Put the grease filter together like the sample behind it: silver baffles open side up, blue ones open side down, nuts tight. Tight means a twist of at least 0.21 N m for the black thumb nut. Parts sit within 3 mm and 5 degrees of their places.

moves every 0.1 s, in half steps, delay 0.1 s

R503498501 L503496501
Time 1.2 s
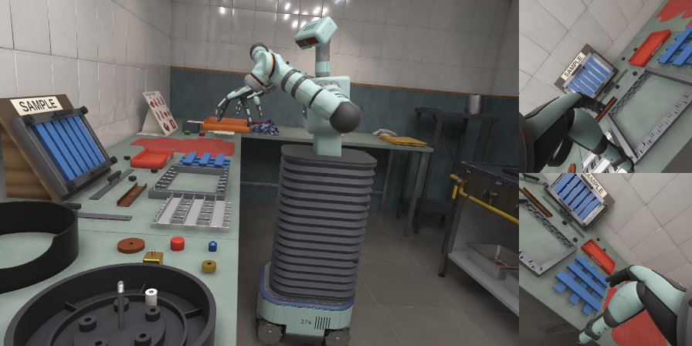C514 R495531634500600500400500505081t513490603i518589604m503590605e501460700 L483528534500600500600500494081t513510603i518411604m503411605e565516502

R503498501499500498500
R508502499496502495500
R515510494492506486500e494512501
R522518486485510476500e490520502
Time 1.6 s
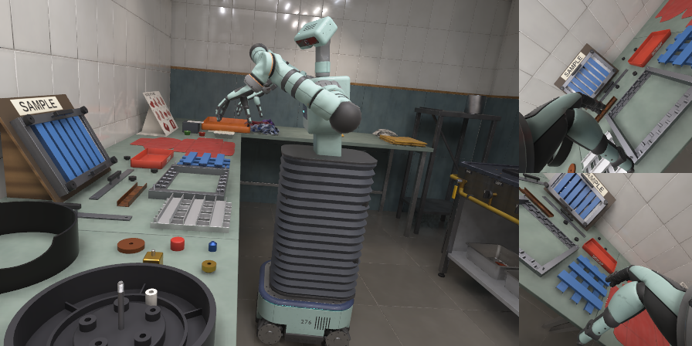C514 R496532633506600497400506507081t513490603i518589604m503590605e500462701 L483528534500600500600500494081t513510603i518411604m503411605e565516502

R532522478480516467500e484532504
R544524470475522456500e482540508
R552524463468528446500e482548508
R558514452464536435500e478560514
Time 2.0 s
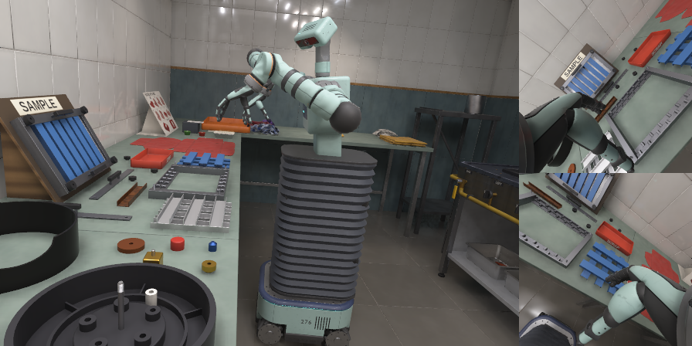C514 R506538625534591476410539519081t513490603i518589604m503590605e496470702 L483528534500600500600500494081t513510603i518411604m503411605e565516502

R562502441460544426500e478568516
R561484433457552414500e481576517
R551462426459562402500e483586520
R530440422459572389500e487594521
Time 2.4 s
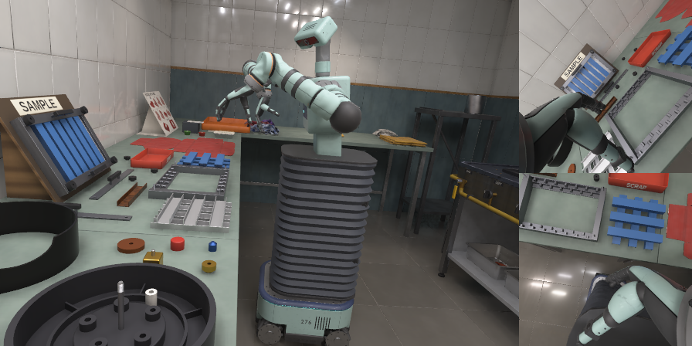C514 R520534609561545434462589526081t513490603i518589604m503590605e492485705 L483528534500600500600500494081t513510603i518411604m503411605e565516502

R500420424461578377500e494600522
R460410432463582368500e501608528
R415410447468586357500e508612525
R367424467474586346500e516612522
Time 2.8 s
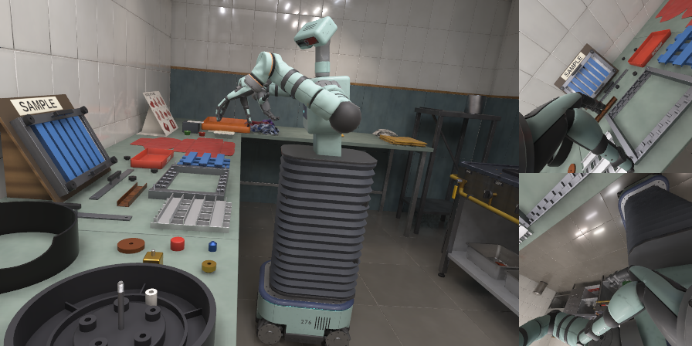C514 R510513592516479403563578494081t513490603i518589604m503590605e492506709 L483528534500600500600500494081t513510603i518411604m503411605e565516502

R325452492475586339500e522604517
R294488511476586336500e524588510
R280524528477586338500e518566497
R279554542478586346500e507536482
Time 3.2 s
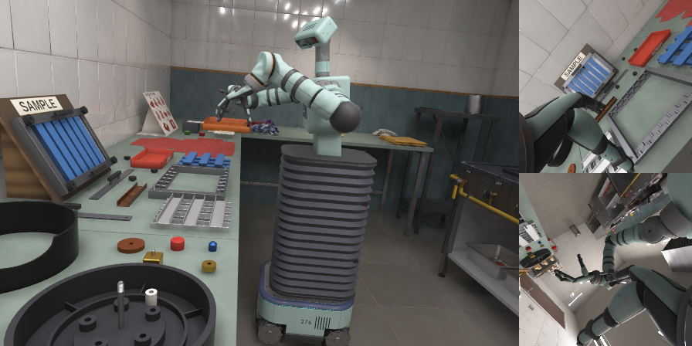C514 R464510593435500424573472437081t513490603i518589604m503590605e496523711 L483528534500600500600500494081t513510603i518411604m503411605e565516502

R295570550481588358500e496504469
R324570555484588374500e486478456
R358558560487588393500e481460450
R391542566489588407500e482448447 L503496503
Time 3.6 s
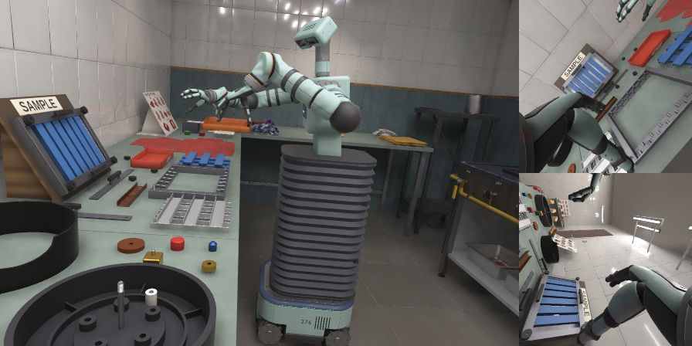C514 R423528606431565467474436428081t513490603i518589604m503590605e493519703 L483528534500600500600500494081t513510603i518411604m503411605e565516502

R421530570489586418500e485442445
R450516571490584430500e490442446
R472506568490580441500e493444449
R489496561492574451500e497446451
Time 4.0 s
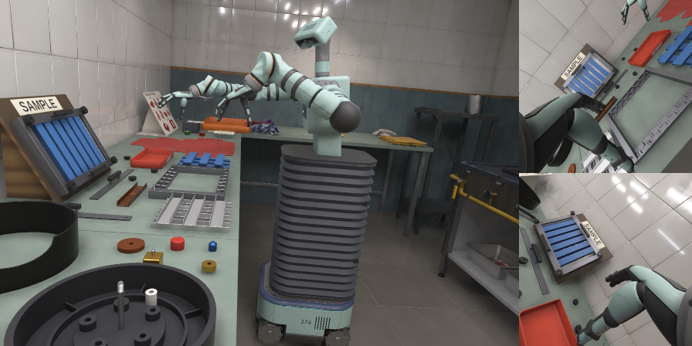C514 R411535621465594493411465470081t513490603i518589604m503590605e491507693 L483528535500600500600500494081t513510603i518411604m503411605e565516502

R501488554495566458500e503450455
R510482548499558466500e503456455
R516478539499548472500e506462463
R518476532500540478500e505470465
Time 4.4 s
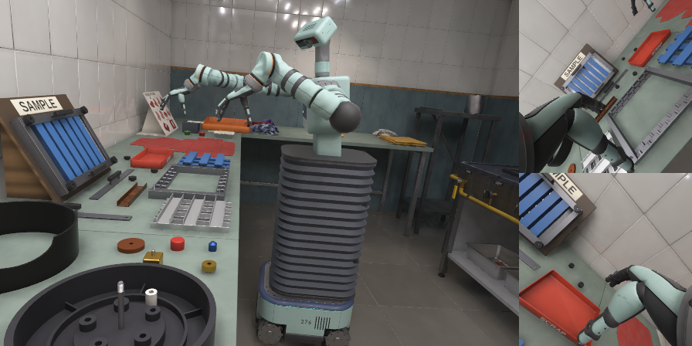C514 R413533631491600499401491513081t513490603i518589604m503590605e491498685 L483528534500600500600500494081t513510603i518411604m503411605e565516502

R517478525500532485500e503474471
R515482520500524489500
R510486513501514493500
R506492508501506497500
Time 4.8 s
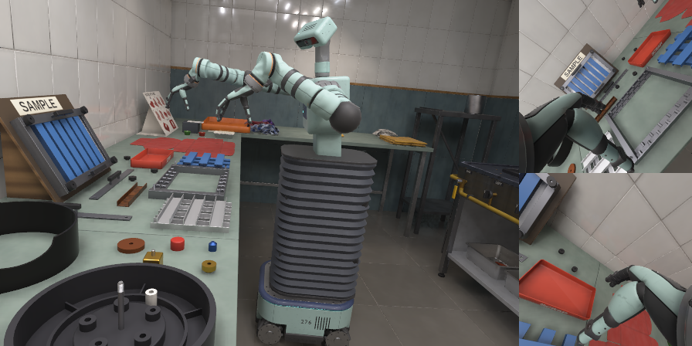C514 R416530635500600500405500531081t513490603i518589604m503590605e492494682 L483528534500600500600500494081t513510603i518411604m503411605e565516502

R504494505
hold
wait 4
R506494504
hold
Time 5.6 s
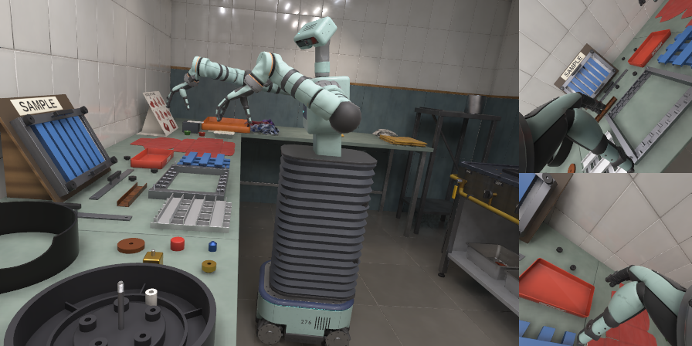C514 R416530636500600500405500532081t513490603i518589604m503590605e492494682 L483528534500600500600500494081t513510603i518411604m503411605e565516502

R506496504
hold
hold
R503502503m500499500
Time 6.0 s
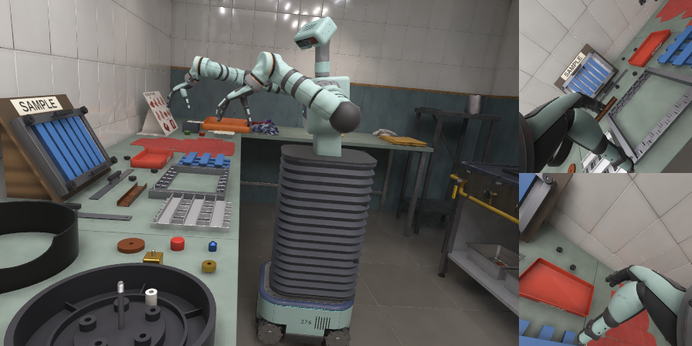C514 R417530636500600500405500532081t513490603i518589604m503590605e492494682 L483528535500600500600500494081t513510603i518411604m503411605e565516502

R503528503t500506501i500494501m500494500
R503556503t500511501i500489501m500488500
R503564503t500511501i500488501m500488500
R501556502500502500500t500512500i500488500m500488500
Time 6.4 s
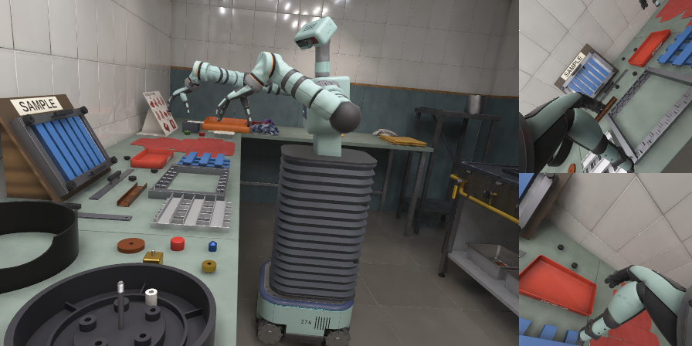C514 R417538636500600500405500532072t513497605i518581606m503582605e491500683 L483528534500600500600500494081t513510603i518411604m503411605e565516502

R503532501t500512500i500489500m500488500
Rt500512500i500489500m500488500
Rt500512500i500489500m500488500
Rt500511500i500488500m500488500
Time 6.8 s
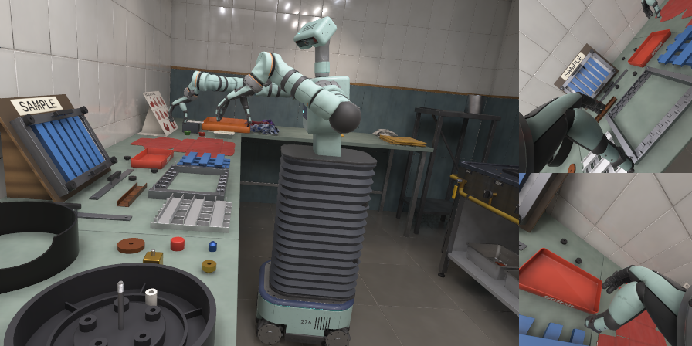C514 R417544636500600500405500532044t513511605i518567606m504567605e491502683 L483528534500600500600500494081t513510603i518411604m503411605e565516502

Rt500510500i500487500m500488500
Rt500510500i500494500m500495500
R503502503t500503500i500495500m500495500
R503508503t500504500m500497500e498518496 L503494501e496504500
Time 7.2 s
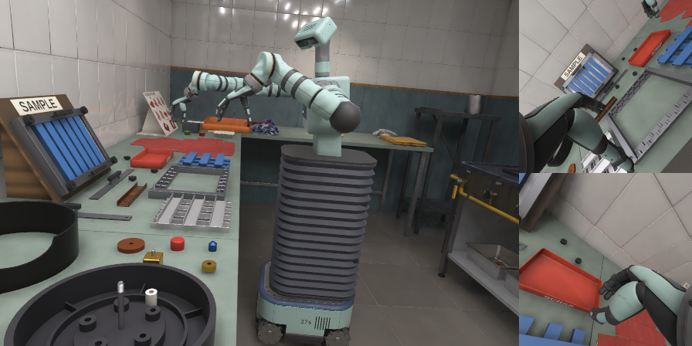C514 R416545636500600500405500533021t513522605i518555606m504556605e491502683 L483528535500600500600500494081t513510603i518411604m503411605e565516502

R501514502t500502499i500496499m500498499e495532498 Le493508499
R501520502499500498500t501512496i500491497m500496498e493540499 Le491510499
R502524504t500502500i500498500m500499500e490544502 Le490512498
R503526503t501508498i500495499m500497500e489548505 Le488512498
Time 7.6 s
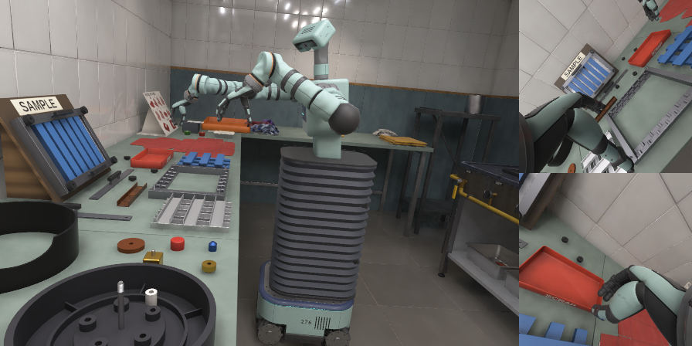C514 R416549636501600500405501533009t513529603i518549604m504552604e490510684 L483528534500600500600500494081t513510603i518411604m503411605e564518501

R503532503t501512496i499493497m500496499e487556505 L503494503e487516499
R503534501t500497501i500504500m500501500e486560504 Le484520498
R503536501t499493502e484564504 Le482520499
R503538501i501507502m500503501e484566504 Le482522499
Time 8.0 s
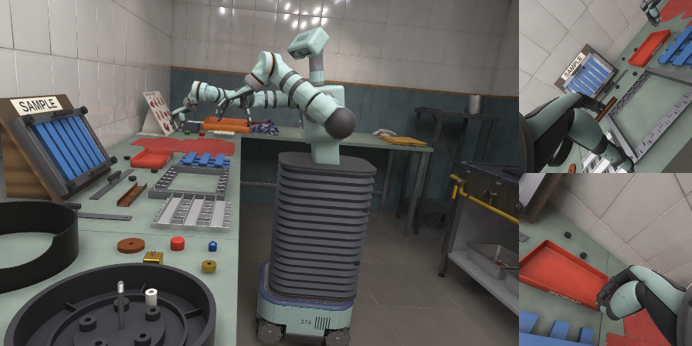C514 R416557636501600500405501533004t513533602i517548604m504550604e487524686 L483528534500600500600500494081t513510603i518411604m503411605e561522501

R503538503e484568504 Le480522500
R503538503e486568502 Le480522500
R503536503e485566500 Le478522500
R504534500e484564498 Le478522500
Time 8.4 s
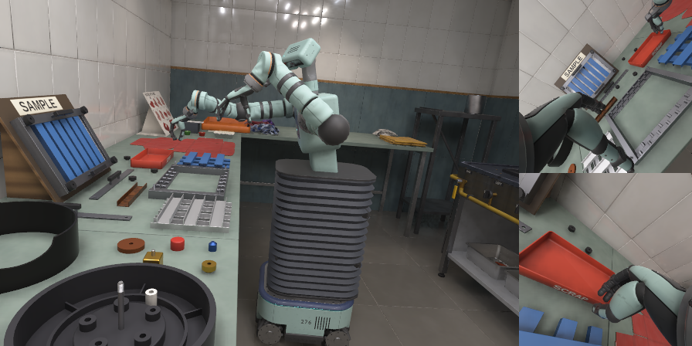C514 R416567636501600500405501532014t513526604i518553605m504552605e483539687 L483528534500600500600500494081t513510603i518411604m503411605e557527501

R503532501e484564498 Le477522503
R503526503e487560495 Le479520502
R503522503e491554493 L503498503e481518502
R504516500e494544492 L503498503e486514502
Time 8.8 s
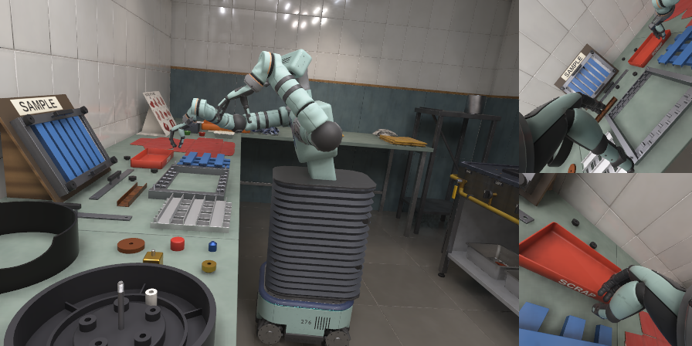C514 R416574636501600500405501533014t513526604i518553605m504552605e480553687 L483527534500600500600500494081t513510603i518411604m503411605e553532502

R506512499e495538489 Le487510501
R505506502e500530489 L503498501
R503500503501500502500e503520488
Re504508490
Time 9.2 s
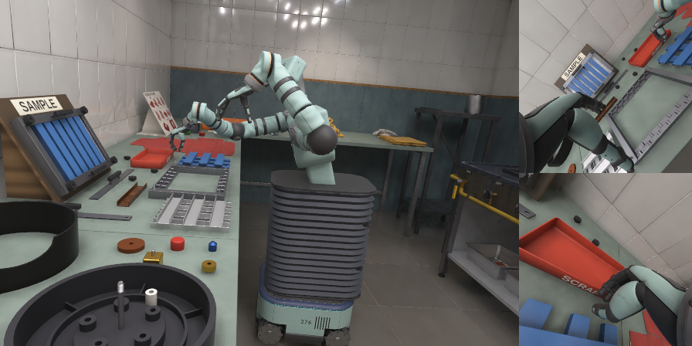C514 R416577636501600500405501532014t513526604i518553605m504552605e480560685 L483528534500600500600500494081t513510603i518411604m503411605e551534502

hold
hold
hold
B500501500
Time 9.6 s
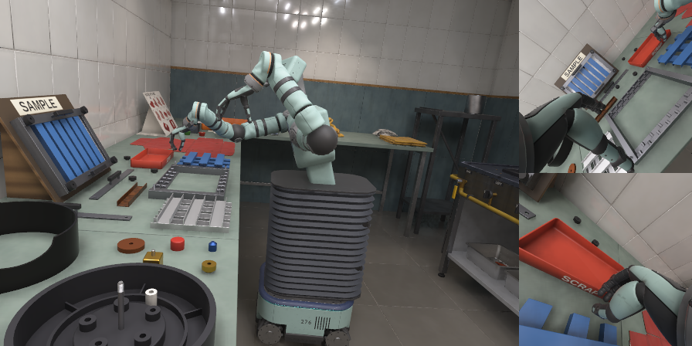C514 R417576636500600500405500532014t513526604i518553605m504552605e480560685 L483528534500600500600500494081t513510603i518411604m503411605e551533502

B500506503
B499514507
B499524511
B498533515
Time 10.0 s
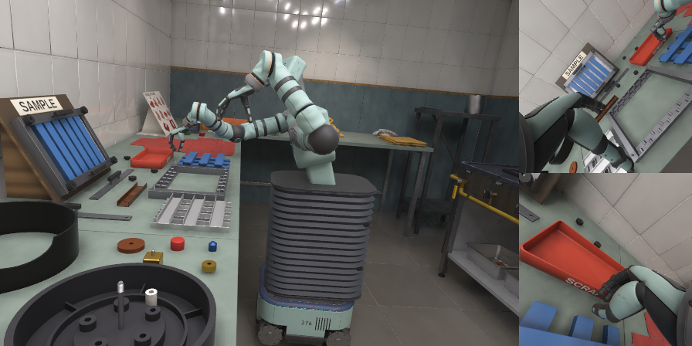C514 R416577630500600500405500531014t513526604i518553605m504552605e479560677 L485527530500600500600500496081t513510603i518411604m503411605e554534495

B498541519
L503500497 B497549523
B497555526
B496560528
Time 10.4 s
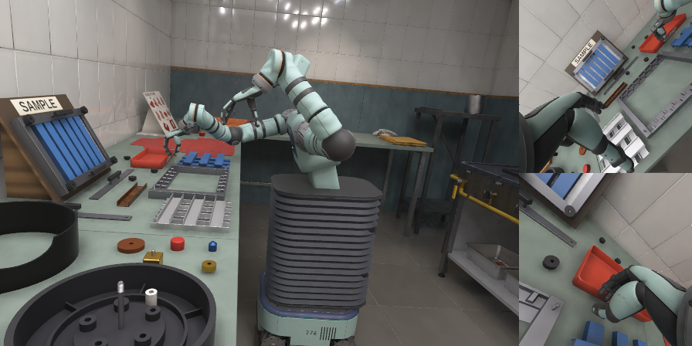C514 R417577600500600500403500525014t513526604i518553605m504552605e477560649 L492528504500600500600500502081t513510603i518411604m503411605e564534473

B495564530
B495567531
B496568532
B496567531
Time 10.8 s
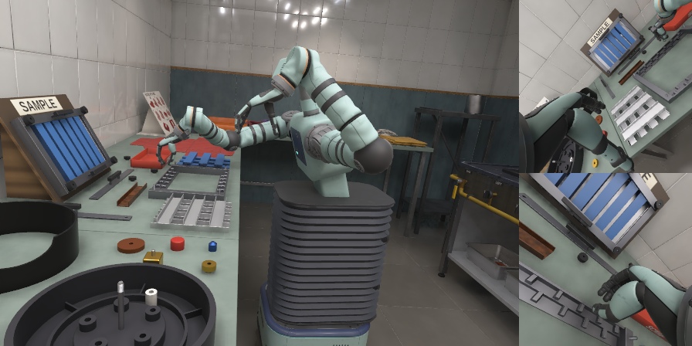C514 R423577556500600500401500516014t513526604i518553605m504552605e477560610 L506528467500600500599500511081t513510603i518411604m503411605e580534443

B496565530
B496562529
B496558527
B496552525
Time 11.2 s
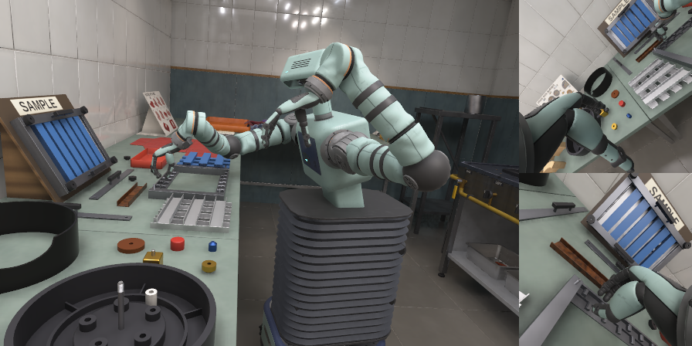C514 R431577514500600500400500507014t513526604i518553605m504552605e481560574 L522528433500600500598500520081t513510603i518411604m503411605e598533416

B497545521
B498538517
B499529514
B499519509
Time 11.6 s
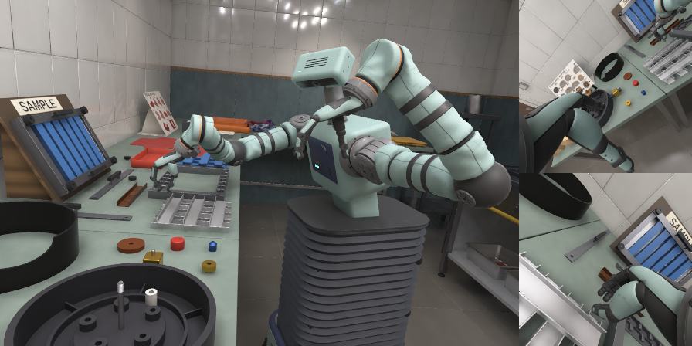C514 R439577486500600500400500501014t513526604i518553605m504552605e485560551 L535528411500600500597500526081t513510603i518411604m503411605e610533400

B499510504
hold
hold
hold
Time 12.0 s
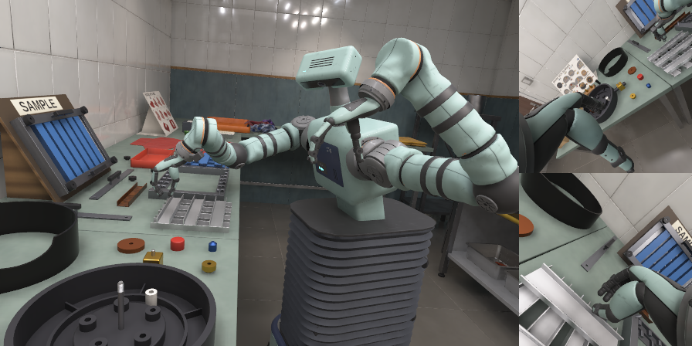C514 R441577481500600500400500500014t513526604i518553605m504552605e485560548 L538528407500600500596500527081t513510603i518411604m503411605e612533398

hold
hold
hold
hold
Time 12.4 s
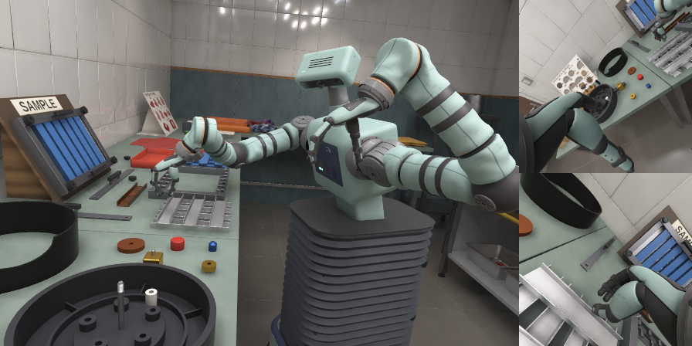C514 R441577480500600500400500500014t513526604i518553605m504552605e486560548 L538528406500600500596500527081t513510603i518411604m503411605e612534398

R503498503
R505510496500498500500
R509524490
R508526492
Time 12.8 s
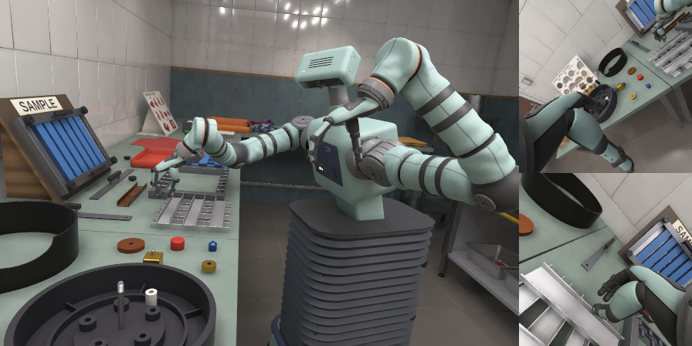C514 R442579480500600500400500499014t513526604i518553605m504552605e486561547 L537528407500600500596500527081t513510603i518411604m503411605e612534398

R504520498
R502516504
R502514504
hold
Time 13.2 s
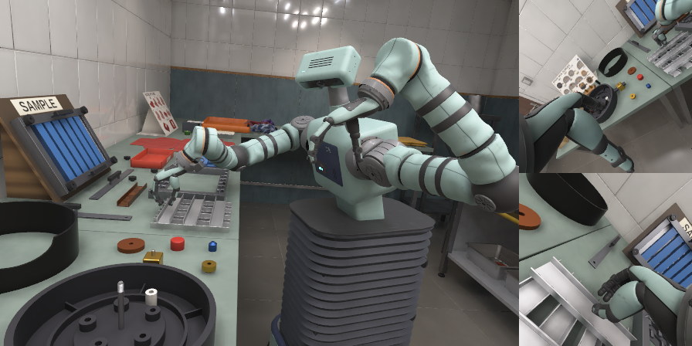C514 R442584479500600500400500499014t513526604i518553605m504552605e487563548 L537528407500600500596500527081t513510603i518411604m503411605e612534398

hold
R503496503
hold
Rt500502500i500498500m500498500
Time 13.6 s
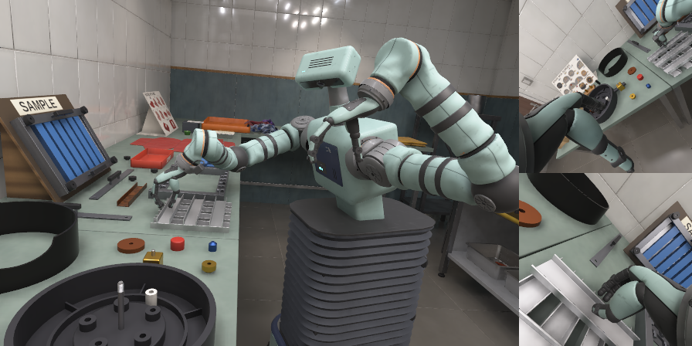C514 R442585479500600500400500499014t513526604i518553605m504552605e487563548 L537528407500600500596500527081t513510603i518411604m503411605e612534398

Rt500504500i500496500m500496500
Rm500496500
Rt500504500i500496500m500496500
Rt500504500i500496500m500495500
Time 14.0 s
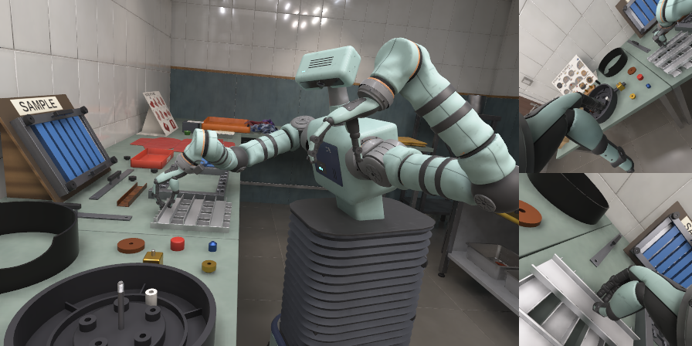C514 R442585479500600500400500499006t513530604i518549605m504548605e487563548 L537528407500600500596500527081t513510603i518411604m503411605e612534398

Ri500496500
Rt500504500i500495500m500495500
Rt500499500i500495500m499500500
Rt500504498i499498499m500499499
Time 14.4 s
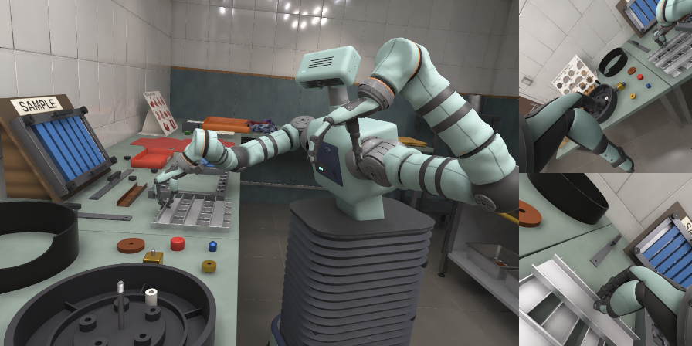C514 R442584479500600500400500499001t513532605i518545606m503545606e487563548 L537528407500600500596500527081t513510603i518411604m503411605e612534398

Rt501511496i499495497m500497498
Rt502516494i499493496m501495498
hold
hold
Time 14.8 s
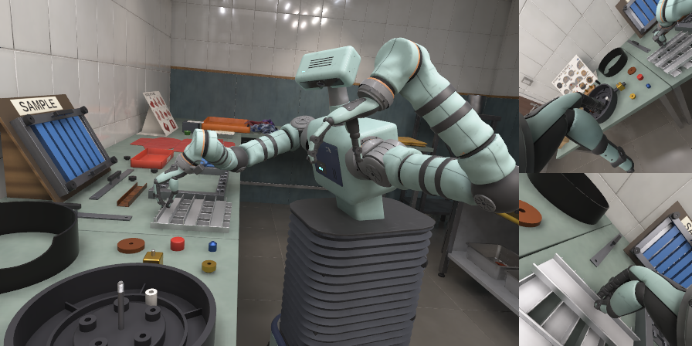C514 R442585479500600500400500499000t513534604i518544605m504545605e487564548 L537528407500600500596500527081t513510603i518411604m503411605e612534398

Rt501513495i499492496m500495497
hold
R501496502
hold
hold
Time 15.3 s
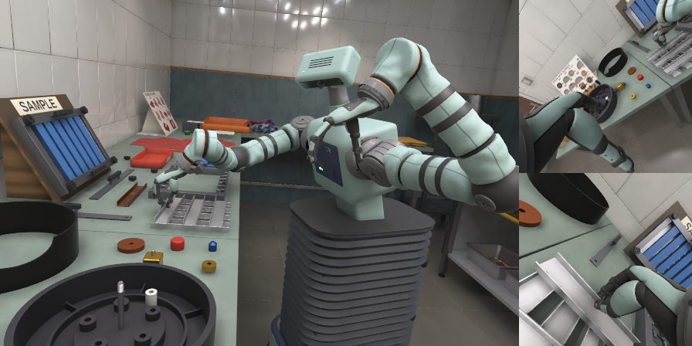C514 R442585479500600500400500499000t513534604i517544604m503544605e487563548 L537528407500600500596500527081t513510603i518411604m503411605e612534398

hold
R503496501498498501500e492484506
Re478462516
Re472444521
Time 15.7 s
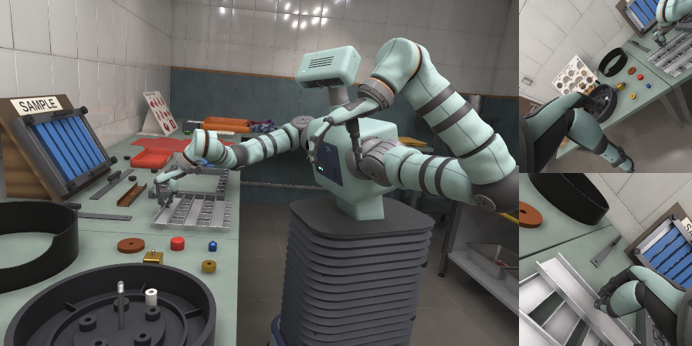C514 R442585478499600500400499498000t513534604i517545604m503544605e485560550 L537528407500600500596500527081t513510603i518411604m503411605e612533398

Re473436518
Re479432513
Re485430506
Re490430502
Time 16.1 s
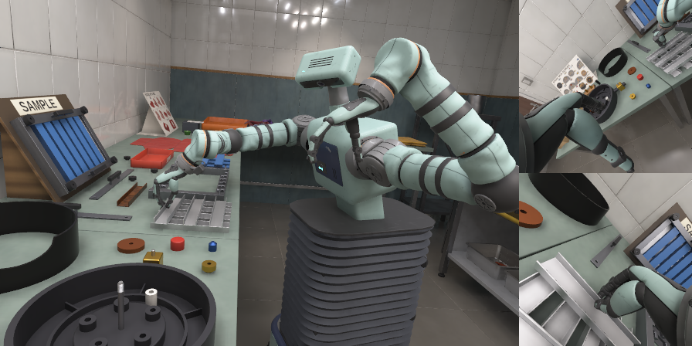C514 R442585478499600500400499498000t513534604i517544604m503544605e480545554 L537528407500600500596500527081t513510603i518411604m503411605e612533398

Re495442498
hold
hold
hold
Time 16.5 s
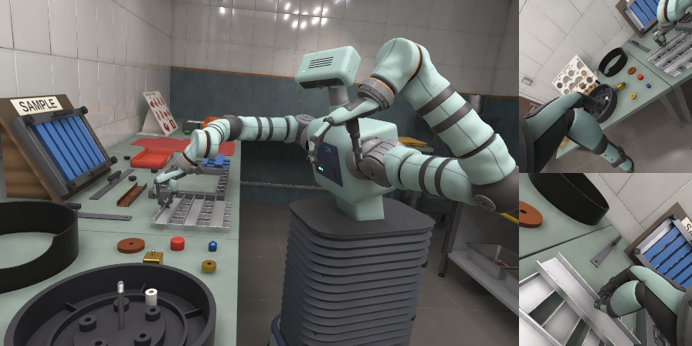C514 R442585478500600500400500498000t513534604i517545604m503544605e479537554 L537528407500600500596500527081t513510603i518411604m503411605e612534398

hold
R502464506
R504436514
R505438548500490500500
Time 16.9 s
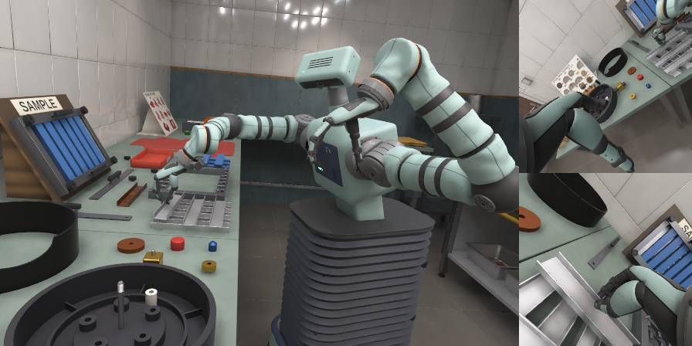C514 R442578479500600499400500498000t513534604i517545604m503544605e478534555 L537528407500600500596500527081t513510603i518411604m503411605e612534398

R508452586502476499500
R508472612501462497500
R508490627501454497500
R508498631501446497500e506518658
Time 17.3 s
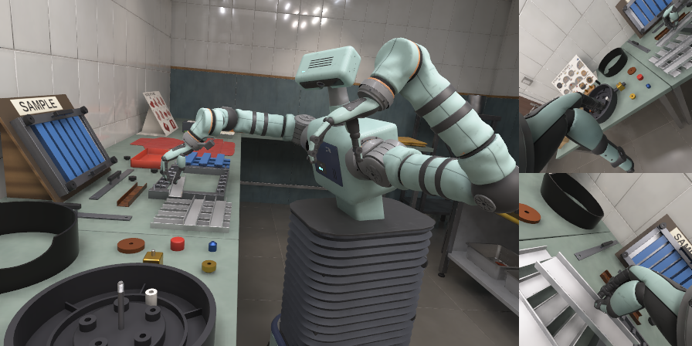C514 R443572498500600500403500477000t513534604i517545604m503544605e474532575 L537528407500600500596500527081t513510603i518411604m503411605e612534398

R509500629501440497500
R511498628502438499500
R510498631502436499500
R508498631501434497500
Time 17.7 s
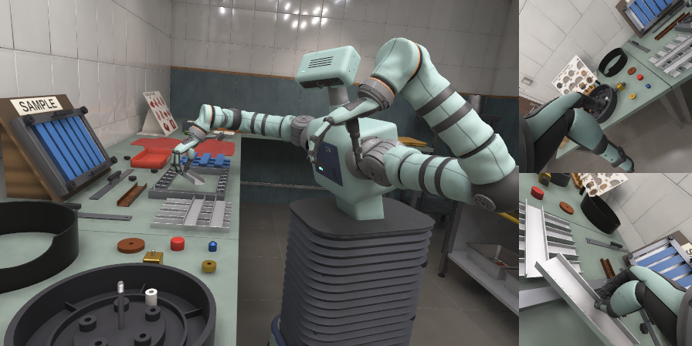C514 R445572529500600500427500432000t513534604i517545604m503544605e482536617 L538528407500600500596500527081t513510603i518411604m503411605e612534398

R510500631501434497500
R509498629501436497500
R507498629501440497500
R506498628501444497500
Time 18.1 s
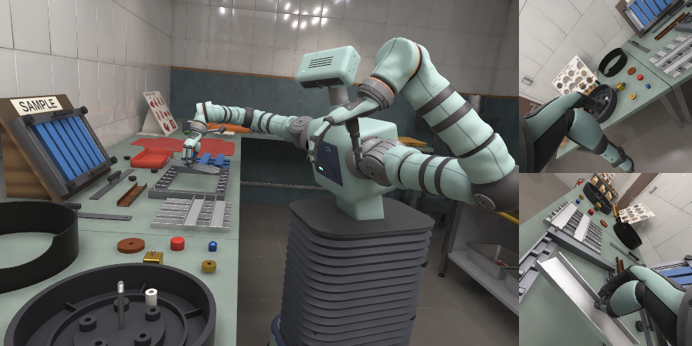C514 R447572557500600501466501406000t513534604i517545604m503544605e498534637 L537528407500600500596500527081t513510603i518411604m503411605e612534398

R509500624502450499500
R508506612502460499500
R507512593501472497500
R505528557501484497500
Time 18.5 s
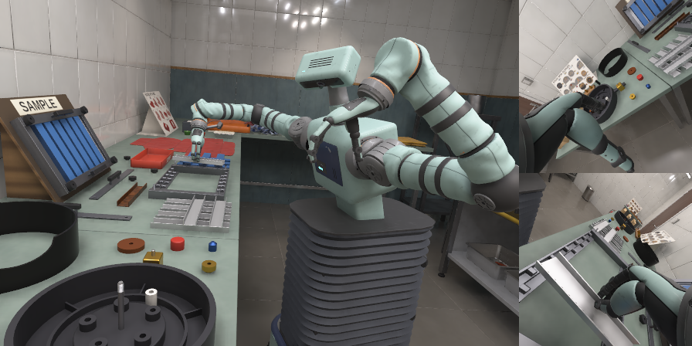C514 R449574581500600501496501400000t513534604i517545604m503544605e507530644 L537528407500600500596500527081t513510603i518411604m503411605e612534398

R502538525
R501526508
R503508503
hold
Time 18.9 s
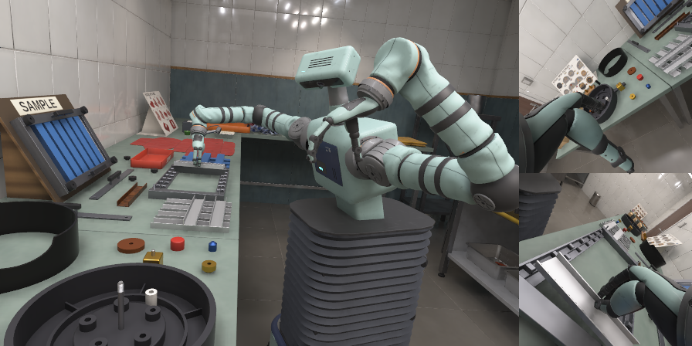C514 R449580584501600501498501400000t513534604i517545604m503544605e508532645 L537528407500600500596500527081t513510603i518411604m503411605e612534398

R503496501
hold
hold
R502498499
R501498497
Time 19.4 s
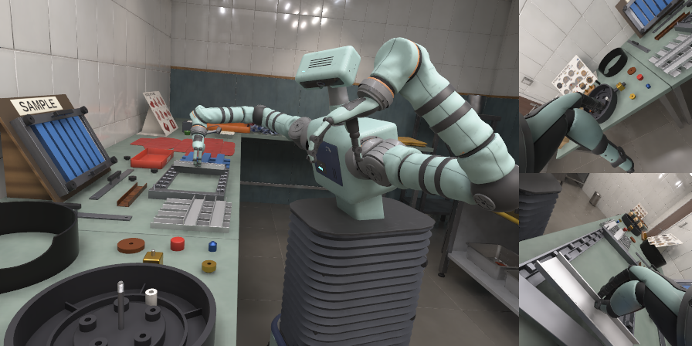C514 R449580584501600502498502400000t513534604i517545604m503544605e508532645 L537528407500600500596500527081t513510603i518411604m503411605e612534398

hold
hold
hold
R505500502502490499500t500513495i500493498m500496499
R507502506504482498500
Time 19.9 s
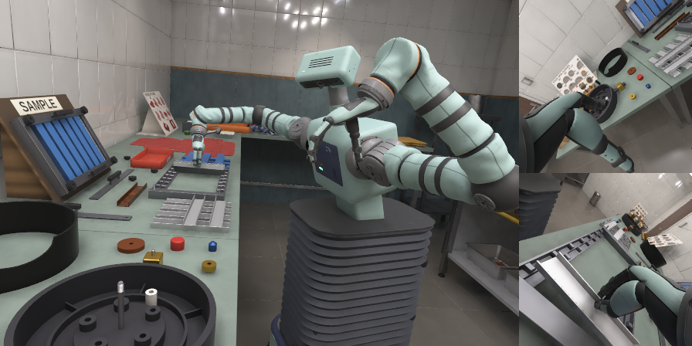C514 R449580584501600502500502400000t513534604i517545604m503544605e507533645 L537528407500600500596500527081t513510603i518411604m503411605e612534398

R506508504503486497500
R503514501
R503520501
R503522503
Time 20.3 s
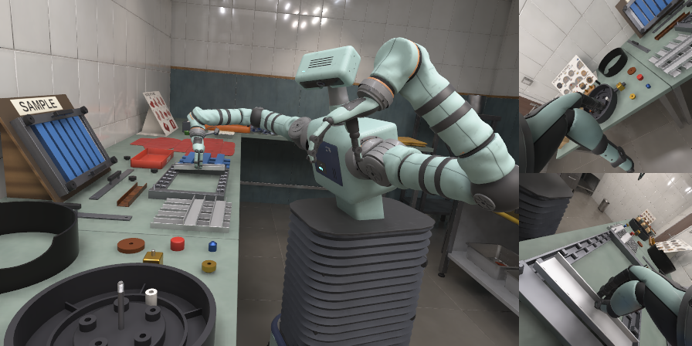C514 R449583584502600504508503400000t513534604i518545605m503545605e506535644 L537528407500600500596500527081t513510603i518411604m503411605e612534398

R501514502
R498506501
R500508500500500504500
R503510501499500509500
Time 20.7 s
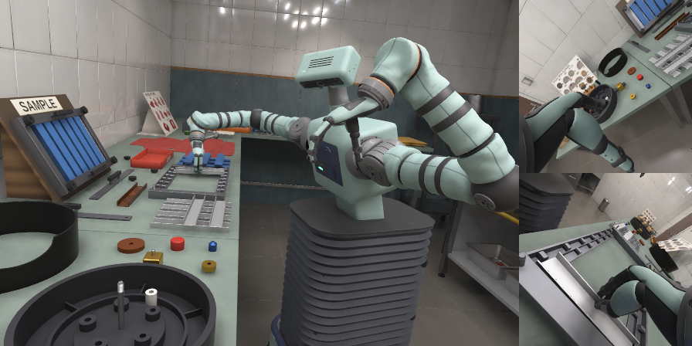C514 R449587585502600503508503400000t513534604i518545605m503544605e506537644 L537528407500600500596500527081t513510603i518411604m503411605e612534398

R505506502
hold
hold
hold
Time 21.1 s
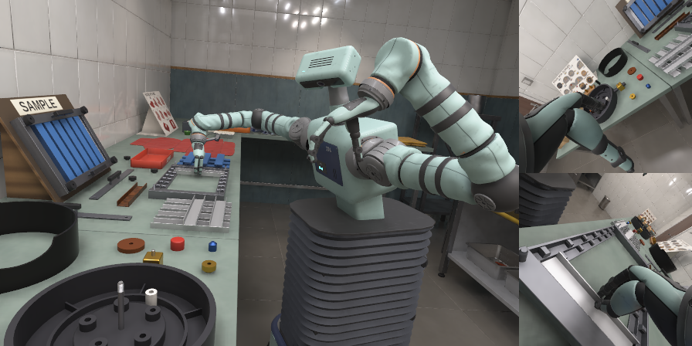C514 R449588585498600503508503400000t513534604i518545605m503544605e507536645 L537528407500600500596500527081t513510603i518411604m503411605e612534398

Rt500506498i499496499m500498499
R501498502t499500500i500500501m500500501
Rt500499500i500501500m500501500
R502498499t500499500i500502500m500502500
R502496499t500498500i500504500m500502499
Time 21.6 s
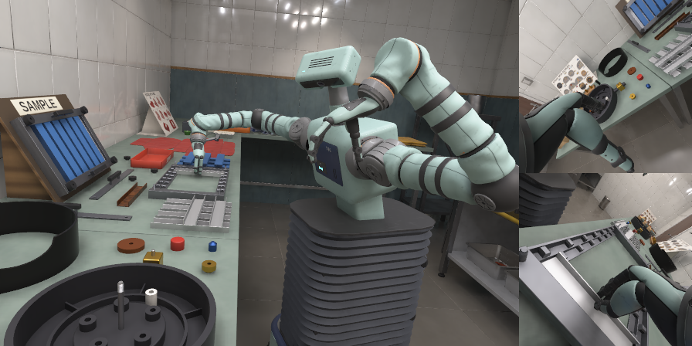C514 R449588585498600503508503400001t512532604i518546606m503545606e507536644 L537528407500600500596500527081t513510603i518411604m503411605e612534398

R503492501t500498500i500503500m500503500
R503484501t500494500i500505500m500507500
R502474499t500495500i500504499
R503454486500502500500t500497500
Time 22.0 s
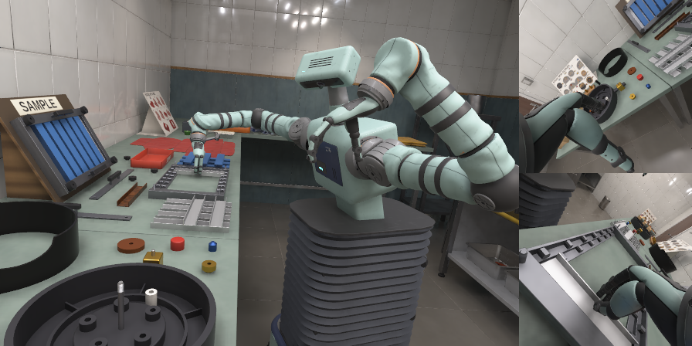C514 R449586585498600503508503400009t512528604i518550606m503550605e507535644 L537528407500600500596500527081t513510603i518411604m503411605e612534398

R504440464500508500500m501501500
R509456424500524500500
R511480389498542501500
R513492373498554501500
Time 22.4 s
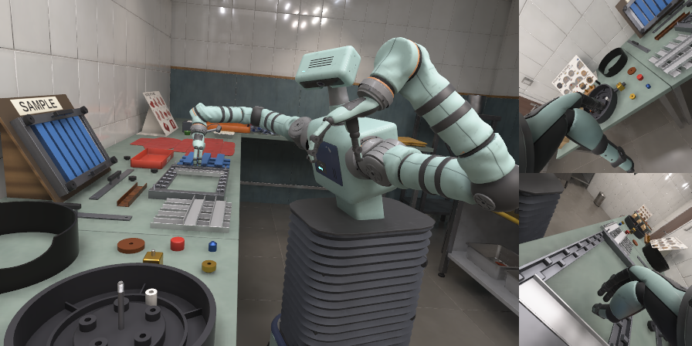C514 R450577572499600504494504400014t512526604i518552605m504553605e503534641 L537528407500600500596500527081t513510603i518411604m503411605e612534398

R514496370498560501500
R514498368496564502500
R514498368494568502500
R514496368495570504500
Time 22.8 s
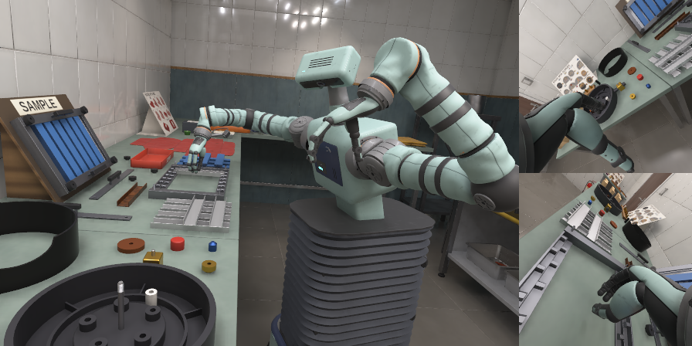C514 R453577544501600504450504413014t512526604i518553605m504552605e489537628 L537528407500600500596500527081t513510603i518411604m503411605e612534398

R514494368497572503500
R514496368497572503500
R514496368497570503500
R514496370497566503500
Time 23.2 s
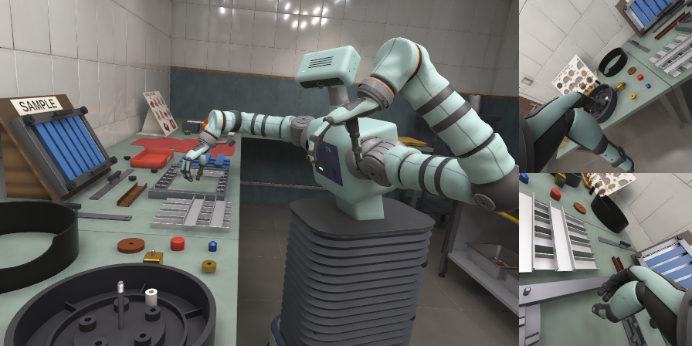C514 R455577515502600502413502451014t512526604i518553605m504552605e475536596 L537528407500600500596500527081t513510603i518411604m503411605e612534398

R514496375498558505500
R512496386498548505500
R511500404499538503500
R510508431498524501500
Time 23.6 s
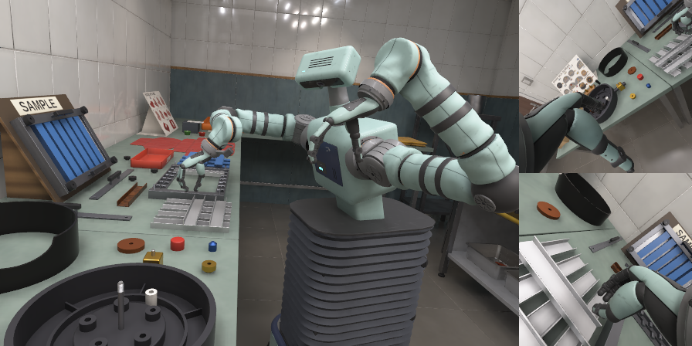C514 R457576488500600500400500490014t512526604i518553605m504552605e476530563 L537528407500600500596500527081t513510603i518411604m503411605e612534398

R507514456498512501500
R504510479
hold
hold
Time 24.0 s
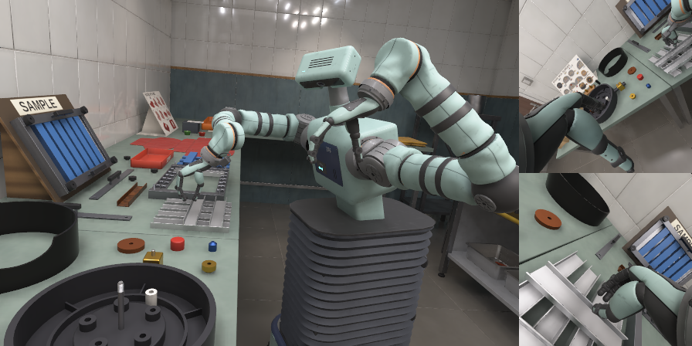C514 R458579479500600500400500499014t512526604i518553605m504552605e478531555 L537528407500600500596500527081t513510603i518411604m503411605e612533398

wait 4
R502496504
hold
hold
R502512499
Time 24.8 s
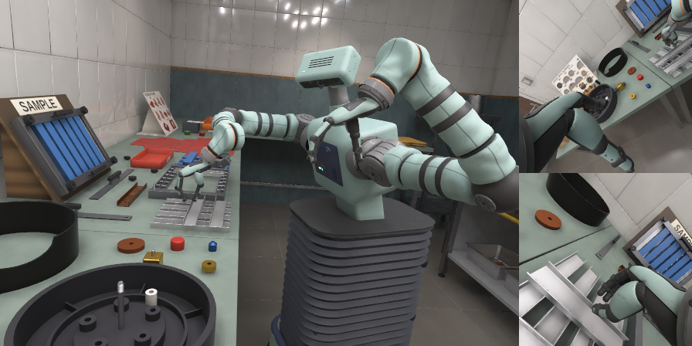C514 R458579480500600500400500498014t512526604i518553605m504552605e478531556 L537528407500600500596500527081t513510603i518411604m503411605e612534398

R503524497
R502524499501500502500
R501518502
hold
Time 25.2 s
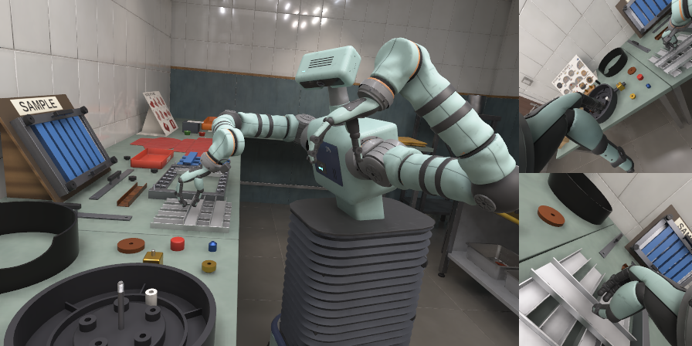C514 R458584479500600500400500498014t512526604i518553605m504552605e479534555 L537528407500600500596500527081t513510603i518411604m503411605e612534398

R503500503
hold
hold
R501496502t500502500i499498500m500497500
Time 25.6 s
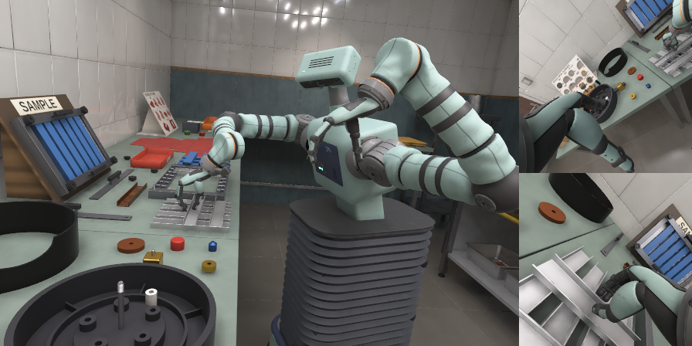C514 R459585479499600500400499498014t512526604i518553605m504552605e479535555 L537528407500600500596500527081t513510603i518411604m503411605e612534398

Rt500505500i499496500m500495500
Rm500495500
Rt500504500i500496500m500495500
Rt500504500i500496500m500495500
Rt500504500i500496500m500495500
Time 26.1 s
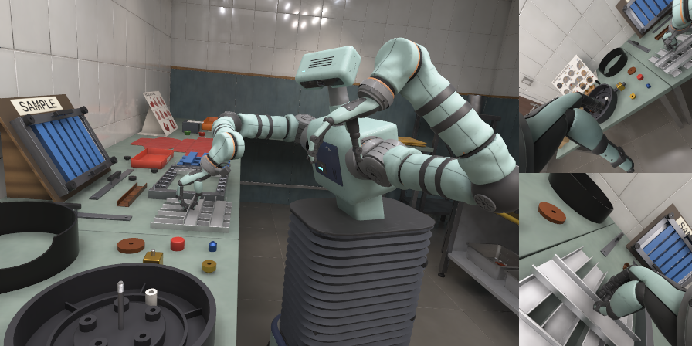C514 R458585479499600500400499498004t512531604i517548605m504547606e479535555 L537528407500600500596500527081t513510603i518411604m503411605e612534398

Ri500495500
Rt500501500m500498499
Rt501506498i500497499m500497498
Rt502512495i500495497m500495497
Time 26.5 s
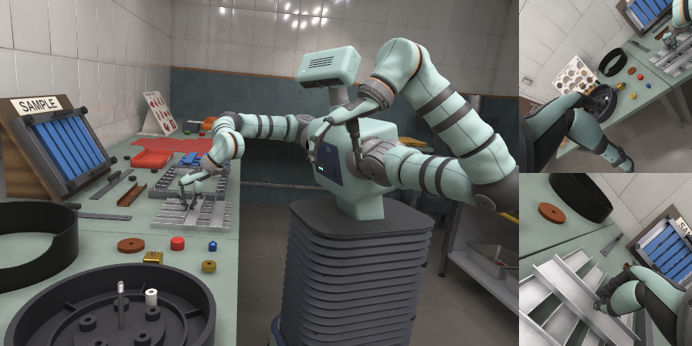C514 R458585479499600500400499498000t512532605i518545606m504545606e479535555 L537528407500600500596500527081t513510603i518411604m503411605e612534398

Rt502516493i499493496m500494497
hold
Ri499491496
Rt501514495
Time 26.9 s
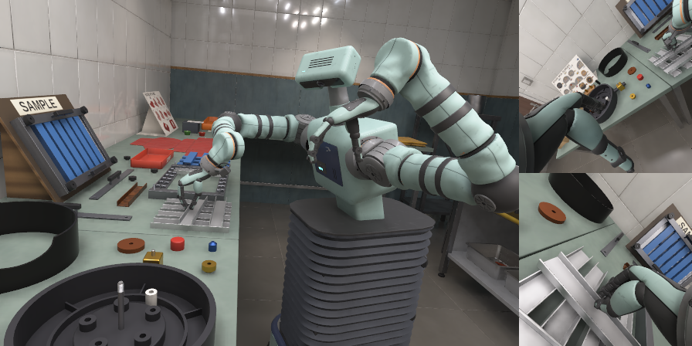C514 R458585479499600500400499498000t513534604i517545605m503544605e479535555 L537528407500600500596500527081t513510603i518411604m503411605e612534398

hold
R502490504
R502464504
R501436513500496500500
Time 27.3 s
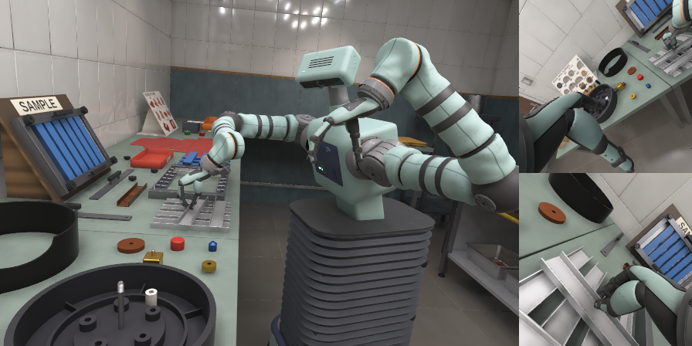C514 R458583479500600500400500498000t513534604i517545605m503544605e479533555 L537528407500600500596500527081t513510603i518411604m503411605e612534398

R497436549500484500500
R493452590499470498500
R490476619501454497500
R488492631502440499500
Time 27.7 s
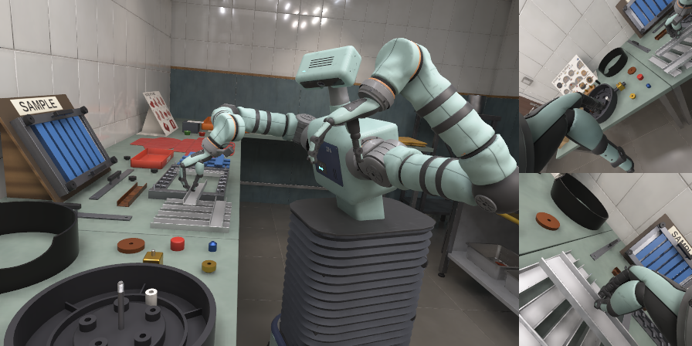C514 R457572492500600500402500482000t513534604i517545605m503544605e474530577 L538528407500600500596500527081t513510603i518411604m503411605e612533398

R487498634502432499500
R487498634503428497500
R488498631503424497500
R489498628502424499500
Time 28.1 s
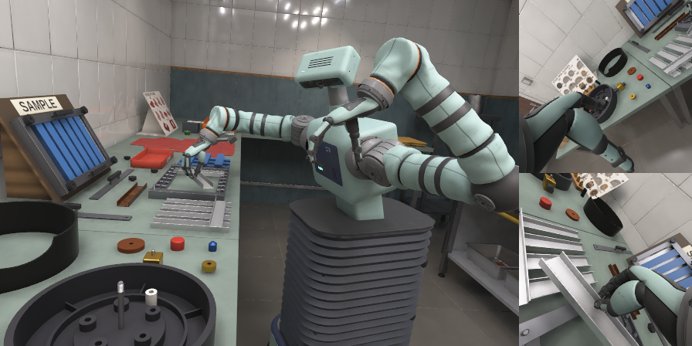C514 R454572521500600501424501435000t513534604i517545605m503544605e481537614 L537528407500600500596500527081t513510603i518411604m503411605e612534398

R488498631502424499500
R486498632501424497500
R486498632501430497500t500514494m501494497
R487500629501438497500
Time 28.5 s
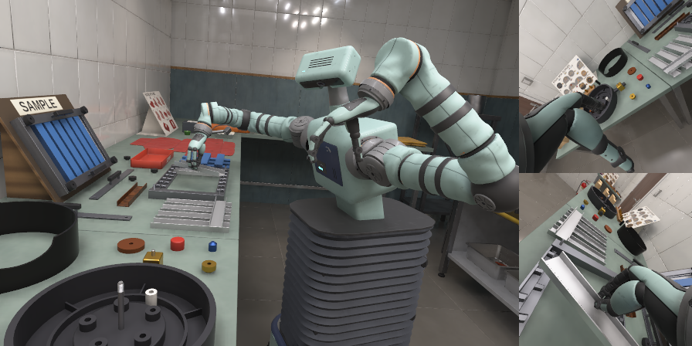C514 R452572549500600502471502404000t513534604i517545605m503544605e495537635 L538528407500600500596500527081t513510603i518411604m503411605e612534398

R488506616501450497500
R491514597501464497500
R495530561502480499500
R498542527
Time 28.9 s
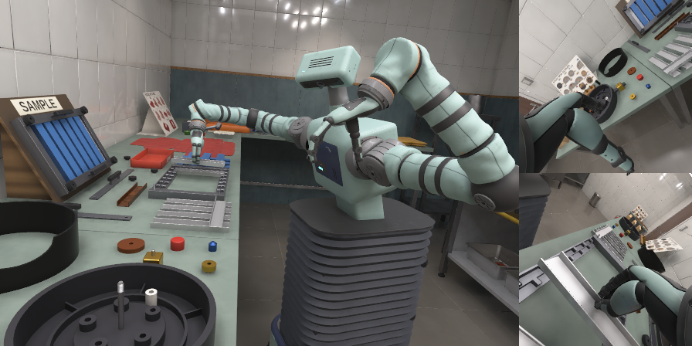C514 R449574572500600502504502400000t513534604i517545605m504544605e502537641 L537528407500600500596500527081t513510603i518411604m503411605e612534398

R501528508
hold
R503498501
hold
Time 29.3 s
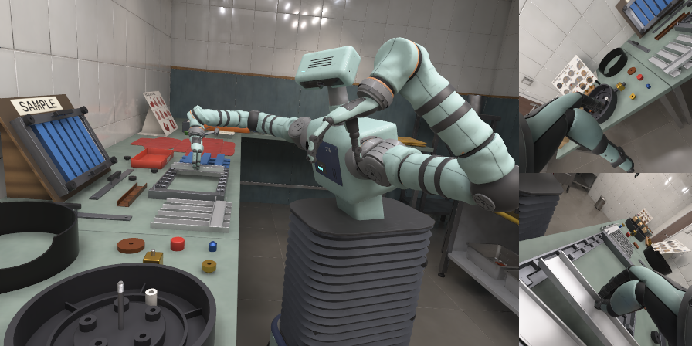C514 R449580573500600502505502400000t513534604i517545605m504544605e502538641 L537528407500600500596500527081t513510603i518411604m503411605e612534398

hold
R503500503497492497500
R506504504492486497500
R503510503494490496500
R503514501
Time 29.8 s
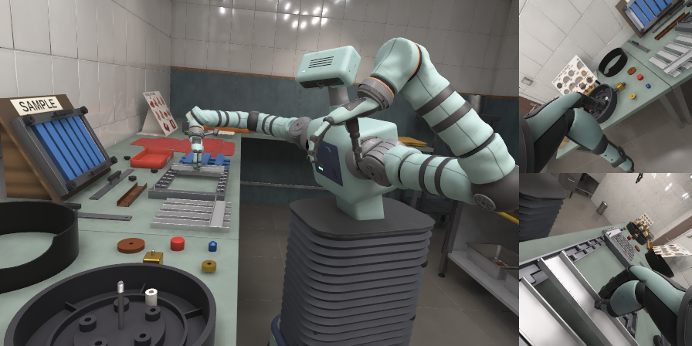C514 R449581574501600499511499401000t513534604i517545605m504544605e501540640 L537528407500600500596500527081t513510603i518411604m503411605e612534398

R503520501
R503522501
R500516500
R498508501
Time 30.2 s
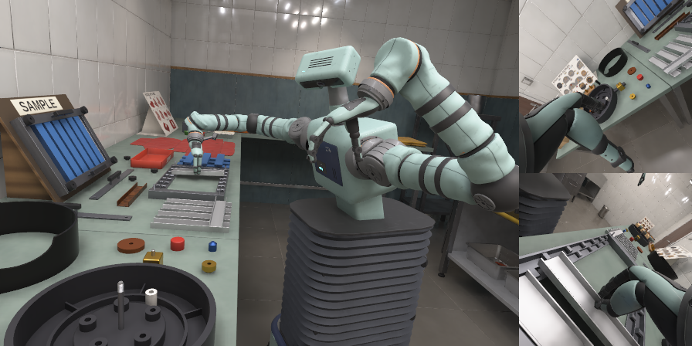C514 R450586573503600499512499401000t513534604i517545605m504544605e501542640 L537528407500600500596500527081t513510603i518411604m503411605e612534398

R501506502500500504500
R504510500501500506500
R504506500501500506500
hold
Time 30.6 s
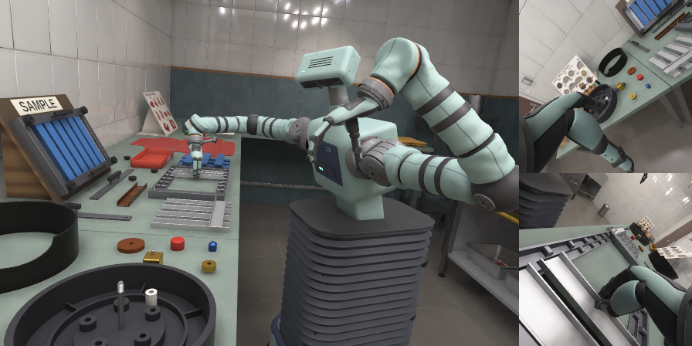C514 R449588573500600499512499401000t513534604i517545605m504544605e502543641 L537528407500600500596500527081t513510603i518411604m503411605e612534398

hold
Rt500511496i500493497m500496498
R503498501t500504499i500498499m500499499
R503496501t500499500i500501500m500501500
Rt500499500i500501500m500501500
R501496502t500498500i500502500m500502500
R501492502t500498500i500502500m500502500
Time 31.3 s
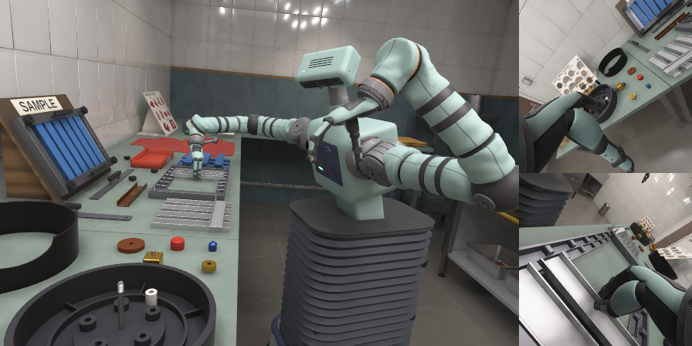C514 R449588573499600499512499401002t513532604i517546605m504545606e502543641 L537528407500600500596500527081t513510603i518411604m503411605e612534398

R503486501t500494500i500506500m500507500
R503480501500506500500t500495500i500505500
R501478502499534498500
R501480502499562498500
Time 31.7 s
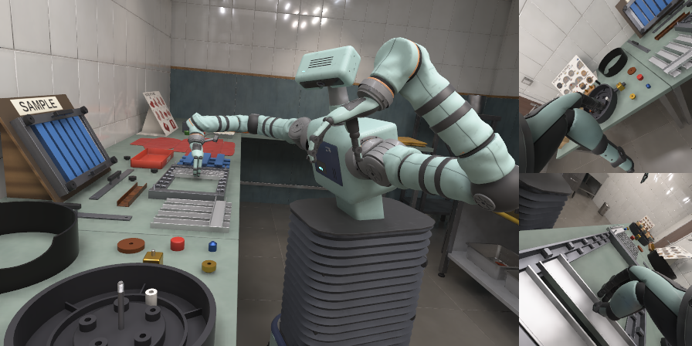C514 R449585574499600499507499400012t512527604i517551605m504551606e504540642 L537528407500600500596500527081t513510603i518411604m503411605e612534398

R503482501500574500500
R504484498500578500500
R502486499500578500500
R502486499498576501500
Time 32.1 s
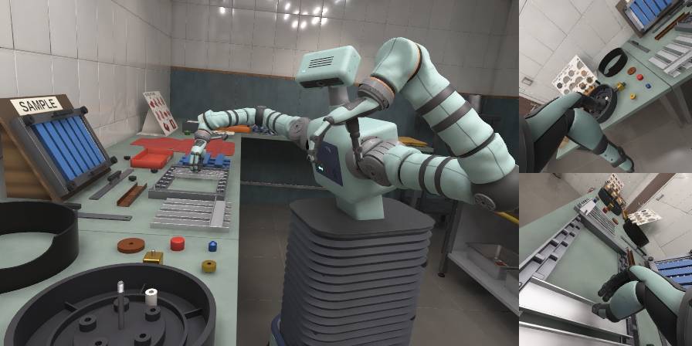C514 R449582574500600500452500412014t513526604i517552605m504552606e511529646 L538528407500600500596500527081t513510603i518411604m503411605e612534398

R502486499498576501500
R501486497500578500500
R501486497500578500500
R499486494500576500500
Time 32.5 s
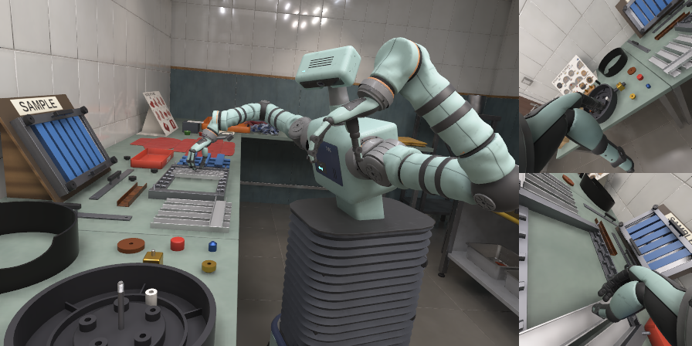C514 R449580573500600500412500453014t513526604i517552605m504552606e510528646 L537528407500600500596500527081t513510603i518411604m503411605e612534398

R499486477499568498500
R496484456500556500500
R493486418501532502500
R491492382
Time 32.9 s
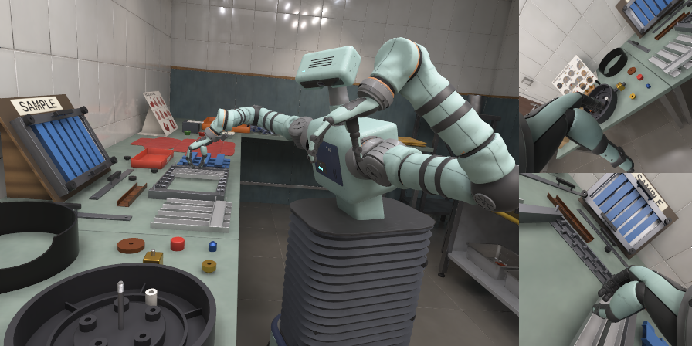C514 R448577566500600499400500498014t513526604i517552605m504552606e495536635 L537528407500600500596500527081t513510603i518411604m503411605e612534398

R491496367502502499500
R492498369
R493498381
R495496396
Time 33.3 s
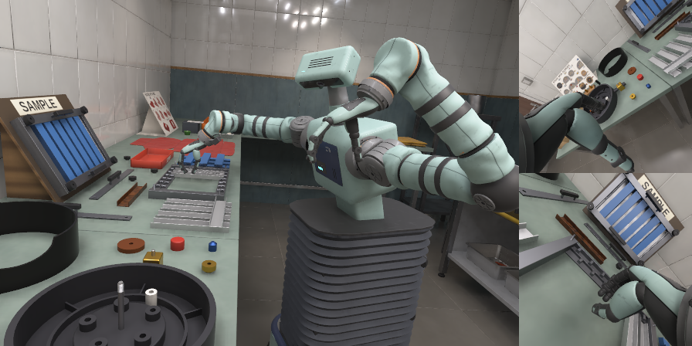C514 R446577537501600500400501500014t513526604i517552605m504552606e479541609 L537528407500600500596500527081t513510603i518411604m503411605e612534398

R496496419
R497498442
R498498470
R501498493
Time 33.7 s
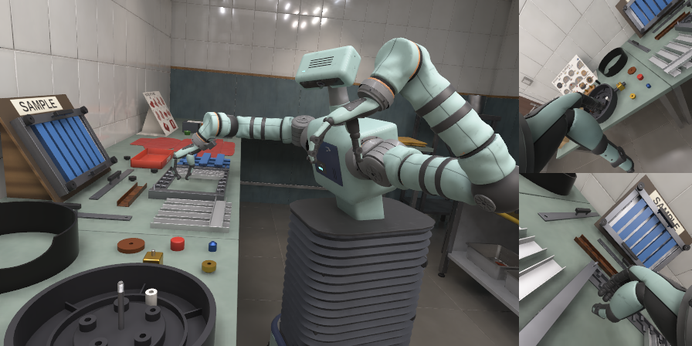C514 R445577521501600501400501500014t513526604i517552605m504552606e475542595 L537528407500600500596500527081t513510603i518411604m503411605e612534398

hold
hold
B500501500
B497507500
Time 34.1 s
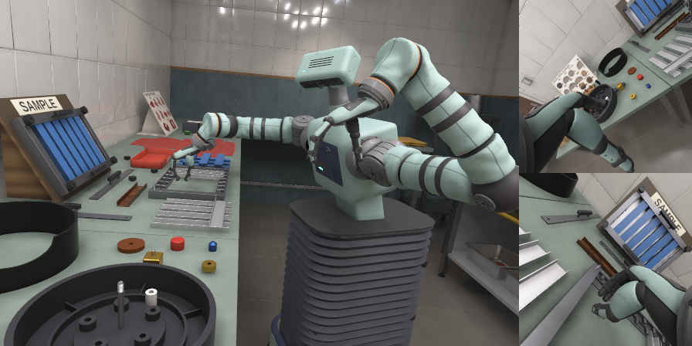C514 R445577520500600500400500500014t513526604i517552605m504552606e475542595 L538528407500600500596500527081t513510603i518411604m503411605e612534398

B492519501
B487532502
B483543502
B480550502
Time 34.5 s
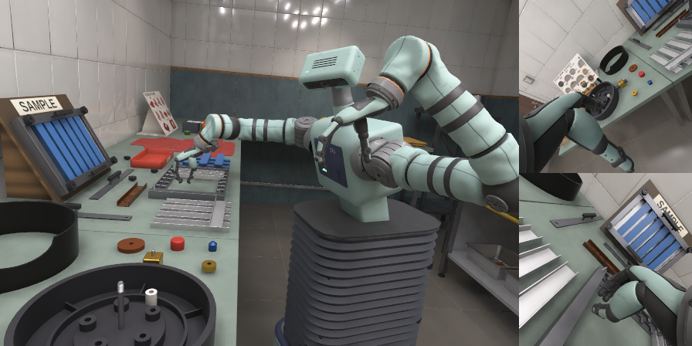C514 R451577512501600500400501499014t513526604i517552605m504552606e483541583 L544527399500600499596500528081t513510603i518411604m503411605e622534387

R503496497 B478554503
B478554503
B480550502
B483542502
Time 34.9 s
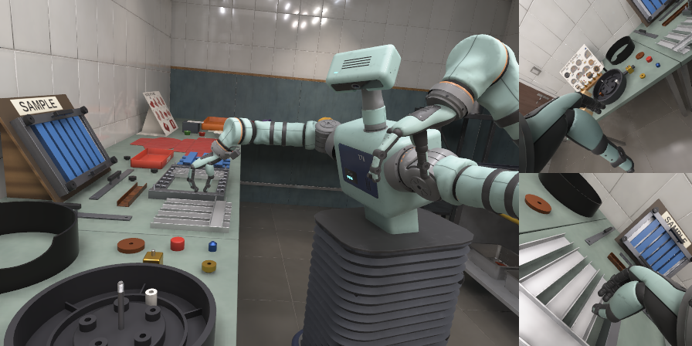C514 R468576490500600500400500499014t513526604i517552605m504552606e498542563 L562528377500600500596500528081t513510603i518411604m503411605e638534368

B488532502
B493519501
hold
hold
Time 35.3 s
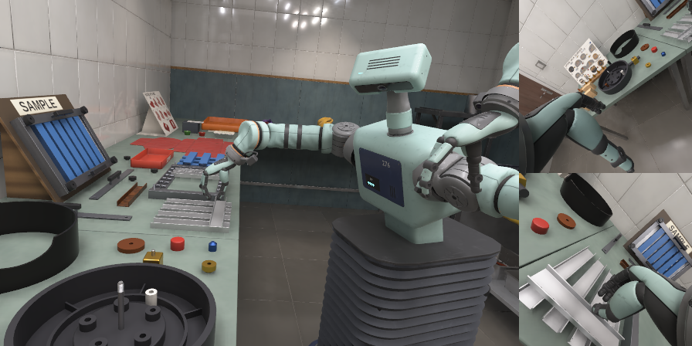C514 R476576479500600500400500498014t513526604i517552605m504552606e504542555 L570528367500600500596500529081t513510603i518411604m503411605e644533360

hold
hold
hold
R507508495
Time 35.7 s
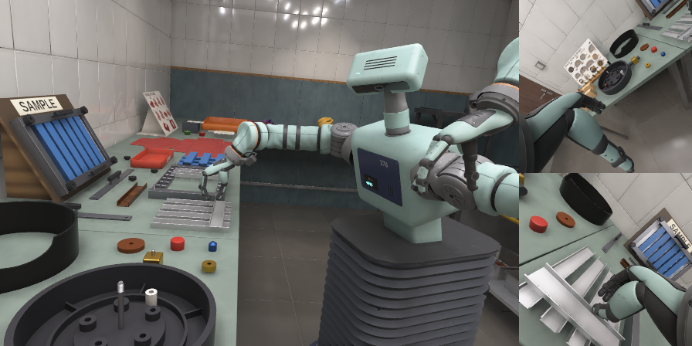C514 R475577480501600500400501498014t513526604i517552605m504552606e504542555 L569528368500600500596500529081t513510603i518411604m503411605e644534360

R504524494
R501526497
R503520501 L500496504
R503516501501500502500
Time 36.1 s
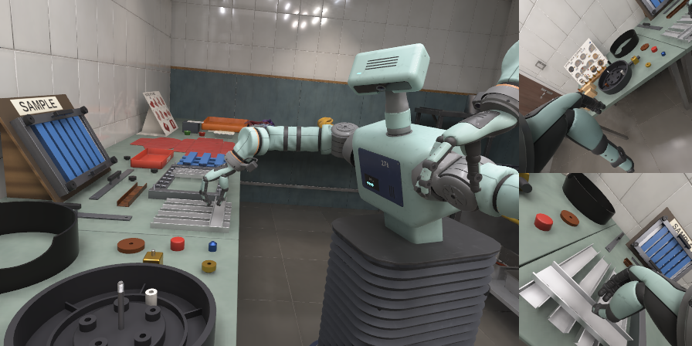C514 R475582479501600500400501498014t513526604i517552605m504552606e504545554 L569528368500600500596500529081t513510603i518411604m503411605e644534360

R503512501
R503508503
hold
hold
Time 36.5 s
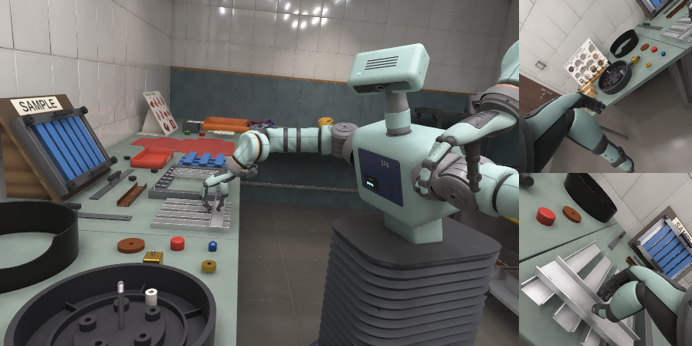C514 R476585479500600501400500498014t513526604i517552605m504552606e504546554 L569528368500600500596500529081t513510603i518411604m503411605e644534360

R501496502
R501492502
R498476505497500499500
R496460506
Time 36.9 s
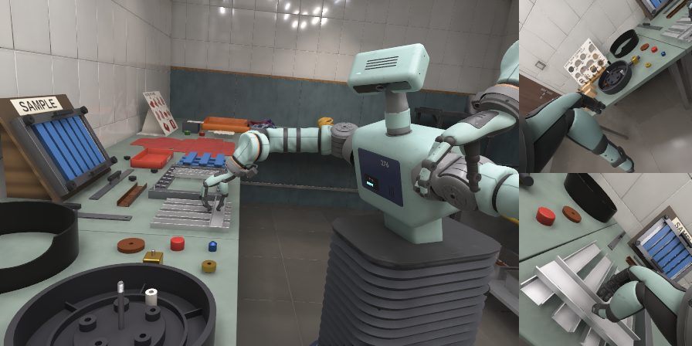C514 R475582479500600500400500498014t513526604i517552605m504552606e504545554 L569528368500600500596500529081t513510603i518411604m503411605e644534360

R500470504
hold
hold
hold
R502512504
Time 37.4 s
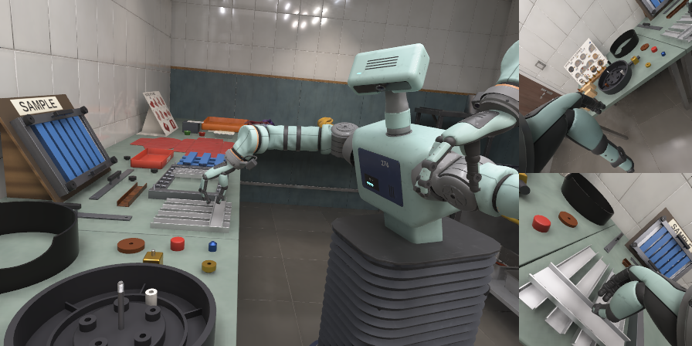C514 R475579479500600500400500498014t513526604i517552605m504552606e504543555 L569528368500600500596500529081t513510603i518411604m503411605e644534360

R502524504
R501524502
R501516502
R503508501
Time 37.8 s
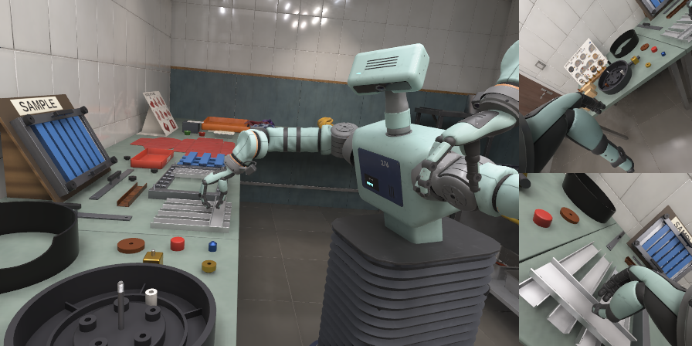C514 R475584479500600500400500498014t513526604i517552605m504552606e505546555 L569528368500600500596500529081t513510603i518411604m503411605e644534360

hold
hold
hold
Rt500505500i500496500m499494499
hold
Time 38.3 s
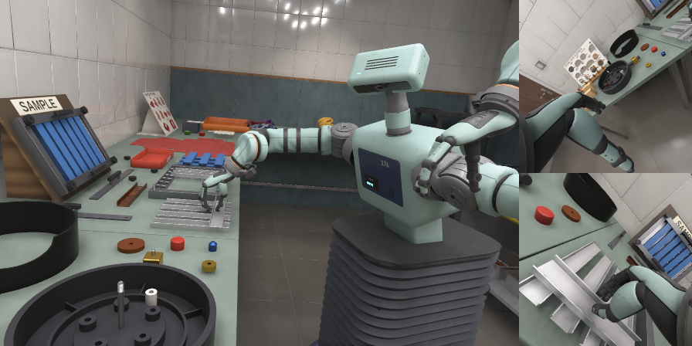C514 R475585479500600500400500498012t513527604i517552605m504552605e505547555 L569528368500600500596500529081t513510603i518411604m503411605e644534360

Rt500505500m500495500
Rt500505500i500496500m500495500
Rt500505500i500496500m500496500
Rt500505500i500496500m500495500
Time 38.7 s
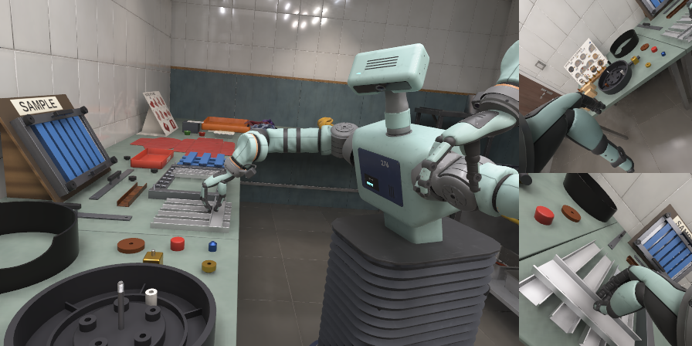C514 R475585479500600500400500498002t513532605i517547605m503545606e505547555 L569528368500600500596500529081t513510603i518411604m503411605e644534360

Rt500500499i500495501m500500499
Rt500504499i500499500m500498499
R502498504t501510496i500496498m500496498
Rt502516494i500493496m501495497
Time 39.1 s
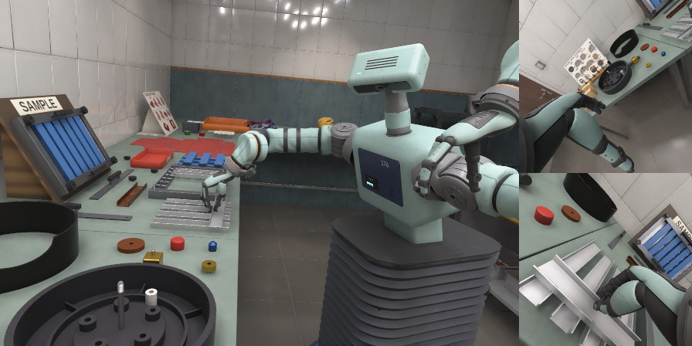C514 R475585479500600500400500498000t512532605i517545606m503545605e505547555 L569528368500600500596500529081t513510603i518411604m503411605e644534360

Rt502517493i500492496m501494497
R501480502t502515494
R502450504
R495436524500492500500
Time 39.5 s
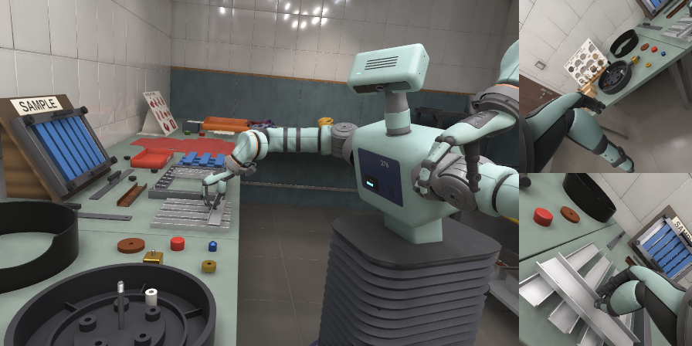C514 R475580479500600500400500498000t513534604i519545605m504545605e504544555 L569528368500600500596500529081t513510603i518411604m503411605e644534360

R483442562500478500500
R473460596500460500500
R469480615499444498500
R466494619502434499500e558524617
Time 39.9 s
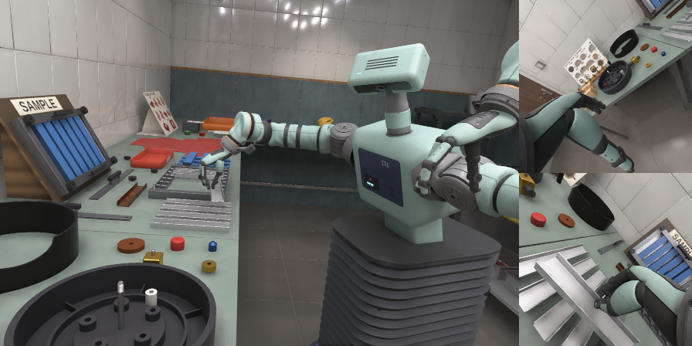C514 R469572498501600500405501470000t513534604i519545605m504545605e511543576 L569528368500600500596500529081t513510603i518411604m503411605e644534360

R466498614502428499500
R468498609500426500500
R470496608500426500500
R468496609502426499500
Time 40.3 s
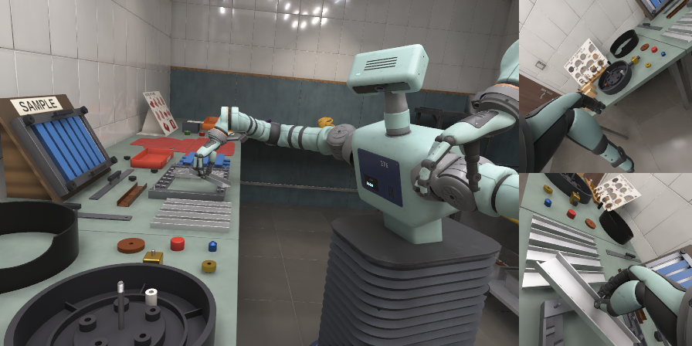C514 R462572522501600501435501424000t513534604i519545605m504545605e523545594 L569528368500600500596500529081t513510603i518411604m503411605e644534360

R468498609502426499500
R467498612502428499500
R466498614502430499500
R470502608502440499500
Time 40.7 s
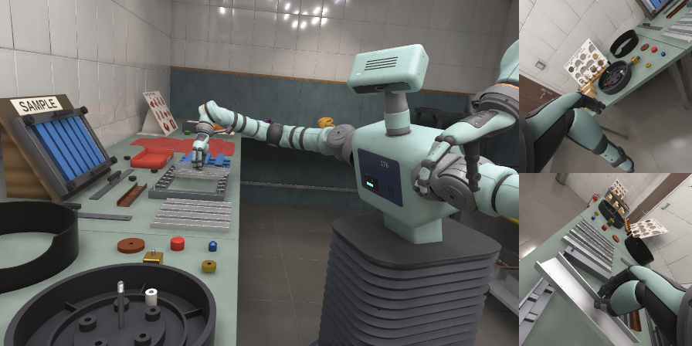C514 R454571547500600501483501401000t513534604i519545605m504545605e522546592 L569528368500600500596500529081t513510603i518411604m503411605e644534360

R475510595504454498500
R482524566504472500500
R494538531504488500500
R500534511
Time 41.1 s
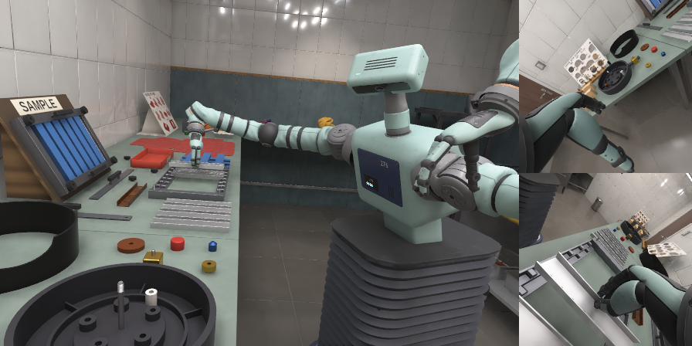C514 R450577562500600500505500400000t513534604i519545605m504545605e517546586 L569528368500600500596500529081t513510603i518411604m503411605e644534360

R503516503
R504502498
hold
hold
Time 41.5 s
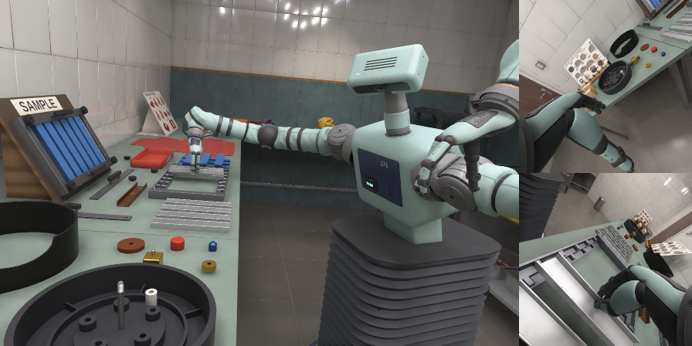C514 R450579562500600502505502400000t513534604i519545605m504545605e517547586 L569528368500600500596500529081t513510603i518411604m503411605e644534360

hold
hold
R504496498
hold
R504496498
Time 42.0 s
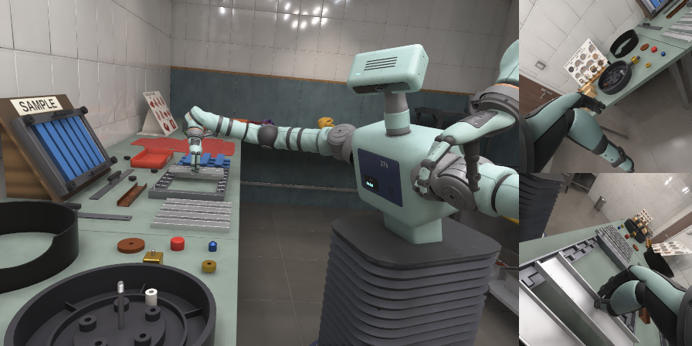C514 R450579562500600502506502400000t513534604i519545605m504545605e517547586 L569528368500600500596500529081t513510603i518411604m503411605e644534360

hold
hold
R503500501499498498500
R503508501
R503524501499500498500
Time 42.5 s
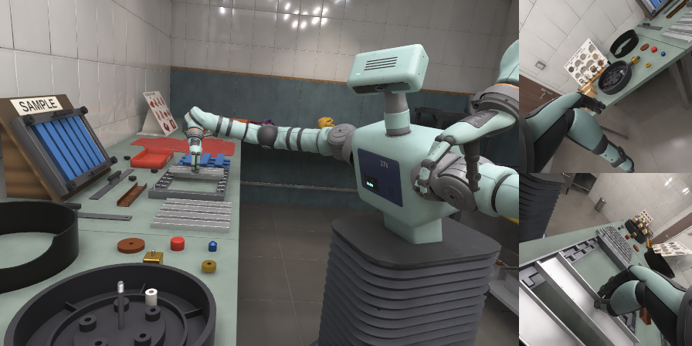C514 R450581562501600502507502400000t513534604i519545605m504545605e516547585 L569528368500600500596500529081t513510603i518411604m503411605e644534360

R503534501
R501524502
R500510500
R502506499500500504500
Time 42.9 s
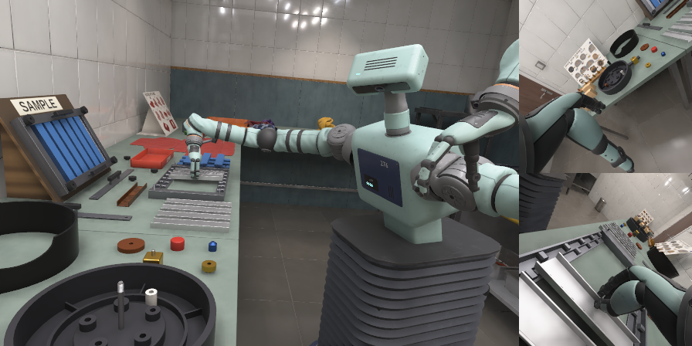C514 R449586562502600501506501400000t513534604i519545605m504545605e516550584 L569528368500600500596500529081t513510603i518411604m503411605e644534360

R504510500501500506500
R505506502500500504500i498491496
hold
hold
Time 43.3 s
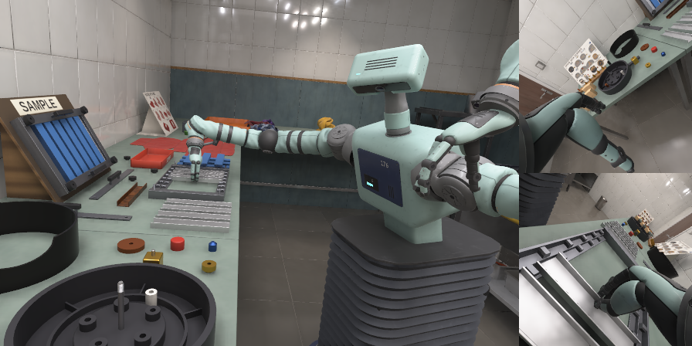C514 R450588562499600501506501400000t513534604i517545605m504545605e518551586 L569528368500600500596500529081t513510603i518411604m503411605e644534360

Rt501511496i500493497m500496498
R502496499t500504499i500498499m500498499
Rt500499500i500501500m500501500
Rt500499500i500501500
R503494501t500498500i500502500m500502500
R503492501t500498500i500502500m500503500
R504486500t500495500i500506500m500506500
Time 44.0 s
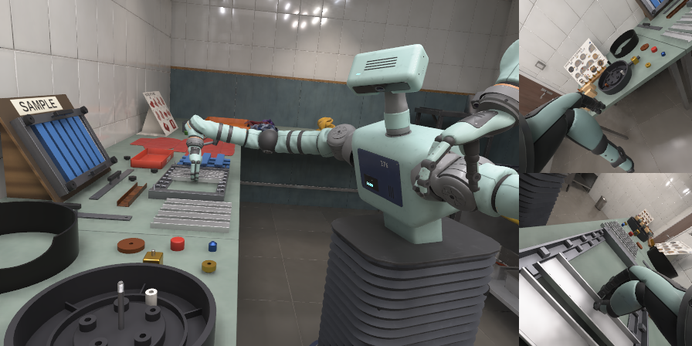C514 R449587562499600501506501400003t513531605i517547605m504547605e517551586 L569528368500600500596500529081t513510603i518411604m503411605e644534360

R505474496t500495500
R506452482m500504500
R508438462
R513456423
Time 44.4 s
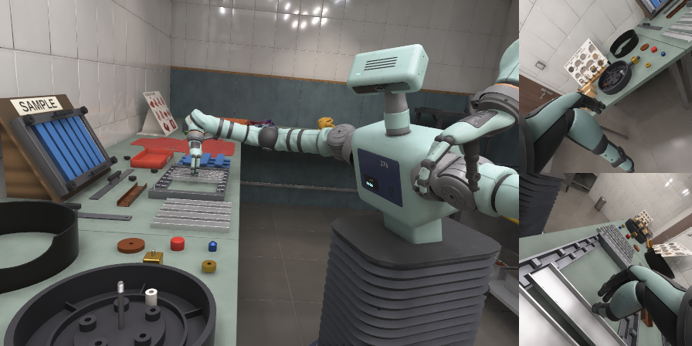C514 R450579558499600502506502400013t513527605i517552605m504552605e517548586 L569528368500600500596500529081t513510603i518411604m503411605e644534360

R516480385
R518494368
R520498368497502499500
R519498366
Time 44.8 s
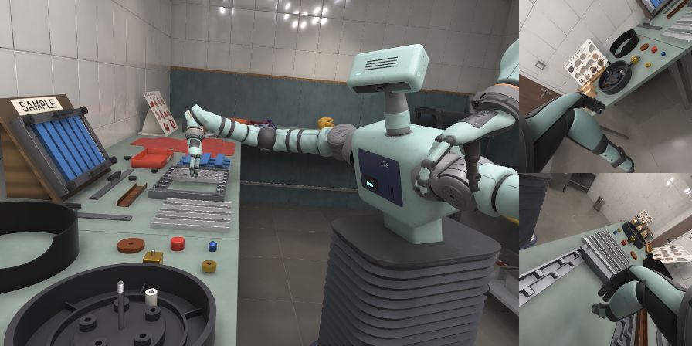C514 R454577531499600502506502400014t513526605i517553605m504552605e514550581 L569528368500600500596500529081t513510603i518411604m503411605e644534360

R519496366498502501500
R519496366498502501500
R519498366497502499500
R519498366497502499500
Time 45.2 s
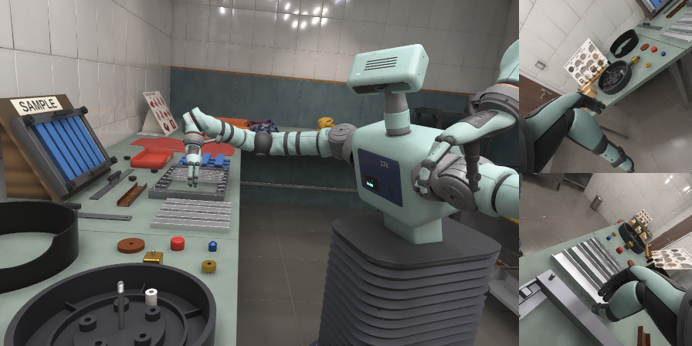C514 R458576501500600502504502400014t513526605i517553605m504552605e508552567 L569528368500600500596500529081t513510603i518411604m503411605e644534360

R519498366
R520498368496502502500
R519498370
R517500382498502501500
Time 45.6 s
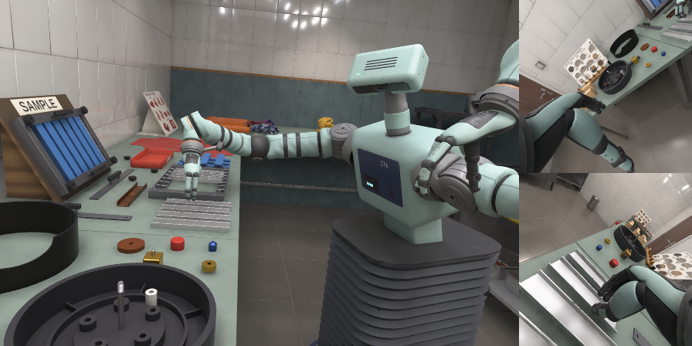C514 R461577472500600501503501400014t513526605i517553605m504552605e504552547 L569528368500600500596500529081t513510603i518411604m503411605e644534360

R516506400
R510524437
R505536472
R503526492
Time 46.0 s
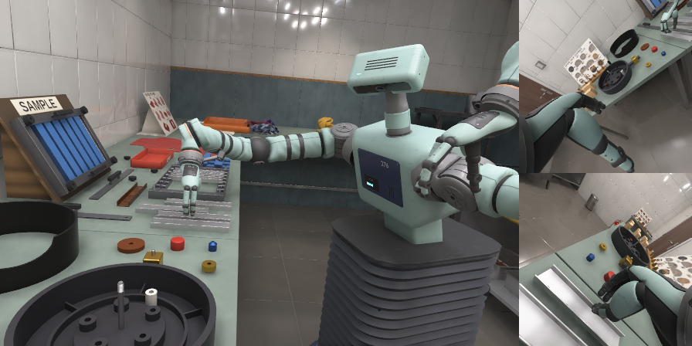C514 R464582456500600501503501400014t513526605i517553605m504552605e505553535 L569528367500600500596500529081t513510603i518411604m503411605e644534360

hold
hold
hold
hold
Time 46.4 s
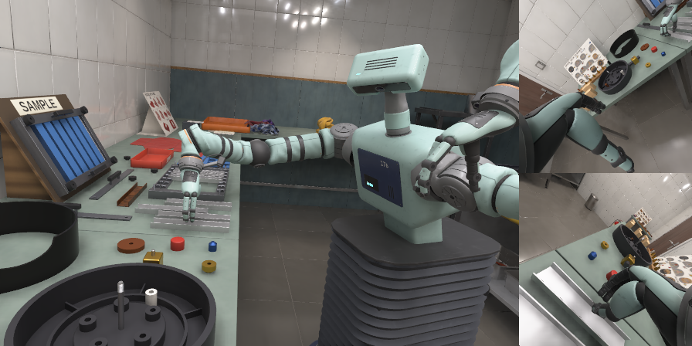C514 R464583456500600500503500400014t513526605i517553605m504552605e505554535 L569528368500600500596500529081t513510603i518411604m503411605e644534360

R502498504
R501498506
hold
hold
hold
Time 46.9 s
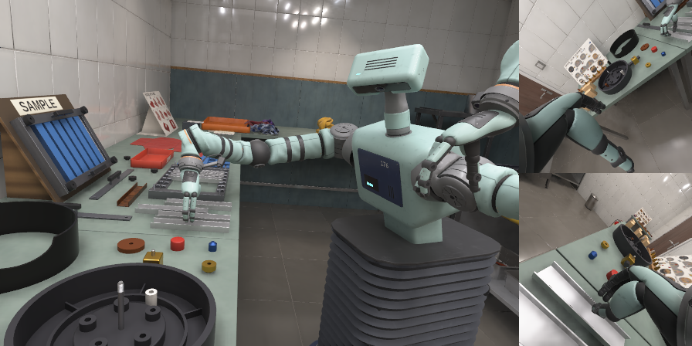C514 R463583456500600500503500400014t513526605i517553605m504552605e505554535 L569528368500600500596500529081t513510603i518411604m503411605e644534360

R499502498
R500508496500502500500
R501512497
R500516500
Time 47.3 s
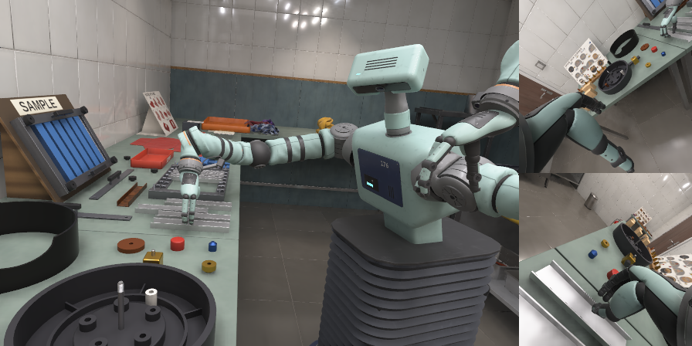C514 R463585455500600500502500400014t513526605i517553605m504552605e505555534 L569528368500600500596500529081t513510603i518411604m503411605e644534360

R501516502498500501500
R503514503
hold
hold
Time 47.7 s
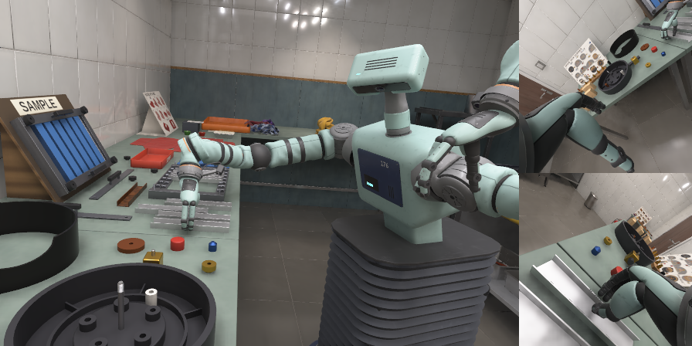C514 R463589455500600500502500400014t513526605i517553605m504552605e506557534 L569528368500600500596500529081t513510603i518411604m503411605e644534360

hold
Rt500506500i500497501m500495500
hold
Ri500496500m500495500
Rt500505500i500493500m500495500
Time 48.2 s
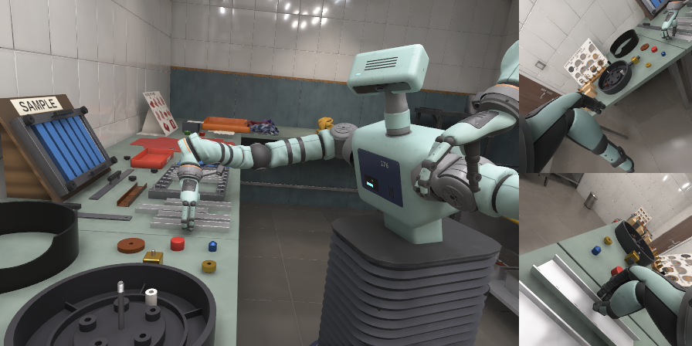C514 R463589455500600500502500400005t513531605i517550606m504548605e506557534 L569528368500600500596500529081t513510603i518411604m503411605e644534360

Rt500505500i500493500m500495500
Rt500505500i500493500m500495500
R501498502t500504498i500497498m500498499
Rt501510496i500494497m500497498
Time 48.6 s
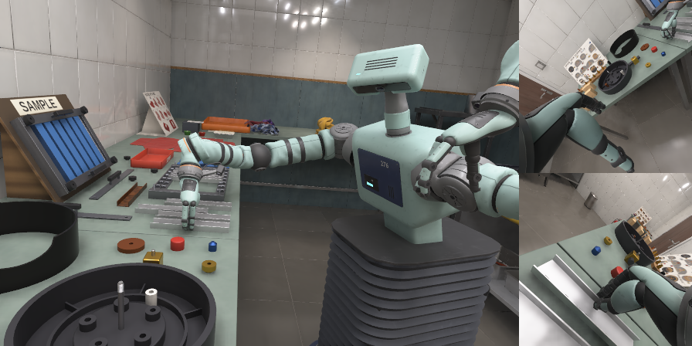C514 R463588455500600500502500400000t513533606i518545606m504545606e506557534 L569528368500600500596500529081t513510603i518411604m503411605e644534360

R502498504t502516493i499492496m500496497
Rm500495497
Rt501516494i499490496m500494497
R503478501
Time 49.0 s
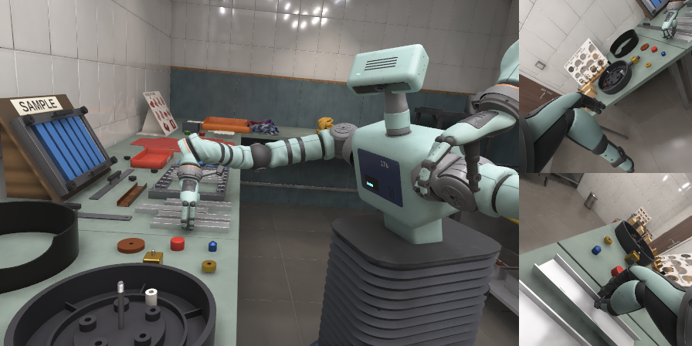C514 R463589455500600500502500400000t513534604i517545605m503545605e506557534 L569528368500600500596500529081t513510603i518411604m503411605e644534360

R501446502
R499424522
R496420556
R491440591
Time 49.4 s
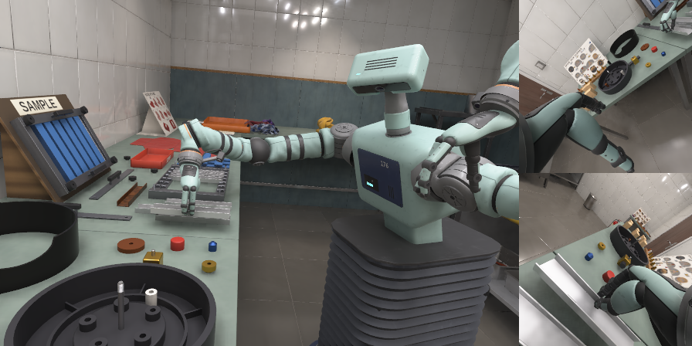C514 R462575461499600500502500400000t513534605i518545606m503545605e504551539 L569528367500600500596500529081t513510603i518411604m503411605e644534360

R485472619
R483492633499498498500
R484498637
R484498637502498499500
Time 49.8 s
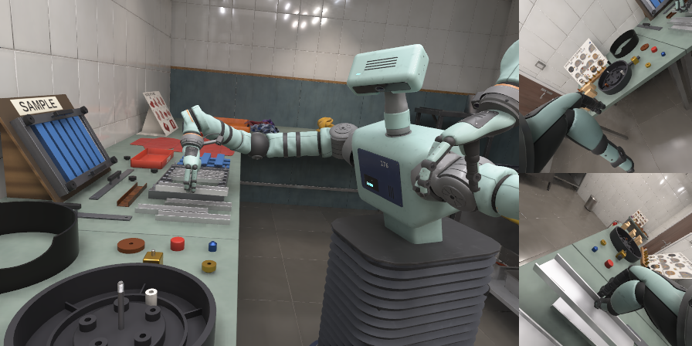C514 R459572488500600499502499400000t513534605i518545606m503545605e506551559 L569528368500600500596500529081t513510603i518411604m503411605e644534360

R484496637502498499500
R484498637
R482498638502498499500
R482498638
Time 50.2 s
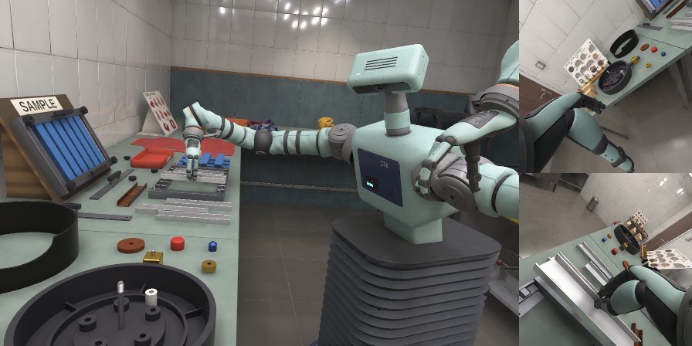C514 R454572517499600499503499400000t513534605i518545606m503545605e511550575 L569528368500600500596500529081t513510603i518411604m503411605e644534360

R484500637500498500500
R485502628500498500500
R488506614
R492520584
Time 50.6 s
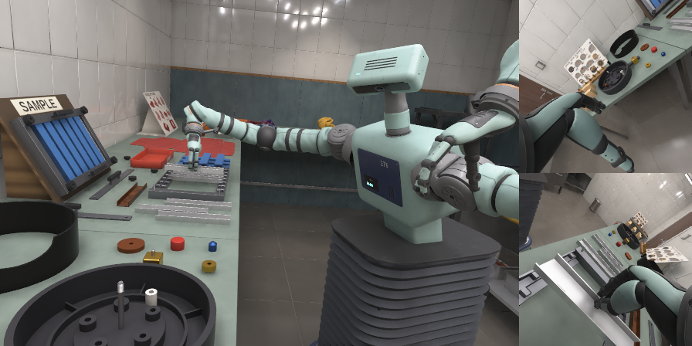C514 R451573545499600499505499400000t513534605i518545606m503545605e515547584 L569528368500600500596500529081t513510603i518411604m503411605e644534360

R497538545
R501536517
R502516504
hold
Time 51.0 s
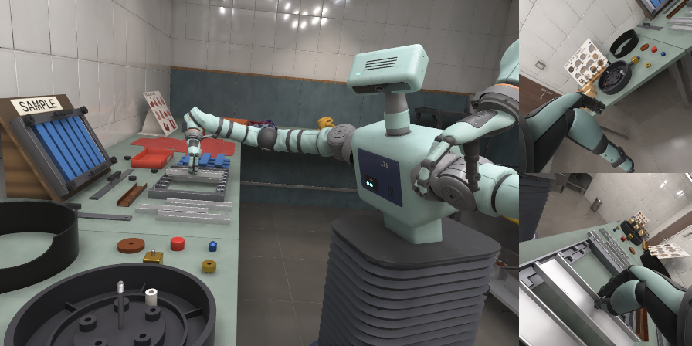C514 R450579551500600499505499400000t513534605i518545606m503545605e516550585 L569528368500600500596500529081t513510603i518411604m503411605e644534360

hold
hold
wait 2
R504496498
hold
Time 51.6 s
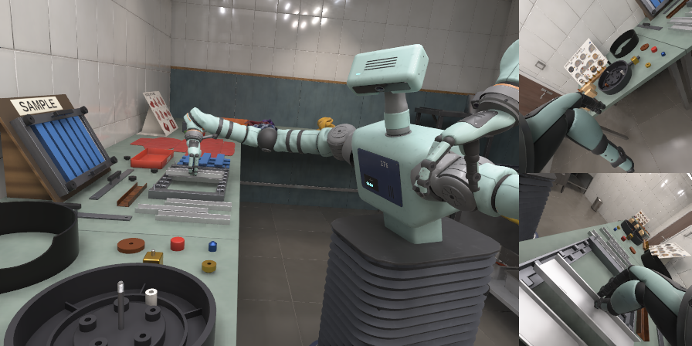C514 R450579550500600499505499400000t513534605i518545606m503545605e516550585 L569528368500600500596500529081t513510603i518411604m503411605e644534360

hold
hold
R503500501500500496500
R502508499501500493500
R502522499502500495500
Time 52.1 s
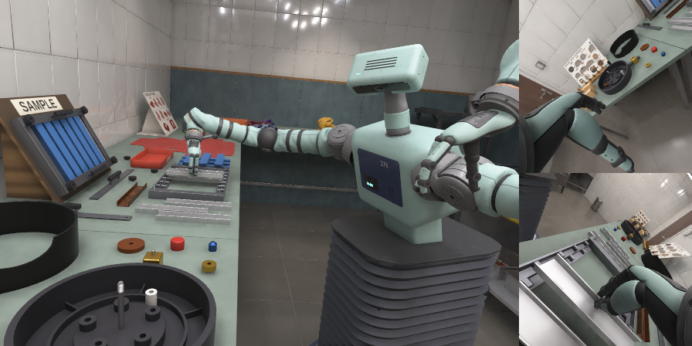C514 R450580550502600500505500400000t513534605i518545606m503545605e516550583 L569528368500600500596500529081t513510603i518411604m503411605e644534360

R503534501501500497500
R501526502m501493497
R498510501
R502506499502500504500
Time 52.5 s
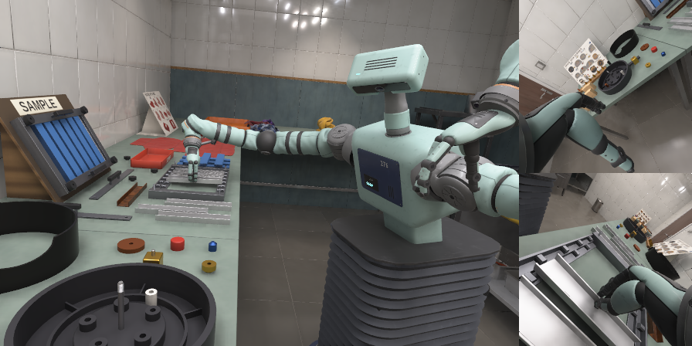C514 R450586550504600500505500400000t513534605i518545605m503545605e515552582 L569528368500600500596500529081t513510603i518411604m503411605e644534360

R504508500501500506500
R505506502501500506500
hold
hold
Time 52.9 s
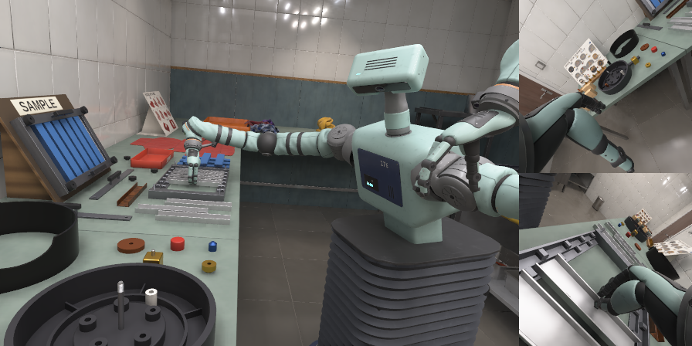C514 R450588550500600501505501400000t513534605i518545605m503545605e517554584 L569528368500600500596500529081t513510603i518411604m503411605e644534360

hold
R503498501499500498500t501508497i499495498m500497498
Rt500501500i500501500m500500501
R503496501t500499500m500501500
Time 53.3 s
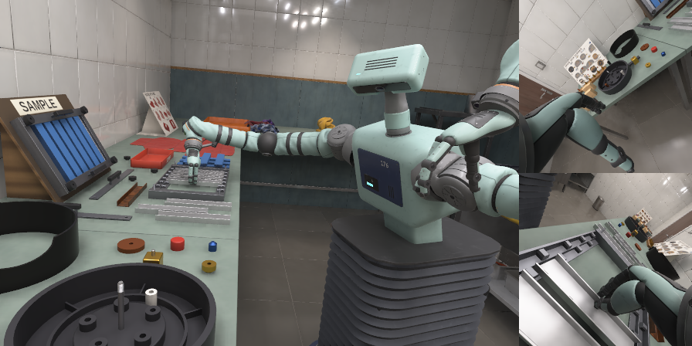C514 R450588550501600500505500400000t513533605i518546606m503545606e517554584 L569528368500600500596500529081t513510603i518411604m503411605e644534360

Rt500498500i500502500m500502500
R502496499t500498500i500502500m500502500
R502492499t500497500i500503500m500503500
R503484501t500494500i500506500m500506500
R502474499
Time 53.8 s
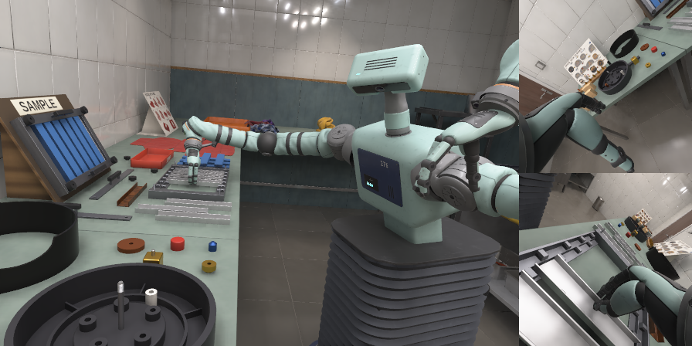C514 R450587550501600500505500400005t513530605i518548606m503548606e516553584 L569528368500600500596500529081t513510603i518411604m503411605e644534360

R503456488
R508442468i500501500
R514456431
R517480397
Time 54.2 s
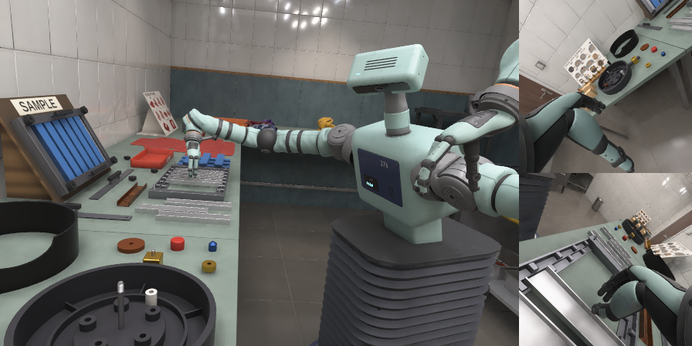C514 R451578545501600501505501400014t513526605i518553606m503553606e515550583 L569528368500600500596500529081t513510603i518411604m503411605e644534360

R519494381498502501500
R522496378
R522496378
R522496378
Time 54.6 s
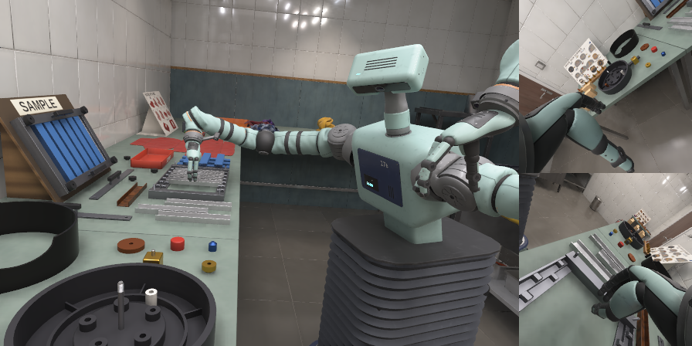C514 R455577519501600501504501400014t513526605i518553606m503553606e511552575 L569528368500600500596500529081t513510603i518411604m503411605e644534360

R522498378498502501500
R522498378
R521498380
R521498385
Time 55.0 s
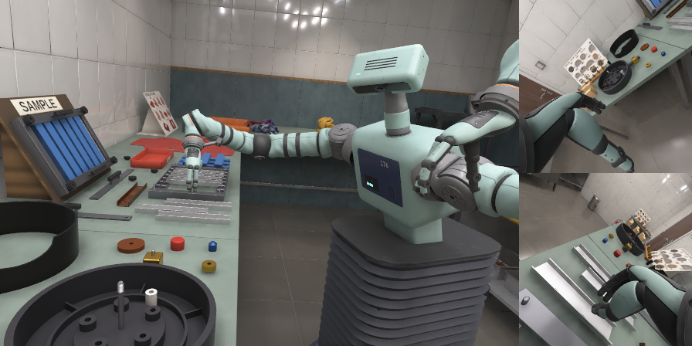C514 R459577492501600501503501400014t513526605i518553606m503553606e506554560 L569528368500600500596500529081t513510603i518411604m503411605e644534360

R519502396
R515508413498502501500
R510524446
R506534478
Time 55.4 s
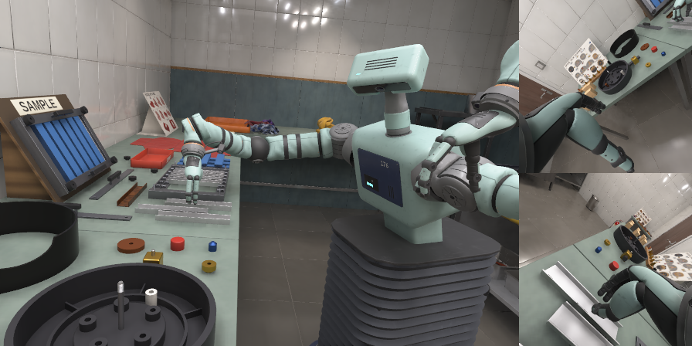C514 R463578471501600500502500400014t513526605i518553606m503553606e505555547 L569528368500600500596500529081t513510603i518411604m503411605e644534360

R503524497
R503506501
hold
hold
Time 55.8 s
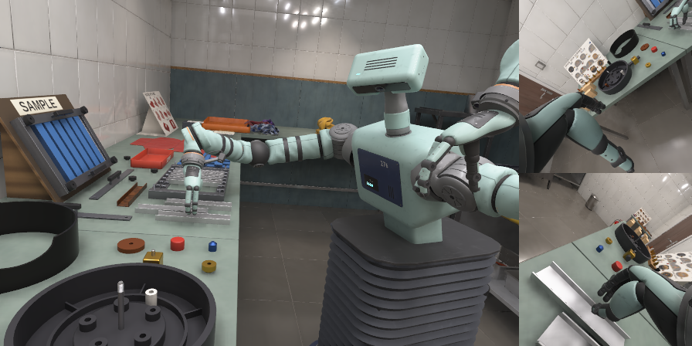C514 R463583469500600500502500400014t513526605i518553606m503553606e505557546 L569528368500600500596500529081t513510603i518411604m503411605e644534360

R502512499
R501526497501500502500
R500524500
R501516502
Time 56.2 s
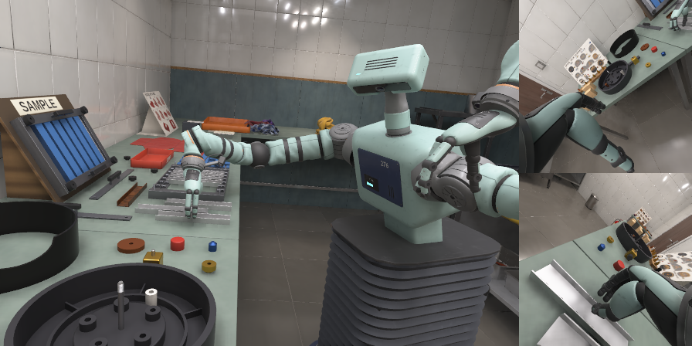C514 R463587468500600501502501400014t513526605i518553606m503553606e506559546 L569528368500600500596500529081t513510603i518411604m503411605e644534360

hold
R502500504
R502498504
hold
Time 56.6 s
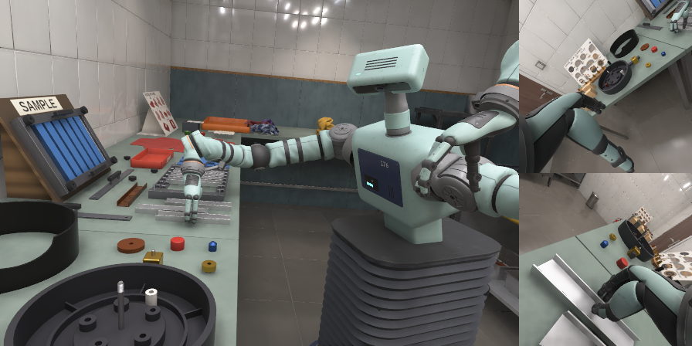C514 R463589468500600501502501400014t513526605i518553606m503553606e506560546 L569528368500600500596500529081t513510603i518411604m503411605e644534360

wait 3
R502496504
hold
hold
Rt500505500i500496500m500496500
Rt500507500i500494500m500494500
Ri500494500m500494500
Rt500507499i500494499m500493499
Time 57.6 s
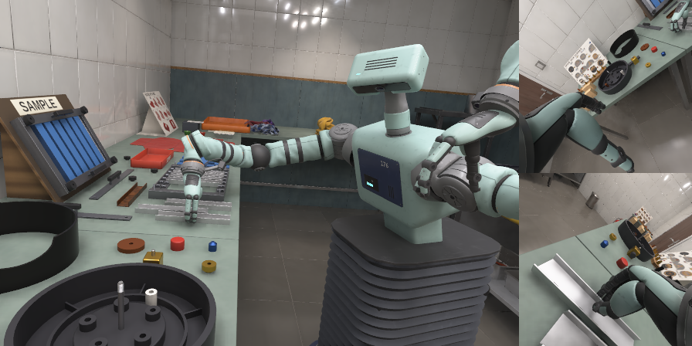C514 R463589469500600501502501400004t513531605i518548606m503548606e506560546 L569528368500600500596500529081t513510603i518411604m503411605e644534360

Ri500494499m500496499
Rt500506498i500496499
Rt501511496i499494498m501497498
Rt502516493i499491496m501495497
hold
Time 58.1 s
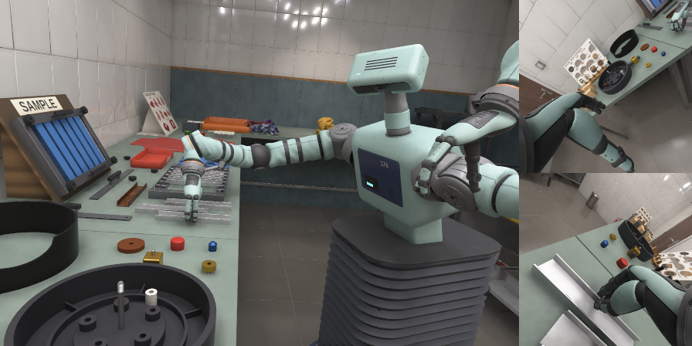C514 R463589469500600501502501400000t513534604i518545606m503545606e506560546 L569528368500600500596500529081t513510603i518411604m503411605e644534360

R501492502i499490496m500494497
R502466504
R501438508t501515495
R497422529
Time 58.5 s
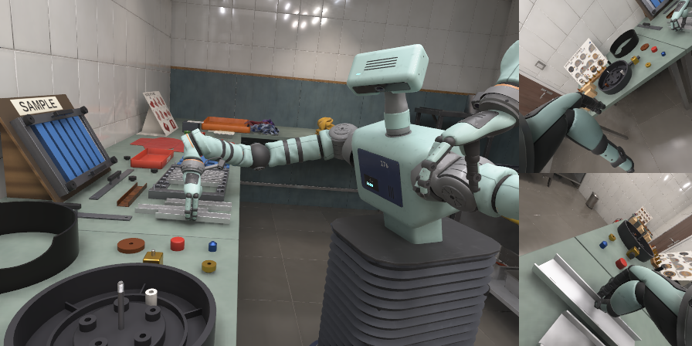C514 R463584469500600500502500400000t513534604i518545605m503545605e505556546 L569528368500600500596500529081t513510603i518411604m503411605e644534360

R493424555
R487450588
R481480614
R479496624499498498500
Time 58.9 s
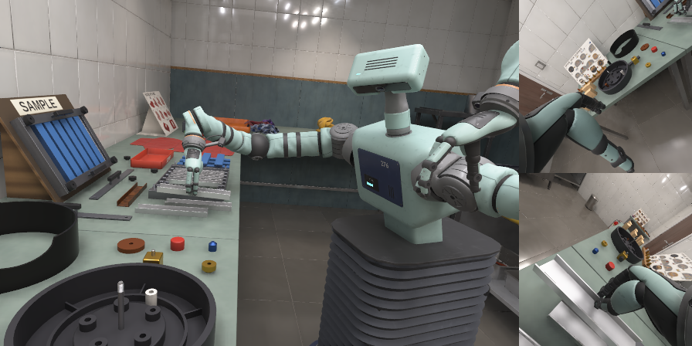C514 R460572483499600500502500400000t513534605i518545605m503545605e506551559 L569528368500600500596500529081t513510603i518411604m503411605e644534360

R480500626
R480500626500498500500
R480498626
R481498623
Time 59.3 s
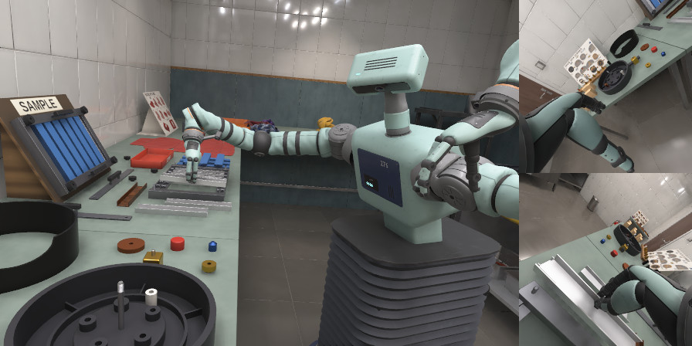C514 R455572510499600499503499400000t513534605i518545605m503545605e510550573 L569528368500600500596500529081t513510603i518411604m503411605e644534360

R482500621
R483506607502498499500
R486516589
R493530555
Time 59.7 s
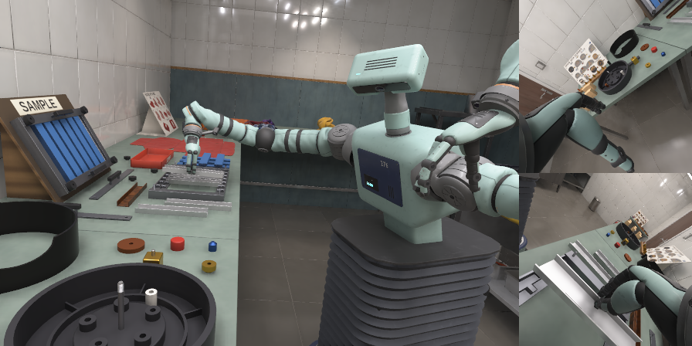C514 R451573534499600499504499400000t513534605i518545605m503545605e514549580 L569528368500600500596500529081t513510603i518411604m503411605e644534360

R499538524
R502524506t502515494m501496498
R503506501
hold
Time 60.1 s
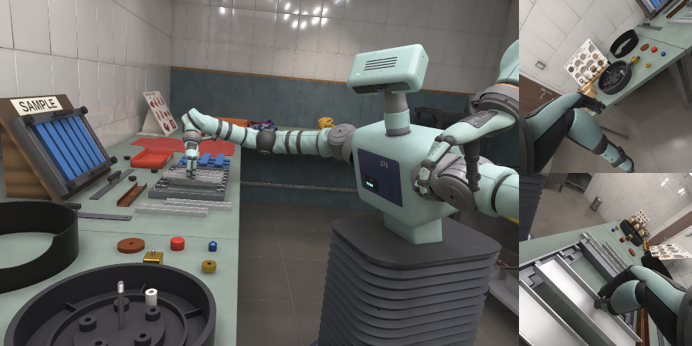C514 R450580539500600500504500400000t513534605i518545605m503545605e515551581 L569528368500600500596500529081t513510603i518411604m503411605e644534360

hold
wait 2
R502496499
hold
hold
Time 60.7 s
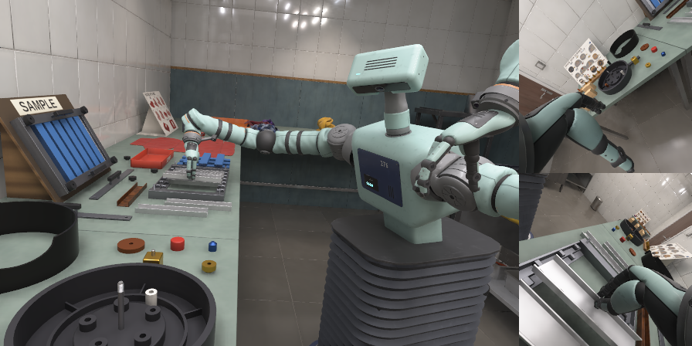C514 R450580539500600500504500400000t513534605i518545606m504545605e515551581 L569528368500600500596500529081t513510603i518411604m503411605e644534360

hold
R502500499502502495500
R503506497504502490500
R503520497502502490500
R502534499
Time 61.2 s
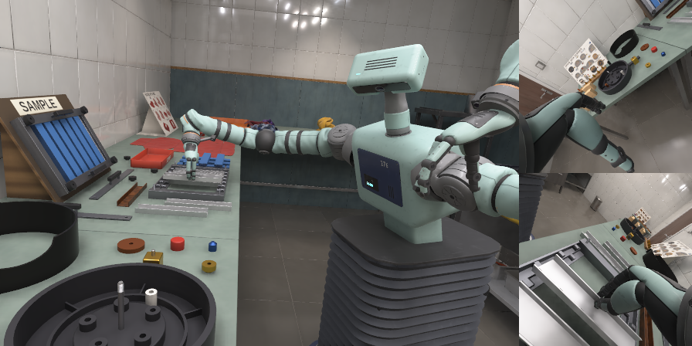C514 R450581539505600502503502400000t513534605i518545606m504545605e513551579 L569528368500600500596500529081t513510603i518411604m503411605e644534360

R501526502
R499510503
R501506502500500504500
R504508500499500509500
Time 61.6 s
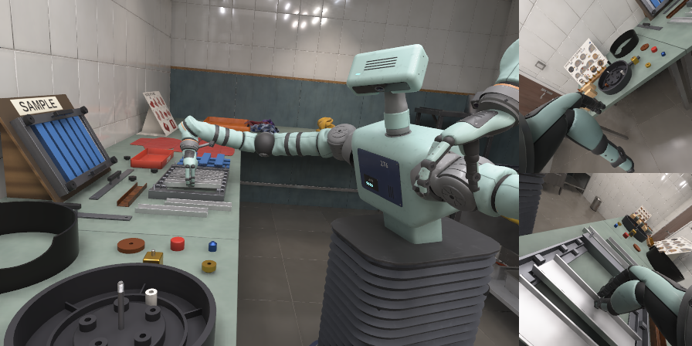C514 R450587539505600502503501400000t513534605i518545606m504545605e514554579 L569528368500600500596500529081t513510603i518411604m503411605e644534360

R504506500
hold
hold
hold
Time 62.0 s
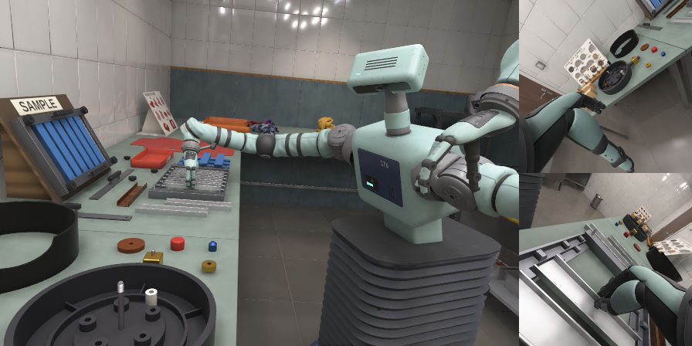C514 R450588539502600501503501400000t513534605i518545605m504545605e515555580 L569528368500600500596500529081t513510603i518411604m503411605e644534360

R503498501t501508497i500495498m500498499
Rt500501500i500501500m500500501
R503496501t500499500m500501500
Rt500498500i500502500m500502500
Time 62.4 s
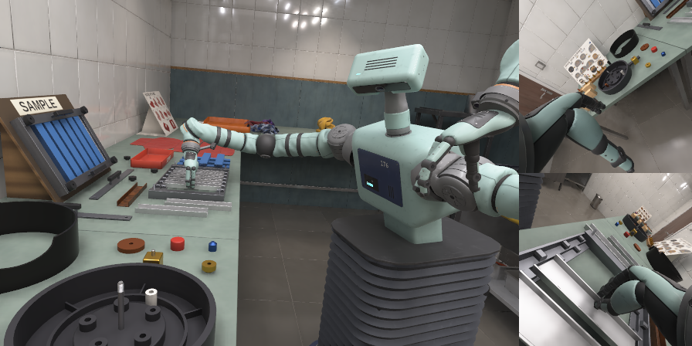C514 R450588539502600501503501400001t513533605i518546606m504546606e515555580 L569528368500600500596500529081t513510603i518411604m503411605e644534360

R503496501t500498500i500502500m500502499
R503492501t500498500i500503500m500503500
R503486501t500494500i500506500m500506500
R503476497m500505500
R505454485m500503500
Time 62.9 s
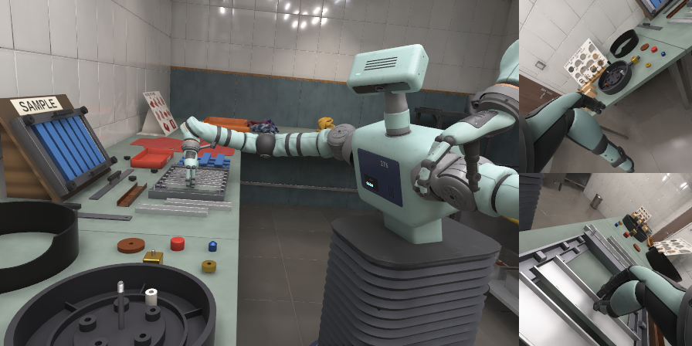C514 R450586539502600502503501400009t513529605i518551606m504551605e514554580 L569528368500600500596500529081t513510603i518411604m503411605e644534360

R509438466i500501500
R518454429
R526480393498500501500
R529494379
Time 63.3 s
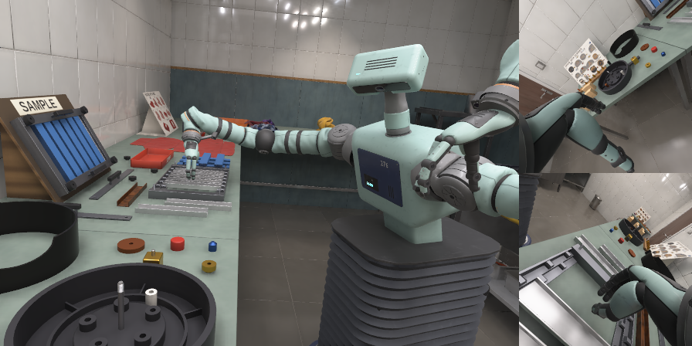C514 R453577527502600502503502400014t513526605i518553606m504553605e512551577 L569528368500600500596500529081t513510603i518411604m503411605e644534360

R528498377
R530498376497502503500
R529496379
R527500391
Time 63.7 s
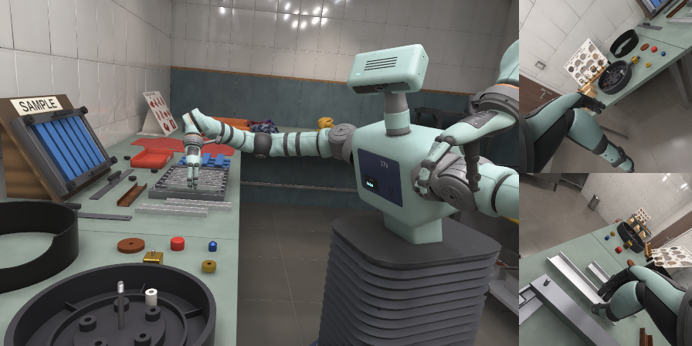C514 R459577500501600501502501400014t513526605i518553606m504553605e508554565 L569528368500600500596500529081t513510603i518411604m503411605e644534360

R522508408
R514524442
R509536475
R504524494496500502500
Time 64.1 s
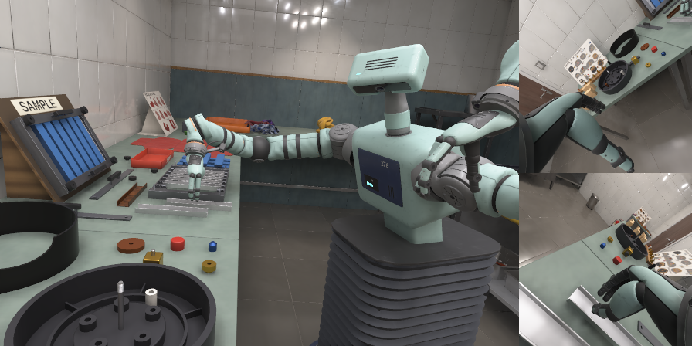C514 R462581482500600501502501400014t513526605i518553606m504553605e507557557 L569528367500600500596500529081t513510603i518411604m503411605e644534360

hold
hold
hold
R487474499
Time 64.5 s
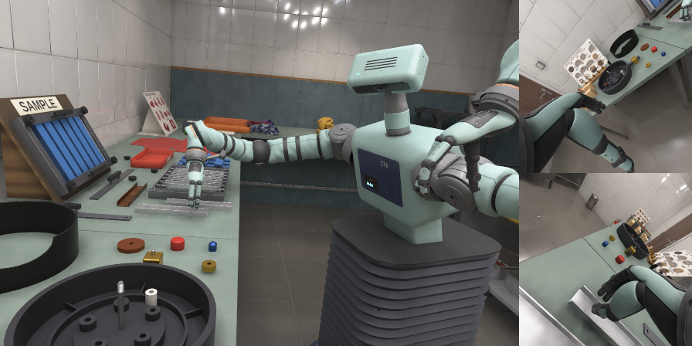C514 R463583482500600500502500400014t513526605i518553606m504553605e507558557 L569528368500600500596500529081t513510603i518411604m503411605e644534360

R465454495
R439468489
R420494486
R441520490503500501500
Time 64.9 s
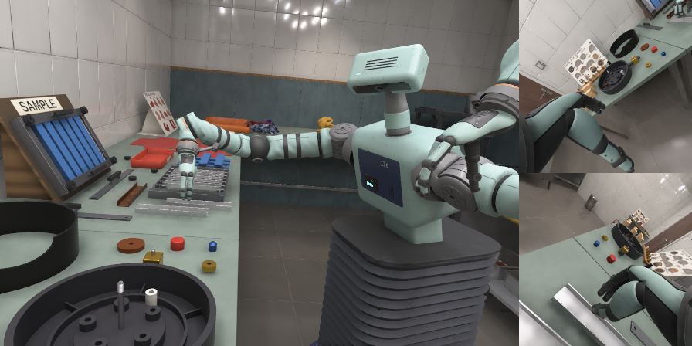C514 R452577480501600499502499400014t513526605i518553606m504553605e504550544 L569528368500600500596500529081t513510603i518411604m503411605e644534360

R472536496
R490526502
hold
R503498503
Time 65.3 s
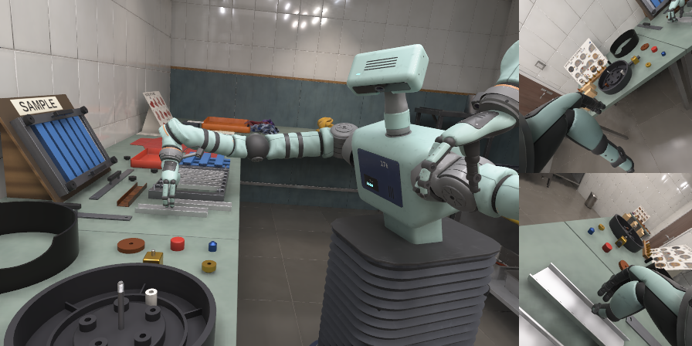C514 R446583479501600501502501400014t513526605i518553606m504553605e504550539 L569528368500600500596500529081t513510603i518411604m503411605e644534360

hold
R503500501
R503510501498500501500
R503520501
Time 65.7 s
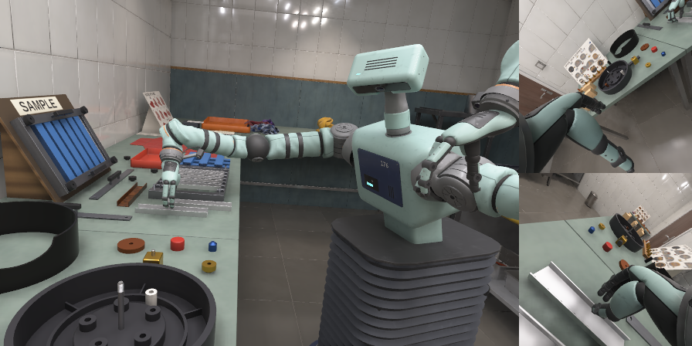C514 R446584478500600501502501400014t513526605i518553606m504553605e504551539 L569528368500600500596500529081t513510603i518411604m503411605e644534360

R503522501
R503516503
R503508503
hold
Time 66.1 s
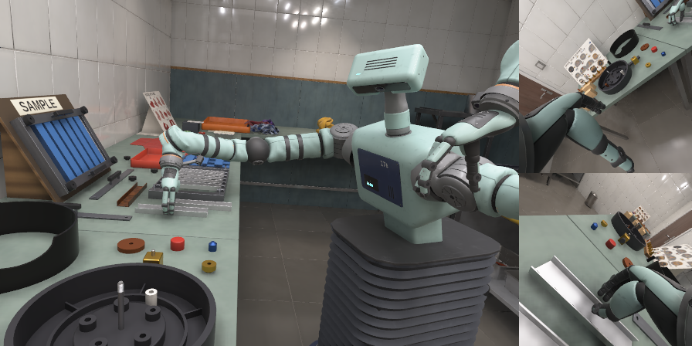C514 R446588478500600500502500400014t513526605i518553606m504553605e505553539 L569528368500600500596500529081t513510603i518411604m503411605e644534360

hold
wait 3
R504496505
hold
hold
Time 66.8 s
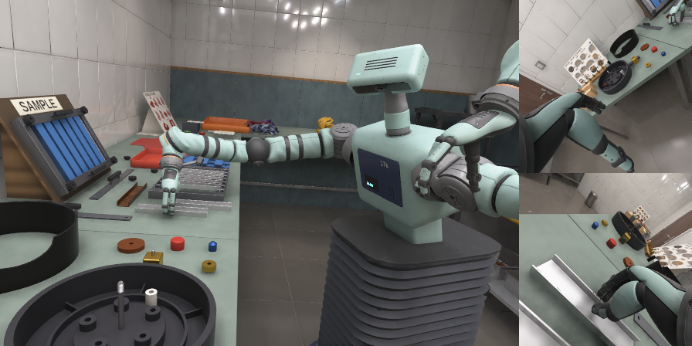C514 R446589478500600500502500400014t513526605i518553606m504553605e505553540 L569528368500600500596500529081t513510603i518411604m503411605e644534360

hold
Rt500507500i500494500m500495500
hold
Ri500494500m500494500
Rt500507500i500493500m500494500
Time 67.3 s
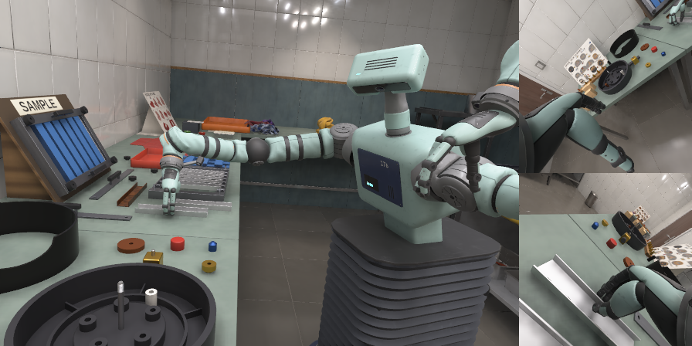C514 R446589478500600500502500400005t513531605i518548606m504549606e505553540 L569528368500600500596500529081t513510603i518411604m503411605e644534360

Rm500494500
Rt500504498i500497498m500499499
Rt501509496i499494497m500498498
Rt502515493i499491496m500497497
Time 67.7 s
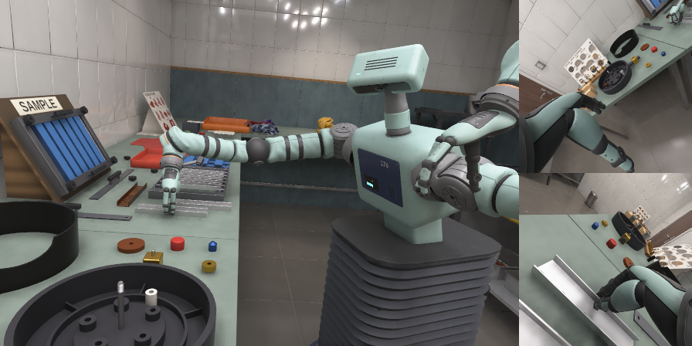C514 R446589478500600500502500400000t512533605i518545606m504546606e505553540 L569528368500600500596500529081t513510603i518411604m503411605e644534360

R502496504t502516493i499490496m500496497
Rm500495498
hold
R503478503
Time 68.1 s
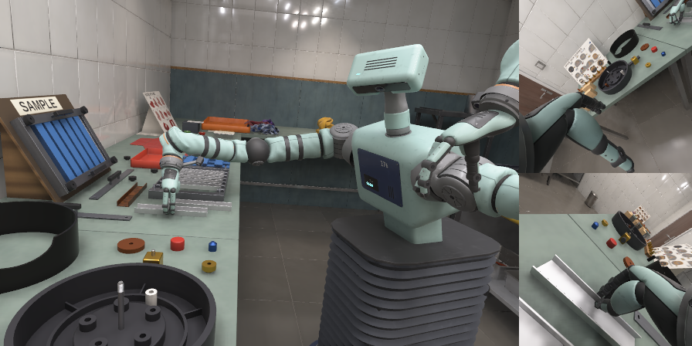C514 R446589479500600500502500400000t513535604i518545606m503546605e505553539 L569528368500600500596500529081t513510603i518411604m503411605e644534360

R503448503m501495497
R506426519
R508420551
R511438587
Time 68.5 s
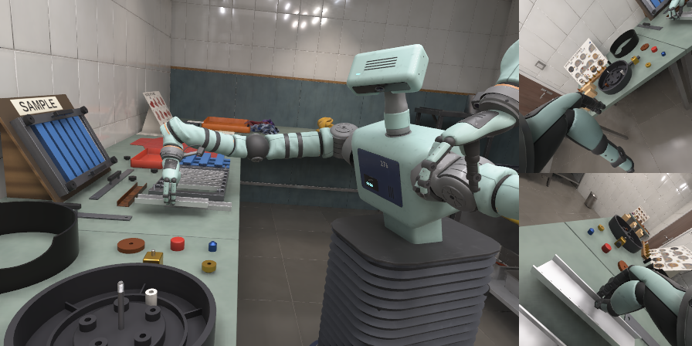C514 R446577481499600500502500400000t513534604i519545605m504546605e504548544 L569528367500600500596500529081t513510603i518411604m503411605e644534360

R512472616499500498500
R512494632e518504594
R513498633501498497500e523500590
R514500625
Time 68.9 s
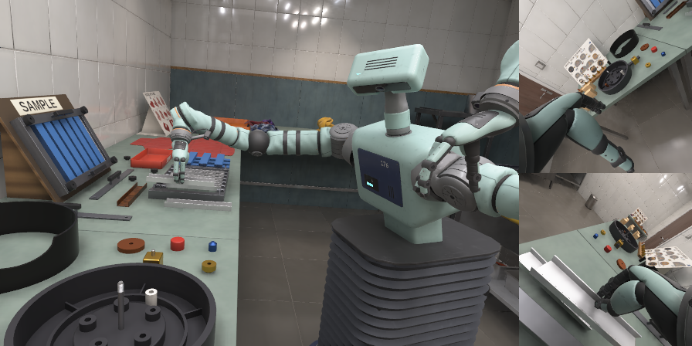C514 R448572506499600500502500400000t513535604i519545605m504546605e507548566 L569528368500600500596500529081t513510603i518411604m503411605e644534360

R514508609
R510520580
R506538545
R503536518
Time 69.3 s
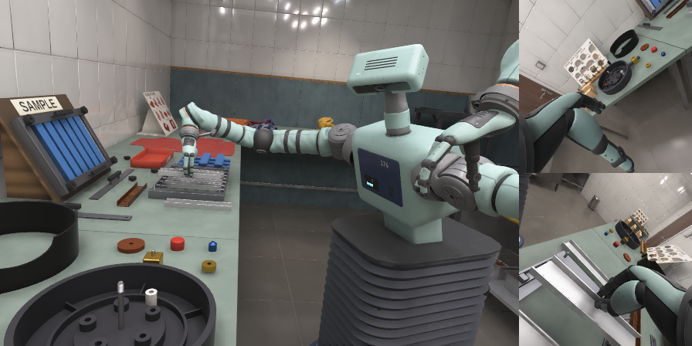C514 R451575526500600500503500400000t513535604i519545605m504546605e512551577 L569528368500600500596500529081t513510603i518411604m503411605e644534360

R502516506
hold
hold
hold
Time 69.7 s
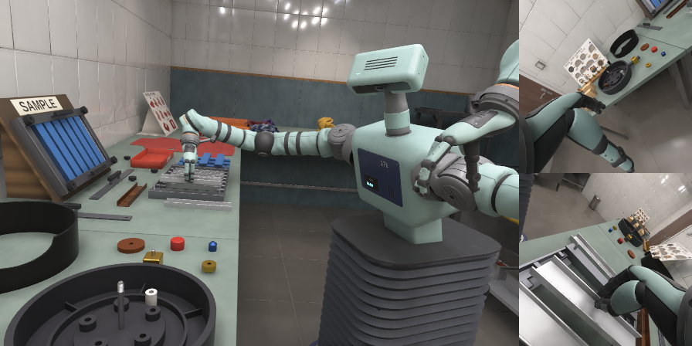C514 R451579528501600500503500400000t513535604i519545605m504546605e512552577 L569528368500600500596500529081t513510603i518411604m503411605e644534360

hold
hold
R502498499
hold
R502496499
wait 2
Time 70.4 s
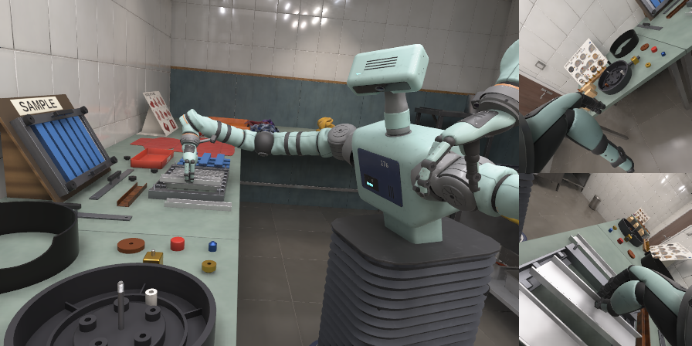C514 R450579527501600500503500400000t513535604i519545605m504546605e512552577 L569528368500600500596500529081t513510603i518411604m503411605e644534360

R501500502498504494500
R501508502498508490500i498489495m500495498
R501524502499506494500
R501534502501502497500
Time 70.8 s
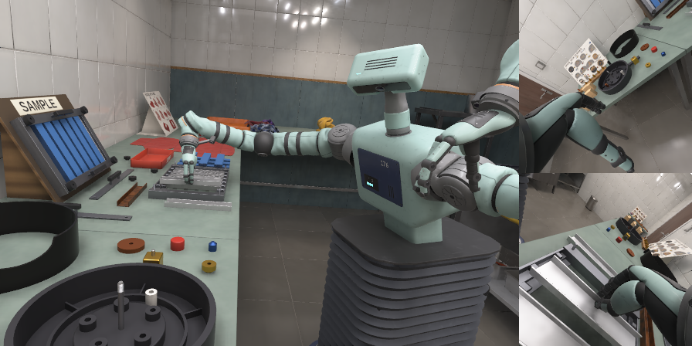C514 R450582527505600499499499400000t512534604i517544605m504546605e512554576 L569528368500600500596500529081t513510603i518411604m503411605e644534360

R501524502
R501510502
R503508501500500504500
R503510501499500507500
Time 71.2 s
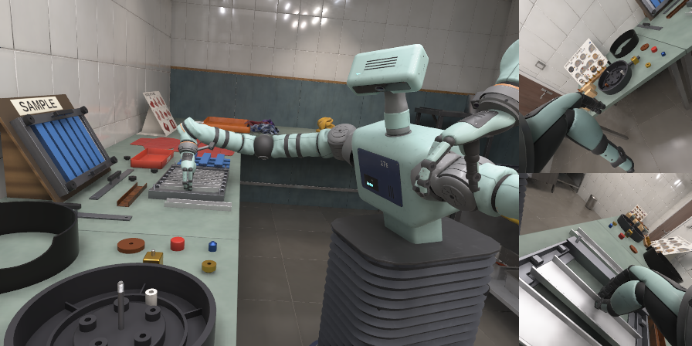C514 R450587527505600500499500400000t512534604i517544605m504545605e513556576 L569528368500600500596500529081t513510603i518411604m503411605e644534360

R503506501
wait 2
Rt502508498i500495498m500498499
R503496501t500501500i500500501m500499500
Rt500499500i500501500m500501500
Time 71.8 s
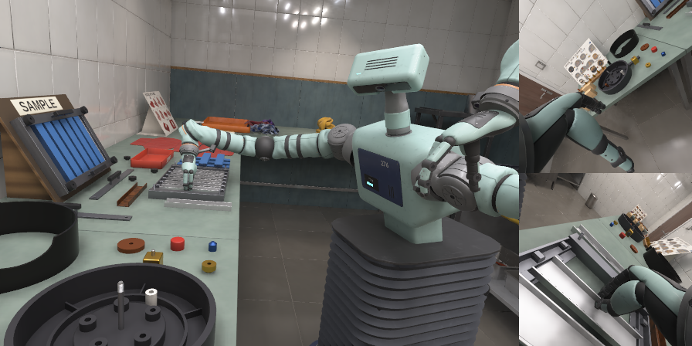C514 R450588527503600499499499400000t512534604i517545605m504546605e513557576 L569528368500600500596500529081t513510603i518411604m503411605e644534360

R501496502t500499500i500501500m500502500
R501494502t500498500i500504500m500503500
R503492501t500498500i500503500m500503500
R503486501t500494499i500506499m500505500
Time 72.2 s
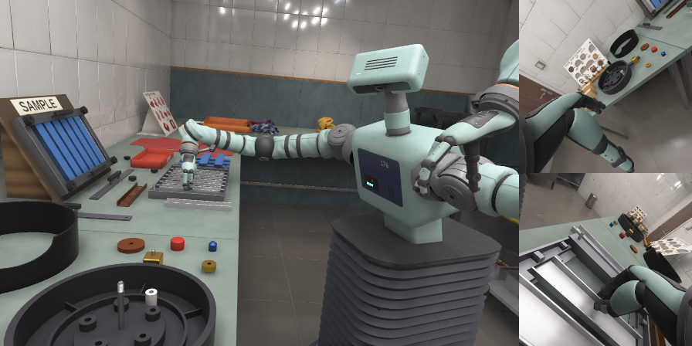C514 R450587528503600499499499400004t512531605i517548606m504548605e513556576 L569528368500600500596500529081t513510603i518411604m503411605e644534360

R504476498t500495500
R509454490
R516440476i501502500
R530456444501498502500
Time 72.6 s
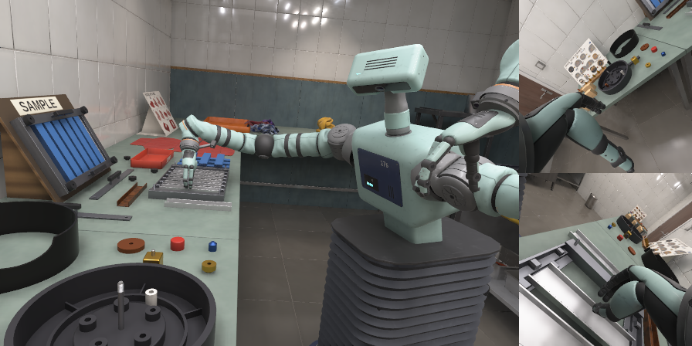C514 R451580526503600499499499400013t512527605i517552605m504552605e512553577 L569528368500600500596500529081t513510603i518411604m503411605e644534360

R546482413502496504500
R547498411500496504500
R540508425499496503500
R525524452
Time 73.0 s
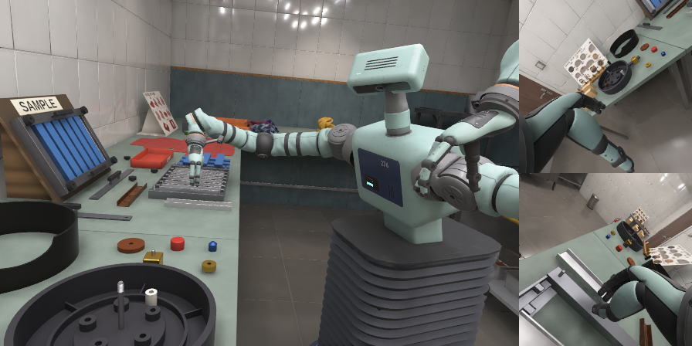C514 R460577508500600500501500400014t512526605i518553605m504552605e511555574 L569528368500600500596500529081t513510603i518411604m503411605e644534360

R513534479
R507522495
R503506501
hold
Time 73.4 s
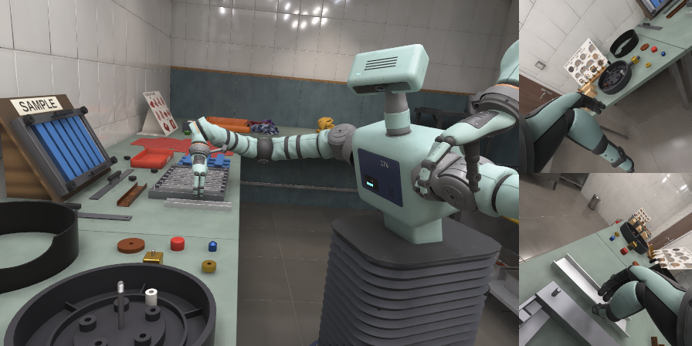C514 R462583504500600500502500400014t512526605i518553605m504552605e512558573 L569528368500600500596500529081t513510603i518411604m503411605e644534360

hold
R502510499
R503522497
R503522497
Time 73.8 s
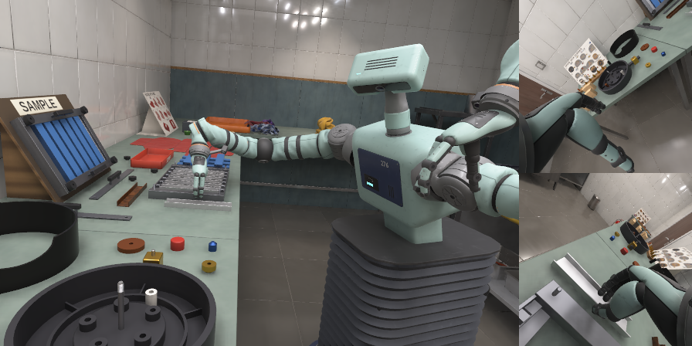C514 R462585503500600500502500400014t512526605i518553605m504552605e512560573 L569528368500600500596500529081t513510603i518411604m503411605e644534360

R502516499
R503508501
hold
Rt501499500
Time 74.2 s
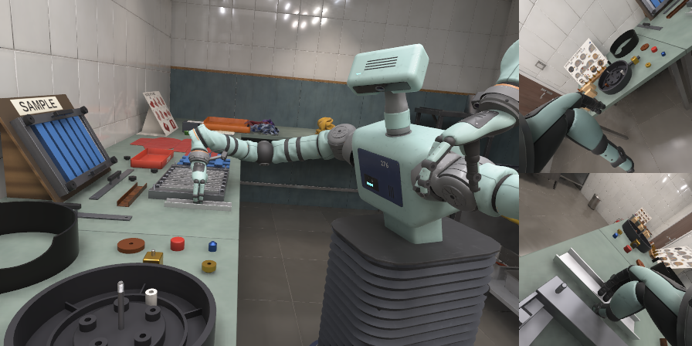C514 R462588503500600500502500400013t512527605i518553605m504552605e513561572 L569528368500600500596500529081t513510603i518411604m503411605e644534360

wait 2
Rt501498500
Rt500504500i500496500m500495500
hold
Rt500504500i500496500m500495500
Rt500504500i500496500m500495500
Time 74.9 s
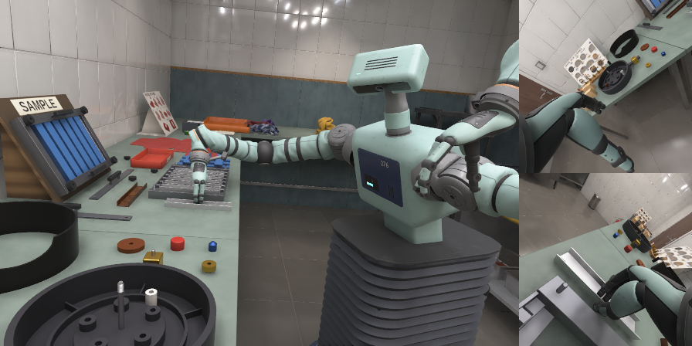C514 R462588503500600500502500400006t513531604i518549605m504548605e513561572 L569528368500600500596500529081t513510603i518411604m503411605e644534360

Rt500504500i500496500m500495500
Rt500504500i500496500m500495500
Rt500499500i500495500m500500499
R501498502t500502499i500498500m500498499
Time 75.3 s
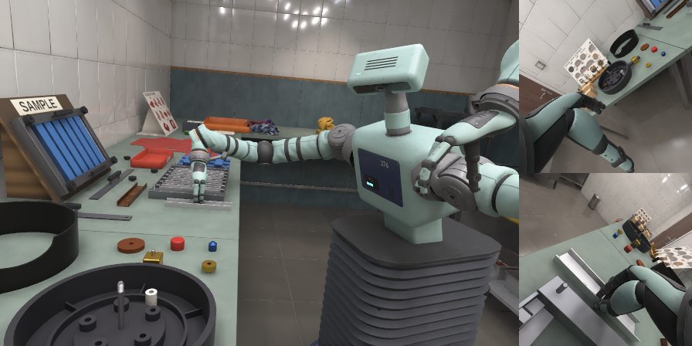C514 R462588503500600500502500400001t513532605i518546606m504545606e513561572 L569528368500600500596500529081t513510603i518411604m503411605e644534360

Rt501508497i499497498m500497498
Rt501514495i499494497m500495498
Rt502517493i499492496m500494497
Rt502515494
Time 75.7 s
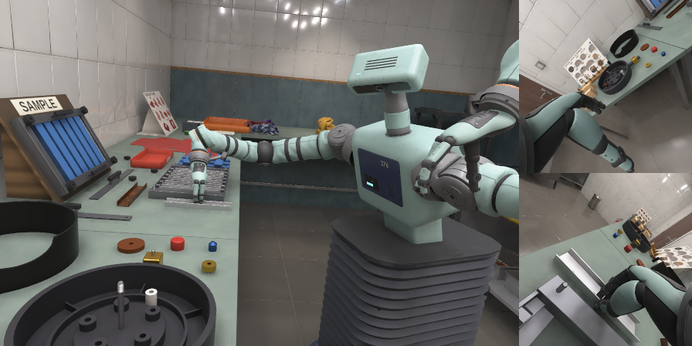C514 R462589503500600500502500400000t513534604i518545605m504545605e513561572 L569528368500600500596500529081t513510603i518411604m503411605e644534360

hold
Rt501514495
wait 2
R501460502
R499426507
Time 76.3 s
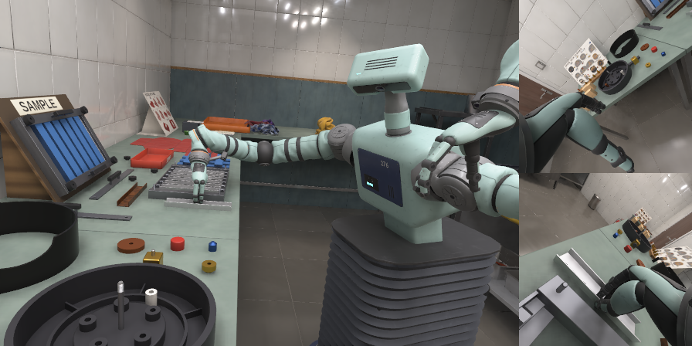C514 R462585503500600500502500400000t513534604i518545605m503545605e512559572 L569528368500600500596500529081t513510603i518411604m503411605e644534360

R484420539496502500500
R466432573491504499500
R455462593489506500500
R456494595489506500500
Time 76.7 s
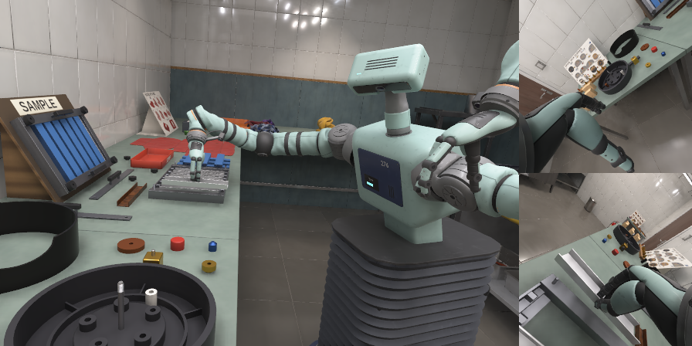C514 R455572516500600495500495400000t513534604i518545605m503545605e512552577 L569528368500600500596500529081t513510603i518411604m503411605e644534360

R470524567492504501500
R484538535
R495526513
R502508504
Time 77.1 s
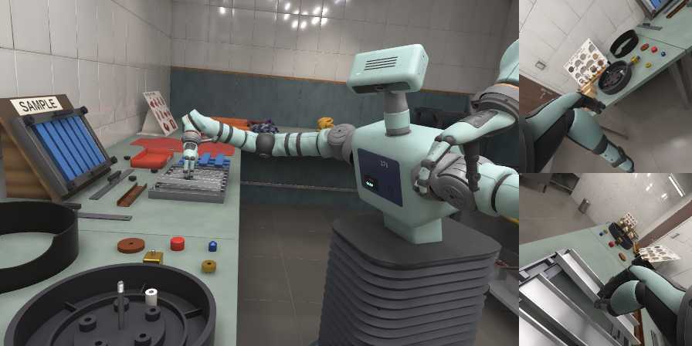C514 R450578526500600491498491400000t513534604i518545605m503545605e514554579 L569528368500600500596500529081t513510603i518411604m503411605e644534360

hold
hold
R502500495507490497500
R502504488512482493500
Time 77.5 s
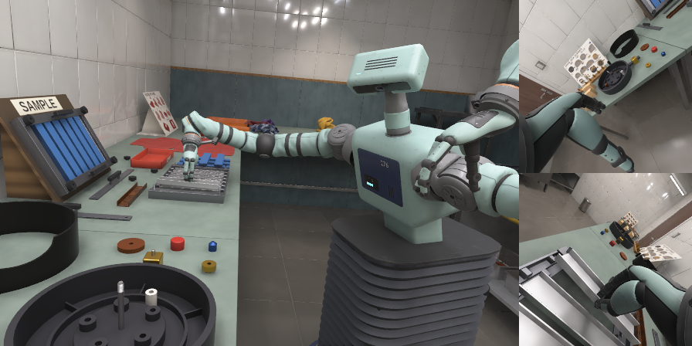C514 R451579525501600493501493400000t513534604i518545605m503545605e513554577 L569528368500600500596500529081t513510603i518411604m503411605e644534360

R500508489508486494500
R500512496
R504520500502500499500
R505522502
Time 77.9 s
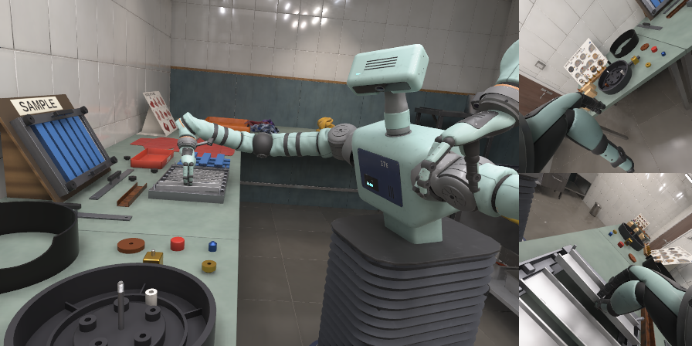C514 R451583524504600498507497400000t513534604i518545605m503545605e511554573 L569528368500600500596500529081t513510603i518411604m503411605e644534360

R500514500
R498506501
R502508499500498504500
R504510500499498507500
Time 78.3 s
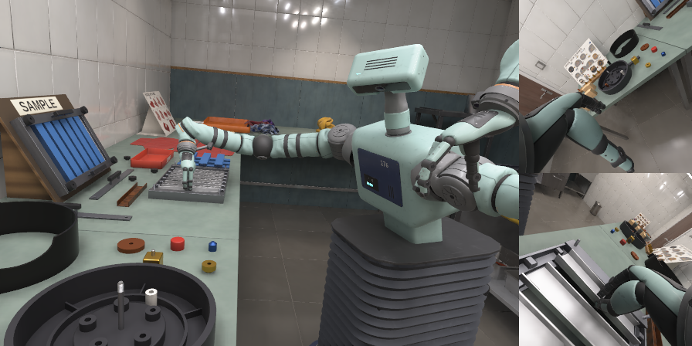C514 R450586524503600498507498400000t513534604i518545605m503545605e511556573 L569528368500600500596500529081t513510603i518411604m503411605e644534360

hold
R503500501
hold
hold
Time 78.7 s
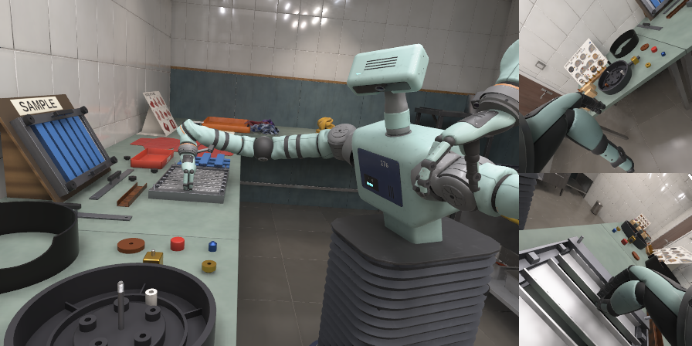C514 R450587524501600497507497400000t513534604i518545605m503545605e512557574 L569528368500600500596500529081t513510603i518411604m503411605e644534360

Rt500501500i500504500m500504500
Rt500501500
Rt500501500i499504500
R503496501t500501500i499504500m500504500
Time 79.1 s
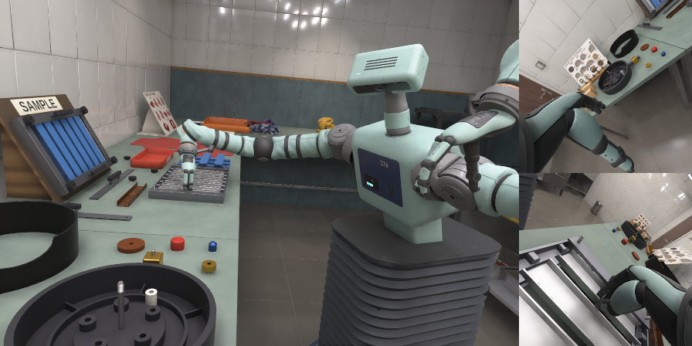C514 R450587524501600497507497400002t513534605i518549605m503548605e512557574 L569528368500600500596500529081t513510603i518411604m503411605e644534360

Ri500503500
Ri501501500m500502500
hold
Rm500499500
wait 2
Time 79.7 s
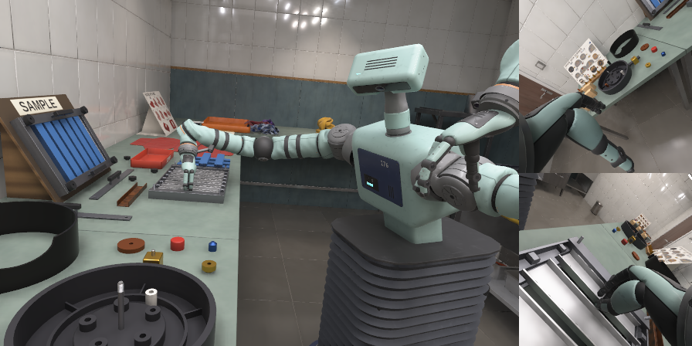C514 R450587524501600497507497400005t512533605i518551605m503550605e512557574 L569528368500600500596500529081t513510603i518411604m503411605e644534360

R502492499t500491499i500503500m500503500
R501484497t500483499i500508501m500509500
R503474497t501476498i500513500m500513500
R503468497501506502500t500472497i500514500m500516500
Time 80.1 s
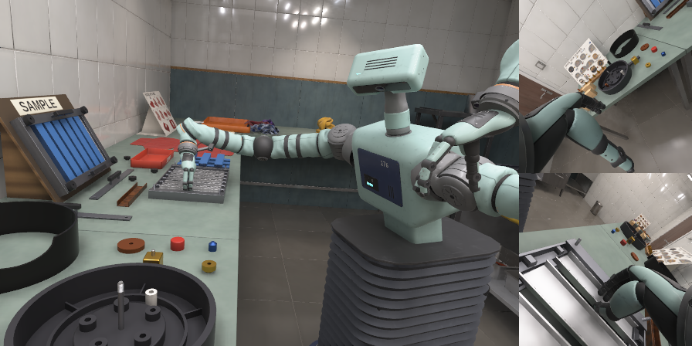C514 R450584523501600497508497400021t513524603i518558606m503557605e511555573 L569528368500600500596500529081t513510603i518411604m503411605e644534360

R503474501500532500500t500474497m500511500
R502482504502560499500t500480498
R502488506502574499500t501488499
R502492506500576500500
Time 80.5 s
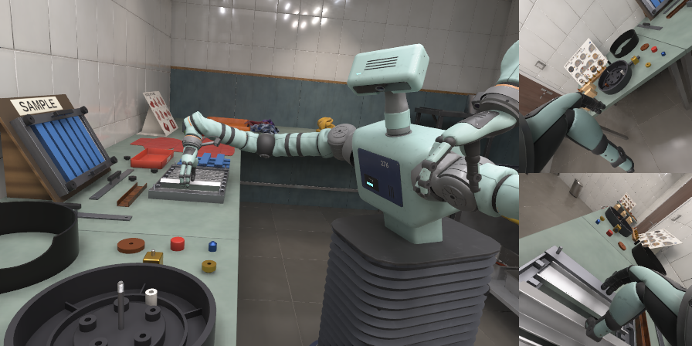C514 R450580522500600499470499405054t512501601i518567605m503568605e516554582 L569528368500600500596500529081t513510603i518411604m503411605e644534360

R502492504500576500500t501498500
R501490502500576500500t500505501
R500488500500576500500t500511503
R496490502500574500500t500512502
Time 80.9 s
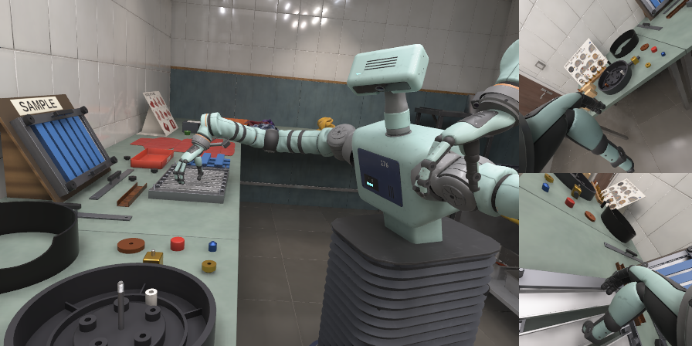C514 R450578523500600500422500437052t513503603i518567605m503568605e519549589 L569528368500600500596500529081t513510603i518411604m503411605e644534360

R485488506500564500500
R473486509500550500500t499504501
R462492512500530500500
R458496514
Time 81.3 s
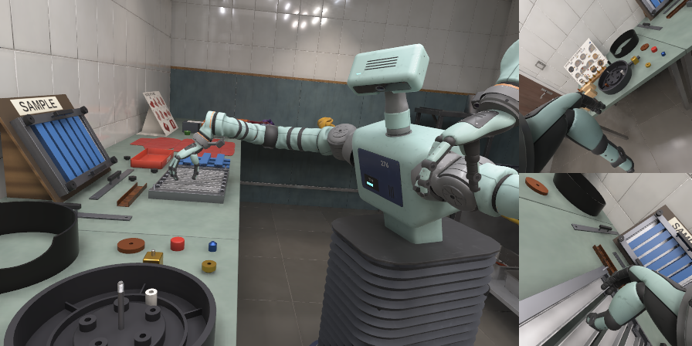C514 R444577524501600500405500470044t513511604i518567605m503568605e516547585 L569528368500600500596500529081t513510603i518411604m503411605e644534360

R474498511
hold
R501496502501500502500
hold
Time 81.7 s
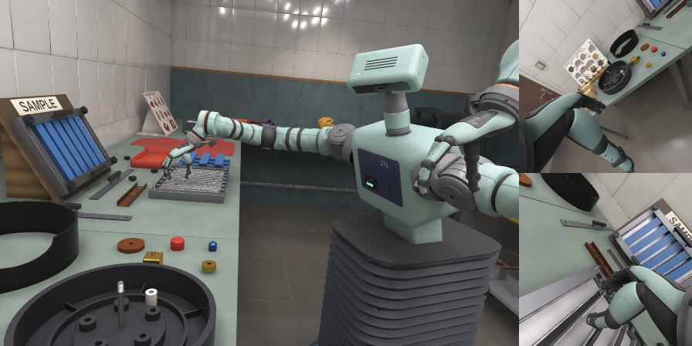C514 R441577526500600500404500471044t512511605i518567605m503568605e515547584 L569528368500600500596500529081t513510603i518411604m503411605e644534360

hold
B501494496
B503482490
B506470484
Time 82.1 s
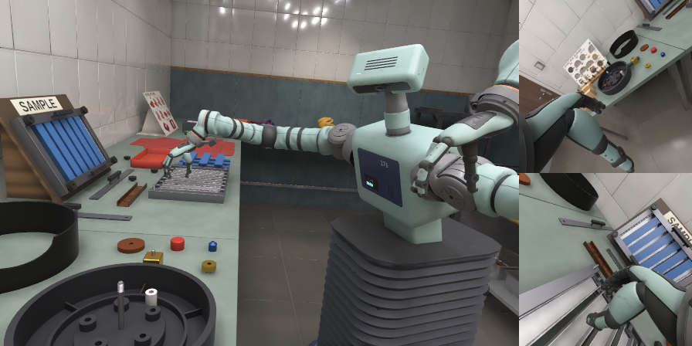C514 R440576530500600501404500472044t512511605i518567605m503568605e515547588 L567529370500600501596500528081t513510603i518411604m503411605e641534363

B508460477
R498502510 B509450472
B509443468
B510440466
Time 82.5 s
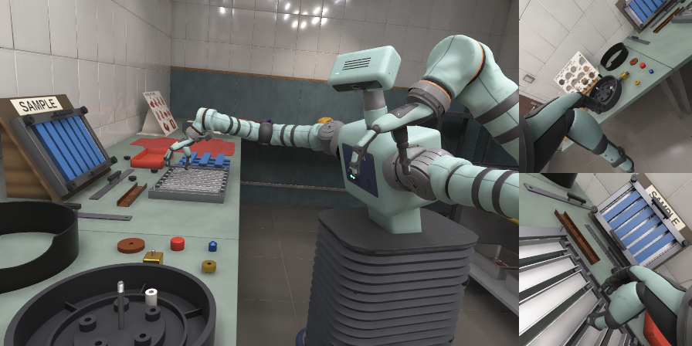C514 R434577560500600500402500479044t512511605i518567605m503568605e514547608 L549528392500600500598500521081t513510603i518411604m503411605e626533376

B510438465
B510439466
B510444468
B509450471
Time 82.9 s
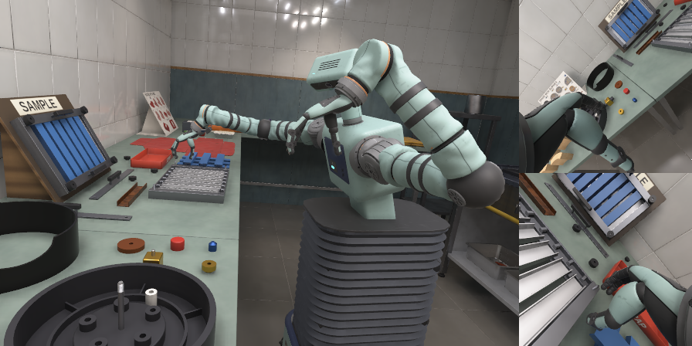C514 R430577610500600500400500490044t512511605i518567605m503568605e515547651 L525528430500600500600500509081t513510603i518411604m503411605e597534407

B507459476
B505470483
B503482490
hold
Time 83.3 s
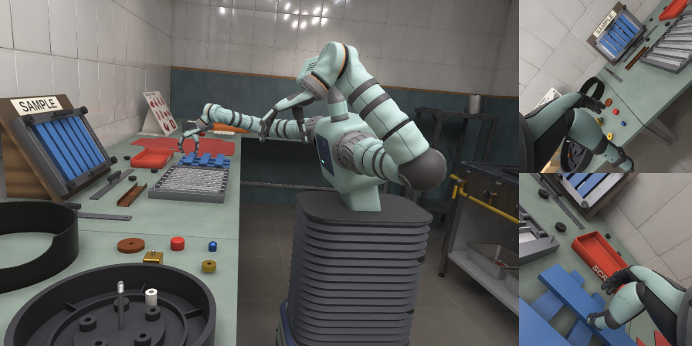C514 R431577634500600500400500496044t512511605i518567605m503568605e518547670 L516527449500600499600500504081t513510603i518411604m503411605e586534421

hold
hold
hold
hold
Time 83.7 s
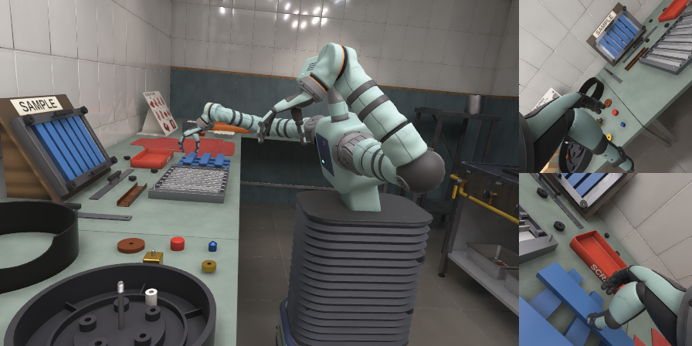C514 R431576632500600500400500496044t512511605i518567605m503568605e518547670 L516528447500600500600500504081t513510603i518411604m503411605e586534421

hold
hold
hold
R507510510500502500500
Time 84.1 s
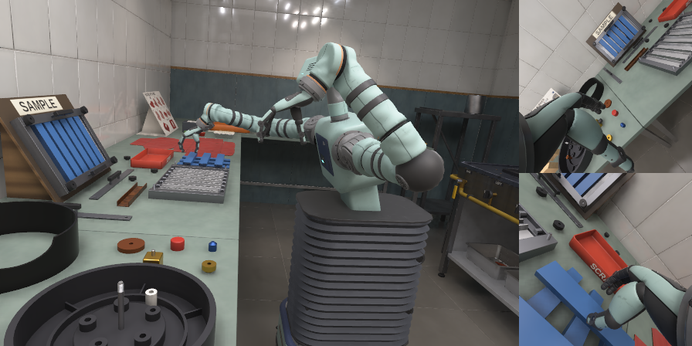C514 R431577633500600500400500496044t512511605i518567605m503568605e518547670 L516528447500600500600500504081t513510603i518411604m503411605e586534421

R511522521
R509522516
R504518505
R503518501
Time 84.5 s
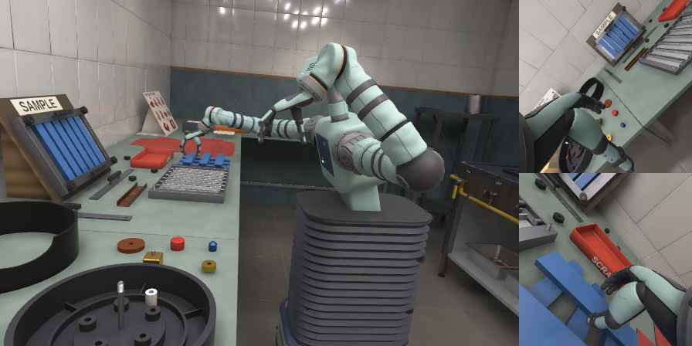C514 R432581636500600500400500497044t512511605i518567605m503568605e520549671 L516528448500600500600500504081t513510603i518411604m503411605e586534421

R502514499
R502508499
hold
hold
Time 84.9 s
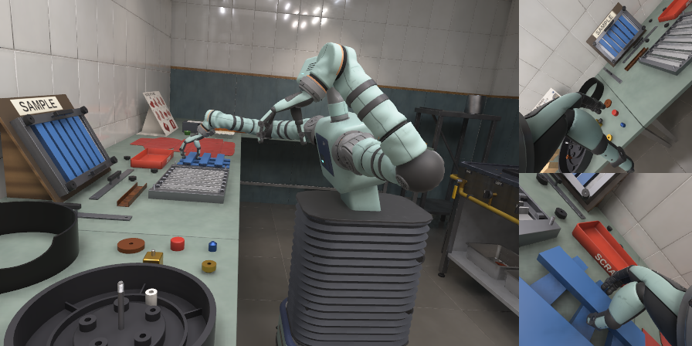C514 R432584636500600500400500497044t512511605i518567605m503568605e520550672 L516528447500600500600500504081t513510603i518411604m503411605e586534421

R503496501
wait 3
R501496502
hold
hold
Rt501505500i500494500m500494500
Rt501510500i501496501m499496501
Rt501512500i501492499m500492498
Rt501511500i501492499m500492498
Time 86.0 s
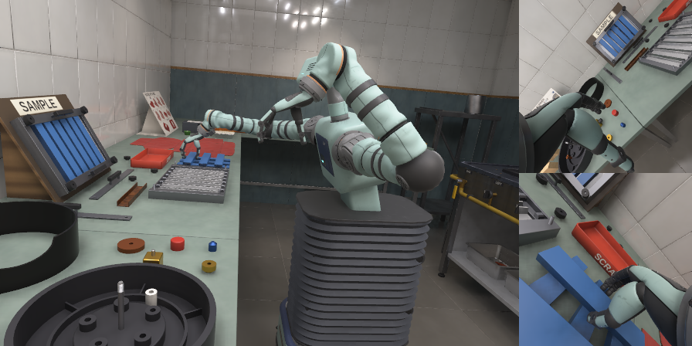C514 R432584636500600500400500497035t513517605i519563606m503564606e520550671 L516528447500600500600500504081t513510603i518411604m503411605e586534421

Rt501512499i500491499m500492498
Rt500514498i500492498m500492497
R503498501t499514498i500492498m500492497
Rt498514498i500492498
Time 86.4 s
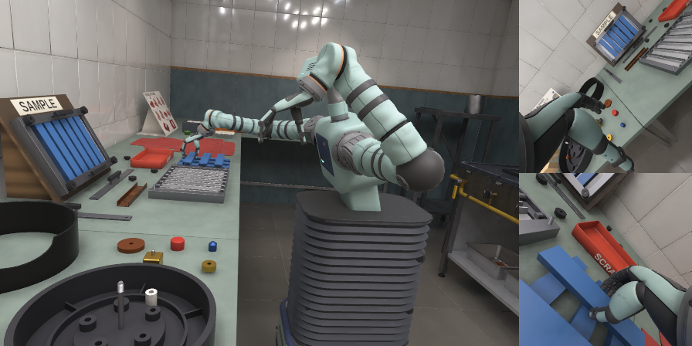C514 R432584636500600500400500497029t513519606i519560605m503560604e520550671 L516528447500600500600500504081t513510603i518411604m503411605e586534421

Rt497514498
hold
Rt499514497
hold
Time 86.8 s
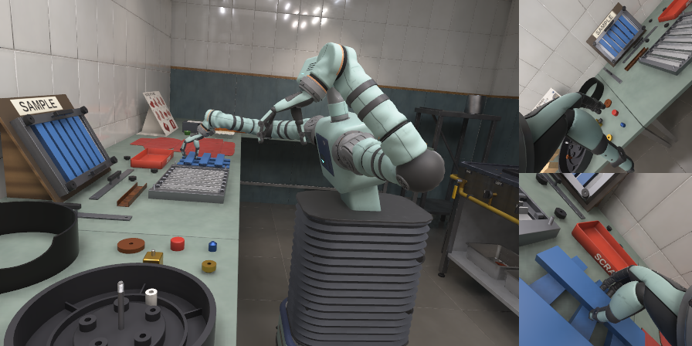C514 R432584636500600500400500497029t512518606i520559605m503560604e520550671 L516528447500600500600500504081t513510603i518411604m503411605e586534421

R503494501
R503466501
R506440493501498502500
R516438461500478500500
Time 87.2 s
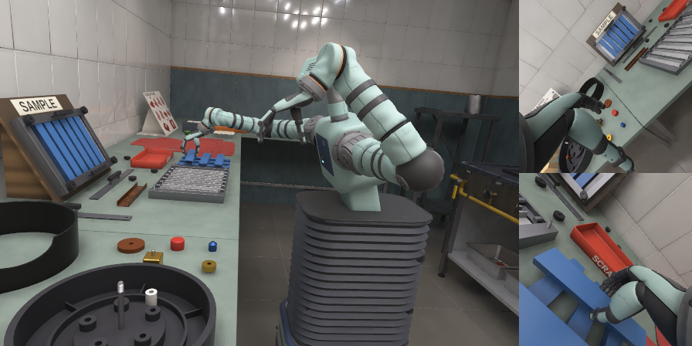C514 R432578635500600500400500496029t511518606i520559605m503560604e520547672 L515528448500600500600500504081t513510603i518411604m503411605e586534421

R524452429502456499500
R527472419502440499500
R527488419501430497500
R527496426501426497500
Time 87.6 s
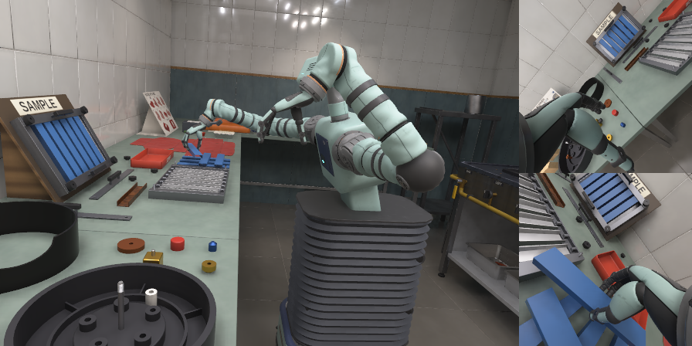C514 R438572619501600502410502456029t511518606i520559605m503560604e517547669 L516528447500600500600500504081t513510603i518411604m503411605e586534421

R526498428501424497500
R525498431503424497500
R524496429503426497500
R525496426501426497500
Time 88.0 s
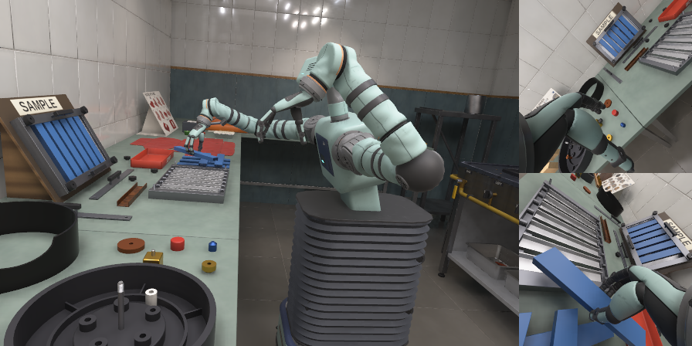C514 R443572603501600505449505414029t511518606i520559605m503560604e510550661 L516528447500600500600500504081t513510603i518411604m503411605e586534421

R526498424501426497500
R529502420501434497500
R528508423501444497500
R519522448502468499500
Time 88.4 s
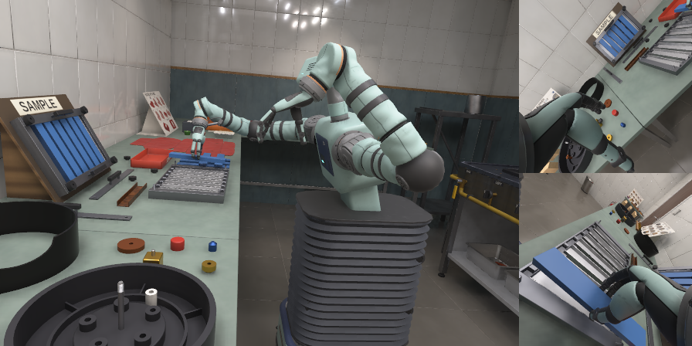C514 R448573586500600506497506400029t511518606i520559605m503560604e502551648 L516528447500600500600500504081t513510603i518411604m503411605e586534421

R511534476500490500500
R506524493
hold
hold
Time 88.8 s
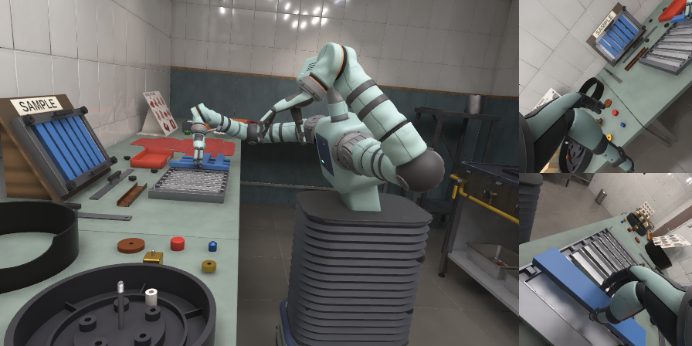C514 R450579583500600507502507400029t511518606i520559605m503560604e502554646 L516528447500600500600500504081t513510603i518411604m503411605e586534421

hold
R503500501507506495500
R503504501511512491500
R502508499508508492500
R502512499503502497500
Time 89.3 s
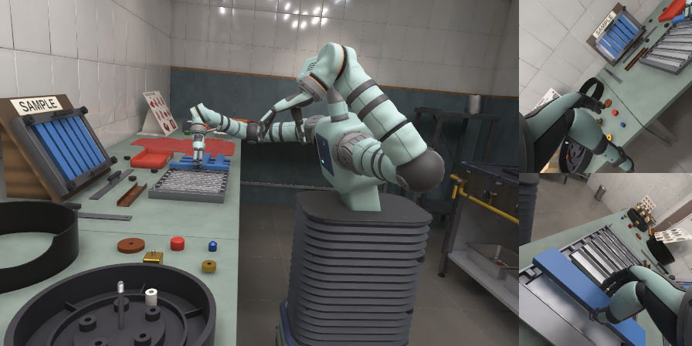C514 R450580582504599512497512401029t511518606i520559605m503560604e501553644 L516528447500600500600500504081t513510603i518411604m503411605e586534421

R503508501
R503504503
R501502502
R499502503
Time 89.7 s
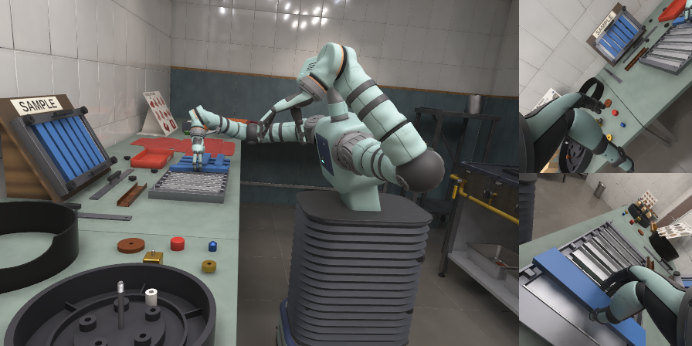C514 R450582582505599512497513401029t511518606i520559605m503560604e501554644 L516528447500600500600500504081t513510603i518411604m503411605e586534421

R499506503501500502500
R501508502500500504500
R505508502500500504500
R505508502500500504500
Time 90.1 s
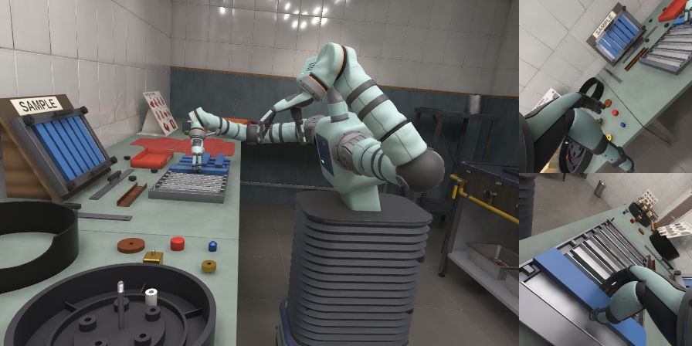C514 R449584582503599512496513401029t511518606i520559605m503560604e501555644 L516528447500600500600500504081t513510603i518411604m503411605e586534421

R503504501
hold
hold
hold
R503498501t500511498i500495499m500495498
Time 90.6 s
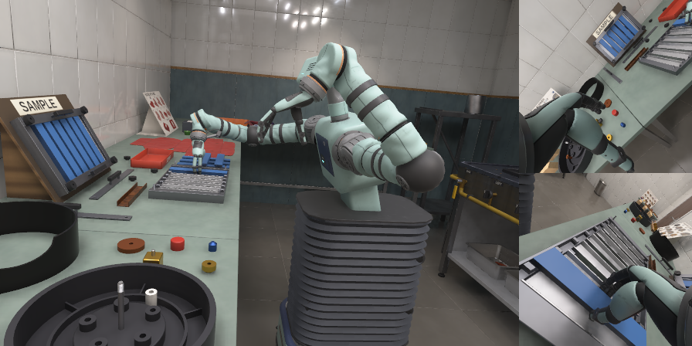C514 R450585582502599512496512401029t511517606i520559605m503560604e502556645 L516528447500600500600500504081t513510603i518411604m503411605e586534421

R502498499t500504500i500498500m500498500
Rt500499500i500501500m500501500
R502496499i500502500m500502500
R501494497t500499499i500503500m500503500
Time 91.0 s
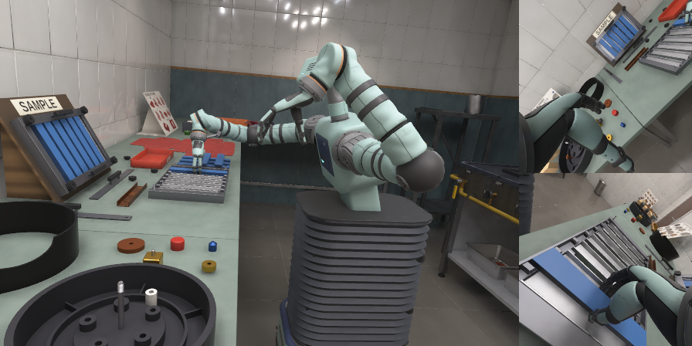C514 R450585582502599512496512401033t511515606i520559605m503560604e502556644 L516528447500600500600500504081t513510603i518411604m503411605e586534421

R501492497t500499499i500503500m500503500
R502488499t500496499i500506500m500506501
R503484501t501493498i499508500m500508501
R503476501t502494498i498506500m501506501
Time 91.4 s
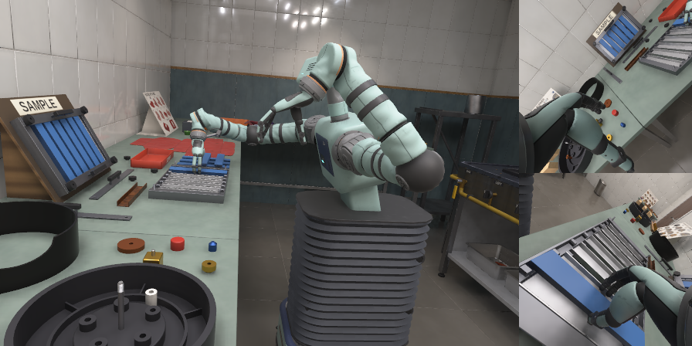C514 R449583581502599512496513401043t511511605i520565605m503566604e501555644 L516528447500600500600500504081t513510603i518411604m503411605e586534421

R503470507500502500500t502499500i498502501m501502501
R503466532498512501500t501502500m501499500
R501468558499526503500i499499500m500498500
R501480578497548503500t500502500m500499500
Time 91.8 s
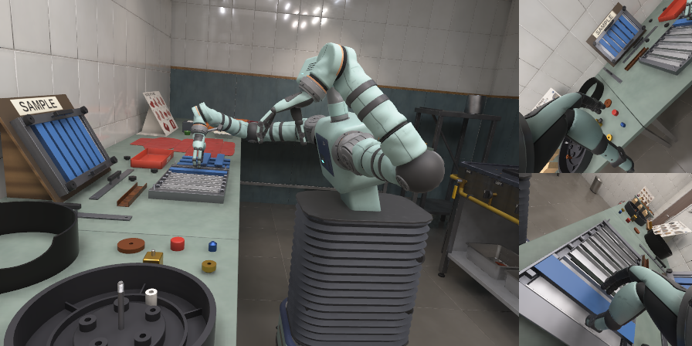C514 R449577588502599512486512402046t513509604i518568606m504568605e503551650 L516528447500600500600500504081t513510603i518411604m503411605e586534421

R499492585495564504500e548506573
R500496582495570504500t500501500
R501498578496572506500
R499498574496570506500
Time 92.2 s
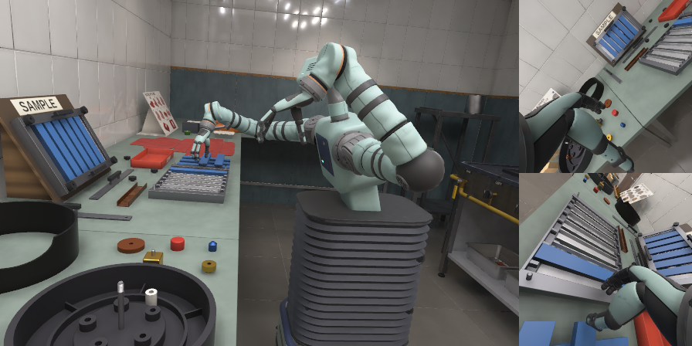C514 R449576606503600507438507422044t513511604i518567605m503568605e515551666 L516528447500600500600500504081t513510603i518411604m503411605e586534421

R500498572495570504500
R501498574497572503500
R501498578498570505500
R499498581496566506500
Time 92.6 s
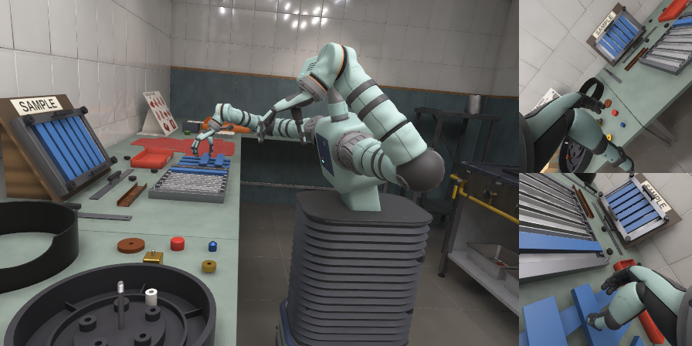C514 R448577622502600502407503465044t513511604i518567605m503568605e525546676 L516528447500600500600500504081t513510603i518411604m503411605e586534421

R501498580495560504500
R501506565499542503500
R502512545501520502500
R501508523500508500500
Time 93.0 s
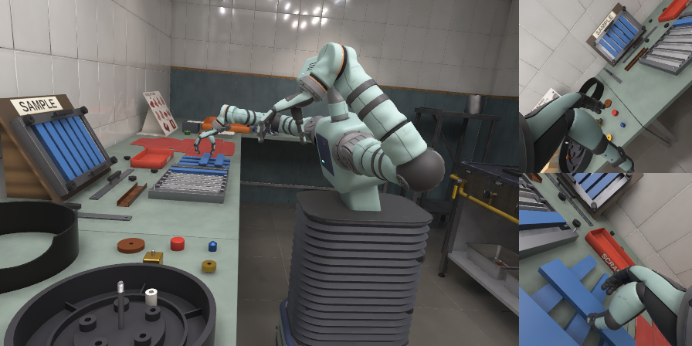C514 R448578636500600500400500496044t513511604i518567605m503568605e532542680 L516528448500600500600500504081t513510603i518411604m503411605e586534421

hold
hold
hold
R504510498
R505524496
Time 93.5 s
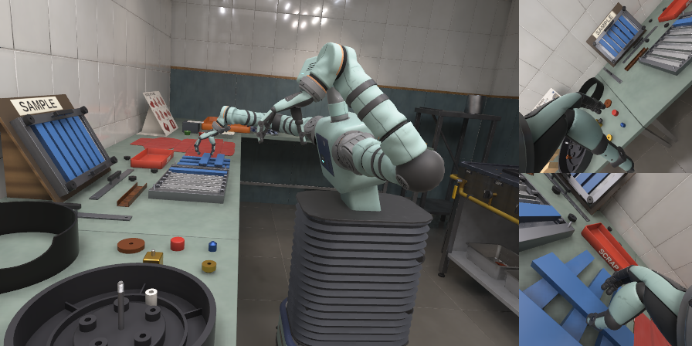C514 R448579637500600500400500497044t513511604i518567605m503568605e532543681 L516528447500600500600500504081t513510603i518411604m503411605e586534421

R503524497
R503516501
R503508501
hold
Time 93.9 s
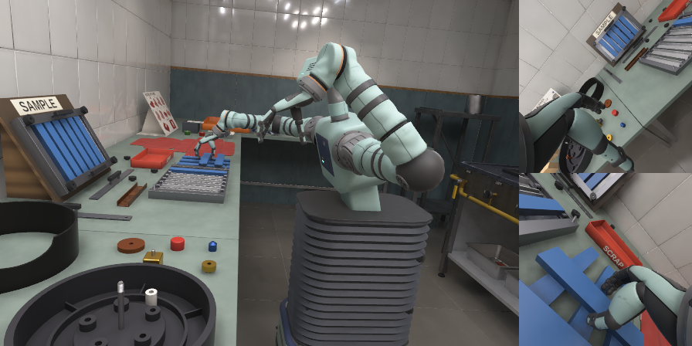C514 R448584636500600500400500497044t513511604i518567605m503568605e532545681 L516528448500600500600500504081t513510603i518411604m503411605e586534421

hold
hold
Rt501510500i501496501m500496501
Rt500510500i502494500m499494500
Rt500511500i502492499m500492498
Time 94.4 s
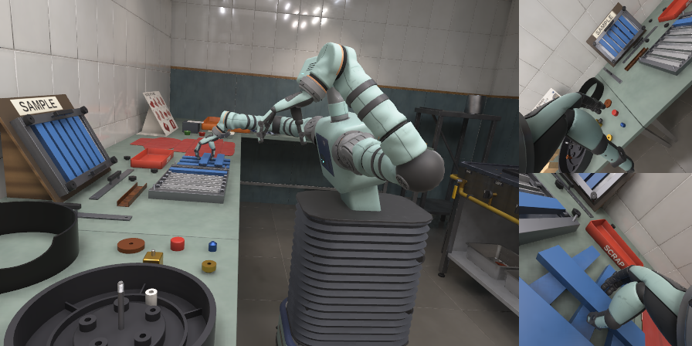C514 R448584636500600500400500497035t513517604i518564606m503565606e532545681 L516528447500600500600500504081t513510603i518411604m503411605e586534421

Rt500511500i500491499m500492498
Rt501512499i500492499m500492498
Rt500514498i499492498m500492497
Rt499514498i500492498m500492497
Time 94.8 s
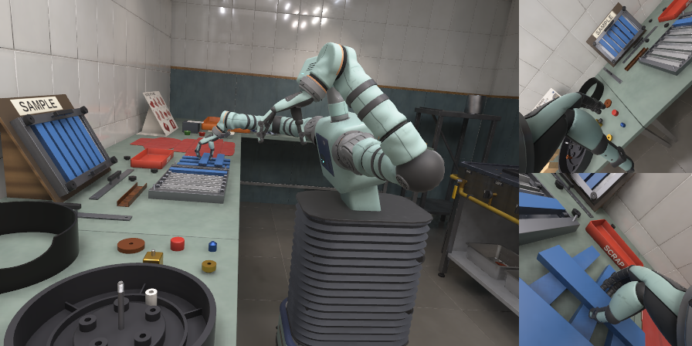C514 R448584636500600500400500497030t513519606i519561605m503561604e532545681 L516528447500600500600500504081t513510603i518411604m503411605e586534421

R503498501501500502500
Rt498514498
hold
hold
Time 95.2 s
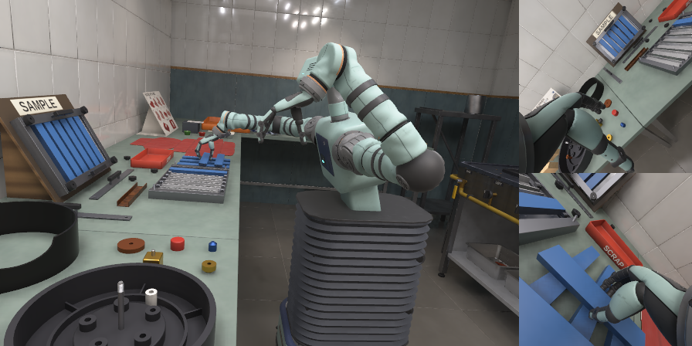C514 R448584636500600500400500497029t512518606i520560605m503560604e532545681 L516528447500600500600500504081t513510603i518411604m503411605e586534421

hold
R502466499
R501438491500496500500
R503436455502478499500
R504450418503458497500
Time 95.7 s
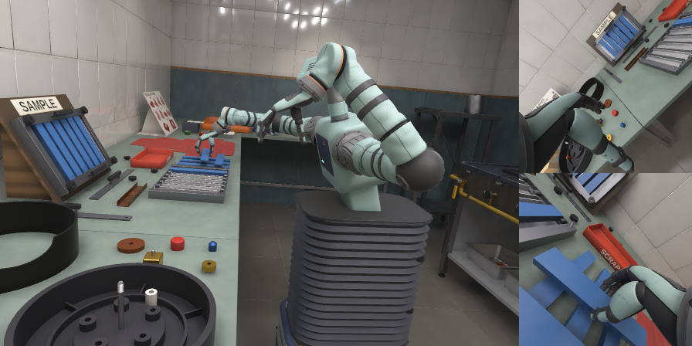C514 R448576634500600501400500494029t510518606i520559605m503560604e530542679 L516528448500600500600500504081t513510603i518411604m503411605e586534421

R503472401503442497500
R503488399503430497500
R503496405505426496500
R503498410505426496500
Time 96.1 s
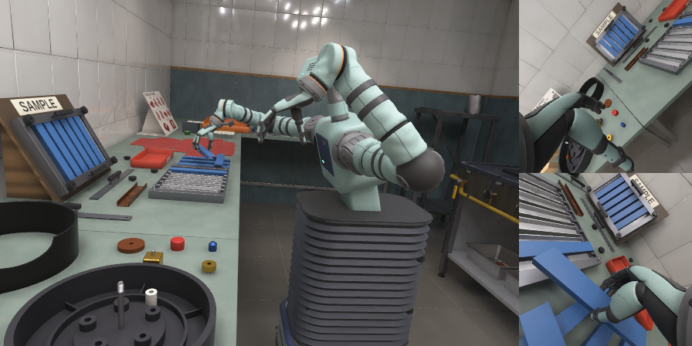C514 R449572613502600504414504450029t510518606i520559605m503560604e519546671 L516528447500600500600500504081t513510603i518411604m503411605e586534421

R504496412502424495500
R506496411502426495500e440524425
R505496404503426497500
R504498403505428496500
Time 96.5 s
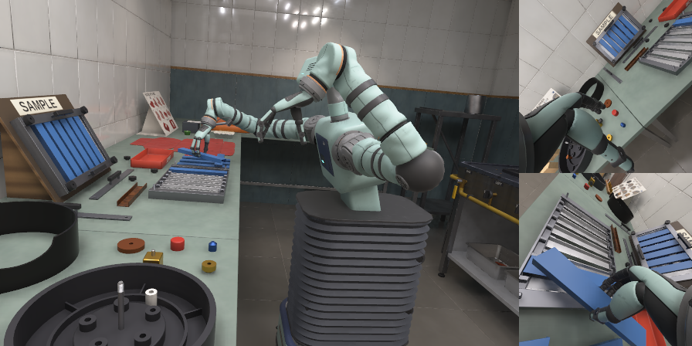C514 R450572593502600509455509411029t510518606i520559605m503560604e506550655 L516528447500600500600500504081t513510603i518411604m503411605e586534421

R505500404504436498500
R504508412502450499500
R504524442502472499500
R504534474
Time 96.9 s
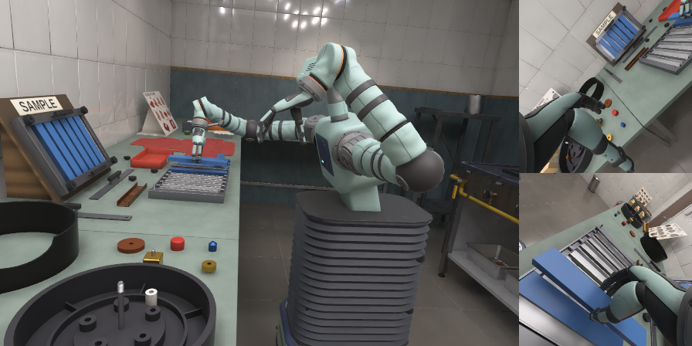C514 R450574573500599512497512401029t510518606i520559605m503560604e498551638 L516528447500600500600500504081t513510603i518411604m503411605e586534421

R504524494
hold
hold
hold
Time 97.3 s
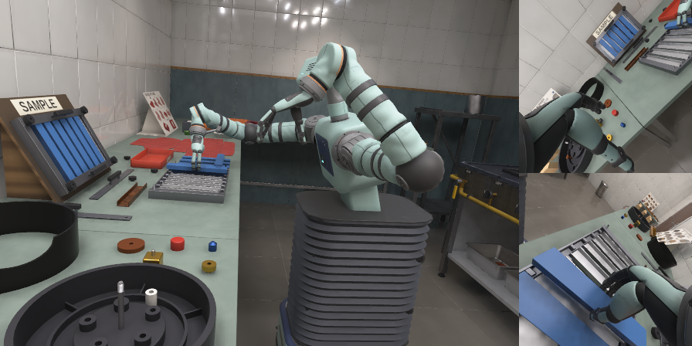C514 R450578571500599512499512401029t510518606i520559605m503560604e498553637 L516528447500600500600500504081t513510603i518411604m503411605e586534421

R501502502502504495500
R499506503505508491500
R501510502504506494500
R503512503501502497500
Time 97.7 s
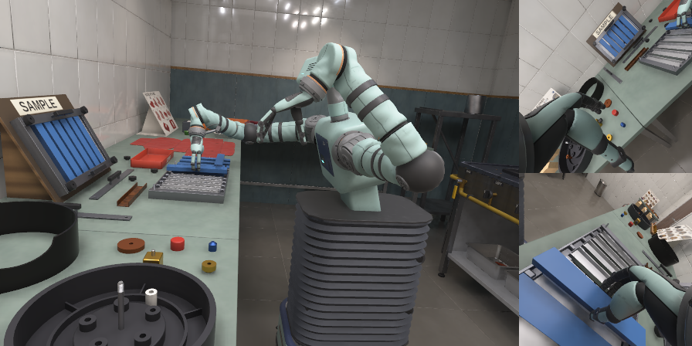C514 R450580571504599514496515401029t510518606i520559605m503560604e497552636 L516528447500600500600500504081t513510603i518411604m503411605e586534421

R503510503
R501504502
R499502503
R499502503
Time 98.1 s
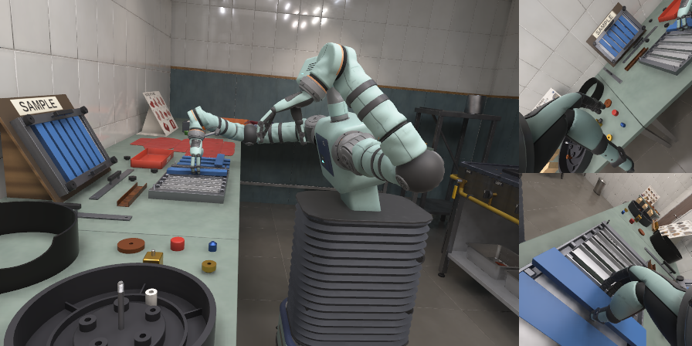C514 R450582571505599515496515401029t510518606i520559605m503560604e498554636 L516528447500600500600500504081t513510603i518411604m503411605e586534421

R501504502
R503508501500500504500
R503510501
R503508503500500504500
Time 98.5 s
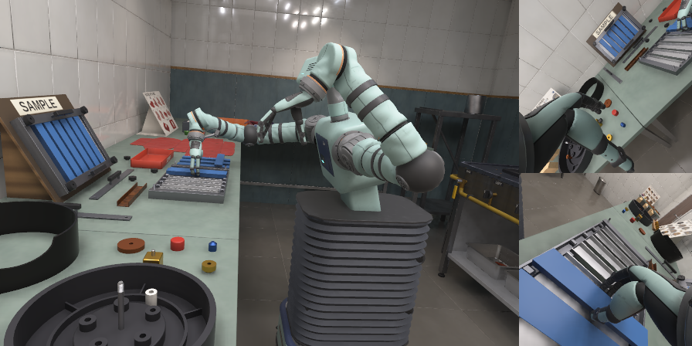C514 R450584571503599515495515401029t510518606i520559605m503560604e498555636 L516528447500600500600500504081t513510603i518411604m503411605e586534421

hold
R503498501
hold
hold
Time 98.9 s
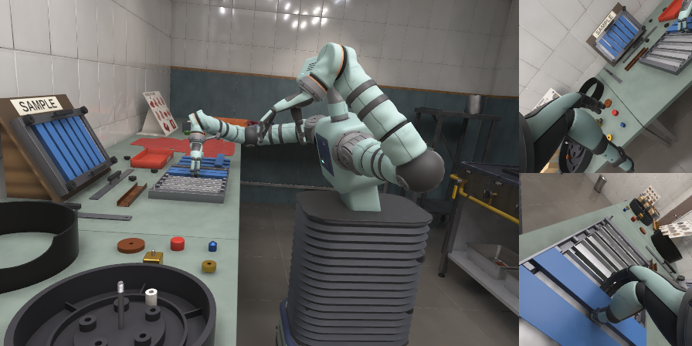C514 R450585571502599515495515401029t510518606i520559605m503560604e499556637 L516528447500600500600500504081t513510603i518411604m503411605e586534421

R503498501t500511498i500496499m500495498
R502498499t500504500i500498500m500498500
Rt500499500i500501500m500501500
R502496499t500499500i500502500m500502500
R501494497t500499499i500503500m500503500
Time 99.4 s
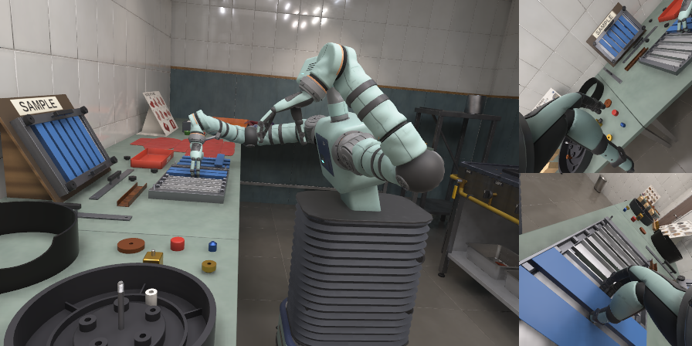C514 R450585571502599515495515401032t510515606i520559605m503560604e498556636 L516528447500600500600500504081t513510603i518411604m503411605e586534421

R501492497t500499499i500503500m500503500
R502488499t501496499i500506501m500506501
R503484501t502492498i499509500m500509501
R503476503t502494498i498507500
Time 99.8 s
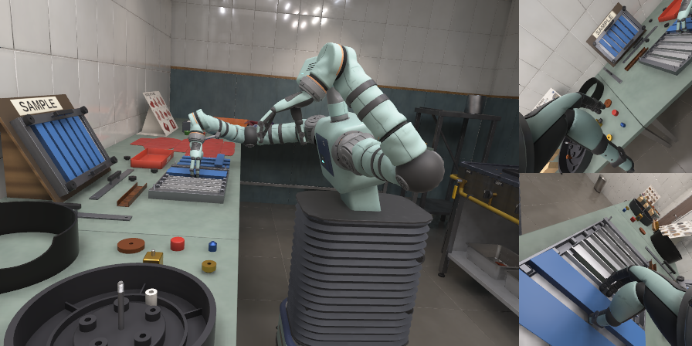C514 R450584570502599515495515401041t511512605i520564605m503565604e498555636 L516528447500600500600500504081t513510603i518411604m503411605e586534421

R504470509500502500500t502498499i498503500m501503501
R508466534498510501500t501502500i499499500m501499500
R515468561498522501500t500503500m501497500
R521480591497544503500
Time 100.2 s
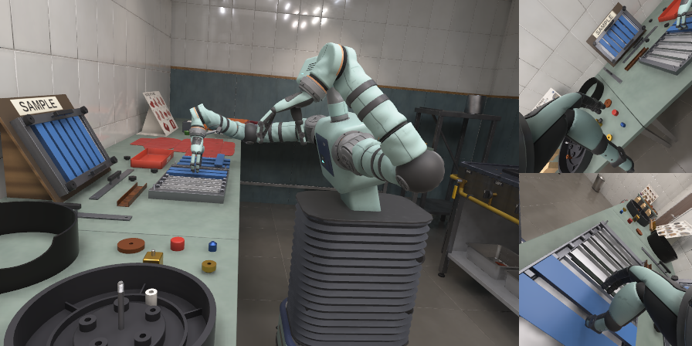C514 R451578575502599514490514402048t513509604i518569605m503570605e500552643 L516528447500600500600500504081t513510603i518411604m503411605e586534421

R524492607496564506500t500502500
R526496606493574505500
R525496600493576505500e572492589
R522498597495574504500
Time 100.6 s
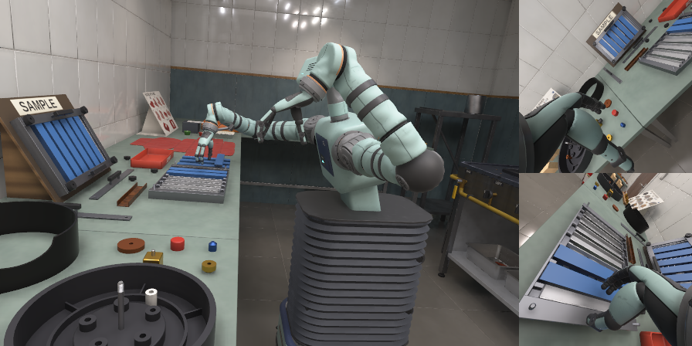C514 R455576597503600509444509418045t513511604i518568605m504568605e515550667 L516528448500600500600500504081t513510603i518411604m503411605e586534421

R521498595495572504500
R524498596495574504500
R524498598496574506500
R524498598496566506500
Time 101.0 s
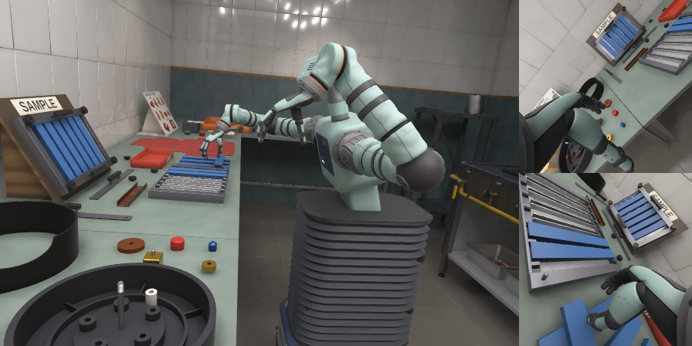C514 R460577618503600503408503461044t513511604i518568605m504568605e533542681 L516528447500600500600500504081t513510603i518411604m503411605e586534421

R522500593497554503500
R517506571498536501500
R511512547498518501500
R506510525
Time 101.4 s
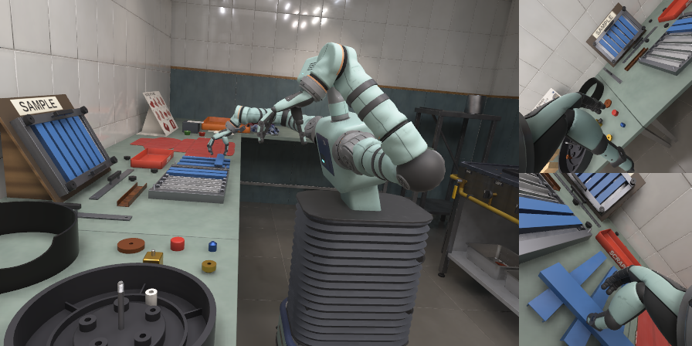C514 R464578635500600500400500495044t513511604i518568605m504568605e544533686 L516528448500600500600500504081t513510603i518411604m503411605e586534421

hold
hold
R502496499
R502498499
R504510498502502499500
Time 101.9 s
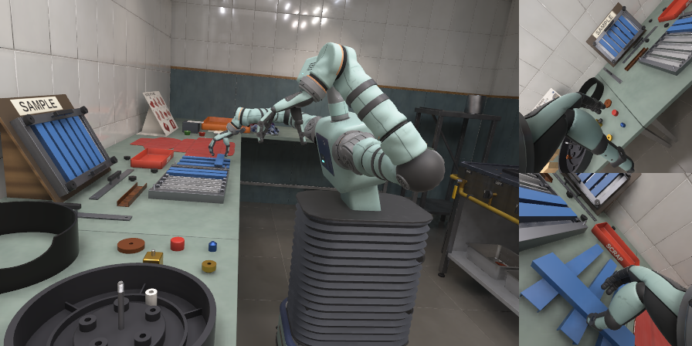C514 R464579637500600500400500496044t513511604i518568605m504568605e545533686 L516528447500600500600500504081t513510603i518411604m503411605e586534421

R506520499
R506520499
R504516500
R503510501
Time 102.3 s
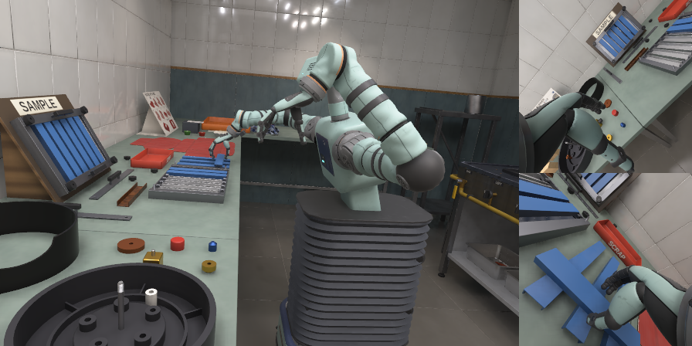C514 R465583637501600500400501497044t513511604i518568605m504568605e545535686 L516528448500600500600500504081t513510603i518411604m503411605e586534421

R502502499
hold
hold
R503496501t501507500i500495500m500495500
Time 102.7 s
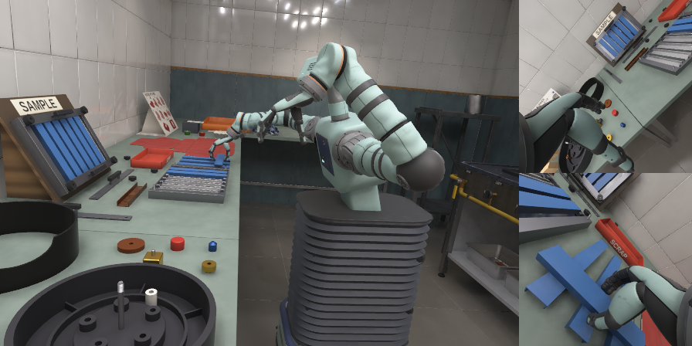C514 R465584637501600500400501497044t513511604i518568605m504568605e545535686 L516528447500600500600500504081t513510603i518411604m503411605e586534421

Rt500509501i501496501m499496501
Rt501510500i501493500m499493499
Rt501510500i501492499m499493498
Rt501512499i500492499m500492498
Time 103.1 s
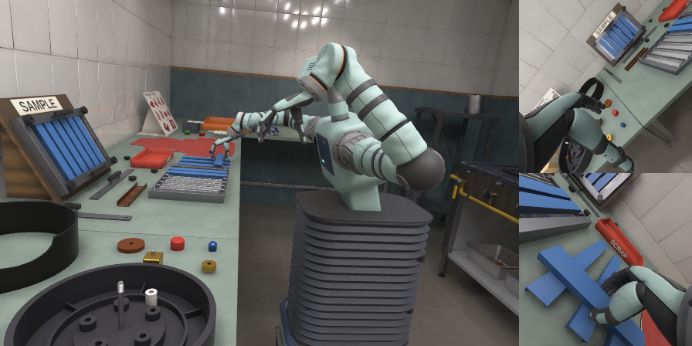C514 R465584637501600500400501497031t513519605i519562605m503562605e545535686 L516528448500600500600500504081t513510603i518411604m503411605e586534421

Rt500513498i500491498m500492497
Rt499514498m501492497
hold
Rt498514498
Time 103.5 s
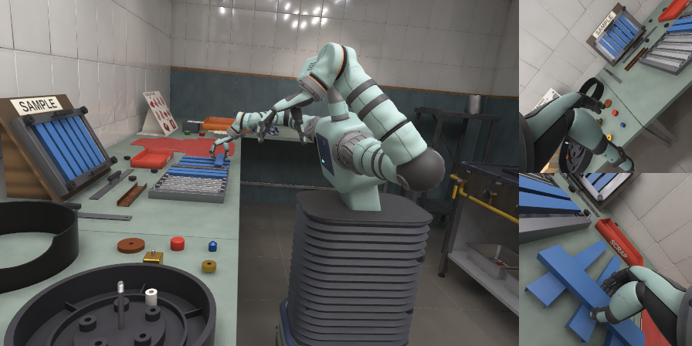C514 R465584637501600500400501497029t513518606i520560605m503560604e545535686 L516528447500600500600500504081t513510603i518411604m503411605e586534421

hold
Rm500493498
hold
R503492501
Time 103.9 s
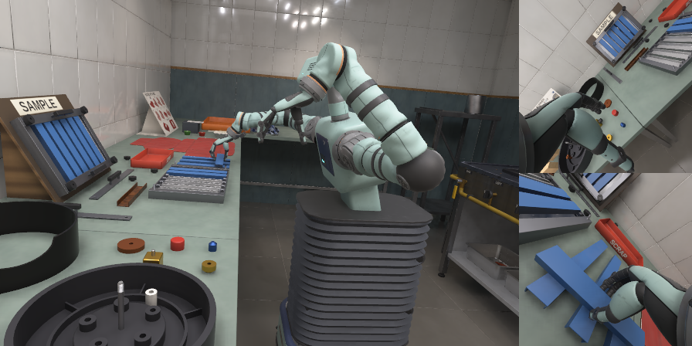C514 R465584637501600500400501497029t512518606i520560605m503560604e545535686 L516528447500600500600500504081t513510603i518411604m503411605e586534421

R502466499
R500438489501498502500
R492436451502482499500
R483452409503462497500
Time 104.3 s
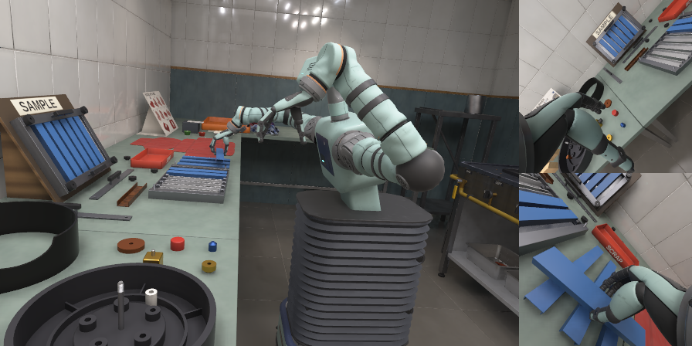C514 R464574632501600501400501492029t511518606i520559605m503560604e541534685 L516528448500600500600500504081t513510603i518411604m503411605e586534421

R478476386503442497500
R474492378505428496500
R478496381505424496500
R479494385505422496500
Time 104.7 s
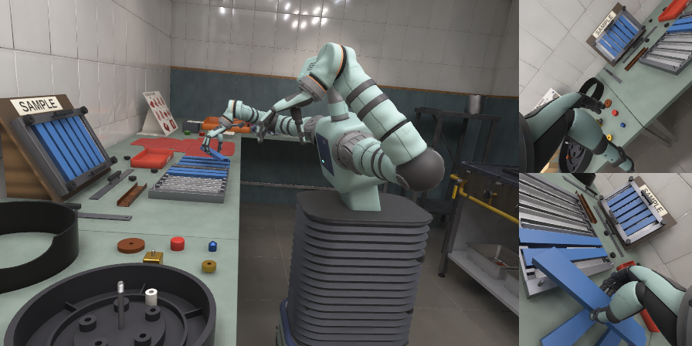C514 R459572606503600506417506445029t510518606i520559605m503560604e521545673 L515528448500600500600500504081t513510603i518411604m503411605e586534421

R481496389505422496500
R481498389502424495500e420528399
R479496385502424495500e425520384
R478498381505426496500e430506371
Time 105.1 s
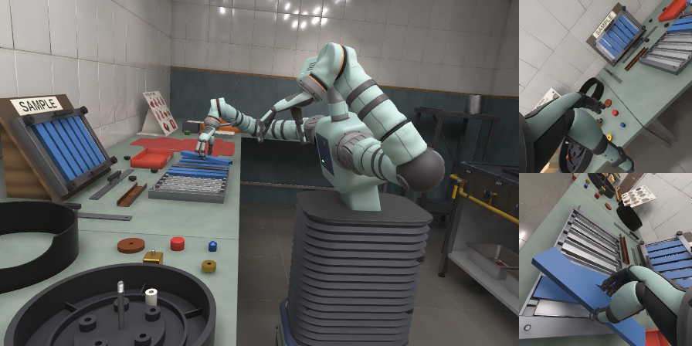C514 R454572581503599511463511408029t510518606i520559605m503560604e504550651 L516528447500600500600500504081t513510603i518411604m503411605e586534421

R481500389504438498500
R484506405502454499500
R489522439500476500500
R497536473
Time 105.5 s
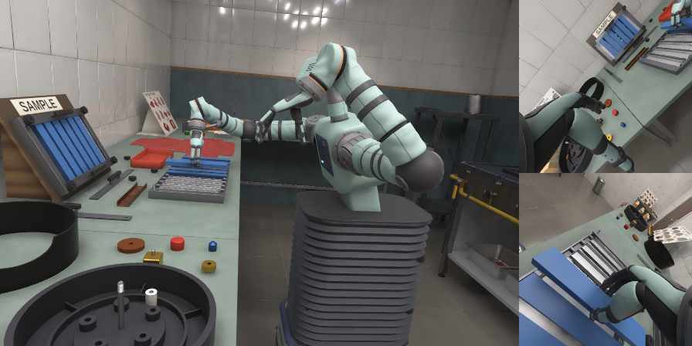C514 R450574560501599514498514401029t510518606i520559605m503560604e495549628 L515528447500600500600500504081t513510603i518411604m503411605e586534421

R500526496499500503500
hold
hold
hold
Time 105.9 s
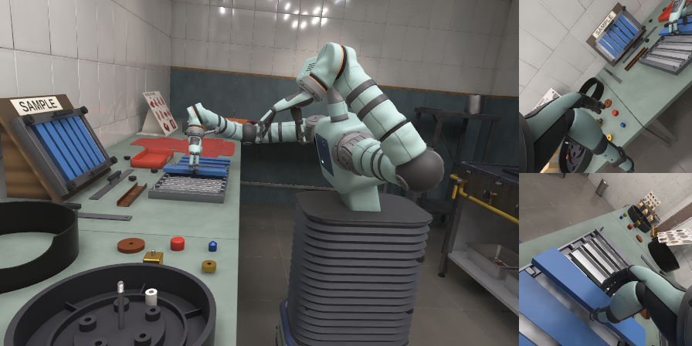C514 R450578559500599514499514401029t510518606i520559605m503560604e495552627 L516528447500600500600500504081t513510603i518411604m503411605e586534421

R503502503501506497500
R505508502499508494500
R503514503499506494500
R503518501
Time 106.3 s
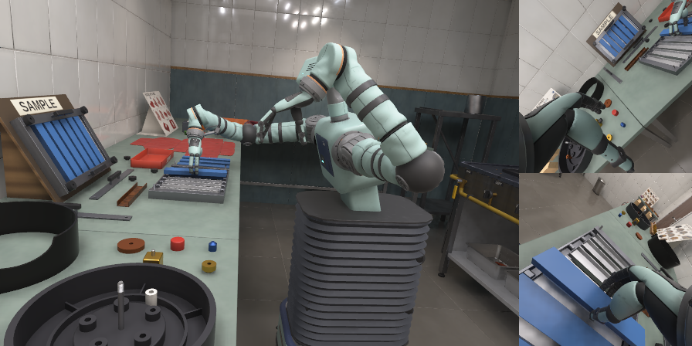C514 R450580559504599514495514401029t510518606i520559605m503560604e496553627 L516528447500600500600500504081t513510603i518411604m503411605e586534421

R501512502
R499504503
R501504502501500502500
R503508501500500504500
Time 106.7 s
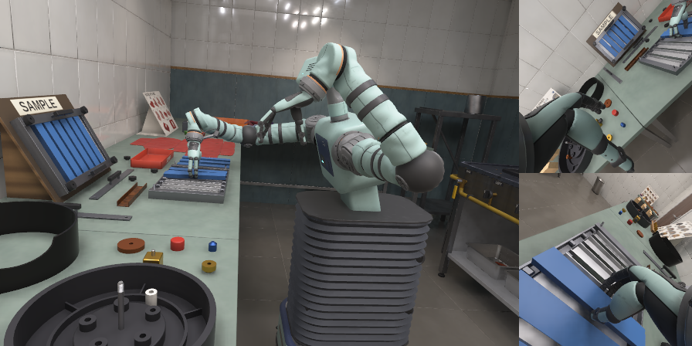C514 R450583559504599514495515401029t510518606i520559605m503560604e496554627 L516528447500600500600500504081t513510603i518411604m503411605e586534421

R503510501500500504500
R503508503500500504500
R503504503
hold
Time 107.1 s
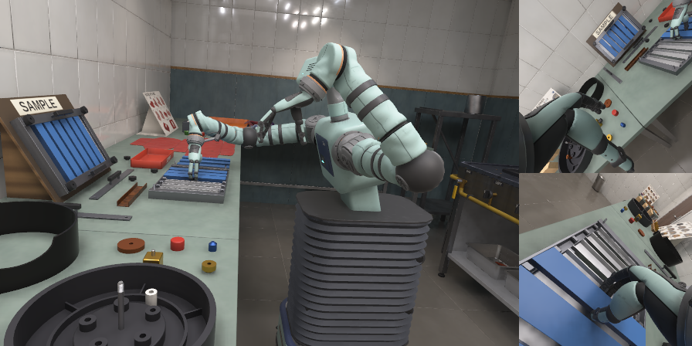C514 R450585560501599514494514401029t510518606i520559605m503560604e496556628 L516528447500600500600500504081t513510603i518411604m503411605e586534421

hold
R503498501t500508499i500497499m500496499
R502498499t500501500i500500501m500500501
Rt500499500i500501500m500501500
R502496499t500499500i500502500m500502500
R501494497t500499500i500503500m500503500
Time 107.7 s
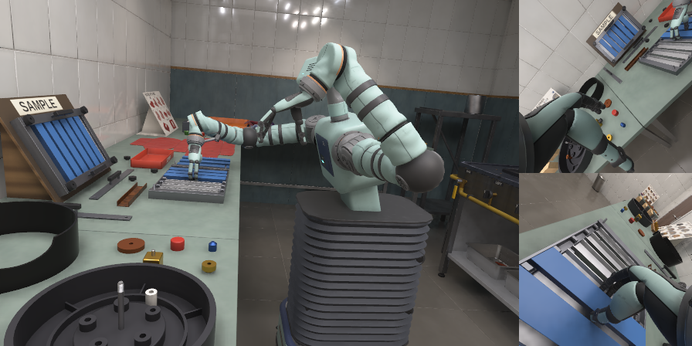C514 R450585559501599514494514401032t510515606i520560605m503561604e496556628 L516528447500600500600500504081t513510603i518411604m503411605e586534421

R501492497t500498499i500504500m500503500
R504488498t501492498i500509501m500509501
R503482501t502492497i499508500
R502476504t503495498i498505500
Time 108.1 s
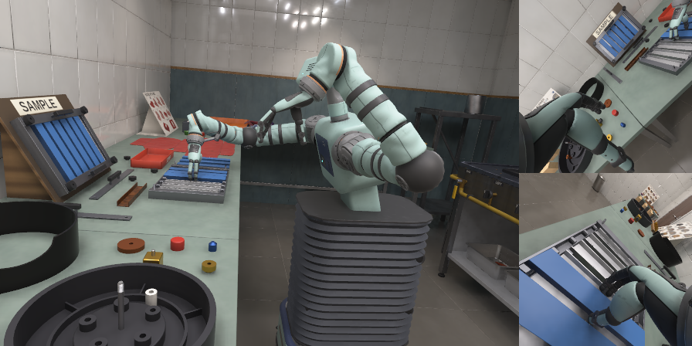C514 R450584558501599514494514401044t511510605i520566605m503567604e496555627 L516528447500600500600500504081t513510603i518411604m503411605e586534421

R503470507t502500500i498500500m500501501
R503468532498498501500t501503500i499498500m500498500
R501468563m500497500
R499480596496498500500t500503500
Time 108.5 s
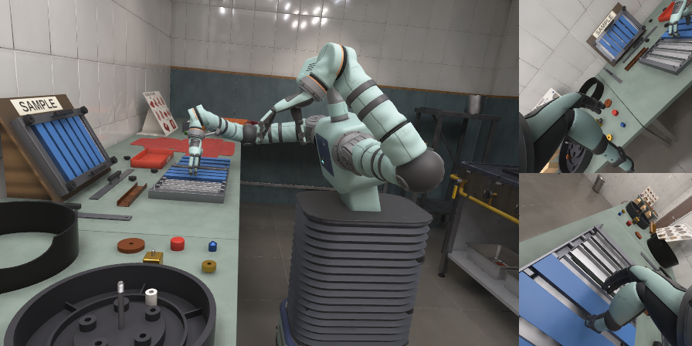C514 R450578563500599514495514401047t513509604i518568605m503569605e497552633 L516528447500600500600500504081t513510603i518411604m503411605e586534421

R500490617491496499500
R500496628489494500500
R501498630490494498500
R501498630490494498500
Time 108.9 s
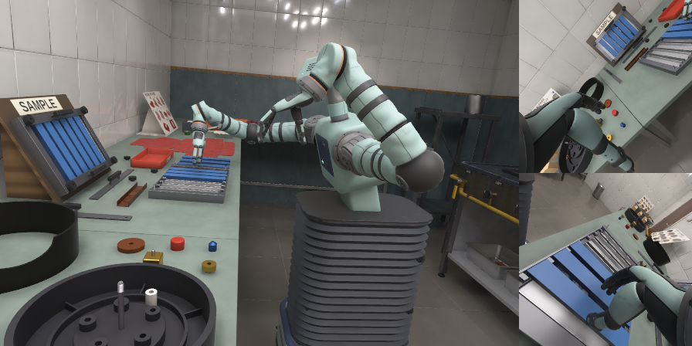C514 R449576588500600507498507400044t513511604i518568605m503568605e504554651 L516528447500600500600500504081t513510603i518411604m503411605e586534421

R501498626491494499500
R500502613494496501500
R500510593496496500500
R502526560
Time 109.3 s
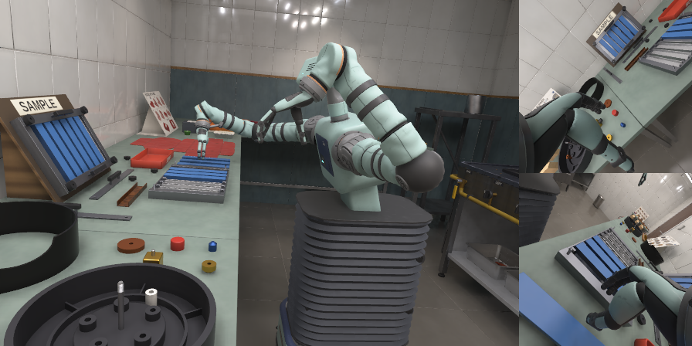C514 R449577613500600500502500400044t513511604i518567605m503568605e511553662 L516528447500600500600500504081t513510603i518411604m503411605e586534421

R502536530
R500524511
hold
hold
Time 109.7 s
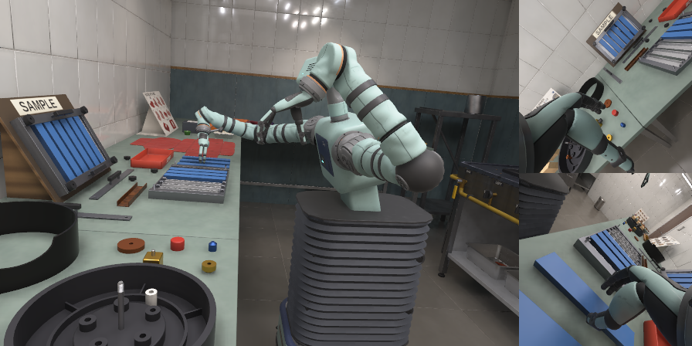C514 R449583619500600500503500400044t513511604i518567605m503568605e513556663 L516528447500600500600500504081t513510603i518411604m503411605e586534421

hold
R504510498
R505522496
R504522498
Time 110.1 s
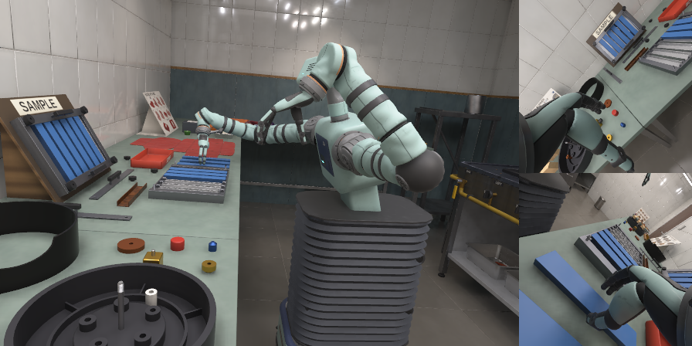C514 R449586619500600500503500400044t513511604i518567605m503568605e513557663 L516528447500600500600500504081t513510603i518411604m503411605e586534421

R503516501
R503506501
hold
hold
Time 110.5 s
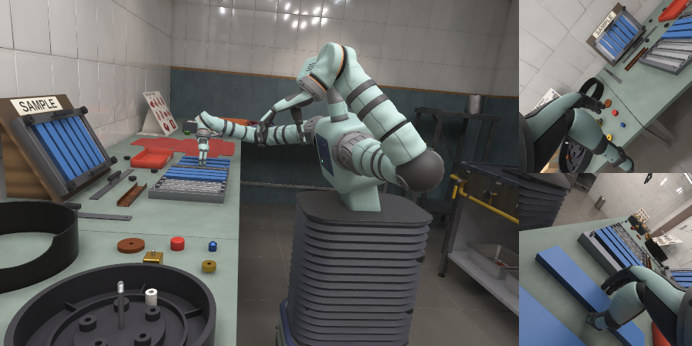C514 R449588619500600500503500400044t513511604i518567605m503568605e514559662 L516528447500600500600500504081t513510603i518411604m503411605e586534421

Rt501510501i500496501m500496502
Rt500510500i502494500m500494500
Rt500511500i501492499m500492498
Rt500512499i501491499m500492498
Rt501513498i500491498m500492497
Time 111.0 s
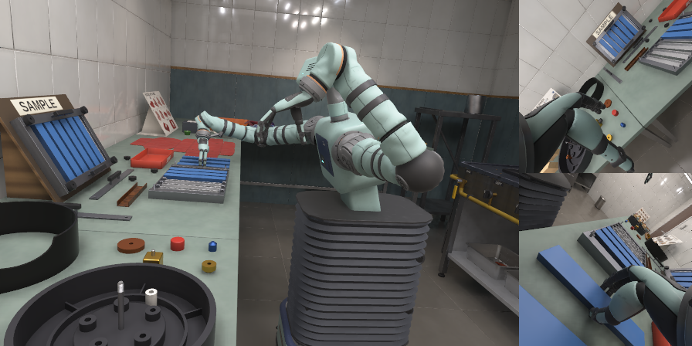C514 R449588619500600500503500400030t513519605i519562605m503562605e514559662 L516528447500600500600500504081t513510603i518411604m503411605e586534421

Rt500514498m500492497
Rt499514497i500492498
Rt498514498
Rt498514498
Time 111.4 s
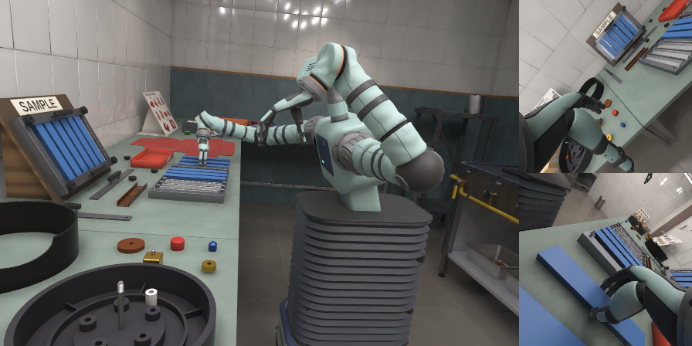C514 R449588619500600500503500400029t513519606i520560605m503561604e514559662 L516528447500600500600500504081t513510603i518411604m503411605e586534421

hold
hold
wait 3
R501500502
hold
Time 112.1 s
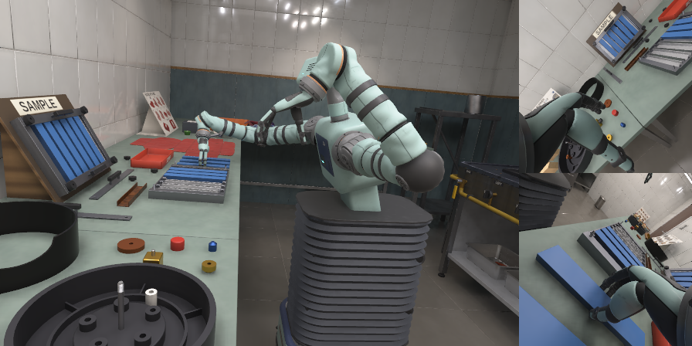C514 R449588619500600500503500400029t512518606i520560605m503560604e514559662 L516528447500600500600500504081t513510603i518411604m503411605e586534421

hold
R503464501
R502430495
R503420460
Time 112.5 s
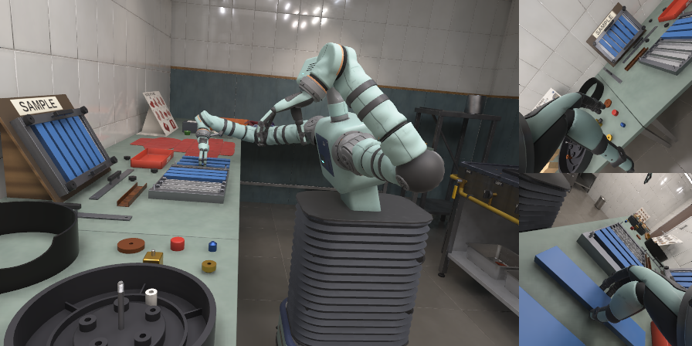C514 R449583619500600500503500400029t511518606i520560605m503561604e513555663 L515528448500600500600500504081t513510603i518411604m503411605e586534421

R505430420503500501500
R504456387504502500500e459490445
R502484367506502499500
R503496360507504501500
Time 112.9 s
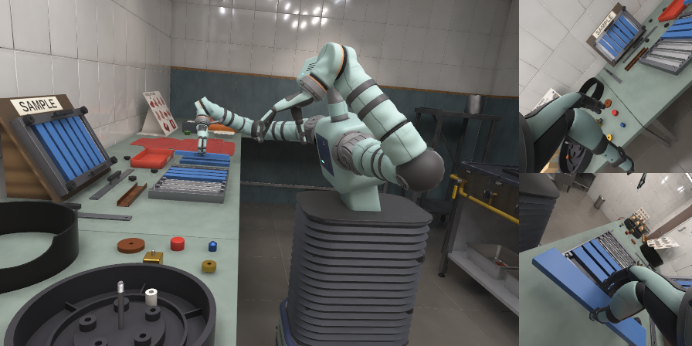C514 R449572599500600503502503400029t511518606i520560605m503561604e505551652 L516528447500600500600500504081t513510603i518411604m503411605e586534421

R505498359507504501500
R504496361507502501500
R505496363507502501500
R505498374505502502500
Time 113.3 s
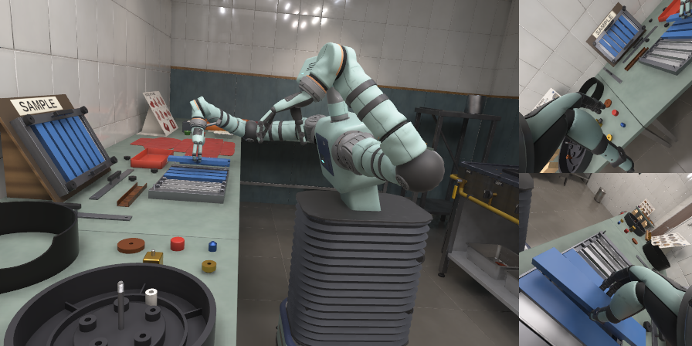C514 R450572569500599510500510401029t511518606i520560605m503561604e496549632 L516528447500600500600500504081t513510603i518411604m503411605e586534421

R505504394503502501500
R503522431501502502500
R504536468
R502526490
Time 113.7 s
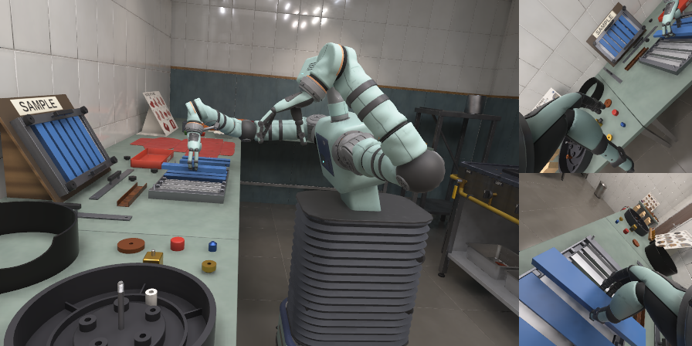C514 R450575548500599513499513401029t511518606i520560605m503561604e494549619 L516528447500600500600500504081t513510603i518411604m503411605e586534421

hold
hold
hold
hold
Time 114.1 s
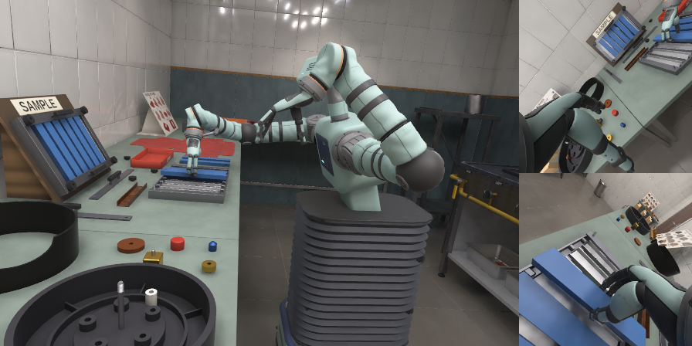C514 R450578548500599513498513401029t511518606i520560605m503561604e494550618 L516528447500600500600500504081t513510603i518411604m503411605e586534421

hold
R502496504
hold
hold
hold
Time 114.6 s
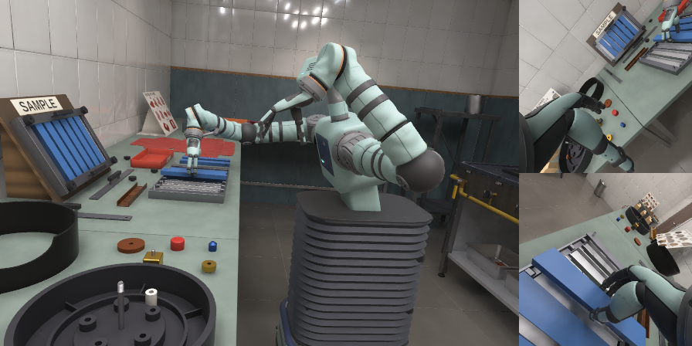C514 R450578548500599513498513401029t511518606i520560605m503561604e494550619 L516528447500600500600500504081t513510603i518411604m503411605e586534421

R503502503502504495500
R503508503504508490500
R503514501
R503516501500502496500
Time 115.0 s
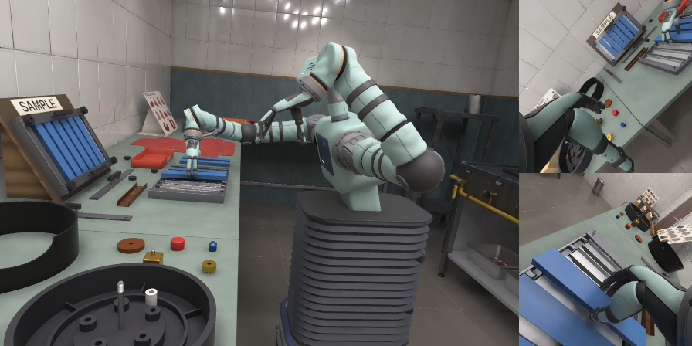C514 R450580548505599515496515401029t511518606i520560605m503561604e494550617 L516528447500600500600500504081t513510603i518411604m503411605e586534421

R499512503499500498500
R497506503
R501504502499500503500
R503506501500500504500
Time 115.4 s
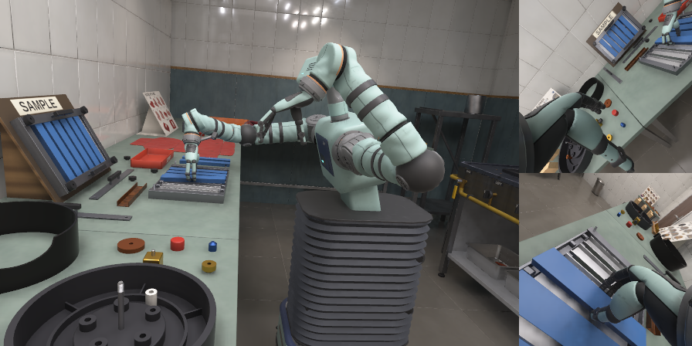C514 R450583548505599514496514401029t511518606i520560605m503561604e494552617 L516528447500600500600500504081t513510603i518411604m503411605e586534421

R503510503501500506500
R505508502500500504500
R503504503
hold
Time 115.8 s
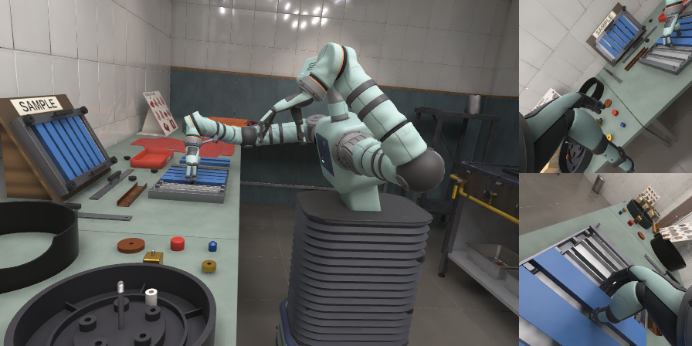C514 R450585548502599514495514401029t511518606i520559605m503560604e495554618 L516528447500600500600500504081t513510603i518411604m503411605e586534421

hold
R503498501t500511498i500495499m500495498
R502498499t500504500i500498500m500498500
R502496499t500499500i500501500m500501500
R502496499t500499500i500502500m500502500
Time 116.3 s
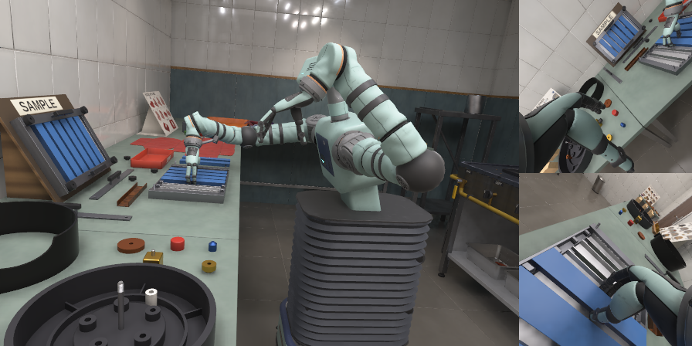C514 R450585548503599514495514401031t511516606i520559605m503560604e495554618 L516528447500600500600500504081t513510603i518411604m503411605e586534421

R502494499t500499499i500503500m500503500
R504492498t500499499i500503500m500503500
R504488498t500496499i500506501m500506501
R502482499t501491498i499509500m500509501
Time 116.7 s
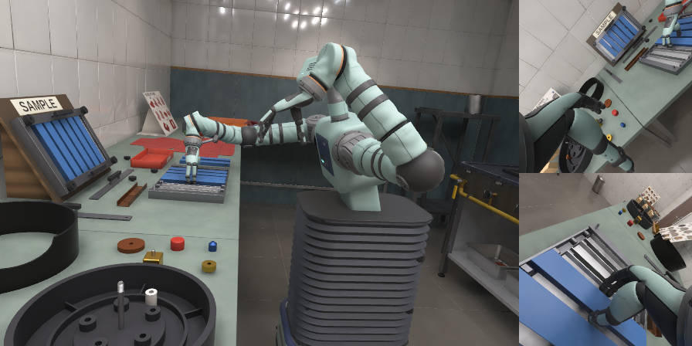C514 R450584547503599514495514401038t511513606i520563605m503564604e495553617 L516528447500600500600500504081t513510603i518411604m503411605e586534421

R501476502t502493498i498507500m501507501
R502470510t502498499i498502500m501503501
R501468534t501502500i498498500m501499500
R501468565498498501500m500497500
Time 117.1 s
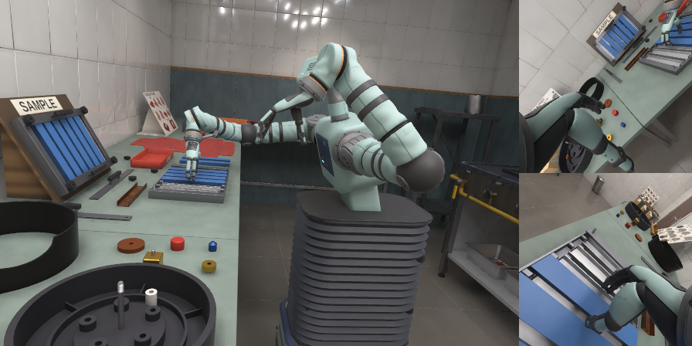C514 R450579550502599514495514401049t512508604i518569605m503570605e494550620 L516528447500600500600500504081t513510603i518411604m503411605e586534421

R501480595496498500500t500502500m500497500
R501492619496498500500t500502500
R498496629494496501500t500501500
R499498631494496501500
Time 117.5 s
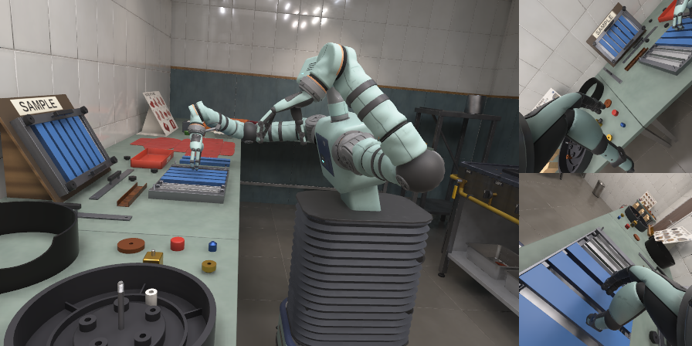C514 R449576574501599510497510401044t513511604i518567605m503568605e499552639 L516528447500600500600500504081t513510603i518411604m503411605e586534421

R500500633493496499500
R499498631493496499500
R499498631494496501500
R500498633494496501500
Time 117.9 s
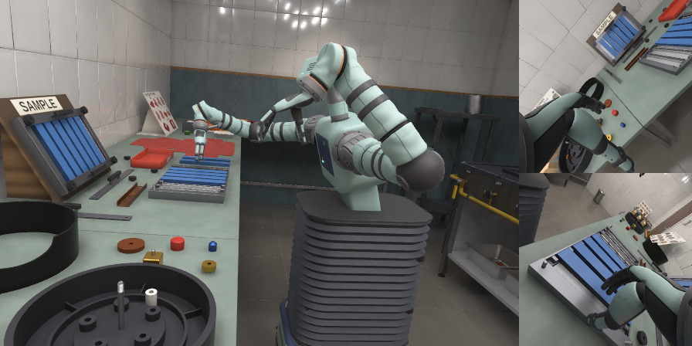C514 R449576602500600505500505400044t513511604i518567605m503567605e507553656 L516528447500600500600500504081t513510603i518411604m503411605e586534421

R499498631496496500500
R499500626496496500500
R500504613
R501510595497498499500
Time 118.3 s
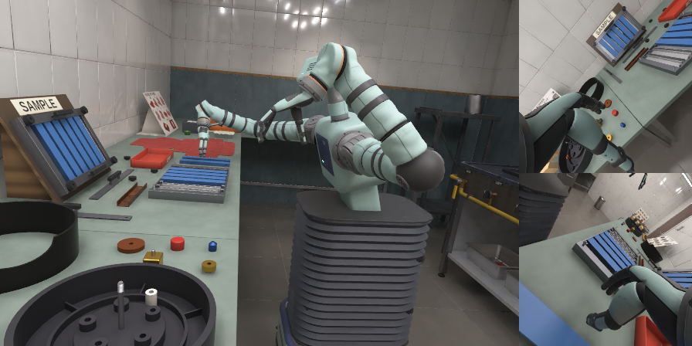C514 R448577628500600500503500400044t513511604i518567605m503567605e514551665 L516528448500600500600500504081t513510603i518411604m503411605e586534421

R502524560
R501536528
R502524510
R502506504
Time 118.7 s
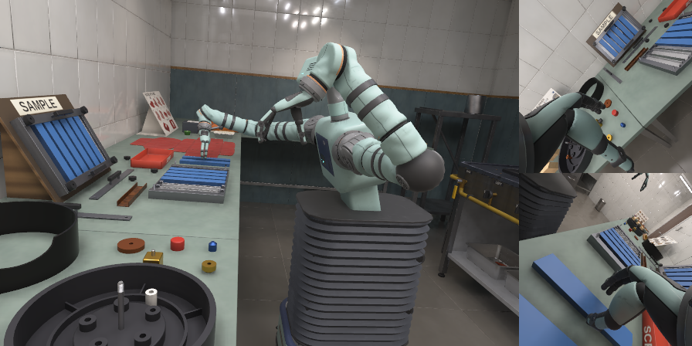C514 R448583637501600500503500400044t513511604i518567605m503567605e515553666 L516528448500600500600500504081t513510603i518411604m503411605e586534421

hold
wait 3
R502498499
R503498497
hold
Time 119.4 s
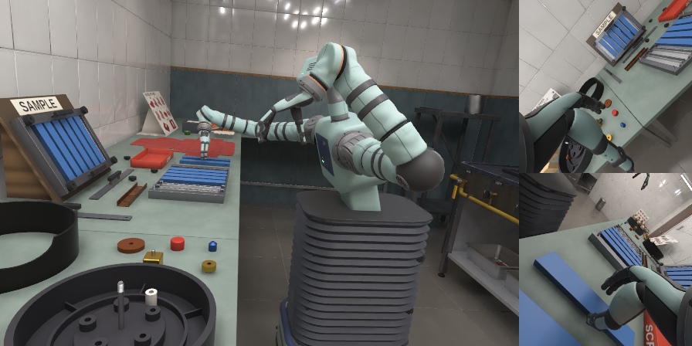C514 R448583637500600500503500400044t513511604i518567605m503567605e515553666 L516528447500600500600500504081t513510603i518411604m503411605e586534421

hold
R503496501
hold
R503504501
R504516500501500502500
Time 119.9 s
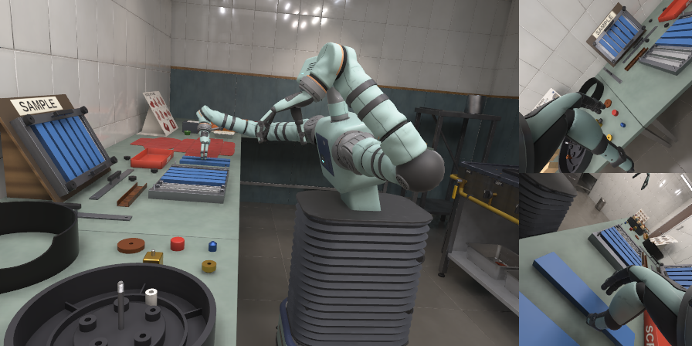C514 R448584637500600500503500400044t513511604i518567605m503567605e515553666 L516528447500600500600500504081t513510603i518411604m503411605e586534421

R504522500
R504520500e499522494
R502512499
hold
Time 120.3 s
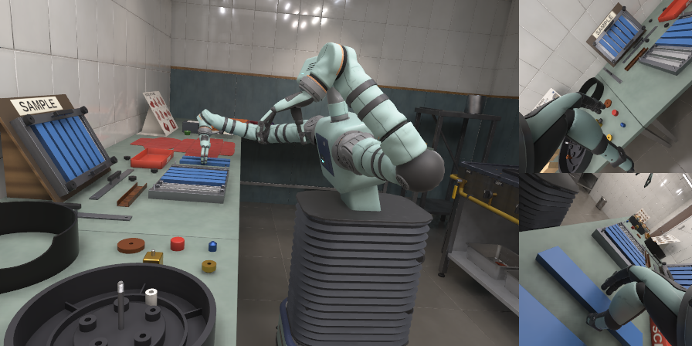C514 R448588636500600500503500400044t513511604i518567605m503567605e516557666 L516528447500600500600500504081t513510603i518411604m503411605e586534421

hold
hold
Rt501510500i501496501m500496501
Ri502495501m499494500
Rt501511500i502492499m500492498
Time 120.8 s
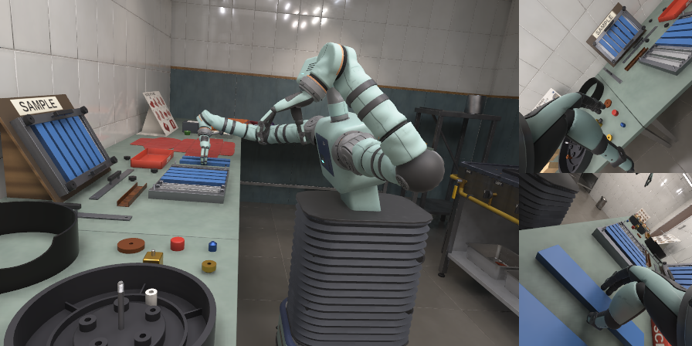C514 R448588636500600500503500400035t513517604i518565606m503565606e516557666 L516528447500600500600500504081t513510603i518411604m503411605e586534421

Rt501510500i501491499m500492498
Rt500512499i500491499m500492498
Rt499514498i499492498m500492497
Ri499492498m500492497
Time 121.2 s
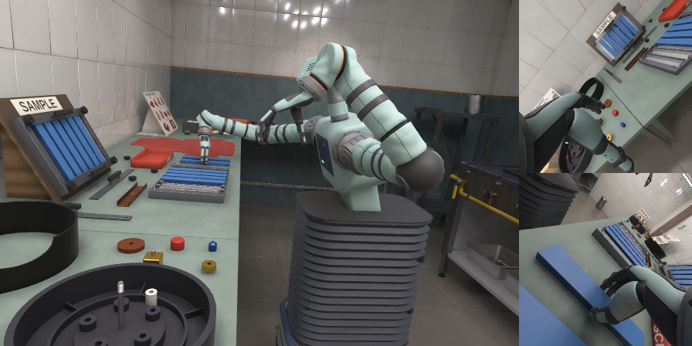C514 R448588636500600500503500400030t513519606i520560606m503561604e516557666 L516528447500600500600500504081t513510603i518411604m503411605e586534421

Rt498514498
R503498501t498514498
hold
hold
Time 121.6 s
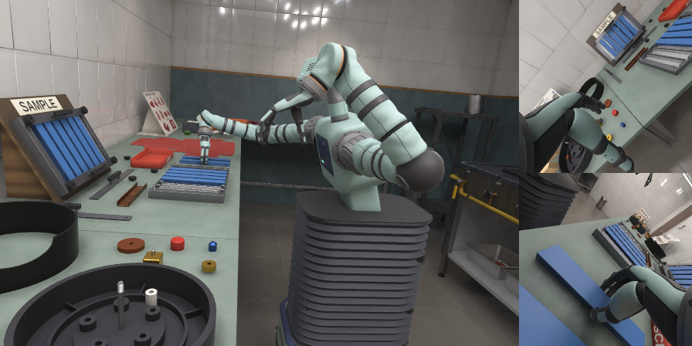C514 R448588636500600500503500400029t512518606i519560605m503560604e516557666 L516528447500600500600500504081t513510603i518411604m503411605e586534421

R503464501
R502430495
R503420462
R505428424503502501500
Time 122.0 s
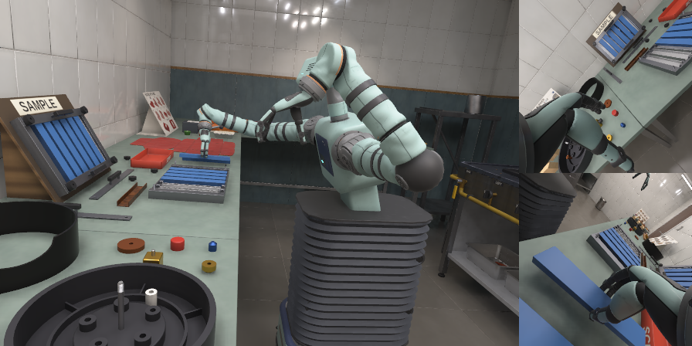C514 R448577633500600500503500400029t511518606i519559605m503560604e514551666 L516528448500600500600500504081t513510603i518411604m503411605e586534421

R504456392
R503484368502502499500
R502496362504502498500
R504496361504502500500
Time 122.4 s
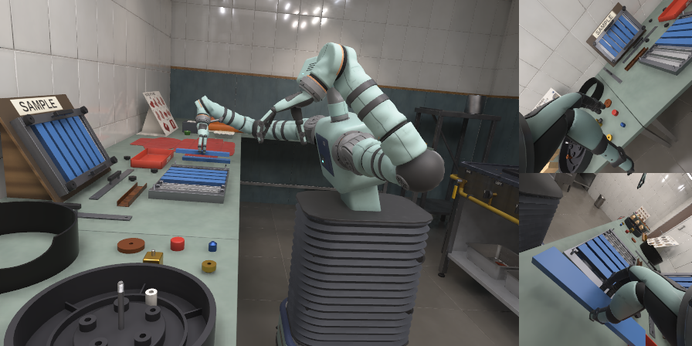C514 R449572606500600504502504400029t510518606i519559605m503560604e507550657 L516528447500600500600500504081t513510603i518411604m503411605e586534421

R506496361505502502500
R504496361505502502500
R504496361504502500500
R504498361504502500500
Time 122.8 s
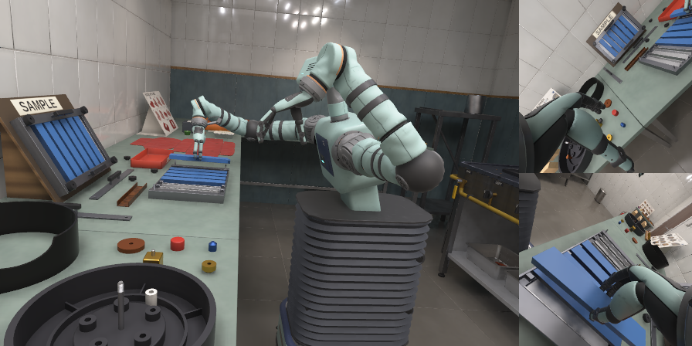C514 R449571576500600509500509400029t510518606i519559605m503560604e498549640 L516528447500600500600500504081t513510603i518411604m503411605e586534421

R504498361505502502500
R505498363
R504500377503502501500
R504506396
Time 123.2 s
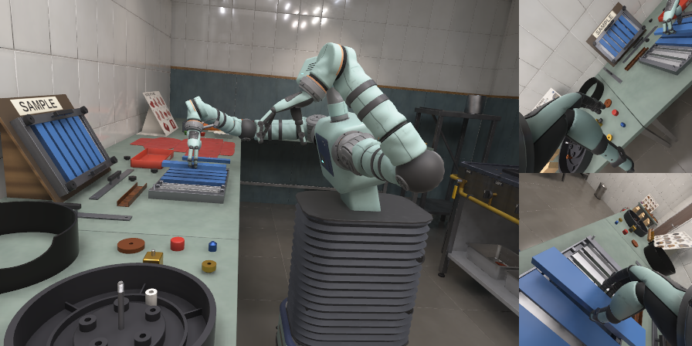C514 R450572546501599513499513401029t510518606i519559605m503560604e493545616 L516528447500600500600500504081t513510603i518411604m503411605e586534421

R504524433
R502536469499500503500
R501526493
R503508501
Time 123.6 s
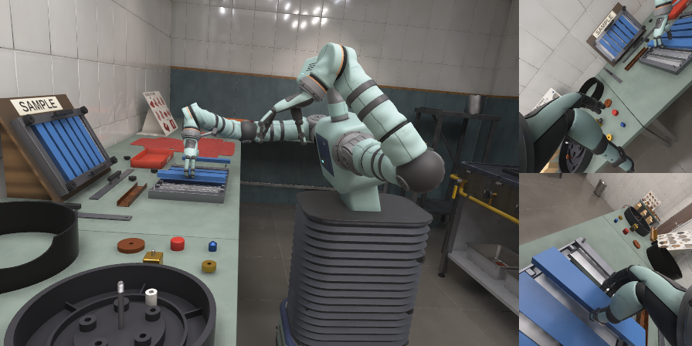C514 R450578537500599514499514401029t510518606i519559605m503560604e494547608 L515528447500600500600500504081t513510603i518411604m503411605e586534421

hold
R503496501
R503496501
R503502501501504497500
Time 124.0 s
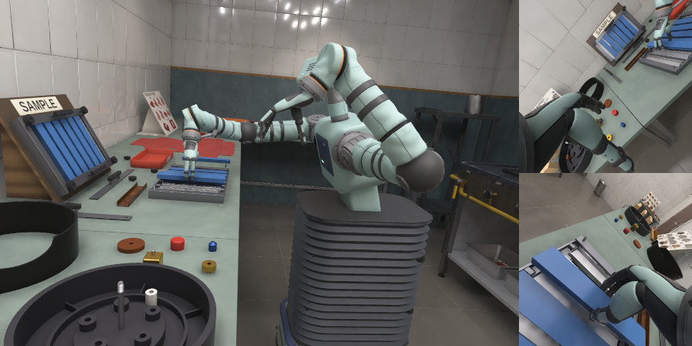C514 R450578536500599513499513401029t510518606i519559605m503560604e494548608 L516528447500600500600500504081t513510603i518411604m503411605e586534421

R504508500503506492500
R504512500503504492500
R503516501
R499512503
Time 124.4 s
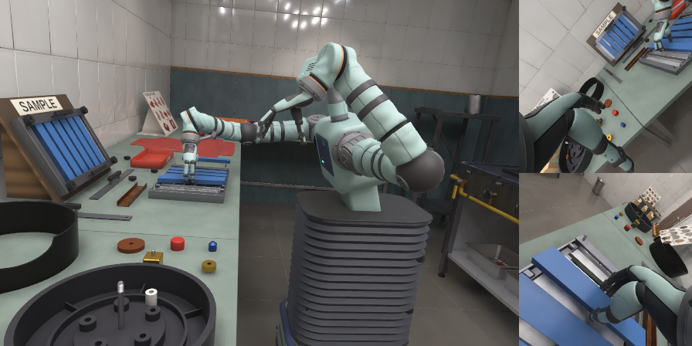C514 R450582536505599515496516401029t510518606i519559605m503560604e494549606 L516528447500600500600500504081t513510603i518411604m503411605e586534421

R497504503
R502504504499500503500
R503508503500500504500
R503508501500500504500
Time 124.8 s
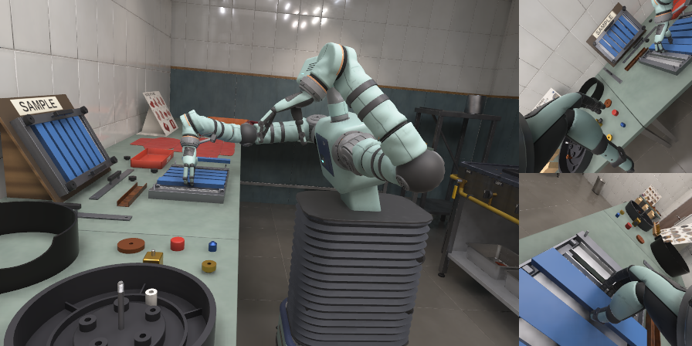C514 R450584536503599515496515401029t511518606i519559605m503560604e494550606 L516528447500600500600500504081t513510603i518411604m503411605e586534421

R503508501
R503504503
hold
hold
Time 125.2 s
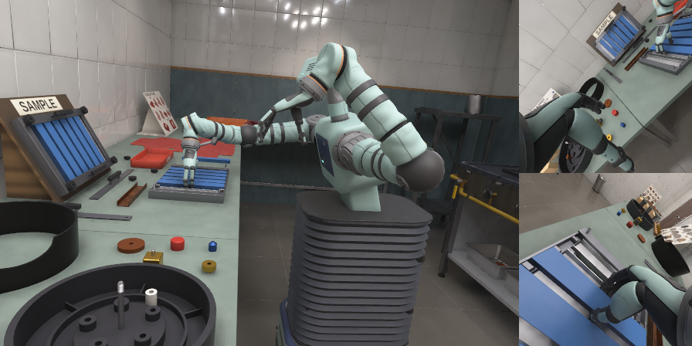C514 R450585536502599515496515401029t510517606i519559605m503560604e495551607 L516528447500600500600500504081t513510603i518411604m503411605e586534421

R503498501t500508499i500497499m500497499
R502498499t500501500i500500501m500500501
R504496498t500499500i500501500m500501500
R504494498501498502500t500499500i500502500m500502500
R502494499t500499500i500503500m500503500
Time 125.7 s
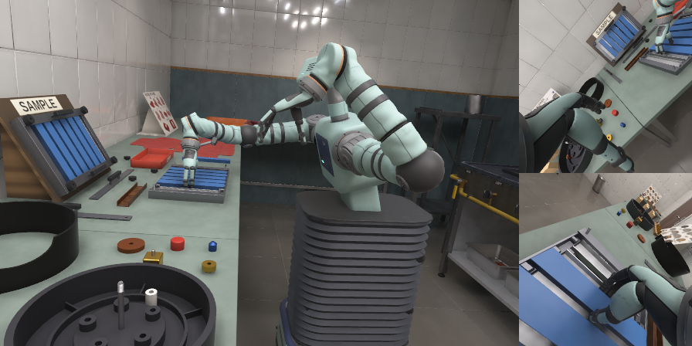C514 R450585536502599515496515401033t510514606i519559605m503560604e495551606 L516528447500600500600500504081t513510603i518411604m503411605e586534421

R502492499t500499499i500504500m500503500
R504488498t501492498i500509500m500509501
R504482498t502493498i499508500
R503476501t502495498i499505500m501506501
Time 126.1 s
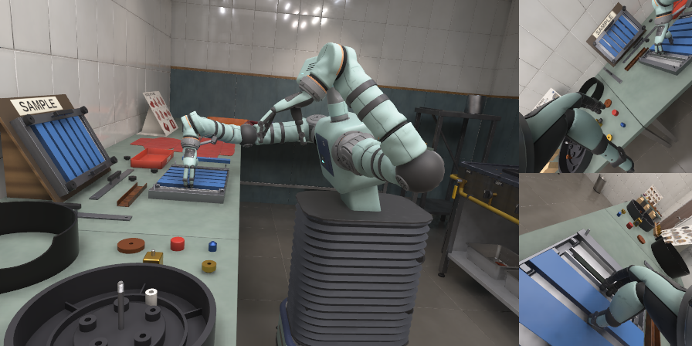C514 R450583535502599516497516401047t511509605i519567605m503568605e494550606 L516528447500600500600500504081t513510603i518411604m503411605e586534421

R502470510t501501499i499500500m501501500
R502468536t501503500i499499500m501498500
R501468565497500499500
R500480598496500500500
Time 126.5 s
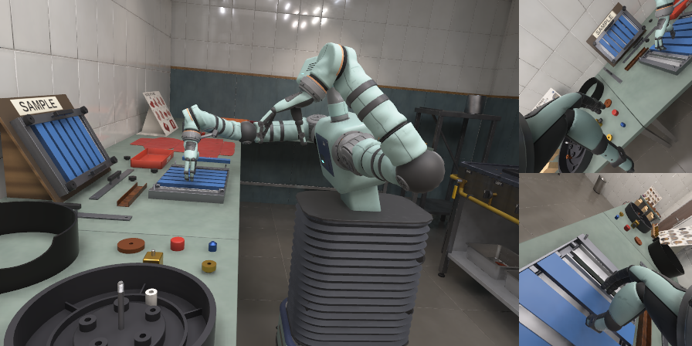C514 R450577542502599515497515401046t513510604i518568605m504568605e494548613 L516528447500600500600500504081t513510603i518411604m503411605e586534421

R500492622496498500500t500501500
R499496631496498500500
R499498631496498500500
R500498633497498499500
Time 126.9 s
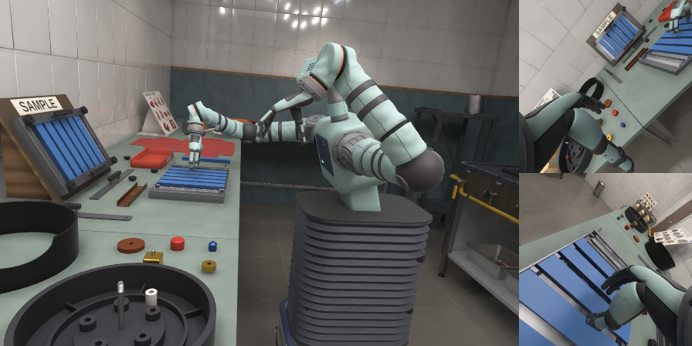C514 R449576569500599511498511401045t513511604i518568605m504568605e497552636 L516528447500600500600500504081t513510603i518411604m503411605e586534421

R500498633495496498500
R500498633495496498500
R500498633496498500500
R500498633496498500500
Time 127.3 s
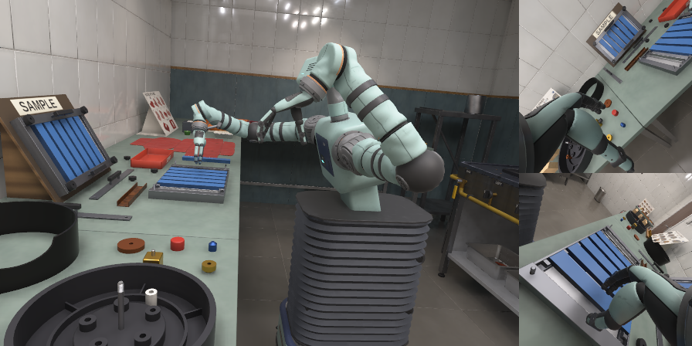C514 R449576597500600507500507400045t513511604i518568605m504568605e505552653 L516528447500600500600500504081t513510603i518411604m503411605e586534421

R501498634496498500500
R500498633496496500500
R500498633496496500500
R500498633496498500500
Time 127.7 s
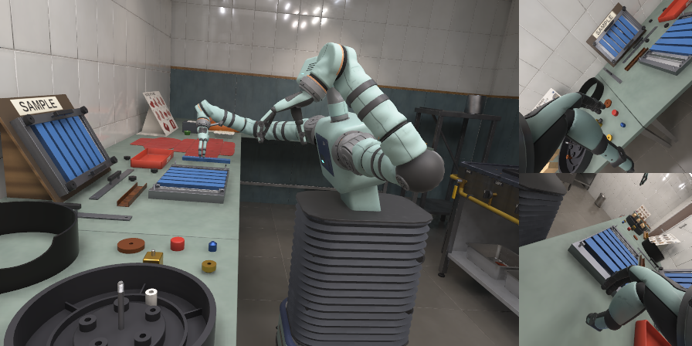C514 R448576626500600502502502400045t513511604i518568605m504568605e513550664 L516528447500600500600500504081t513510603i518411604m503411605e586534421

R500500628
R501504615498498501500
R501510595
R502524560
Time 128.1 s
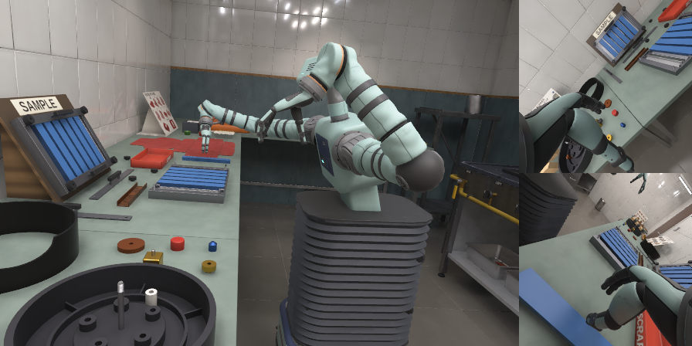C514 R448578650499600499503499400045t513511604i518568605m504568605e515547667 L516528448500600500600500504081t513510603i518411604m503411605e586534421

R502534530
R503524512
hold
hold
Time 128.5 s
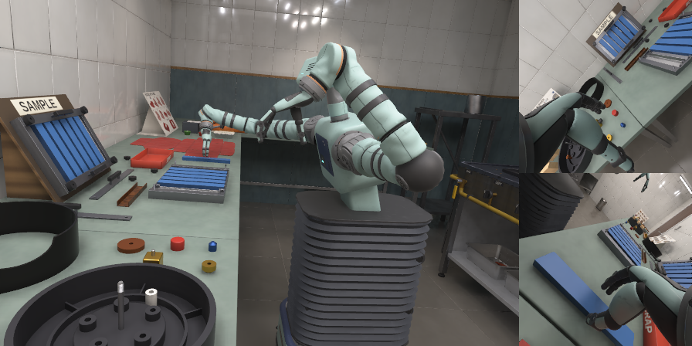C514 R447583654500600500503500400045t513511604i518568605m504568605e515549666 L516528448500600500600500504081t513510603i518411604m503411605e586534421

hold
R504512498
R503524497
R503522497
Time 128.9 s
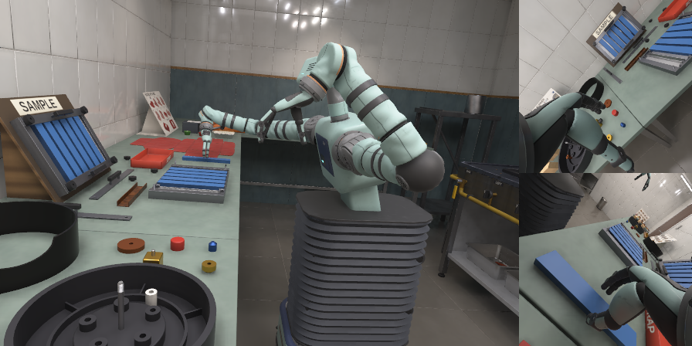C514 R448586654500600500503500400045t513511604i518568605m504568605e515551666 L516528448500600500600500504081t513510603i518411604m503411605e586534421

R502516499
R503508501
hold
hold
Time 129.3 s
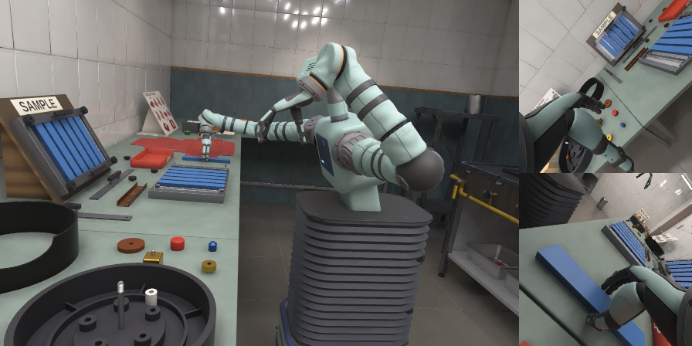C514 R448589654500600500503500400045t513511604i518568605m504568605e515552666 L516528448500600500600500504081t513510603i518411604m503411605e586534421

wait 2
Rt501510501i500496501m499496502
Rt500510500i502496501m499494500
Rt500511500i502492499m499492498
Rt501512499i501491499m500492498
Rt501513498i500491498m500492497
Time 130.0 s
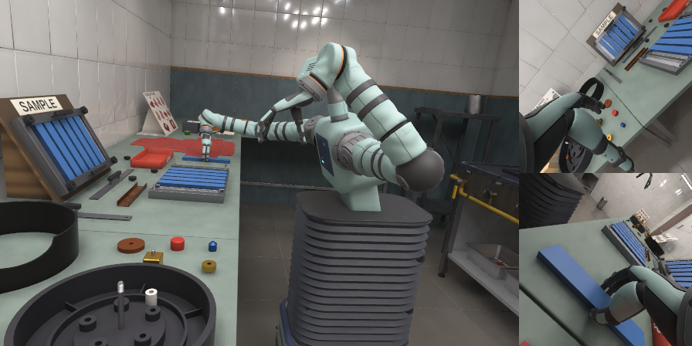C514 R448589654500600500503500400031t513519605i520562605m503562605e515552666 L516528448500600500600500504081t513510603i518411604m503411605e586534421

Rt500514498i499492498m501492497
Ri499492498
Rt498514498m501493498
hold
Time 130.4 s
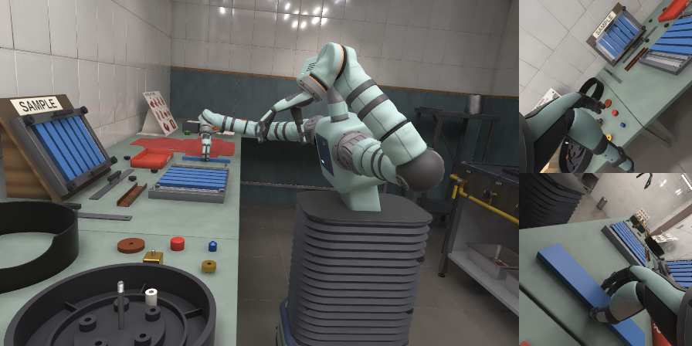C514 R448588654500600500503500400029t513519606i519561605m503561604e515552666 L516528447500600500600500504081t513510603i518411604m503411605e586534421

hold
hold
R503464501
R504430494
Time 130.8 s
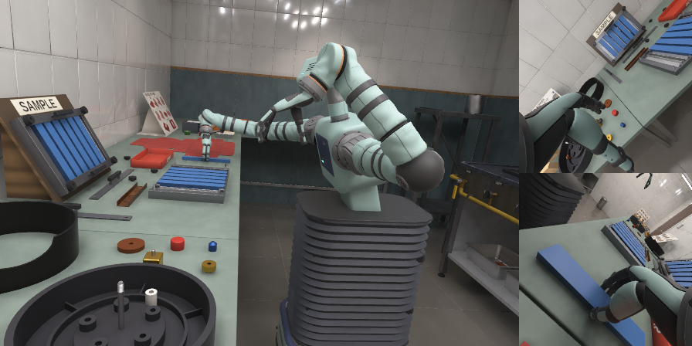C514 R448586654500600500503500400029t511519606i519560605m503561604e515551666 L515528448500600500600500504081t513510603i518411604m503411605e586534421

R503418462
R503426425500502500500
R504456392502502499500
R504484370504500498500
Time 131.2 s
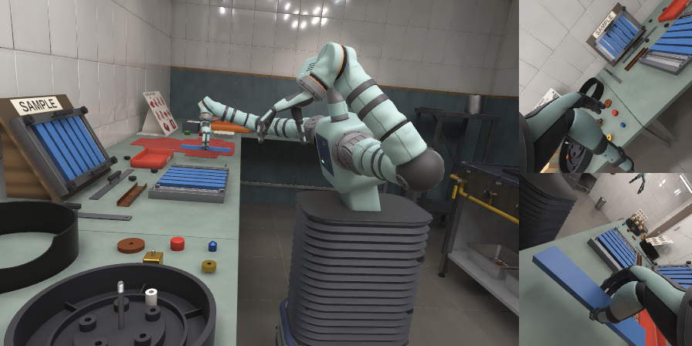C514 R448572639500600502502502400029t511518606i519560605m503561604e514546666 L516528448500600500600500504081t513510603i518411604m503411605e586534421

R504496361502502499500
R504498361502502499500
R504496361503500501500
R504496361503502501500
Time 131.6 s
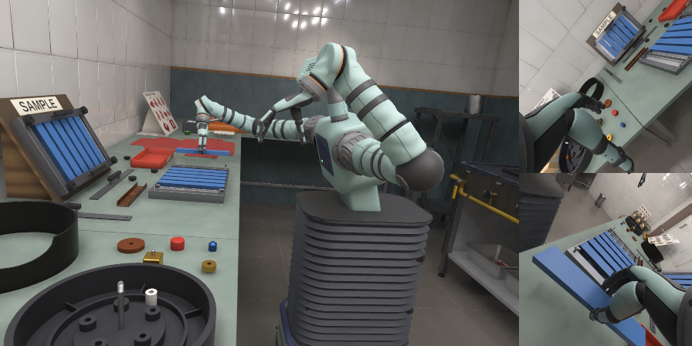C514 R448571609500600505502505400029t511518606i519560605m503561604e508549658 L516528447500600500600500504081t513510603i518411604m503411605e586534421

R506496361503502501500
R504496361504502500500e456508417
R503498360504502500500
R503498360503502501500
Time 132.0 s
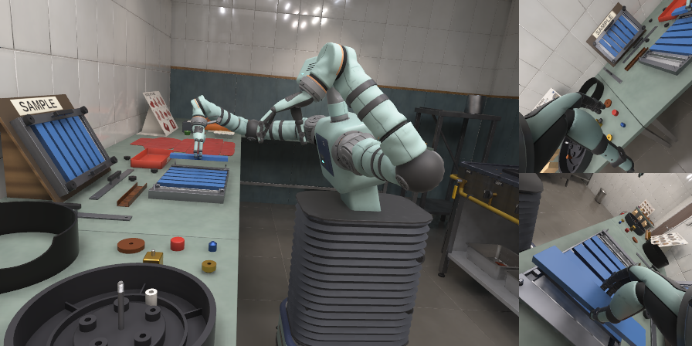C514 R449571579501600509500509400029t511519606i519560605m503561604e499549641 L516528447500600500600500504081t513510603i518411604m503411605e586534421

R504496361503500501500
R505496363503500503500
R505496363503502503500
R506498365503502501500
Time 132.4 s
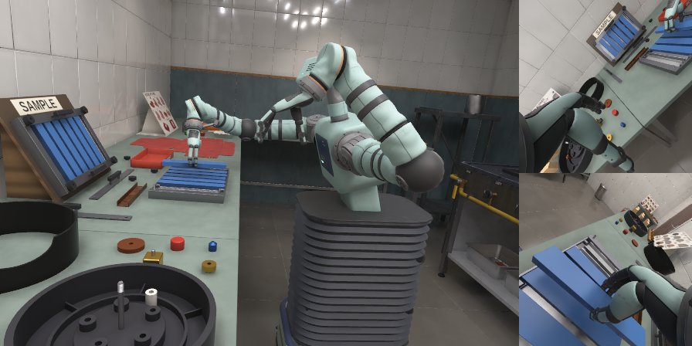C514 R449571548501599513499513401029t511519606i519560605m503561604e493545617 L516528447500600500600500504081t513510603i518411604m503411605e586534421

R506502376
R506508395502502504500
R504524433
R503536471499500503500
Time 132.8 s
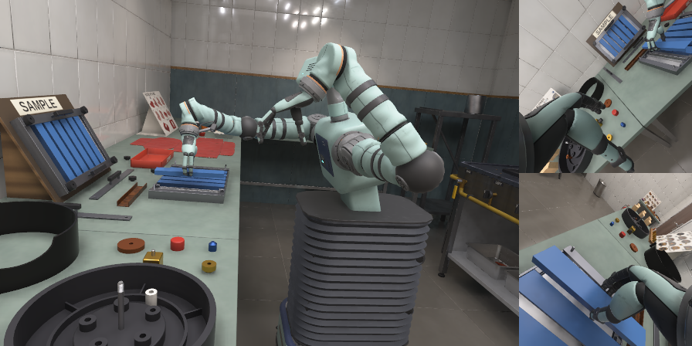C514 R450574526501599515498515401029t511519606i519560605m503561604e495542596 L516528447500600500600500504081t513510603i518411604m503411605e586534421

R501526493
hold
hold
hold
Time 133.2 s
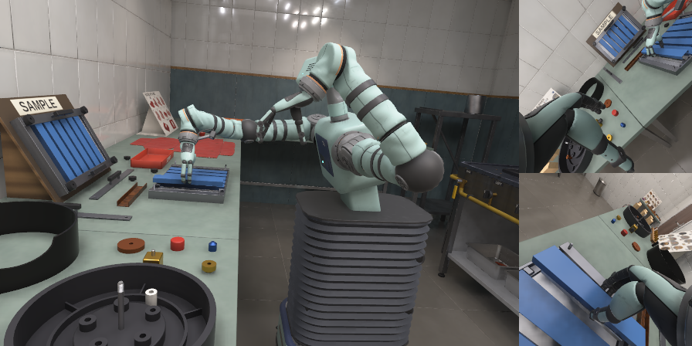C514 R450578525500599514499514401029t511519606i519560605m503561604e496544595 L516528447500600500600500504081t513510603i518411604m503411605e586534421

hold
hold
R504496505
hold
hold
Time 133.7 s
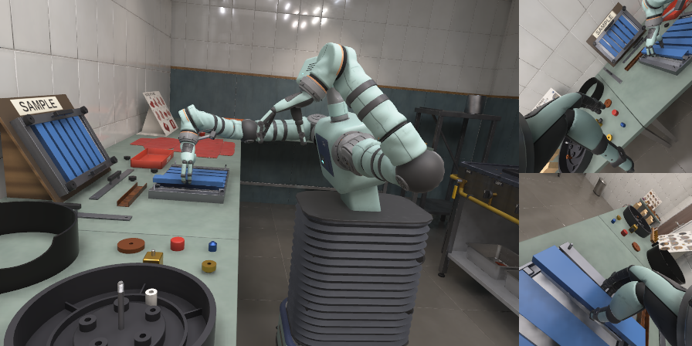C514 R450578525500599514499514401029t511519606i519560605m503561604e496544595 L516528447500600500600500504081t513510603i518411604m503411605e586534421

hold
R506504504499504498500
R508512503500506496500
R506516504500504496500
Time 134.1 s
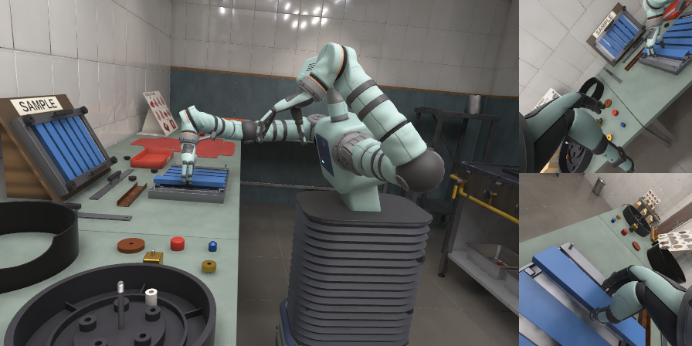C514 R450580525502599514496514401029t511519606i519560605m503561604e496545596 L516528447500600500600500504081t513510603i518411604m503411605e586534421

R503518503
R501512502499500498500
R499504503
R501504502501500502500
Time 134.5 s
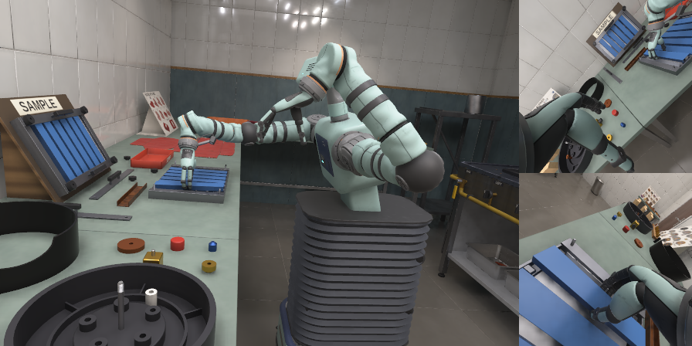C514 R450583525504599514496514401029t511519606i519560605m503561604e496547595 L516528447500600500600500504081t513510603i518411604m503411605e586534421

R503508503501500506500
R505508502
R505508502500500504500
hold
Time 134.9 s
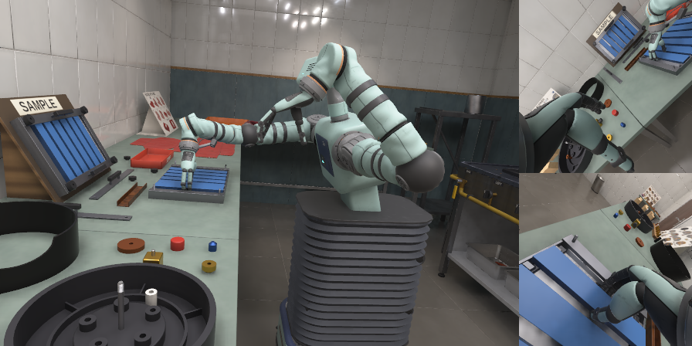C514 R450585525500599514496514401029t511518606i519560605m503560604e496549597 L516528447500600500600500504081t513510603i518411604m503411605e586534421

Rm500497499
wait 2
Rt500512498i500496499
R502500499t500504500i500498500m500499500
Rt500499500i500501500m500501500
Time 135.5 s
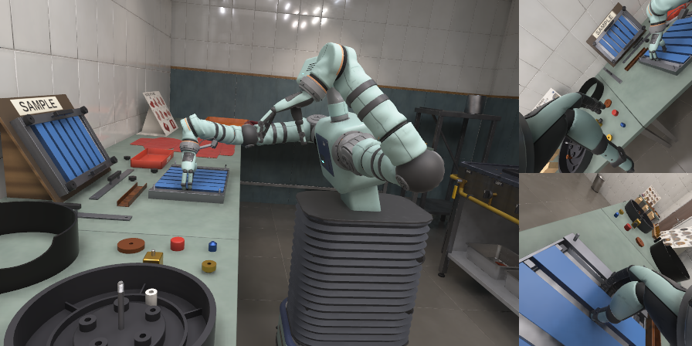C514 R450585525500599514496514401030t511517606i519559605m503560604e496549597 L516528447500600500600500504081t513510603i518411604m503411605e586534421

R504498498t500499500i500502500m500502500
R504496498t500499499i500503500m500503500
R504494498t500499499i500503500m500505500
R504488498t500495499i500506500m500510501
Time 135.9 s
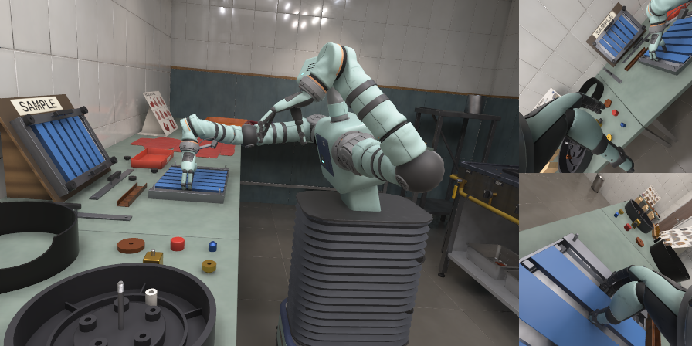C514 R450585525500599514496514401033t511515606i519562605m503559603e496549596 L515528447500600500600500504081t513510603i518411604m503411605e586534421

R504482498t501494498i499505500m500513501
R504476498t502497499i499502501m500514502
R503472501500506500500t502501499i499499500m500508501
R502474504494532507500t501503500i499498500m500499500
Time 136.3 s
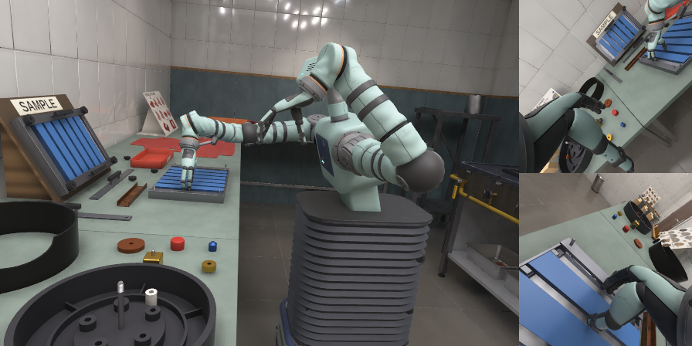C514 R450581524500599514494514401046t512511604i519566605m503573605e496547596 L516528447500600500600500504081t513510603i518411604m503411605e586534421

R502480506490558513500m500494500
R505486507489570515500t500502500m500493500
R504488505487574516500m500494500
R505488502487574514500m500497500
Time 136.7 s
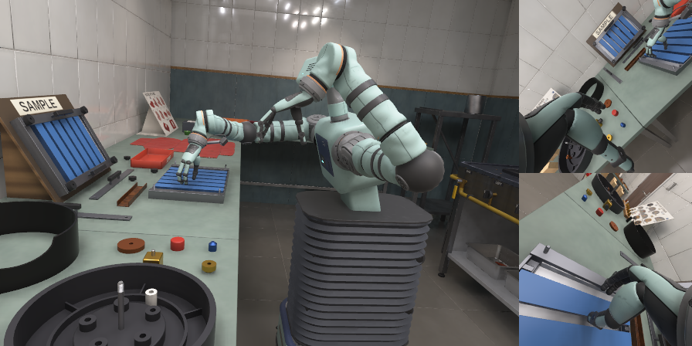C514 R450578525495600508446504416040t512513604i518565605m503566605e494547607 L516528447500600500600500504081t513510603i518411604m503411605e586534421

R504490500487572514500
R503490503487574516500
R504490505487574516500
R504490505487574516500
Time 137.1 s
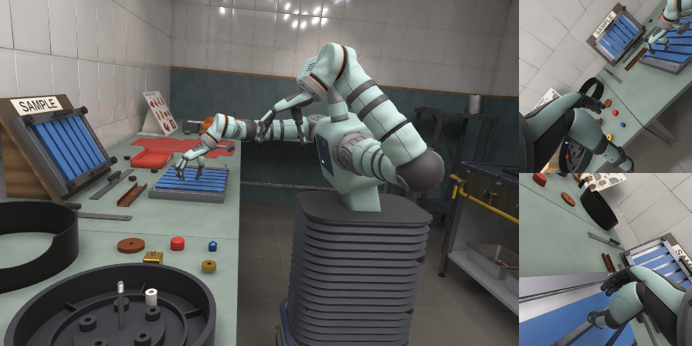C514 R450577525486599503410488458039t512514604i518565605m503565605e494545606 L516528447500600500600500504081t513510603i518411604m503411605e586534421

R504490505489574515500
R505492507489574515500
R504490516489570515500
R499490553493550509500
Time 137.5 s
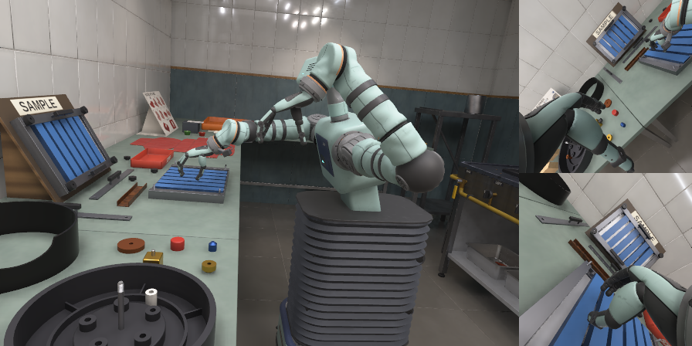C514 R450575527476597504404476512039t512514604i518565605m503565605e495545596 L516528447500600500600500504081t513510603i518411604m503411605e586534421

R495490591497524503500
R492494621500510500500e488506601
R491498632502504499500e495504617
R492498634e506506621
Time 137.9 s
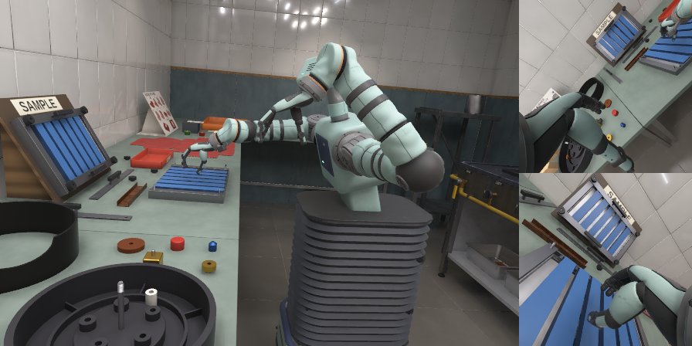C514 R448574550474596505406473523039t512514604i518565605m503565605e494547616 L516528448500600500600500504081t513510603i518411604m503411605e586534421

R492498636e517506623
R490500635e527504621
R490500635e538500616
R491500637
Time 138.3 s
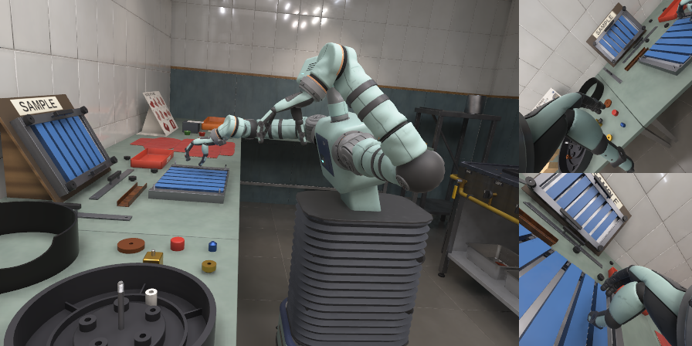C514 R446574579474596506406473523039t512514604i518565605m503565605e499547643 L516528447500600500600500504081t513510603i518411604m503411605e586534421

R491498637
R492498634
R491496632
R489498633
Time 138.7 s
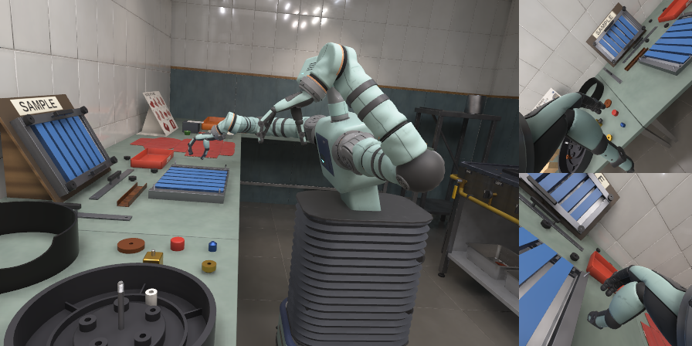C514 R443574608475597506406474523039t512514604i518565605m503565605e514545666 L516528447500600500600500504081t513510603i518411604m503411605e586534421

R489498633
R491496632e573466560
R492496629
R493496616
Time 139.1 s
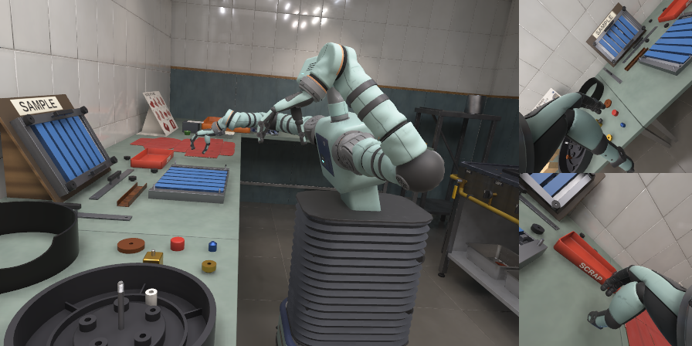C514 R441574637475597506406474523039t512514604i518565605m503565605e530538680 L516528447500600500600500504081t513510603i518411604m503411605e586534421

R493496601
R495498580
R496498558
R500496530
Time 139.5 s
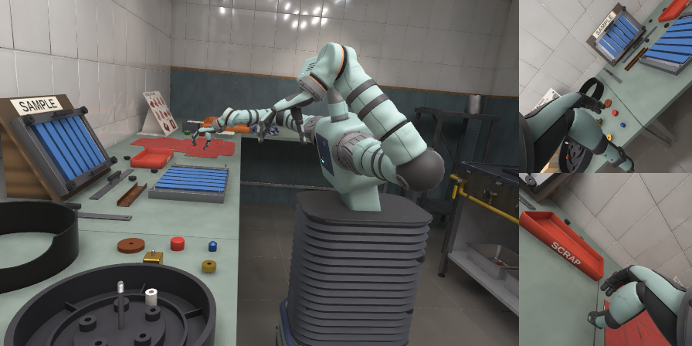C514 R439574655475597506406474523039t512514604i518565605m503565605e538534683 L516528448500600500600500504081t513510603i518411604m503411605e586534421

R502496510
hold
hold
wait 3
R501498497
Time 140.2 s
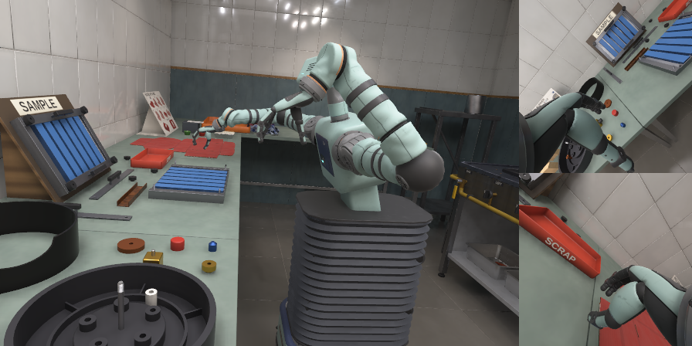C514 R439574657475597506406474523039t512514604i518565605m503565605e538534684 L516528448500600500600500504081t513510603i518411604m503411605e586534421

hold
hold
hold
B502502502
B508509508
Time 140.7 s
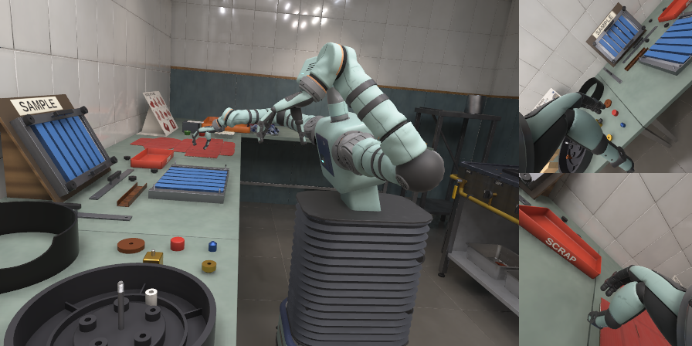C514 R439575656475597506406474523039t512514604i518565605m503565605e537534683 L516528447500600500600500504081t513510603i518411604m503411605e586534421

B516520516
B524530524
B531538530
B535544535
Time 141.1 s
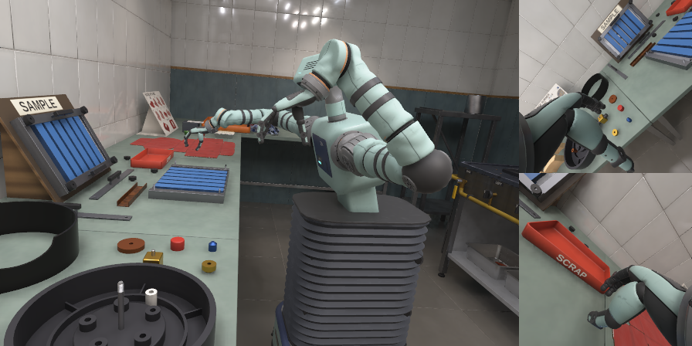C514 R426575637475597504405474518039t512514604i518565605m503565605e519535665 L514528433500600500600500509081t513510603i518411604m503411605e586534407

B537547538
B538548539
B537546538
B533542534
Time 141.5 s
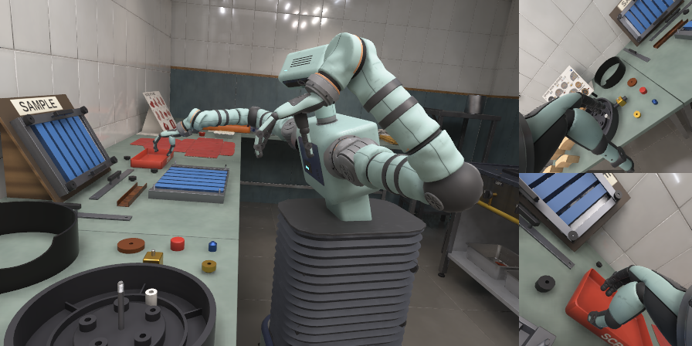C514 R402575593474597502404474507039t512514604i518565605m503565605e493534634 L514528401500600500598500521081t513510603i518411604m503411605e589534385

B528535528
B522526522
B514516514
B505507505
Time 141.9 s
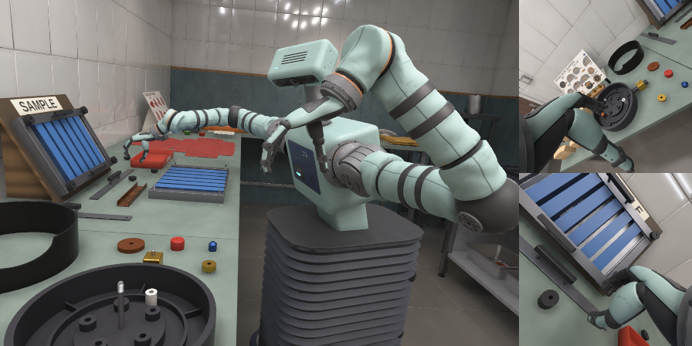C514 R390574562474597500403474499039t512514604i518565605m503565605e479534614 L516528379500600500596500529081t513510603i518411604m503411605e591534372

hold
hold
hold
hold
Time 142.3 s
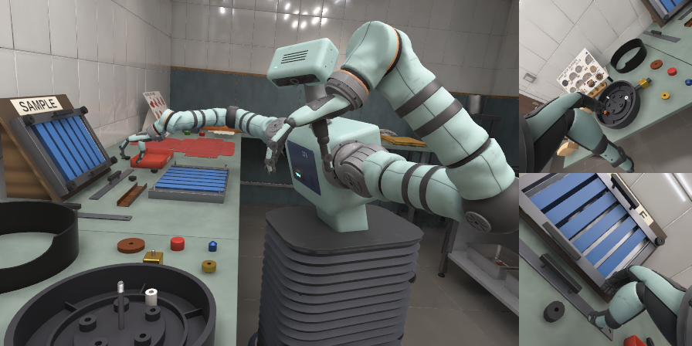C514 R390574562474597499403474499039t512514604i518565605m503565605e479534613 L517527380500600500596500529081t513510603i518411604m503411605e592534371

hold
hold
hold
hold
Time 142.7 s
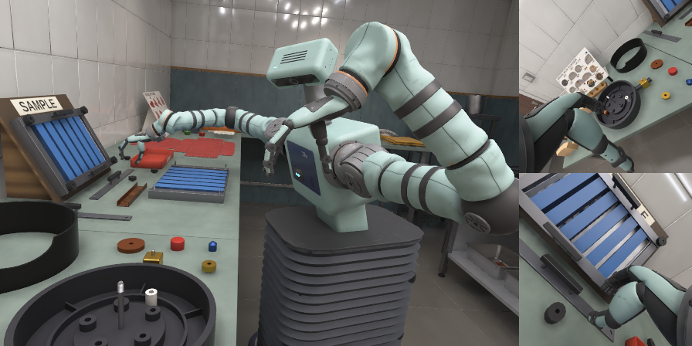C514 R389575561474597500403474499039t512514604i518565605m503565605e479534613 L517528379500600500596500529081t513510603i518411604m503411605e591534371

hold
Rt501507500i500508500m500507500
Rt500508501i500509500m500508501
Rt501515498i500509500m500508501
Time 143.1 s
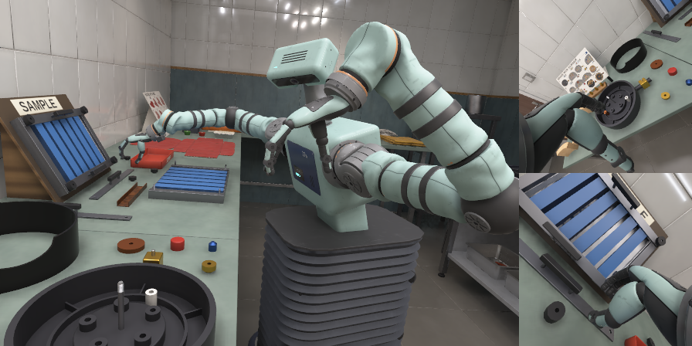C514 R389575561474597500403474499040t513518605i518570605m503570605e478534613 L517528379500600500596500529081t513510603i518411604m503411605e591534371

Rt502517496i500506500m500508500
Rt503516495m500507499
Rt503516493i500503500m500505499
Rt503515492i500503500
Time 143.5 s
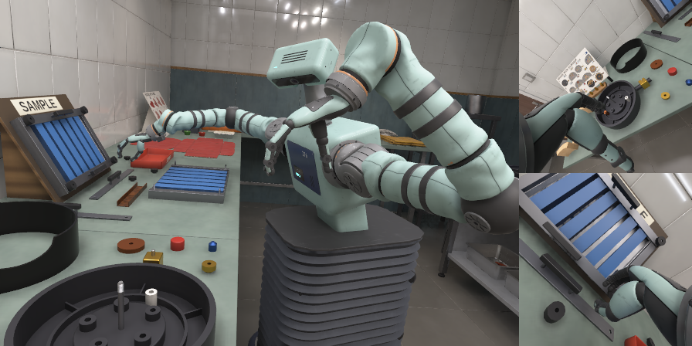C514 R389575562474597500403474499028t515536600i518576605m503578605e479534613 L517528379500600500596500529081t513510603i518411604m503411605e591534371

Rt503514492
Rt503513491
Rt502511493
Rt502509494
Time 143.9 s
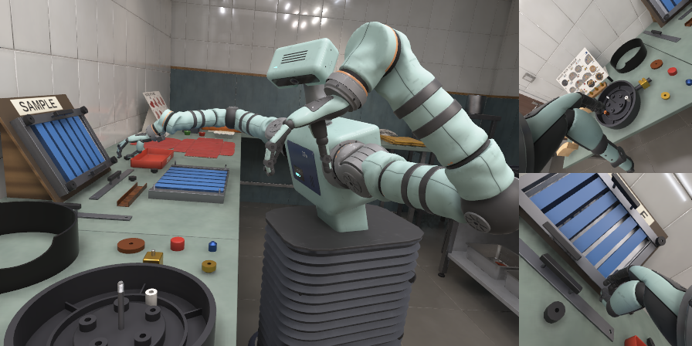C514 R389575562474597500403474499014t519552590i518578605m503579605e479534613 L517528379500600500596500529081t513510603i518411604m503411605e591534371

Rt501507495
R501502502t501507495
R498534501t501506495
R494566501500498500500t501507495
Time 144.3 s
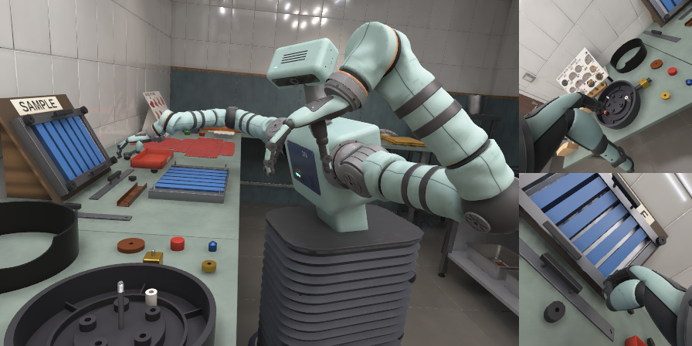C514 R389578562474597500403474499005t521561584i518578605m503579605e478536613 L517528379500600500596500529081t513510603i518411604m503411605e591534371

R489564500t497506495
R489548500t495504496
R493532499t494502497
R496520500
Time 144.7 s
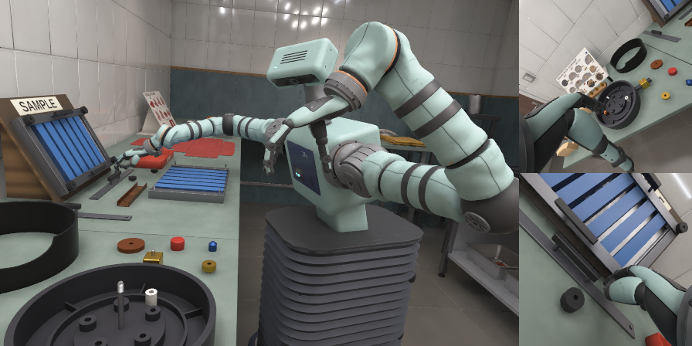C514 R386590561474597499403474498000t517567579i518578605m503579605e476542611 L517528379500600500596500529081t513510603i518411604m503411605e591534371

R498510501
R501506502
R507502501
R512498502
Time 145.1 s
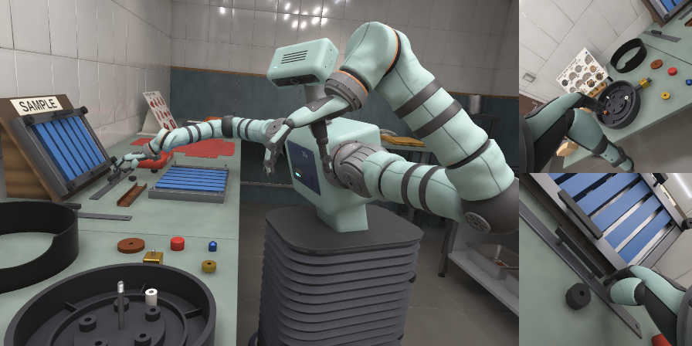C514 R386592561474597499403474498000t515567579i518578605m503579605e476543611 L517528379500600500596500529081t513510603i518411604m503411605e591534371

R518496501
R524496501
R529498501t500499501
R530498500t499499501i499498501m501498501
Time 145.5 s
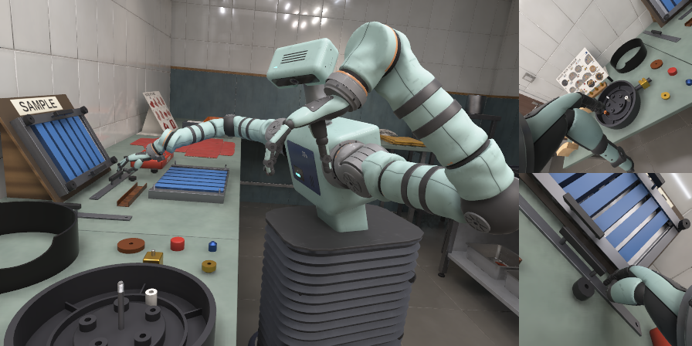C514 R391592562474597500403474498001t515566579i518580605m503579605e478542613 L517528379500600500596500529081t513510603i518411604m503411605e591534371

R530498500t499499502
R527498502t499498502i499496501m501497501
R514492503t499498502i500494501
R503482501t499497503i500494501m500497500
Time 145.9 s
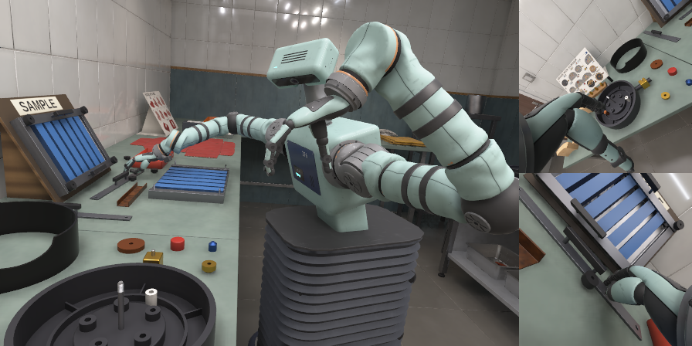C514 R396592562474597500403474498001t514564581i517578606m504578606e481539615 L517528379500600500596500529081t513510603i518411604m503411605e591534371

R503454501i501496500m499499499
R509430501t499498502i501500499m499501499
R509448501t499498502i501503499
R504478500i500504500m500502500
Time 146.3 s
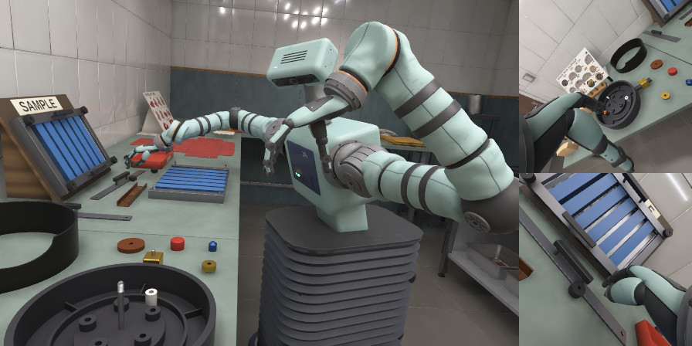C514 R397581562474597499403474498002t513562584i518575605m503577605e482534616 L517528379500600500596500529081t513510603i518411604m503411605e591534371

Ri500503500
hold
R499496498499502498500t500487511i500498500m500497500
R493490479496512495500t501460520i500493500m500491500
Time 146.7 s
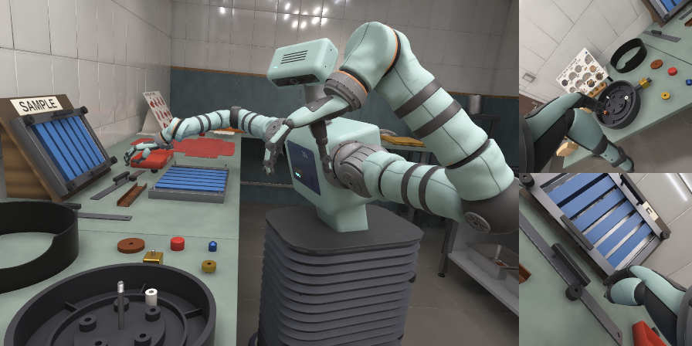C514 R396581562475597499403475498006t512559587i518578606m503578605e482534616 L517528379500600500596500529081t513510603i518411604m503411605e591534371

R484484457494522492500t501462518i500489500m500488500
R478488438497518493500i500489500m500488500
R477494430t500478502i500489500m500488500e444532445
R480496437t500485500i500489500m500495500
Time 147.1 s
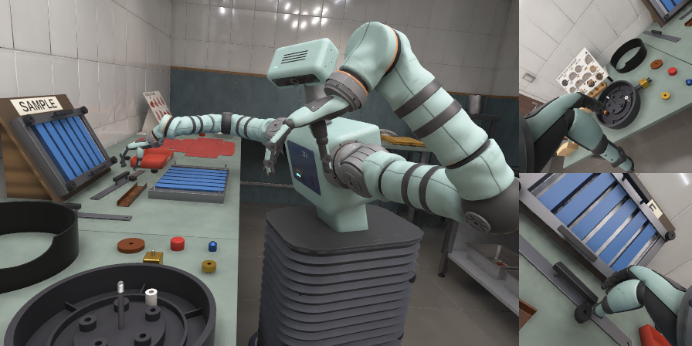C514 R392580549480598499403480510031t513522605i518565606m503564605e471541606 L516528379500600500596500529081t513510603i518411604m503411605e591534371

R483494451t500493500i500494500m500495500
R493496473t500503500i500496500m500496500
hold
R501498502t500506500
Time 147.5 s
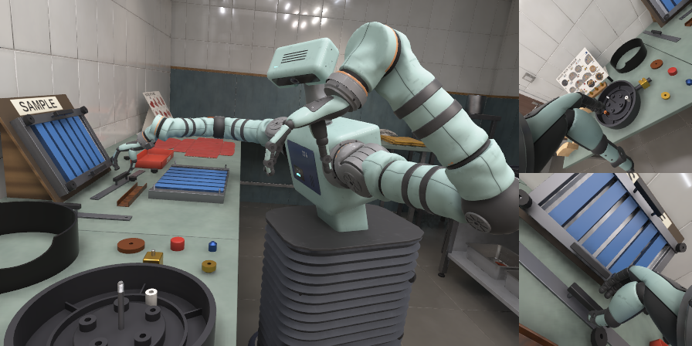C514 R389579542479598500403479510029t513517605i518558606m504558605e466544601 L517528379500600500596500529081t513510603i518411604m503411605e592534371

Rt500503499i500498499
R501498502499500498500t500503500i500499500
R500502504500500489500
R497506508500498480500
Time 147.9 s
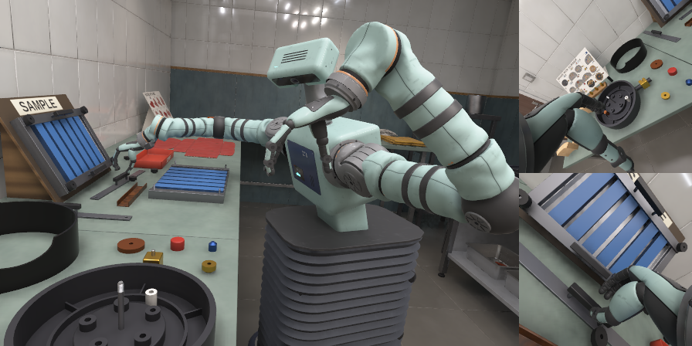C514 R389580542483599500402483510024t513520605i518557606m504557605e466544600 L517528379500600500596500529081t513510603i518411604m503411605e592534371

R496512506500498485500
R499514503
R501516502
R501514502
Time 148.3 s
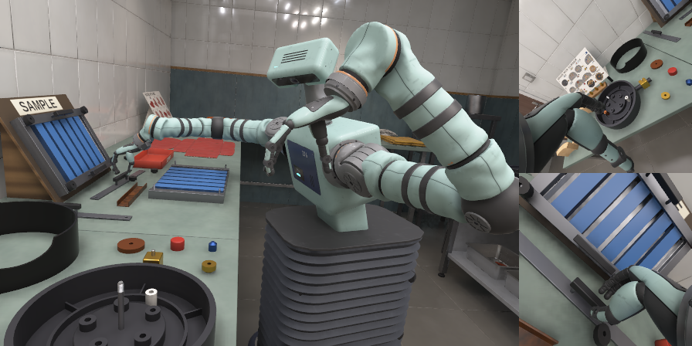C514 R389583543490599499401490509024t513521605i518557606m504557605e465544599 L517528379500600500596500529081t513510603i518411604m503411605e592534371

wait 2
R503498501
hold
R501498502t500507500i500494500m500494500
Rt501513498i500489497m500490496
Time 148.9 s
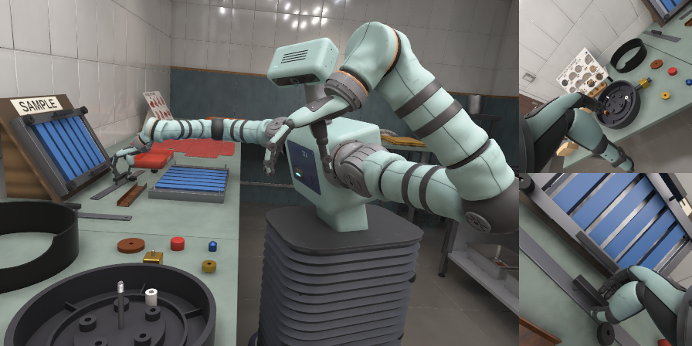C514 R389585543489599499401489509024t513521605i518557606m504557605e465545599 L517528379500600500596500529081t513510603i518411604m503411605e592534371

Rt501514498i500489497m500490496
Rt501514497i500489496m500490495
Rt501516496i499490496m500490495
Rt501517495i499490496
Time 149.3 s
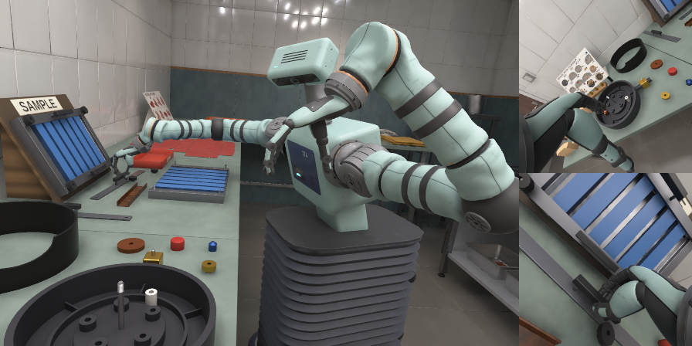C514 R388585543489599499401490509010t513527605i519549604m503550603e465545599 L517528379500600500596500529081t513510603i518411604m503411605e592534371

Rt500518494i499490496m501491495
hold
Rt500519494
hold
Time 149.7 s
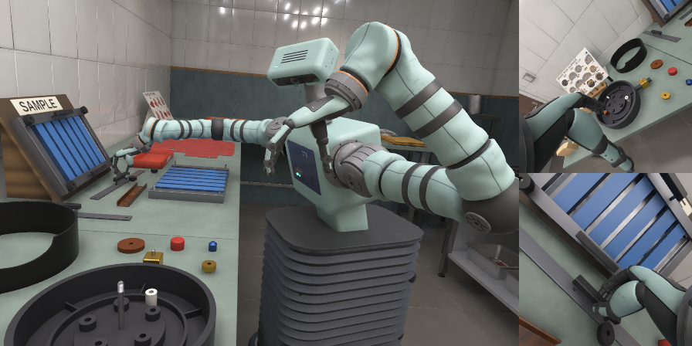C514 R388585543490599499401490509009t513527605i519549604m503549603e465545599 L517528379500600500596500529081t513510603i518411604m503411605e592534371

hold
R503468501500496500500
R503438501499490498500
R506420504497486499500
R516418506498486501500
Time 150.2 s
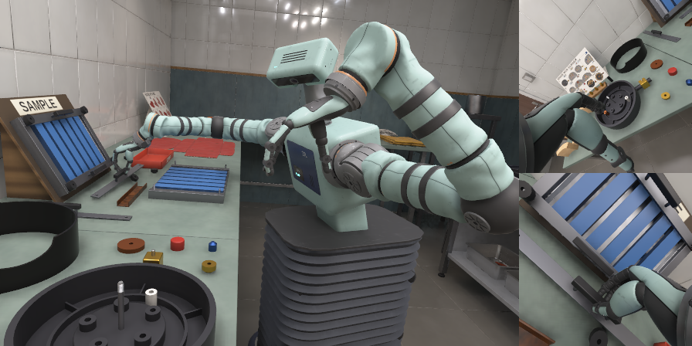C514 R388577543491600499401491504009t513527606i519548604m504548602e466541600 L516528379500600500596500529081t513510603i518411604m503411605e592534371

R539434514500490500500
R562460524
R573480528
R576492531
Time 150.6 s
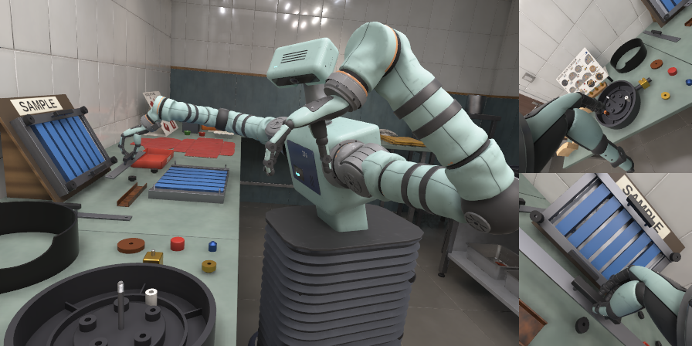C514 R398566547490600498400490498009t513527606i519548604m504548602e473533608 L517528379500600500596500529081t513510603i518411604m503411605e592534371

R578498530
R575498529
R565498525
R552496519
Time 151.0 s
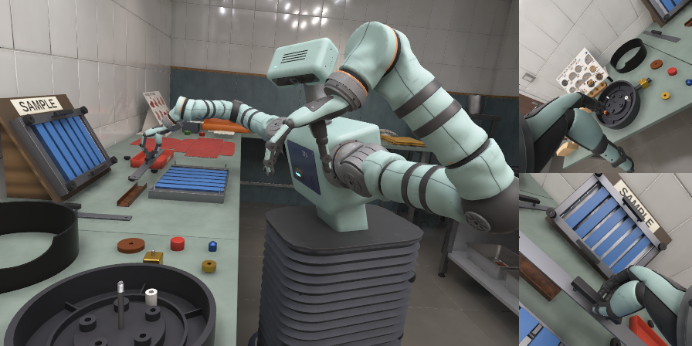C514 R414566553490599498401490498009t513527606i519548604m504548602e486524617 L517528379500600500596500529081t513510603i518411604m503411605e592534371

R529496512
R510496504
hold
hold
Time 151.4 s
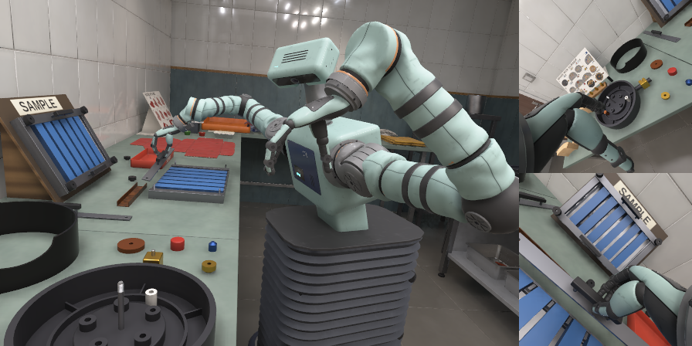C514 R419566555491600498400491498009t513527606i519548604m504548602e490521618 L517528379500600500596500529081t513510603i518411604m503411605e592534371

R501494502496500491500
R499494503491500484500
R496494502490500482500
R496494502491500484500
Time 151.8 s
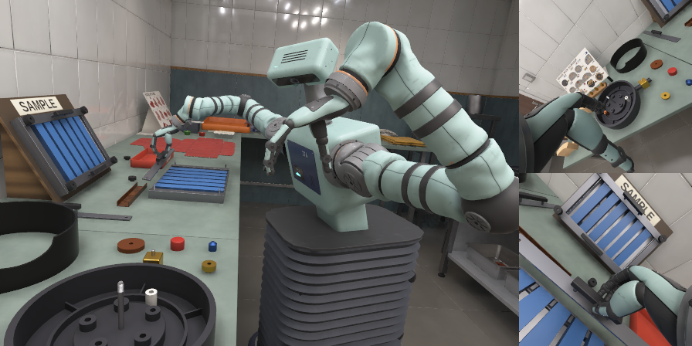C514 R419567555499600494400499498009t513527606i519548604m504548602e488522618 L517528379500600500596500529081t513510603i518411604m503411605e592534371

R501494502495500489500
R503494501498500496500
hold
hold
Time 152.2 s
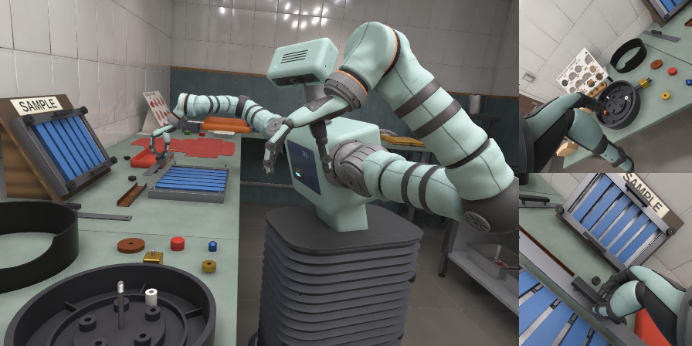C514 R418566555506599491400505498009t513527606i519548604m504548602e488522617 L517528379500600500596500529081t513510603i518411604m503411605e592534371

R514508503499500498500
R527520502497500497500
R527522502497500497500
R519518503497500497500
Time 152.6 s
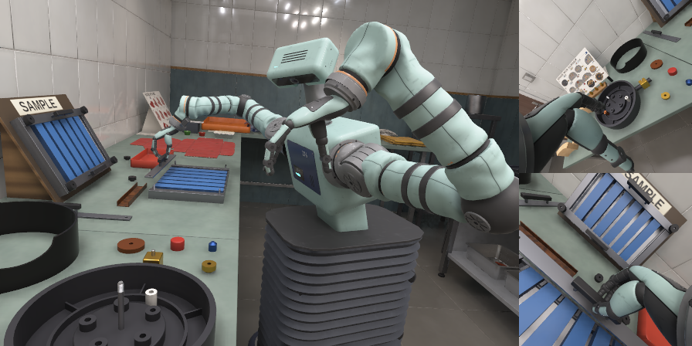C514 R422570555507599489400507498009t513527606i519548604m504548602e490521619 L517528379500600500596500529081t513510603i518411604m503411605e592534371

R509510501
hold
hold
hold
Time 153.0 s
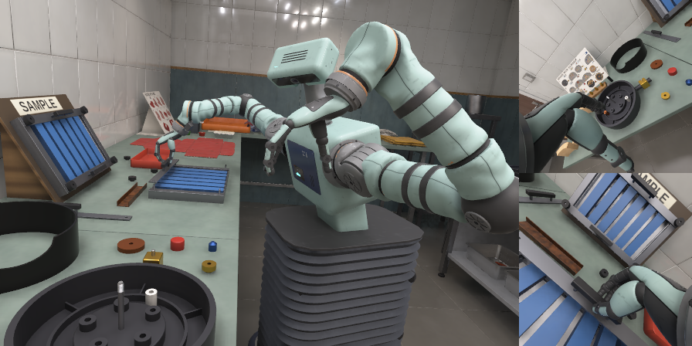C514 R423573555508599488400508498009t513527606i519548604m504548602e491521619 L517528379500600500596500529081t513510603i518411604m503411605e592534371

hold
hold
hold
R503496501502498499500
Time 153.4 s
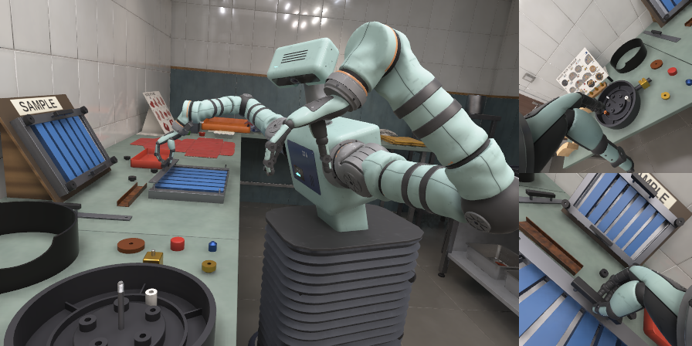C514 R423573555508599488400508498009t513527606i519548604m504548602e491521619 L517528379500600500596500529081t513510603i518411604m503411605e592534371

R503498501
R503502501
R503506501
R503506501
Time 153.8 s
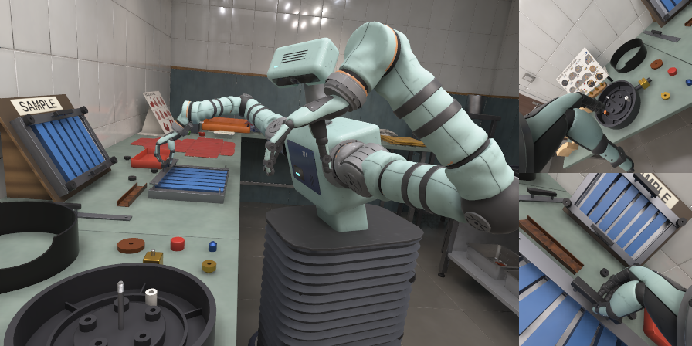C514 R423574555509599489400508498009t513527606i519548604m504548602e490521619 L517528379500600500596500529081t513510603i518411604m503411605e592534371

R503506501
R503506501
R502506499
R502506499
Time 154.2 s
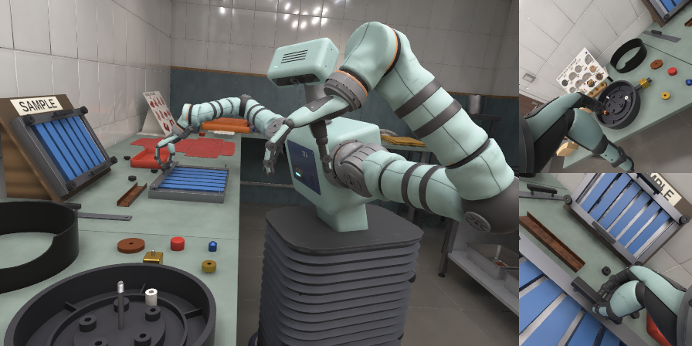C514 R423576555509599489400508498009t513527606i519548604m504548602e490522619 L517528379500600500596500529081t513510603i518411604m503411605e592534371

R503506501
R503502501
hold
hold
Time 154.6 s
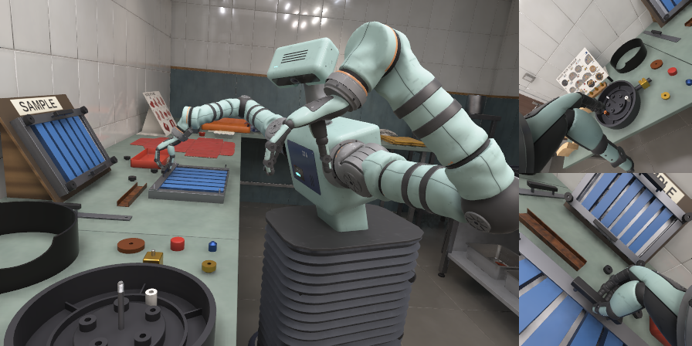C514 R423578555508599489400508497009t513527606i519548604m504548602e490522619 L517528379500600500596500529081t513510603i518411604m503411605e592534371

R503496501t500518495i499492497m500493497
R503498501t500508498i500496499m500497499
R503496501t500499500i500501500m501500500
Rm500501500
R503494501t500499500i500502500m500502500
R503488501t500498500i500502500m500502500
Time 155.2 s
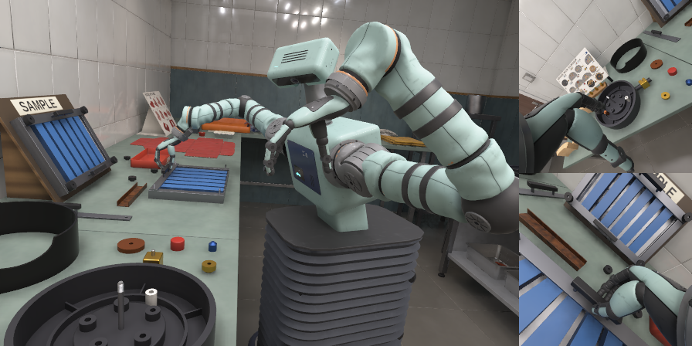C514 R423578555509599489400508498012t513525606i519549604m504549602e490522619 L517528379500600500596500529081t513510603i518411604m503411605e592534371

R501480502t500496499i500504500m500504500
R500474500500494500500t500493499i500507501m500508502
R502478499502466504500t500496499i499506501
R502486499503438507500t500499499m500505502
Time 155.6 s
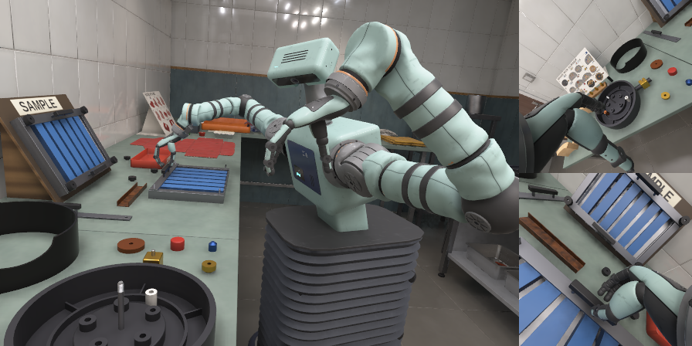C514 R423574555509599490401508492022t513520605i519555605m504555603e491520619 L517528379500600500596500529081t513510603i518411604m503411605e592534371

R500492500501424508500m500501501
R499494498501422508500m500500501
R499496498501422508500t500501500
R499496498501420508500
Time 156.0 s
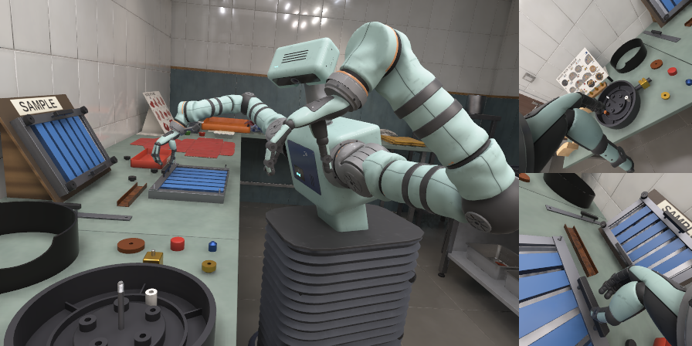C514 R423573554507600496420503440024t513520604i518557605m504558605e492520619 L517528379500600500596500529081t513510603i518411604m503411605e592534371

R498496496502420510500
R497496493502424510500e461534486
R485496476501440506500
R469496452502460504500
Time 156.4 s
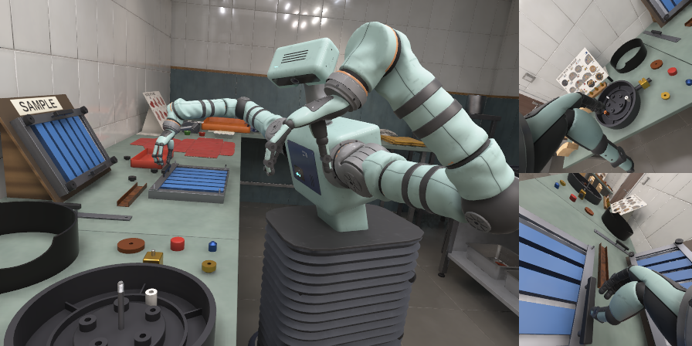C514 R422573553501600500466500406024t513521605i518557605m504558605e485527617 L517528379500600500596500529081t513510603i518411604m503411605e591534371

R446498425502480504500
R433498403501494502500
R432496401
R438496411
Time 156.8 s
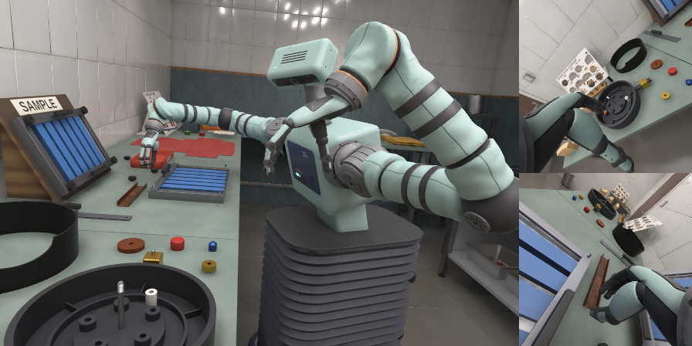C514 R409573535501600500479500402024t513521605i518557605m504558605e466539601 L516528379500600500596500529081t513510603i518411604m503411605e591534371

R452496429
R466496449
R483496475
R495498493
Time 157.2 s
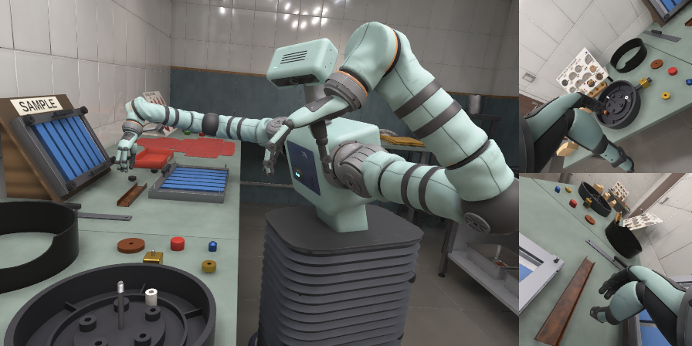C514 R399573521501600501479501402024t513521605i518557605m504558605e458541588 L517528379500600500596500529081t513510603i518411604m503411605e591534371

hold
hold
hold
hold
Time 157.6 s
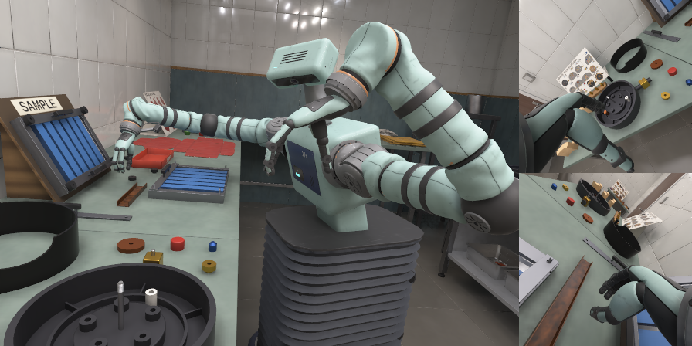C514 R399573521500600501479501402024t513521605i518557605m504558605e458541588 L517528379500600500596500529081t513510603i518411604m503411605e591534371

B502501505
B506504518
B511508535
B516512549
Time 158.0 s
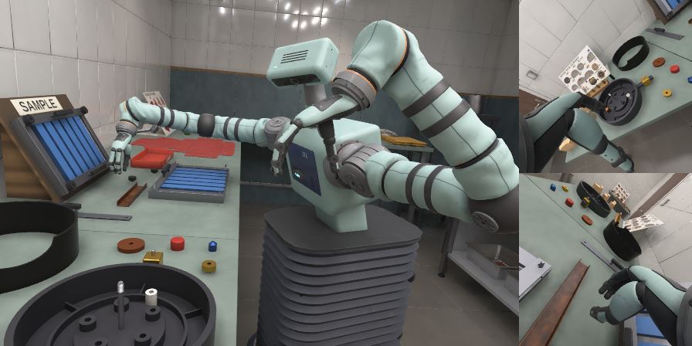C514 R397573509500600500484500401024t513521605i518557605m504558605e452541579 L522527375500600500594500534081t513510603i518411604m503411605e597534370

B518514557
B518514557
B516513550
B512509537
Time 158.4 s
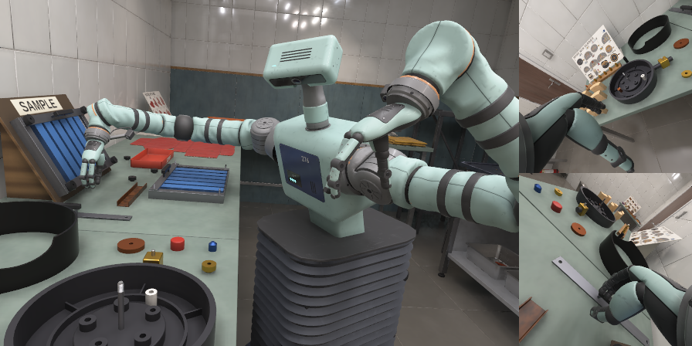C514 R393573470500600501501501400024t513521605i518557605m504558605e436541550 L539528358500600500587500549081t513510603i518411604m503411605e614534368

B506504520
hold
hold
hold
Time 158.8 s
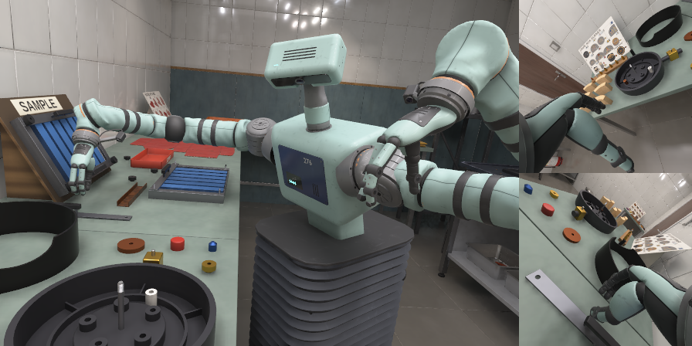C514 R394572464500600500504500400024t513521605i518557605m504558605e434541544 L544528357500600500585500552081t513510603i518411604m503411605e618534368

hold
R476498504
R449498513
R436504518
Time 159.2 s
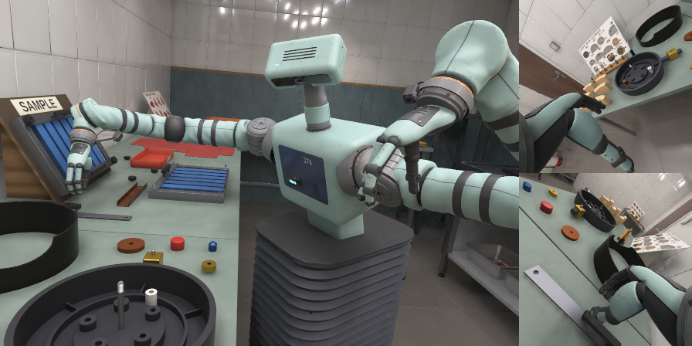C514 R388573464500600501504501400024t513521605i518557605m504558605e433541540 L544528356500600500585500552081t513510603i518411604m503411605e618534368

R436514518
R457526512
R483534505
R497522503
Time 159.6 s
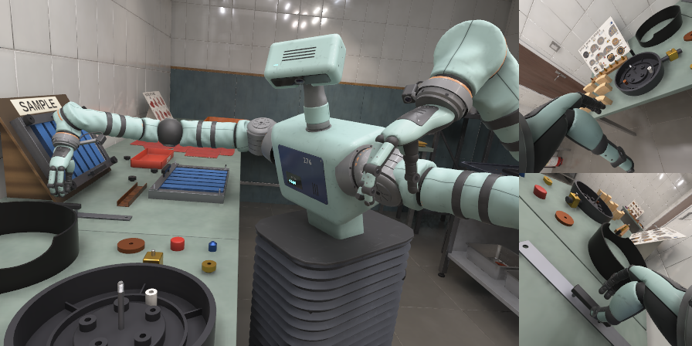C514 R378578467500600500504500400024t513521605i518557605m504558605e432543533 L543528356500600500585500552081t513510603i518411604m503411605e618534368

R502506504
hold
hold
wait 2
R499500494499504498500
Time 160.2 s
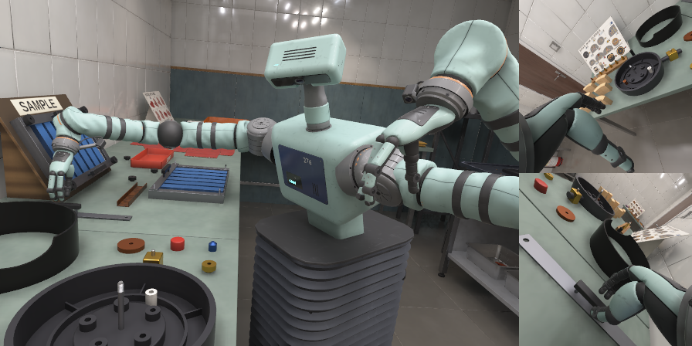C514 R378580467500600501504501400024t513521605i518557605m504558605e433544534 L544528356500600500585500552081t513510603i518411604m503411605e618534368

R495504489497506499500
R497510493
R499516498
R503516501
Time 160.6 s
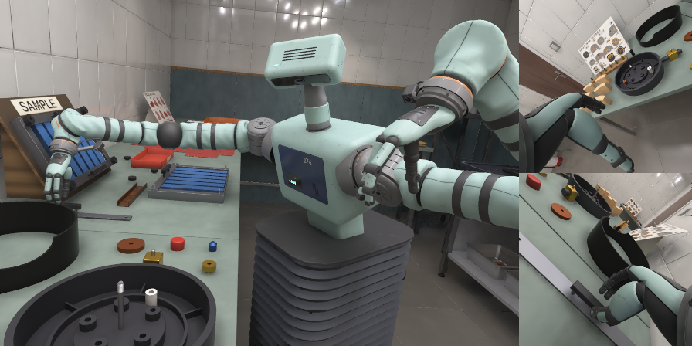C514 R377582465500600500501500400024t513521605i518557605m504558605e433545532 L544528356500600500585500552081t513510603i518411604m503411605e618534368

R503514503
hold
hold
hold
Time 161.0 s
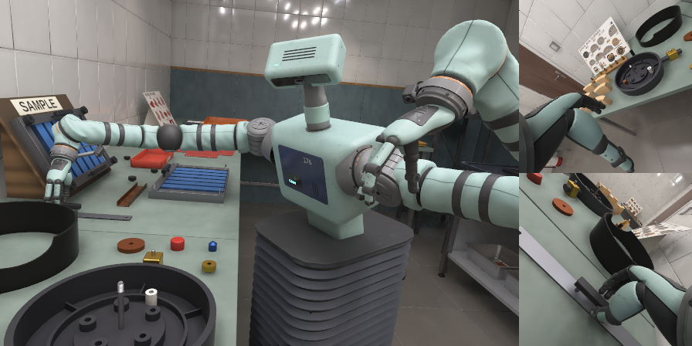C514 R377585465500600499501499400024t513521605i518557605m504558605e433547532 L544528356500600500585500552081t513510603i518411604m503411605e618534368

Rt500509500i501495500m500495501
Rt501512499i500490498m500490497
Rt501513499m500490496
R503498501t502515497i499490497m500490496
Rt502517495i499490496m500490495
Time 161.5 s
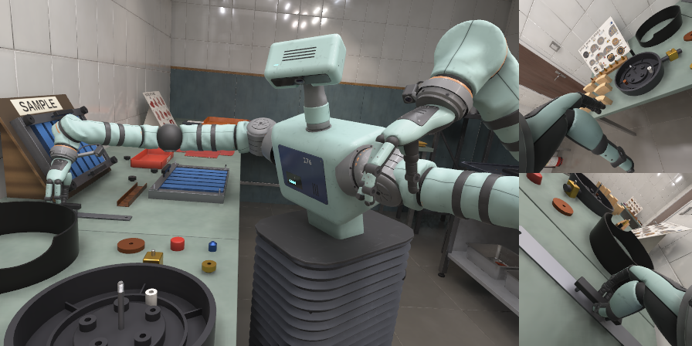C514 R377585465500600499501499400010t513528605i518551604m503551603e433547532 L544528356500600500585500552081t513510603i518411604m503411605e618534368

Rt502518494
Rt501519494m501490495
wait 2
R526480495
R556462489
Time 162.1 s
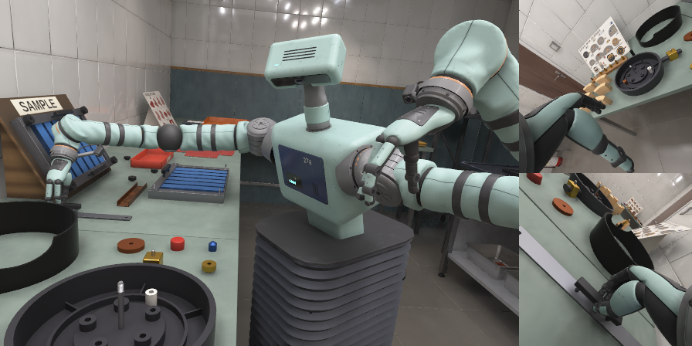C514 R378584465500600500501500400009t513528606i518549604m504550603e433546534 L543528356500600500585500552081t513510603i518411604m503411605e618534368

R581446485
R597432483
R607432487e509462546
R613440495499504498500
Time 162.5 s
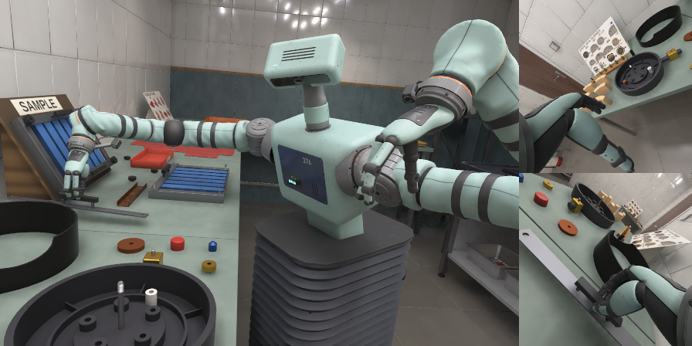C514 R396573461499600500501500400009t513528606i518549604m504549603e434540546 L544528356500600500585500552081t513510603i518411604m503411605e618534368

R611456510500520496500
R600472521502538495500
R581482527503554492500
R566488528503568492500
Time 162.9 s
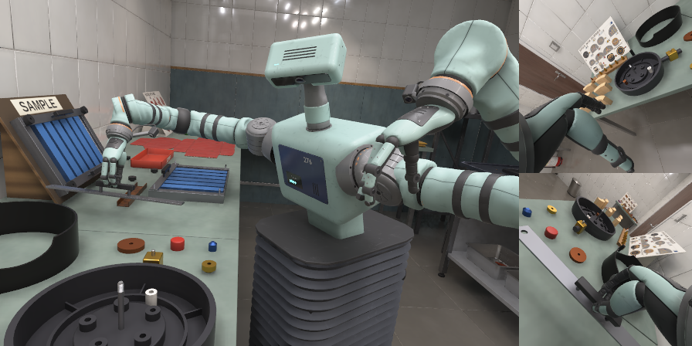C514 R418566464501600501480501402009t513528606i518549604m504549603e439531558 L544528356500600500585500552081t513510603i518411604m503411605e618534368

R557492526503572492500
R554494525503572492500
R551494524504574494500
R551494524504574494500
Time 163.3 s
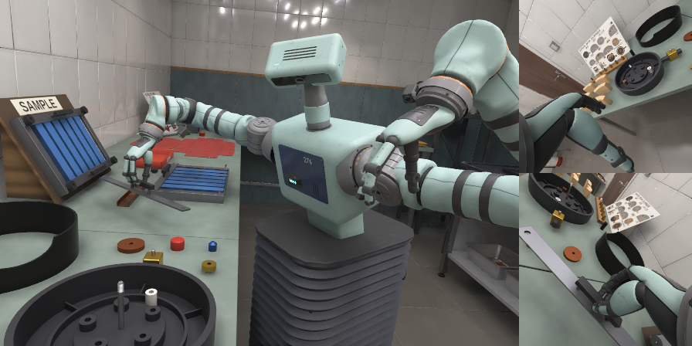C514 R431566469507600501432506427009t513528606i518549604m504549603e441524561 L544528356500600500585500552081t513510603i518411604m503411605e618534368

R552494526504574494500
R555494527506574493500
R563494530506572493500
R563494536506566493500
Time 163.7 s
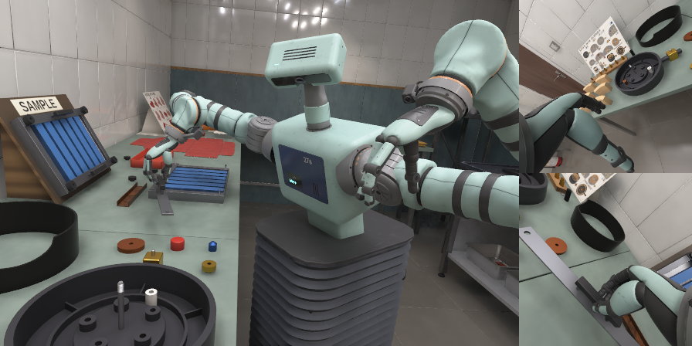C514 R443566475512599499404511474009t514528606i518549604m504548603e440516553 L543528356500600500585500552081t513510603i518411604m503411605e618534368

R524494551503542497500
R478494561
R442496553
R421496534
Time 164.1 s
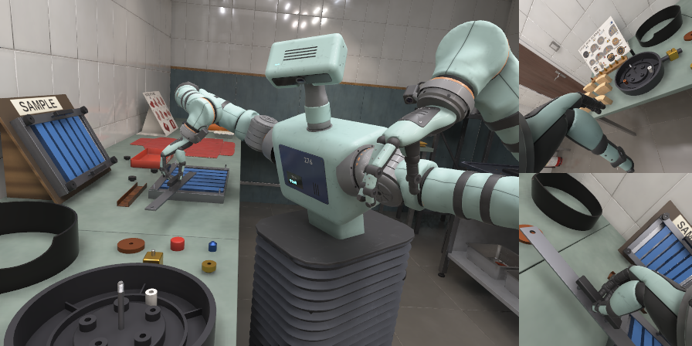C514 R446566484513599496401513499009t514528606i518549604m504548603e443514558 L544528356500600500585500552081t513510603i518411604m503411605e618534368

R428496520502500499500
R446494512
R472494505
R493494503
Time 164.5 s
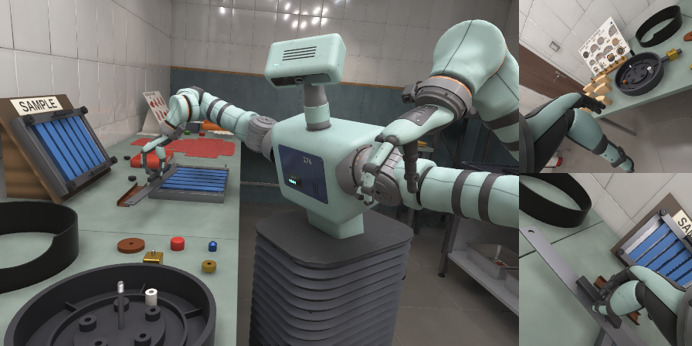C514 R430566489514599497401514499009t514528606i518549604m504548603e446517566 L543528356500600500585500552081t513510603i518411604m503411605e618534368

hold
hold
hold
hold
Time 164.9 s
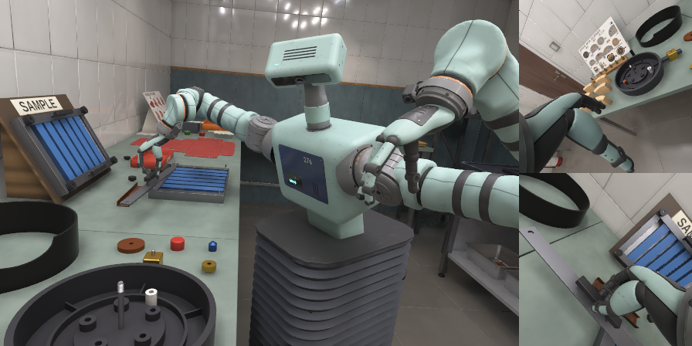C514 R430566489513599497401513499009t514528606i518549604m504548603e446517566 L544528356500600500585500552081t513510603i518411604m503411605e618534368

hold
R502494499
hold
hold
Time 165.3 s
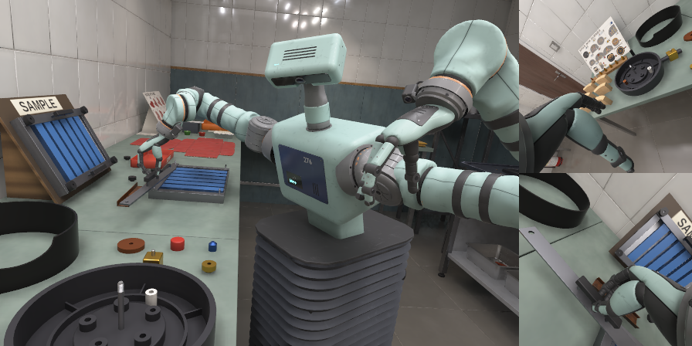C514 R430566489513599497401513499009t514528606i518549604m504548603e446517566 L544528356500600500585500552081t513510603i518411604m503411605e618534368

hold
B498499500
B491498500
B481495500
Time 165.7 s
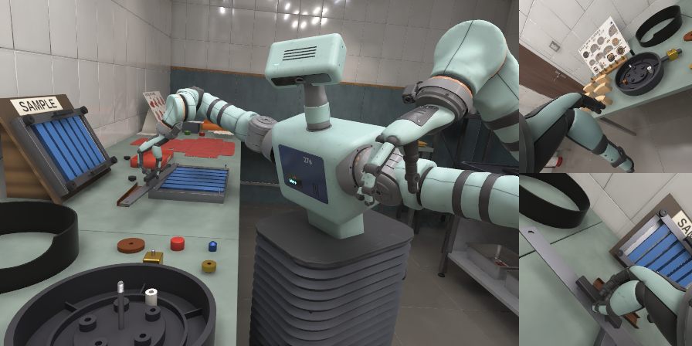C514 R430566489514599498401514499009t514528606i518549604m504548603e447517567 L544528357500600500585500552081t513510603i518411604m503411605e619534369

B471492500
B462490500
B454488499
B447486499
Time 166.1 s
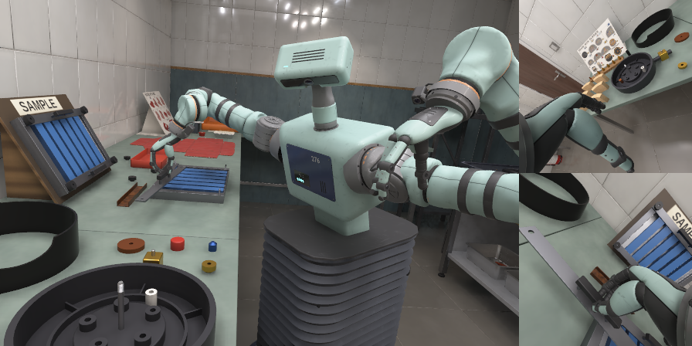C514 R440566500513599497401513499009t514528606i518549604m504548603e459516580 L554528367500600500585500552081t513510603i518411604m503411605e631534381

B442484500
B439483500
B436483499
B435483499
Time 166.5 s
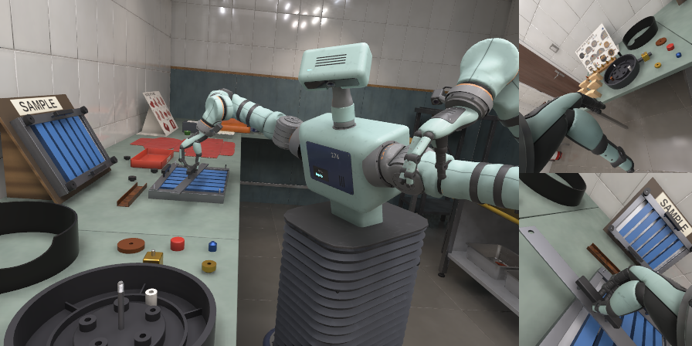C514 R459566520513599497401513499009t514528606i518549604m504548603e478517600 L572528387500600500585500552081t513510603i518411604m503411605e649534401

B437483499
B440484499
B445485499
B451487499
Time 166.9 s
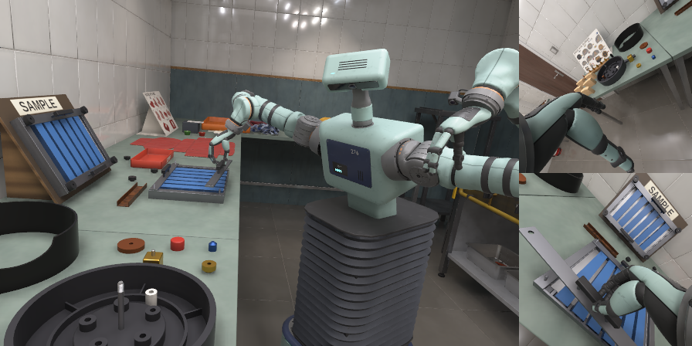C514 R478566541513599497401513500009t514528606i518549604m504548603e497517620 L591528408500600500585500552081t513510603i518411604m503411605e667534421

B458489500
B466491500
B475493500
B486496500
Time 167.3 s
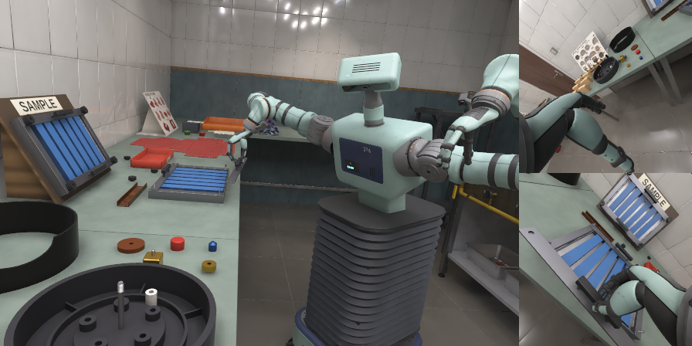C514 R491566554513599497401513500009t514528606i518549604m504548603e508517631 L604528421500600500586500552081t513510603i518411604m503411605e678533433

hold
hold
hold
hold
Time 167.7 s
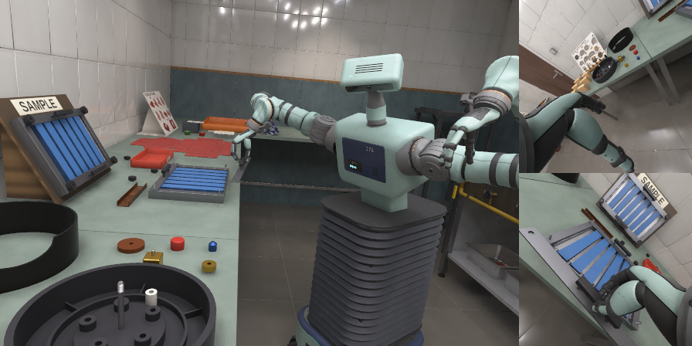C514 R491566555514599497401514500009t514528606i518549604m504548603e509517632 L604528422500600500586500552081t513510603i518411604m503411605e679534433

hold
hold
hold
hold
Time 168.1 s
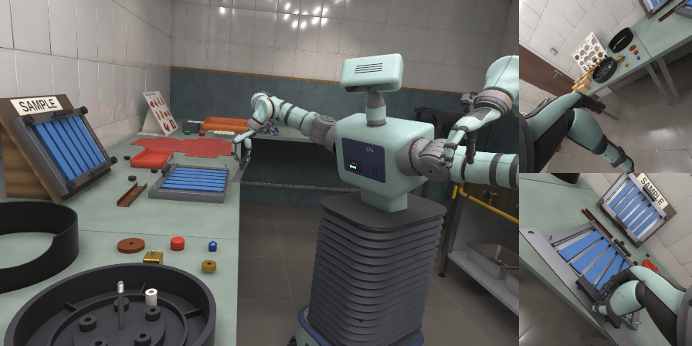C514 R492566556513599497401513500009t514528606i518549604m504548603e509517632 L605528422500600500586500552081t513510603i518411604m503411605e679534434

hold
hold
R466494501
R429494497
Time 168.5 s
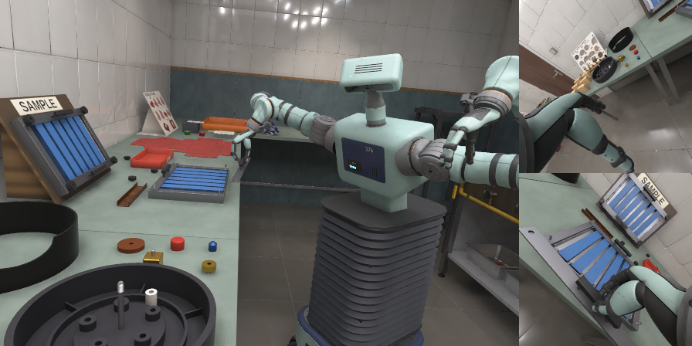C514 R491566556513599497401513500009t514528606i518549604m504548603e508517632 L605528422500600500586500552081t513510603i518411604m503411605e679534433

R423498498
R436500499
R466498501
R490496502
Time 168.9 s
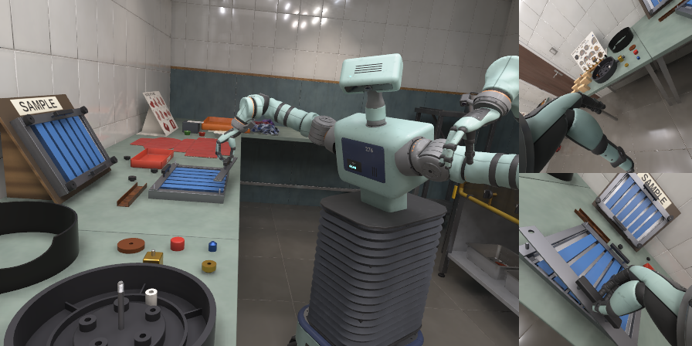C514 R477566555514599497401514500009t514528606i518549604m504548603e507519631 L605528422500600500586500552081t513510603i518411604m503411605e679534433

hold
R503494501
hold
hold
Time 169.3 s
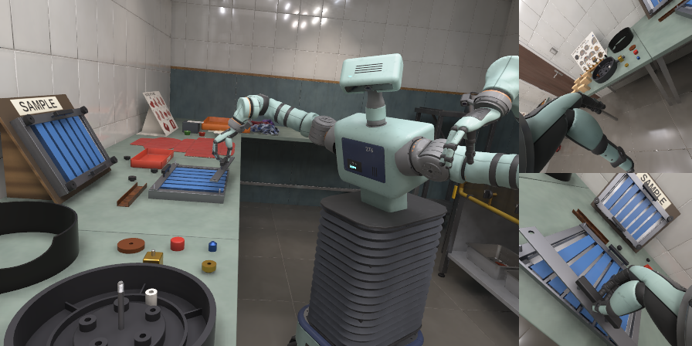C514 R475566555513599497401513500009t514528606i518549604m504548603e507519631 L605528422500600500586500552081t513510603i518411604m503411605e679534434

hold
hold
hold
R502494504499486503500
R500494504497476503500
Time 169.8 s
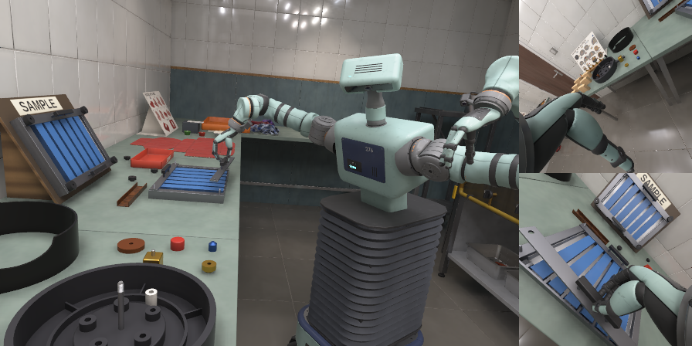C514 R475567555513599498401513496008t514528606i518549604m504548603e507520632 L605528422500600500586500552081t513510603i518411604m503411605e679534434

R502494504498482501500
R501494502
hold
hold
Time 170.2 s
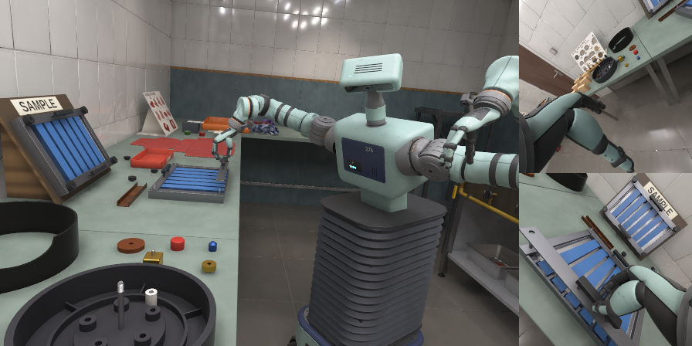C514 R475566555513599498402512488009t514528606i518549604m504548603e508520633 L605528422500600500586500552081t513510603i518411604m503411605e679534434

R503516501
R503532501
R503524501
hold
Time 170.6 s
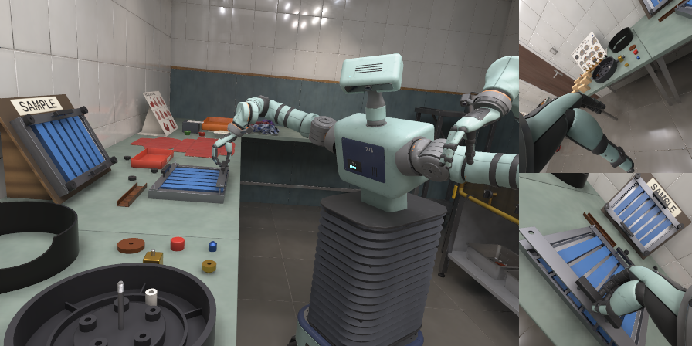C514 R475572555513599498402512488009t514528606i518549604m504548603e508522633 L605528422500600500586500552081t513510603i518411604m503411605e679534433

hold
hold
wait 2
R501496502
R500498500
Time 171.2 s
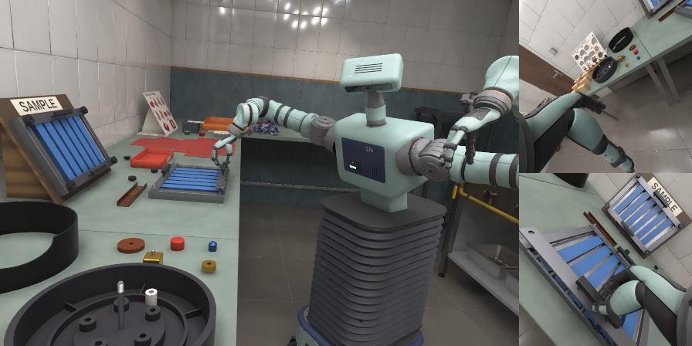C514 R475572555513599498402512488009t514528606i518549604m504548603e508522633 L605528422500600500586500552081t513510603i518411604m503411605e679534433

R501500502
R501504502
R501506502
R503506501
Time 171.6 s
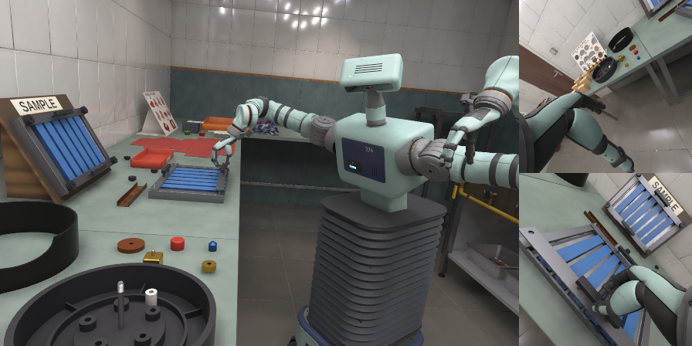C514 R475574555513599498402513488009t514528606i518549604m504548603e507522633 L605528422500600500586500552081t513510603i518411604m503411605e679534433

R503506501
R501506502
R501506502
R503506501
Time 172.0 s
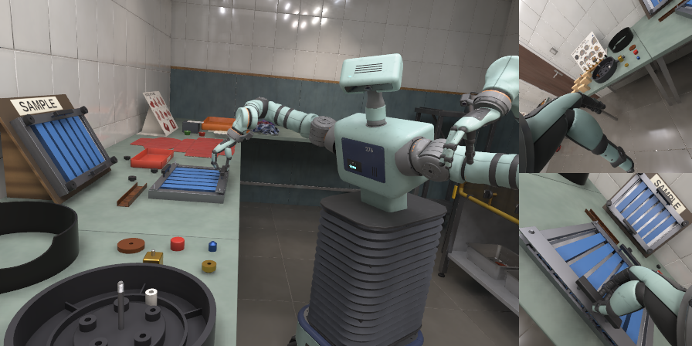C514 R475576555513599498402512488009t514528606i518549604m504548603e507523633 L605528422500600500586500552081t513510603i518411604m503411605e679534433

R503504501
hold
hold
R501498502t500513496i500494498m500495497
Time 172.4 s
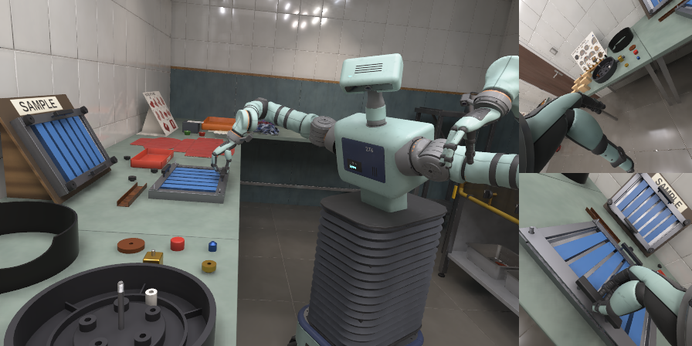C514 R475577555513599498402512488009t514527606i518550604m504548603e507524633 L605528422500600500586500552081t513510603i518411604m503411605e679534434

R501496502t500503499i500499499m500499499
Rt500499500i500501500m500501500
R501494502t500499500i500501500m500501500
R501492502t500499500i500502500m500502500
R503488501t500498499i500503500m500503500
R503480501t499492499i500508501m500508501
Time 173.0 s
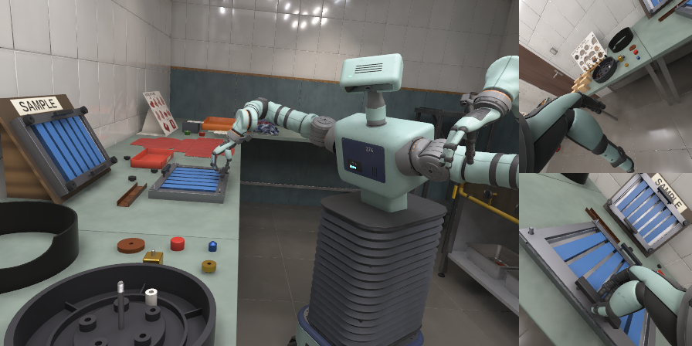C514 R475576555513599498402512488014t514525606i518552604m504551603e507523633 L605528422500600500586500552081t513510603i518411604m503411605e679534433

R495474504500502500500t499487499i500514502m500514502
R465480519t499487499i500516501m500515502
R432490533501502502500t499492499i500510500m500510501
R403496543501504506500i500504500m500504501
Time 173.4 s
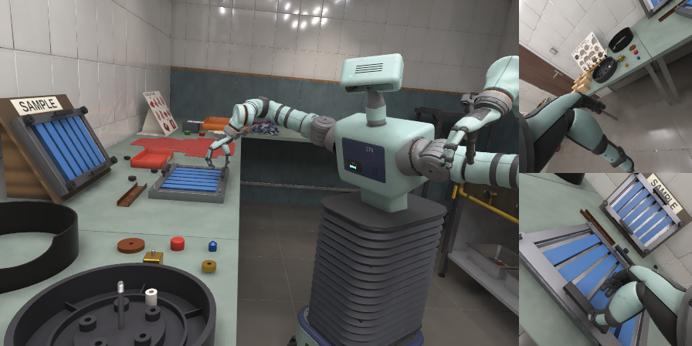C514 R467573558512599498401512489042t513512605i518568605m504566605e508523634 L605528422500600500586500552081t513510603i518411604m503411605e679534433

R388498550501504508500i500499500
R384498554501504508500
R384496554501504508500t500501500
R382496554502506510500
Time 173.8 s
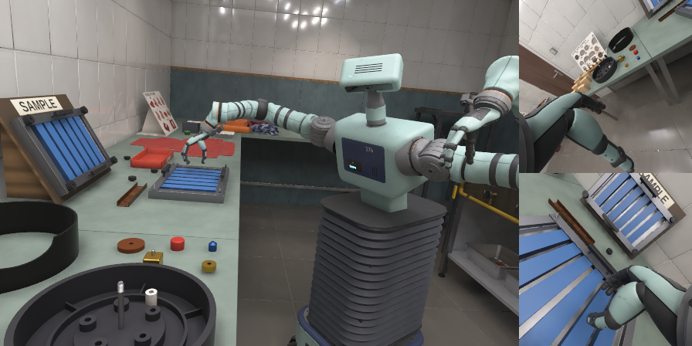C514 R441573569508600499401508492043t513511604i518567605m504566605e506526632 L605528422500600500586500552081t513510603i518411604m503411605e679534433

R381496553503506512500e475518461
R383496552502504510500e473520451
R387498550502504510500e469526437
R405516542501504508500
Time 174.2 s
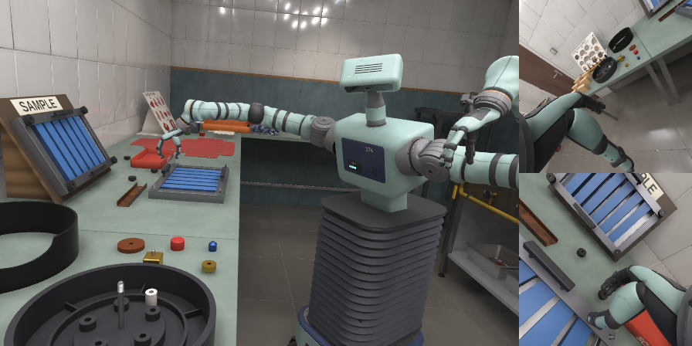C514 R415573580503600500400503496042t513512604i518567605m504566606e500530622 L605528422500600500586500552081t513510603i518411604m503411605e679534434

R427532533
R460544519
R488546507
R501528502
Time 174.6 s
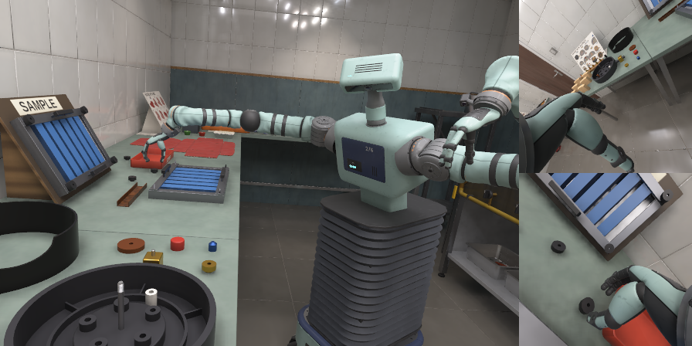C514 R405582585502600500400502497042t513512604i518567605m504566606e497537613 L605528422500600500586500552081t513510603i518411604m503411605e680534434

R503508501
hold
R503498501501500502500
hold
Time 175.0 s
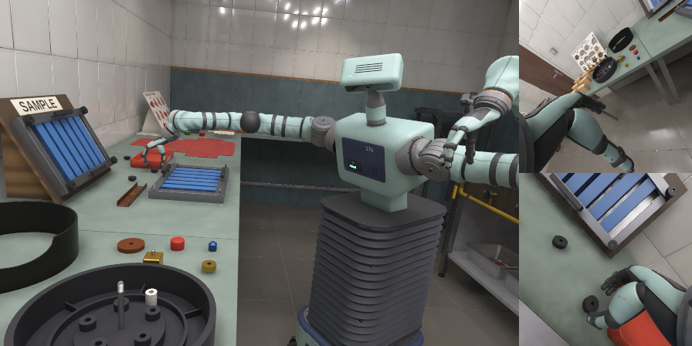C514 R405583585501600500400501497042t513512604i518567605m504566606e497537613 L605528422500600500586500552081t513510603i518411604m503411605e680534434

R503496501
hold
R505500496498502501500
R506506493
R505512496
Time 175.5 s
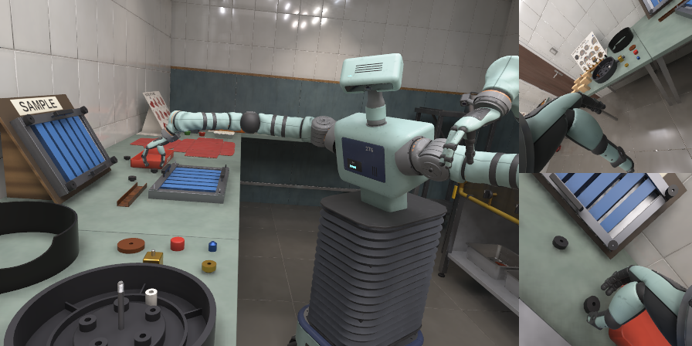C514 R405584584500600500400500497042t513512604i518567605m504566606e497538613 L605528422500600500586500552081t513510603i518411604m503411605e680534434

R504516500
R503516501
R503512501
R503506501
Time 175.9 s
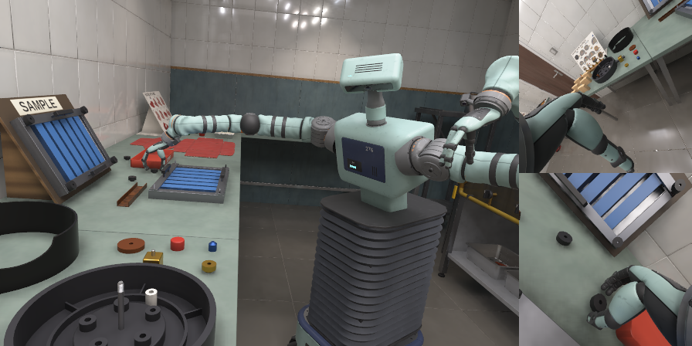C514 R405588584500600500400500498042t513512604i518567605m504566606e497539613 L605528422500600500586500552081t513510603i518411604m503411605e680534434

hold
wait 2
Rt500505500i500495500m500495500
hold
Ri500495500m500495500
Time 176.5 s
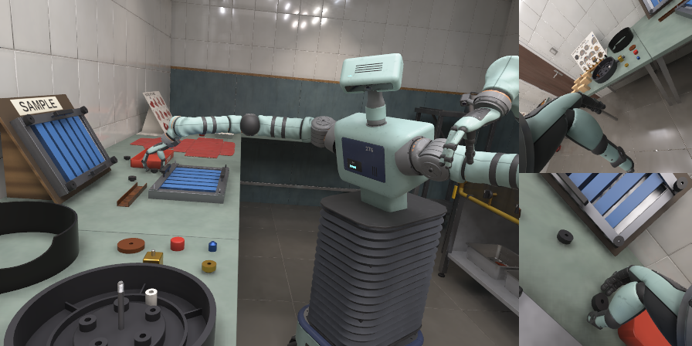C514 R405589584500600500400500498035t513515604i518563605m504563606e497540613 L605528422500600500586500552081t513510603i518411604m503411605e680534434

Rt500504500i500495500m500494500
Rt500504500i500495500m500494500
Ri500496500m500494500
Rt500504500i500495500m500494500
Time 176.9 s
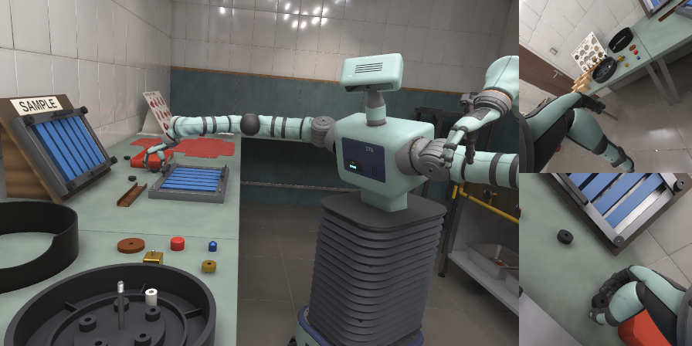C514 R405589584500600500400500498025t513519604i518558605m504557606e497540613 L605528422500600500586500552081t513510603i518411604m503411605e680534434

Rt500504500i500495500m500497500
Rt500499500m500500499
Rt500502500i500499500m500498499
R503498501t500507499i500498499m500496499
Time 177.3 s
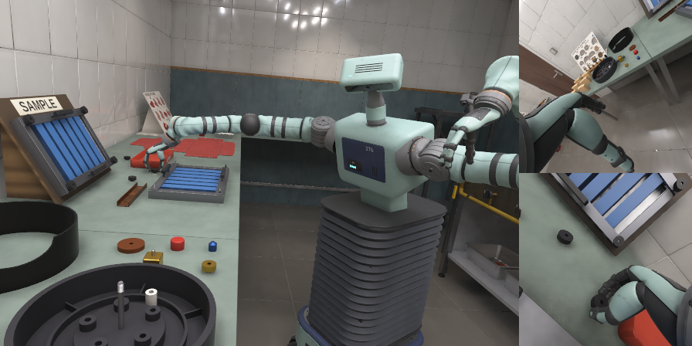C514 R405588584500600500400500498024t513519605i518555606m504555605e497540613 L605528422500600500586500552081t513510603i518411604m503411605e680534434

Rt500510498i500497499
Rt500508498
Rt500508498i500496499
Rm500496498
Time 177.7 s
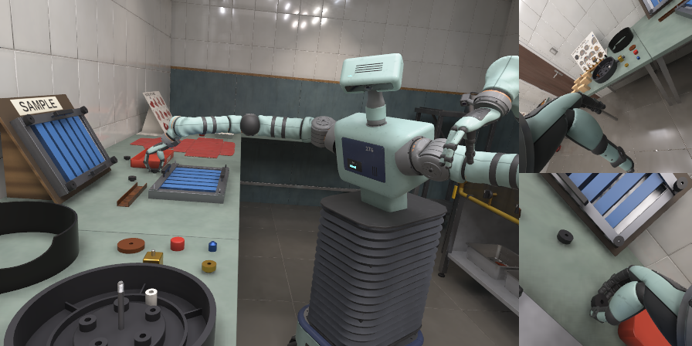C514 R405589584500600500400500498022t513521604i518555605m504555606e497540613 L605528422500600500586500552081t513510603i518411604m503411605e680534434

hold
hold
R503462501
R509428501500498500500
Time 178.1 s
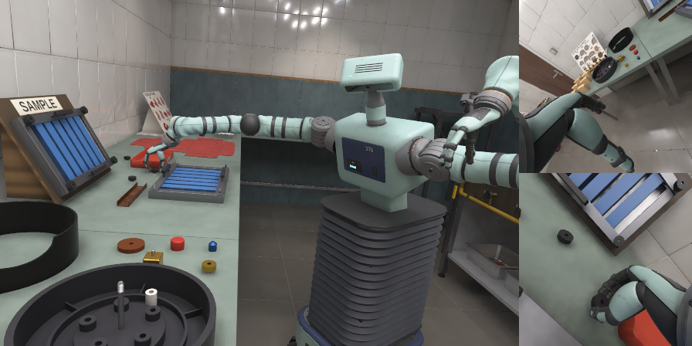C514 R405586584500600500400500498022t513521604i518555605m503555605e497539613 L605528422500600500586500552081t513510603i518411604m503411605e680534434

R537416506500490500500
R572422515500480500500
R603450523500462500500t500509498e556454611
R628482526500446500500t500510498i499495499m500495499e574452614
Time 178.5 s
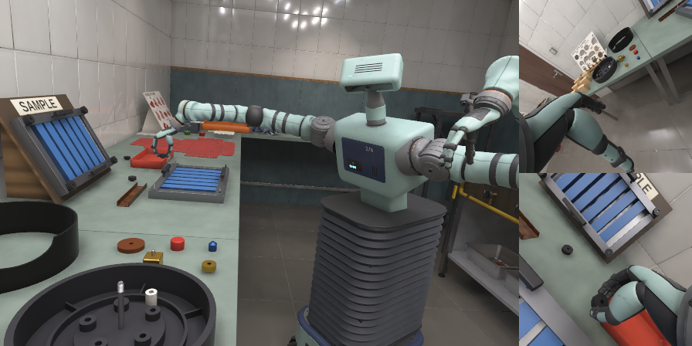C514 R419571586499600500402499481021t513521604i518555605m503555605e505529631 L605528422500600500586500552081t513510603i518411604m503411605e679534434

R638498524499434498500t501511497i499494498
R638498524498428496500
R637498526500428496500
R635496525500432496500m501495498
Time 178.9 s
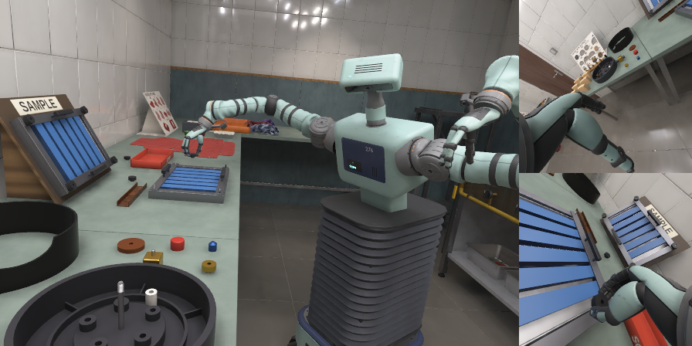C514 R449571592498600501424499435021t514521604i518554605m503554606e525517651 L605528422500600500586500552081t513510603i518411604m503411605e679534433

R624498521498442496500
R608500519498454496500
R582506515498470496500
R557510511498484496500
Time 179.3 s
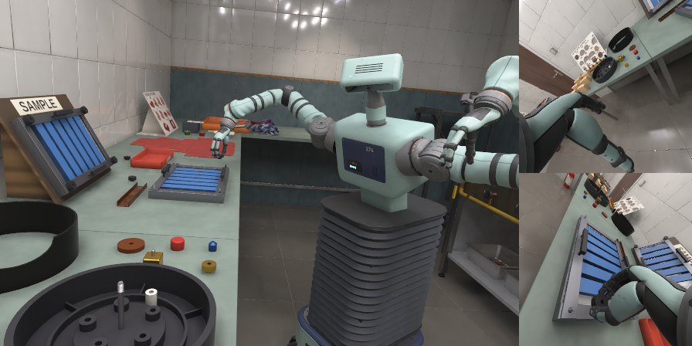C514 R472572596498600500450499413021t514521604i518554605m504554606e540507656 L605528422500600500586500552081t513510603i518411604m503411605e679534433

R529508507t499511498
Rt499509498i500496499m500496498
Rt498508498
Rt499507498i500497499
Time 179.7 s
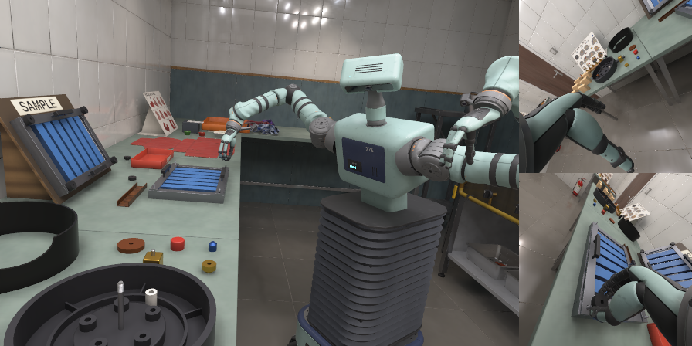C514 R475573596499600500452500412021t513521604i518554605m503555605e542506657 L605528422500600500586500552081t513510603i518411604m503411605e679534433

R503498501m500496499
R502504499501498497500
R500510500
R498512501
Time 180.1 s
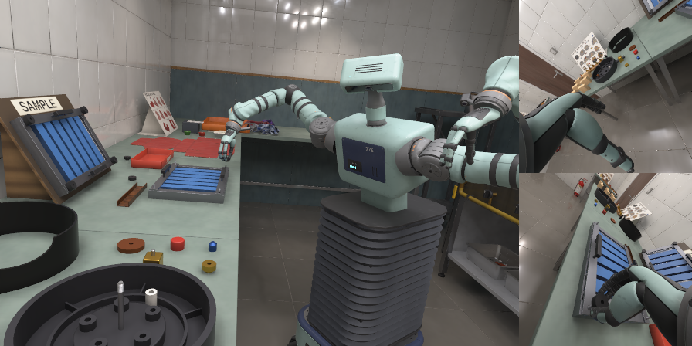C514 R475575596501600500453501412021t513521604i518555605m503555606e541507656 L605528422500600500586500552081t513510603i518411604m503411605e679534433

R500510500
R503510501
R503510501
hold
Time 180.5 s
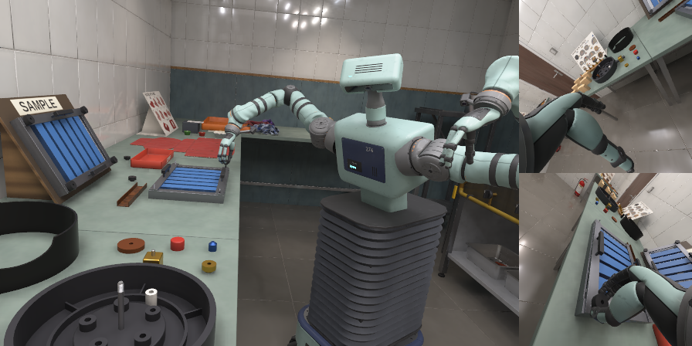C514 R475578596501600500453501412021t513521604i518555605m503555606e540508656 L605528422500600500586500552081t513510603i518411604m503411605e679534433

hold
hold
R503500501
R503504501
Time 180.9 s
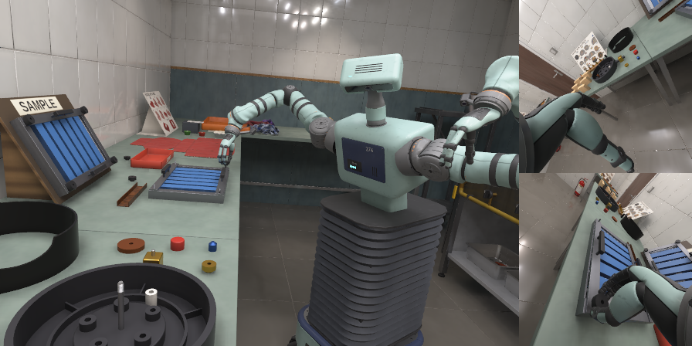C514 R475578596501600500453501412021t513521604i518555605m503555606e540508656 L605528422500600500586500552081t513510603i518411604m503411605e679534433

R501506502
hold
hold
R503496501
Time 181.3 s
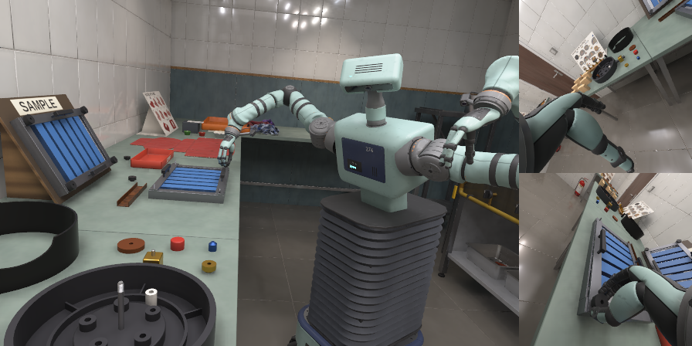C514 R475579596501600500453501412022t513521604i518555605m503555606e540508656 L605528422500600500586500552081t513510603i518411604m503411605e679534433

hold
Rt500505499i500498499m500497499
R502496504t500501500i500499500m500499500
R495496509t500499500i500501500m500501500
R477496516
R473498514
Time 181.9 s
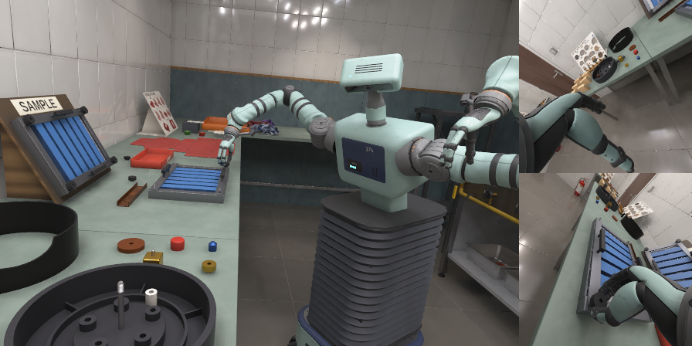C514 R473579598501600500453501412024t513520604i518557605m503555606e539509656 L605528422500600500586500552081t513510603i518411604m503411605e679534433

R498500486
R530498468t500501500m500502500
R555496477i500501500m500503499e523490508
R552496495t505506500m500503500
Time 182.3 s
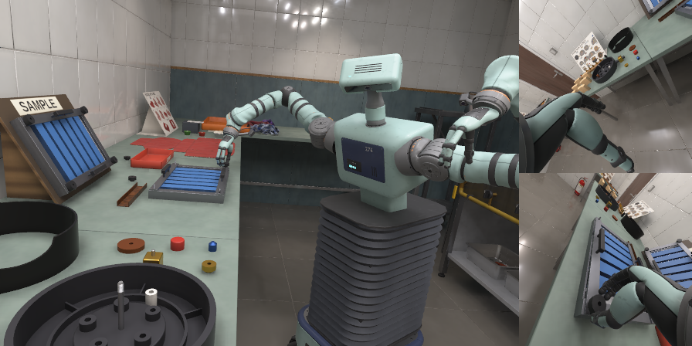C514 R477580594501600500453501412027t510517604i518556605m503557606e540508657 L605528423500600500586500552081t513510603i518411604m503411605e679534433

R512496523t503505500
R469498539t501502500
R441498529i500501500
R449500508t500499500m500494498
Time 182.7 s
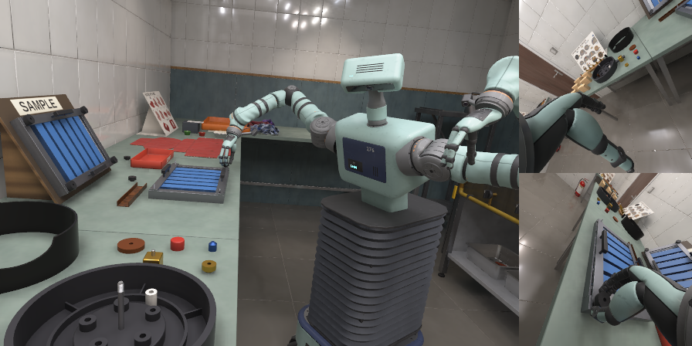C514 R473579599501600500453501412027t513521604i519561605m503560606e539509657 L605528422500600500585500552081t513510603i518411604m503411605e679533433

R491500480i499496500m500498499
R535496464i499499500
R561494474
R554496494t505505500
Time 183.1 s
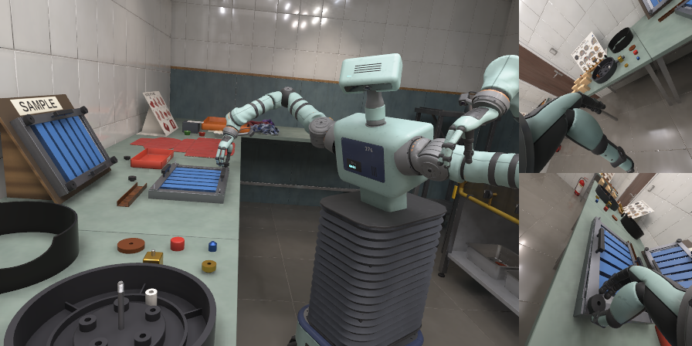C514 R477580594501600500453501412029t510517605i517558605m503558605e540508657 L605528423500600500586500552081t513510603i518411604m503411605e679534434

R510496524t503505500
R469498539t501502500
R442500531
R450502510i500499500m500494499
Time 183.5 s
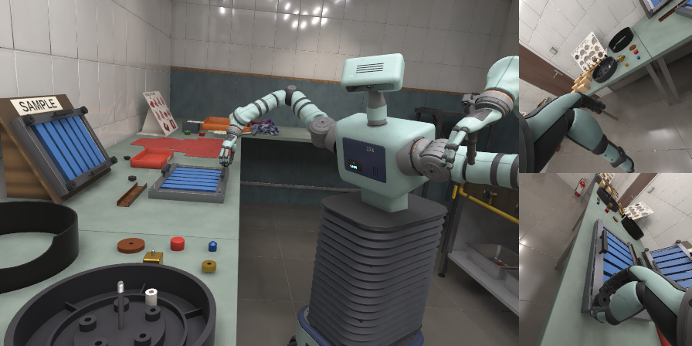C514 R473579599501600500453501412027t513521604i518561606m503560605e539509657 L605528422500600500585500552081t513510603i518411604m503411605e679533433

R491500480t500499500i500496500m500498500
R534496462
R560494472
R554494494t505505500
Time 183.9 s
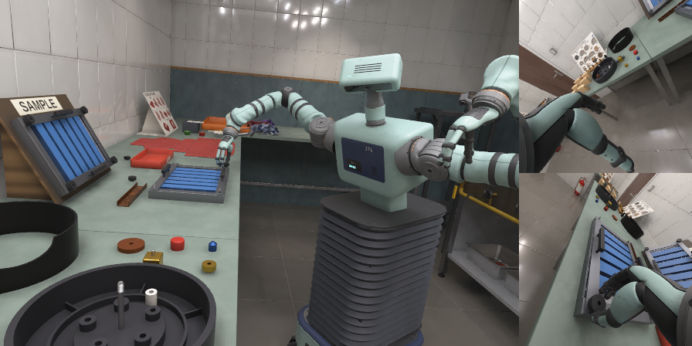C514 R477580594501600500453501412029t510516605i518558605m503558605e540508657 L605528423500600500586500552081t513510603i518411604m503411605e679534434

R510496524i500501500
R469500539
R442500531
R450500510i500499500
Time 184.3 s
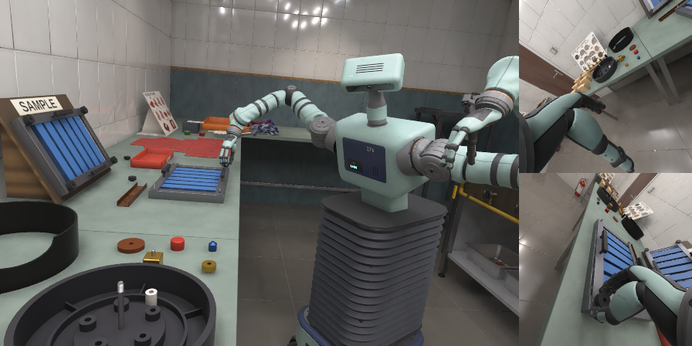C514 R473579599501600500453501412027t513521605i518562606m503560606e539509657 L605528422500600500585500552081t513510603i518411604m503411605e679533433

R491500480m500498499
R535496464
R560494472
R553496493
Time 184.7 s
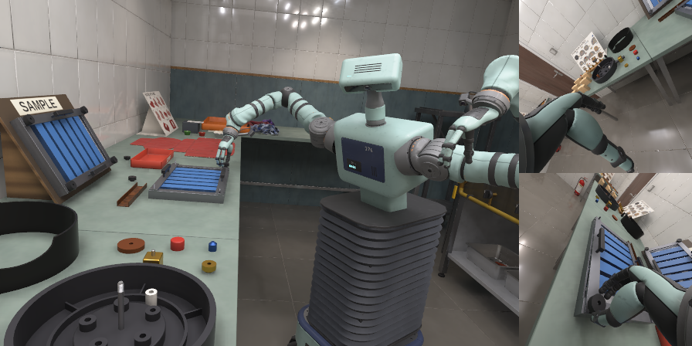C514 R477580594501600500453501412028t510517605i518558606m503558605e540508657 L605528423500600500586500552081t513510603i518411604m503411605e679534434

R510498524
R469498539
R442498531m500499500
R450500510m500495499
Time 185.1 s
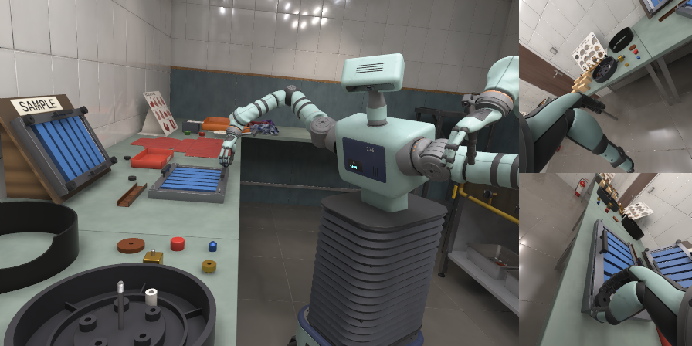C514 R473579599501600500453501412027t513521605i518561606m504560605e539509657 L605528422500600500585500552081t513510603i518411604m503411605e679533433

R491500480
R535496464
R560496472e525490507
R553496493e528492510
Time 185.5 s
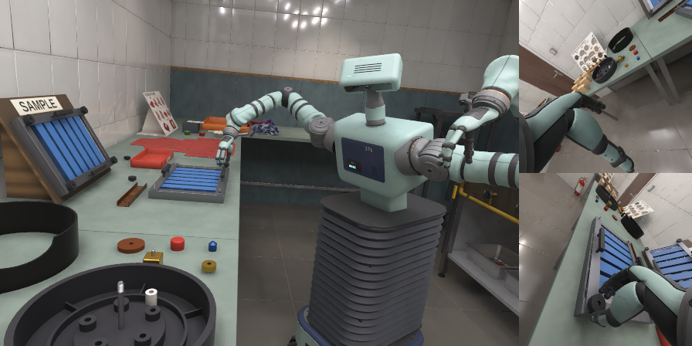C514 R477580594501600500453501412028t510517605i518558606m504558605e540509657 L605528423500600500586500552081t513510603i518411604m503411605e679534433

R510496524
R469498539
R443500531
R450502510m499495499
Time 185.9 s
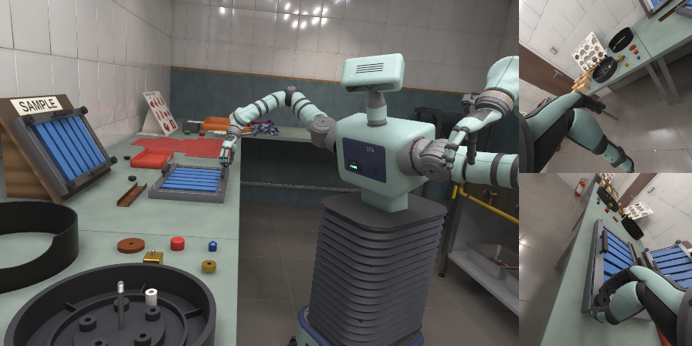C514 R473579599501600500453500412027t513521605i518561606m504559605e539510657 L605528422500600500585500552081t513510603i518411604m503411605e679534433

R491500480
R535496464
R560494472
R553494493
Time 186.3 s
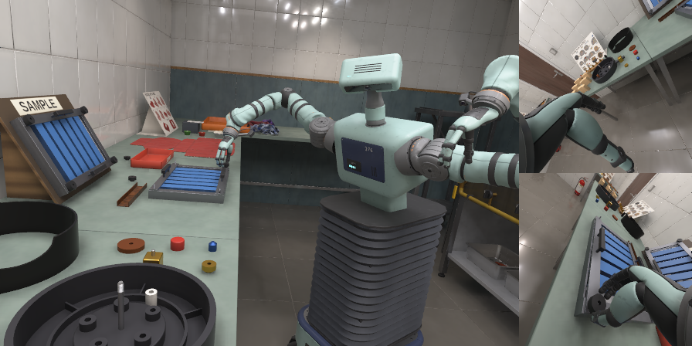C514 R477580594501600500453501412028t510517605i518558606m503558605e540509657 L605528423500600500586500552081t513510603i518411604m503411605e679534433

R510496524
R469500539
R443500531m500499500
R450500510m500495499
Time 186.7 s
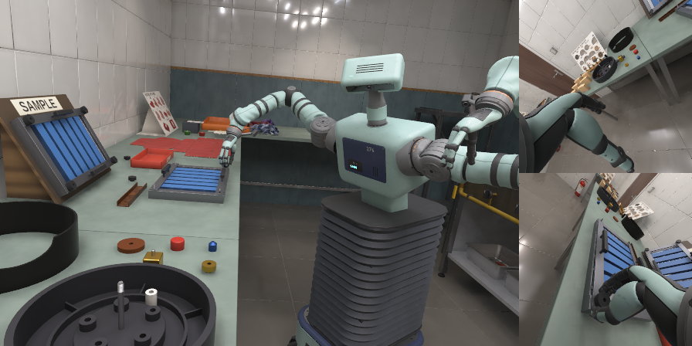C514 R473580599501600500453501412027t513521605i518561606m503559606e539510657 L605528422500600500585500552081t513510603i518411604m503411605e679534433

R491500480
R535498464
R560494472
R553494493
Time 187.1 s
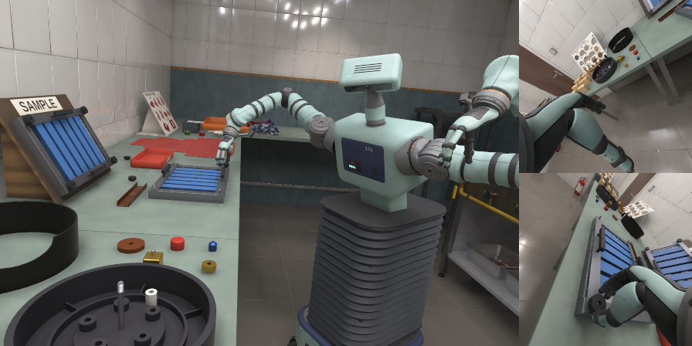C514 R477580594501600500453501412028t510517605i518558606m504558605e540509657 L605528423500600500586500552081t513510603i518411604m503411605e679534433

R510496524
R469500539
R442500531
R442500518
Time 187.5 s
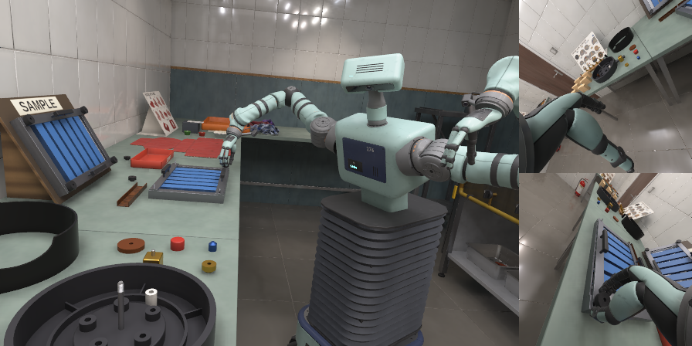C514 R473580599501600500453501412027t513521605i518561606m504559606e539510657 L605528422500600500585500552081t513510603i518411604m503411605e679534433

R469500509
hold
hold
hold
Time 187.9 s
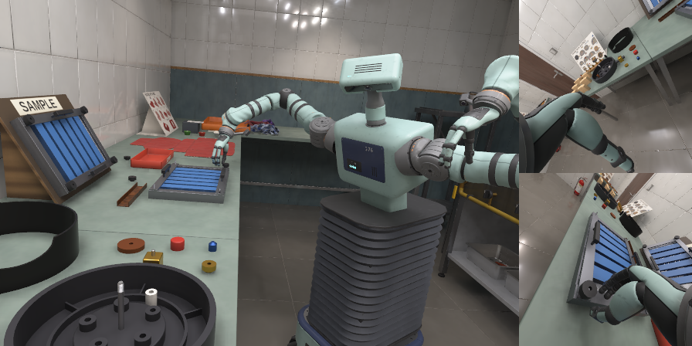C514 R469580600501600500453501412025t513521605i518558606m504558605e537511656 L605528422500600500586500552081t513510603i518411604m503411605e679534433

R518496477501502502500
R538498458499502503500
R556496468
R561496485
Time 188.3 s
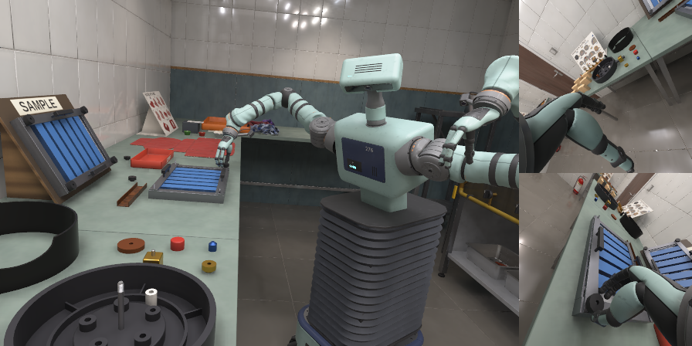C514 R476580595499600500452500412030t509515605i518558606m504558605e540509657 L605528423500600500586500552081t513510603i518411604m503411605e679534433

R525496513500500500500t505506499e519500509
R479498537t501502500
R449500534
R442500518
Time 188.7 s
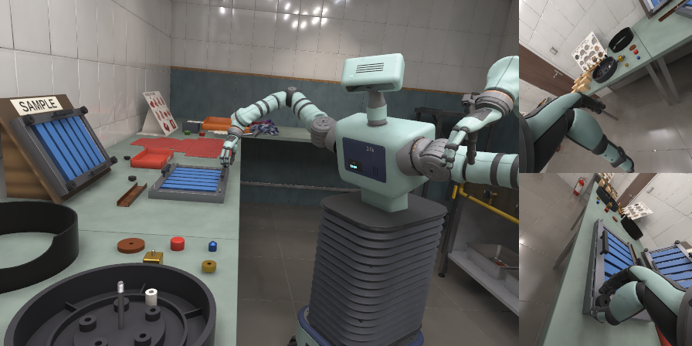C514 R474580598500600500452500412027t513521605i518561606m504560606e540510658 L605528422500600500585500552081t513510603i518411604m503411605e679533433

R476498489i499497499
R524498464
R556496468
R563496484
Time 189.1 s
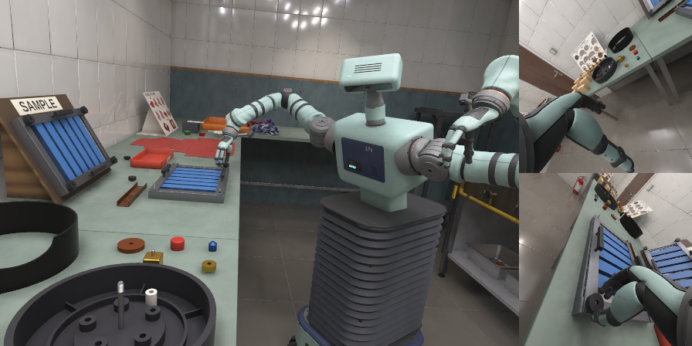C514 R476580594500600500452500412030t508515605i517558605m504558605e540510657 L604528423500600500586500552081t513510603i518411604m503411605e679533434

R525496513t506506499
R478498540t502502499
R448500535
R442500518t499500500
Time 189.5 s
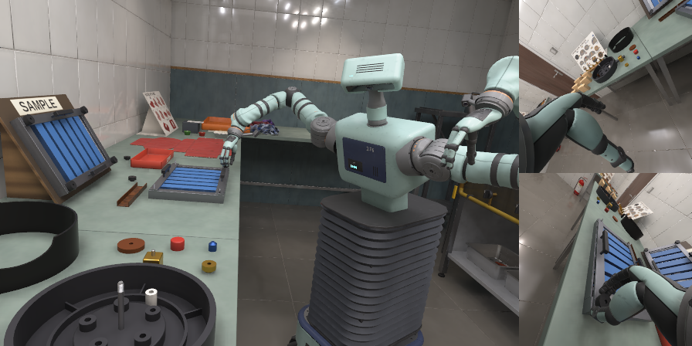C514 R474580598500600500452500412027t513521604i518561606m504560606e540510658 L605528422500600500585500552081t513510603i518411604m503411605e679533433

R478500490
R524498464
R556496468
R563494484t505503500
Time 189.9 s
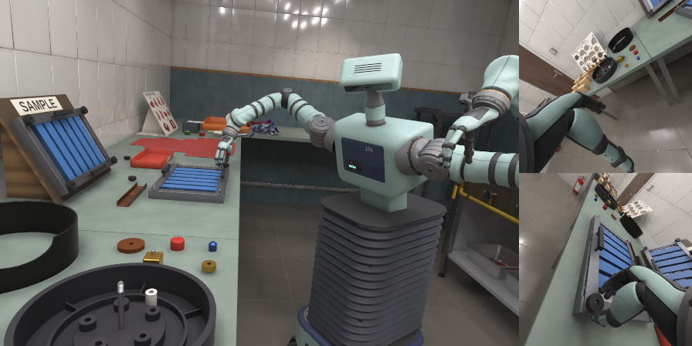C514 R476580595500600500452500412030t508516605i517558605m504558605e540510657 L605528423500600500586500552081t513510603i518411604m503411605e679533434

R525496513t506506500
R480498539t502502500
R448500535
R442500518
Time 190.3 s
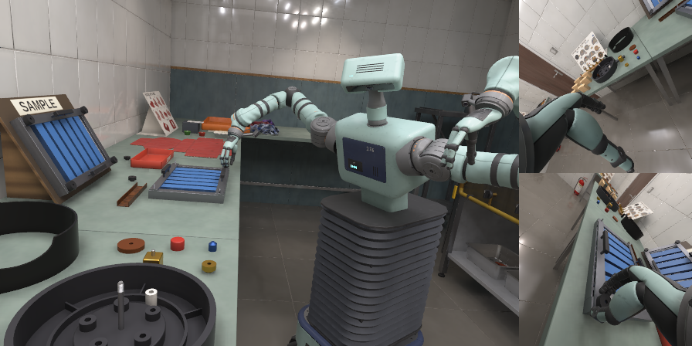C514 R474580598500600500453500412027t513521605i518561606m504560606e540510658 L605528422500600500585500552081t513510603i518411604m503411605e679533433

R478500490
R524496464
R553496467
R561496485
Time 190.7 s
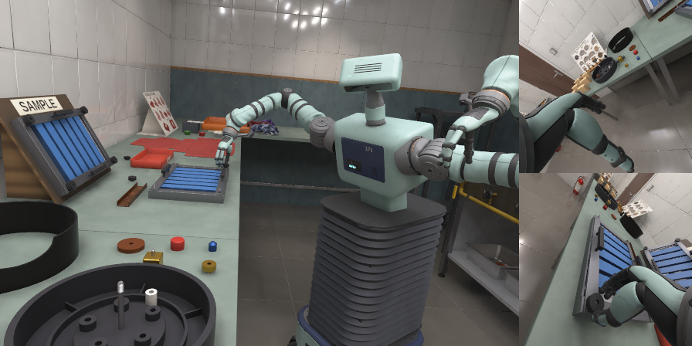C514 R476580594500600500452500412030t509515605i517558605m504558605e540510657 L605528423500600500586500552081t513510603i518411604m503411605e679533434

R525496513t505506499
R480498539t501502500
R449500534
R442500518
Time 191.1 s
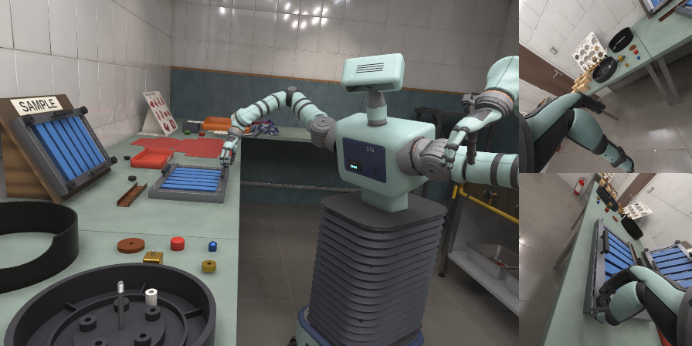C514 R474580598500600500453500412027t513521605i518561606m504560606e540510658 L605528422500600500585500552081t513510603i518411604m503411605e679533433

R476500490
R524498464i500499500
R556496468e518496507
R563494484t506503500
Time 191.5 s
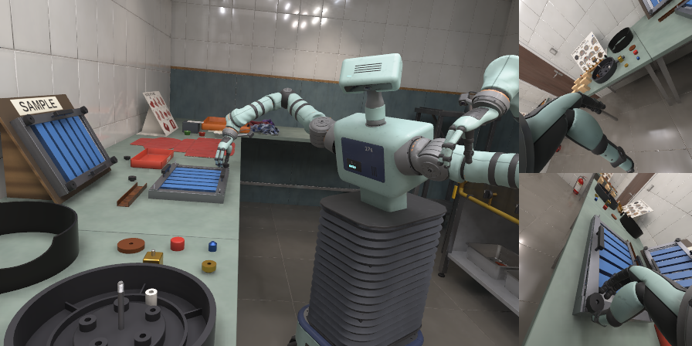C514 R476581595500600500452500412030t507516605i518558605m504558605e540511658 L604528423500600500586500552081t513510603i518411604m503411605e679534434

R525494513t508506499
R479498537t502502500
R447500533
R439500519
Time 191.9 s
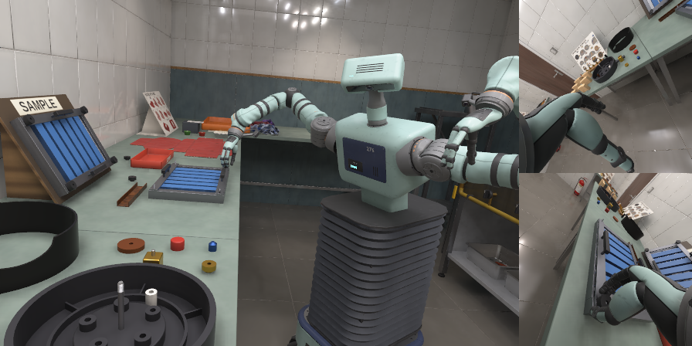C514 R475580598500600500453500412027t514521605i518560606m504560606e540511658 L606528422500600500585500552081t513510603i518411604m503411605e679533433

R476500490t499500500
R525498466
R556494468
R561494485
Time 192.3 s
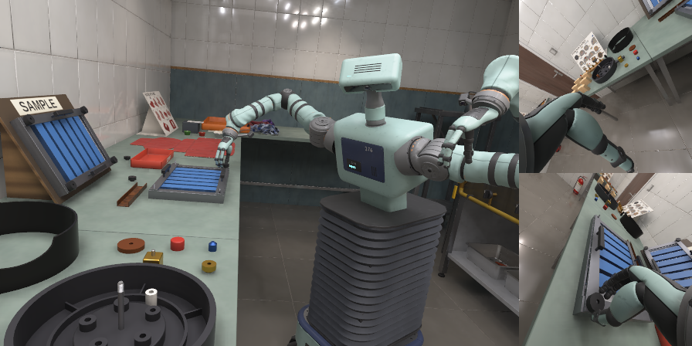C514 R476581595500600500452500412030t507515605i518558605m504558605e540511658 L604528423500600500586500552081t513510603i518411604m503411605e679534433

R525496513t507506499
R481498536t502502500
R454498530
R452498514
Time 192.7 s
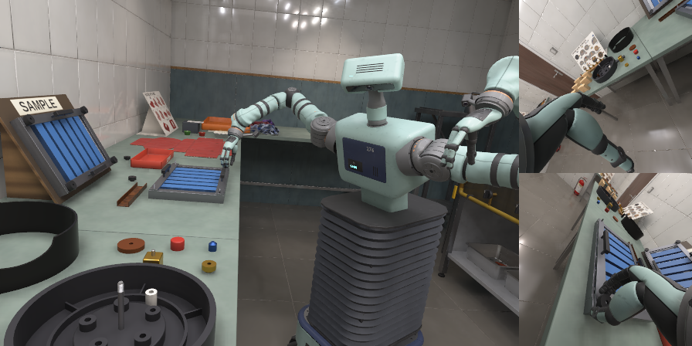C514 R475580598500600500453500412027t513521605i518560606m504561606e541511658 L605528422500600500585500552081t513510603i518411604m503411605e679533433

R484498498
R521498487
R526496489
hold
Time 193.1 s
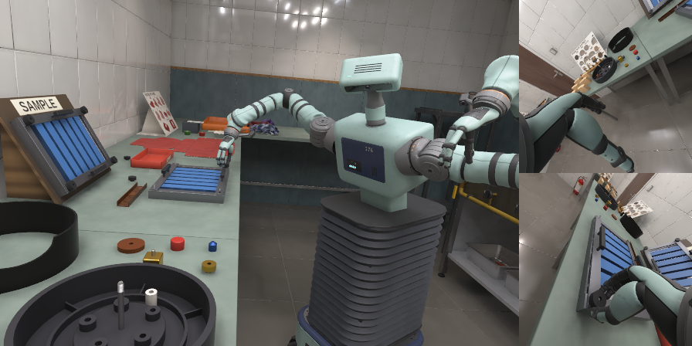C514 R475580597499600500452500412026t512520605i518558605m504558605e540511658 L605528423500600500586500552081t513510603i518411604m503411605e679534433

hold
hold
hold
hold
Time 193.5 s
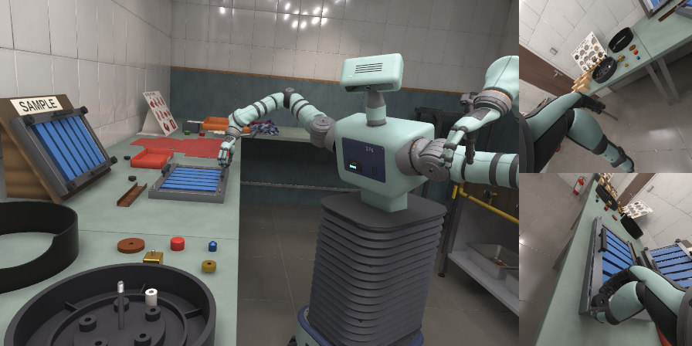C514 R475580596500600500452500412025t513520605i518558605m504558605e540511658 L605528422500600500586500552081t513510603i518411604m503411605e679533433

R501496502t500501500i500495500m500495500
R499496503
R498498501500504500500i500495500m500495500
R500498500500508500500t500506498i500498499m500499499
R501498502500514500500t500516495i500493497m500497498
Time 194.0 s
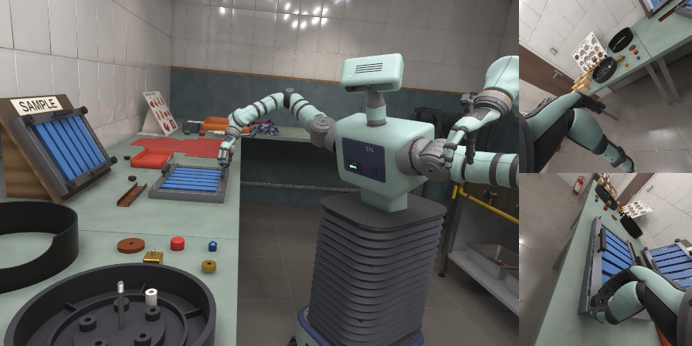C514 R475580596500600500450500413022t513519605i518554606m504554606e540511658 L605528422500600500586500552081t513510603i518411604m503411605e679533433

R502498504500518500500t501525492i499488496m500494497
R501496502498526501500t502526491i499486495m500492497
R500496500500536500500t502524492
R499496503500544500500t503524492e504486494
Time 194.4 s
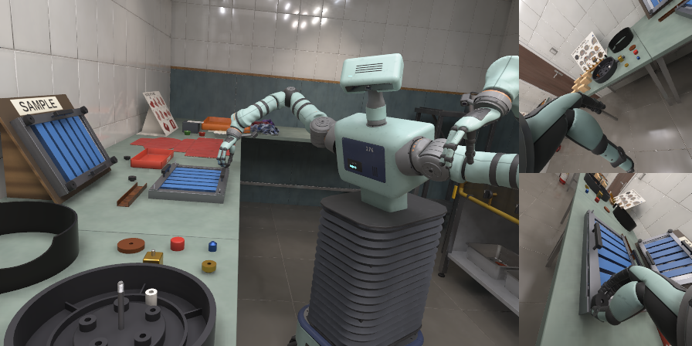C514 R475580596500600500436500423019t512523604i518554605m504555605e542508657 L605528422500600500586500552081t513510603i518411604m503411605e679533433

R499498503500548500500t505524491
R499498503500550500500t507524491
R500496504500550500500
R498496505500548500500
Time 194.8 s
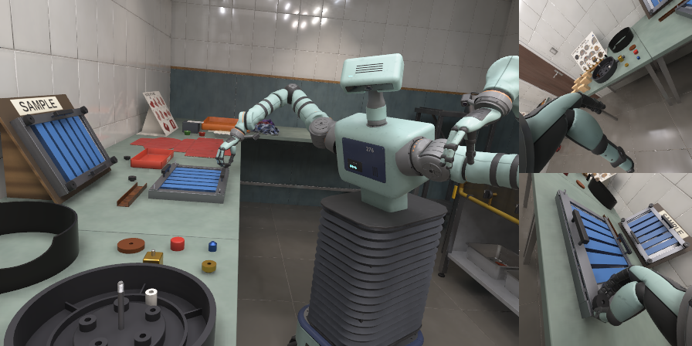C514 R475580596500600500414500450019t508523604i518553605m504556605e542505656 L605528422500600500586500552081t513510603i518411604m503411605e679534433

R497496503501546502500t510524492m500489496
R498496505501544502500
R498496505500542500500t513524492
R500496504500536500500
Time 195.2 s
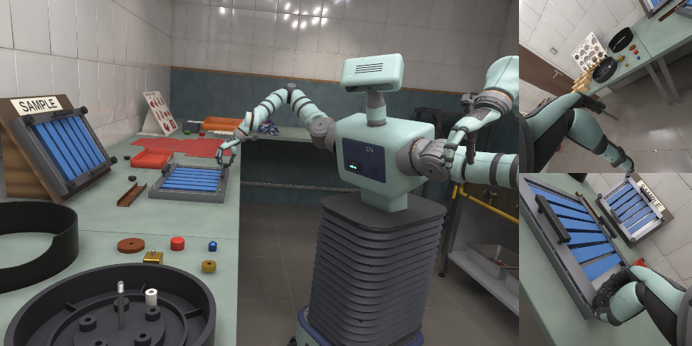C514 R475580596500600500402500481018t507523604i519552605m503556605e539506655 L605528422500600500586500552081t513510603i518411604m503411605e679534433

R500496504501530502500
R501496506501520502500t514525491
R501496506
Rt516525491
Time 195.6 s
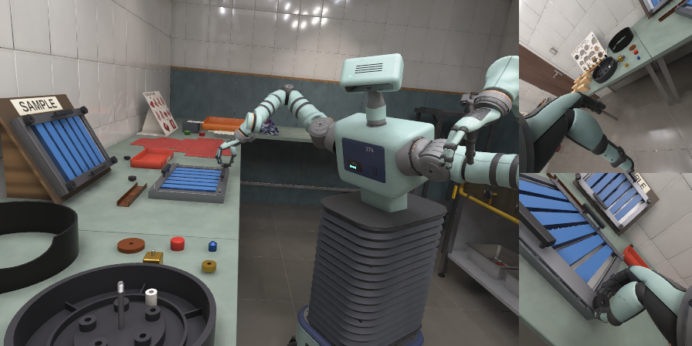C514 R475580596499600500400499498018t507523604i519552604m503556605e537507654 L605528422500600500586500552081t513510603i518411604m503411605e679534433

hold
R502498504500500500500
Rt517525490
hold
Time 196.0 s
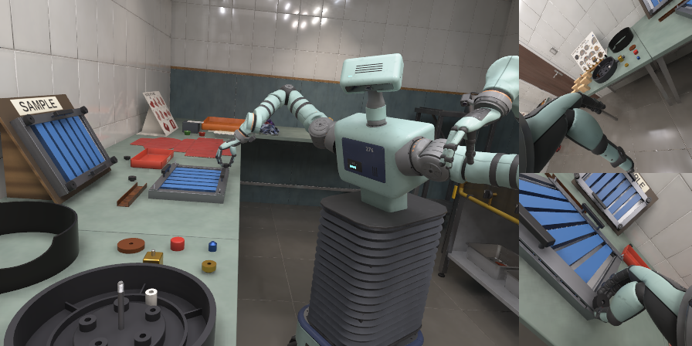C514 R475580596499600500400499497018t508523604i519552604m503556605e537507654 L605528422500600500586500552081t513510603i518411604m503411605e679534433

hold
R501498502500500500500
hold
hold
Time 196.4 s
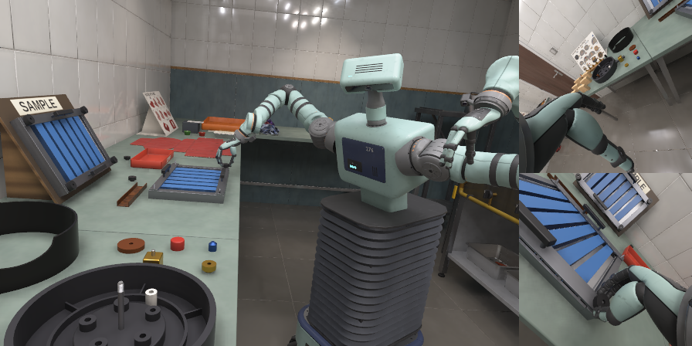C514 R475581596499600500400499496019t510523604i519552605m503556605e537507654 L605528422500600500586500552081t513510603i518411604m503411605e679534433

hold
Rt512524491
Rt507512497i499494498m500495498
Rt501500500i500501500m500500501
Rt500499500m500501500
Rt501499500i500502500m500502500
Rt501498500i500503500m500502499
Rt502497500i500504500m500503500
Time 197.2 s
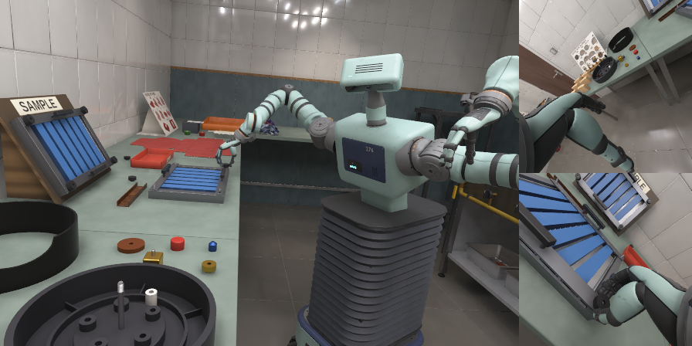C514 R475581596499600500400499497024t508520604i520554605m503558606e537507654 L605528422500600500586500552081t513510603i518411604m503411605e679534433

Rt503495500i499507501m500504500
Rt503497500m501502500
Rt502499500i498504500
Ri499501500
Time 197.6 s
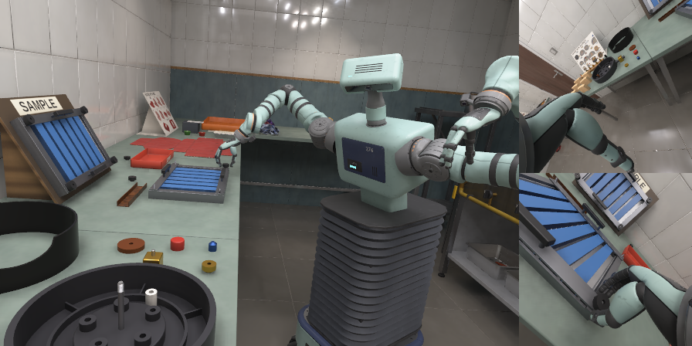C514 R475581596499600500400499497032t512517604i518561605m504561606e537507654 L605528422500600500586500552081t513510603i518411604m503411605e679534433

Rt501501500
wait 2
R502490504500502500500t501497500i500504500m500503500
R500482504500504500500t500495500i500506500m500505500
R502472504t500495500
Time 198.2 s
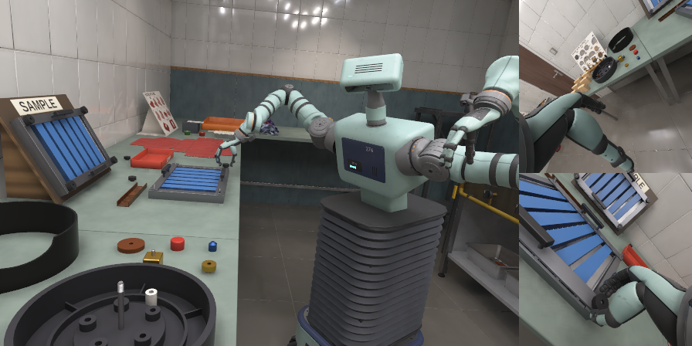C514 R475579596499600500400499499036t513515604i518564605m504564606e538507654 L605528422500600500586500552081t513510603i518411604m503411605e679534433

R501464502500496500500
R501472502499466498500
R503484501501436497500
R503490501500422500500
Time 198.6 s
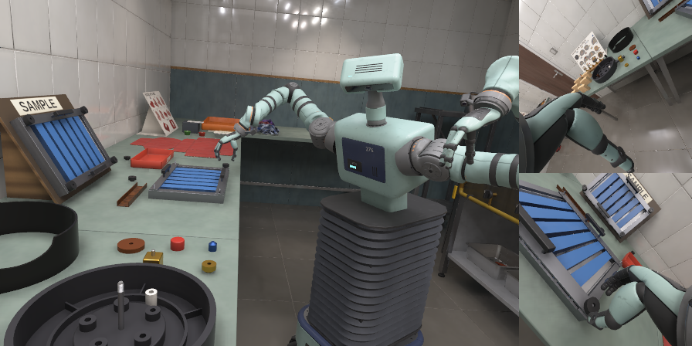C514 R475574596501600501403501474042t512512604i518567605m504566606e543504655 L605528422500600500586500552081t513510603i518411604m503411605e679534433

R500492500498420501500
R497494499498420501500
R497496497498418501500
R498496496498418501500
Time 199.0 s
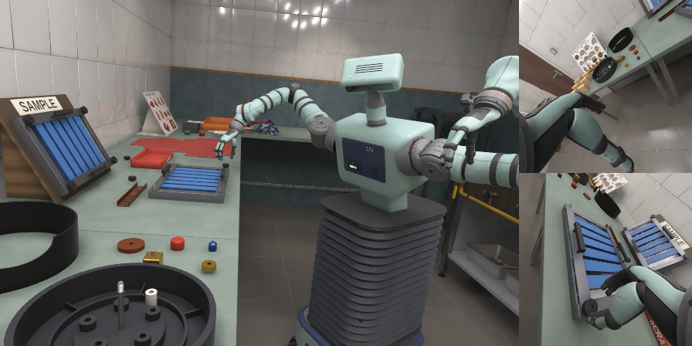C514 R474573596500600500436500423042t512512604i518567605m504566606e543507658 L605528422500600500586500552081t513510603i518411604m503411605e679534433

R499496492500422500500
R495496478500432500500
R488496457500448500500
R477496421500472500500
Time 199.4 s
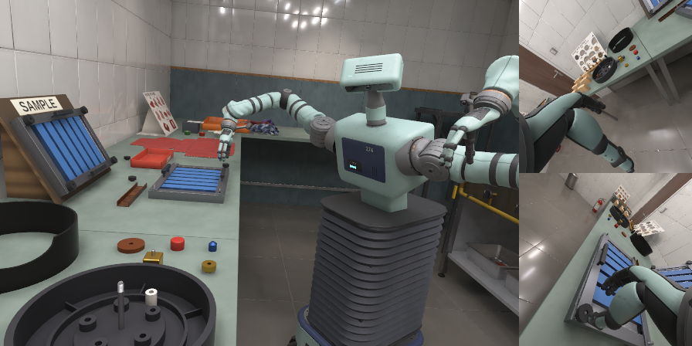C514 R473573590500600500481500402042t512512604i518567605m504566606e533514655 L605528422500600500586500552081t513510603i518411604m503411605e679534433

R468496390500490500500
R463496372
R462496370e412528420
R467496381
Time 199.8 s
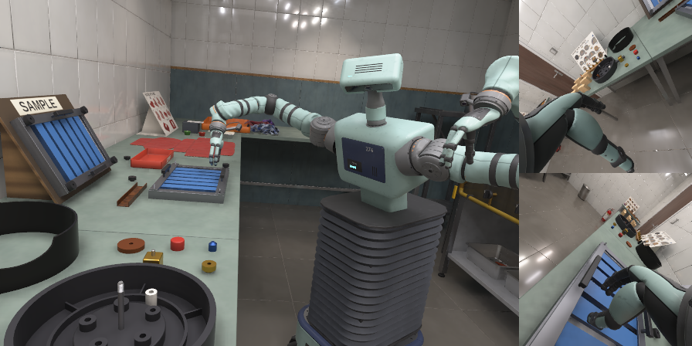C514 R465573564501600501486501401042t512512604i518567605m504566606e514520641 L605528422500600500586500552081t513510603i518411604m503411605e679534433

R473496394
R477498416
R483496440
R490496467
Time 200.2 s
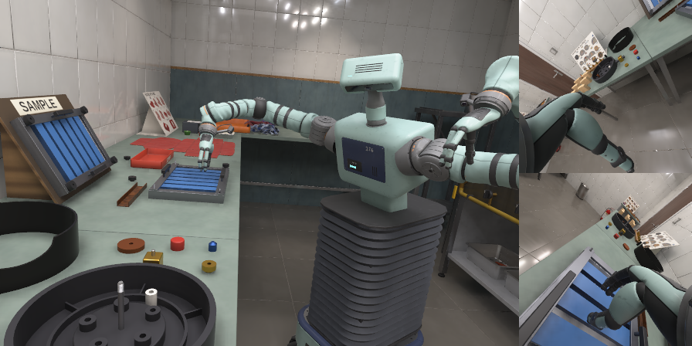C514 R459572545501600501486501401042t512512604i518567605m504566606e504524627 L605528422500600500586500552081t513510603i518411604m503411605e679534434

hold
hold
hold
hold
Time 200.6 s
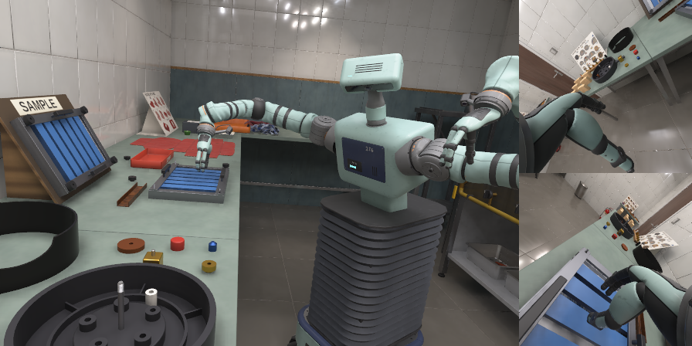C514 R459572544500600500486500401042t512512604i518567605m504566606e503524626 L605528422500600500586500552081t513510603i518411604m503411605e680534434

hold
hold
hold
R502498504
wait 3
B502498500
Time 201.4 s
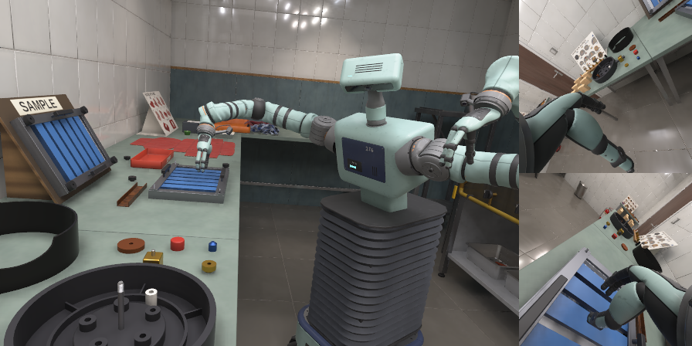C514 R459573544500600500486500401042t512512604i518567605m504566606e503524626 L605528422500600500586500552081t513510603i518411604m503411605e679534434

B509493500
B519485500
B528477500
B536471500
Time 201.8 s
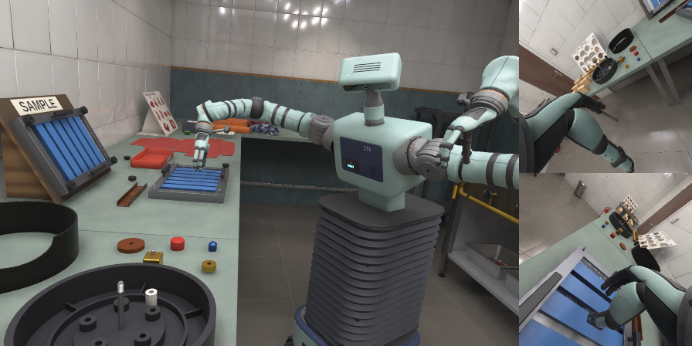C514 R453572544499600500486500401042t512512604i518567605m504566606e493524627 L599528423500600500586500552081t513510603i518411604m503411605e670533435

B542466500
B546462500
B548461500
B549461500
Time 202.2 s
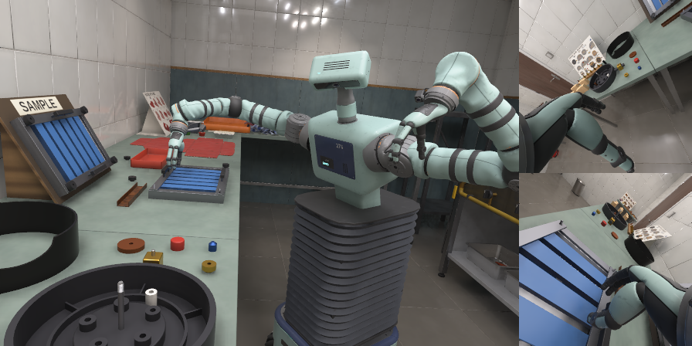C514 R427573548500600500486500401042t512512604i518567605m504566606e468524631 L573528426500600500586500552081t513510603i518411604m503411605e645533438

B547463500
B542466500
B536471499
B528477499
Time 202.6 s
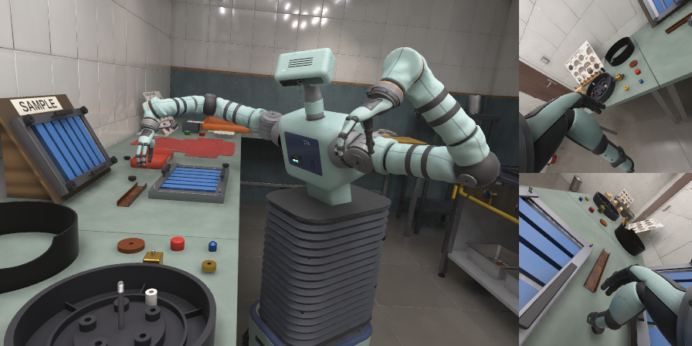C514 R402573551500600500486500401042t512512604i518567605m504566606e445524634 L548528430501600500586500552081t513510603i518411604m503411605e621534441

B519484500
B509492500
hold
hold
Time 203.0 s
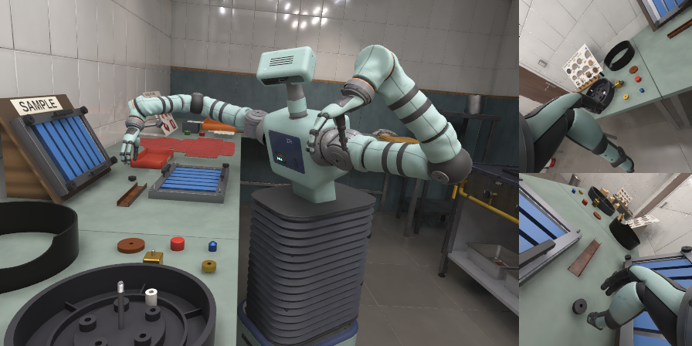C514 R393573553500600500485500401042t512512604i518567605m504566606e438524636 L539528432500600500586500552081t513510603i518411604m503411605e614534443

hold
hold
hold
hold
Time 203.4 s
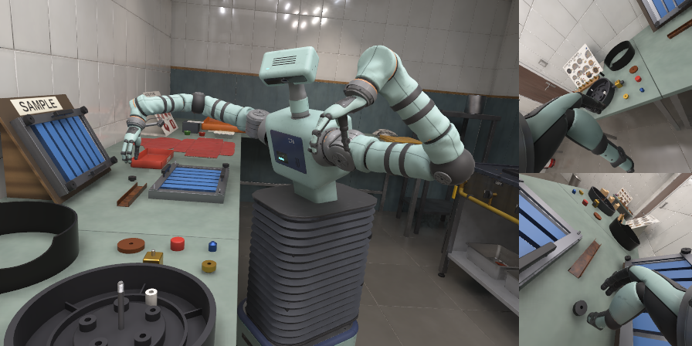C514 R394573553500600500485500401042t512512604i518567605m504566606e438524635 L540528431500600500586500552081t513510603i518411604m503411605e614533442

hold
hold
hold
R504528498
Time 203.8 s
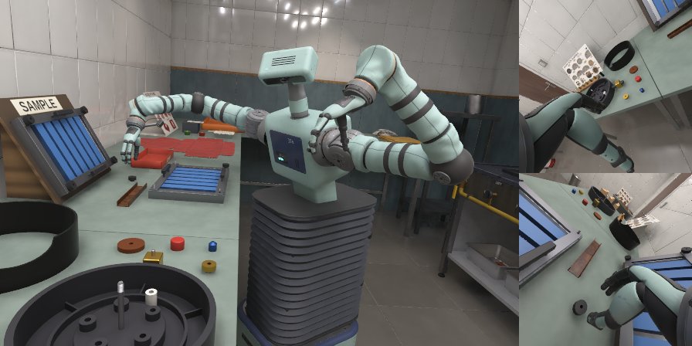C514 R394572553500600500485500401042t512512604i518567605m504566606e438524635 L540528431500600500586500552081t513510603i518411604m503411605e614534442

R507558495
R507562497
R504552500
R503536501
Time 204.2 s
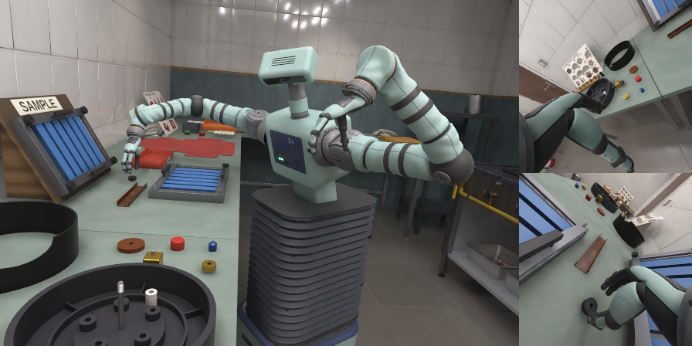C514 R395584552500600500485500401042t512512604i518567605m504566606e437529635 L540528431500600500586500552081t513510603i518411604m503411605e614534442

R501520502
R501508502
hold
hold
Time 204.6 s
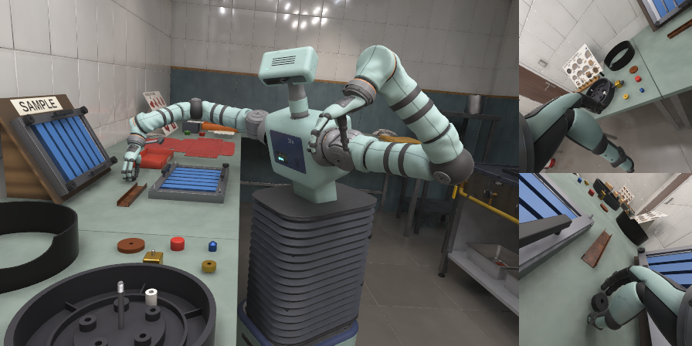C514 R395589552500600500485500401042t512512604i518567605m504566606e437530634 L540528431500600500586500552081t513510603i518411604m503411605e614534442

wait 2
Rt500504500i500497500m500497500
Rt500506500i500495500m500494500
Ri500495500
Rt500504500i500495500m500494500
Rt500504500i500495500m500494500
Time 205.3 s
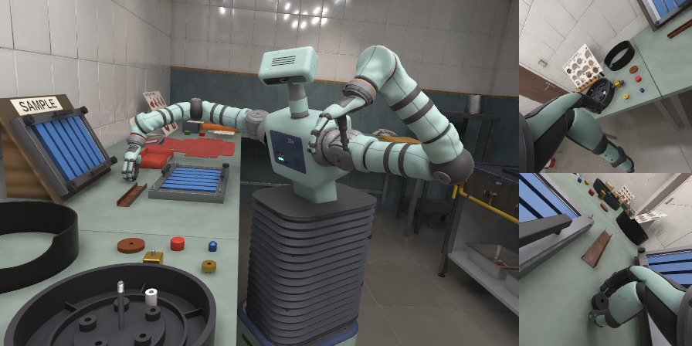C514 R395589552500600500485500401032t512517604i518562605m504561606e437530634 L540528431500600500586500552081t513510603i518411604m503411605e614534442

Ri500495500m500494500
Rt500504500i500495500m500494500
Rt500504500i500495500m500494500
Rt500499500i500495500m500499499
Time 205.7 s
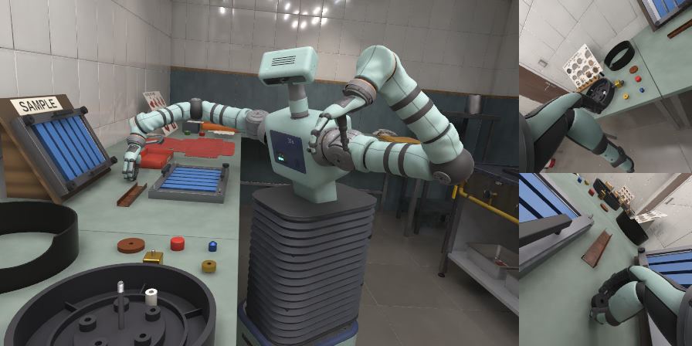C514 R395589552500600500485500401023t513520604i518556605m504555606e437530634 L540528431500600500586500552081t513510603i518411604m503411605e614534442

Ri500494500
Rt500504499i500498499m500497498
Rt501510498i499497499m500495499
Ri499499499
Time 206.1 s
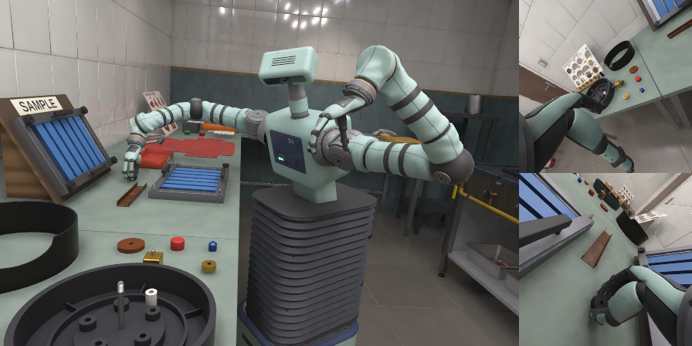C514 R395589552500600500485500401022t512519604i518553606m504554605e437530634 L540528431500600500586500552081t513510603i518411604m503411605e614534442

Ri500497499
hold
Ri500496499
Rt500509499
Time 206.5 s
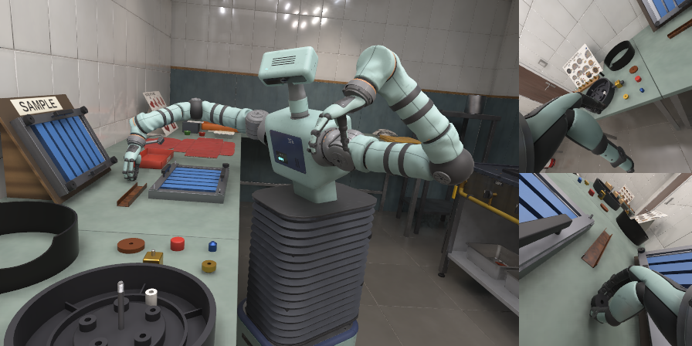C514 R395589552500600500485500401021t513520604i518554605m503553606e437530634 L540528431500600500586500552081t513510603i518411604m503411605e614534442

R503492501t500509498
R503466501m500495498
R504436498
R517420480500494500500
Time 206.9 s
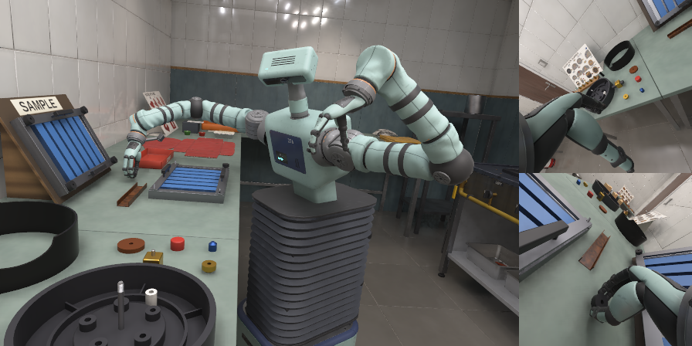C514 R395582552500600500485500401021t513521604i518554605m503553606e437528635 L540528431500600500586500552081t513510603i518411604m503411605e614534442

R534418457500484500500e493470473
R555448429500466500500
R571480407500450500500
R575496401499442498500t499509498i500495498
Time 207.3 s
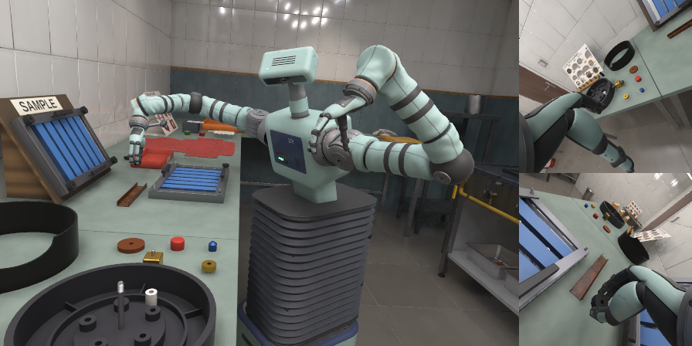C514 R406571537499600500510500400021t513521604i518554605m503553606e434525625 L540528431500600500586500552081t513510603i518411604m503411605e614533442

R575496401499440498500
R569496412500448500500t499510498e483512403
R561498424498458501500t499511498m501494498
R547504443497474499500
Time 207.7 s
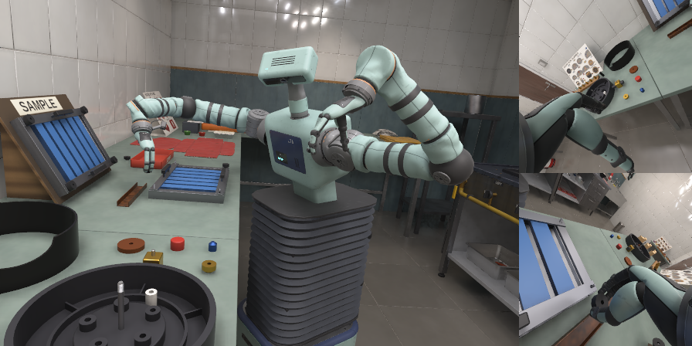C514 R421571517500600500548500412020t513521604i518553605m503553606e430528606 L540528431500600500586500552081t513510603i518411604m503411605e614533442

R533510464499488498500t500512497
R515506485
R504500498498500501500
R501498502
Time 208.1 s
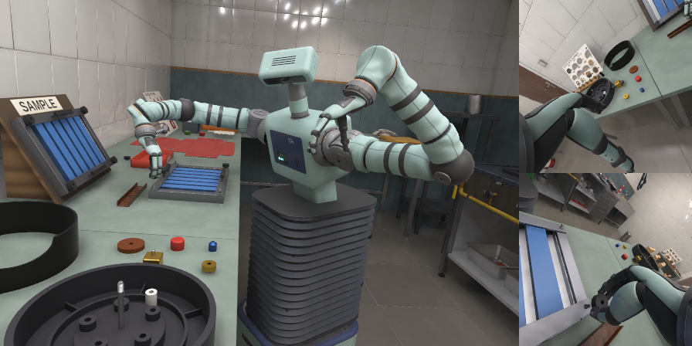C514 R425573512500600500552500415020t512521604i518553605m504554606e430530601 L540528431500600500586500552081t513510603i518411604m503411605e614533442

hold
R501498502
R503508503
R506516504
R503514503
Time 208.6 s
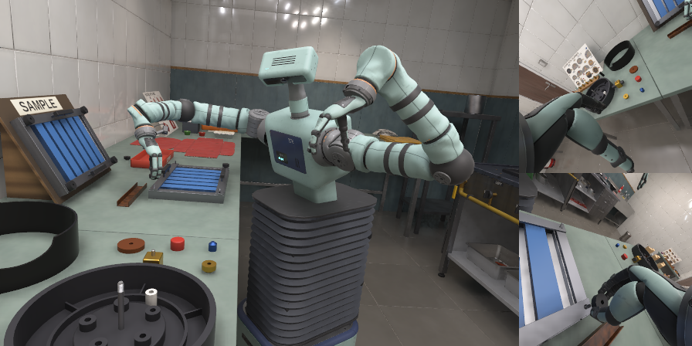C514 R425574512500600500552500415020t512521604i518554605m504554606e430531601 L540528431500600500586500552081t513510603i518411604m503411605e614534442

R501512502500500500500
R502510504
R502508504m500493497
R501504502
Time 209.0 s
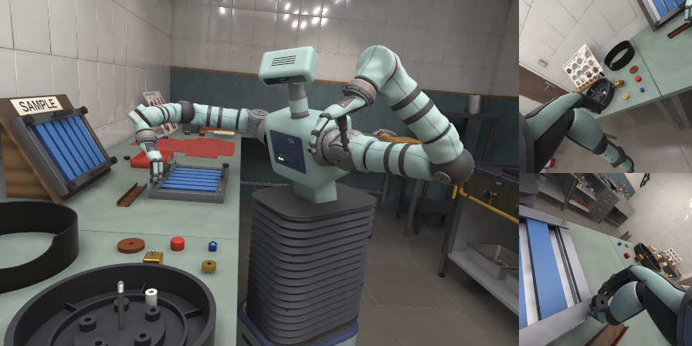C514 R426578512500600500552500415020t512521604i518554605m504554606e430532601 L540528431500600500586500552081t513510603i518411604m503411605e614534442

R501500502
hold
hold
hold
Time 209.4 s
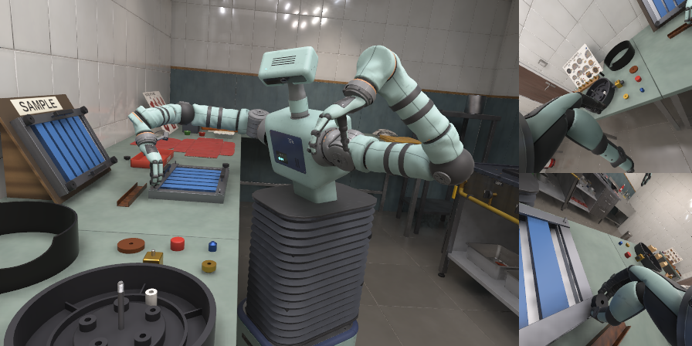C514 R426578512500600500552500415020t512521604i518553605m503553606e430533601 L540528431500600500586500552081t513510603i518411604m503411605e614534442

hold
R502502504
R502506504
R501504502
R501500502
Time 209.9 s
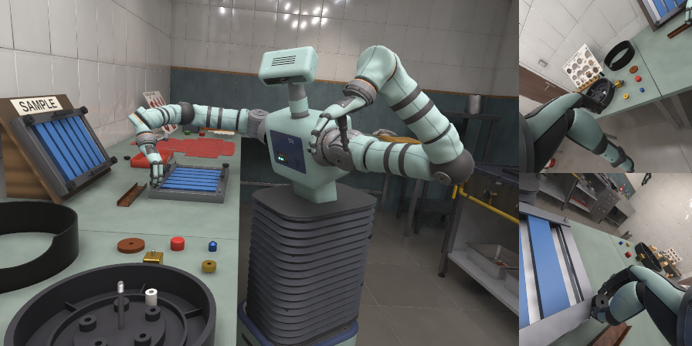C514 R426579512500600500552500415020t512521604i518553605m503553605e430533601 L540528431500600500586500552081t513510603i518411604m503411605e614534442

hold
hold
R500496504t500507499i500498500m500496499
R495496504t500501500i500499500m500499500
R478496494t500499500i500501500m500501500
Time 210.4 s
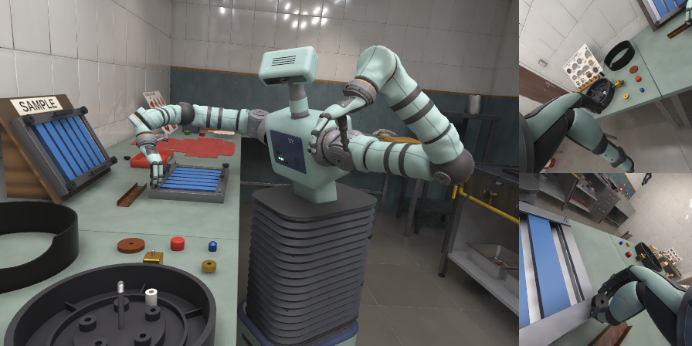C514 R425579512500600500552500415021t513521604i518554605m503554606e430533601 L540528431500600500586500552081t513510603i518411604m503411605e614534442

R468496485t500498500
R497498488t499498500i499500499m500502500
R538498503t499499500e499490509
R552496530t500501500m500504500e500484535
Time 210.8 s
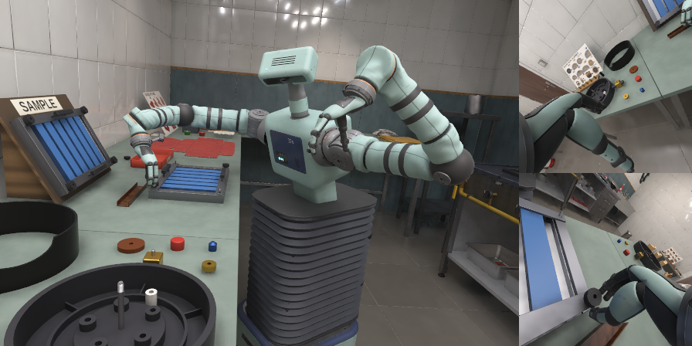C514 R425580510500600500552500415027t510516605i518556605m503555606e430533599 L539528431500600500586500552081t513510603i518411604m503411605e614534442

R541496546
R499496529500500500500t504506500
R455498502t501502500i500501501
R445500473
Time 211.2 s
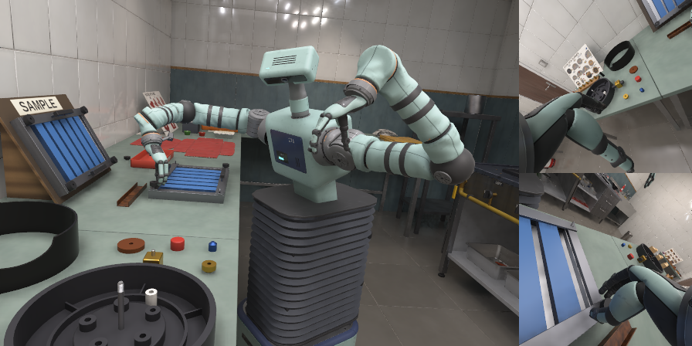C514 R426579515500600500553500415027t513520605i518557605m504564607e430532603 L540528431500600500586500552081t513510603i518411604m503411605e615533442

R457502460m500494499
R501500476m500497499
R545496505
R558494534
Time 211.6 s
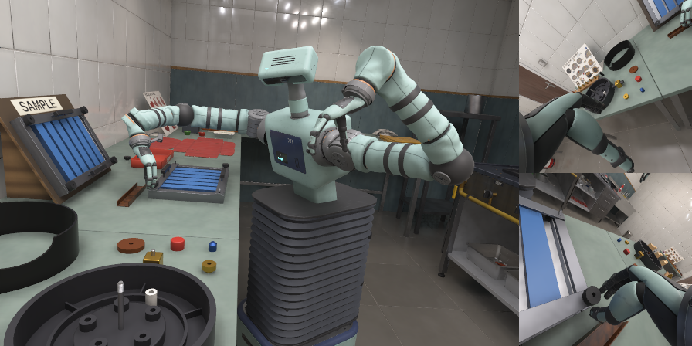C514 R423580509500600501552500415025t512520605i518558606m503558605e430534597 L539528431500600500586500552081t513510603i518411604m503411605e614533442

R544494547
R499496529t504505499e500496520
R455498502t501502500i500501500
R445500473
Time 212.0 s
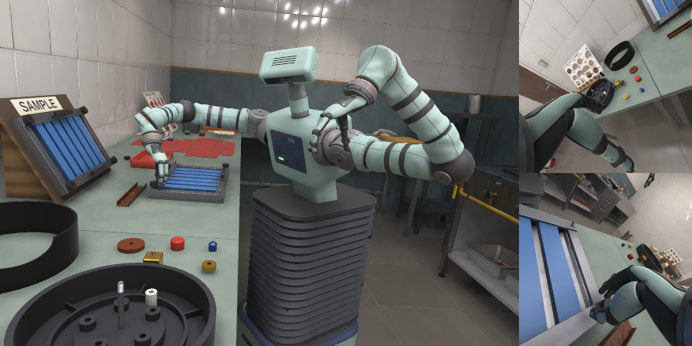C514 R426579515500600500553500415027t513521604i518558606m504564606e430532603 L540528431500600500586500552081t513510603i518411604m503411605e614534442

R457502460
R501500476i499495499
R545496503i499498499
R557494532i500499500
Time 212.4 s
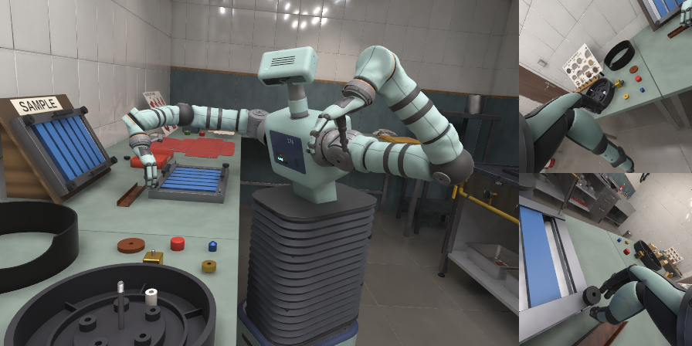C514 R425580510500600500552500415028t509518605i518558605m503558605e430533599 L539528431500600500586500552081t513510603i518411604m503411605e614534442

R544494547
R499496529t504505499e500498522
R455500502e499504483
R445500473t501500500
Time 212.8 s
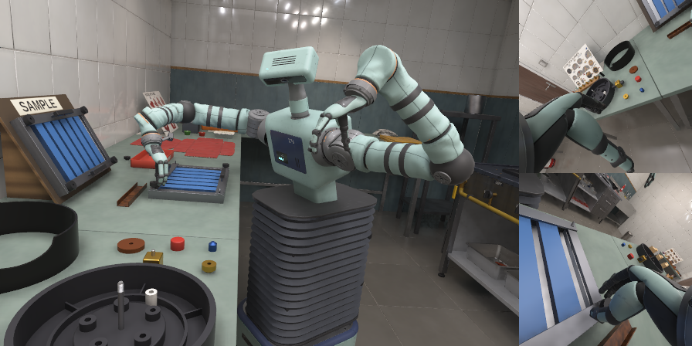C514 R426579515500600500553500415027t513521604i518558606m504564606e430532603 L540528431500600500586500552081t513510603i518411604m503411605e614534442

R457500460t500499500
R501500476
R545498505
R557494532
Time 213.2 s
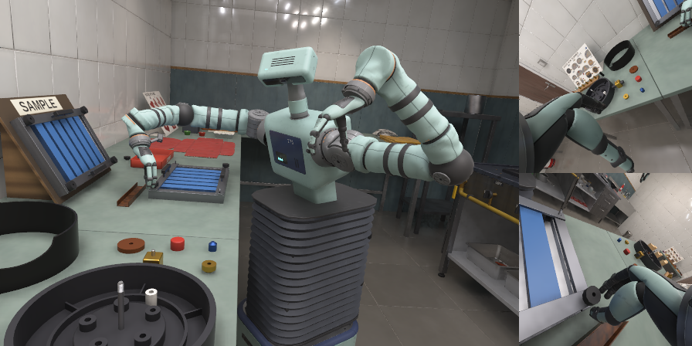C514 R425580510500600500552500415028t510518604i518558606m503558605e430533599 L539528431500600500586500552081t513510603i518411604m503411605e614534442

R544494547t503503500
R499496529t504505500
R454498500t501502500
R445500473e500508450
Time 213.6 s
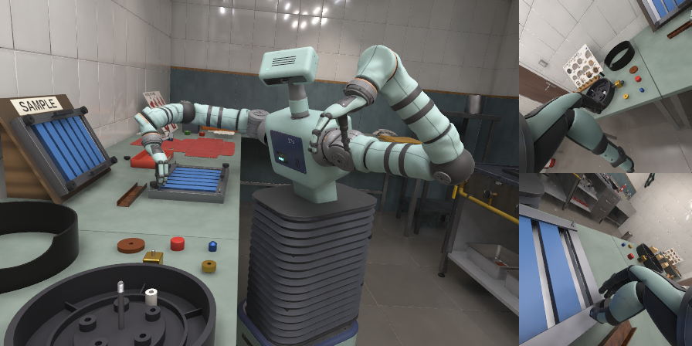C514 R426579515500600500553500415028t513521605i518558606m504564606e430533603 L540528431500600500586500552081t513510603i518411604m503411605e614534442

R457502460e503504440
R501500476
R545498505
R557494532
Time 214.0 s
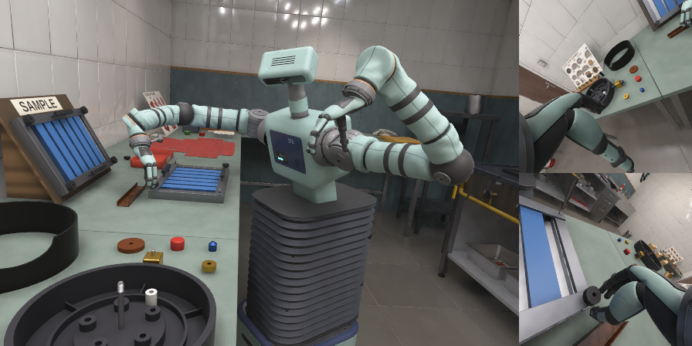C514 R425580510500600500552500415028t510518605i518558606m503558605e430532599 L539528431500600500586500552081t513510603i518411604m503411605e614533442

R544494547
R499494529t504505499
R456498499t501502500
R444502471
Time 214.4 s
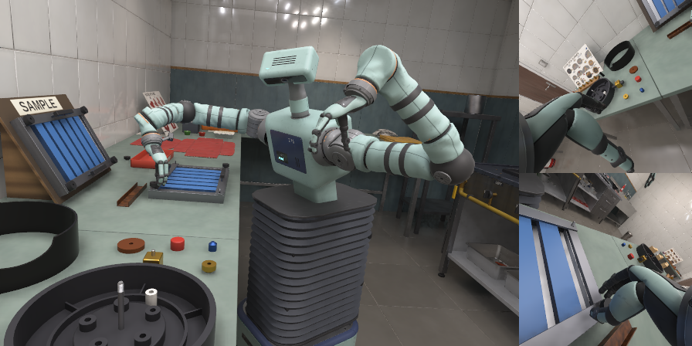C514 R426579515500600500553500415027t513521604i518558606m504563606e430532603 L540528431500600500586500552081t513510603i518411604m503411605e614533442

R457502460t500499500
R501500478i499496499
R545496505e499488513
R557494532e499484539
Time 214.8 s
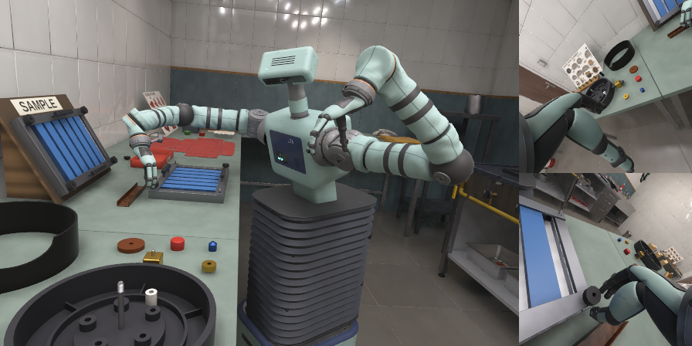C514 R425580510500600500552500415028t510518604i518558605m503558605e430532599 L539528431500600500586500552081t513510603i518411604m503411605e614534442

R544494547t503503500
R499496529t504506500
R455500502t501502500
R444500471
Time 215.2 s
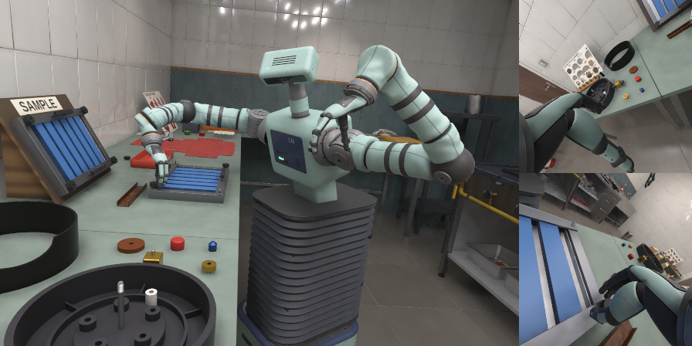C514 R426579515500600500553500415027t513521604i518558605m504563606e430532603 L540528431500600500586500552081t513510603i518411604m503411605e614533442

R457502460
R499500477
R545496505
R557494532
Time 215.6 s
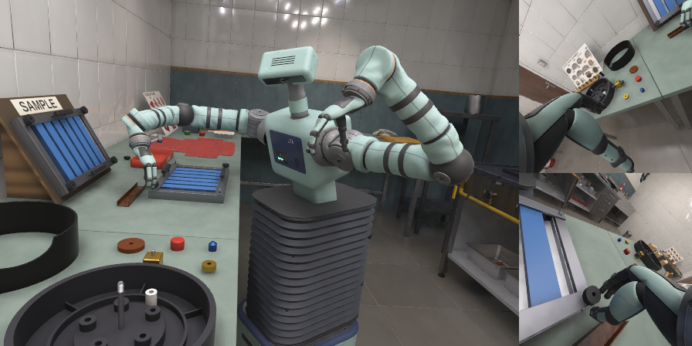C514 R425580510500600500552500415028t510518605i518558605m503558605e430533599 L539528431500600500586500552081t513510603i518411604m503411605e614533442

R544496547e500488546
R499496529t504505500
R457498501t501502500
R445500473
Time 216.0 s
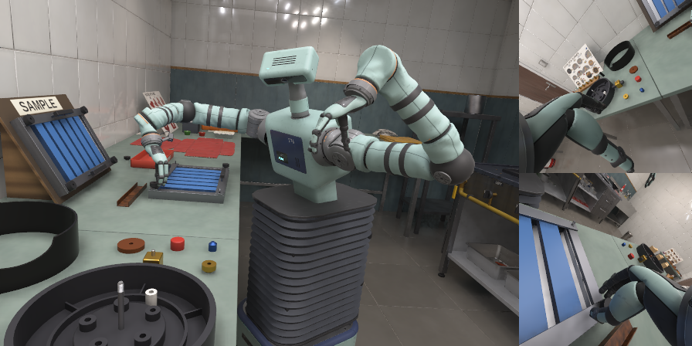C514 R426580515500600500553500415027t513521605i518558605m504563606e430532603 L540528431500600500586500552081t513510603i518411604m503411605e614533442

R452500458
R470500471
hold
hold
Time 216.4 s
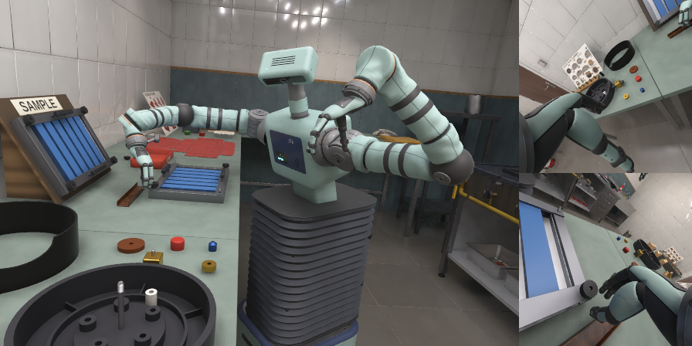C514 R419580509500600500553500415025t513521605i518558605m503558605e430534595 L539528431500600500586500552081t513510603i518411604m503411605e614533442

hold
hold
hold
R498498501
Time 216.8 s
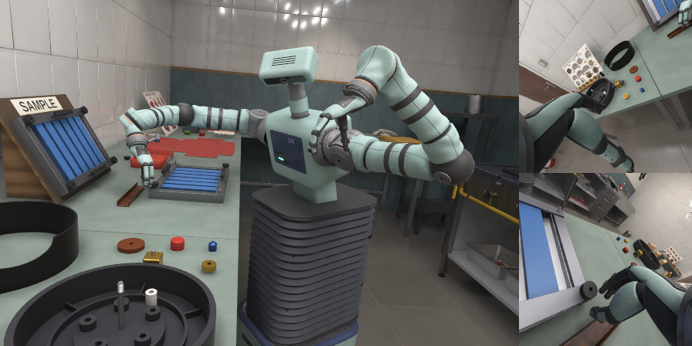C514 R419580509500600500552500415025t513521605i518558605m503558605e430534595 L540528431500600500586500552081t513510603i518411604m503411605e614534442

hold
hold
hold
R532496508
R559496516
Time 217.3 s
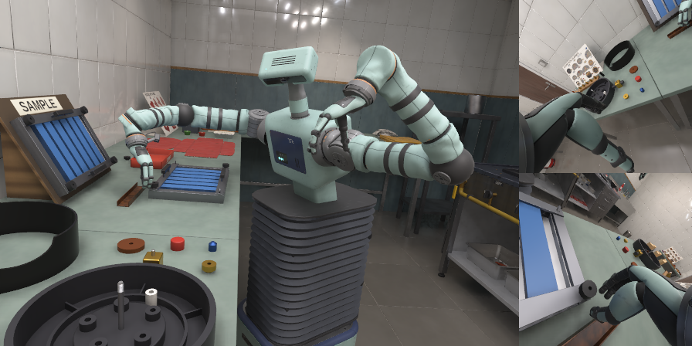C514 R420580508500600500552500415025t513521605i518558605m503558605e430533597 L540528431500600500586500552081t513510603i518411604m503411605e614534442

R560496533e498486542
R545496544
R499496529t504505499
R456498504
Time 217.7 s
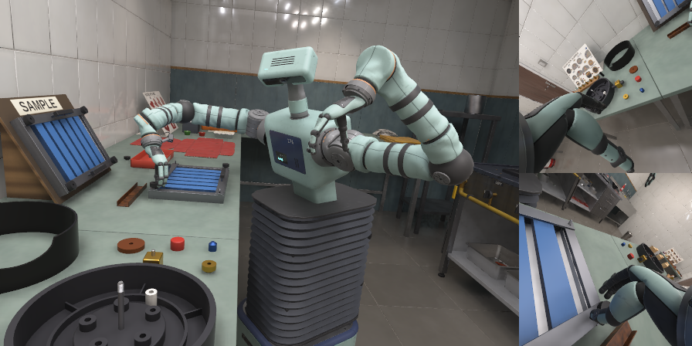C514 R430580515499600500552500415026t512520605i518558605m503558605e430531605 L540528431500600500586500552081t513510603i518411604m503411605e614534442

R445500473
R457502460t500499500
R501500476
R545496503
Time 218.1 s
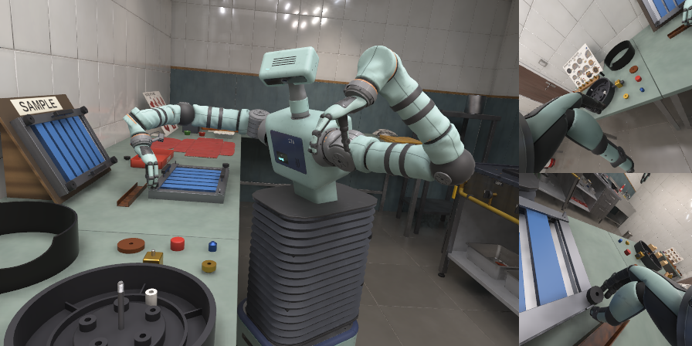C514 R421580509501600501553500415025t513521604i518559605m503559605e430533597 L540528431500600500586500552081t513510603i518411604m503411605e614534442

R557494532
R544496547t503503500e501488548
R499496529t504506500
R455498502t501502500
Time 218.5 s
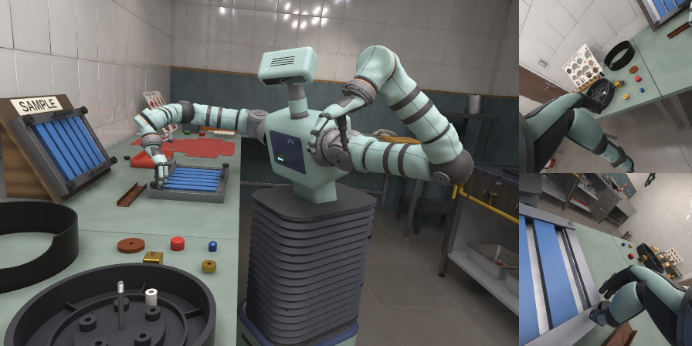C514 R430580515499600500552500415026t512519604i518558605m503558605e430531605 L540528431500600500586500552081t513510603i518411604m503411605e614534442

R445500473
R457500460
R501500476
R545496503
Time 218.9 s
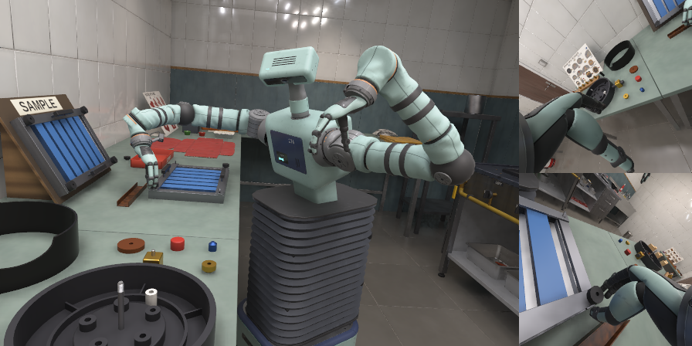C514 R421580509501600501553500415025t513521604i518559605m503559605e430533597 L539528431500600500586500552081t513510603i518411604m503411605e614534442

R557494532
R546494546e501488548
R499496529t504505500
R455498502t501502500
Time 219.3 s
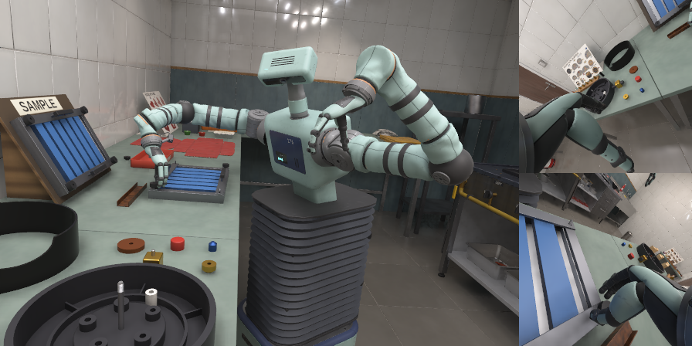C514 R430580515499600500552500415026t512520604i518558605m503558605e430531605 L540528431500600500586500552081t513510603i518411604m503411605e614534442

R445500473
R457502460
R501500476
R545496505
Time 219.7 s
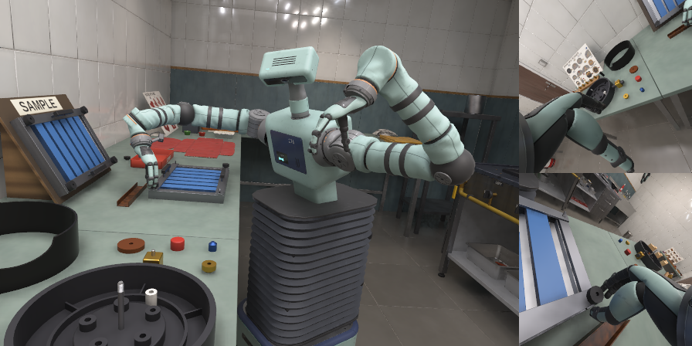C514 R421581509501600501553500415025t513521605i518559605m503559605e430533597 L539528431500600500586500552081t513510603i518411604m503411605e614534442

R557494532
R546494546e501488548
R499496529t504505499e502494519
R455498502
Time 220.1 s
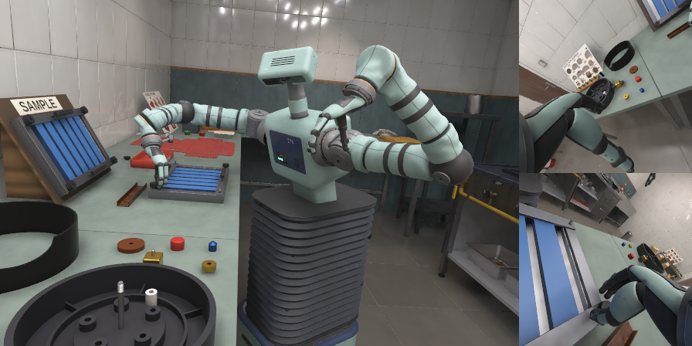C514 R430580515499600500552500415026t512520605i518558605m503558605e430531605 L540528431500600500586500552081t513510603i518411604m503411605e614534442

R444500471t500501500
R457502460t500499500
R499500477m500496499
R545496503m500499500
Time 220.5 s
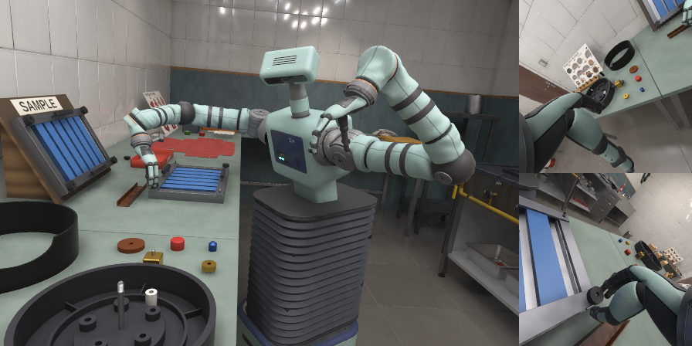C514 R421581509501600501553500415025t513521604i518559605m503559605e430533597 L540528431500600500586500552081t513510603i518411604m503411605e614533442

R557494532
R544496547t504503500
R499496529t505505500
R455498502t501502500e499504483
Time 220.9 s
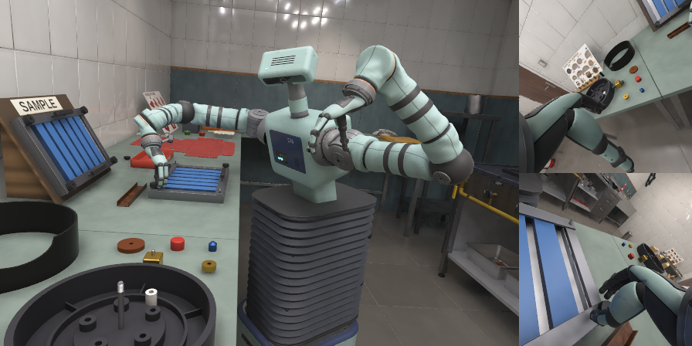C514 R430580515499600500552500415026t512519604i518558605m503558605e430532605 L540528431500600500586500552081t513510603i518411604m503411605e615533443

R445500473
R454500459
R498500475
R545496503
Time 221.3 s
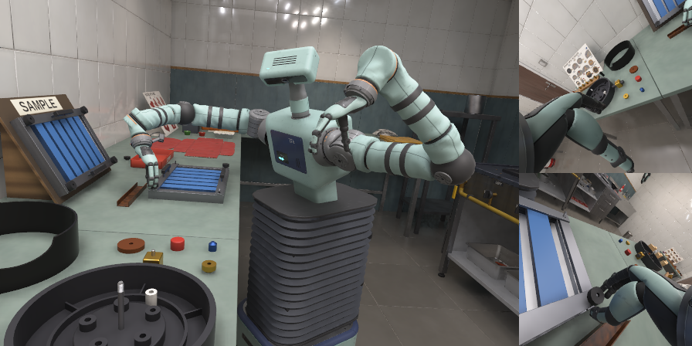C514 R421581509501600501553500415026t513520604i518559605m504558605e430533597 L540528431500600500586500552081t513510603i518411604m503411605e614533442

R557494532
R546494546
R502496530t505506500
R458498503t501502500
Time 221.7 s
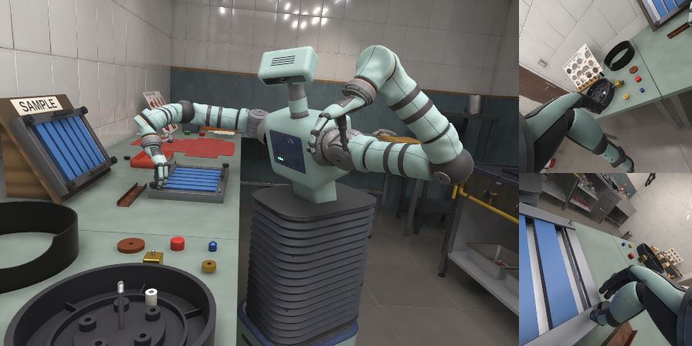C514 R430580515499600500552500415026t512520604i518558605m503558605e430531605 L540528431500600500586500552081t513510603i518411604m503411605e614534442

R451500477
R466500467e501504452
R496500486m500496499e500496480
R523496512m500499500
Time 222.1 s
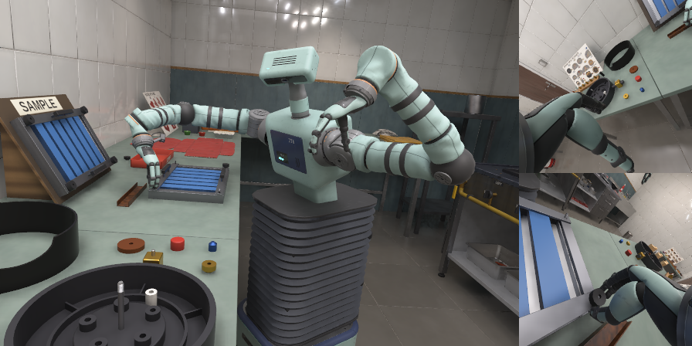C514 R422580510501600500553500415025t513521604i518559605m504558605e430532599 L540528431500600500586500552081t513510603i518411604m503411605e614533442

R522494517
hold
hold
hold
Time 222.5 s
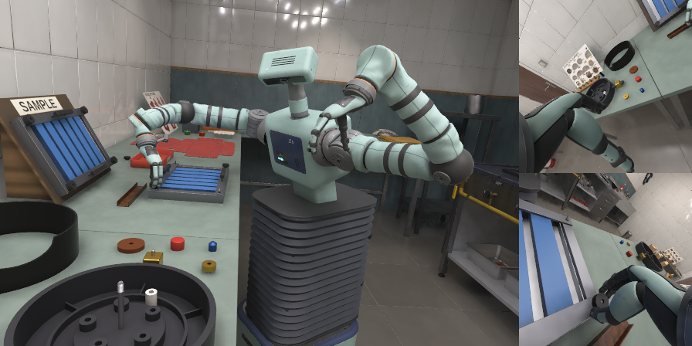C514 R425580512500600500552500415025t512521604i518558605m504558605e430532601 L540528431500600500586500552081t513510603i518411604m503411605e614534442

R500500500i500497500m500497500
R498500501i500495500m500494500
R499498503500504500500
R499498503500508500500t500501500i500499500m500499500
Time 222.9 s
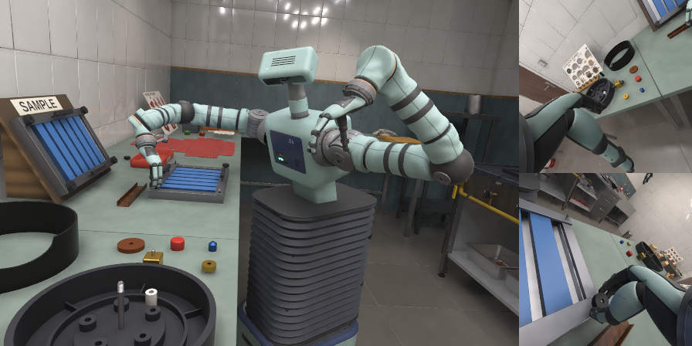C514 R425581512500600500552500415023t513520605i518556606m504555606e430532601 L540528431500600500586500552081t513510603i518411604m503411605e614534442

R499498503498514501500t501511498i500495498m500497498
R499498503498518501500t501520494i499489496m500494497
R499498503500528500500t502525491i499485494m500492496
R501498502500536500500
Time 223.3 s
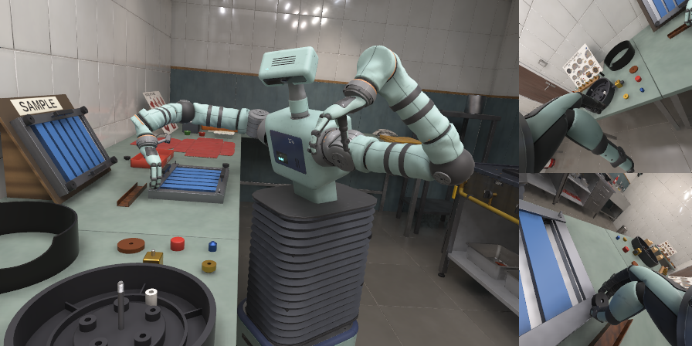C514 R425581512500600500541500409020t513522604i518554605m503555605e430530604 L540528431500600500586500552081t513510603i518411604m503411605e614534442

R501496502500542500500i499485495m500490496
R498496501500548500500t504523492
R496496502500550500500t506523492e506462504
R496496502498550501500
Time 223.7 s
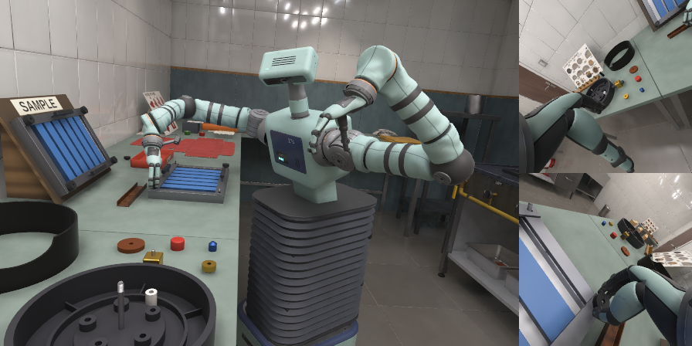C514 R426581512500600500510500400019t509523604i519553605m503555605e431524606 L540528431500600500586500552081t513510603i518411604m503411605e614533442

R496496502498548501500
R497496503500546500500t509524491
R495496504500544500500
R495496504500542500500
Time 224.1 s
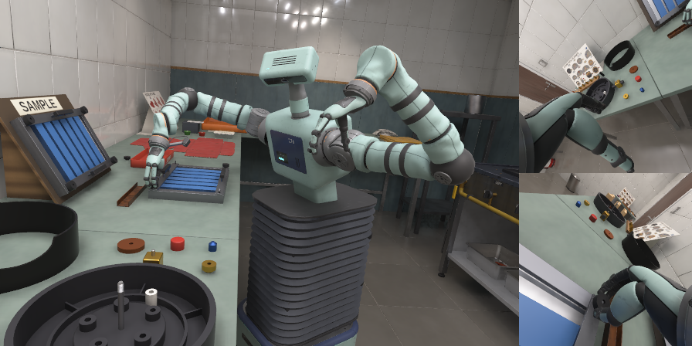C514 R426581512500600500476500403019t507523604i519552605m503556605e432517606 L540528431500600500586500552081t513510603i518411604m503411605e614533442

R497496503500538500500t512524492m501489496
R497496503498532501500
R495496504499520503500
R495496504501508502500t514524491
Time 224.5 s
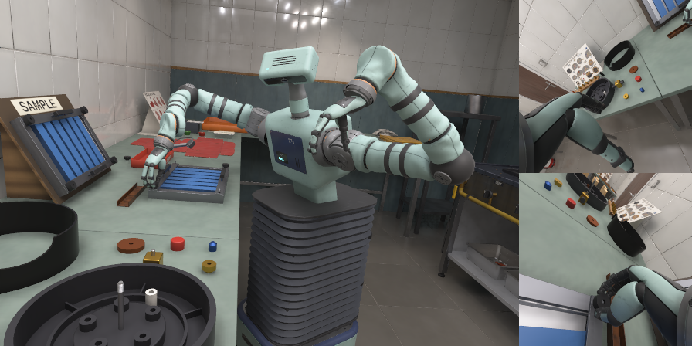C514 R426581512500600499453499412018t507524604i520552605m503556606e433515604 L540528431500600500586500552081t513510603i518411604m503411605e614533442

hold
Rt515524491
R499498503500500500500
Rt516524491
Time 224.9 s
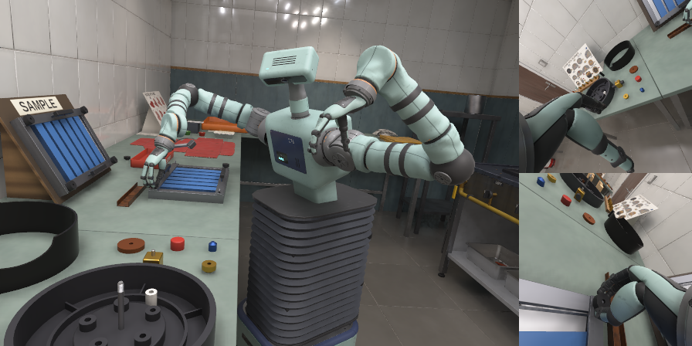C514 R426581512500600500452500412018t508523604i520552605m503556606e433515604 L540528431500600500586500552081t513510603i518411604m503411605e614533442

hold
hold
R501498502500500500500
hold
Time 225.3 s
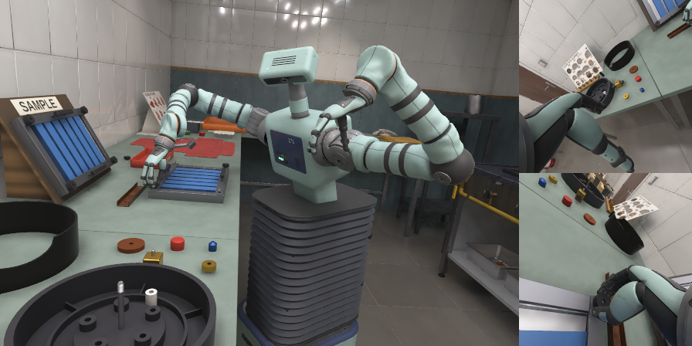C514 R426581512500600500454500411018t510523604i520552605m503556606e433515604 L540528431500600500586500552081t513510603i518411604m503411605e614533442

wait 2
Rt511524491
Rt507512497i498494498m500495498
Rt500499500i500501500m500500501
Rm500501500
Rt501499500i500502500m500501500
Rt501499500i500503500m500502499
Rt501497500i500504500m500503500
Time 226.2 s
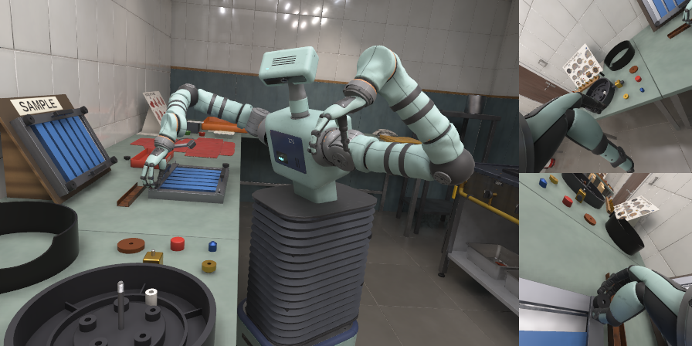C514 R426581511500600500453500412023t509520604i520554605m503558606e433515604 L540528431500600500586500552081t513510603i518411604m503411605e614533442

Rt502495500i499507500m501505499
Rt503496500i499507501m501503500
Rt502499500i498504500
Ri499501500m500499500
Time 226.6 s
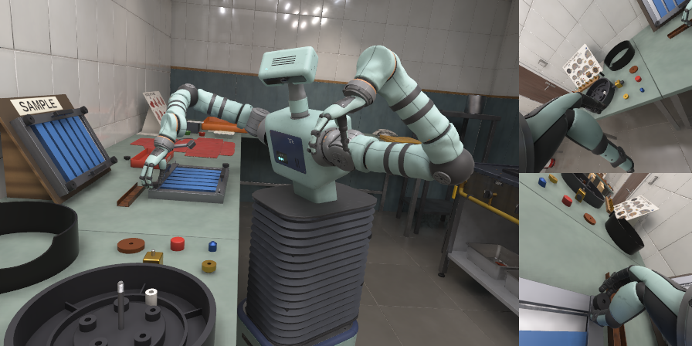C514 R426581511500600500453500412033t512516604i519561605m504562605e433515604 L540528431500600500586500552081t513510603i518411604m503411605e614533442

hold
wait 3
R502496504500502500500
R502496506500504500500
R502496504
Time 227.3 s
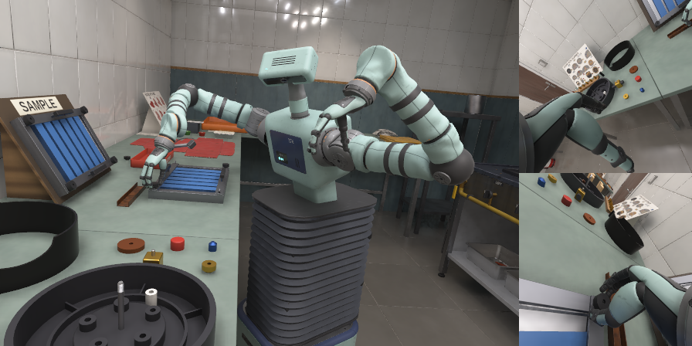C514 R426581512500600500452500412031t512517604i518561605m503561605e433515604 L540528431500600500586500552081t513510603i518411604m503411605e614534442

hold
hold
R501496502t500499500i500501500m500501500
R500490504t500495500i500505500m500506500
R498482505
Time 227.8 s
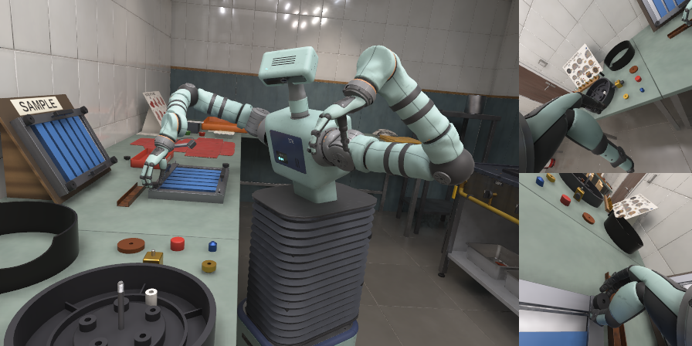C514 R426580512500600500452500413034t512516604i518562605m503563605e433515604 L540528431500600500586500552081t513510603i518411604m503411605e614534442

R497472503m500504500
R497464508500502500500
R487468536500506500500
R473478570500512500500
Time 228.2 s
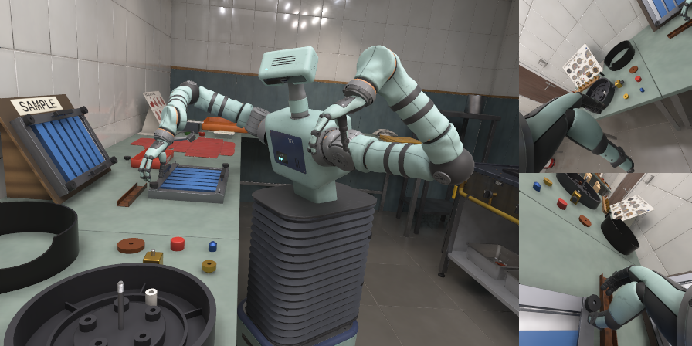C514 R424574515500600500450500414041t512513604i518566605m503566605e434512608 L540528431500600500586500552081t513510603i518411604m503411605e614534442

R460486600500526500500
R452494618500540500500
R450498623502550499500
R448498622502554499500e531496578
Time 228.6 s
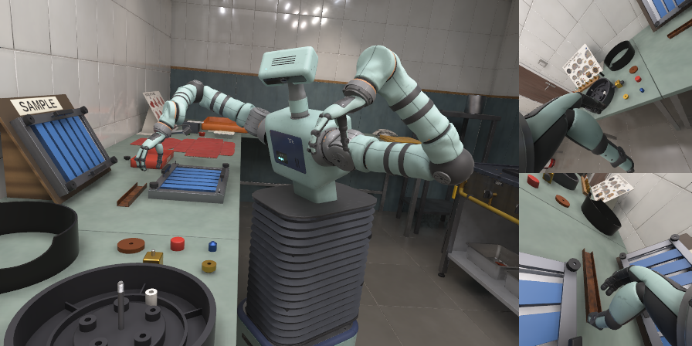C514 R414573539500600499428500430041t512512604i518566605m503566605e439511628 L540528431500600500586500552081t513510603i518411604m503411605e614534442

R442498618502558499500e531498567
R433498613503560501500e526500552
R419500606503558501500
R409498597502554499500
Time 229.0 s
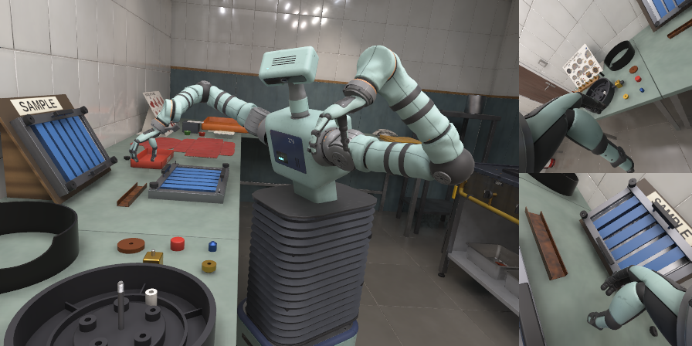C514 R399573563500600499406500467041t512512604i518566605m503566605e445512641 L540528431500600500586500552081t513510603i518411604m503411605e614533442

R403498593502548499500
R399498591501542502500
R398496587501526502500
R398498587
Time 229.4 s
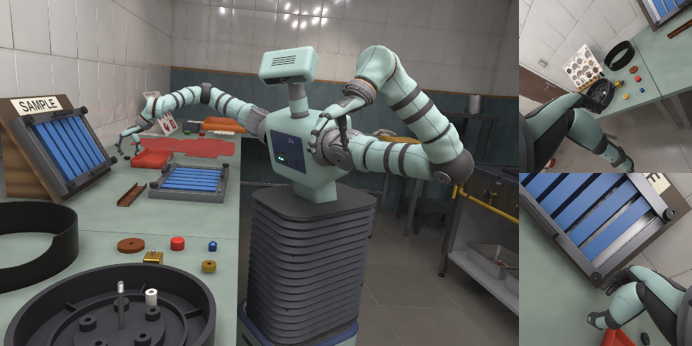C514 R377573582501600499400501496041t512512604i518566605m503566605e445514642 L540528431500600500586500552081t513510603i518411604m503411605e614533442

R399498589e487508486
R401502585502502504500
R414514573
R433530557
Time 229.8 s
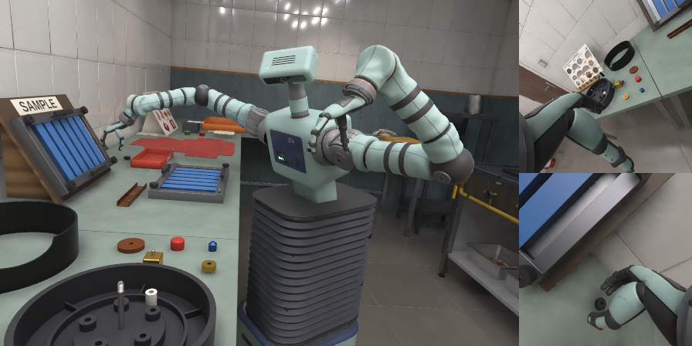C514 R356575600501600499400501497041t512512604i518566605m503566605e442517639 L540528431500600500586500552081t513510603i518411604m503411605e614533442

R460540534
R487544514
R499528503
hold
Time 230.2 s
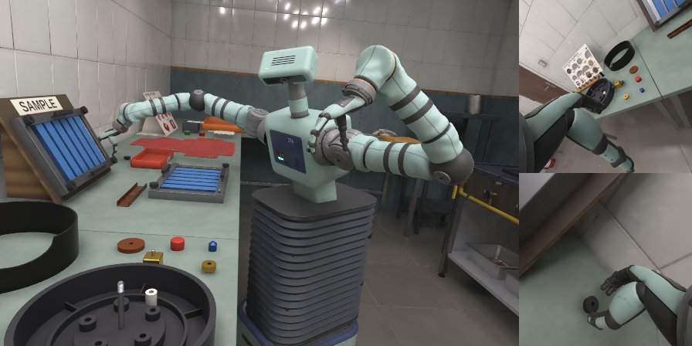C514 R350583604500600500400500497041t512512604i518566605m503566605e439521636 L540528431500600500586500552081t513510603i518411604m503411605e614533442

hold
hold
hold
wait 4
R502510499
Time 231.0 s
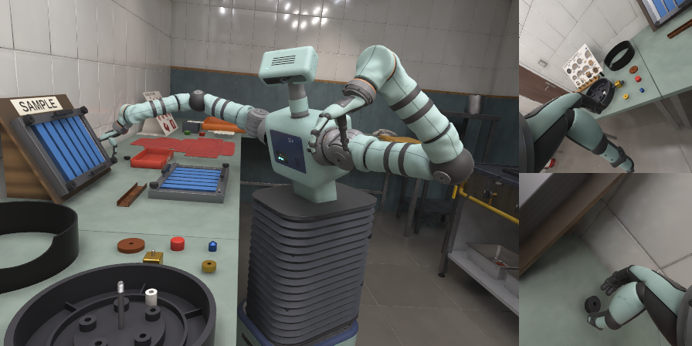C514 R350583604500600500400500497041t512512604i518566605m503566605e439521636 L540528431500600500586500552081t513510603i518411604m503411605e614533442

R502522499
R502522499
R502516499
hold
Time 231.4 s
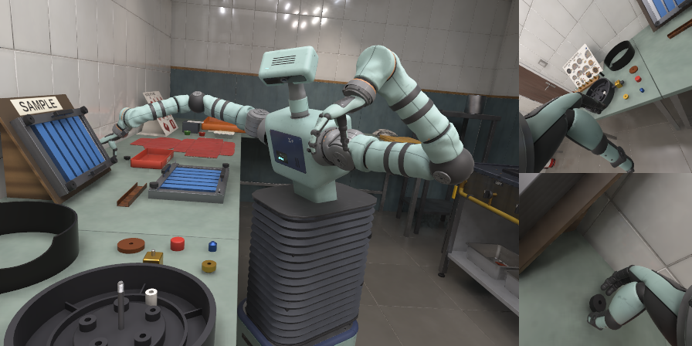C514 R350588604500600500400500497041t512512604i518566605m503566605e439523635 L540528431500600500586500552081t513510603i518411604m503411605e614533442

hold
R503496501
hold
Rt501503500i500498500m500497500
Rt501505500i500495500m500495500
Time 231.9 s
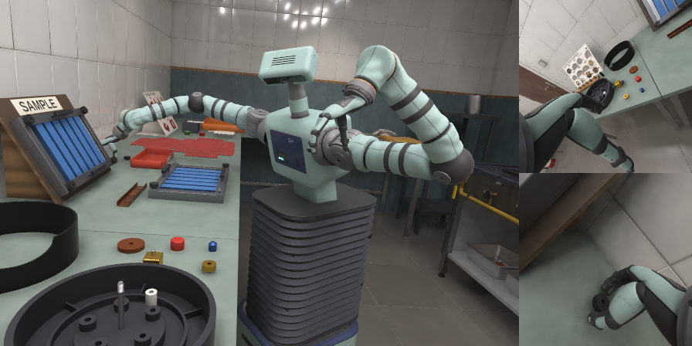C514 R350589604500600500400500497041t512513604i518566605m503566605e439523635 L540528431500600500586500552081t513510603i518411604m503411605e614533442

Rm500495500
Rt500504500i500496500m500495500
Rt500504500i500496500m500495500
Ri500496500m500495500
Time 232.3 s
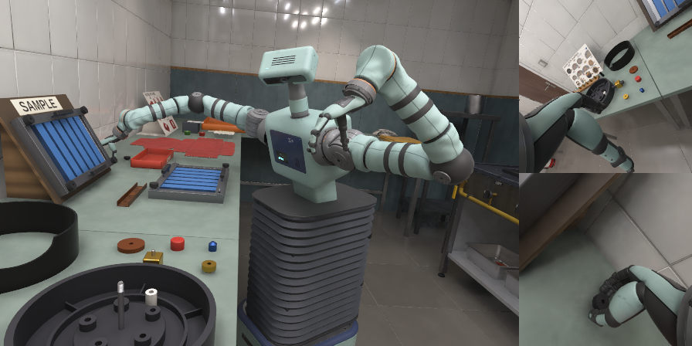C514 R350589604500600500400500497030t513518604i518560605m503560605e439523635 L540528431500600500586500552081t513510603i518411604m503411605e614533442

Rt500504500i500496500m500495500
Rt500504500i500496500m500495500
Rt500499500i500496500m500499500
Ri500496500
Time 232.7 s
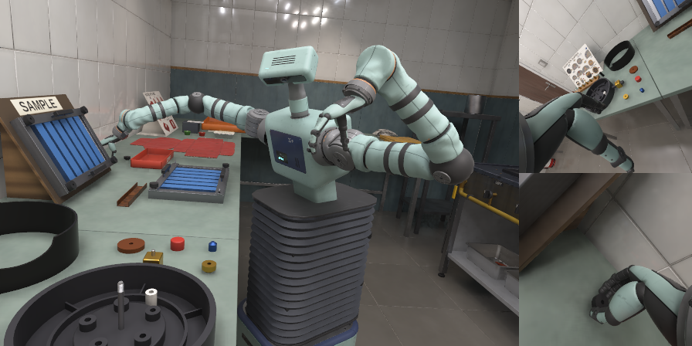C514 R350588604500600500400500497024t513520605i518556605m503556606e439523635 L540528431500600500586500552081t513510603i518411604m503411605e614533442

Ri500498500
Rt500506499m500497499
Rt501511498i499498499m500496499
Rt500507499i499500499m500497499
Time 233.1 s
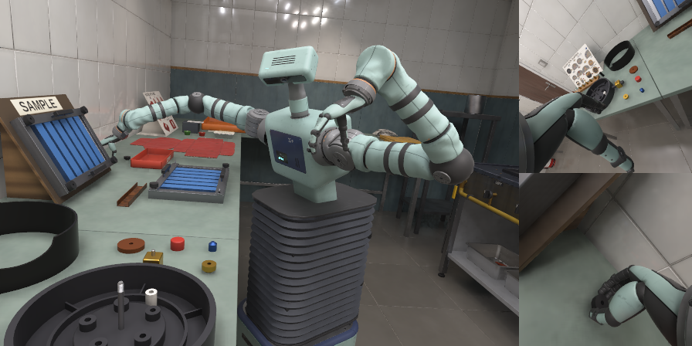C514 R350589604500600500400500497023t513520604i518555605m503555605e439523635 L540528431500600500586500552081t513510603i518411604m503411605e614533442

Rt500506499i500498499
Rt500506499i500497499m500496499
Rt500507499
hold
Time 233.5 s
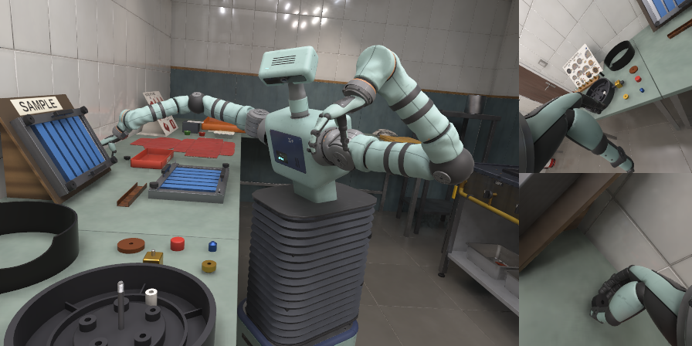C514 R350589604500600500400500497022t513521604i518555605m503556606e439523635 L540528431500600500586500552081t513510603i518411604m503411605e614533442

hold
R503464501i500496499
R506430498
R528418484500494500500
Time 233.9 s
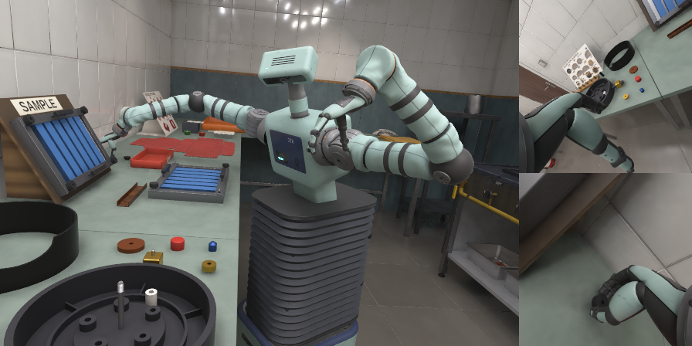C514 R351581604500600500400500497022t513521604i518555605m503556606e440521637 L539528431500600500586500552081t513510603i518411604m503411605e614533442

R554422464500488500500
R582450443500478500500t500508498e529470531
R602482428500468500500t500510498i499496499m501495498e529478533
R609498423501462497500i499495499
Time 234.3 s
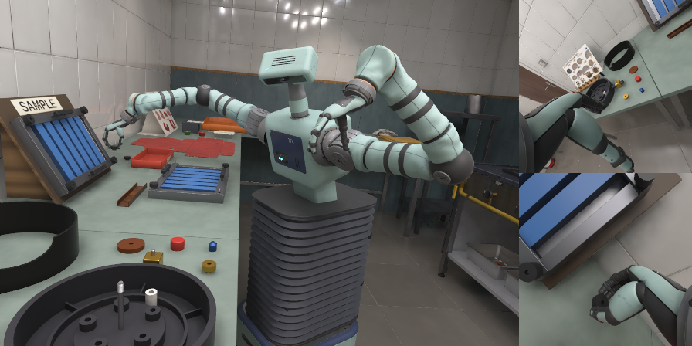C514 R367571592499600500402499481021t513521604i518555605m503556606e446515645 L540528431500600500586500552081t513510603i518411604m503411605e614534442

R610498421501458497500
R611498423498454496500
R611498423498452496500
R612500420499450498500
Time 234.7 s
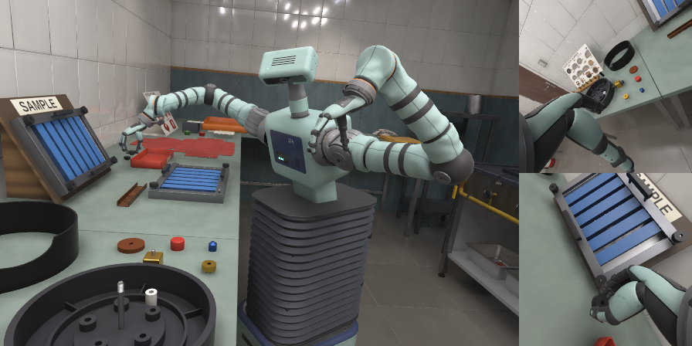C514 R391571575499600501414499450021t513521605i517554605m504555606e450514649 L540528431500600500586500552081t513510603i518411604m503411605e614533442

R612500422499448498500
R612500422498448496500
R610498421498448496500e483492475
R610498421499446498500e478486464
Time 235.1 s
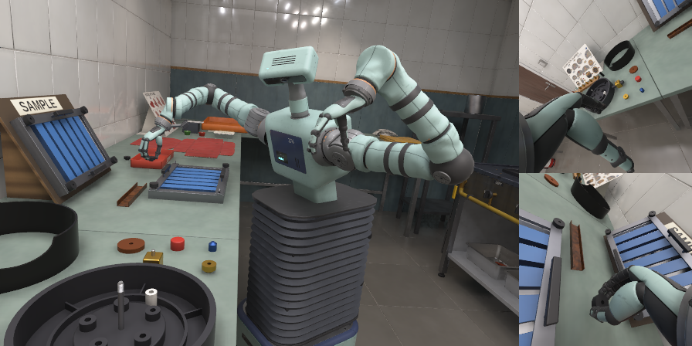C514 R414571558499600500439500421021t513521605i517554605m504555606e448513647 L540528431500600500586500552081t513510603i518411604m503411605e614533442

R611500423499446498500
R612500422498448496500
R612498422498450496500
R612498422499450498500
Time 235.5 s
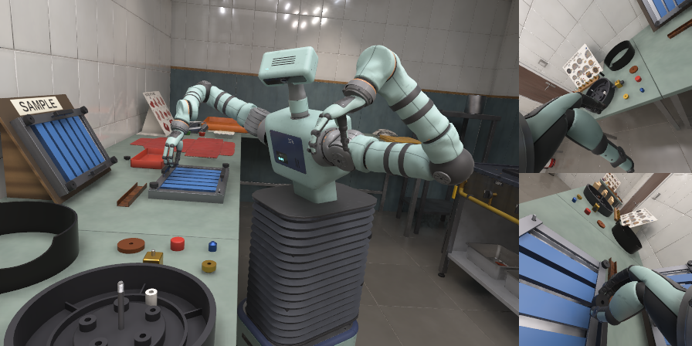C514 R438571541499600500473500404021t513521605i517554605m504555605e442511635 L540528431500600500586500552081t513510603i518411604m503411605e614533442

R612498422499452498500
R611500423499456498500e471486397
R608500426499460498500
R599498432499468498500
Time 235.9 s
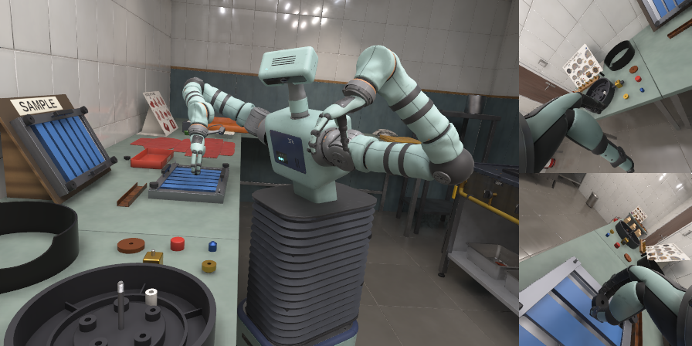C514 R462571524499600501506501400021t513521605i517554605m504555605e436508614 L540528431500600500586500552081t513510603i518411604m503411605e614533442

R586500442498474496500
R566506457498484496500t499510497i500495499m500495498
R545512472497492499500
R523508488
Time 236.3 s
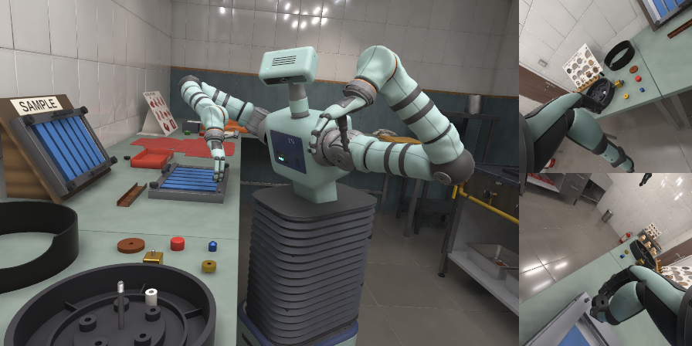C514 R476573513499600501519501402021t513521604i518554605m503555605e436508597 L540528431500600500586500552081t513510603i518411604m503411605e614533442

R508500499t499508498i500496499
Rt499507499i500498500m500496499
hold
Ri500498499
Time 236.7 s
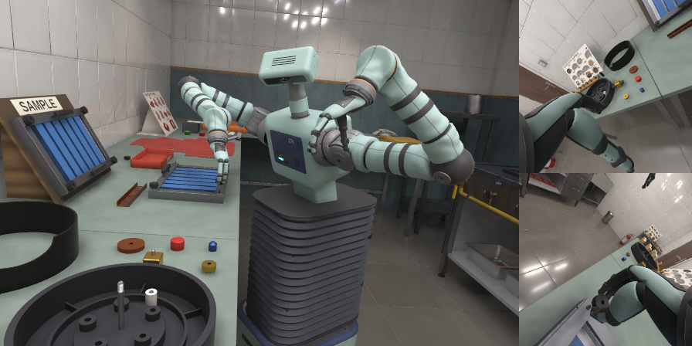C514 R477573513500600500520500402022t512521604i518555606m503556606e435508596 L540528431500600500586500552081t513510603i518411604m503411605e614533442

Ri500497499
hold
hold
hold
R500506504500498500500
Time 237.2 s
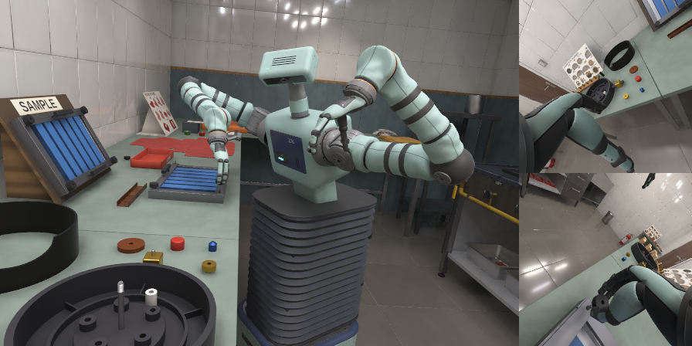C514 R477573513500600500520500402022t512521604i518555605m503556606e435508596 L540528431500600500586500552081t513510603i518411604m503411605e614533442

R500512504
R501512502
R501510502
R502510504
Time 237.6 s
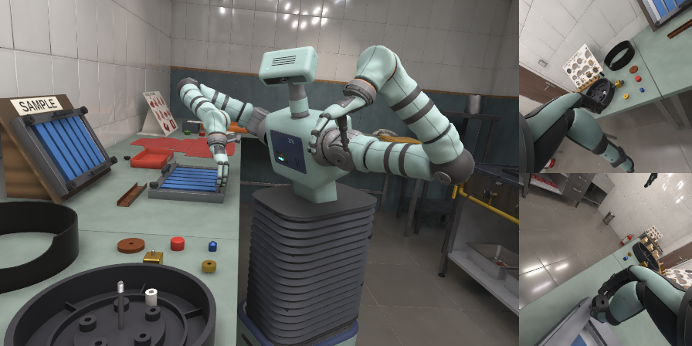C514 R477576513500600500521500402022t512521604i518555605m503556606e435510596 L540528431500600500586500552081t513510603i518411604m503411605e614533442

R502508504
R501504502
hold
Rt501507498m500495498
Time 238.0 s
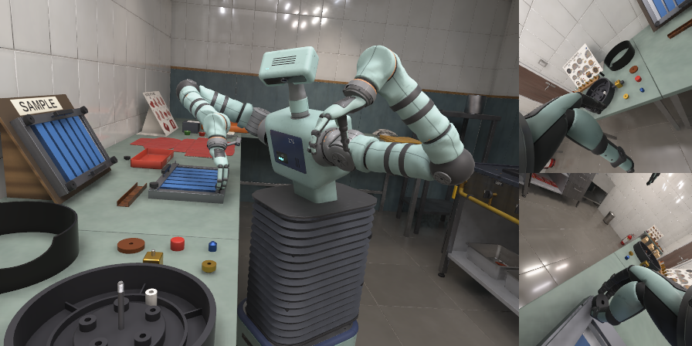C514 R477578513500600500521500402022t512521604i518555605m503556606e434511595 L540528431500600500586500552081t513510603i518411604m503411605e614533442

R502498504
hold
R501502502
R501506502
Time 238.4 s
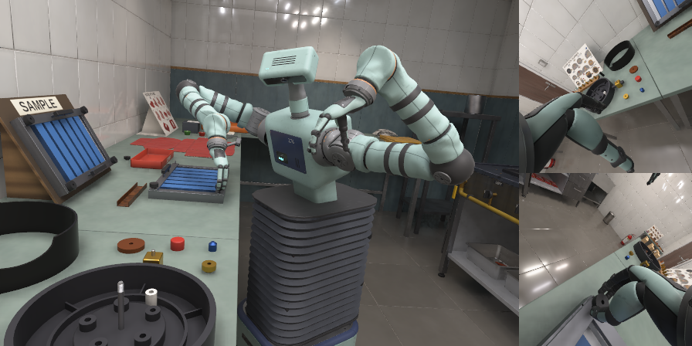C514 R477578513500600500521500402021t513521604i518555605m503556606e434512595 L540528431500600500586500552081t513510603i518411604m503411605e614533442

R502504504
R502500504
hold
hold
R498498505t499504499i500498499m501497499
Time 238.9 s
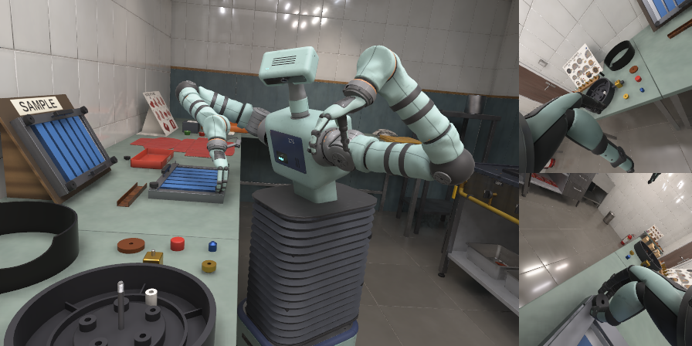C514 R477579513500600500521500402021t513521604i518555605m503556605e434512595 L540528431500600500586500552081t513510603i518411604m503411605e614533442

R493498505t500501500i500499500m500499500
R474498500t500499500i500501500m500501500
R461498495t500498500
R494498492
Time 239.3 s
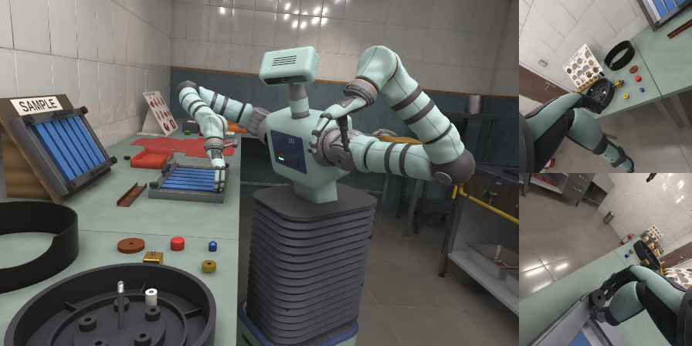C514 R472579512500600500521500402023t514521604i518557606m503556606e434513597 L540528431500600500586500552081t513510603i518411604m503411605e614533442

R538496493t499500500i499500500m500502500
R558496508i500501500
R553496527t502504500
R508496529t503506500i500501500
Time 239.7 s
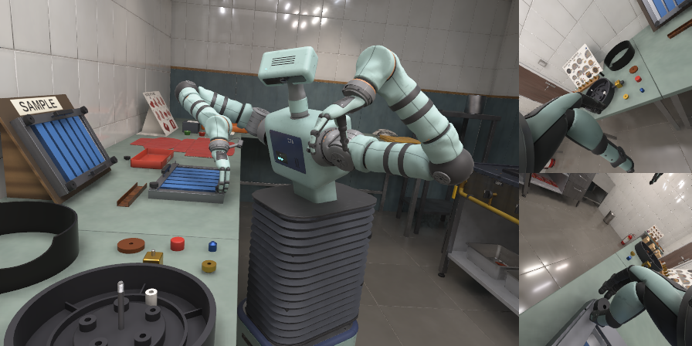C514 R481579514500600500521500402026t512519604i518557605m503558606e434512593 L540528431500600500586500552081t513510603i518411604m503411605e614534442

R458498520t501502500
R439500495e499500522
R444500476t500499500m500493498
R488498477i499494499
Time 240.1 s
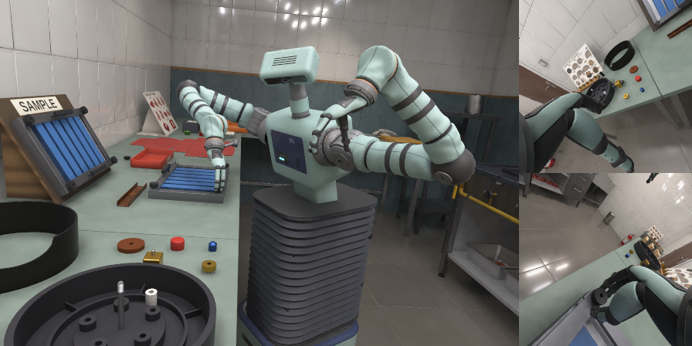C514 R472579513500600500521500402026t513521604i518560606m503559606e434512597 L540528431500600500586500552081t513510603i518411604m503411605e614533442

R541498489
R563496510i500499500
R556496529
R510496528t504505500i500501500
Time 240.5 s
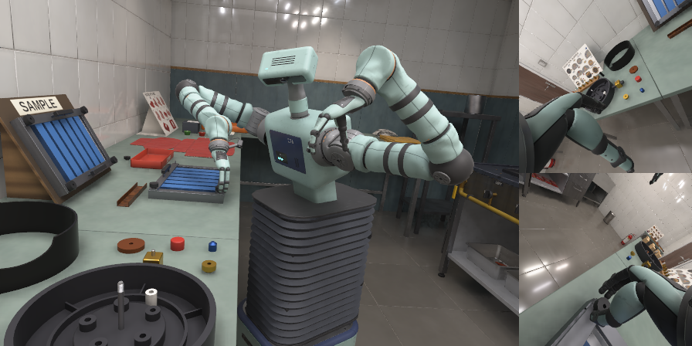C514 R482579514500600500521500402026t512519604i518558605m503558605e435511593 L540528431500600500586500552081t513510603i518411604m503411605e614533442

R458498518t501502500
R438500496
R445500478
R490500476i499494499m500496499
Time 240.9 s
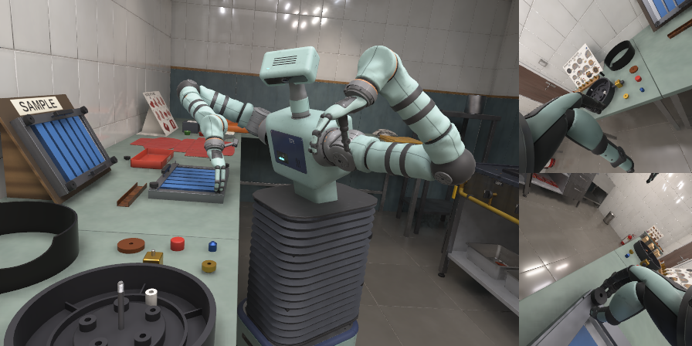C514 R472580513500600500521500402026t513521604i518561606m503559605e434512598 L540528431500600500586500552081t513510603i518411604m503411605e614533442

R540498487m500499500
R563496510i500499500
R558496530t503502500
R508496529
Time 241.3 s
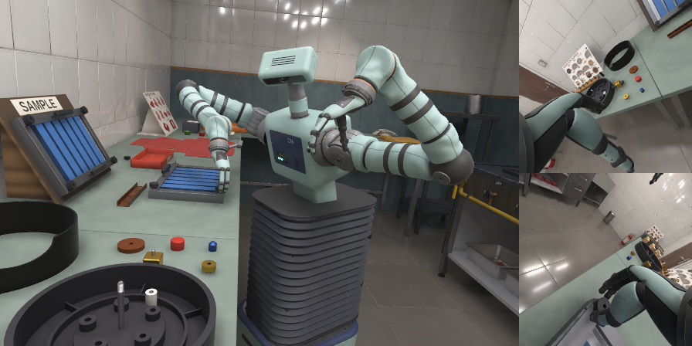C514 R482580514500600500521500402026t512519605i518558605m503558605e435511593 L540528431500600500586500552081t513510603i518411604m503411605e614533442

R458498518
R439500495e498498525
R442500477
R488500477m500495499
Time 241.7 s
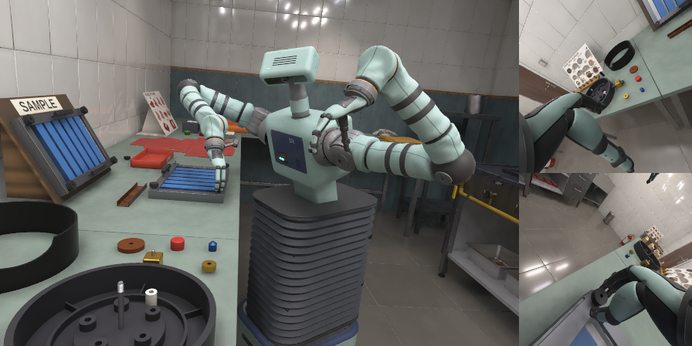C514 R472580513500600500521500402027t513520605i519561606m503559605e434511597 L540528431500600500586500552081t513510603i518411604m503411605e614533442

R542498486m500499500
R563496510
R556496529
R508496529t503505499
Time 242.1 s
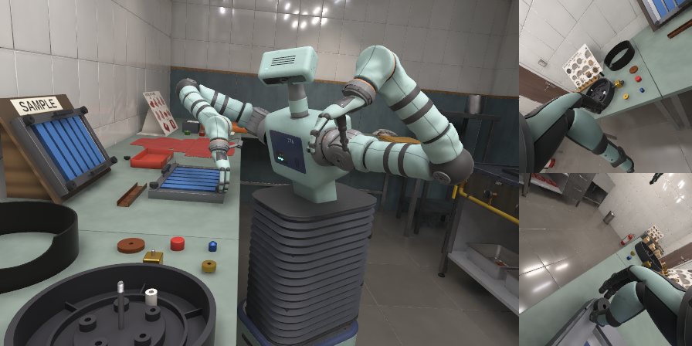C514 R482580514500600500521500402026t512519605i518558605m503558605e435510592 L540528431500600500586500552081t513510603i518411604m503411605e614533442

R458498518t501502500
R438500496
R445500478
R490500476m500496499
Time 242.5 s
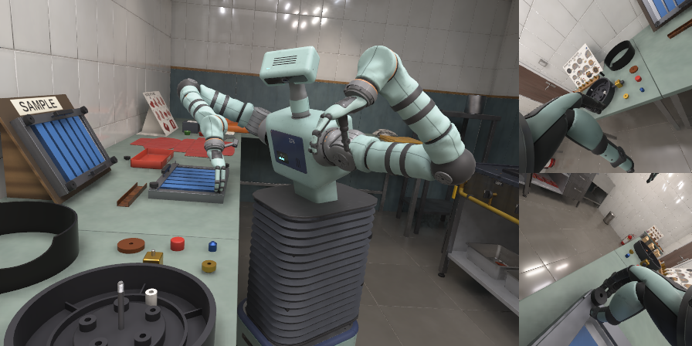C514 R472580513500600500521500402026t513521605i519561606m503559606e434511597 L540528431500600500586500552081t513510603i518411604m503411605e614533442

R540498487i499497500
R563494510
R556494529
R508498529t504505499
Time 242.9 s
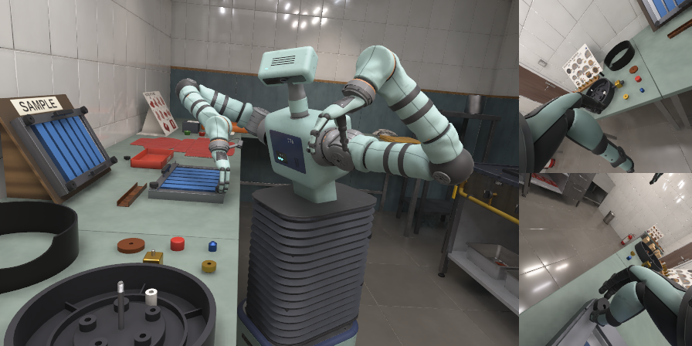C514 R482580514499600500521500402026t512519605i518558606m503558605e435510592 L540528431500600500586500552081t513510603i518411604m503411605e614533442

R458500518t501501500m500501500
R438500496e498500525
R442500477m499493499
R490500476i499494499
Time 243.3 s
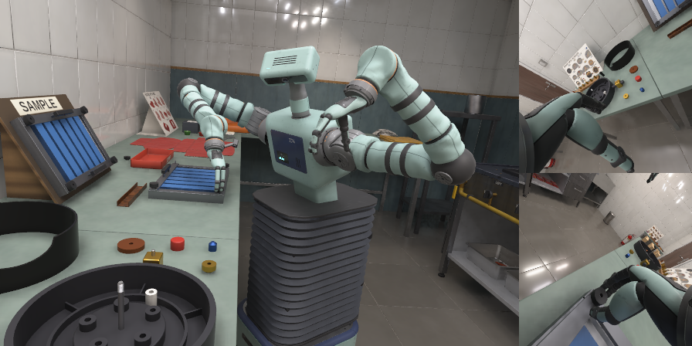C514 R473580514500600500521500402028t513520605i518562606m504560606e435510597 L540528431500600500586500552081t513510603i518411604m503411605e614533442

R543498488m500499500
R563494510i500500499
R556496529
R508496529t503505499i500501500
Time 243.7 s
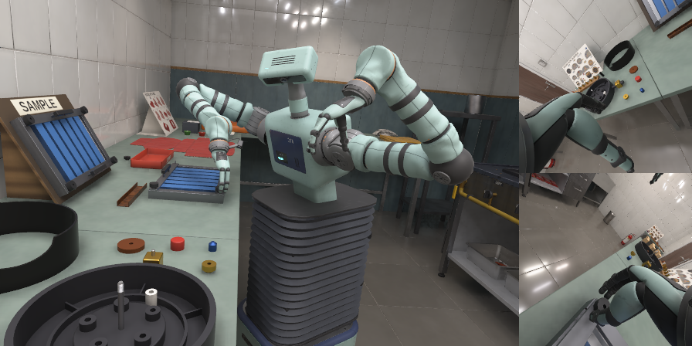C514 R482580514500600500521500402027t512519605i518558605m503558605e436509592 L540528431500600500586500552081t513510603i518411604m503411605e614533442

R458498518
R438500496t500501500
R442500477m499493498
R490500476t500499500i499494499
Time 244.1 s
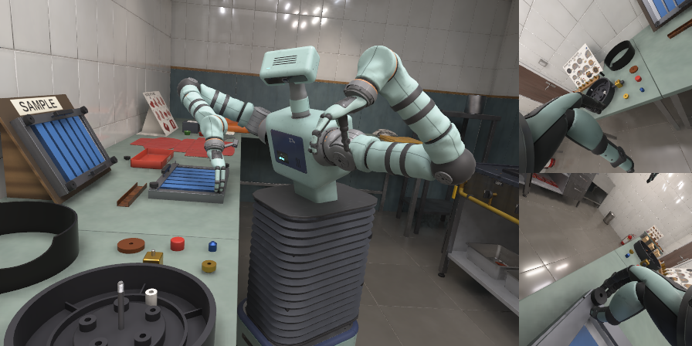C514 R472580513500600500521500402026t513521605i518561606m503559605e435510597 L540528431500600500586500552081t513510603i518411604m503411605e614533442

R543498488m500499500
R563496510i500499500e507490471
R556496529e504490494
R508496529t504505500
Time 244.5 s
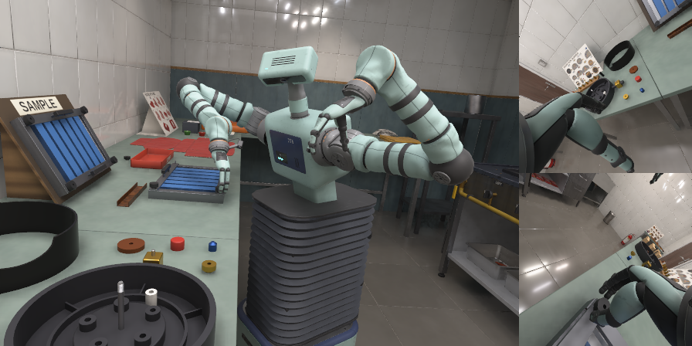C514 R482580514499600500521500402027t512519605i518558605m503558605e436508592 L540528431500600500586500552081t513510603i518411604m503411605e614534442

R458498518t501502500
R438500496
R439500478m499493498
R460500482i499494499
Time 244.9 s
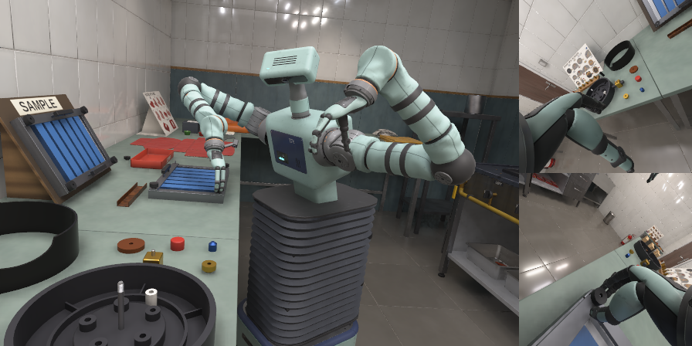C514 R471580513500600500521500402027t513521605i518560606m503559606e435509597 L540528431500600500586500552081t513510603i518411604m503411605e614533442

hold
Ri500499500
hold
Ri500501500
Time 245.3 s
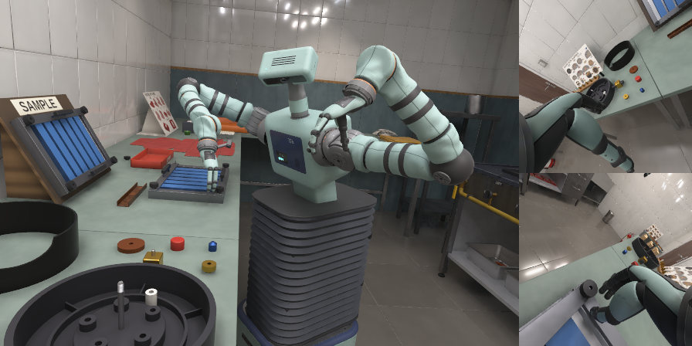C514 R470580512500600500521500402024t513521605i518558605m503558605e435509597 L540528431500600500586500552081t513510603i518411604m503411605e614533442

Rm500501501
R514498498
R544496492
R561496500499500498500
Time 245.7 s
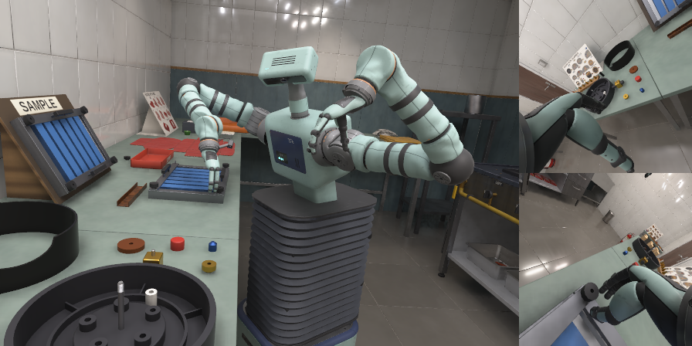C514 R474580511500600500521500402026t513520605i518558605m503559606e435509593 L540528431500600500586500552081t513510603i518411604m503411605e614533442

R563496521
R535496531
R480498526
R445500508
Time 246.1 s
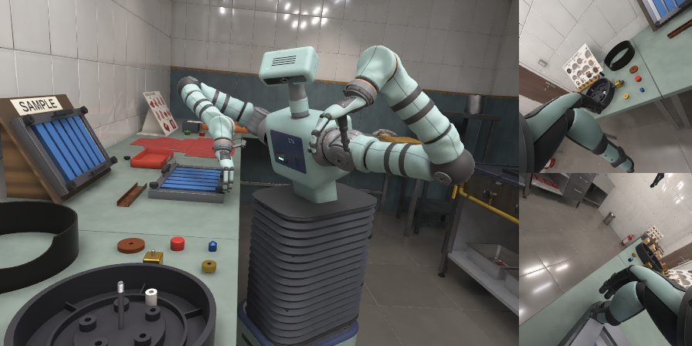C514 R480580515501600500521500402027t513520605i518558605m503562606e435509595 L540528431500600500586500552081t513510603i518411604m503411605e614533442

R437500483m500496499
R466500475i499497500m500494498e503498486
R518498481i499495500
R556496498i500498500
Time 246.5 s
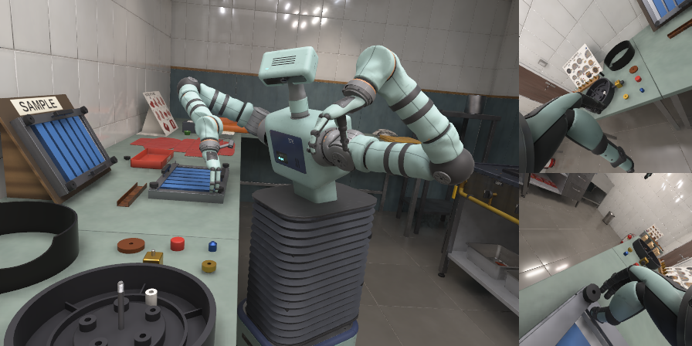C514 R474580511501600500521500402025t513521605i518559606m503558605e436508594 L539528431500600500586500552081t513510603i518411604m503411605e614533442

R565496520m500501500
R537496530
R480498526i500501500
R444498506
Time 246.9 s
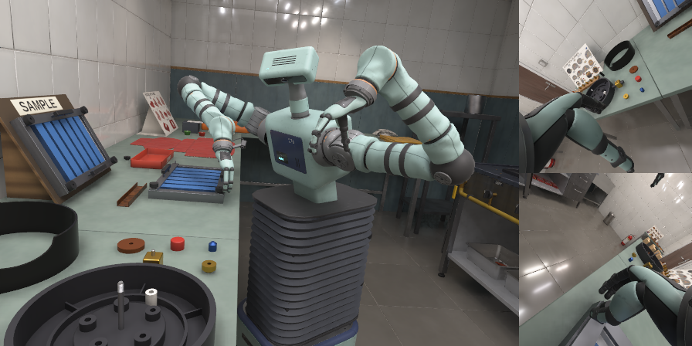C514 R480580515501600500521500402027t513520605i518558605m504561606e436508595 L540528431500600500586500552081t513510603i518411604m503411605e614533442

R435500484m500497500
R464500476m500494499
R520498481i499495499m500498500
R558496497i500498500
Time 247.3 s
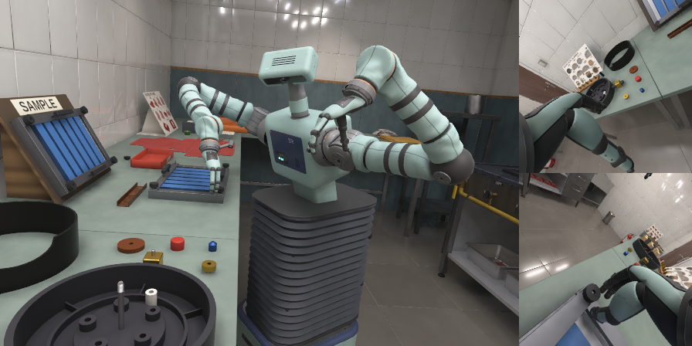C514 R474580511501600500521500402025t512520605i518559605m503558605e436508594 L539528431500600500586500552081t513510603i518411604m503411605e614533442

R563496521
R535496531
R480498524
R444498506i500501500e498498531
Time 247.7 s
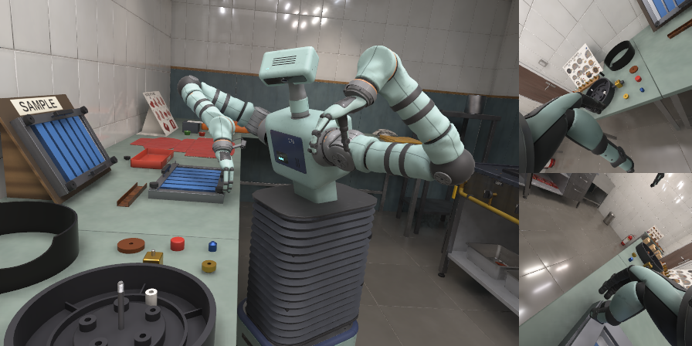C514 R480580515501600500521500402027t513520605i518558606m504561606e436508595 L540528431500600500586500552081t513510603i518411604m503411605e614533442

R437500483e499500509
R466500475i499497499m500494498e501500487
R518498481i499496499m500498499
R556496498
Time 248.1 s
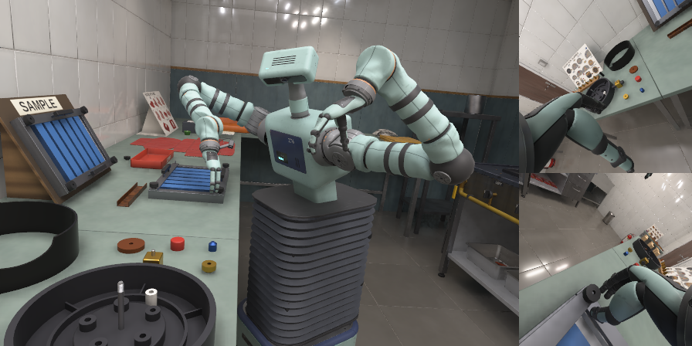C514 R474580511501600500521500402025t512520605i518558605m504558605e436507593 L539528431500600500586500552081t513510603i518411604m503411605e614533442

R563496521
R535496531m500501500
R480498526
R447500507
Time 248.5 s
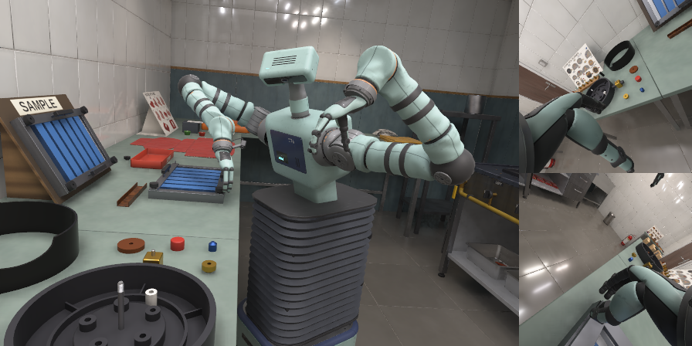C514 R480580515501600500521500402027t513520605i517558605m504561605e436507595 L540528431500600500586500552081t513510603i518411604m503411605e614533442

R437500483
R464500476m499494499
R517498480
R555496496i500499500m500499500
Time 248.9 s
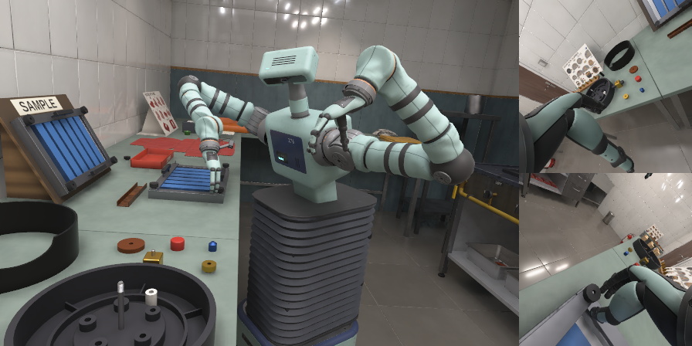C514 R474581511501600500521500402025t512520605i517558605m503558605e436507593 L539528431500600500586500552081t513510603i518411604m503411605e614533442

R566496522
R537496532
R482496525e496498532
R447500507e498494531
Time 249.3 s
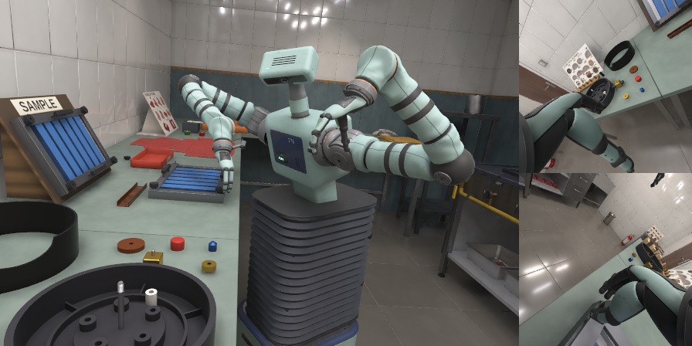C514 R480580515501600500521500402026t513520605i518558605m504560606e436506594 L540528431500600500586500552081t513510603i518411604m503411605e614533442

R434500482e499500509
R459500474m499493499e500502489
R516498480
R556496498
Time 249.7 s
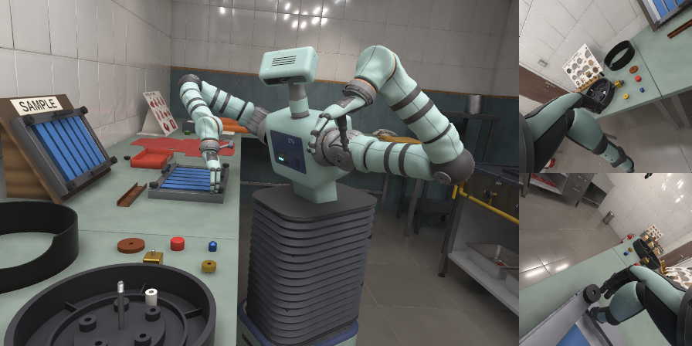C514 R474581511501600500521500402025t512520605i518558605m504558605e437506593 L539528431500600500586500552081t513510603i518411604m503411605e614533442

R566496522m500501500
R537496532t506505500m500501500
R480496526
R449498508t501501500
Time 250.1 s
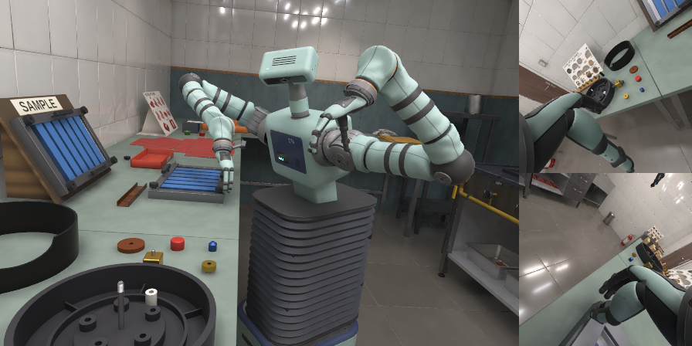C514 R480580515501600500521500402027t513520605i518558605m504561606e437505594 L540528431500600500586500552081t513510603i518411604m503411605e614533442

R448500485
R468500481m499492498
R507498497
R527496506m500499500
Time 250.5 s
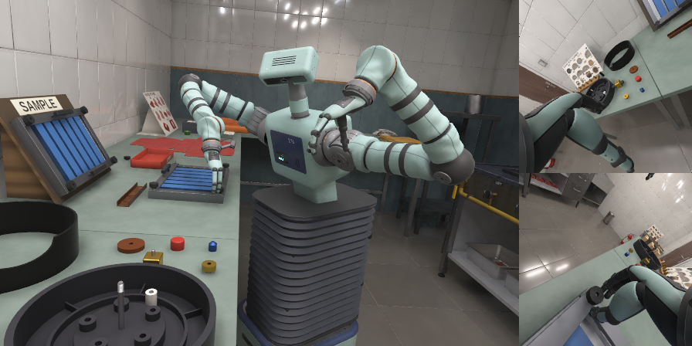C514 R474581513501600500521500402025t513521605i518559605m503558605e437506594 L539528431500600500586500552081t513510603i518411604m503411605e614533442

R519496505
hold
hold
hold
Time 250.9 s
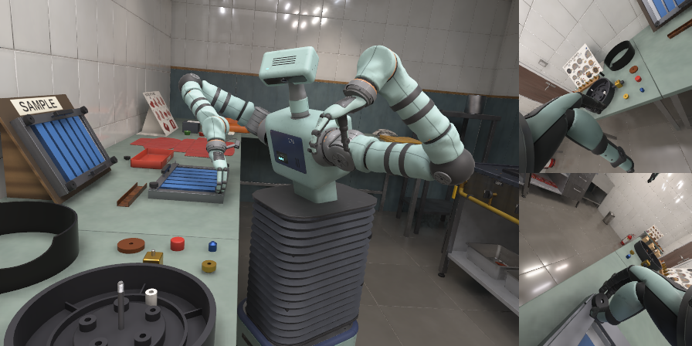C514 R477580513501600500521500402025t513520605i518558605m504558605e437505594 L540528431500600500586500552081t513510603i518411604m503411605e614533442

hold
R502498504499500503500t500503500i500497500m500497500
R502498504499502503500t500506500i500495500m500495500
R501498502500506500500m500495500
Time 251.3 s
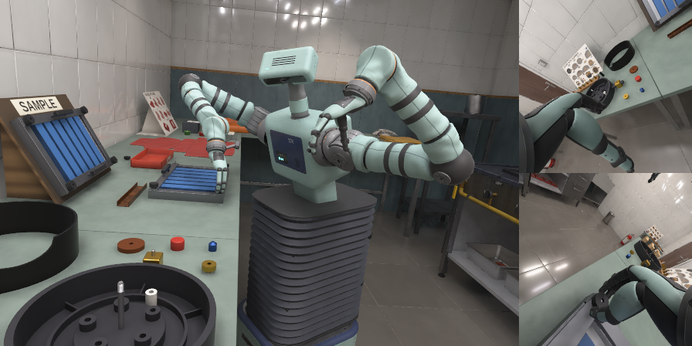C514 R477580513500600500520500402022t513522605i518557606m503557606e437505593 L540528431500600500586500552081t513510603i518411604m503411605e614533442

R499498503500508500500t500505499i500497499m500498499
R500498504500514500500t501514496i500492498m500496498
R500498504500520500500t502523491i499487495m500493496
R501496502500528500500t503524490i499485494m500491496
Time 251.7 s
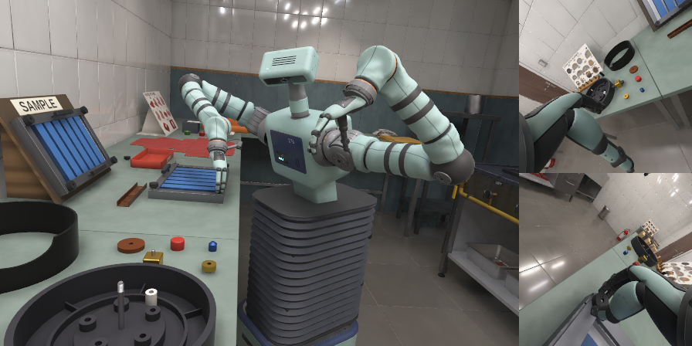C514 R477581513500600500510500400020t512524605i518556605m503557605e437506593 L540528431500600500586500552081t513510603i518411604m503411605e614533442

R501496502500536500500t503524491i499483494m500489496
R498496501498542501500
R498496501498546501500i499485495e513486469
R497496503500550500500t507524491
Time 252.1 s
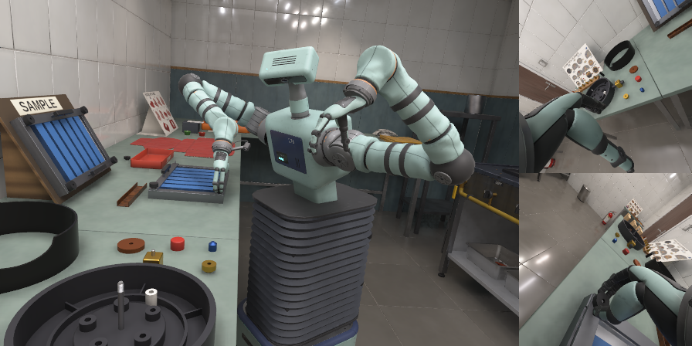C514 R477581513500600500480500402019t509524604i519554605m503557605e438504588 L540528431500600500586500552081t513510603i518411604m503411605e614533442

R497496503501550502500
R497496503501548502500
R497496503500546500500t510524491
R497496503500544500500
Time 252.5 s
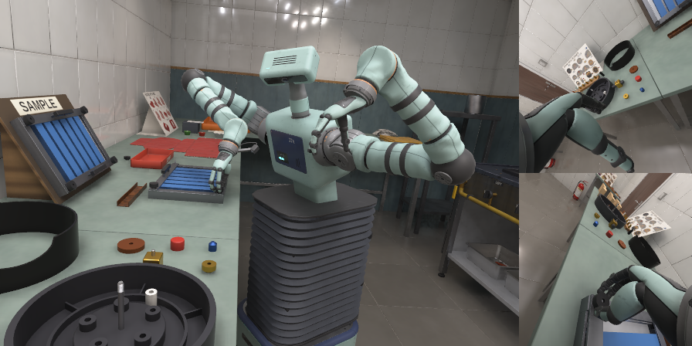C514 R477581513500600500447500415018t508525604i520554605m503556605e443500579 L540528431500600500586500552081t513510603i518411604m503411605e614533442

R497496503501542502500
R497496503501538502500t512524491i497485495
R498496505500532500500
R496496506500520500500t514525491
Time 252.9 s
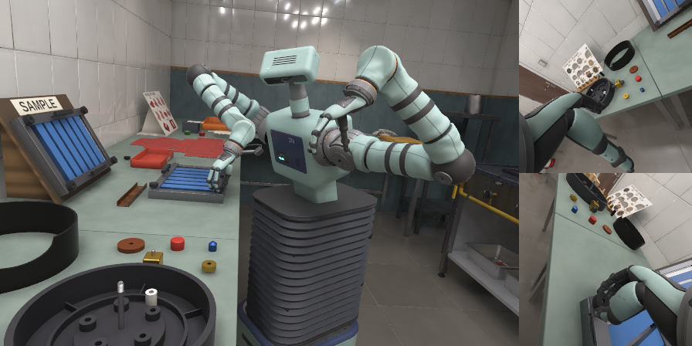C514 R477581512500600500427500432017t507525604i521553605m503556605e449496572 L540528431500600500586500552081t513510603i518411604m503411605e614533442

hold
Rt516525490i496486494m501489496
hold
R500498504500500500500
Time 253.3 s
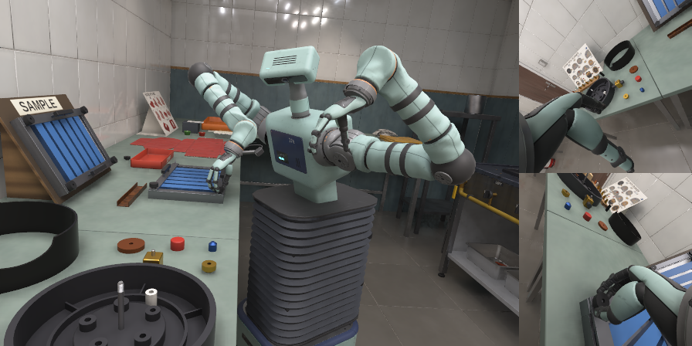C514 R477580512500600500425500434018t508524604i520553605m503556605e449495572 L540528431500600500586500552081t513510603i518411604m503411605e614533442

hold
Rt516525489i497485494
hold
R501498502500500500500
hold
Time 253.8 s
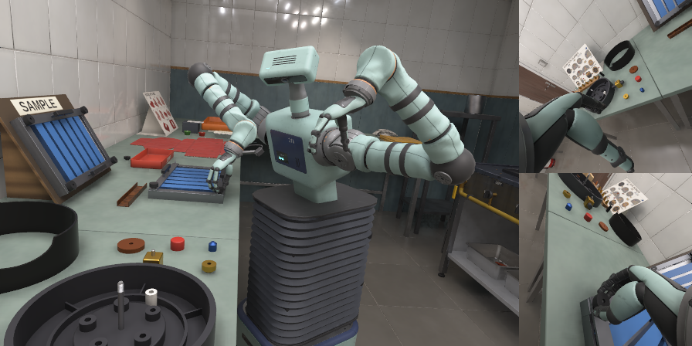C514 R477581512500600499426499433018t509524604i519554605m503556605e449495572 L540528431500600500586500552081t513510603i518411604m503411605e614533442

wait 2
Rt512525491
Rt507512497i498493498m500495498
Rt500499500i500501500m500499500
Rm500501500
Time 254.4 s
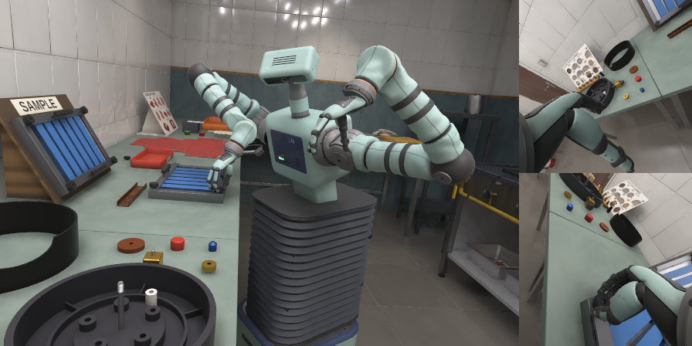C514 R477581512500600499426500433020t508523604i519554605m502557606e449495571 L540528431500600500586500552081t513510603i518411604m503411605e614533442

Rt501499500i500502500m500502500
Rt501498500i500502500m500502500
Rt501497500i500503500m500503500
Rt503494500i499506500m501504500
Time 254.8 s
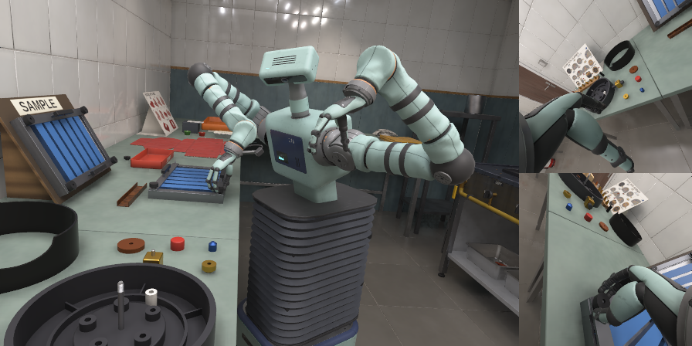C514 R477581512500600499426500433025t509521604i520557605m502559606e449495571 L540528431500600500586500552081t513510603i518411604m503411605e614533442

R502496504t503496500i499506500m501502500
Rt503498500i498503500
Ri499500500
hold
hold
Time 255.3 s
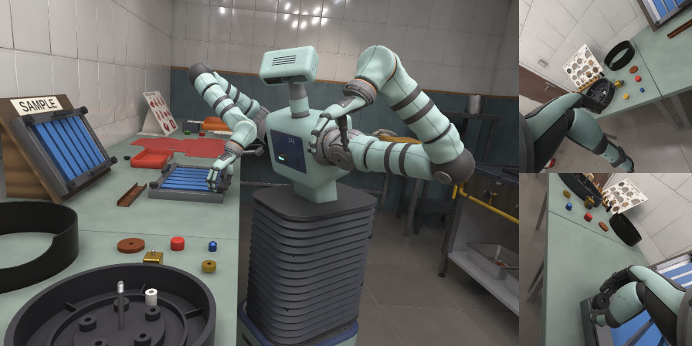C514 R477581513500600499426500433032t512517604i518561605m503562606e449495571 L540528431500600500586500552081t513510603i518411604m503411605e614533442

R497492503500502500500t500497500i500504500m500503499
R496484506500504500500t500495500i500506500m500505499
R498472505500504500500i500505500m500505500
R496462506
R472466525501504502500
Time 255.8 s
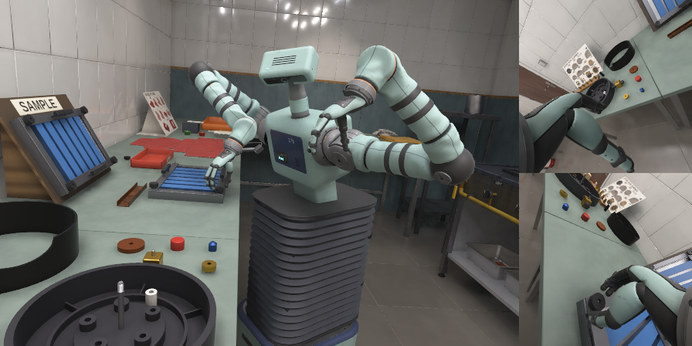C514 R476576513500600500424500435041t512513604i518566605m503566605e450492575 L540528431500600500586500552081t513510603i518411604m503411605e614533442

R440478547501508502500
R413488565500516500500
R396494577500524500500
R389496582500530500500
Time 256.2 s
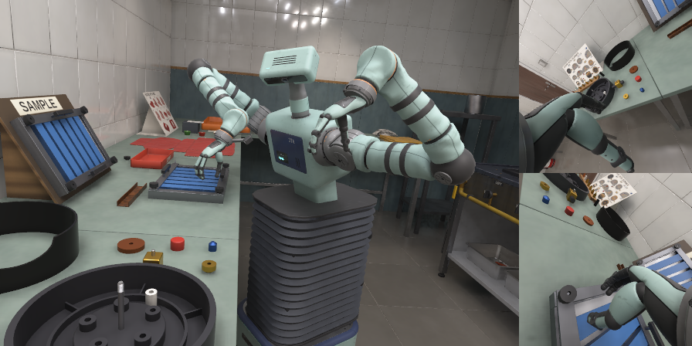C514 R461573524500600499419500442042t512512604i518566605m503567605e443493596 L540528431500600500586500552081t513510603i518411604m503411605e614533442

R389496582500534500500
R391498581501538502500
R391498581501538502500
R389498582503536501500
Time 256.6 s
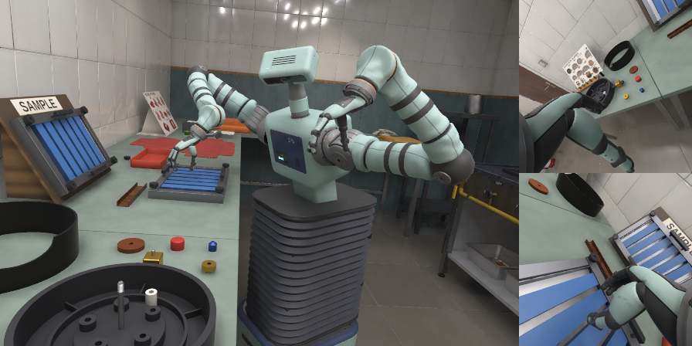C514 R437573541500600499406500465042t512512604i518566605m503567605e442499619 L540528431500600500586500552081t513510603i518411604m503411605e614533442

R387498583503536501500
R388496584501534502500
R391498585501530502500e514520553
R393496587502520504500e515518546
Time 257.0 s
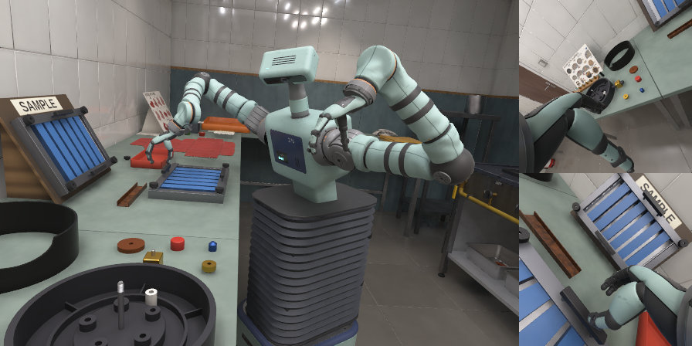C514 R412573559501600499401501490042t512512604i518566605m503567605e444504634 L540528431500600500586500552081t513510603i518411604m503411605e614533442

R395496590502512504500
R399496595
R402498598
R403496600501502502500
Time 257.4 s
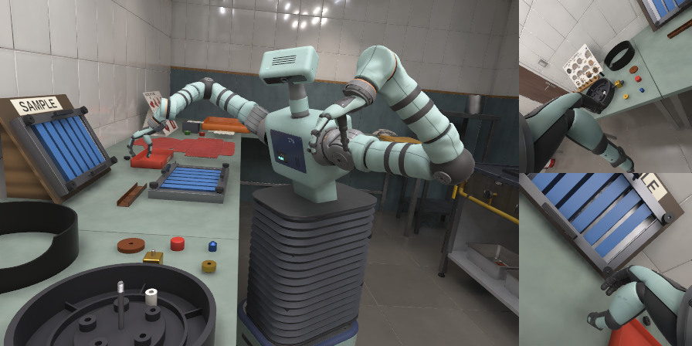C514 R390573579501600500400501497042t512512604i518566605m503567605e448510645 L540528431500600500586500552081t513510603i518411604m503411605e614533442

R403496600
R405496599
R406496596e489508489
R414496589e482504479
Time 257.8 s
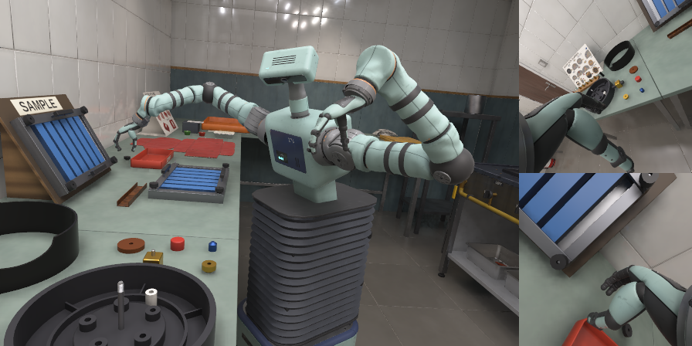C514 R369573600501600500400501498042t512512604i518566605m503567605e448513646 L540528431500600500586500552081t513510603i518411604m503411605e614533442

R425494575
R441494560
R458496544
R477496523
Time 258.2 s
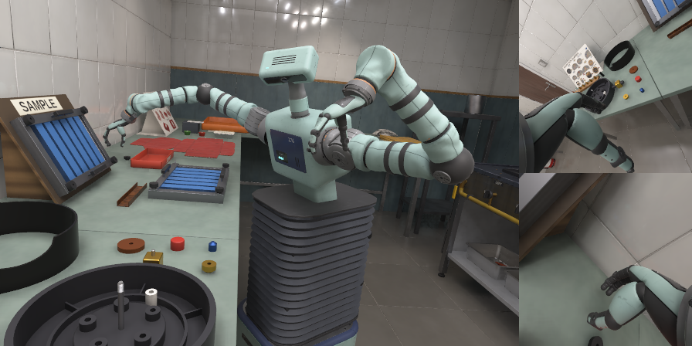C514 R354573616501600500400501498042t512512604i518566605m503567605e445515642 L540528431500600500586500552081t513510603i518411604m503411605e614533442

hold
R500496500
hold
B499500500
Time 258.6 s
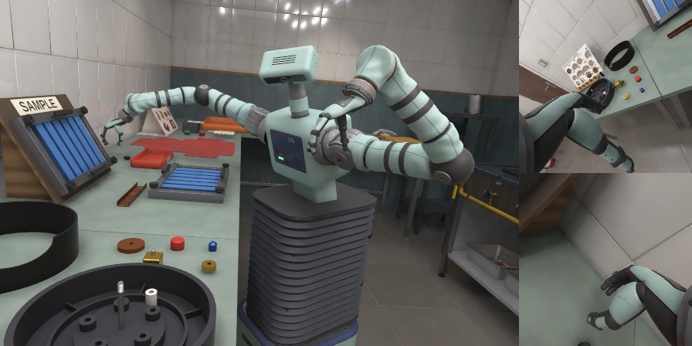C514 R351572617500600500400500498042t512512604i518566605m503567605e444515642 L540528431500600500586500552081t513510603i518411604m503411605e615533442

B491497501
B477493502
B465489502
B462488502
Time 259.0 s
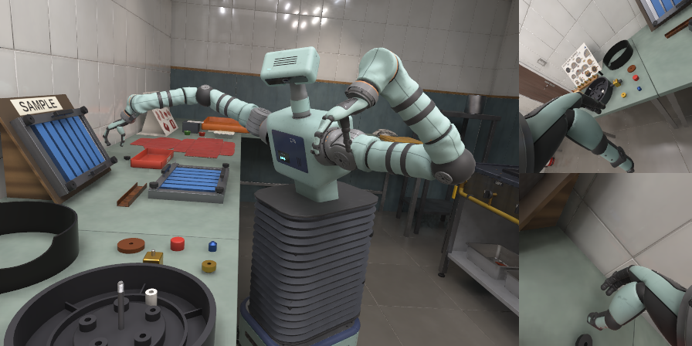C514 R357573623500600501400500498042t512512604i518566605m503567605e451515649 L546528437500600500585500552081t513510603i518411604m503411605e622534450

B468490502
B482495501
hold
hold
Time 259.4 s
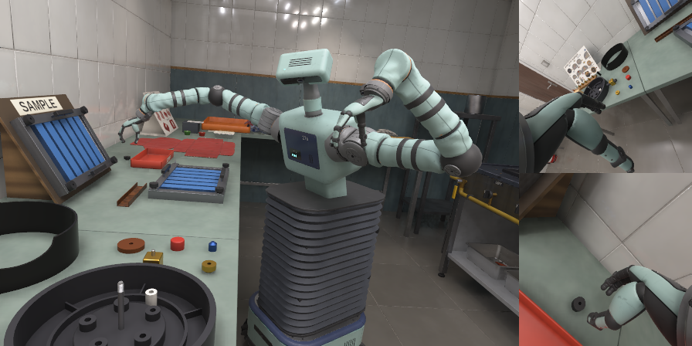C514 R364572630500600500400500498042t512512604i518566605m503567605e455515654 L554527446500600500585500552081t513510603i518411604m503411605e628533457

hold
hold
hold
hold
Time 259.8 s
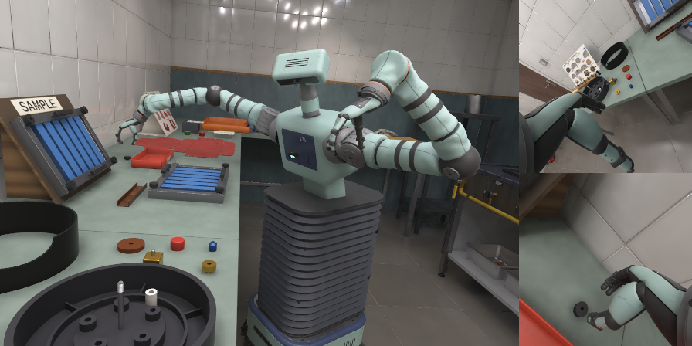C514 R364572630500600500400500498042t512512604i518566605m503567605e456515655 L553528445500600500585500552081t513510603i518411604m503411605e628533457

hold
hold
hold
R502526499
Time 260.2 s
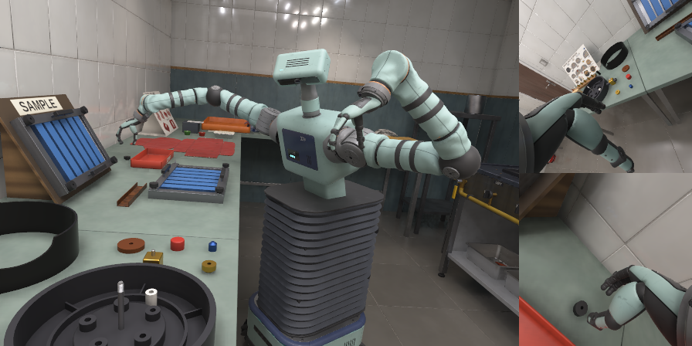C514 R363573629500600500400500498042t512512604i518566605m503567605e456515654 L553528445500600500585500552081t513510603i518411604m503411605e628533457

R501556497
R499562498
R500552500
R502534499
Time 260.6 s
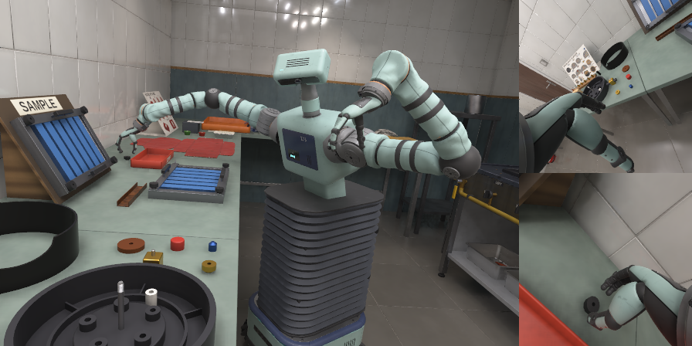C514 R363585629500600500400500498042t512512604i518566605m503567605e453519652 L553528445500600500585500552081t513510603i518411604m503411605e628533457

R503518501
R503506501
R503500501
hold
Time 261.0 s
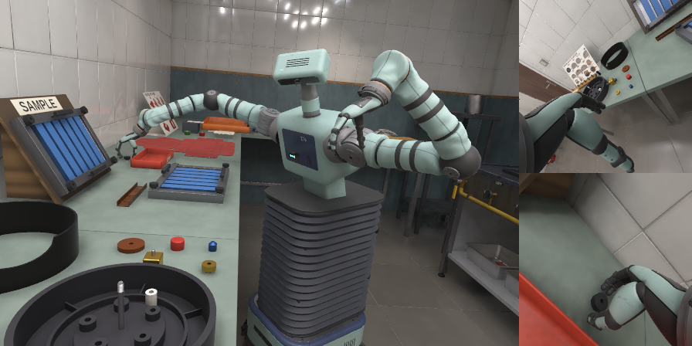C514 R363588629500600500400500498042t512512604i518566605m503567605e453521652 L553528445500600500585500552081t513510603i518411604m503411605e628533457

hold
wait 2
R504496498
R504494498
R504494500
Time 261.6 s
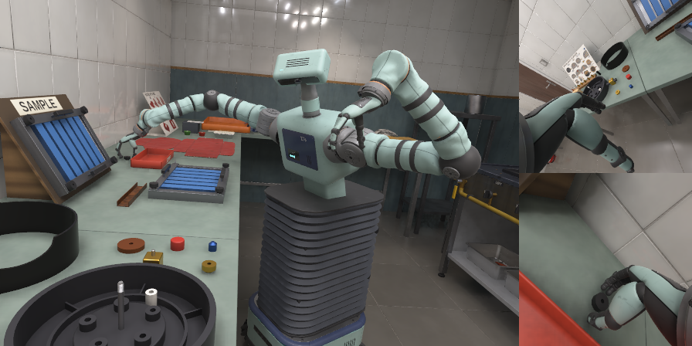C514 R363588629500600500400500498042t512512604i518566605m503567605e453520652 L553528445500600500585500552081t513510603i518411604m503411605e628533457

hold
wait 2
Rt500506500i500495500m500495500
hold
Ri500495500m500495500
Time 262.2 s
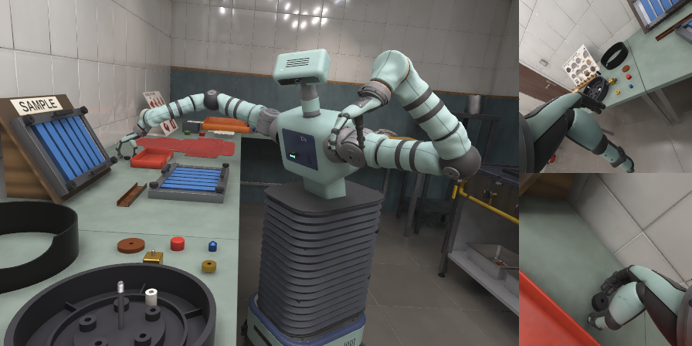C514 R363588629500600500400500498038t512514604i518564605m503565605e453520652 L553528445500600500585500552081t513510603i518411604m503411605e628533457

Rt500504500i500495500m500495500
Rt500503500i500495500m500495500
Rt500503500i500495500m500495500
Rt500503500i500495500m500494500
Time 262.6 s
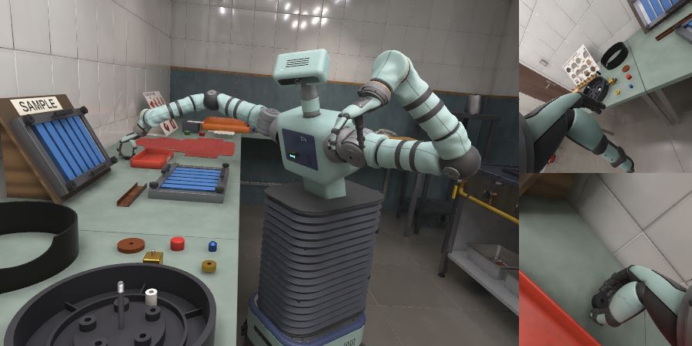C514 R363588629500600500400500498027t512519604i518558605m503558605e453520652 L553528445500600500585500552081t513510603i518411604m503411605e628533457

Rt500503500i500495500m500494500
Rt500499500i500497500m500497500
Rt501504499m500499499
Rt501509498i499497498m500499498
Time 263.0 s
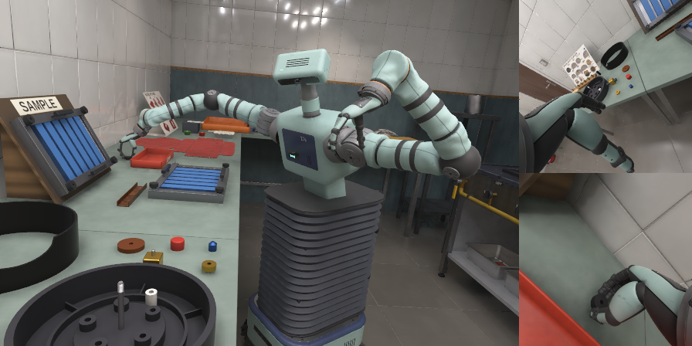C514 R363588629500600500400500498023t512519605i518555606m503555606e453520652 L553528445500600500585500552081t513510603i518411604m503411605e628533457

Rt501513497i499495498m500498498
Rt501511498
Ri500493499m501496499
hold
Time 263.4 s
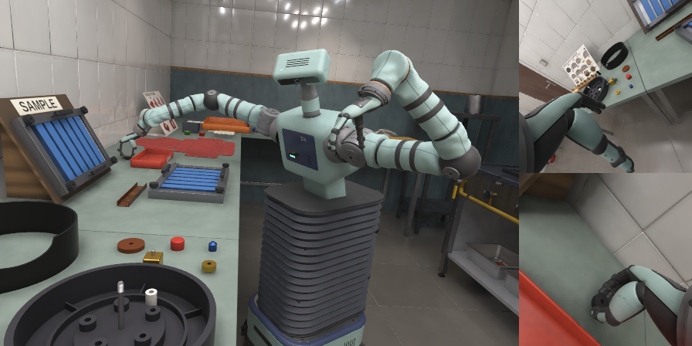C514 R363588629500600500400500498021t513521604i517555605m503555605e453520652 L553528445500600500585500552081t513510603i518411604m503411605e628533457

Ri500493498
Rt500510498m500496499
R503480501
R503448501t500507498i500496499m500497499
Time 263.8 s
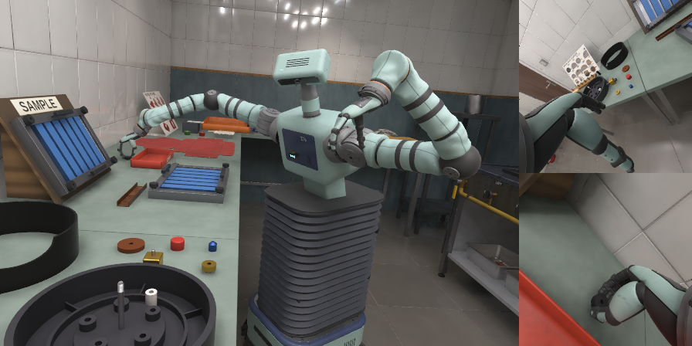C514 R363588629500600500400500498021t513521604i518554605m504555605e453520653 L553528445500600500585500552081t513510603i518411604m503411605e628533457

R518424492500494500500
R546418476500486500500
R575436462500472500500
R602468448499454498500t501509498i499495499
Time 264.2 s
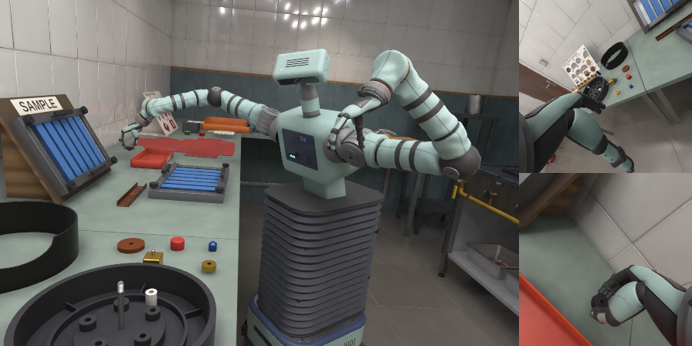C514 R367575626499600500400499493022t512521604i518555605m503555605e458516658 L553528445500600500585500552081t513510603i518411604m503411605e628533457

R618492439499438498500t501510498
R621498438499430498500t501511498i499494498m500496499
R621498438499426498500
R621498436498428496500t501510498
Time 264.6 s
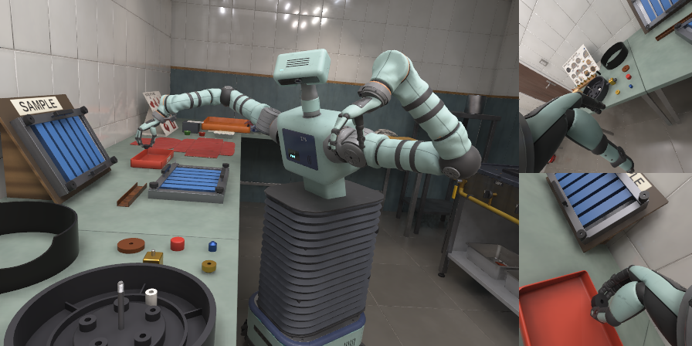C514 R394571612498600501416499446021t512521604i517555605m503555605e472516672 L553528445500600500585500552081t513510603i518411604m503411605e628533457

R616498440498436496500
R604500447498448496500
R584504458498462496500
R561508470498478496500
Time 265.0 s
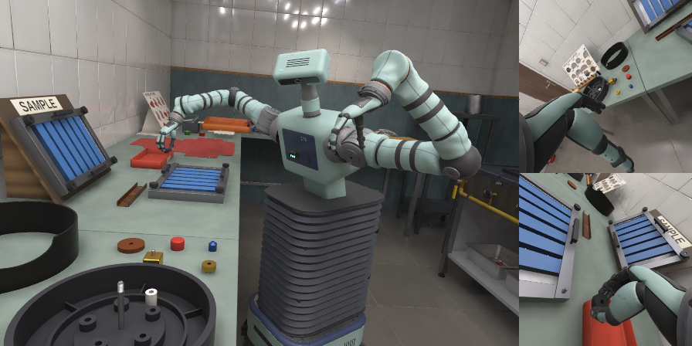C514 R417571600499600500446499416021t512521604i517555605m503555605e476516676 L553528445500600500585500552081t513510603i518411604m503411605e628533457

R539510479499490498500
R518504490499496498500
hold
hold
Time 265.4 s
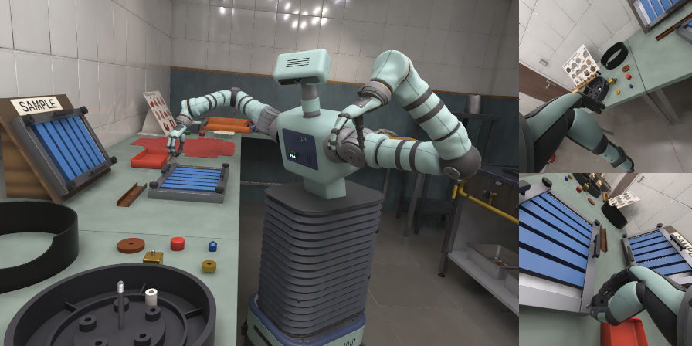C514 R424573596499600500453500412021t512521604i517555605m503555605e476516676 L553528445500600500585500552081t513510603i518411604m503411605e628533457

hold
R503498501
R503500501
hold
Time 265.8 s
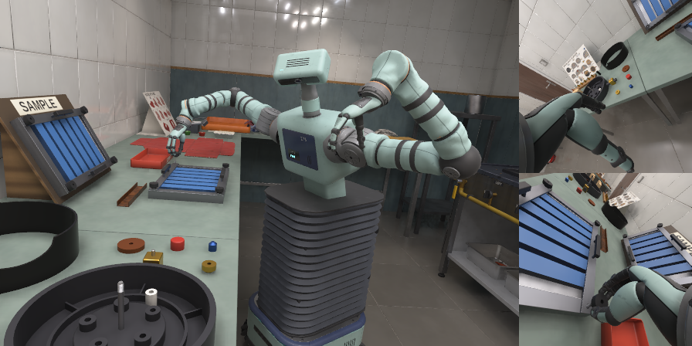C514 R424573596500600500453500412021t512521604i517555605m503555605e476516676 L553528445500600500585500552081t513510603i518411604m503411605e628533457

R501498502
hold
hold
R499506498
R498512494
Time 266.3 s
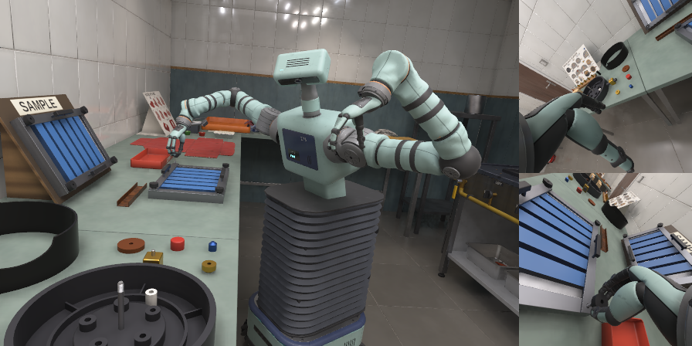C514 R424574596500600500453500412021t512521604i517555605m503555605e476516676 L553528445500600500585500552081t513510603i518411604m503411605e628533457

R498512496
R502510499
R503510501
R501508502
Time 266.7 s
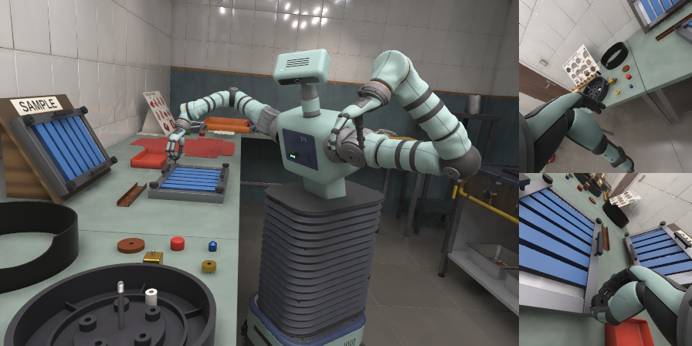C514 R424577595500600500453500412021t512521604i517555605m503555605e475516675 L553528445500600500585500552081t513510603i518411604m503411605e628533457

R501504502502500499500
hold
hold
hold
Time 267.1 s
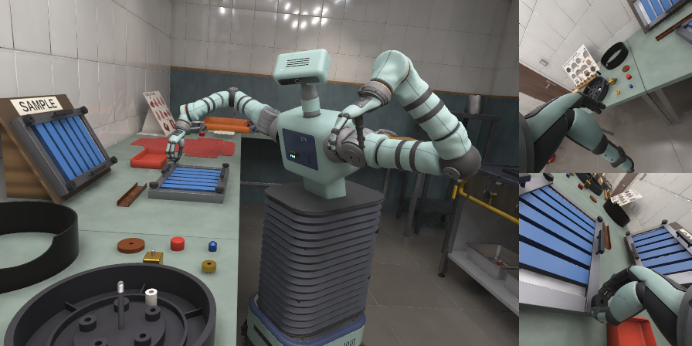C514 R423578596500600501453501412021t512521604i517555605m503555605e474516675 L553528445500600500585500552081t513510603i518411604m503411605e628533457

hold
hold
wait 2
R500500500
R500504500
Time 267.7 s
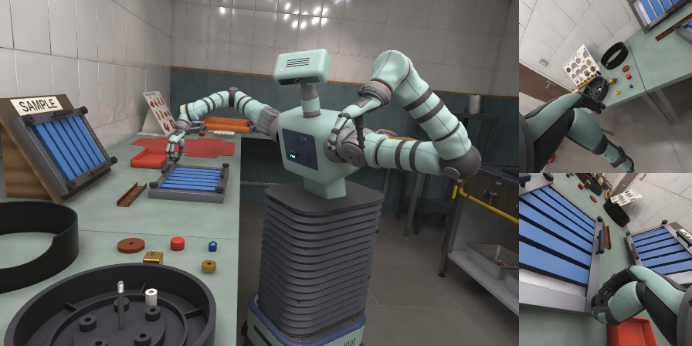C514 R423578596500600500453501412021t513521604i517555605m503555605e474516675 L553528445500600500585500552081t513510603i518411604m503411605e628533457

R501504502
R501502502
hold
hold
Rt500506498i500497499m500498499
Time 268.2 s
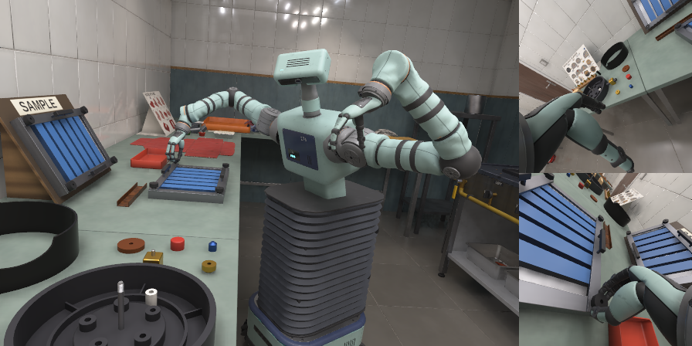C514 R423579596500600501453501412021t513521604i517555605m503554605e474516674 L553528445500600500585500552081t513510603i518411604m503411605e628533457

Rt500501500i500499500m500499500
R493498505t500499500i500501500m500501500
R475498517t500499500i500502500m500502500
R471498514i500501500
R499498487
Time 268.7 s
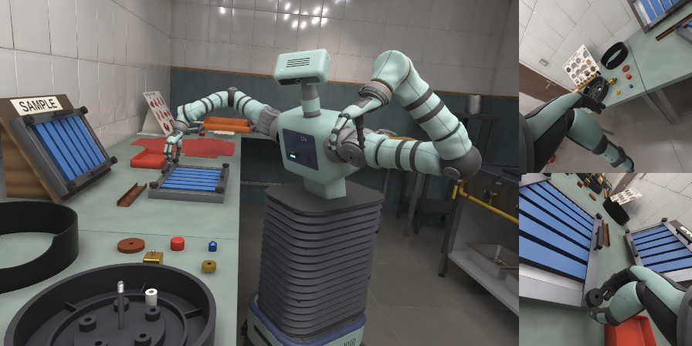C514 R419579597501600500453501412024t513519604i518557605m503556605e473516674 L553528445500600500585500552081t513510603i518411604m503411605e628533457

R532498467t500501500i500501500m500502500
R556496474m500502500
R552496495t505506500
R510498524t503506500
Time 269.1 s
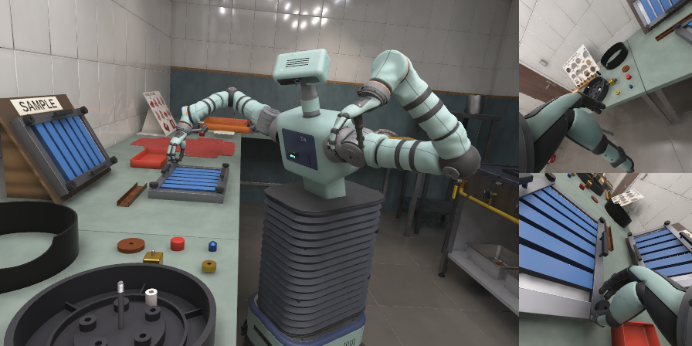C514 R428579593500600501453501412026t512519604i518557605m503558605e474516675 L553528445500600500585500552081t513510603i518411604m503411605e628533457

R469498539t501502500
R443498531
R450500510m500495499
R491500480
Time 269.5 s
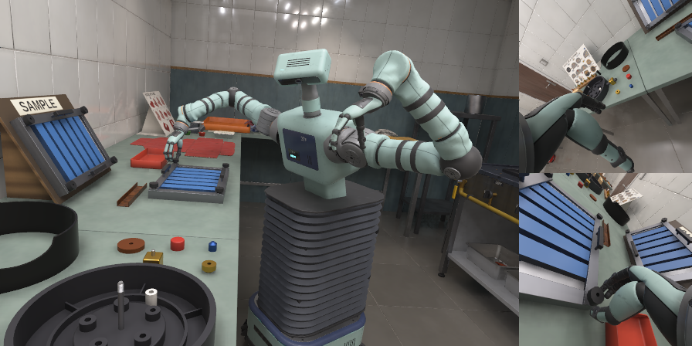C514 R419579598501600500453501412025t513521604i518559605m503559605e473516674 L553528445500600500585500552081t513510603i518411604m503411605e628533457

R535496464m500499500
R560496472
R553496493
R510496524t504505500
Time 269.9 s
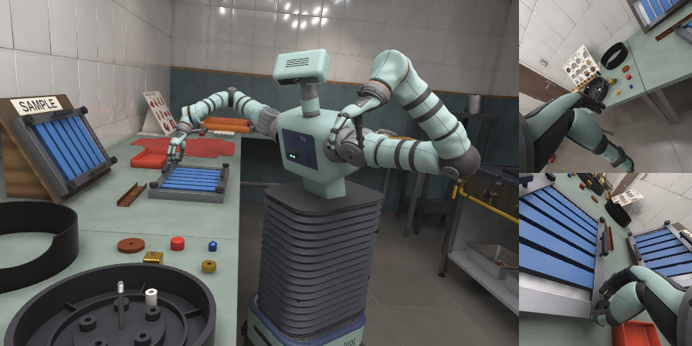C514 R428579593500600501452500412026t512519605i518558605m503558605e474516675 L553528445500600500585500552081t513510603i518411604m503411605e628533457

R469498539t501501500
R443498531
R450500510
R491500480t499500500
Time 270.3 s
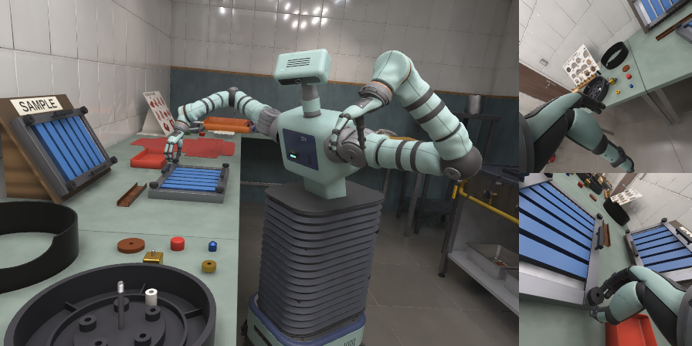C514 R419580598501600500453501412025t513521605i518559605m503558606e473516674 L553528445500600500585500552081t513510603i518411604m503411605e628533457

R535496464
R560496472
R554496494t506505500
R510496524
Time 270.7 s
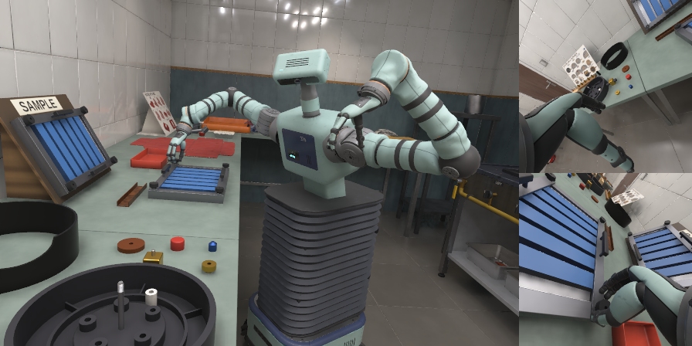C514 R428580593500600501452500412026t512519605i518558605m503558605e474516675 L553528445500600500585500552081t513510603i518411604m503411605e628533457

R467498540t501502500
R442500531m500499499
R450500510500500500500i500499500m500495499
R491498480t500499500
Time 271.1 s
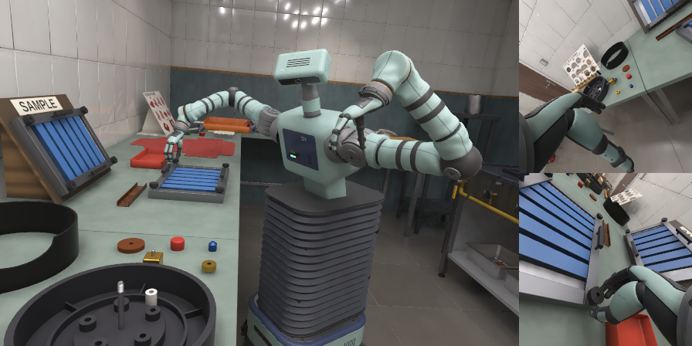C514 R419580598501600500453501412025t513521605i518559605m503558605e473516674 L553528445500600500585500552081t513510603i518411604m503411605e628533457

R535496464
R560496472m500501500
R553496493t505504500m500501500
R510496524t504505499
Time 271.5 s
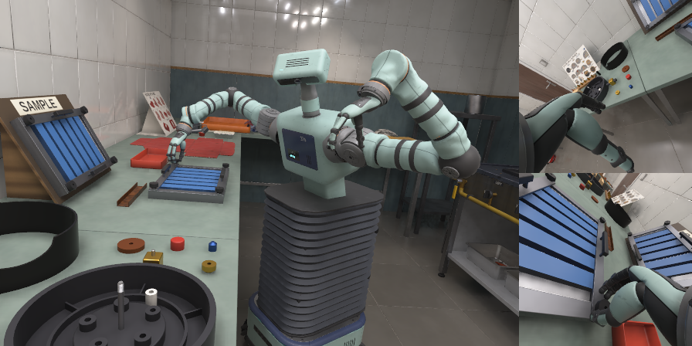C514 R428580593500600500453500412027t512519605i518558605m504558605e474516675 L553528445500600500585500552081t513510603i518411604m503411605e628533457

R469498539t501502500
R443500531
R450500510m499495499
R491500480
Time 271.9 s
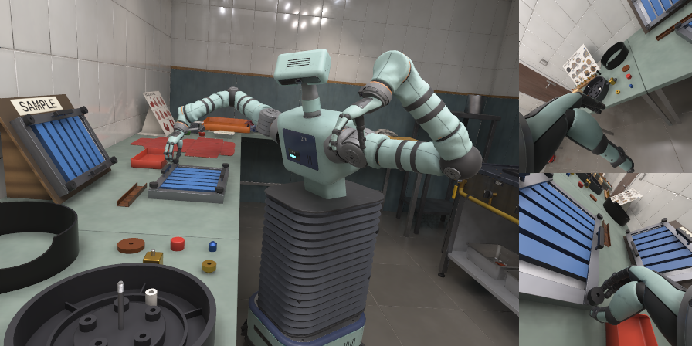C514 R419580598501600500453500412026t513521605i518559605m504559606e473516674 L553528445500600500585500552081t513510603i518411604m503411605e628533457

R535496464
R558496473
R553496493
R510496524t504505499
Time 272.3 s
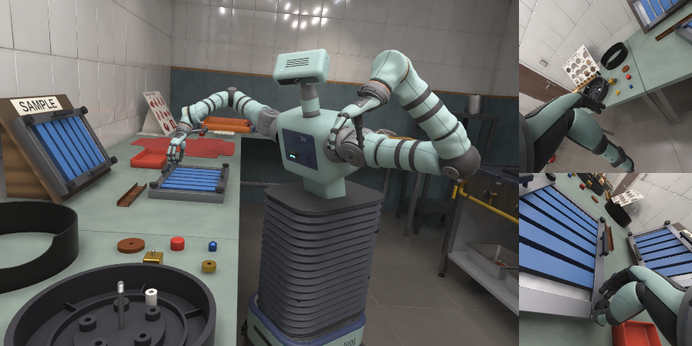C514 R428580593500600500453500412026t512519605i518558605m503558605e474516675 L553528445500600500585500552081t513510603i518411604m503411605e628533457

R469498539t501502499
R443498531
R450500510t500499500
R491500480
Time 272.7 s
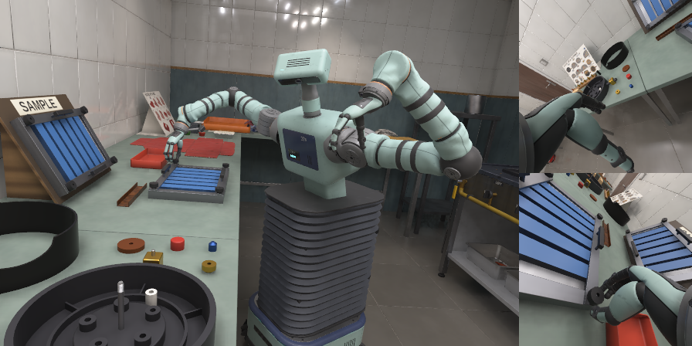C514 R419580598501600500453500412025t513521604i518559605m503558605e473516674 L553528445500600500585500552081t513510603i518411604m503411605e628533457

R535496464
R558496473
R553496493t505505500
R510496524
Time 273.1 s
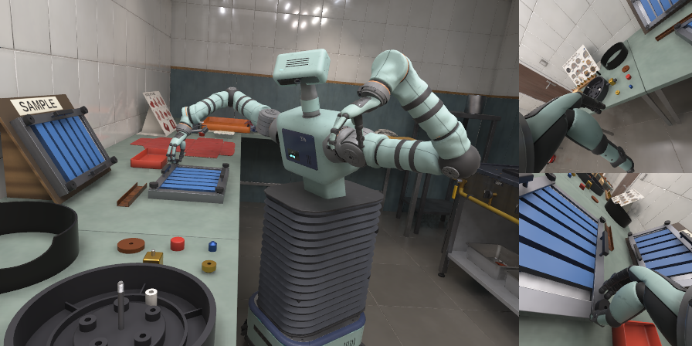C514 R428580593500600500453500412027t512519605i518558605m503558605e474516675 L553528445500600500585500552081t513510603i518411604m503411605e628533457

R469498539
R443500531
R450500510
R491498480
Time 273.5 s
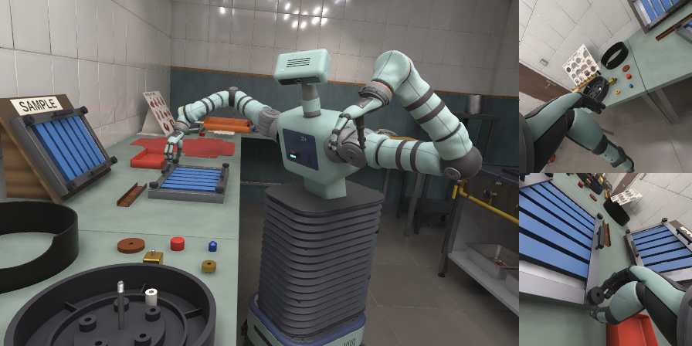C514 R419580598501600500453500412025t513521605i518559605m503558605e473516674 L553528445500600500585500552081t513510603i518411604m503411605e628533457

R535496464
R560496472
R553496493
R510496524e516506517
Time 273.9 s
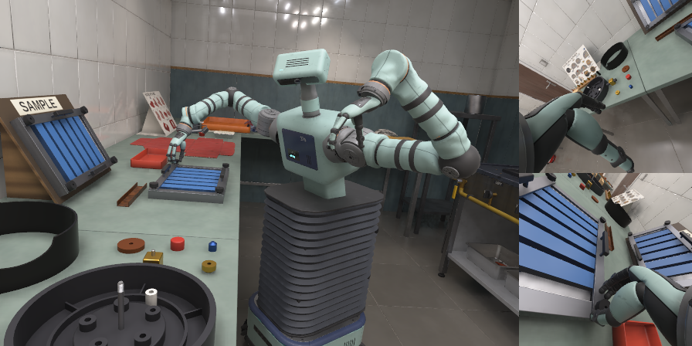C514 R428580593500600500453500412026t512520605i518558605m503558605e474516675 L553528445500600500585500552081t513510603i518411604m503411605e628533457

R467498540
R443500531
R445500519
R469498509
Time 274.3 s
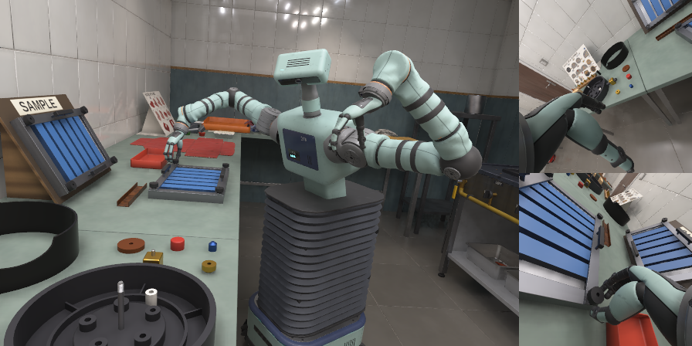C514 R419580599501600500453500412025t513521605i518559605m503558605e473516674 L553528445500600500585500552081t513510603i518411604m503411605e628533457

R491496504
hold
hold
R520498476
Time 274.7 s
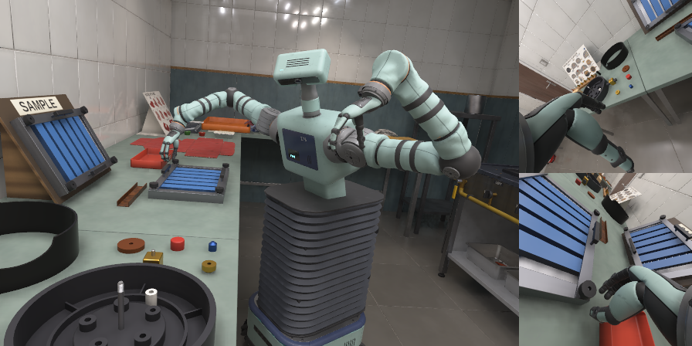C514 R417580599500600500453500412025t513521605i518558605m503558605e473516674 L553528445500600500585500552081t513510603i518411604m503411605e628533457

R540500455
R557498465
R561496485498500501500
R526496515t506507500
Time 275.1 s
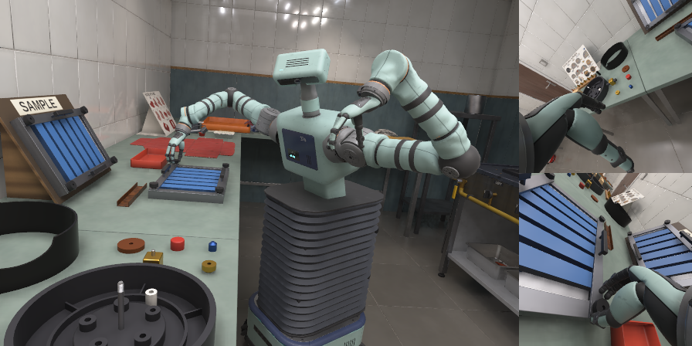C514 R427580593500600500453500412027t512519605i518558605m503558605e474516674 L553528445500600500585500552081t513510603i518411604m503411605e628533457

R480498539t502503500
R449498534t500501500
R442500518m500496499
R477500488t499499500
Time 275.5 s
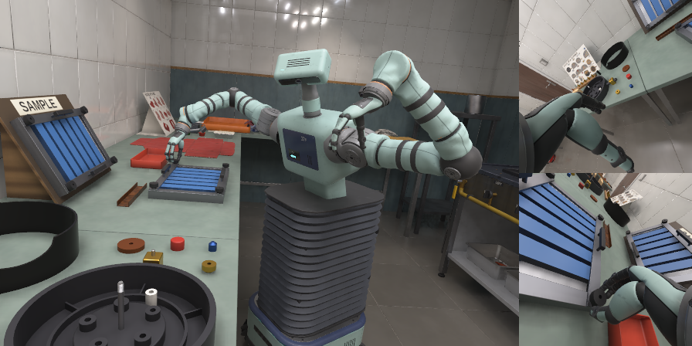C514 R419580598500600500453500412025t513521605i518559605m503558605e473516674 L553528445500600500585500552081t513510603i518411604m503411605e628533457

R524498464
R554494468
R561494485t505504500
R526496515t506507499
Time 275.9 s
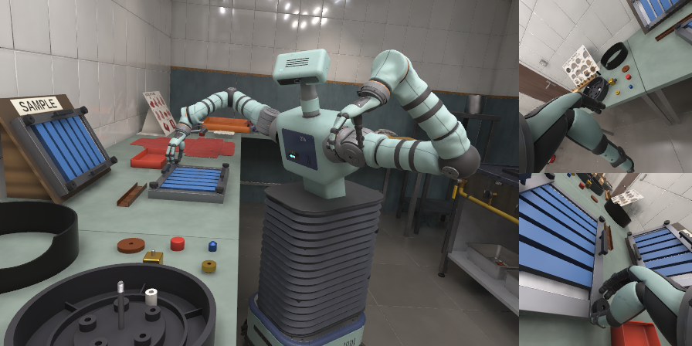C514 R428580593499600500453500412027t511518605i518558605m503558605e474516675 L553528445500600500585500552081t513510603i518411604m503411605e628533457

R480498539
R449498534t500501500
R442500518
R477500488
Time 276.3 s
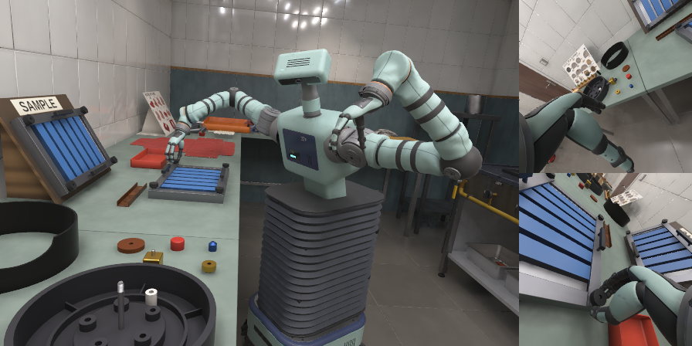C514 R420580598500600500453500412025t513521604i518559605m503559605e473516674 L553528445500600500585500552081t513510603i518411604m503411605e628533457

R524498464
R554496468
R561496485t505503500
R525496513t507506499
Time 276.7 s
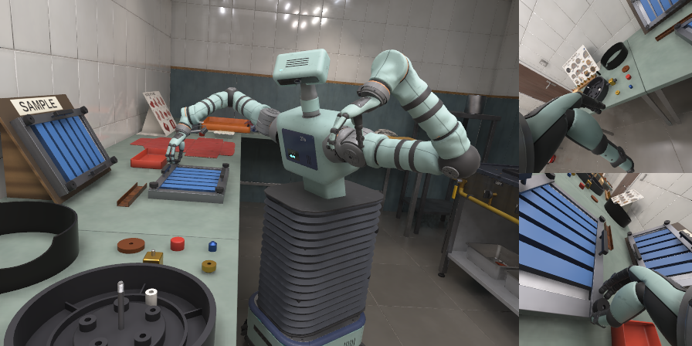C514 R428580593499600500453500412027t511519605i518558605m503558605e474516675 L553528445500600500585500552081t513510603i518411604m503411605e628533457

R479496537t502502500
R449498534
R442500518
R477500488
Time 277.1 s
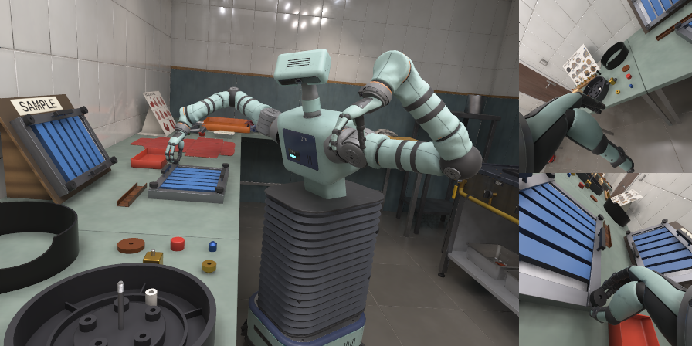C514 R420580598500600500453500412026t513521605i518559605m503559605e473516674 L553528445500600500585500552081t513510603i518411604m503411605e628533457

R522498465
R554496468
R561496485
R526496515t506507499
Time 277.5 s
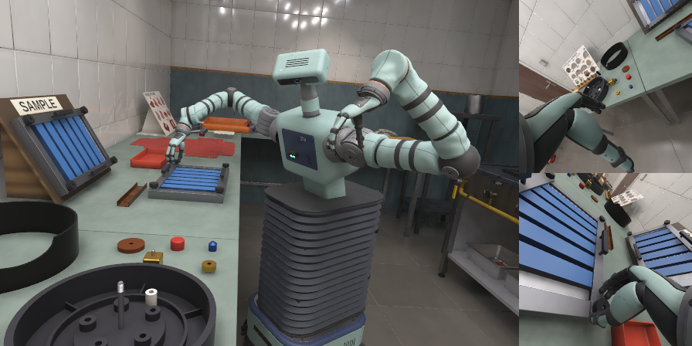C514 R428581593499600500453500412027t511518605i518558605m503558605e474516674 L553528445500600500585500552081t513510603i518411604m503411605e628533457

R480496539t502503499
R449498534t500501500
R442500518
R477500488
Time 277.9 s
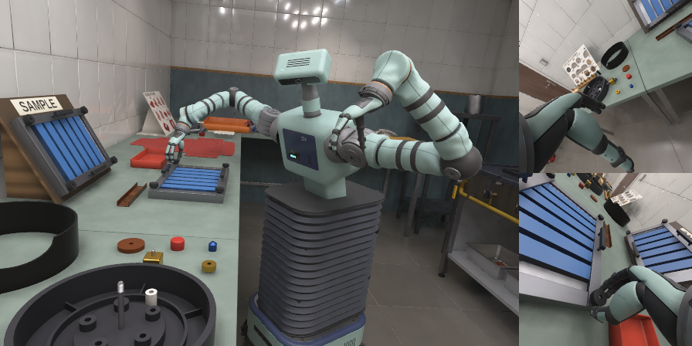C514 R420580598500600500453500412025t513521605i518559605m503559605e473516674 L553528445500600500585500552081t513510603i518411604m503411605e628533457

R524498464
R554496468
R561496485t506503500
R525494513t508507499
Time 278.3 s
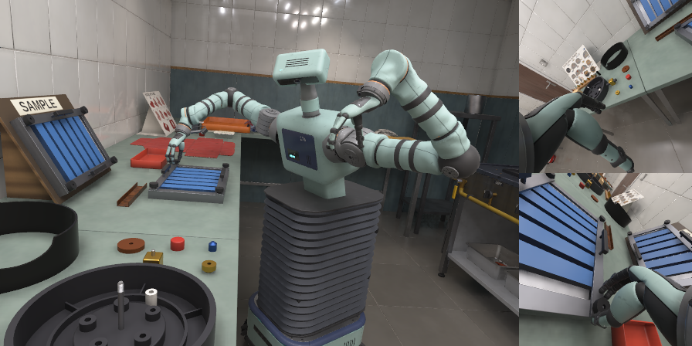C514 R428581593499600500453500412027t511519605i518558605m503558605e474516674 L553528445500600500585500552081t513510603i518411604m503411605e628533457

R480496539t503502499
R449498534t500501500
R442500518
R476500489m500497499
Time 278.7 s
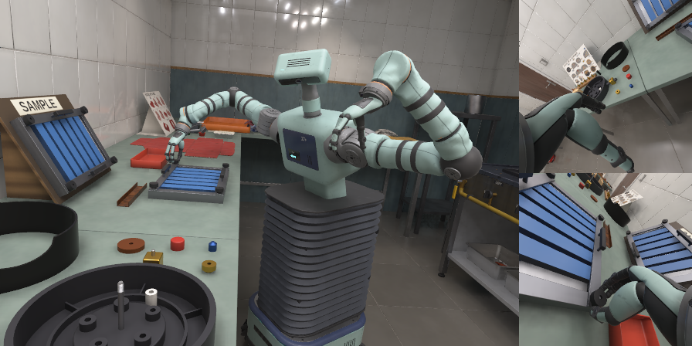C514 R420580598500600500453500412026t513521605i518559605m503559605e473516674 L553528444500600500585500552081t513510603i518411604m503411605e628533457

R522498465
R554496468
R563496484t506503500
R531494511t512506500
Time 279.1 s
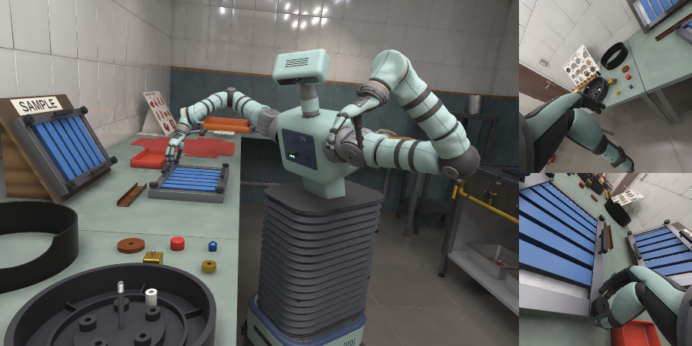C514 R427581593500600500453500412027t509518605i518558605m503558605e474516674 L553528445500600500585500552081t513510603i518411604m503411605e628533457

R483496537e512506512
R457498531t501501500e495508498
R452500514
R482500499t499499500
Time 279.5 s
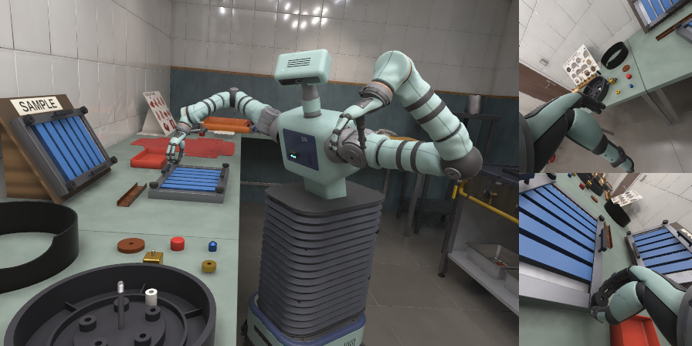C514 R421580597500600500453500412025t513521605i518559605m504559605e474517674 L553528444500600500585500552081t513510603i518411604m503411605e628533456

R519498488
R524494490
hold
hold
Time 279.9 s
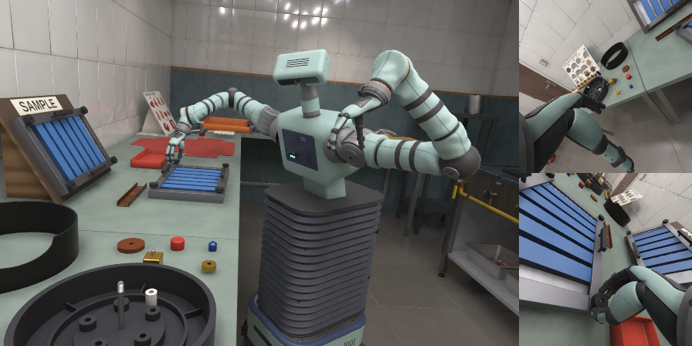C514 R424580596500600500453500412025t512520604i518558605m503558605e474517675 L553528445500600500585500552081t513510603i518411604m503411605e628533457

hold
hold
Rt501501500
Rt501500500i500495500m500495500
R501498502
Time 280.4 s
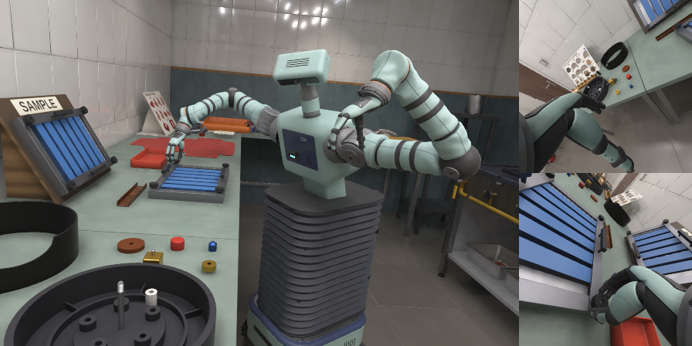C514 R424580596500600500453500412025t513520604i518557605m503557605e474517675 L553528445500600500585500552081t513510603i518411604m503411605e628533457

R501500502500504500500i500495500
R501498502500508500500t500505499i500498499m500499499
R501498502500510500500t501515496i499493497m500497498
R502498504500516500500t502524492i499487495m500494497
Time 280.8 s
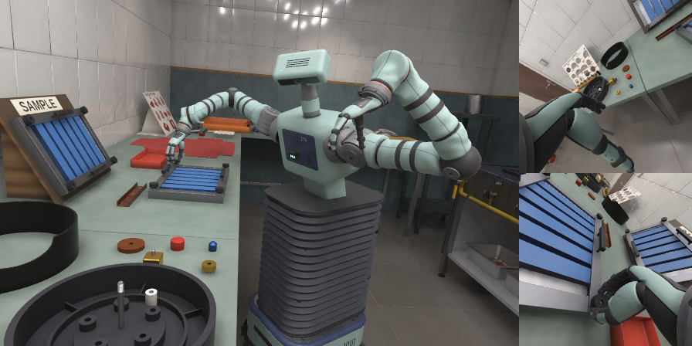C514 R423581595500600500448500414022t513520604i518555605m503555605e474517675 L553528445500600500585500552081t513510603i518411604m503411605e628533457

R501498502500524500500t502524492i499486495m500493497
R501498502500532500500m500492497
R501498502500538500500t504523493
R500498500500544500500t505519494i499487496m501494498
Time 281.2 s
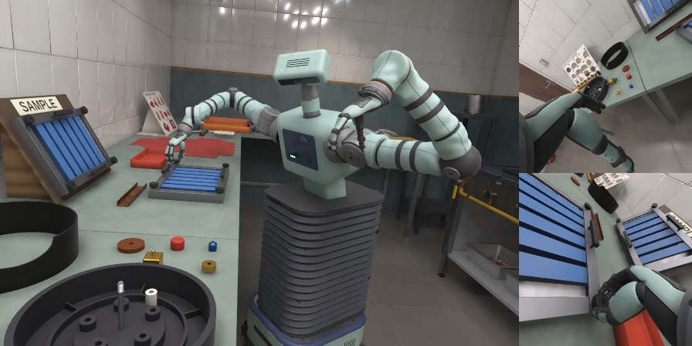C514 R424581596500600500430500428019t510523604i518554605m503554604e474516675 L553528445500600500585500552081t513510603i518411604m503411605e628533457

R500498500500548500500t506515496i499490497m501495499
R499498503500550500500t508518495i499489497
R499498503500550500500t509521494i499488496m500493498
R501498502500548500500t510523492i498486495m500492497
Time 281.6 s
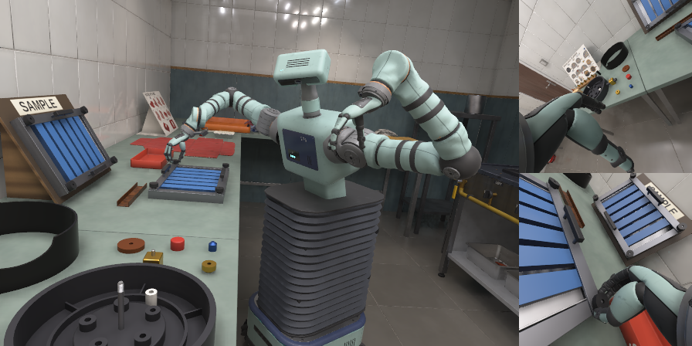C514 R423581595500600500409500458019t508522604i519553605m504555605e471516672 L553528445500600500585500552081t513510603i518411604m503411605e628533457

R501498502500544500500i498487495
R501498502500542500500t512523492e476488473
R501498502500538500500
R501496502500534500500
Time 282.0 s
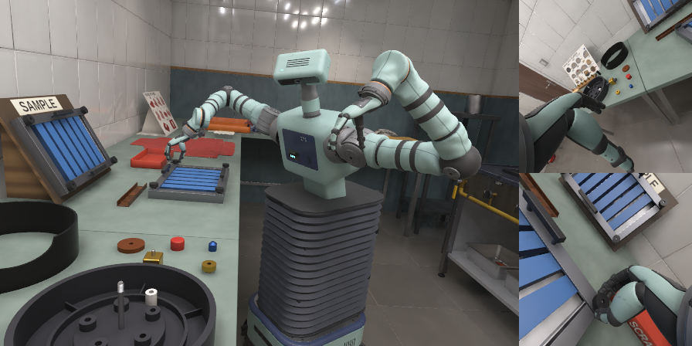C514 R423581595500600500401500487019t506523604i518553605m504555605e467514668 L553528445500600500585500552081t513510603i518411604m503411605e628533457

R501498502500526500500t515523492
hold
hold
Rt517524491
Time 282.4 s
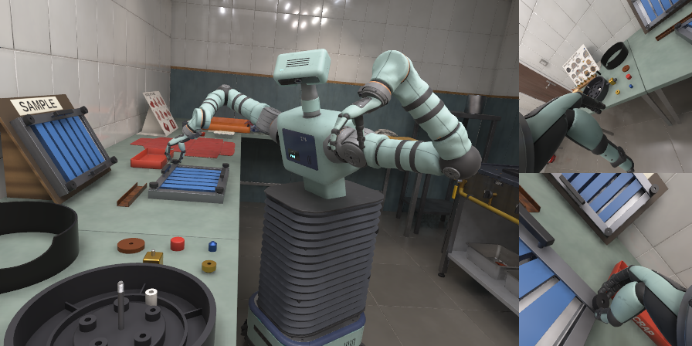C514 R423581595500600500400500498019t506523603i518553605m504555605e465514666 L553528445500600500585500552081t513510603i518411604m503411605e628533457

hold
Rt510512497i499493498m500496498
Rt499500500i500499500m500499500
Rt500499500i500501500m500501500
Rt500498500i500502500m500502500
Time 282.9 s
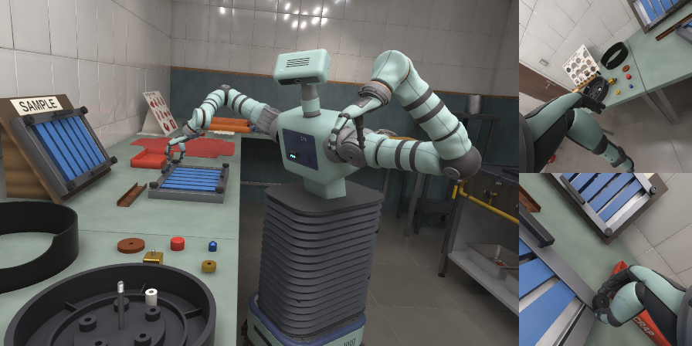C514 R423581595500600500400500498020t505522603i519553605m504556605e465514666 L553528445500600500585500552081t513510603i518411604m503411605e628533457

Rt502498500i500502500m500502500
Rt502497500i500503500m500503500
R501496502t504496500i499505500m500504500
Rt505497501i499505500m500503500
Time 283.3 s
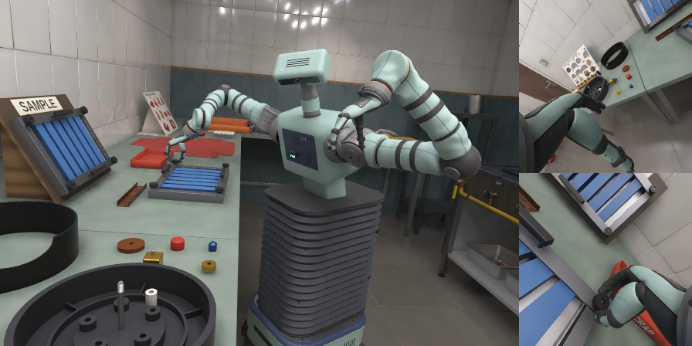C514 R423581595500600500400500499026t506519603i519557605m504559605e465514665 L553528445500600500585500552081t513510603i518411604m503411605e628533457

Rt505499501
Rt504500501
hold
hold
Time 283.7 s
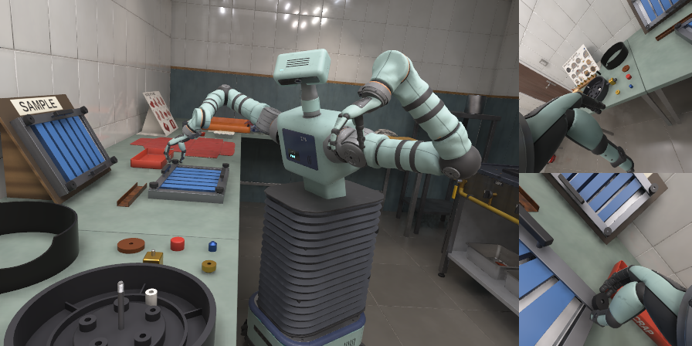C514 R423581595500600500400500499031t512517605i518561605m504561605e465514665 L553528445500600500585500552081t513510603i518411604m503411605e628533457

R503492501t501495500i500506500m500506500
R503484501t501491500i500510500m500510500
R501472502
R501460502
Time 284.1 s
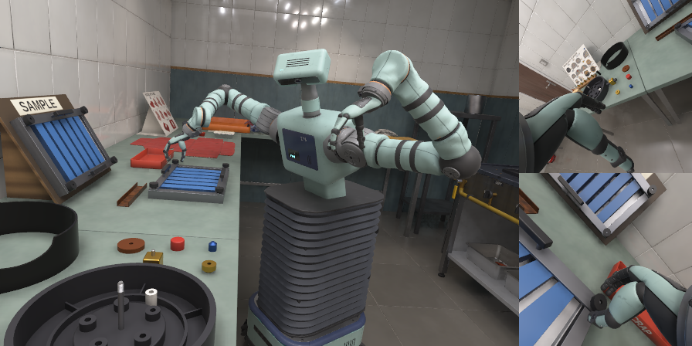C514 R423577595500600500400500499046t513511605i518569605m504569605e466513666 L553528445500600500585500552081t513510603i518411604m503411605e628533457

R503446501
R503436501
R501432502
R501434502
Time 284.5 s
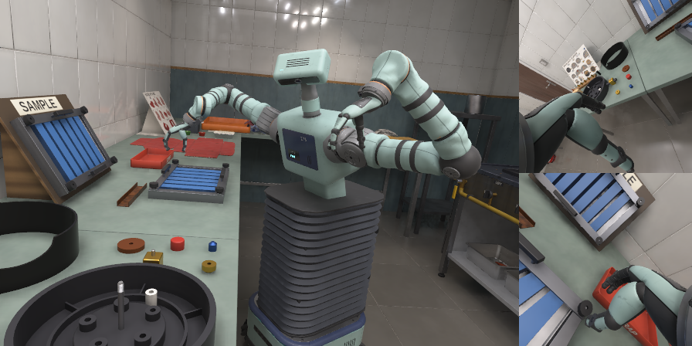C514 R423565595500600500400500499050t513508605i518571605m504571605e468512668 L553528445500600500585500552081t513510603i518411604m503411605e628533457

R501444502
R501456502
R501474502
hold
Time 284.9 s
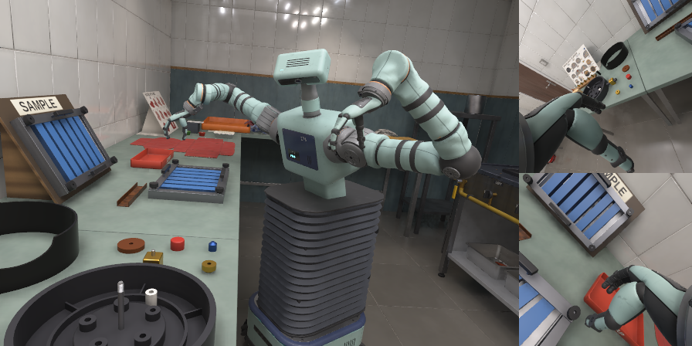C514 R423556595500600500400500499050t513508605i518571605m504571605e469511668 L553528445500600500585500552081t513510603i518411604m503411605e628533457

hold
hold
hold
hold
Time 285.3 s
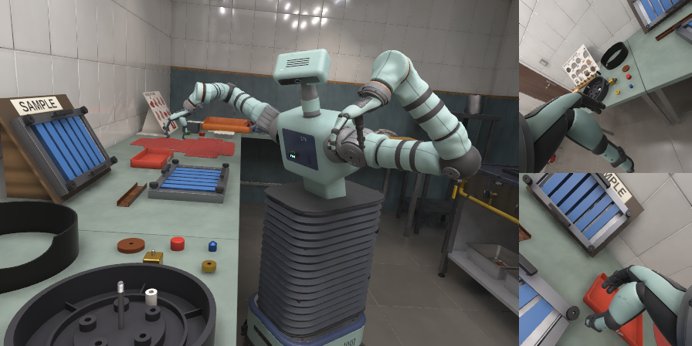C514 R423556595500600500400500499050t513508605i518571605m504571605e469511668 L553528445500600500585500552081t513510603i518411604m503411605e628533457

hold
hold
hold
hold
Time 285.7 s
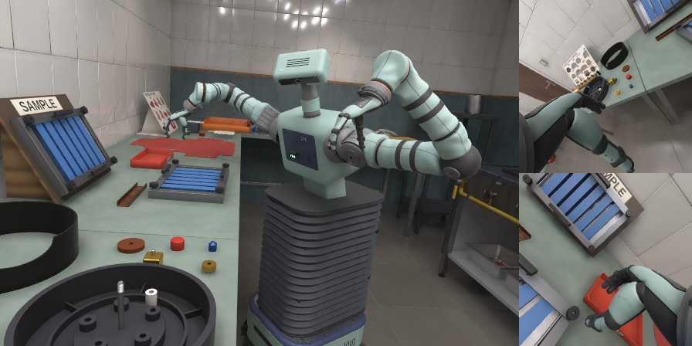C514 R423556595500600500400500499050t513508605i518571605m504571605e469511668 L553528445500600500585500552081t513510603i518411604m503411605e628533457

done
